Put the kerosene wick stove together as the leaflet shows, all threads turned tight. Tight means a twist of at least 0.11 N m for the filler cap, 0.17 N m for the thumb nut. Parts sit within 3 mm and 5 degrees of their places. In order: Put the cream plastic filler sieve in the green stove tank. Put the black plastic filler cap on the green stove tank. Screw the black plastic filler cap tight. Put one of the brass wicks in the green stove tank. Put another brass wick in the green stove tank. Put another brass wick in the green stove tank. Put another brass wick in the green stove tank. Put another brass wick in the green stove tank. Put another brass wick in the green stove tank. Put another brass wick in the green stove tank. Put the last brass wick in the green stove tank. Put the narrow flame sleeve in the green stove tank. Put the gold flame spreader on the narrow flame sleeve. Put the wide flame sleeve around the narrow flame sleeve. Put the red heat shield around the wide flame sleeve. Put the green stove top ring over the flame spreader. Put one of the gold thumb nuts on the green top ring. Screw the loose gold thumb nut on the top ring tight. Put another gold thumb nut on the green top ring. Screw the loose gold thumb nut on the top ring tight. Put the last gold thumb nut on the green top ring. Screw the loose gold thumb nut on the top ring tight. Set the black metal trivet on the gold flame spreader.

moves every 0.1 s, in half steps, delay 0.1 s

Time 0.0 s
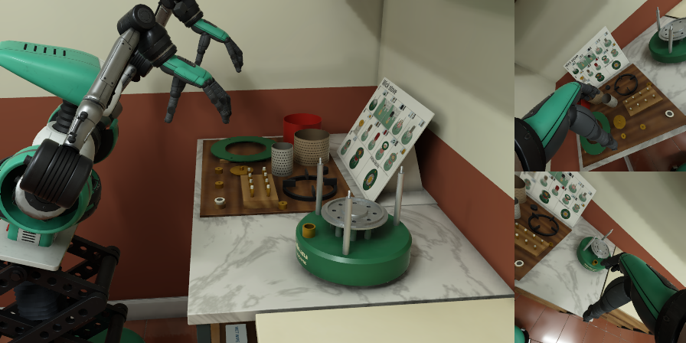C523 R468581517500600499600500510096t515488623i521606624m504606625r487607622l472604602e416586453 L472577614500600500400500490096t515512623i521394624m504394625r487393622l472396602e407579667

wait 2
Li501500500r500511501l500502501
Li502500500m501500500r500542494l502524507
Li502500500m502500500r502563467l506554496
Lr503550448l507560468
Ll505537455
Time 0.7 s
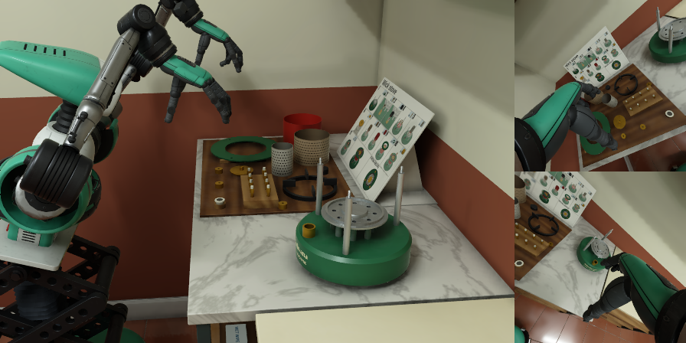C523 R468581517500600499600500510096t515488623i521606624m504606625r487607622l472604602e416586453 L472577614500600500400500490096t515512623i523395624m505394625r489451601l476439605e407579667

Ll501510466
Ll500500486
Li501502501r500499495l500499494
L499514492500504500500t500494501i500509501m500506500
L499538481500510500500t500489501i500514501m500512500
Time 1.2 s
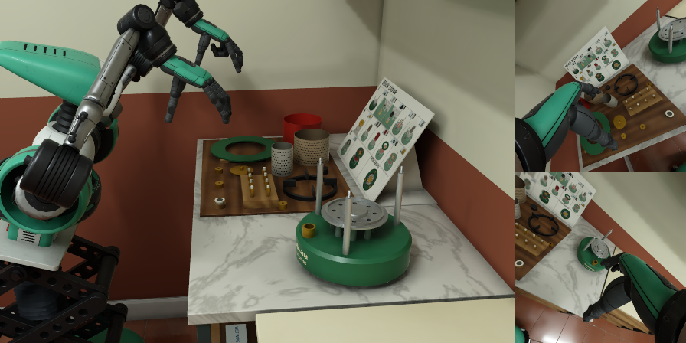C523 R468581517500600499600500510096t515488623i521606624m504606625r487607622l472604602e416586453 L472578614500600500400500491096t515511623i524398625m506395625r490460567l479461560e408580667

L500564470500518500500t500488501i500512500m500512500
L501580461500522500500t500487500i500510500m500512500
L500588457498524501500t500488500i500511500m500512500e505530517
L499588455498524501500t500487500i500511500m500512500
L499588455498524501500t500489500i500509500m500512500
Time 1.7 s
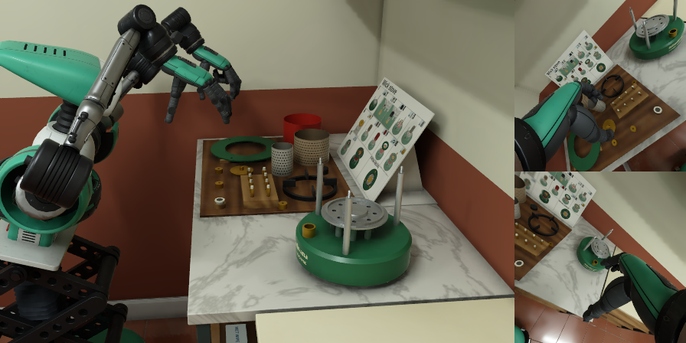C523 R468582517500600499600500510096t515488623i521606624m504606625r487607622l472604602e416586453 L472598604500600500401500510058t515490624i523419626m506416625r490460566l479461560e409588672

L499590455500524500500i500502500m500503500r500500499l500500499
L501590454500526500500t501479497i499510499m500509498r500500497l500500498
L501590454498526501500t500499500i500502500m500502500r499500500l501500500e514532507
L499590455498524501500t500492499i500506499m500507499r500499500l501500500e514528503
L499590455498524501500t499508501i501497500m500498501r500500502l500500501e519530499
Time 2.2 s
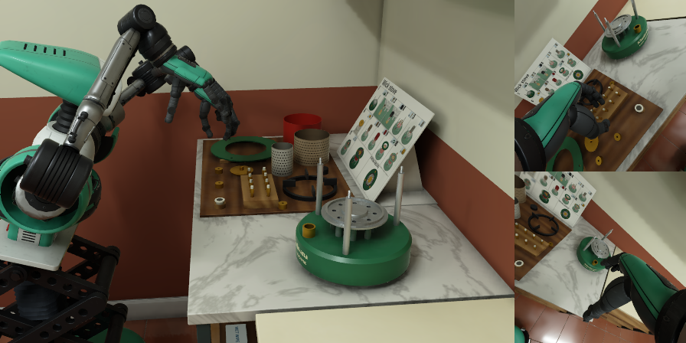C523 R468582517500600499600500510096t515488623i521606624m504606625r487607622l472604602e416586453 L472622591500600500405500533036t515477624i523427625m506425625r490460565l479461559e413596673

L501590454500524500500r500500501e521528498
L501588454499524498500
L498586458497524499500
L498584460498522501500
L500572470500518500500
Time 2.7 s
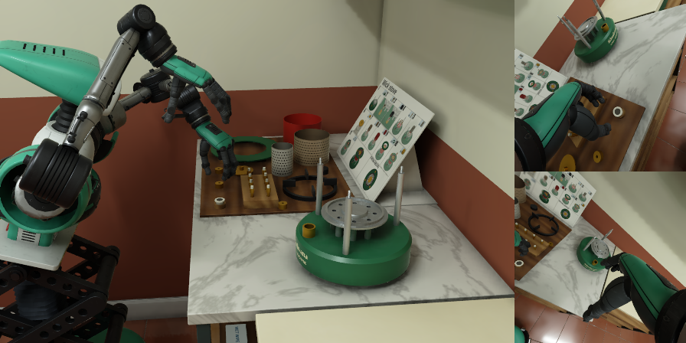C523 R468582517500600499600500510096t515488623i521606624m504606625r487607622l472604602e416586453 L472643581500600500414500551043t514482624i524424625m506423625r490460566l478461560e418603672

L500560478500512500500
L500538489
L498516496
R498498501
hold
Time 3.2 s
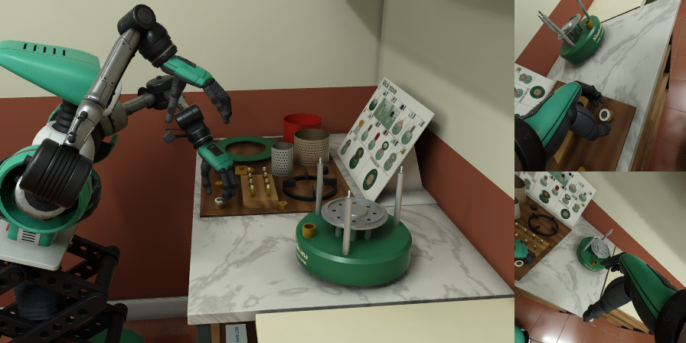C523 R468581517500600499600500510096t515488623i521606624m504606625r487607622l472604602e416586453 L472654577500600500418500557043t514482624i524424625m506423625r490460566l478461560e422608670

hold
L501502502
L503506501
L503510501e499500503
L503510501499502498500e497498503
L501510502
L501510502
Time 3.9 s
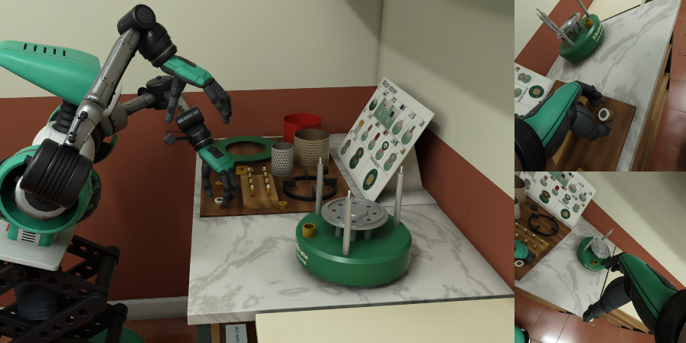C523 R468582517500600499600500510096t515488623i521606624m504606625r487607622l472604602e416586453 L473656577500600500418500557043t514482624i524424625m506423625r490460566l478461560e422609671

L500510500
L500510500
L499512498
L500512500
L500510500
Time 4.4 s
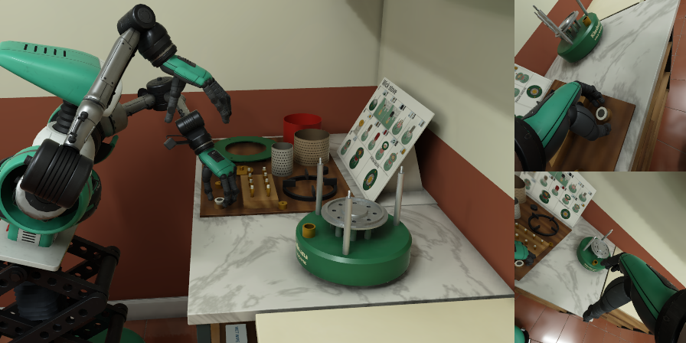C523 R468581517500600499600500510096t515488623i521606624m504606625r487607622l472604602e416586453 L473660577500600500418500557043t514482624i524424625m506423625r490460566l478461560e422610671

L500510500
L498512501
L498512501
L500500500
Lt501501500m501500500
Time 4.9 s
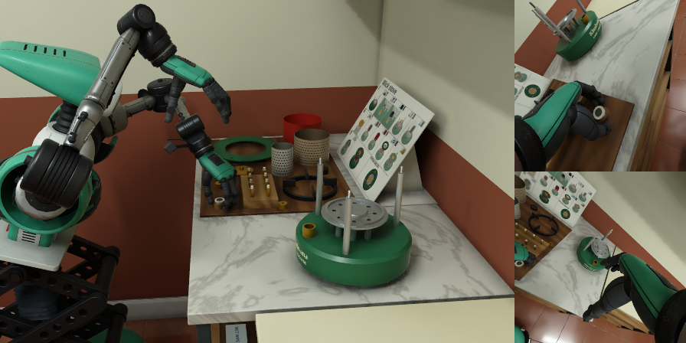C523 R467581517500600499600500510096t515488623i521606624m504606625r487607622l472604602e416586453 L473661577501600500418501557043t514482624i524424625m506423625r490460566l478461560e422611671

L500500500
hold
hold
hold
L500488500
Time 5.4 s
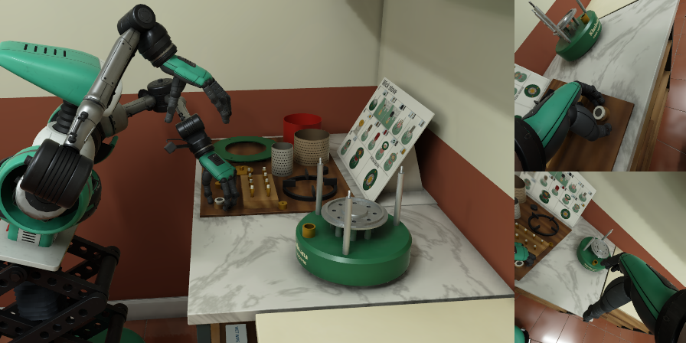C523 R468581517500600499600500510096t515488623i521606624m504606625r487607622l472604602e416586453 L473661577501600500418500557044t515483624i524424625m507424625r490460566l478461560e422611671

L500478500
L500480500
hold
hold
hold
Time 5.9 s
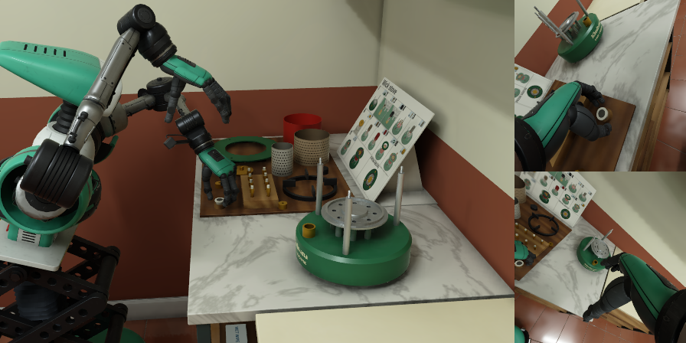C523 R468581517500600499600500510096t515488623i521606624m504606625r487607622l472604602e416586453 L473658577500600500418500557044t515483624i524424625m507423625r490460566l478461560e422610671

Lt500495500i500505500m500505500
hold
Li500505500m500505500
Lt500496500i500505500m500505500
Li500504500m500505500
Lt500497500i500505500m500505500
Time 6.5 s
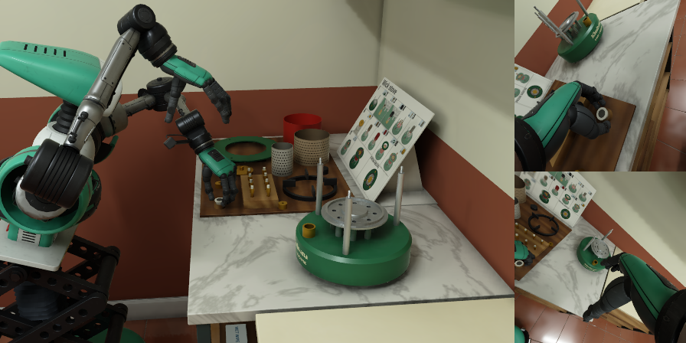C523 R468581517500600499600500510096t515488623i521606624m504606625r487607622l472604602e416586453 L473658577500600500418500557029t515476624i524432625m507432625r490460566l478461560e422610671

Lt500496500i500505500m500505500
Li500505500m500505500
Lt499496500i500505500m499500500
Lt499501500i500505500
L498500501t500496499i499501499m500503499
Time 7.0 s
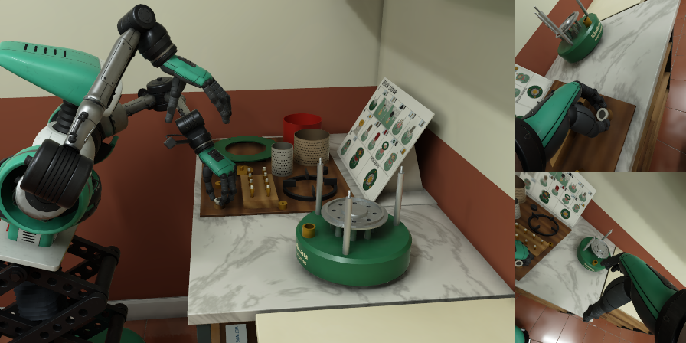C523 R468581517500600499600500510096t515488623i521606624m504606625r487607622l472604602e416586453 L473658577500600500418500557023t515474625i524438626m506434626r490460566l478461560e422610671

Lt501491498i499503499m500507498r500500497l501500498
Lt501489497i499503498
Li499505499r500500497l501500497
L500490500t501490498r500500497
L500472500i499505499m500507498r500500497l501500497
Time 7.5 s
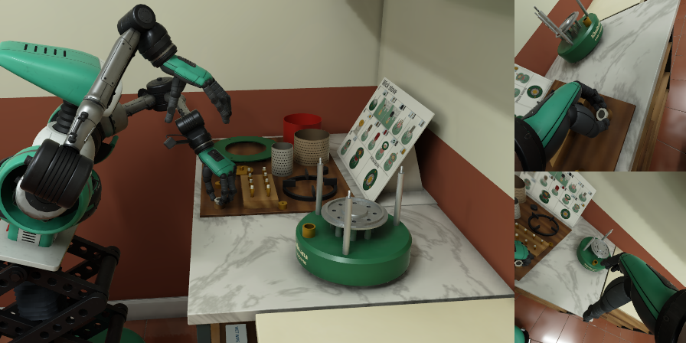C523 R468581517500600499600500510096t515488623i521606624m504606625r487607622l472604602e416586453 L473658577500600500418500557021t515472624i524438625m506435626r490460562l479461557e422610671

L500462500r500500497
L500462500
L500474500r500499497l500500498
L500488500
L500496500
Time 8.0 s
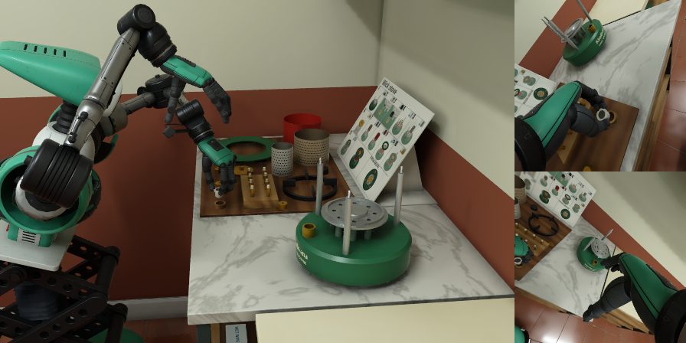C523 R468581517500600499600500510096t515488623i521606624m504606625r487607622l472604602e416586453 L473650577500600500418500557021t516473624i523439625m506436626r490460558l479461553e422607671

Lr500499498l500499499
hold
R497492499e507500501 L498492501
R494476500e520498507 L497476499r499499499l500499499e502518499
R492458501499500498500e526488511 L497456499499500498500e504528494
R494448500499500498500e526478515 L498448501t501488497r500498499l500499499e502524490
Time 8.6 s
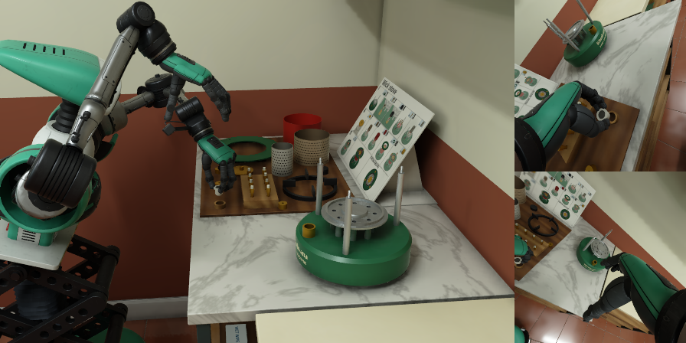C523 R467578517501600499600499510096t515488623i521606624m504606625r487607622l472604602e419585455 L473647577501600500418501557021t516473624i523439625m506436626r490458556l478459552e422610670

R496452500e518474512 L498450501e497508488
R499458498e513472510 L497456499t501487497m499507497e496502486
R504462498e508470508 L502462499e492496486
R504464500e506470508 L502464499e491498484
R505472502e505474507 L502472499t500488497e489504483
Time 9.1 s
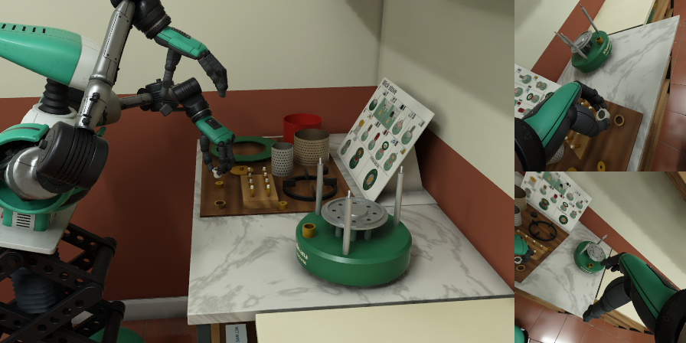C523 R466565516502600499600498510096t515488623i521606624m504606625r487607622l472604602e423577458 L473634577501600500418501557020t516472624i523439625m506436626r490457556l478458551e421610666

R507488501499500503500e503484503 L502488499e491518482
R504500500e503496501 L503500501499498503500e495522489
R504506498 Le500516496
L502500499500500500500
hold
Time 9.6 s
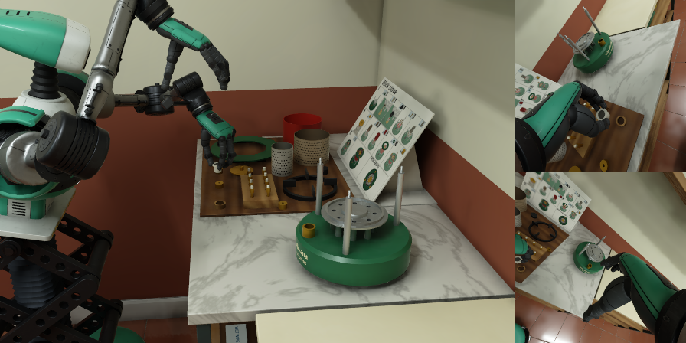C523 R468564516500600499600500510096t515488623i521606624m504606625r487607622l472604602e423576458 L473633577499600499418500557020t516472624i523439625m506436625r490457556l478458551e420614664

R496496502
B502497497
B506488491
B512475482
B518463473
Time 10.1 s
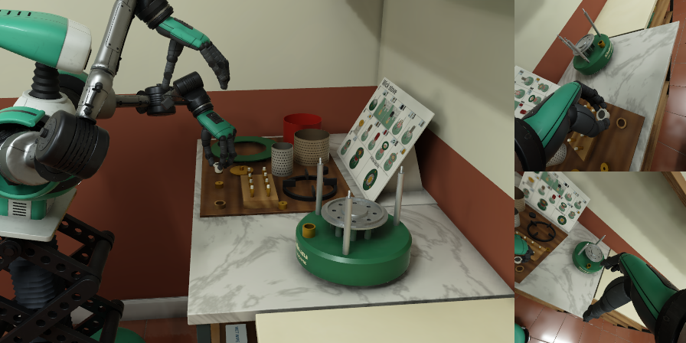C523 R468563513501600498600499508096t515488623i521606624m504606625r487607622l472604602e423576451 L475632573500600499419501558020t516472624i523439625m506436625r490457556l478458551e425613657

B523454466
B526448461
B527444458
B527443457
B526446459
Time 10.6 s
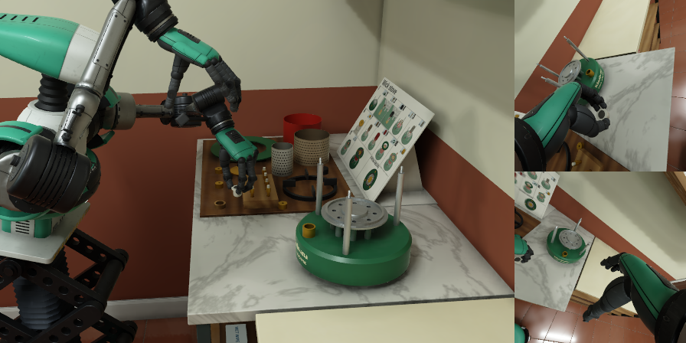C523 R476563471500600499600500495096t515488623i521606624m504606625r487607622l472604602e422576416 L490632530500600500428500569020t516472624i523439625m506436625r490457556l478458551e453613619

B523452464
Lt499488497 B520460470
B515470478
B509483487
hold
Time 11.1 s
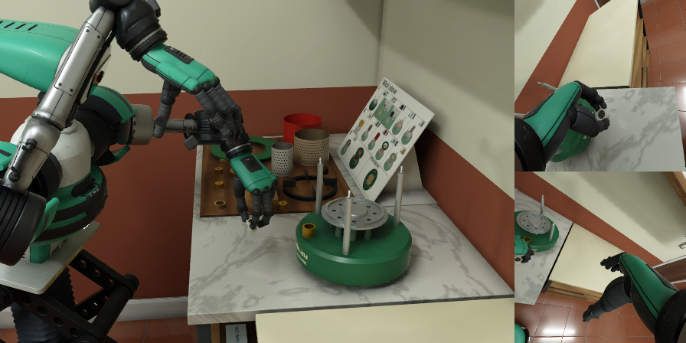C523 R477564438500600500599500484096t515488623i521606624m504606625r487607622l472604602e419576394 L497632495500600500435500576020t515472624i523439625m506436626r490457556l478458551e468613593

hold
hold
Lt500487496i500506498m500508497
hold
hold
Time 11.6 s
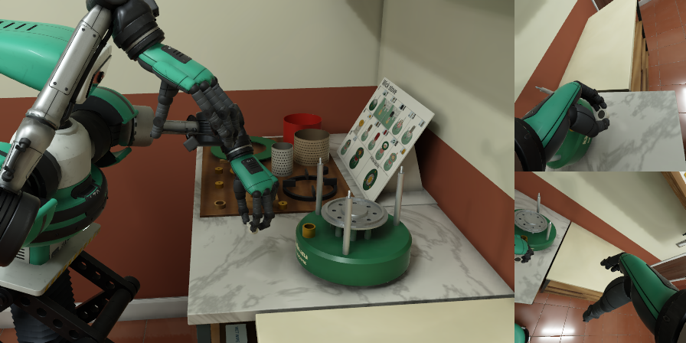C523 R476563437500600499599500483096t515488623i521606624m504606625r487607622l472604602e418576392 L498632494500600500436500577020t515472624i524439625m506436626r490457556l478458551e469613591

Li499504499
hold
hold
hold
L523494508500504500500
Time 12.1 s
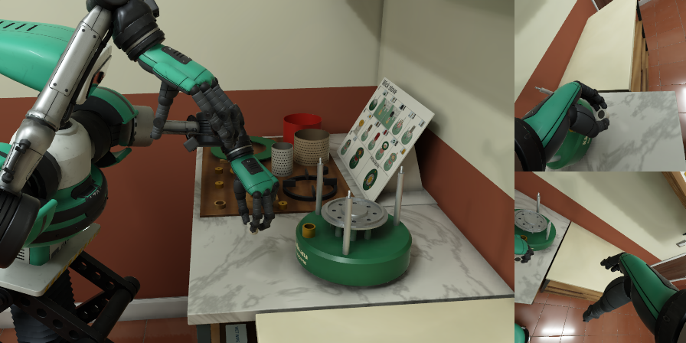C523 R476563437500600499599500483096t515488623i521606624m504606625r487607622l472604602e418576392 L498632494500600500436500577020t515472624i524439625m506436626r490457556l478458551e469613591

L548488521500508500500
L567482531500512500500
L577480535499514498500
L584480537499514498500
L584482537500514500500
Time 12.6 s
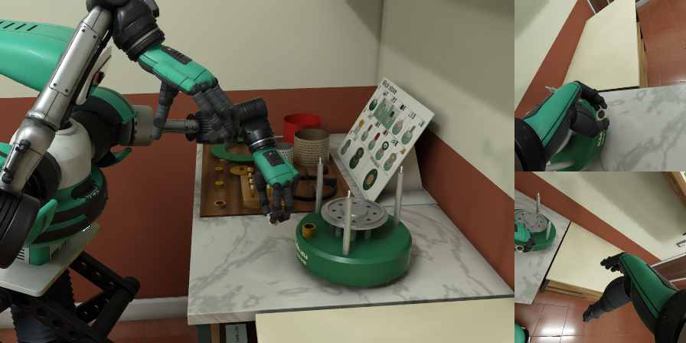C523 R476563437500600499599500483096t515488623i521606624m504606625r487607622l472604602e418576392 L510629499500600500442500582020t515472624i524439625m506436626r490457556l478458551e469612592

L577494533500514500500
L564512530499512498500
L540528518
L516536507
L503526501
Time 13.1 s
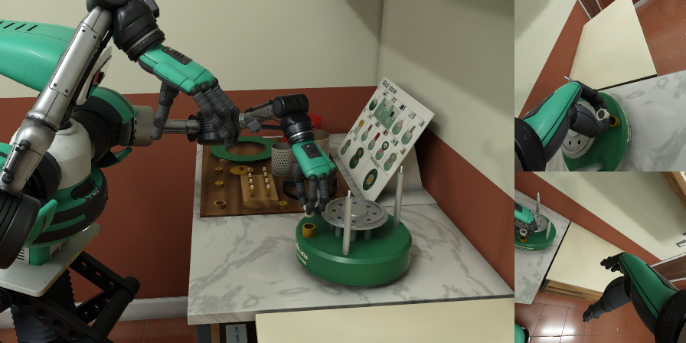C523 R476563437500600499599500483096t515488623i521606624m504606625r487607622l472604602e418576392 L528631507500600500451500587020t515472624i524439625m506436626r490457556l478458551e469613590

hold
L498500501
hold
L498500501500502500500t501487497i499505498m500509497
L497500503
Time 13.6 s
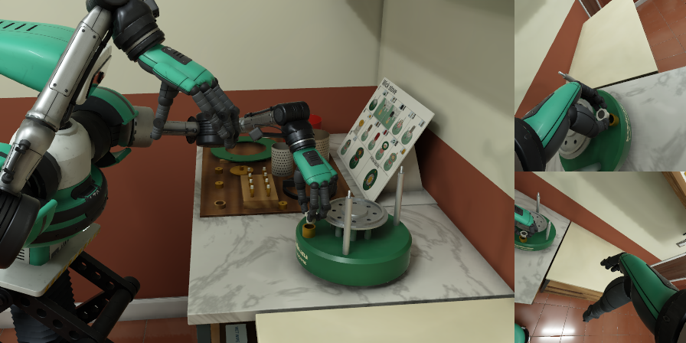C523 R476563437500600499599500483096t515488623i521606624m504606625r487607622l472604602e418576392 L529633507500600500451500587020t515472624i524439625m506436626r490457556l478458551e469614591

L494502507
L492504508
L495506504
L499506503
L500504500
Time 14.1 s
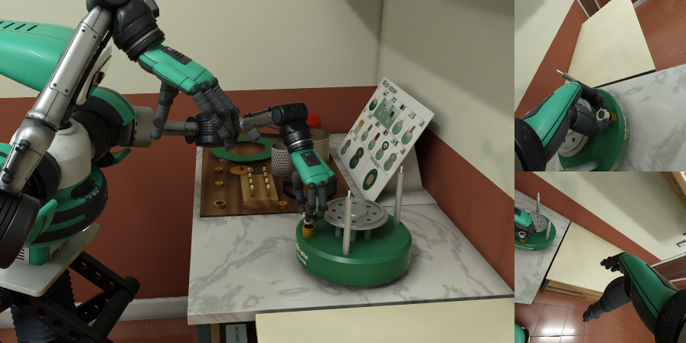C523 R476563437500600499599500483096t515488623i521606624m504606625r487607622l472604602e418576392 L527635509500600500452500588020t515472624i524440625m506436626r490457556l478458551e468615592

L500504500
hold
L498502501
L498502501
L500504500
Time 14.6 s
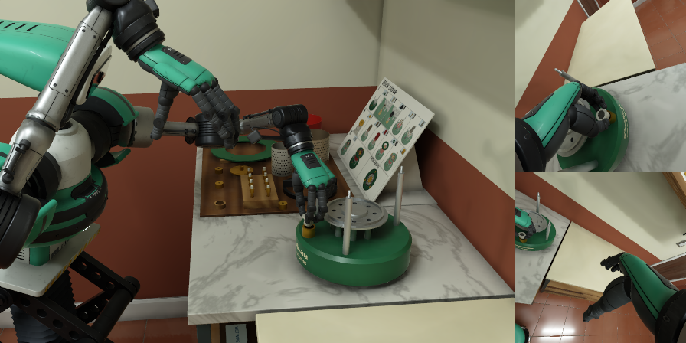C523 R476563437500600499599500483096t515488623i521606624m504606625r487607622l472604602e418576392 L527636509500600500452500588020t515472624i524440625m506436626r490457556l478458551e468615592

hold
L500504500
hold
L498502501
L499502498e499494503
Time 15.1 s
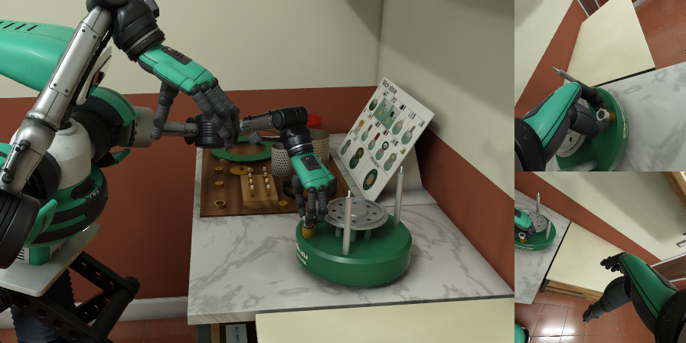C523 R476563437500600499599500483096t515488623i521606624m504606625r487607622l472604602e418576392 L528637509500600500452500588020t515472624i524440625m506436626r490457556l478458551e468616593

L500504500
L500506500
L498508501
L498510501t502487497m500509496
L498510501
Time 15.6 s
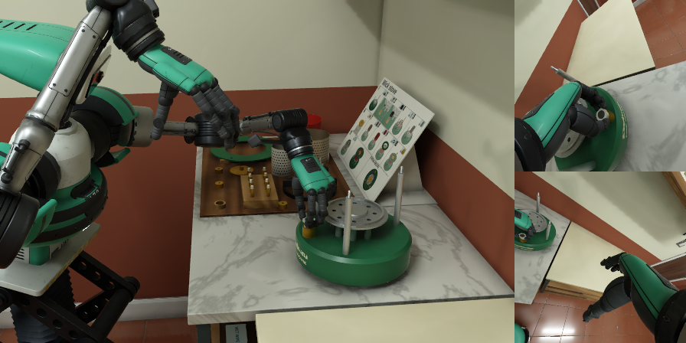C523 R476563437500600499599500483096t515488623i521606624m504606625r487607622l472604602e418575392 L528638509500600500452500588019t515472624i524440625m506436626r490457556l478458551e468615593

L498512501
L498512501
L498494501
L498492501
hold
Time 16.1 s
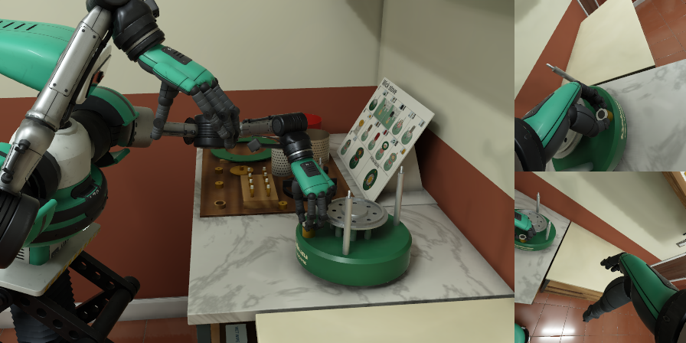C523 R476563437500600499599500483096t515488623i521606624m504606625r487607622l472604602e418575392 L528639509500600500452500588019t516472624i524439625m506436625r490457556l478458551e467616593

hold
hold
hold
Lt500492498i499503499m500505498
Lt500499500i500501500m500501500
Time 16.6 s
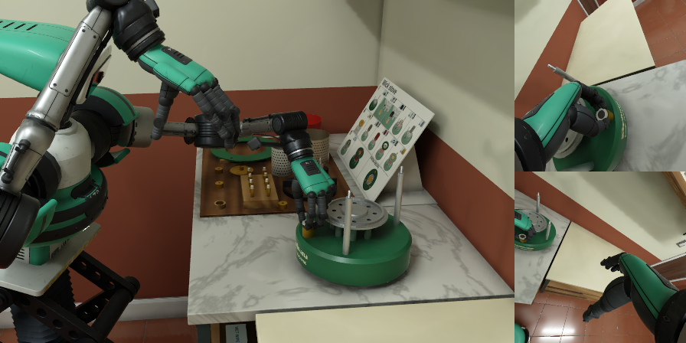C523 R476563437500600499599500483096t515488623i521606624m504606625r487607622l472604602e418575392 L528639509500600500452500588020t516472624i524439625m506436625r490457556l478458551e467616593

Lt500501500i500499500m500499500
Lt500501500i500499500m500499500
Lt500502500i500498500m500498500
Lt500502500i500497500m500498500
Lt500507500i500491500m500493500r500502502l500501502
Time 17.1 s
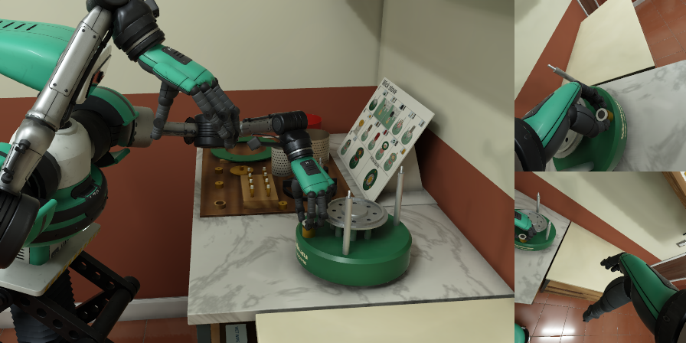C523 R476563437500600499599500483096t515488623i521606624m504606625r487607622l472604602e418575392 L527639509500600500452500588024t516474625i524437625m506434625r490457556l478458551e467616593

Lt500505500i500491500r500501504l500501503
Lr500502507l501503504
Li500497500l501501505
Lm501500500r500500504
Lr500500502l500500503
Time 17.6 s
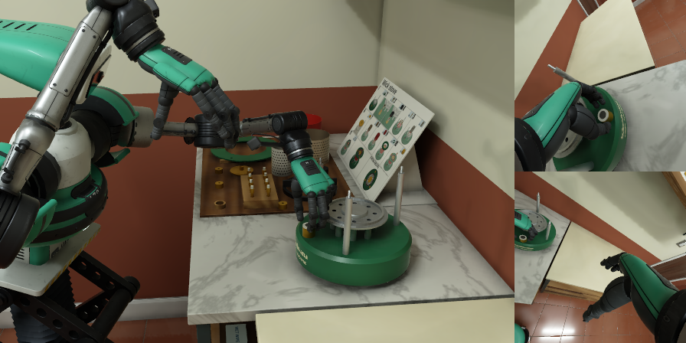C523 R476563437500600499599500483096t515488623i521606624m504606625r487607622l472604602e418575392 L527639509500600500452500588038t515480624i524427625m506427625r490459563l479461556e467616593

L500488500r500500502
L500460500l500500502
L500438500r500500502
L500436500r500501501
L500450500
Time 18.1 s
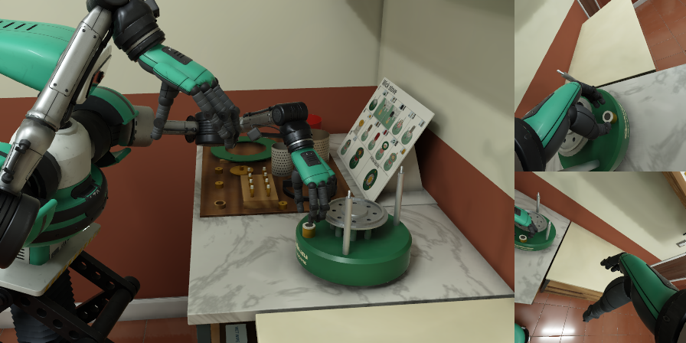C523 R476563437500600499599500483096t515488623i521606624m504606625r487607622l472604602e418575392 L528630509500600500452501588038t516480624i524427625m507427625r490459566l478461559e469612591

L500474500
L498492501
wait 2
Li499499501
Lt499505501i498492502m499508496
Lt499516502i496481502m498519483
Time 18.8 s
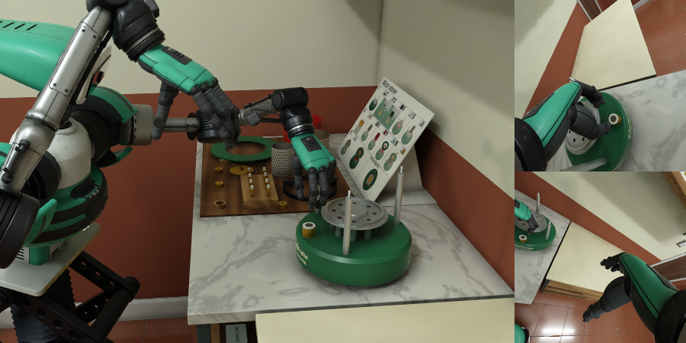C523 R476563437500600499599500483096t515488623i521606624m504606625r487607622l472604602e418575392 L527626509500600500452500588039t515480625i524426626m507427625r490460566l478461560e470611591

Lt500526500i495474499m499527464
Lt500525497i494477496m501519458
Li495487497m501509473
Lt500508498m501501487
Lm500500494
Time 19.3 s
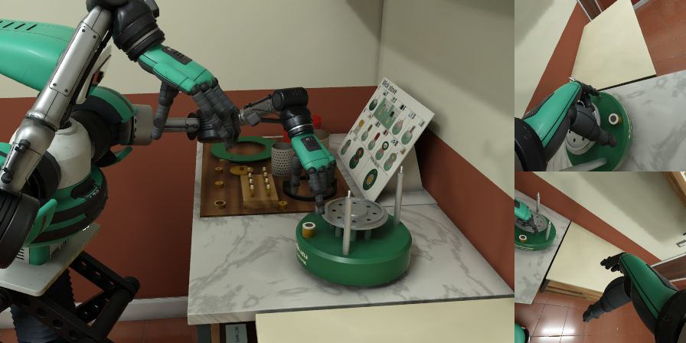C523 R476563437500600499599500483096t515488623i521606624m504606625r487607622l472604602e418575392 L527626509500600500452500588068t515509624i516396624m506456580r490460566l478461560e470611591

Lm500500496
hold
L501492508500498500500t500496501i499504501
L506474530500494500500t500490501i499510501
L509452553500490500500t500488501i500512500
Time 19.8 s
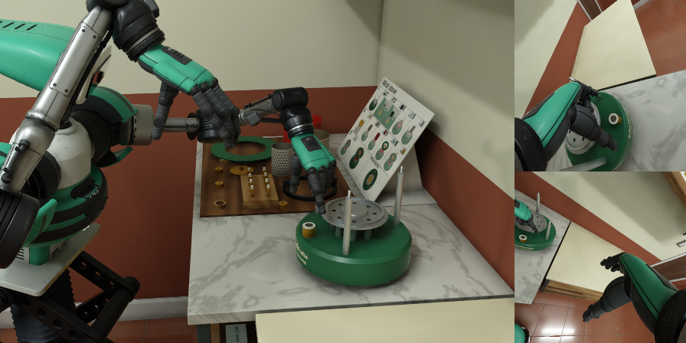C523 R476563437500600499599500483096t515488623i521606624m504606625r487607622l472604602e418575392 L528625510500600500451500587067t515510624i515399625m506456574r490460566l478461560e469610592

L512438571500488500500t500487500i500509499
L513432579500486500500t500487500i500509499
L515428583502484499500t500488500i500506500e488462529
L516434586503484501500t500494500i500507500e485464528
L517452593501484502500e481476532
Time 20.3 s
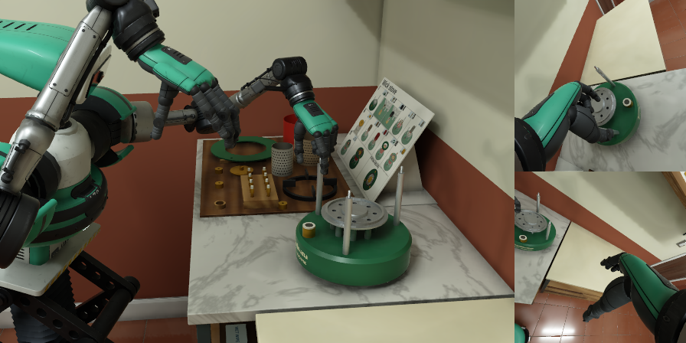C523 R476563437500600499599500483096t515488623i521606624m504606625r487607622l472604602e418576392 L531608529501600500440500580039t515490624i515415625m506456574r490460566l478461560e466602600

L518476601500482500500t500495500i500508500m500500499r500500499l501500499
L519508603500480500500t500499500i500501500m501500500r499500500l501500500
L519530603500480500500m500500501
L518544601501482502500t500501500m500500501r500500501
L516546597503482501500
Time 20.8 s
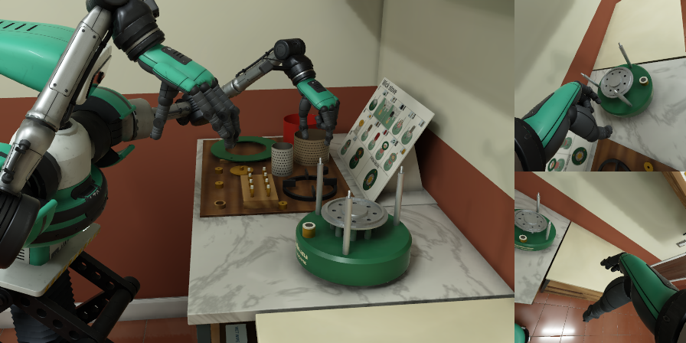C523 R476563437500600499599500483096t515488623i521606624m504606625r487607622l472604602e418576392 L536606553500600499429501570034t515487624i515420625m507456574r490460566l479461559e459602609

L516548597502482499500
L516548597500482500500
L516548597500482500500e463502531
L516548597500482500500
L516548597500482500500
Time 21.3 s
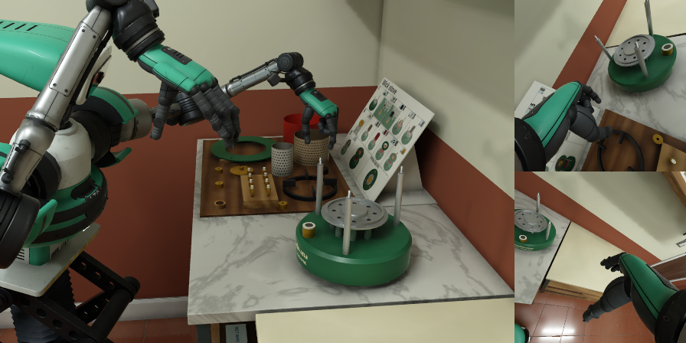C523 R476563437500600499599500483096t515488623i521606624m504606625r487607622l472604602e418575392 L540620582500600500417500556035t515488624i515419625m506456575r490460566l479461560e448605619

L516550597500482500500
L519548598502482499500
L519548598502482499500
L516548597502482499500
L516548597502482499500
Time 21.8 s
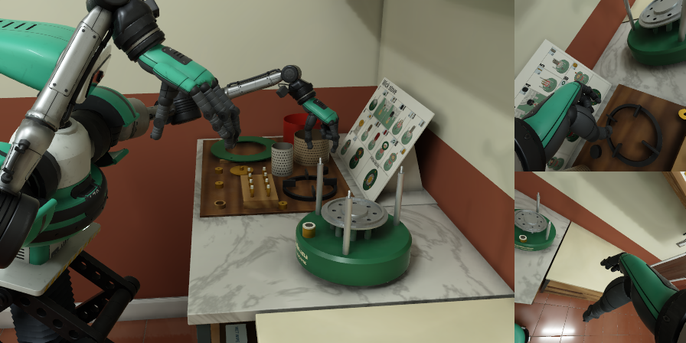C523 R476563437500600499599500483096t515488623i521606624m504606625r487607622l472604602e418575392 L545633607499600500409500542035t515488624i515419625m506456575r490460566l479461560e444607622

L517548599500482500500
L517550595500482500500
L516552586502482499500
L514556570502486499500
L509556542501492497500
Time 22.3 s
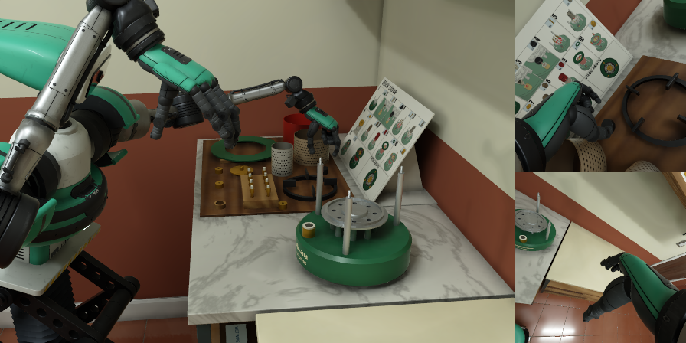C523 R476563437500600499599500483096t515488623i521606624m504606625r487607622l472604602e418575392 L549645630499600500404499529035t515488624i515419625m506456575r490460566l479461560e447609619

L503546518
L500524504
hold
hold
hold
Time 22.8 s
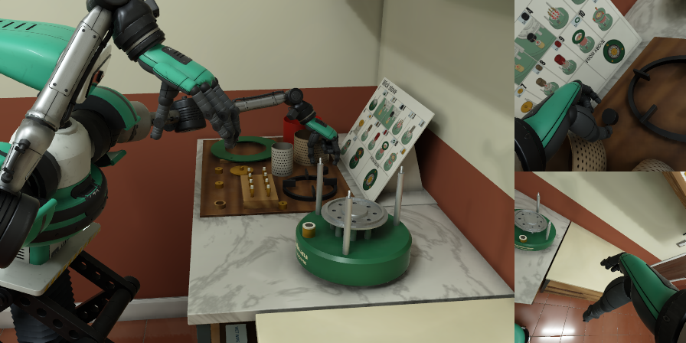C523 R476563437500600499599500483096t515488623i521606624m504606625r487607622l472604602e418575392 L550655636500600500403500525035t515488624i515419625m506456575r490460566l479461560e449612618

L500502500e499494503
L497506499
L496508500
L495510498501500502500
L495510498
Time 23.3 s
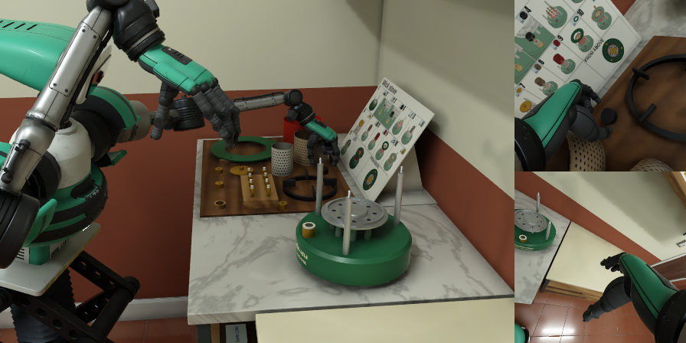C523 R476563437500600499599500483096t515488623i521606624m504606625r487607622l472604602e418575392 L549656636500600500403500525035t515488624i515419625m506456575r490460566l479461560e448611619

L497510497
L498510501
L500510500
L500512500
L500512500
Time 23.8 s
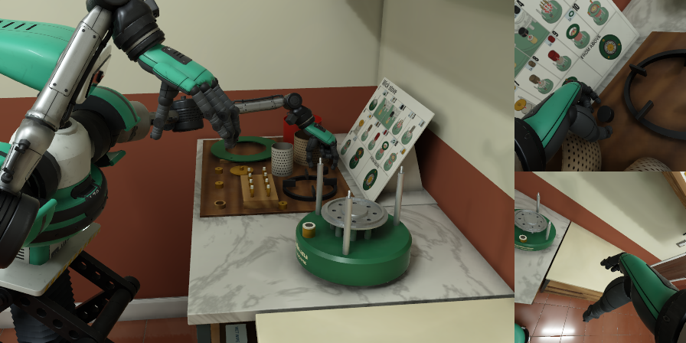C523 R476563437500600499599500483096t515488623i521606624m504606625r487607622l472604602e418575392 L549659636499600501403499525035t515488624i515419625m506456575r490460566l479461560e447612619

L500510500
L500510500
L500512500
L500512500
L500500500
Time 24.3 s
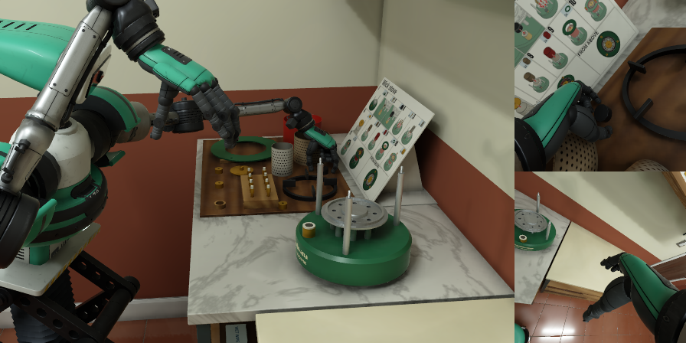C523 R476563437500600499599500483096t515488623i521606624m504606625r487607622l472604602e418575392 L549661636500600500403500525035t515488624i515419625m506456575r490460566l479461560e447613618

hold
L500500500i500500501
hold
hold
hold
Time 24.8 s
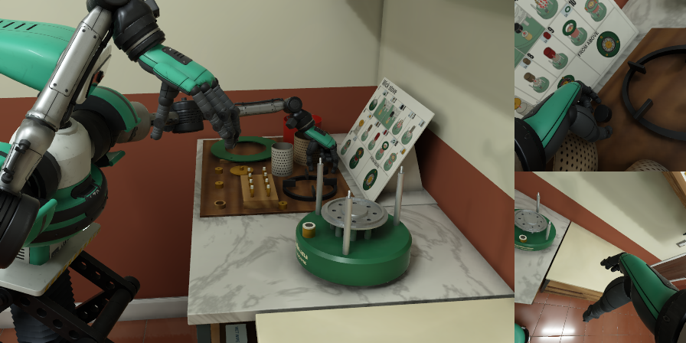C523 R476563437500600499599500483096t515488623i521606624m504606625r487607622l472604602e418575392 L549661636500600501403500525035t515488624i515419626m506456575r490460566l479461560e447613618

L500498500
L500496500i501500500
hold
L500496500
hold
hold
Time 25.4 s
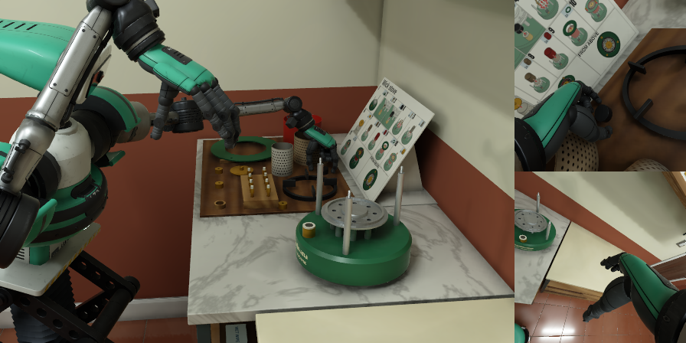C523 R476563437500600499599500483096t515488623i521606624m504606625r487607622l472604602e418575392 L549661636499600501403499525035t515488624i516419626m506456575r490460566l479461560e447613618

Lt500497500i499502499
Lt500495500i499505499
Lt500495500
Lt500496500i500505500
Lt500496500i500504500
Li500504500
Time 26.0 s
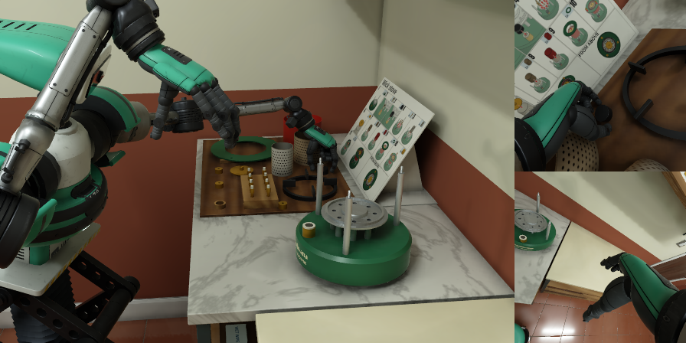C523 R476563437500600499599500483096t515488623i521606624m504606625r487607622l472604602e418575392 L549661636499600501403499525027t515482624i515425625m506456575r490460566l479461560e447613618

Lt500496500i500504500
Lt500496500i500504500
Lt500496500i500504500
Lt500499500i500504500
Lt500495499i501505499m500500499r500500499
Lt501488498i502511498m500500497r500500497l500500498
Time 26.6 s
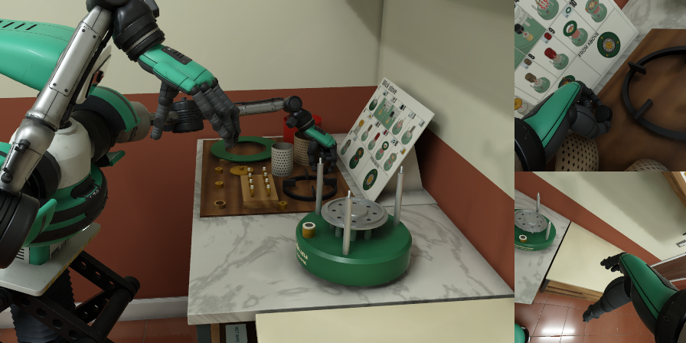C523 R476563437500600499599500483096t515488623i521606624m504606625r487607622l472604602e418575392 L549661636499600501403499525020t515478625i515429625m506456575r490460566l479461560e447613618

L500494500t501482496i502515496
L500468500t501484496m500500497r500500497l501500497
L498436494500502500500t501483496i501517496m500500497r500500497
L495418472500508500500i502517496m500500497r500500497l501500498
L490418444500514500500m500500497r500500497l500500498
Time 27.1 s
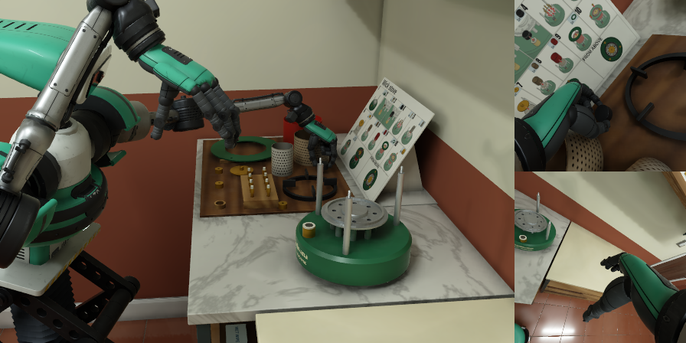C523 R476563437500600499599500483096t515488623i521606624m504606625r487607622l472604602e418575392 L549652635500600501404499526017t515476624i515430625m506456570r490460562l479461556e447610620

L486430419500518500500
L483442407498522501500m500500497r500500497l500500498
L483448401498524501500
L484448398498524501500m500500497r500499498l500499498
L484448398500524500500e507488497
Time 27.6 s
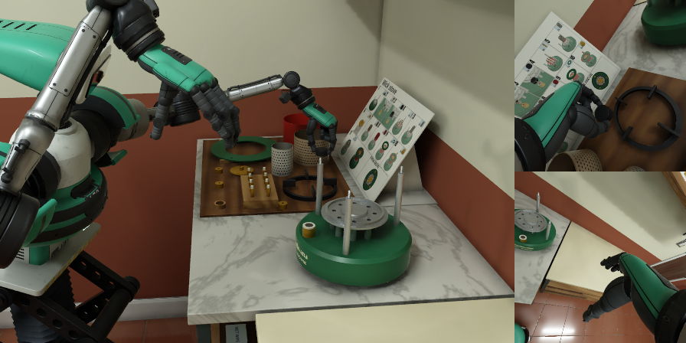C523 R476563437500600499599500483096t515488623i521606624m504606625r487607622l472604602e418575392 L545636612500600501410499543017t515476624i515431625m506456566r491460558l479461553e444608622

L482448399500524500500
L482448399498524501500m500499498r499499499l500499499
L482448399498526501500
L484448398498526501500
L485448400500524500500t502483496r500498499l500499499
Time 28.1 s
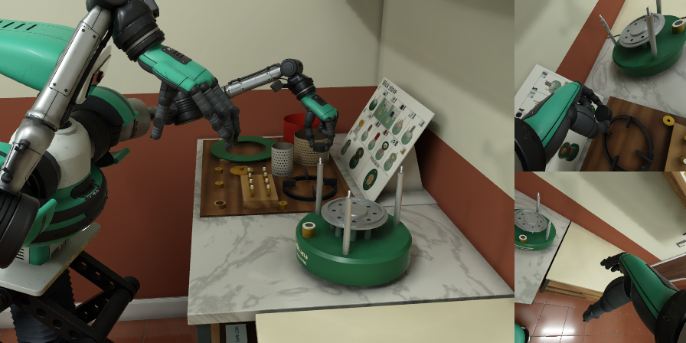C523 R476563437500600499599500483096t515488623i521606624m504606625r487607622l472604602e418575392 L541622586500600501422500562018t515476624i515431625m506455563r490459557l478459552e450606618

L483448401500524500500
L482448399500524500500
L482448399498524501500e541484459
L482448399498524501500e539478458
L482452399500524500500
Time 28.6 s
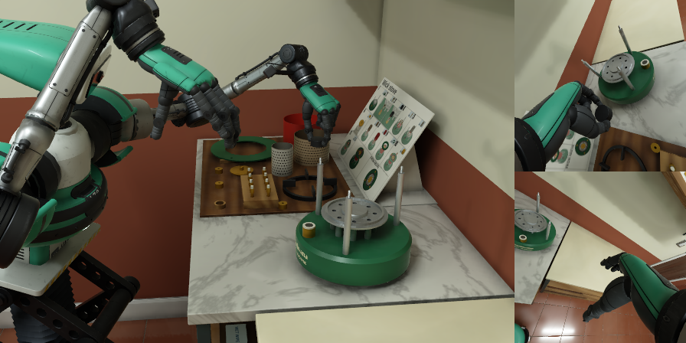C523 R476563437500600499599500483096t515488623i521606624m504606625r487607622l472604602e418575392 L536608559500600500437500578018t516476624i515431625m506455563r490457556l478458551e460602608

L483460397500524500500
L482476395500526500500
L482496393498526501500
L482528399498524501500
L484556409498522501500
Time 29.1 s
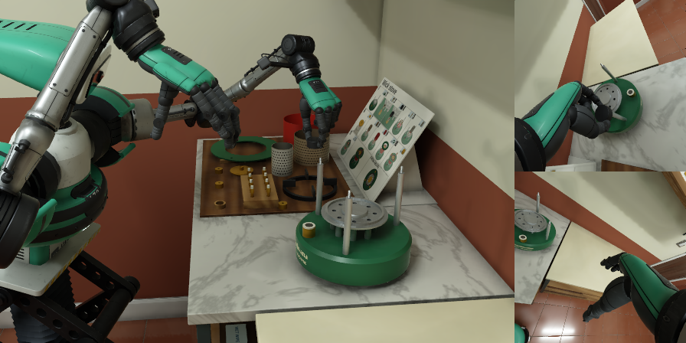C523 R476563437500600499599500483096t515488623i521606624m504606625r487607622l472604602e418575392 L532603531500600500457500590018t516476624i515431625m506455563r490457556l478458551e469601594

L487578421500520500500
L489586431499516498500e506536482
L490588439497514499500e502536488
L490588450498512501500
L494578470
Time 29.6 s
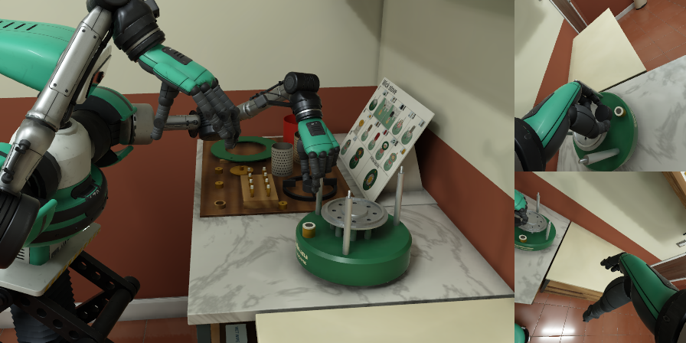C523 R476563437500600499599500483096t515488623i521606624m504606625r487607622l472604602e418576392 L529621513500600500470500596018t516476624i515431625m506455563r490457556l478458551e471609589

L497562488
L497534499
hold
L500498500
hold
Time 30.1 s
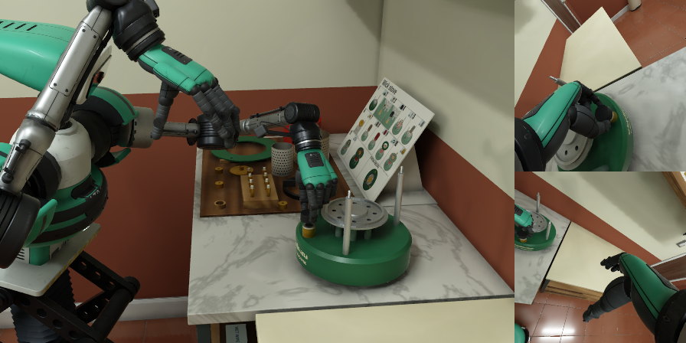C523 R476563437500600499599500483096t515488623i521606624m504606625r487607622l472604602e418575392 L528635509500600500473500596018t516476624i515431625m506455563r490457556l478458551e470615589

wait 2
L500500500
L502504499
L502508499
L500510500
L500510500
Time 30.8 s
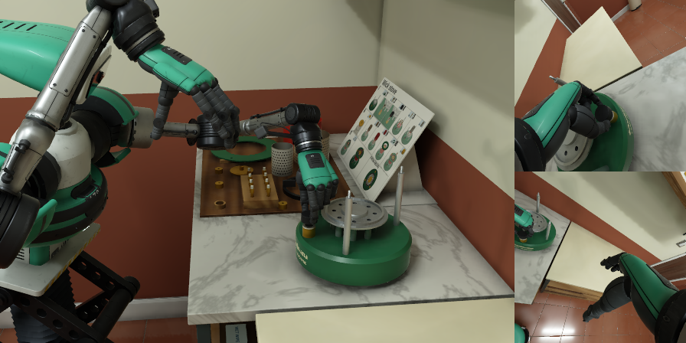C523 R476563437500600499599500483096t515488623i521606624m504606625r487607622l472604602e418576392 L529636509500600500473500596018t516476624i515431625m506455563r490457556l478458551e470615589

L500510500
L500510500
L498512501
L498512501
L500510500
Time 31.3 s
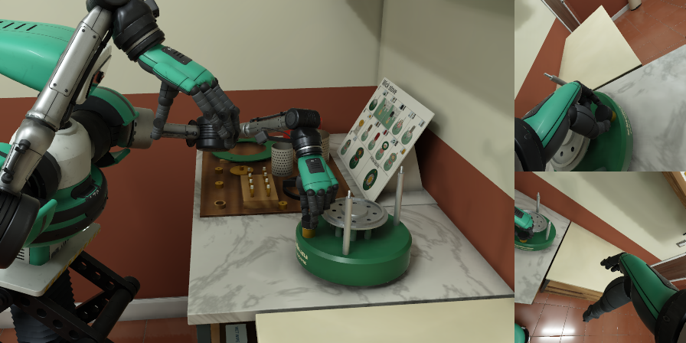C523 R476563437500600499599500483096t515488623i521606624m504606625r487607622l472604602e418576392 L529639509500600500473500596018t516476624i515431625m506455563r490457556l478458551e469617589

L500508500
L500506500
hold
L500500500
hold
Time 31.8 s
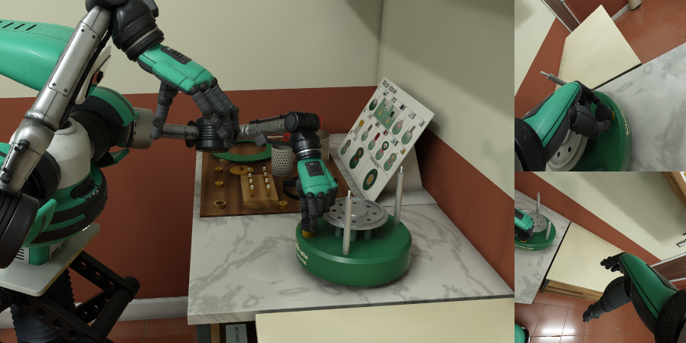C523 R476563437500600499599500483096t515488623i521606624m504606625r487607622l472604602e418576392 L529640509500600500473500596018t516476624i515431625m506455563r490457556l478458551e469617589

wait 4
Lt500490498i501510498
Lt500498500i500502500
Lt500501500i500499500
Lt500501500i500499500
Lt500502500i500498500
Lt500502500i500498500
Lt500507500i500493500m500501503r500501502l500501502
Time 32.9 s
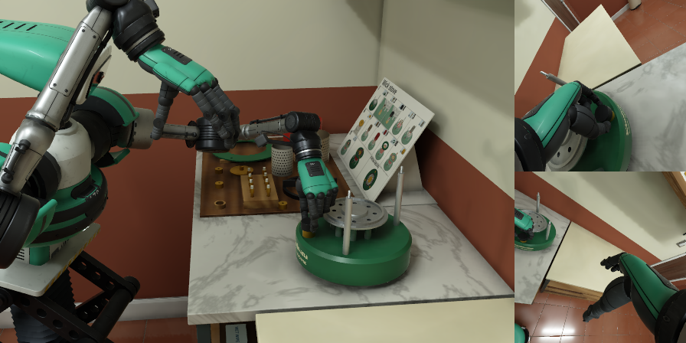C523 R476563437500600499599500483096t515488623i521606624m504606625r487607622l472604602e418576392 L529640509500600500473500596022t516479625i515428626m506455563r490457556l478458551e469617589

Lt500507500i500493500m500501506r500501504l500501503
Lr500503505l501502506
Lm500500506r500501506l501501503
L500498500m500500506l500500502
Lr500499503l500500502
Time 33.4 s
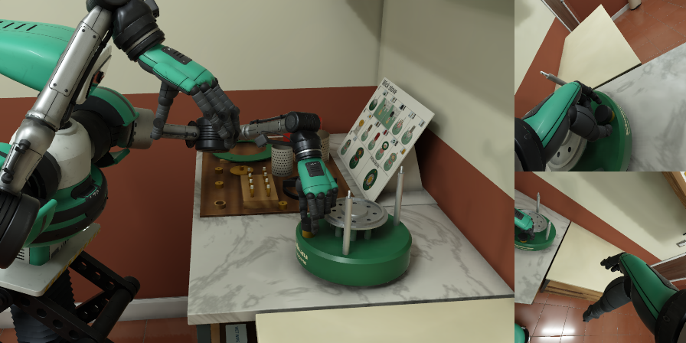C523 R476563437500600499599500483096t515488623i521606624m504606625r487607622l472604602e418576392 L529640509500600500473500596032t516486625i515421626m506457571r490460563l478460556e469617589

Lr500500502
Lm500500501r500500502
L498500501502502495500l500500501
L497502497504502483500
L494502496507500475500
L494502496508500473500l501501501
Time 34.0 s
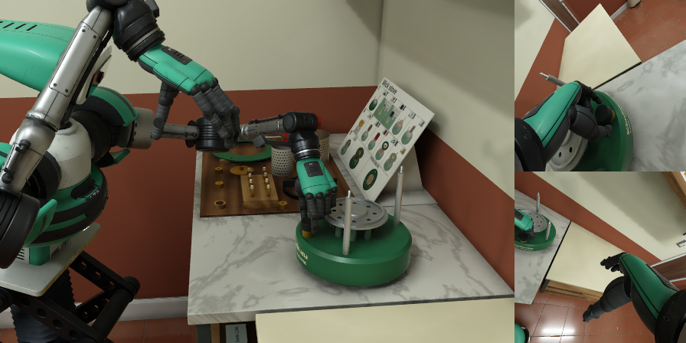C523 R476563437500600499599500483096t515488623i521606624m504606625r487607622l472604602e418576392 L529640509508600502474500597032t516486625i515421626m506457574r490459566l478460558e468617591

L493502494507500471500
L494504496507500471500
L494504496507500471500
L496504495508500473500
L500504494505500476500
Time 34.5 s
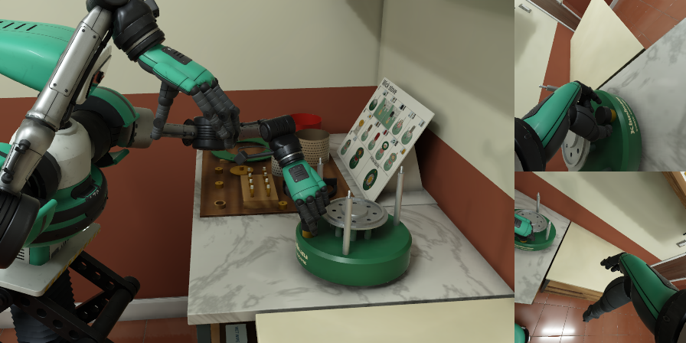C523 R476563437500600499599500483096t515488623i521606624m504606625r487607622l472604602e418576392 L528641508533594509474500596032t516486625i515421626m506457574r490459566l479461559e466618595

L514502492503500486500
L525502487
L527500482t499499500
L521500478
L515498472
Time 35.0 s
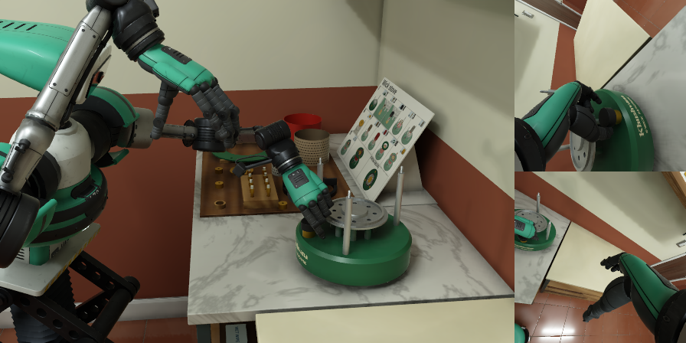C523 R476563437500600499599500483096t515488623i521606624m504606625r487607622l472604602e418576392 L533641505541591512473500596037t515490625i515421626m506457574r490459566l479461559e468619591

L506496467t501492500
L495496463t503490500
L485498463t507489500
L474498468t510489500
L467500479t513494500
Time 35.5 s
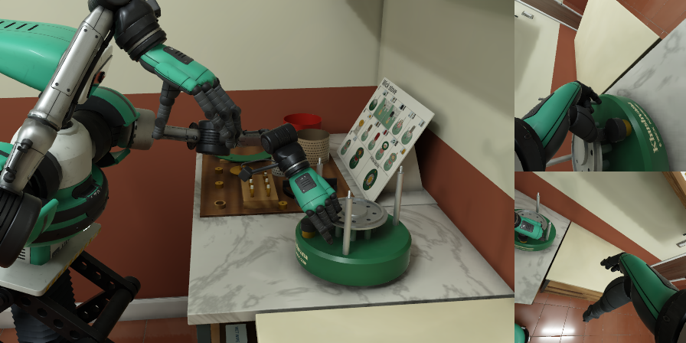C523 R477563437500600499599500483096t515488623i521606624m504606625r487607622l472604602e418575392 L535641498541590511474500597029t506482623i515421626m506457574r490459566l479461559e470619586

L465502493t513500501
L468504507t510505501
L474502515t505506501e492498523
L478500520t498506501e489494526
L485498526t494506500
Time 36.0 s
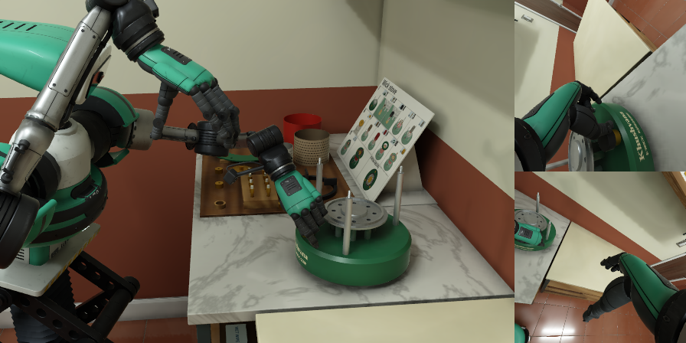C523 R476563437500600499599500483096t515488623i521606624m504606625r487607622l472604602e418576392 L527641498541590511474500597027t522480624i515421626m506457574r490459566l479461559e468619590

L493498529t493505500
L502500532t493505500
L512500530t492505500
L519500525
L524498516t494502500
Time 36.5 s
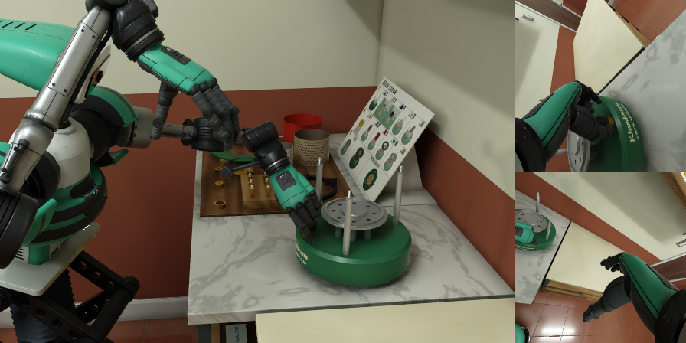C523 R476563437500600499599500483096t515488623i521606624m504606625r487607622l472604602e418575392 L526641505541590511473500596034t516488625i515421626m506457574r490459566l479461559e465618595

L528500506t497499500
L529498497t502498500
L525498487
L520498481t503498500
L515500472t502496500
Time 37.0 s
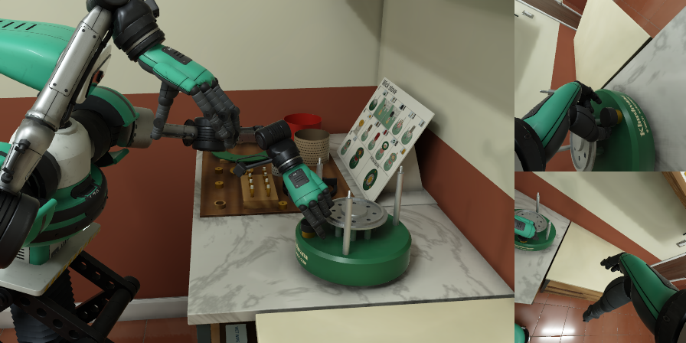C523 R476563437500600499599500483096t515488623i521606624m504606625r487607622l472604602e418575392 L533641505541591511474500596036t513490624i515421626m506457574r490459566l479461559e468618591

L507500469t503494500
L496498465t504492500
L484498466t507491500
L474500468t510490500
L467502479t513494501
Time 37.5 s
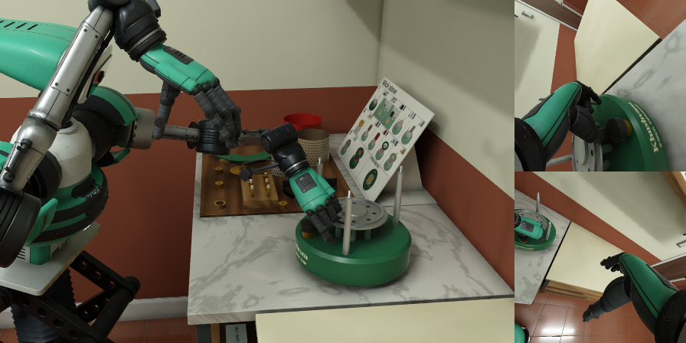C523 R477563437500600499599500483096t515488623i521606624m504606625r487607622l472604602e418575392 L535641498541590511474500597029t507483623i515421626m506457574r490459566l479461559e470618586

L465504493t513500501
L468504507t509505501
L472502516t504506500
L478500520t498506500
L485498526t495506500
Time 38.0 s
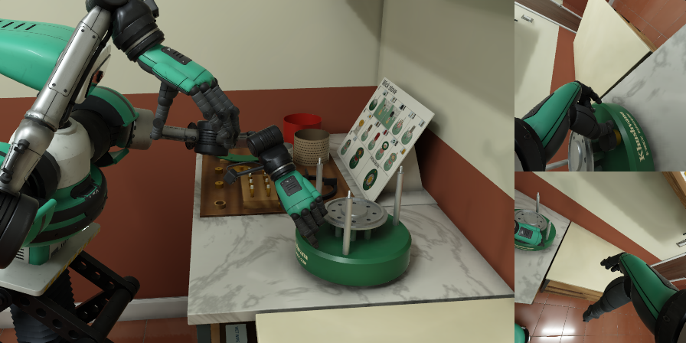C523 R476563437500600499599500483096t515488623i521606624m504606625r487607622l472604602e418575392 L526641498541590511474500597027t522481624i515421626m506457574r490459566l479461559e468619590

L493498529t494506501
L502500532t493505500
L512500530t493504500
L518500523t494502500
L519500516t495500500
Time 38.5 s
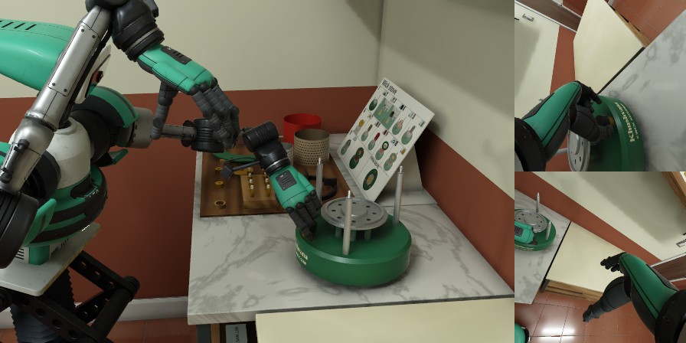C523 R476563437500600499599500483096t515488623i521606624m504606625r487607622l472604602e418575392 L526641505541590511474500596034t515488624i515421626m506457574r490459566l479461559e465619595

L511500506t500498500
L503498501
Lt503498500
hold
L504500500
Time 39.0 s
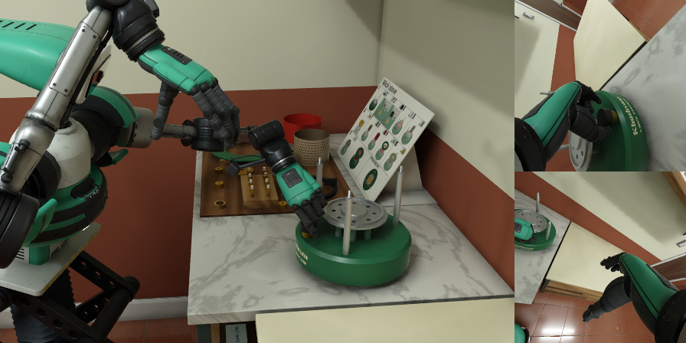C523 R476563437500600499599500483096t515488623i521606624m504606625r487607622l472604602e418575392 L528641507541591511474500596033t514487624i515421626m506457574r490459566l479461559e465619595

L514500498
L524500495t501498500e510492487
L527498487t500498500
L524498479t499496500
L516498472
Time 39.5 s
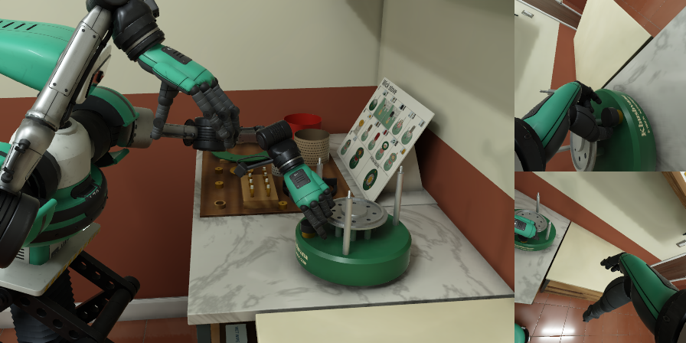C523 R476563437500600499599500483096t515488623i521606624m504606625r487607622l472604602e418575392 L534641505541591512473500596036t515490625i515421626m506457574r490459566l479461559e468618591

L506500467t500493500
L494500464t503492500
L484498466t506492500
L473498472t509494500
L469500483t510498500
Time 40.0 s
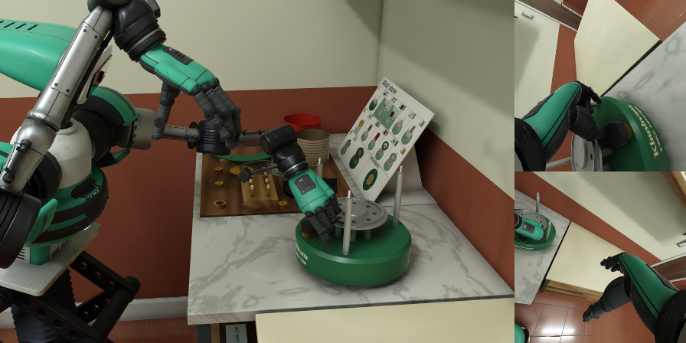C523 R477563437500600499599500483096t515488623i521606624m504606625r487607622l472604602e418575392 L534641497541591511474500597026t510480624i515421626m506457574r490459566l479461559e470618586

L467502494t510502500
L467502505t507505501
L471502514t504507501
L476500521t501507501
L484500528t499508501
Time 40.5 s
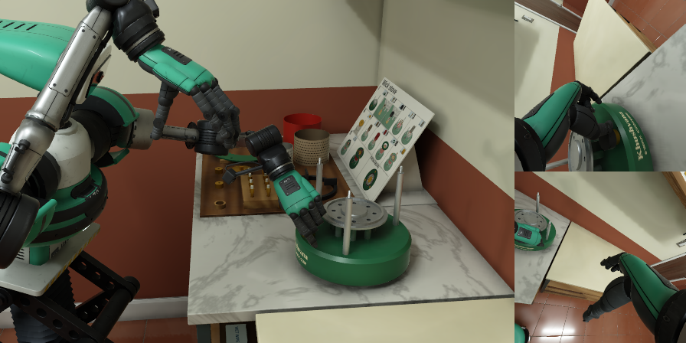C523 R476563437500600499599500483096t515488623i521606624m504606625r487607622l472604602e418575392 L526641498541590511474500596029t521482624i515421626m506457574r490459566l479461559e468619590

L493498531t497506500
L501500530t496504500
L509500527t496501500
L518500523t496499500
L526498515t498498500
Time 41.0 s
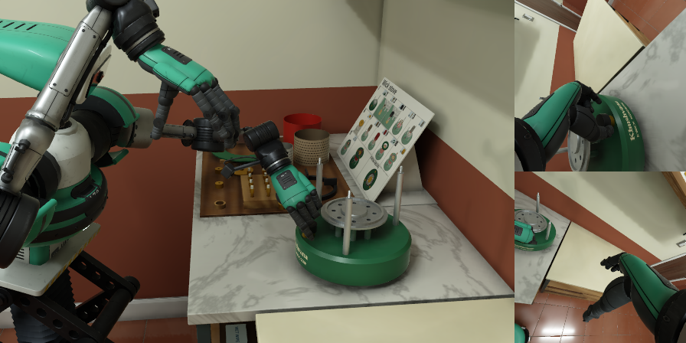C523 R476563437500600499599500483096t515488623i521606624m504606625r487607622l472604602e418575392 L527641506541591511474500596034t516488625i515421626m506457574r490459566l479461559e465619595

L529500507
L529498497t499498500
L525500487t499497500
L522500480
L515500472
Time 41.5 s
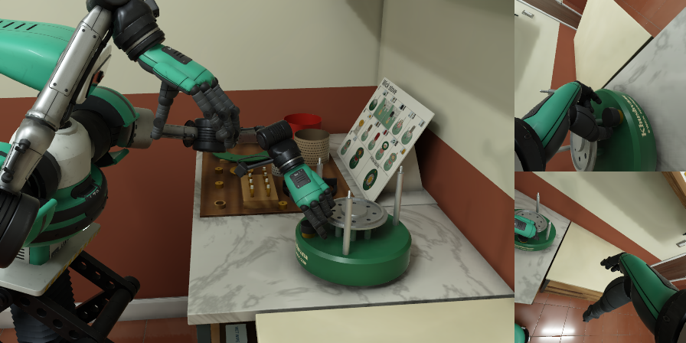C523 R476563437500600499599500483096t515488623i521606624m504606625r487607622l472604602e418575392 L534641505541591511474500596036t514489625i515421626m506457574r490459566l479461559e468619591

L506498467t501494500
L496498465t503493500
L485498465t505490500e508494484
L474500469t508490500
L467502479t511492500
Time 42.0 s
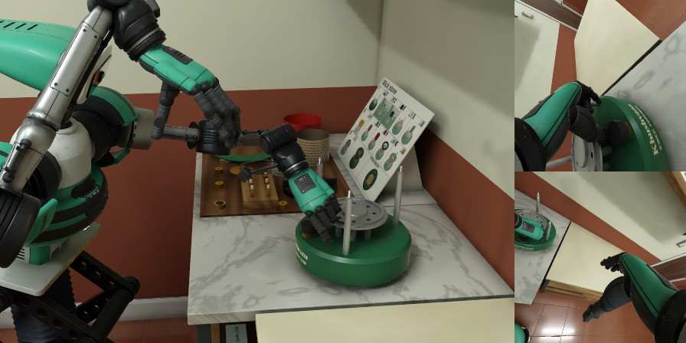C523 R477563437500600499599500483096t515488623i521606624m504606625r487607622l472604602e418575392 L534641497541590511474500597028t507482624i515421626m506457574r490459566l479461559e470618586

L464504491t512498500
L468500500t508503500
L472492501t504505500
L482484508t498505501
L496478532t496505501
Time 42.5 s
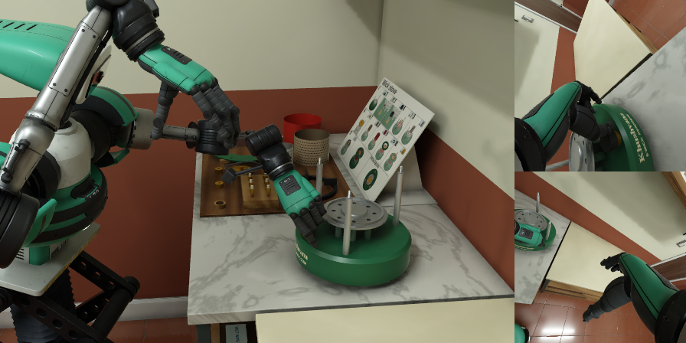C523 R476563437500600499599500483096t515488623i521606624m504606625r487607622l472604602e418575392 L526640497541590511474500596029t520482624i515421626m506457574r490459566l479461559e469618588

L505478550500500504500
L512488551498500516500t494506500
L515500548495500526500t490510501
L513506536493500529500t497503500
L510504528491500530500
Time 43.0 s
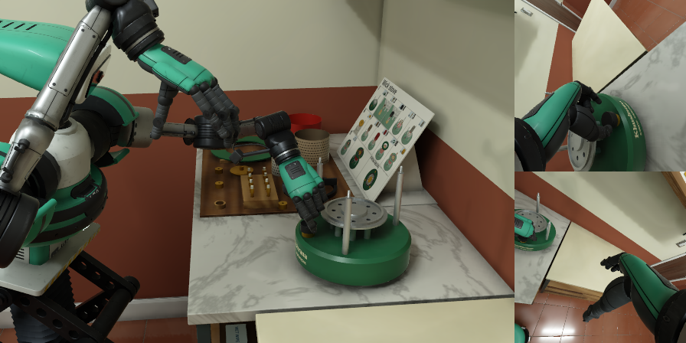C523 R476563437500600499599500483096t515488623i521606624m504606625r487607622l472604602e418575392 L528638507529595509474499596033t514487625i515421626m506457574r490459566l479461559e467617593

L506506515491500530500t501499500
L504510505493500529500
L504514500492500527500
L504512500492488523500
L501506502497458514500
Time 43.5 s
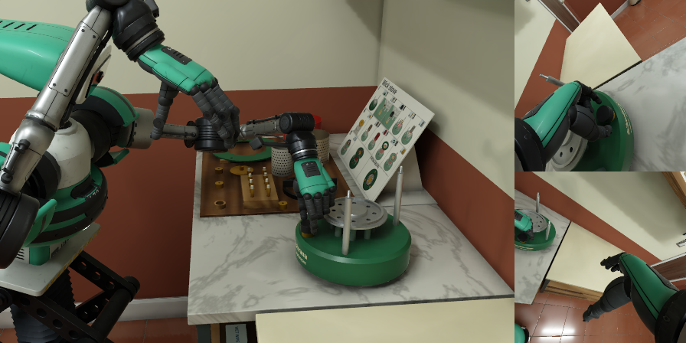C523 R476563437500600499599500483096t515488623i521606624m504606625r487607622l472604602e418575392 L528641509504600501473500596032t514486625i515421626m506457574r490459566l479461559e468618591

L498500501500432504500
L498498501500422500500e492490523
L500498500499434498500
L501498497499464498500
L499500498500488500500
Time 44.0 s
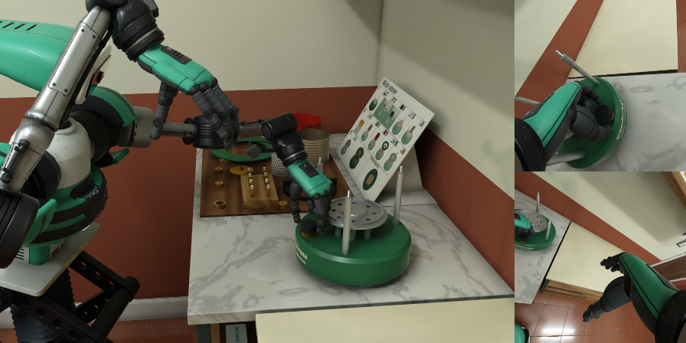C523 R476563437500600499599500483096t515488623i521606624m504606625r487607622l472604602e418576392 L528641509500600500426500567032t515486625i515421626m506457574r490459566l479461559e467617594

hold
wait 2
Lt501498500i500502500
Lt501495500i500505500
Lt500495500i500505500
Lt500495500i500505500
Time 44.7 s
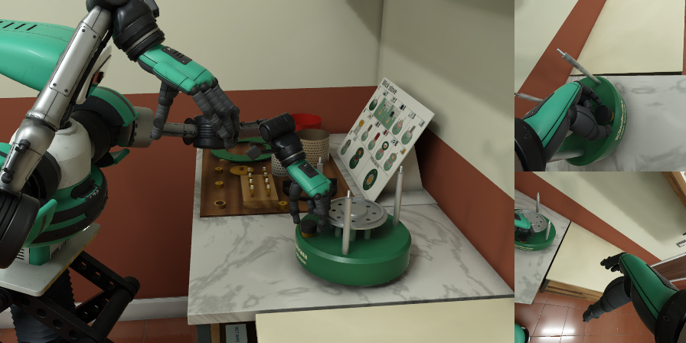C523 R476563437500600499599500483096t515488623i521606624m504606625r487607622l472604602e418575392 L528641509500600500425500567028t515483625i515424626m506457574r490459566l479461559e467617594

Lt500496500i500506500
Lt500496500i500506500
Lt500495500i500506500
Lt500495500i500501500
Lt500493498i501509498
Lt501483496i502519495m500500497r500500497l500500498
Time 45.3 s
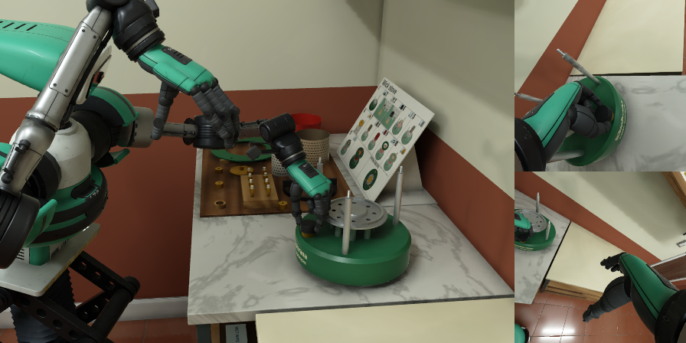C523 R476563437500600499599500483096t515488623i521606624m504606625r487607622l472604602e418575392 L528641509500600500425500567019t515477625i515429626m507457574r490459566l479461559e467617594

Lt502475492i504527491
L500498500500514500500i504527491m500500497r500500497l501500497
L501498502500530500500t502474492i504527491m500500497r500500497
L501498502500538500500m500500497l501499498
L500498500500540500500m500500497r500500497l500500498
L498498501500540500500
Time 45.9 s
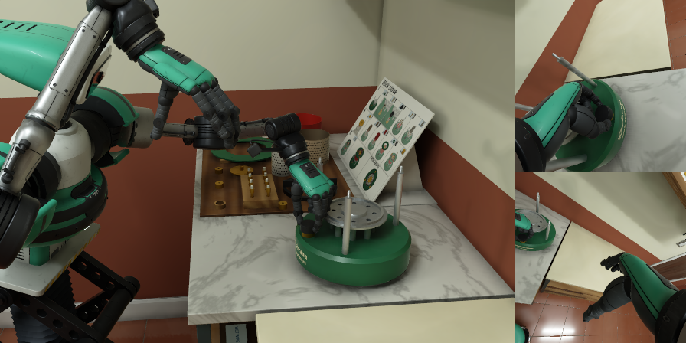C523 R476563437500600499599500483096t515488623i521606624m504606625r487607622l472604602e418575392 L528641509500600500441500581017t518476624i515431625m507456568r490459561l479460555e467617593

L498498501500540500500t498475492m500500497r500500497l500500498
L498498501500532500500
L498498501500522500500t496475492m500500497r500499498l500499498
L498498501500516500500
L497498499500516500500
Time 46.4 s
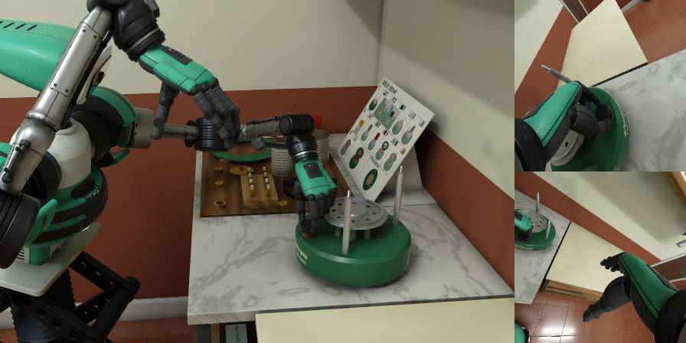C523 R476563437500600499599500483096t515488623i521606624m504606625r487607622l472604602e418575392 L528641509500600501465499594017t519475624i514431626m507456564r491459558l479460552e468618591

L498498501500498500500t495476492i505528490m500499499r499499499l500499499
hold
hold
L498498501500500500500t495476492r500499499l500499499
hold
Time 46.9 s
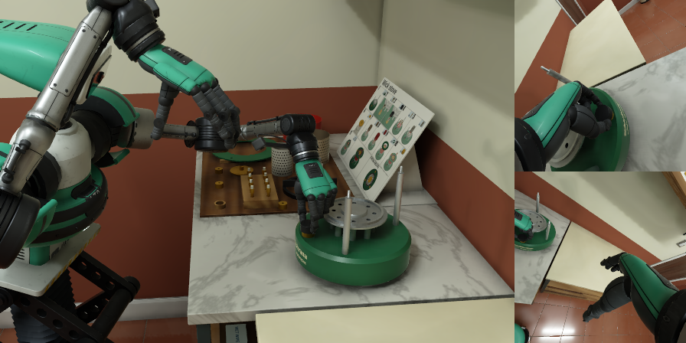C523 R476563437500600499599500483096t515488623i521606624m504606625r487607622l472604602e418575392 L528641509500600500465500593017t518476624i515431626m507455563r490457556l478458551e468618591

Lt496483495i503520494
Lt499495499i501506499l500501501
Lt500501500i500499500r500501501
Lt500501500
Lt500502500i501499500
Lt500502500i501499500
Lt499506500i500495500m500501502r500500502l501500501
Lt498508500i500492499m500501506r500502503l501501504
Lt498506500i500494500r500501505l501501503
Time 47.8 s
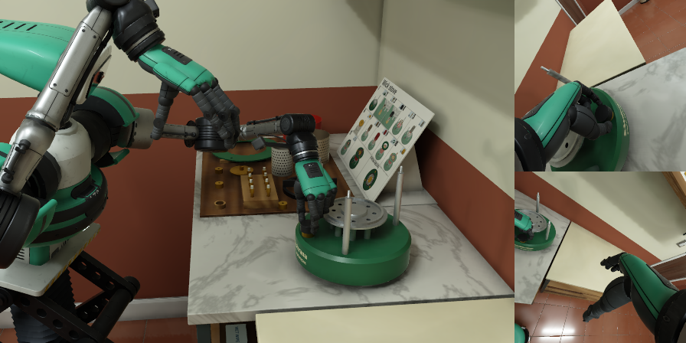C523 R476563437500600499599500483096t515488623i521606624m504606625r487607622l472604602e418576392 L528641510500600500465500594028t518483624i515423626m507456566r490459559l478459553e468618591

Lt498503500m500500506l501502503
Lm500500505r500500503l501502503
L500500500i500501500m500500504r500500502
L500492500t499500500r500500502l500500502
L500466500m500500501r500500502
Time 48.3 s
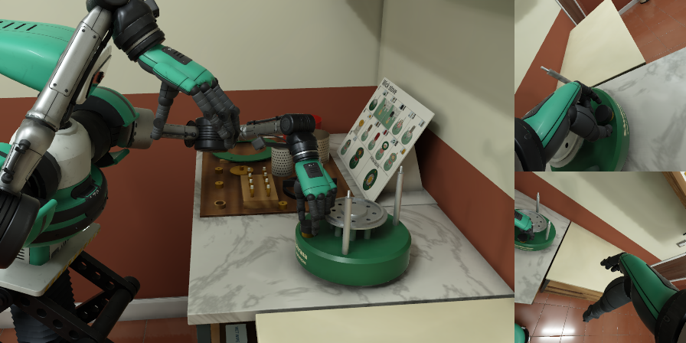C523 R476563437500600499599500483096t515488623i521606624m504606625r487607622l472604602e418576392 L528641510500600500465500594032t516486624i515421626m507457573r490460564l479462558e468618591

L500440500r500500502l500500501
L500434500r500500502l500500501
L498446501
L498470501l500499501
L500490500
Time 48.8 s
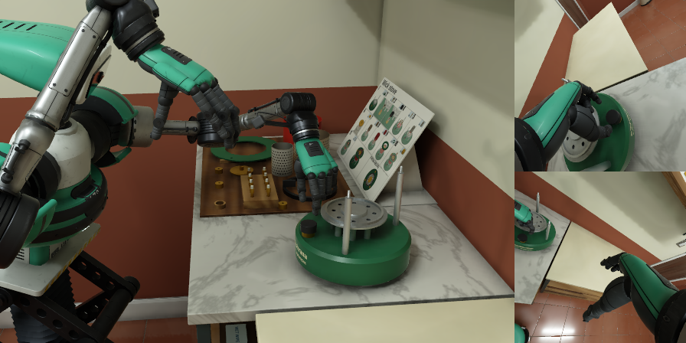C523 R476563437500600499599500483096t515488623i521606624m504606625r487607622l472604602e418575392 L528628510500600500465500594032t515486624i515421626m507457574r490460566l479461559e470612589

hold
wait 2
Lt500503501i501495501m499500506
Lt500512501i503486501m498497523
Lt500520500i505480500m498475544
Lt500521498i504483498m501443543
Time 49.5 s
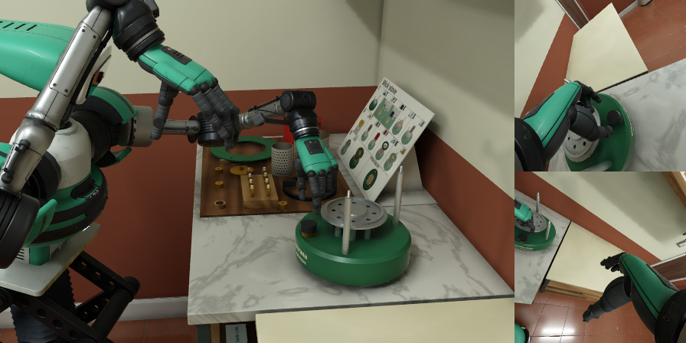C523 R476563437500600499599500483096t515488623i521606624m504606625r487607622l472604602e418576392 L528628510500600500465500594039t515490625i516414627m505457583r490460566l479461560e470612589

Lt500515497i502488497m501442525
Lt500507498i504495498m501466505
Lm501486499
hold
Lm500497500
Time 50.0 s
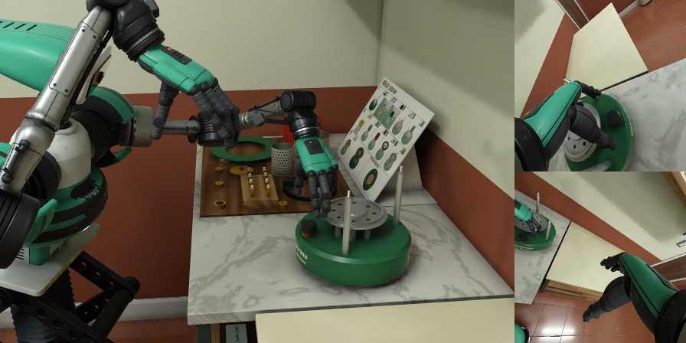C523 R476563437500600499599500483096t515488623i521606624m504606625r487607622l472604602e418576392 L528628510500600500465500594096t515512623i523399626m506397625r490460566l479461560e470612589

hold
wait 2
L490492517500496500500t500491502i500501500m500504500
L481486538500492500500t500485502i500506500m500509500
L475478554500490500500t500484501i501508499m500512500
L470472562500490500500t500489500m500512500
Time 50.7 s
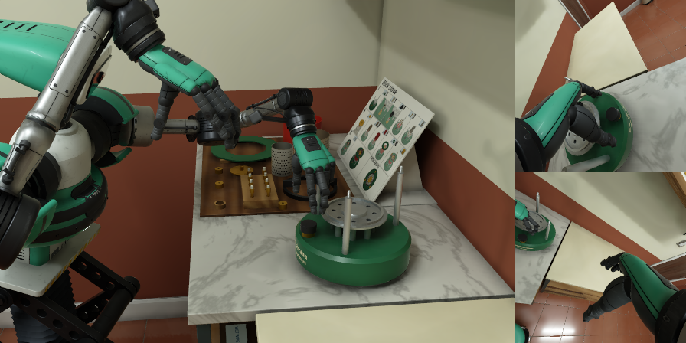C523 R476563437500600499599500483096t515488623i521606624m504606625r487607622l472604602e418576392 L526626513500600500462500593089t515504624i523402627m506398625r490460566l479461560e469612592

L466474568500490500500t500490500i500507499m500512500
L464482571501490502500t500488500i500511500m500512500e459490563
L465492573501488502500t500487500i500512500m500512500e451488566
L465504573501488502500t500490500i500512500m500512500
L464516571500488500500t500491500i500512500m500512500
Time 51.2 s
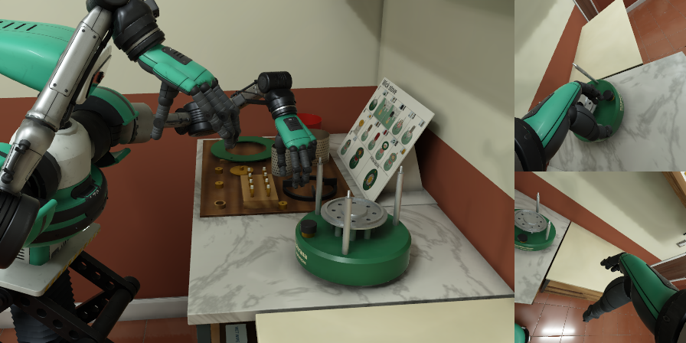C523 R476563437500600499599500483096t515488623i521606624m504606625r487607622l472604602e418576392 L517621533500600500452500588048t515482625i524420625m506420625r490460566l479461560e456610612

L464524571500488500500t500491500i500512500m500512500
L466528568501488502500t500500499i500502500m500502500
L466532568501488502500t501493498i499504499m500504499r500500499l500500499
L466532568501488502500t500499500i500503500m500503500r499500500l501500500
L466530568500488500500t500498500i500504500m500505500r499500500
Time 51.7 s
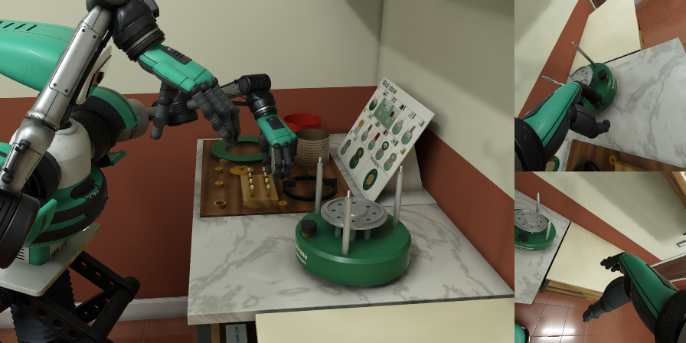C523 R476563437500600499599500483096t515488623i521606624m504606625r487607622l472604602e418576392 L508628551500600500443500582027t515473624i523431625m506431625r490460566l478461559e435606627

L467528568500488500500t500498500i500503500r500500501
L466530568498488501500t500493498i500503499m500504498r500500499l500500499
L466530568499488503500t500500501i500502500m500501500r501500500l500501500
L467530568501488502500t500498500m500502500l500500499
L471530562500490500500t501490497i499506498m500506498r500499498l500499498
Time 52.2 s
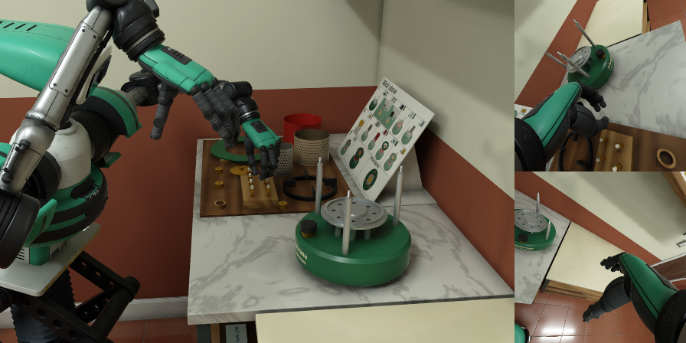C523 R476563437500600499599500483096t515488623i521606624m504606625r487607622l472604602e418576392 L499636569500600500434500575019t515470624i524436625m506436625r490460566l479461559e412590633

L475530554500492500500t500498500i500501500m500501500r499500500l500499500e444470500
L482530540500494500500t499504501i500498501m500497501l500500501
L488530524500496500500t499507502r500500501
L494520511
L497508503501498502500
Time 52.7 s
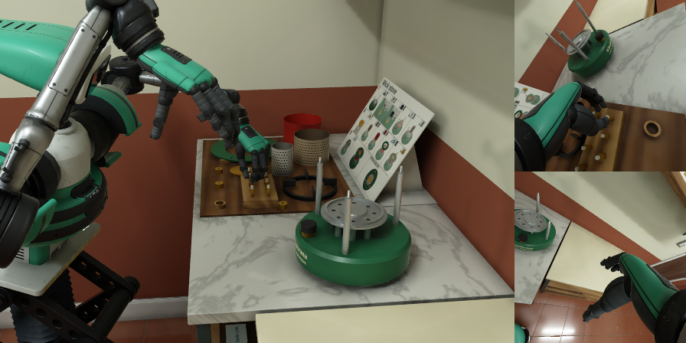C523 R476563437500600499599500483096t515488623i521606624m504606625r487607622l472604602e418575392 L494644580500600500429500571019t515470624i523436626m506436625r490460566l478461559e403585633

hold
hold
L506506500
L511514500
L509522501
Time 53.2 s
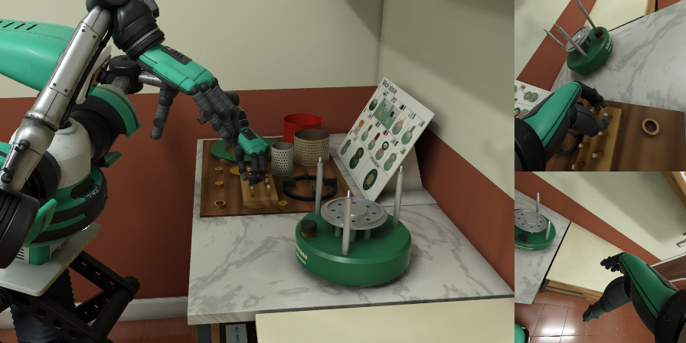C523 R476563437500600499599500483096t515488623i521606624m504606625r487607622l472604602e418575392 L494645580500600500429500570020t515471624i523436626m506436625r490460566l478461559e404585633

L504526500
L500526500
L497522499
hold
L500502500
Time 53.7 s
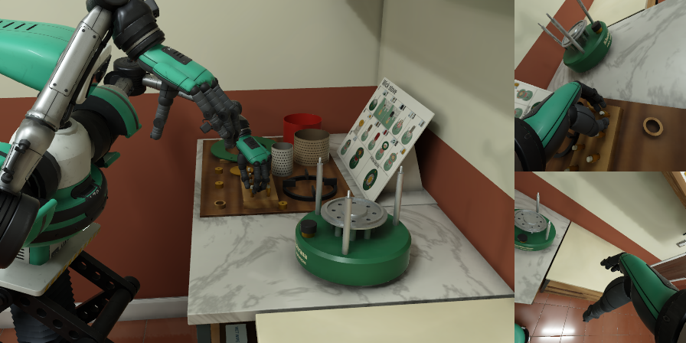C523 R476563437500600499599500483096t515488623i521606624m504606625r487607622l472604602e418575392 L495652580500600500429500570020t515471624i523436626m506436625r490460566l478461559e406586633

hold
L500500500
Lt500497500i500503500m500502500
Lt500495500i500506500m500505500
Lt500495500
Lt500496500i500506500m500505500
Lt500496500i500506500m500505500
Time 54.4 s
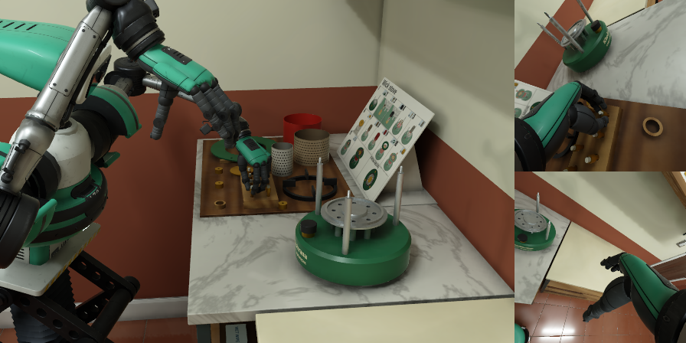C523 R476563437500600499599500483096t515488623i521606624m504606625r487607622l472604602e418575392 L495652580500600500429500570011t515467624i523441626m506440625r490460566l478461559e406587633

Lt500496500i500506500m500505500
Lt500499500m500501500
Lt501494498i500502499m500501499
Lt501489497i499503498m500503498r500500497l501500498
Lt501489497m500504498
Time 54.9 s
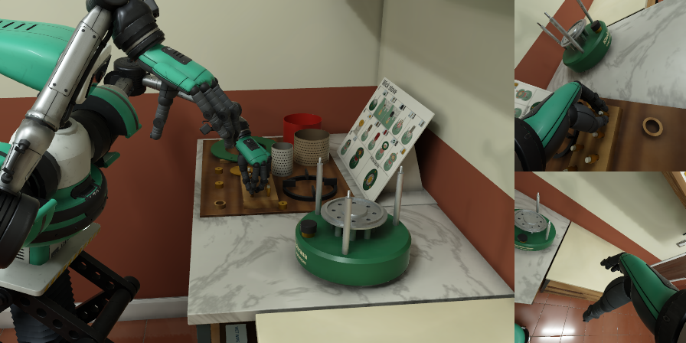C523 R476563437500600499599500483096t515488623i521606624m504606625r487607622l472604602e418575392 L495652580500600500429500570006t515465625i524446626m506443626r490460566l478461559e406587633

L500494500t501493497r500500497l501500497
L500470500r500500497
L503442497i499505498l500500498
L515422483500498500500t501493498r500500497l500500498
L529418466500496500500t501492498l500499498
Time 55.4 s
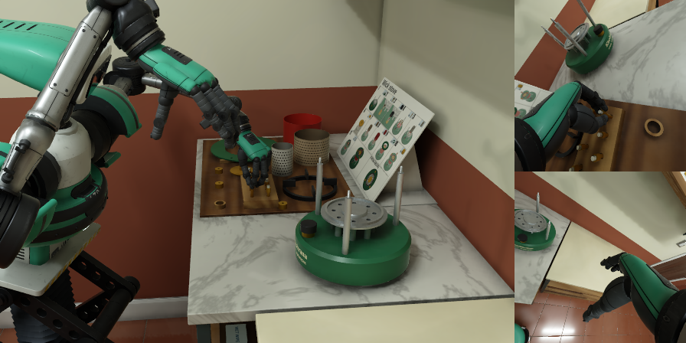C523 R476563437500600499599500483096t515488623i521606624m504606625r487607622l472604602e418575392 L496644580500600500429500570005t515464624i524445625m506443625r490460561l479461555e406587633

L543422452500494500500i499504499r500499497l500499498
L552428442500492500500l500499498
L555432438500492500500r500499498l500499498
L554432437500492500500
L554432437500492500500t501491497i499505498m499504498r500499498l500499499
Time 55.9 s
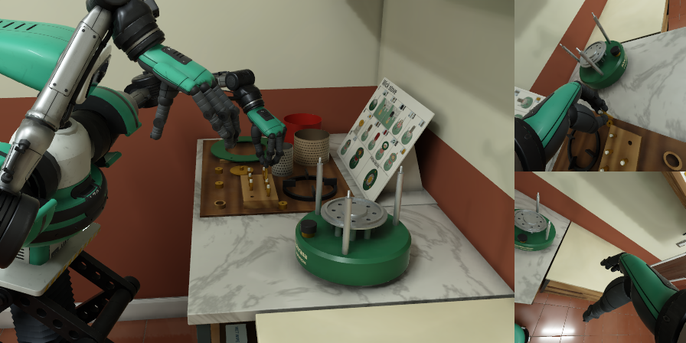C523 R476563437500600499599500483096t515488623i521606624m504606625r487607622l472604602e418575392 L508624566500600500425500566005t515464624i524445626m506443625r490459557l478459552e430602630

L554432437502492499500t501490497m499505498
L554432437501492497500r499499499
L552432437501492497500t501489497i499505498m500506497r499499499
L552432437500492500500t501490497e582476427
L554434437500492500500
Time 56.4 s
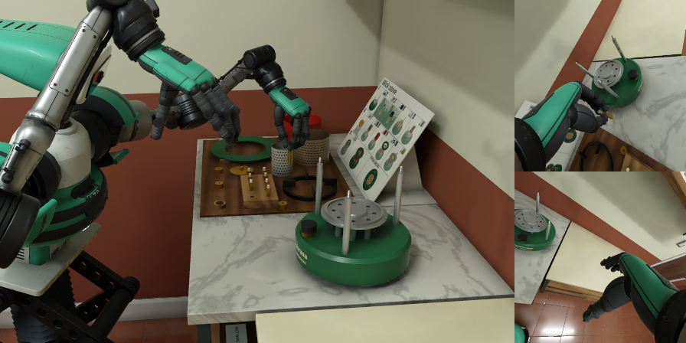C523 R476563437500600499599500483096t515488623i521606624m504606625r487607622l472604602e418575392 L522607549500600500420500560003t515463624i524446625m506443625r490458556l478458551e457606611

L556438436501492497500
L557446433501492497500
L562472429501490497500
L565504426499490498500
L563534428499490498500
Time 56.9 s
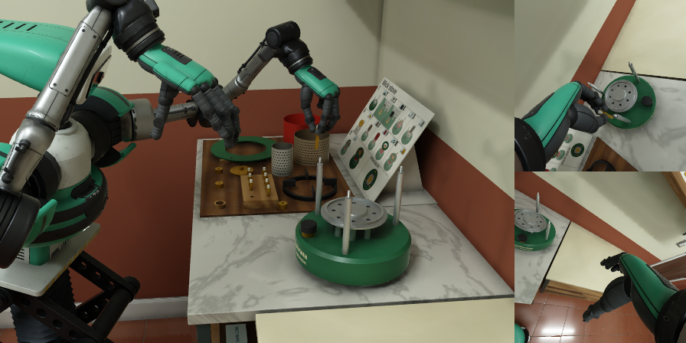C523 R476563437500600499599499483096t515488623i521606624m504606625r487607622l472604602e418575392 L537594532499600500415499553003t515463624i524446625m506443625r490457556l478458551e471597589

L560554432499490498500
L559562434499492498500
L558564435499492498500
L556562438501492497500
L552562444501492497500
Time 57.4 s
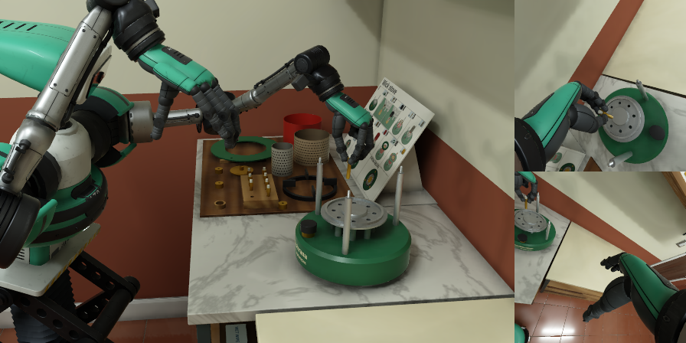C523 R476563437500600499599500483096t515488623i521606624m504606625r487607622l472604602e418576392 L553608513498600500411499546003t515463624i524446625m506443625r490457556l478458551e476599572

L539556458498494496500
L526548474498496496500
L513530490
hold
L501502502
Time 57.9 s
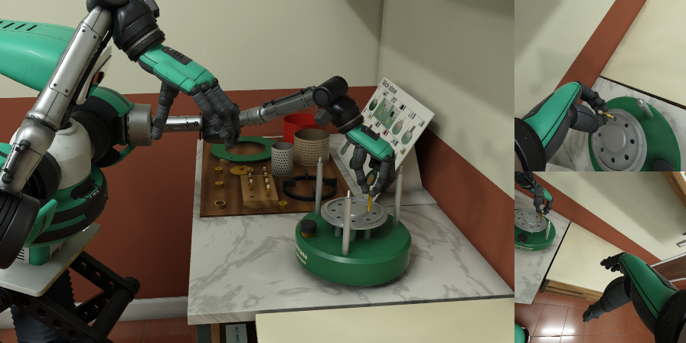C523 R476563437500600499599500483096t515488623i521606624m504606625r487607622l472604602e418576392 L560619505500600500410500543003t515463624i524446625m506443625r490457556l478458551e477601565

hold
hold
L501504502
L501510502
L499512503
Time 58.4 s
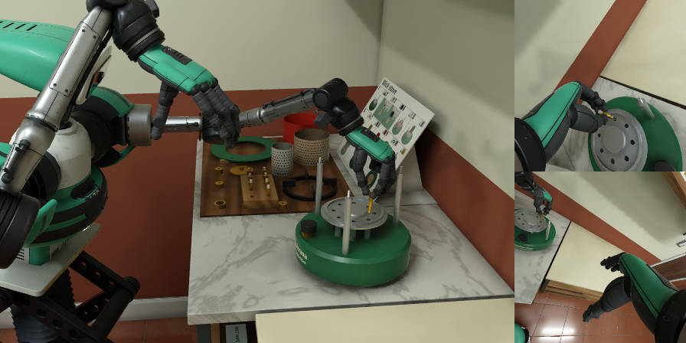C523 R476563437500600499599500483096t515488623i521606624m504606625r487607622l472604602e418576392 L560620505500600500409500542003t515463624i524446625m506443625r490457556l478458551e477602565

L499510503
L501508502
L500510500
L500512500
L498510501
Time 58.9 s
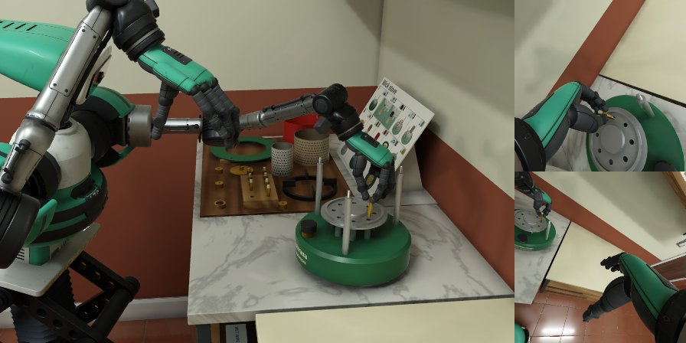C523 R476563437500600499599500483096t515488623i521606624m504606625r487607622l472604602e418576392 L561623506500600500409500543003t515463624i524446625m506443625r490457556l478458551e476603566

L498508501
L500506500
L500506500
L500506500
L498508501
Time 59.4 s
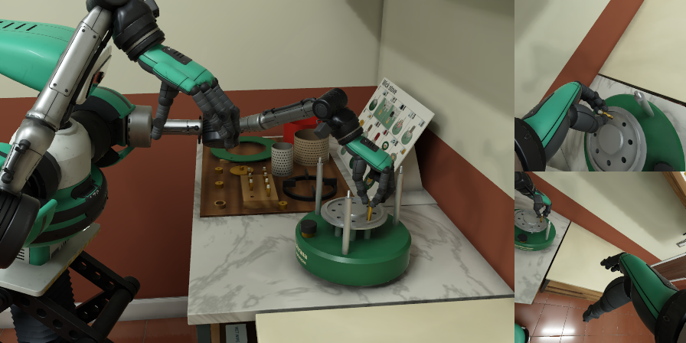C523 R476563437500600499599500483096t515488623i521606624m504606625r487607622l472604602e418576392 L561625506500600500409500543003t515463624i524446625m506443625r490457556l478458551e476604566

L498508501e500498506
L498510501
L500510500
L500512500
L500510500
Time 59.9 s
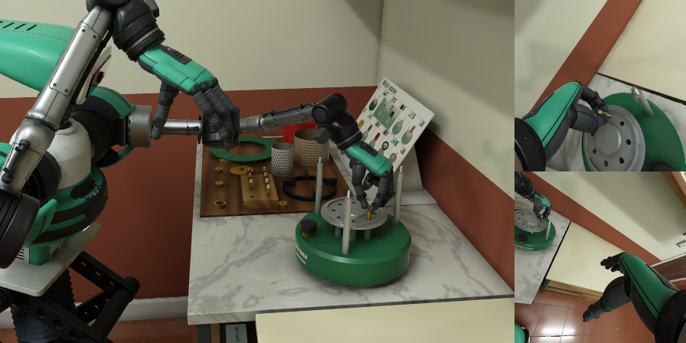C523 R476563437500600499599500483096t515488623i521606624m504606625r487607622l472604602e418576392 L560628506500600500410500543003t515463624i524446625m506443625r490457556l478458551e476605567

L498510501
L498512501
L500512500
L500510500
L500510500
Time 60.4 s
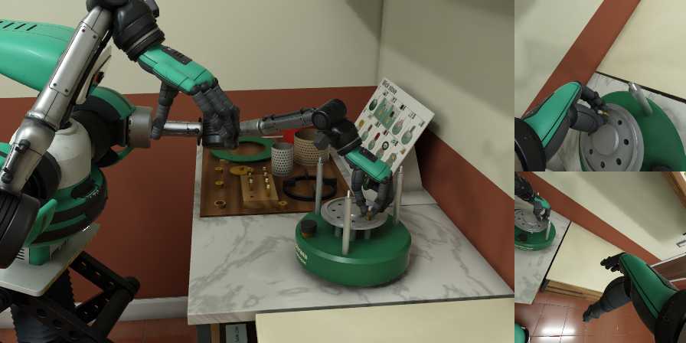C523 R476563437500600499599500483096t515488623i521606624m504606625r487607622l472604602e418576392 L560631506500600500410500543003t515463624i524446625m506443625r490457556l478458551e476607568

L500508500
L500504500
L500502500t500490496i498505498
hold
hold
Lt500494499i500502499m500503499
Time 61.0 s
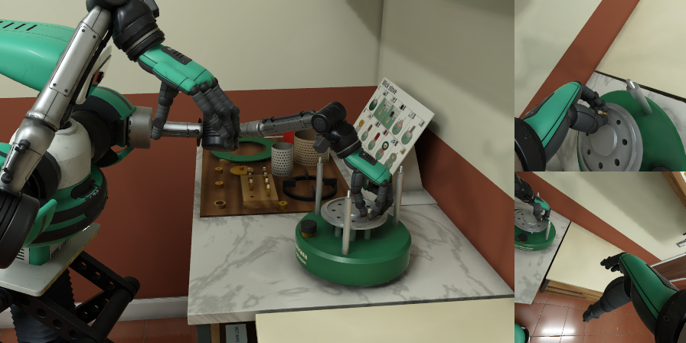C523 R476563437500600499599500483096t515488623i521606624m504606625r487607622l472604602e418576392 L560632506500600500410500543004t515464624i523446625m506444625r490457556l478458551e476608568

Lt501500500i501500500m500500501
Lt500501500i500499500m500499500
Lt500501500i500498500m500498500
Lt500502500i500497500m500497499
Lt500502500i500497500m500497500
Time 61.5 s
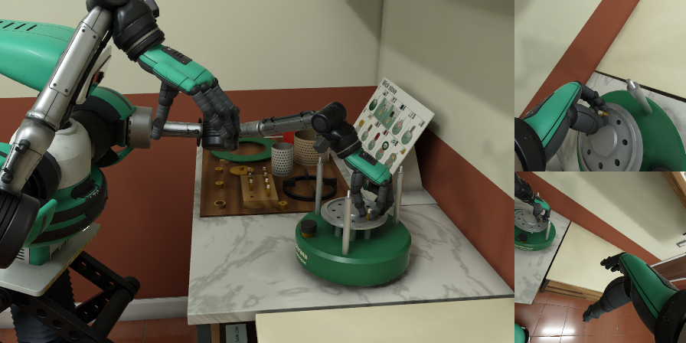C523 R476563437500600499599500483096t515488623i521606624m504606625r487607622l472604602e418576392 L560632506500600500409500543008t515466624i524445625m506441625r490457556l478458551e476608568

Lt500506500i500490500m500495500r500500503l501502502
Lt500505500i500489500r500501503l500501503
Li500488501r500502507l501502506
Lt499504501i500493501r500501504
Li500499501l500500503
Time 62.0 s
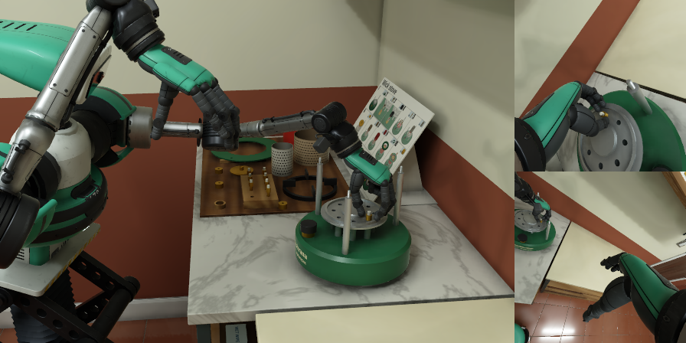C523 R476563437500600499599500483096t515488623i521606624m504606625r487607622l472604602e418576392 L560632506500600500410500543021t516470624i524432625m506436625r490459562l479461557e476608568

Lt499504501i500503500r500500502l500500502
L497484503i500504500
L496454506t499505501r500500502
L486428519500502500500t499502500r500500502l501500501
L469420539500504500500t500498500
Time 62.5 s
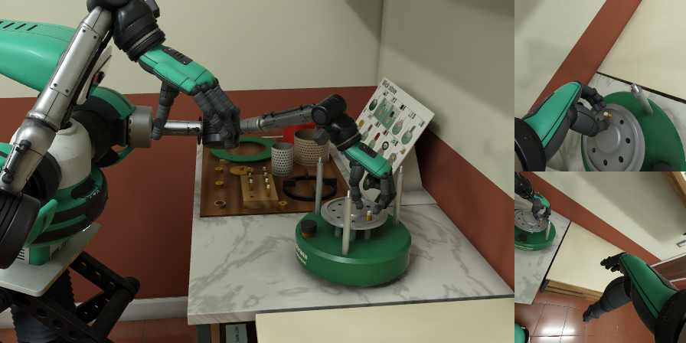C523 R476563437500600499599500483096t515488623i521606624m504606625r487607622l472604602e418576392 L560626507500600500410500543023t515474625i524435625m506436625r490459564l478461559e476606568

L455422558500506500500
L448426569500508500500r500501501
L444432575501510502500e481484570
L441440576501510502500
L438454580501510502500
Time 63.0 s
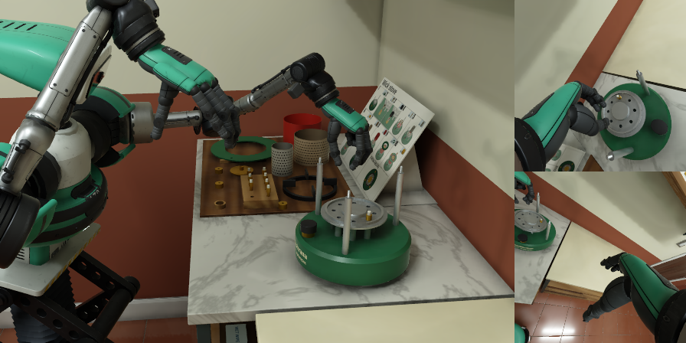C523 R476563437500600499599500483096t515488623i521606624m504606625r487607622l472604602e418575392 L546606525501600500413501549020t515471625i524435625m506436625r490460566l479461559e472601586

L433474584499510503500
L431494589499510503500
L431510589501510502500
L434526586501510502500
L438544580501510502500e421516587
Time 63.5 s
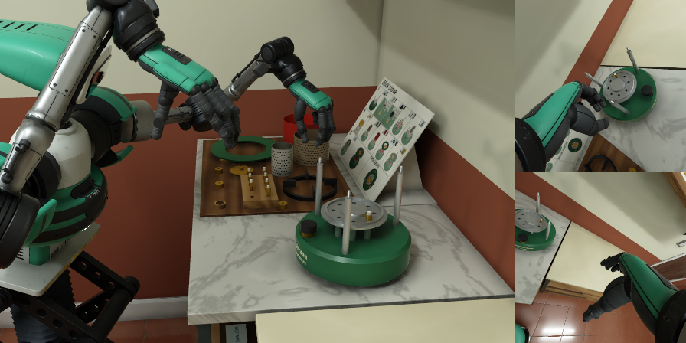C523 R476563437500600499599500483096t515488623i521606624m504606625r487607622l472604602e418575392 L528605547501600500417501556020t515471625i524435625m506436625r490460566l479461559e459606608

L441558576501510502500
L440562575499510503500
L440562575499508503500
L440562575499508503500
L442564574499510503500
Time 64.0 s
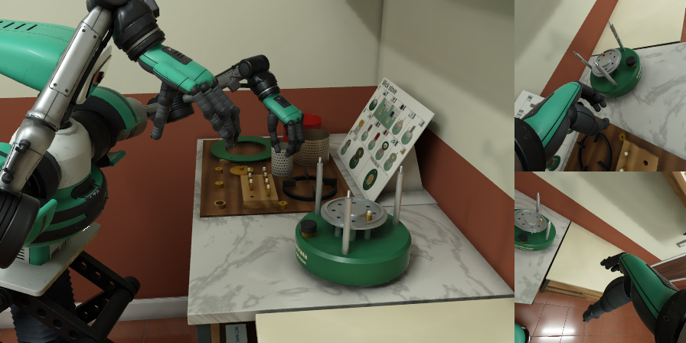C523 R476563437500600499599500483096t515488623i521606624m504606625r487607622l472604602e418576392 L513621567500600500422500563020t515471625i524435625m506436625r490460566l479461559e432603629

L442564574499510503500
L442562574500508500500e386418517
L442562574500508500500
L448566567498508501500
L456574555
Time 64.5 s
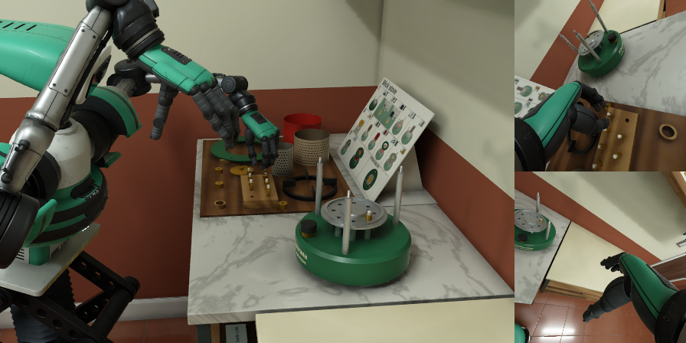C523 R476563437500600499599500483096t515488623i521606624m504606625r487607622l472604602e418576392 L498638586500600500428500569020t515471625i524435625m506436625r490460566l479461559e404585633

L470574538500504500500
L486568519
L495548504
L500522500
hold
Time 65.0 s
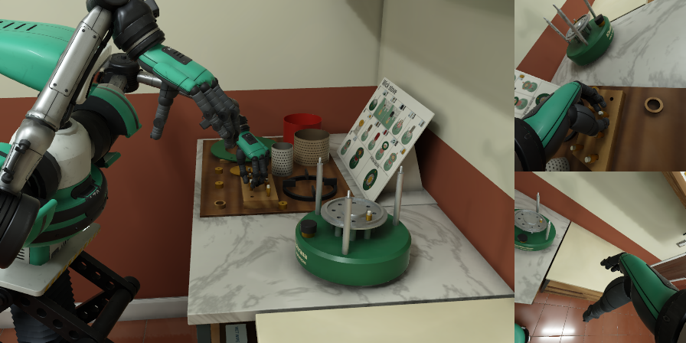C523 R476563437500600499599500483096t515488623i521606624m504606625r487607622l472604602e418576392 L494652591500600500429500570020t515471625i524435625m506436625r490460566l479461559e401584633

hold
hold
Lt500494500i500505500m500504500
hold
Lt500494500i500506500m500505500
Lt500494500i500506500m500505500
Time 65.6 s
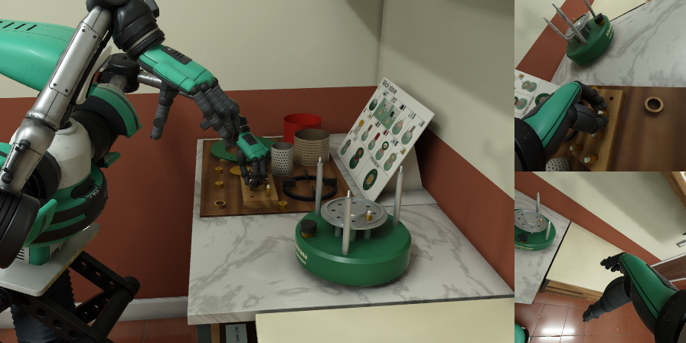C523 R476563437500600499599500483096t515488623i521606624m504606625r487607622l472604602e418576392 L494652591500600500429500570010t515465625i524440626m506440625r490460566l479461559e401584633

Lt500495500i500506500m500505500
Lt500499500i500506500m501500500
Lt500495498i500502499m500501499
Lt501490497i499503498m500503498r500500499l500500499
Lt501488496m500505498r500500497l500500497
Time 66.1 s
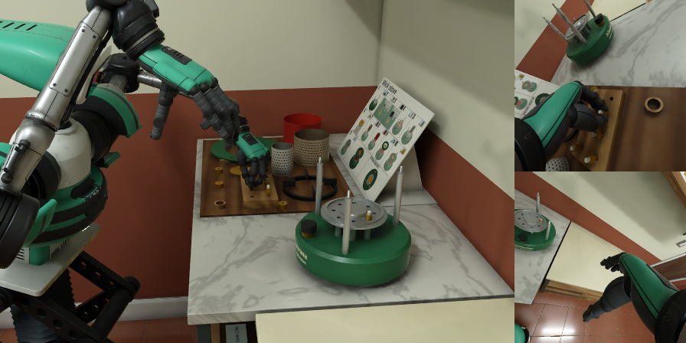C523 R476563437500600499599500483096t515488623i521606624m504606625r487607622l472604602e418576392 L494652591500600500429500570005t515463625i524445626m506442625r490460566l479461559e401584633

Lt501490497
L499484498i499504499r500500497l501500497
L501456497r500500497
L511430489500496500500l501499498
L524420475501490502500r500500497l500499498
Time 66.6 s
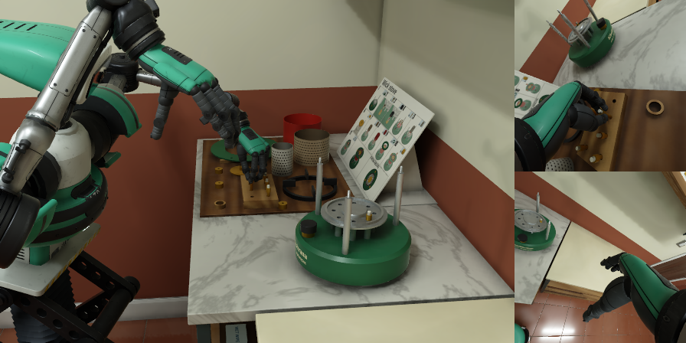C523 R476563437500600499599500483096t515488623i521606624m504606625r487607622l472604602e418575392 L495644590500600500428500570004t515462625i524444626m507442626r490460561l479460555e401583633

L540424455501486502500
L554434441500482500500r500499497l500500498
L560442436500480500500
L563444433500478500500
L563444433499478498500i499505498m499506497r500499499l500499499
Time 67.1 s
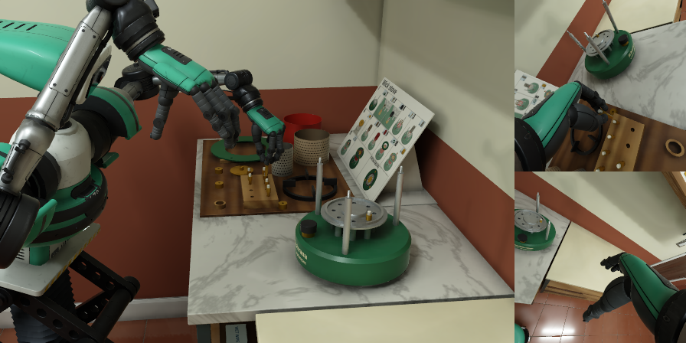C523 R476563437500600499599500483096t515488623i521606624m504606625r487607622l472604602e418575392 L508627575499600500418499557004t515462625i524444626m507442626r490459558l479460552e420595633

L563444433499478498500t501489497m499507497r500499499
L563444433502478499500t502488496i498506498l500499499e627566437
L562444431502478499500i498505498r500499499
L562444429502478499500
L562444429502478499500t501489496r499499499
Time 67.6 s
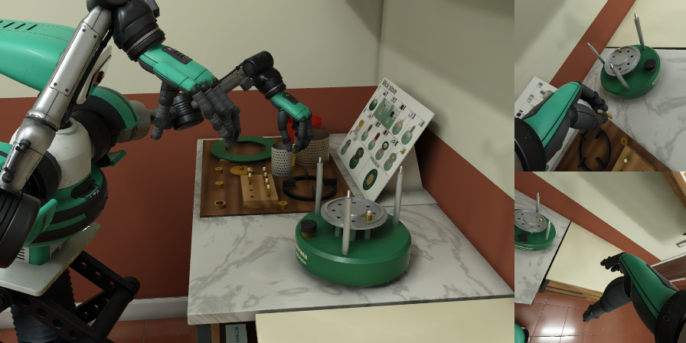C523 R476563437500600499599500483096t515488623i521606624m504606625r487607622l472604602e418575392 L525612558499600499408499539003t516462624i524445625m506442625r490458557l478459551e451610616

L562444429502480499500
L562444429501480497500
L563456428501478497500
L565472428501476497500
L567496427502476499500
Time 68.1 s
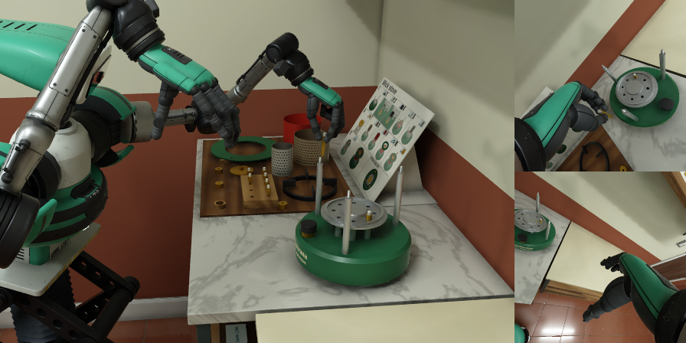C523 R476563437500600499599500483096t515488623i521606624m504606625r487607622l472604602e418575392 L542600539499600499402499520003t516462624i524445625m506442625r489458556l478458551e470602592

L569522426504478498500
L569538426503478497500
L567542427501476497500
L564546430501478497500
L558550437501480497500
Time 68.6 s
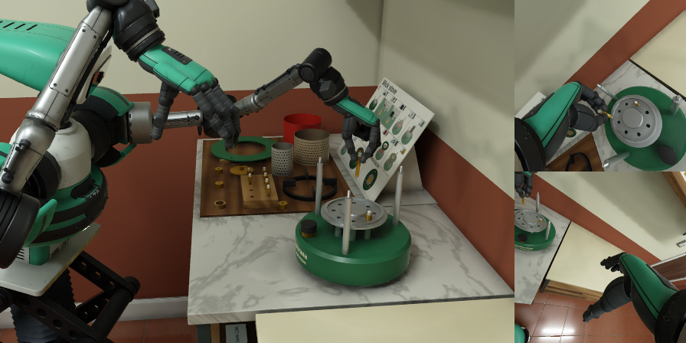C523 R476563437500600499599500483096t515488623i521606624m504606625r487607622l472604602e418575392 L559609519498600500400498498003t516462624i524445625m506442625r489458556l478458551e476598568

L544554454500484496500
L525554477500492496500t500489496
L511544495
Lt499491497i499504498
L501504502t499492498i499504499m500505498r500499500
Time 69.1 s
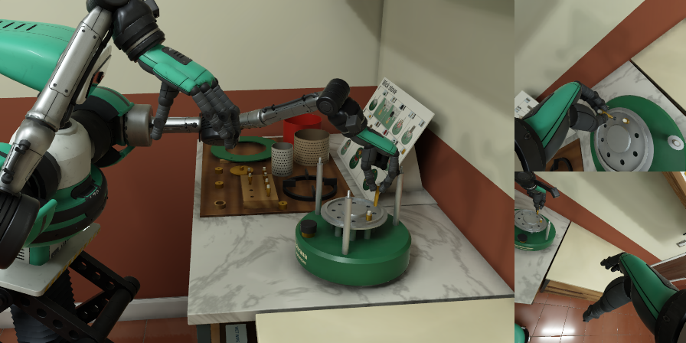C523 R476563437500600499599500483096t515488623i521606624m504606625r487607622l472604602e418575392 L565620513500600500400500491003t515462624i524445625m506442625r489458556l478458551e477600559

hold
L500500500i499503499
L500502500
L498506501
L498510501
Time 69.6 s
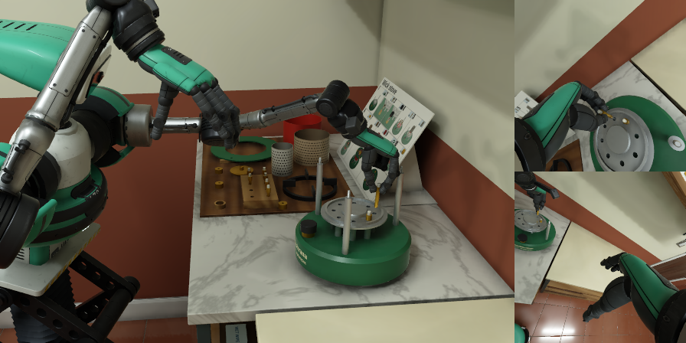C523 R476563437500600499599500483096t515488623i521606624m504606625r487607622l472604602e418575392 L565621513500600500400500492004t515462625i523445625m506442625r490457556l478458551e477601560

L498510501
L498510501
L500510500
L500510500
L500508500
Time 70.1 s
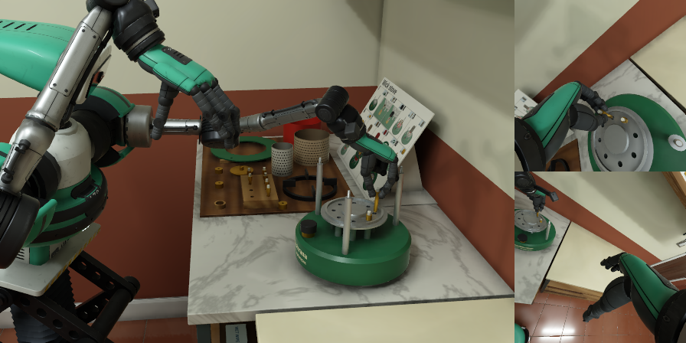C523 R476563437500600499599500483096t515488623i521606624m504606625r487607622l472604602e418575392 L565624513500600500400500491004t515462625i523445625m506442625r490457556l478458551e477603561

L498506501
L498506501e500500506
L500508500e500498504
L500508500
L498508501
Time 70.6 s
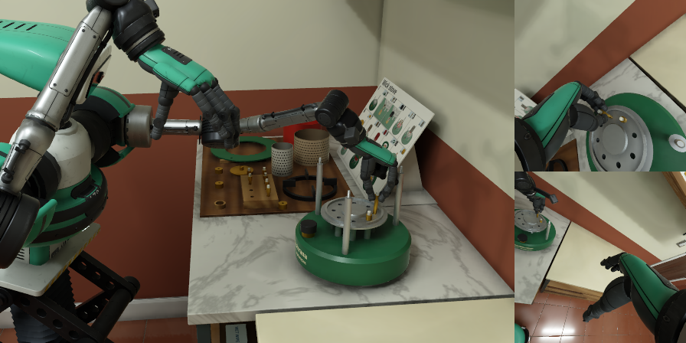C523 R476563437500600499599500483096t515488623i521606624m504606625r487607622l472604602e418575392 L565626513500600500400500492004t515462625i523445625m506442625r490457556l478458551e476603562

L498510501
L500510500
L500512500
L498512501
L498510501
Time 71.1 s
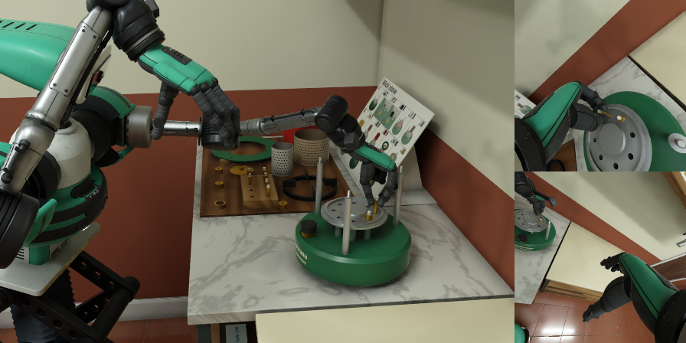C523 R476563437500600499599500483096t515488623i521606624m504606625r487607622l472604602e418575392 L565629513500600500400500492004t515462625i523445625m506442625r490457556l478458551e476605562

L498510501
L500512500
L500512500
L499510498
L500508500
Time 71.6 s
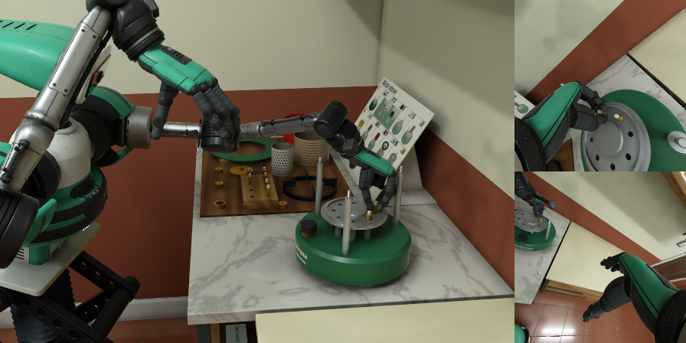C523 R476563437500600499599500483096t515488623i521606624m504606625r487607622l472604602e418575392 L565632513500600500400500491004t515463625i523445625m506442625r490457556l478458551e476606563

hold
hold
L500500500t500492497i500503499
Lt500496499i500501500m500502499
Lt500501500i499500500m500499500
Li499499500
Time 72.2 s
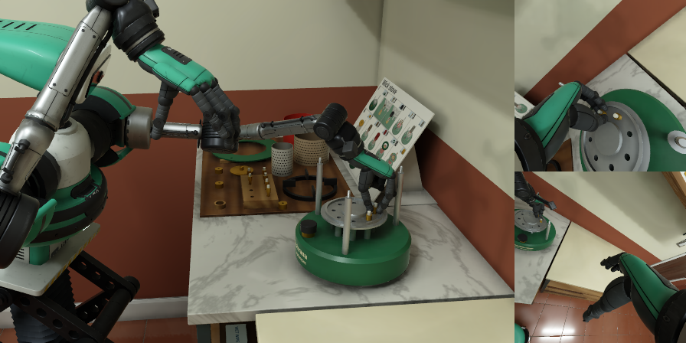C523 R476563437500600499599500483096t515488623i521606624m504606625r487607622l472604602e418575392 L565633513500600500400500491005t515464625i524445625m506442625r490457556l478458551e476607563

Lt500501500i500498500m500498500
Lt500502500i500497500m500498500
Lt500504500i500496500m500496500
Lt500509500i500491500m500492500r500500503l500501503
Lt500509499i501490500m500492500r500502506
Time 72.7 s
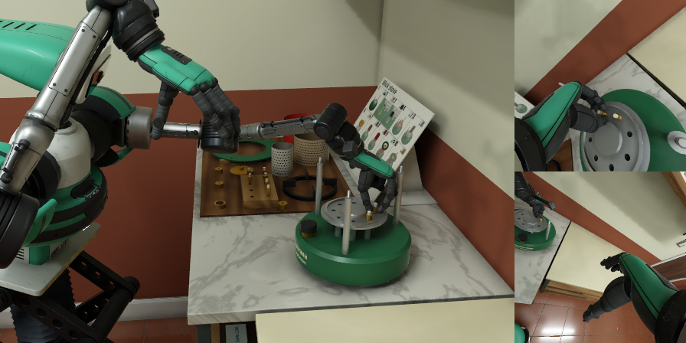C523 R476563437500600499599500483096t515488623i521606624m504606625r487607622l472604602e418575392 L565632513500600500400500492011t515465624i523442624m506438625r490457557l478459552e476607563

Lt500510500i501490501m501492501r500501503l501503504
Li501492501r500503504l501501504
Lt499505501i500498501m501500501r500501505l501501505
Lt499500501i500501500
L498484501t500495499i499505499m500502499r500499501l500499500
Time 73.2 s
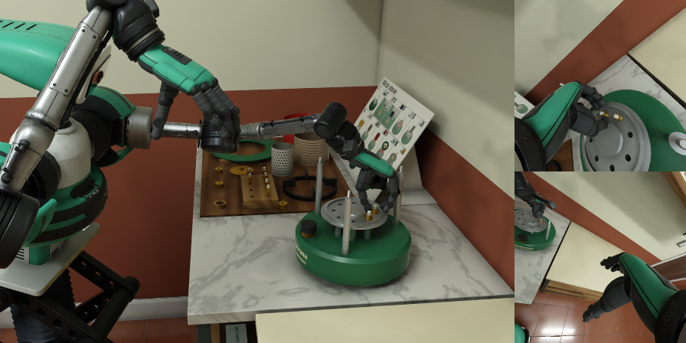C523 R476563437500600499599500483096t515488623i521606624m504606625r487607622l472604602e418575392 L565632513501600500400501491021t516469623i524432626m507433625r490460565l479461559e476607563

L498456501t500491498i499506498m499504498r500500497l501500497
L498422501t500491498r500500497l501500497
L493402505t500495499r500500497l501499497
L478406524500506500500t499508503i501496502m500497502r500500503l500500503
L457430552500516500500t500505501i501498501m501499501r500500503l500500503e497488571
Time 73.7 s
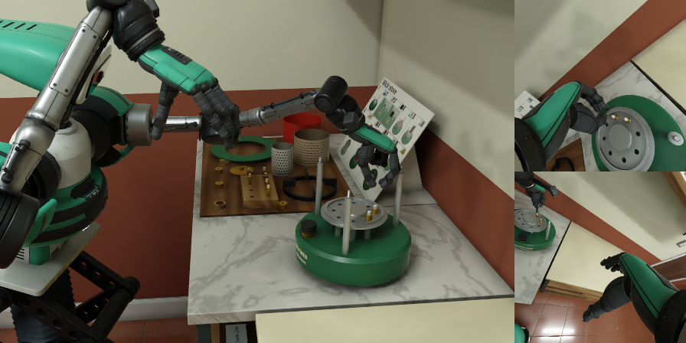C523 R476563437500600499599500483096t515488623i521606624m504606625r487607622l472604602e418575392 L564615514500600500400500492008t516460622i523438624m506437623r490459562l479460556e477600561

L443452576500520500500t500509502i501499501m501499502r500501503l500501503
L436462585500522500500t500505501r500500501
L433470584501524502500r500500501l500500501
L431480585501524502500
L430502583501524502500
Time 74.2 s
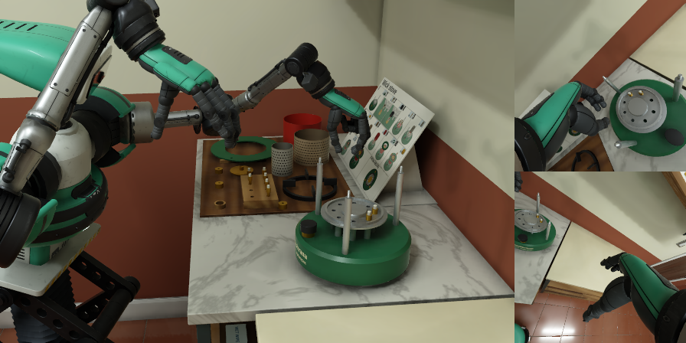C523 R476563437500600499599500483096t515488623i521606624m504606625r487607622l472604602e418576392 L547604535501600500401501513020t515470625i524436625m507435626r490460566l479461560e472602588

L432526582499524503500
L436542581499522503500
L436548581499522503500e426526593
L435550579501522502500e415514592
L435548579501522502500
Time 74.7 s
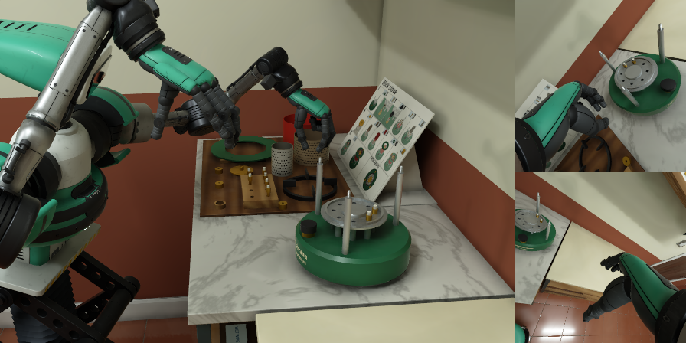C523 R476563437500600499599500483096t515488623i521606624m504606625r487607622l472604602e418575392 L530613556501600500405501533020t515471625i524436625m507435626r490460566l479461560e454610613

L435550579499522503500
L435550579499522503500
L434550577501524502500
L434548575501524502500
L435548574499522503500e378394529
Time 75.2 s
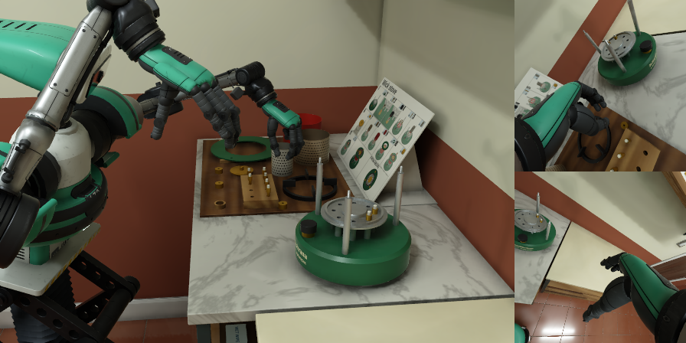C523 R476563437500600499599500483096t515488623i521606624m504606625r487607622l472604602e418575392 L513626577501600501414500552020t515471625i524436625m507435626r490460566l479461560e423598632

L436548576498520501500
L438548580498520501500
L438548580498522501500
L445556570498520501500
L455566558500516500500
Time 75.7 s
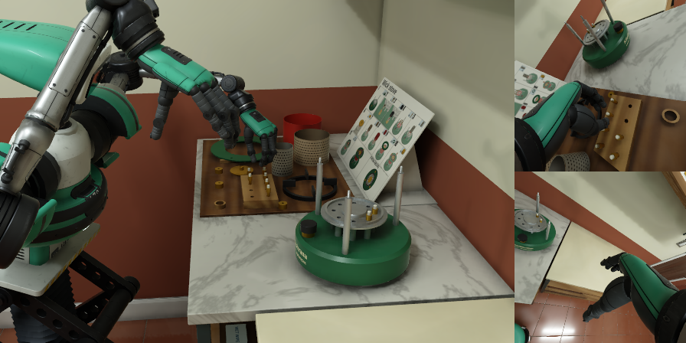C523 R476563437500600499599500483096t515488623i521606624m504606625r487607622l472604602e418575392 L497639596501600499426501567020t515471625i524436625m507435626r490460566l479461560e400581632

L470568536501510502500
L485562517
L495544504
L498520501
hold
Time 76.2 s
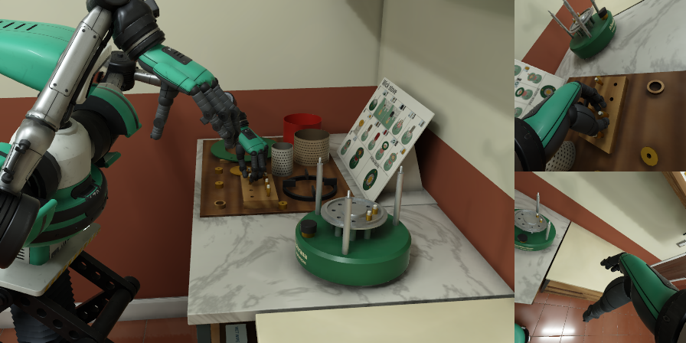C523 R476563437500600499599500483096t515488623i521606624m504606625r487607622l472604602e418576392 L493652601500600500429500570020t515471625i524436625m507435626r490460566l479461560e399582632

hold
hold
Lt500499500m500501500
Lt500494500i500505500m500506500
hold
Lt500495500i500505500m500506500
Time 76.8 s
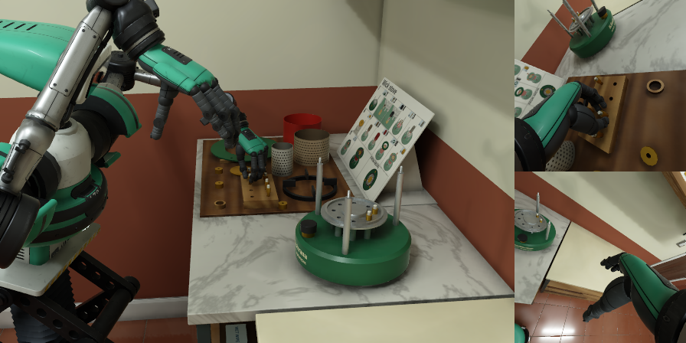C523 R476563437500600499599500483096t515488623i521606624m504606625r487607622l472604602e418575392 L493652601500600500429500570014t515467625i524439625m507439626r490460566l479461560e399582632

Lt500495500i500505500m500506500
Lt500499500i500505500m500501499
Lt500500499i500505500
Li500505500
Lt500494498i499501499m499504499
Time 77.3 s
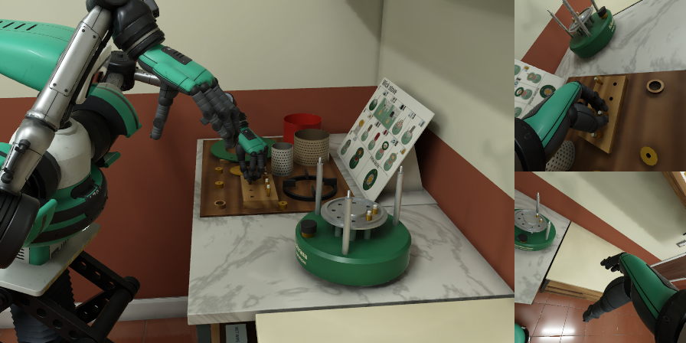C523 R476563437500600499599500483096t515488623i521606624m504606625r487607622l472604602e418575392 L493652601500600500429500570007t515466625i524446626m507441625r490460566l479461560e398582632

Lt500489498i499502499m499506499r500500498l500500498
Lt501489498i499501499r500500497l501500497
L502480499t500491498i499503499m500506498r500500497
L501450497m500507497r500500497l501499497
L512428486500498500500r500500497
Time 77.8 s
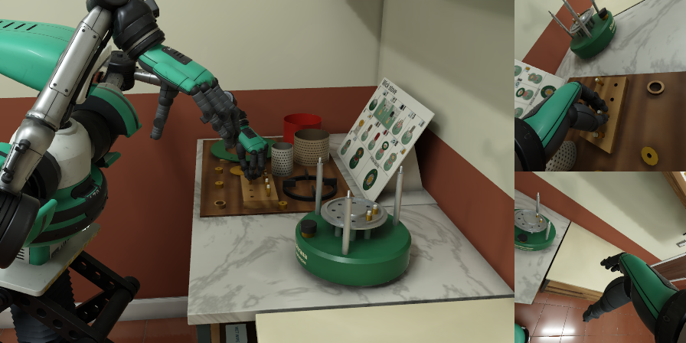C523 R476563437500600499599500483096t515488623i521606624m504606625r487607622l472604602e418575392 L493649601500600500429500570004t516463625i524446625m506442626r490460563l479461557e398582632

L527420467500494500500r500500497l500500498
L547428446500488500500r500500497l500500498
L559442432500482500500
L565454426500480500500t499492497r500499498l500499498
L567460422500482500500
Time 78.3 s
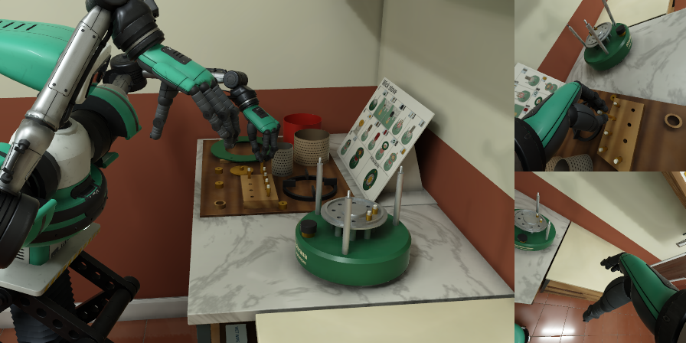C523 R476563437500600499599500483096t515488623i521606624m504606625r487607622l472604602e418575392 L505631587499600500421499561004t516463625i524446625m506442626r490460559l479460553e410586633

L569462422499482498500
L570462423499480498500t499491497i499503498m500508496r500499498l500499499
L570462423499478498500t499490497i499504498e632604443
L569460422502480499500t499489496l500499499
L568460418502482499500r499499499
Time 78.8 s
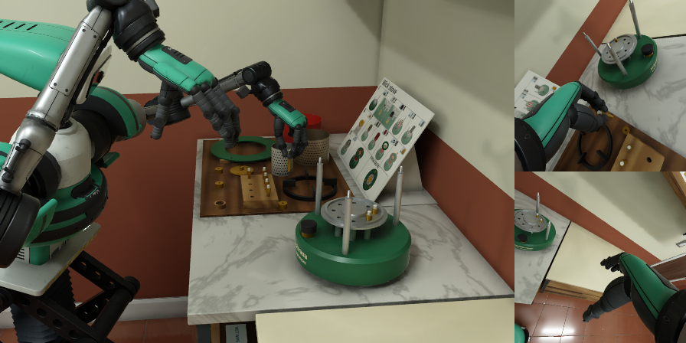C523 R476563437500600499599500483096t515488623i521606624m504606625r487607622l472604602e418575392 L524621567499600499411500546003t515463624i523447625m507442626r490458556l478458552e442611622

L567462416502482499500
L568462418502480499500i499503499r500499499
L569462420501480497500
L569464420503482497500
L569466420503482497500
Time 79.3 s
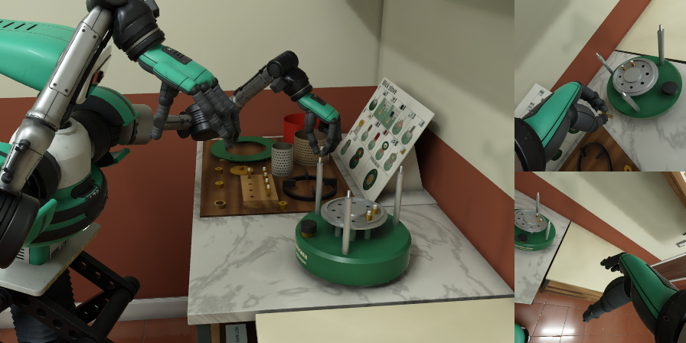C523 R476563437500600499599500483096t515488623i521606624m504606625r487607622l472604602e418575392 L540612548499600499405500531003t515463624i523447625m507442626r490457556l478458551e462612604

L568480418501480497500
L570500417501480497500
L569518422501482497500
L565530428501482497500
L549540445501486497500
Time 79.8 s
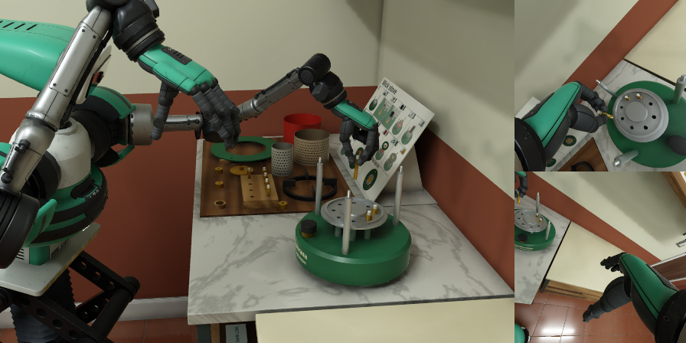C523 R476563437500600499599500483096t515488623i521606624m504606625r487607622l472604602e418575392 L559612525499600499401499512003t515463624i523447625m507442626r490457556l478458551e476603574

L527548471
L510540492501498497500t499489497m499509496
Lt499491497i500502499m499508496
L501504502t499493498i500501499
Li500501500
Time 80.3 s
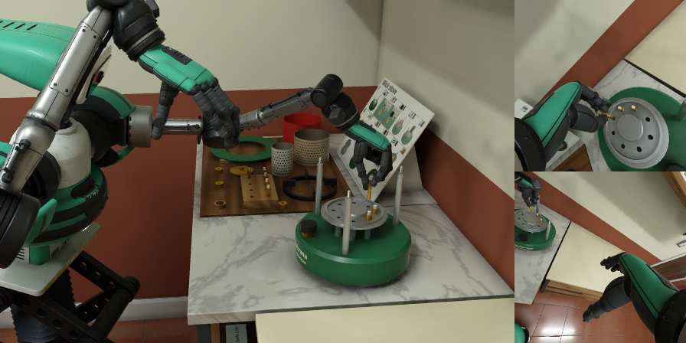C523 R476563437500600499599500483096t515488623i521606624m504606625r487607622l472604602e418575392 L563620521500600500400500509004t515463624i524447624m506442626r490457556l478458551e476605570

Lm500507497
L501502502t499492498
L500506504
L500508506
L500508504t499491497
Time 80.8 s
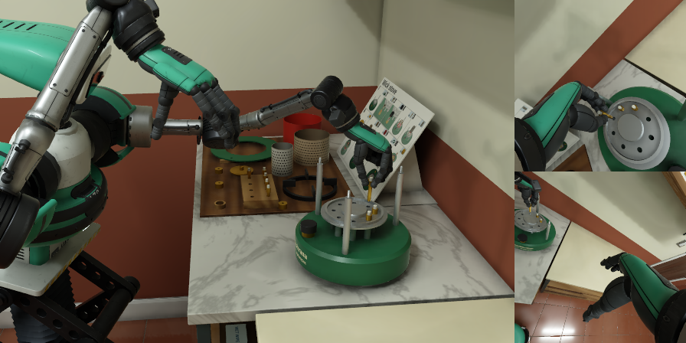C523 R476563437500600499599500483096t515488623i521606624m504606625r487607622l472604602e418575392 L563621521500600500400500509004t515464625i524447625m507442626r490457556l478458551e476606570

L501510502m499508496
L500512500e499502509
L500510500t499491497i499502499
L501508502t499490497
L501506502
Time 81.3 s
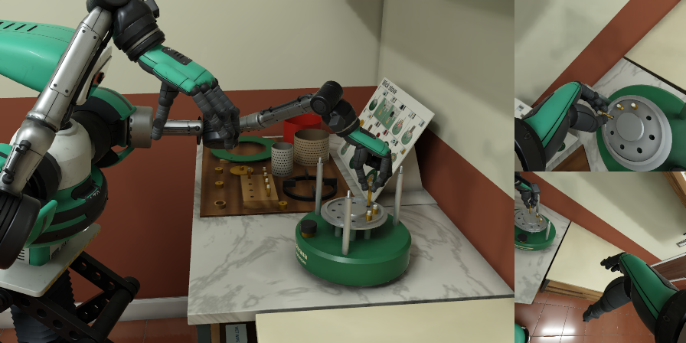C523 R476563437500600499599500483096t515488623i521606624m504606625r487607622l472604602e418576392 L563624522500600500400500509004t515463624i523447625m506442626r490457556l478458551e476607572

L498506501i500502499
L498506501
L500508500
L500512500t499489497
L500500500t499489496m499508496
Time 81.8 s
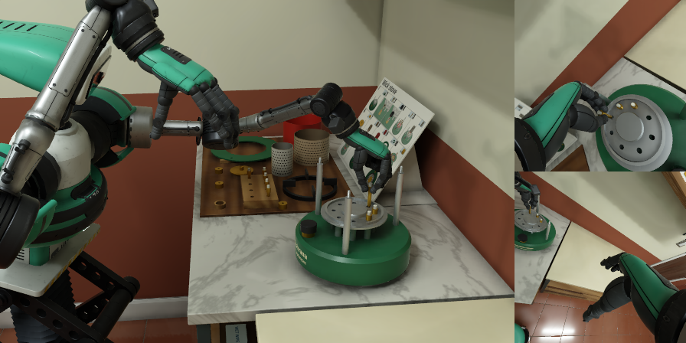C523 R476563437500600499599499483096t515488623i521606624m504606625r487607622l472604602e418576392 L563625522501600500400501509003t515463625i524447624m506443625r490457556l478458551e476608572

L501498502
Lm500508497
hold
hold
hold
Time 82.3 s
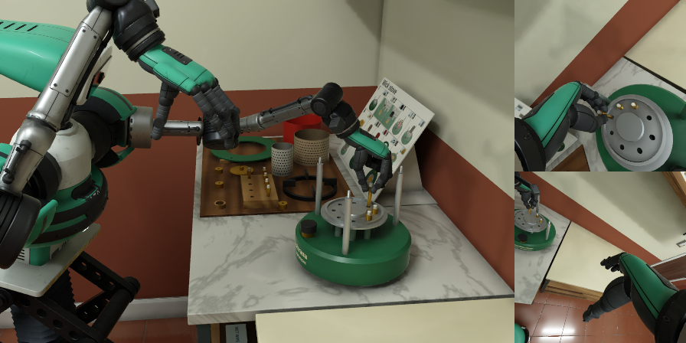C523 R476563437500600499599500483096t515488623i521606624m504606625r487607622l472604602e418576392 L563624522500600500400500509003t515463624i524447624m506442626r490457556l478458551e476607572

L500486500
L500474500
L500478500
hold
hold
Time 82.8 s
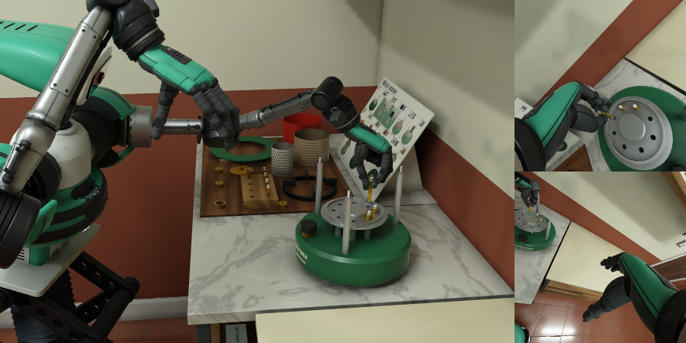C523 R476563437500600499599500483096t515488623i521606624m504606625r487607622l472604602e418576392 L563621522500600500400500509003t515463624i524447624m507442626r490457556l478458551e476605571

hold
L497500499m499510496
L497506499
L499510498
L500512500
L500510500
L500508500
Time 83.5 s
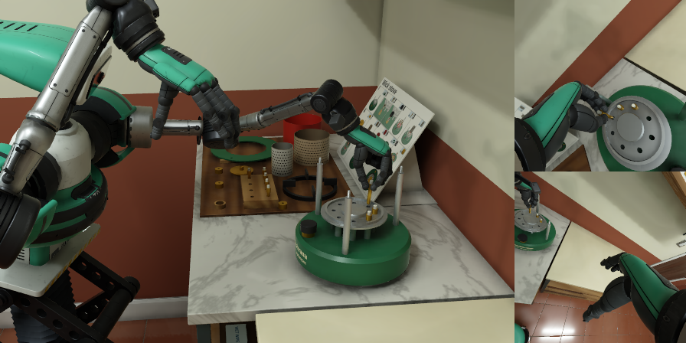C523 R476563437500600499599500483096t515488623i521606624m504606625r487607622l472604602e418576392 L563623521500600500400500509003t515463624i524447624m506442626r490457556l478458551e476607571

L498506501
L498506501
L501506502
L500508500
L498510501
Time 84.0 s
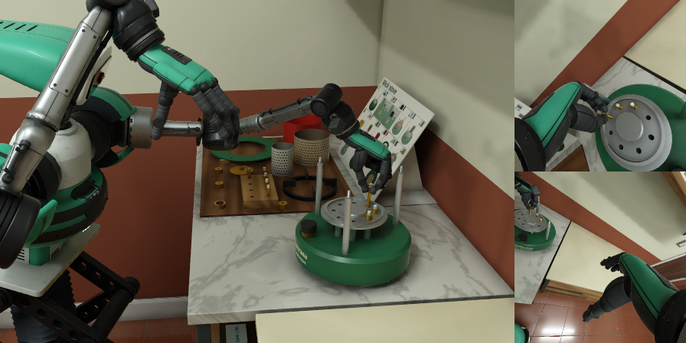C523 R476563437500600499599500483096t515488623i521606624m504606625r487607622l472604602e418576392 L563625522500600500400500509003t515463624i524447624m506442626r490457556l478458551e476608572

L498510501
L500510500
L499510498
L497510499
L498510501
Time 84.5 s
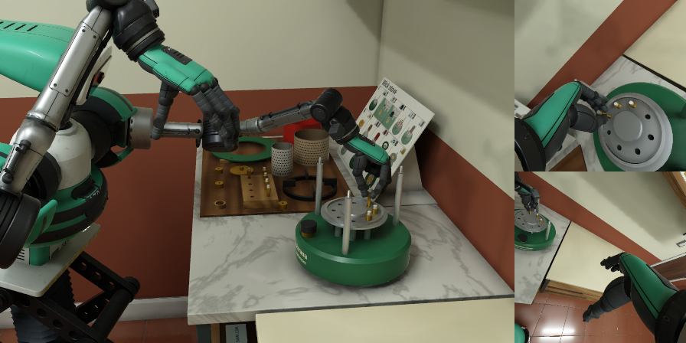C523 R476563437500600499599500483096t515488623i521606624m504606625r487607622l472604602e418576392 L563628521500600500400500509003t515463624i524447624m506442626r490457556l478458551e475610572

L498512501
L500512500
L500512500t498490497i500501500m500510495
L500512500
L498512501
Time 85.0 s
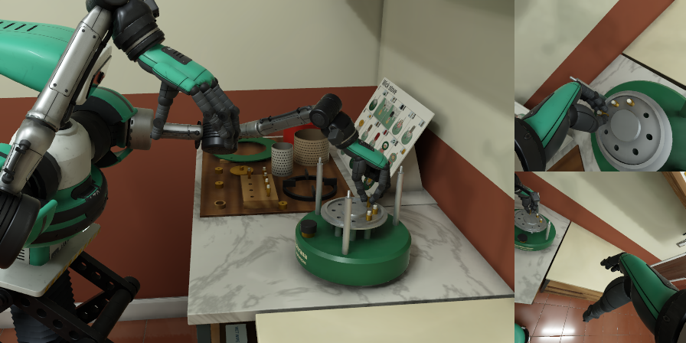C523 R476563437500600499599500483096t515488623i521606624m504606625r487607622l472604602e418576392 L563631521500600500400500509003t515463624i524447625m506443626r490457556l478458551e475611573

hold
hold
Lm499508496
Lt499495498m500504498
Lt500501500m501500500
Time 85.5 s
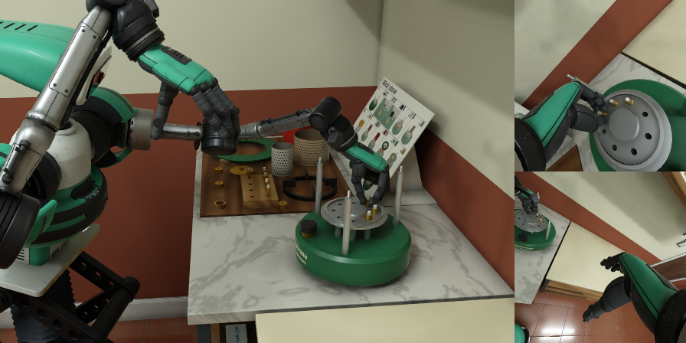C523 R476563437500600499599500483096t515488623i521606624m504606625r487607622l472604602e418576392 L563632521500600500400500509003t515464625i524448625m506443625r490457556l478458551e475612573

Li500499500m500499500
Lt500501500i500498500m500498500
Lt500502500i500497500m500497500
Lt500504500i500496500m500496500
Lt500507500i500490501m500492501r500502503l500500502
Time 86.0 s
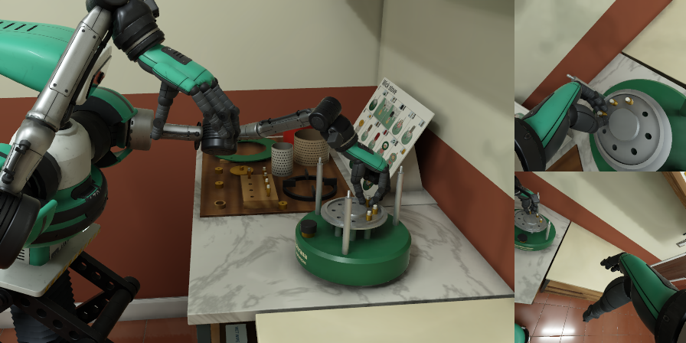C523 R476563437500600499599500483096t515488623i521606624m504606625r487607622l472604602e418576392 L563632522500600500400500509008t515466625i524445625m507442625r490457556l478458551e475612573

Lt500507500m500491501r500502506l501502505
Lt501507500m500491502r500501504l500501503
Lm499493501r500499505l501502505
Lm499495501r500500505
hold
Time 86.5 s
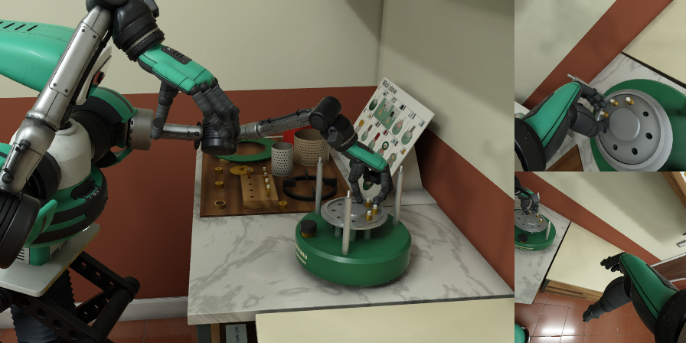C523 R476563437500600499599500483096t515488623i521606624m504606625r487607622l472604602e418576392 L563632522500600500400500509023t514472624i524436626m506433625r490459562l479460557e475612573

L499484498t501500500i500501499m500498500l500500502
L499454498t502494499i499503499m501502500l500500501
L498422501t501489498i499505499m500505499r500500497l500500498
L494404507t501489498m500506499l501500497
L477418529500506500500t500503502i501497501m500501501r500501501l500500501
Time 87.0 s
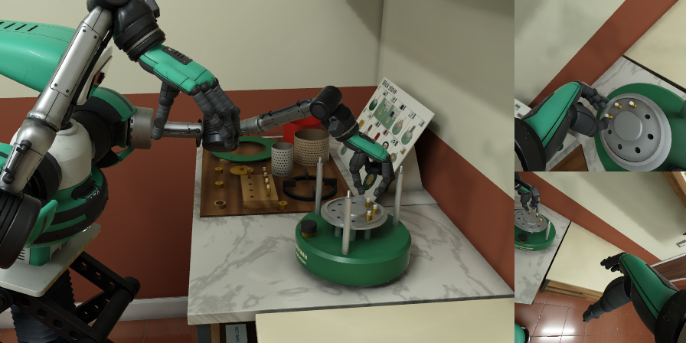C523 R476563437500600499599500483096t515488623i521606624m504606625r487607622l472604602e418576392 L563621522500600500400500509013t516465623i523440625m506435624r490459564l479461558e476605571

L455450558500514500500t499507502r500500502l500500502e488494566
L440478581500518500500m500499501
L435494588500518500500i500499500r500500501l500500501
L434508586500518500500t500501500
L433520584501518502500
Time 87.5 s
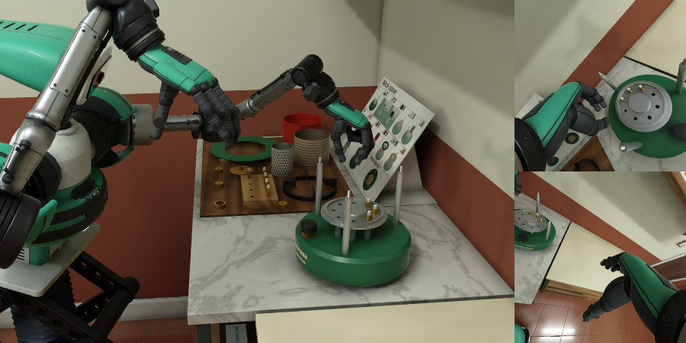C523 R476563437500600499599500483096t515488623i521606624m504606625r487607622l472604602e418576392 L550612539501600500402501521020t515470624i524436625m506435625r490460565l479461559e469609593

L434530581501518502500
L435534583499518503500
L435534583499520503500e420510589
L435534583501520502500
L435536583501518502500
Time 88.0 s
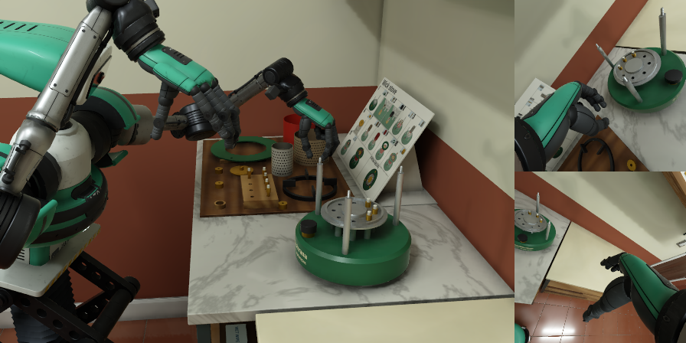C523 R476563437500600499599500483096t515488623i521606624m504606625r487607622l472604602e418576392 L533619560501600500407501538020t515471624i524436625m506435625r490460566l478461560e450613616

L434536581499518503500
L434536581499518503500
L434536581499518503500
L435534579501518502500e377376538
L435532579500518500500e391380515
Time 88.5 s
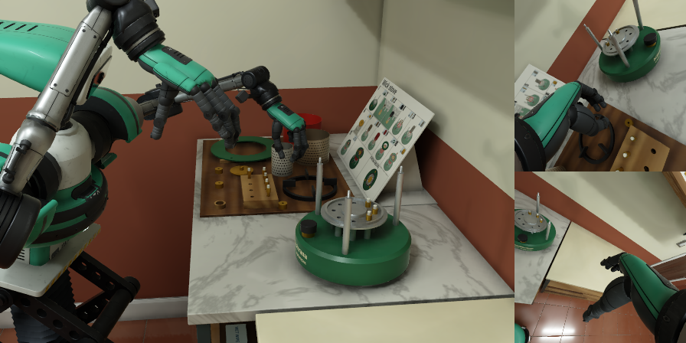C523 R476563437500600499599500483096t515488623i521606624m504606625r487607622l472604602e418576392 L516629581500600500415500552020t515471624i524436625m506435625r490460566l478461560e420595633

L437532582498518501500
L437534584498516501500
L439534582500516500500
L441532576500516500500
L450528566500516500500
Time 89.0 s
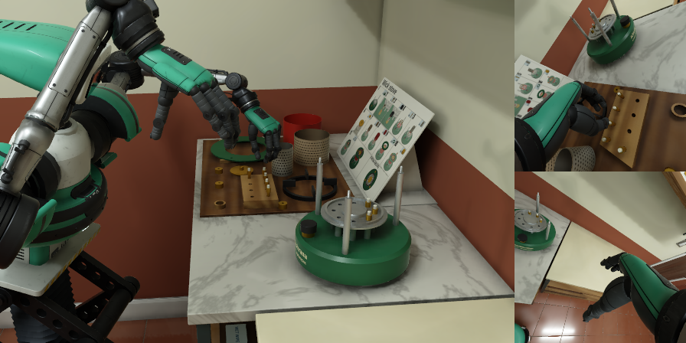C523 R476563437500600499599500483096t515488623i521606624m504606625r487607622l472604602e418576392 L500637602501600500424501565020t515471624i524436625m506435625r490460566l478461560e399580632

L459522552501512502500
L474514532501508502500
L488506514
hold
hold
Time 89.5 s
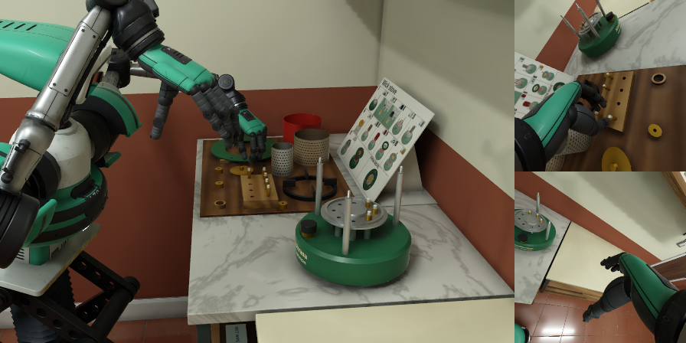C523 R476563437500600499599500483096t515488623i521606624m504606625r487607622l472604602e418576392 L492642612501600500429501571020t515471624i524436625m506435625r490460566l478461560e395580631

hold
Le499512503
Le499530507
Le497540508
L501498502e497540508
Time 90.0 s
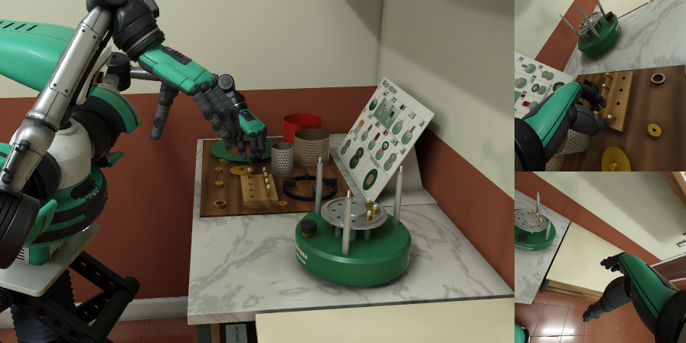C523 R476563437500600499599500483096t515488623i521606624m504606625r487607622l472604602e418576392 L492642612500600500429501571020t515471624i524436625m506435625r490460566l478461560e395583632

Le499540507
Le502536506
Le500540504
Le502540504
Le503538503
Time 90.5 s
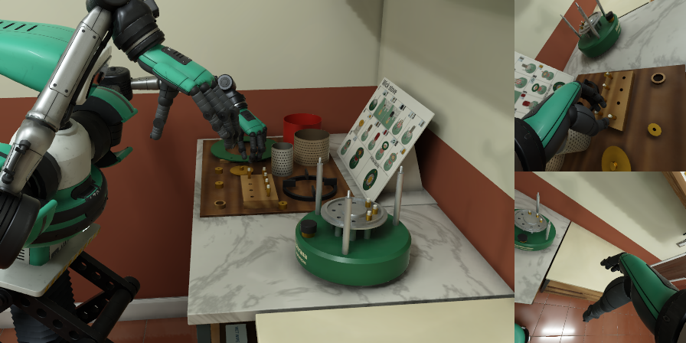C523 R476563437500600499599500483096t515488623i521606624m504606625r487607622l472604602e418576392 L492642612500600499429501570020t515471624i524436625m506435625r490460566l478461560e394595634

L500498500e501534502
Le504534500
Le504536500
Le506534500
L501496502502500499500
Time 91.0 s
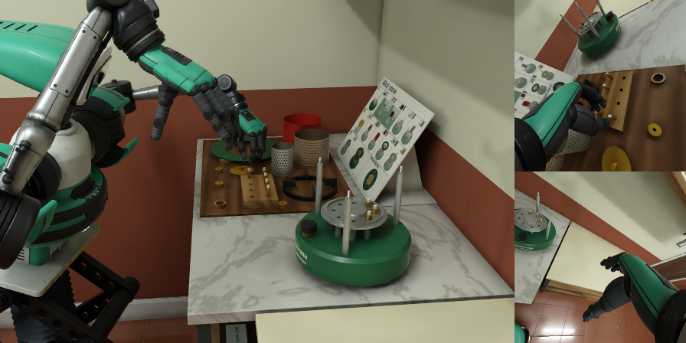C523 R476563437500600499599499483096t515488623i521606624m504606625r487607622l472604602e418575392 L492641612500600499429501570020t515471624i524436625m506435625r490460566l478461560e395604634

hold
hold
hold
L499524498
L499546498
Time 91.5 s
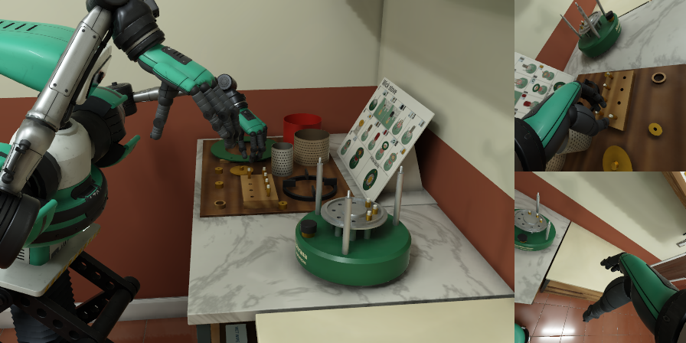C523 R476563437500600499599500483096t515488623i521606624m504606625r487607622l472604602e418576392 L492642612501600500429500570020t515471624i524436625m506435625r490460566l478461560e395605634

L498552501
L500542500498502501500
L500524500
L500508500500500500500
hold
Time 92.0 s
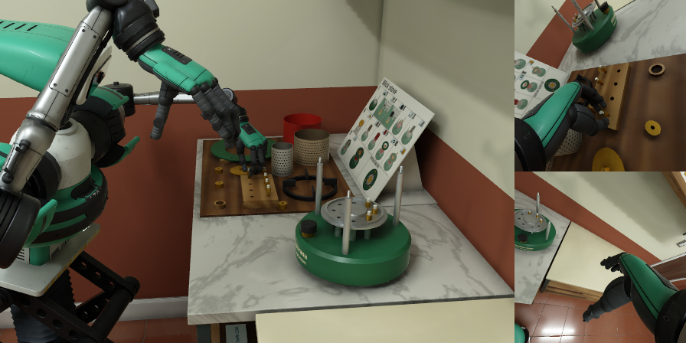C523 R476563437500600499599500483096t515488623i521606624m504606625r487607622l472604602e418576392 L492652612500600499430500571020t515471624i524436625m506435625r490460566l478461560e395605634

hold
Lt500497500i500503500m500503500
Lt500495500i500505500m500505500
Li500505500m500505500
Lt500496500i500505500m500505500
Lt500496500i500505500m500505500
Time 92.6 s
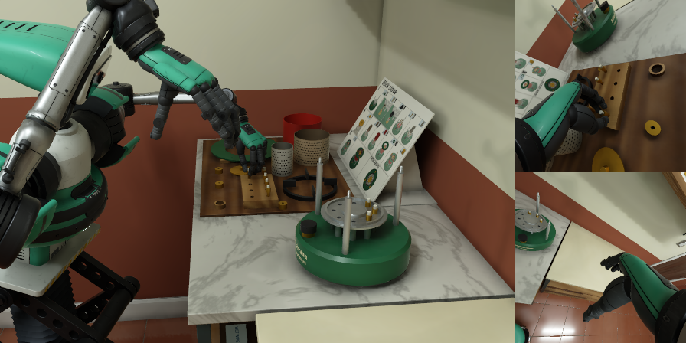C523 R476563437500600499599500483096t515488623i521606624m504606625r487607622l472604602e418576392 L492652612500600500429500571011t515467624i524440625m506440626r490460566l478461560e395605634

Lt500496500i500506500m500505500
Lt500501500i500503500
Lt500495499i499502499m500502499
Lt501490496i499503498m500503497r500500498l500500498
Lt502486495i499504498m500504497r500500497l501500497
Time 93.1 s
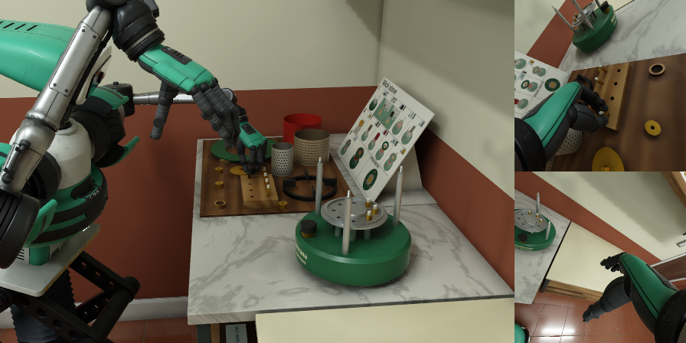C523 R476563437500600499599500483096t515488623i521606624m504606625r487607622l472604602e418576392 L492652612500600500429500571006t515466625i524445626m506444626r490460566l478461560e395605634

L500494500t501488496
L500470500i498506498m500506498r500500497l501499497
L502442495500498500500r500500497
L514426477500490500500l500500498e516502502
L530424457500480500500r500500497l500500498
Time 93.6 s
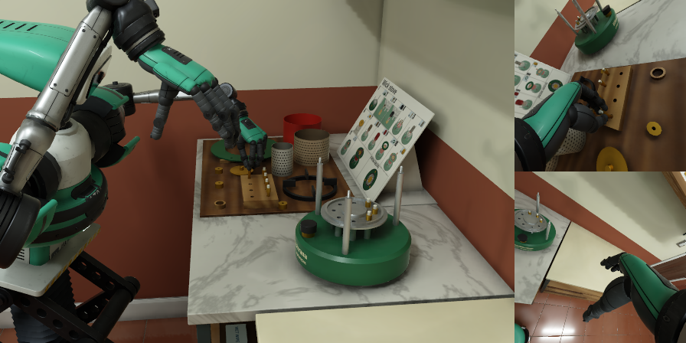C523 R476563437500600499599500483096t515488623i521606624m504606625r487607622l472604602e418576392 L493644611500600500428500570004t515464624i524444626m506444626r491460561l479460555e396604634

L545432440500472500500
L553444430500468500500r499499497l500499498
L556454425500466500500
L555460423500464500500
L555462423500464500500m499506497r500499499l500499499
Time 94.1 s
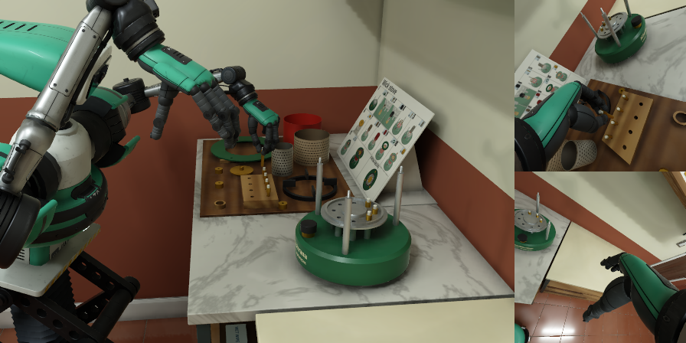C523 R476563437500600499599500483096t515488623i521606624m504606625r487607622l472604602e418576392 L505629594500600500412500548004t515464624i524444626m507444626r490459557l478459552e411600634

L555462423500464500500
L557462422500464500500
L557464422500464500500r500499499
L556462425499464498500
L556462425501462497500e593470453
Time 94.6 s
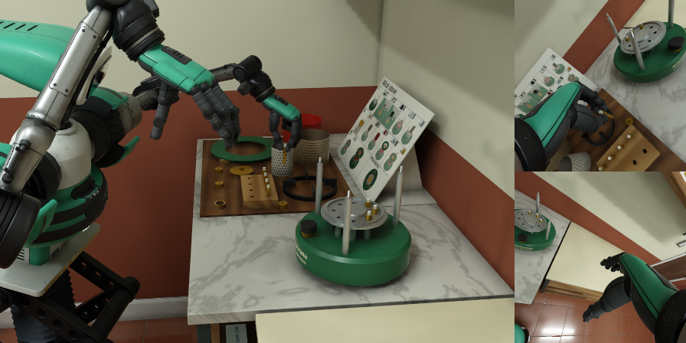C523 R476563437500600499599500483096t515488623i521606624m504606625r487607622l472604602e418576392 L520619574499600500402499517004t515464624i524445625m506444625r490458556l478458551e435595627

L555462423502462499500e591464443
L555462423500464500500
L555464423500464500500
L556464425501464497500
L557464424501464497500
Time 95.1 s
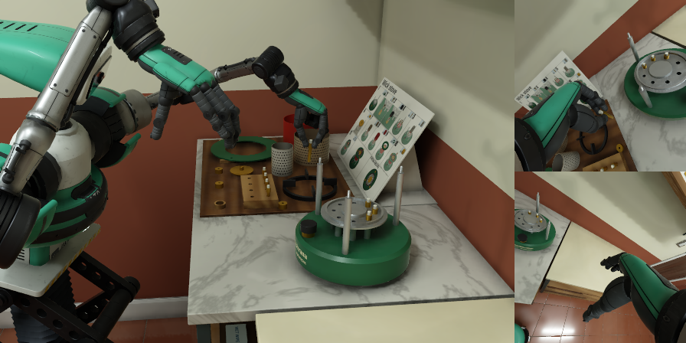C523 R476563437500600499599500483096t515488623i521606624m504606625r487607622l472604602e418576392 L535609554499600500401499484004t515464624i524445625m506444625r490458556l478458551e458586608

L556468425502464499500
L555492423500466500500
L554522426500466500500e542488398
L549548434501468497500e536502405
L542560444501472497500e527512418
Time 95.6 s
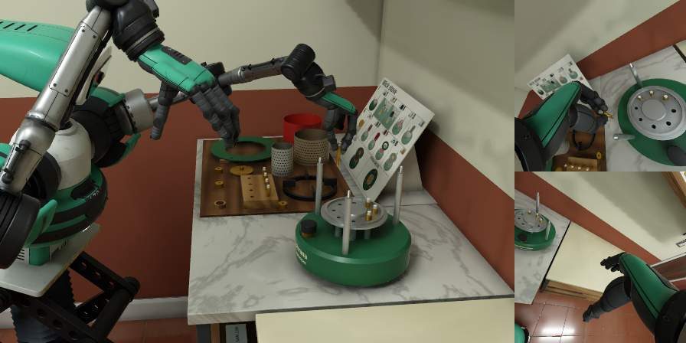C523 R476563437500600499599500483096t515488623i521606624m504606625r487607622l472604602e418576392 L548606536499600500410499456004t515464624i524445625m506444625r490458556l478458551e470581586

L531562459499480498500
L520550475499488498500
L509530490
hold
hold
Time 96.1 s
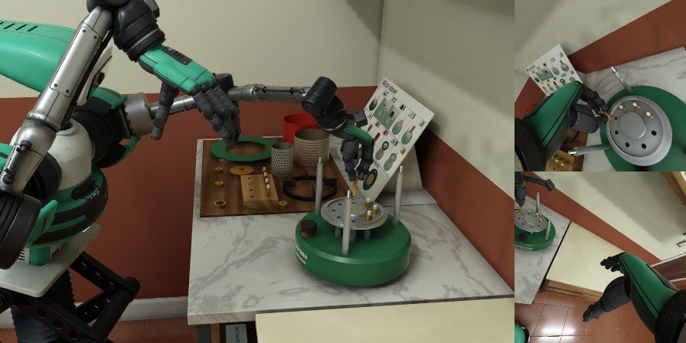C523 R476563437500600499599500483096t515488623i521606624m504606625r487607622l472604602e418576392 L556619526501600500419500442004t515464624i524445625m506444625r490458556l478458551e475585571

hold
hold
L500504500
L499508503
L499512503
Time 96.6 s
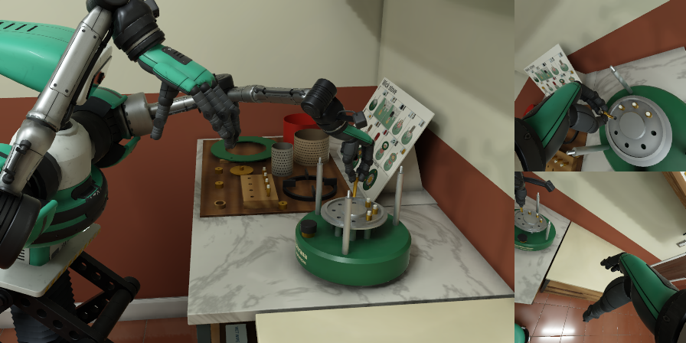C523 R476563437500600499599500483096t515488623i521606624m504606625r487607622l472604602e418576392 L556620526501600500418501442004t515464624i524445625m506444625r490458556l478458551e474585572

L501512502
L501512502
L501510502
L500510500
L500508500
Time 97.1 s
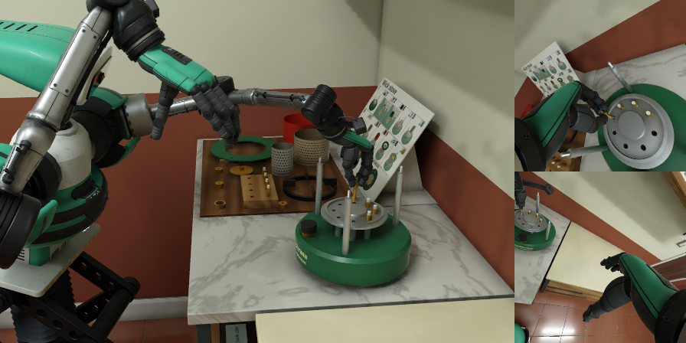C523 R476563437500600499599500483096t515488623i521606624m504606625r487607622l472604602e418576392 L556623527501600500418501442004t515464624i524445625m506444625r490458556l478458551e475587572

L500506500
L498506501
L498506501
L500508500
L500508500
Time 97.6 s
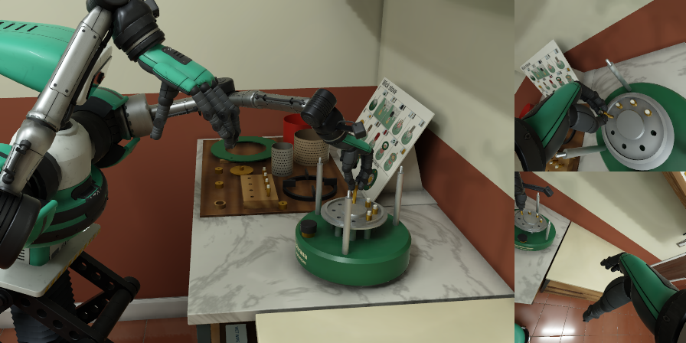C523 R476563437500600499599500483096t515488623i521606624m504606625r487607622l472604602e418576392 L556625527501600500418501442004t515464624i524445625m506444625r490458556l478458551e475588573

L500510500
L498510501
L497512499
L499512498
L500512500
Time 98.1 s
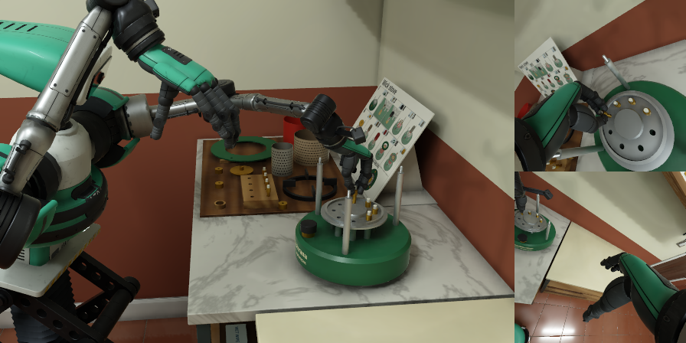C523 R476563437500600499599500483096t515488623i521606624m504606625r487607622l472604602e418576392 L556628527501600500418501442004t515464624i524445625m506444625r490458556l478458551e475589573

L500510500
L500510500
L499510498t500490497m500505498r500499500l500500499
L499512498
L500512500
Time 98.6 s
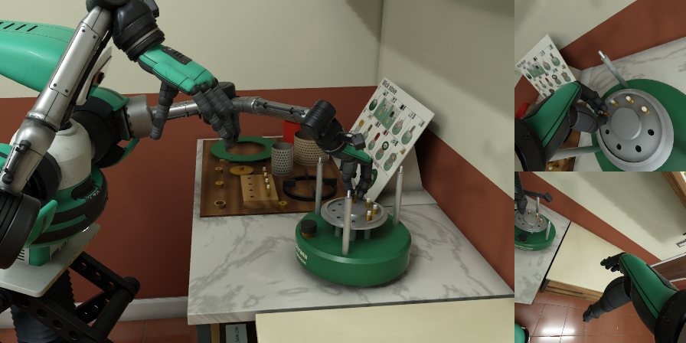C523 R476563437500600499599500483096t515488623i521606624m504606625r487607622l472604602e418576392 L556631526501600500418501442004t514464624i524445625m506444625r490457556l478458551e475591573

hold
L498502501
L500500500
hold
hold
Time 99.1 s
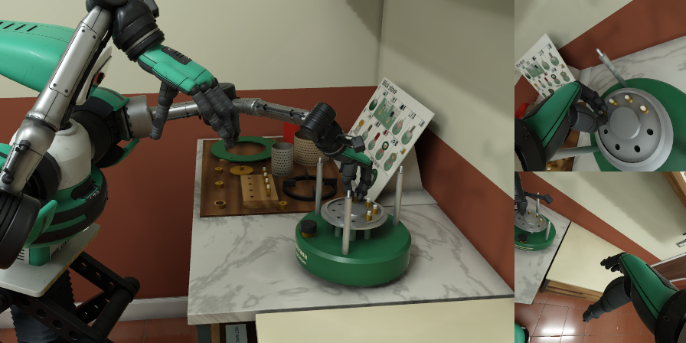C523 R476563437500600499599500483096t515488623i521606624m504606625r487607622l472604602e418576392 L556632526501600500418501442004t514464624i523445625m506445625r490457556l478458551e475591573

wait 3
L499498503t500493498i500503499m500503499
Lt500499500i500501500m500501500
Lt500501500i500499500m500499500
Lt500501500i499498500m500498500
Lt500501500i500497500m500497500
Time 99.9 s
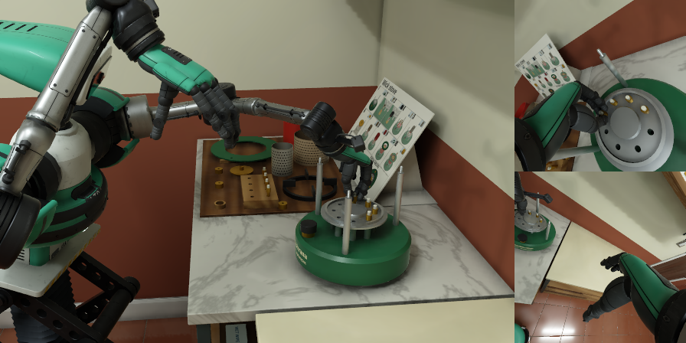C523 R476563437500600499599500483096t515488623i521606624m504606625r487607622l472604602e418576392 L556632526501600500418501442007t514466625i524444626m506444625r490457556l478458551e475591573

Lt500502500i500497500m500497500
L500500500t500506499i500493499m500492500r500501502l500501502
Lt500505500i500494500m500491501r500503504l500501503
Lt501502500m501492500r500502506l501502506
Lm501494500r500501504l501500504
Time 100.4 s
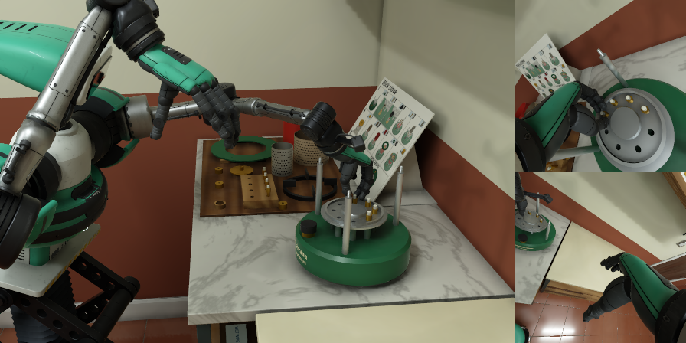C523 R476563437500600499599500483096t515488623i521606624m504606625r487607622l472604602e418576392 L556632527501600500418501442020t514471624i524436625m506436625r490459559l478460553e475591573

Lm501496501l500500502
Lm500499501r500500502l500500502
L498490501m500500501
L498462501m500501501r500500502
L492432508500504500500m500502500r500500502l500500502
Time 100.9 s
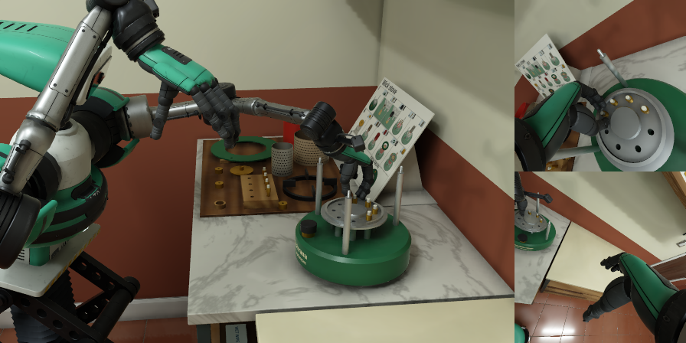C523 R476563437500600499599500483096t515488623i521606624m504606625r487607622l472604602e418576392 L556631527501600500418501442021t515470624i524436626m507432625r490460563l478460557e475591573

L481414521500510500500m500503500r500500502
L470408536500516500500l501500501
L461408547500518500500l501501501e477466559
L452422552501522502500e469472571
L444452562501528502500e459488590
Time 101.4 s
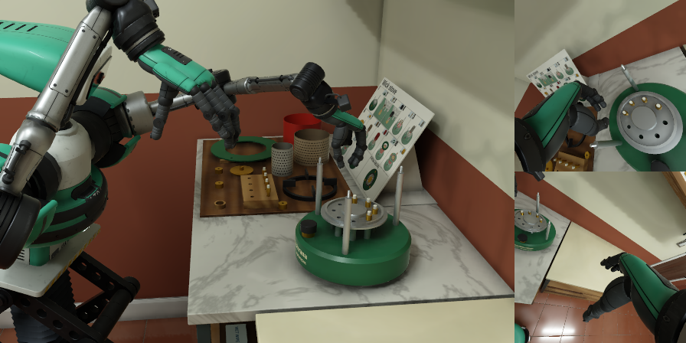C523 R476563437500600499599500483096t515488623i521606624m504606625r487607622l472604602e418576392 L549608534501600500412501452020t515470624i524436626m507436626r490460566l479461560e470582586

L438486569499532503500
L437524572499532503500
L440554568501532502500
L441566566501530502500
L440566564499530503500
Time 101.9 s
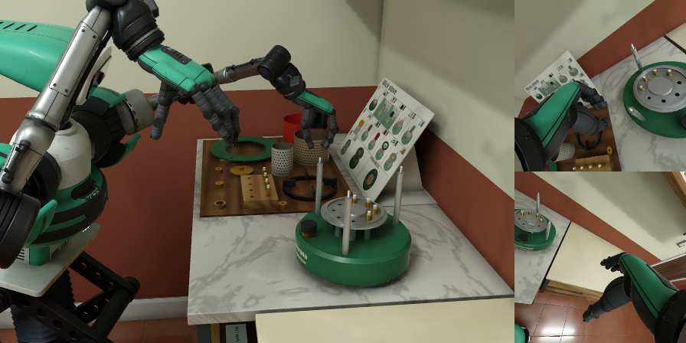C523 R476563437500600499599500483096t515488623i521606624m504606625r487607622l472604602e418576392 L533611552501600500402501479020t515470624i524436626m507436626r490460566l479461560e455589612

L440566564498530501500
L440564564498528501500
L441564566499528503500
L442564565501530502500
L442564563500530500500
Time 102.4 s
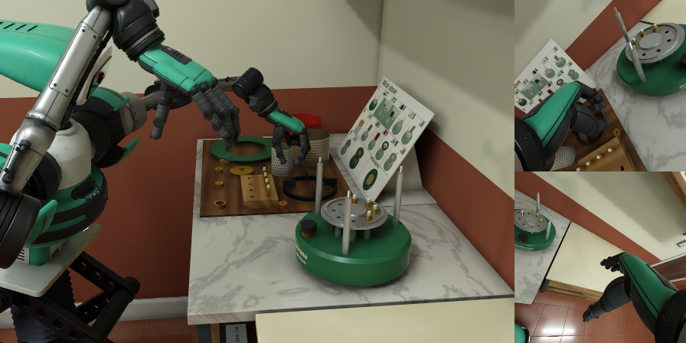C523 R476563437500600499599500483096t515488623i521606624m504606625r487607622l472604602e418576392 L517629569500600500400500505020t515470624i524436626m507436626r490460566l479461560e430598630

L446566557498526501500
L455574549499522503500
L469576535501516502500
L483568518
L495550504e491506504
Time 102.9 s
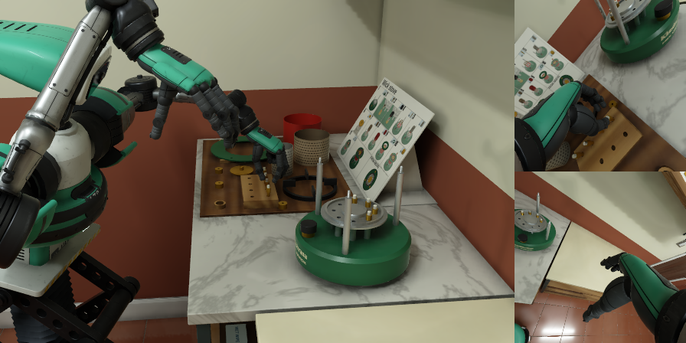C523 R476563437500600499599500483096t515488623i521606624m504606625r487607622l472604602e418576392 L506646581500600500403500525020t515470624i524436626m507436626r490460566l479461560e413600634

L500526500e499508503
hold
L500498500
hold
hold
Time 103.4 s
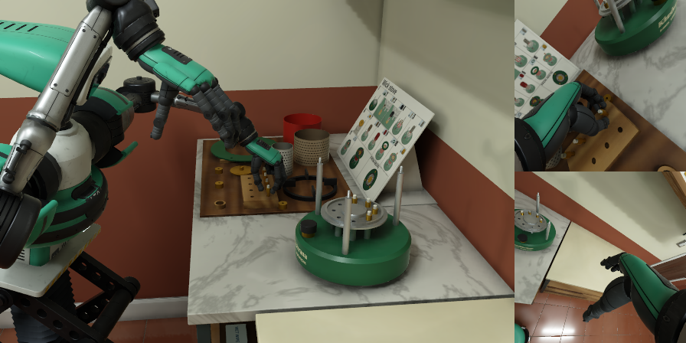C523 R476563437500600499599500483096t515488623i521606624m504606625r487607622l472604602e418576392 L506652581499600500403499525020t515470624i524436626m507436626r490460566l479461560e412601634

Lt500499500i500502500m500503500
Lt500495500i500506500m500506500
Lm500506500
Lt500495500i500506500m500506500
Lt500496500i500506500m500506500
Lt499500500i500506500m500501499
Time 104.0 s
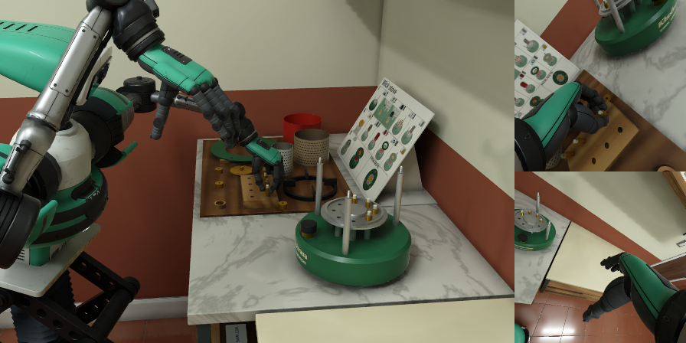C523 R476563437500600499599500483096t515488623i521606624m504606625r487607622l472604602e418576392 L506652581499600500403499525008t515466625i524443626m507442626r490460566l479461560e412601634

Lt500499500m500503499
Lt500494498i499502499m499504498l500500499
Lt501489497i499502498m499506498r500500497l500500497
Ll501500497
L500498500i499504498r500500497
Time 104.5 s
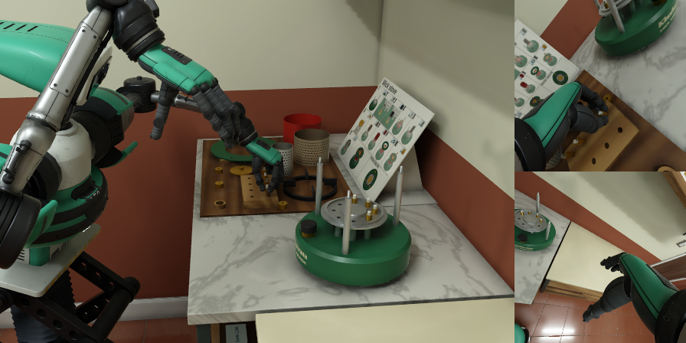C523 R476563437500600499599500483096t515488623i521606624m504606625r487607622l472604602e418576392 L506652581499600500403499525005t515465624i524445625m506444626r490460564l479461558e412601634

L500474500m500506498r500500497l501499497
L501444497500502500500
L511422485500510500500m500506497r500500497l500500498
L525414466500518500500i499504499r500500497l500500498
L538416450500526500500
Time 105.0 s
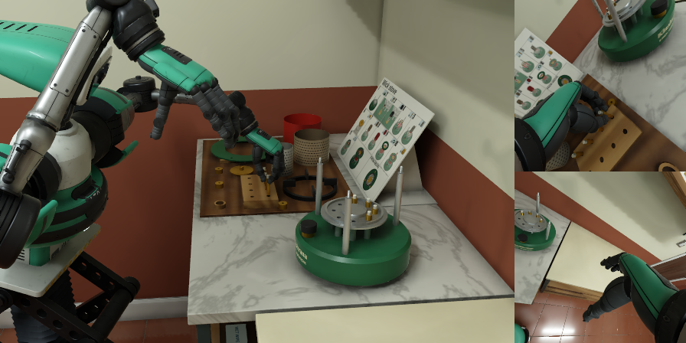C523 R476563437500600499599499483096t515488623i521606624m504606625r487607622l472604602e418576392 L507640579500600500404500530005t516464624i524445625m506444626r491460560l479461554e416600633

L545422440500532500500
L547426435500536500500r499499498l500499499
L547426435500536500500
L547426435499534498500t500489496i499505498m500506497l500499499e586472458
L549424434499534498500t500488496m500507497r500499499l500499499e583466450
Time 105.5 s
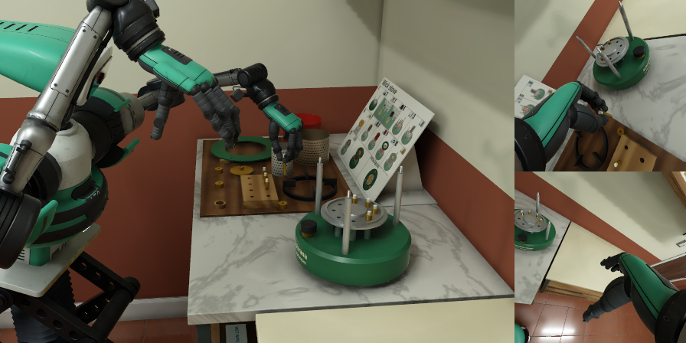C523 R476563437500600499599500483096t515488623i521606624m504606625r487607622l472604602e418576392 L518622565499600501416499554005t516464624i524445625m506444626r490459557l479460552e434596628

L549424434499534498500e582468442
L547426435500536500500r500498499l500499499e577468436
L547428435500536500500e575464426
L549428434499534498500e571462416
L550446432499534498500e563468411
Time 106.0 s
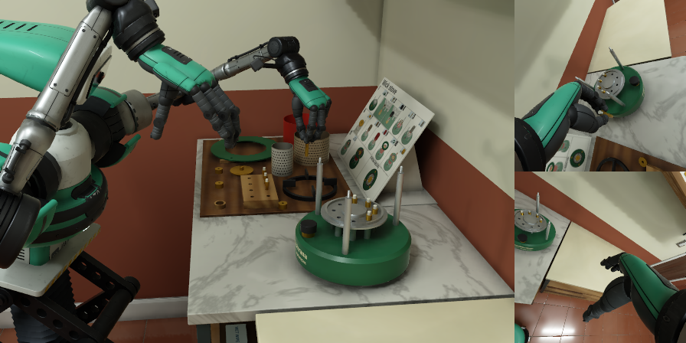C523 R476563437500600499599500483096t515488623i521606624m504606625r487607622l472604602e418576392 L532600546499600501440499580004t516464624i524446625m507444626r490457556l478458551e459586607

L550470432499536498500
L546514438499534498500
L540560445499530498500
L534586456499524498500
L529590464499518498500
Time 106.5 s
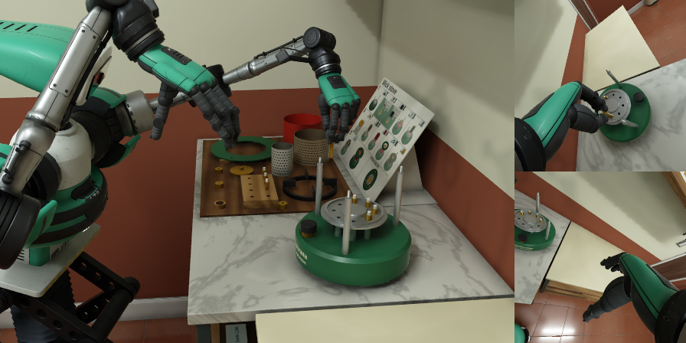C523 R476563437500600499599500483096t515488623i521606624m504606625r487607622l472604602e418576392 L544603529500600500467500594004t516464624i524446625m507444626r490457556l478458551e471586587

L517580478500510500500
L507564491500506500500e506524498
L501538497t499490497e499512507
Lt499492497i499503499m499506497
hold
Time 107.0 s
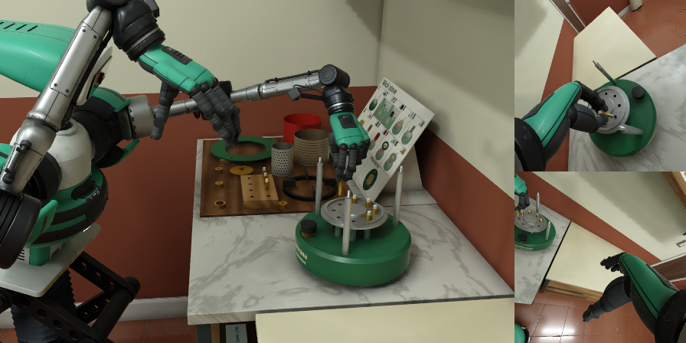C523 R476563437500600499599500483096t515488623i521606624m504606625r487607622l472604602e418576392 L547619525500600500474500597004t515464624i524446625m507444626r490457556l478458551e472592585

hold
Lt500491498
hold
hold
hold
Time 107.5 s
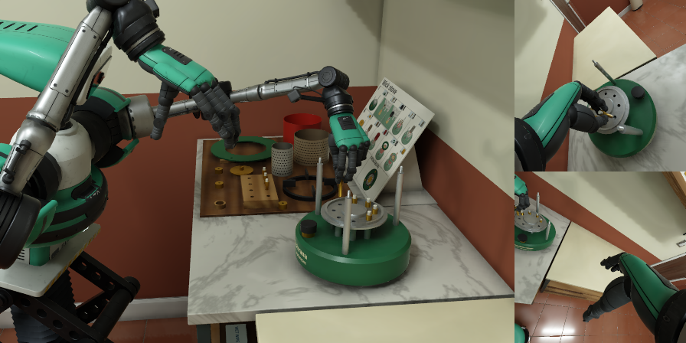C523 R476563437500600499599500483096t515488623i521606624m504606625r487607622l472604602e418576392 L547619525500600500474500597004t515464624i524446625m506444626r490457556l478458551e472592585

L500498500
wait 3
L500502500
L500508500
L499512498
L499512498
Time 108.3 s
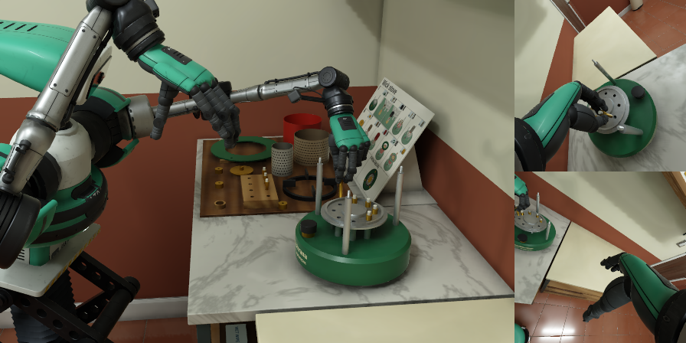C523 R476563437500600499599500483096t515488623i521606624m504606625r487607622l472604602e418576392 L547620525500600500474500597004t515464625i524445625m506444626r490457556l478458551e472593585

L499510498
L500510500
L500510500
L500510500
L498508501
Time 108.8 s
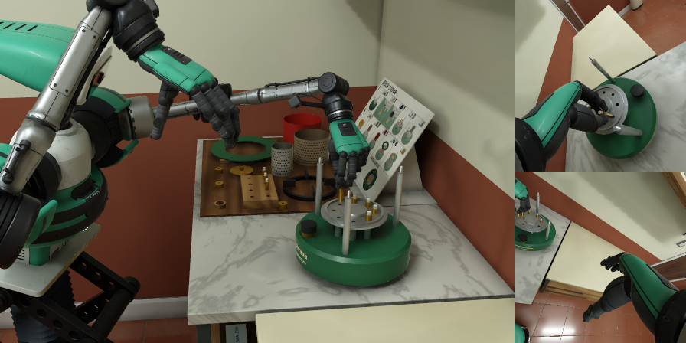C523 R476563437500600499599500483096t515488623i521606624m504606625r487607622l472604602e418576392 L547623525500600500474500597004t515464625i524445625m506444626r490457556l478458551e472594586

L498508501
L500506500
L500506500
L500506500
L500508500
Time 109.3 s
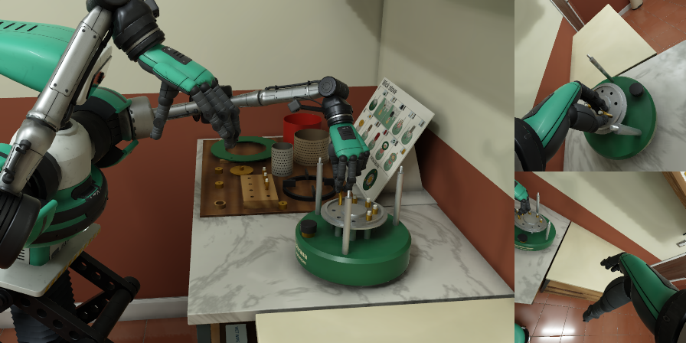C523 R476563437500600499599500483096t515488623i521606624m504606625r487607622l472604602e418576392 L547625525500600500474500597004t515464625i524445625m506444626r490457556l478458551e472595586

L499510498
L499512498
L500512500
L500510500t499491497m500505498
L500510500
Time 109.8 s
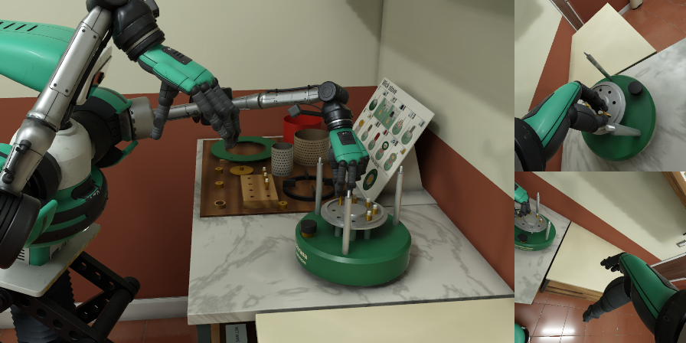C523 R476563437500600499599500483096t515488623i521606624m504606625r487607622l472604602e418576392 L547628525500600500474500597004t515464625i524445625m506444626r490457556l478458551e472597587

L500510500
L500512500
L500512500
L500510500
L500508500
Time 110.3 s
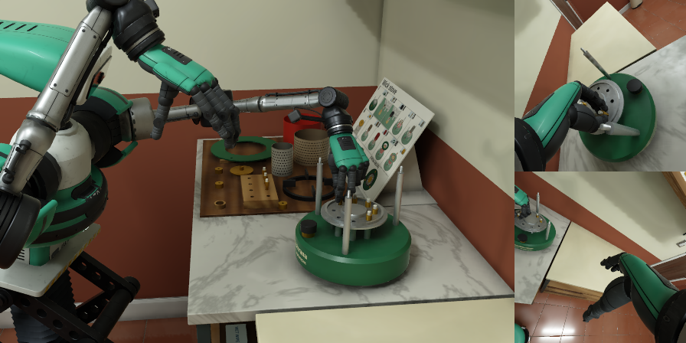C523 R476563437500600499599500483096t515488623i521606624m504606625r487607622l472604602e418576392 L547632525500600500474500597004t515464624i524445625m507444626r490457556l478458551e472598587

hold
L498504501t499490497i499504499m499507497
Lt499489497
L500500500t500488496i499506498m500508496
Lm500508496
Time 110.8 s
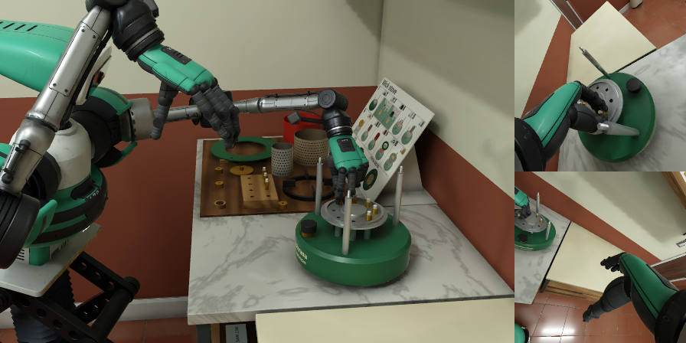C523 R476563437500600499599500483096t515488623i521606624m504606625r487607622l472604602e418576392 L547632525500600500474500597004t515464624i524445626m506444626r490457556l478458551e472598587

hold
Li498505498
hold
hold
Lt500490497i499504499m500507497
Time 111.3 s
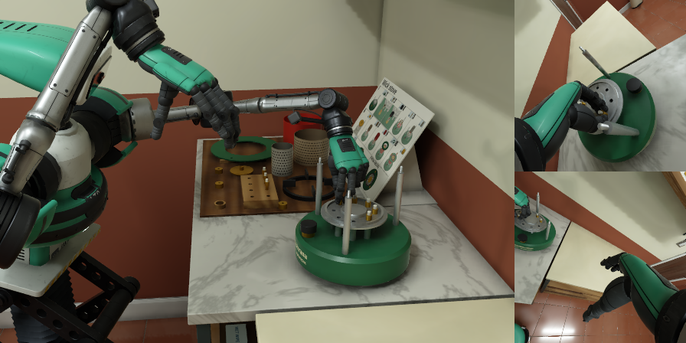C523 R476563437500600499599500483096t515488623i521606624m504606625r487607622l472604602e418576392 L547632525500600500474500597004t515464624i524446625m506444626r490457556l478458551e472598587

Lt500496499i500502500m500503499
Lt500501500i500500499m500499500
Li500499500
Lt500502500i500498500m500499500
Lt500503500i500498500m500498500
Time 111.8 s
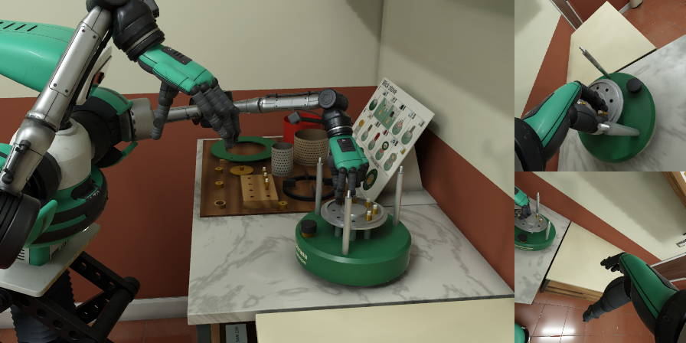C523 R476563437500600499599500483096t515488623i521606624m504606625r487607622l472604602e418576392 L547632524500600500474500597006t515465624i524445626m507442627r490457556l478458551e472598587

Lt500505500i500495499m500495499
Lt500508500i500491500m500492499r500501502l500500503
Lt500508500i500493500m500492499r500502506l501502505
Lt500505500r500501504l501503505
Lt500499500r500503504l501502504
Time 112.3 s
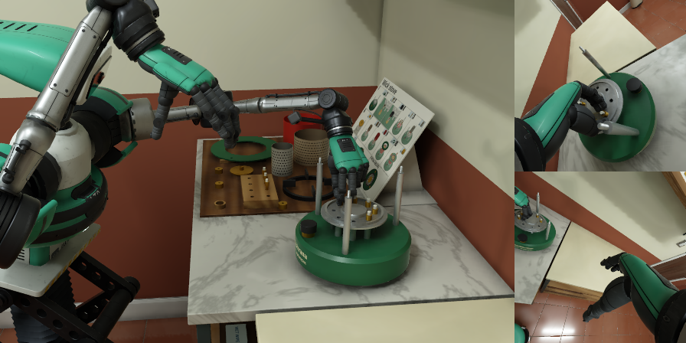C523 R476563437500600499599500483096t515488623i521606624m504606625r487607622l472604602e418576392 L547632525500600500474500597023t515473624i524436625m506435625r490459560l478459555e472598587

Lt500497500m499497500r500502504l500500503
L499498498l500500502
L500476500m500499501l500500502
L500446500m500501501r500499501
L497418503500498500500m501503500r500499501
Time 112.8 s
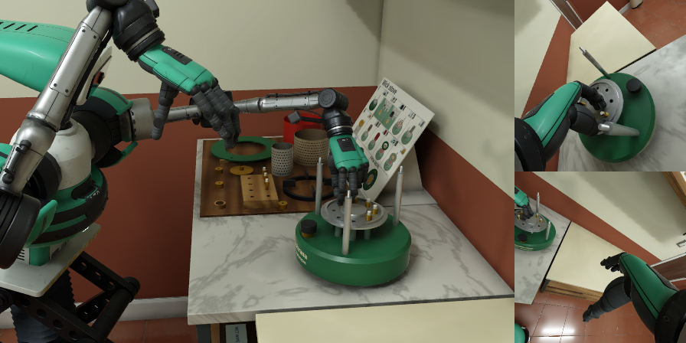C523 R476563437500600499599500483096t515488623i521606624m504606625r487607622l472604602e418576392 L547629525500600500474500597022t515471624i524435625m506432625r490461565l478461559e472596586

L494404507m500503500r500499501
L487402521500494500500
L478408535500490500500r500500501e481458527
L464434560500482500500
L450464579500476500500
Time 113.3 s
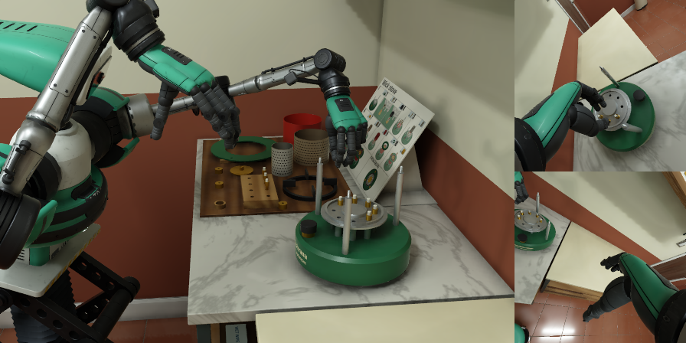C523 R476563437500600499599500483096t515488623i521606624m504606625r487607622l472604602e418576392 L544605530501600500468500595021t515471624i524435625m506435625r490460566l478461559e469587591

L445496588500474500500
L445520588501476502500
L449542582499476503500
L451554576499478503500
L453560574501478502500
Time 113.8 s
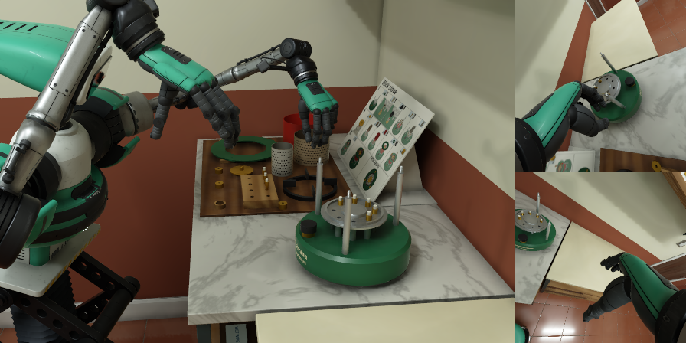C523 R476563437500600499599500483096t515488623i521606624m504606625r487607622l472604602e418576392 L530609552501600500448501585021t515471624i524435625m506435625r490460566l478461559e452593616

L453560574501478502500
L453560574500478500500
L454560573500478500500
L454560573500478500500
L454560573499478503500
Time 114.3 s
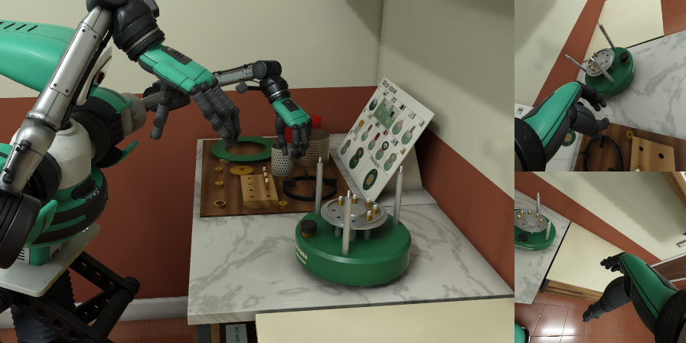C523 R476563437500600499599500483096t515488623i521606624m504606625r487607622l472604602e418576392 L518625571501600500431500573021t515471624i524435625m506435625r490460566l478461559e430598630

L453560574499478503500
L454562573500478500500
L461566562500482500500
L469574545501486502500e447504507
L483570527501492502500e473508503
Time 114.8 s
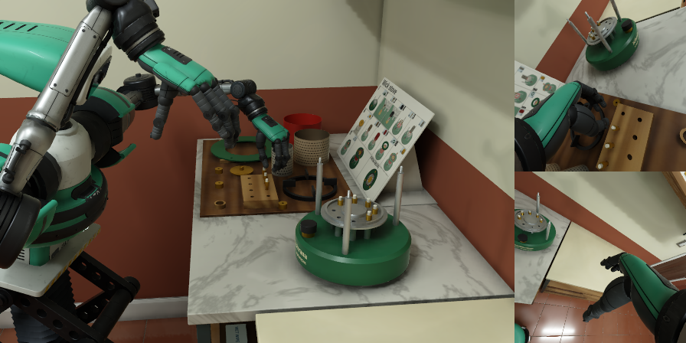C523 R476563437500600499599500483096t515488623i521606624m504606625r487607622l472604602e418576392 L508640588501600499420501560021t515471624i524435625m506435625r490460566l478461559e412598634

L496558510
L499536503
hold
L497502499
hold
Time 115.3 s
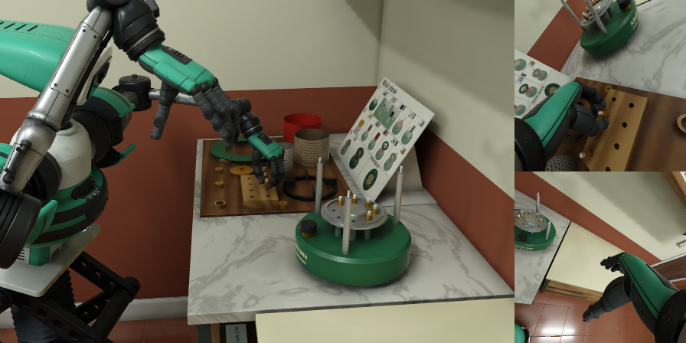C523 R476563437500600499599500483096t515488623i521606624m504606625r487607622l472604602e418576392 L505652592500600500418500557021t515471624i524435625m506435625r490460566l478461559e408599635

L500500500
hold
hold
L502500499
hold
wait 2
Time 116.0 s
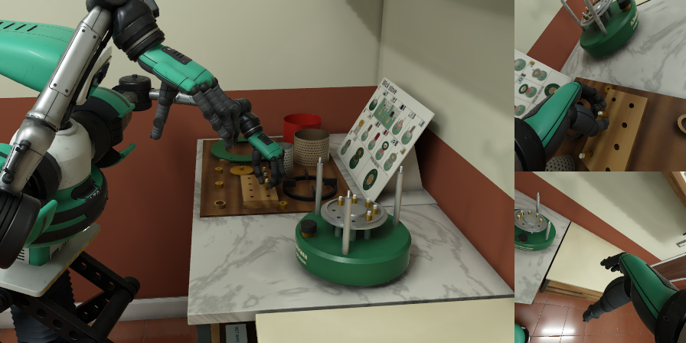C523 R476563437500600499599500483096t515488623i521606624m504606625r487607622l472604602e418576392 L505653591500600500418500557021t515471624i524435625m506435625r490460566l478461559e408599634

Lt500496500i500504500m500504500
Li500505500m500505500
Lt500496500i500505500m500505500
Lt500496500i500505500m500505500
Lt500496500i500505500m500505500
Lt500496500i500506500m500505500
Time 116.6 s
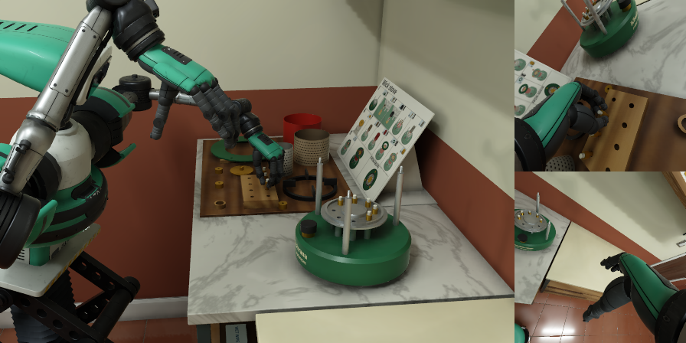C523 R476563437500600499599500483096t515488623i521606624m504606625r487607622l472604602e418576392 L505653591500600500418500557009t515466624i524442626m506442626r490460566l478461559e408599634

Lt500501500i500506500m500500499
Lt500498500i499502500m500502499
Lt500493498i499501499m500504498r500500499
Lt501489497i499501498m500505498r500500497l501500497
L500488500
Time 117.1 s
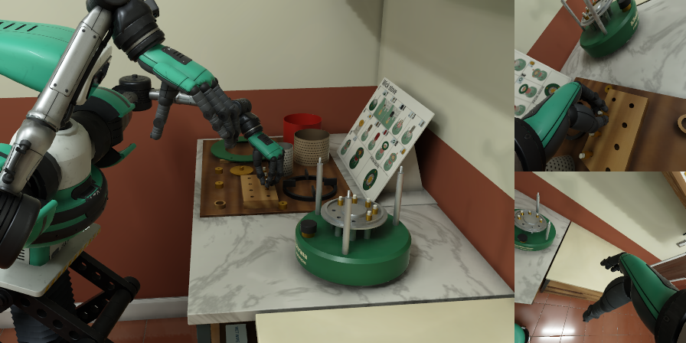C523 R476563437500600499599500483096t515488623i521606624m504606625r487607622l472604602e418576392 L505653591500600500418500557005t515465625i524446625m506443626r490460565l479461559e408599634

L500460500i499504499m500506498r500500497
L502434490r500500497l501500498
L514420470r500500497l500500498
L523418451
L532424437r500500497l500500498
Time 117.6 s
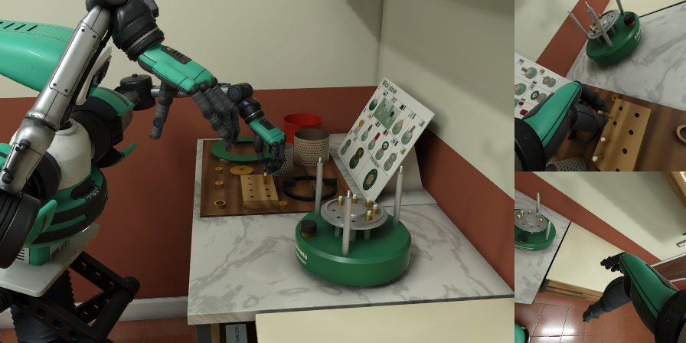C523 R476563437500600499599499483096t515488623i521606624m504606625r487607622l472604602e418576392 L508637586500600500418500557004t516464624i524446626m507443626r490460561l479461555e413599634

L536430429
L539432426t500491498i499503499r500499498l500499498
L539432426
L537432426
L536434425r499499499l500499499
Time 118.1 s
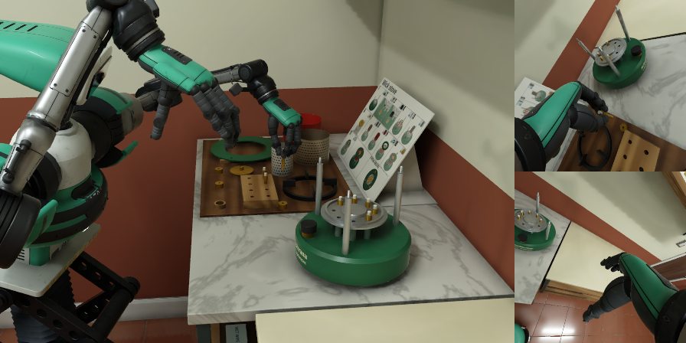C523 R476563437500600499599500483096t515488623i521606624m504606625r487607622l472604602e418576392 L518619567499600500418500557004t516464625i524446626m507443626r491459558l478460552e434597628

L536432425e579472455
L536434425
L537432426t499491497r500498499
L539436426
L540436423
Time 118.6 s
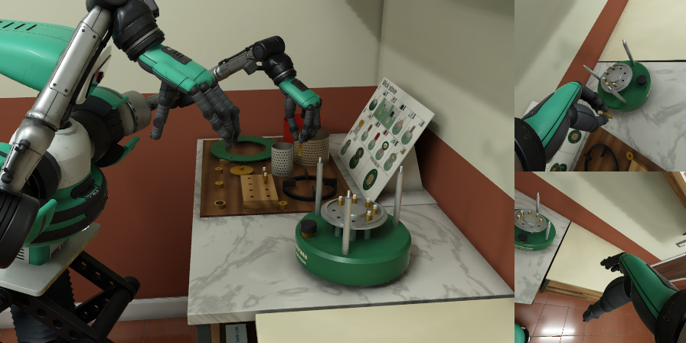C523 R476563437500600499599500483096t515488623i521606624m504606625r487607622l472604602e418576392 L528601547499600500418500557004t515464625i524446626m507443626r490457557l478459552e454590613

L540452419
L540480414e549476430
L539516417t500490497m499507497e536486442
L536554431t500488496i499504498r500500499l500499499
L529578445
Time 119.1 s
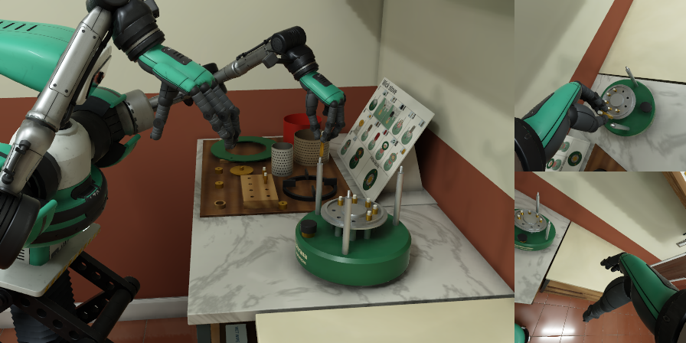C523 R476563437500600499599500483096t515488623i521606624m504606625r487607622l472604602e418576392 L538599526499600500418499557004t515464625i523446625m506444626r490457556l478458551e466585596

L525590455
L519584462m500508496
L513570473
L506548482t499491497m500507497
L501522493t499492497i500502499m500506497
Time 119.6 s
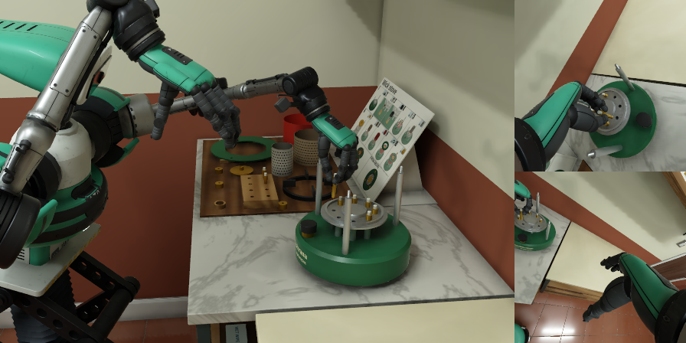C523 R476563437500600499599500483096t515488623i521606624m504606625r487607622l472604602e418576392 L543618517500600500418500557004t515464624i523446625m506444626r490457556l478458551e469591592

L500506500
hold
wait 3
L500502500
L500508500
L500512500
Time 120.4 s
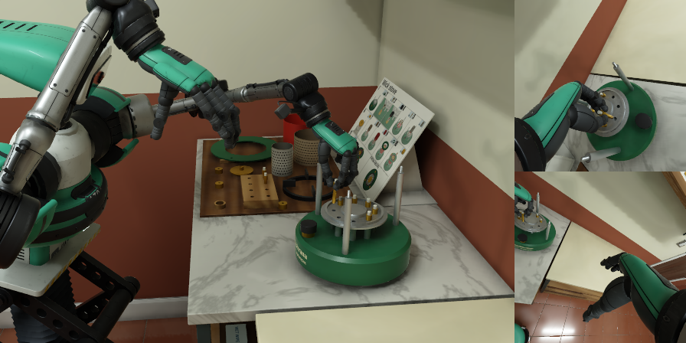C523 R476563437500600499599500483096t515488623i521606624m504606625r487607622l472604602e418576392 L543620517500600500418500557004t515464624i524446625m506443626r490457556l478458551e469593592

L501512502
L501510502
L500510500
L500510500
L500510500e499498503
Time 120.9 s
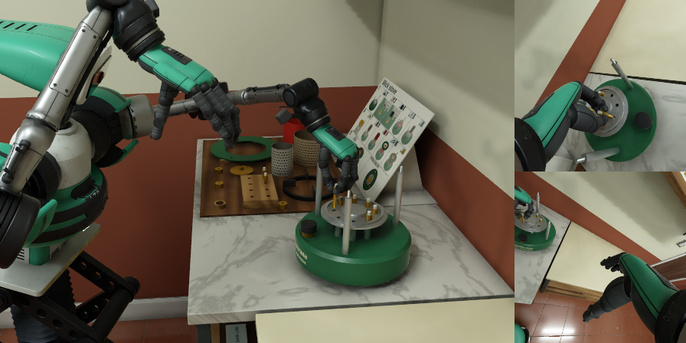C523 R476563437500600499599500483096t515488623i521606624m504606625r487607622l472604602e418576392 L543623517500600500418500557004t515464624i524446625m506443626r490457556l478458551e469594593

L500508500
L500506500
L500506500
L498506501
L498508501
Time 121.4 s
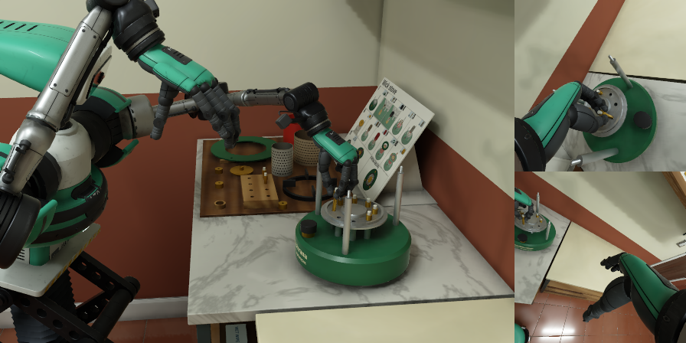C523 R476563437500600499599500483096t515488623i521606624m504606625r487607622l472604602e418576392 L543625517500600500418500557004t515464624i524446625m506443626r490457556l478458551e469594593

L500510500
L500510500
L497510499
L498510501
L498512501
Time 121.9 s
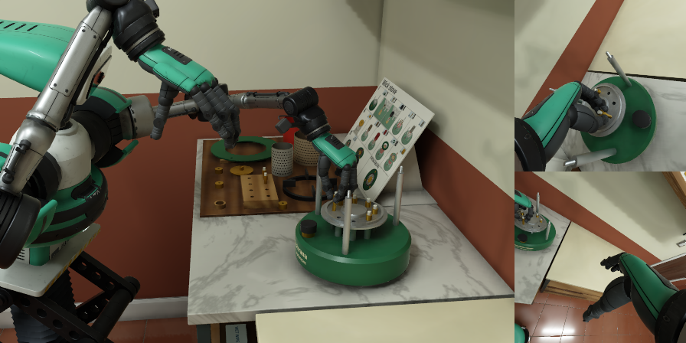C523 R476563437500600499599500483096t515488623i521606624m504606625r487607622l472604602e418576392 L543628517500600500418500557004t515464624i524446625m506443626r490457556l478458551e469596594

L498512501
L498512501
L500510500
L500510500
L500510500
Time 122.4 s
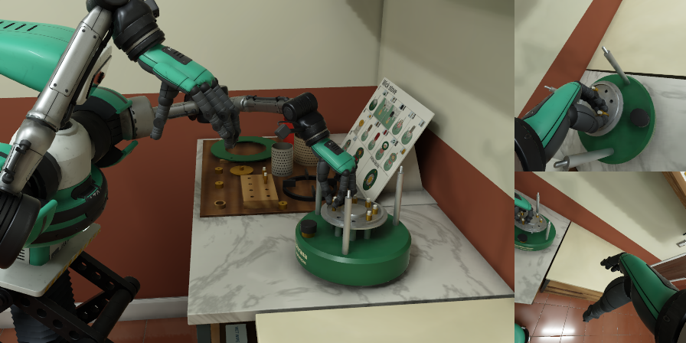C523 R476563437500600499599500483096t515488623i521606624m504606625r487607622l472604602e418576392 L543631517500600500418500557004t515464624i524446625m506444626r490457556l478458551e469597594

L500508500
hold
hold
Lt499495499i500501500m500503499
Lt500501500i500501500m500501500
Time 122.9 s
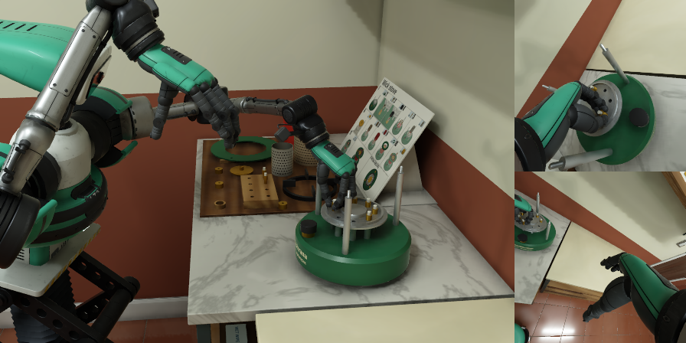C523 R476563437500600499599500483096t515488623i521606624m504606625r487607622l472604602e418576392 L543632517500600500418500557004t515464624i524446625m506444625r490457556l478458551e469598594

Li500499500m500499500
Lt500502500i500498500m500498500
Lt500503500i500497500m500497500
Lt500504500i500497500m500496500
Lt500508500i500492500m500491500r500501504l501502503
Lt500509501m500490501l500501503
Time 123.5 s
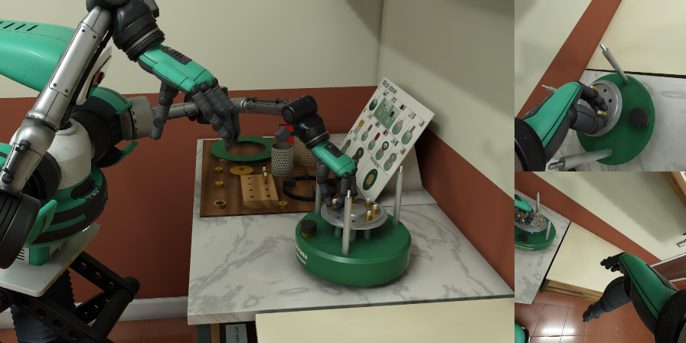C523 R476563437500600499599500483096t515488623i521606624m504606625r487607622l472604602e418576392 L543632517500600500418500557009t515466623i524441625m506441624r490458557l478458551e469598594

Lt500510501m500490501r500502507l500501503
Lt500510502m500492502l501503503
Lt500507501r500500503l501502504
Lt500499500i499499500r500500502
L501488502t500495499m501496502r500500502
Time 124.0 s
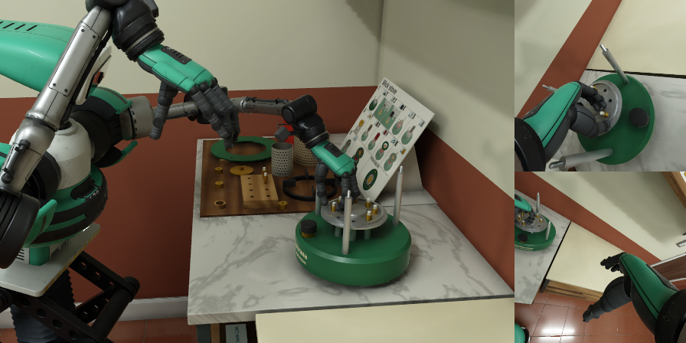C523 R476563437500600499599500483096t515488623i521606624m504606625r487607622l472604602e418576392 L543632517500600500418500557026t515476625i524436625m506435624r490459564l479461557e469597594

L499460503t500495500m501496503r500500502l500500502
L497430508m500500501
L491410519500498500500m500504499r500500501e493462505
L483404533500496500500t500499500e488458514
L480404545500496500500m500503499e484462519
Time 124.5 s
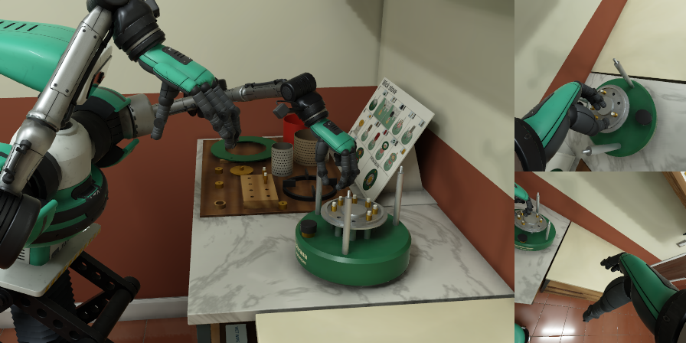C523 R476563437500600499599500483096t515488623i521606624m504606625r487607622l472604602e418576392 L541615521500600500417500556021t515471625i523435625m507434625r490459566l478461559e468590596

L474424558500494500500
L467448577500492500500
L461478588501490502500
L458500593501488502500
L458522593501488502500
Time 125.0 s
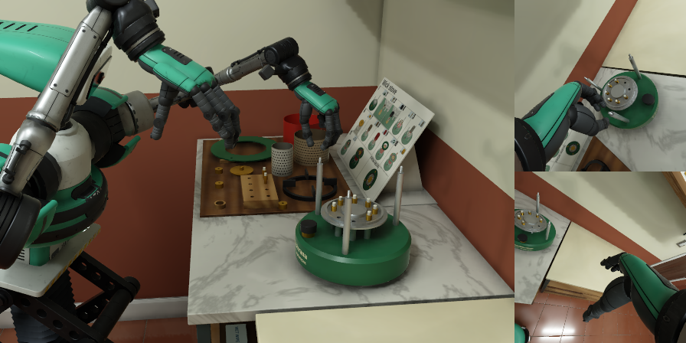C523 R476563437500600499599500483096t515488623i521606624m504606625r487607622l472604602e418576392 L532603541501600499413501549020t515471625i523435625m507435625r490459566l478461559e458589609

L459538589501490502500
L462548585501492502500
L463554583501492502500
L463556583500490500500
L462554581500490500500
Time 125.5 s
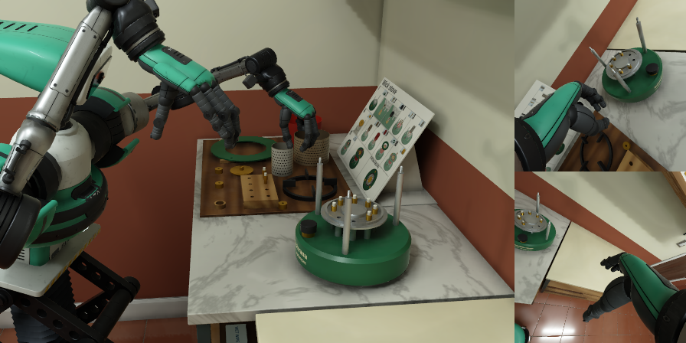C523 R476563437500600499599500483096t515488623i521606624m504606625r487607622l472604602e418576392 L523614561500600500409500542020t515471625i523435625m507435625r490459566l478461559e444595622

L463554583501490502500
L465554582501490502500
L465554582501490502500
L462552581500492500500
L462552581500492500500e420506516
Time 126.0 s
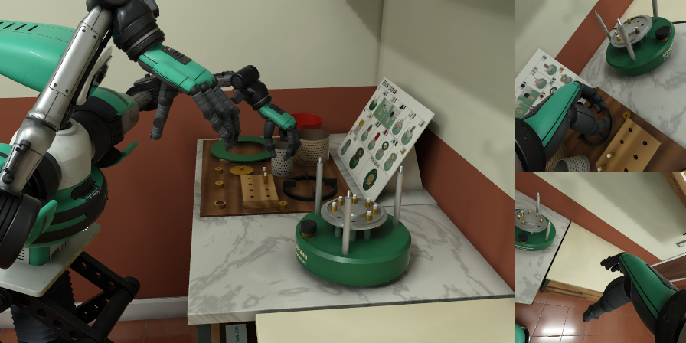C523 R476563437500600499599500483096t515488623i521606624m504606625r487607622l472604602e418576392 L512630585500600500406500533020t515471625i523435625m507435625r490459566l478461559e417598633

L463554583500490500500e426510509
L467560572500490500500
L474568558
L483570537501496502500
L492562518
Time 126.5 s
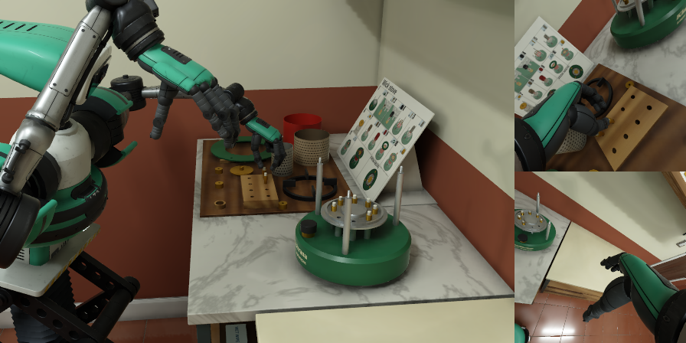C523 R476563437500600499599500483096t515488623i521606624m504606625r487607622l472604602e418576392 L505647602500600500404500526020t515471625i523435625m507435625r490459566l478461559e402599635

L498544505
L500520500
hold
hold
hold
hold
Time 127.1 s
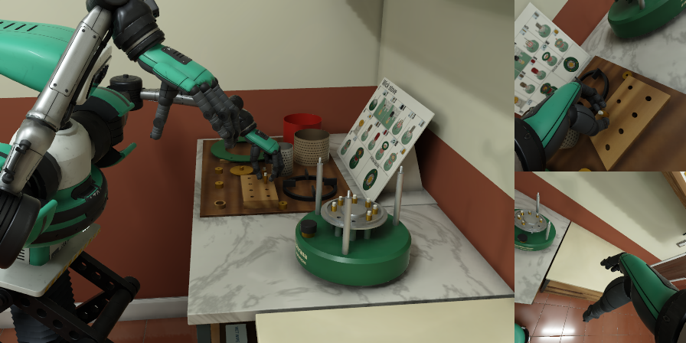C523 R476563437500600499599500483096t515488623i521606624m504606625r487607622l472604602e418576392 L505653602500600500403500526020t515471625i523435625m507435625r490459566l478461559e402599635

Lt500497500i500502500m500502500
Lt500495500i500504500m500505500
Lt500495500
Lt500495500i500504500m500505500
Lt500495500i500504500m500505500
Lt500495500i500504500m500505500
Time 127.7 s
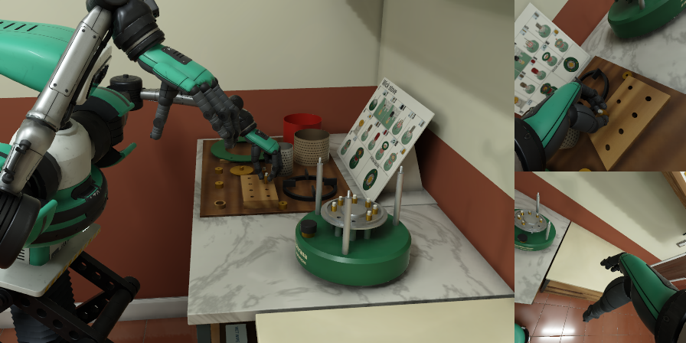C523 R476563437500600499599500483096t515488623i521606624m504606625r487607622l472604602e418576392 L505653602500600500403500526009t516465625i523440625m507441625r490459566l478461559e402599635

Lt499500500i500505500m499500500
Lt500496498i500501499m500501499
Lt500491497i499502499m500503498r500500498l501499499
Lt501490497m500504498r500500497l501499497
L500494500i499503499
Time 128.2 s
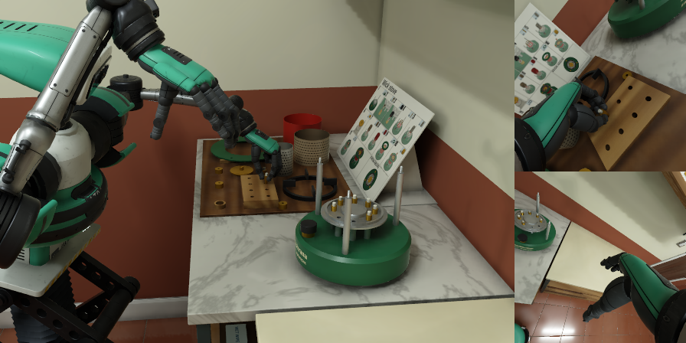C523 R476563437500600499599500483096t515488623i521606624m504606625r487607622l472604602e418576392 L505653602500600500403500526006t515463624i523441625m506443625r490459564l479461558e402599635

L500470500r500500497l500500498
L502442495i500504498m500504498r500500497l500500498
L509424475500502500500l500500498
L520420453r500500497l501499498
L529428434500504500500i499504499l500499498
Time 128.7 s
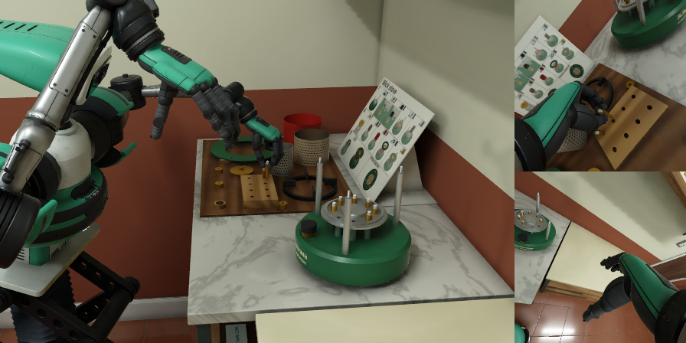C523 R476563437500600499599499483096t515488623i521606624m504606625r487607622l472604602e418576392 L507638597500600500404500527005t515463624i524442625m507443625r490460560l479460554e406599635

L535436423500504500500t501491497m499504498r500499497l500499498
L535440418500504500500l500499498
L535440416500504500500r500499498
L535440416500504500500i499505498l500499499
L535440418500504500500r499499499
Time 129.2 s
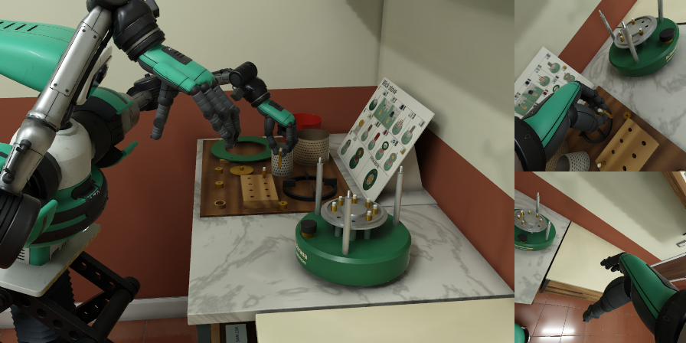C523 R476563437500600499599500483096t515488623i521606624m504606625r487607622l472604602e418576392 L515624579500600500405500530004t516462624i524442625m506443625r490458557l479459552e422598632

L535442418500506500500r499499499e585482465
L535440416t500494498i499504499m501503499e582478457
L535440416499504498500e576472453
L535440418499504498500
L534440419499504498500t500493498
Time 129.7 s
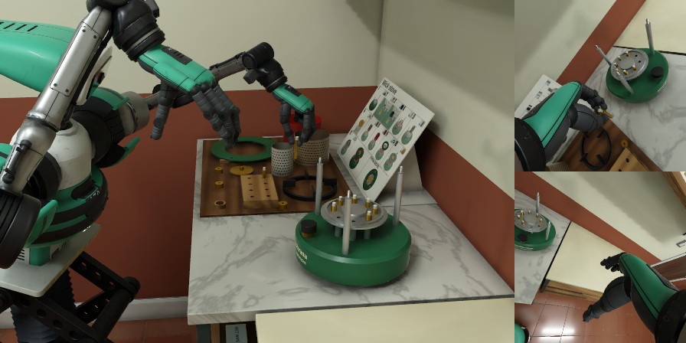C523 R476563437500600499599500483096t515488623i521606624m504606625r487607622l472604602e418576392 L524608557500600500406500534005t516463624i524442625m507443625r490458556l478458551e444593622

L535442416500504500500
L537448416500504500500
L538458413501506497500t500492498i499505499m499504499
L536494414t501490497i499506498
L535532416499504498500t501489496m500505498
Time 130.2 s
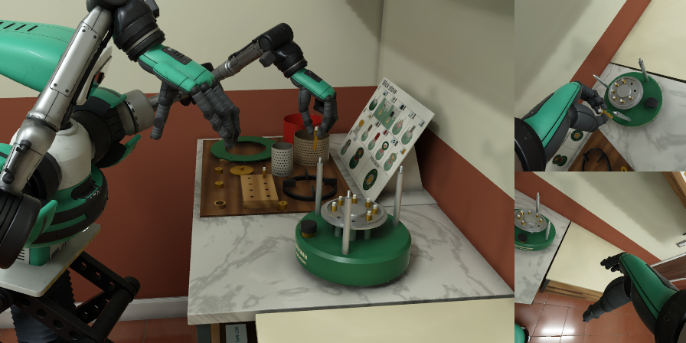C523 R476563437500600499599500483096t515488623i521606624m504606625r487607622l472604602e418576392 L535596532500600500408500538004t516462624i524442625m506444625r490458556l478458551e464585600

L533560422498504501500r500499499e528508454
L532570426499504498500e526514457
L530570431499504498500
L526570437
L520560453499502498500
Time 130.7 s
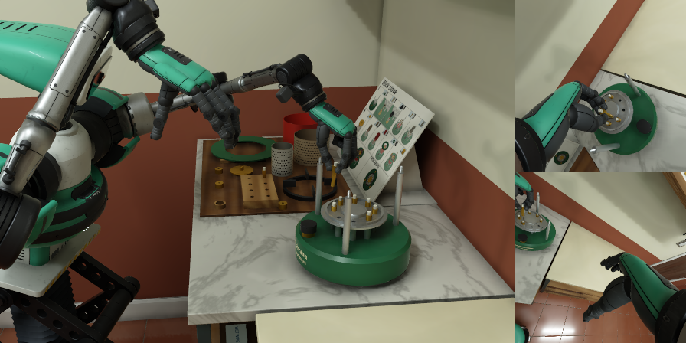C523 R476563437500600499599500483096t515488623i521606624m504606625r487607622l472604602e418576392 L543612513499600500409499541004t516462624i524442625m507444625r490457556l478458551e471589587

L514552470499502498500
L505530487
hold
hold
hold
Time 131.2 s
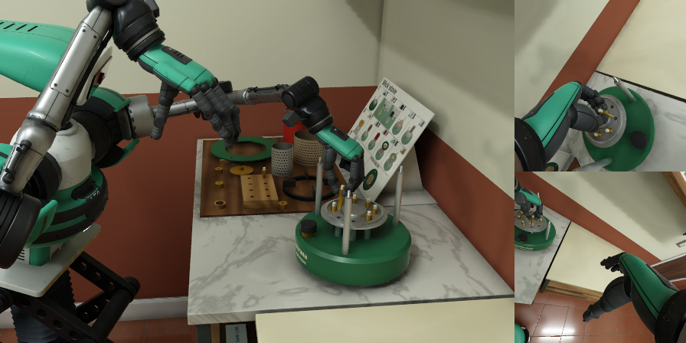C523 R476563437500600499599500483096t515488623i521606624m504606625r487607622l472604602e418576392 L545619509500600500409500542004t516462624i524442625m507444625r490457556l478458551e473592584

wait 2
L500502500
L501506502
L501510502
L501512502
L500512500
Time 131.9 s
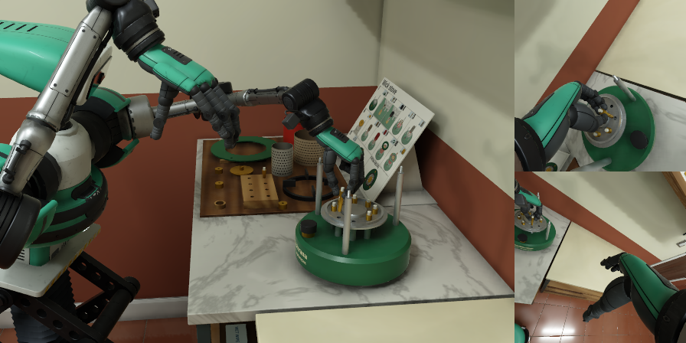C523 R476563437500600499599500483096t515488623i521606624m504606625r487607622l472604602e418576392 L545622509500600500409500542004t516462624i524442625m507444625r490457556l478458551e473593585

L500510500
L500510500
L500510500
L498508501
L498506501
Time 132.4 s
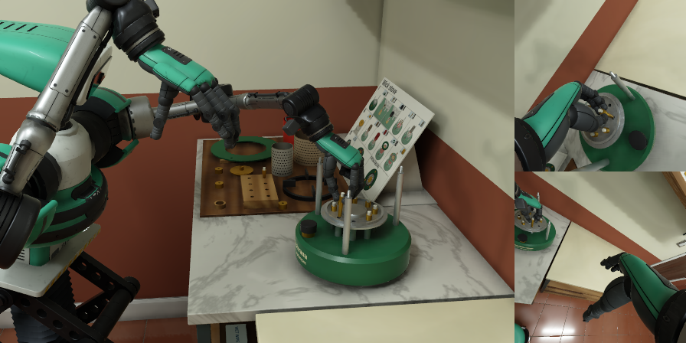C523 R476563437500600499599500483096t515488623i521606624m504606625r487607622l472604602e418576392 L545624509500600500409500542004t516462624i524442625m507444625r490457556l478458551e473594585

L500506500
L500508500
L500508500
L498508501
L498508501
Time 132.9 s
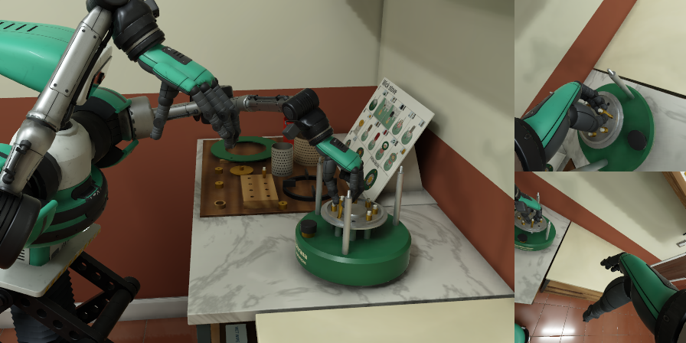C523 R476563437500600499599500483096t515488623i521606624m504606625r487607622l472604602e418576392 L545626509500600500409500542004t516462624i524442625m507444625r490457556l478458551e473595585

L498510501
L498512501t500490497i498507498
L498512501
L498510501
L498510501e499498503
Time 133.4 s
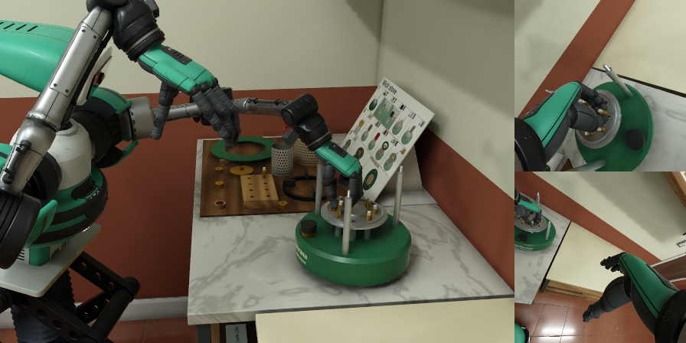C523 R476563437500600499599500483096t515488623i521606624m504606625r487607622l472604602e418576392 L545629509500600500409500542004t516463624i523442625m507444625r490457556l478458551e472596586

L500512500e499498503
L500510500
L498512501
L498510501
hold
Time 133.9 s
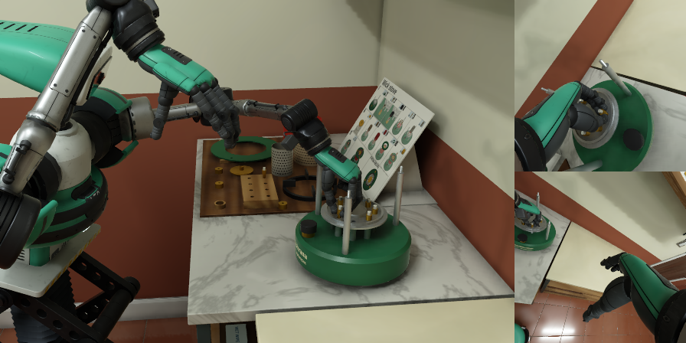C523 R476563437500600499599500483096t515488623i521606624m504606625r487607622l472604602e418576392 L545632509500600500409500542004t516463624i523443625m507444625r490457556l478458551e472596587

Lt501491497i499505498m499502499
Lt501493498i499504498
hold
Lt500496499i500502499m500501500
Lt499500500i500500501m501500500
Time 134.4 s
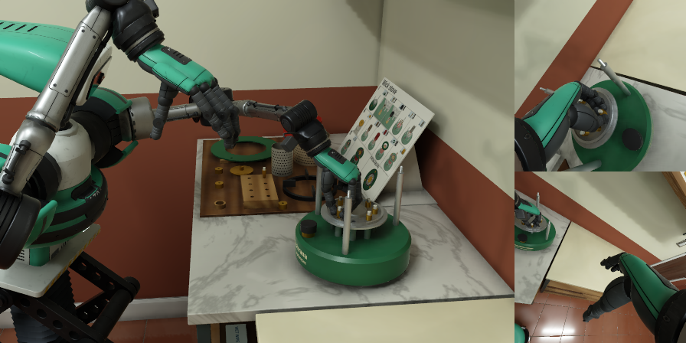C523 R476563437500600499599500483096t515488623i521606624m504606625r487607622l472604602e418576392 L545632509500600500409500542005t516463624i523442625m506444625r490457556l478458551e472597587

Lt500501500i500499500m501499500
Lt500501500i500499500m500498500
Lt500502499i500498499m500497500
Lt500502500i500497500m500496501
Lt500506500i500495500m500491501r500502504l500502502
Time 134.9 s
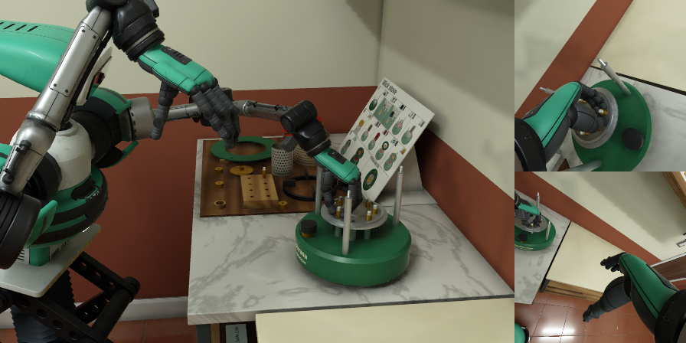C523 R476563437500600499599500483096t515488623i521606624m504606625r487607622l472604602e418576392 L545633509500600500409500542010t516466624i524439625m506443624r490457556l478458551e472597587

Lt500505500m500490501r500501503l500501503
Lt500504500i500498500m500490502r500502507l501502505
Lt500504500m500491502l500500504
Lm500492503r500500504l500500502
Lt500504501m500492503r500500502l500500502
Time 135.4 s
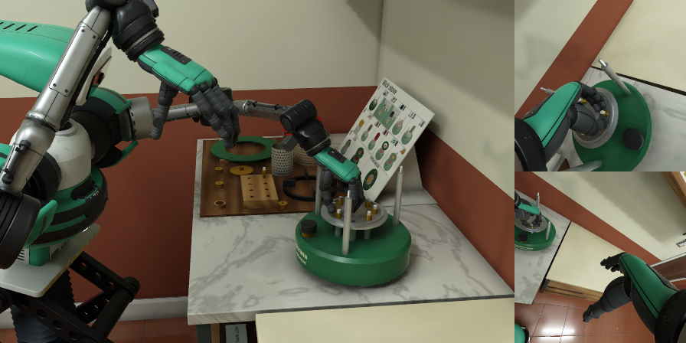C523 R476563437500600499599500483096t515488623i521606624m504606625r487607622l472604602e418576392 L545632509501600500409500542019t515470624i524436625m506435624r490459563l478460557e472596587

L501488502r500500502
L499460503t501498500i500501500m500497501l501501502
L495432513t501492498i500503499m500504498r500500499l501501500
L485414532500502500500t501488497i499505499m500508498r500500497l501500498
L478412552t500502500i500499500m500502500r500500501l500500501
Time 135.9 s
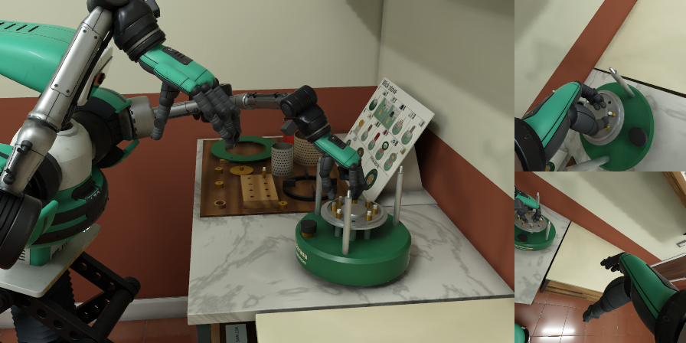C523 R476563437500600499599500483096t515488623i521606624m504606625r487607622l472604602e418576392 L544620512500600500409500542012t516465623i523439624m506435624r490459564l479461557e471593588

L475416565500504500500m500500501e476470542
L471428572t499507502e470472549
L468440580500504500500
L465460588501504502500
L464482595501506502500
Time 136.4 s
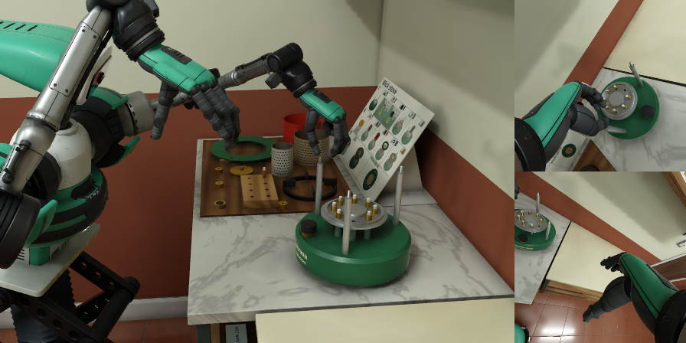C523 R476563437500600499599500483096t515488623i521606624m504606625r487607622l472604602e418576392 L536603532501600500411501545020t515471625i524436625m506435625r490459566l478461559e463588602

L463506598
L462526596501504502500
L462540591499504503500
L464546591498506501500
L463550589
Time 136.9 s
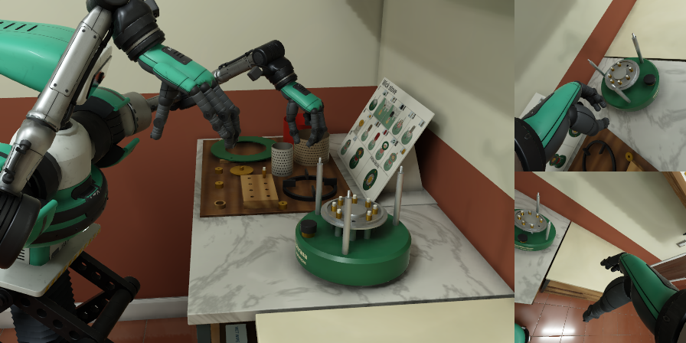C523 R476563437500600499599500483096t515488623i521606624m504606625r487607622l472604602e418576392 L527608554500600500412500548020t515471625i524436625m506435625r490459566l478461559e451593617

L465550588501504502500
L465550588501504502500
L465548588501504502500
L465548588500504500500
L465550588500504500500
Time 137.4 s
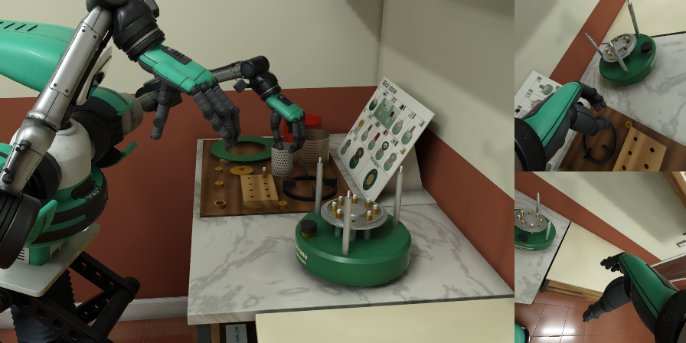C523 R476563437500600499599500483096t515488623i521606624m504606625r487607622l472604602e418576392 L517623580500600500415500552020t515471625i524436625m506435625r490459566l478461559e426598631

L464550586500504500500
L464548586501504502500e433504515
L465548588501504502500
L465548588500504500500
L468556580500504500500
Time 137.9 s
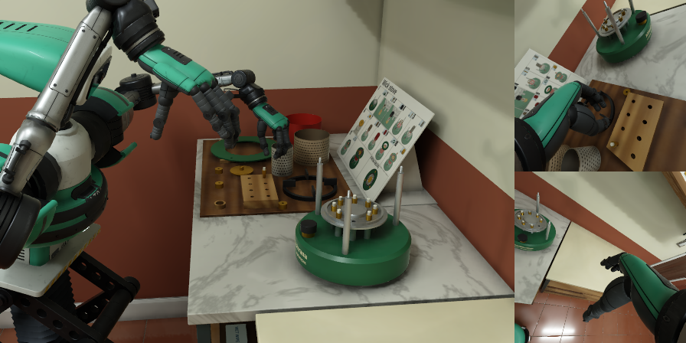C523 R476563437500600499599500483096t515488623i521606624m504606625r487607622l472604602e418576392 L507636603500600500417500555020t515471625i524436625m506435625r490459566l478461559e407598635

L475566565500504500500
L483568542
L491564521
L498544505
L500520500
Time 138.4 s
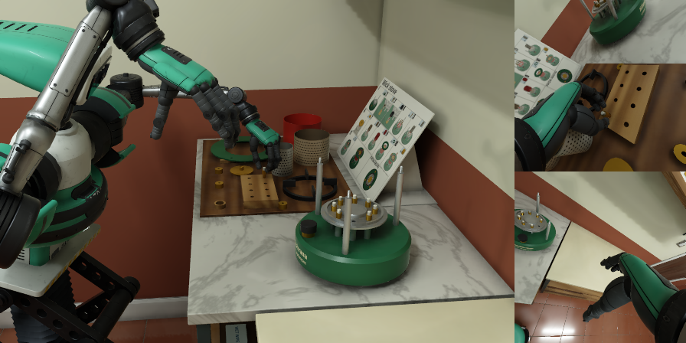C523 R476563437500600499599500483096t515488623i521606624m504606625r487607622l472604602e418576392 L503652613500600500418500557020t515471625i524436625m506435625r490459566l478461559e402598635

hold
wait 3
Lt500494500i500503500m500505500
hold
Lt500494500i500504500m500505500
Lt500495500i500504500m500505500
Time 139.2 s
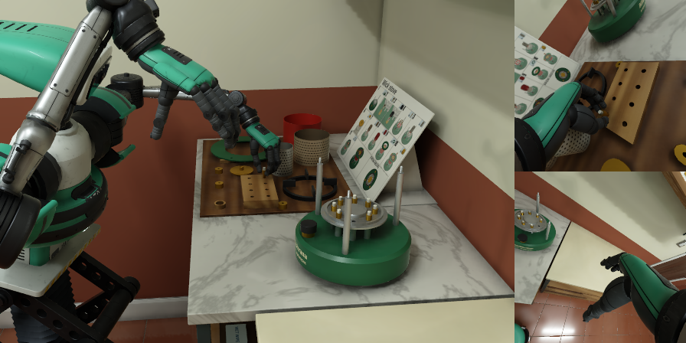C523 R476563437500600499599500483096t515488623i521606624m504606625r487607622l472604602e418576392 L503653613500600500418500557012t515466625i524438625m506440625r490459566l478461559e402598635

Lt500495500i500504500m500505500
Lt500499500i500504500m500505500
Lt500496499i500501500m500501499
Lt501491497i499501499m500502498r500500499l501500499
Lt501486495i499503498m500504497r500500497l501500497
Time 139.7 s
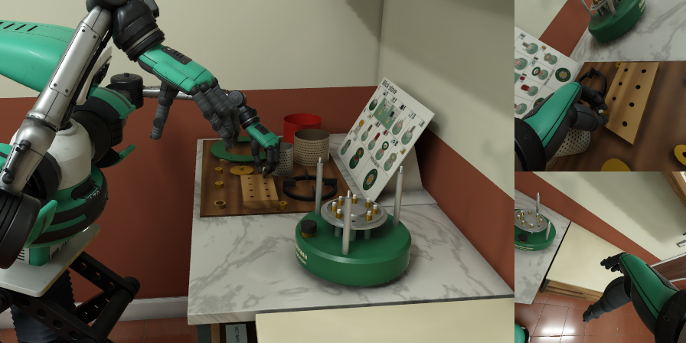C523 R476563437500600499599500483096t515488623i521606624m504606625r487607622l472604602e418576392 L503652613500600500418500557006t515464625i524442625m506443626r490459566l478461559e402598635

Li499505498
L499482498i499506498m499506497r500500497l501500497
L501452497r500500497l501500498
L508430484500504500500t500490497l500500498
L518422460500508500500m500505498r500500497l500500498
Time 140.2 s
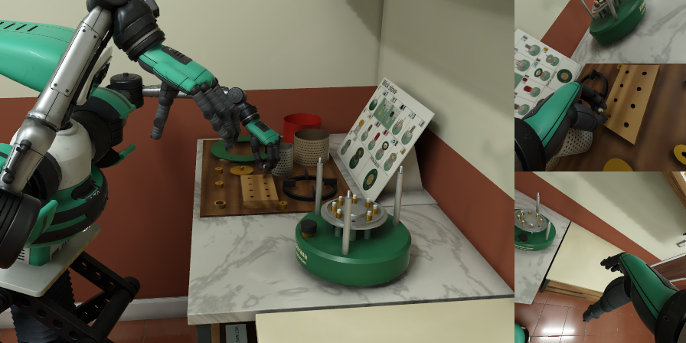C523 R476563437500600499599500483096t515488623i521606624m504606625r487607622l472604602e418576392 L503646613500600500418500557004t515461624i524441625m506444624r490460561l479461555e403598635

L530426436500512500500
L536434420501514502500i499507498m500504499r500499497l500499498
L538440415501516502500
L538442413500516500500
L538442413497516499500r500499498l500499499
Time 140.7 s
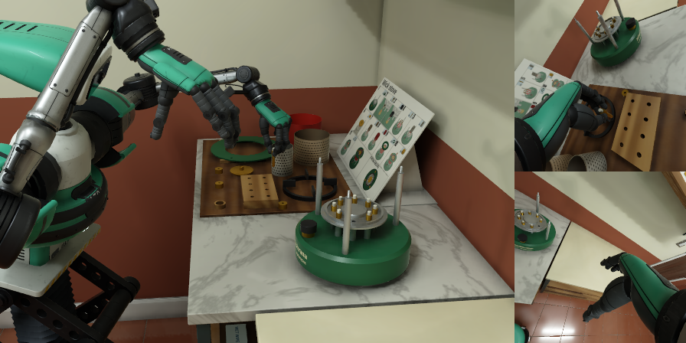C523 R476563437500600499599500483096t515488623i521606624m504606625r487607622l472604602e418576392 L512628594499600500425499567004t515461624i524441625m506444625r490459558l479460552e420598633

L539442412497516499500
L539442412500516500500e585486471
L539442412500516500500
L538440413499516498500
L538444413500516500500
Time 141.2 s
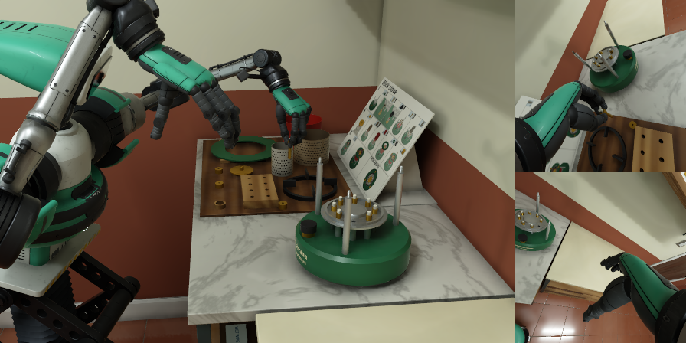C523 R476563437500600499599500483096t515488623i521606624m504606625r487607622l472604602e418576392 L521615573500600500435500576004t515461624i524441625m506444625r490458556l478459551e437596626

L538444415500516500500
L539442412499516498500
L539444412499516498500
L539446410501516497500
L540458408502516499500
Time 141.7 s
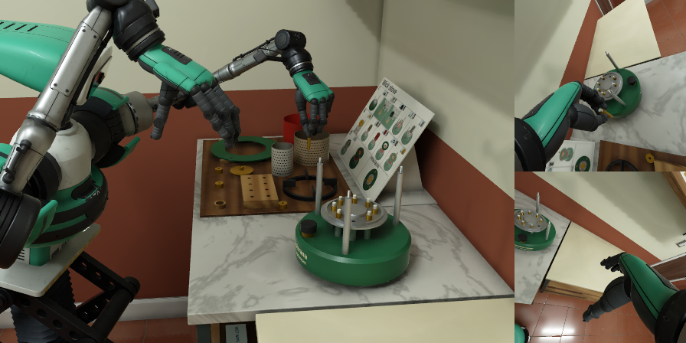C523 R476563437500600499599500483096t515488623i521606624m504606625r487607622l472604602e418576392 L533598548499600499448500586004t515461624i524441625m506444625r490458556l478459551e461588605

L543478404500518500500e551470408
L543508404499518498500
L541534410499516498500
L539552412499516498500
L540558414499516498500
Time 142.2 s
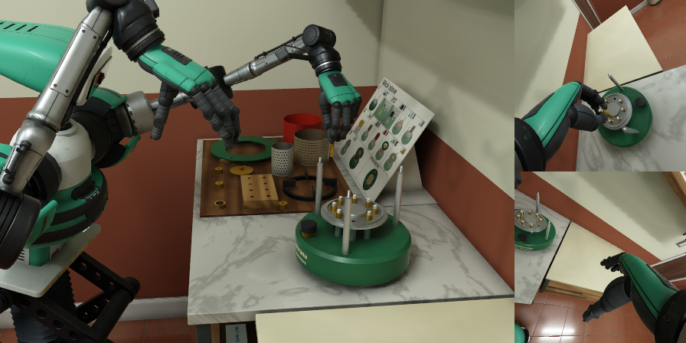C523 R476563437500600499599500483096t515488623i521606624m504606625r487607622l472604602e418576392 L544599523499600500462500593004t515461624i524441625m506444625r490458556l478459551e472585581

L537562417499514498500
L534566425499512498500
L525566444499510498500
L514562470
L505546491
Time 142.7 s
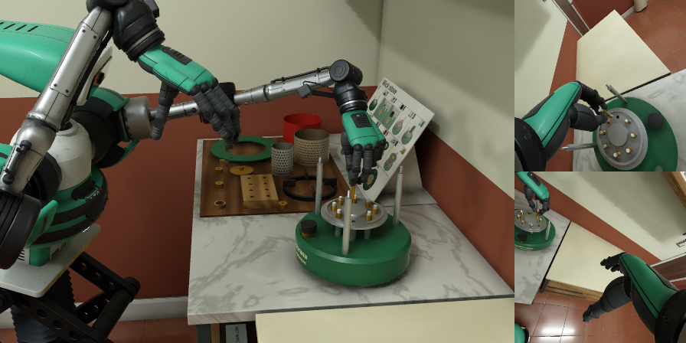C523 R476563437500600499599500483096t515488623i521606624m504606625r487607622l472604602e418576392 L552615504499600500474500596004t515461624i524441625m506444625r490458556l478459551e476590562

L501522502
L501504502
hold
hold
L500502500
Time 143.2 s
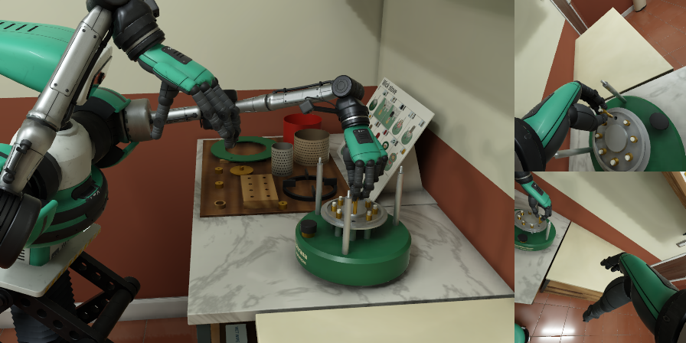C523 R476563437500600499599500483096t515488623i521606624m504606625r487607622l472604602e418576392 L552620504500600500473500596004t515461624i524441625m506444625r490458556l478459551e476592563

L499506503
L498510501
L498510501
L500510500
L500510500e500498504
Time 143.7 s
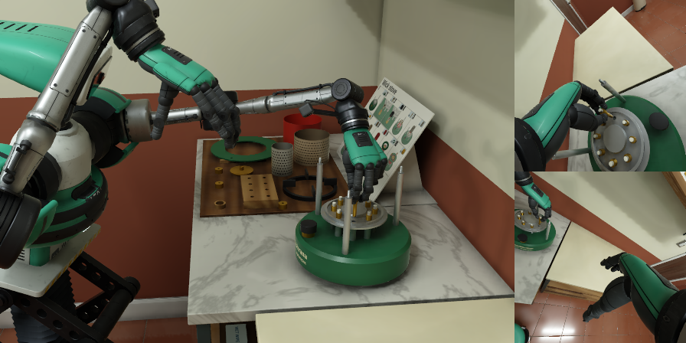C523 R476563437500600499599500483096t515488623i521606624m504606625r487607622l472604602e418576392 L552622504500600500473500596004t515461624i524441625m506444625r490458556l478459551e476593564

L500512500
L498510501
L497510499t501490496i498507497m500503498r499499499l500499499
L500506500
L500504500
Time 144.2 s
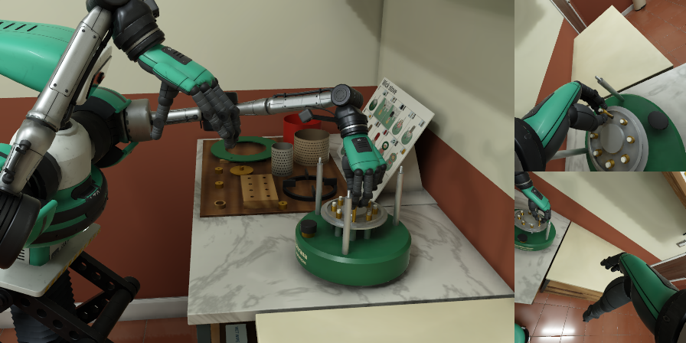C523 R476563437500600499599500483096t515488623i521606624m504606625r487607622l472604602e418576392 L552625504500600500473500596004t515462624i524441625m506444625r490457556l478458551e476594565

L500506500t501491497i499506498m500502499
L500508500t501493498i499505499m500501500
L500508500r500500501l501500501
L498510501
L499510503
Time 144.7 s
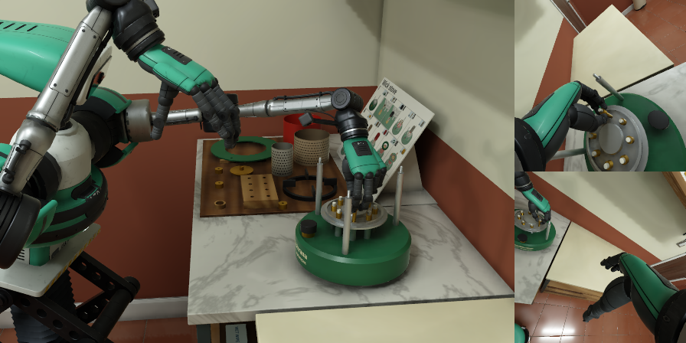C523 R476563437500600499599500483096t515488623i521606624m504606625r487607622l472604602e418576392 L552627504500600500473500596004t515462624i524441625m506444625r490457556l478458551e476595566

L499512503
L500510500
L500510500
L500510500
L498512501
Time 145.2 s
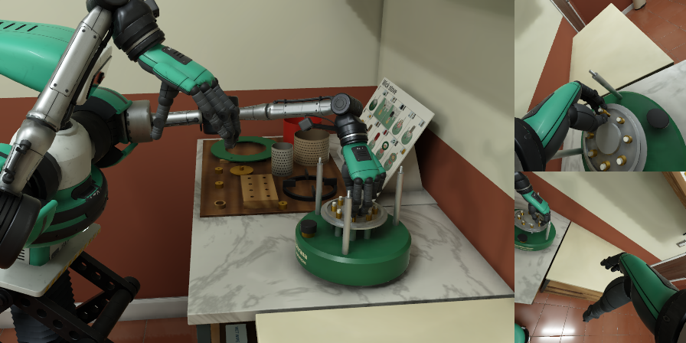C523 R476563437500600499599500483096t515488623i521606624m504606625r487607622l472604602e418576392 L552629504500600500473500596004t515462624i524441625m506444625r490457557l478458551e476596566

L498512501
L500512500
L500508500
hold
hold
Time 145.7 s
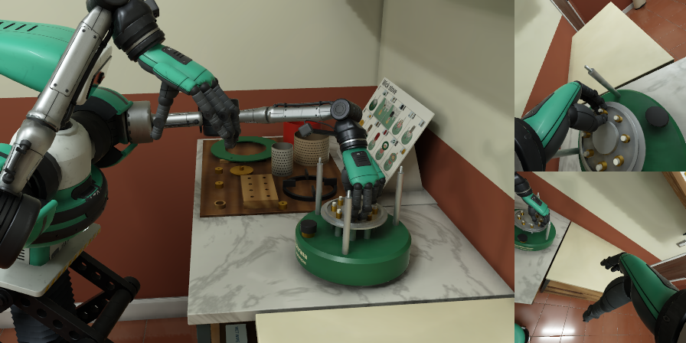C523 R476563437500600499599500483096t515488623i521606624m504606625r487607622l472604602e418576392 L552632505500600500473500596004t515462624i524442625m506444625r490457557l478458551e476598567

Lt501495499i499503499
Lt500499500i500501500m500501500
Lt500501500i500499500m500499500
Lt500501500i500498500m500498500
Lt500502500i500497500m500497500
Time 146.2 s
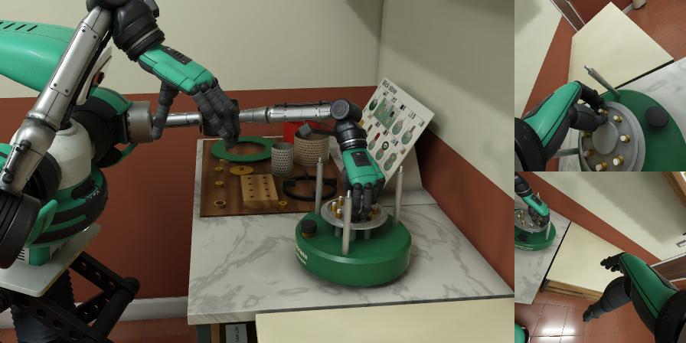C523 R476563437500600499599500483096t515488623i521606624m504606625r487607622l472604602e418576392 L552632505500600500473500596006t515463625i524442625m506444625r490457557l478458551e476598567

Lt500503500i500496500m500497500
Lt500508500i500492501m500493500r500501502l500501501
Lt500509500i500491501r500502504l501503503
Lt500509500i501490501m500496500r500501503l500501503
Lt500508500i501492501r501503504l500501505
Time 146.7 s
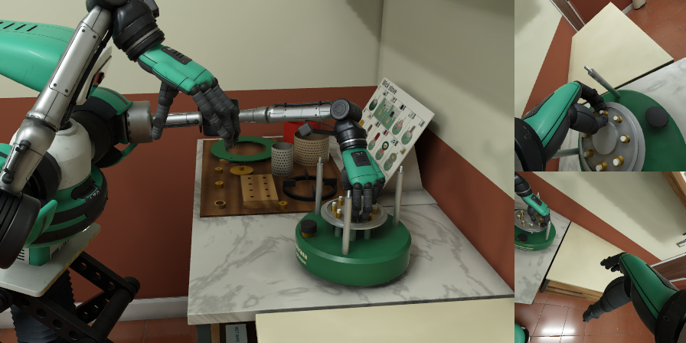C523 R476563437500600499599500483096t515488623i521606624m504606625r487607622l472604602e418576392 L552632504500600500474500596017t515467624i523435625m506436625r490459559l479460554e477598567

Lt500508501i500498500r500501505l500501504
Li500504500l501501504
L500492504t500509502i500503500r500499503
L500466504t500501501m500502500
L500436504t500493499i499502499m500504499r500499499l500500498
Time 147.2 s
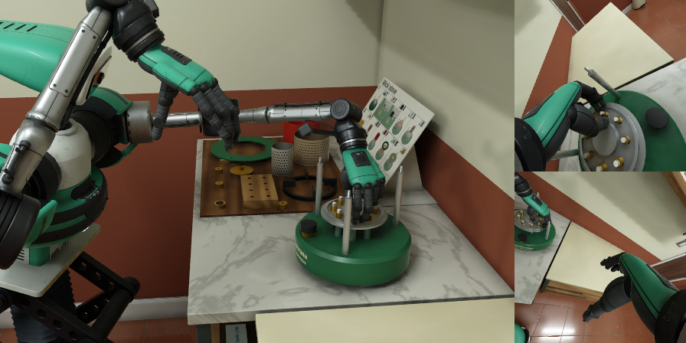C523 R476563437500600499599500483096t515488623i521606624m504606625r487607622l472604602e418576392 L552632504500600500473500596023t516472624i524433625m506435625r490460565l479461559e477598567

L498410505t501486497i499504499m500505498r500500497
L494406522500496500500t499500500i500502500m501498500r500500501l500500501
L485424554500492500500t500502500m500499500r500500502e490466550
L479448585500488500500t499506502m500497502r500500502
L475460601501486502500
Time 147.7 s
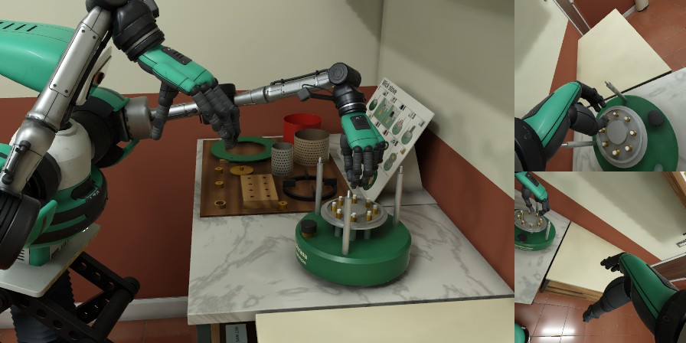C523 R476563436500600499599500483096t515488623i521606624m504606625r487607622l472604602e418576392 L550611512500600500470500595017t515468623i524436625m506437624r490460566l479461559e475588575

L473466602501484502500
L474470599500484500500
L473478602500486500500
L474492604501486502500e460504577
L474506604501484502500e452508578
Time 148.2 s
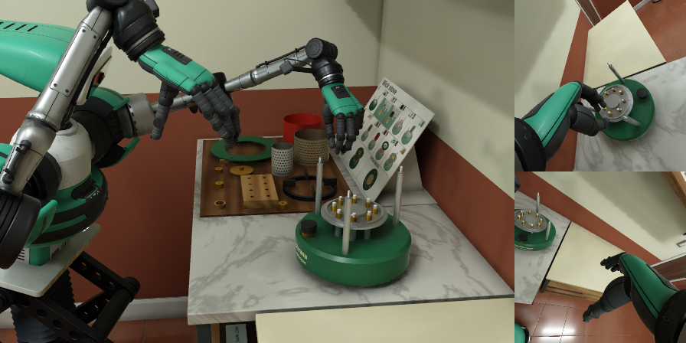C523 R476563437500600499599500483096t515488623i521606624m504606625r487607622l472604602e418576392 L544604536501600500458501591020t515471624i524436625m506436626r490460566l479461560e468589594

L473518602501484502500e449514575
L474530599501486502500
L476530599500486500500
L474532599500486500500
L472534600501486502500
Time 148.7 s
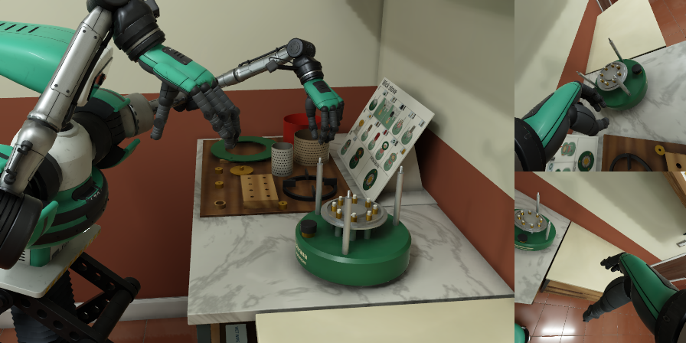C523 R477563437500600499599500483096t515488623i521606624m504606625r487607622l472604602e419576392 L537610566501600500444500583020t515471625i524436625m506436626r490460566l479461560e452594616

L473532598501486502500
L476532599500484500500
L476532599500484500500
L474532599501486502500e446500531
L474532599501486502500
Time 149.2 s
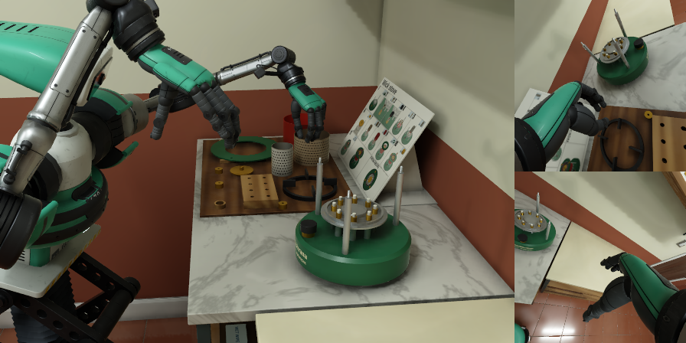C523 R476563437500600499599500483096t515488623i521606624m504606625r487607622l472604602e419576392 L530618589500600500434501575020t515471625i524436625m506436626r490460566l479461560e440598625

L474532599500484500500
L474536599500484500500
L474532599500486500500
L476532599500486500500
L476532594502486499500
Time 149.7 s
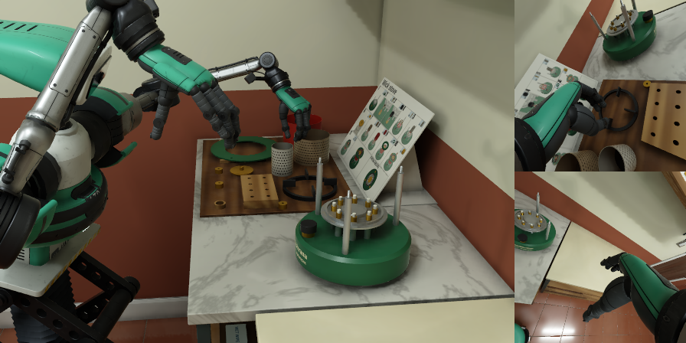C523 R476563437500600499599500483096t515488623i521606624m504606625r487607622l472604602e418576392 L523627618500600499424500565020t515471625i524436625m506436626r490460566l479461560e425598631

L478528587502486499500
L481522570501488502500
L486516551501492502500
L494508526
hold
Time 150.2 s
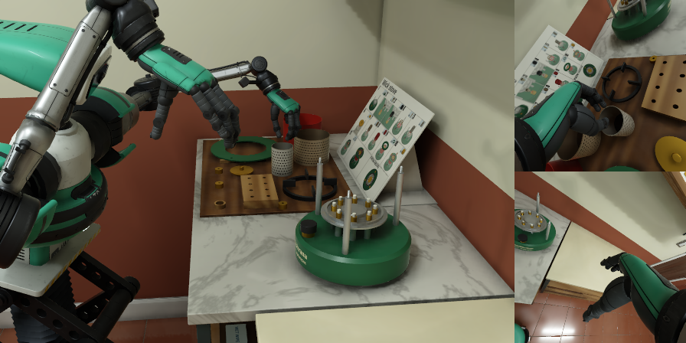C523 R476563437500600499599500483096t515488623i521606624m504606625r487607622l472604602e418576392 L518633636500600500418500557020t515471625i524436625m506436626r490460566l479461560e421599632

hold
L499498498
hold
L500504500t500503500i500497500m500497499
L499516498499500498500t500509500i500491500m500491499
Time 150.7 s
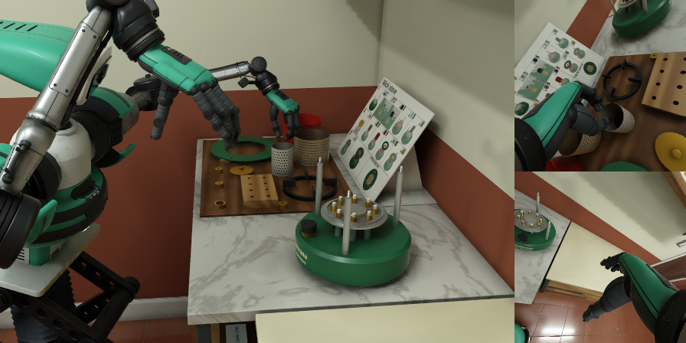C523 R476563437500600499599500483096t515488623i521606624m504606625r487607622l472604602e418576392 L518634637500600500418500557020t515471625i524436625m506436626r490460566l479461560e421599632

L497522499t500514500i500486500m500486500
L497514499t500517500i500484500m500483500
Lt500518500i500483500m500483500
L500500500t500518500i500483500m500483500
Lt500515500i500486500m500486500
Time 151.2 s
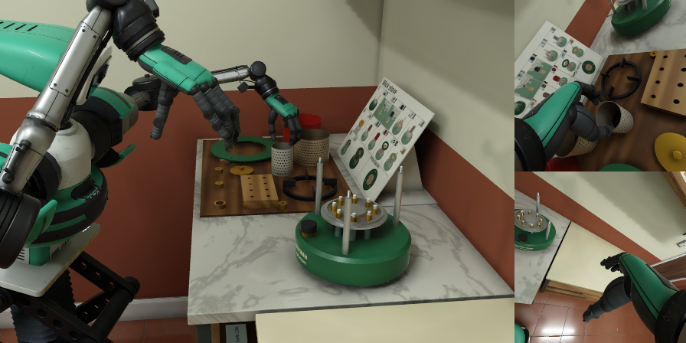C523 R476563437500600499599500483096t515488623i521606624m504606625r487607622l472604602e418576392 L518637637500600500418500557064t515493625i524413626m506413625r490460566l479461560e420599633

hold
Lm500496500
hold
hold
L497502499500498500500
L497510497
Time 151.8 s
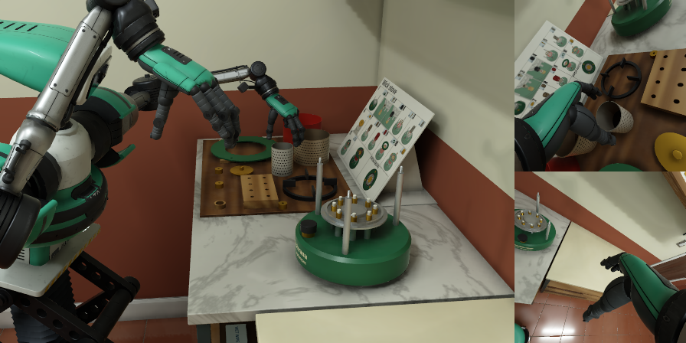C523 R476563437500600499599500483096t515488623i521606624m504606625r487607622l472604602e418576392 L518637637500600500418500557088t515505625i524402625m506402625r490460566l479461560e420599633

L495520498
L497528499
L498532501
L500532500
L500526500
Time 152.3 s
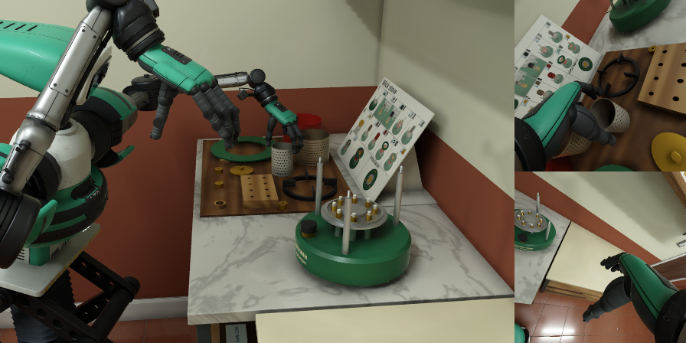C523 R476563437500600499599500483096t515488623i521606624m504606625r487607622l472604602e418576392 L517644637500600500417500557088t515505625i524402625m506402625r490460566l479461560e419599633

L500514500
hold
L500500500
hold
Lt500497500i500504500m500504500
Lt500496500i500505500m500505500
Li500505500m500505500
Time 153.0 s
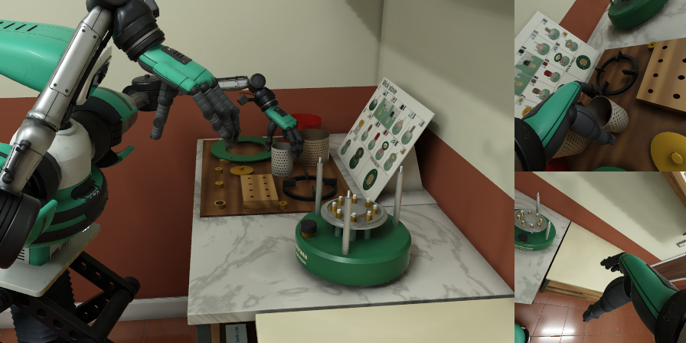C523 R476563437500600499599500483096t515488623i521606624m504606625r487607622l472604602e418576392 L517646637500600500417500556084t515503625i524405626m506404625r490460566l479461560e419599633

Lt500497500i500504500m500505500
Lt500497500i500505500m500505500
Lt500497500i500505500m500505500
Lt500497500i500505500m500505500
Lt500497500i500505500m500505500
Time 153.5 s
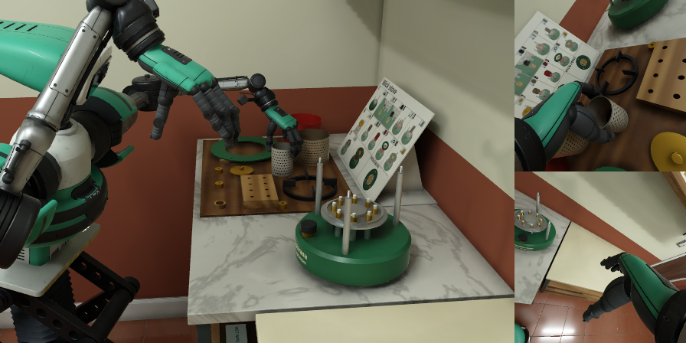C523 R476563437500600499599500483096t515488623i521606624m504606625r487607622l472604602e418576392 L517646637500600500417500557069t515497625i524413625m506413625r490460566l479461560e419599633

Li500505500m500505500
Lt500498500i500505500m500505500
Lt500502500i500505500m500505500
Lt500498500i500501500m500501500
Lt500491500i500502500m500502499r500500498l500500498
Lt501484500i500504500m500504499r500500497l501500497
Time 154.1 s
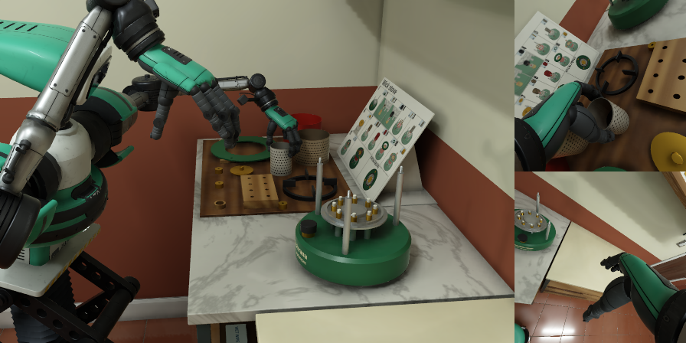C523 R476563437500600499599500483096t515488623i521606624m504606625r487607622l472604602e418576392 L517646637500600500417500557064t515497625i524418626m506418626r490460566l479461560e419599633

L500492496t501485500i499506500m500506499
L505466485t501485499i499508499m500508498r500500497l501499497
L510444468500498500500r500500497
L516436439501496502500m500508499r500500497l500500498
L524440417r500500497l500500498
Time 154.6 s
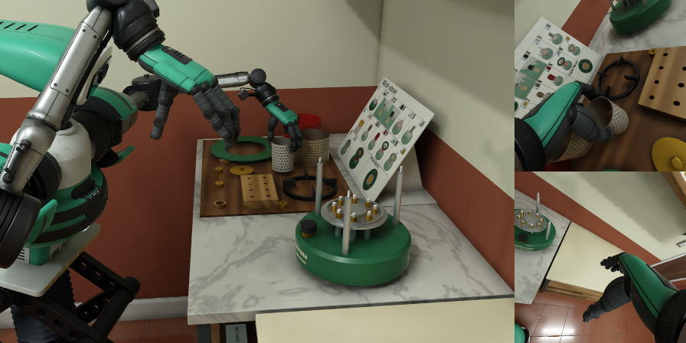C523 R476563437500600499599500483096t515488623i521606624m504606625r487607622l472604602e418576392 L519639632500600500417500556062t515495624i524418625m506418625r490460561l479460555e420599633

L527444409500496500500
L528448406r500499497l500499498
L528446406500496500500
L528446406
L526446407498496501500r499499499l500499499
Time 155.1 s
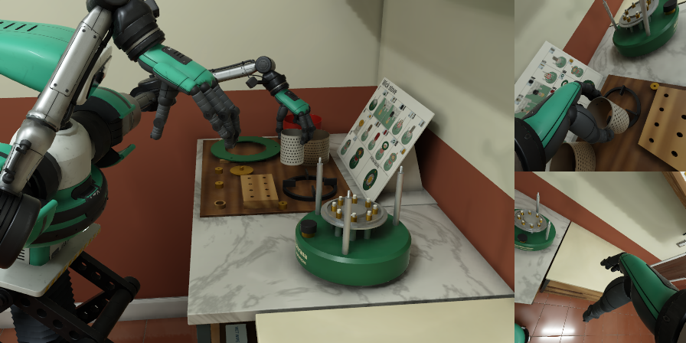C523 R476563437500600499599500483096t515488623i521606624m504606625r487607622l472604602e418576392 L526624608500600501415500553062t515495624i524419625m506418625r491459557l479459552e429598630

L528446406e552490479
L528448406500496500500e556484473
L528448406502496499500t500485500r500498499e557480470
L528448406499496498500
L528446406499496498500
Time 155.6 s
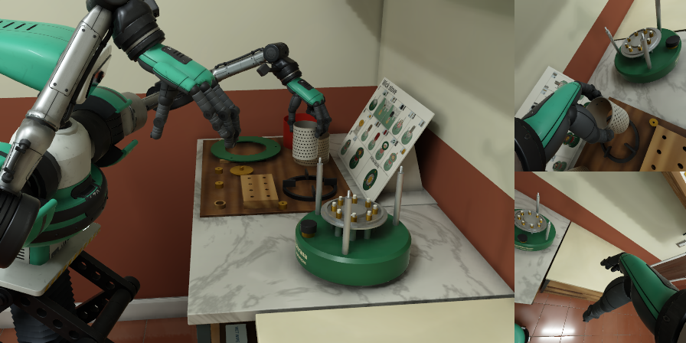C523 R476563437500600499599499483096t515488623i521606624m504606625r487607622l472604602e418576392 L533612585499600500413500550062t515495624i524419625m506418625r490458556l478458551e441595624

L528444406500496500500
L526448407500496500500
L526448407
L528448406499496498500
L528448406
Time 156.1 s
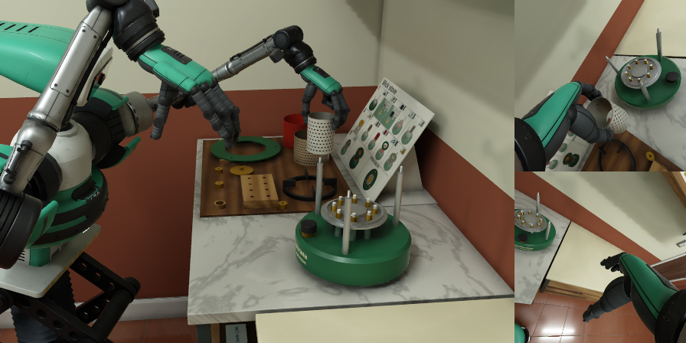C523 R476563437500600499599500483096t515488623i521606624m504606625r487607622l472604602e419576392 L541597558500600500412500547062t515495624i524419625m506418625r490457556l478458551e459588607

L527454404502496499500
L529472402502496499500e541466420
L529498402499496498500e532478431
L527532409499496498500
L525562420500496500500
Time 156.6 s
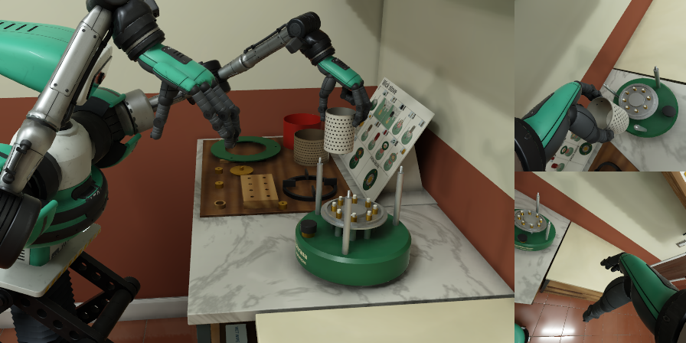C523 R476563437500600499599499483096t515488623i521606624m504606625r487607622l472604602e418576392 L549590533500600500410500544062t515495624i524419625m506418625r490457556l478458551e469581588

L522574428
L518572439499498498500
L513562453499498498500
L507546469
L503524486
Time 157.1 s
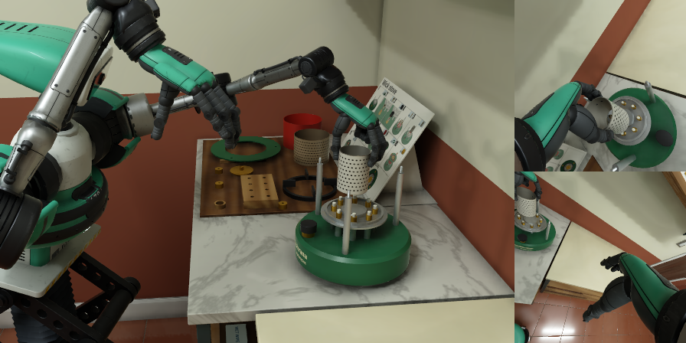C523 R476563437500600499599500483096t515488623i521606624m504606625r487607622l472604602e419576392 L554608516500600500409499542062t515495624i524419625m506418625r490457556l478458551e473588580

hold
hold
hold
L498498501500498500500
L500500500
L502502499
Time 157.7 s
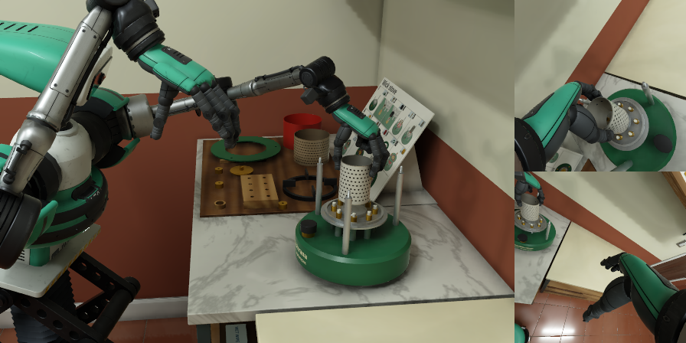C523 R476563437500600499599500483096t515488623i521606624m504606625r487607622l472604602e419576392 L554610515500600500409500541062t515495624i524419625m506418625r490457556l478458551e473588580

L503504497
L502508499
L500510500
L498512501
L500510500
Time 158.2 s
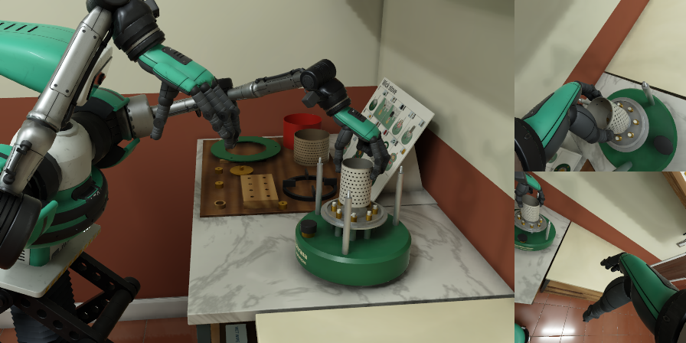C523 R476563437500600499599500483096t515488623i521606624m504606625r487607622l472604602e419576392 L555612515500600500409500541062t515495624i524419625m506418625r490457556l478458551e474589580

L500510500
L499510498
L497512499e501498502
L498512501
L498510501
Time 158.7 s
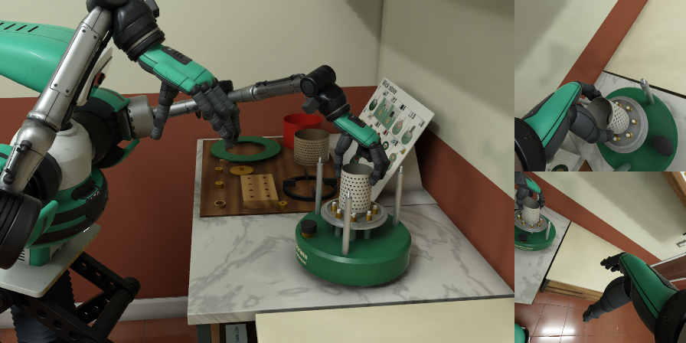C523 R476563437500600499599500483096t515488623i521606624m504606625r487607622l472604602e418576392 L555615515500600500409500541062t515495624i524419625m506418625r490457556l478458551e474590581

L500510500
L500510500
L500510500
L498510501
L498510501
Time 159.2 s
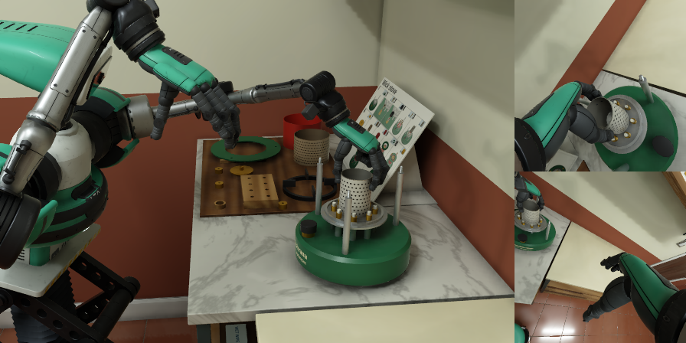C523 R476563437500600499599500483096t515488623i521606624m504606625r487607622l472604602e418576392 L555618515500600500409500541062t515495624i524419625m506418625r490457556l478458551e473591582

hold
L500498500
Lt502485500
hold
hold
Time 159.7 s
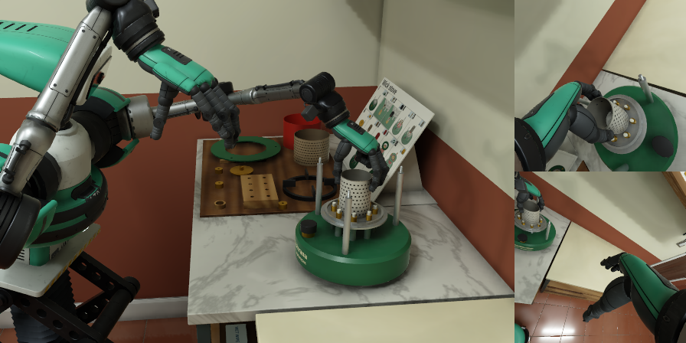C523 R476563437500600499599500483096t515488623i521606624m504606625r487607622l472604602e418576392 L555618515500600500409500541062t515495624i524419625m506418625r490457556l478458551e473591582

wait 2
L501500502t500488500i499506500m500505499
Lt500495500i500502500m500502500
Lt500501500i500499500m500499500
Lt500501500i500499500m500499500
Lt500502500i500498500m500498500
Lt500502500i500498500m500498500
Lt500505500i500494500m500494500r500501501l500500501
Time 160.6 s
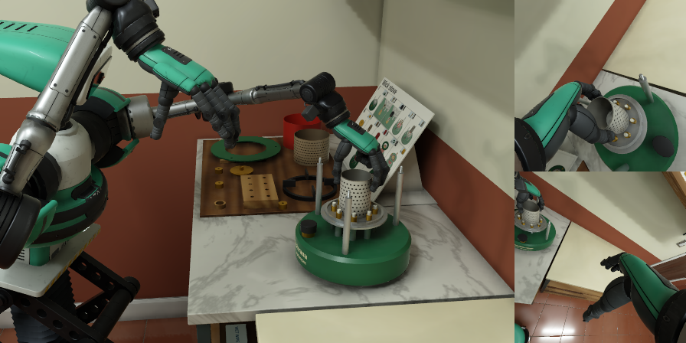C523 R476563437500600499599500483096t515488623i521606624m504606625r487607622l472604602e418576392 L555618515500600500409500541067t516498624i524416625m506416625r490457556l478458551e473592582

Lt500506500i500490500m500490500r500502504
Lt500503500r500501503l501502505
Lt499499500r500501506l500501503
Lr500501505l500501502
Lr500500504l501502503
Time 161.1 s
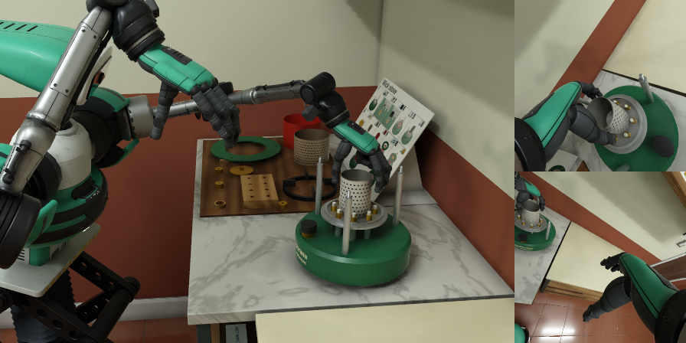C523 R476563437500600499599500483096t515488623i521606624m504606625r487607622l472604602e418576392 L555618515500600500409500541081t515502624i524406625m506406625r490459561l478460555e473592582

L498496501t500499500r500500502
L498472501r500500502
L500444500l500500501
L499434498r500501501
L499442498l500499501
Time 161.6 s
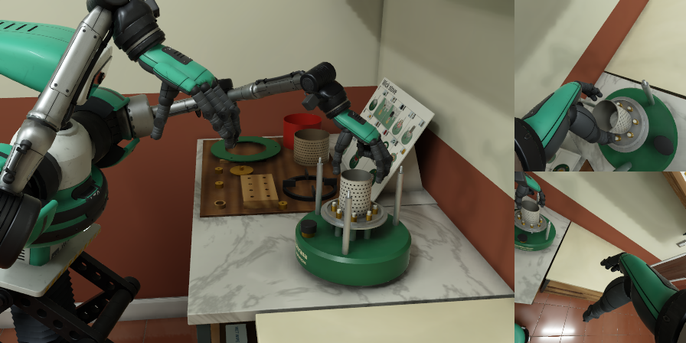C523 R476563437500600499599500483096t515488623i521606624m504606625r487607622l472604602e418576392 L555609515500600500409500541079t515501624i524406625m506406625r490459565l479462558e473588579

L500466500
L500486500l500499501
Ll500500501
hold
L497498503t500498500i500502500m500502500
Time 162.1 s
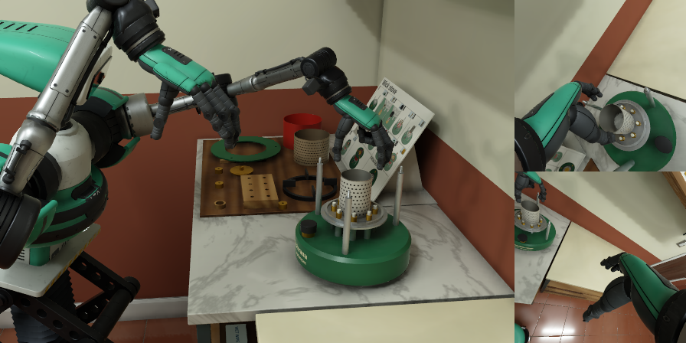C523 R476563437500600499599500483096t515488623i521606624m504606625r487607622l472604602e418576392 L555605515500600500409500541079t515501624i524406625m506406625r490460566l479461560e474586578

L486494523502498499500t500492500i500508500m500508500
L471490551502494499500t500488500i500512500m500512500
L458486576500490500500t500489500i500512500m500512500e475498575
L450488588498490501500t500489500i500512500m500512500e461500590
L446500594501490502500t500490500i500512500m500512500
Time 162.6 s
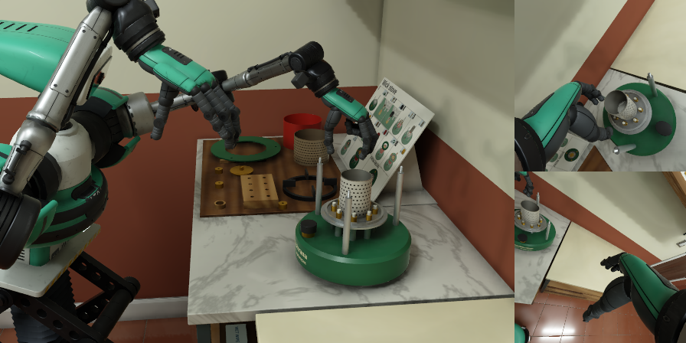C523 R476563437500600499599500483096t515488623i521606624m504606625r487607622l472604602e418576392 L547603529501600500406501535051t515487625i524421625m506421625r490460566l479461560e468586593

L446516594501490502500t500491500i500510500m500511500
L449530590501488502500t500491500i500505500m500505500
L451538590501488502500t500499500
L449540590501490502500t500495499i499505499m500504499r500499499l500500499
L449540590499490503500t500498500i500501500m500501500r500500501l501500500
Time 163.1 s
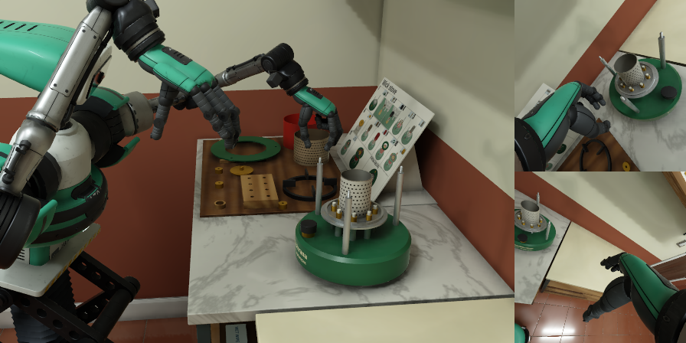C523 R476563437500600499599500483096t515488623i521606624m504606625r487607622l472604602e418576392 L533610553501600501403501526031t515477624i524432625m506431625r490460566l479461560e453592615

L448540589499490503500t500495499i500502499m500502499r499500500
L448542589501490502500t500499500i500498500m500499500r500500501
L448542589501490502500
L450540588501488502500i500499501
L450538588501488502500
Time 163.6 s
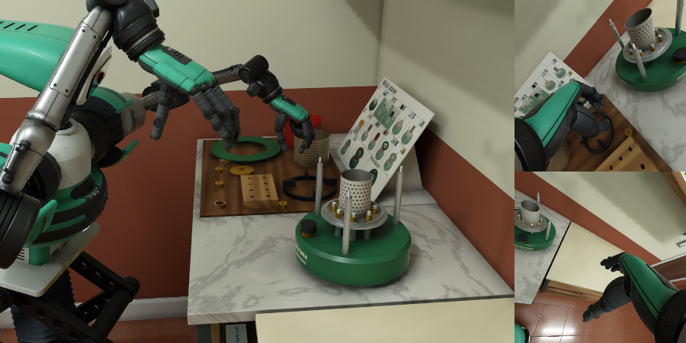C523 R476563437500600499599500483096t515488623i521606624m504606625r487607622l472604602e418576392 L520621576500600501401500516027t515474624i523431625m506432625r490460566l479461560e431597629

L450540588500490500500t500501500
L450540588500490500500
L450540588500490500500e409512516
L450540588501490502500e414512507
L452540587500488500500
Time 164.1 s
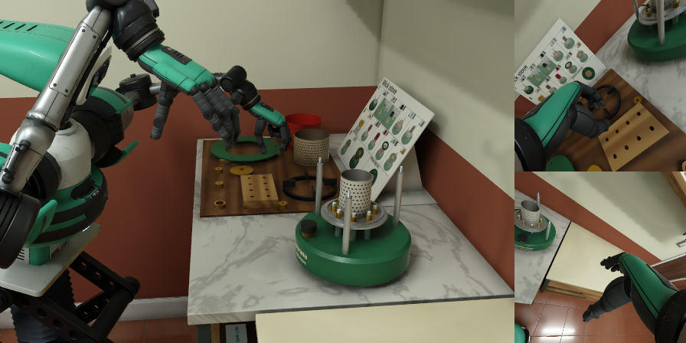C523 R476563437500600499599500483096t515488623i521606624m504606625r487607622l472604602e418576392 L507632599500600501400500507028t515475624i524432626m506432625r490460566l479461560e406600635

L450542588501488502500
L450540588500490500500
L451540590500490500500
L451538590500488500500
L451540585501490502500
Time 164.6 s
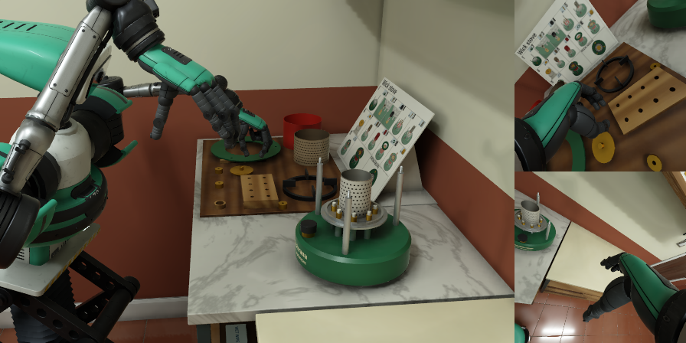C523 R476563437500600499599500483096t515488623i521606624m504606625r487607622l472604602e418576392 L493643623500600500400500496028t515475624i524432626m506432625r490460566l479461560e386600633

L455540579500490500500e453508485
L465540562500492500500
L476538542500494500500
L489524520
L496510506
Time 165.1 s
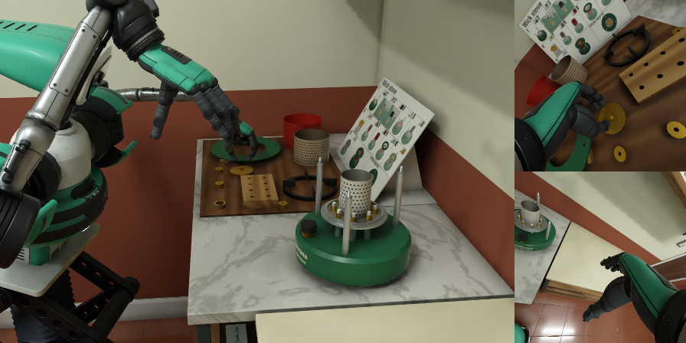C523 R476563437500600499599500483096t515488623i521606624m504606625r487607622l472604602e418576392 L485652637500600500400500491028t515475624i524432626m506432625r490460566l479461560e378601630

hold
hold
L502504499
L501510497
L501516497
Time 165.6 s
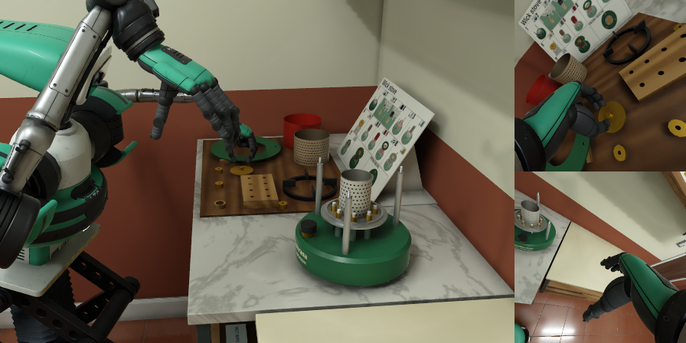C523 R476563437500600499599500483096t515488623i521606624m504606625r487607622l472604602e418576392 L485654637500600500400500491028t515475624i524432626m506432625r490460566l479461560e378601630

L501520497
L500520500
L500518500
hold
hold
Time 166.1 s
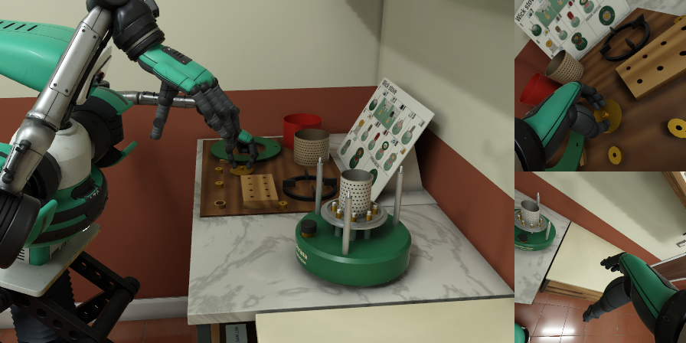C523 R476563437500600499599500483096t515488623i521606624m504606625r487607622l472604602e418576392 L485658636500600500400500491028t515475624i524432626m506432625r490460566l479461560e378600630

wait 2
Lt500498500i500504499m500502500
Lt500496500i500506499m500504500
Li500505500m500504500
Lt500496500i500503500m500504500
Lt500497500i500504500m500504500
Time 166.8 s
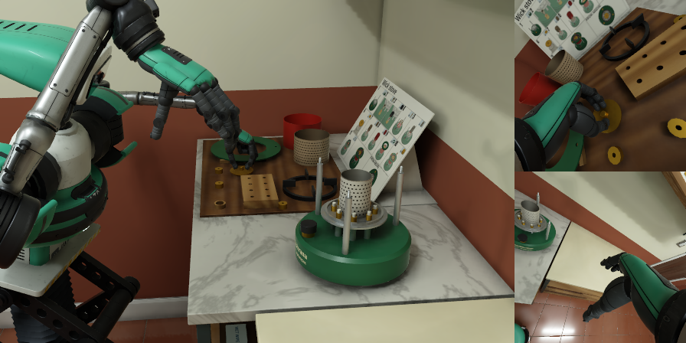C523 R476563437500600499599500483096t515488623i521606624m504606625r487607622l472604602e418576392 L485658636500600500400500491020t515472624i524437625m506435625r490460566l479461560e378600630

Lt500497500i500504500m500504500
Lt500497500i500504500m500504500
Lt500496500i500504500m500504500
Lt500496500i500504500m500504500
L500500500t500496500i500504500m500504500
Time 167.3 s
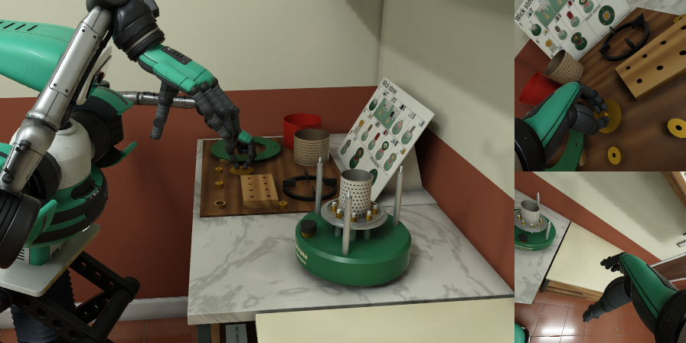C523 R476563437500600499599500483096t515488623i521606624m504606625r487607622l472604602e418576392 L485658636500600500400500491010t515467624i524442625m506441625r490460566l479461560e378600630

Lt500501500i500499500m500505500
Lt500497499i499501499m500501499
Lt501491497i499504498m500502498r500500498l500500498
Lt501488497i499505499m500503498r500500497l500500497
L500496500i499505499
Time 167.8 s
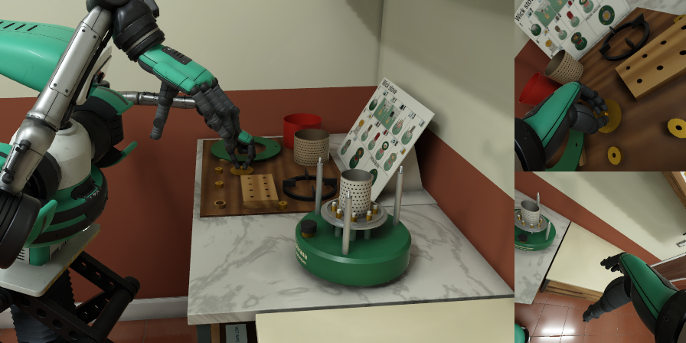C523 R476563437500600499599500483096t515488623i521606624m504606625r487607622l472604602e418576392 L485658636500600500400500491006t515465624i524444625m506444625r490460564l479461558e378600630

L503472492t500491497m500504498r500500497l501500497
L510446483500502500500i499506498r500500497e505504502
L521434461500504500500r500500497l501499498
L533432439500506500500t501491497r500500497l500500498
L540442425500506500500t501489497m500505498l500500498
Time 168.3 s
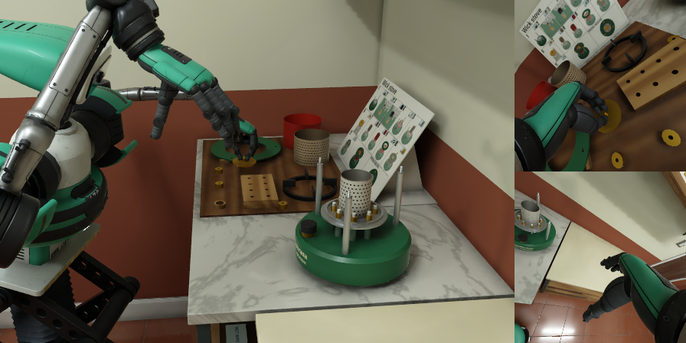C523 R476563437500600499599499483096t515488623i521606624m504606625r487607622l472604602e418576392 L490646629500600500400500493005t515465624i524445625m506444625r491460560l479461554e381600631

L546448418500506500500t501487496i498506497m499506497r500499497l500500498
L546452418498506501500i498507497l500499498
L546452418498508501500t502487496
L546454418500508500500r499499499l500499499e579502508
L547454416500508500500r499499499l500499499e582502505
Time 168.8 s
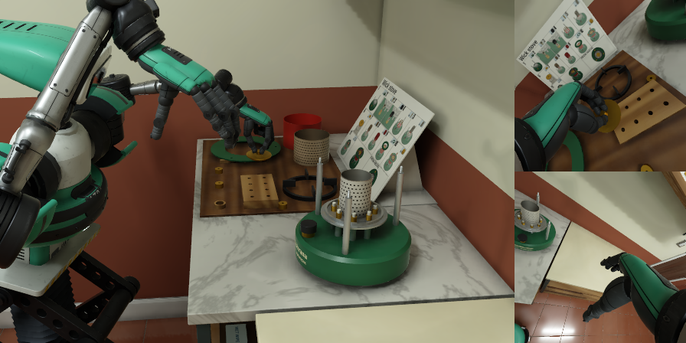C523 R476563437500600499599500483096t515488623i521606624m504606625r487607622l472604602e418576392 L502633607500600500400500499005t515464624i523444625m505444625r490459557l479460552e399599635

L547452416500506500500e589500500
L545452416500506500500
L546452418499508498500r500499499l500499500
L546454418500508500500
L547452416500506500500
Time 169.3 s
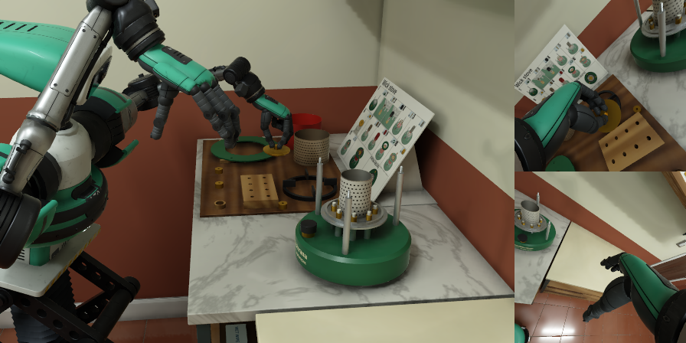C523 R476563437500600499599499483096t515488623i521606624m504606625r487607622l472604602e418576392 L514621585500600500400500506005t515464624i523444625m505444625r490458556l478458551e423598632

L547452416499506498500
L545454416499508498500
L546452418500508500500
L546452418500506500500
L545452416499506498500
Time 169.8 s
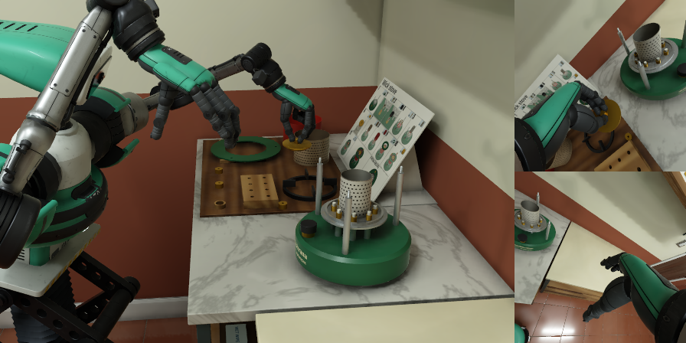C523 R476563437500600499599500483096t515488623i521606624m504606625r487607622l472604602e418576392 L527608563499600500401499512005t515464624i523444625m505444625r490458556l478458551e447594620

L545454416501506497500e569470437
L547456416501508497500
L548466413499508498500
L549480410500508500500
L551492410499508498500
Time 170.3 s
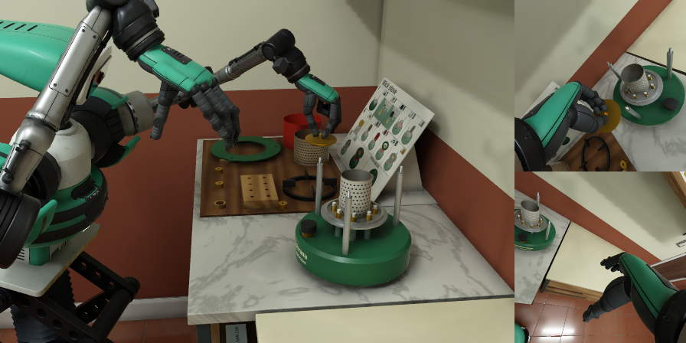C523 R476563437500600499599500483096t515488623i521606624m504606625r487607622l472604602e418576392 L540599541499600500402499518005t515464624i523444625m505444625r490458556l478458551e464587601

L551502410499508498500
L550510412499506498500e537488417
L546514418499506498500e529490423
L538516435
L527520454499504498500
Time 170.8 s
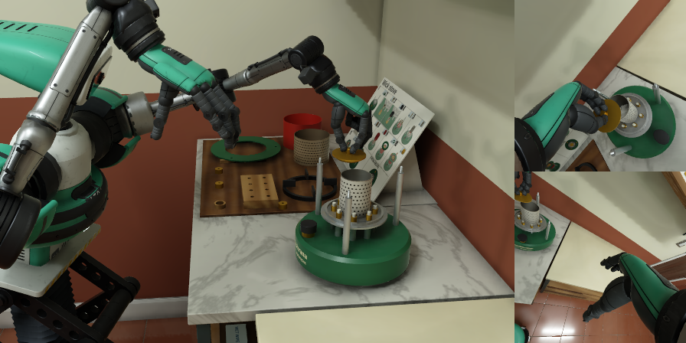C523 R476563437500600499599500483096t515488623i521606624m504606625r487607622l472604602e418576392 L551601520499600500403499524005t515464624i523444625m505444625r490458556l478458551e472584583

L514514477
hold
hold
hold
Lt501488496r500499500
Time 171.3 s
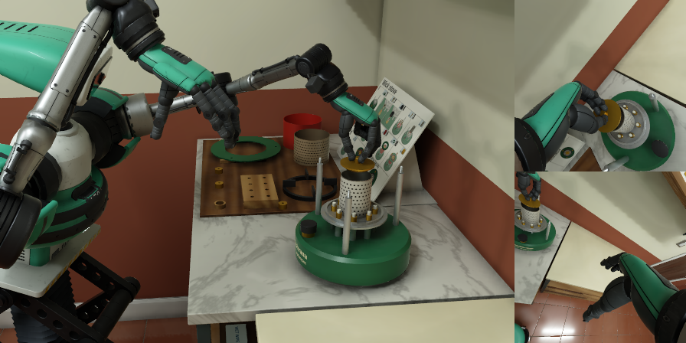C523 R476563437500600499599500483096t515488623i521606624m504606625r487607622l472604602e419576392 L554603516500600500403500525005t515464624i523444625m505444625r490458556l478458551e474585577

hold
L500500500
L499502498
L499506498
L499508498
L500510500
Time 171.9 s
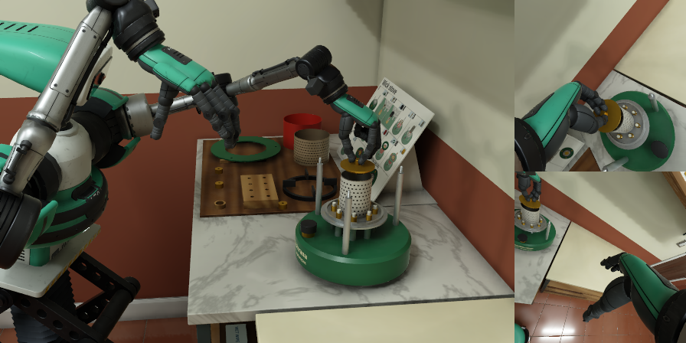C523 R476563437500600499599500483096t515488623i521606624m504606625r487607622l472604602e419576392 L554604515500600500403500525005t515464624i523444625m505444625r490457556l478458551e474586577

L501510502
L499510503
L498510501
L499510498
L499510498
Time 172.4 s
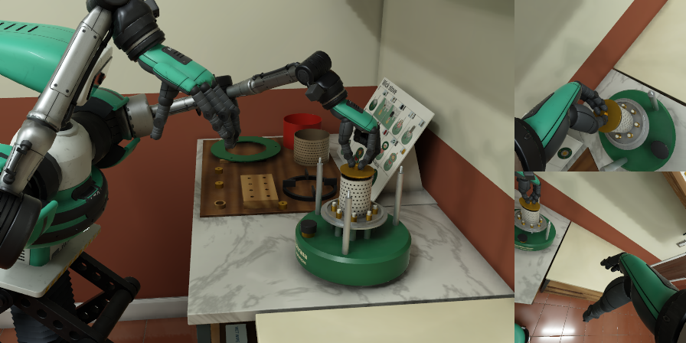C523 R476563437500600499599500483096t515488623i521606624m504606625r487607622l472604602e419576392 L554607515500600500403500525005t515464624i523444625m505444625r490457556l478458551e474587578

L500512500
L498512501
L498510501
L498510501
L500498500
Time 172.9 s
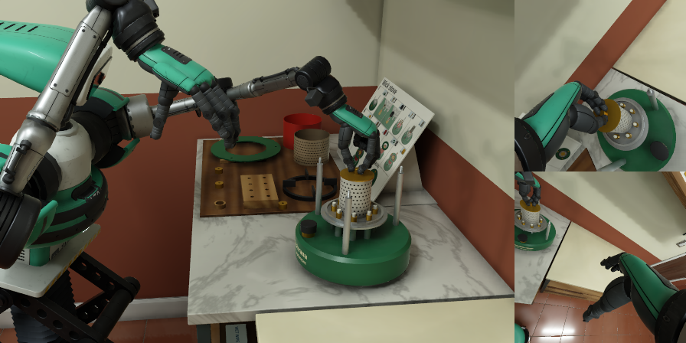C523 R476563437500600499599499483096t515488623i521606624m504606625r487607622l472604602e419576392 L554610515501600500403501525005t515464624i523444625m505444625r490457556l478458551e474589579

hold
hold
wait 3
Lt500492497i499505498m500504498
Lt500498500i500502500m500501500
Lt500501500i500499500m500499500
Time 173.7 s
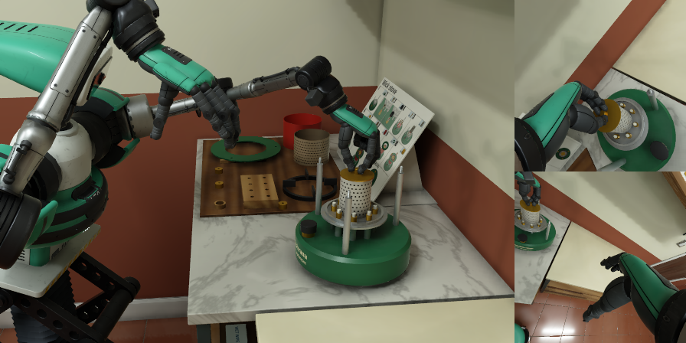C523 R476563437500600499599500483096t515488623i521606624m504606625r487607622l472604602e419576392 L554609515500600500403500525005t515465624i523445625m505444625r490457556l478458551e474589579

Lt500501500i500498500m500498500
Lt500501500i500498500m500498500
Lt500502500i500497500m500497500
Lt500506500i500493500m500494500r500501502l500501501
Lm500494500r500502503l501502503
Lt500503500i500495500m501496500r500503504l501502506
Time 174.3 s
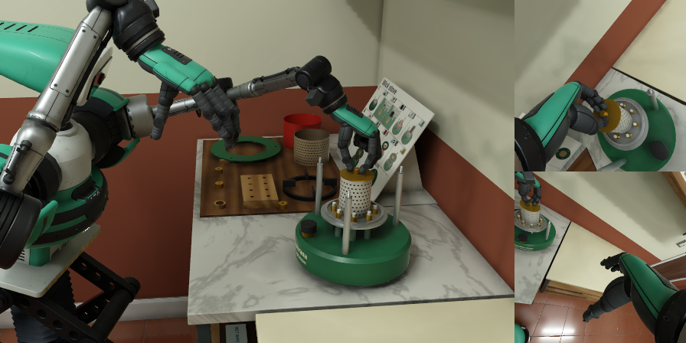C523 R476563437500600499599500483096t515488623i521606624m504606625r487607622l472604602e419576392 L554609515500600500403500525014t514468624i524440625m505439625r490457557l478458551e474588579

Lr500501506l500500504
Lm501499500r500501505l500501502
Lr500500504l500500502
L500496500
L500478500r500500502
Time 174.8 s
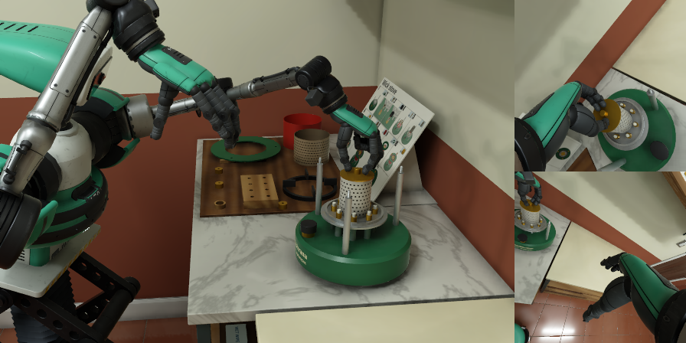C523 R476563437500600499599500483096t515488623i521606624m504606625r487607622l472604602e419576392 L554609515500600500403500525022t515471624i524435625m507435625r490460564l478461557e474588579

L500462500l500500501
L498458501
L498466501
L500480500l501500501
hold
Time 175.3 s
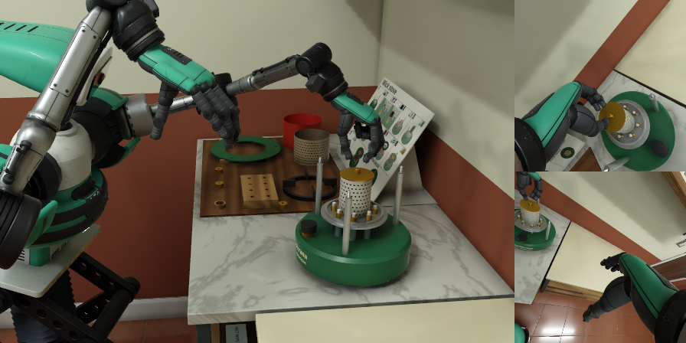C523 R476563437500600499599500483096t515488623i521606624m504606625r487607622l472604602e419576392 L554601515500600500403500525022t515471624i524435625m507435625r490460566l478460559e474585576

L500500500l501501501
hold
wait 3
L498500501
hold
hold
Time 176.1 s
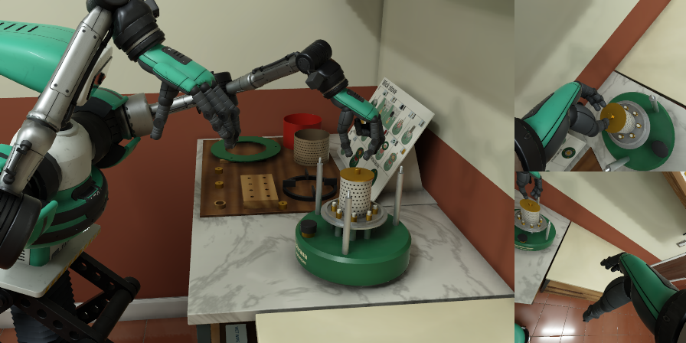C523 R476563437500600499599500483096t515488623i521606624m504606625r487607622l472604602e419576392 L554601515500600500403500525022t515471624i524435625m507435625r490460566l479461560e474585576

hold
Lt500503501i500495501m500499501
Lt500519502i501477500m500487501r499500507l500500502
Lt498540498i500455493m499464498r498488532l500499518
Lt499552487i498450485m498450490r496451547l496476541
Lt501544481i497461482m498451482r498420531l490436536
Lt501526483i497479487m498470485r499424504l488418504
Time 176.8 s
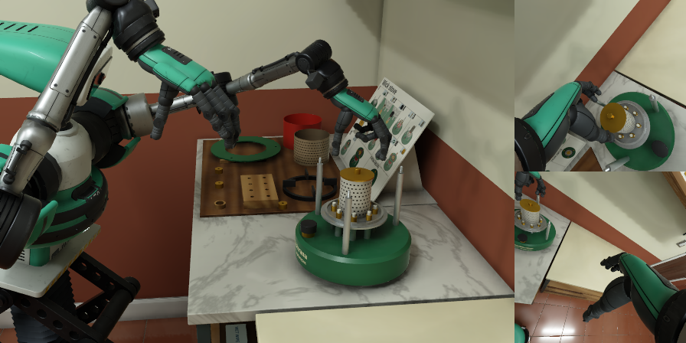C523 R476563437500600499599500483096t515488623i521606624m504606625r487607622l472604602e419576392 L554601515500600500403500525096t513519620i523384616m505391620r487431611l477450594e474585576

Lt501511491m499486491
Lr501484492l500475481
Lt501501499i500499500m500500501r500498499l503496495
L497502519500496500500t500496504i500504504m500505504r500504504l504503503
L496508547500492500500m500505504r500504504
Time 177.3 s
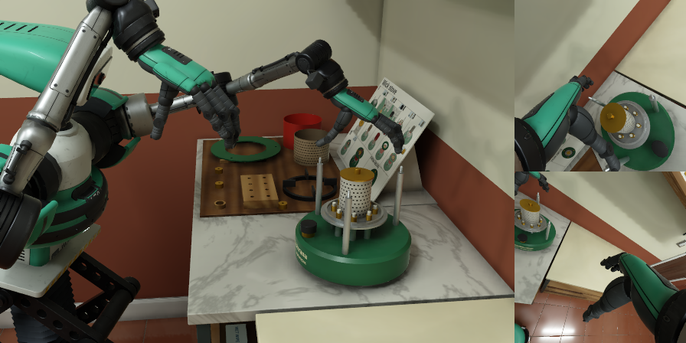C523 R476563437500600499599500483096t515488623i521606624m504606625r487607622l472604602e419576392 L554601515500600500403500525096t515536607i521370607m504370609r487371606l470379588e473585577

L493514578500488500500t500496504i500505504m500505504r500504504
L493518598501484502500t500496503i500505504m500504504r500503503e479512569
L492520605501482502500i500503503e473510572
L492522605500482500500t500498501i500501501m500501500e469514571
L492524605500482500500i500501500m500501500
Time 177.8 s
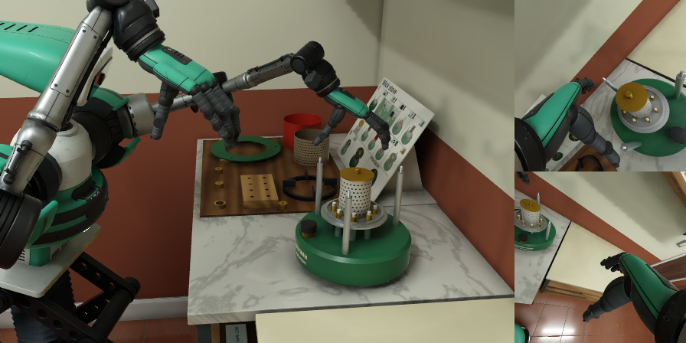C523 R476563437500600499599500483096t515488623i521606624m504606625r487607622l472604602e419576392 L552605535500600500401500514096t515530613i521378613m504377615r487377611l472382592e469588591

L492524607500482500500i500502501
L492524607501482502500t500496503i500504502m500502501
L492524607501482502500t500491505i500506503m500503501
L492524605500482500500t500501500i500498499m500499500
L492524605500482500500t500503498e460508545
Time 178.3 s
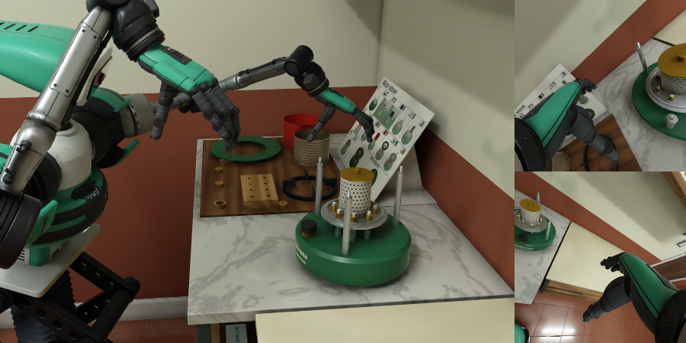C523 R476563437500600499599500483096t515488623i521606624m504606625r487607622l472604602e418576392 L550612566500600500400500495096t515524616i521383616m504380616r487377611l472382592e458594610

L493524604500482500500e460506540
L494524606500482500500e464506534
L492526607501482502500
L492524607502482499500
L492526605502482499500
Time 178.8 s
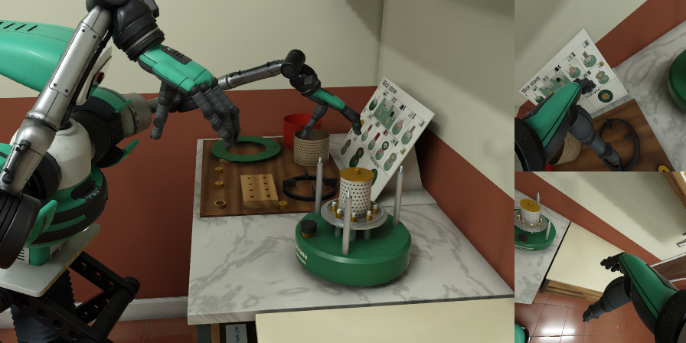C523 R476563437500600499599500483096t515488623i521606624m504606625r487607622l472604602e418576392 L548619594500600500402500479096t515528614i521378614m504378615r487377612l472382592e448596620

L492524605500482500500
L492524605500482500500
L492524605500482500500
L494524606500482500500
L492524607500482500500
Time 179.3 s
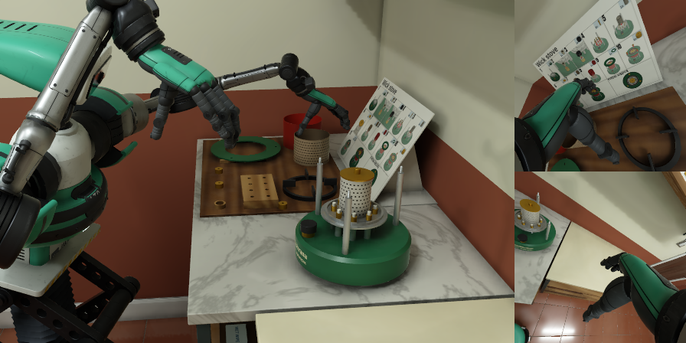C523 R476563437500600499599500483096t515488623i521606624m504606625r487607622l472604602e418576392 L546626622500600500407500463096t515528614i521378614m504377615r487377612l472382592e441598624

L493526604502482499500
L492526605502480499500
L493524604502482499500
L494522600502482499500e509496496
L495522587502484499500
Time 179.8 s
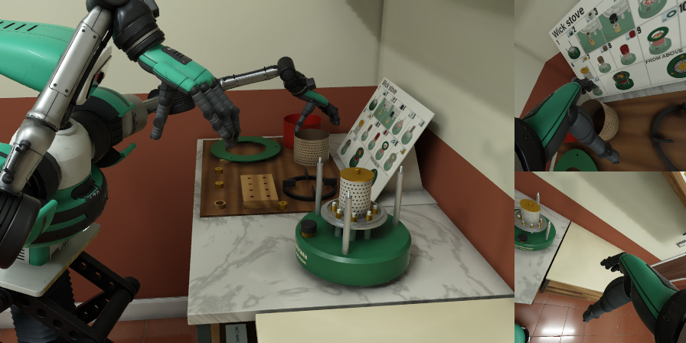C523 R476563437500600499599500483096t515488623i521606624m504606625r487607622l472604602e418576392 L544632647500600500413500450096t515528614i521378614m504377615r487377612l472382592e441599624

L495518567501488497500
L497512540502494499500
L499504518
hold
hold
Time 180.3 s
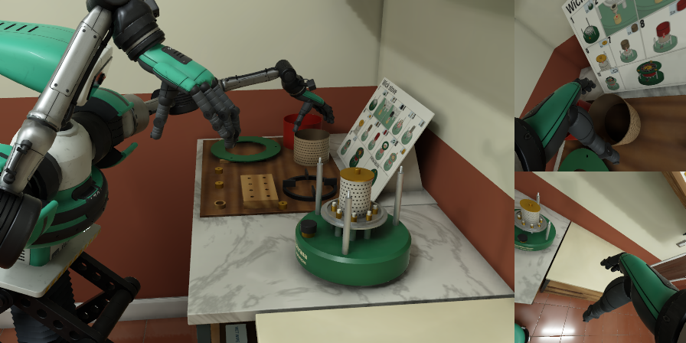C523 R476563437500600499599500483096t515488623i521606624m504606625r487607622l472604602e419576392 L543636663500600500418500442096t515528614i521378614m504377615r487377612l472382592e443599623

hold
hold
L498508501
L497518503497500499500
L497526503
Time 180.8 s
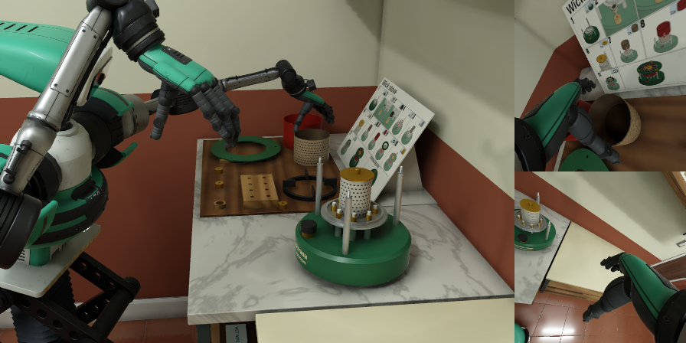C523 R476563437500600499599500483096t515488623i521606624m504606625r487607622l472604602e419576392 L543636662500600501418500442096t515528614i521378614m504377615r487377612l472382592e443599623

L498530501
L499532498
L500528500
L500516500
hold
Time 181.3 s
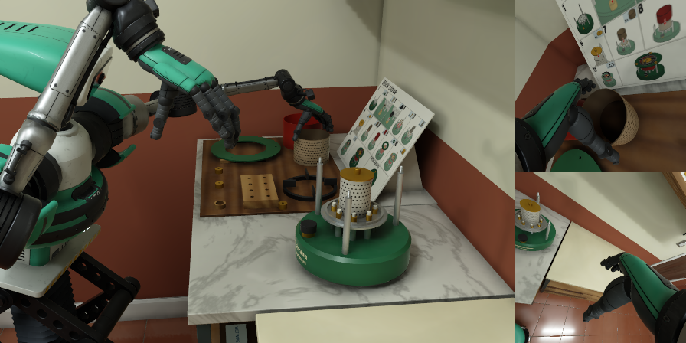C523 R476563437500600499599500483096t515488623i521606624m504606625r487607622l472604602e419576392 L543645663500600500418500442096t515528614i521378614m504377615r487377612l472382592e442602624

hold
Lt500497502i500503502m500503502r500504503l500503503
Lt500495504i500505504m500505504r500506504l500505505
Lm500505504r500506504l500505505
Li500505504m500505504r500506504l500505504
Lt500499500i500506504m500506504r500505503l500505504
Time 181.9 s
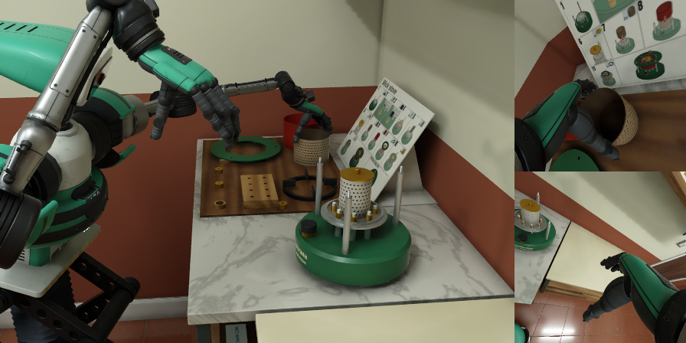C523 R476563437500600499599500483096t515488623i521606624m504606625r487607622l472604602e419576392 L543645663500600500418500442096t515524617i521382617m504382619r488383616l472388597e442602624

Lt500504496i500507504m500506503r500506503l500506504
Lt500505496i500507504m500506503r500505503l500508505
Li500502501m500506503r500505503l500506503
Lm500505503r500504502l500502501
Lm500505501r500505501
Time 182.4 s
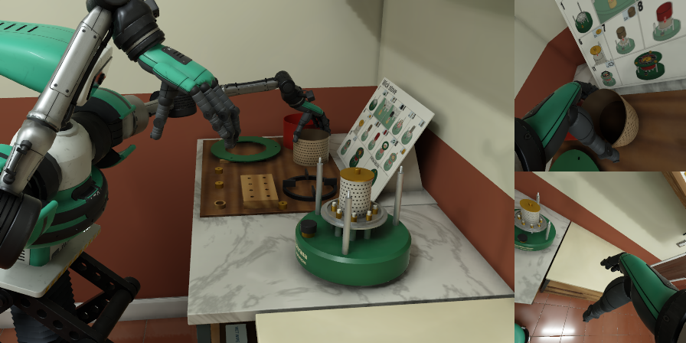C523 R476563437500600499599500483096t515488623i521606624m504606625r487607622l472604602e419576392 L543645663500600500418500442096t515527614i521389622m504392625r488391621l472399604e442602624

Lm500506501r500505501
Li500501500m500501500
Lt501493504i500505502m500501501r500502500l500501501
Lt501487506i500508503m500503501
L501496497t500483507i500510503m500506501
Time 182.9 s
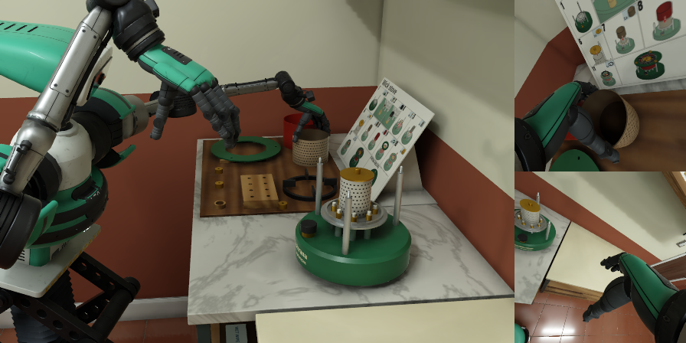C523 R476563437500600499599500483096t515488623i521606624m504606625r487607622l472604602e419576392 L543645663500600500418500442096t516524616i521392622m504393626r488397622l472398603e442602624

L501476487t499487505i500511503m500509501
L503452471500504500500i500513504m500511501r500505501
L504440442500508500500t498490503m500512501
L505444418500512500500t497491503
L506450404500512500500
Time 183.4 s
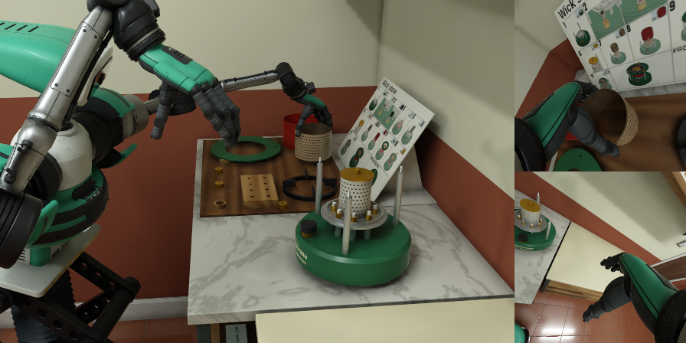C523 R476563437500600499599500483096t515488623i521606624m504606625r487607622l472604602e419576392 L544634651500600500415500447096t516521618i521391622m504393625r487397621l472398604e441600625

L505454403500514500500
L507454402500514500500e506484498
L507454402500514500500t496491502m501511501r501505501
L506452400500514500500
L505454403499514503500
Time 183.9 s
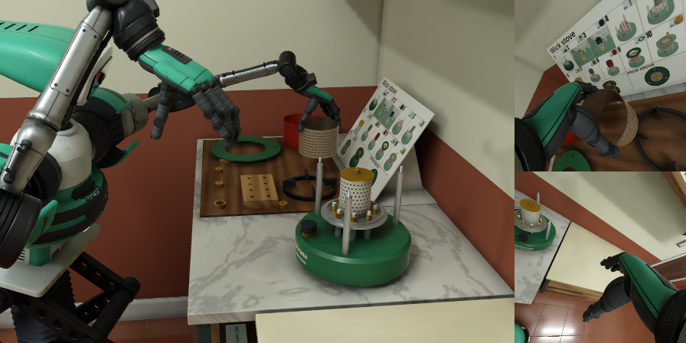C523 R476563437500600499599500483096t515488623i521606624m504606625r487607622l472604602e418576392 L546623626501600500410501457096t515521618i522392623m504394625r488398622l472398604e442597624

L507452402498514501500
L507454402498514501500
L507456402500512500500t498492502i498512503
L507454402500512500500
L507454402500514500500
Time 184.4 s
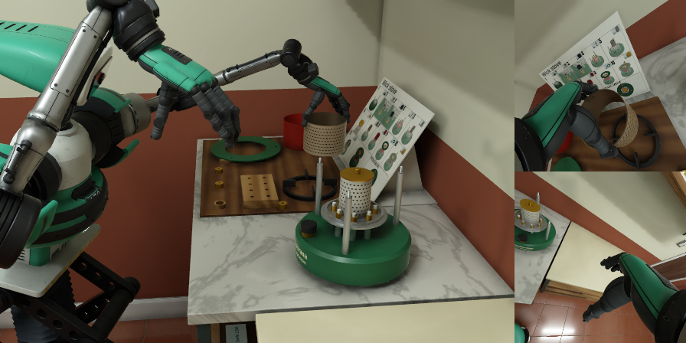C523 R476563437500600499599500483096t515488623i521606624m504606625r487607622l472604602e418576392 L548612602500600500406500467096t514522618i521393623m504394625r488398622l472398604e448595620

L507454402500514500500e536476466
L507454402500514500500e538472461
L505454403498514501500e535474459
L505456403498514501500
L507456402500514500500
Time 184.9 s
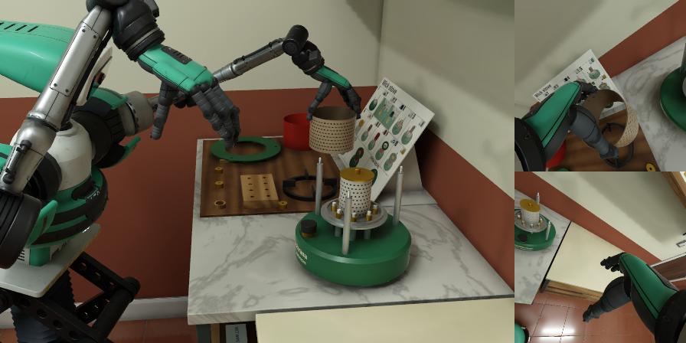C523 R476564437500600499599500483096t515488623i521606624m504606625r487607622l472604602e419576392 L550599574500600499402500480096t515522617i521393623m504394625r488398622l472398604e459588607

L507450402500514500500
L505454403500512500500
L505454403500512500500
L506458400500514500500
L507468397499514498500e525472429
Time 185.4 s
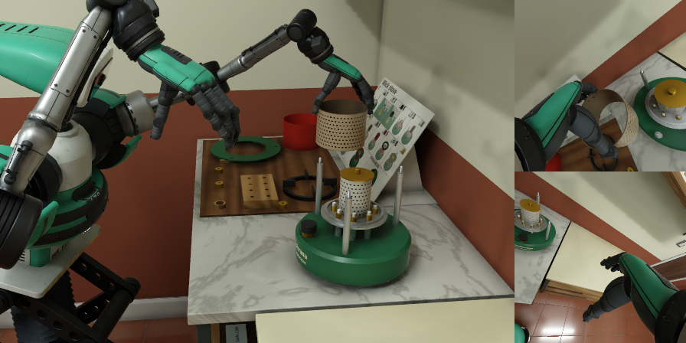C523 R476563437500600499599500483096t515488623i521606624m504606625r487607622l472604602e419576392 L551588551500600499400500491096t515522617i521393623m504394625r488398622l472398604e467582594

L508482395499514498500e520476429
L507494396499514498500t499493502m500511501r501505501e519480431
L507506396500514500500
L506528404500514500500
L505550418499512498500
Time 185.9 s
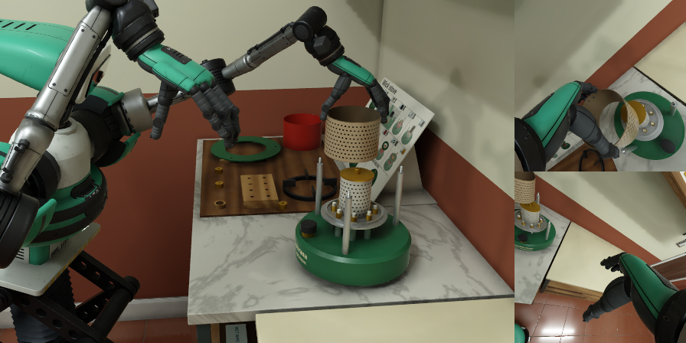C523 R476563437500600499599499483096t515488623i521606624m504606625r487607622l472604602e418575392 L553586523500600500400500504096t516522617i521393623m504395626r488399622l472398604e472577575

L504574451499506498500
L501586482t496492502m501510501
L500578500e505536528
L499558503
L498532501
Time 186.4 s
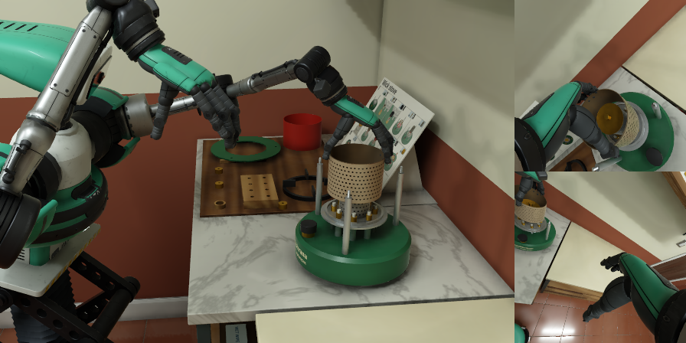C523 R476564437500600499599500483096t515488623i521606624m504606625r487607622l472604602e418576392 L554605514500600500400500508096t516522617i521393623m504395626r488399622l472398604e474586574

hold
hold
hold
hold
L503502503498500501500
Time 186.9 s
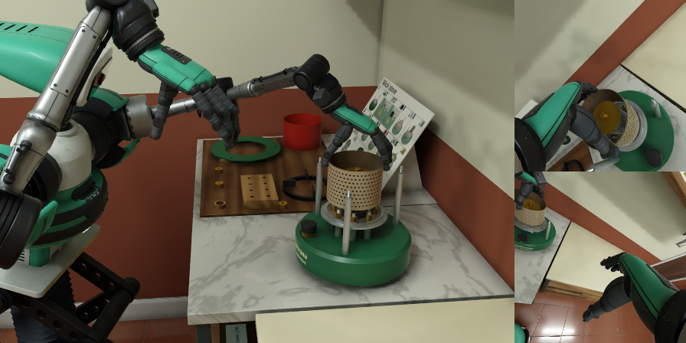C523 R476563437500600499599500483096t515488623i521606624m504606625r487607622l472604602e419576392 L554608514500600499400500508096t516522617i521393623m504395626r488399622l472398604e474588575

L506504504496500502500
L504508505496500502500
L501508502
L498510501
L498510501
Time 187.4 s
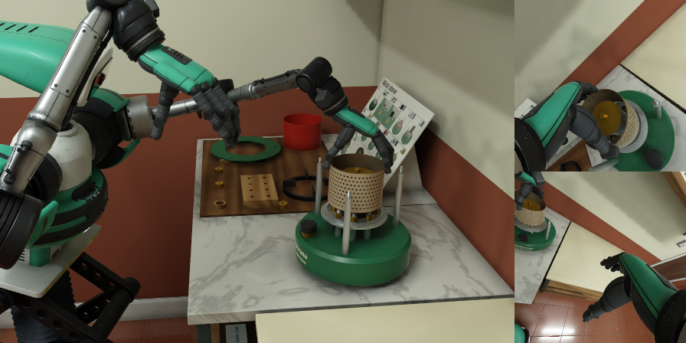C523 R476563437500600499599500483096t515488623i521606624m504606625r487607622l472604602e419576392 L555610515500600497400500508096t516522617i521393623m504395626r488399622l472398604e475589576

L498512501
L500510500t495492502i500511503m501510501
L500510500
L498510501
L498510501
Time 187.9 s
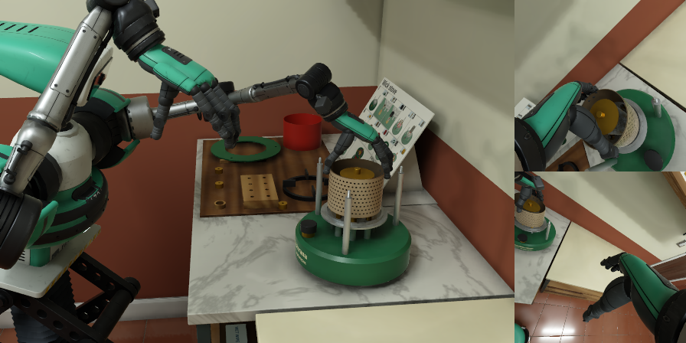C523 R476563437500600499599500483096t515488623i521606624m504606625r487607622l472604602e419576392 L555613515499600498400500508096t515522617i521393623m505394626r488399622l472398604e475591577

L500510500
L500510500
L498510501
L498510501
L498510501
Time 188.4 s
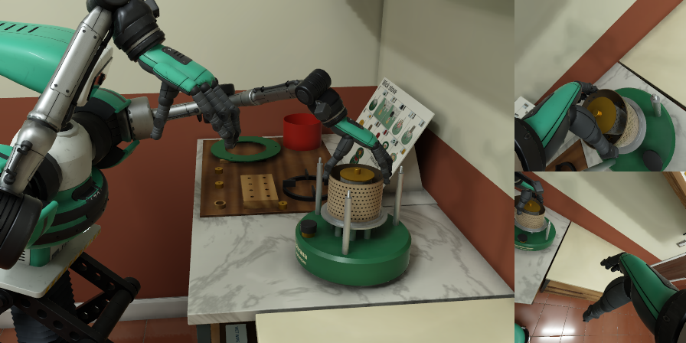C523 R476563437500600499599500483096t515488623i521606624m504606625r487607622l472604602e419576392 L555616515500600497400500508096t515522617i521393623m505394626r488399622l472398604e475592578

L500508500
L500498500500500500500t497492502
hold
hold
hold
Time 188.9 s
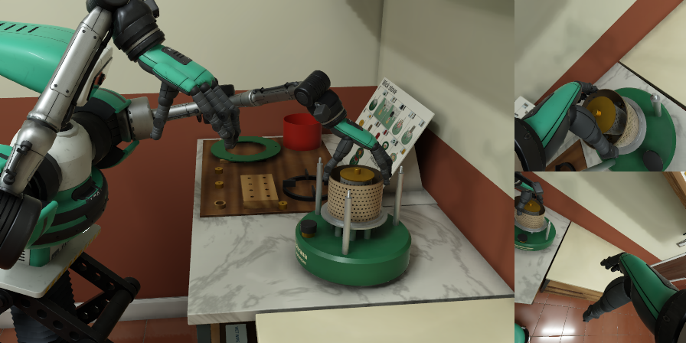C523 R476563437500600499599500483096t515488623i521606624m504606625r487607622l472604602e419576392 L555616515500600497400500508096t515521617i521393623m505394626r488398622l472398604e475592578

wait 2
Lt498492503i498510503
L500500500t500496502i499505502m500505501r500502501
Lt500499500i501500500m500499500r500499500
Lt499500499i500499499m500499499l500499500
Lt498501499i500499499m500498499r500498500l500498499
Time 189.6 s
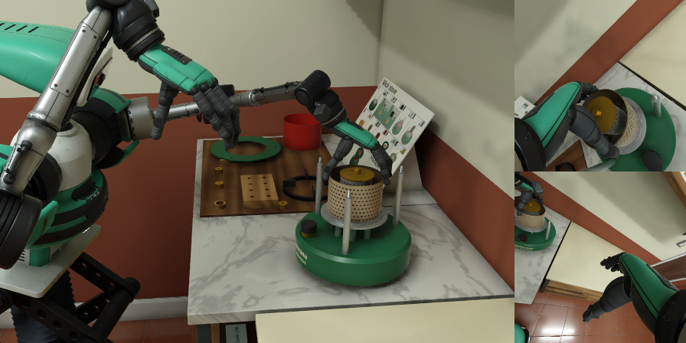C523 R476563437500600499599500483096t515488623i521606624m504606625r487607622l472604602e419576392 L555616515500600497400500508096t516522617i522391622m505393626r488397622l472398604e475592578

Lt499503499i500499499m500499499r500498500
Lt497504498i500498498m500497498r500497500l500496498
Lt498507496i500491494m500489492r500489495l501493495
Lt500505496m500489493r500488493l501489492
Lt502501499
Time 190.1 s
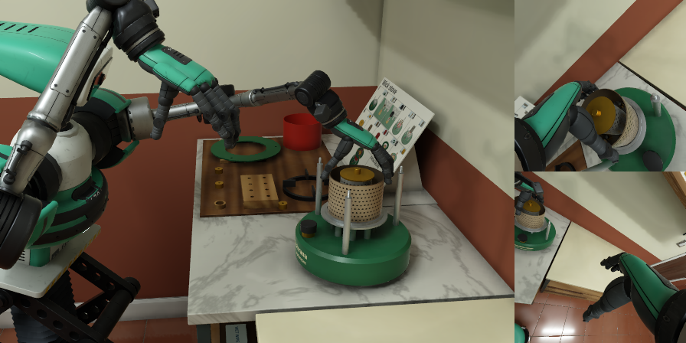C523 R476563437500600499599500483096t515488623i521606624m504606625r487607622l472604602e419576392 L555616515500600497400500508096t513529614i522385618m504385620r488389619l473394601e475592578

Lt502497501r500493495
Lt501496502i499499499l499495496
hold
L500482500i500499500
L500454500
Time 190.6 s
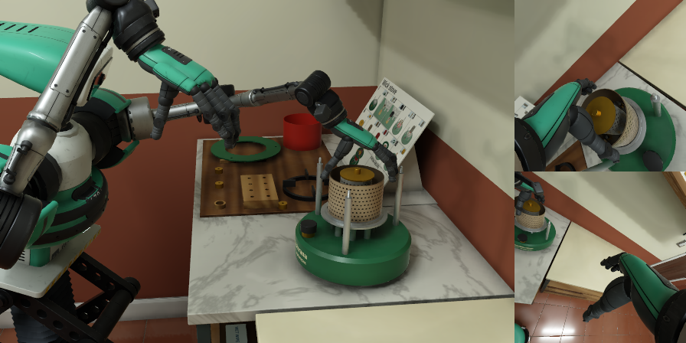C523 R476563437500600499599500483096t515488623i521606624m504606625r487607622l472604602e419576392 L555616515500600497400500508096t515526614i521381615m504380617r488380613l472384593e475592578

L500440500
L498444501
L498462501
L500482500
hold
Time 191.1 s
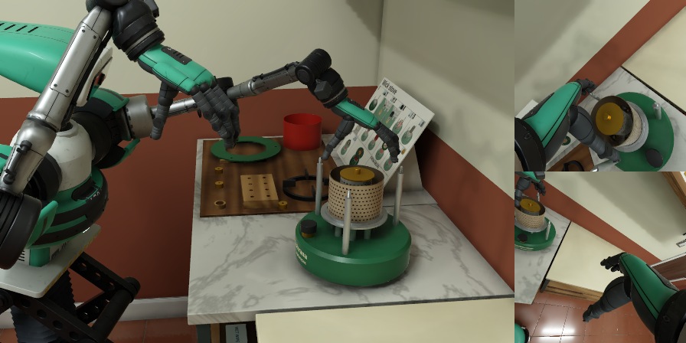C523 R476563437500600499599500483096t515488623i521606624m504606625r487607622l472604602e419576392 L555604515500600497400500508096t515526614i521380615m504380617r488379613l472384593e474587574

hold
hold
Lt500500501i500501501
Lt500497503i501504503m500502501r499510504l500501501
Lt502492505i502509506m501507504r500547502l501525513
Lt502489507i502513508m502511507r501574476l505560507
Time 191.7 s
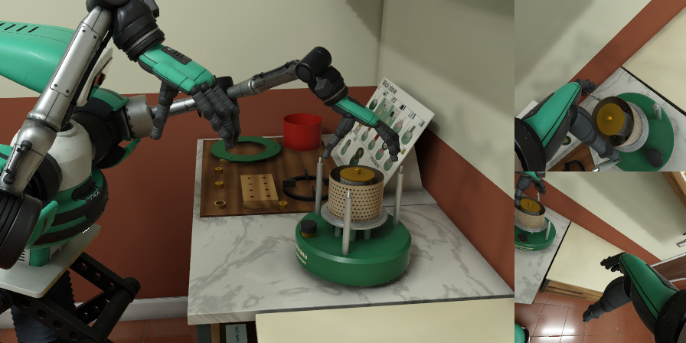C523 R476563437500600499599500483096t515488623i521606624m504606625r487607622l472604602e419576392 L555604515500600497400500508096t515525616i522383617m504381618r487387616l472385594e474587574

Lt500489506i501511506m502511507r502563456l507572477
Li501506503m501507504r501530455l505547454
Li500502501r501507479l501515464
Lt499499500r501501491l500501484
Lt499499500i500501500m500501500r501500496l501500496
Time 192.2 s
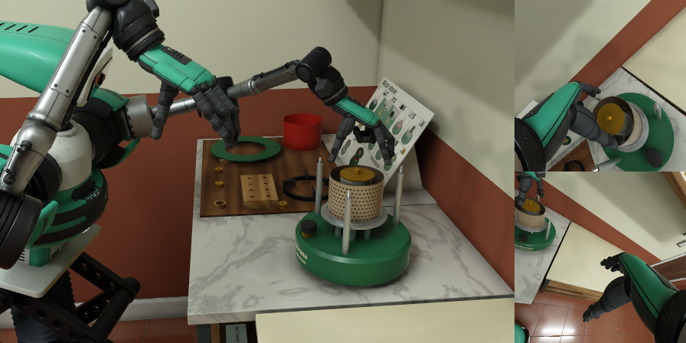C523 R476563437500600499599500483096t515488623i521606624m504606625r487607622l472604602e419576392 L555604515500600497400500508096t516512623i524394624m506393625r490460569l478461562e474587574

L496492517500498500500t499495501i500506501m500507500l501500497
L492480542501496497500t500489501i500511501m500512500
L488482570502492495500t500485501i500514500m500512500
L484498591502490495500t500487500i500512500m500512500e475508580
L480512603502488495500t500487500i500511500m500512500e468512589
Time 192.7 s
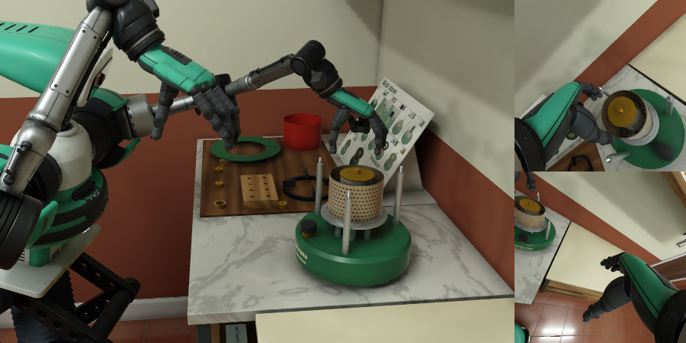C523 R476563437500600499599500483096t515488623i521606624m504606625r487607622l472604602e419576392 L553602528503600499400503503072t515497624i524411625m506408625r490460566l479461559e472588585

L480516608501488493500t500487500i500512500m500512500
L481518605502488495500t500486500i500512500m500512500
L481518605502488495500t500489500i500512500m500512500
L481518605502490495500t500491500i500512500m500512500
L481518605504490494500t500491500i500505500m500511500
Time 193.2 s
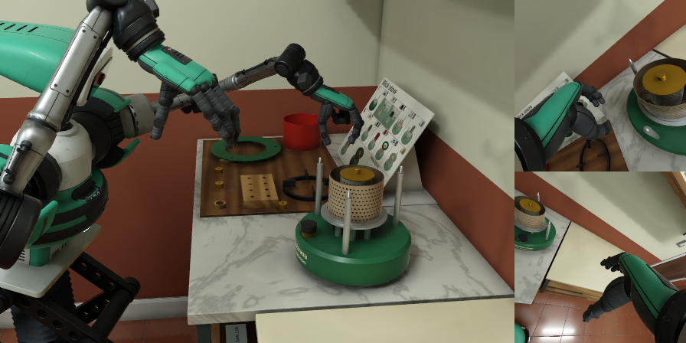C523 R476563437500600499599500483096t515488623i521606624m504606625r487607622l472604602e419576392 L548607556510600501401510493035t515479624i524429626m506428625r490460566l479461559e460593607

L481518605504488494500t500498500i500505500m500505500e442512563
L481516605501488493500t500497500m500504500e439508558
L481516605502488495500t500499500i500502500m500501500
L481516605502488495500t501492498i500504499m500504499r500499498l500500499
L481520605504488494500t500499500i500501500m500501500r500499500l500500501
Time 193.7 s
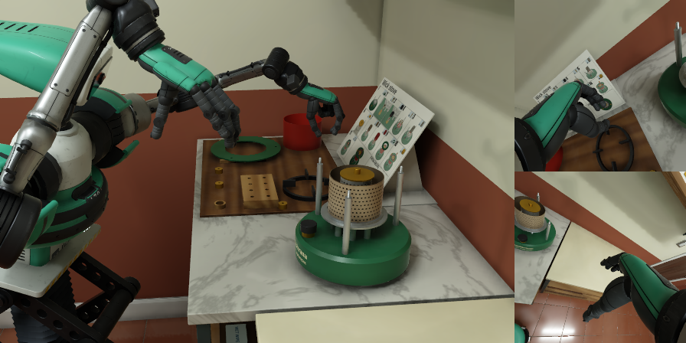C523 R476563437500600499599500483096t515488623i521606624m504606625r487607622l472604602e418576392 L543612584515599504403516482022t515472624i524435625m506435625r490460566l479461559e445597622

L481518605503488492500t500494499i500504499m500503499r500500499l500500499
L481518605501488493500t500502501i500499500m500499500r500500501l500500501
L481518605501488493500
L481518605504488494500m500498501
L481518605504488494500t500501500
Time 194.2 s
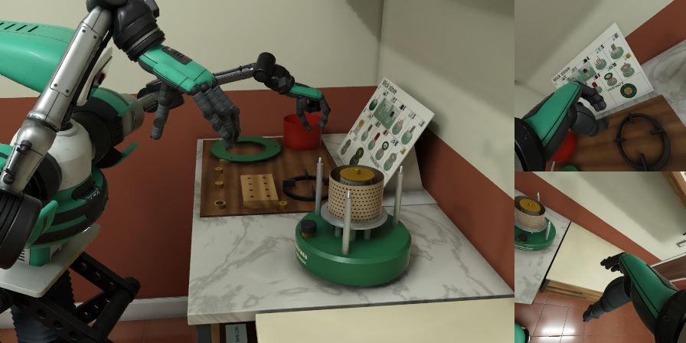C523 R476563437500600499599500483096t515488623i521606624m504606625r487607622l472604602e419576392 L538617612521597509407522473021t515472624i524435625m506435625r490459566l478461560e429599630

L481518605501488493500
L481518605501488493500
L481518605503488492500
L481518605503488492500
L481518605501488493500e468504507
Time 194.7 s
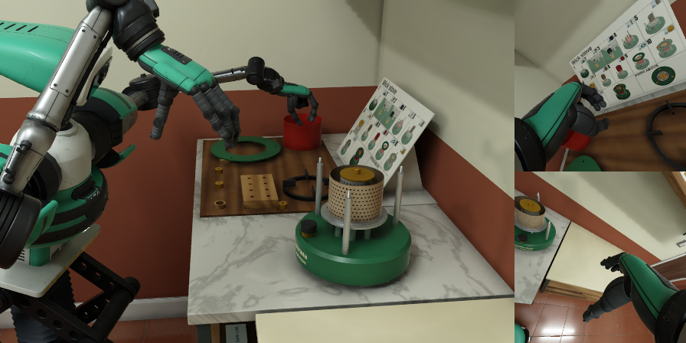C523 R476563437500600499599500483096t515488623i521606624m504606625r487607622l472604602e418576392 L534621637525596513411528464022t515472624i524435625m506435625r490459566l478461560e418598633

L481518605501488493500e474508506
L481518605503488492500
L483516605503488492500
L481520605504488494500
L481518605503488492500
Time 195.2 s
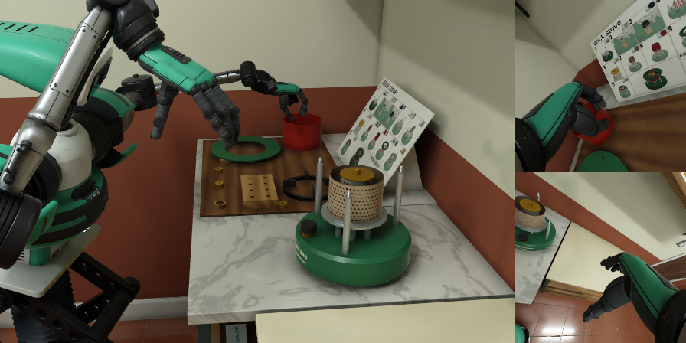C523 R476563437500600499599500483096t515488623i521606624m504606625r487607622l472604602e419576392 L529626668530594518418535455022t515472624i524435625m506435625r490459566l478461560e411599634

L482518603503488492500
L483518600501488493500
L484524582502490495500
L490530558502492495500
L494524533
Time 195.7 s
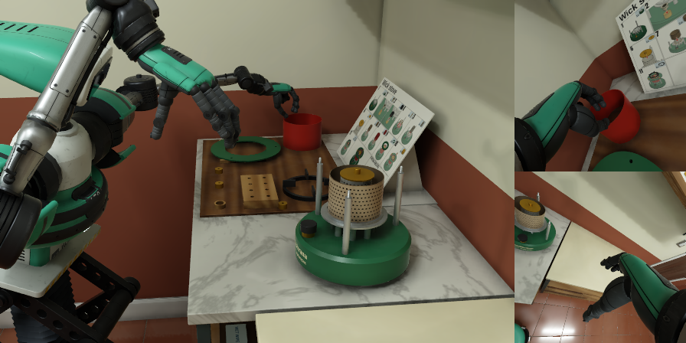C523 R476563437500600499599500483096t515488623i521606624m504606625r487607622l472604602e419576392 L525633691533592522424540448022t515472624i524435625m506435625r490459566l478461560e413599634

hold
L499502503
hold
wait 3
L501500497
hold
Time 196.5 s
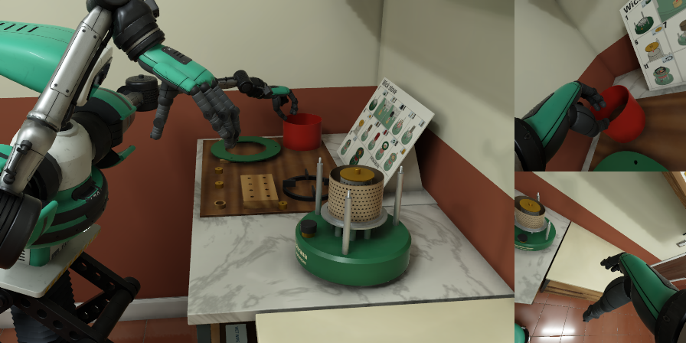C523 R476563437500600499599500483096t515488623i521606624m504606625r487607622l472604602e419576392 L524634693533591523425540448022t515472624i524435625m506435625r490459566l478461560e414599634

hold
L499500498
L493506494
L487512490502498499500
L488520492
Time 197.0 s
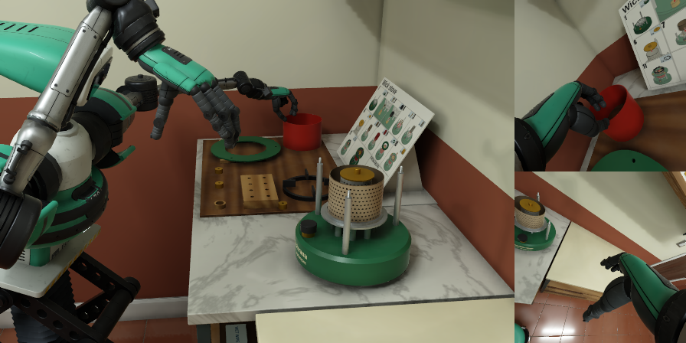C523 R476563437500600499599500483096t515488623i521606624m504606625r487607622l472604602e419576392 L523636692533591524425541448022t515472624i524435625m506435625r490459566l478461560e412599634

L496526495
L500526500
L500522500
hold
L500504500
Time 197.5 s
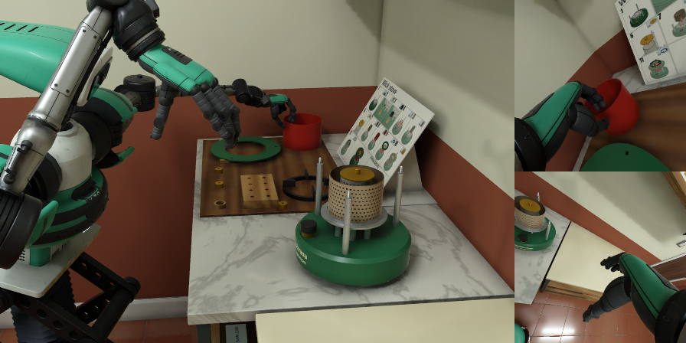C523 R476563437500600499599500483096t515488623i521606624m504606625r487607622l472604602e419576392 L523641691533591524425541448022t515472624i524435625m506435625r490459566l478461560e411599634

hold
hold
Lt500497500i500502500m500503500
Lt500495500i500504500m500505500
Lm500505500
Lt500496500i500504500m500506500
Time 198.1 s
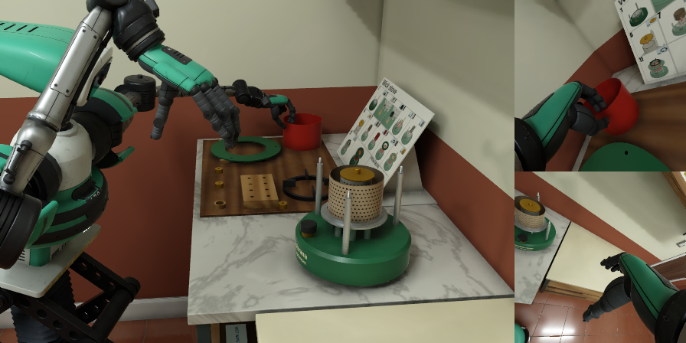C523 R476563437500600499599500483096t515488623i521606624m504606625r487607622l472604602e419576392 L523641692533591524425541448014t515468624i524438625m506439626r490459566l478461560e411599634

Lt500496500i500504500m500506500
Li500504500m500506500
Lt500496500i500504500m500506499
Lt499496500i500504500m500505499
Lt499496500i500504500m500501499
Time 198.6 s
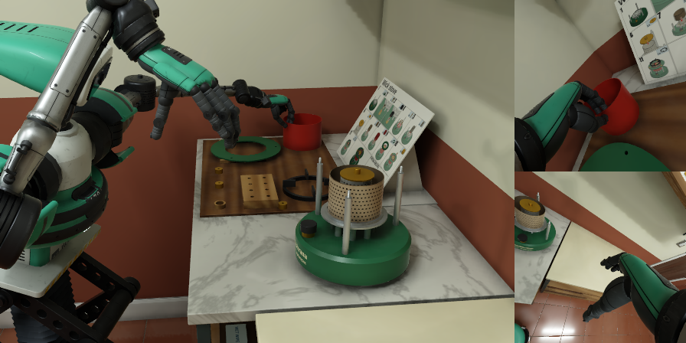C523 R476563437500600499599500483096t515488623i521606624m504606625r487607622l472604602e419576392 L523641692534591524425541448003t515463625i524444625m507446626r490459566l478461560e411599634

Lt500501500i500505500
Lt501494498i499502499m499504498
Lt502480492i498508496m499511495r500500498l501500498
Lt504469485i497513493m498516491r500500497
Lt504466483i497515493m498517490l501500497
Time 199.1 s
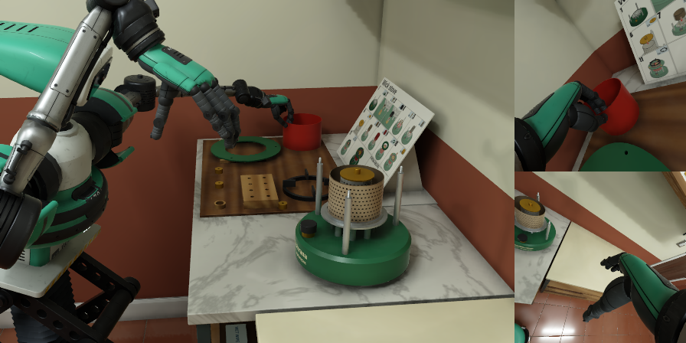C523 R476563437500600499599500483096t515488623i521606624m504606625r487607622l472604602e419576392 L523641692533591524425541448000t515461624i524447625m508447625r490459564l479461558e411599634

L499492498t504468483r500500497
L501470487500502500500r500500497l501500497
L501446471500504500500t504469484m496517490
L502438441500506500500r500500497l500500498e477502503
L505442413500510500500m496518489l500500498
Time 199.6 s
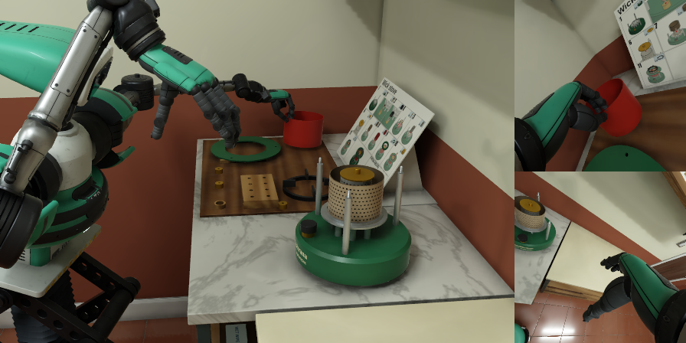C523 R476563437500600499599500483096t515488623i521606624m504606625r487607622l472604602e419576392 L523635688533591523424540449000t516460623i526447625m508446626r491460561l480461555e410599634

L508450399499512498500r499500497l500500498
L509458397500512500500
L507462396500512500500r500499498l500499498
L508462393500514500500
L508460395500514500500
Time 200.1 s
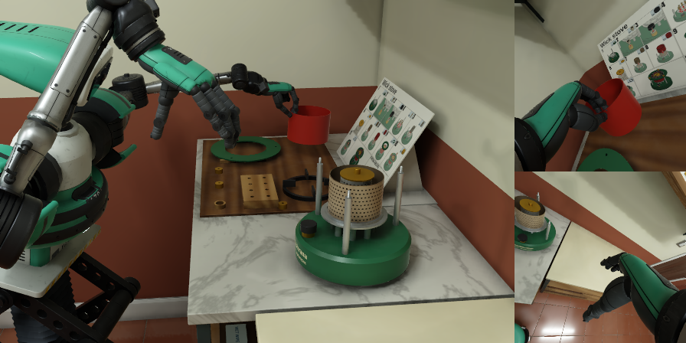C523 R476563437500600499599500483096t515488623i521606624m504606625r487607622l472604602e419576392 L525622658536591519419541458000t516460624i526447625m508446626r490459557l479460552e404598635

L508460395500512500500i493515492r499499499l500499499
L508462393499512498500
L508462393499512498500
L508460395500514500500r500498499l500499500
L507460397500514500500i503516492m498515491
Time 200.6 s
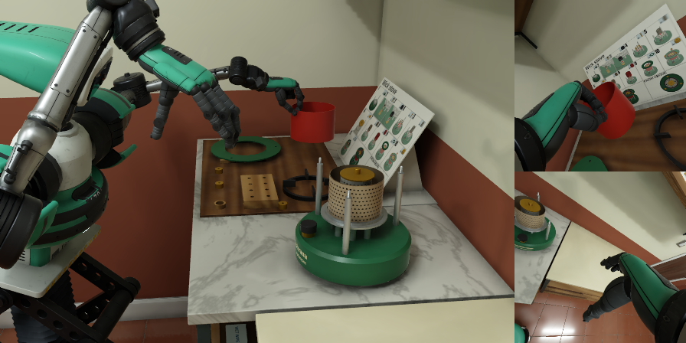C523 R476563437500600499599500483096t515488623i521606624m504606625r487607622l472604602e419576392 L528612631538591515415541467000t516460623i517447624m507448624r490458556l478459551e408598634

L507462396500512500500
L507462396500512500500
L508460395500512500500t498469484i492514493
L509460397500512500500i492513494m497519489
L507460397500512500500
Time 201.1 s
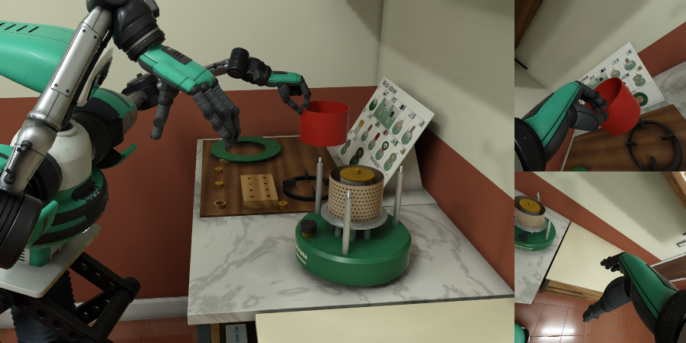C523 R476563437500600499599500483096t515488623i521606624m504606625r487607622l472604602e419576392 L530603606539591511412541475000t518459623i524446625m507447626r490457556l478458551e417598633

L507460397500514500500t500471485i497518492m498517490
L507460396499514498500e567492479
L507462396499512498500e565486475
L507460397499512498500t498469484i492514493e567482468
L509462397500512500500
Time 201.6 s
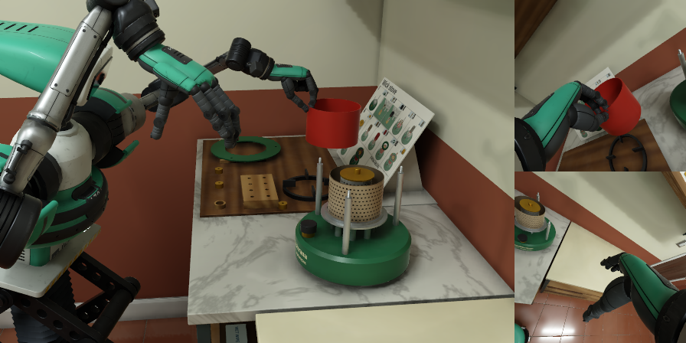C523 R476563437500600499599500483096t515488623i521606624m504606625r487607622l472604602e419576392 L532592576540591506410541486000t518460624i526447625m506447626r490457556l478458551e438595626

L509462397500512500500
L507460397501512497500t499471485i497517492
L507462396501512497500
L507464396499512498500e560476441
L508472393499512498500e553472439
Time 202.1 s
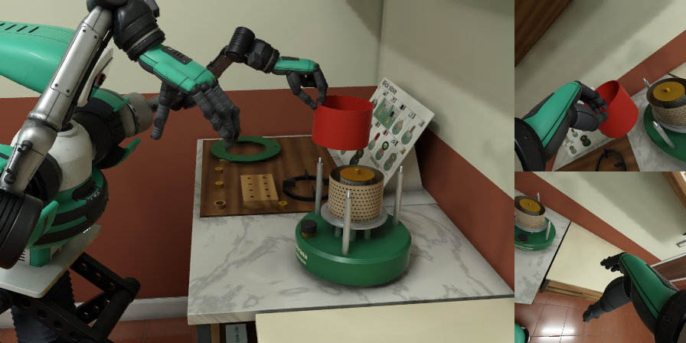C523 R476563437500600499599500483096t515488623i521606624m504606625r487607622l472604602e419576392 L535584551541591502409541495000t518459623i526446625m506448626r490457556l478458551e453591615

L508482393499514498500
L506492394499514498500
L506498400499512498500
L505502418499510498500
L504502438499506498500t497471485m499517489
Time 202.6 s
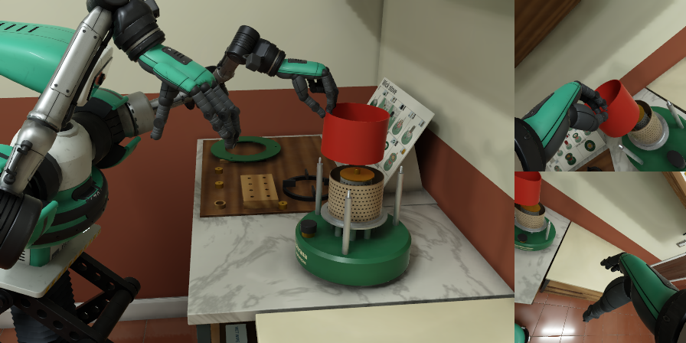C523 R476563437500600499599500483096t515488623i521606624m504606625r487607622l472604602e419576392 L537581523541591498409541506000t518459623i526446625m506448626r490457556l478458551e466586598

L501500467499504498500
hold
hold
hold
hold
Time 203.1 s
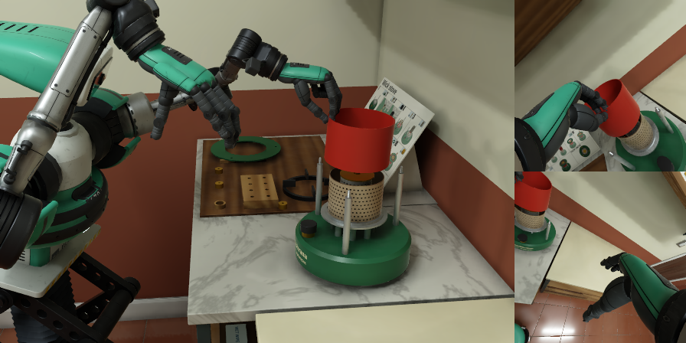C523 R476563437500600499599500483096t515488623i521606624m504606625r487607622l472604602e419576392 L537581517541591496409541508000t517459623i526447625m506447626r490457556l478458551e468586592

hold
L498496501
hold
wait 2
L502502499e498494501
L506510498498500501500t496471486
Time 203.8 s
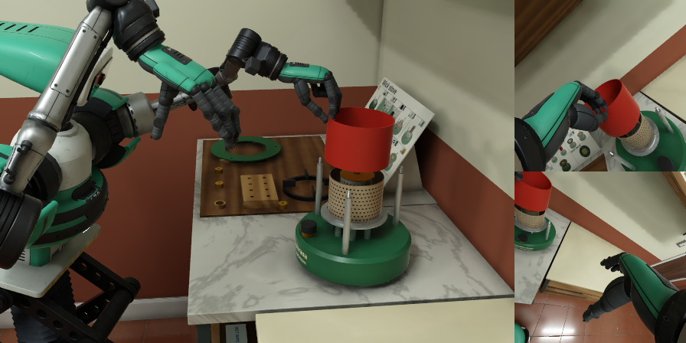C523 R476563437500600499599500483096t515488623i521606624m504606625r487607622l472604602e419576392 L537581517541591496409541508000t517459623i526447625m506447626r490457556l478458551e468586593

L504522498
L500536500
L498544501
L498548501
L498550501
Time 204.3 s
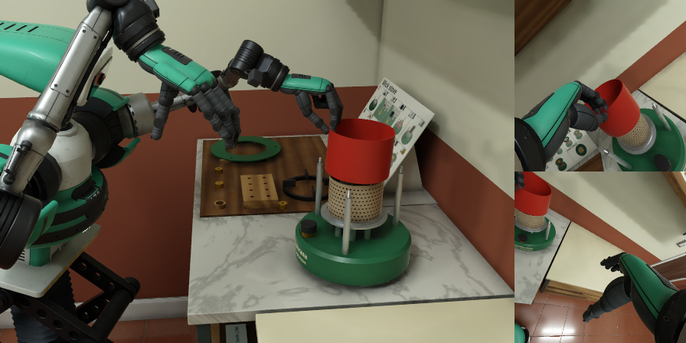C523 R476563437500600499599500483096t515488623i521606624m504606625r487607622l472604602e419576392 L538590517540591496409541507000t517460624i526447625m506447626r490457556l478458551e468590595

L498550501
L498550501
L500548500e496514510
L500546500
L497538499
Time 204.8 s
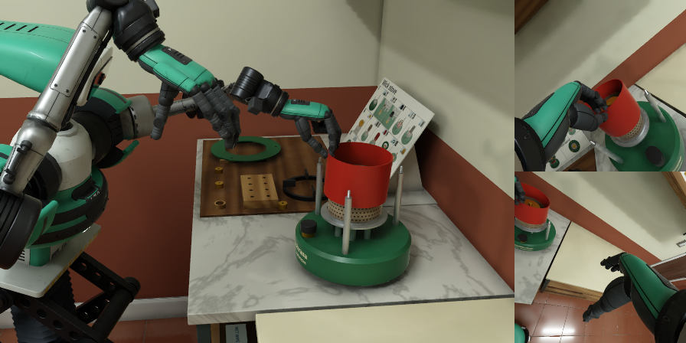C523 R476563437500600499599500483096t515488623i521606624m504606625r487607622l472604602e419576392 L538603517541591496409541507000t517460624i526447625m506447626r490457556l478458551e467595598

L497524499
hold
hold
Li493516491m498518488
hold
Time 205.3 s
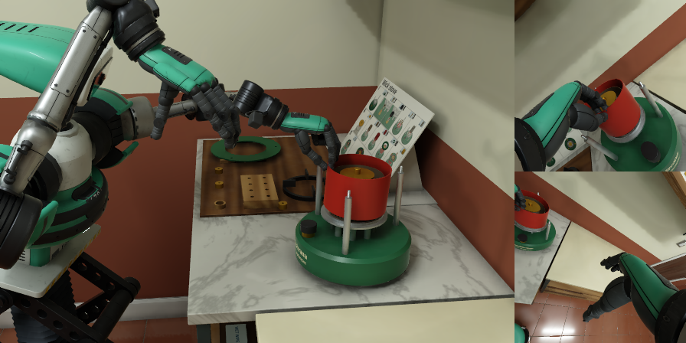C523 R476563437500600499599500483096t515488623i521606624m504606625r487607622l472604602e419576392 L538608517540591496409541508000t517460624i526447625m506447626r490457556l478458551e467597598

L501500502
L502504504499500498500
L501508502
L500508500t501469484i492514493
L499510498
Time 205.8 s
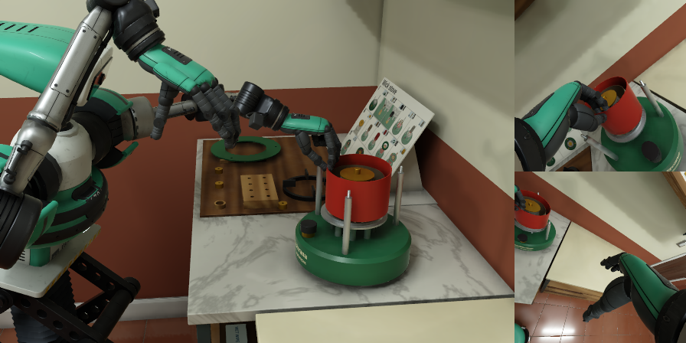C523 R476563437500600499599500483096t515488623i521606624m504606625r487607622l472604602e419576392 L538609517541591496409541507000t513461624i528450623m507447626r490457556l478458551e467597599

L499510498
L500510500t505471486i497514493
L498510501
L498508501
Lt508472486i503512494
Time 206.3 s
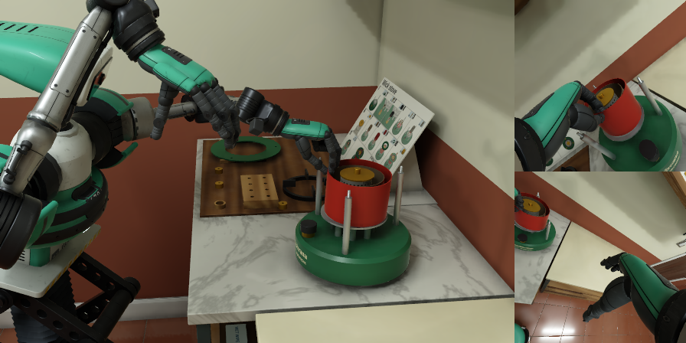C523 R476563437500600499599500483096t515488623i521606624m504606625r487607622l472604602e419576392 L538612517541591495409541507000t509459623i517448624m506447626r490457556l478458551e466599599

L500498500
L500498500500500500500t509472486i502513494m498520487
Li498514493
L500498500
hold
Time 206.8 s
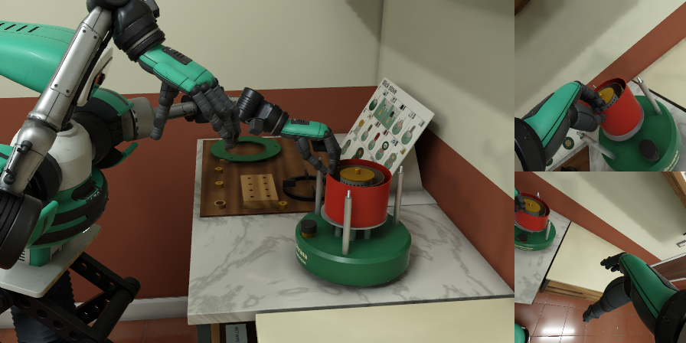C523 R476563437500600499599500483096t515488623i521606624m504606625r487607622l472604602e419576392 L538612517541591495409541507000t510459623i521448624m506446626r490457556l478458551e466599599

hold
Lt509472487i501514494m498521486
L499498503
L498498505
Lt509472487i496515493
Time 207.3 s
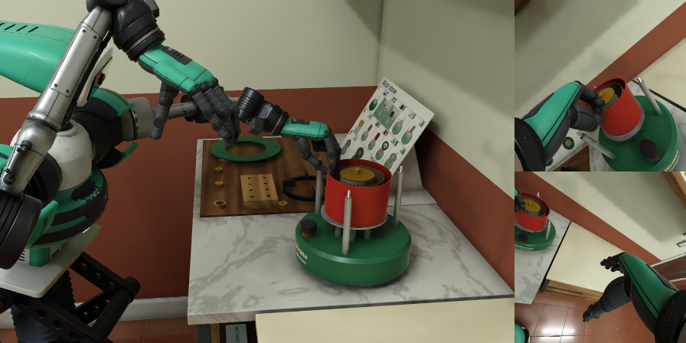C523 R476563437500600499599500483096t515488623i521606624m504606625r487607622l472604602e419576392 L538612518541591495409541507000t511459623i524448624m507446626r490457556l478458551e466599600

L499500503
L498504501
L498508501t510471486i503513494
L500498500
L500498500
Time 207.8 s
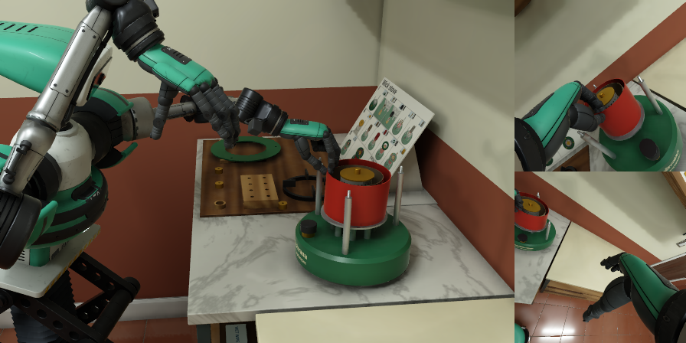C523 R476563437500600499599500483096t515488623i521606624m504606625r487607622l472604602e419576392 L538612518541591495409542507000t512459623i523448624m507446626r490457556l478458551e466599600

Lt509471486i496514493
hold
hold
Lt511471486i501514494m497521486
Lt511473487i502513494
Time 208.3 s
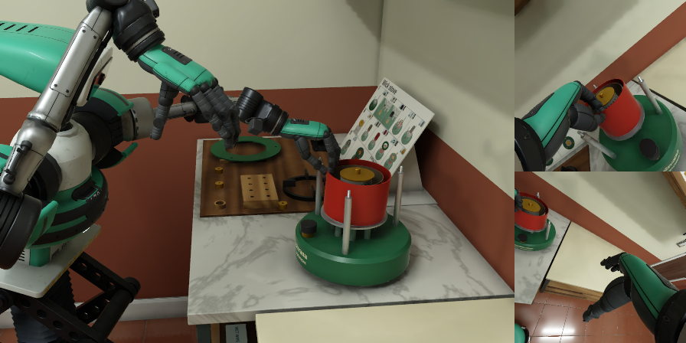C523 R476563437500600499599500483096t515488623i521606624m504606625r487607622l472604602e419576392 L538612518541591495409541507000t511459623i519448624m507446626r490457556l478458551e466599600

L498500501t505486495i501507497m499511494
L496500502t499500500i498501500m499500500
L494500500t499501500i497499500m499499500
L492500501t499502500i498499500m499499500
L492500501t500501499i499498499m500499499
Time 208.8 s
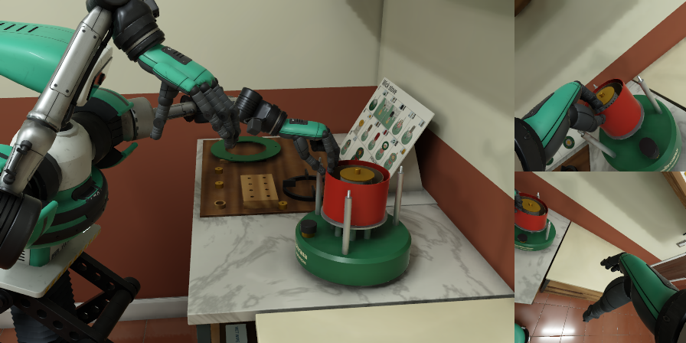C523 R476563437500600499599500483096t515488623i521606624m504606625r487607622l472604602e419576392 L537612518541591495409542507002t511462624i518446625m507444626r490457556l478458551e466599600

L490498502t501503499i499496499m500497499r500501501l500500501
L494486500t502504500i501496500m500496499r500501502
L503466501t503504501i503497501r500502506l501502505
L510454498i504497501r500501505l500502503
L512458497t502501501r500501503l501502505
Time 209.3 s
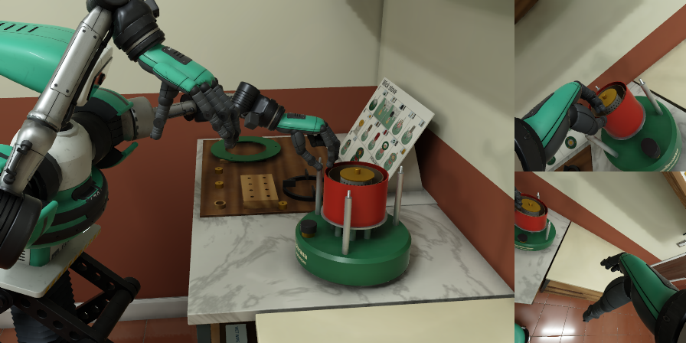C523 R476563437500600499599500483096t515488623i521606624m504606625r487607622l472604602e419576392 L537606518541591495409542507011t513466624i521441625m507439625r490459561l478460555e466597599

L508470499i503499501r500500502l501501504
Li502499500r500500502l501501504
Lt501500500r500500502l500500502
Lr500500502l500500501
Lr500500502
hold
R502502504504500500500 Lr500501501
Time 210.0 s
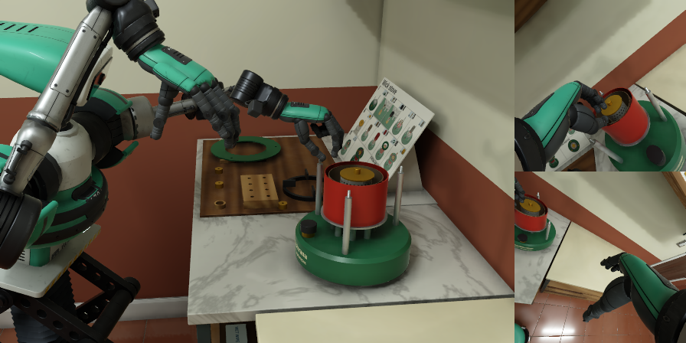C523 R476563437500600499599500483096t515488623i521606624m504606625r487607622l472604602e419576392 L538603518541591495409542507012t515467624i524440625m507439625r490459565l479461559e467596598

R502504510509498501500 Lr500501501
R504508516516498502500
R505512524523498503500e495510493
R506514530531496502500e489512489
R505512537538496504500e486516486
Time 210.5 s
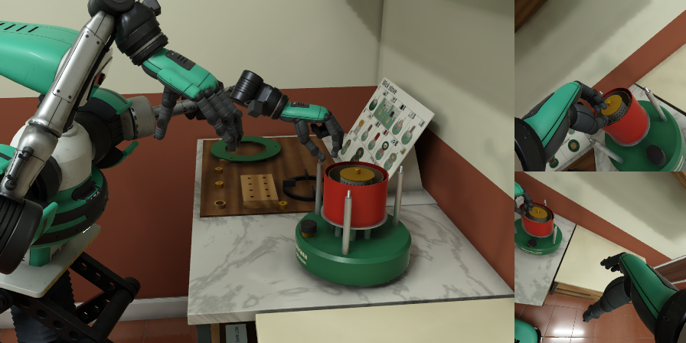C523 R477566442498599513599503485096t515488623i521606624m504606625r487607622l472604602e418578391 L538603518541591495409541507012t515467624i524440625m507439625r490460566l479461559e467596598

R502510542546498507500e488518488
R500508548555500512500e490526487
R497500551563500515500e488528486
R495490552570502519500e482530483
R493476551578506526500e478528483
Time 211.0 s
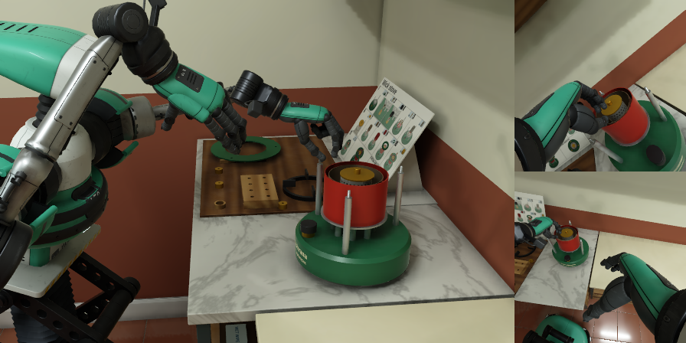C523 R477567456489582557598519492096t515488623i521606624m504606625r487607622l472604602e414585387 L538603518541591495409541507012t515467624i524440625m507439625r490460566l479461559e467596598

R492464544585510534500e473528481
R494448533590512541500e471532482
R500434515595514547500e469532483
R509422496603516555500e465528484
R520416470608518563500
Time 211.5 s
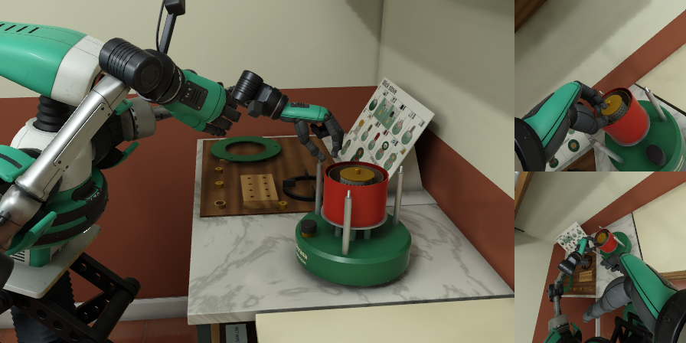C523 R476551466481510598585552511096t515488623i521606624m504606625r487607622l472604602e407592383 L538603518541591495409542507012t515467624i524440625m507439625r490460566l479461559e467596598

R534414441612518573500
R550424412615516578500
R566442382619516583500
R579468355622516586500
R584498336625516589500
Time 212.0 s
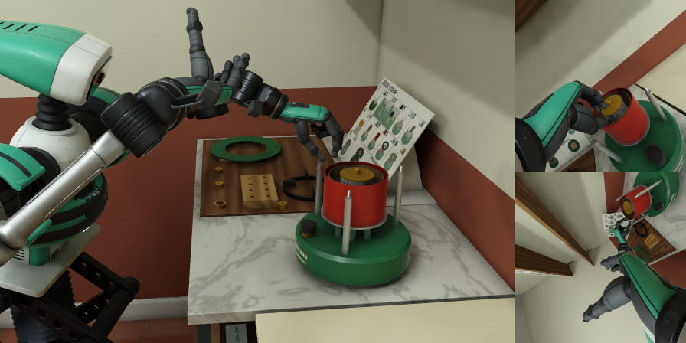C523 R490529443523421556547560564096t515488623i521606624m504606625r487607622l472604602e397599380 L538603518541591495409541507012t515467624i524440625m507439625r490460566l479461559e467596598

R583532325630514589500
R579558320635512585500
R572572329638510577500
R563574348642506567500
R555574378646500559500
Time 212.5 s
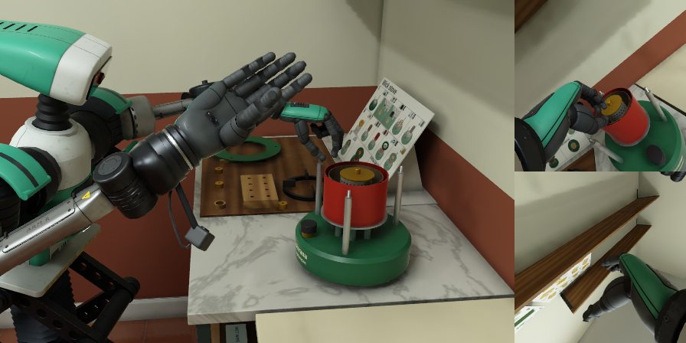C523 R513541395581455463534484593096t515488623i521606624m504606625r487607622l472604602e389600379 L538603518541591495409542507012t515467624i524440625m507439625r490460566l479461559e467596598

R549574408648496554500
R542574444646492550500
R535576479641490548500
R525570509636488547500
R516562534628486549500e538496508
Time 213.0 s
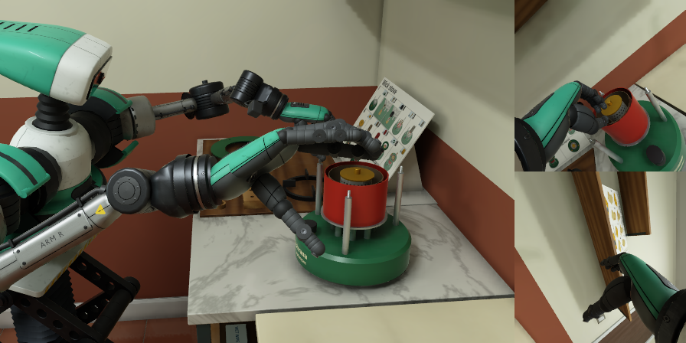C523 R524565379582552475557421523096t515488623i521606624m504606625r487607622l472604602e399601381 L538603518541591495409542507012t515467624i524440625m507439625r490460566l479461559e467596598

R506554552618484551500
R497548560603484555500
R492548553573482556500
R489552537535476553500e545484516
R487558516501470545500e542480517
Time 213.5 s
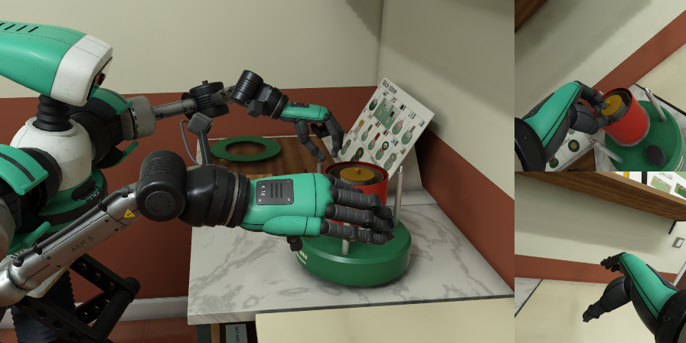C523 R524581394546576546589462475096t515488623i521606624m504606625r487607622l472604602e410599384 L538602518541591495409542507012t515467624i524440625m507439625r490460566l479461559e467596598

R485558500478468535500e537480517
R483554490469468526500e537484515
R482544488470468521500e530484516
R482534488475470517500e526486515
R481526491478472515500e519482514
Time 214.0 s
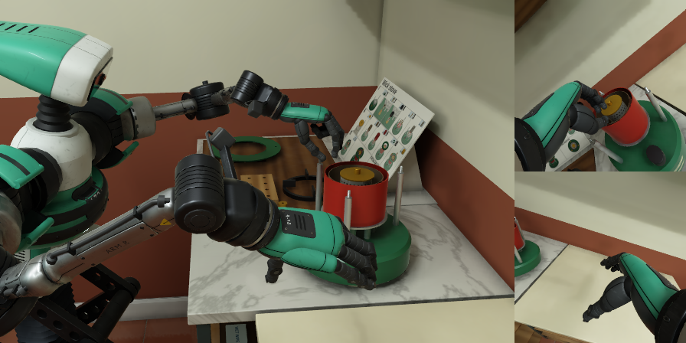C523 R518595393510592537599487507096t515488623i521606624m504606625r487607622l472604602e419595388 L538603518541591495409542507012t515467624i524440625m507439625r490460566l479461559e467596598

R481520491483474511500e520486511
R484516492487478510500e515492511
R487512495490482508500e513494510
R490506498492488506500e507492506
R493502499495492504500
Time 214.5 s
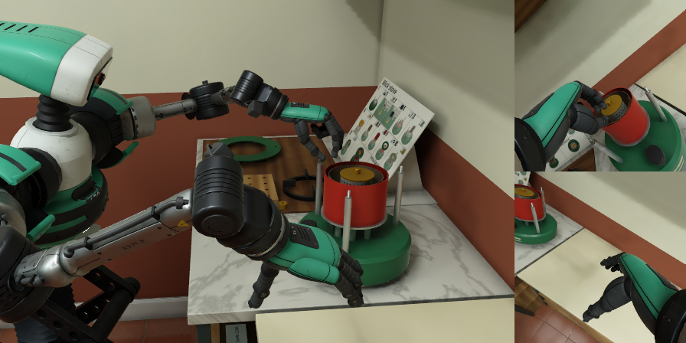C523 R514600390496596526596497527096t515488623i521606624m504606625r487607622l472604602e422593390 L538603518541591495409542507012t515467624i524440625m507439625r490460566l479461559e467596598

R496500500
R497502499498498501500
hold
hold
hold
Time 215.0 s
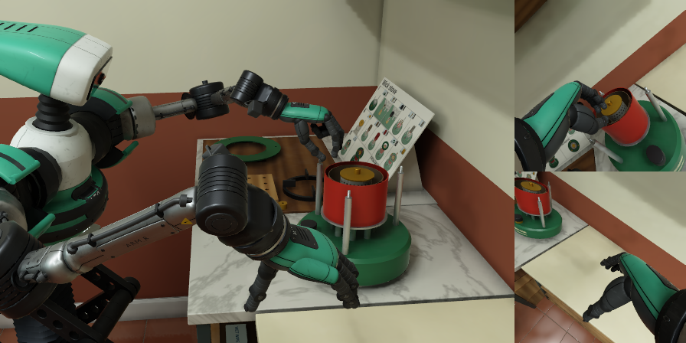C523 R513601390493597523595500531096t515488623i521606624m504606625r487607622l472604602e423592390 L538603518541591495409542507012t515467624i524440625m507439625r490460566l479461559e467596598

L485498478497496503500
L469500452495490509500
L456508430492488512500e528484441
L450516421492486512500
L447526418492486512500
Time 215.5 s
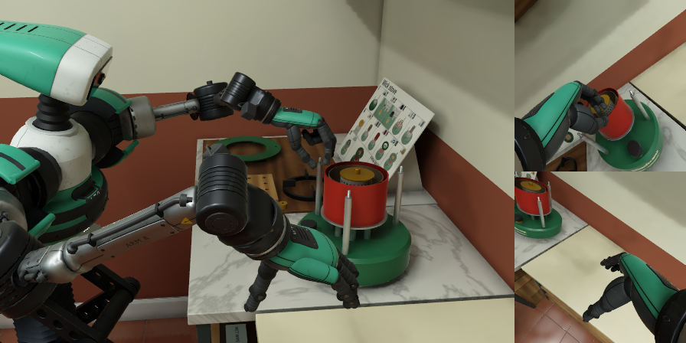C523 R513600390493597523595500531096t515488623i521606624m504606625r487607622l472604602e423592390 L531604507536593494407536499012t515467624i524440625m507439625r490460566l479461559e470594591

L447534420490486513500
L448538422490486513500
L449538424490486513500e516506424
L449536424492488512500e511506428
L453534428492488512500e507510428
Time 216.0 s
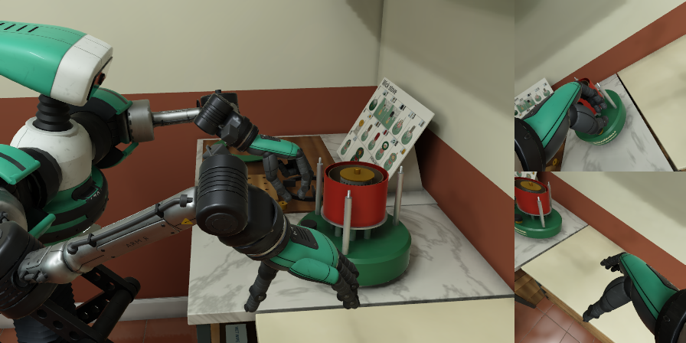C523 R513601390493597523595500531096t515488623i521606624m504606625r487607622l472604602e423592390 L517613486527596489404525484012t515467624i524440625m507439625r490460566l479461559e476596572

L460528441493490509500
L472520458494492507500
L485510478
hold
hold
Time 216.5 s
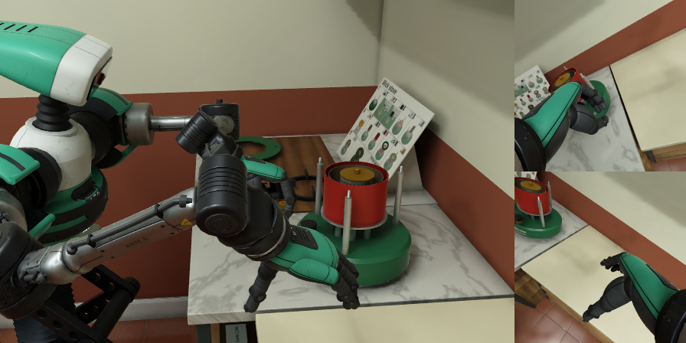C523 R513601390493597523595500531096t515488623i521606624m504606625r487607622l472604602e423592390 L509619474522597487404518477012t515467624i524440625m507439625r490460566l479461559e477598558

hold
Lt500501500i500498501m500501500
Lt500511502i500487503m499507494
Lt500527503i497471503m499518476
Lt500538500i494463499m499517459
Lt500534496i494470495m501506461
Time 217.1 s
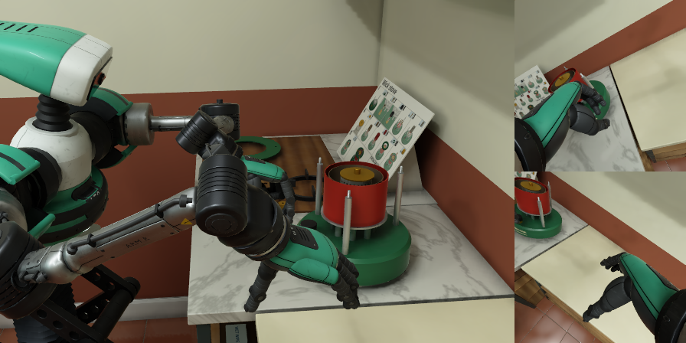C523 R513600390493597523595500531096t515488623i521606624m504606625r487607622l472604602e423592390 L509619474522597487404518477034t515485628i522418629m505454608r490460566l479461559e477598558

Li494484496m501500478
Lm501500492
Lm500500496
hold
Li500499500
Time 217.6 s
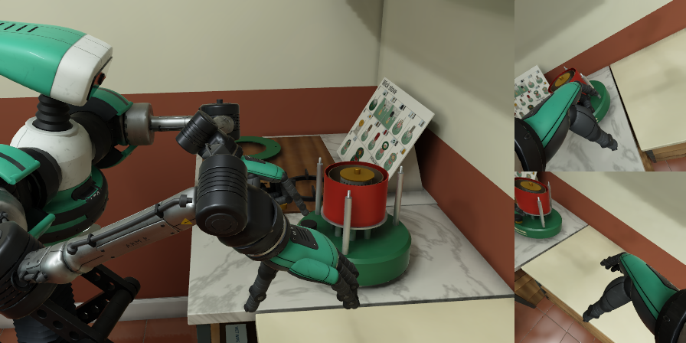C523 R513600390493597523595500531096t515488623i521606624m504606625r487607622l472604602e423592390 L510619474522597487404518477072t515512623i515394624m506457575r490460566l479461559e477598558

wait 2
Rm500499500
Ri498500500m500485500r500492501l500498501
Ri496500500m500453485r500462496l502480507
Ri495500500m501445465r502437471l505449498
Rm502460454r502448450l507439471
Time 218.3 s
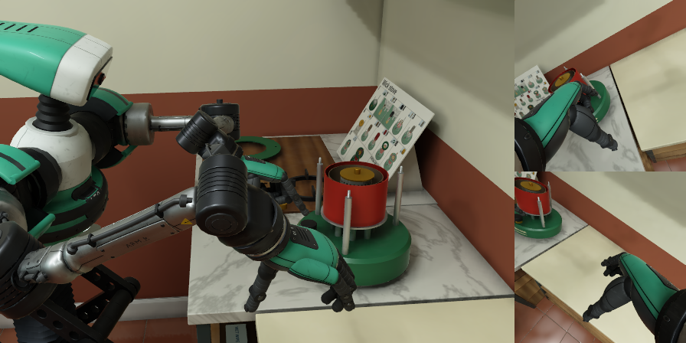C523 R513600390493597523595500531080t515488623i517606624m504560609r488564615l474579609e423592390 L510619474522597487404518477071t515512623i515395624m506457575r490460566l479461559e477598558

Ri498500500m502484465r502476452l505460452
Rr501496474l502487463
Rl500501483
Rl500501496
Rr500500499
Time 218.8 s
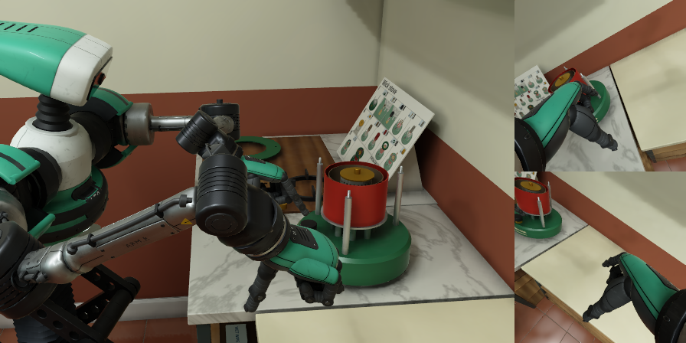C523 R513600390493597523595500531072t515488623i515606624m506544574r490540566l478539560e423592390 L510619474522597487404518477071t515512623i515395624m506457575r490460566l479461559e477598558

Rl500500499
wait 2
B500502507
Rl501500500 B499506518
B498511531
L500500506 B498516543
B497519554
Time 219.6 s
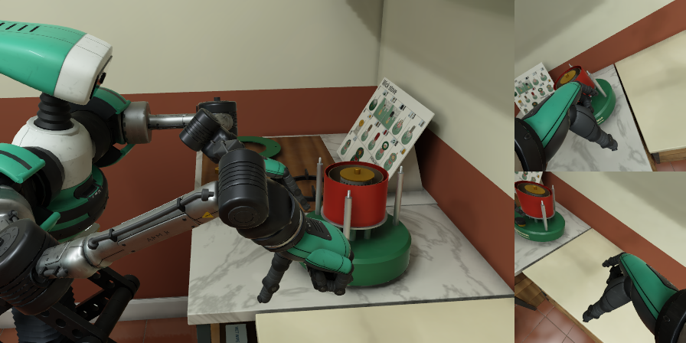C523 R520601402491597523593500537072t515488623i515606624m506544574r490540566l479539560e433592399 L511619486523597488406518471071t515512623i515395624m506457575r490460566l479461559e473598570

B496522563
B495524571
B495526576
B495527578
B495527578
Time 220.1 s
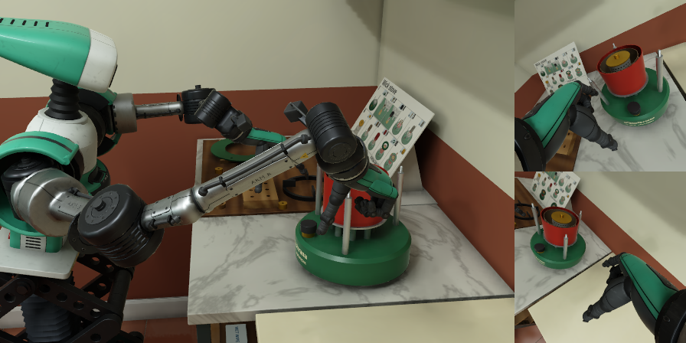C523 R542601453486597520581500559072t515488623i515606624m506544574r490540566l479539560e458592430 L512619533525597494416518449071t515512623i515395624m506457575r490460566l479461559e453598606

R498498501 B495526576
B495525572
B496523564
B497519555
B498515544
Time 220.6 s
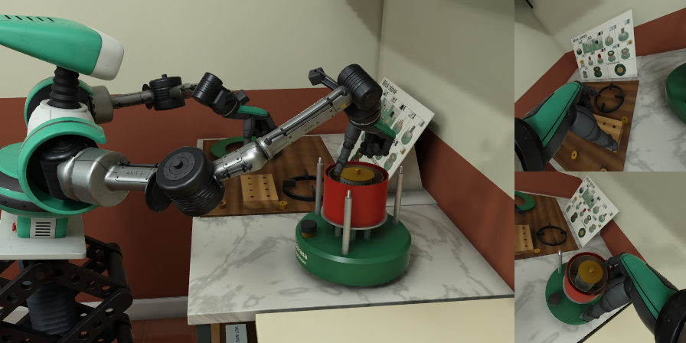C523 R549600511482597515563500577072t515488623i515606624m506544574r490540566l479539560e474592465 L501619580526597500432518429071t515512623i515395624m506457575r490460566l479461559e426598634

B498511532
B499507519
B500503510
B502503511
B504507521
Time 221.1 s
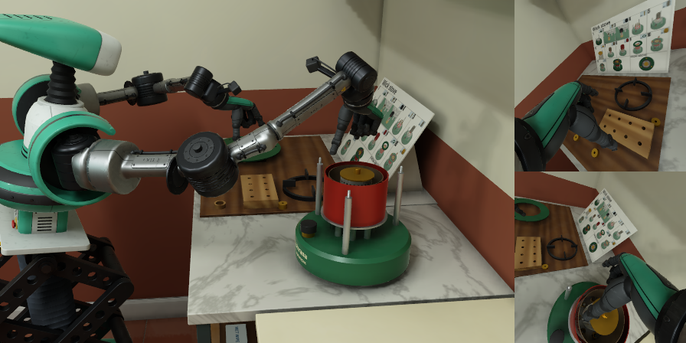C523 R549600530480597514556500583072t515488623i515606624m506544574r490540566l479539560e478592476 L494619595525597503439518423071t515512623i515395624m506457575r490460566l479461559e417598641

B506511534
B508515547
B510519558
B511522566
B512523572
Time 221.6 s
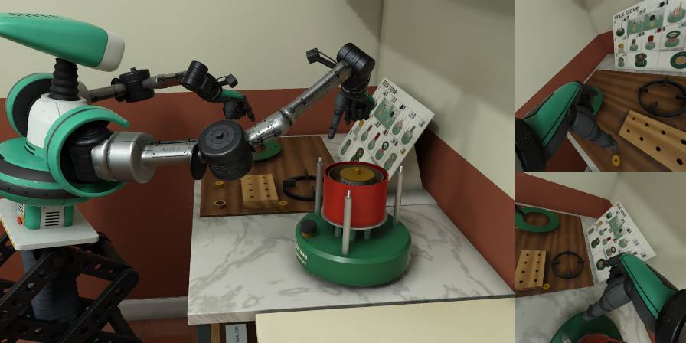C523 R548601568478597511542500591072t515488623i515606624m506544574r490540566l479539560e487592507 L484619623524597507452518414071t515512623i515395624m506457575r490460566l479461559e398598658

B512524577
B512525579
B512525578
B513524574
B512522568
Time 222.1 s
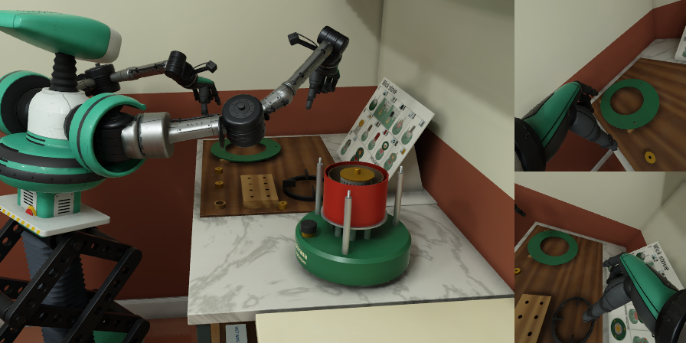C523 R532600631476597504516500599072t515488623i515606624m506544574r490540566l479539560e491592556 L456619667522597513477518404071t515512623i515395624m506457575r490460566l479461559e363598676

B510520560
B508516551
B507512539
B505508526
B502504512
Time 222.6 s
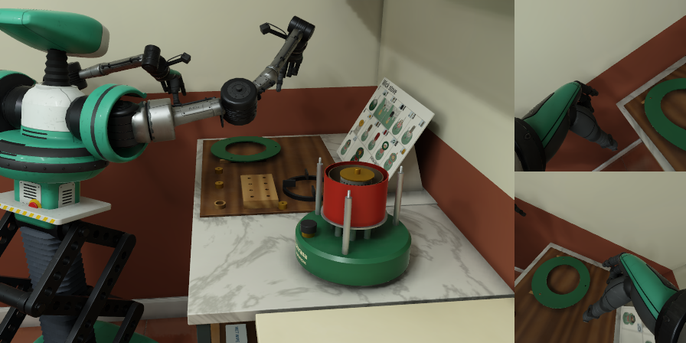C523 R512600670476597499497500600072t515488623i515606624m506544574r490540566l479539560e487592585 L430619691519597517496518402071t515512623i515395624m506457575r490460566l479461559e340598682

hold
hold
hold
hold
hold
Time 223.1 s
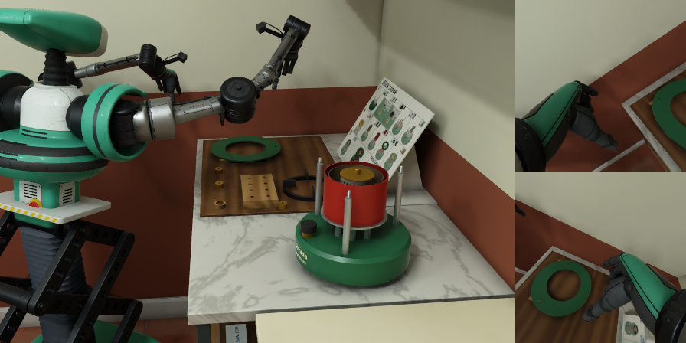C523 R511600672476597499496500600072t515488623i515606624m506544574r490540566l479539560e487592586 L429619691519597517497518402071t515512623i515395624m506457575r490460566l479461559e339598682

hold
hold
hold
hold
hold
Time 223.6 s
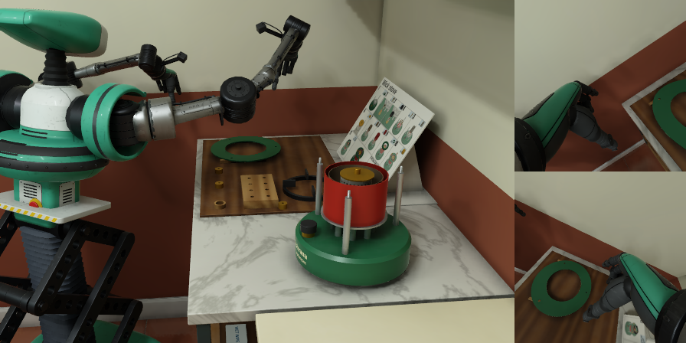C523 R511600672476597499496500600072t515488623i515606624m506544574r490540566l479539560e487592585 L428619692519597517497518402071t515512623i515395624m506457575r490460566l479461559e339598682

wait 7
R505526507t500505501i500495501 L518522491497496499500t500490501i500505501e513490495
R510556513t500511502i500489502 L535544481492492497500t500484501i500511501e528482489
R515582520t500511501i500488501 L552562474490490496500t500486501i500512501e547490483
R517592521t500511500i500494500 L559570471490488496500t500494500i500509499e555514477
R517598525500498500500t500503500i500496500 L563578470487486495500t500494500i500501500e564534471
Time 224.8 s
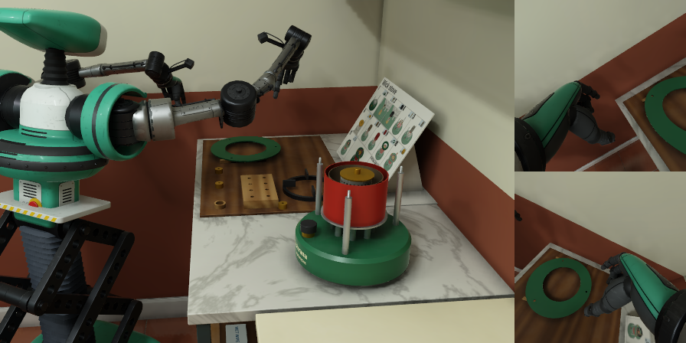C523 R513613675476597499496500600055t515499625i515593625m506544574r490540566l479539560e487598586 L437629687520597513503513401050t515497624i515408626m506457575r490460566l479461559e348597679

R517596525t500504500i500497500 L563576470487486495500t500485500i500511501m500500497r500499498l500500498e562534466
R516600524t500507500i500491500m500500499r500501499l500500499 L559576469489488494500t500499500i500501500m500500499r500499500l501500500e557520466
R516596524t500501500i500498500m500499500r500501500 L555570471491488493500t500504500m500500501r500500501l500500501e553514465
R515594522t500505500i500495500 L541560479491490495500e540520471
R513588521t500498500i500503500 L528548484m500500501
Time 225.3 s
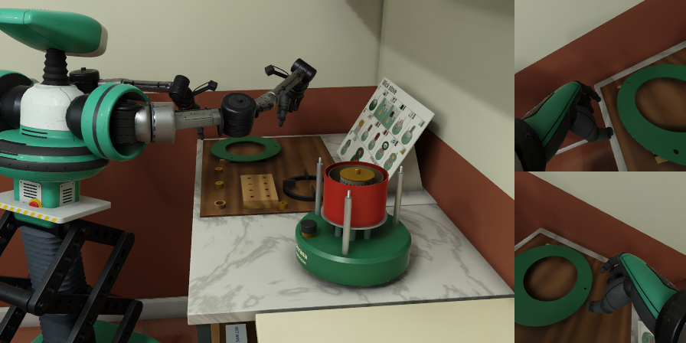C523 R517639682475597499495500600045t515505625i515587625m506543574r490540566l479539559e484606593 L452649679523597506515502401044t515494624i515412626m506457574r490460566l479461559e363604670

R509572518501498497500 L512526493497498499500
R505556511m500501500 L503510497
R502528506
hold
R501500497500500500500
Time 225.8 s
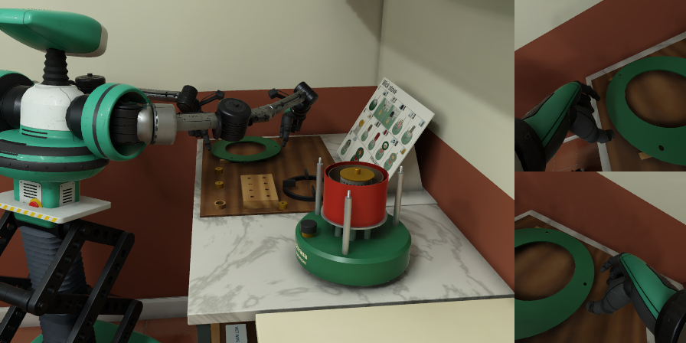C523 R519654685476597499494499600047t515505625i515589625m506544574r490541566l479539559e481609599 L455654678524597504517500401046t515495624i515411626m506457575r490460566l478461560e364606668

hold
hold
Rl500500501
R500498500
R498502496500502500500 L498502501500502500500
R498506490500504500500 L499510503502504499500
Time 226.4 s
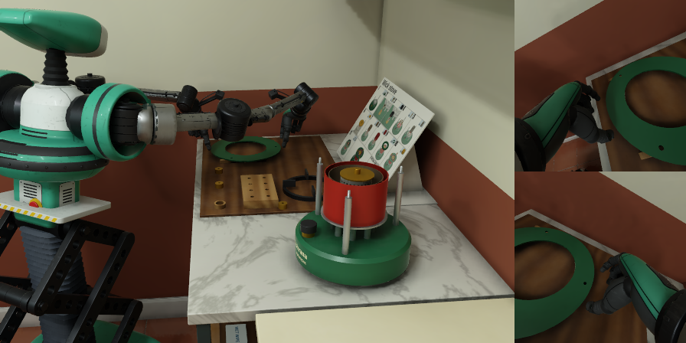C523 R519654685476597499494500600047t515504625i515589625m506544574r490541566l478539560e482610598 L455654678524597504516500401046t515495624i515411626m506457575r490460566l478461560e364606668

R497514488500504500500 L500518504502504499500
R497518493 L500524500
R499520498 L500526500
R500520500 L500526500
R496516500 L503518501
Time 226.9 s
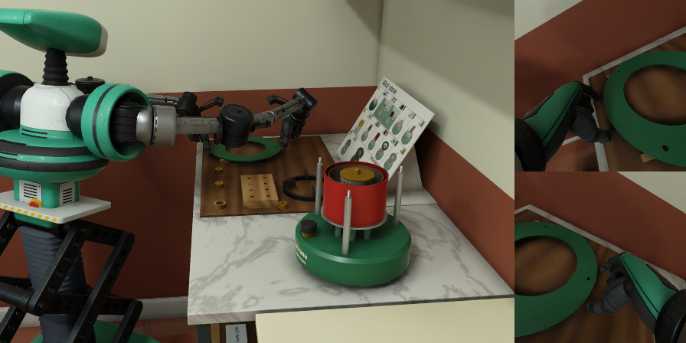C523 R519658683476597499496500600047t515504625i515589625m506544574r490541566l478539560e483612594 L455659679524597505514501401046t515495624i515411626m506457575r490460566l478461560e364608668

R491506499 L506508500
R493500499 L506500500
hold
R497500499
L500500500
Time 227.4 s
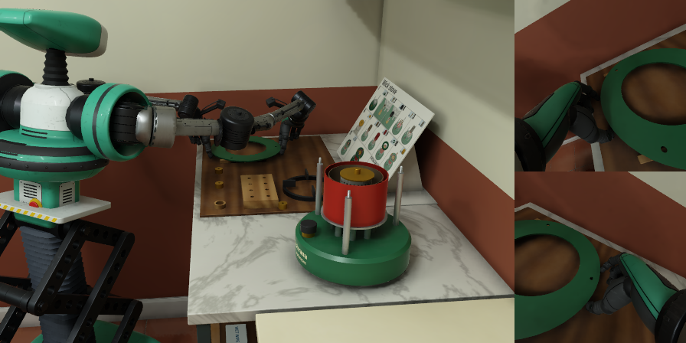C523 R518660683476597499496500600047t515504625i515589625m506544574r490541566l478539560e483614593 L456661679524597505514501401046t515495624i515411626m506457575r490460566l478461560e365609667

hold
R498498501 L502500499
R496498500 L504498500
R491498499 L507498501
R491500499 L509498501
R491500499 L508498499
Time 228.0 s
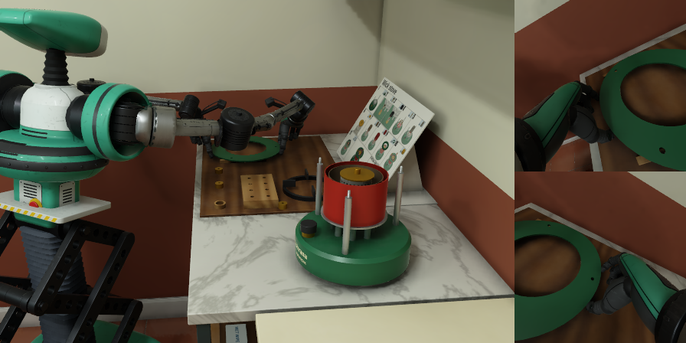C523 R517660683476597499496500600047t514504625i515590625m506544574r490541566l478539560e484614591 L457661679524597505515501401047t514495624i515411626m506457575r490460566l478461560e366609666

R491498499i500499500 L506498500499500498500
L506498500t503500500
R492500501 Lt504500500
Rt503500500i502498501 Lt505500500
Rt504501500 L504498500
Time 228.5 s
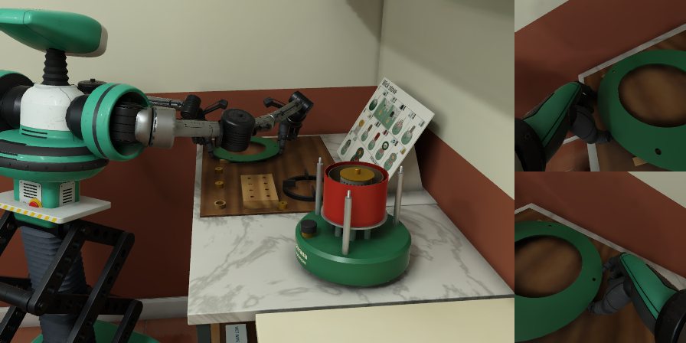C523 R516660683476597500496500600048t512504624i513590625m506544574r490541566l478539560e484614590 L458661679524597504515501401047t512496624i514410625m506457575r490460566l478461560e366610666

R492500501t505501500i503498501 Lt506500501i502502501
Rt503503500i502496500l500500499 L506498500t507500501i503502500
Rt503509500i503490500m500500497r500500497l501500498 Lt508500501
Rt503516500i503484500l501500497 Lt506498500
Rt504512500i503487500m500500497r500500497 Lt504492500i502507501m500500498r500500498l501500499
R489498500t504507501i503492501m500500497r500500497l501500497 Lt503487500i502512501m500500497r500500497l501500497
Rt504502501i503496501m500500497r500500497 Lt503491501i502509501m500500497r500500497
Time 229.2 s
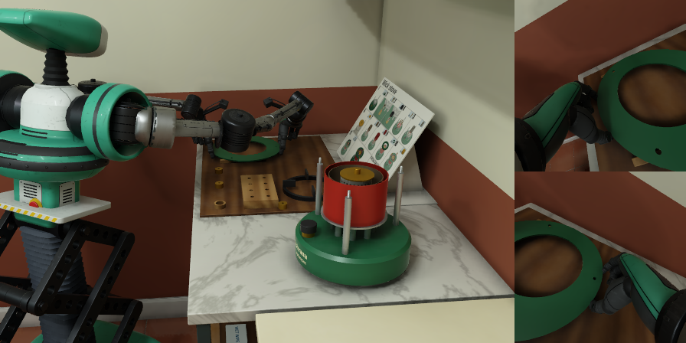C523 R516660683476597500497500600040t511510624i513586625m506544571r490541563l479539557e484614590 L458661679524597504515500401047t512496624i513410625m506457574r490460566l479461560e366610666

Rt504500501i503498501m500500497r500500497l500500498 L504498498t504494501i502506501m500500497r500500497l501500497
R490484502t504499500i503499500m500500497r500501498l500501499 L504482498t504497500i502503500m500500497r500500497
R489456500t504499500i503499500m500500499r500501500 L503456497t504498500i502503500m500500497r500499498l500499498
R488428498t504499500m500500502r500500501l500501501 L500428494t505499500i503502500m500500499
R484414493t504498500i503499500r500500502l500500502 L496416491m500500501r500499501l500500501
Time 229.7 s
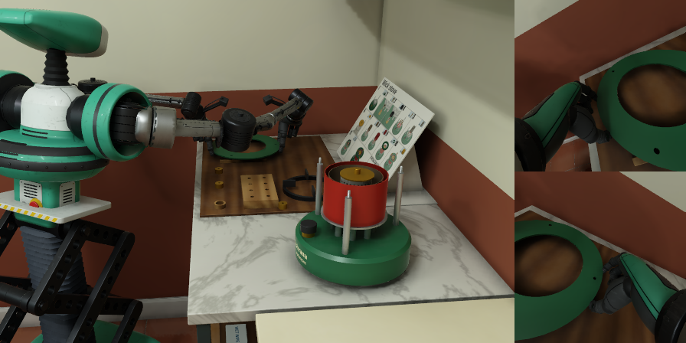C523 R516654683476597500497500600043t511508624i512588625m506544567r490541560l479540554e485612589 L458656679524597504515500401045t511494624i512411625m506457569r490459561l479460555e366606666

R481412491m500500503r500500502 L494412490t504499501i503502501e496448506
R481412491i503500501r500500502l500499502 L493412488500502500500m500500502r500500502l500500502e495434504
R483412490m500500502 L492412486m500500502e496428500
R482412488r500500501 L492412486t504498500i503503501l500500501e494426496
R482410488 L490412487t504494500i503508501e492422492
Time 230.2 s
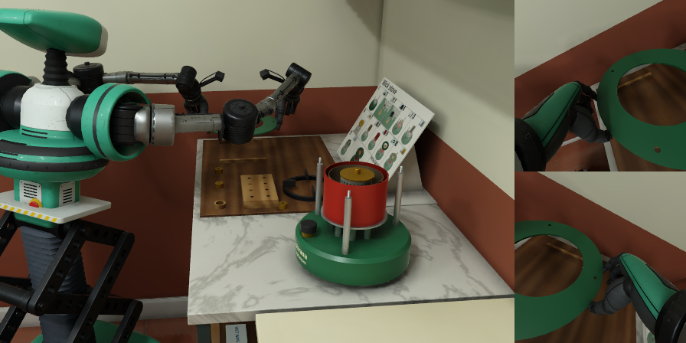C523 R513633680477597500497500600046t512506624i512590625m506544571r490541563l478539557e487604586 L456634676524597504515500401046t512495625i512410625m506457571r490459563l479460557e364590667

R480410489t503503500i503495500 L490412487t504490500i503512501m500500497r499500497l500500498e489428489
R481410491t503505500i503493500m500500498r500500498l500501499 L490412487t504490500e489428485
R480410489m500500497r500500497l501501498 L490412487t504493500i503508500m500500497l501499498e492434480
R482420488t503503501i503495501m500500497 L493420488t503497500i503504500m500500497r500499497l501499498e493442479
R485428491t503501501i503497501 L494430490500502500500t503499500i502502500r500499498l500499498e496452480
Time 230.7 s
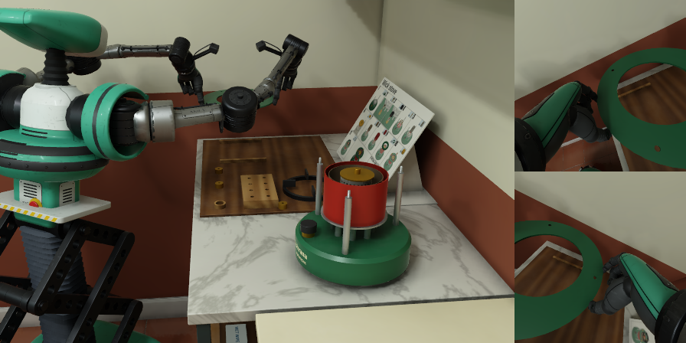C523 R511613677477597499497500600044t512507624i512589625m506544570r490541562l479540556e487598586 L453614673524597504515500401041t512491624i513414625m506457568r490459561l479460555e362576665

R487450495r499500500 L497452493t503500500i502501500m500499499r500500499l500500499e495472487
R488474498t503500500i503498501m500500501r499500501l500500501 L500476496t503500500i502500500m500500502r500500501l500501501
Rt503502500i503496501m500500502 Lt503500500m500500503r500500502l501501502
Rt503507500i503492501m500499500r500501500l500500499 Lt503501501m500500503r500500503l501501502
Rt503510500i503488500m500500497r500501497l500500498 Li503501501m500500502l501500502
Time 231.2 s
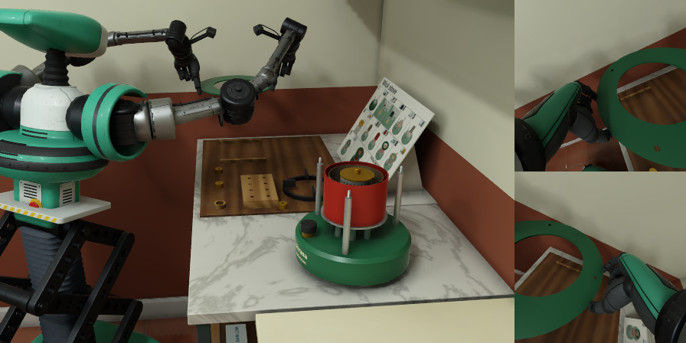C523 R509602676477597499497500600045t512506625i513589625m506544570r490541562l479540556e486594588 L452604672524597504515500401044t512493624i512412625m506456569r490459560l479460555e361569662

R493496499t503509500i503490500 Li503500501m500500502r500501502l500500502 B500499497
Rt503505500i503493500m500500497r500501497l500501498 Lt503500500m500500502r500501502 B498497489
Rt503502500i502497500m500501498r500501498 Lt504498500i503503501 B496495476
R496498495501498502500t503501500i502498500r500500499 Lt504494500i503508501 B495492463
Rt503500500i503499500m500500501r500499501l501500501 Lt504489500i503513500m500500497r500499497l501500498 B493488451
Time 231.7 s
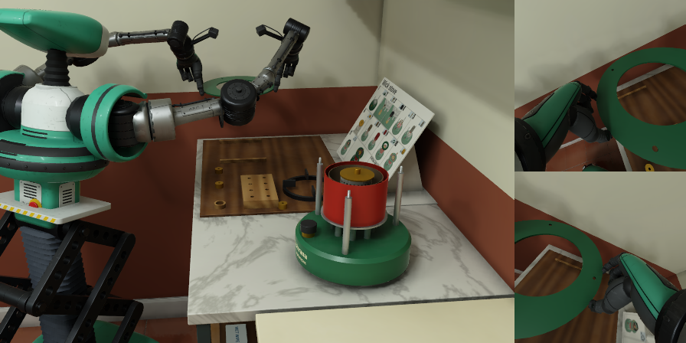C523 R515602667477597500502500600042t512508624i512587625m506544565r490542558l478541553e488594578 L457604666524597502510500401045t512493624i512411625m506456571r490460564l478460557e368569660

Rt503499500m500499503r500499502l501499502 Lt504491500i503511500r500500497 B491486441
Ri503499501m500499504r500499503 Lt504494500i503507500m500500497r500500497l501499498 B490484432
Rt503499500i503499501m500500503r500499503l500499502 Lt504498500i503503501m500500497r500500497l500499498 B489483426
Rm500500503l500499502 Lt503500500i502501501r500499498 B488482423
Rt503499500r500500502 Lt503500500i502501500m500500499 B488483422
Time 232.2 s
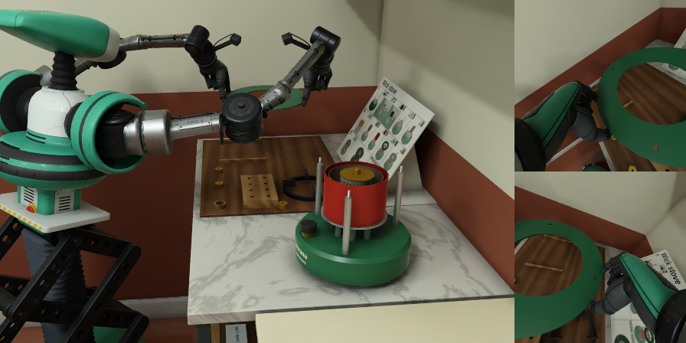C523 R536603625477597505522500597044t512507624i512589625m506544569r490541561l479540555e491594546 L479604636524597498489500401041t512491624i513414625m506456568r490459560l479459555e388569649

R492494501i503499500m500500502r500500502l501500502 Lt503501500i503501500m500500501r500499501l500501501 B488483422
Lm500500503r500500502l500501502 B488483426
Rm500500501 Lt503501500i503500500r500500503 B490484432
Rm500500501r500500501 Lm500500503l501500502 B491486440
Lr500500502 B493488450
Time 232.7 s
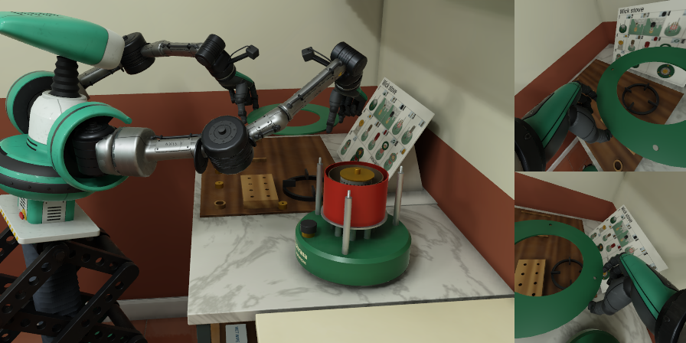C523 R548602561479597512550500587045t512506624i512590625m506544572r490541564l479539558e481594496 L497604588523597491461501408044t512493624i513412625m506456569r490459561l478460556e416569625

Rt503499501 Lt502501500i502500501m500500502l501500502 B494491462
Lr500501502 B496494474
Rt502500500 Lm500500501 B498497487
Lm500500501 B500498492
B501496485
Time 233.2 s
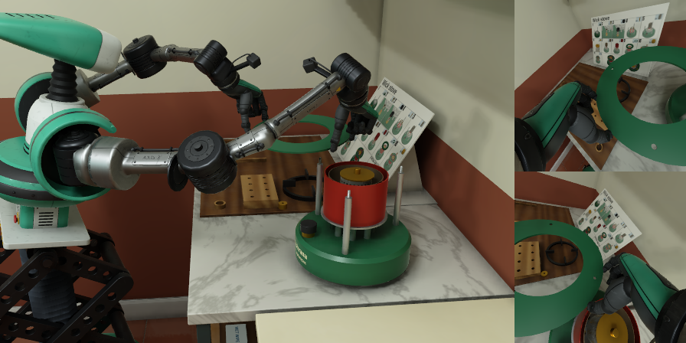C523 R548602538481597514559500581047t513505624i512590625m506544572r490541564l479539558e476594482 L500604570522597489451501413046t513494624i512410625m506456572r490460564l479460558e422569617

B501492472
B501488459
Rt501499500i503499501m500500502r500500502l500500502 Lt502501500i503501500m500500502r500500502l500500502 B501485448
Li503501500 B502482438
Ri503500501 Li504501500l500501501 B500503510
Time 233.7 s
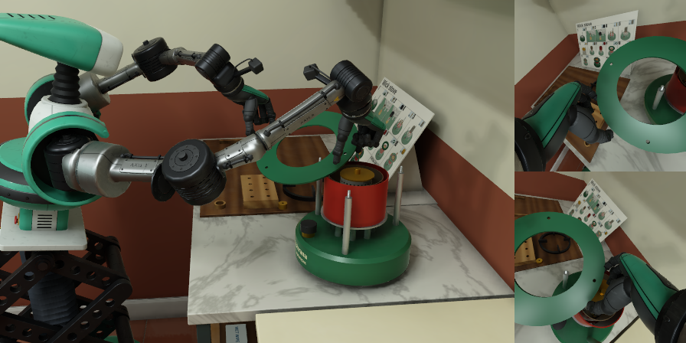C523 R547602508483597517569500572046t515505624i513590625m506544573r490541565l479539559e467594460 L505604546520597485440500420046t515495624i513410625m506456573r490460565l479460559e436569602

Li504501501
Ri501500500 Li501500500
Ri499500500 Li499500500
hold
hold
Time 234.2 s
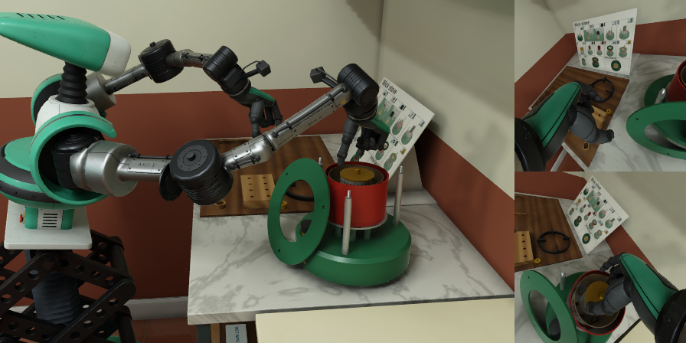C523 R546601522482597515565500576047t515505624i515589626m506544574r490541566l479539560e470593470 L503603557521597485443500418046t515495624i516411625m506456574r490460566l479461559e429569609

hold
hold
hold
hold
B499500500
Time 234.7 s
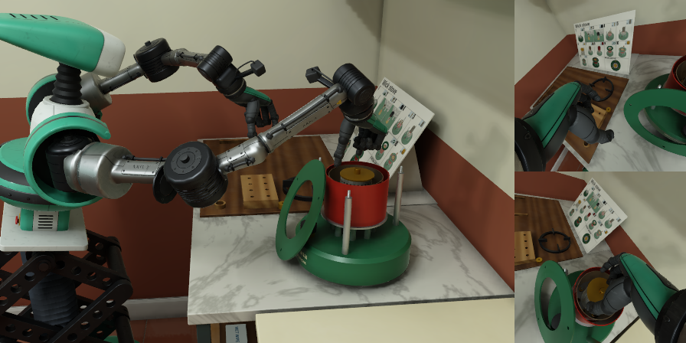C523 R548603518482597516565500576047t515504624i515589626m506544574r490541566l479539560e471594469 L504604554520597486443500418046t515495624i515411625m506456574r490460566l479461559e431569608

hold
hold
hold
hold
R498484501 L484494530503506501500e486480534
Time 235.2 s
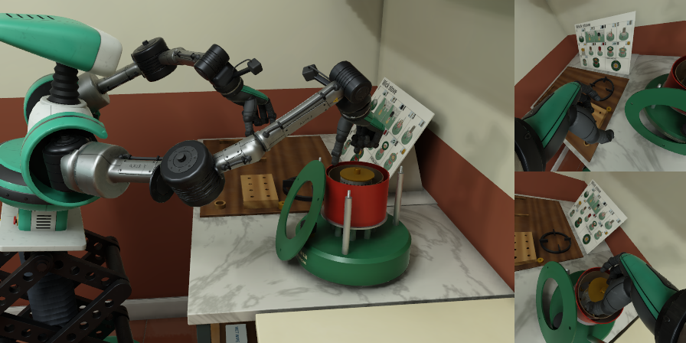C523 R548602518482597516566500576047t515504624i515589626m506544574r490541566l479539560e471594469 L504604553520597486443500418046t515495624i515411625m506456574r490460566l479461559e430569608

R497470499 L471492560505512502500e474472569
R496466502 L462490587506514504500e467478594
R498474505 L458490597505518507500e462490602
R499484503 L456488603507520506500e454498608
L456490603507520506500e448506604
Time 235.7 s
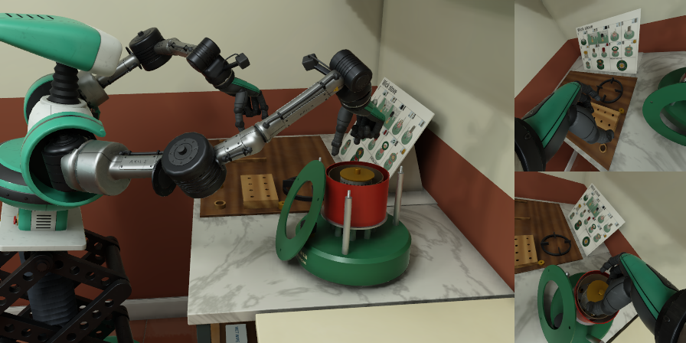C523 R547596518482597516565500576047t515504624i515589626m506544574r490541566l479539560e471590472 L495602572516598488433502426046t515495624i515411625m506456574r490460566l479461559e421565632

L455486601507518506500e442508595
L455488601507518506500e435508588
L456488603508520508500
L456488603508520508500
L456488603507520506500
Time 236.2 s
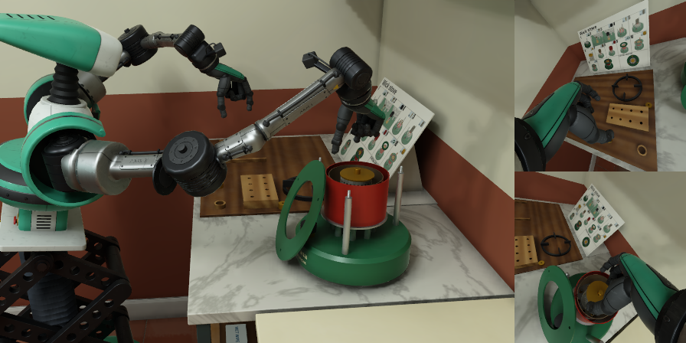C523 R547596518482597516566500576047t515504624i515589626m506544574r490541566l479539560e471590472 L483599599509599492421502439046t515495624i515411625m506456574r490460566l479461559e404569655

L455490601507518506500e418522562
L455490601507518506500e423530554
L455488601507520506500
L457490600507518506500
R500500500 L458490593507518506500
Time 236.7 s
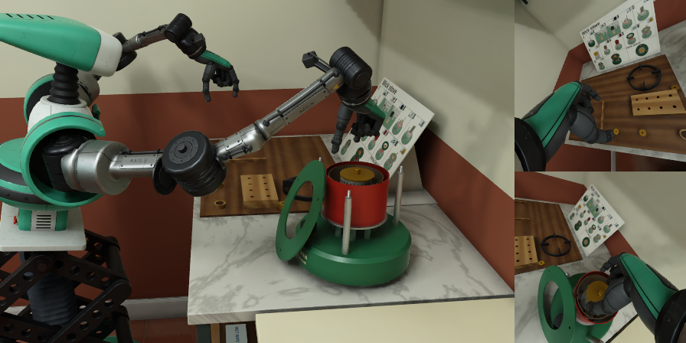C523 R547596518482597516566500576047t515504624i515589626m506544574r490541566l479539560e471590472 L471597626504600496411502454046t515495624i515411625m506456574r490460566l479461559e383578670

L467492577507514506500
L474492558506510504500
L487496531503506503500
L496498510
hold
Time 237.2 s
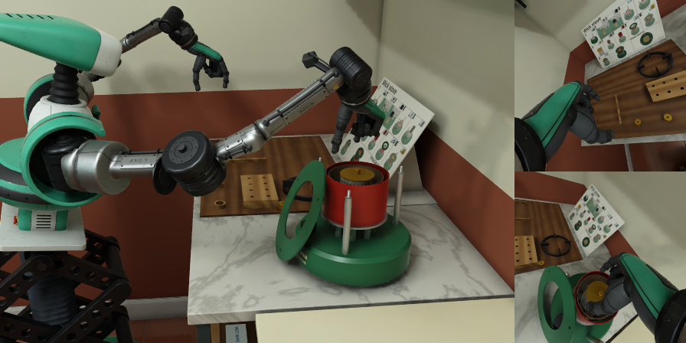C523 R547596518482597516566500576047t515504624i515589626m506544574r490541566l479539560e471590472 L464595642500600500407500463046t515495624i515411625m506456574r490460566l479461559e375582673

hold
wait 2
Lt500502500i501497500m500500504
Lt500507501i503492501m499496522
Lt500513500i506487500m499474543
Lt500514499i506488499m500448544
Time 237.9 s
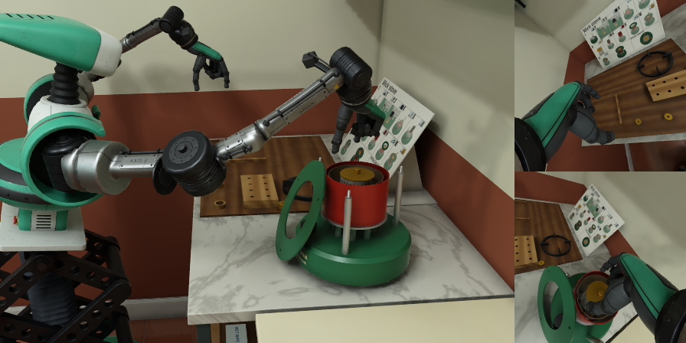C523 R547596518482597516566500576047t515504624i515589626m506544574r490541566l479539560e471590472 L464595642500600500407500463061t515503625i519402626m505451600r490460566l479461559e375582673

Li505492498m501445526
Li503497499m501467506
Lm501484500
hold
Lm500496500
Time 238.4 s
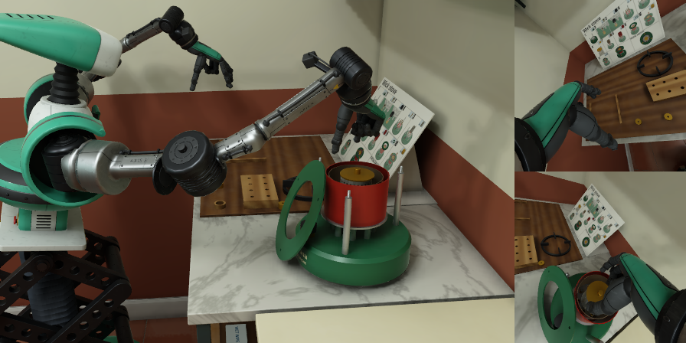C523 R547596518482597516566500576047t515504624i515589626m506544574r490541566l479539560e471590472 L464595642500600500407500463096t515512623i524397625m506396626r490460566l479461559e375582673

hold
B500500499
B500497493
B500491480
L500498496 B500484466
B499478453
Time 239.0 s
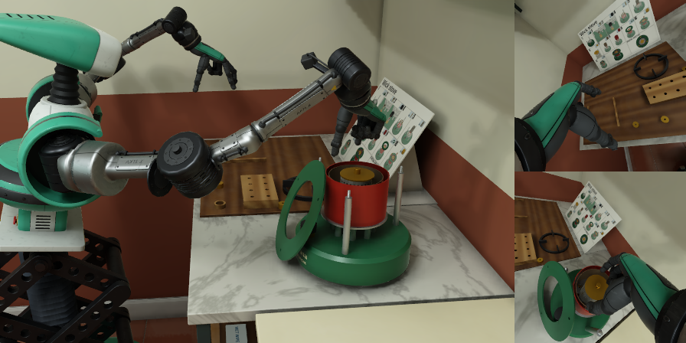C523 R546595510483597516568500573047t515505624i515589626m506544574r490541566l479539560e470590468 L469596637500600500406500467096t515512623i524397625m506394625r490460566l479461559e379582671

B498473442
B497469433
B497466428
B497465425
B497466424
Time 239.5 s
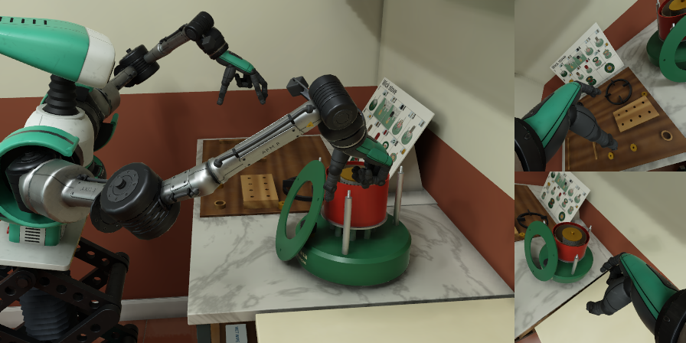C523 R536596447487597520585500553047t515505624i515589626m506544574r490541566l479539560e450590425 L493595590500600500400500492096t515512623i524397625m506394625r490460566l479461559e416582646

B497467427
B497469434
B498473443
B498479454
B499485467
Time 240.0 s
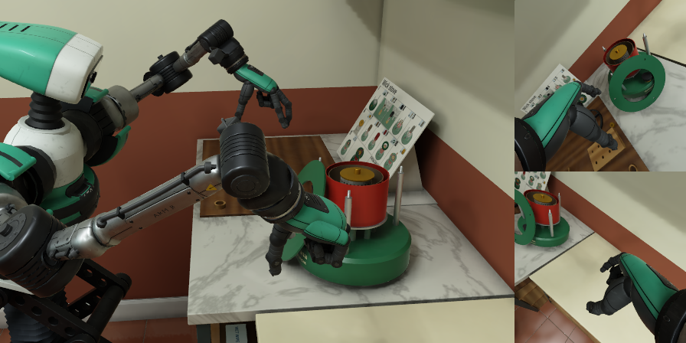C523 R512596396492597523595500532047t515504624i515589626m506544574r490541566l479539560e424590395 L503595545500600501401500515096t515512623i524397625m506394625r490460566l479461559e441582618

B500492482
hold
hold
hold
hold
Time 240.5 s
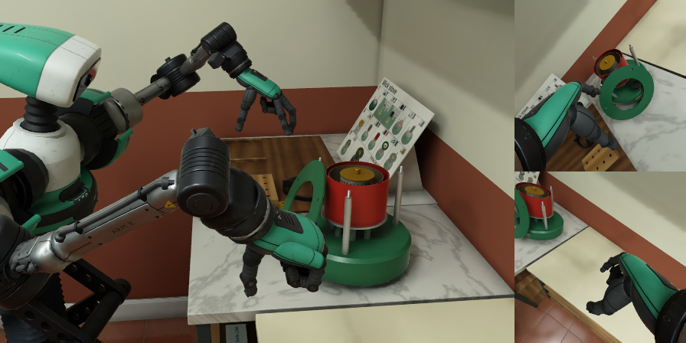C523 R509596391493597523596500530047t515504624i515589626m506544574r490541566l479539560e420590392 L504595540500600500402500518096t515512623i524397625m506394625r490460566l479461559e444582614

hold
hold
hold
hold
hold
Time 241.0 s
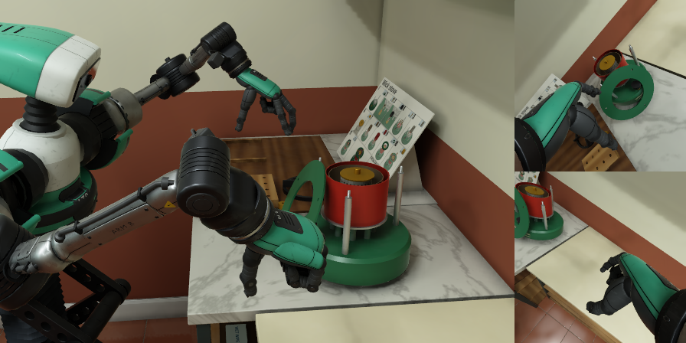C523 R509596391493597523596500530047t515504624i515589626m506544574r490541566l479539560e420590392 L504595540500600500402500518096t515512623i524397625m506394625r490460566l479461559e444582614

hold
L506506493498496486500t500493501i500502500m500503500
L512514486499494470500t500488501i500507500m500508500
L513518484498492464500t500487501i500510500m500512500
L513520484495492463500t500494500m500512500
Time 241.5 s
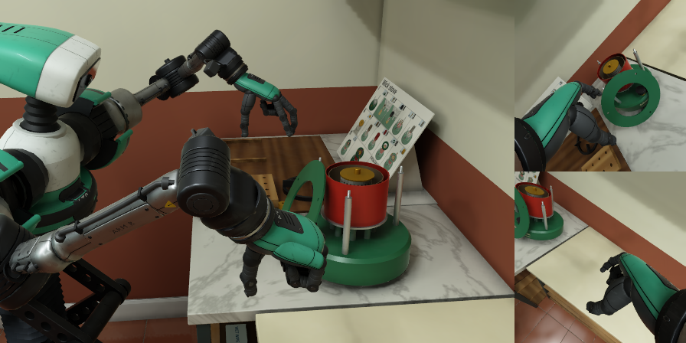C523 R509596391493597523596500530047t515504624i515589626m506544574r490541566l479539560e420590392 L506598538517599500402517514082t515501624i523405626m506402625r490460566l479461559e443584615

L513520484495492463500t500498500i500497499m500501500
L513520484498492464500t500488500i500502500m500504500r500500499l500500499
L513518484498492464500t500498500i500502500m500502500r499500500l500499500
L515520483496492465500t500494500m500504500
L515520483495492463500t500505500i500502500l500500501
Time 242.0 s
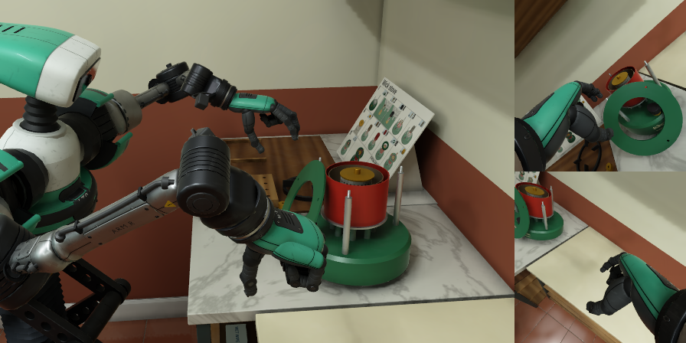C523 R509596391493597523596500530047t515504624i515589626m506544574r490541566l479539560e420590392 L511602534548588500412548506070t515493625i524408626m506409625r490460566l479461559e443588616

L515522483497492462500e514512492
L515522483498492464500t500504500
L515520483498492464500
L515520483495492463500
L517520482495492463500
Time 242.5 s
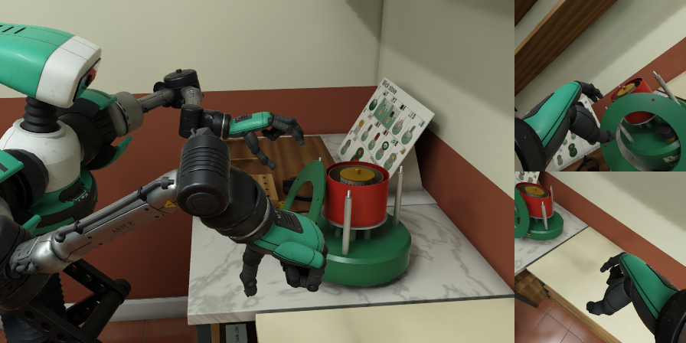C523 R509596391493597523596500530047t515504624i515589626m506544574r490541566l479539560e420590392 L516607529574567502433574499072t515497625i523410626m506410626r490460566l478461560e449592612

L517520482497492462500
L517522484498492464500e534520462
L517522484498492464500e534520458
L517520484496492465500e533520460
L511514489497494477500e523518471
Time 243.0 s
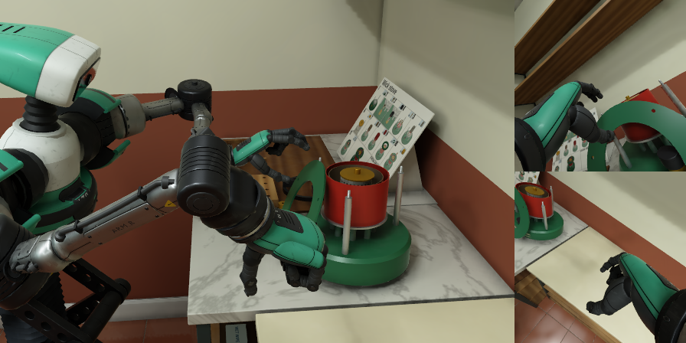C523 R508596391493597523596500530047t515504624i515589626m506544574r490541566l479539560e420590392 L521612525592540507461592493072t515497625i523410626m506410626r490460566l478461560e457598603

hold
hold
hold
L506504500502498499500
L515508500502496499500
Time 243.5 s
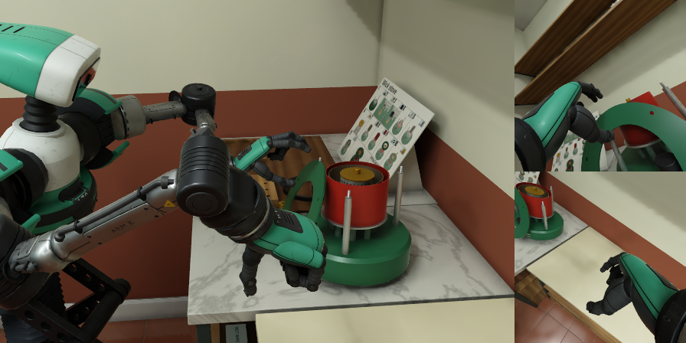C523 R508596391493597523596500530047t515504624i515589626m506544574r490541566l479539560e420590392 L523612524593536508465593492072t515497625i523410626m506410626r490460566l478461560e459599601

L520510501
L520508502
L518508501
L519508503
L520508502
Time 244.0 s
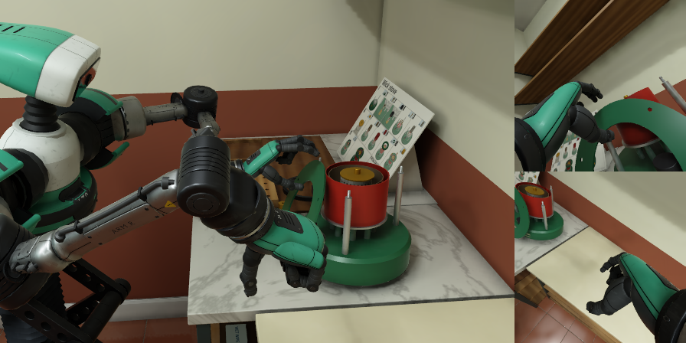C523 R508596391493597523596500530047t515504624i515589626m506544574r490541566l479539560e420590392 L528615525593536509465593492072t515497625i523410626m506410626r490460566l478461560e460601600

L520508502
L520506501
L518506501
hold
L503500501e501494497
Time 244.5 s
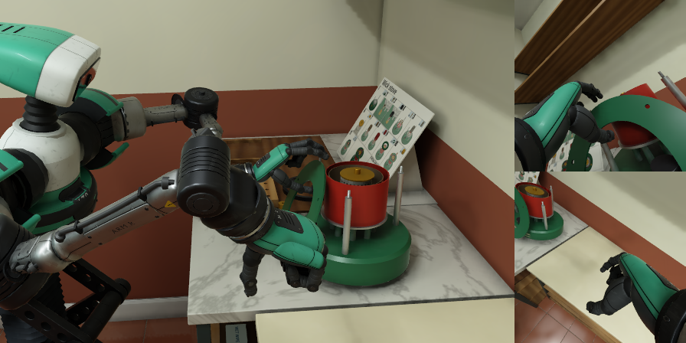C523 R509596391493597523596500530047t515504624i515589626m506544574r490541566l479539560e420590392 L533617525593536510465593492072t515497625i523410626m506410626r490460566l478461560e460602599

hold
hold
Lt500498500i500502500m500503500
Lt500496500i500504500m500505500
Lt500496500i500504500m500505500
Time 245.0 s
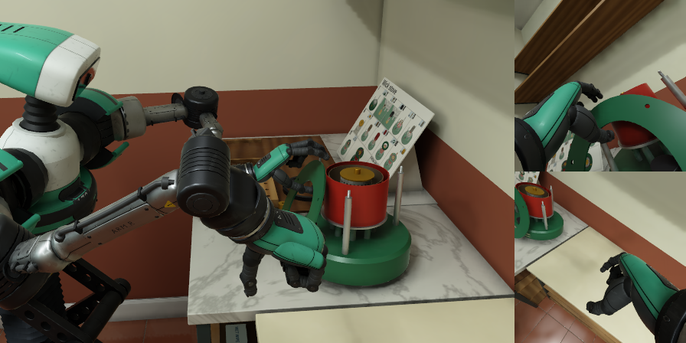C523 R509596391493597523596500530047t515504624i515589626m506544574r490541566l479539560e420590392 L533617525593536509465593492068t515495625i523412626m506412626r490460566l478461560e460601599

Lt500496500i500504500m500505500
Lt500496500i500504500m500505500
Lt500496500i500504500m500505500
Lt500496500i500504500m500505500
Lt500496500i500505500m500505500
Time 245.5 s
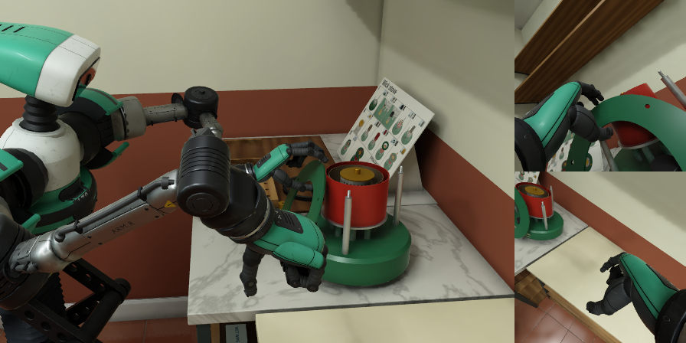C523 R509596391493597523596500530047t515504624i515589626m506544574r490541566l479539560e420590392 L533617525593536509465593492055t515489625i523418626m506420626r490460566l478461560e460601599

Lt500496500i500505500m500505500
Lt500496500i500505500m500505500
Lt500496500i500505500m500501500
Lt500496500i500505500
Lt500499500i500501500m500502499
Lt500489498i500505499m500508498r500500499l501500498
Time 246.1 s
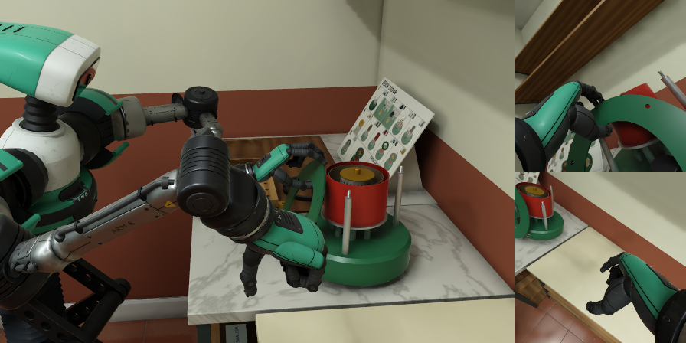C523 R509596391493597523596500530047t515504624i515589626m506544574r490541566l479539560e420590392 L533617525593536509465593492046t515485625i524424626m506424626r490460566l478461560e460601599

Lt501478496i499511498m500512497r501500497l501500497
Lt502471493i499515497m500515496
Lm500515495r500500497l501500497
L496496502t502470492i499515496m500516495r500500497
L494490502499500498500i498514497r500500497l501500498
L492486506498500494500t503470492m499514496r500500497l500500498
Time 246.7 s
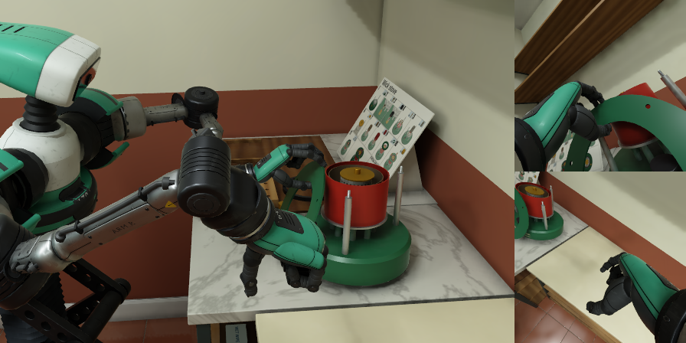C523 R509596391493597523596500530047t515504624i515589626m506544574r490541566l479539560e420590392 L532617525593536509465593492042t515484624i524428625m507427625r490460561l479461555e460601599

L489486509496500495500
L483488511494500496500r500499497l500500498
L479488513493500494500
L479492517490500496500
L478496520487500499500r499499499l500499499
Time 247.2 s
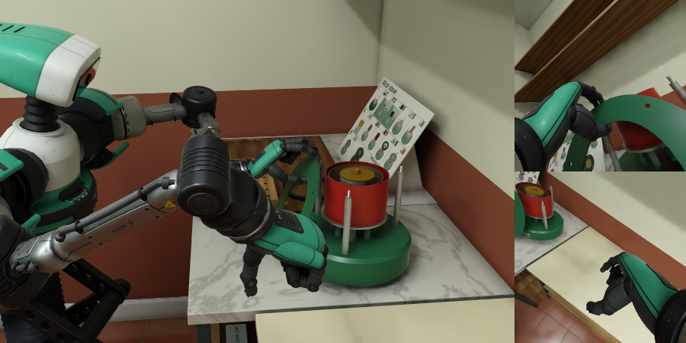C523 R509596391493597523596500530047t515504624i515589626m506544574r490541566l479539560e420590392 L529614528595531508470595488041t515483624i523427625m506427625r491459558l479461553e458601602

L477500523484500502500
L477504523484500502500
L485502515488498503500t501481495i499513497m500511497r500499499l500499499
Lt500493499i499512497m500507499
Lt500494500i499512497m500506500r500499499l500499499
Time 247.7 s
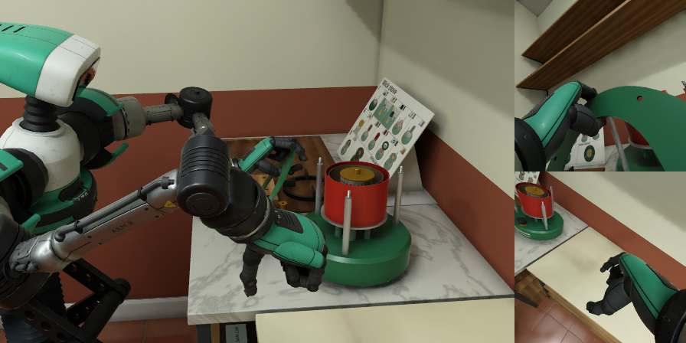C523 R508596391493597523596500530047t515504624i515589626m506544574r490541566l479539560e420590392 L524614533594533504469592476003t517459619i522440623m506442621r490458557l478459551e455603606

Lt500490498m500505500r500499499
Lt501486496m500506499
Lt502484494i500507499
L498498501501502502500t502485495
L498500501502502504500t501489496i499507498m500503498e498494501
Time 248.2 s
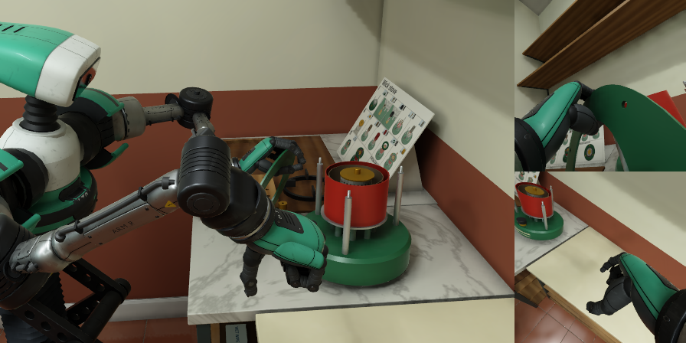C523 R509596391493597523596500530047t515504624i515589626m506544574r490541566l479539560e420590392 L524615533594533505469592476000t516458620i522445622m506449621r490457556l478459551e455603606

L499500498502504506500e497490503
L501500497505506507500
L499504498508506508500
L498506496508508510500
L500506494508510510500t501491497m499503498
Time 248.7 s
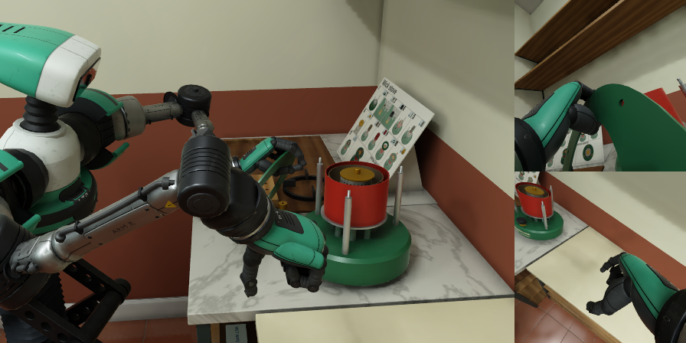C523 R509596391493597523596500530047t515504624i515589626m506544574r490541566l479539560e420590392 L524616532593536502465592481000t516457620i522446622m506449620r490457556l478459551e454602607

L500508494511512511500
L497510493512514512500
L494512492514516514500
L494514490514516514500
L492516490514516514500t500492498m500504498
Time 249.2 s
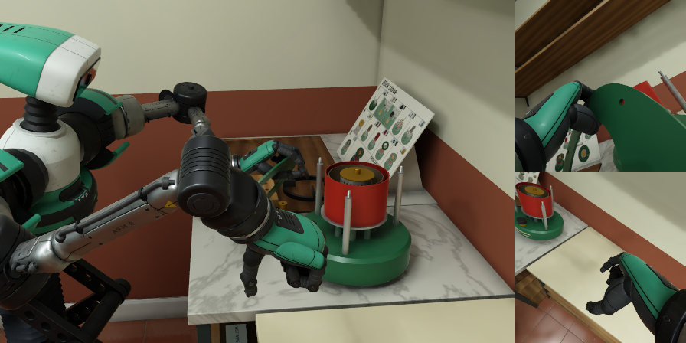C523 R509596391493597523596500530047t515504624i515589626m506544574r490541566l479539560e420590392 L524619530590544496455589495000t516458620i522446622m505450620r490457556l478459551e450600611

L489516489514516514500
L487516490515516511500
L486518488515518511500
L486520488515518511500
L485522489515516511500e487492510
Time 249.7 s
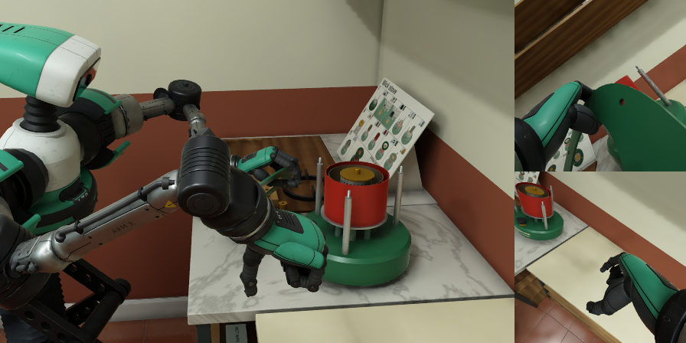C523 R509596391493597523596500530047t515504624i515589626m506544574r490541566l479539560e420590392 L521624527584554490447584513000t515459621i522446622m506451619r490457556l478459551e446600615

L484524492515514511500e489492509
L484524492513514510500e490496506
L484524492513512510500
L484520493512510508500
L485520495509510507500t499490497i500506499m500504497
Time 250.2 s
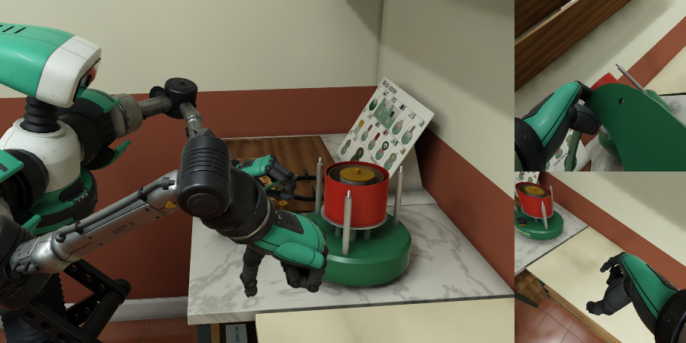C523 R509596391493597523596500530047t515504624i515589626m506544574r490541566l479539560e420590392 L517632524577562487444576532000t516459621i522446622m506451619r490457556l478459551e443599618

L488516496507508506500
L493512499506506504500
L496506500
hold
hold
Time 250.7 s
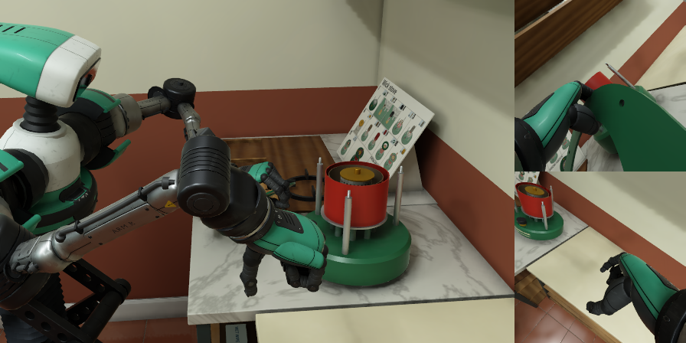C523 R509596391493597523596500530047t515504624i515589626m506544574r490541566l479539560e420590392 L515635523575565486444573538000t515459621i523445623m506451619r490457556l478459551e442600619

hold
L506504493500502504500
L511510489498506505500
L512512488498508505500
L511510489497508503500
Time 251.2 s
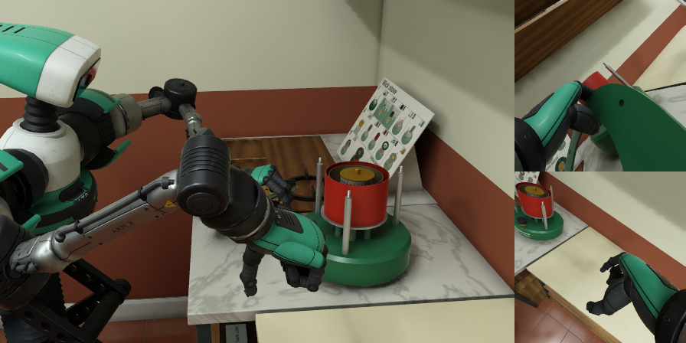C523 R509596391493597523596500530047t515504624i515589626m506544574r490541566l479539560e420590392 L517638521573566482444573539000t515460621i523445623m506451618r490457556l478459551e443600618

L506508493
L502508499
L500508500
L498506501
hold
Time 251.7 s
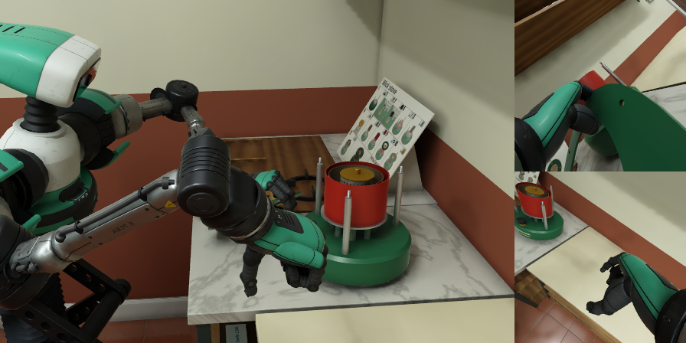C523 R509596391493597523596500530047t515504624i515589626m506544574r490541566l479539560e420590392 L518640520572566480444573539000t515460621i523445623m506451618r490457556l478459551e444601617

hold
Lt500491497i498508497m499504497
hold
L499500498500500500500t500493498i499506498m499503498
Lt500498500i500501500m500501500
L498498501501502502500t500501500i501498501m501499501
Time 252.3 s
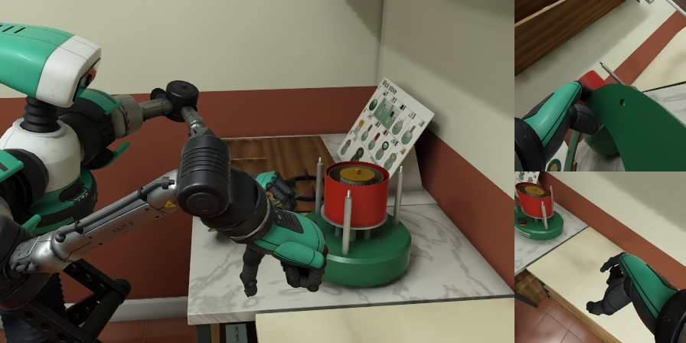C523 R509596391493597523596500530047t515504624i515589626m506544574r490541566l479539560e420590392 L518640520573565480445574539000t515460621i523445623m505452618r490457556l478459551e444601617

L494494500502504504500m501498501
L489492500500508506500t500500499i500498500m501497500
L488492498501512508500t500501500i500498500m500497500
L487492499501518513500t500505501i500494500m501491502r500501502l500501501
L487492499502522514500t499515502i500485501m501483505r500503503
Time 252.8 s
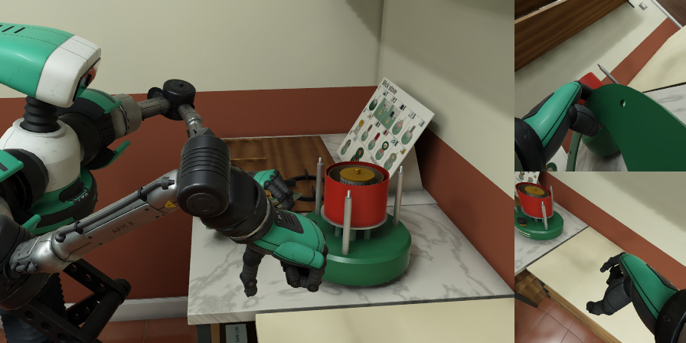C523 R509596391493597523596500530047t515504624i515589626m506544574r490541566l479539560e420590392 L515639520567570474444570544007t516465622i524440624m506446619r490458556l478459551e440600620

L487490501502524516500t499518502i500486501m500483505r500502506l500501504
L490492502501526517500t499517502i500492501m500488504r500501504
L492492501501526517500t500511501m499494502l501501506
L492494501501526517500m499496501r500499504e491474504
L494494502500524515500t501501500r500500504l501501504
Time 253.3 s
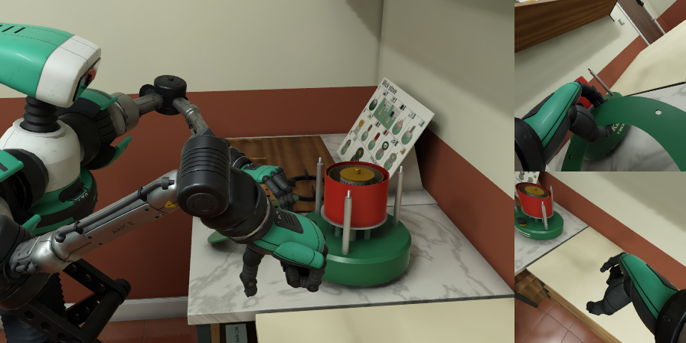C523 R509596391493597523596500530047t515504624i515589626m506544574r490541566l479539560e420590392 L513638519550578462446562556046t515489624i524427625m506428625r490460562l478461557e435598623

L498496501499522513500t500496500m500499500
L501500497501518513500t500492500r500500502
L504500498501512508500t500492500
L502502499500508506500
hold
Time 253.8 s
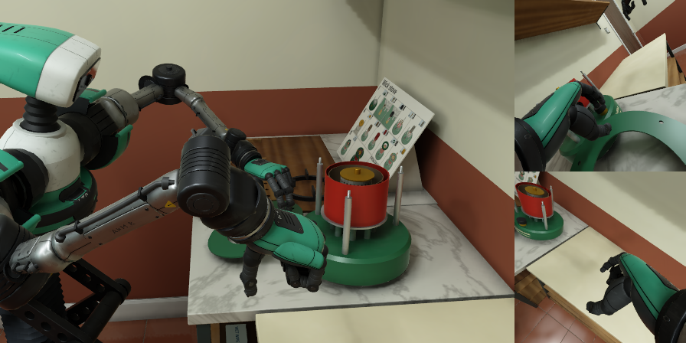C523 R509596391493597523596500530047t515504624i515589626m506544574r490541566l479539560e420590392 L512638519535582455449557565039t515481624i524427625m506426625r490460566l479461560e436590622

hold
hold
L500498500
hold
hold
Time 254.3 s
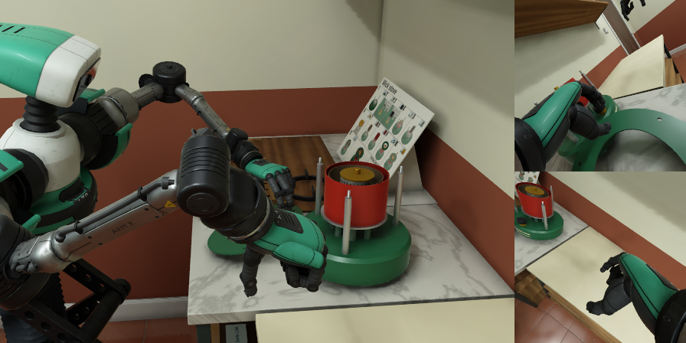C523 R509596391493597523596500530047t515504624i515589626m506544574r490541566l479539560e420590392 L512638519534583455450556565038t515480624i524427625m506426625r490460566l479461560e436588621

hold
hold
hold
hold
hold
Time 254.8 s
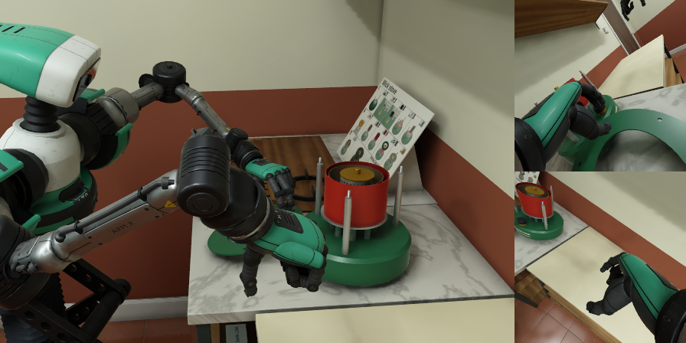C523 R509596391493597523596500530047t515504624i515589626m506544574r490541566l479539560e420590392 L512638519534583455449556565038t515480624i524427625m506426625r490460566l479461560e436588621

hold
Le498510505
hold
Le498516505
hold
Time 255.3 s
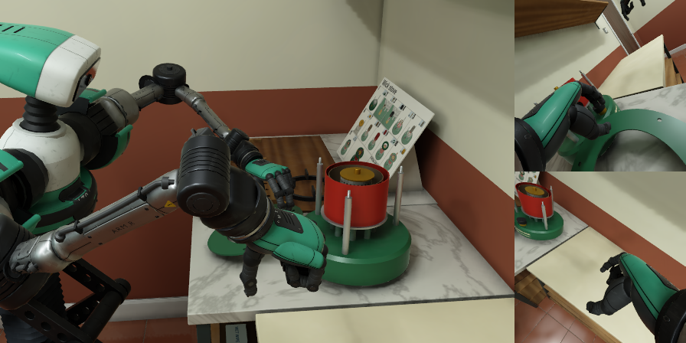C523 R509596391493597523596500530047t515504624i515589626m506544574r490541566l479539560e420590392 L512638519534583455450556565038t515480624i524427625m506426625r490460566l479461560e436589622

Re498502501 Le498522505
hold
Le493526505
L500498500499500498500e495534504
Le495536504
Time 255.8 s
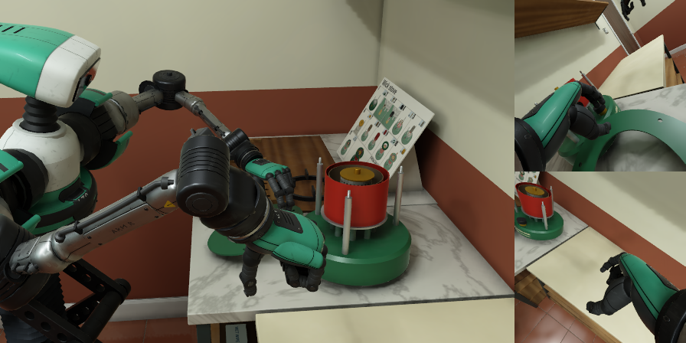C523 R508596391493597523596500530047t515504624i515589626m506544574r490541566l479539560e420590392 L512638519534583455449556565038t515480624i524427625m506426625r490460566l479461560e435594623

Le495526504
L498500501e495524504
Le496528502
Le494528502
hold
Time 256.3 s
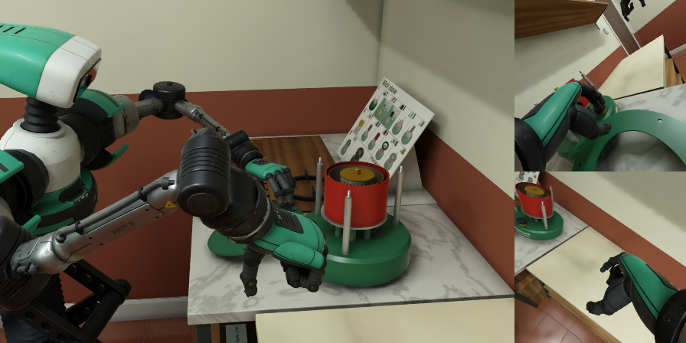C523 R509596391493597523596500530047t515504624i515589626m506544574r490541566l479539560e420590392 L512638519534583455450556566038t515480624i524427625m506426625r490460566l479461560e434604624

hold
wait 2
Li500499500
Lt500505501i499492502m500507497
Lt500517502i496481502m499522482
Lt500526500i495473499m499529462
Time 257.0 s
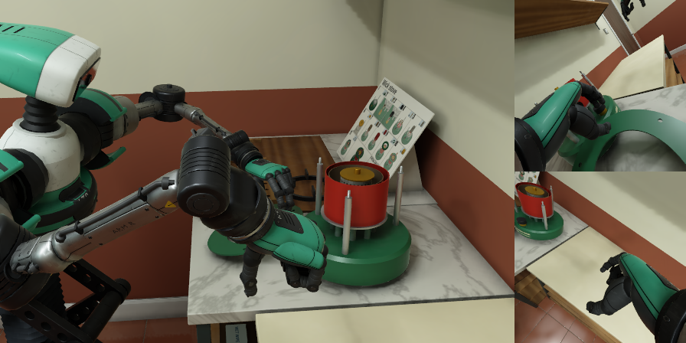C523 R509596391493597523596500530047t515504624i515589626m506544574r490541566l479539560e420590392 L512638519534583455450556566041t515483625i523421627m506431623r490460566l479461560e434604624

Lt500525497i494477496m500519461
Lt500516497i495487497m501506471
hold
Lm501501494
hold
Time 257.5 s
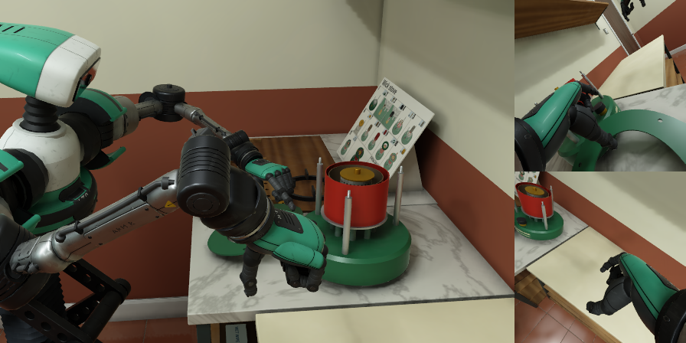C523 R509596391493597523596500530047t515504624i515589626m506544574r490541566l479539560e420590392 L512638519534583455450556566072t515512623i516394624m506456576r490460566l479461560e434604624

R498504510500502500500 L498500510499496503500t500496501i499509502
R494514533501504497500 L491504536498486510500t500491502i500515502m500500499
R487526557500508494500 L484508561497476514500t500486501i500514501
R481536579499512492500 L479512576496470517500t500495501i500501500
R479540591501514491500 L479516580496468517500t500488501i500508501m500500498r500500498l500499498
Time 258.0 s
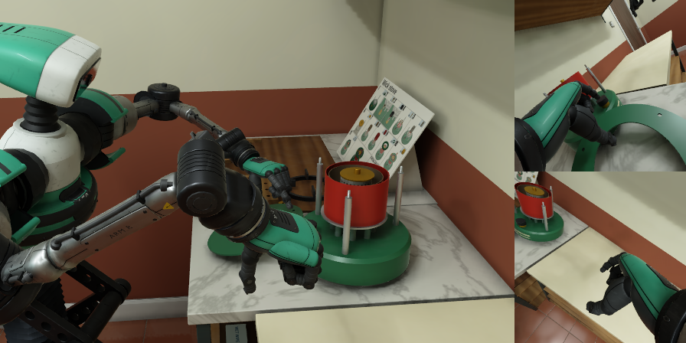C523 R507600399497597523597497526047t515504624i515589626m506544574r490541566l479539560e412597386 L510640528534584458438553558052t515501625i515410626m507457574r490460566l479461560e424603628

R481544595503514492500e446526475 L481518579497468519500t500499500i500502500m499500500r499500500l500499500
R481546595503512492500e457514481 L481518579497468519500i500501499m500500501l500500501
R481546595501512493500 L482518581497468519500t500501499i500498499m500500501r500500501
R480546597501514491500 L482520581497468519500
R480544597501514491500 L481518579497468519500t500498499
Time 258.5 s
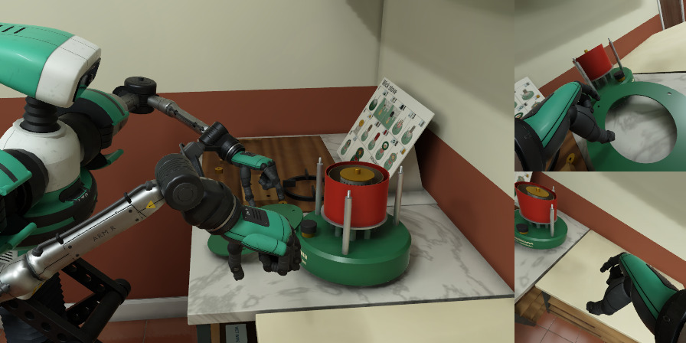C523 R502612424507597523599490513047t515504624i515589626m506544574r490541566l479539560e402602382 L504644550531588464416543534049t515498625i515411625m506457574r490460566l479461560e407599633

R481544595501512493500 L483520574499470518500t500493500i500509500m500500499r500500499l500500499
R481544595501512493500 L486524560499476513500t500499500i499500500m500499500r500501500
R481546596501514491500 L490524543499484509500i500498500m500500501r500500501
R481548596501514491500 L494514522500492504500m500500501r500500501l501500500
R481546596501512493500
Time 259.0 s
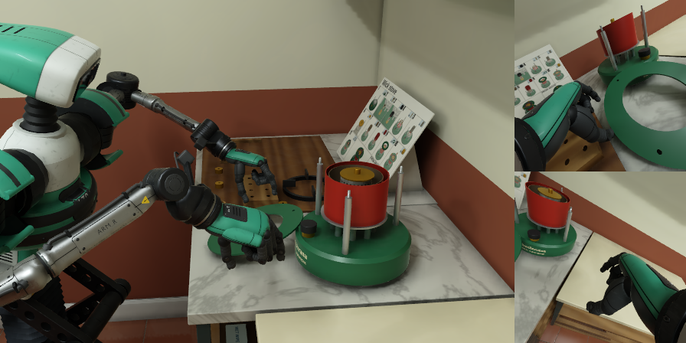C523 R497624450517596522598482501047t515504624i515589626m506544574r490541566l479539560e405606383 L500650566528591469407533514046t515495625i515412625m506456575r490460566l478461559e398597633

R481546595501512493500e546520522
R481546595501514491500e557522533
R481546596501514491500e565530542
R480546597501514491500e572536555
R480546597501514491500e572538565
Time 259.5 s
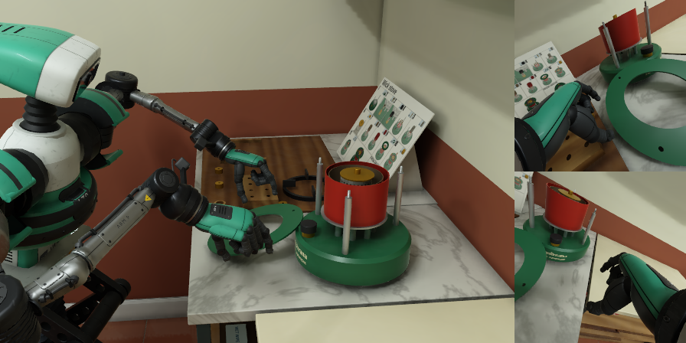C523 R493636475527594520596475489047t515504624i515589626m506544574r490541566l479539560e420614393 L500650566528591469407533514047t515495625i515411625m506456575r490460566l479461559e398597633

R481546595499514492500e572540574
R482544592499512492500e566538581
R482542583500510494500e554536579 L500500500
R484532567500510494500e541528567
R489522546500506496500
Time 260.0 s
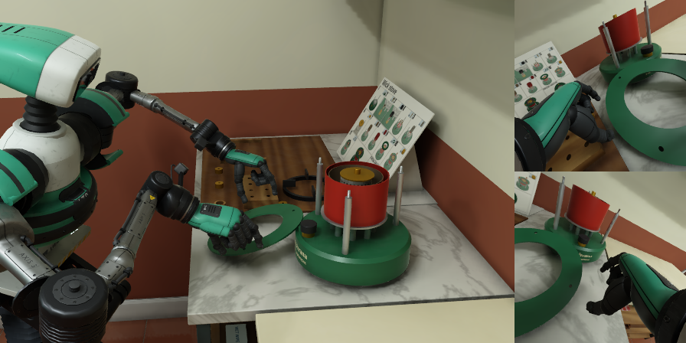C523 R488648498535592517592468479047t515504624i515589626m506544574r490541566l479539560e436623412 L500650566528591469407533514047t515495625i515411625m506456575r490460566l479461559e398596633

R494510522
hold
hold
R500500500
L500500500
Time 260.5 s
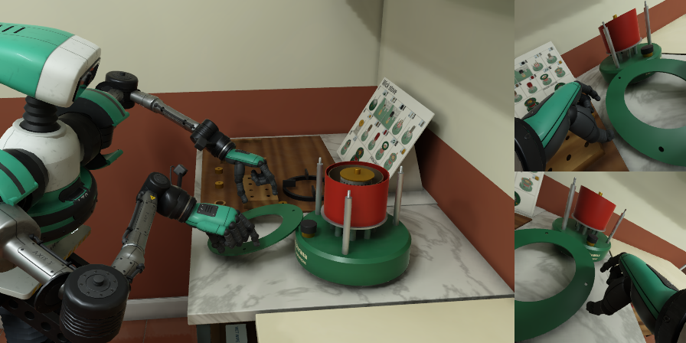C523 R487650502537591517591467477047t515504624i515589626m506544574r490541566l479539560e437624415 L500650566528591469407533514047t515495625i515411625m506456575r490460566l479461559e398596633

R500504500500502500500 L509506501501500502500
R502512499498504501500 L517514499502500504500
R502520499 L516520498
R502524499 L508524499
R500524500 L500526500
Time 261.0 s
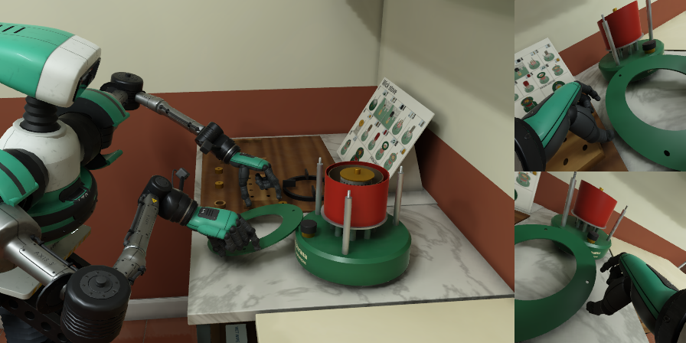C523 R488653502537592515591467476047t515504624i515589626m506544574r490541566l479539560e437626416 L503654566526592469406531514047t515495625i515411625m506456575r490460566l479461559e402598633

R498522501 L498526501502500499500
R500514504 L498518496
R503506507 L499506492
R503500507 L499500492
hold
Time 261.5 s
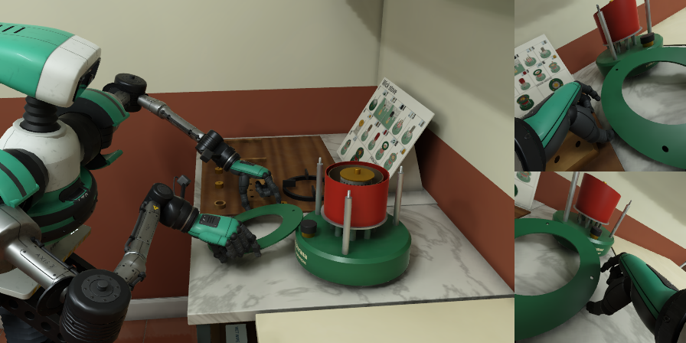C523 R488657503537592515591467475047t515504624i515589626m506544574r490541566l479539560e437628416 L503658565526592470406532514047t515495625i515411625m506456575r490460566l479461559e403599633

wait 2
R498500501
R500500504 L498498496
R501500508 L497498493
R502500510 L496500491
R502500510 L498500490
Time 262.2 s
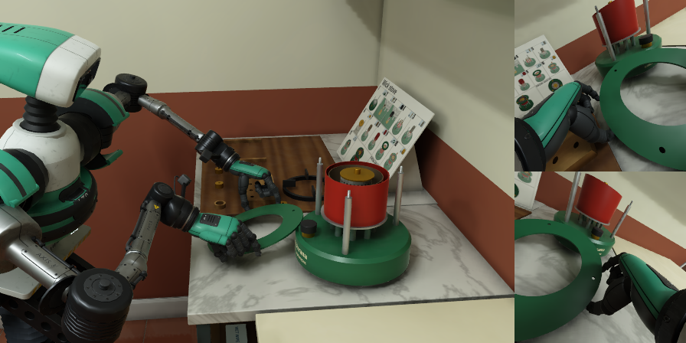C523 R488657504537592515591467475047t515504624i515589626m506544574r490541566l479539560e437628418 L503658564526592470406532514047t515496624i515411625m506456575r490460566l479461559e404599633

R502500510 L497498488
R502498510 L497498488
Rt503500501i503499500 Li501500500
Ri503498500 Lt504500500i502500500
Rt505501501i504498500 Lt505499500
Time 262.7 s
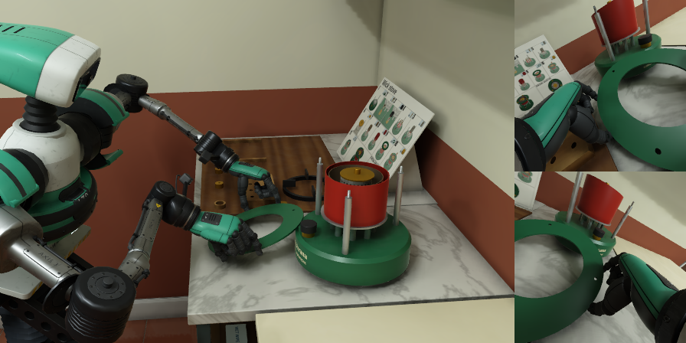C523 R489657505537592515591467475049t512503624i513590625m506544574r490541566l479539560e438628419 L503658563526592471406531514048t512496624i513410625m506456575r490460566l479461559e404599633

Li503501500
R499498507t505502500 L498498490t506499501i503501501
R499498509t505502500i504497501 L497498488t507499501i504501501
Rt506501500
Rt506501500i505496501 Lt507500500
Lt504495501i502506501m500500499r500500499
Rt507502500 Lt503490500i502512500m500500497r500500497l500500498
R499494509503496501500i505496501 L495494489t503486500i502515500
R498484510502496504500 L495484489499504503500m500500497r500500497l501500497
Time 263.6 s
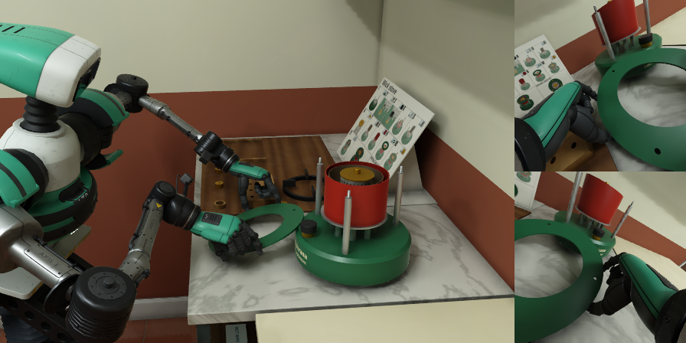C523 R489657505537592515591467474048t514504624i515590625m506544574r490541566l479539560e438628419 L503658563527592471406531513045t511494624i512412625m506456573r490460565l479461558e404599633

R497470508502498506500i504495501 L497470488500504504500t505491500i503509500m500500497r500500497
R497456508503498507500 L497456488501504508500t505496500i503504500m500500497r500500497l501500498
R498444510505498511500t506503501 L497446488503504512500t505498501i503502501m500500497r500500497l500500498
R498434510504498514500e519472514 L495436489502504514500t505500501i503501501m500500497
R499426509504498516500e519466516 L497428488502504516500i503501501r500499499l500499499
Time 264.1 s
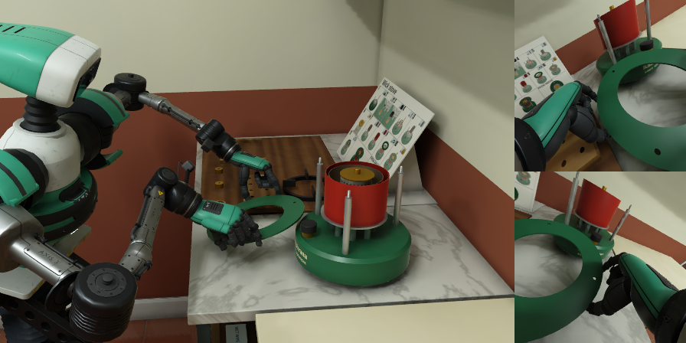C523 R488648505530594517593475473048t515503624i515589625m506544574r490541566l479539560e440624420 L503649563520594472404524514042t510492624i512413625m506456568r490460560l479461555e404598633

R499418507505500517500e521464519 L498422490502506516500t506501500i503501500m500500501l500499500
R499414507505500517500t506504500e521462524 L500418489503506518500m500500502r500499501l500500501
R500414506503498518500e521458526 L500416489503506518500t505501500i503501500m500500503r500499502l500500502
R502412506504498516500e520440518 L501414487504504516500r500500503l500500502
R504412505504498516500e516420508 L503416486504504514500t504501500i503501501m500500502l500500502
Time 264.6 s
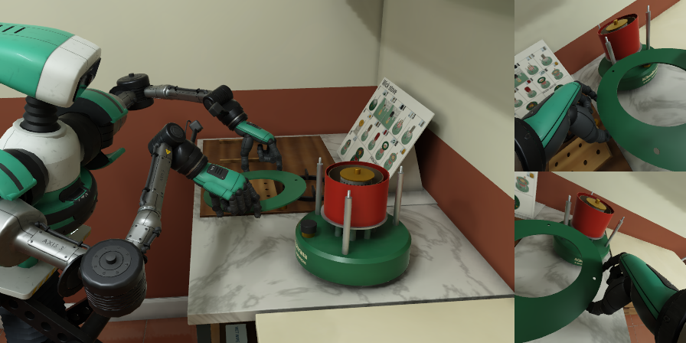C523 R488627505515597519596490472048t516504624i516590625m506544574r490541566l479539560e445614424 L503629563505597475402509516045t511493624i512411625m506456569r491459561l479460555e412598632

R507414501504498514500e510410502 L505418485504506514500m500500502
R509418501504498509500t505504500e502408499 L506422482502506510500r499500501l500501501
R508428499502498506500e497416497 L506430482500504506500
R506436500t504504500e494430496 L504438483m500500501r500500501l501500501
R506446500i503495501e492444497 L502446484
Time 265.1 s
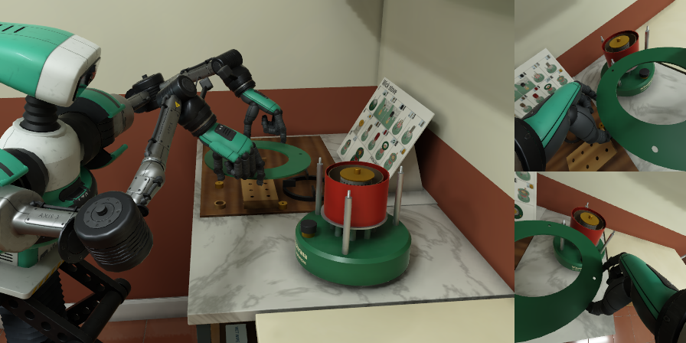C523 R490609504507598521596499471047t516504624i515590625m506544574r490541566l479539560e446596424 L504611562496597477401500517047t512494624i512409625m506456571r490460564l478461557e423597629

R505458502502498499500e492458497 L501458487
R503470503e493468499 L501470487
R500484504t503504501i502495501 L498486490
hold
hold
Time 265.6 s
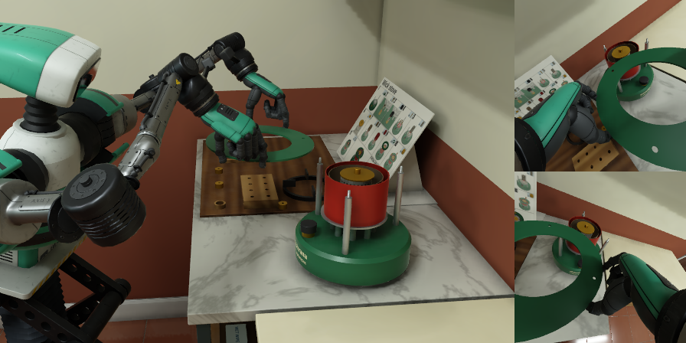C523 R491600503506598521596500471047t516504624i515590626m506544574r490541566l479539560e444586423 L505602561496597477401500517047t512495624i512409625m506456572r490459564l479460558e429596626

Ri503495500 L496498491
R508496503 L505496487500504500500
R532492498502500499500 L530492479
R554490490501500497500 L555488471500506500500
R568488487501500497500t504504500 L570486465
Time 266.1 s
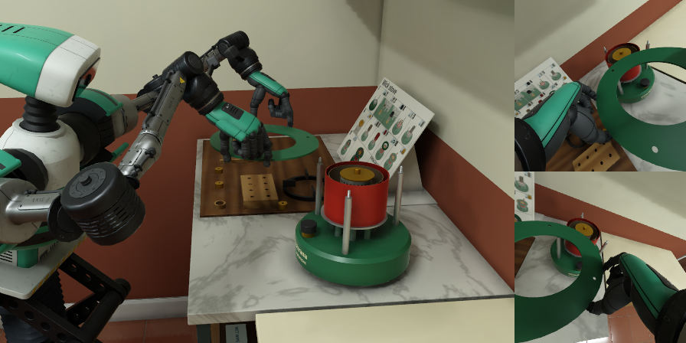C523 R497599501507598521595500470047t515504625i515589625m506544574r490541566l479539560e444586423 L512601559495597477402499517047t512495624i512409625m506456572r490459564l479460558e435596623

R572488485501500497500 L573486463499508498500
R572486485501502497500 L573484463
R570484486 L573484463498506496500e556486451
R570484486500500496500 L573484461500506496500
R570486486502500495500i504495501 L573484461500508496500
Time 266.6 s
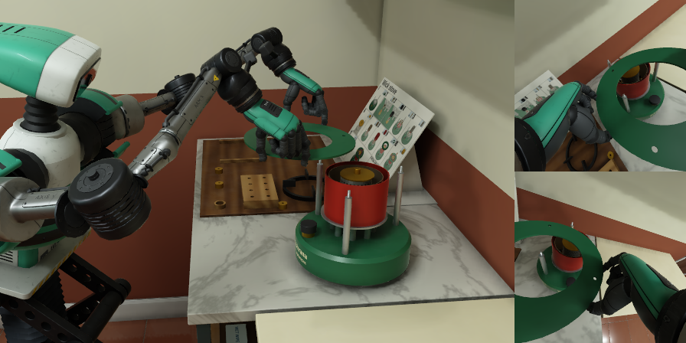C523 R516596496508597521595499468047t514504624i514589625m506544574r490541566l479539560e446585427 L532597552495597478402500520047t512495624i512409625m506456572r490459564l479460558e451594610

R570486486 L575484461
R570486486500500496500e507484534 L575482461498506496500
R571484488500502496500e505482539 L573482461498508496500
R565486490i505494501e508486544 L569484463
R555486492e504486542 L557486466500506496500
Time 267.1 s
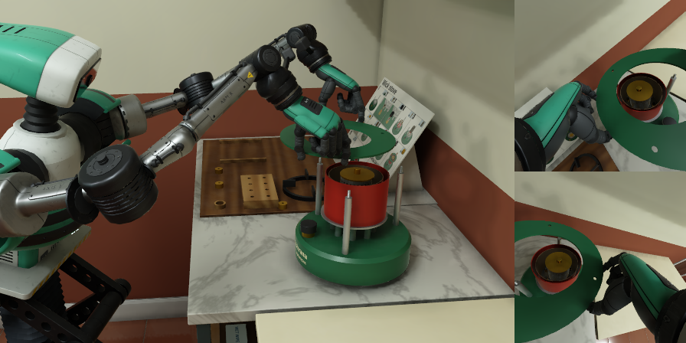C523 R533593490509597521594499465047t514504624i514590625m506544574r490541566l479539560e447582434 L550594546495597477403501523047t512495624i512409625m506456572r490459564l479460558e461590596

R540490497500498496500e506490534 L540488471t503499501m500500499r500500499
R519492505 L517492478
Lt503498501i503505501l500500499
L496494486t504495500i504508501m500500499
R496496512 Lt504490500i504513501m500500497r500499498l500500498
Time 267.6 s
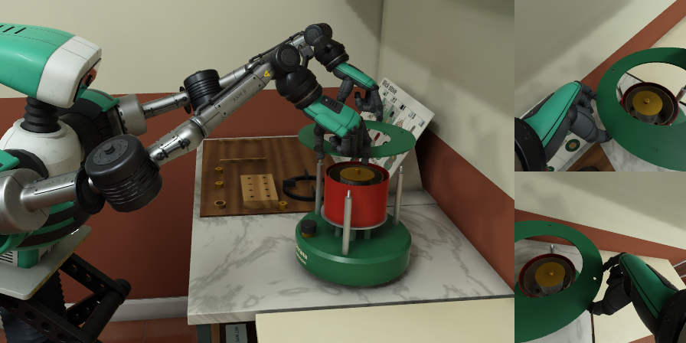C523 R540592488511597521593498464047t514504624i515590625m506544574r490541566l479539560e448581440 L558593543497597478403502523047t511494625i512409625m506456571r490459563l479460557e466586584

Ri505494500 Lt504485499i504518500r500500497l500500498
Lt505489500i504514500m500500497l500500498
R499504513i505494500 L496502484t504496501i503507501m500500497r500500497l501499498
R500518515 L496516486500506500500t505500501i503503501m500500497l501499498
R502532514502498499500i505494501 L498530486t505501501i503501501m500499498l500499498
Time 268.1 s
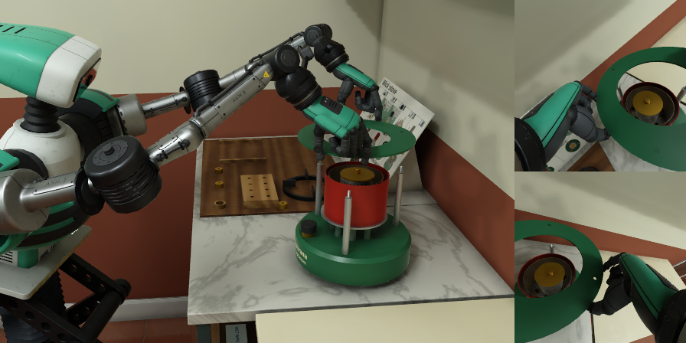C523 R540593488511597521593497464047t514504624i515589625m506544574r490541566l479539560e448582439 L558595544497598478403502523041t510490625i512413625m506456566r491459559l479460554e466587585

R504540514 L500538485t505501500m500500501r499499500l499500500
R504542514 L500540485t504502500i503501500m500500502r499500501l500500501
R502542514 L500538485m500501503r500500502l500501502
R502540514i504493501 L500538485t504502500m500500503r500500503l501501502
R501538513 L499536483500506500500i503502501m500500503r500500503l501501502
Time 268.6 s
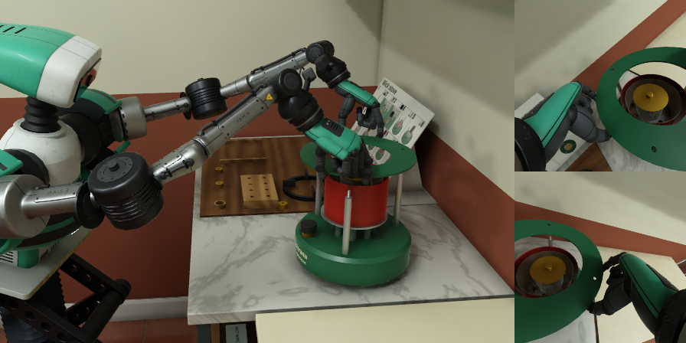C523 R541605488511597522593498463047t514504624i515589625m506544574r490541566l479539560e449588436 L560605544497598479403502523044t511493624i512411625m506457569r490459561l478460555e466592587

R501528513502496499500i504493502 L498528484l501500502
R501514513 L496514484i503502501m500500502
Lr500500501l500500501
hold
Lt503498501i503505501
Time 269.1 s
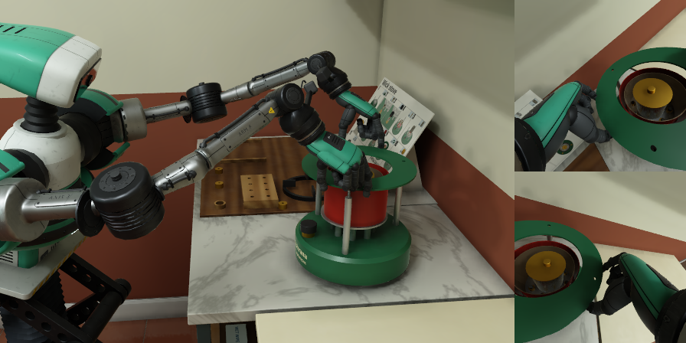C523 R542609488511597522593498463047t515504624i515589626m506544574r490541566l479539560e449590435 L560610544496598479403501524046t512494624i512409625m506456571r490459563l479460557e466594588

R497498514500496500500 Li503506501m500500499r500500499l500500499
R495500515i504494500 L494502485498504501500t503497500i503507501m500500498
R495500515498494501500t504505500 L492506486496504500500t504494500i504510501m500500497r500500498l500499498
R495504515 L492508486t504488499i504515500m500500497r500500497l501499498
R497506514 L492508486t504489500m500500497l501499498
R497508514 L494506485t503494500i503509500m500500497r500500497l500499498
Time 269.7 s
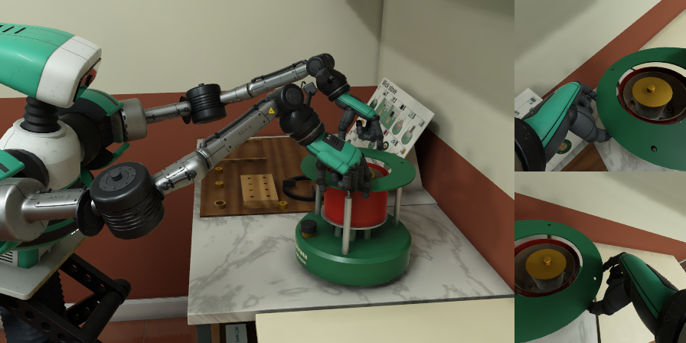C523 R541610488510597521593498463047t514505624i515590625m506544574r490541566l479539560e449591436 L560612544496597478403502523040t512490624i512413625m506456568r490459561l479460555e465596590

R497508514 L493506483t504499501i503505501m500500497l500500498e499498503
R497508514 L493508483t504501501i503503501r500499498
R497508514501496497500 L493508483t504501500i503502501m500500501r500499500
R497510514 L496508484t504501500i503502501m500500503r500500502l500500501
R499510513t505504501 L496508484t504501500i503502501m500500504l500501502
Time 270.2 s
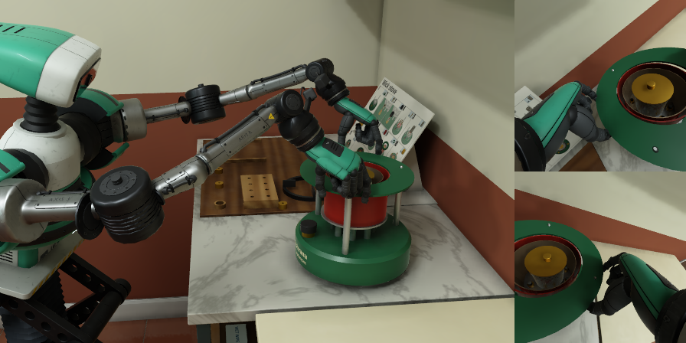C523 R541613488511597521593498463047t514505624i515590625m506544574r490541566l479539560e449592434 L560614544496597478403502523042t511491624i512412625m506456566r490458559l479459553e464597591

R499508513 L494508485t504502500i503502500m500500503r500501503l500501503
R499504513e501496502 L494506485i503502500m500500503
R497500514i504493501 Lr500500502l501500502
Li503502501m500500502r500500502
Rt504505500 Lt503501500l501500502
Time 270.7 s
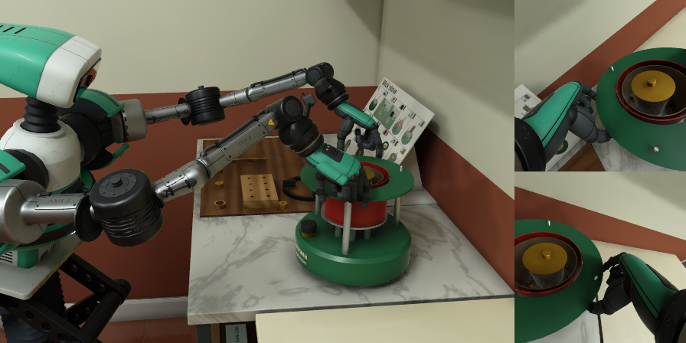C523 R541615488511597521593497463047t514505624i515589625m506544574r490541566l479539560e449592434 L560616544497597478403502523045t512493624i512410625m506456571r490459562l479460556e464598591

Lm500500501l500500501
R498498512 Lm500500501r500500501l500500501
R496498506 L497498493
R493496499 L498498501
R490496491i504493500 L502496510
R489488485 L502490516
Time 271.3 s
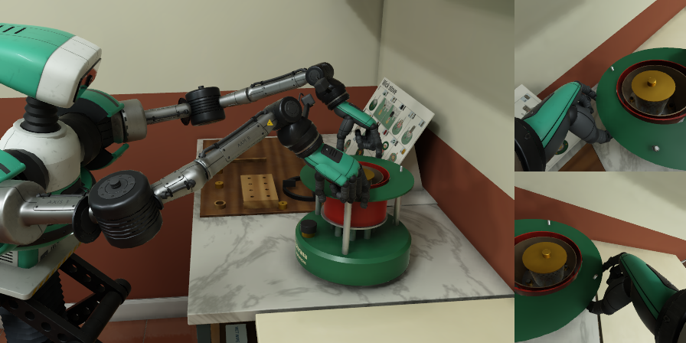C523 R541615487511597521593497464044t517507624i517588626m506544574r490541566l479539560e448593432 L560616544496597477403502524046t514494624i513410625m506456572r490459564l479461558e464598591

R491470484t500499501i502497500 L502472516
R494458485t498496500i499502500 L502460514t500501500i500499500m500500502r500500502l500500501
R496470491t497496500i496505500 L501470508
Ri496505500 Ll500500501
Ri498504500
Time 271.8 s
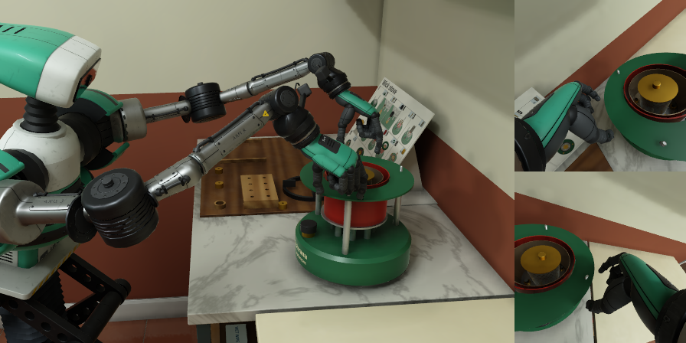C523 R539609484511597521594497465044t516506625i518585626m506544574r490541566l479539560e448591430 L561610548496597477403502525046t515495624i515411626m506456574r490459566l479461559e465595590

R500498500i499502500 L500498500
R500484500 L484480498502500499500r500501500
R498466501 L461460495504498498500
R498458501 L432456492508498499500
R498462501 L405468490511496500500
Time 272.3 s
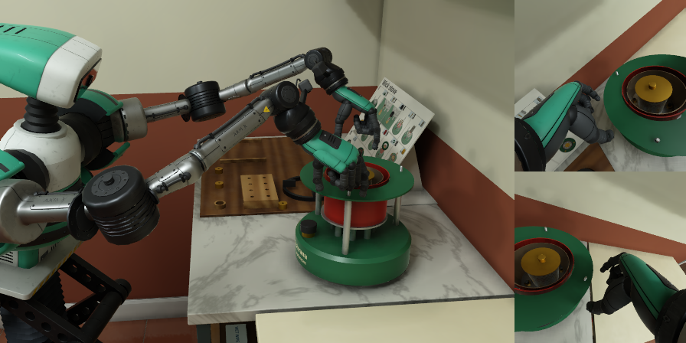C523 R539605484511597522594497465047t515505625i515589626m506544574r490541566l479539560e448588432 L556605547497598479403502525046t515495624i515411626m506456574r490460566l479461559e462594595

R498476501 L391478487513496499500
L386482486513496499500e460494555
L387482484513496501500e466488542
L387480484513496501500e469488535
L390482485513496501500e476490525
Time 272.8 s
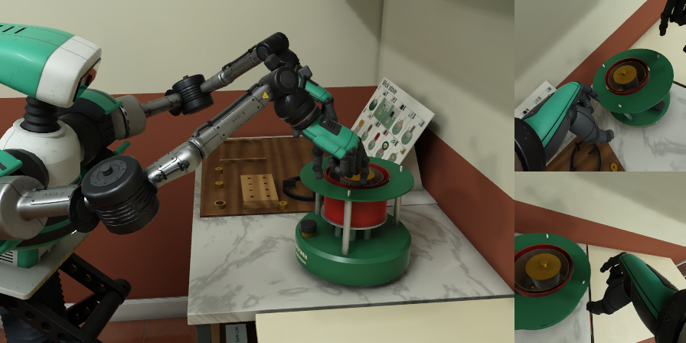C523 R539601484511597521594497465047t515505625i515589626m506544574r490541566l479539560e448587433 L527600543500600490402502521046t515495624i515411626m506456574r490460566l479461559e452593609

L393482488512496502500e480490519
L409486490512498502500e484484513
L429488490510498502500e492486506
L458494493
L483496496
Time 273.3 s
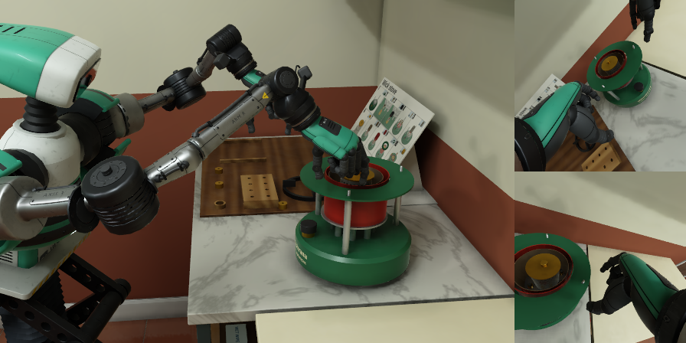C523 R539601484511597521594497465047t515505625i515589626m506544574r490541566l479539560e448587433 L504596541501600500402501517046t515495624i515411626m506456574r490460566l479461559e449590612

hold
hold
hold
Rt500498500i501502500m500500503
Rt500494500i503507500m499503518
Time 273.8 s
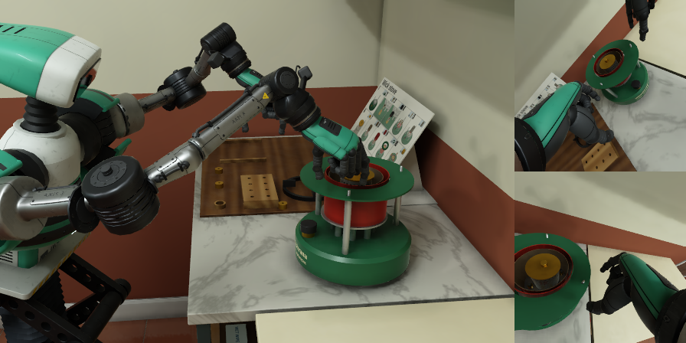C523 R539601484511597521594497465047t515504625i515590626m506544575r490541566l479539560e448587433 L503596541500600500402500518046t515495624i515411626m506456574r490460566l479461559e449590612

Rt500489500i506512500m498516538
Rt500486499i506510500m499548545
Rt500490498i506509498m501558530
Rm502538511
Rm501520500
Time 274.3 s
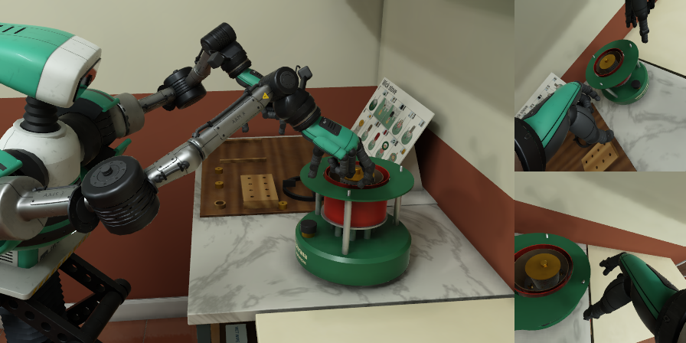C523 R539601484511597521594497465094t515489623i523603625m505595626r490541566l479539560e448587433 L504596541500600500402500518046t515495624i515411626m506456574r490460566l479461559e449590612

hold
hold
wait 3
B500500501
B500501507
B500502516
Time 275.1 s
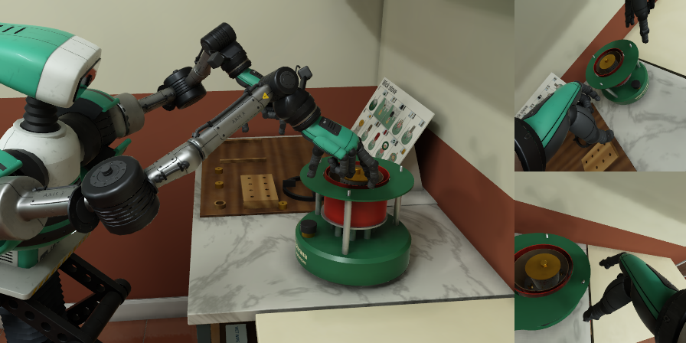C523 R539601484511597521594497465096t515488623i524604625m506606625r490541566l479539560e448587433 L503596541500600500402500517046t515495624i515411626m506456574r490460566l479461559e448590613

Ri500502499 B500503526
B500505535
B500506544
B500507553
B500508560
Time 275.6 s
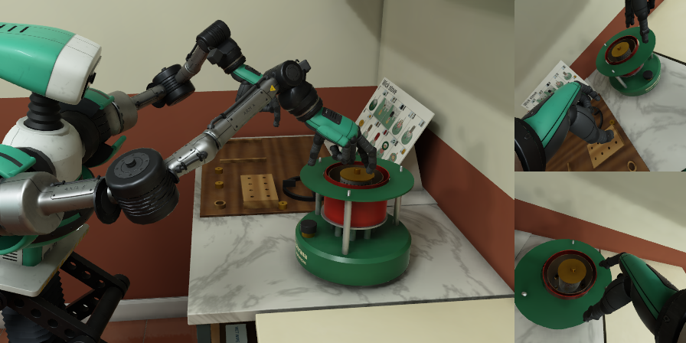C523 R541601507508597523597497477096t515488623i524601626m506606625r490541566l479539560e458587448 L499596559499600500400500505046t515495624i515411626m506456574r490460566l479461559e433590625

B499509567
B499509572
B499509577
B500510580
B500511583
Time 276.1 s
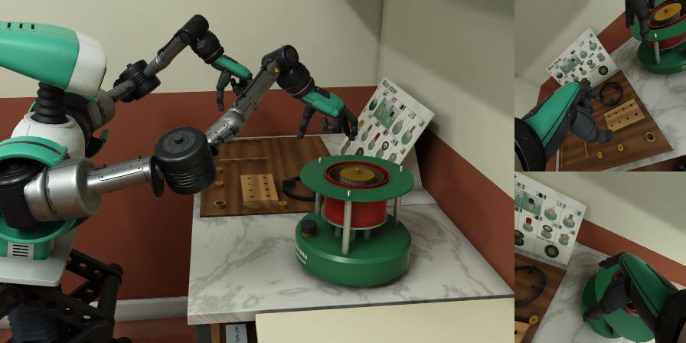C523 R537601551503597524600497500096t515488623i524601626m506606625r490541566l479539560e469587471 L484596592500600500402500482046t515495624i515411626m506456574r490460566l479461559e408590639

B500511584
B499511584
B499511582
B499510579
B500509576
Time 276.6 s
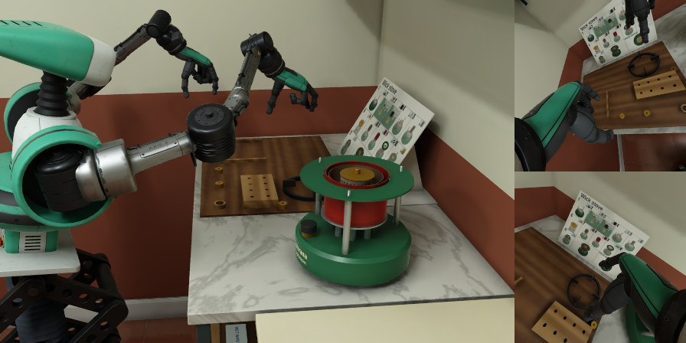C523 R515601609495597523594497533096t515488623i524601626m506606625r490541566l479539560e477587515 L451596631500600499413500451046t515495624i515411626m506456574r490460566l479461559e359590651

B500509571
B500509565
B499508558
B500506551
B500505542
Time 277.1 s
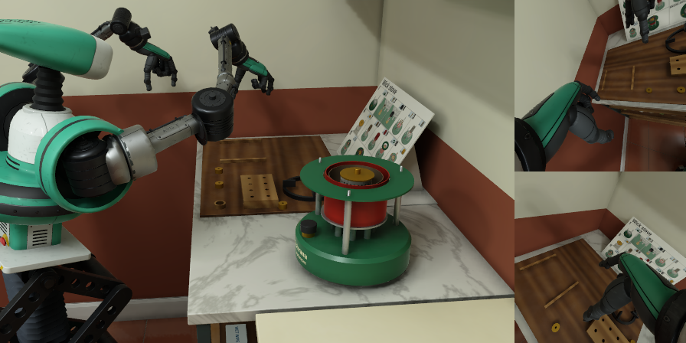C523 R489601643490597521585497553096t515488623i524601626m506606625r490541566l479539560e474587539 L422596650500600499426499433046t515495624i515411626m506456574r490460566l479461559e333590649

B500504533
B500503523
B500502514
hold
hold
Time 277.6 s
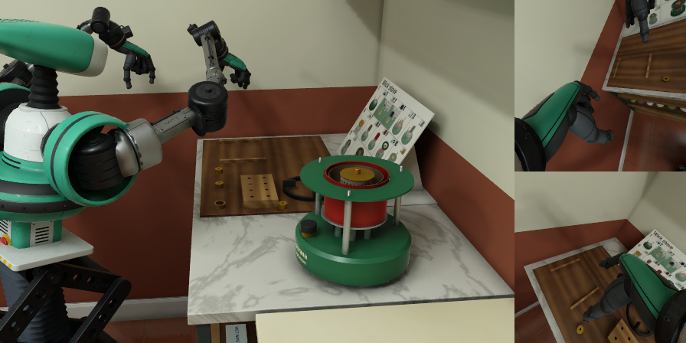C523 R474601657487597520579497562096t515488623i524601626m506606625r490541566l479539560e470587552 L407596656500600499434500425046t515495624i515411626m506456574r490460566l479461559e317590646

hold
hold
hold
hold
hold
hold
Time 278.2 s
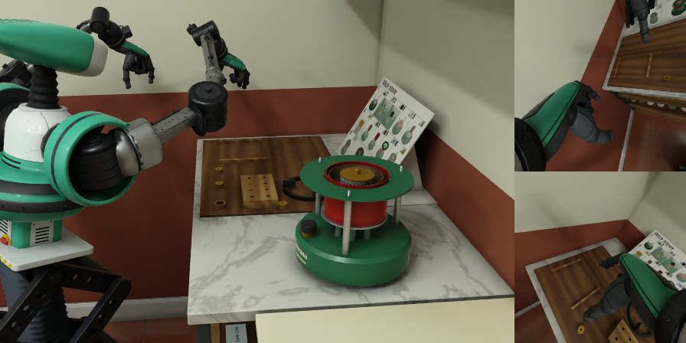C523 R474601657487597520579497562096t515488623i524601626m506606625r490541566l479539560e470587552 L407596656500600500434500425046t515495624i515411626m506456574r490460566l479461559e318590646

hold
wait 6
R497518482497500499500t500507502i500501500m500498500
R495538463495502498500t500513502i500495500m500492500
R496554448494502496500t500515501i500491500m500488500
R494562440491502495500t500511500i500490499m500488500
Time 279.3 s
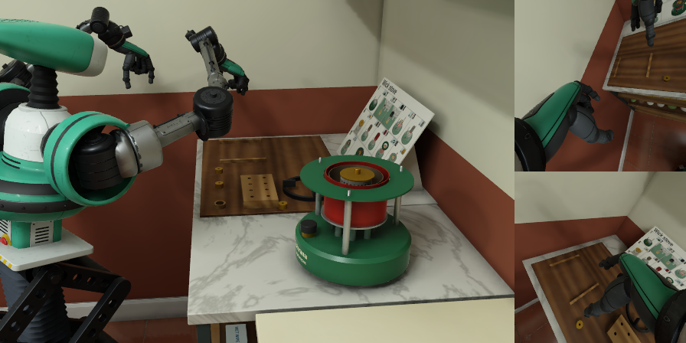C523 R473608651489598518579497561082t515500625i523596626m506598625r490541566l479539560e475591547 L407596656500600499434500425046t515495624i515411626m506456574r490460566l479461559e318590646

R492568434491502495500t500509499i500491499m500488500
R490570433490502496500t500511500i500489500m500488500e535530449
R491570432490500496500t500513500i500487500m500488500e531526450
R492570434490500496500i500488500m500488500e526526453
R492570434490502496500t500504500i500498500m500498500r500500499l500500499e522528454
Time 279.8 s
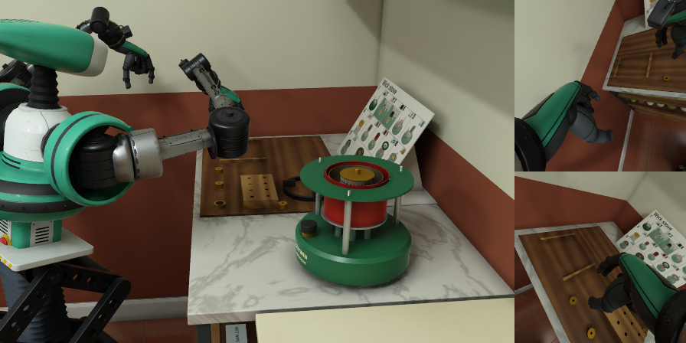C523 R472624635494599512580498560049t515516625i523579625m506581625r490541566l479539560e483597537 L407596656500600499434500425046t515495624i515411626m506456574r490460566l479461559e318590646

R492570434490502496500t501519496i499492499m500491498r500500497l500500498e520526455
R492572434490502496500t500501500i500498500m501497500r500499500l500499500e518526456
R492570434490502496500t501509498i500492499m500493499r500499500l500500499
R492566438492502497500t500492501i501502500m500501501r500500502l500500501
R492564445492502497500
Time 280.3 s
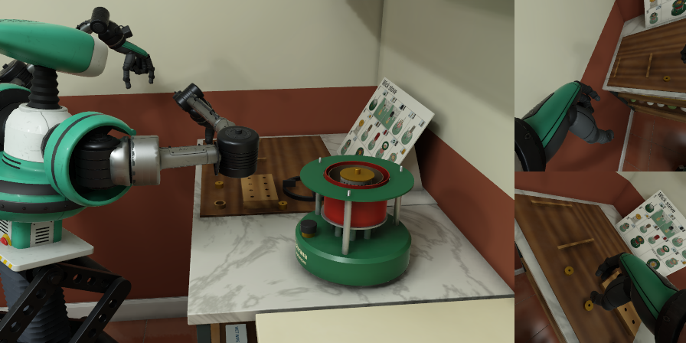C523 R470645615499600503581499559030t516526623i523571625m506572625r490540565l478539559e489606522 L407596656500600499434500425046t515495624i515411626m506456574r490460566l479461559e318590646

R496556458
R498544475495500498500
R498526490
hold
hold
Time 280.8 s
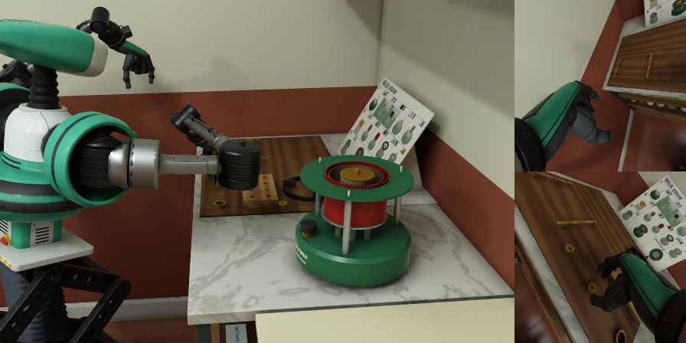C523 R469654609500600500581500558039t515520624i524575625m506574625r490540566l478539560e489610518 L407596656500600499434500425046t515495624i515411626m506456574r490460566l479461559e318590646

hold
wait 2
R499502498
R499506498
R497510499
R497510499
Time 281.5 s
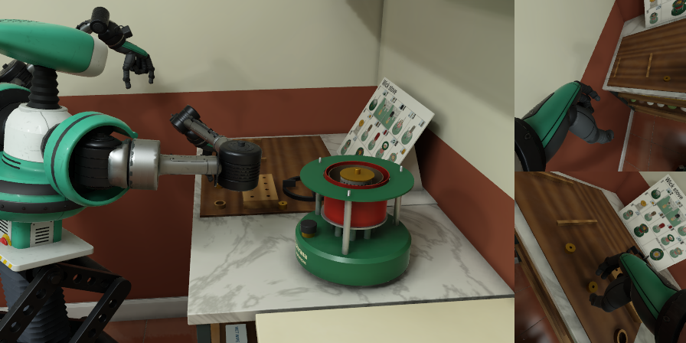C523 R469656609500600500581500558040t515520624i524575625m506574625r490540566l478539560e489610518 L407596656500600500434500425046t515495624i515411626m506456574r490460566l479461559e318590646

R497512499
R497512499
R500512500
R500510500
R500510500e500496500
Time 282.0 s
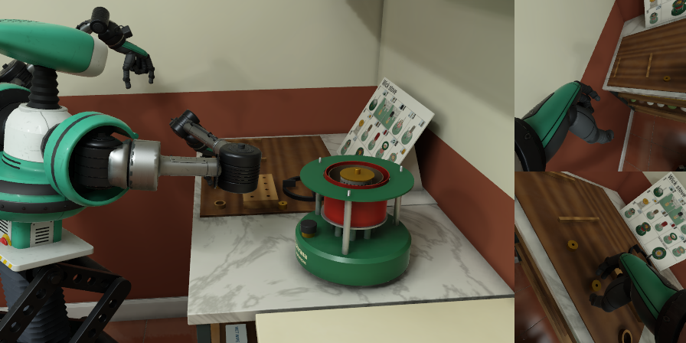C523 R468659609500600500581500558040t515520624i524575625m506574625r490540566l478539560e489612518 L407596656500600500434500425046t515495624i515411626m506456574r490460566l479461559e318590646

R500510500
R500510500
R499512498
R499512498
R499512498
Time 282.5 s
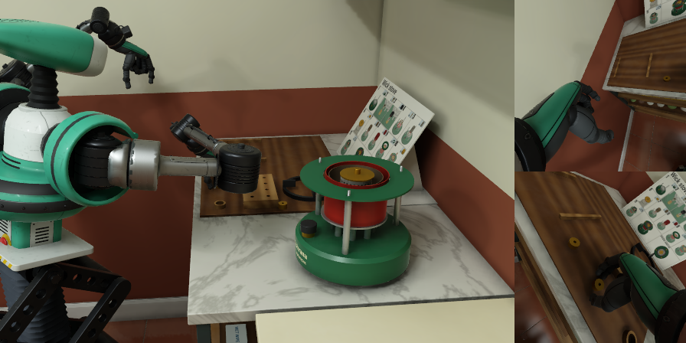C523 R468661609500600500581500558039t515520624i524574625m506574625r490540566l478539560e489612518 L407596656500600500434500425046t515495624i515411626m506456574r490460566l479461559e318590646

R500500500
Rt500499501i500500501
hold
hold
R499500498
hold
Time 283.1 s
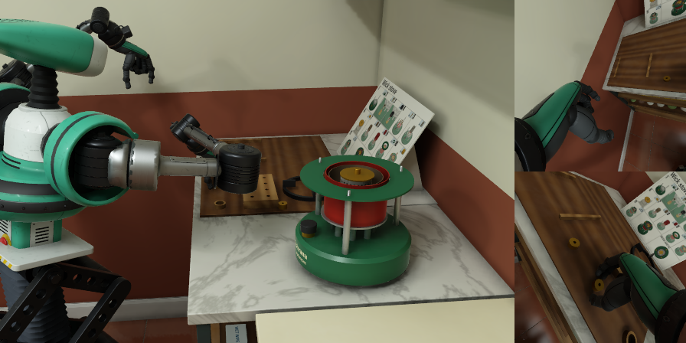C523 R468661609500600500581500558040t515519625i524574626m506574625r490540566l478539560e489612518 L407596656500600500434500425046t515495624i515411626m506456574r490460566l479461559e318590646

hold
R500498500
Rt500500499i500500499
hold
R500498500
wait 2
Rt500504501i500497501m500496500
Rm500495500
Rt500504500i500496500m500495500
Rt500505500i500494500m500495500
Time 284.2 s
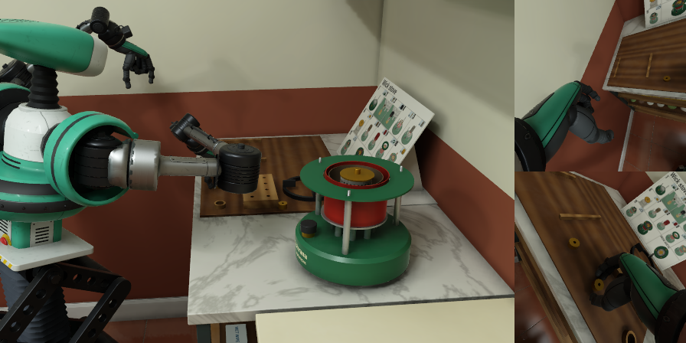C523 R468661609500600500581500558034t515522625i524572626m506570625r490540566l478539560e489612518 L407596656500600500434500425046t515495624i515411626m506456574r490460566l479461559e318590646

Rt500505500i500494500m500495500
Rt500504500i500495500m500495500
Rt500505500i500494500m500495500
Rt500505500i500494500m500495500
Rt500502500i500494500m500499500
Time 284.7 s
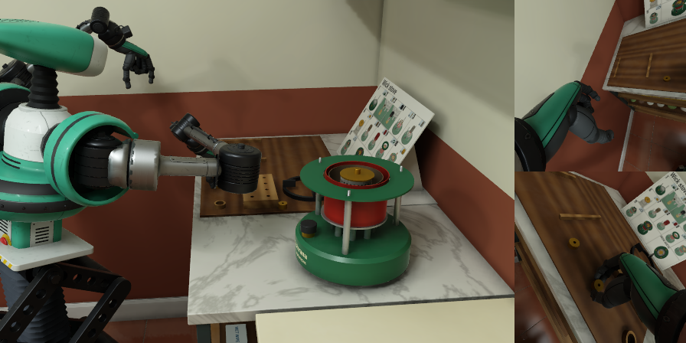C523 R468661609500600500581500558020t515528625i524563626m506563626r490540566l478539560e489612518 L407596656500600500434500425046t515495624i515411626m506456574r490460566l479461559e318590646

Rt500499500i500494500
Rt500506498i499497499m500496498r500500499
Rt501514496i499496498m500493497r500500497l501500498
Rm500494498
Rt501513497i499495498r500500497l501500497
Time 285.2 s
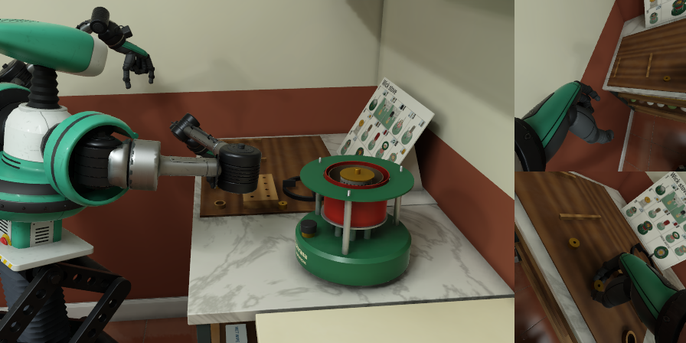C523 R468661609500600500581500558017t515529624i524560626m506562625r490540565l479539559e489612518 L407596656500600500434500425046t515495624i515411626m506456574r490460566l479461559e318590646

R501488497t501513497i499494498m500493498r500500497
R508462492r500500497l501500497
R522440485500502500500r500500497
R543432467500506500500r500500497l500500498
R560436451500508500500l500500498
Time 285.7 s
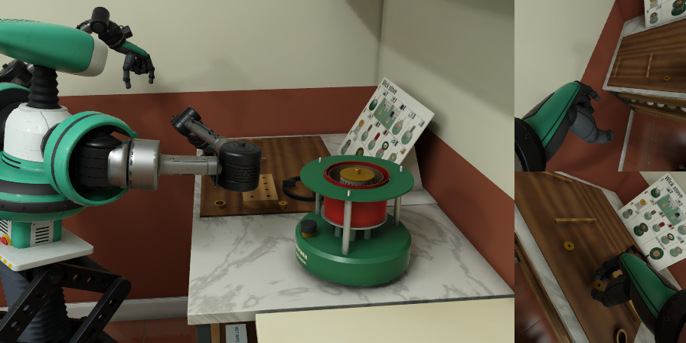C523 R470654608500600500581500558016t516530625i524560625m507562626r490540561l479539555e490610516 L407596656500600499434500425046t515495624i515411626m506456574r490460566l479461559e318590646

R570442443500510500500r500501497l500500498e510470429
R573448442500510500500e505472429
R576450443500510500500e501478430
R576452443498510501500r499501499l500501499e498482434
R575450441498510501500
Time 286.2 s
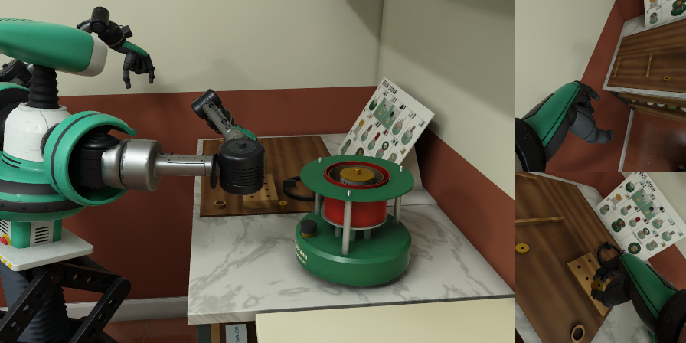C523 R490638592500600501587499550016t516530625i524560625m507562626r491541557l479539552e491602495 L407596656500600499434500425046t515495624i515411626m506456574r490460566l479461559e317590646

R575448441500510500500
R575450441500510500500m499493497r500502499l500501499
R575450441500512500500
R575450441500512500500
R575450441500510500500t501514496l500501500
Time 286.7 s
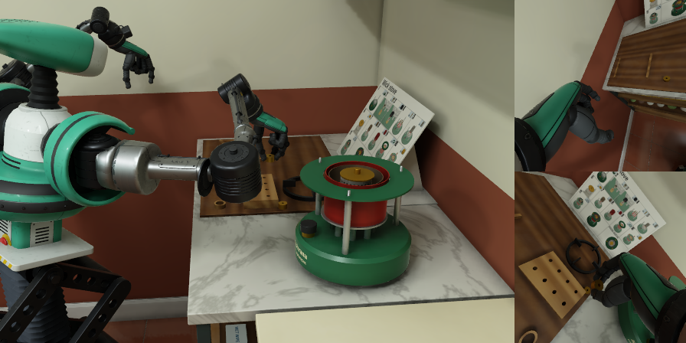C523 R510625577500600500591500541016t516530625i524560625m506562626r490543556l478541551e489599482 L407596656500600500434500425046t515495624i515411626m506456574r490460566l479461559e318590646

R575452441500510500500
R575452441499510498500t501516495i498493497m500492496
R573450442499510498500t501517494i498492497m500491496
R573450442500510500500t501518494e495486487
R575452441500510500500e496484491
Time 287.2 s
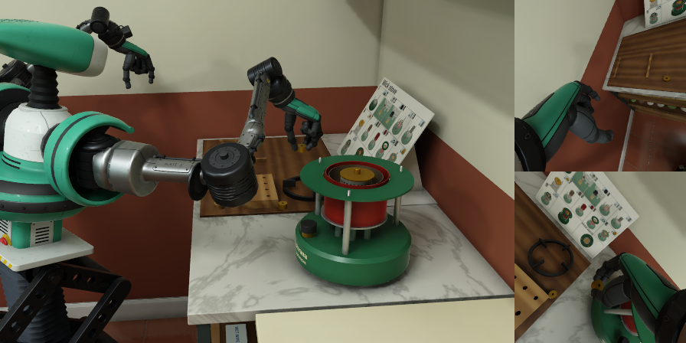C523 R530612561500600500594500533015t516530624i524560625m506562625r490543556l478542551e486597476 L407596656500600500434500425046t515495624i515411626m506456574r490460566l479461559e317590646

R577456440499510498500
R579468439499512498500
R580476437499512498500
R581484434500512500500
R581488434500512500500
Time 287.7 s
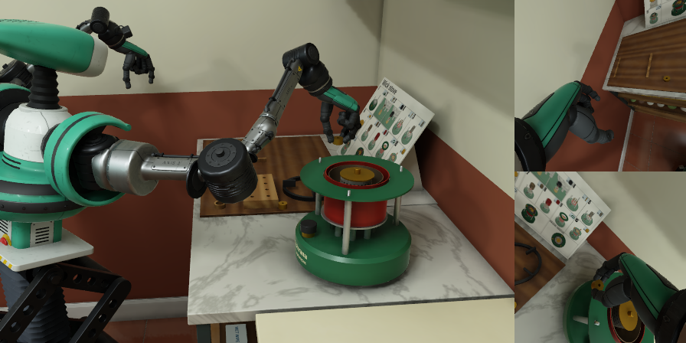C523 R551603545500600500597500524015t516531624i524560625m506562625r490543556l478542551e486595476 L407596656500600500434500425046t515495624i515411626m506456574r490460566l479461559e318590646

R584490435499512498500
R582490438499512498500
R579490439499510498500
R570492445499510498500e506482526
R557494455499508498500
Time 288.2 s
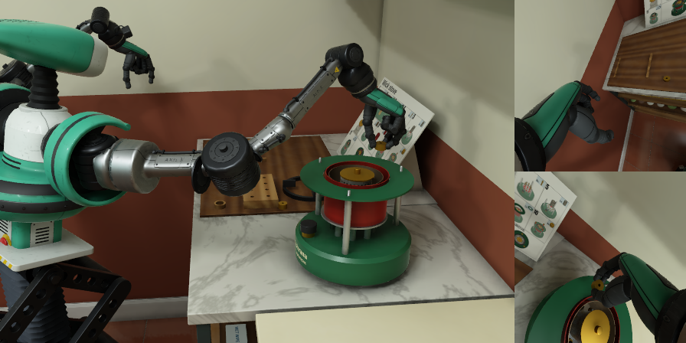C523 R570601530499600500599501515015t516531624i524560625m506562625r490543556l478542551e488593480 L407596656500600500434500425046t515495624i515411626m506456574r490460566l479461559e318590646

R542494470498506496500
R520496485
R506496498
hold
hold
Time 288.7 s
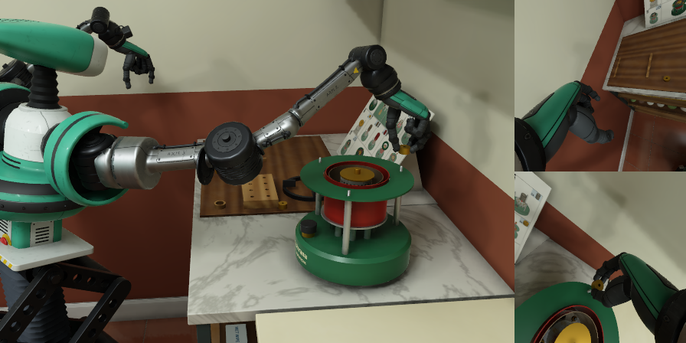C523 R580600522500600500599500510015t516531624i524560625m506562625r490543556l478542551e489590485 L407596656500600500434500425046t515495624i515411626m506456574r490460566l479461559e318590646

hold
hold
R497500497t500517495
R495502493
R494504492
R495506493
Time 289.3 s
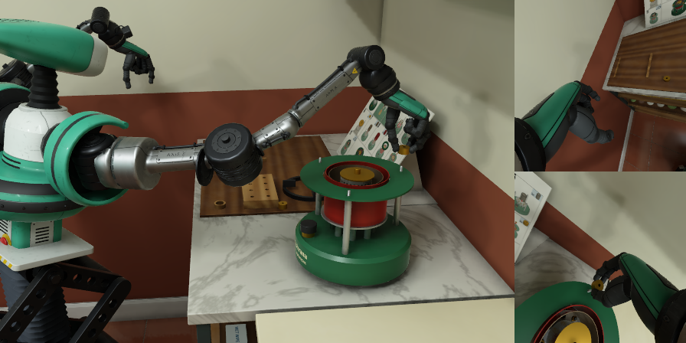C523 R579600522500600499599500510015t515530624i524559625m506562625r490543556l478542551e488591484 L407596656500600500434500425046t515495624i515411626m506456574r490460566l479461559e318590646

R497510499
R500512500
R500512500
R499510498
R499510498
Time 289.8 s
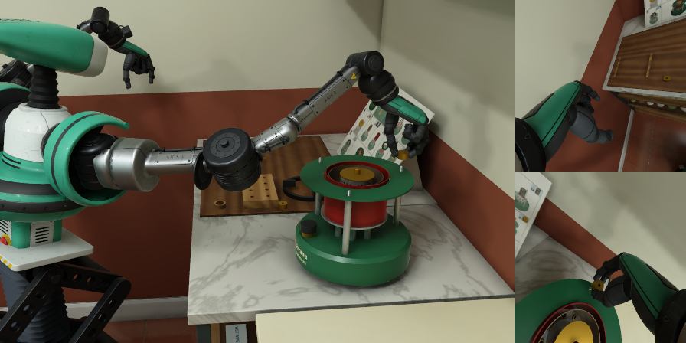C523 R579603521500600499599500510015t515530624i524559625m506562625r490543556l478542551e488592481 L407596656500600500434500425046t515495624i515411626m506456574r490460566l479461559e318590646

R500510500
R500510500
R498510501
R498510501
R499510498
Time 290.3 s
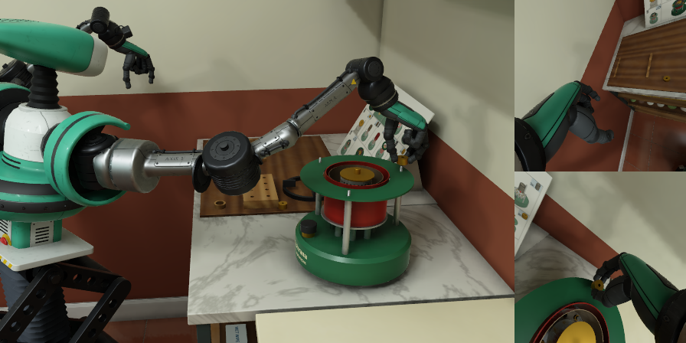C523 R578606522500600499599500510015t515530624i524559625m506562625r490543556l478542551e488594480 L407596656500600500434500425046t515495624i515411626m506456574r490460566l479461559e318590646

R499512498
R500512500
R500510500
R500510500
R500510500
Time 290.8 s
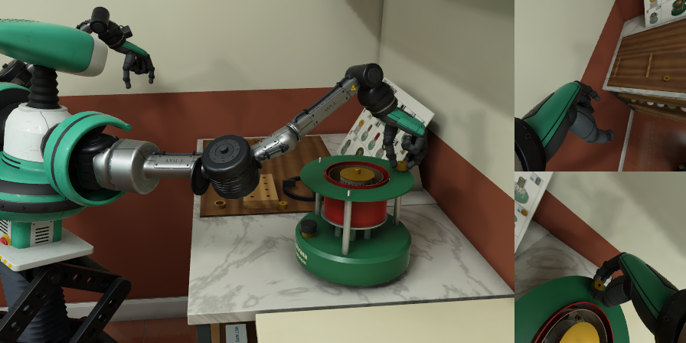C523 R579609521500600500599500510015t515530624i524559625m506562625r490543556l478542551e487595479 L407596656500600500434500425046t515495624i515411626m506456574r490460566l479461559e318590646

R500512500
R500498500
hold
hold
Ri499494498m500491496
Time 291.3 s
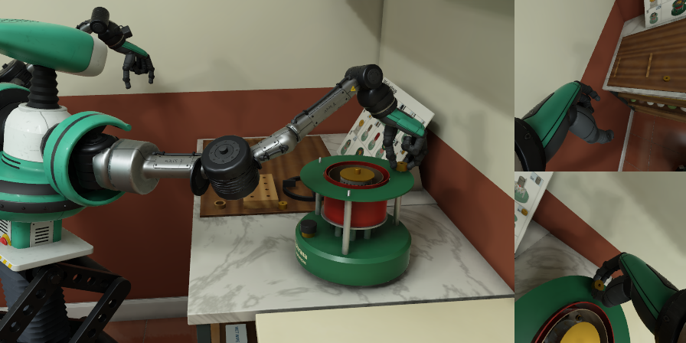C523 R579609521500600500599500510015t515530624i523559625m506562625r490543556l478542551e487595478 L407596656500600500434499425046t515495624i515411626m506456574r490460566l479461559e318590646

R500500500
hold
Rt500509498i500497499m500495498
Rt500501500i499500500m499500500
Rt500499500i500501500m500501500
Rt500499500i500502500m500502500
Rt500498500i500502500m500502500
Rt500498500i500503500m500503500
Rt500492500i500510500m500508500r500498504l501498502
Rt500494500r500499503l500499502
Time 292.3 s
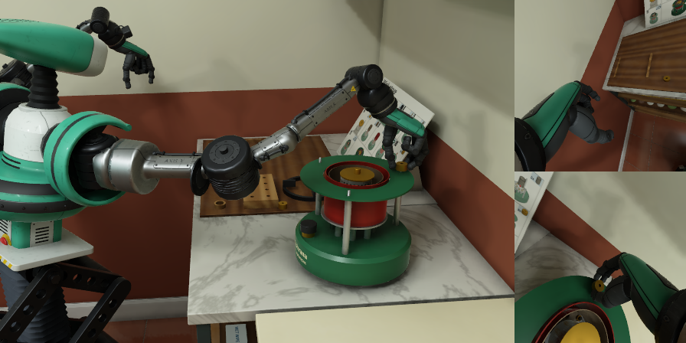C523 R579609522500600500599500510023t515527625i524563625m506566625r490543556l478542551e487595479 L407596656500600500434500425046t515495624i515411626m506456574r490460566l479461559e318590646

Ri500507500r500498507l501498505
Rr500499505l500499504
Rr500500504
Rr500500502l500500502
Rr500500502
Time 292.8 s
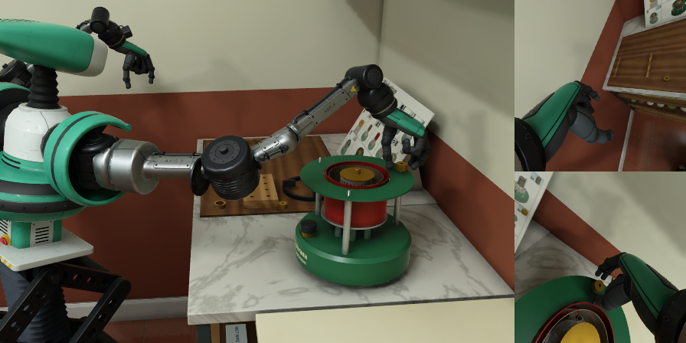C523 R579609521500600500599500510036t515521625i524572625m506572625r490541564l478540557e487595479 L407596656500600500434500425046t515495624i515411626m506456574r490460566l479461559e318590646

Rl501500502
R502500499r500499502
R507500497
R512500502503500501500l500500501
R514500512
R515500515500500500500
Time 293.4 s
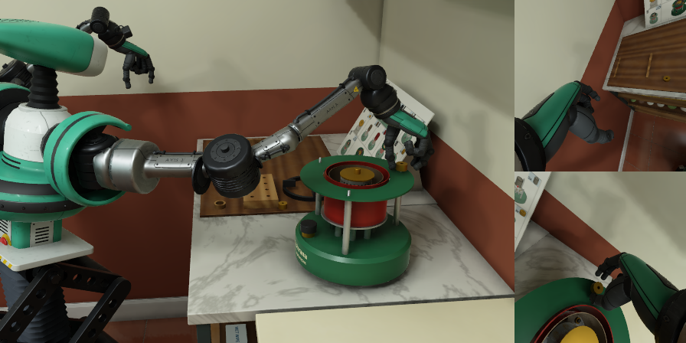C523 R581610522499600501599501510037t515520625i524572625m506572625r490540566l479539559e488594481 L407596656500600500434500425046t515495624i515411626m506456574r490460566l479461559e318590646

R515498515
R518498512t501504499
R523500508
R524500501t501508499
R523500493t499509499
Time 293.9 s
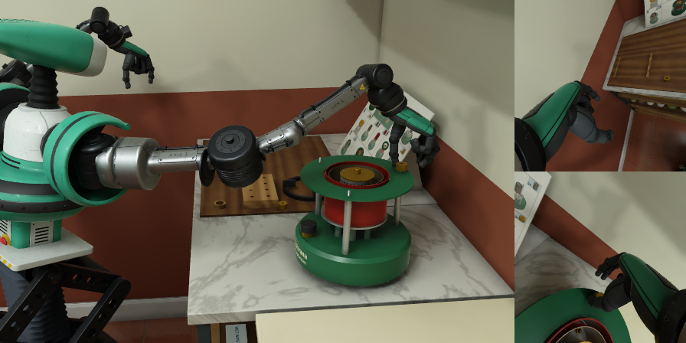C523 R585609525499600500599501510041t517516625i524572625m506572625r490540566l479539559e490593487 L407596656500600500434500425046t515495624i515411626m506456574r490460566l479461559e317590646

R520500485t498509499
R515500479t496508499
R507502475t495505499
R500502474t493501499
R494502474t493497500
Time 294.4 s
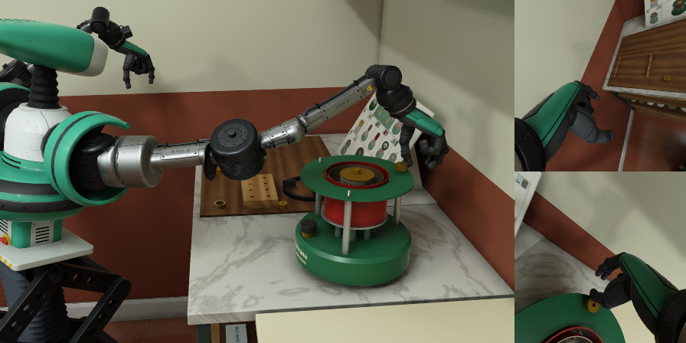C523 R588609522500600500599500510027t518530623i524572625m506572625r490540566l479539559e490591491 L407596656500600499434500425046t515495624i515411626m506456574r490460566l479461559e318590646

R488500477t494493501
R482500483t495490501
R477500492t497488502
R476500499t500488502
R476498505t502490502
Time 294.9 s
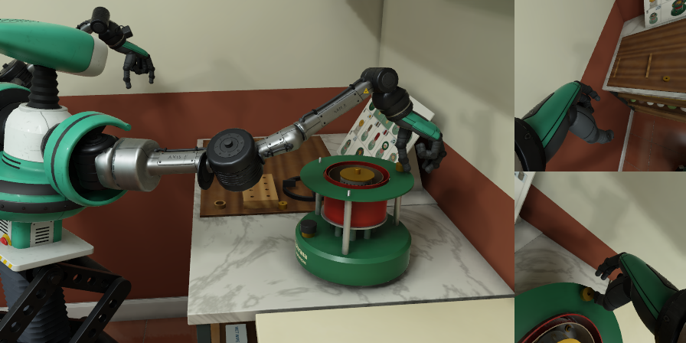C523 R584610518500600500599500510036t510522624i524572625m506572625r490540566l479539559e489594483 L407596656500600500434500425046t515495624i515411626m506456574r490460566l479461559e318590646

R480498510t504494501
R486500514t504497500
R494500518t503502500
R499498520t502504500
R506498519t501505500
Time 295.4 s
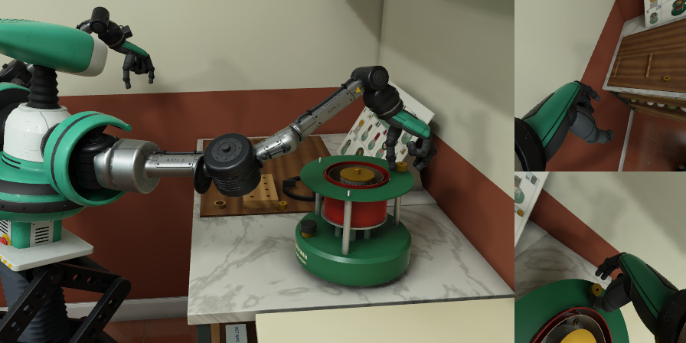C523 R581610522500600500599500510040t514517625i524572625m506572625r490540566l479539559e488595482 L407596656500600500434500425046t515495624i515411626m506456574r490460566l479461559e317590646

R511500515t501505500
R517500510
R522500506t501507499
R524500501t500508499
R523502493t499509498
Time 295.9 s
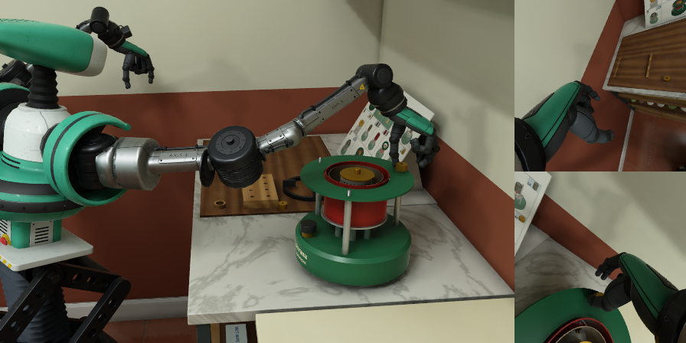C523 R585609525499600501599501510039t518518625i524572625m506572625r490540566l479539559e490593489 L407596656500600500434500425046t515495624i515411626m506456574r490460566l479461559e317590646

R520502485t497508499
R515500479t496506499
R509500475t495503499
R500500474t494499500
R495500476t494496500
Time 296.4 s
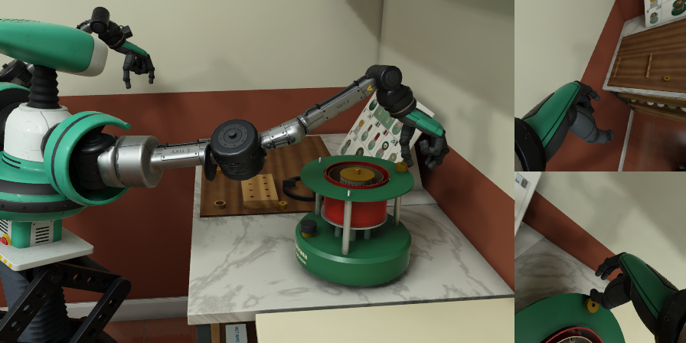C523 R588609521500600500599500510028t517530623i524572625m506572625r490540566l479539559e490592491 L407596656500600499434500425046t515495624i515411626m506456574r490460566l479461559e318590646

R487500479t494493501
R481500484t495491502
R476500490t497489502
R476500499t500488502
R476500505t503489501
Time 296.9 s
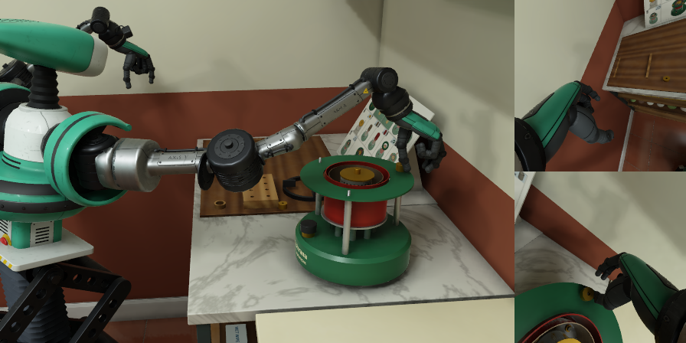C523 R584610518500600500599500510035t510522624i524572625m506572625r490540566l479539559e489594483 L407596656500600500434500425046t515495624i515411626m506456574r490460566l479461559e318590646

R480500510t504494501
R486498514t504497500
R493498514t503502500
Rt502504500
Rt501505500
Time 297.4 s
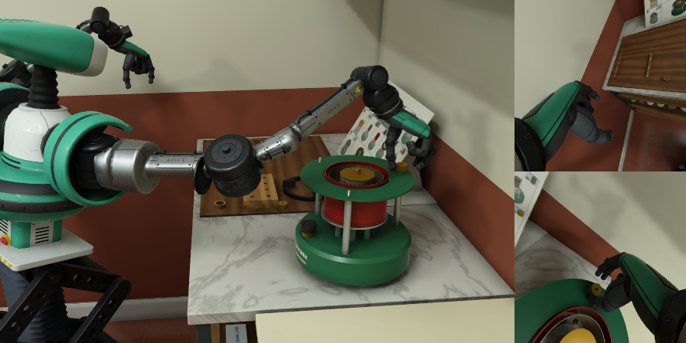C523 R581609521500600500599500510040t515518625i524572625m506572625r490540566l479539559e488595481 L407596656500600500434500425046t515495624i515411626m506456574r490460566l479461559e317590646

hold
Rt500504499
R502500504t500504499
R505500511t500505499
R507500517
R513500516t501506500
R518500512t502507500
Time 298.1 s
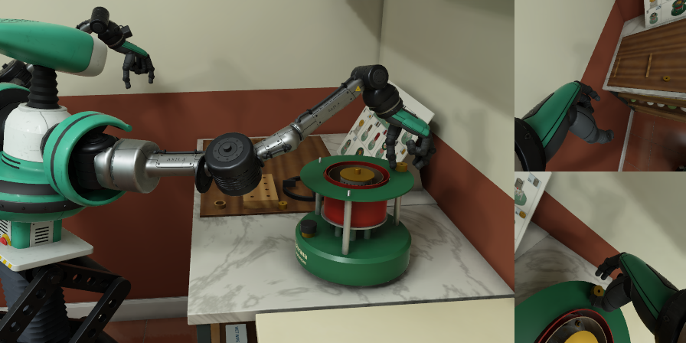C523 R582609523500600500599500510039t514518624i524572625m506572625r490540566l479539559e489595484 L407596656500600500434500425046t515495624i515411626m506456574r490460566l479461559e318590646

R523500508
R526500500t501509499
R525502492t499509498
R518502486t497507498
R511500480t496504499
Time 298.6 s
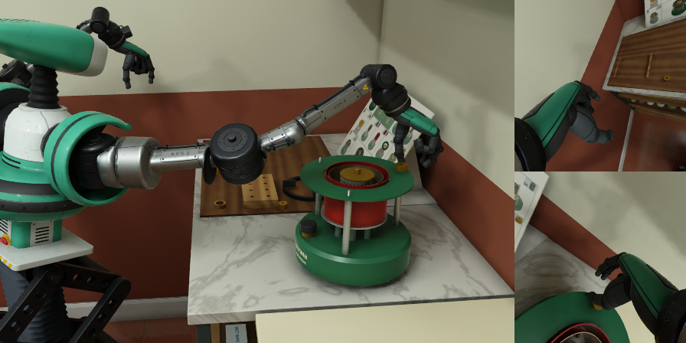C523 R587610525499600500599501510033t519524624i524572625m506572625r490540566l479539559e490593491 L407596656500600499434500425046t515495624i515411626m506456574r490460566l479461559e317590646

R506498478t495500500
R501500476t495497501
R494500481t496494501e496498474
R488500481t496492501e495502467
R481500484t496490501
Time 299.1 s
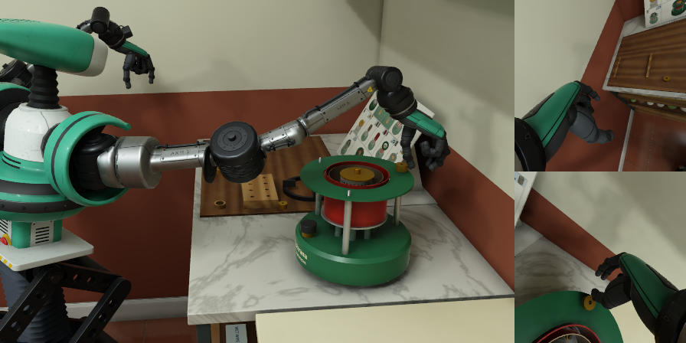C523 R588609520500600500599500510027t515530623i524572625m506572625r490540566l479539559e490592488 L407596656500600499434499425046t515495624i515411626m506456574r490460566l479461559e318590646

R476500490t498488502
R476500499t500487502
R477498507t502490501
R479498513t503495500
R485500517t503498500
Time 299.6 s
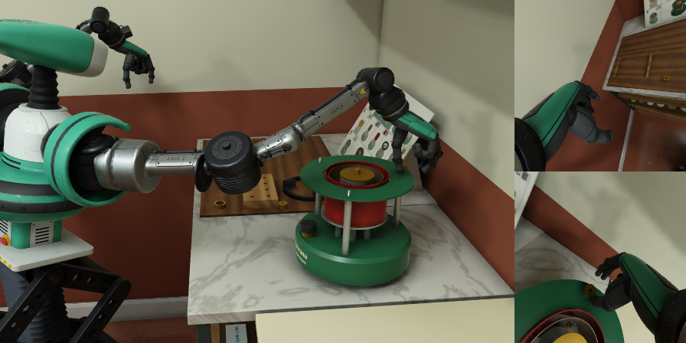C523 R583610518500600500599500510040t511518625i524572625m506572625r490540566l479539559e488594482 L407596656500600500434500425046t515495624i515411626m506456574r490460566l479461559e318590646

R494500518t502503500
R501498517t501505500
R505498517t501505500
R511500517t501505500
R518500512t501505500
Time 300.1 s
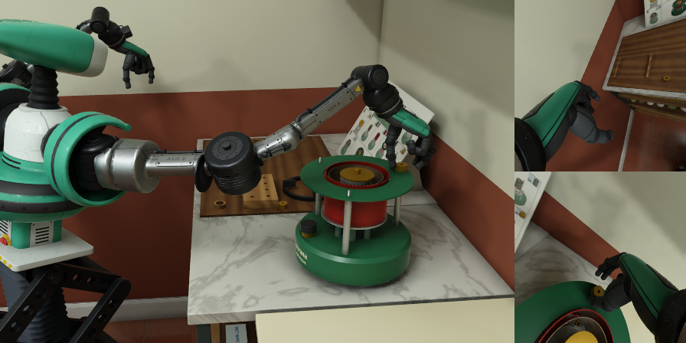C523 R581609523500600500599500510040t514518625i524572625m506572625r490540566l479539559e489594483 L407596656500600500434500425046t515495624i515411626m506456574r490460566l479461559e318590646

R523500508t501507499
R524500501t501509499
R523502493
R519502483t498508499
R515500479t496506499
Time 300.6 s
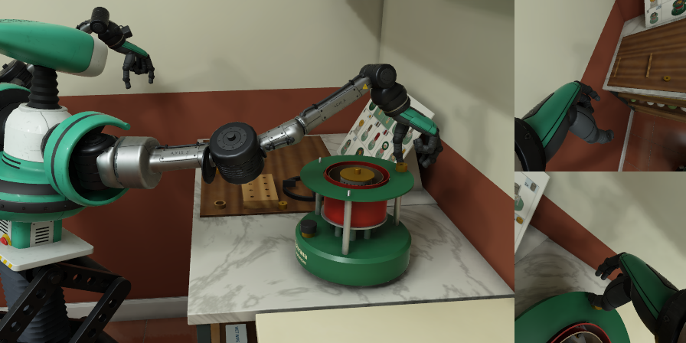C523 R587609525499600501599501510035t519522624i524572625m506572625r490540566l479539559e490592491 L407596656500600499434500425046t515495624i515411626m506456574r490460566l479461559e318590646

R507500475t495503499
R501500476t494499500
R495502476t495496500
R487502479t495494501
R481500484t496492501
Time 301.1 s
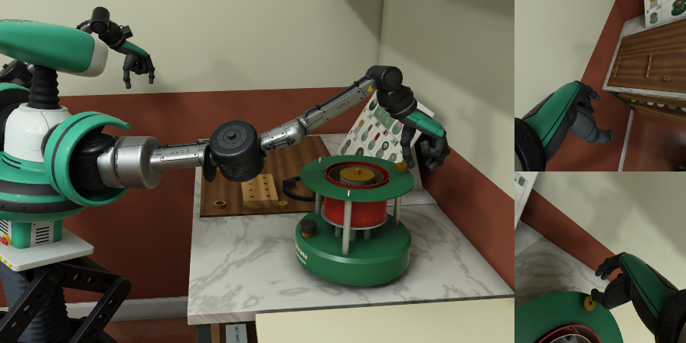C523 R588609520500600500599500510027t515530623i524572625m506572625r490540566l479539559e490592488 L407596656500600499434500425046t515495624i515411626m506456574r490460566l479461559e318590646

R476500490t497489502
R475500497t499487502
R476500505t502488502
R481498512t504491501
R486498514t504496500
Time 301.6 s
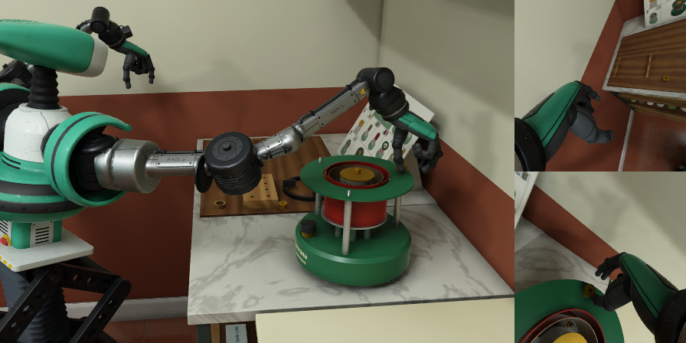C523 R582610519500600500599500510039t511518625i524572625m506572625r490540566l479539559e488595481 L407596656500600500434500425046t515495624i515411626m506456574r490460566l479461559e318590646

R493500514t504499500
Rt502504500
R498500501t501505500
Rt500505500
hold
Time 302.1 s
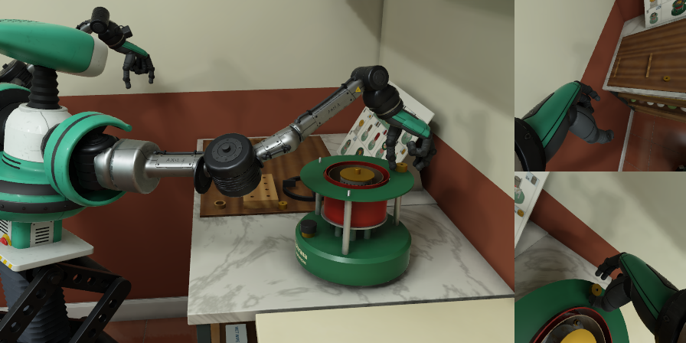C523 R581610521500600500599500510039t515518625i524572625m506572625r490540566l479539559e488595481 L407596656500600500434500425046t515495624i515411626m506456574r490460566l479461559e318590646

R502500504t499504499
R504500514
R508500518t500504499
R514498518t502506500
R519498514
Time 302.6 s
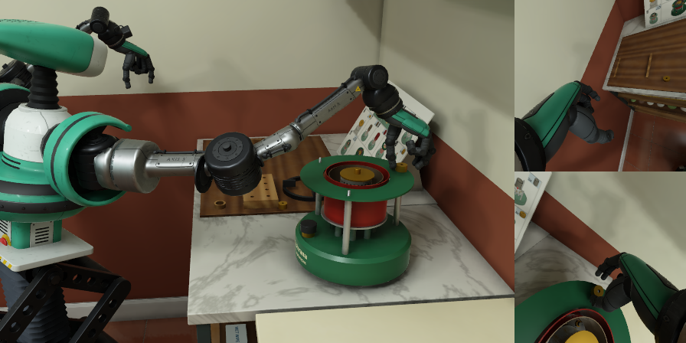C523 R581610523500600500599500510040t513518624i524572625m506572625r490540566l479539559e489595483 L407596656500600500434500425046t515495624i515411626m506456574r490460566l479461559e318590646

R523500508t502509499
R526500500t501509499
R525500492t499509499
R520502485
R513500479t496503499
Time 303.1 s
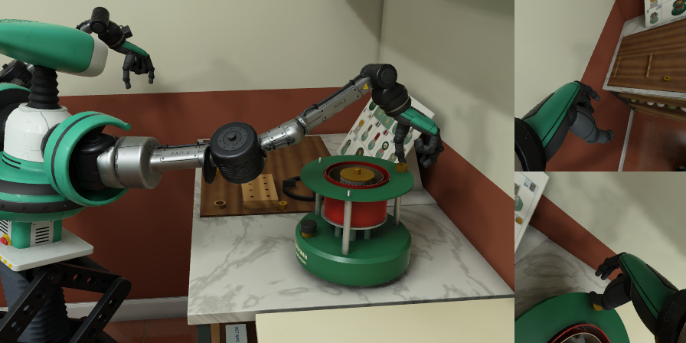C523 R587609525499600500599501510033t518524624i524572625m506572625r490540566l479539559e490592491 L407596656500600499434500425046t515495624i515411626m506456574r490460566l479461559e318590646

R504498479t497500499
R498500479t497497500
R492500482t498495501
R488500481t498493501
R483500485t498491502
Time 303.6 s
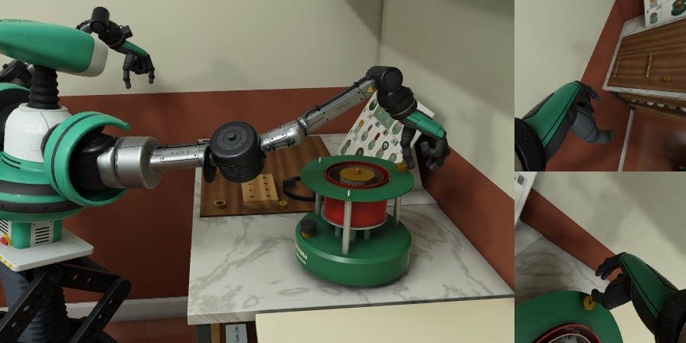C523 R588609520500600500599500510028t515530623i524572625m506572625r490540566l479539559e490592488 L407596656500600499434500425046t515495624i515411626m506456574r490460566l479461559e318590646

R477500492t499489502
R474498500t500488502
R475498508t502488501
R480498515
R486500519t503496500
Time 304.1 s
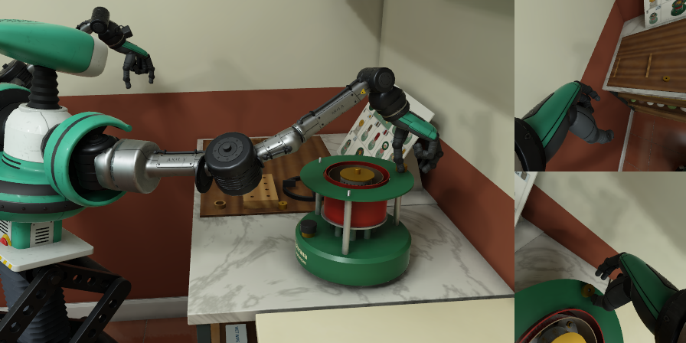C523 R582610519500600500599500510040t513517625i524572625m506572625r490540566l479539559e488595481 L407596656500600500434500425046t515495624i515411626m506456574r490460566l479461559e318590646

R492500518t502501500
R499500518t501505500
R506498519t500506500
R511498517
R518500512t500505499
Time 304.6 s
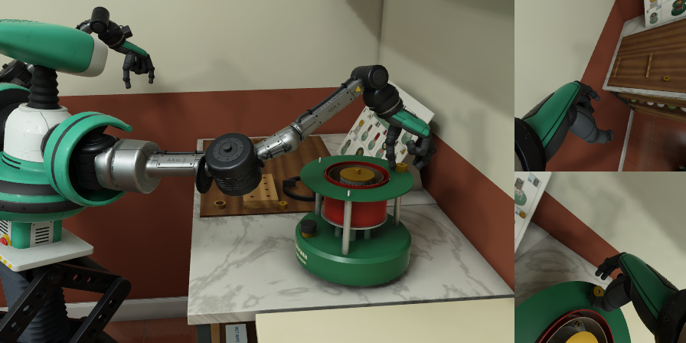C523 R582609524500600500599500510040t515518625i524572625m506572625r490540566l479539559e489595485 L407596656500600500434500425046t515495624i515411626m506456574r490460566l479461559e318590646

R522500506
R524500501t499507499
R523500493t498508499
R520502485t497508499
R515502479
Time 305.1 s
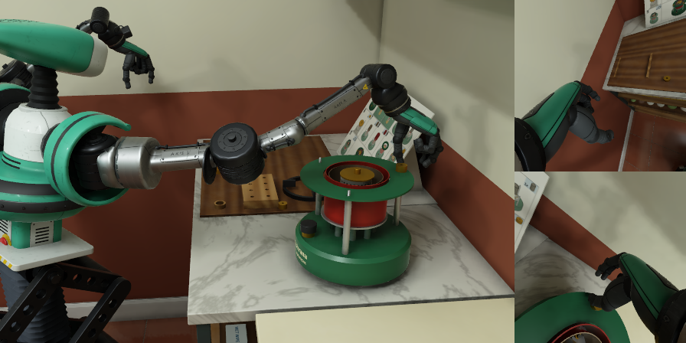C523 R587609525499600501599501510037t518520624i524572625m506572625r490540566l479539559e490592491 L407596656500600500434500425046t515495624i515411626m506456574r490460566l479461559e318590646

R507500475t495502500
R500500474t495499500
R493500477t496497501e493502468
R486500482t497494501
R481498486t499493501
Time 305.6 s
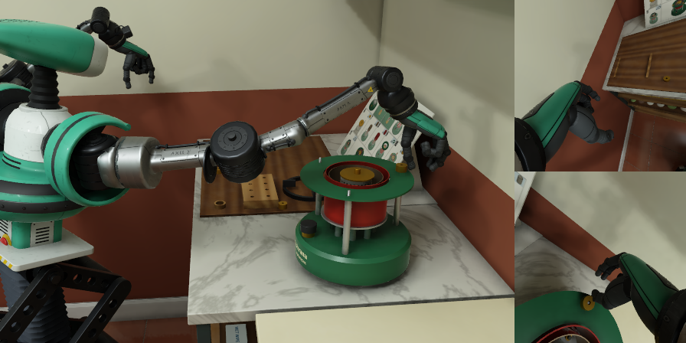C523 R588610519500600500600500510030t513527624i524572625m506572625r490540566l479539559e489592488 L407596656500600499434500425046t515495624i515411626m506456574r490460566l479461559e318590646

R478500494t500493501
R477498501t501492501
R477498507t503493501
R481498512t504495500
R485498517t505497500
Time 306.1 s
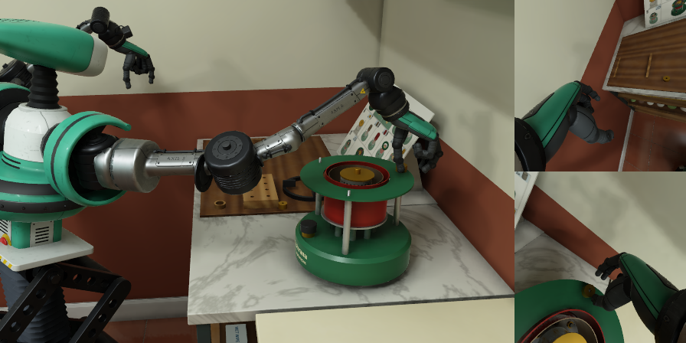C523 R583610518500600500599500510037t511520624i524572625m506572625r490540566l479539559e488594482 L407596656500600500434500425046t515495624i515411626m506456574r490460566l479461559e318590646

R493500520t504500500
R499500520
R502500516t501503500
Rt499503500
Rt499503500
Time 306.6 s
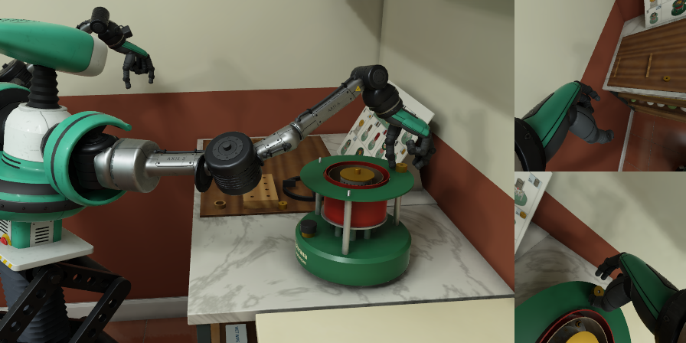C523 R581610523500600500599500510039t516518625i524572625m506572625r490540566l479539559e488594483 L407596656500600500434500425046t515495624i515411626m506456574r490460566l479461559e317590646

Rt499504500
hold
Rt499504499
R503500501t498505499
R509500505
R515500509
R521500509t499507499
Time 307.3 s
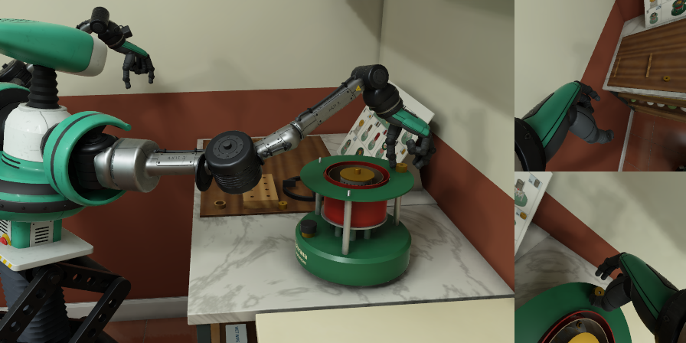C523 R582610524499600500599500510039t515518625i524572625m506572625r490540566l479539559e489594485 L407596656500600500434500425046t515495624i515411626m506456574r490460566l479461559e317590646

R526500505t499508499
R524500496t498509499
R521500489
R517500482t496506499
R512500476t495503499
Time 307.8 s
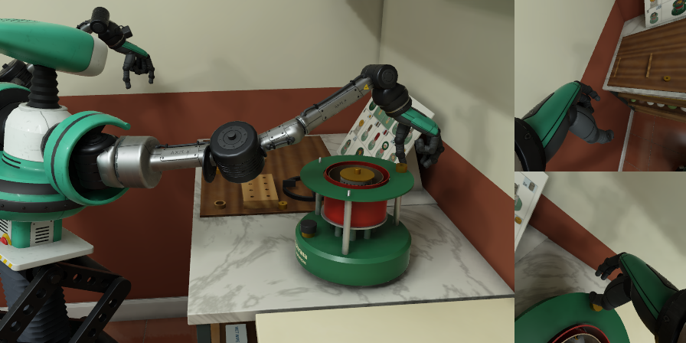C523 R587610525499600500599501510033t518524624i524572625m506572625r490540566l479539559e490592491 L407596656500600499434500425046t515495624i515411626m506456574r490460566l479461559e317590646

R503500477t495499500
R496498480t497497500
R491498482t499495501
R485498485t500494501
R480500489t501493501
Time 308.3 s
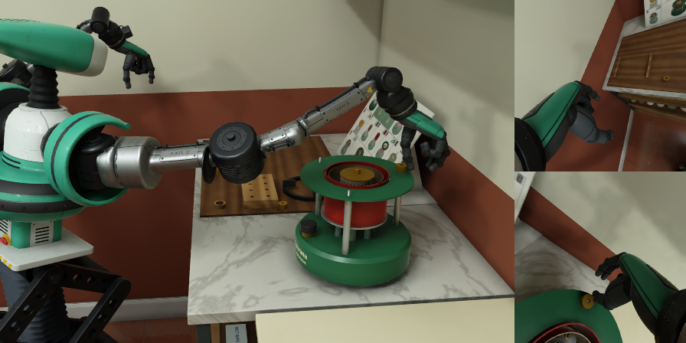C523 R588609519500600500599500510029t512528623i524572625m506572625r490540566l479539559e489593487 L407596656500600500434500425046t515495624i515411626m506456574r490460566l479461559e318590646

R476500495t501491501
R476498504t502491501
R479498511t503492501
R483498518t505495501
R491498519
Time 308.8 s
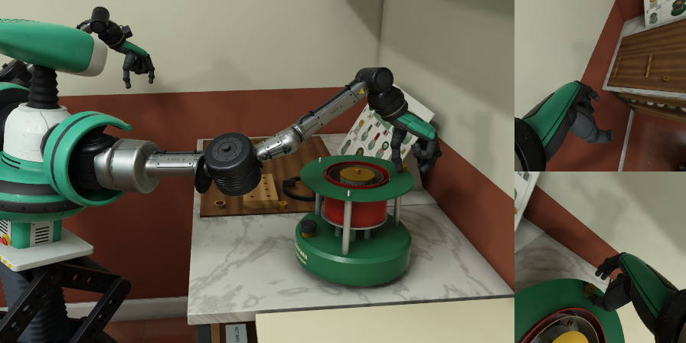C523 R582610519500600500599500510039t513518624i524572625m506572625r490540566l479539559e488595481 L407596656500600500434500425046t515495624i515411626m506456574r490460566l479461559e317590646

R498498520t504500500
R501500519t500503500
R509500516t499505500
R514500514
R520498511
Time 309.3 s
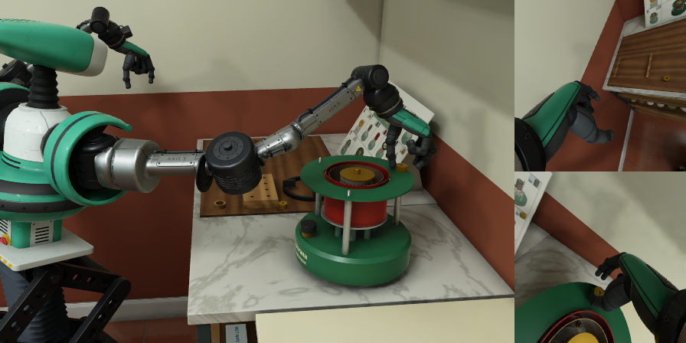C523 R582610523500600500599500510040t516518625i524572625m506572625r490540566l479539559e489594484 L407596656500600500434500425046t515495624i515411626m506456574r490460566l479461559e317590646

R523500503t499506499
R524500496t499508499
R521500489
R517500482t497507499
R510502476t495505499
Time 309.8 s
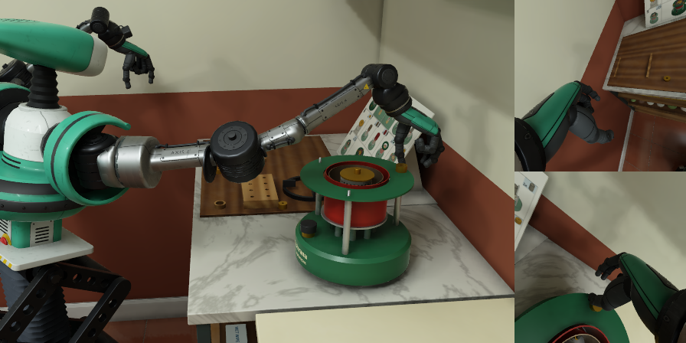C523 R587609525499600501599500510036t518521625i524572625m506572625r490540566l479539559e490592492 L407596656500600499434500425046t515495624i515411626m506456574r490460566l479461559e317590646

R504502472
R497500473t494499499
R490500480t497496500
R483500485t498494501
R481498491t500494501
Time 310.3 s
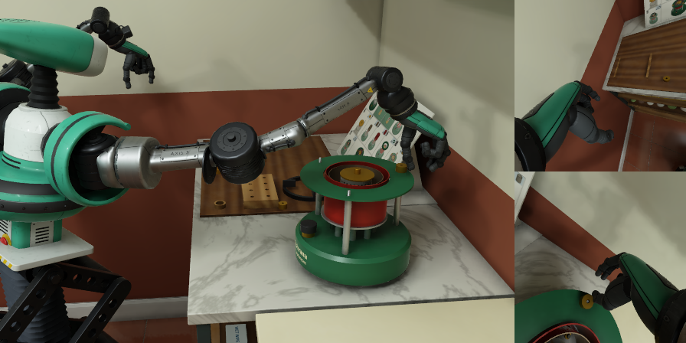C523 R587610519500600500599500510030t512527623i524572625m506572625r490540566l479539559e490593487 L407596656500600500434500425046t515495624i515411626m506456574r490460566l479461559e318590646

R477498497t501492501
R476498504t502492501
R478498509t504493501
R485498515t505496501
R489500520
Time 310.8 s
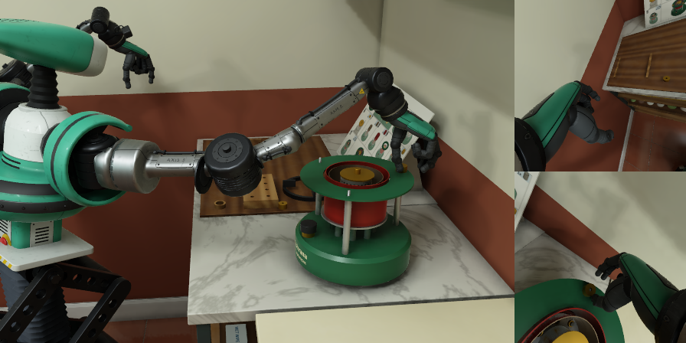C523 R582609519500600500599500510039t513518624i524572625m506572625r490540566l479539559e488595481 L407596656500600500434500425046t515495624i515411626m506456574r490460566l479461559e317590646

R496500521t503500501
R504498520t502502500
R509498518t500503500
R512500514t499504499
R509500507t499505499
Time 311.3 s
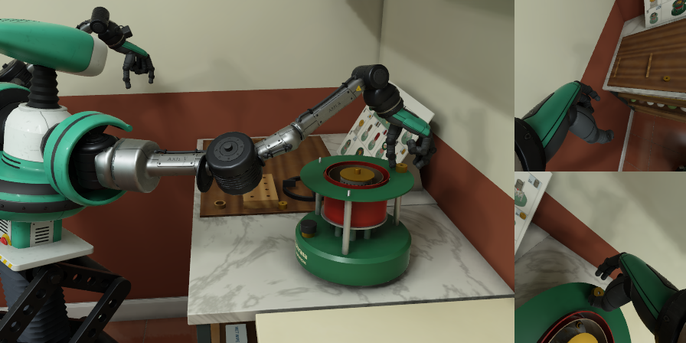C523 R582609524500600500599500510039t516518625i524572625m506572625r490540566l479539559e489595486 L407596656500600500434500425046t515495624i515411626m506456574r490460566l479461559e317590646

Rt498505499
hold
hold
R511500500t498505500
R522500500
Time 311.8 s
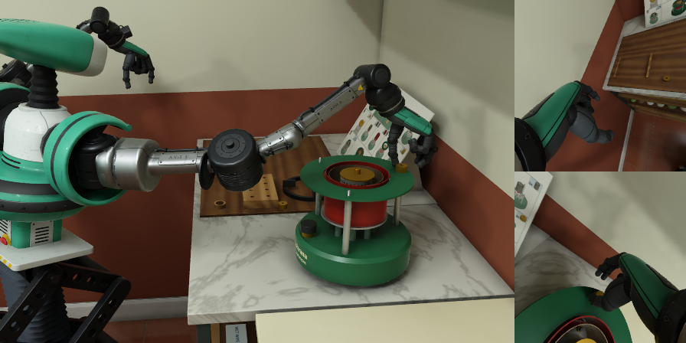C523 R584609525500600500599500510039t516518625i524572625m506572625r490540566l479539559e490594487 L407596656500600500434500425046t515495624i515411626m506456574r490460566l479461559e317590646

R524500495t497507499
R521502489t497508499
R518502482t496508499
R513500475
R506500472t492505499
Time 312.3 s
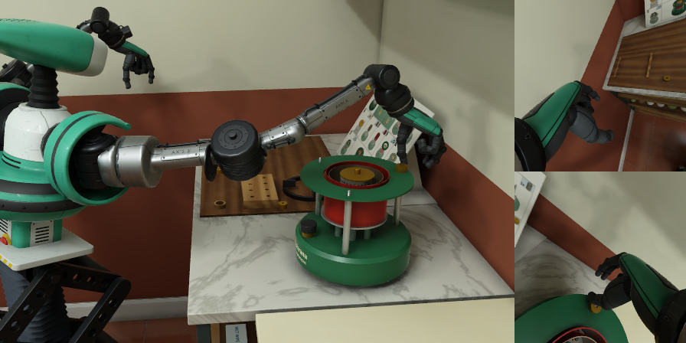C523 R588609523500600500599500510031t518526624i524572625m506572625r490540566l479539559e490592493 L407596656500600499434500425046t515495624i515411626m506456574r490460566l479461559e317590646

R497500473t493500499
R489500479t496498500
R485498485t498496500e494504466
R482498492t502495501
R479498496t504495501
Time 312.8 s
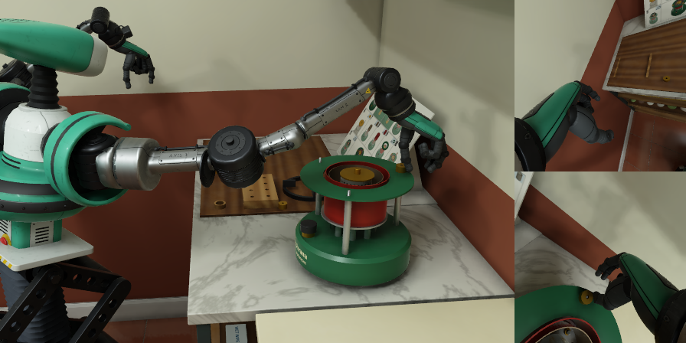C523 R586609518500600500599500510031t511526623i524572625m506572625r490540566l479539559e489593485 L407596656500600500434500425046t515495624i515411626m506456574r490460566l479461559e318590646

R477500503t505494501
R478498509t506495501
R483498518
R488498522t506498500
R497500523
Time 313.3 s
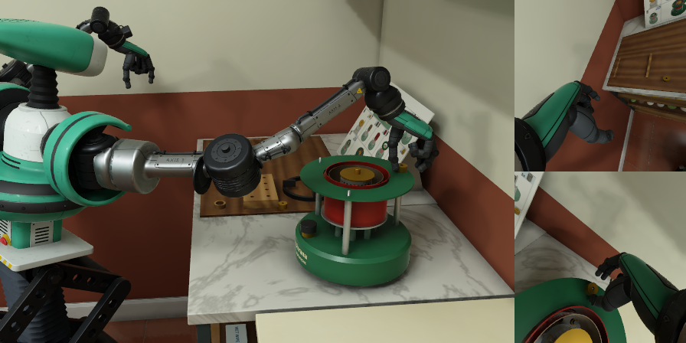C523 R581610520500600500599500510039t514518625i524572625m506572625r490540566l479539559e488595481 L407596656500600500434500425046t515495624i515411626m506456574r490460566l479461559e318590646

R504500520t503502500
R511500517t500502500
R514498514t498503500
R519498509
R521500504t497504500
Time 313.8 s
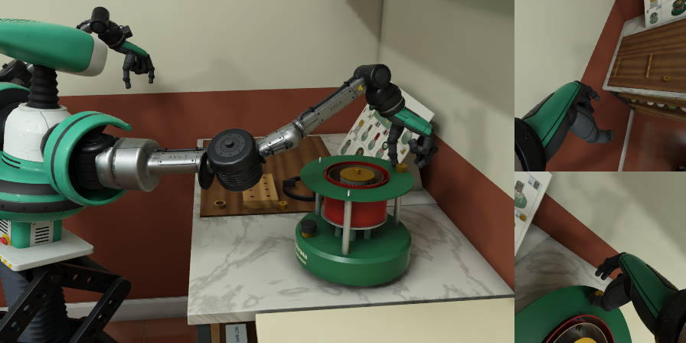C523 R584609525499600500599501510039t517518625i524572625m506572625r490540566l479539559e490593487 L407596656500600500434500425046t515495624i515411626m506456574r490460566l479461559e317590646

R522500495
R521500489t496504499
R517500482
R510502476t494503499
R504502472
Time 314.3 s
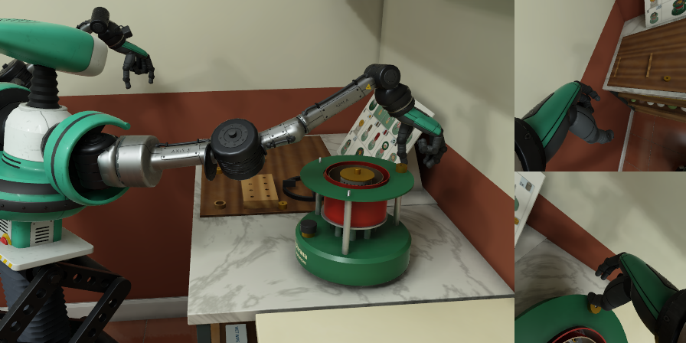C523 R588609524500600501599500510036t521521624i524572625m506572625r490540566l479539559e490591493 L407596657500600499434499425046t515495624i515411626m506456574r490460566l479461559e317590646

R500500468t490503499
R501496467t488502499
R500490468t486500499
R482480482t485497500
R462474496t486494500
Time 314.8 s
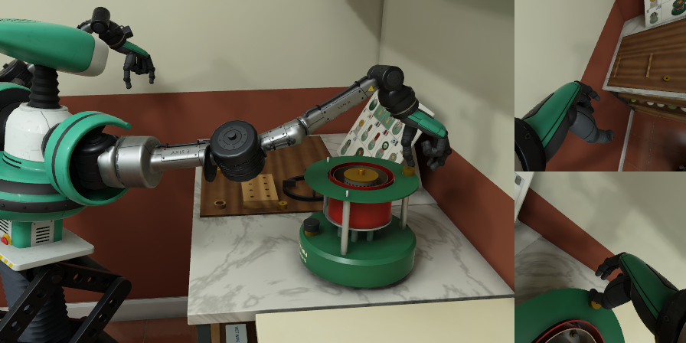C523 R588608519500600501600500510029t517529623i524572625m506572625r490540566l479539559e490592489 L407596656500600499434499425046t515495624i515411626m506456574r490460566l479461559e318590646

R450486505t487492500
R451502512t502496501
R470518510t508499501
R489524505501494502500t508500501
R498518501501460502500
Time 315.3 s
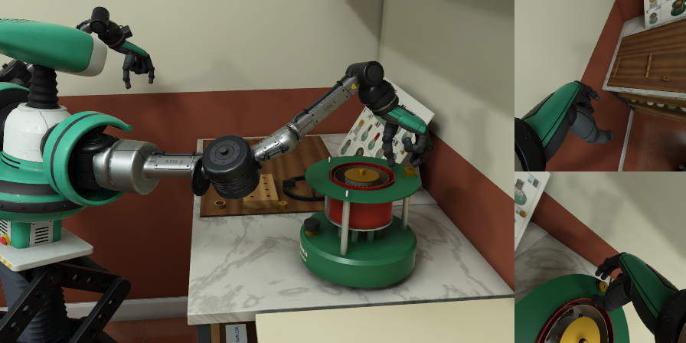C523 R579609521500600500599500511036t513521624i524572625m506572625r490540566l479539559e487596479 L407596656500600499434500425046t515495624i515411626m506456574r490460566l479461559e318590646

R497506499500426500500
R499504498502408499500
R501504497502410499500e509482533
R500504500502440499500
hold
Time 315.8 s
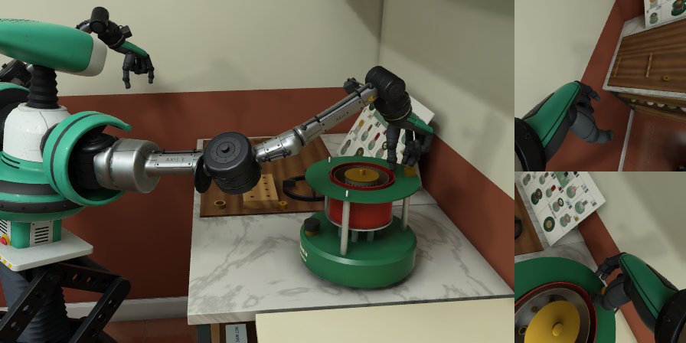C523 R578609521500600500571500570035t516522624i524572625m506572625r490540566l479539559e489593483 L407596656500600500434500425046t515495624i515411626m506456574r490460566l479461559e317590646

R502504499t498498500
hold
Rt498498500
hold
R504504494t497499500
R508504492
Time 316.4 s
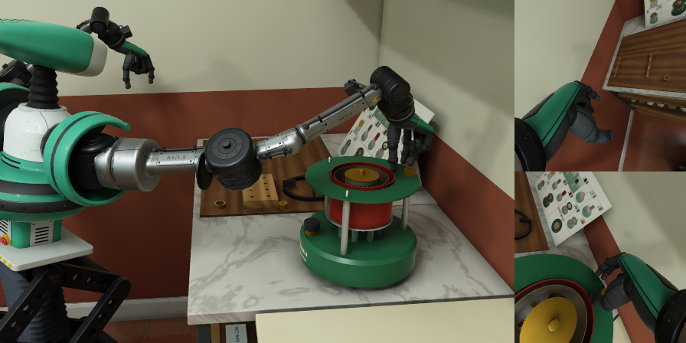C523 R578609521500600501570500572036t516521624i524572625m506572625r490540566l479539559e489593484 L407596656500600500434500425046t515495624i515411626m506456574r490460566l479461559e318590646

hold
Rt500500501
Rt501500500
hold
hold
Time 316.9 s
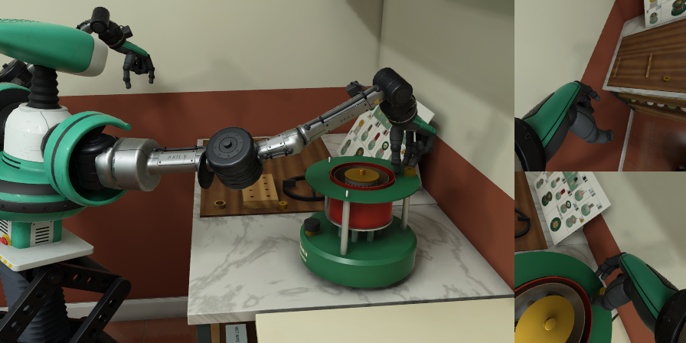C523 R579609520500600501570500572036t514521624i524572625m506572625r490540566l479539559e489593485 L407596656500600500434500425046t515495624i515411626m506456574r490460566l479461559e318590646

Rt501500500
Rt501505500i500495500m500495500
hold
Ri500495500m500495500
Rt500504500i500495500m500495500
Ri500495500m500495500
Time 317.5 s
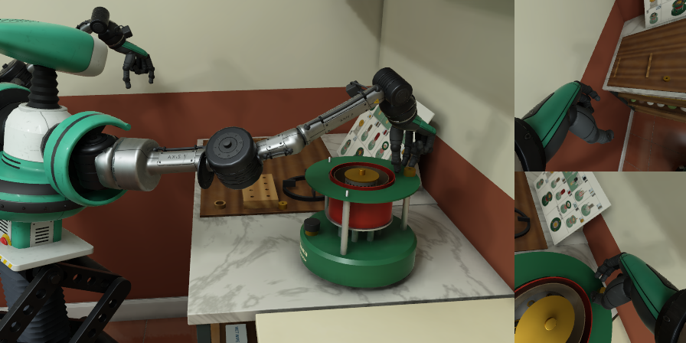C523 R579610520500600501570500572025t515526624i524566625m506566625r490540566l479539559e489593485 L407596656500600500434500425046t515495624i515411626m506456574r490460566l479461559e318590646

Rt500504500i500495500m500495500
Rt500504500i500495500m500495500
Rt500504500i500495500m500495500
Rt500504500i500495500m500495500
Rt500504500i500495500m500495500
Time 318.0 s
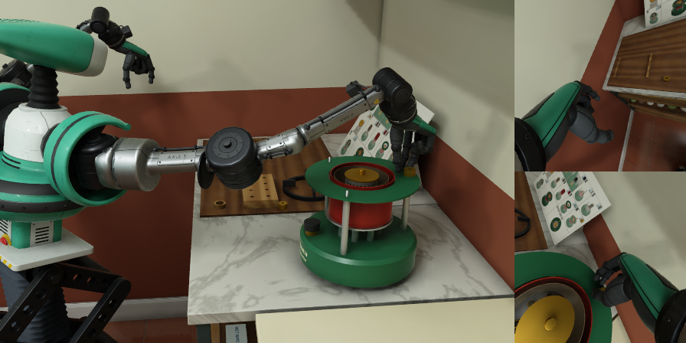C523 R579610520500600501570500572011t516532624i524558626m506558626r490540566l479539559e489593485 L407596656500600500434500425046t515495624i515411626m506456574r490460566l479461559e318590646

Rt499504500i500495500m500495500
Rt499504500i500494500m500495500
Rt500505500m500495500
Rt500505500
R500500500500510500500t500505500m500499499
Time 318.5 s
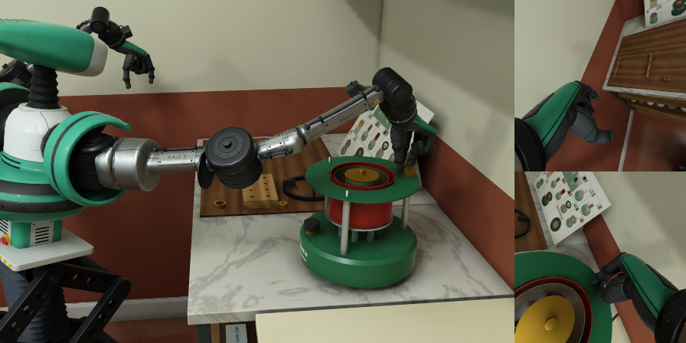C523 R579610520500600501570500572000t515539624i524551626m506552626r490540566l479539559e489593485 L407596656500600500434500425046t515495624i515411626m506456574r490460566l479461559e318590646

R499500498500526500500i500499500m500498499
R501498497500540500500t501509497i498494498m500494497r500501499l500500499
R501498497500546500500t503522489i496487494m499487493r500500497l500500498
R499498498500546500500t504526486i496485493m498485491l501500497
R498498496498544501500t503515493i498490496m499489494r500500497l501501497
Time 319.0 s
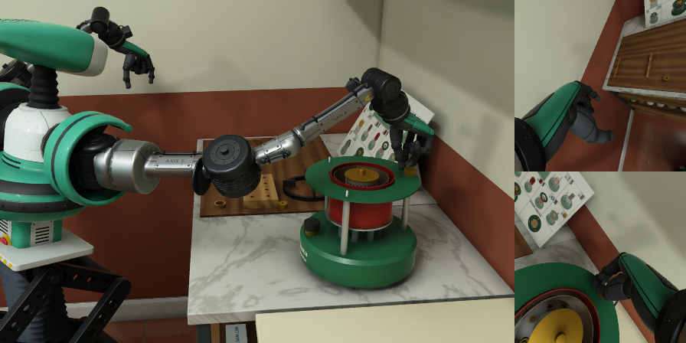C523 R580610521500600501589500545000t514545622i521550625m507551626r490540564l479539557e487595479 L407596656500600499434499425046t515495624i515411626m506456574r490460566l479461559e317590646

R498498496498544501500t502506498i501494498m498493497r500500497
R497498497500546500500t501499500i504499499m498498499r500500497l500500498
R497500497500546500500t500498500m498497499r500500497l500500498
R498500494498546501500m499496498l500500498
R500500494498546501500i500499500r500501499
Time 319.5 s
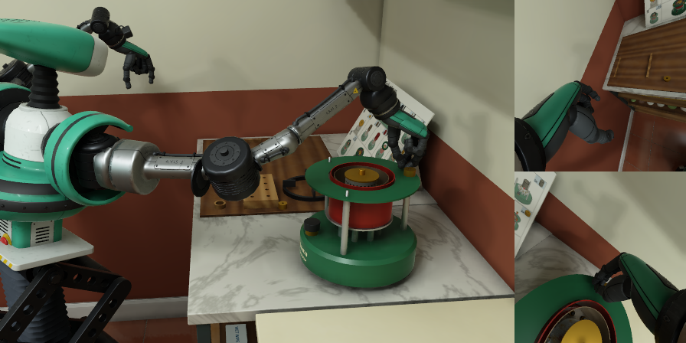C523 R580609521500600501600500506000t514542623i524550625m507555627r490540560l479540554e488596479 L407596656500600499434499425046t515495624i515411626m506456574r490460566l479461559e317590646

R499500492498546501500t501507498i499496499m499491496r499502500l500500501
R497500493498546501500t503522490i497489495m498483491l500500501e503492518
R496500491499546503500t506533481i494482491m497477486r500501499l500501500e507488527
R497500493499540503500t504526485i495487493m496484490r500501497l500501498e504488526
R498502494498528501500t503517491i497492496m496488493e507494521
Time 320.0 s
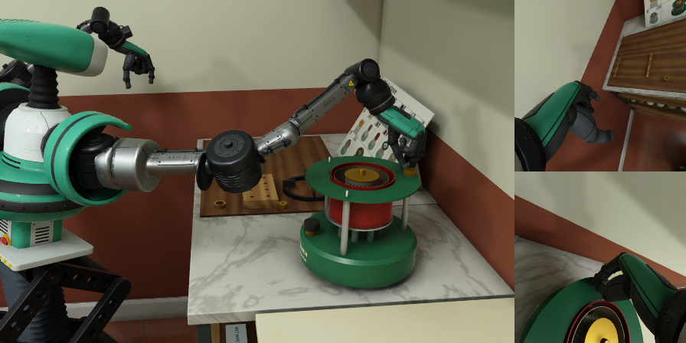C523 R580609521500600501595500467000t515547621i524548624m508552626r490542559l478541553e489593486 L407596656500600500434500425046t515495624i515411626m506456574r490460566l479461559e317590646

R498502494498520501500t502507495i498496498m496492495r500501497l500501498
R499502492498516501500t501499500i499500501m497496498l500501498
R497500488499516503500t501494501i500503501m500500501r500501498
R498502490501516502500m501502501r499500500l501499500
R501504493500522500500r500499502l501499502
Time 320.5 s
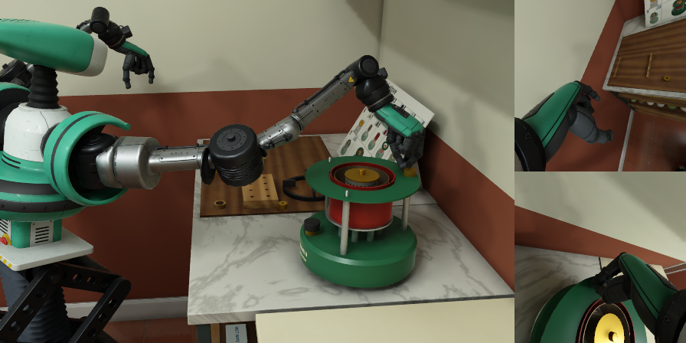C523 R579609521500600501588500453000t514541622i524548625m505549625r490543556l478542551e490593489 L407596656500600499434500425046t515495624i515411626m506456574r490460566l479461559e318590646

R502504495498534501500r500499503l501499503
R500504496499532503500r500499503l500499503
R499504498501518502500l500499502
Rr500500501
R500504496r500500501
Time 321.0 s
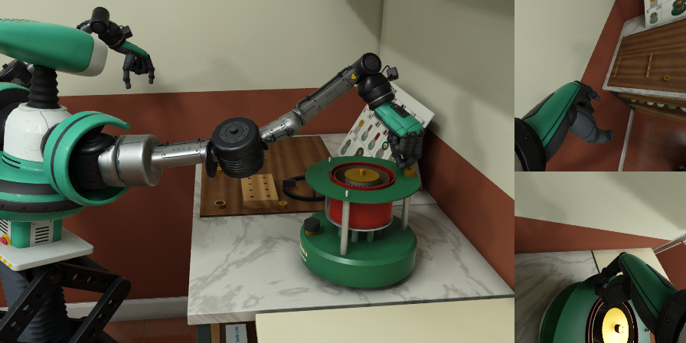C523 R579609521500600501577500436000t514541622i524547625m506549625r490541560l478540554e491591495 L407596656500600499434500425046t515495624i515411626m506456574r490460566l479461559e318590646

Rm500501501
hold
hold
R500500500500500500500
hold
hold
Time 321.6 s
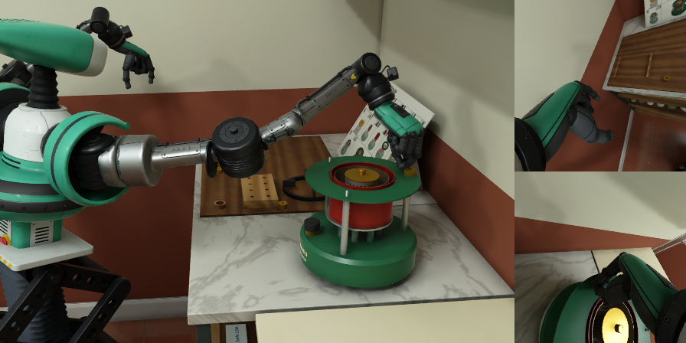C523 R579609521501600501577500436000t514540622i524547625m505549625r490541560l478540554e491591495 L407596656500600500434500425046t515495624i515411626m506456574r490460566l479461559e318590646

hold
R500500500500500500500
hold
Ri501502501
Rm500501500
Ri501503501
R501502497t501494501i502509502m501507501r500500502l501500502
R501504497501498502500t500483502i502517502m501518502r500498503l500500503
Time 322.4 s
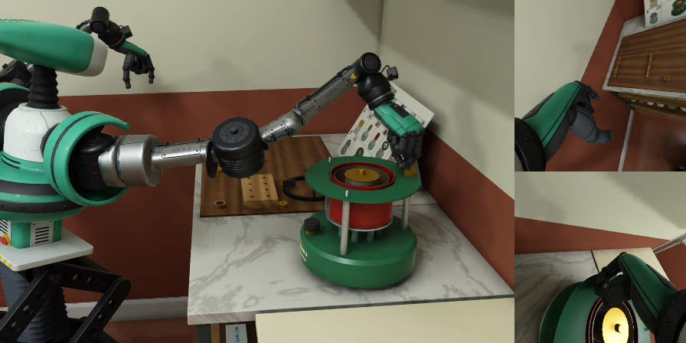C523 R579609521501600500577500436000t515540622i525550626m505549625r490541560l478540555e491591495 L407596656500600500434500425046t515495624i515411626m506456574r490460566l479461559e318590646

R501504497t500478502i501523501m501525502r500498504
Ri500518499m500525503r500499503l500500502
R503502497t500492500i498511498m500526503
Rm501527504r500501502
Rm501527504l500499501
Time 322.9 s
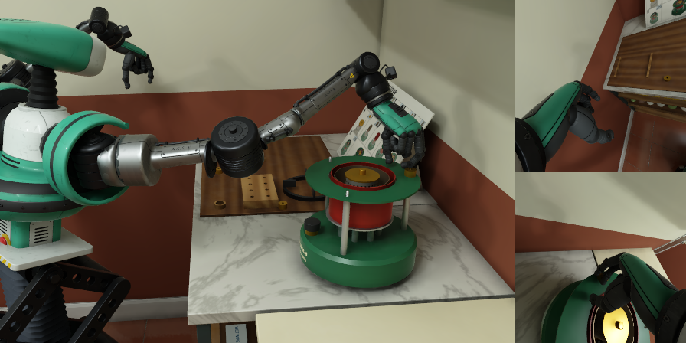C523 R578609522500600501578501437035t515518624i525574626m505563621r490540565l478540558e491591495 L406596656500600499434500425046t515495624i515411626m506456574r490460566l479461559e317590646

Rm501526504
Rt500501500m502524503
Rt500501501i500499500m502521503l501500501
hold
Rm502521504
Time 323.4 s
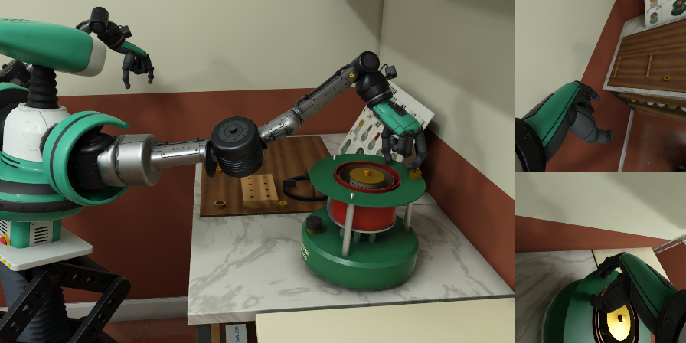C523 R578608522500600501577501437040t515519624i524575626m506573623r490540566l479539559e491591496 L406596656500600499434500425046t515495624i515411626m506456574r490460566l479461559e317590646

hold
hold
Rm501519503
Rm500516502
Rm500513502
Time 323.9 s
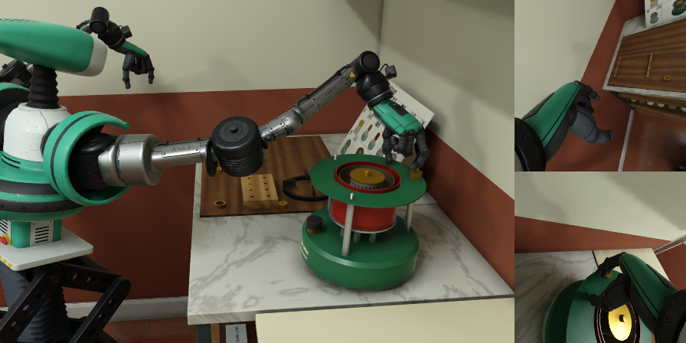C523 R579608522500600501578500437043t515519625i524574626m508580626r490540566l479539560e491591496 L407596656500600499434500425046t515495624i515411626m506456574r490460566l479461559e318590646

Rm499511502
Rm498510502
R502508488m498508501
R500508489m498507501
R498508490m498506501
R496508491m497506501
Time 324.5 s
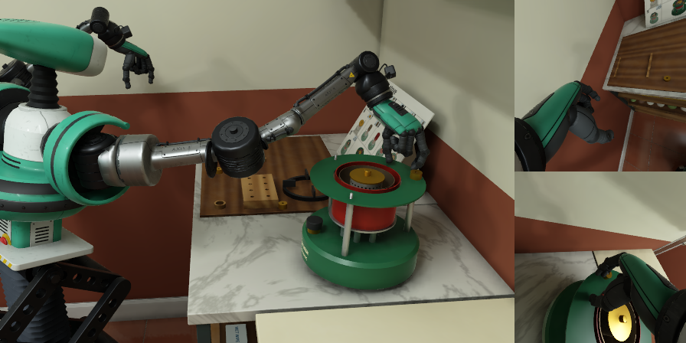C523 R579608522501600501578500438043t515519625i524574626m508580627r490540566l479539560e491592495 L407596657500600499434499425046t515495624i515411626m506456574r490460566l479461559e317590646

R495510489m497505501
R495510489m497505501
R495508487m496505501
R495508487m496505501
R493508488m496504501
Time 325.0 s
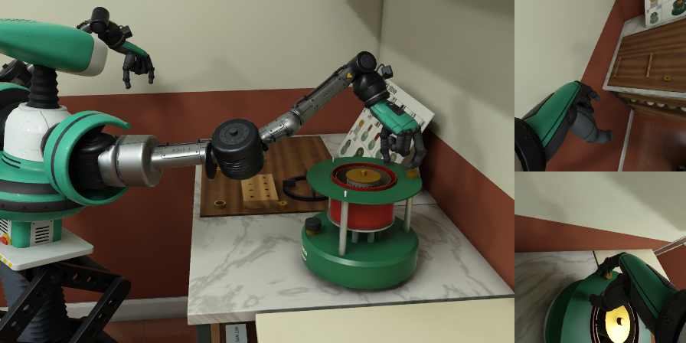C523 R577609523501600500579500438042t515519625i524574626m507578626r490540566l479539560e491592494 L407596657500600499434499425046t515495624i515411626m506456574r490460566l479461559e318590646

R492506490m496503501
R492506490m496502501
R492504490m497501501
R493500494
R495492498
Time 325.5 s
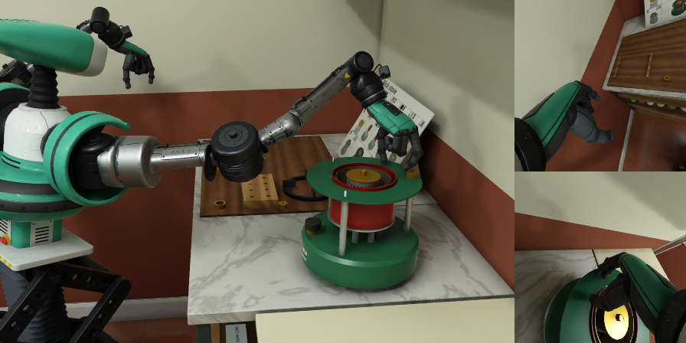C523 R576608523501600500578500438041t515519625i524574626m505576626r490540566l479539560e490593492 L407596656500600499434500425046t515495624i515411626m506456574r490460566l479461559e318590646

R497484499m499502500
R498476501
R498468501m502498499
R498470501m503497499
R498482501
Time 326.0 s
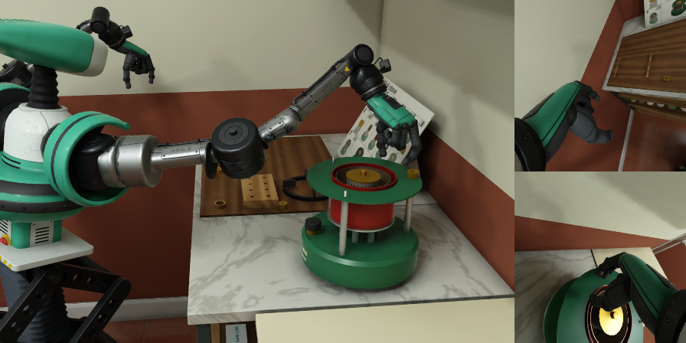C523 R575603522500600501578501437041t515519625i524574626m505577626r490540566l479539560e490590495 L407596656500600500434500425046t515495624i515411626m506456574r490460566l479461559e318590646

hold
hold
R508502492500488500500
R513504484500474500500
R513504479500470500500
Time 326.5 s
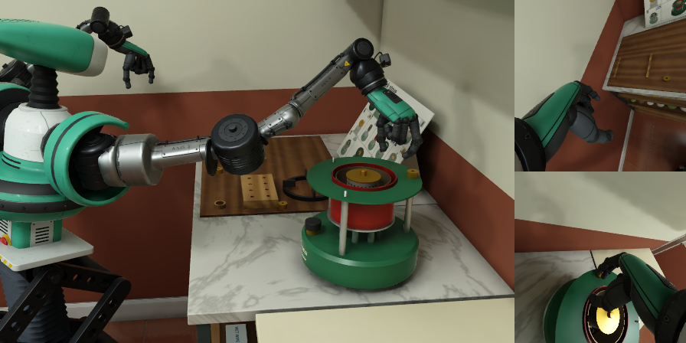C523 R576602522500600501581501442040t515519625i524574626m507575625r490540566l479539560e490590493 L407596656500600499434500425046t515495624i515411626m506456574r490460566l479461559e318590646

R515504479499470498500
R515504483500468500500
R514504481500468500500
R514504481500470500500
R516502481500470500500
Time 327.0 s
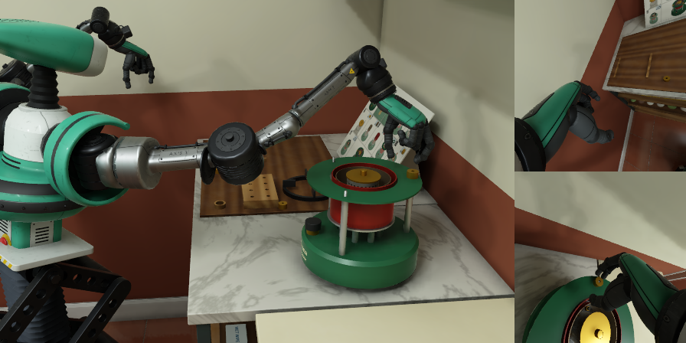C523 R579603517499600500594500467040t515519625i524574626m507575625r490540566l479539560e489592486 L407596656500600499434500425046t515495624i515411626m506456574r490460566l479461559e318590646

R516502481502468499500
R514504481501470497500
R508502488499482498500
R502500495500494500500
hold
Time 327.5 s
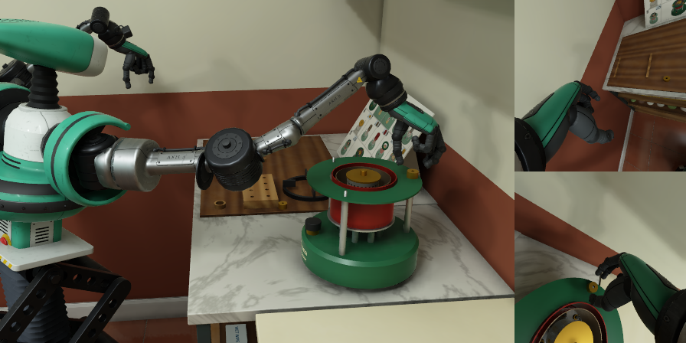C523 R583604513500600499599500489040t515519625i524574626m507575625r490540566l479539560e489593483 L407596656500600500434500425046t515495624i515411626m506456574r490460566l479461559e317590646

hold
R499514498
R499526498
R499528498
R499522498502494499500
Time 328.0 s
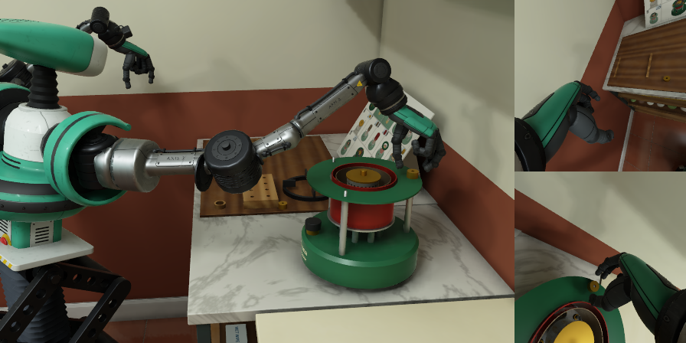C523 R583608513500600499599500489040t515519625i524574626m507575625r490540566l479539560e488595481 L407596656500600500434500425046t515495624i515411626m506456574r490460566l479461559e318590646

R499512498502462499500
R499504498500428500500
R499498498503410501500e498490494
R500498500503412501500
R500498500502442499500
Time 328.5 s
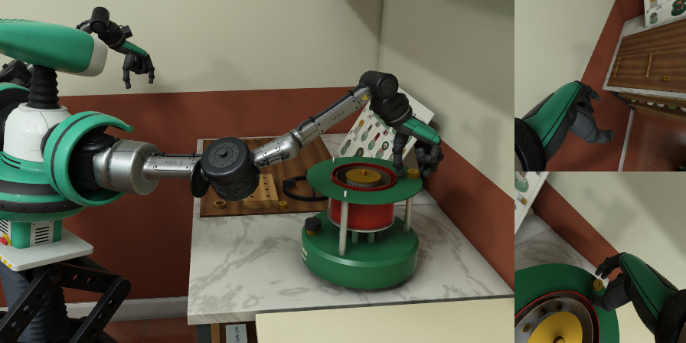C523 R582610512499600499595501531040t515519625i524574626m507575625r490540566l479539560e487595478 L407596656500600500434500425046t515495624i515411626m506456574r490460566l479461559e318590646

hold
R498498501
hold
Rt500503500i500496500m500497500
Rt500506500i500494500m500495500
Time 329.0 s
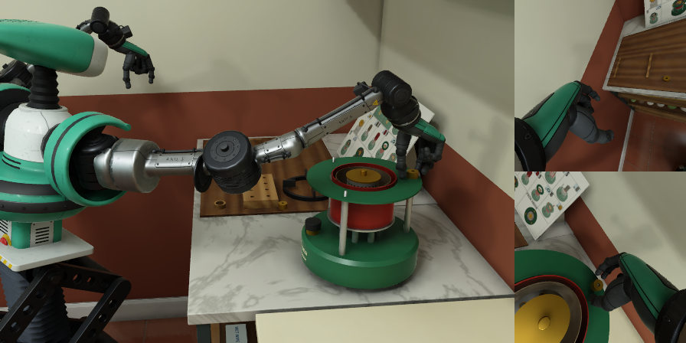C523 R582610512500600500584500554040t515519625i524574626m507575625r490540566l479539560e488593481 L407596656500600500434500425046t515495624i515411626m506456574r490460566l479461559e318590646

Ri500494500m500495500
Rt500505500i499494500m500495500
Rt500505500i500494500m500495500
Rt500505500i500494500m500495500
Rt500505500i500494500m500495500
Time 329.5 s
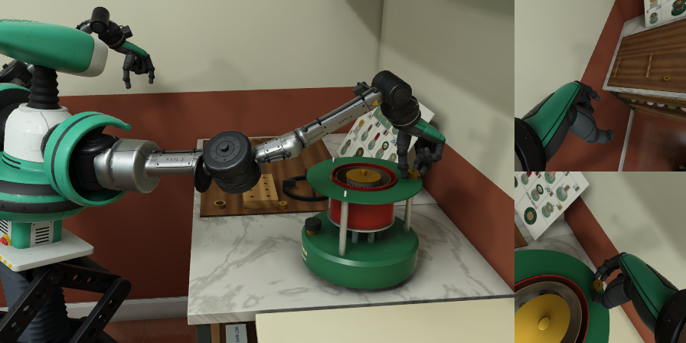C523 R582610512500600500584500554023t515527625i524564626m506566625r490540566l479539560e488593481 L407596656500600500434500425046t515495624i515411626m506456574r490460566l479461559e318590646

Rt500505500i500498500m500495500
Rt500502499i499497499m500499500
Rt501517495i498490497m499493497r500500498l500500499
Rt503529488i497484494m499487493r500500497l500500497
Rt503530488i497484494m499486494
R500498500500502500500t503530488i497484494r500500497l501500497
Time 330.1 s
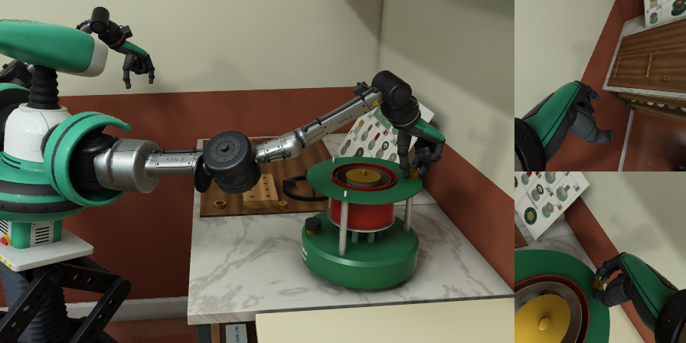C523 R582610512500600500584500554015t515531624i524561626m506562625r490540564l479539558e488593481 L407596656500600500434500425046t515495624i515411626m506456574r490460566l479461559e318590646

R502498499500518500500m500487494r500500497
R501498497500536500500r500500497l501501498
R501498497499544498500t504532487i498483494m500486494r500500497l500500498
R501498497499546498500t505533485i497482493m499485493l500500498
R501498497500546500500t505537482i496481492m499483492r500501497l500500498
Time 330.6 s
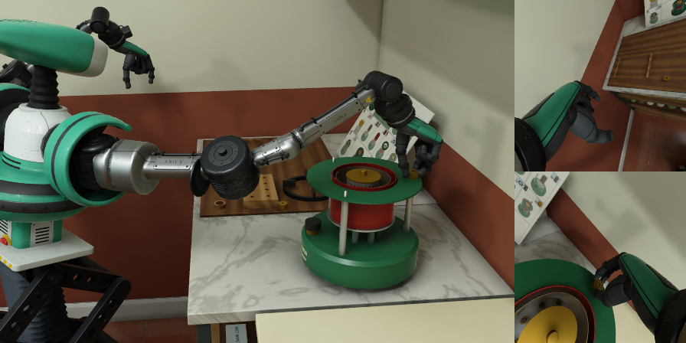C523 R582610513500600500595500532015t514531624i525559626m506562625r490540560l479540554e487595478 L407596656500600499434500425046t515495624i515411626m506456574r490460566l479461559e318590646

R501498497500546500500t506540479i495480491m499482491l500501498
R501498497500546500500r500501498
R501498497500546500500l500501499
R501498497498546501500r499501499l500501499
R501498497498546501500
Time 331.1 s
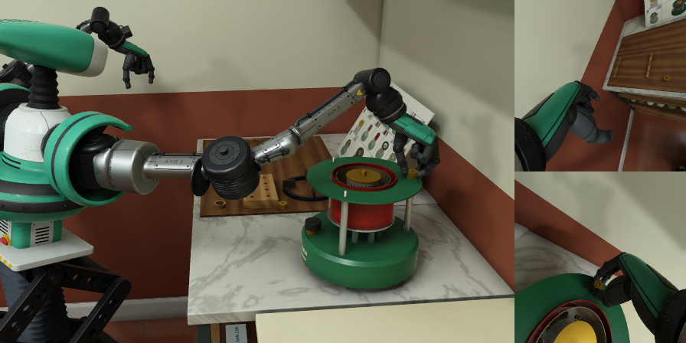C523 R582610513500600500600500491014t515532624i522561626m504561625r490541557l478541552e487595479 L407596656500600499434500425046t515495624i515411626m506456574r490460566l479461559e318590646

R500498496500546500500
R498498496500546500500t506539480i498478490r500501499
R498498496498546501500
R499498498498546501500
R501498497500546500500i491485493m501482490
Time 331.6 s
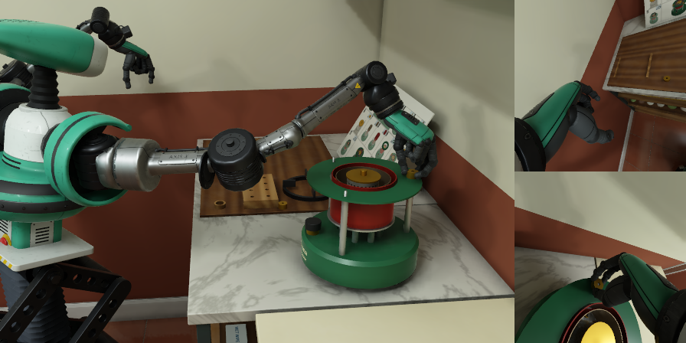C523 R582610513500600500586500448010t512533624i530554624m504562625r490543556l478541551e490594489 L407596656500600500434500425046t515495624i515411626m506456574r490460566l479461559e318590646

R501498497501546502500
R498498496499546503500t511539480m500480490
R498498494498544501500
R495498493498528501500t516538480m497477488
hold
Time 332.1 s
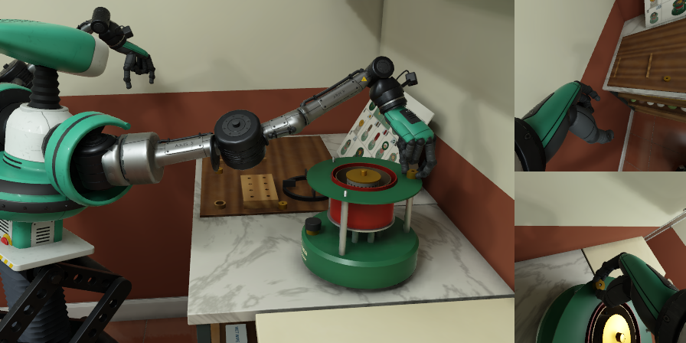C523 R583610513501600500563500423012t506533623i524556624m509565625r490543556l478541551e491589502 L407596656500600499434499425046t515495624i515411626m506456574r490460566l479461559e318590646

Rt518538480m496476488
R492498492501502502500
Rt519539480
R494498492i497482492m503479489
R495498493501508502500
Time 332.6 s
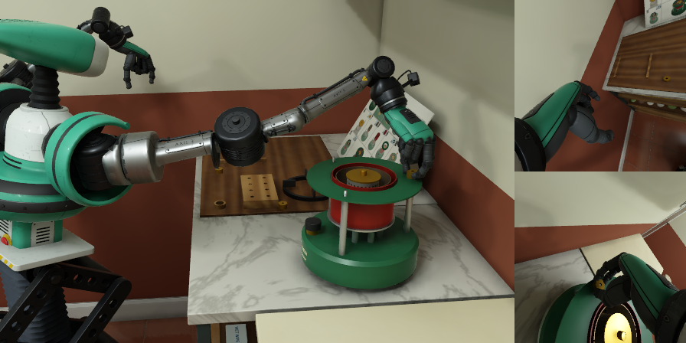C523 R583610513501600500562500422012t512533624i523558625m501562625r490543556l478541551e491589504 L407596656500600499434499425046t515495624i515411626m506456574r490460566l479461559e318590646

R497496499500500500500
hold
R497498497t513539479i496480491m505481490
hold
hold
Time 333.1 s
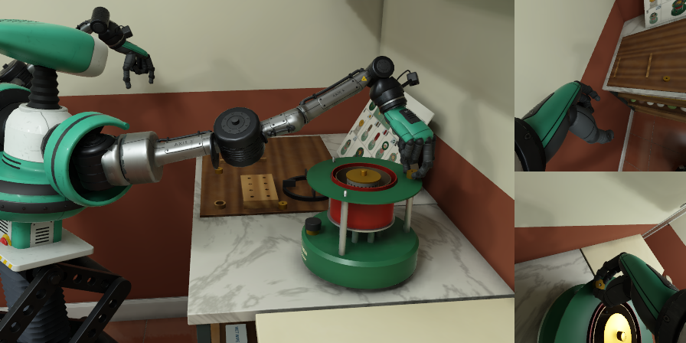C523 R583610513501600500563499422014t512533624i520560625m503563625r490543556l478541551e491589504 L407596656500600500434500425046t515495624i515411626m506456574r490460566l479461559e318590646

R497498499500500500500
hold
hold
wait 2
R498498501500500500500
hold
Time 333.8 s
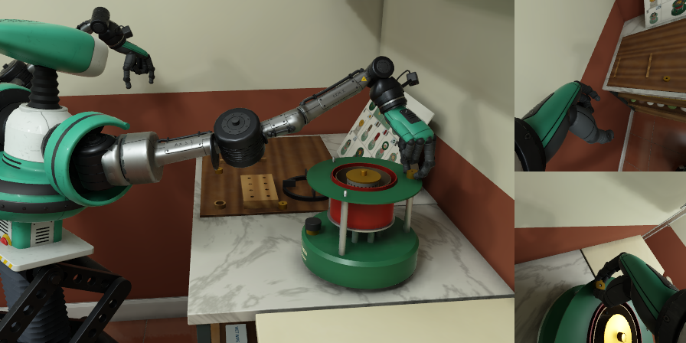C523 R584610513502600500563499423014t511532624i520560625m504563625r490543556l478541551e491589503 L407596656500600500434500425046t515495624i515411626m506456574r490460566l479461559e318590646

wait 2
R497498499t510527489i501485494m501485493
R497498497501504502500t503507499i500497499m501496499
R495498498t500499500i499501500m500501500
Rt500499500i498502500m500502500
Rt500498500i498502500m500501500
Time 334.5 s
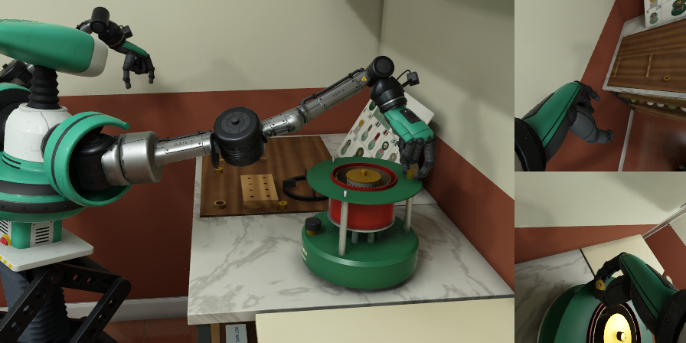C523 R583610514501600500563499422017t511531624i521562626m503566626r490543556l478541551e491589504 L407596656500600500434499425046t515495624i515411626m506456574r490460566l479461559e318590646

R497498497t500497500i498502500m500501500
Rt501492500i499506500m501506500r500499502l500499501
Rt502489500i501513499m501512499r500497503l500499504
Rt503491500i502513499m502510499r500498506l500499503
Ri503506500m502503500r500499504l501499505
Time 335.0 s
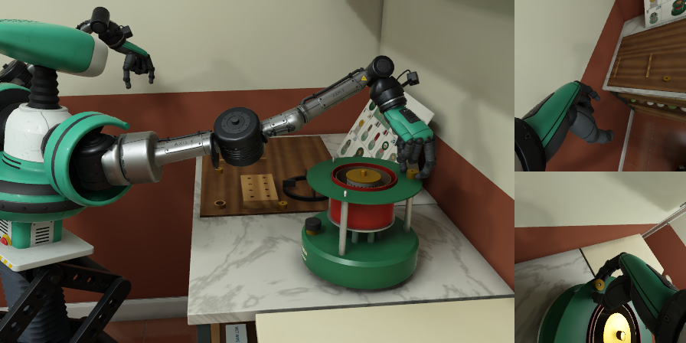C523 R583610513501600500562499422037t513522624i520572625m504575625r490540559l478540554e491589504 L407596656500600500434500425046t515495624i515411626m506456574r490460566l479461559e318590646

Rt502499500i502500500m502498500l501499504
Ri502497500m501497500r500500502l501499504
Rr500500502l500500502
Rr500500502l500500502
R498490501r500500502
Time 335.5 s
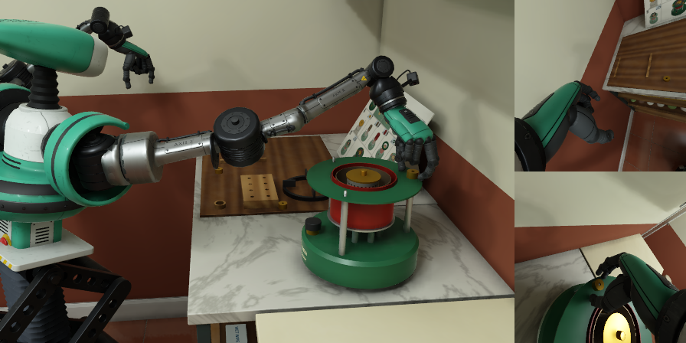C523 R583610513501600500562499422041t515519624i524575625m506575625r490540563l479539559e491589504 L407596656500600500434500425046t515495624i515411626m506456574r490460566l479461559e318590646

R493466505500498500500r500500502
R486448514500492500500
R472458531500484500500
R458480545500478500500
R450496551501474502500
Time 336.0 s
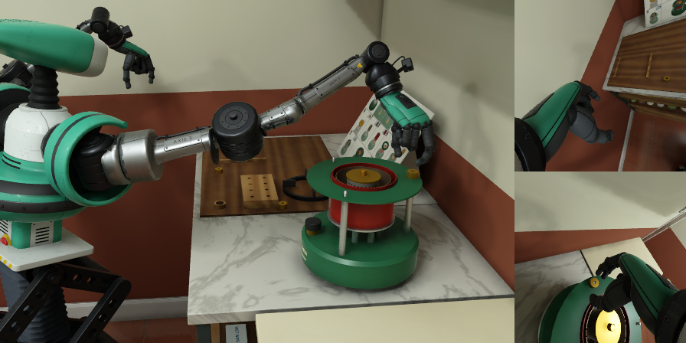C523 R580602517501600500567499426040t515519624i524574625m506575625r490540566l478539560e490587503 L407596656500600500434500425046t515495624i515411626m506456574r490460566l479461559e318590646

R441502561501468502500
R435506568501464502500
R432506571501462502500e495520463
R430508572501462502500e497510471
R430508572501464502500
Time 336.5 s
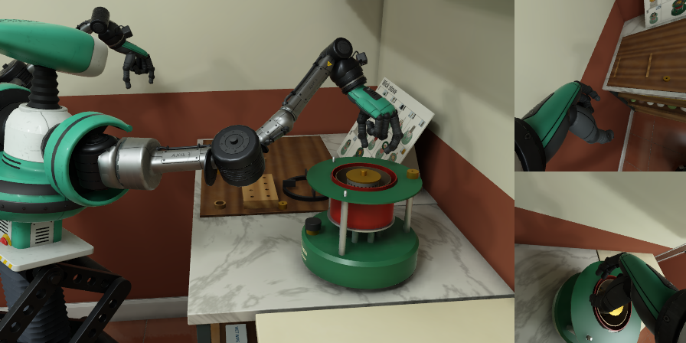C523 R563602535501600500587499451040t515519624i524574625m506575625r490540566l478539560e490595489 L407596656500600500434500425046t515495624i515411626m506456574r490460566l479461559e317590646

R432514571501464502500
R433516573501462502500
R433522573502462504500
R432530571502462504500
R432536571501462502500
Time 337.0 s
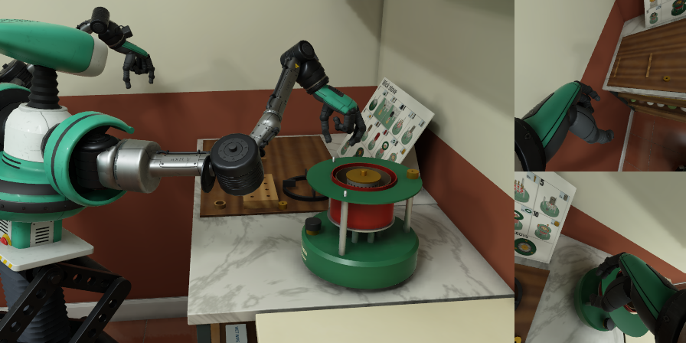C523 R545607554501600500598499482040t515519624i524574625m506575625r490540566l478539560e490598488 L407596656500600499434500425046t515495624i515411626m506456574r490460566l479461559e318590646

R432538571501462502500e501510502
R431538574501464502500e502508504
R430536572503464501500
R432538571501462502500
R432538571501462502500
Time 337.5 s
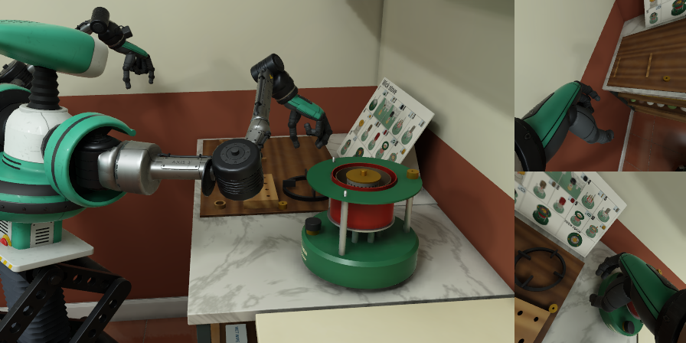C523 R527617573500600500599500516040t515519624i524574625m506575625r490540566l478539560e491601490 L407596656500600499434499425046t515495624i515411626m506456574r490460566l479461559e318591647

R432538571500464500500
R432536571502464499500
R434538571503464501500
R434538571501464502500e501512534
R432538571500462500500e500510537
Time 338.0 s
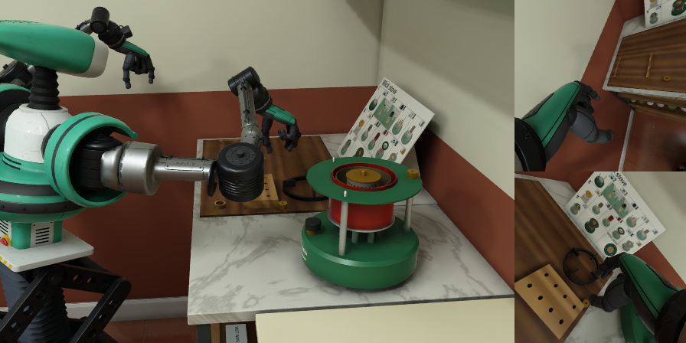C523 R509627591500600500588500547040t515519624i524574625m506575625r490540566l478539560e491606499 L407596656500600500434500425046t515495624i515411626m506456574r490460566l479461559e318590646

R432534571502462499500
R432538571501464502500
R434538571501464502500
R434538571500464500500
R431538570502464499500
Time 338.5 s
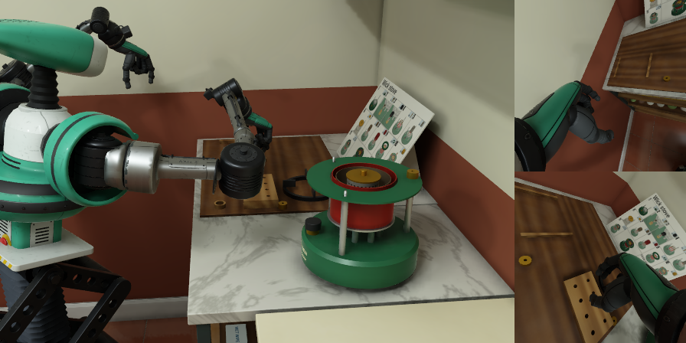C523 R491637610500600500567500574040t515519624i524574625m506575625r490540566l478539560e490610511 L407596656500600500434500425046t515495624i515411626m506456574r490460566l479461559e318590646

R431538570502464499500e489514552
R432536571502464499500e485512554
R434536571501464502500e482514557
R435536568501464502500
R446538557502470499500
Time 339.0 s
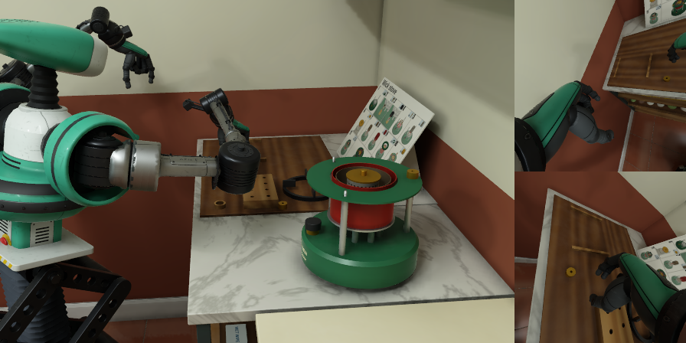C523 R475646627500600500542501591040t515519624i524574625m506575625r490540566l478539560e487613524 L407596656500600500434500425046t515495624i515411626m506456574r490460566l479461559e318590646

R461540542502478499500
R478534524503488501500
R489516509503494501500
R498504501
hold
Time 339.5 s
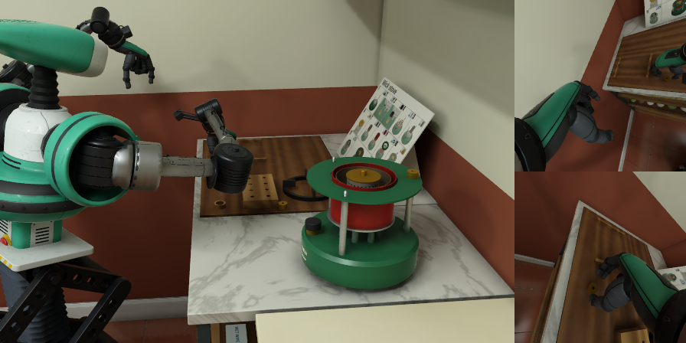C523 R466655637499600500525500597040t515519624i524574625m506575625r490540566l478539560e484618532 L407596656500600500434500425046t515495624i515411626m506456574r490460566l479461559e318590646

hold
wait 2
R501502497
R501508497499500498500
R501510497
R501510497
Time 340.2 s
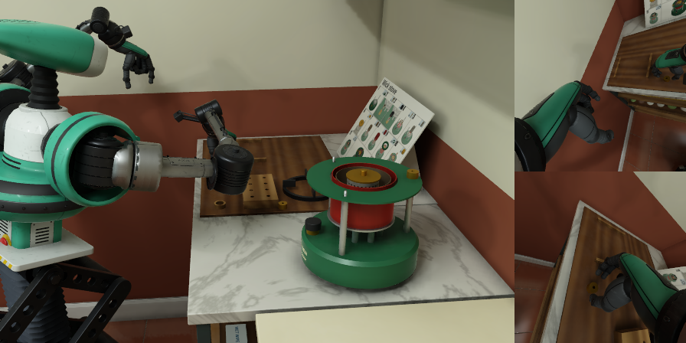C523 R466655637500600500525500597040t515519624i524574625m506575625r490540566l478539560e484618531 L407596656500600500434500425046t515495624i515411626m506456574r490460566l479461559e318590646

R502510495
R501512497
R500512500
R500512500
R499512498
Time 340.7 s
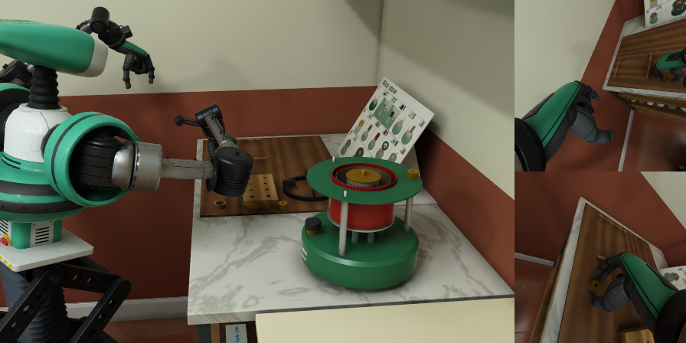C523 R466659636500600500525500597040t515519624i524574625m506575625r490540566l478539560e483620531 L407596656500600500434500425046t515495624i515411626m506456574r490460566l479461559e318590646

R499512498
R500510500
R500510500
R500500500
hold
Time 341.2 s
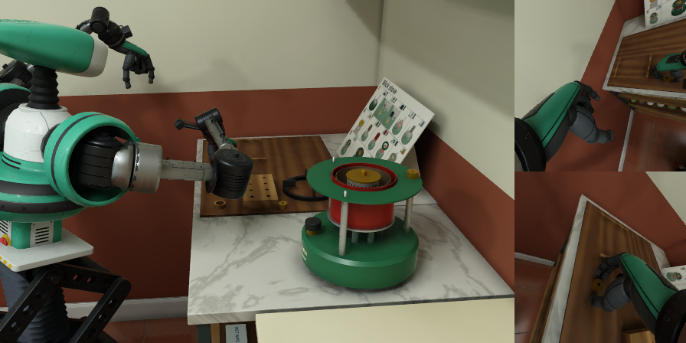C523 R466661636500600500525500597040t515519624i524574625m506574625r490540566l478539560e483620530 L407596656500600500434500425046t515495624i515411626m506456574r490460566l479461559e318590646

hold
hold
Ri500501501
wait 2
R502500499
R502498499
R500496500i500502500
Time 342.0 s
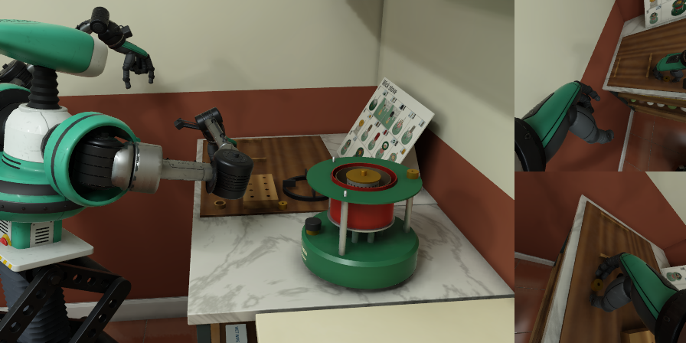C523 R466661636500600500525500597040t515519624i524574626m506574625r490540566l478539560e483620530 L407596656500600500434500425046t515495624i515411626m506456574r490460566l479461559e318590646

hold
Ri500500499
hold
Ri500499500
Rt500504500i500496500m500495500
hold
Rt500504500i500495500m500495500
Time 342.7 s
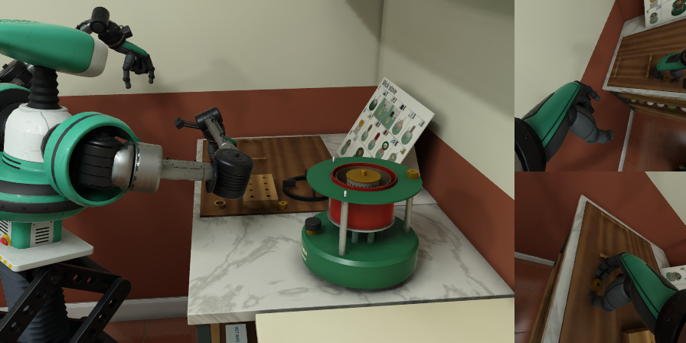C523 R466660636500600500525500597034t515522624i524572625m506571625r490540566l478539560e483620530 L407596656500600500434500425046t515495624i515411626m506456574r490460566l479461559e318590646

Rt500504500i500496500m500495500
Ri500496500m500495500
Rt500503500i500496500m500495500
Rt500504500i500496500m500495500
Ri500496500m500495500
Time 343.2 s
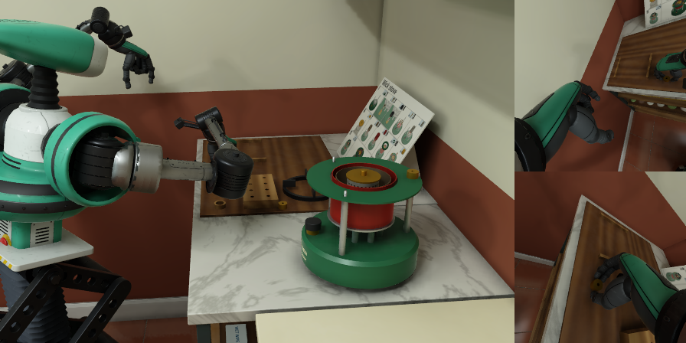C523 R466660636500600500525500597023t515527624i524565625m506563625r490540566l478539560e483620530 L407596656500600500434500425046t515495624i515411626m506456574r490460566l479461559e318590646

Rt500504500i500496500m500495500
Rt500499500i500496500m500500499
Ri500495500m500501499
Rt500504499i500499500m500497499
Rt501512498i499498499m500494499r500501498l500500498
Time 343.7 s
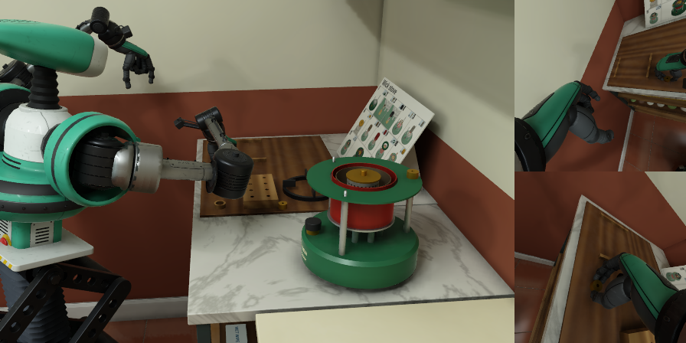C523 R466660636500600500525500597020t515527624i524561626m506562625r490540566l478539560e483620530 L407596656500600500434500425046t515495624i515411626m506456574r490460566l479461559e318590646

Rr500500497l501500497
R500484500t501510498i499497499r500500497 L514500498500502500500
R500458500t501510497i499495498m500494497r500500497l501501497 L536500498500506500500
R500442500t501512497i499494498m499493497r500500497 L558500498500512500500
R500444500r500500497l500500498 L573500498500516500500
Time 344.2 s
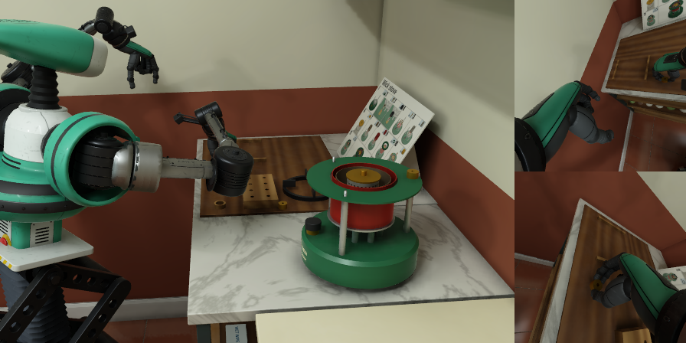C523 R466653636500600500525500597017t516529624i524561625m506561625r490540561l479540556e484618531 L414596656500600499430499428046t515495624i515411626m506456574r490460566l479461559e323590648

R500462500t500512497i499495499r500500497l500500498 L577500498502516499500
R500482500l500500498 L575500497502514499500
Rr500501497l500501498 L564500497501512497500
L551500498501510497500
L532500498
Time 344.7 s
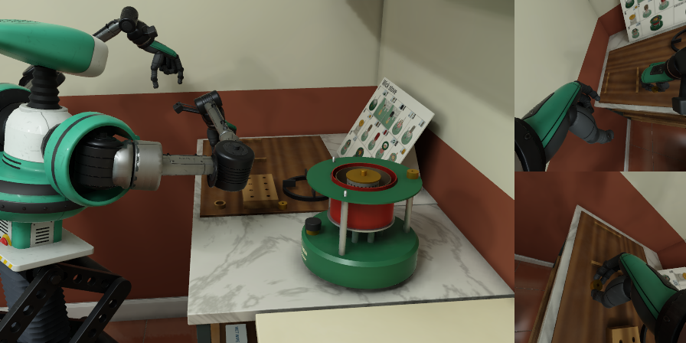C523 R467648636500600500525500597017t515529624i523561626m506560625r490541558l478541553e484616532 L430596656500600500423500437046t515495624i515411626m506456574r490460566l479461559e337589648

Rr500501499l500501498 L513498499500502500500
hold
hold
Rr499502499
B501503496
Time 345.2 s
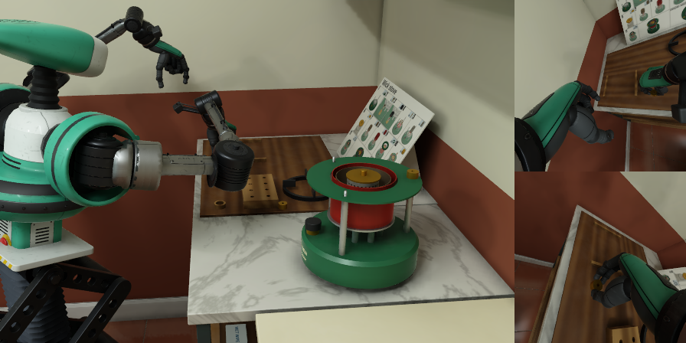C523 R466648636500600500525500597017t515529624i523561626m506561625r490542556l478542551e484616532 L433596656500600500422500438046t515495624i515411626m506456574r490460566l479461559e340589648

L499500498 B503509484
R498500501 B506518469
B510527455
B513535443
B515540433
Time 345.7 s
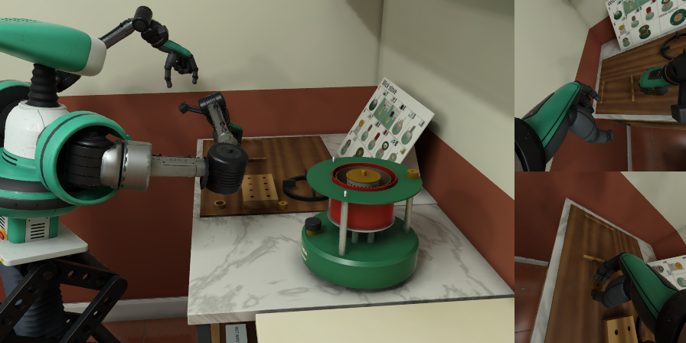C523 R474648633500600500537500593017t515529624i523561626m506560625r490543556l478542551e478616527 L444596656500600500414500448046t515495624i515411626m506456574r490460566l479461559e350589661

B516543428
B517544426
B517542428
B515539434
B512534444
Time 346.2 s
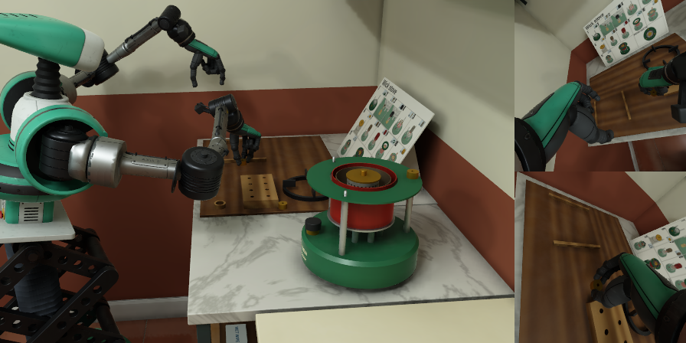C523 R489649623500600500560500580017t515529624i523561626m506560625r490543556l478542551e466616519 L465596654500600500404500472046t515495624i515411626m506456574r490460566l479461559e376589682

B509526456
B506517470
B503508486
hold
Rt499511497
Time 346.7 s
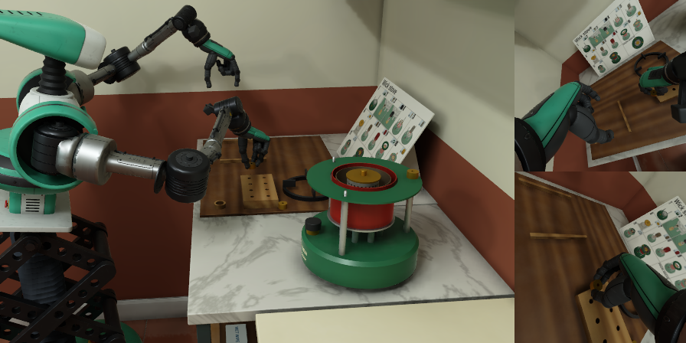C523 R493649619500600500567500574017t515529624i523561626m506560625r490543556l478542551e460616517 L473596651500600500402500481046t515495624i515411626m506456574r490460566l479461559e387589687

hold
hold
hold
hold
hold
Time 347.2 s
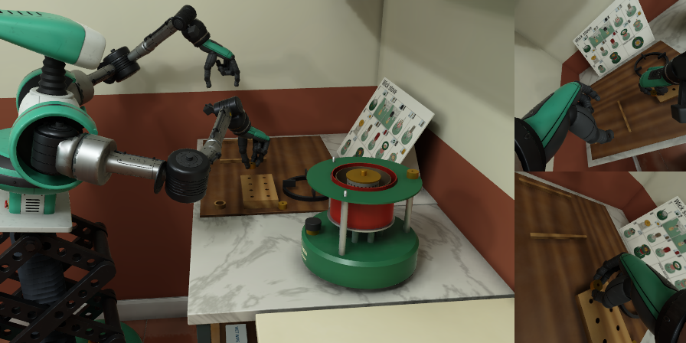C523 R493649619500600500567500574017t514529624i523561625m506561625r490543556l478542551e460616518 L472596651500600500402500481046t515495624i515411626m506456574r490460566l479461559e386589687

R509484475500506500500
R520470449500512500500
R529458428500518500500t501512497i499495498m500492497
R532454415500520500500
R534452410500522500500i499494498
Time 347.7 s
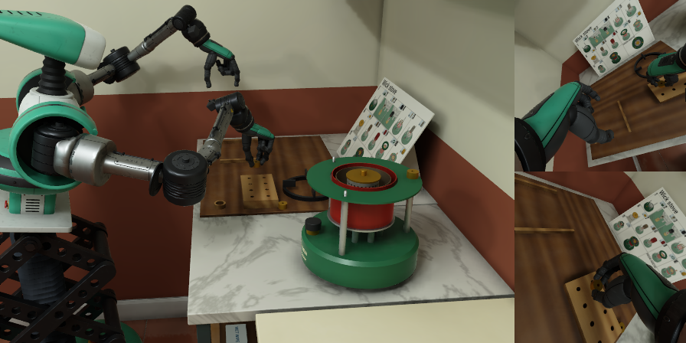C523 R498642607501600500574499567016t514529624i523561625m506560625r490543556l478542551e460614511 L472596651500600500402500481046t515495624i515411626m506456574r490460566l479461559e386589687

R534452410500522500500t501515496m500491496e489474442
R535450412498522501500t501516495i499493498
R535448412498522501500
R534452410498520501500
R534450410500520500500
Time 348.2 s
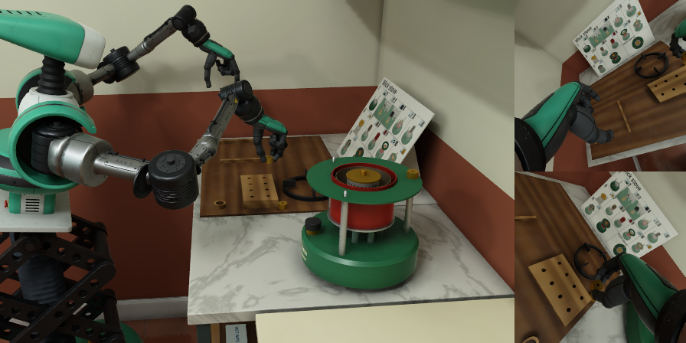C523 R508628581500600500587500550016t514530624i524561625m506560625r490543556l478542551e456608494 L472596651500600500402500481046t515495624i515411626m506456574r490460566l479461559e386589687

R534450410500522500500t501513496i499494498m500492496
R534450410500522500500t501511497i499495498m500493497
R534450410500522500500
R535450412498522501500e483476468
R534452410498522501500
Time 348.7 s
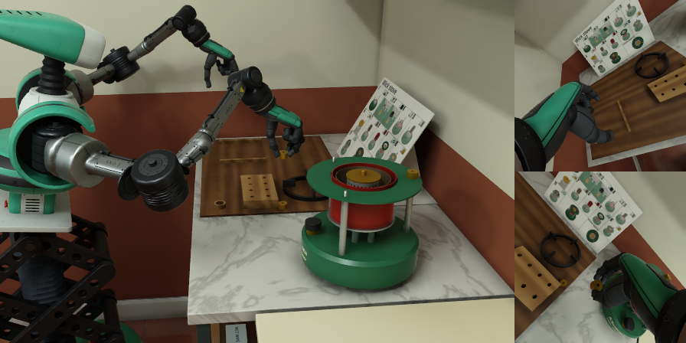C523 R517615558500600500595499532016t514529624i523561625m506560625r490543556l478542551e451603484 L472596651500600500402500481046t515495624i515411626m506456574r490460566l479461559e386588687

R534452410500522500500
R534454410500522500500
R535458407500522500500
R536470405498524501500
R537480402498524501500
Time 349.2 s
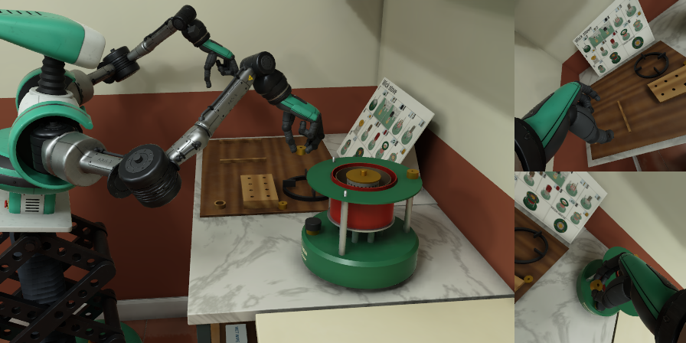C523 R526605533500600500599500511016t515529624i523561625m506560625r490543556l478542551e448599479 L472596651500600500402500481046t515495624i515411626m506456574r490460566l479461559e386588687

R537488402500524500500t501512497
R539490400499524498500t501513497m500492497e489488485
R539490400499524498500t501514496m500492496
R537488402499524498500t501515496i499494498m500491496
R536488405499524498500t502517495i499493498
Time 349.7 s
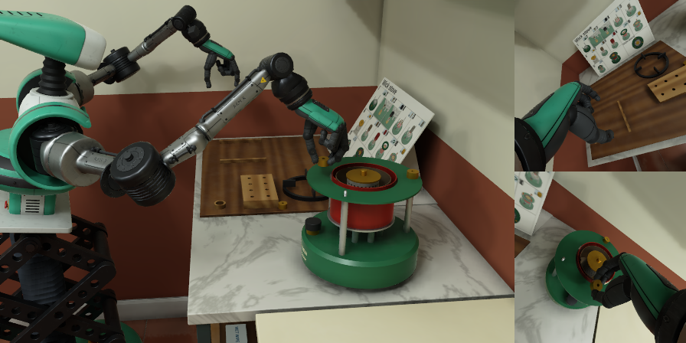C523 R537602507500600501599500490016t515529624i523561625m506560625r490543556l478542551e446596477 L472596651500600500402500481046t515495624i515411626m506456574r490460566l479461559e387589687

R532490411498522501500
R528492426498518501500
R521494446499514498500
R512496471499508498500
hold
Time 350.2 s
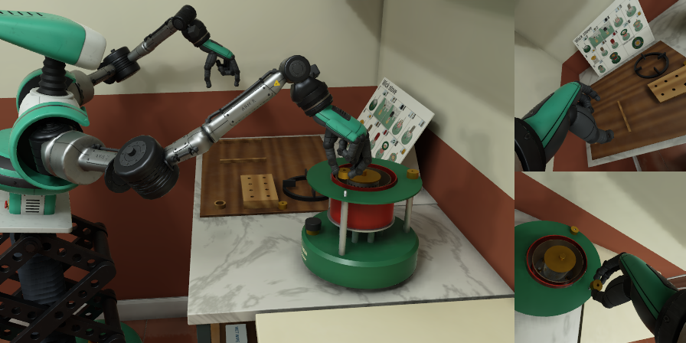C523 R543600490500600501597500475016t515529624i524561625m506560625r490543556l478542551e448594479 L472596651500600500402500481046t515495624i515411626m506456574r490460566l479461559e387589687

R500498500t501511497i499496499m500493497
hold
hold
R500502500
R501506497
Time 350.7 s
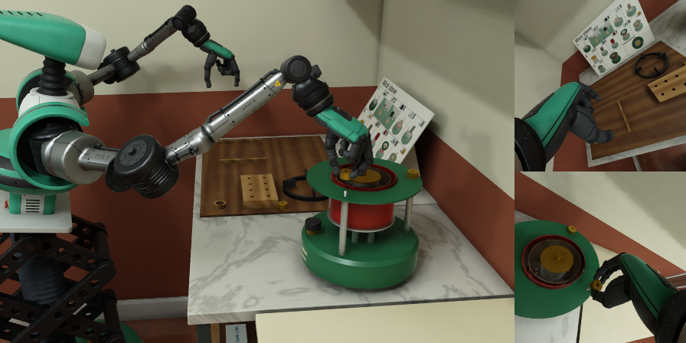C523 R544600490500600500597500475017t515529624i524561625m507560625r490543556l478542551e448594479 L472596651500600500402500481046t515495624i515411626m506456574r490460566l479461559e387589687

R501508497
R499510498
R500510500
R500510500
R498510501
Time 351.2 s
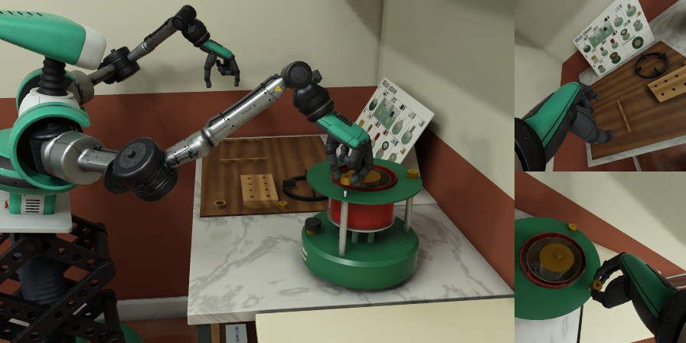C523 R544603489500600500597500475017t515529624i524561625m507560625r490543556l478542551e447595478 L472596651500600500402500481046t515495624i515411626m506456574r490460566l479461559e387589687

R497510499
R499510498
R500510500
R500510500
R498510501
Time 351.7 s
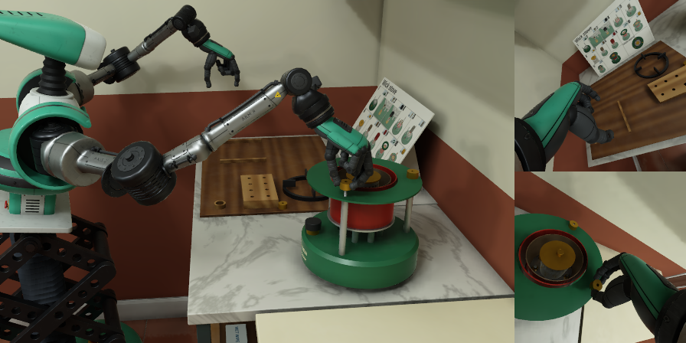C523 R544606489500600500597500475017t515529624i524561625m507560625r490543556l478542551e447597477 L472596651500600500402500481046t515495624i515411626m506456574r490460566l479461559e387589687

R498510501
R500510500
R500512500
R500512500
R498510501
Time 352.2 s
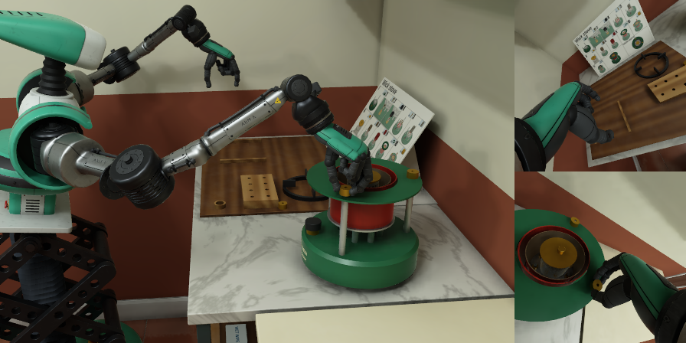C523 R544609489500600500597500475017t515529624i524561625m507560625r490543556l478542551e446598476 L472596651500600500402500481046t515495624i515411626m506456574r490460566l479461559e387589687

R498510501t500514496i499495498m499492496
R500498500t501515496i499494498m499490496
hold
hold
hold
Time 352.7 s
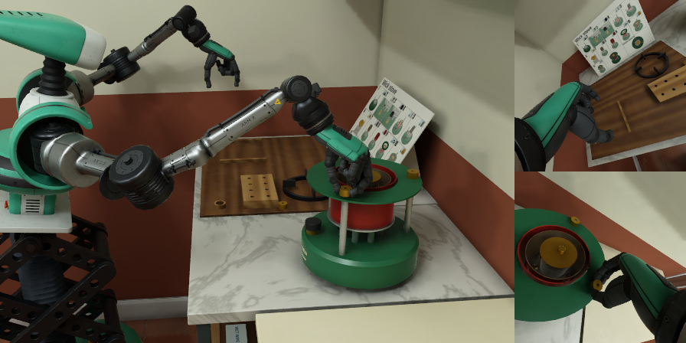C523 R544609489500600500597500475016t515529624i524561625m506560625r490543556l478542551e446598476 L472596651500600500402500481046t515495624i515411626m506456574r490460566l479461559e387589687

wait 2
Rt500509498i499497499m500495498
Rt500501500i500499500m500499500
Rt500499500i500501500m500501500
Rt500499500i500502500m500502500
Rt500498500i500502500m500502500
Rt500498500i500503500m500503500
Rt500493500i500508500m500511500r500499502l500499501
Rt500495500i500508500m500510500r500498506l501498505
Rm500506500r500499504l500499504
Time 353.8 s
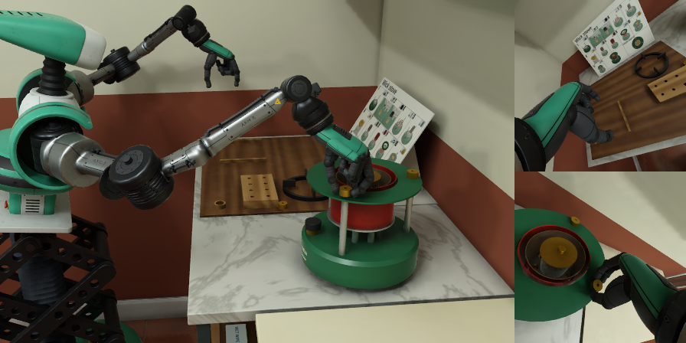C523 R544609489500600500597500475031t515523625i524568625m506569625r490542557l478541551e446598476 L472596651500600500402500481046t515495624i515411626m506456574r490460566l479461559e387589687

Rr500497504l500500504
Rr500498504l501499504
Rl501499504
hold
Rr500500502
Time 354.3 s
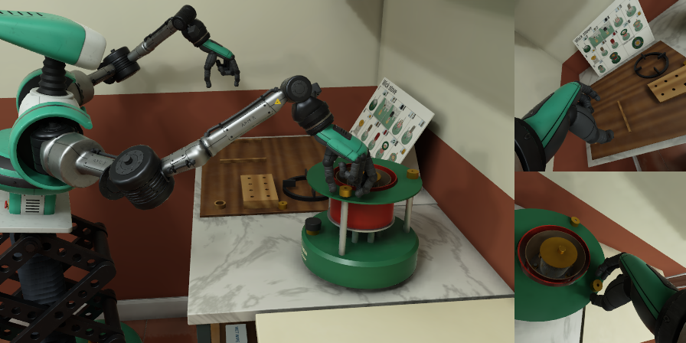C523 R544609489500600500597500475036t515521625i524572625m506572625r490540564l479539559e446598476 L472596651500600500402500481046t515495624i515411626m506456574r490460566l479461559e387589687

R503500501l500500501
R506504500498500501500r500501501
R510504502r500501501
R516502507
R520500511
R520500511
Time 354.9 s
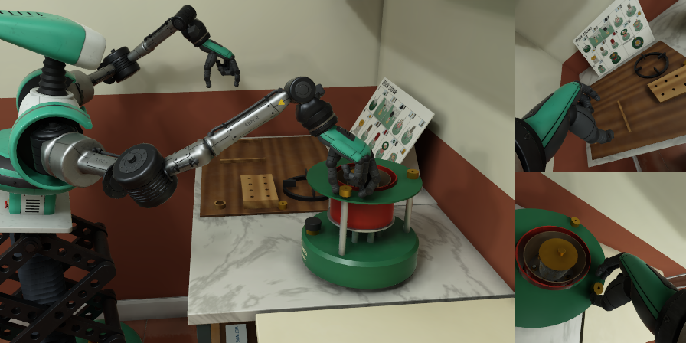C523 R546610490500600500597500475038t514519625i524572625m506572625r490540566l478539560e448598479 L472596651500600500402500481046t515495624i515411626m506456574r490460566l479461559e387589687

R522500506t501504499
R523500499t502506499
R523500493t501508499
R520500485t500509499
R513500479t498509499
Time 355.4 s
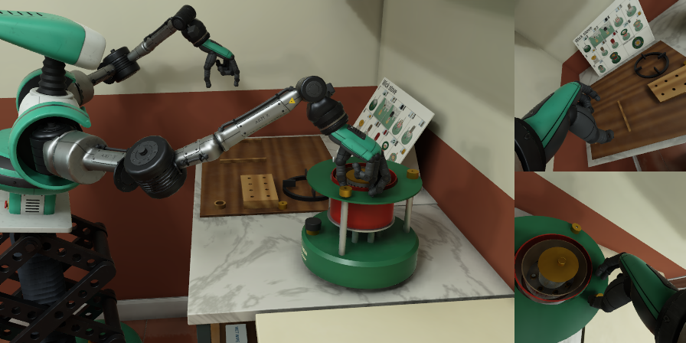C523 R552610491499600500597500475039t518518625i524572625m506572625r490540566l478539560e452596485 L472596651500600500402500481046t515495624i515411626m506456574r490460566l479461559e386589687

R507500475t496507499
R500500474t494504499
R492500475t493501500
R485500478t493497500
R481502484t493494501
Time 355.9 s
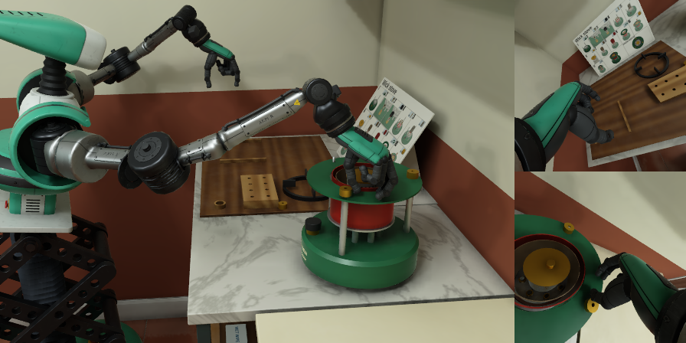C523 R553609486500600500597500475027t517530623i524572625m506572625r490540566l478539560e451596484 L473596651500600500402500481046t515495624i515411626m506456574r490460566l479461559e387589687

R477502492t495491502
R476500499t497489502
R476500505t500488502
R479500513t502489501
R483498518t504492501
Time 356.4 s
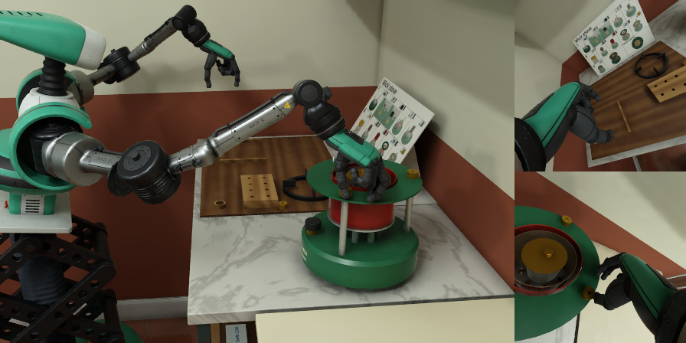C523 R548610485500600499597500475034t509523624i524572625m506572625r490540566l478539560e448598479 L472596651500600500402500481046t515495624i515411626m506456574r490460566l479461559e387589687

R492498518t504496500
R499500518t504501500
R506500519t502504500
R511498515t501505500
R515498511
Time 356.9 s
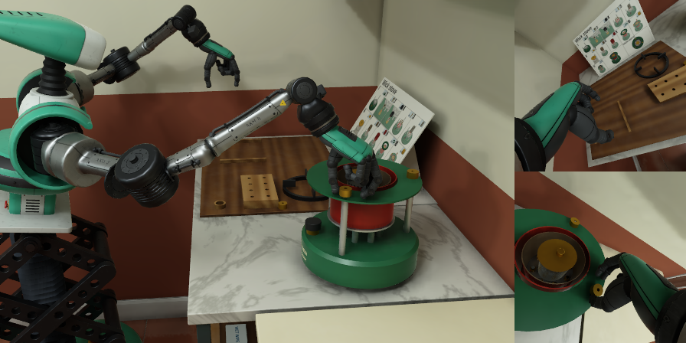C523 R547610490500600500597500475039t515518625i524572625m506572625r490540566l478539560e449598480 L472596651500600500402500481046t515495624i515411626m506456574r490460566l479461559e387589687

R519500505t500505499
R523500499t501506499
R523500493t500508499
R520502485t499509499
R513502479t498509499
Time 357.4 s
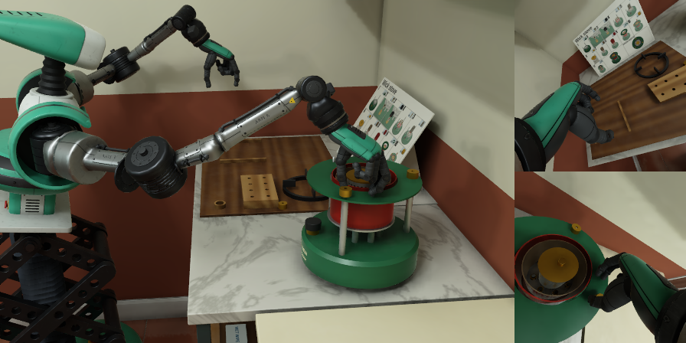C523 R551610491500600500597500475039t517517625i524572625m506572625r490540566l478539560e452597484 L472596651500600500402500481046t515495624i515411626m506456574r490460566l479461559e386589687

R507500475t496507499
R500500474
R492500475t494500500
R486500478t494497500
R480500482t494494501
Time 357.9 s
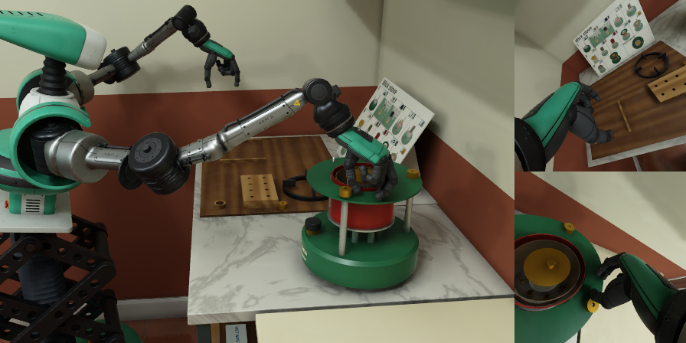C523 R553610486500600500597500475026t517531623i524572625m506572625r490540566l478539560e452596484 L473596651500600500402500481046t515495624i515411626m506456574r490460566l479461559e387589687

R476500490t495491501
R476500499t497488502
R477500507t499487502
R479500513t502488502
R485500517t504491501
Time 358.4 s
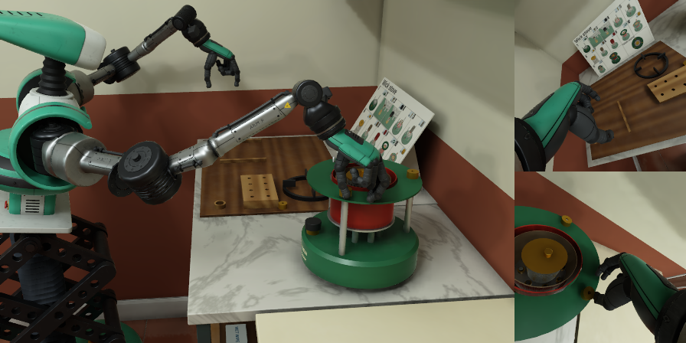C523 R548610485500600500597500475035t509522624i524572625m506572625r490540566l478539560e448598478 L472596651500600500402500481046t515495624i515411626m506456574r490460566l479461559e387589687

R491498519t504496500
R495498515t503502500e497496497
R499500507t502505500
hold
R500500500t501503500
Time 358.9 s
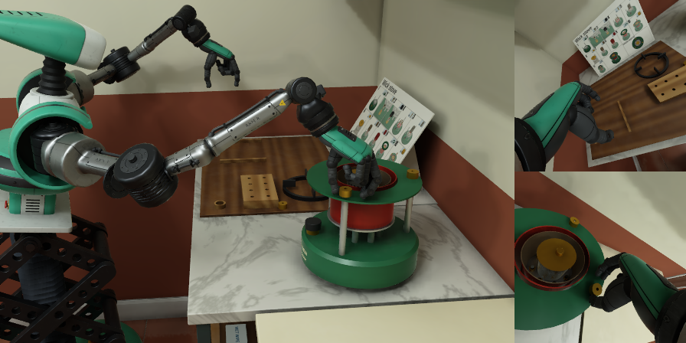C523 R546610489500600500597500475039t515518625i524572625m506572625r490540566l478539560e447598478 L472596651500600500402500481046t515495624i515411626m506456574r490460566l479461559e386589687

Rt501503499
R503500503t500504499
R506500510
R512498512
R518498512t502505500
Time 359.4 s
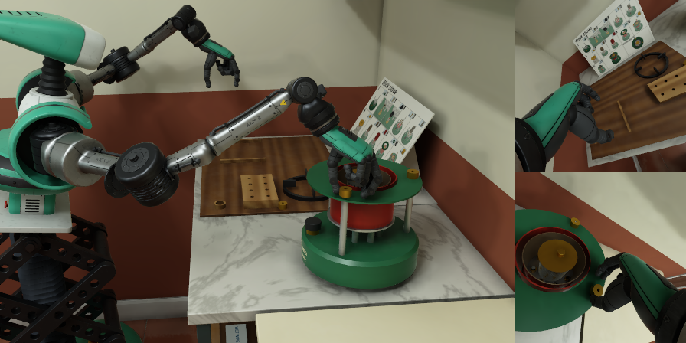C523 R547610490500600500597500475039t513518624i524572625m506572625r490540566l478539560e448598479 L472596651500600500402500481046t515495624i515411626m506456574r490460566l479461559e387589687

R523500508t503507500
R524500501t503509499
R523500493t502511499
R520500485
R513500479t498507499
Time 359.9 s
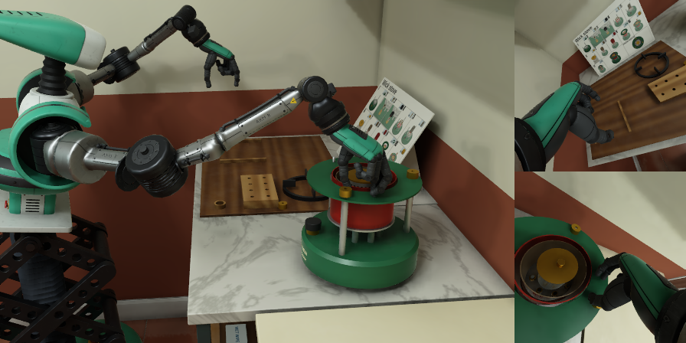C523 R553610491499600500597500475033t519523624i524572625m506572625r490540566l478539560e452596485 L472596651500600500402500481046t515495624i515411626m506456574r490460566l479461559e386589687

R506500478t496504499
R500500478t496500500
R493500479t495497500
R486500482t495495500
R481500486t495493501
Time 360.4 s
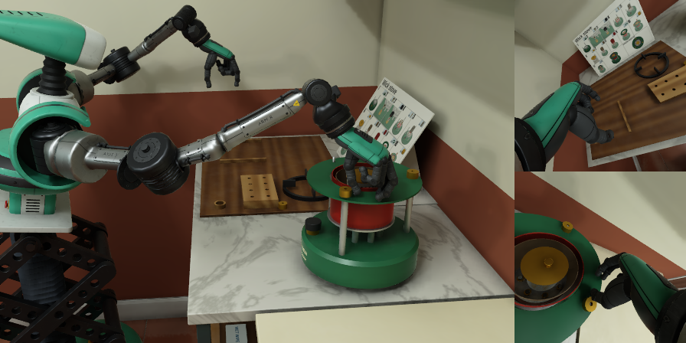C523 R553610486500600500597500475027t516530623i524572625m506572625r490540566l478539560e451596484 L473596651500600500402500481046t515495624i515411626m506456574r490460566l479461559e387589687

R477500492t495491501
R474500500t497488502
R475500508t499487502
R480498515t502489502
R486498519t503493501
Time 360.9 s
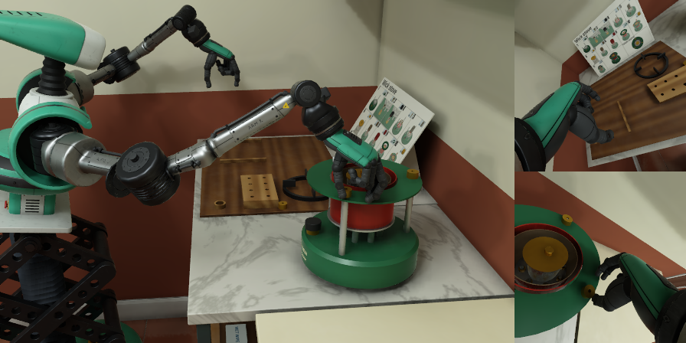C523 R547610486500600499597500475039t511518625i524572625m506572625r490540566l478539560e448598478 L472596651500600500402500481046t515495624i515411626m506456574r490460566l479461559e387589687

R493500520t503497500
R499500520t503502500
R505498517t502505500
R511498515t501505500
R515500511t501505499
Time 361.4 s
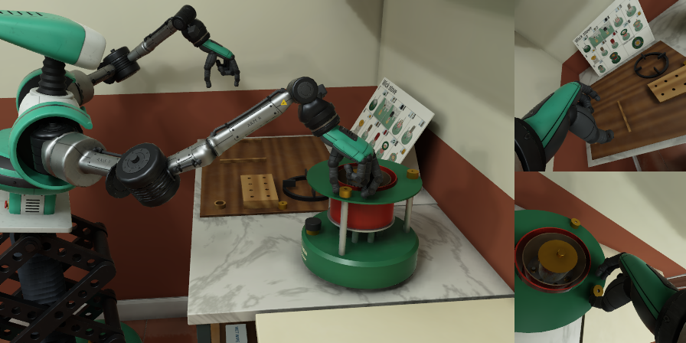C523 R547610491500600500597500475040t515517625i524572625m506572625r490540566l478539560e449598480 L472596651500600500402500481046t515495624i515411626m506456574r490460566l479461559e386589687

R519500505t500506499
R523500497t501507499
R523500493t500509499
R520500485t499510499
R513502479t497508499
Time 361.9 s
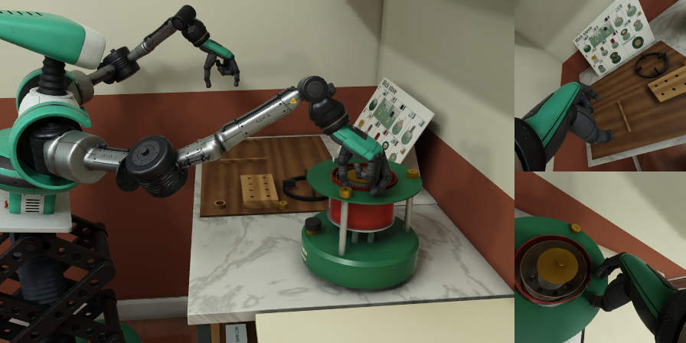C523 R552610491500600500597500475036t518521624i524572625m506572625r490540566l478539560e452596485 L472596651500600500402500481046t515495624i515411626m506456574r490460566l479461559e386589687

R507500475t496506499
R500500474t494502499
R493500477t494499500
R485500480t494496500
R481500486t496494501
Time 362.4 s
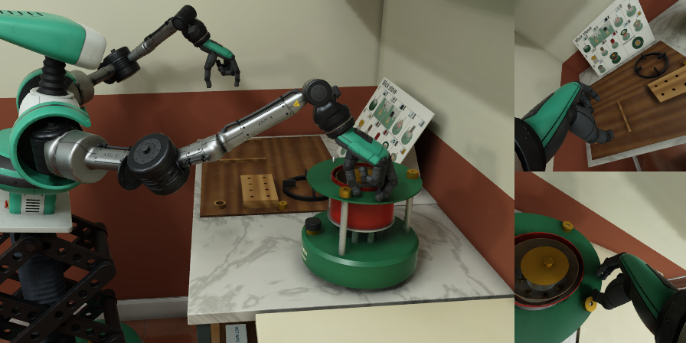C523 R552610486500600500597500475027t514530623i524572625m506572625r490540566l478539560e452596484 L473596651500600500402500481046t515495624i515411626m506456574r490460566l479461559e387589687

R478500494t497492501
R477500501t499490502
R477500507t501488502
R479498513t503489502
R485498517t505491501e490500487
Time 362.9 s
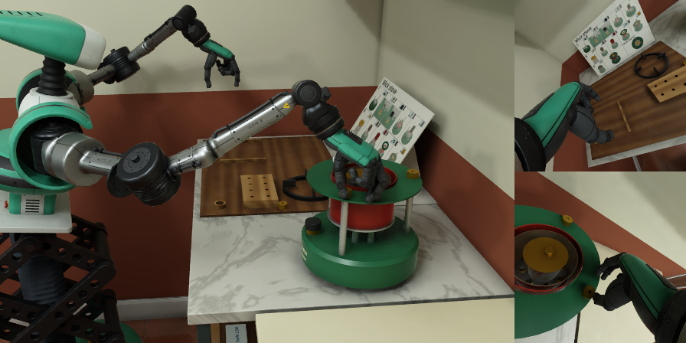C523 R547610486500600500597500475037t510520624i524572625m506572625r490540566l478539560e448598478 L472596651500600500402500481046t515495624i515411626m506456574r490460566l479461559e387589687

R493498520t505496501e495494493
R498498516t504499500e501500502
R499500509t502503500e501502502
R499500503t500505499
hold
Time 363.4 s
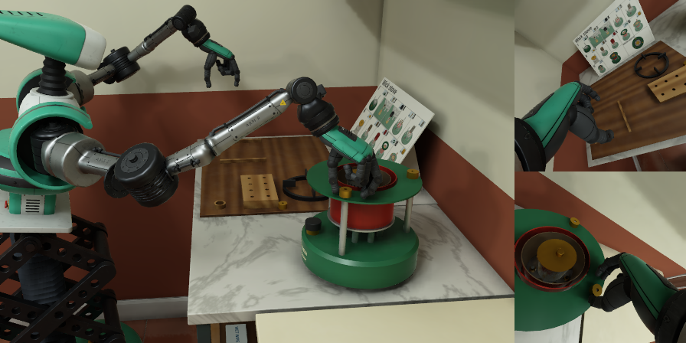C523 R546610489500600499597500475040t516517625i524572625m506572625r490540566l478539560e448598478 L472596651500600500402500481046t515495624i515411626m506456574r490460566l479461559e386589687

Rt499504500
Rt499504500
Rt499504500
R501498497t499505499
hold
Rt499505499
Rt499506499
hold
Rt499507499
R504498505
R509498511t499508499
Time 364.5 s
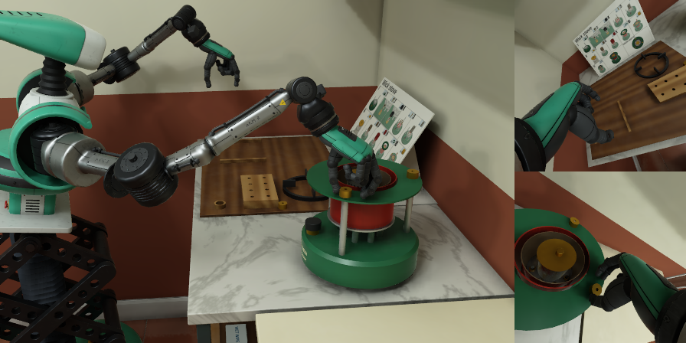C523 R546610489500600500597500475038t515519625i524572625m506572625r490540566l478539560e448598478 L472596651500600500402500481046t515495624i515411626m506456574r490460566l479461559e387589687

R516500513
R522500511t501509499
R526500505t502511498
R526500496t501512498
R522500486t499512498
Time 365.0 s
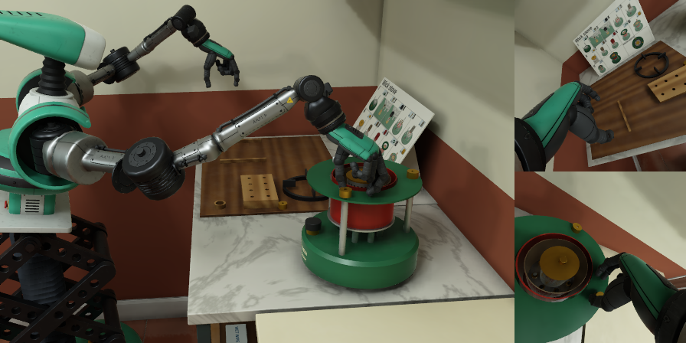C523 R550610492500600500597500475037t517520624i524572625m506572625r490540566l478539560e451597482 L472596651500600500402500481046t515495624i515411626m506456574r490460566l479461559e387589687

R516500481
R509500479t497502499
R503500481t498498500
R497498482t499494501
R491498482t500493502
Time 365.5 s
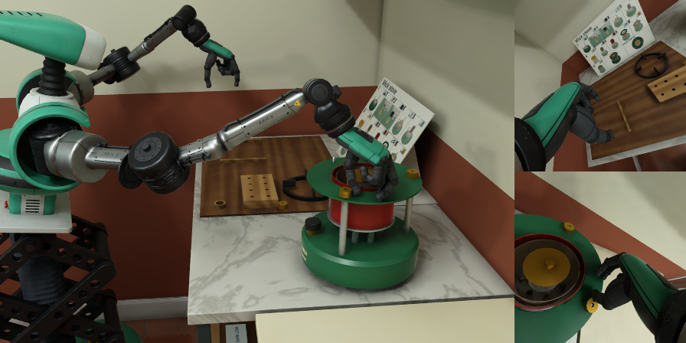C523 R553610486500600500597500475029t514528623i524572625m506572625r490540566l478539560e452595485 L472596651500600500402500481046t515495624i515411626m506456574r490460566l479461559e387589687

R486498486t501493501
R478500489t500492501
R474500495t499491501
R476500504t499488502
R478500514t501487502
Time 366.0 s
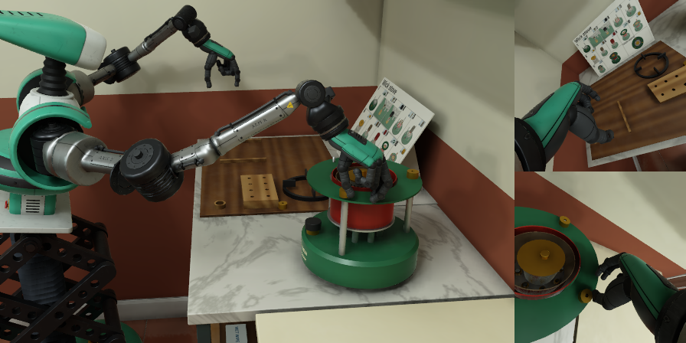C523 R549609484500600500597500475030t514527623i524572625m506572625r490540566l478539560e450597481 L473596651500600500402500481046t515495624i515411626m506456574r490460566l479461559e387589687

R482500518t502489502
R489498522
R496498521t502499500
R502500521t501505499
R508500518t500506499
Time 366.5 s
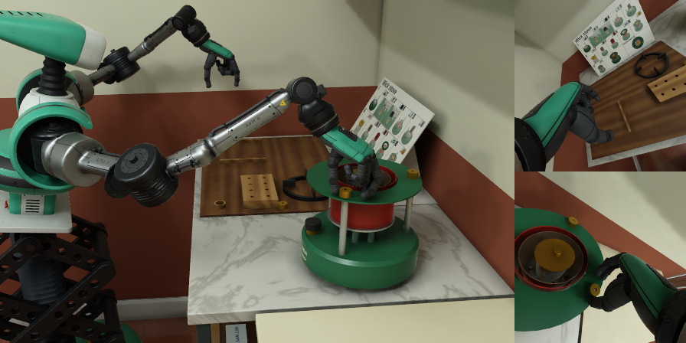C523 R547610489500600499597500475041t515516625i524572625m506572625r490540566l478539560e448598479 L472596651500600500402500481046t515495624i515411626m506456574r490460566l479461559e387589687

R514500514t500505499
R519500509t500505500
R523500503t501507500
R524500496t501508499
R521500487t500510499
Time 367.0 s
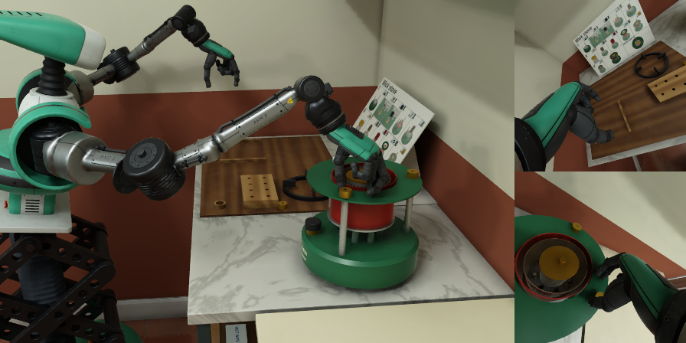C523 R550609492499600500597500475041t516516625i524572625m506572625r490540566l478539560e451597483 L472596651500600500402500481046t515495624i515411626m506456574r490460566l479461559e387589687

R517500482t498509499
R510500476t497507499
R505500474t495504499
R496500476
R490498480t497498500
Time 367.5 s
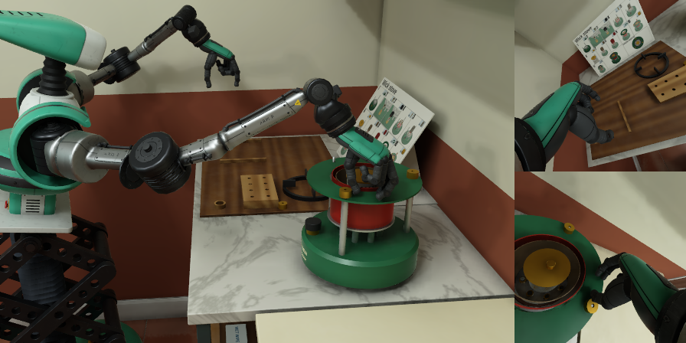C523 R554610487500600500597500475029t515528623i524572625m506572625r490540566l478539560e453595486 L472596651500600500402500481046t515495624i515411626m506456574r490460566l479461559e387589687

R483498485t498496500
R481498491t499495501
R479500496t500493501
R477500503t500491502
R479500511t501490502
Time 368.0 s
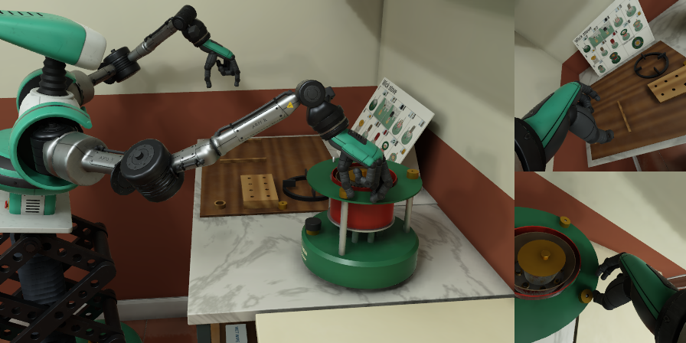C523 R549610484500600499597500475029t513527623i524572625m506572625r490540566l478539560e450597481 L473596651500600500402500481046t515495624i515411626m506456574r490460566l479461559e387589687

R482498518t502491501
R488498522t503493501
R495498524t505496500e497496497
R502500521t504499500
R509498518t503501500
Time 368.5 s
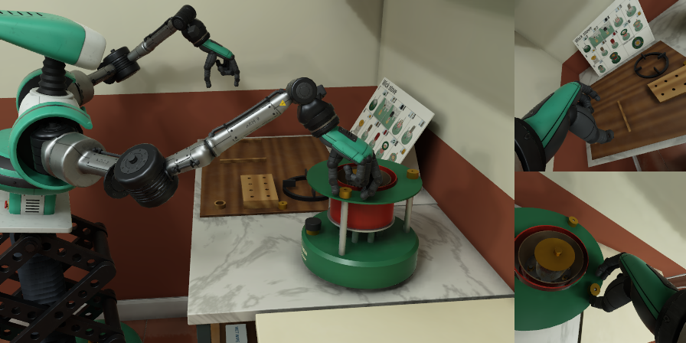C523 R546610489500600499597500475041t515516625i524572625m506572625r490540566l478539560e448598478 L472596651500600500402500481046t515495624i515411626m506456574r490460566l479461559e387589687

R514500514t500503500
R519500509t499504500
R521500504t499506500
R522500495t499507499
R519500488t498507499
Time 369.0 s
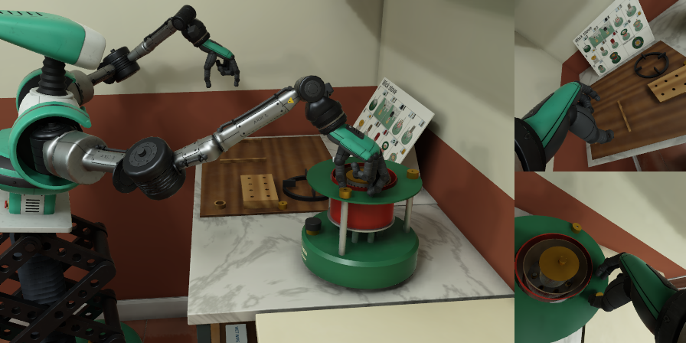C523 R551610491500600500597500475040t517517625i524572625m506572625r490540566l478539560e451596484 L472596651500600500402500481046t515495624i515411626m506456574r490460566l479461559e386589687

R517500482t497508499
R511500478t496507499
R505500474t494504499
hold
R498500490t496498500
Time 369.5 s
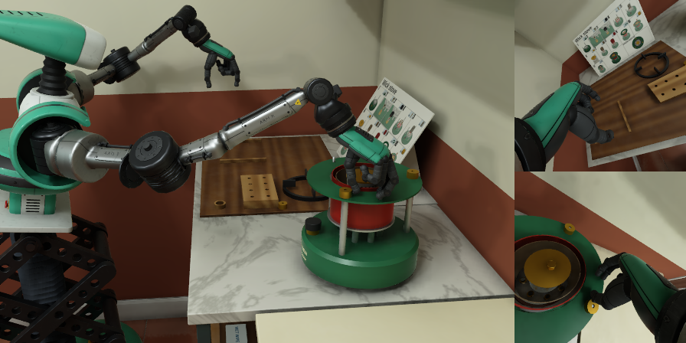C523 R554610487500600500597500475031t515526624i524572625m506572625r490540566l478539560e453595486 L473596651500600500402500481046t515495624i515411626m506456574r490460566l479461559e386589687

Rt498497500
Rt498496501
Rt499495501
R496500495t500494501
R492500492t500494501
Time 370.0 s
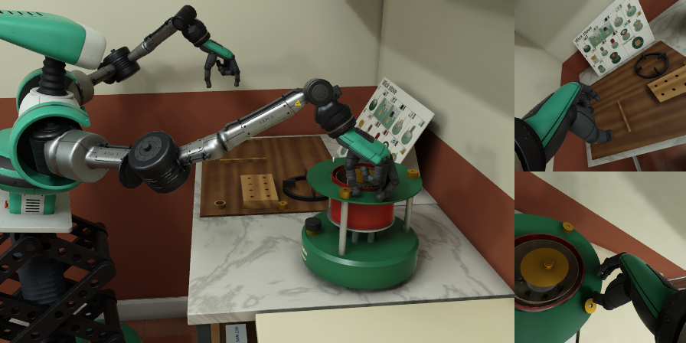C523 R554610487500600500597500475031t514526624i524572625m506572625r490540566l478539560e452595486 L473596651500600500402500481046t515495624i515411626m506456574r490460566l479461559e387589687

R490500491t500493501
R490500491t500492501
R488500492t500490501
R485500495t500489501
R484500498
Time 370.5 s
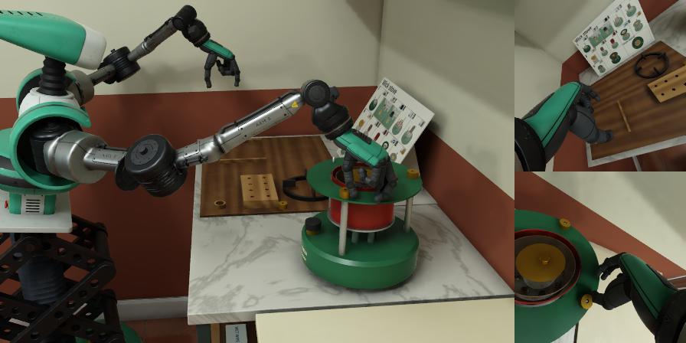C523 R552610484500600499597500475031t514526624i524572625m506572625r490540566l478539560e451596483 L473596651500600500402500481046t515495624i515411626m506456574r490460566l479461559e387589687

R486498502t500488501
R487498505t502489501
R487498505
R487498505t503495500
R488498507t504498500
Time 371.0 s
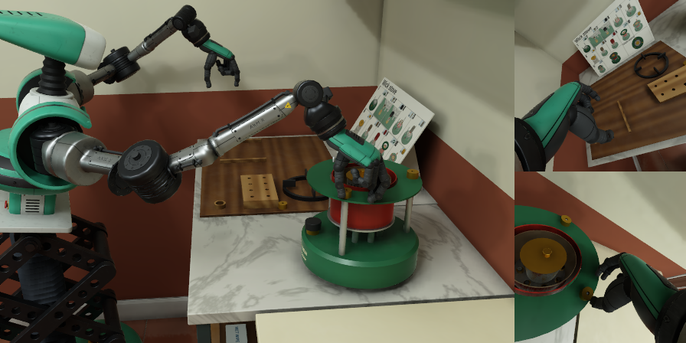C523 R548610484500600499597500475043t513514625i524572625m506572625r490540566l478539560e448597479 L472596651500600500402500481046t515495624i515411626m506456574r490460566l479461559e387589687

R491498510t503502500
R493500509t502505500
R493500509t500507500
R494500511t501507500
R496498512t501506500
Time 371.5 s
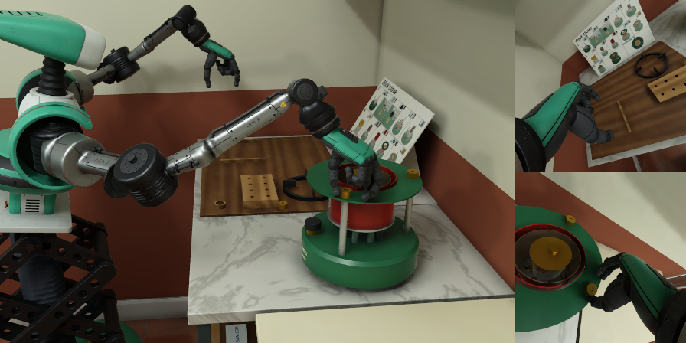C523 R546610487500600499597500475039t514518625i524572625m506572625r490540566l478539560e447598478 L472596651500600500402500481046t515495624i515411626m506456574r490460566l479461559e386589687

R499498513t502505500
R504498514t503505499
R506500515t505504499
R508500514t506505499
R510498513
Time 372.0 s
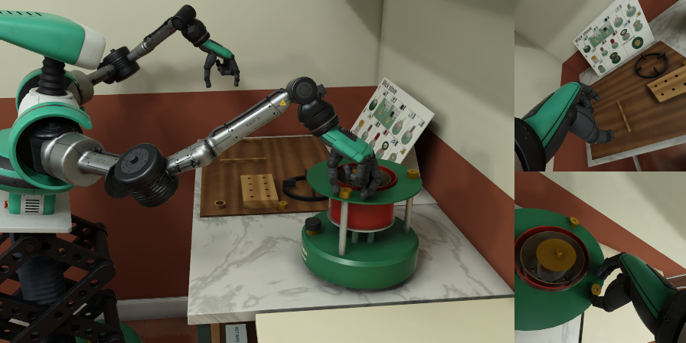C523 R546610489500600500597500475039t512518624i524572625m506572625r490540566l478539560e448598479 L472596651500600500402500481046t515495624i515411626m506456574r490460566l479461559e387589687

R513498510t506508499
R500500500t507509499
R494502496t503509499
hold
Rt498505500
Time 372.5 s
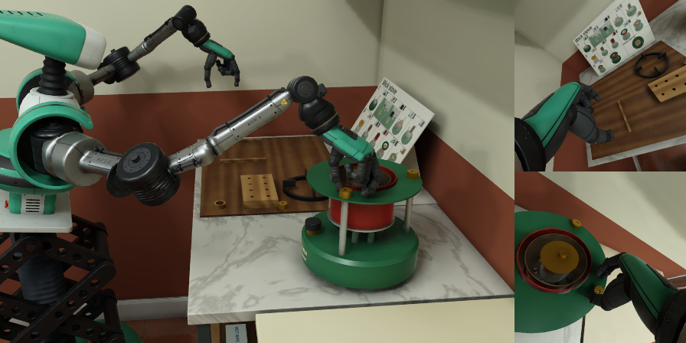C523 R547610491500600500597500475034t520523624i524572625m506572625r490540566l478539560e448598479 L472596651500600500402500481046t515495624i515411626m506456574r490460566l479461559e386589687

Rt497504500
Rt496503500
R499500498t496503499
R493500494t495502499
R485500491
Rt495501500
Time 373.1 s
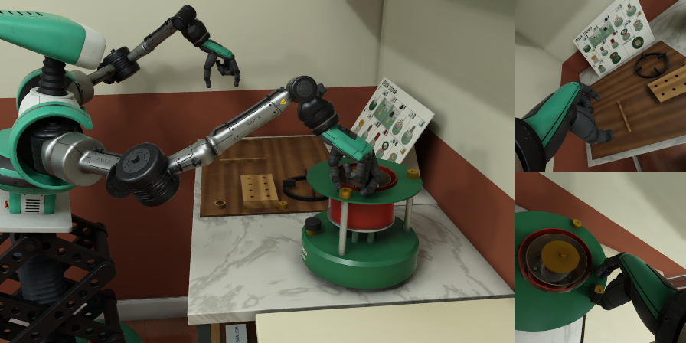C523 R546610491500600500597500475033t518524624i524572625m506572625r490540566l478539560e448599479 L472596651500600500402500481046t515495624i515411626m506456574r490460566l479461559e386589687

Rt495500500
R495500498
R493500499500494500500t499499500
R495498498502462499500t501498500
R497498499502426499500t502498500
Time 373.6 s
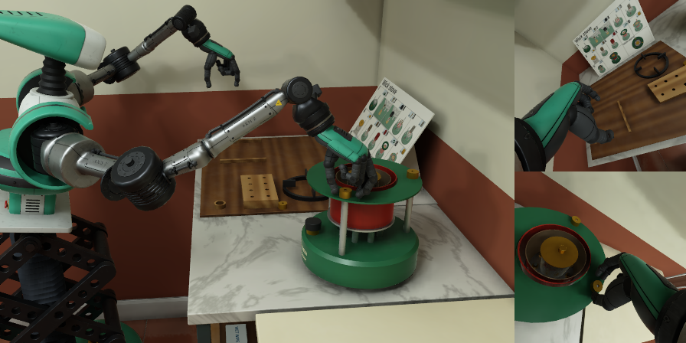C523 R544610490500600500597500477033t513524624i524572625m506572625r490540566l478539560e446599476 L472596651500600500402500481046t515495624i515411626m506456574r490460566l479461559e387589687

R497498499502408499500t502498500
R500500500502410499500
R501500502501442497500
hold
hold
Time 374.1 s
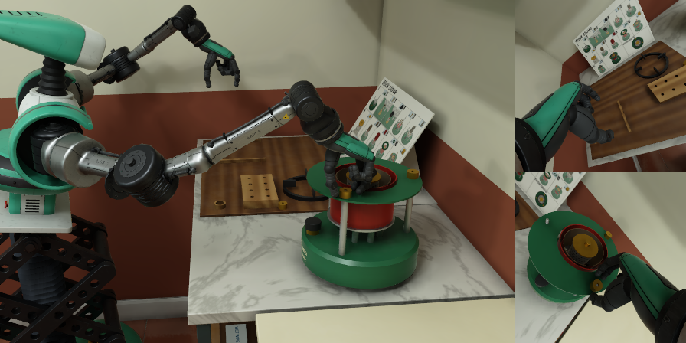C523 R544610490501600500590499543036t515521624i524572625m506572625r490540566l478539560e448598478 L473596651500600500402500481046t515495624i515411626m506456574r490460566l479461559e387589687

hold
hold
hold
Rt500504500i500495500m500495500
hold
Rt500504500i500495500m500495500
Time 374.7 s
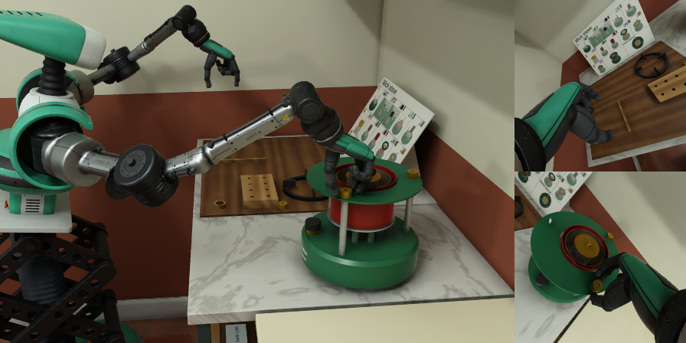C523 R544610490501600500590499543031t515523624i524569625m506570625r490540566l478539560e448598478 L472596651500600500402500481046t515495624i515411626m506456574r490460566l479461559e387589687

Rt500504500i500495500m500495500
R500498500i500495500m500495500
Rt500503500i500495500m500495500
Rt500504500i500495500m500495500
Rt500499500i500499500m500495500
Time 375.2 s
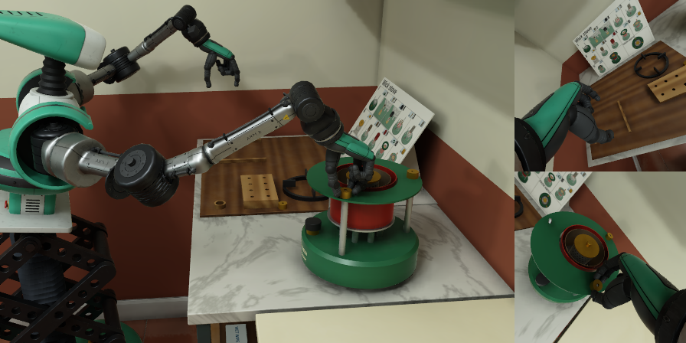C523 R544610489501600500590499543020t515527624i524562626m506562626r490540566l478539560e448598478 L472596651500600500402500481046t515495624i515411626m506456574r490460566l479461559e387589687

Rt500501500i499499500m500499500
Rt502517495i498492497m500493496r500500498l501500499
Rt504531488i497485494m499487492r500500497l501500497
Rm499487493
R500498500500510500500i498485494m499487494r500500497l501500497
R500498500500526500500t504529489i498484494r500500497
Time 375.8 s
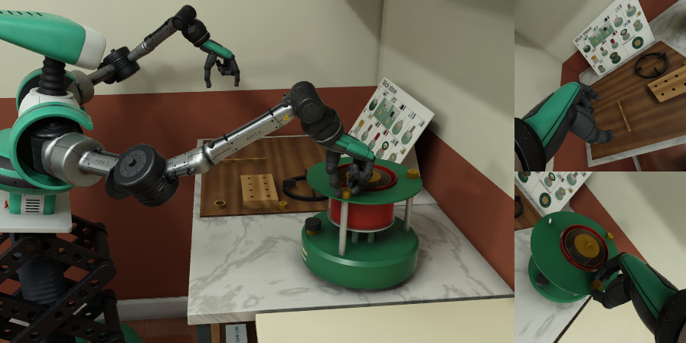C523 R544610489501600500591499542015t514530624i523561625m506559625r490540563l479539557e448598478 L472596651500600500402500481046t515495624i515411626m506456574r490460566l479461559e387589687

R500498500500540500500t504530488m500487494l501500498
R500498500500546500500t505532487i497483494m500485493r500500497l500500498
R499498498500546500500t507533486l500500498
R500498500498544501500m499484492r500501497l500500498e493496494
R500498500498544501500t509533486l500501498
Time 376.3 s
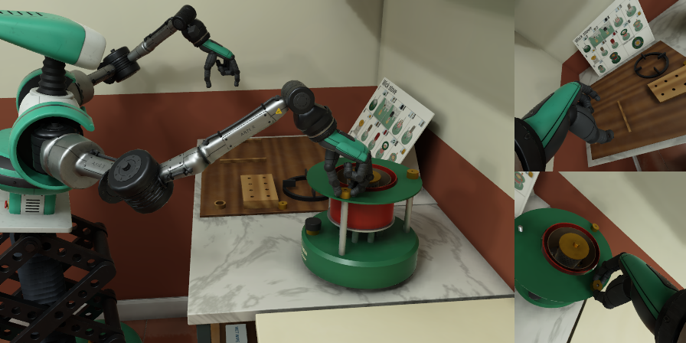C523 R544610490501600500600499503014t511530624i525558625m507560625r490540559l479539553e445600475 L472596651500600500402500481046t515495624i515411626m506456574r490460566l479461559e386589687

R499498498500546500500t510535484i495485493m498483491r500501498
R498498501500546500500t511539482i495483492m498481490r500501498l500501499
R498498501500546500500t512540481i495482492l500501499
R500498500501546502500t513539481r499501499
R498498501501546502500m495479489r499502499l500501499
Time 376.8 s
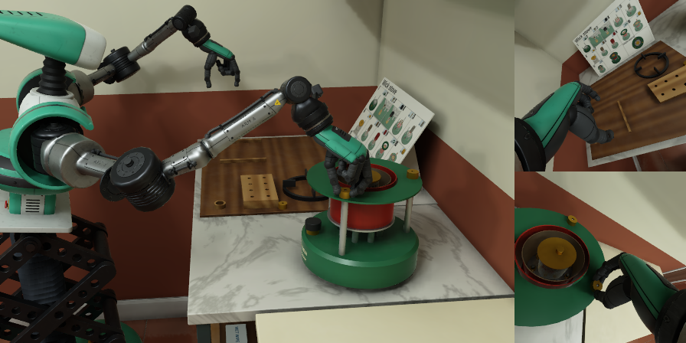C523 R544610489501600500594499466014t509530623i524558625m510561625r490541556l478541551e446599476 L473596651500600500402500481046t515495624i515411626m506456574r490460566l479461559e387589687

R498498501498538501500t515539481
R498498501498528501500t516540480m495479488
R498498501500520500500
R497498499500516500500t518540480
R497498499500496500500
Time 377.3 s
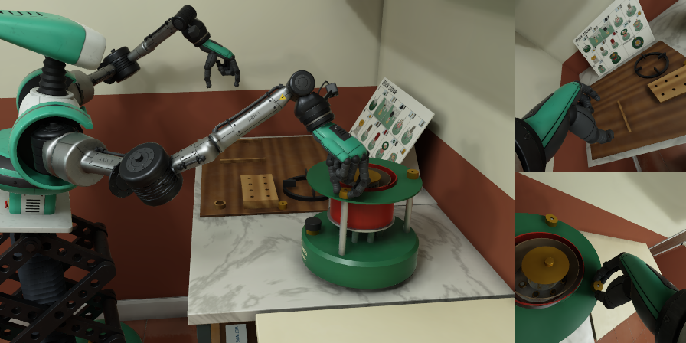C523 R544610490501600500582499442014t508530623i523559625m505560625r490543556l478542551e449599480 L473596651500600500402500481046t515495624i515411626m506456574r490460566l479461559e387589687

Rt519539479i497481491m501481490
hold
Rt518539480i497479491m503487494
Ri498477489m505491495
Rt513529488i500483493m503492496
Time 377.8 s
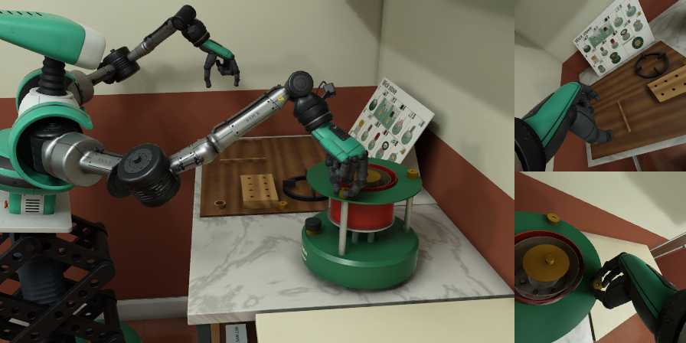C523 R543610489501600500584499446013t511531623i520562626m502555623r490543556l478542551e449599480 L472596651500600500402500481046t515495624i515411626m506456574r490460566l479461559e386589687

R503498503500502500500t502509497i501494498m498497498
Rt496500499i501499500m496501500
Rt496499499i499500499m497504501
Rt498499500i499501500m498504501
Rt500499500i499502500m499503501
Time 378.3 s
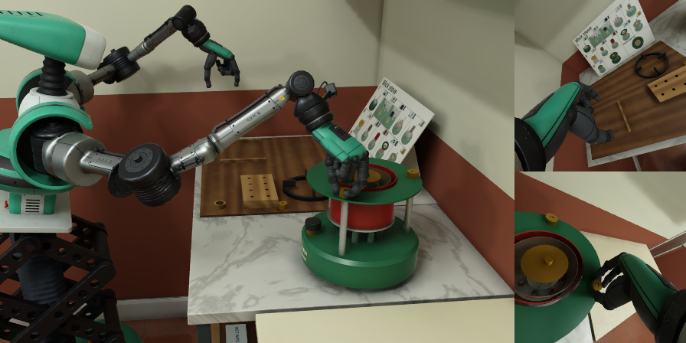C523 R544610489501600500583499445017t509527623i522563625m500556623r490543556l478542551e449599480 L472596651500600500402500481046t515495624i515411626m506456574r490460566l479461559e386589687

Rt503496500i500506500m499509501r500499502l500499501
Rt505490501i501511500m502517502r500498506l501498505
Rt505491501i502508500m504514502r500499504l501499504
Rt503496501i502505500r501497504l501498504
Rt501500500m503503500r501498504l501498503
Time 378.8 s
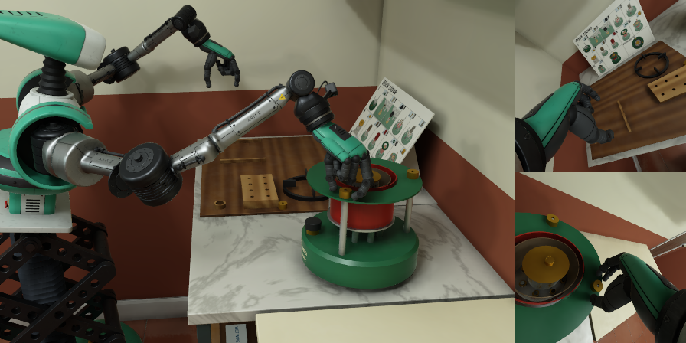C523 R544610490501600500583499445040t515518624i523574626m503573625r490541561l479540555e449599480 L472596651500600500402500481046t515495624i515411626m506456574r490460566l479461559e386589687

Rm503501500
Rm502501500r500500502l500500502
Rr499500502
R500496500
R498478501r500501501l500500501
R498460501r500501501
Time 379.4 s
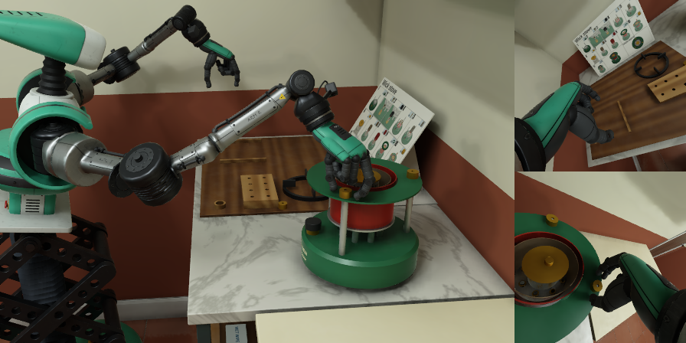C523 R544608489501600500583499445040t515519624i523574625m506574625r490539565l479539559e449598481 L472596651500600500402500481046t515495624i515411626m506456574r490460566l479461559e387589687

R500456500
R501462502l500501501
hold
R500494500
hold
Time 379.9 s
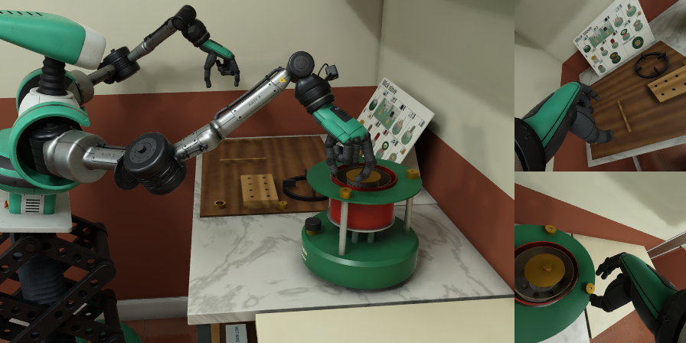C523 R544601489501600500583499445040t515519624i523574625m506574625r490540566l478539560e451595484 L472596651500600500402500481046t515495624i515411626m506456574r490460566l479461559e387589687

hold
R498498501 B500499502
B502495512
B505488529
B508481546
B510477557
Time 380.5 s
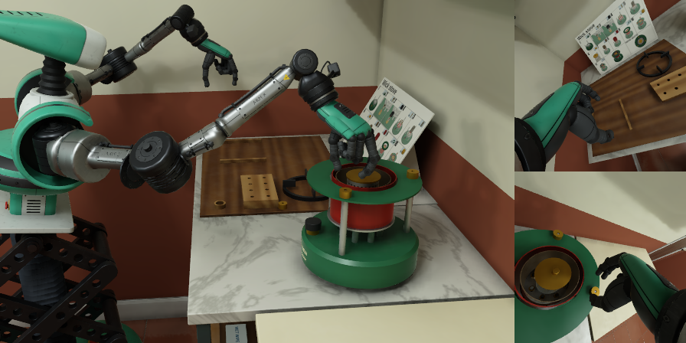C523 R550600498501600500586499450040t515519624i523574625m506574625r490540566l478539560e461595488 L469596655500600500403500475046t515495624i515411626m506456574r490460566l479461559e380589686

B511475560
B510477556
B508482545
B504489528
hold
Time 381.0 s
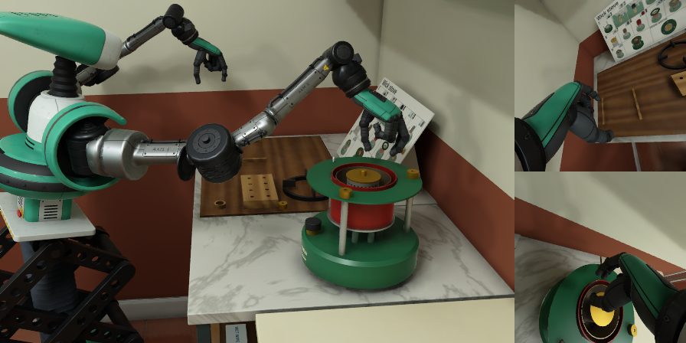C523 R569601528500600500594499467040t515519624i523574625m506574625r490540566l478539560e481595500 L461596667500600500409500458046t515495624i515411626m506456574r490460566l479461559e368589681

hold
hold
hold
hold
R481504517500486500500
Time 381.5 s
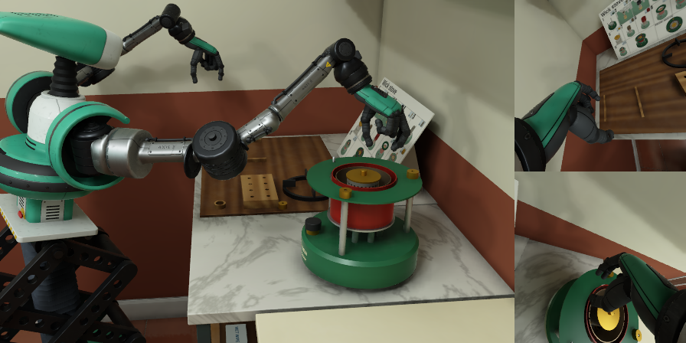C523 R569601530501600500595499468040t515519624i523574625m506574625r490540566l478539560e481595500 L459596668500600500410500457046t515495624i515411626m506456574r490460566l479461559e367589681

R459506532500472500500
R448506541500466500500
R447508544501464502500
R447510544501462502500
R448510543501462502500
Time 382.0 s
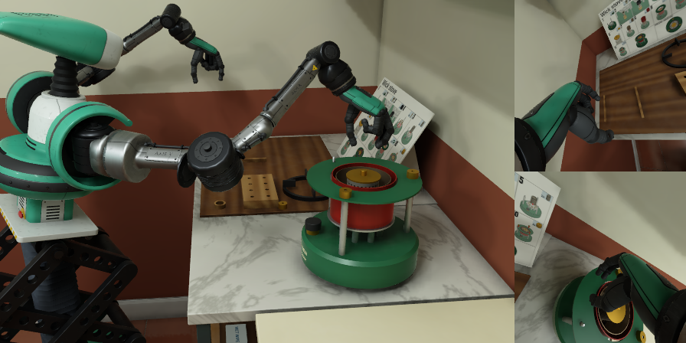C523 R558603538501600500600499492040t515519624i523575625m506574625r490540566l478539560e478600492 L459596667500600500410500457046t515495624i515411626m506456574r490460566l479461559e367589681

R448510543501464502500
R447514544501464502500
R447530544501464502500
R448546543501464502500
R448560543501462502500e478506463
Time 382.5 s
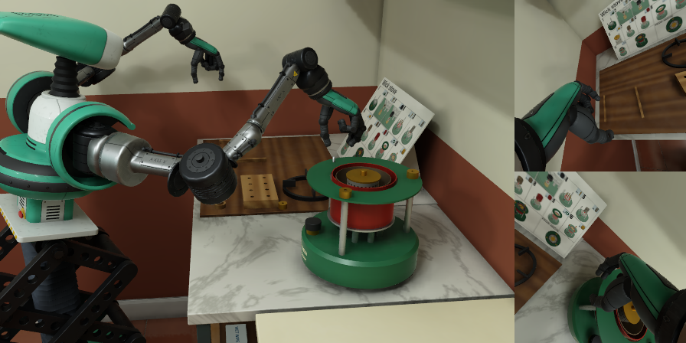C523 R546607549501600500598500522040t515519624i523575625m506574625r490540566l478539560e475602486 L459596668500600500410500457046t515495624i515411626m506456574r490460566l479461559e367589681

R448568541502464499500
R446572542502464499500
R447572544501464502500
R448572543501464502500
R448572543501464502500
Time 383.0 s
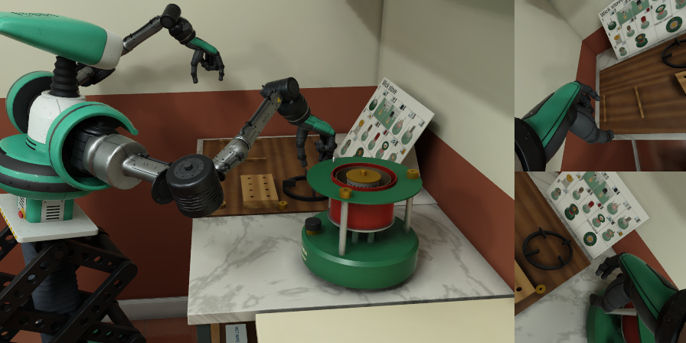C523 R531626561501600500583500555040t515519624i523575625m506574625r490540566l478539560e469605477 L459596667500600500410500457046t515495624i515411626m506456574r490460566l479461559e367589681

R448572543501464502500
R448572543501464502500
R451572540500466500500
R456572535502470499500
R471566523503480501500
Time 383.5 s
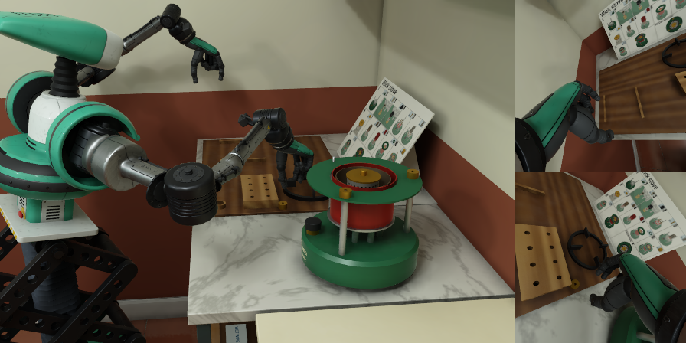C523 R518646572500600499562500579040t515519624i523575625m506574625r490540566l478539560e468608476 L460596668500600500410500457046t515495624i515411626m506456574r490460566l479461559e367589681

R485554511501490502500
R494530502500496500500
R498510501
hold
hold
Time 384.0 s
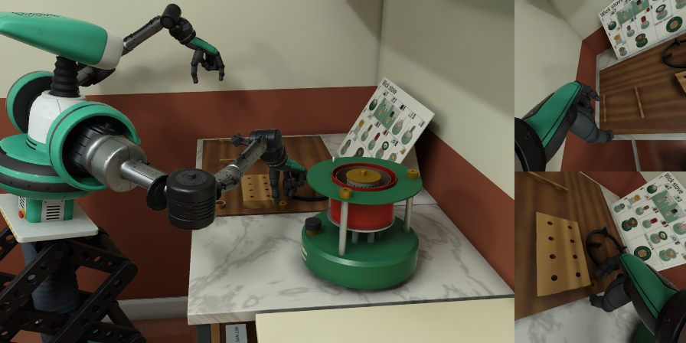C523 R515655575500600500556500583040t515519624i523575625m506574625r490540566l478539560e468610476 L460596667500600500410500457046t515495624i515411626m506456574r490460566l479461559e367589681

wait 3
R499498503
hold
R500500500
hold
hold
R500504500
R499508503
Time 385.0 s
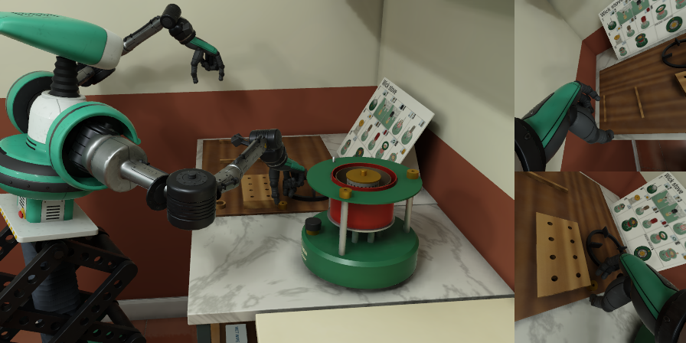C523 R515655575500600500556500583040t515519624i523575625m506574625r490540566l478539560e468610476 L460596667500600500410500457046t515495624i515411626m506456574r490460566l479461559e367589681

R499510503
R499510503
R501512502
R501512502
R500510500
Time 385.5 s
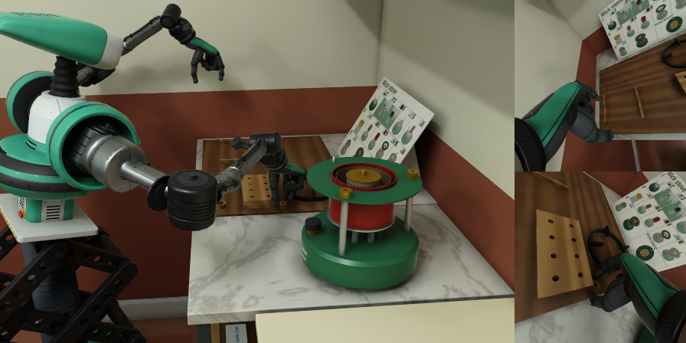C523 R515658575500600500556500583040t515519624i523575625m506574625r490540566l478539560e468611477 L460596668500600500410500457046t515495624i515411626m506456574r490460566l479461559e367589681

R499510498
R499512498
R500512500
R500512500
R500512500
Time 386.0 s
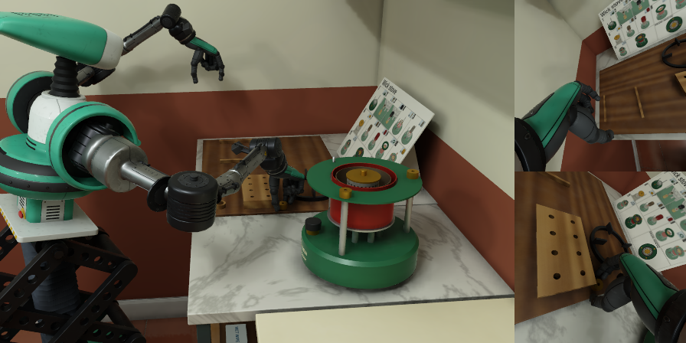C523 R515661575500600500556500583040t515519624i523574625m506574625r490540566l478539560e468611477 L459596667500600500410500457046t515495624i515411626m506456574r490460566l479461559e367589681

R500498500
hold
hold
hold
hold
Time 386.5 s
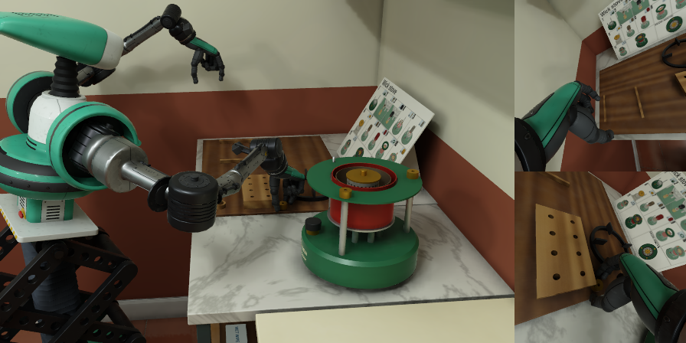C523 R515661576500600500556500583040t515519624i523574625m506574625r490540566l478539560e468611477 L460596668500600500410500457046t515495624i515411626m506456574r490460566l479461559e367589681

hold
R500498500
R500496500
hold
hold
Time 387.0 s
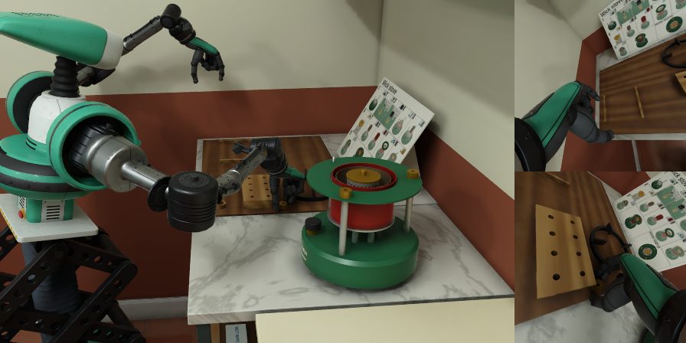C523 R515661576500600500556500583040t515519624i523574625m506574625r490540566l478539560e468611477 L460596668500600500410500457046t515495624i515411626m506456574r490460566l479461559e367589681

hold
hold
hold
R499500498
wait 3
Rt500504500i500495500m500495500
hold
Rt500504500i500495500m500495500
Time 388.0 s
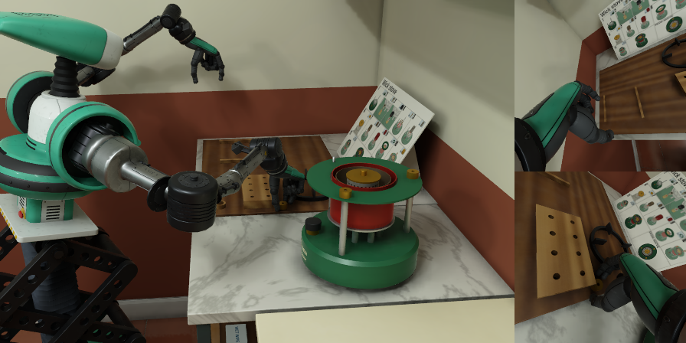C523 R515661575500600500556500583036t515521624i523572626m506572625r490540566l478539560e468611477 L460596668500600500410500457046t515495624i515411626m506456574r490460566l479461559e367589681

Rt500504500i500495500m500495500
Ri500495500m500495500
Rt500504500i500495500m500495500
Rt500504500i500495500m500495500
Rt500504500i500495500m500495500
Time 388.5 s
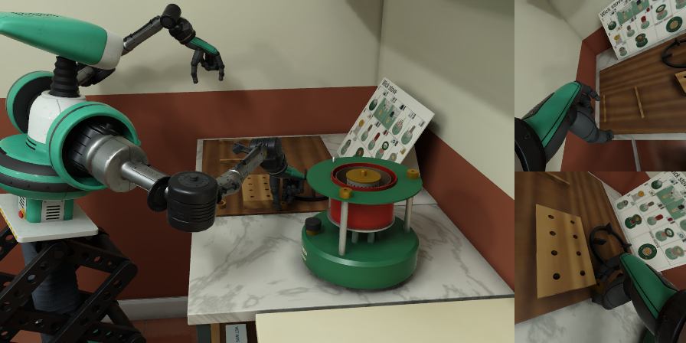C523 R515661575500600500556500583024t515526624i523565626m506565625r490540566l478539560e468611477 L460596668500600500410500457046t515495624i515411626m506456574r490460566l479461559e367589681

Rt500504500i500494500m500495500
Rt500503499i500498499m500498499
Rt501510497i499496498m500496497r500500498l501500498
Rt501516495i499493497m500493496r500500497
R499482498t501517495r500500497l501500497
R499454498i499492497m500492497r500500497
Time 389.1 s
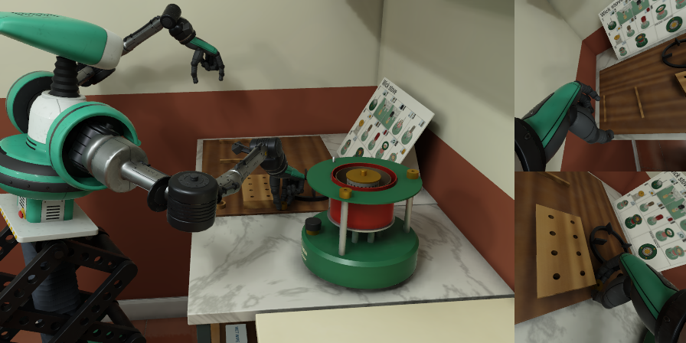C523 R515661575500600500556500583017t515529624i524561625m506561625r490540564l479539558e468611477 L460596668500600500410500457046t515495624i515411626m506456574r490460566l479461559e367589681

R505426491500502500500r500500497l501500498
R517410478500504500500r500500497l501500498
R527406461500506500500t502514496i498494498m499493497r500500497l500500498
R535410449500506500500t502512497i499495499m499494498l500500498
R538414445500506500500t501511497r500501497l500500498
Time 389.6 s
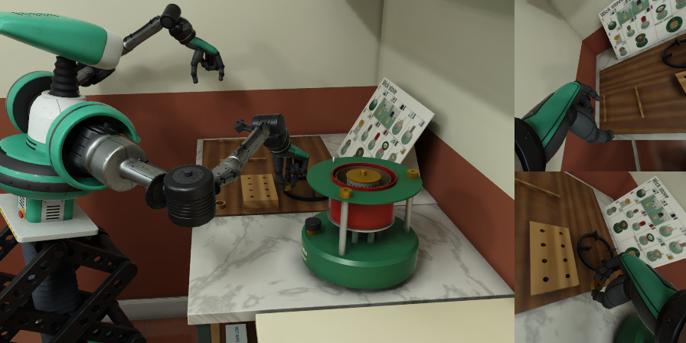C523 R519640569500600500559500581017t515529624i524561625m506561625r490540560l479540554e467606474 L460596668500600500410500457046t515495624i515411626m506456574r490460566l479461559e367589681

R539416443500506500500m500494498l500501498
R539416443500508500500l500501498
R539414443500508500500r500501499
R539416443500508500500t501512497l500501499
R539416443498506501500t501511497r499501499
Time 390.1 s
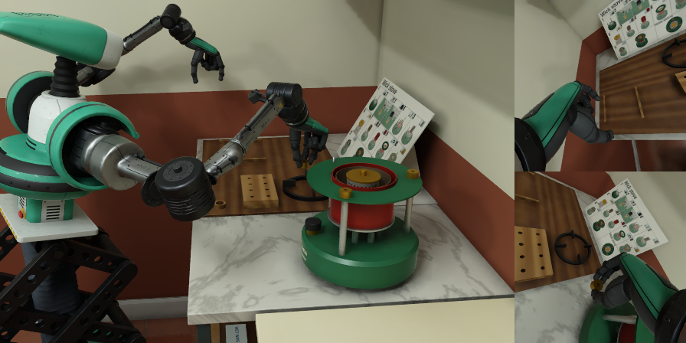C523 R529618554500600500564499577017t515529624i524561625m506562625r490541557l478541552e467603474 L460596667500600500410500457046t515495624i515411626m506456574r490460566l479461559e367589681

R541422442498506501500t501513497i498493498m500493497r499501499l500501499
R542432439500508500500t501514496m500492497r500501499
R540450440500508500500t501516495i498492497m500491496r500501499e510488513
R536470446500506500500e505486507
R526486463500504500500
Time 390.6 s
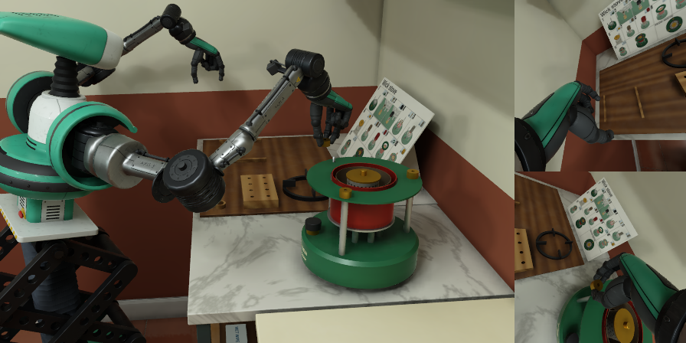C523 R540601539500600501568500573016t515529624i523560625m506561625r490543556l478542551e470600478 L460596668500600500410500457046t515495624i515411626m506456574r490460566l479461559e367589681

R511496485
R501498497497502499500
hold
hold
R500500500
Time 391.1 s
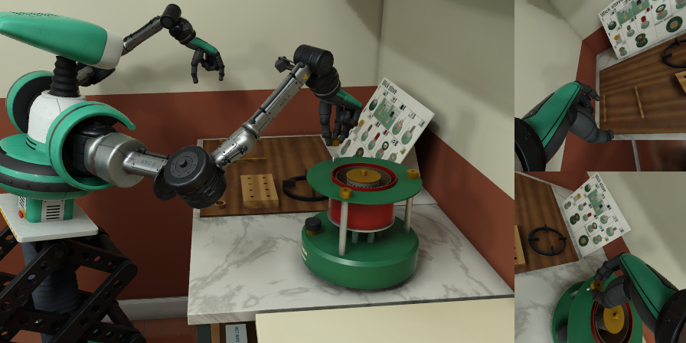C523 R543600535500600500570500572016t515529624i523560625m507561625r490543556l478542551e470600479 L460596668500600500410500457046t515495624i515411626m506456574r490460566l479461559e367589681

R501504497
R501506497
R499508498
R499510498
R499510498
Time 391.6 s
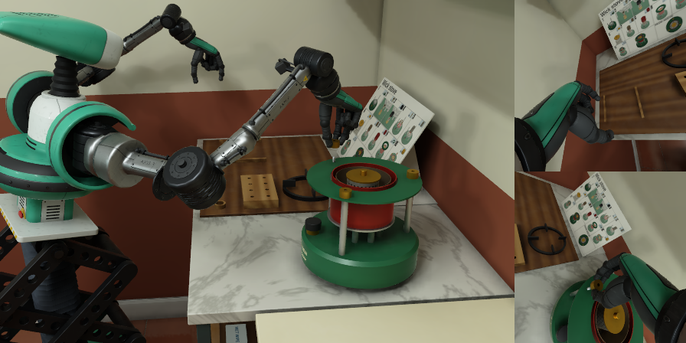C523 R543602535500600500570500572016t515529624i523560625m507561625r490543556l478542551e470600478 L460596668500600500410500457046t515495624i515411626m506456574r490460566l479461559e367589681

R498510501
R498512501
R500512500
R500510500
R500510500
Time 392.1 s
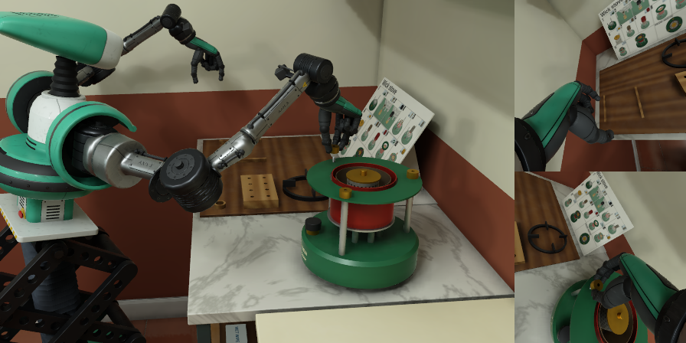C523 R543605535500600500570500572016t515529624i523560625m507561625r490543556l478542551e469601476 L460596668500600500410500457046t515495624i515411626m506456574r490460566l479461559e367589681

R499510498
R499510498
R498510501
R498510501
R500512500
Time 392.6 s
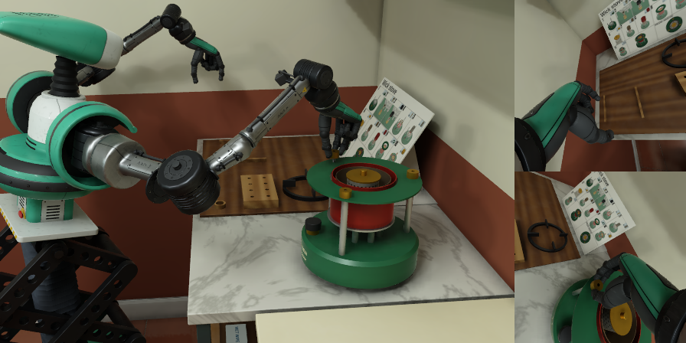C523 R543608535500600500570500572016t515529624i523560625m507561625r490543556l478542551e468601475 L460596667500600500410500457046t515495624i515411626m506456574r490460566l479461559e367589681

R500512500
R499510498
R497506499
R498498501
R500498500
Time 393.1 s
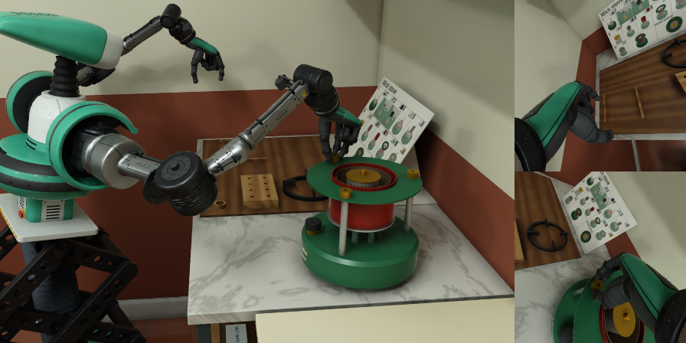C523 R543610535500600500570500572016t515530624i523561625m507562625r490543556l478542551e467601474 L459596668500600500410500457046t515495624i515411626m506456574r490460566l479461559e367589681

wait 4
Rt502513496i500494498m499493497
Rt501505499i500498499m500497499
Rt500499500i500501500m500501500
Rt500499500i499501500
Rt500498500i499502500m500502500
Rt500498500i500502500m500502500
Rt500495500i500506500m500506500r500500501l500500501
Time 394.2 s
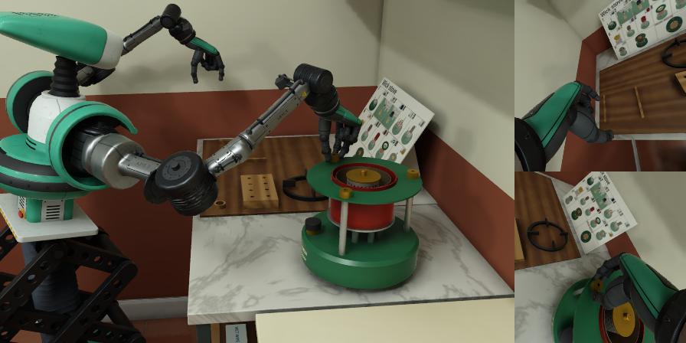C523 R543610535500600500570500572021t515527624i523563625m506564625r490543556l478542551e467601474 L460596668500600500410500457046t515495624i515411626m506456574r490460566l479461559e367589681

Rt500494500i500508500m500508500r500500503l500498504
Rt500496500i500507500r500497505l500499503
Rr500498506l501498505
Rr500499503l501500503
Rr500500502l500500503
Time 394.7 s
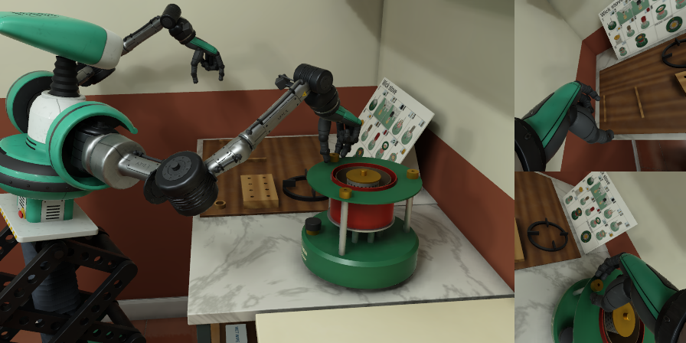C523 R543610535500600500570500572035t515522624i523572625m506572625r490540562l478540556e467601474 L460596668500600500410500457046t515495624i515411626m506456574r490460566l479461559e367589681

Rr500500502l500500502
R502502504
R505504507r500500502l501500501
R504504514502500499500r500500502l501500501
R502500521r500500502
R501500523l500499501
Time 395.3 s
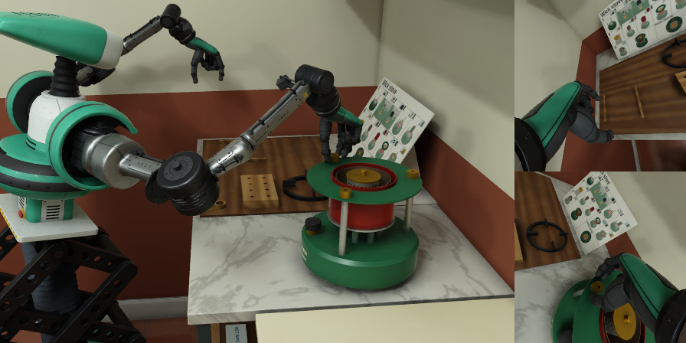C523 R544610536500600500570500572035t515521624i523572625m506572625r490540565l479540558e468601475 L460596667500600500410500457046t515495624i515411626m506456574r490460566l479461559e367589681

R503500523
R508500520t501504500
R515500520t501506500
R519500516t500508500
R524502510t498510499
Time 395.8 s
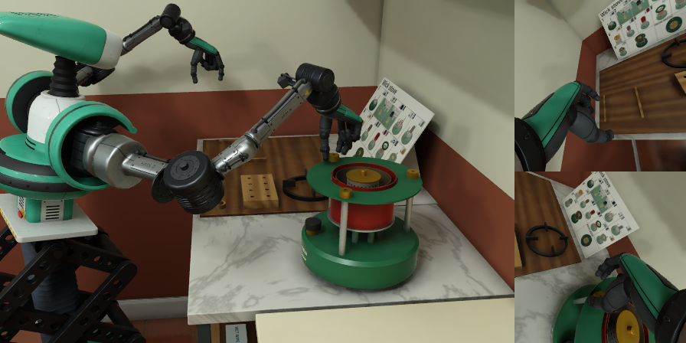C523 R545610542500600501570500572041t518515625i523572625m506572625r490540566l478539560e471602480 L459596667500600500410500457046t515495624i515411626m506456574r490460566l479461559e367589681

R523502499t496509499
R520502492t494507499
R517500484t493504499
R513500479t493500500
R505500474t494496500
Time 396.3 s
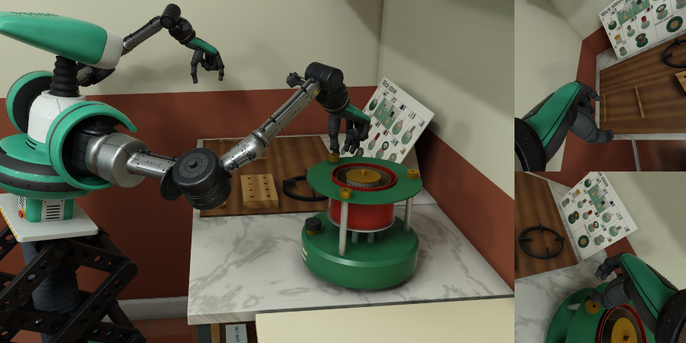C523 R550610542500600501570499572027t517529623i523572625m506572625r490540566l478539560e473603483 L459596668500600500410500457046t515495624i515411626m506456574r490460566l479461559e367589681

R497502473t495493501
R490502476t497490501
R485500478t499487502
R479500485t501486502
R476500490t504488502
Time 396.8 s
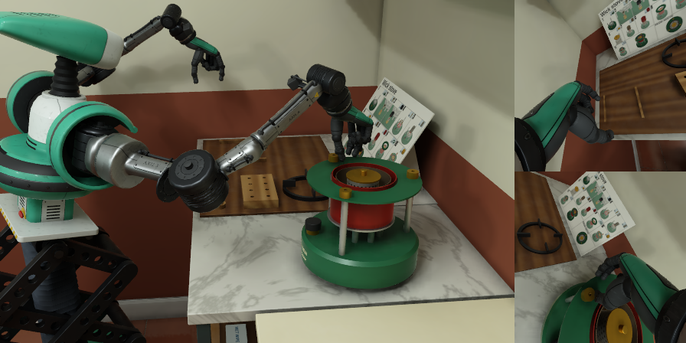C523 R549610537500600501570499572030t510527623i523572625m506572625r490540566l478539560e471602480 L460596668500600500410500457046t515495624i515411626m506456574r490460566l479461559e367589681

R478498498t505493501
R481496506t504500500
R486500512t502504500
R491500515t501505499
R496500517
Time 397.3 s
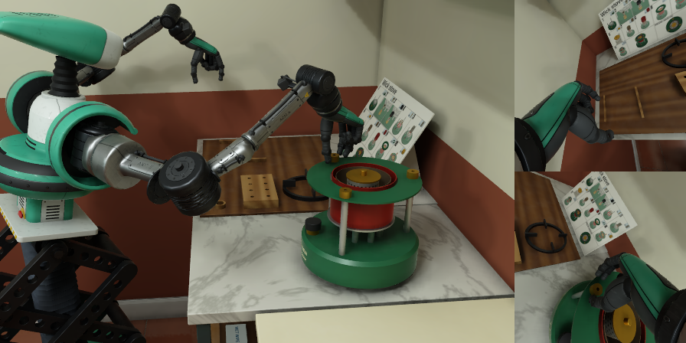C523 R544610537500600501570499572039t515518625i523572625m506572625r490540566l478539560e468602476 L460596668500600500410500457046t515495624i515411626m506456574r490460566l479461559e367589681

R502498521t501504499
R508498520t501506500
R515500520t500506500
R519500514t499508499
R523502508t498509499
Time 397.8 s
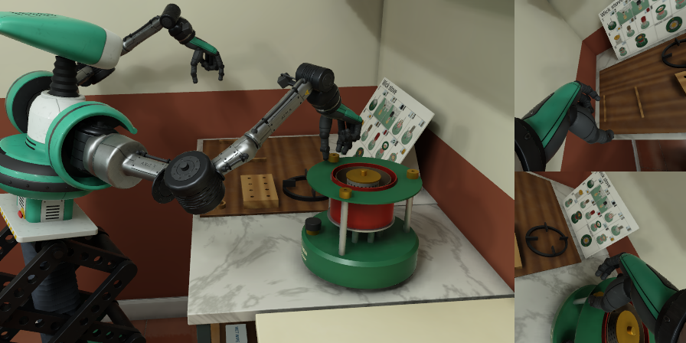C523 R545610542500600501570500572040t518517625i523572625m506572625r490540566l478539560e471603480 L459596667500600500410500457046t515495624i515411626m506456574r490460566l479461559e367589681

R523502499t496509499
R522502491t494506499
R517502484t493502499
R513500479t493499500
R507500475t493495501
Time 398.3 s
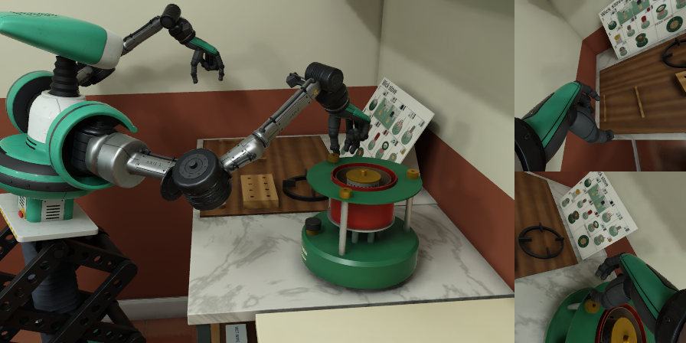C523 R550610542500600501570499572028t518529623i523572625m506572625r490540566l478539560e473603483 L459596668500600500410500457046t515495624i515411626m506456574r490460566l479461559e367589681

R498500475t494492501
R490500476t496490501
R485500478t499488502
R481500484t502488502
R476500490t504490502
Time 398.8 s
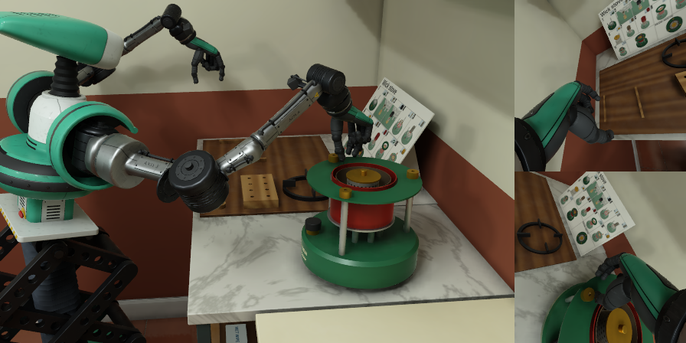C523 R549610536500600501570499572034t509523624i523572625m506572625r490540566l478539560e470602478 L460596667500600500410500457046t515495624i515411626m506456574r490460566l479461559e367589681

R478498498t505494501
R483500505t505498500
R489500505t503503499
Rt501505499
hold
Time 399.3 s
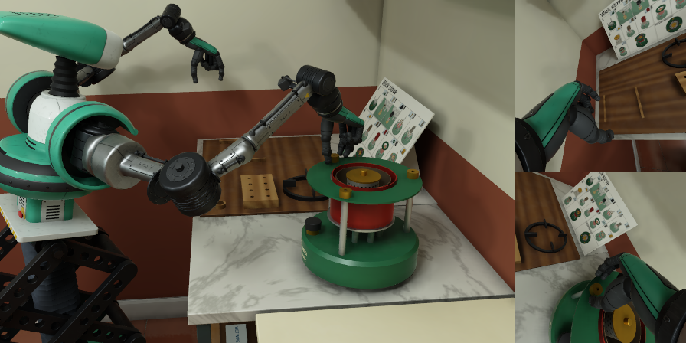C523 R544610536500600501570499572039t515518624i523572625m506572625r490540566l478539560e468602476 L460596668500600500410500457046t515495624i515411626m506456574r490460566l479461559e367589681

Rt500503500
R499498503
R497498508t499503500
R495498515
R498500520t500504500
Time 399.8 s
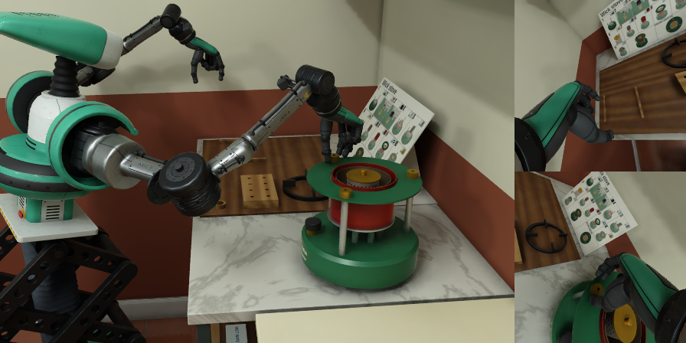C523 R544610538500600501570499572038t514518625i523572625m506572625r490540566l478539560e468602476 L460596667500600500410500457046t515495624i515411626m506456574r490460566l479461559e367589681

R501500523t501505500
R508500520t501506499
R515500520t501508499
R521500513t500509499
R523500508t498510499
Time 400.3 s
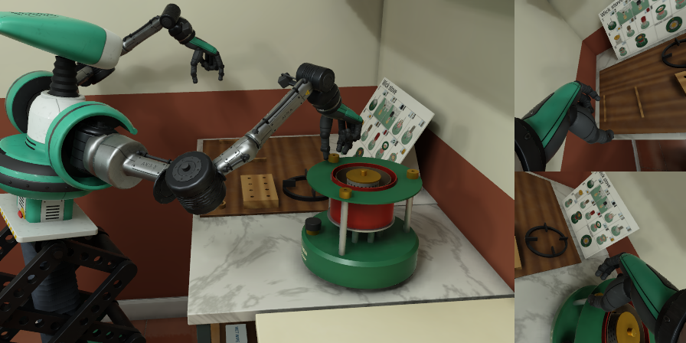C523 R546610543500600501570499572038t518519625i523572625m506572625r490540566l478539560e472603480 L459596668500600500410500457046t515495624i515411626m506456574r490460566l479461559e367589681

R523502499
R520502492t495505499
R515502485t495501499
R511500480t495497500
R505500476t495494500
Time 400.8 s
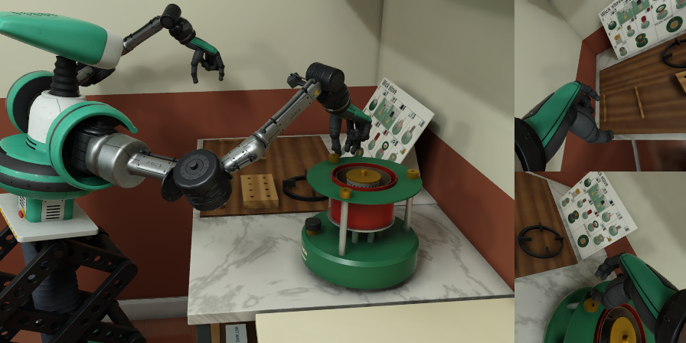C523 R550610541500600501570499572026t516531623i523572625m506572625r490540566l478539560e473603483 L459596668500600500410500457046t515495624i515411626m506456574r490460566l479461559e367589681

R498500475t495492501
R490500476t497489501
R485500480t498487502
R479500485t501486502
R475500493t503488502
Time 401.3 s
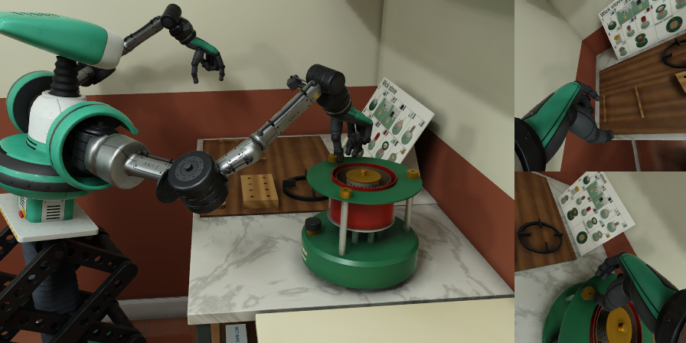C523 R548610536500600501570499572035t509522624i523572625m506572625r490540566l478539560e470603479 L460596667500600500410500457046t515495624i515411626m506456574r490460566l479461559e367589681

R476498499t505493501
R483498505t503501500
R488500512t502505500
R491500515
R494500518t501504500
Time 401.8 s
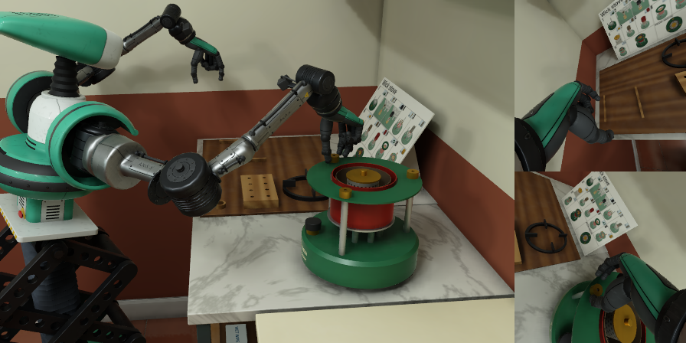C523 R544610538500600500570499572039t514518625i523572625m506572625r490540566l478539560e469602476 L460596667500600500410500457046t515495624i515411626m506456574r490460566l479461559e367589681

R500498522e508494510
R509500522t501506499e511500515
R515498520e515502520
R519502514t499508499
R522500506t498508499
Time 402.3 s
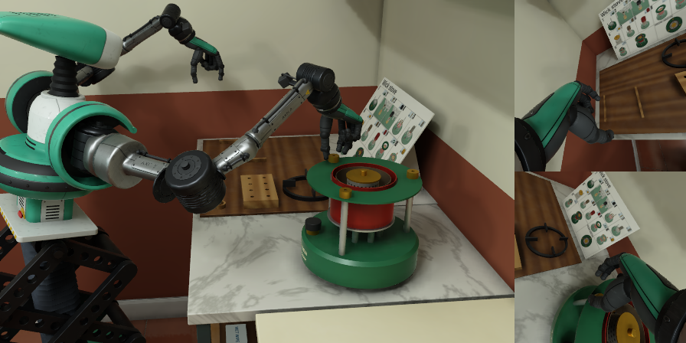C523 R546610543500600501570500572039t518518624i523572625m506572625r490540566l478539560e471602480 L459596668500600500410500457046t515495624i515411626m506456574r490460566l479461559e367589681

R523500499t496508499
R522500491
R517502484t494502500
R513502479t494499500
R505502476t494496501
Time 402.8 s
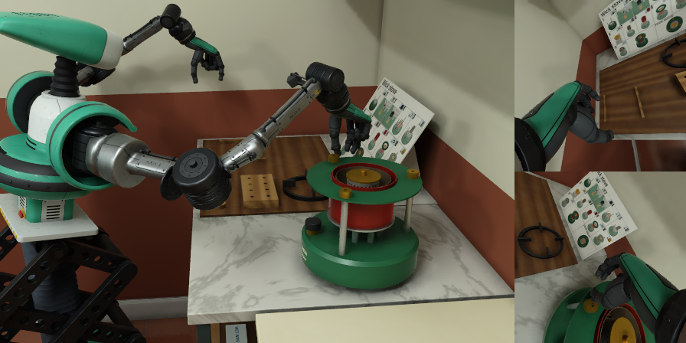C523 R550610541500600501570499572028t516529623i523572625m506572625r490540566l478539560e473603483 L459596668500600500410500457046t515495624i515411626m506456574r490460566l479461559e367589681

R498500475t495493501
R491500473t496491501
R484502476t498488501
R478502483t501487502
R476500490t504488502
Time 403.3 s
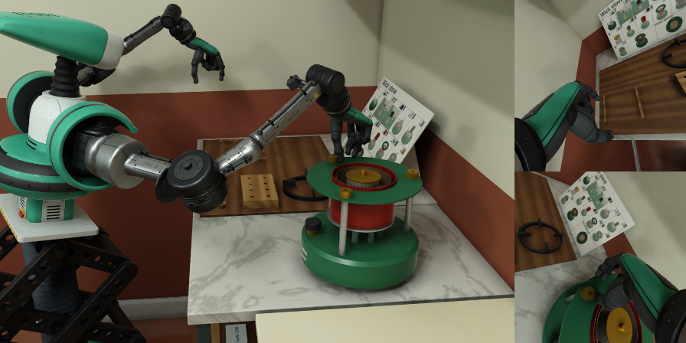C523 R549610536500600501570499572032t509525623i523572625m506572625r490540566l478539560e471602479 L460596667500600500410500457046t515495624i515411626m506456574r490460566l479461559e367589681

R478498500t505492501
R483498505t504500500
R489500505t502504500
Rt501505500
hold
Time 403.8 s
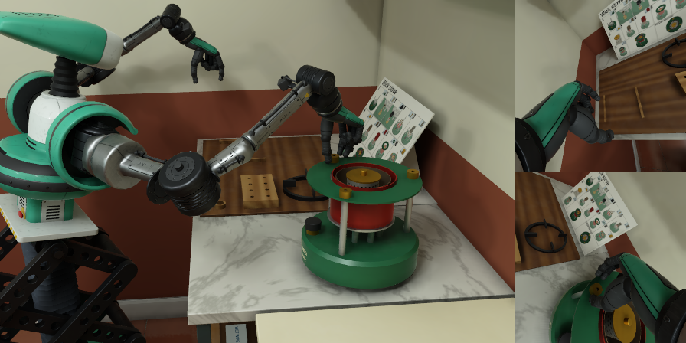C523 R544610537500600501570499572038t515519625i523572625m506572625r490540566l478539560e468602476 L460596668500600500410500457046t515495624i515411626m506456574r490460566l479461559e367589681

Rt500503499
hold
R497498508
R493498516t500503500
R496498521t501504500
R501498523
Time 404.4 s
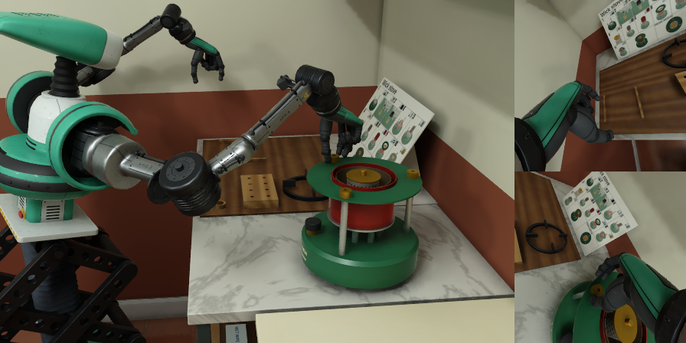C523 R544610538500600501570499572039t513518624i523572625m506572625r490540566l478539560e469602476 L460596667500600500410500457046t515495624i515411626m506456574r490460566l479461559e367589681

R507500523t502507499
R515500520t502508499
R521500513t500509499
R523500508
R523500499t497506499
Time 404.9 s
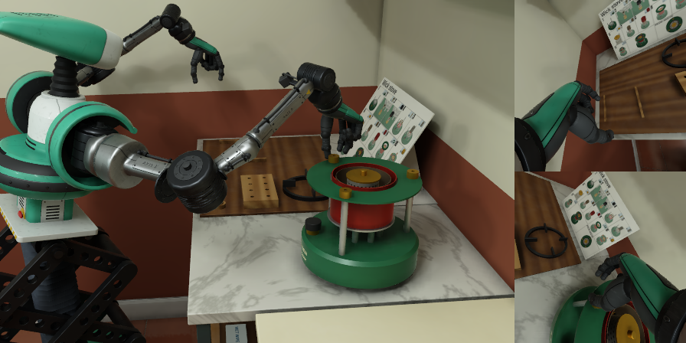C523 R546610543500600501570499572035t518522624i523572625m506572625r490540566l478539560e472603481 L459596668500600500410500457046t515495624i515411626m506456574r490460566l479461559e367589681

R522502491t496503500
R515502485t496500500
R509500481t496497500
R503498477t496495501
R498498475t496492501
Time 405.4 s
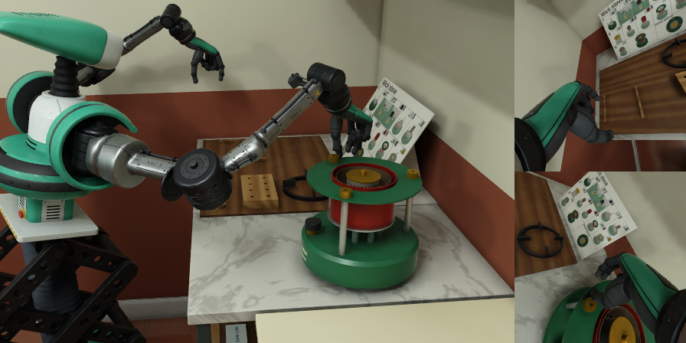C523 R551610541500600501570499572027t516530623i523572625m506572625r490540566l478539560e473603483 L459596668500600500410500457046t515495624i515411626m506456574r490460566l479461559e367589681

R492500475t497490501
R485500478t499488502
R479500485t501487502
R475500493t503489501
R477498501t504494500
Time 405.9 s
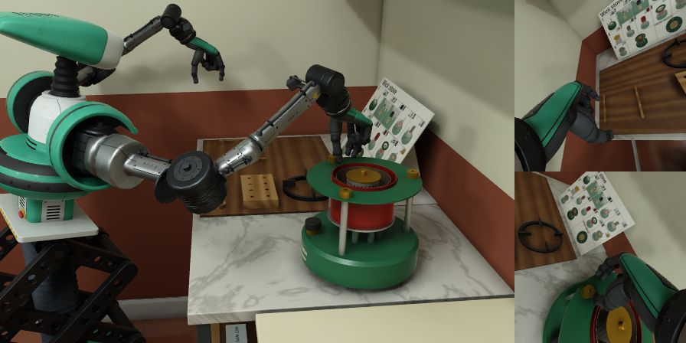C523 R548610536500600501570499572038t512519625i523572625m506572625r490540566l478539560e470602477 L460596667500600500410500457046t515495624i515411626m506456574r490460566l479461559e367589681

R479498507t503501500
R484500513t501505500
R489500515
R497498519t500504500
R502498521
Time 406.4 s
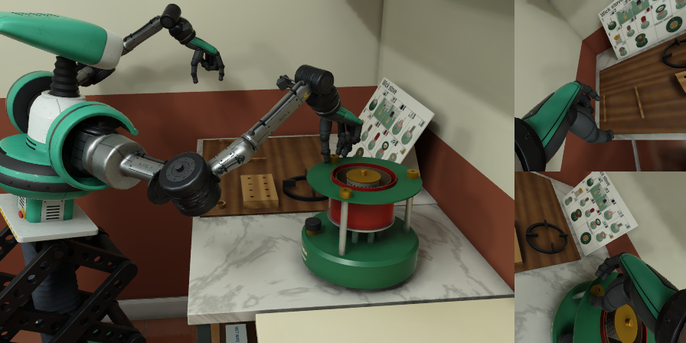C523 R543610538500600501570499572038t515518625i523572625m506572625r490540566l478539560e469602476 L460596667500600500410500457046t515495624i515411626m506456574r490460566l479461559e367589681

R508500520t501504499
R513500521t500506499
R519500516t500508499
R523502508t498509499
R523502499t497508499
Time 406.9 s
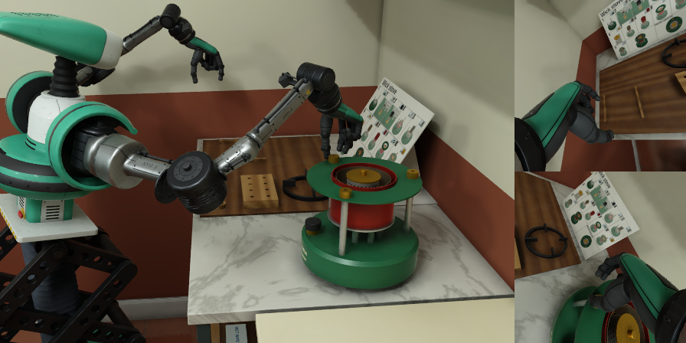C523 R546610543500600501570499572037t518519625i523572625m506572625r490540566l478539560e472603481 L459596668500600500410500457046t515495624i515411626m506456574r490460566l479461559e367589681

R522502491t495505499
R519500483
R513500479t494499500
R505500476t496496501
R498500475t497494501
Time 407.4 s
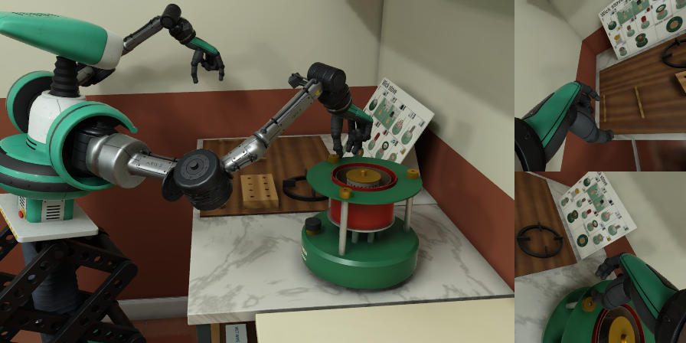C523 R551610541500600501570499572028t515529623i523572625m506572625r490540566l478539560e473603483 L460596668500600500410500457046t515495624i515411626m506456574r490460566l479461559e367589681

R491500478t498492501
R483500481t499490501
R479500485t501488502
R477500492t503489502
R477498501t505493501
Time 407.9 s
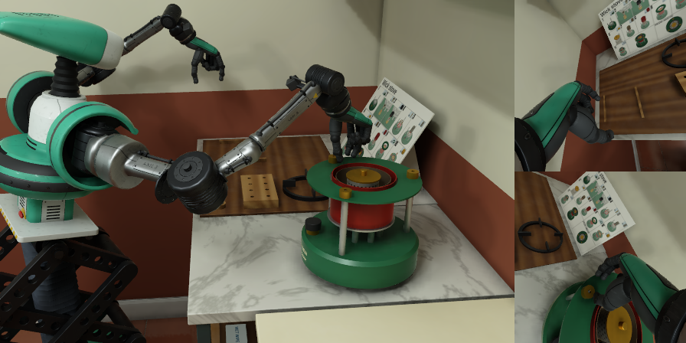C523 R548610536500600501570499572036t510520624i523572625m506572625r490540566l478539560e470603478 L460596667500600500410500457046t515495624i515411626m506456574r490460566l479461559e367589681

R479498507t504499500
R483500511t502503500
R489500515t500504500
R495498519
R500498522t500504499
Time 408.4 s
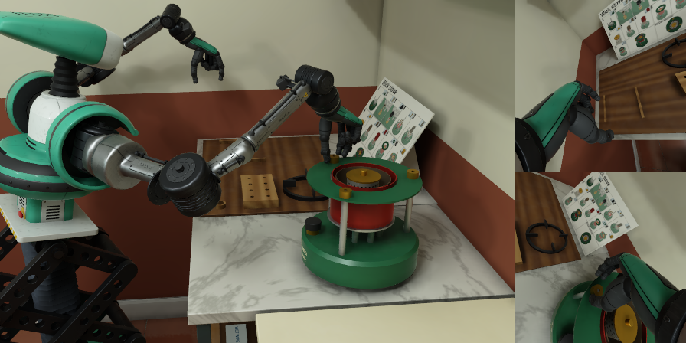C523 R543610538500600501570499572039t515518625i523572625m506572625r490540566l478539560e469603476 L460596667500600500410500457046t515495624i515411626m506456574r490460566l479461559e367589681

R508500520
R514502518t500505499
R521500513t500507499e515498522
R523500508t498508499e511496517
R523500499t497508499
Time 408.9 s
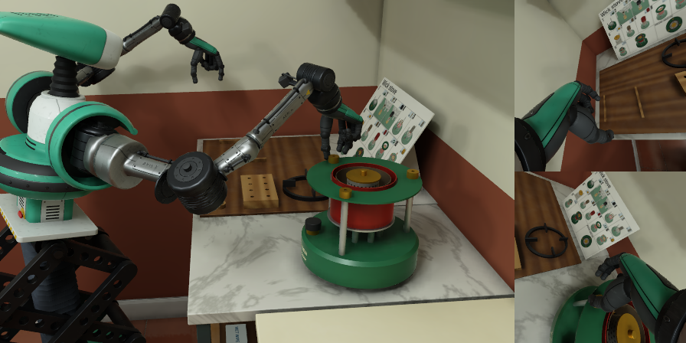C523 R546610543500600501570500572038t519519624i523572625m506572625r490540566l478539560e472603481 L459596668500600500410500457046t515495624i515411626m506456574r490460566l479461559e367589681

R522502491t495505499
R515502489t494502500
Rt494499500
Rt495497501
R501500497t496495501
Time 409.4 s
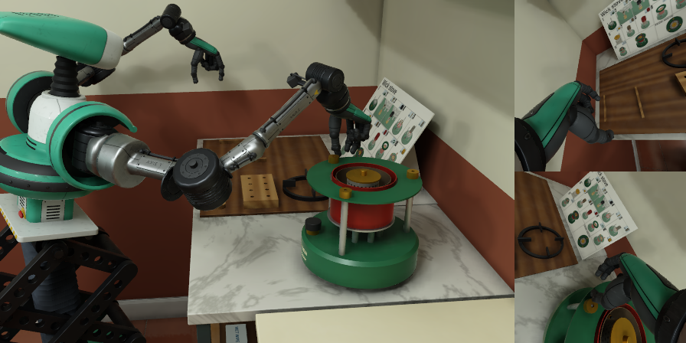C523 R550610542500600501570499572029t516528623i523572625m506572625r490540566l478539560e473603483 L460596668500600500410500457046t515495624i515411626m506456574r490460566l479461559e367589681

Rt496494501
Rt497493501
Rt497493500
Rt497492500
R500500494t497491500
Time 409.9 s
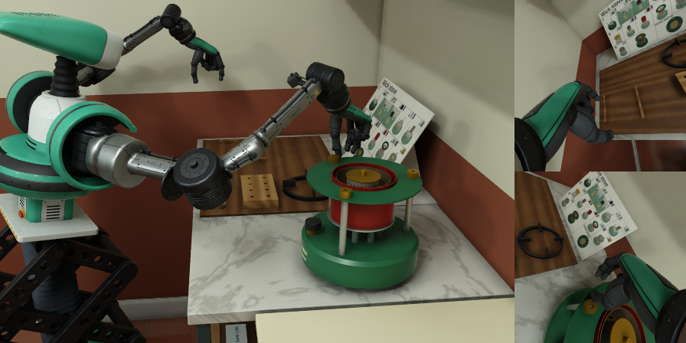C523 R550610543500600501570499572031t514526624i523572625m506572625r490540566l478539560e473603483 L460596668500600500410500457046t515495624i515411626m506456574r490460566l479461559e367589681

R502500488t498490501
R503500486t498489501
R504500483
R501500482t498488501
R497500482t498487501
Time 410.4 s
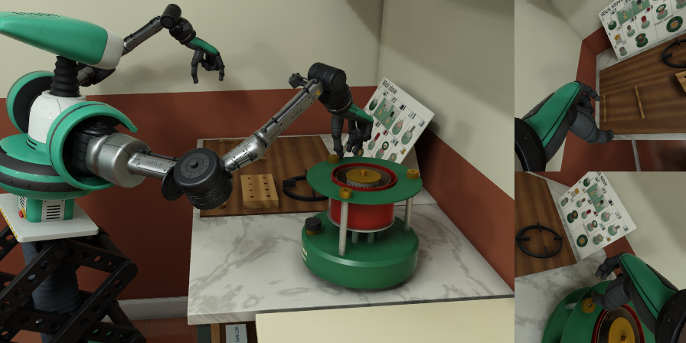C523 R551610541500600501570499572031t514526623i523572625m506572625r490540566l478539560e473603483 L460596668500600500410500457046t515495624i515411626m506456574r490460566l479461559e367589681

R494500481t499486502
R492500482t500485502
R498498501500500500500t502484502
Rt504485501
Rt506488501
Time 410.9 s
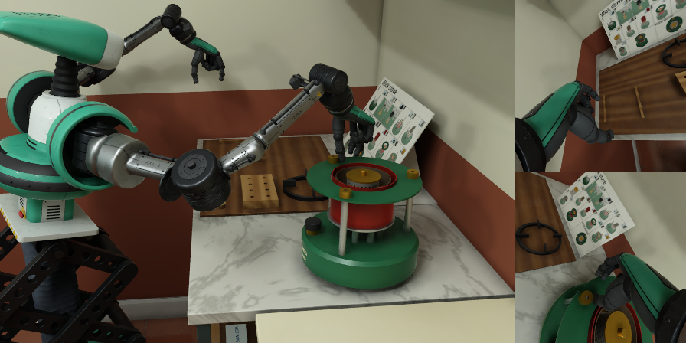C523 R551610539501600501570499572038t509519625i523572625m506572625r490540566l478539560e473603483 L460596667500600500410500457046t515495624i515411626m506456574r490460566l479461559e367589681

Rt508491500
R494498500t509493500
Rt510494500
R493498503t510495501
R496500510t511495501
R496498517499502503500t512496501
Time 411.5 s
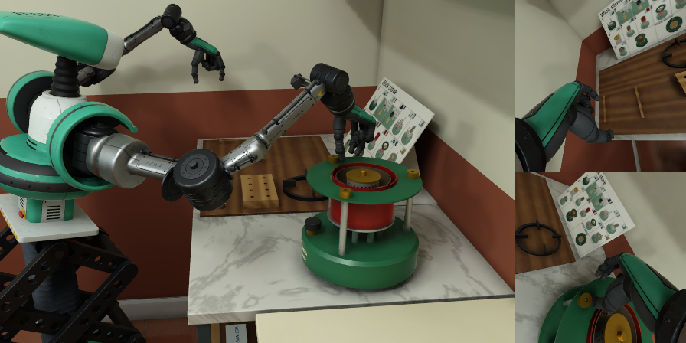C523 R552610539501600501570499572040t510517624i523572625m506572625r490540566l478539560e473603483 L460596667500600500410500457046t515495624i515411626m506456574r490460566l479461559e367589681

R496494517t513498501
R490486506500502500500t514500501
R471476493t515501500
R454474478t515501500
R447484470t514498500
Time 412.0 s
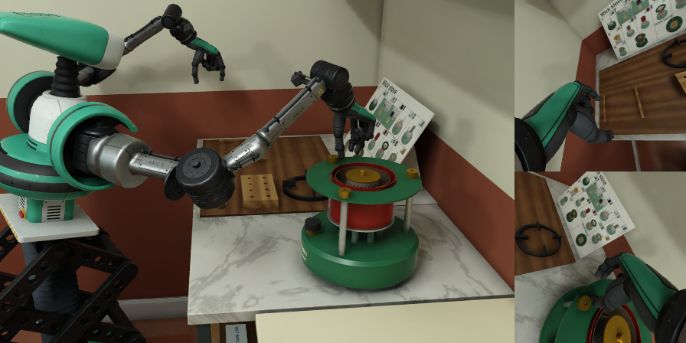C523 R551608540500600500570500572036t513521625i523572625m506572625r490540566l478539560e474602483 L460596667499600500410500457046t515495624i515411626m506456574r490460566l479461559e367589681

R451502470t507496500
R475518480t493501500
R495522493501488502500t490502500
R501516502501454502500
R501504502500422500500
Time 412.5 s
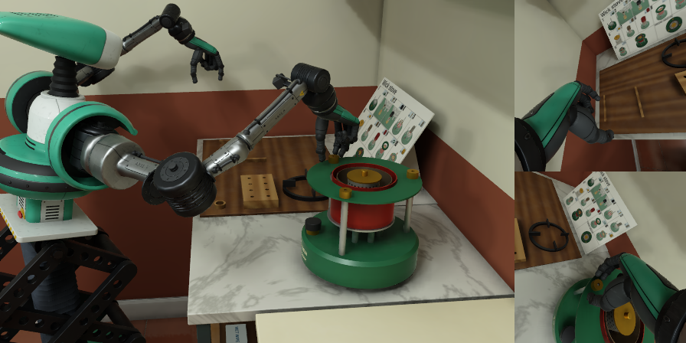C523 R542610535500600500568500573037t519520625i523572625m506572625r490540566l478539560e466601474 L459596667500600500410500457046t515495624i515411626m506456574r490460566l479461559e367589681

R498500501500406500500t499501500
R498500501500414500500
R498500501500450500500
R498500501500484500500
hold
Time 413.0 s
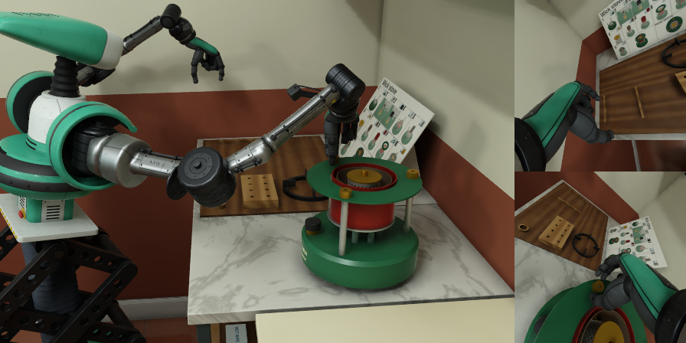C523 R542610535500600500509500600036t515521624i523572625m506572625r490540566l478539560e475603486 L460596668500600500410500457046t515495624i515411626m506456574r490460566l479461559e367589681

R499498498500500500500
hold
hold
R504500500
R508500499
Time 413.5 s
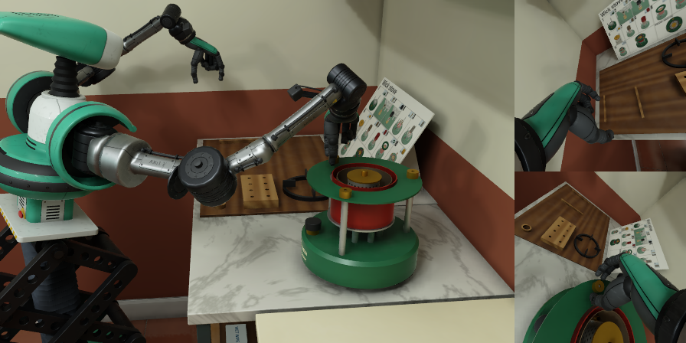C523 R542610535500600500508500600036t515521624i523572625m506572625r490540566l478539560e476603487 L460596668500600500410500457046t515495624i515411626m506456574r490460566l479461559e367589681

R508500499
hold
R500498500
hold
hold
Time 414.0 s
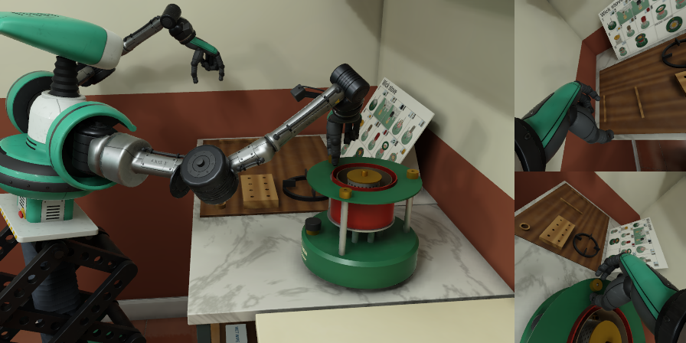C523 R543610535500600500508500600036t515521624i523572625m506572625r490540566l478539560e476603488 L460596668500600500410500457046t515495624i515411626m506456574r490460566l479461559e367589681

hold
Rt500505500i500496500m500495500
hold
Rt500505500i500496500m500495500
Rt499505500i500496500m500495500
Rt499504500i500496500m500495500
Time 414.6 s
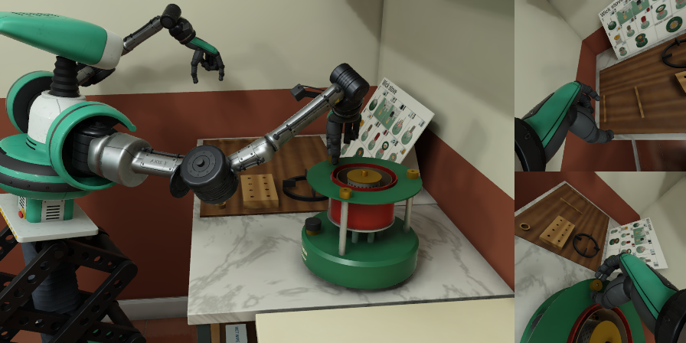C523 R543610535500600500508500600025t516527624i523567625m506567625r490540566l478539560e476603488 L460596668500600500410500457046t515495624i515411626m506456574r490460566l479461559e367589681

Rt500505500i500496500m500495500
Rt500499500i500496500m500495500
Ri500495500m500499500
Rt501510497i500497499m500496498
Rt502527491i499491497m499490495r500500498l501501498
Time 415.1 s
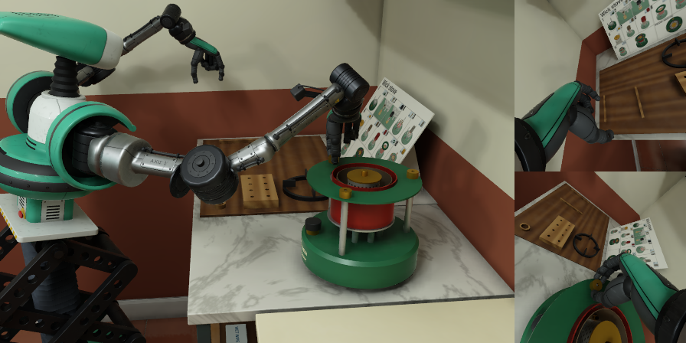C523 R543610535500600500508500600020t515527625i524562626m506562626r490540566l478539560e476603488 L460596668500600500410500457046t515495624i515411626m506456574r490460566l479461559e367589681

R499500498t503533487i498488495m499487493r500500497
Rm499487494r500500497l501500497
R499498503500510500500t503529488i497487495r500500497l500500498
R501498502500528500500r500500497l500500498
R500498500500540500500t504533486i497485494m500485493r500500497l500500498e477498460
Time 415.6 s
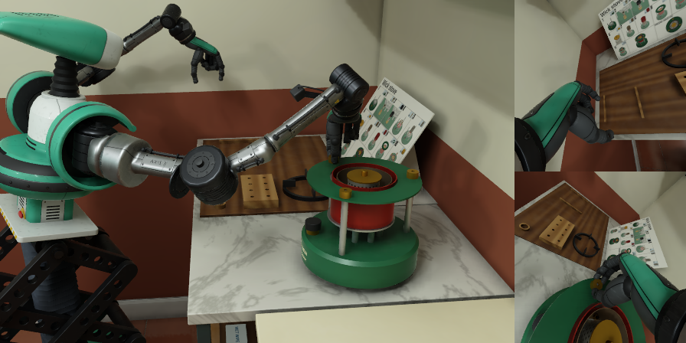C523 R543610534500600500513500599015t515531624i524562625m505560625r490540562l479540556e475603486 L460596667500600500410500457046t515495624i515411626m506456574r490460566l479461559e367589681

R500498500500546500500t505536483i497483493m500483492r500500497l501501498
R503498501500546500500t507540480i497481492m500481490l500501498
R502498499500546500500r500501497l500501498
R498498501500544500500l500500498
R496498502500546500500i497483493l500501498
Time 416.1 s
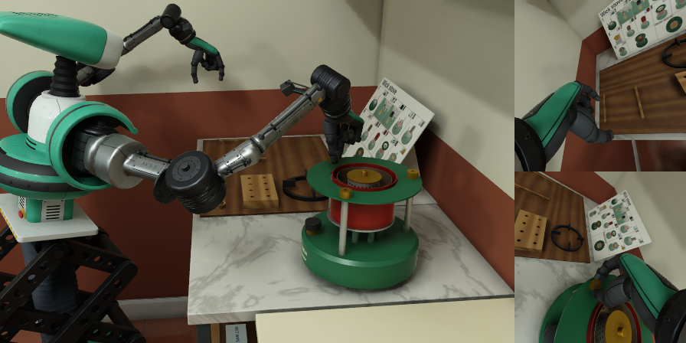C523 R543610535500600500551500586014t511531624i524560624m511561625r490541558l479541553e469602476 L460596667500600500410500457046t515495624i515411626m506456574r490460566l479461559e367589681

R498498501500546500500t512534485i498487495m494483491r500501498
R500498500500544500500t514529488i498490496m494484492l500501499
R502496499500544500500t516529488r499501499
R500496500498546501500t515533485i497488495r499502500
R498498501498546501500t515537482i497485494m499485492
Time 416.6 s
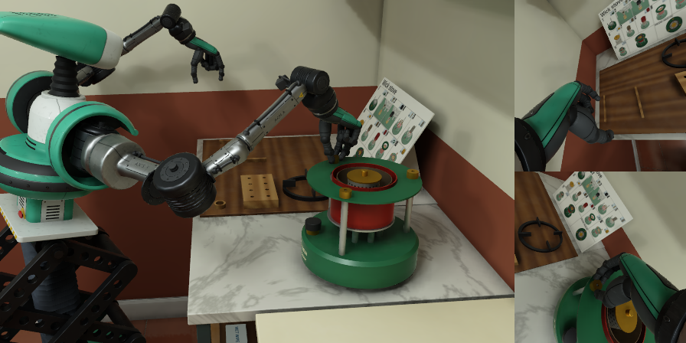C523 R543610534500600501581500559013t510532624i524561624m506559624r490542556l478542551e466601473 L460596667500600500410500457046t515495624i515411626m506456574r490460566l479461559e367589681

R499498503500546500500t515540479i497482493m500484491
R499496503500538500500i497481492m500486492
R500496504500526500500m500486493
R499496507500520500500t516538480
R500496504500516500500
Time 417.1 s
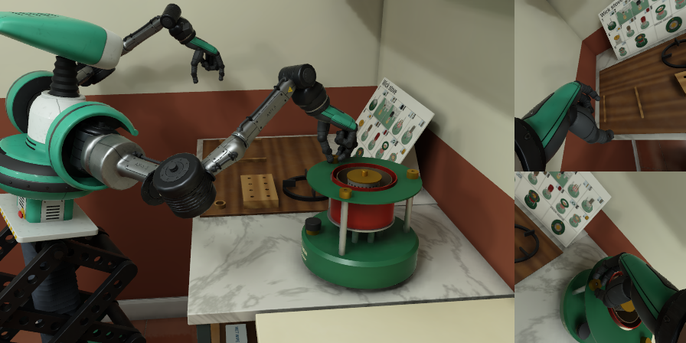C523 R543610534500600501596499530010t509534623i526561625m506557623r490543556l478542551e466601473 L460596667500600500410500457046t515495624i515411626m506456574r490460566l479461559e367589681

R500496504498516501500t518538479i494480491
R499498507498516501500
R499498503500496500500
hold
Rt519538479i495478491
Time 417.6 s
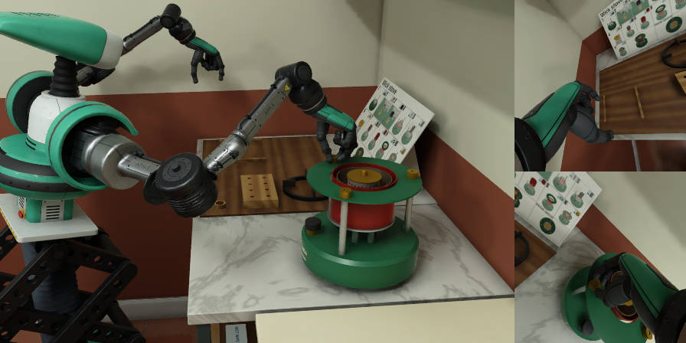C523 R543610534501600500597499524010t510534623i525562625m506557624r490543556l478542551e466601473 L460596667500600500410500457046t515495624i515411626m506456574r490460566l479461559e367589681

hold
hold
R500498504500508500500t519538478i493477489
R499498503500516500500
R497498503501520502500
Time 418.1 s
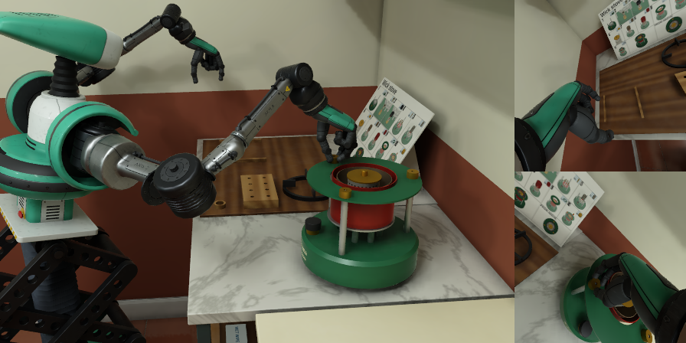C523 R543610533501600500598499521009t512534623i529561625m506555623r490543556l478542551e466601473 L460596667500600500410500457046t515495624i515411626m506456574r490460566l479461559e367589681

R498498505501520502500t518538479i490476488m499489494
R498498505500520500500
R500498504498520501500i489473486m500498499
R502498504499520503500m500503502
R501500502500500500500i491473487
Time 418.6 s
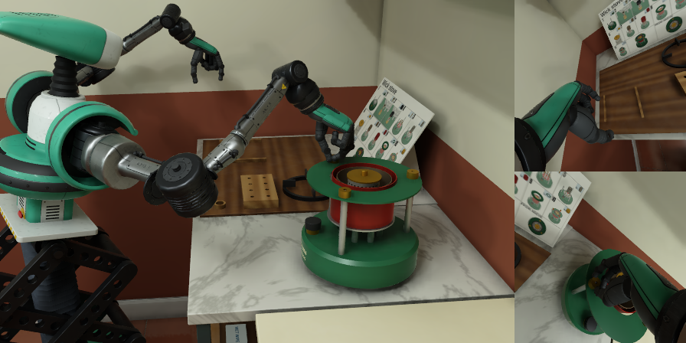C523 R543610533501600501600499506003t512537623i529563625m506547619r490543556l478542551e467602475 L459596667500600500410500457046t515495624i515411626m506456574r490460566l479461559e367589681

hold
Ri492473488m500504503
Rt518533481i495471487m500496497
Ri498472488m500493495
Rt513532482i500474489
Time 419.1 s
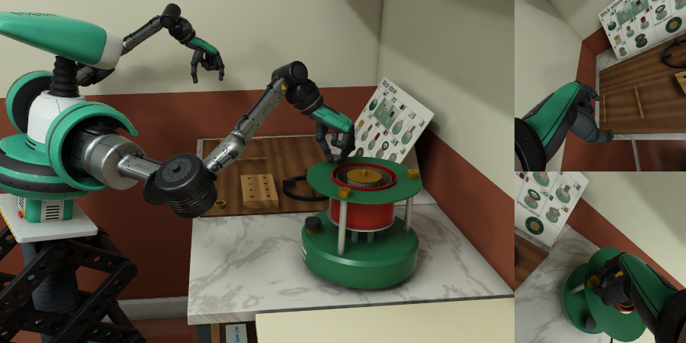C523 R543611532502600501600498505000t520541622i518561624m505546618r490543556l478542551e467602474 L460596667500600500410500457046t515495624i515411626m506456574r490460566l479461559e367589681

Rt497525486i502487496m500498501
Ri502488496m500500502
R502498504t489485507i504507503m501510509r500497510l501497509
Ri503502502m501509508
Ri502500502
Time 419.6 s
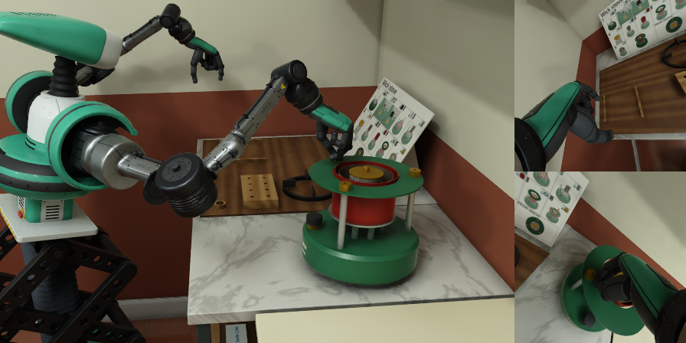C523 R542610533502600501600498505000t523548620i522555624m506547622r490541562l479539556e467602474 L459596667500600500410500457046t515495624i515411626m506456574r490460566l479461559e367589681

Ri502499501
R499500507i501498501
R496500506t500508498i501500500m500497499
R493500505t502524491i499493497m499490495r500500498l500501498
R493500505t504536481i497487493m498484490r500500497l501500497
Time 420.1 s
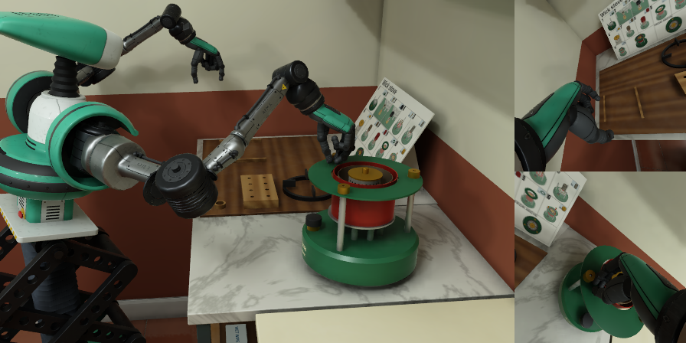C523 R543610531502600501600498504000t516537624i522550624m506550625r490540566l479539560e467602474 L460596667500600500410500457046t515495624i515411626m506456574r490460566l479461559e367589681

R493500503t505537479i497485492m498483489l501500497
R494500500t504530484i499487493m498487492r500500497l501501497
R496500495t503521489i502490495m499493495r500500497l501500497
R496500495t501513494i502494498m499497498r500500497l500500498
R496500495t500504497i503498499m498501500r500501497l500500498
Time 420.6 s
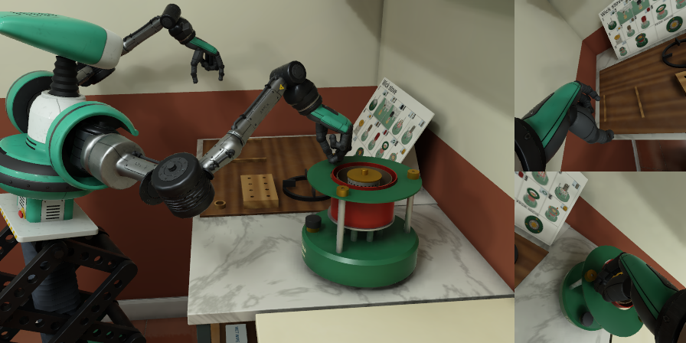C523 R542611531502600501600498505000t516544623i521552624m507547623r490540561l479539555e465601472 L459596668500600500410500457046t515495624i515411626m506456574r490460566l479461559e367589681

R494500496t499497500i501502501m498503502r500501497l500500498
R495500498t499497500r500501497l500501498
R497498497r500501499l500501499
R498500496t499502499i500498499m500499499r500501501l500501501
Rt501518493i498490496m500491495r500500502
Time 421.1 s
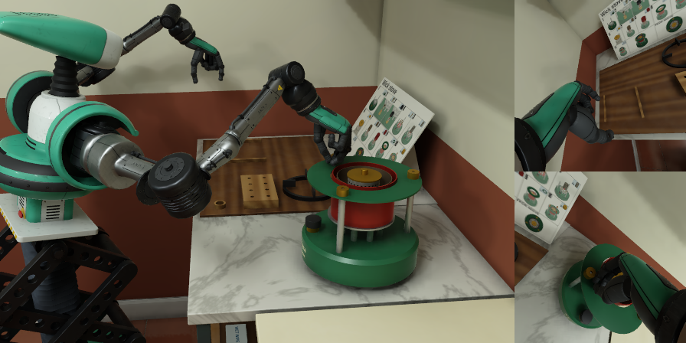C523 R541610530501600501600499506000t516541622i523554625m505550625r490541558l478540552e464600471 L459596668500600500410500457046t515495624i515411626m506456574r490460566l479461559e367589681

R499500498t504531483i496484492m499485490r500500501
Rt499493503i501500502m501503502r500499507l501498506
R500498500t499493503r500499507
R500492500
R500484500t498497501m500503501
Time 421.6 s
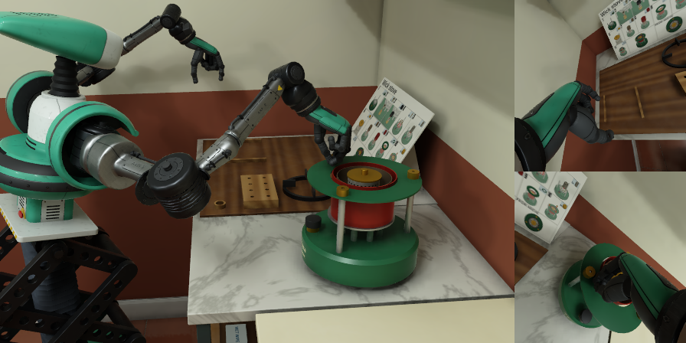C523 R541611529501600501600499505000t516543623i523554627m506549625r490540564l479539558e464600471 L460596668500600500410500457046t515495624i515411626m506456574r490460566l479461559e367589681

R500478500
R498474501t500501500i500499499
R498480501
hold
Rt500501500i499498500m500499499
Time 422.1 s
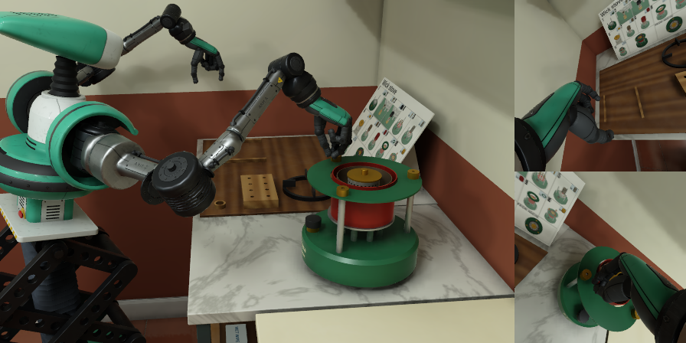C523 R541606530501600501600499505000t515541624i524551625m506552626r490540566l479539559e466601473 L460596668500600500410500457046t515495624i515411626m506456574r490460566l479461559e367589681

Rt502515493i497491496m499491495r500500498l500501499
Rt503525487i496486493m499486492l500500498
Rt502516492i498494497m500494495r500500498
Rt500493500i500510501m501512500r500500501l500500501
Rt499474502i501526502m500523502
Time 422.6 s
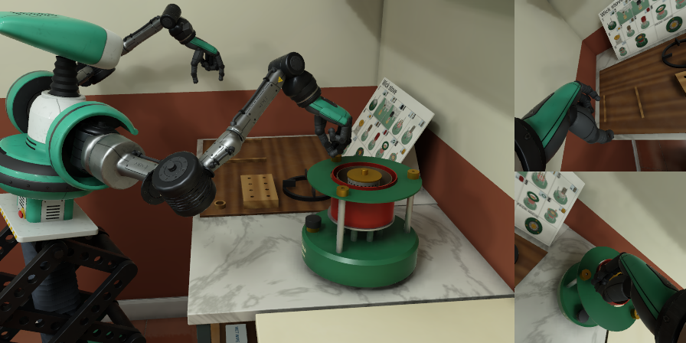C523 R541606529501600501600499505000t516546621i525550625m506550624r490540564l479539558e466601473 L460596668500600500410500457046t515495624i515411626m506456574r490460566l479461559e367589681

Rt499471503i501524501m500526503r500500502
Ri499517500m500517501
hold
hold
Rt500500501
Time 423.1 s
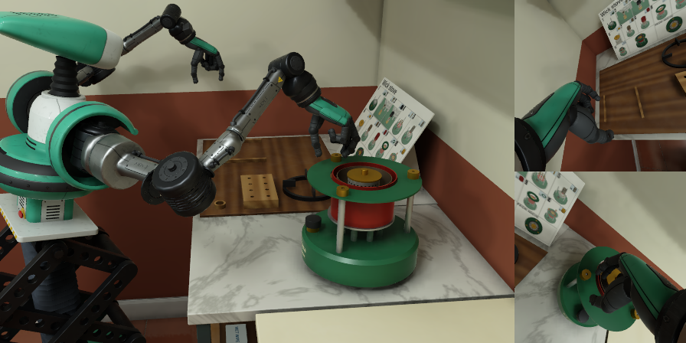C523 R541606529501600501600499505044t515517624i524576626m506576625r490540566l479539559e466601473 L460596668500600500410500457046t515495624i515411626m506456574r490460566l479461559e367589681

Rt500501500
hold
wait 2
R501498502500488500500
R503498507500476500500
R506498508500468500500
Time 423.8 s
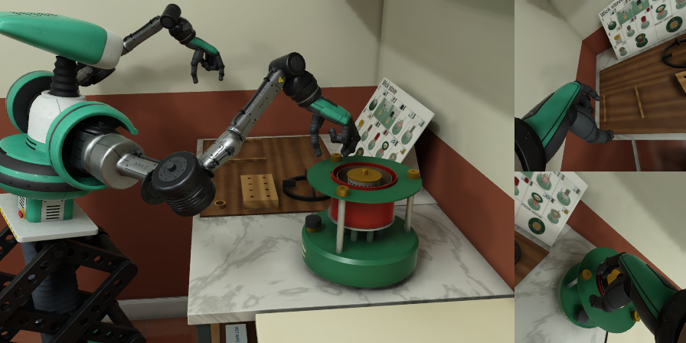C523 R541605530501600501599499514044t515518624i524577626m506577625r490540566l479539559e466601473 L460596668500600500410500457046t515495624i515411626m506456574r490460566l479461559e367589681

R504500509500466500500
R503500507500466500500
R503500507500466500500
R504498509500466500500
R504498509500466500500
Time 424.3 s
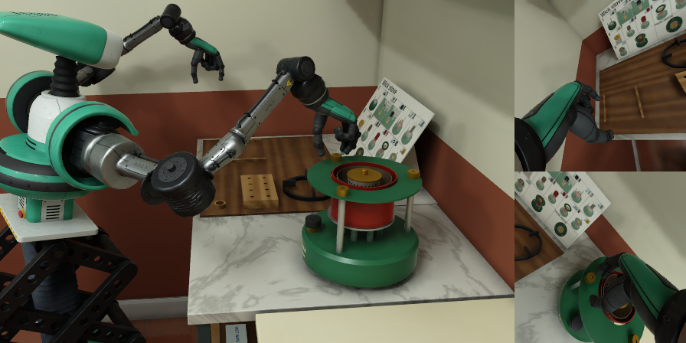C523 R542606532501600500591499541044t515518624i524577626m506577625r490540566l479539559e466601473 L460596667500600500410500457046t515495624i515411626m506456574r490460566l479461559e367589681

R504500509500466500500
R504500509500466500500
R504500509500466500500
R504498509500466500500
R504500509500466500500
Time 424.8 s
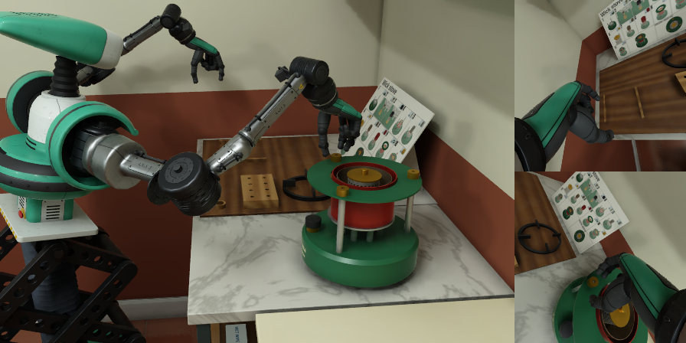C523 R543605535501600500572500569044t515518624i524577626m506577625r490540566l479539559e469602477 L460596667500600500410500457046t515495624i515411626m506456574r490460566l479461559e367589681

R504500509501466502500
R504500509501466502500
R504498509500466500500
R502498506500478500500
R501500502500492500500
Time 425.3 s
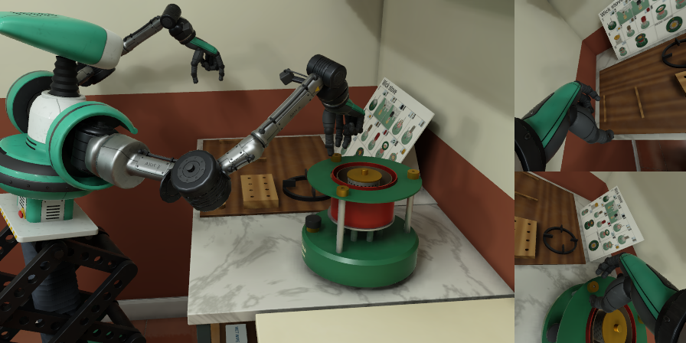C523 R544605537500600500550500586044t515518624i524577626m506577625r490540566l479539559e473603482 L460596668500600500410500457046t515495624i515411626m506456574r490460566l479461559e367589681

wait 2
Rt500501500i500498499m500498500
Rt501503500i500497499
Rt500501500i500498500m500499500
Rt500504500i500498500m500498500
Rt500500501i500500501m500499500
R497506499i500501500
R497516497t500499500i500501500
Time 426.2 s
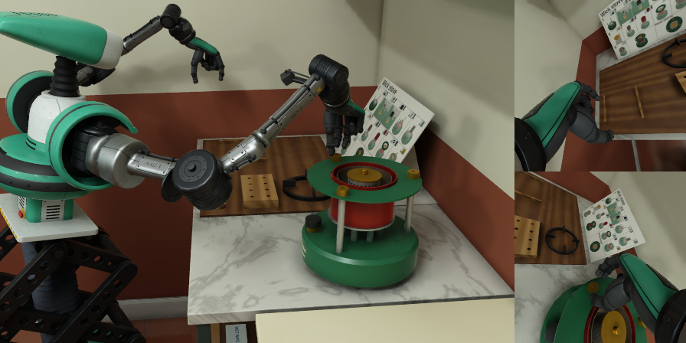C523 R544606537500600500549500587038t515521624i524573625m506574625r490540566l479539559e473603483 L460596668500600500410500457046t515495624i515411626m506456574r490460566l479461559e367589681

R497520499e489498483
R498518501
R499510498
hold
R500500500
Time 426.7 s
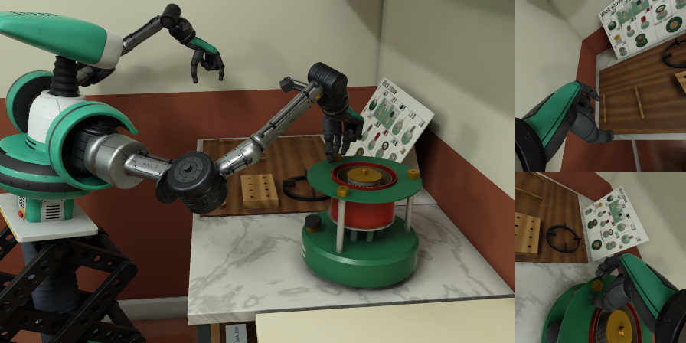C523 R544610537500600500549500587039t515520624i524574625m506574625r490540566l479539559e471603480 L460596667500600500410500457046t515495624i515411626m506456574r490460566l479461559e367589681

hold
Rt500502500i500498500m500499500
Rt500505500i500495500m500495500
Ri500495500
Rt500504500i500495500m500495500
Rt500504500i500495500m500495500
Rt500504500i500495500m500495500
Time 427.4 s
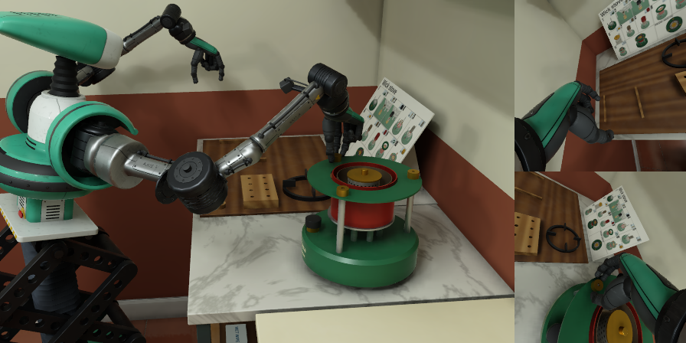C523 R544610537500600500549500587029t515524624i524569625m506569625r490540566l479539559e471603480 L460596668500600500410500457046t515495624i515411626m506456574r490460566l479461559e367589681

Rt500504500i500494500m500495500
Rt500504500i500494500m500495500
Rt500504500i500494500m501500500
Rt499500500i500498500m500499500
Rt501513496i499494497m500493497r500500499
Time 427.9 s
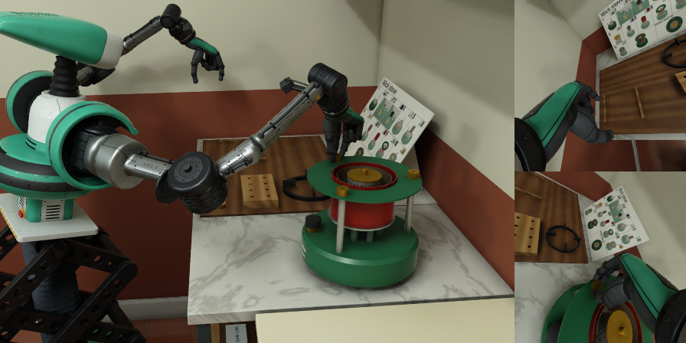C523 R544610537500600500549500587017t515530624i524561626m506563626r490540566l479539559e471603480 L460596668500600500410500457046t515495624i515411626m506456574r490460566l479461559e367589681

Rt503526490i497488495m499486494r500500497l500500497
Rt503529488i497486494m499485493l501500497
Ri497485495r500500497
R500500500m500485493r500500497l501501498
R501500502l501500498
R500500500498498501500t502527489r500500497l500500498
R500500500l500500498
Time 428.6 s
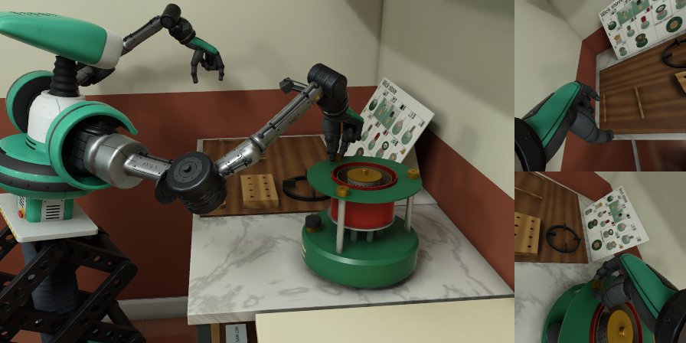C523 R544610537500600500549500587015t516532624i523560625m506562625r490540561l479540555e471603480 L459596667500600500410500457046t515495624i515411626m506456574r490460566l479461559e367589681

Rr500501497l500500498
R500500500500502500500
R500500500500512500500r500501498l500501498
R500500500499524498500
R500500500499530498500r499501499
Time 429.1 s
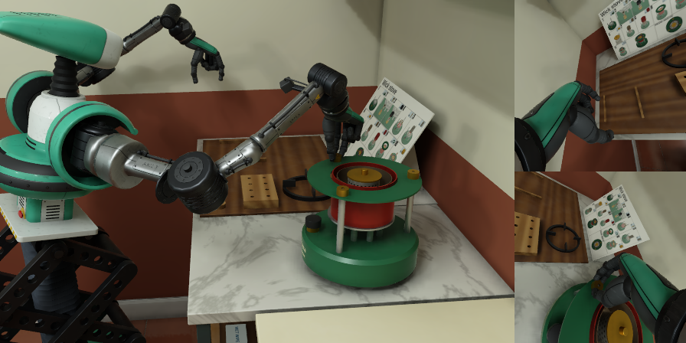C523 R544610537500600500554500584015t515531624i523560625m507562625r491541557l479540552e470603479 L460596667500600500410500457046t515495624i515411626m506456574r490460566l479461559e367589681

R502500499500532500500t504529488i498486494m499484493r499501499l500501499
R502500499500534500500t506533485i498485493m498482492
R502500499500534500500t507537482i497483492m498480490r500501499
R504498498500534500500t509539481i497484493m499479489
R504498498500534500500
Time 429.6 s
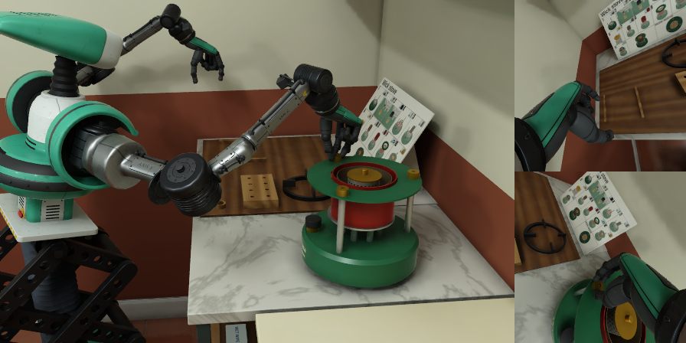C523 R544610538500600500574500568013t510531624i523557624m505563625r490542556l478541551e469603476 L459596668500600500410500457046t515495624i515411626m506456574r490460566l479461559e367589681

R503498497500526500500t512539481m497478489
R501498497500518500500t513539480i497486494m493478489
R503498497500514500500
R503498497499512498500t515539480m493477488
R501498497499510498500
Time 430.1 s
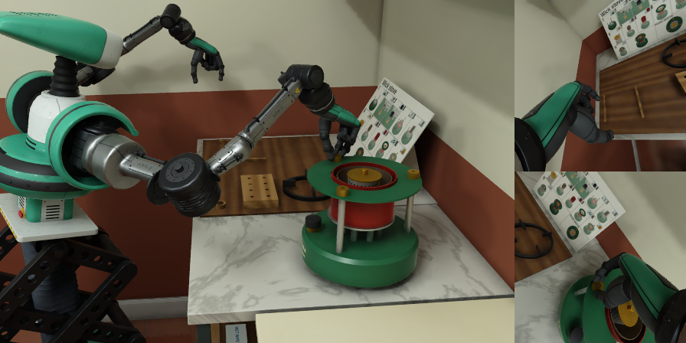C523 R544610538500600500586500551013t509532623i524555624m512563625r490543556l478541551e468602476 L459596668500600500410500457046t515495624i515411626m506456574r490460566l479461559e367589681

R503498497500512500500t517539480m493476487
R503498497500512500500
R500500500500500500500t519539479i496488494m494475486
hold
R501500497
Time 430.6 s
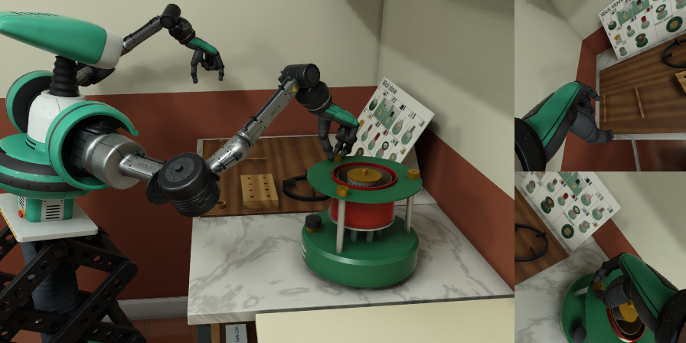C523 R544610538501600500588499547013t508532623i524555624m508564626r490543556l478541551e468602475 L459596668500600500410500457046t515495624i515411626m506456574r490460566l479461559e367589681

Rt520540478m498475487
Ri497486494m499477488
Rt517536482i497487494m500479489
Rt508517495i498494498m499490496
Rt499500500i499500500m497499500
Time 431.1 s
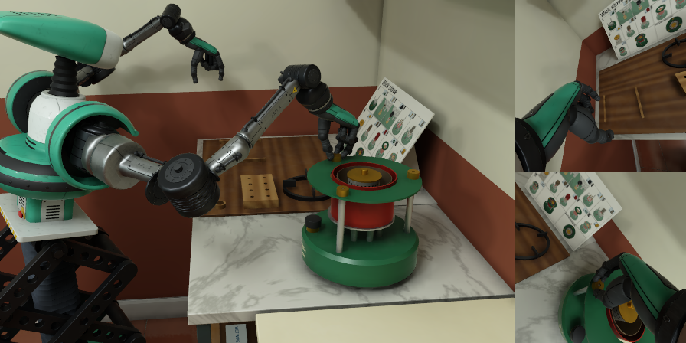C523 R544610537501600500588500547014t511532623i524557624m510565625r490543556l478541551e468602475 L460596667500600500410500457046t515495624i515411626m506456574r490460566l479461559e367589681

Rt499499500i500501500m496500500
Rt501499500i500502500m499501500
Rt501499500i500502500m499501500
Rt501497500i500504500m499503500
Rt504491500i500512500m500508499r500500503l500499503
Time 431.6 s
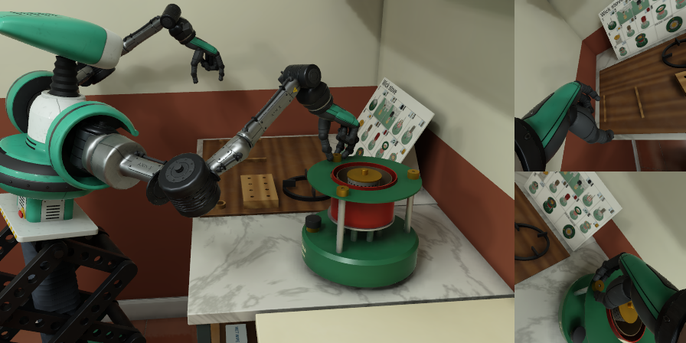C523 R544610538500600500589500546019t509529624i524560625m505566626r490543556l478541551e468602475 L460596668500600500410500457046t515495624i515411626m506456574r490460566l479461559e367589681

Rt505486500i501520500m501513499r500499504
Rt504487501i499519501m501513500r500498507l501498506
Ri499510500m501507500r500499504l500499503
Rt501497500i499502500m500502500r500501503
R500498500i500499500r500500502l500500502
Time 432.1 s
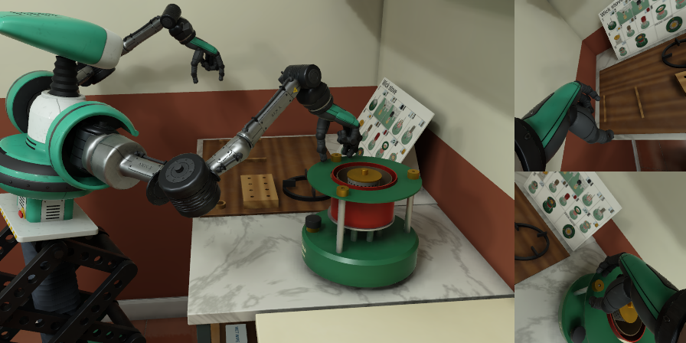C523 R544610538500600500589500546052t514514625i524581625m506581625r490541562l478539556e468602475 L460596667500600500410500457046t515495624i515411626m506456574r490460566l479461559e367589681

hold
Rr500500502
Rr500500502l501500502
Rr500499501
R500480504r500499501
R500452511
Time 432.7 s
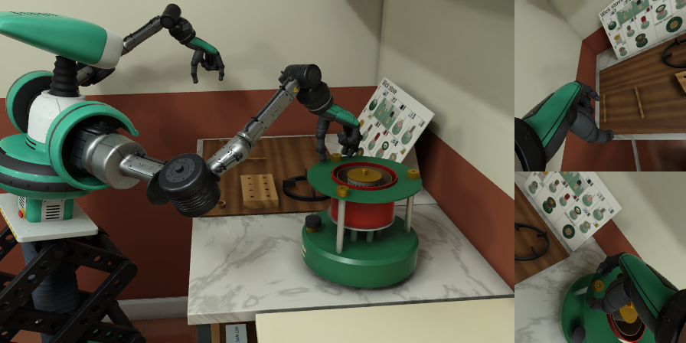C523 R544609538500600500589500546052t515513624i524580625m506581625r490540566l479539559e469603476 L460596667500600500410500457046t515495624i515411626m506456574r490460566l479461559e367589681

R503456538500506504500
R506486573497512508500
R510524593495516509500
R511548595497516508500
R511562589497516508500
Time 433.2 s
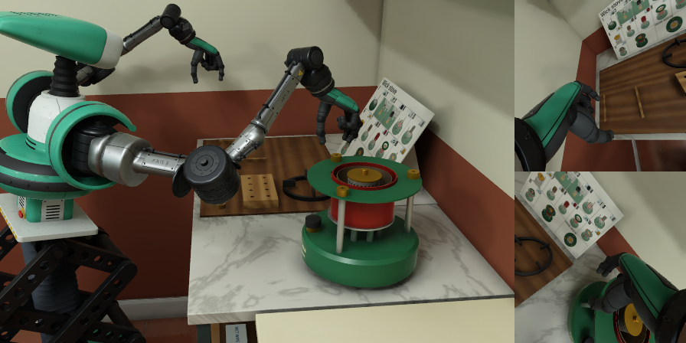C523 R546608555494600498593506537052t515513624i524580625m506581625r490540566l479539559e479604493 L460596668500600500410500457046t515495624i515411626m506456574r490460566l479461559e367589681

R509564585497514508500
R509564585499514507500
R508566588499514507500
R508566588497516508500e510512572
R510564587497516508500e508506577
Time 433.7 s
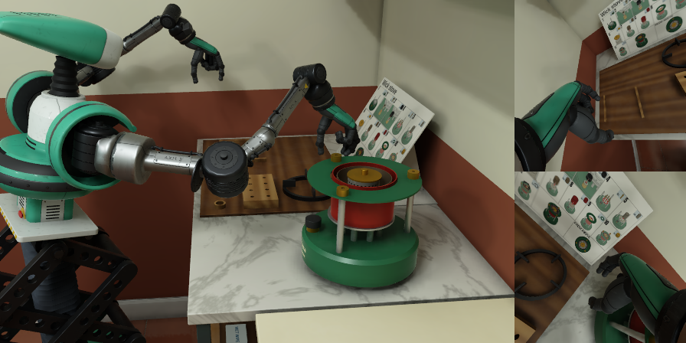C523 R548625578486599497596514524052t515513624i524580625m506581625r490540566l479539560e483609512 L460596668500600500410500457046t515495624i515411626m506456574r490460566l479461559e367589681

R510562587499514507500
R507564586499514507500
R508564583498514505500
R508564577498514505500
R507560558499510503500
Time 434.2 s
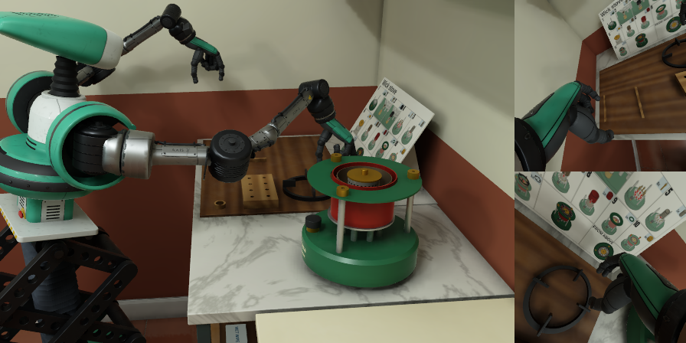C523 R551642600478598498597522511052t515513624i524580625m506581625r490540566l479539560e483610536 L460596668500600500410500457046t515495624i515411626m506456574r490460566l479461559e367589681

R504552535500506500500
R502536514500502500500
hold
hold
hold
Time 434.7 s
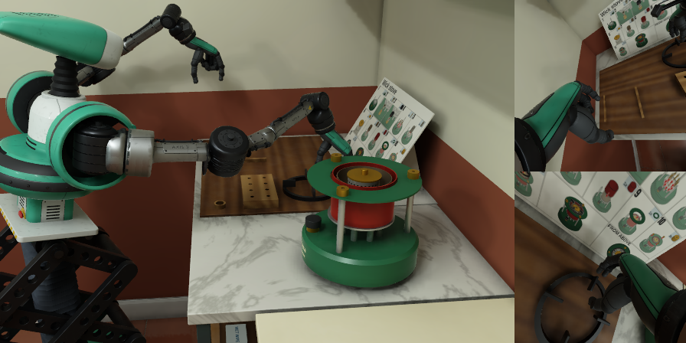C523 R551650605477597498597523508052t515513624i524580625m506581625r490540566l479539560e481611542 L460596667500600500410500457046t515495624i515411626m506456574r490460566l479461559e367589681

R500500500
R502504499
R502508499
R502510499
R502510499
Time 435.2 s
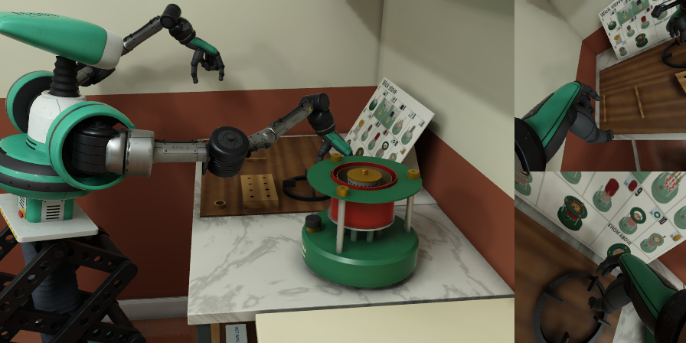C523 R552652605477597498597523508052t515513624i524580625m506581625r490540566l479539560e481612542 L460596668500600500410500457046t515495624i515411626m506456574r490460566l479461559e367589681

R502510499500502500500
R502510499
R500512500
R500512500
R500510500
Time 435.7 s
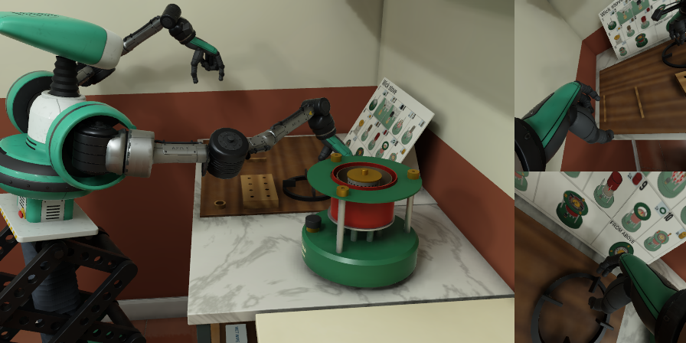C523 R552655605477597498597523508052t515513624i524580625m506581625r490540566l479539560e481613542 L460596668500600500410500457046t515495624i515411626m506456574r490460566l479461559e367589681

R500510500
R500510500
R500510500
R500510500
R497512499
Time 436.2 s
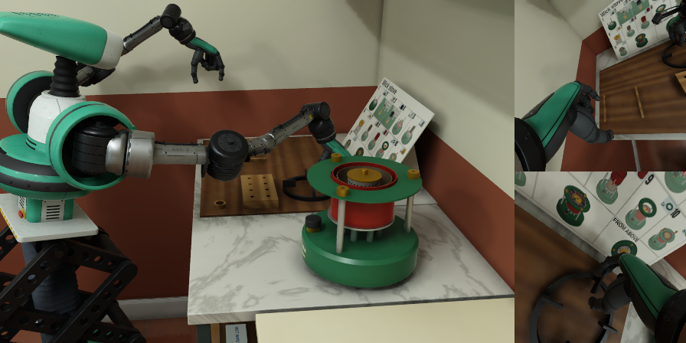C523 R552658605477597498597523508052t515513624i524580625m506581625r490540566l479539560e480614542 L460596668500600500410500457046t515495624i515411626m506456574r490460566l479461559e367589681

R497512499
R500512500
R500500500
hold
Ri500501500
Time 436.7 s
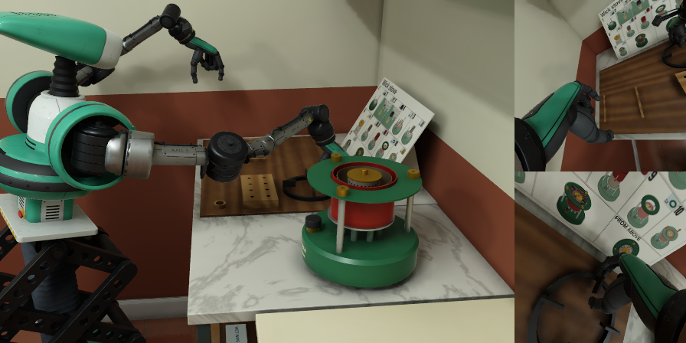C523 R552659605478597498597522508052t515513624i524580625m506581625r490540566l479539560e480615542 L459596668500600500410500457046t515495624i515411626m506456574r490460566l479461559e367589681

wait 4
Ri500502501
hold
hold
hold
Rt500503500i500498500m500498500
Rt500505500i500495499m500495500
hold
Rt500504500i500495500m500495500
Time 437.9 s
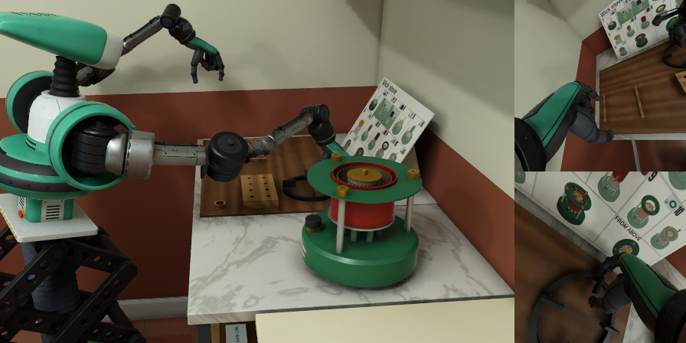C523 R552659605477597498597523508045t515517624i523576625m506577625r490540566l479539560e480615542 L460596668500600500410500457046t515495624i515411626m506456574r490460566l479461559e367589681

Rt500504500i500496500m500496500
Ri500496500m500496500
Rt500503500i500495500m500496500
Rt500499500i500501500m500496500
Rt501500500i501500500m501500500
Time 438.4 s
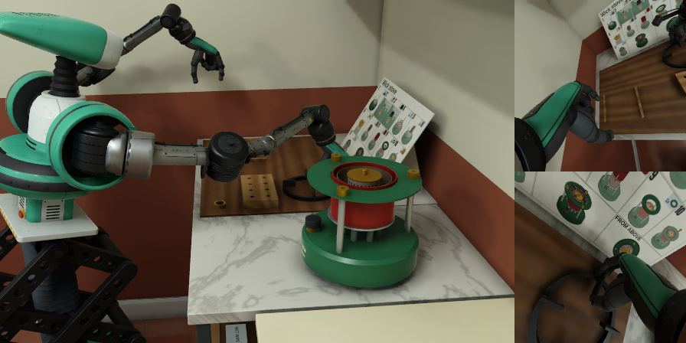C523 R552659605477597498597523508037t515519624i524572625m506571625r490540566l479539560e480614542 L460596668500600500410500457046t515495624i515411626m506456574r490460566l479461559e367589681

Rt501512498i500495499m500496499r500500499l500500499
Rt502524494i499488497m500490496r500500497l500500497
Rt503531490i498485496m499485494
R500494500i498485496r500500497l501500497
R500470500i498484496m500485495r500500497l501501498
R500446500m500485495r500500497l501501498
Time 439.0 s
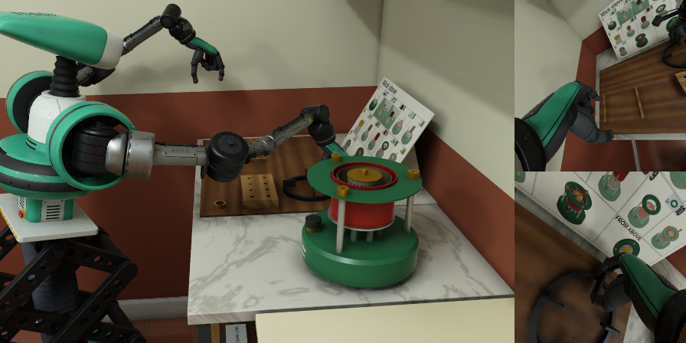C523 R552659605478597498597523508032t515523624i524571625m506570625r490540563l479539556e480615542 L460596668500600500410500457046t515495624i515411626m506456574r490460566l479461559e367589681

R499438498r500500497l500500498
R497446499
R498468501r500501497l500500498
hold
hold
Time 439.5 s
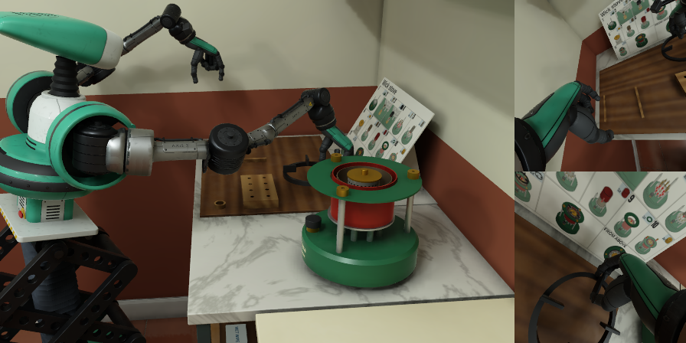C523 R552647605478598498597522508032t515523624i524570625m506570625r490540559l479540553e481609543 L460596668500600500410500457046t515495624i515411626m506456574r490460566l479461559e367589681

Rt502530490r499501498l500501499
hold
R499496498e501486493
Rr500502499l500501499e504476490
R499494498e504472488
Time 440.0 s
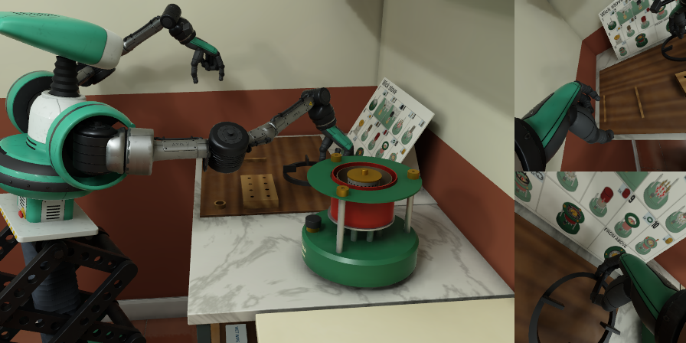C523 R552647605478598498597522508032t515523624i524570625m506570625r490542556l478541551e481607542 L460596668500600500410500457046t515495624i515411626m506456574r490460566l479461559e367589681

Re502472490
R500494500e501470493
Re501470493
Re501470493
R500496500503500501500e500464494
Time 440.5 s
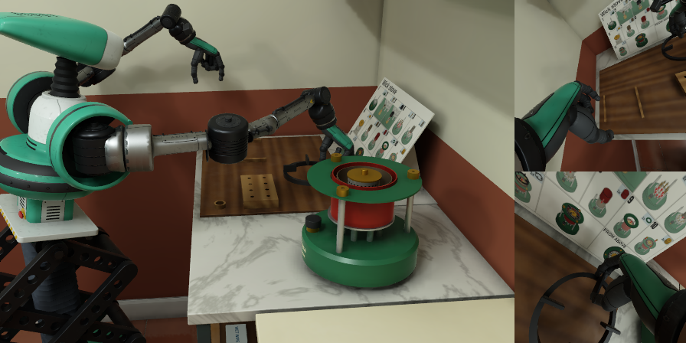C523 R552647605478597498597522508032t515523624i524570625m506570625r490543556l478542551e482602540 L460596668500600500410500457046t515495624i515411626m506456574r490460566l479461559e367589681

Re498452494
R501492497e496460500
Re495474504
hold
R499496498
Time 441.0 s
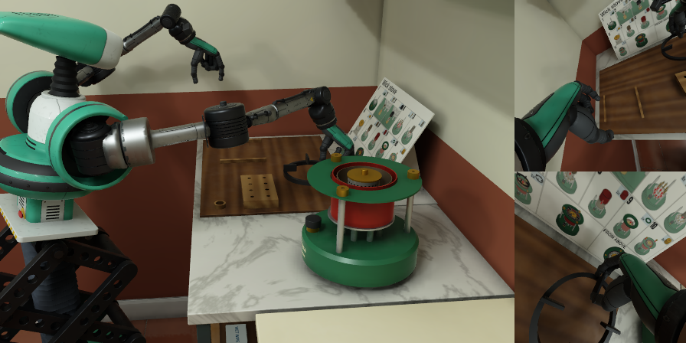C523 R552647605477597499597523508032t515523624i524570625m506570625r490543556l478542551e482594540 L460596668500600500410500457046t515495624i515411626m506456574r490460566l479461559e367589681

hold
R499496498
hold
B499499501
B495493507
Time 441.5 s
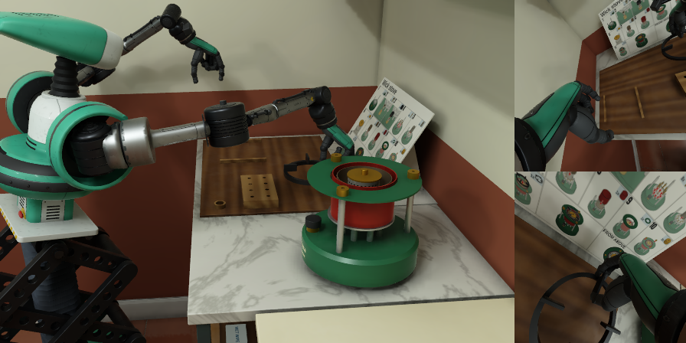C523 R552647605477597499597523508032t515523624i524570625m506570625r490543556l478542551e482594540 L460596668500600500410500457046t515495624i515411626m506456574r490460566l479461559e367589681

B488485516
B481476524
R496492491500500500500 B476469531
R497494493 B472463537
B470459541
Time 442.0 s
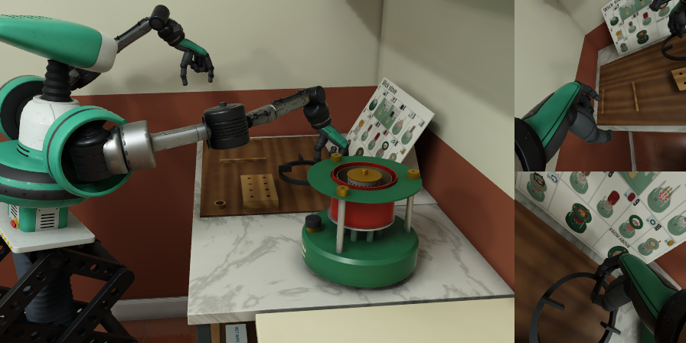C523 R546647606478597496596522517032t515523624i524570625m506570625r490543556l478542551e482593534 L448596659500600500414500449046t515495624i515411626m506456574r490460566l479461559e355589664

B469458542
B470459541
B472463537
B476469532
B481476525
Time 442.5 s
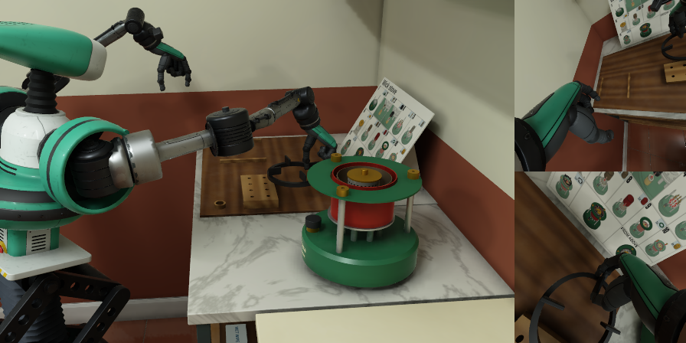C523 R538647605479597493593522530032t515523624i524570625m506570625r490543556l478542551e485594526 L434596644500600500422500437046t515495624i515411626m506456574r490460566l479461559e340589637

B488485516
hold
hold
R499494503
R503472486500492500500
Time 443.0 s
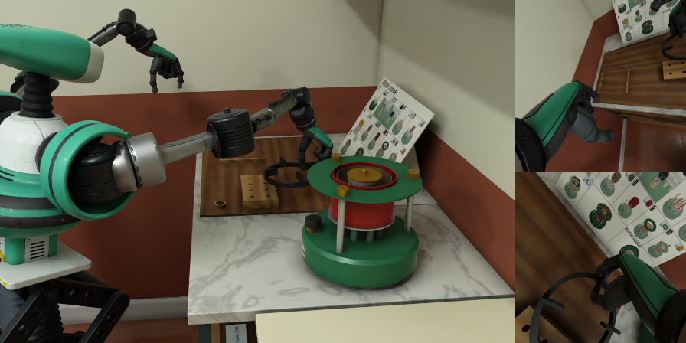C523 R536647606479597492592522533032t515523624i524570625m506570625r490543556l478542551e485594524 L431596642500600500424500435046t515495624i515411626m506456574r490460566l479461559e338589631

R509444464501484502500
R514422449501478502500
R514414444501476502500
R515410442498474501500
R515408442499472503500t504530490
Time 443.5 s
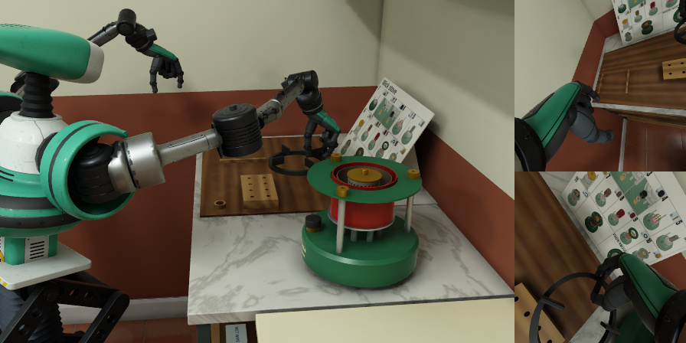C523 R539631595481598490585522548032t515523624i524570625m506570625r490543556l478542551e489588514 L431596642500600500424500435046t515495624i515411626m506456574r490460566l479461559e338589631

R515406442499472503500e503464460
R516408439499472503500
R516408439498472501500
R516410439501472502500
R517430432501470502500
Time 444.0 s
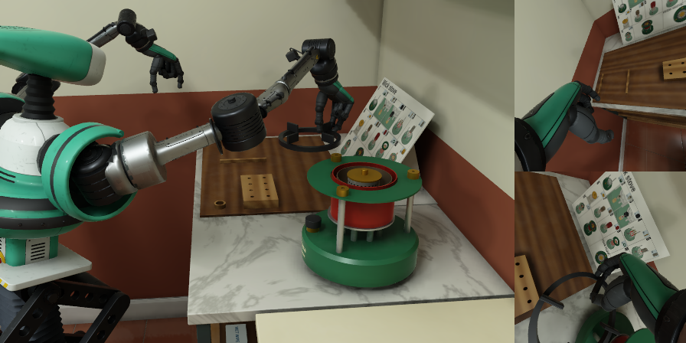C523 R544605578484597484568522569032t516523624i524570625m506570625r490543556l478542551e490579502 L431596642500600500424500435046t515495624i515411626m506456574r490460566l479461559e338589632

R519456425498466501500
R522478422498464501500
R522490422499464503500
R521496420498464501500e505502459
R519496421500464500500e503502460 Le497492499
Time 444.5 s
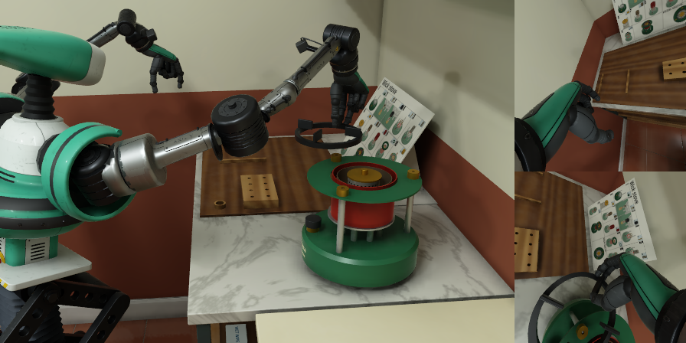C523 R550599558490597480543523587032t516523624i524570625m506570625r490543556l478542551e492580492 L431596642499600500424499435046t515495624i515411626m506456574r490460566l479461559e338589631

R518494419500464500500e501500471
R520504418498464501500e501508482
R521496424498462501500
R519504425498464501500
R514514436498472501500
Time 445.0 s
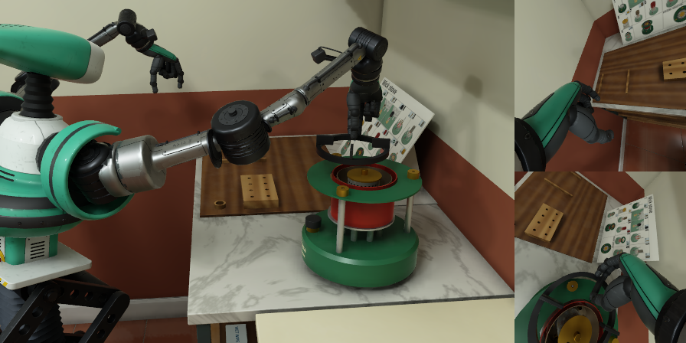C523 R555599539497597478515522596032t516523624i524570625m506570625r490543556l478542551e492580486 L431596642500600500424500435046t515495624i515411626m506456574r490460566l479461559e338589631

R509522453498480501500
R503518477498488501500
hold
hold
Rt502530490m499486496
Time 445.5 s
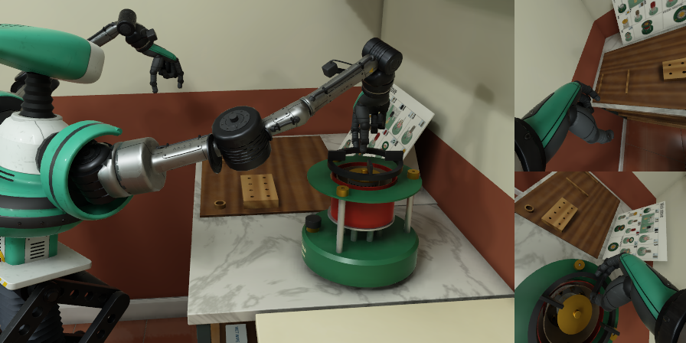C523 R558603531499597478502522597032t516523624i524570625m506570625r490543556l478542551e492582484 L431596642500600500424500435046t515495624i515411626m506456574r490460566l479461559e338589631

hold
hold
R499498498497502499500
R500500494498504501500
R500500489
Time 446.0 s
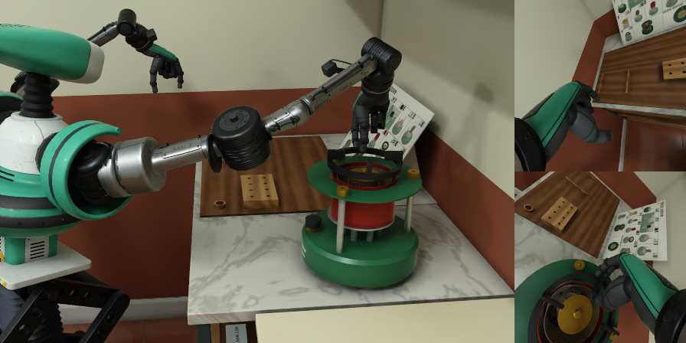C523 R558603530499597477503523597032t515523624i524570625m506570625r490543556l478542551e492582484 L431596642500600500424500435046t515495624i515411626m506456574r490460566l479461559e338589631

R500502489500504500500
R500506494
R499508498
R498508501
R498510501498500501500
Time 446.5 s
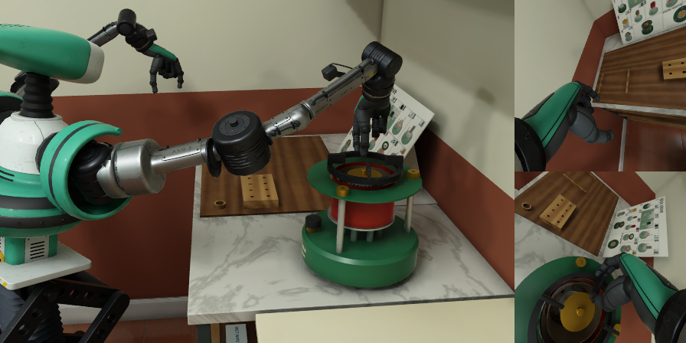C523 R558605529498597477505523597032t515523624i524570625m506570625r490543556l478542551e493584481 L431596642500600500424500435046t515495624i515411626m506456574r490460566l479461559e338589631

R497510499
R499508498
R499508498t501530490m500486495
R498508501
R498510501
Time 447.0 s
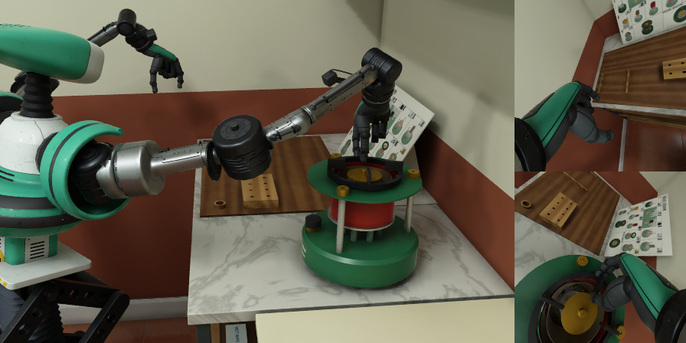C523 R558608529498597477505523597032t515523624i524570625m506570625r490543556l478542551e493585480 L431596642500600500424500435046t515495624i515411626m506456574r490460566l479461559e338589631

R498508501
R499506498
R500498500
hold
R500498500
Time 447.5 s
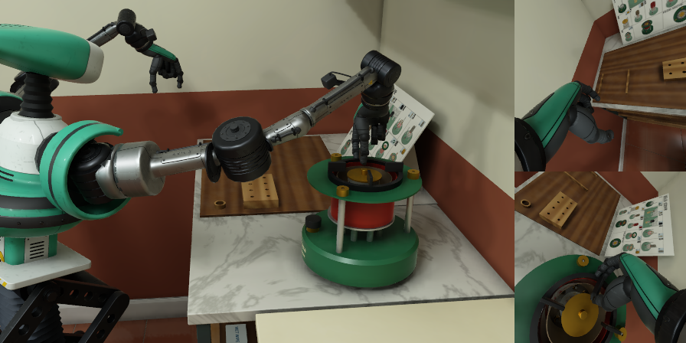C523 R558609529498597477505523597032t514523624i524570625m506570625r490543556l478542551e493586479 L431596642500600500424500435046t515495624i515411626m506456574r490460566l479461559e338589631

hold
hold
hold
R497498499
R495498498
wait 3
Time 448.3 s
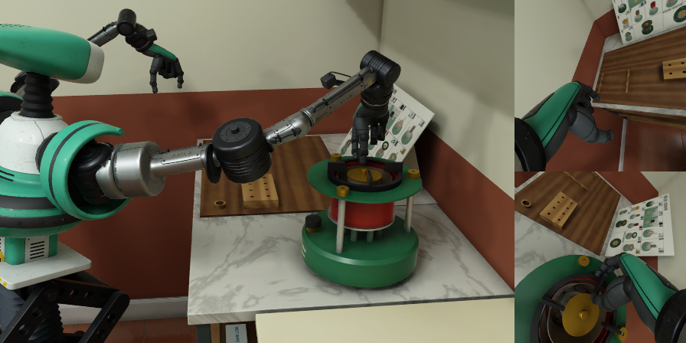C523 R557609529498597477505523597032t514523624i524570625m506570625r490543556l478542551e493586478 L431596642500600500424500435046t515495624i515411626m506456574r490460566l479461559e338589631

R498500501500500500500t502516497i499492499m500493498
Rt500501500i500499500m500499500
Rt500499500i500501500m500501500
Rt500499500i500502500m500502500
Rt500499500i500502500m500502500
Rt500498500i500503500m500503500
Rt501495500i500506500m500506500r500498504l500499503
Rt501496500i500504500m500504500
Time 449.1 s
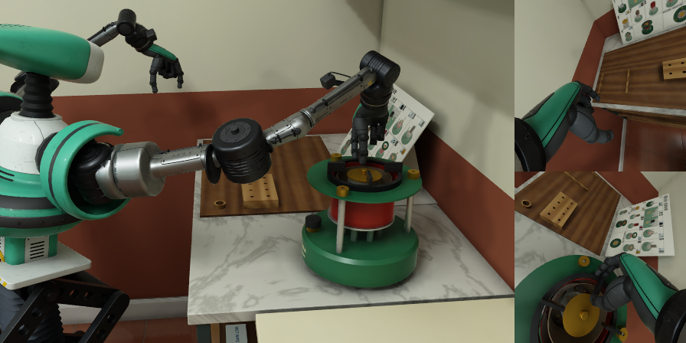C523 R557609529498597477505523597040t514519624i524574625m506574625r490543556l478542551e493586478 L431596642500600500424500435046t515495624i515411626m506456574r490460566l479461559e338589631

Rt501498500i500503500r500498507l501498506
Ri500502500r500500504l500499503
Rr500500504l500500503
Rl500500502
R499488498r500500502
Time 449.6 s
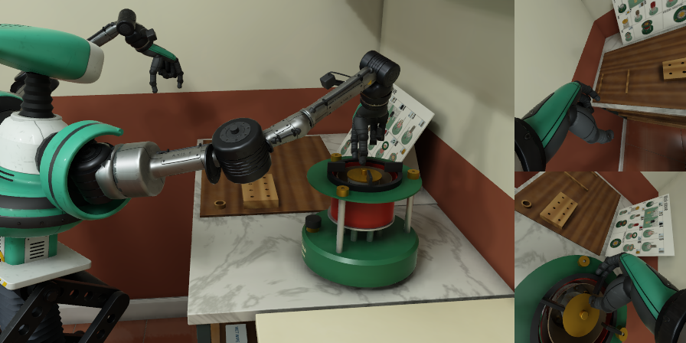C523 R557609529498597477505523597046t515516624i524577625m506577625r490541563l478540557e493586478 L431596642500600500424500435046t515495624i515411626m506456574r490460566l479461559e338589631

R499464498r500500502
R494440500l501500501
R481426501r500499501
R463432500
R444450501i500499500l500499501
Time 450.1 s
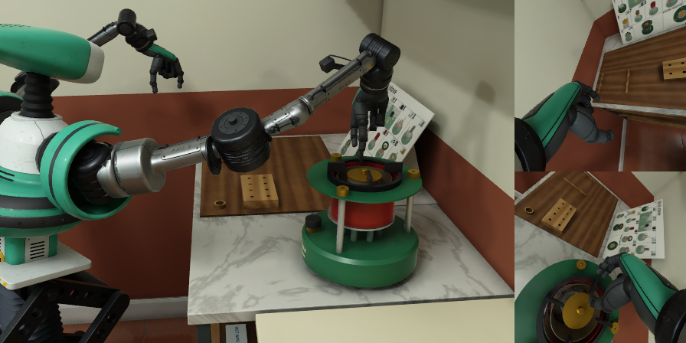C523 R555596529498597477505523597047t515516624i524578625m506577625r490541566l479540559e492581481 L431596642500600500424500435046t515495624i515411626m506456574r490460566l479461559e338589631

R439470499
R447480498
R463488500501498502500
R483494501
hold
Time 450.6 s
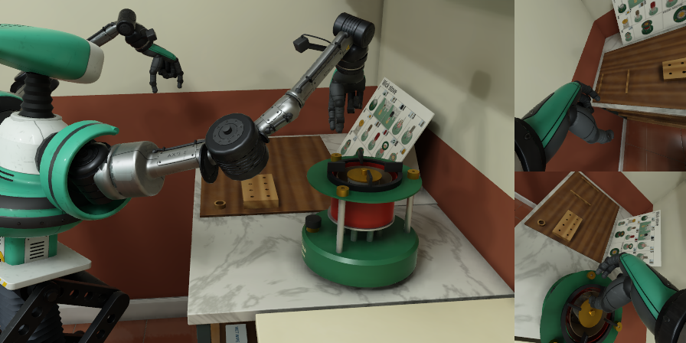C523 R542590529499597477505523597046t515516624i524577625m506577625r490540566l479539560e491583473 L431596642500600500424500435046t515495624i515411626m506456574r490460566l479461559e338589631

hold
R500500500
hold
hold
hold
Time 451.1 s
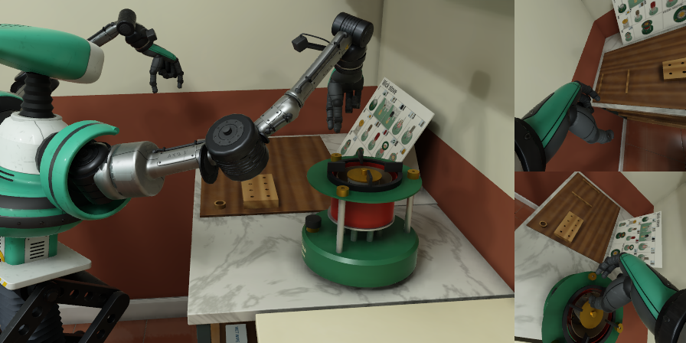C523 R542590529498597477505523597046t515516624i524577625m506577625r490540566l479539560e491583473 L431596642500600500424500435046t515495624i515411626m506456574r490460566l479461559e338589631

hold
hold
hold
hold
hold
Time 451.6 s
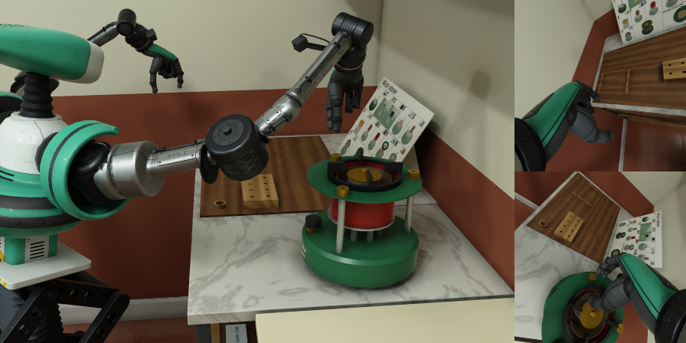C523 R542590529498597477505523597046t515516624i524577625m506577625r490540566l479539560e491583473 L431596642500600500424500435046t515495624i515411626m506456574r490460566l479461559e338589631

done
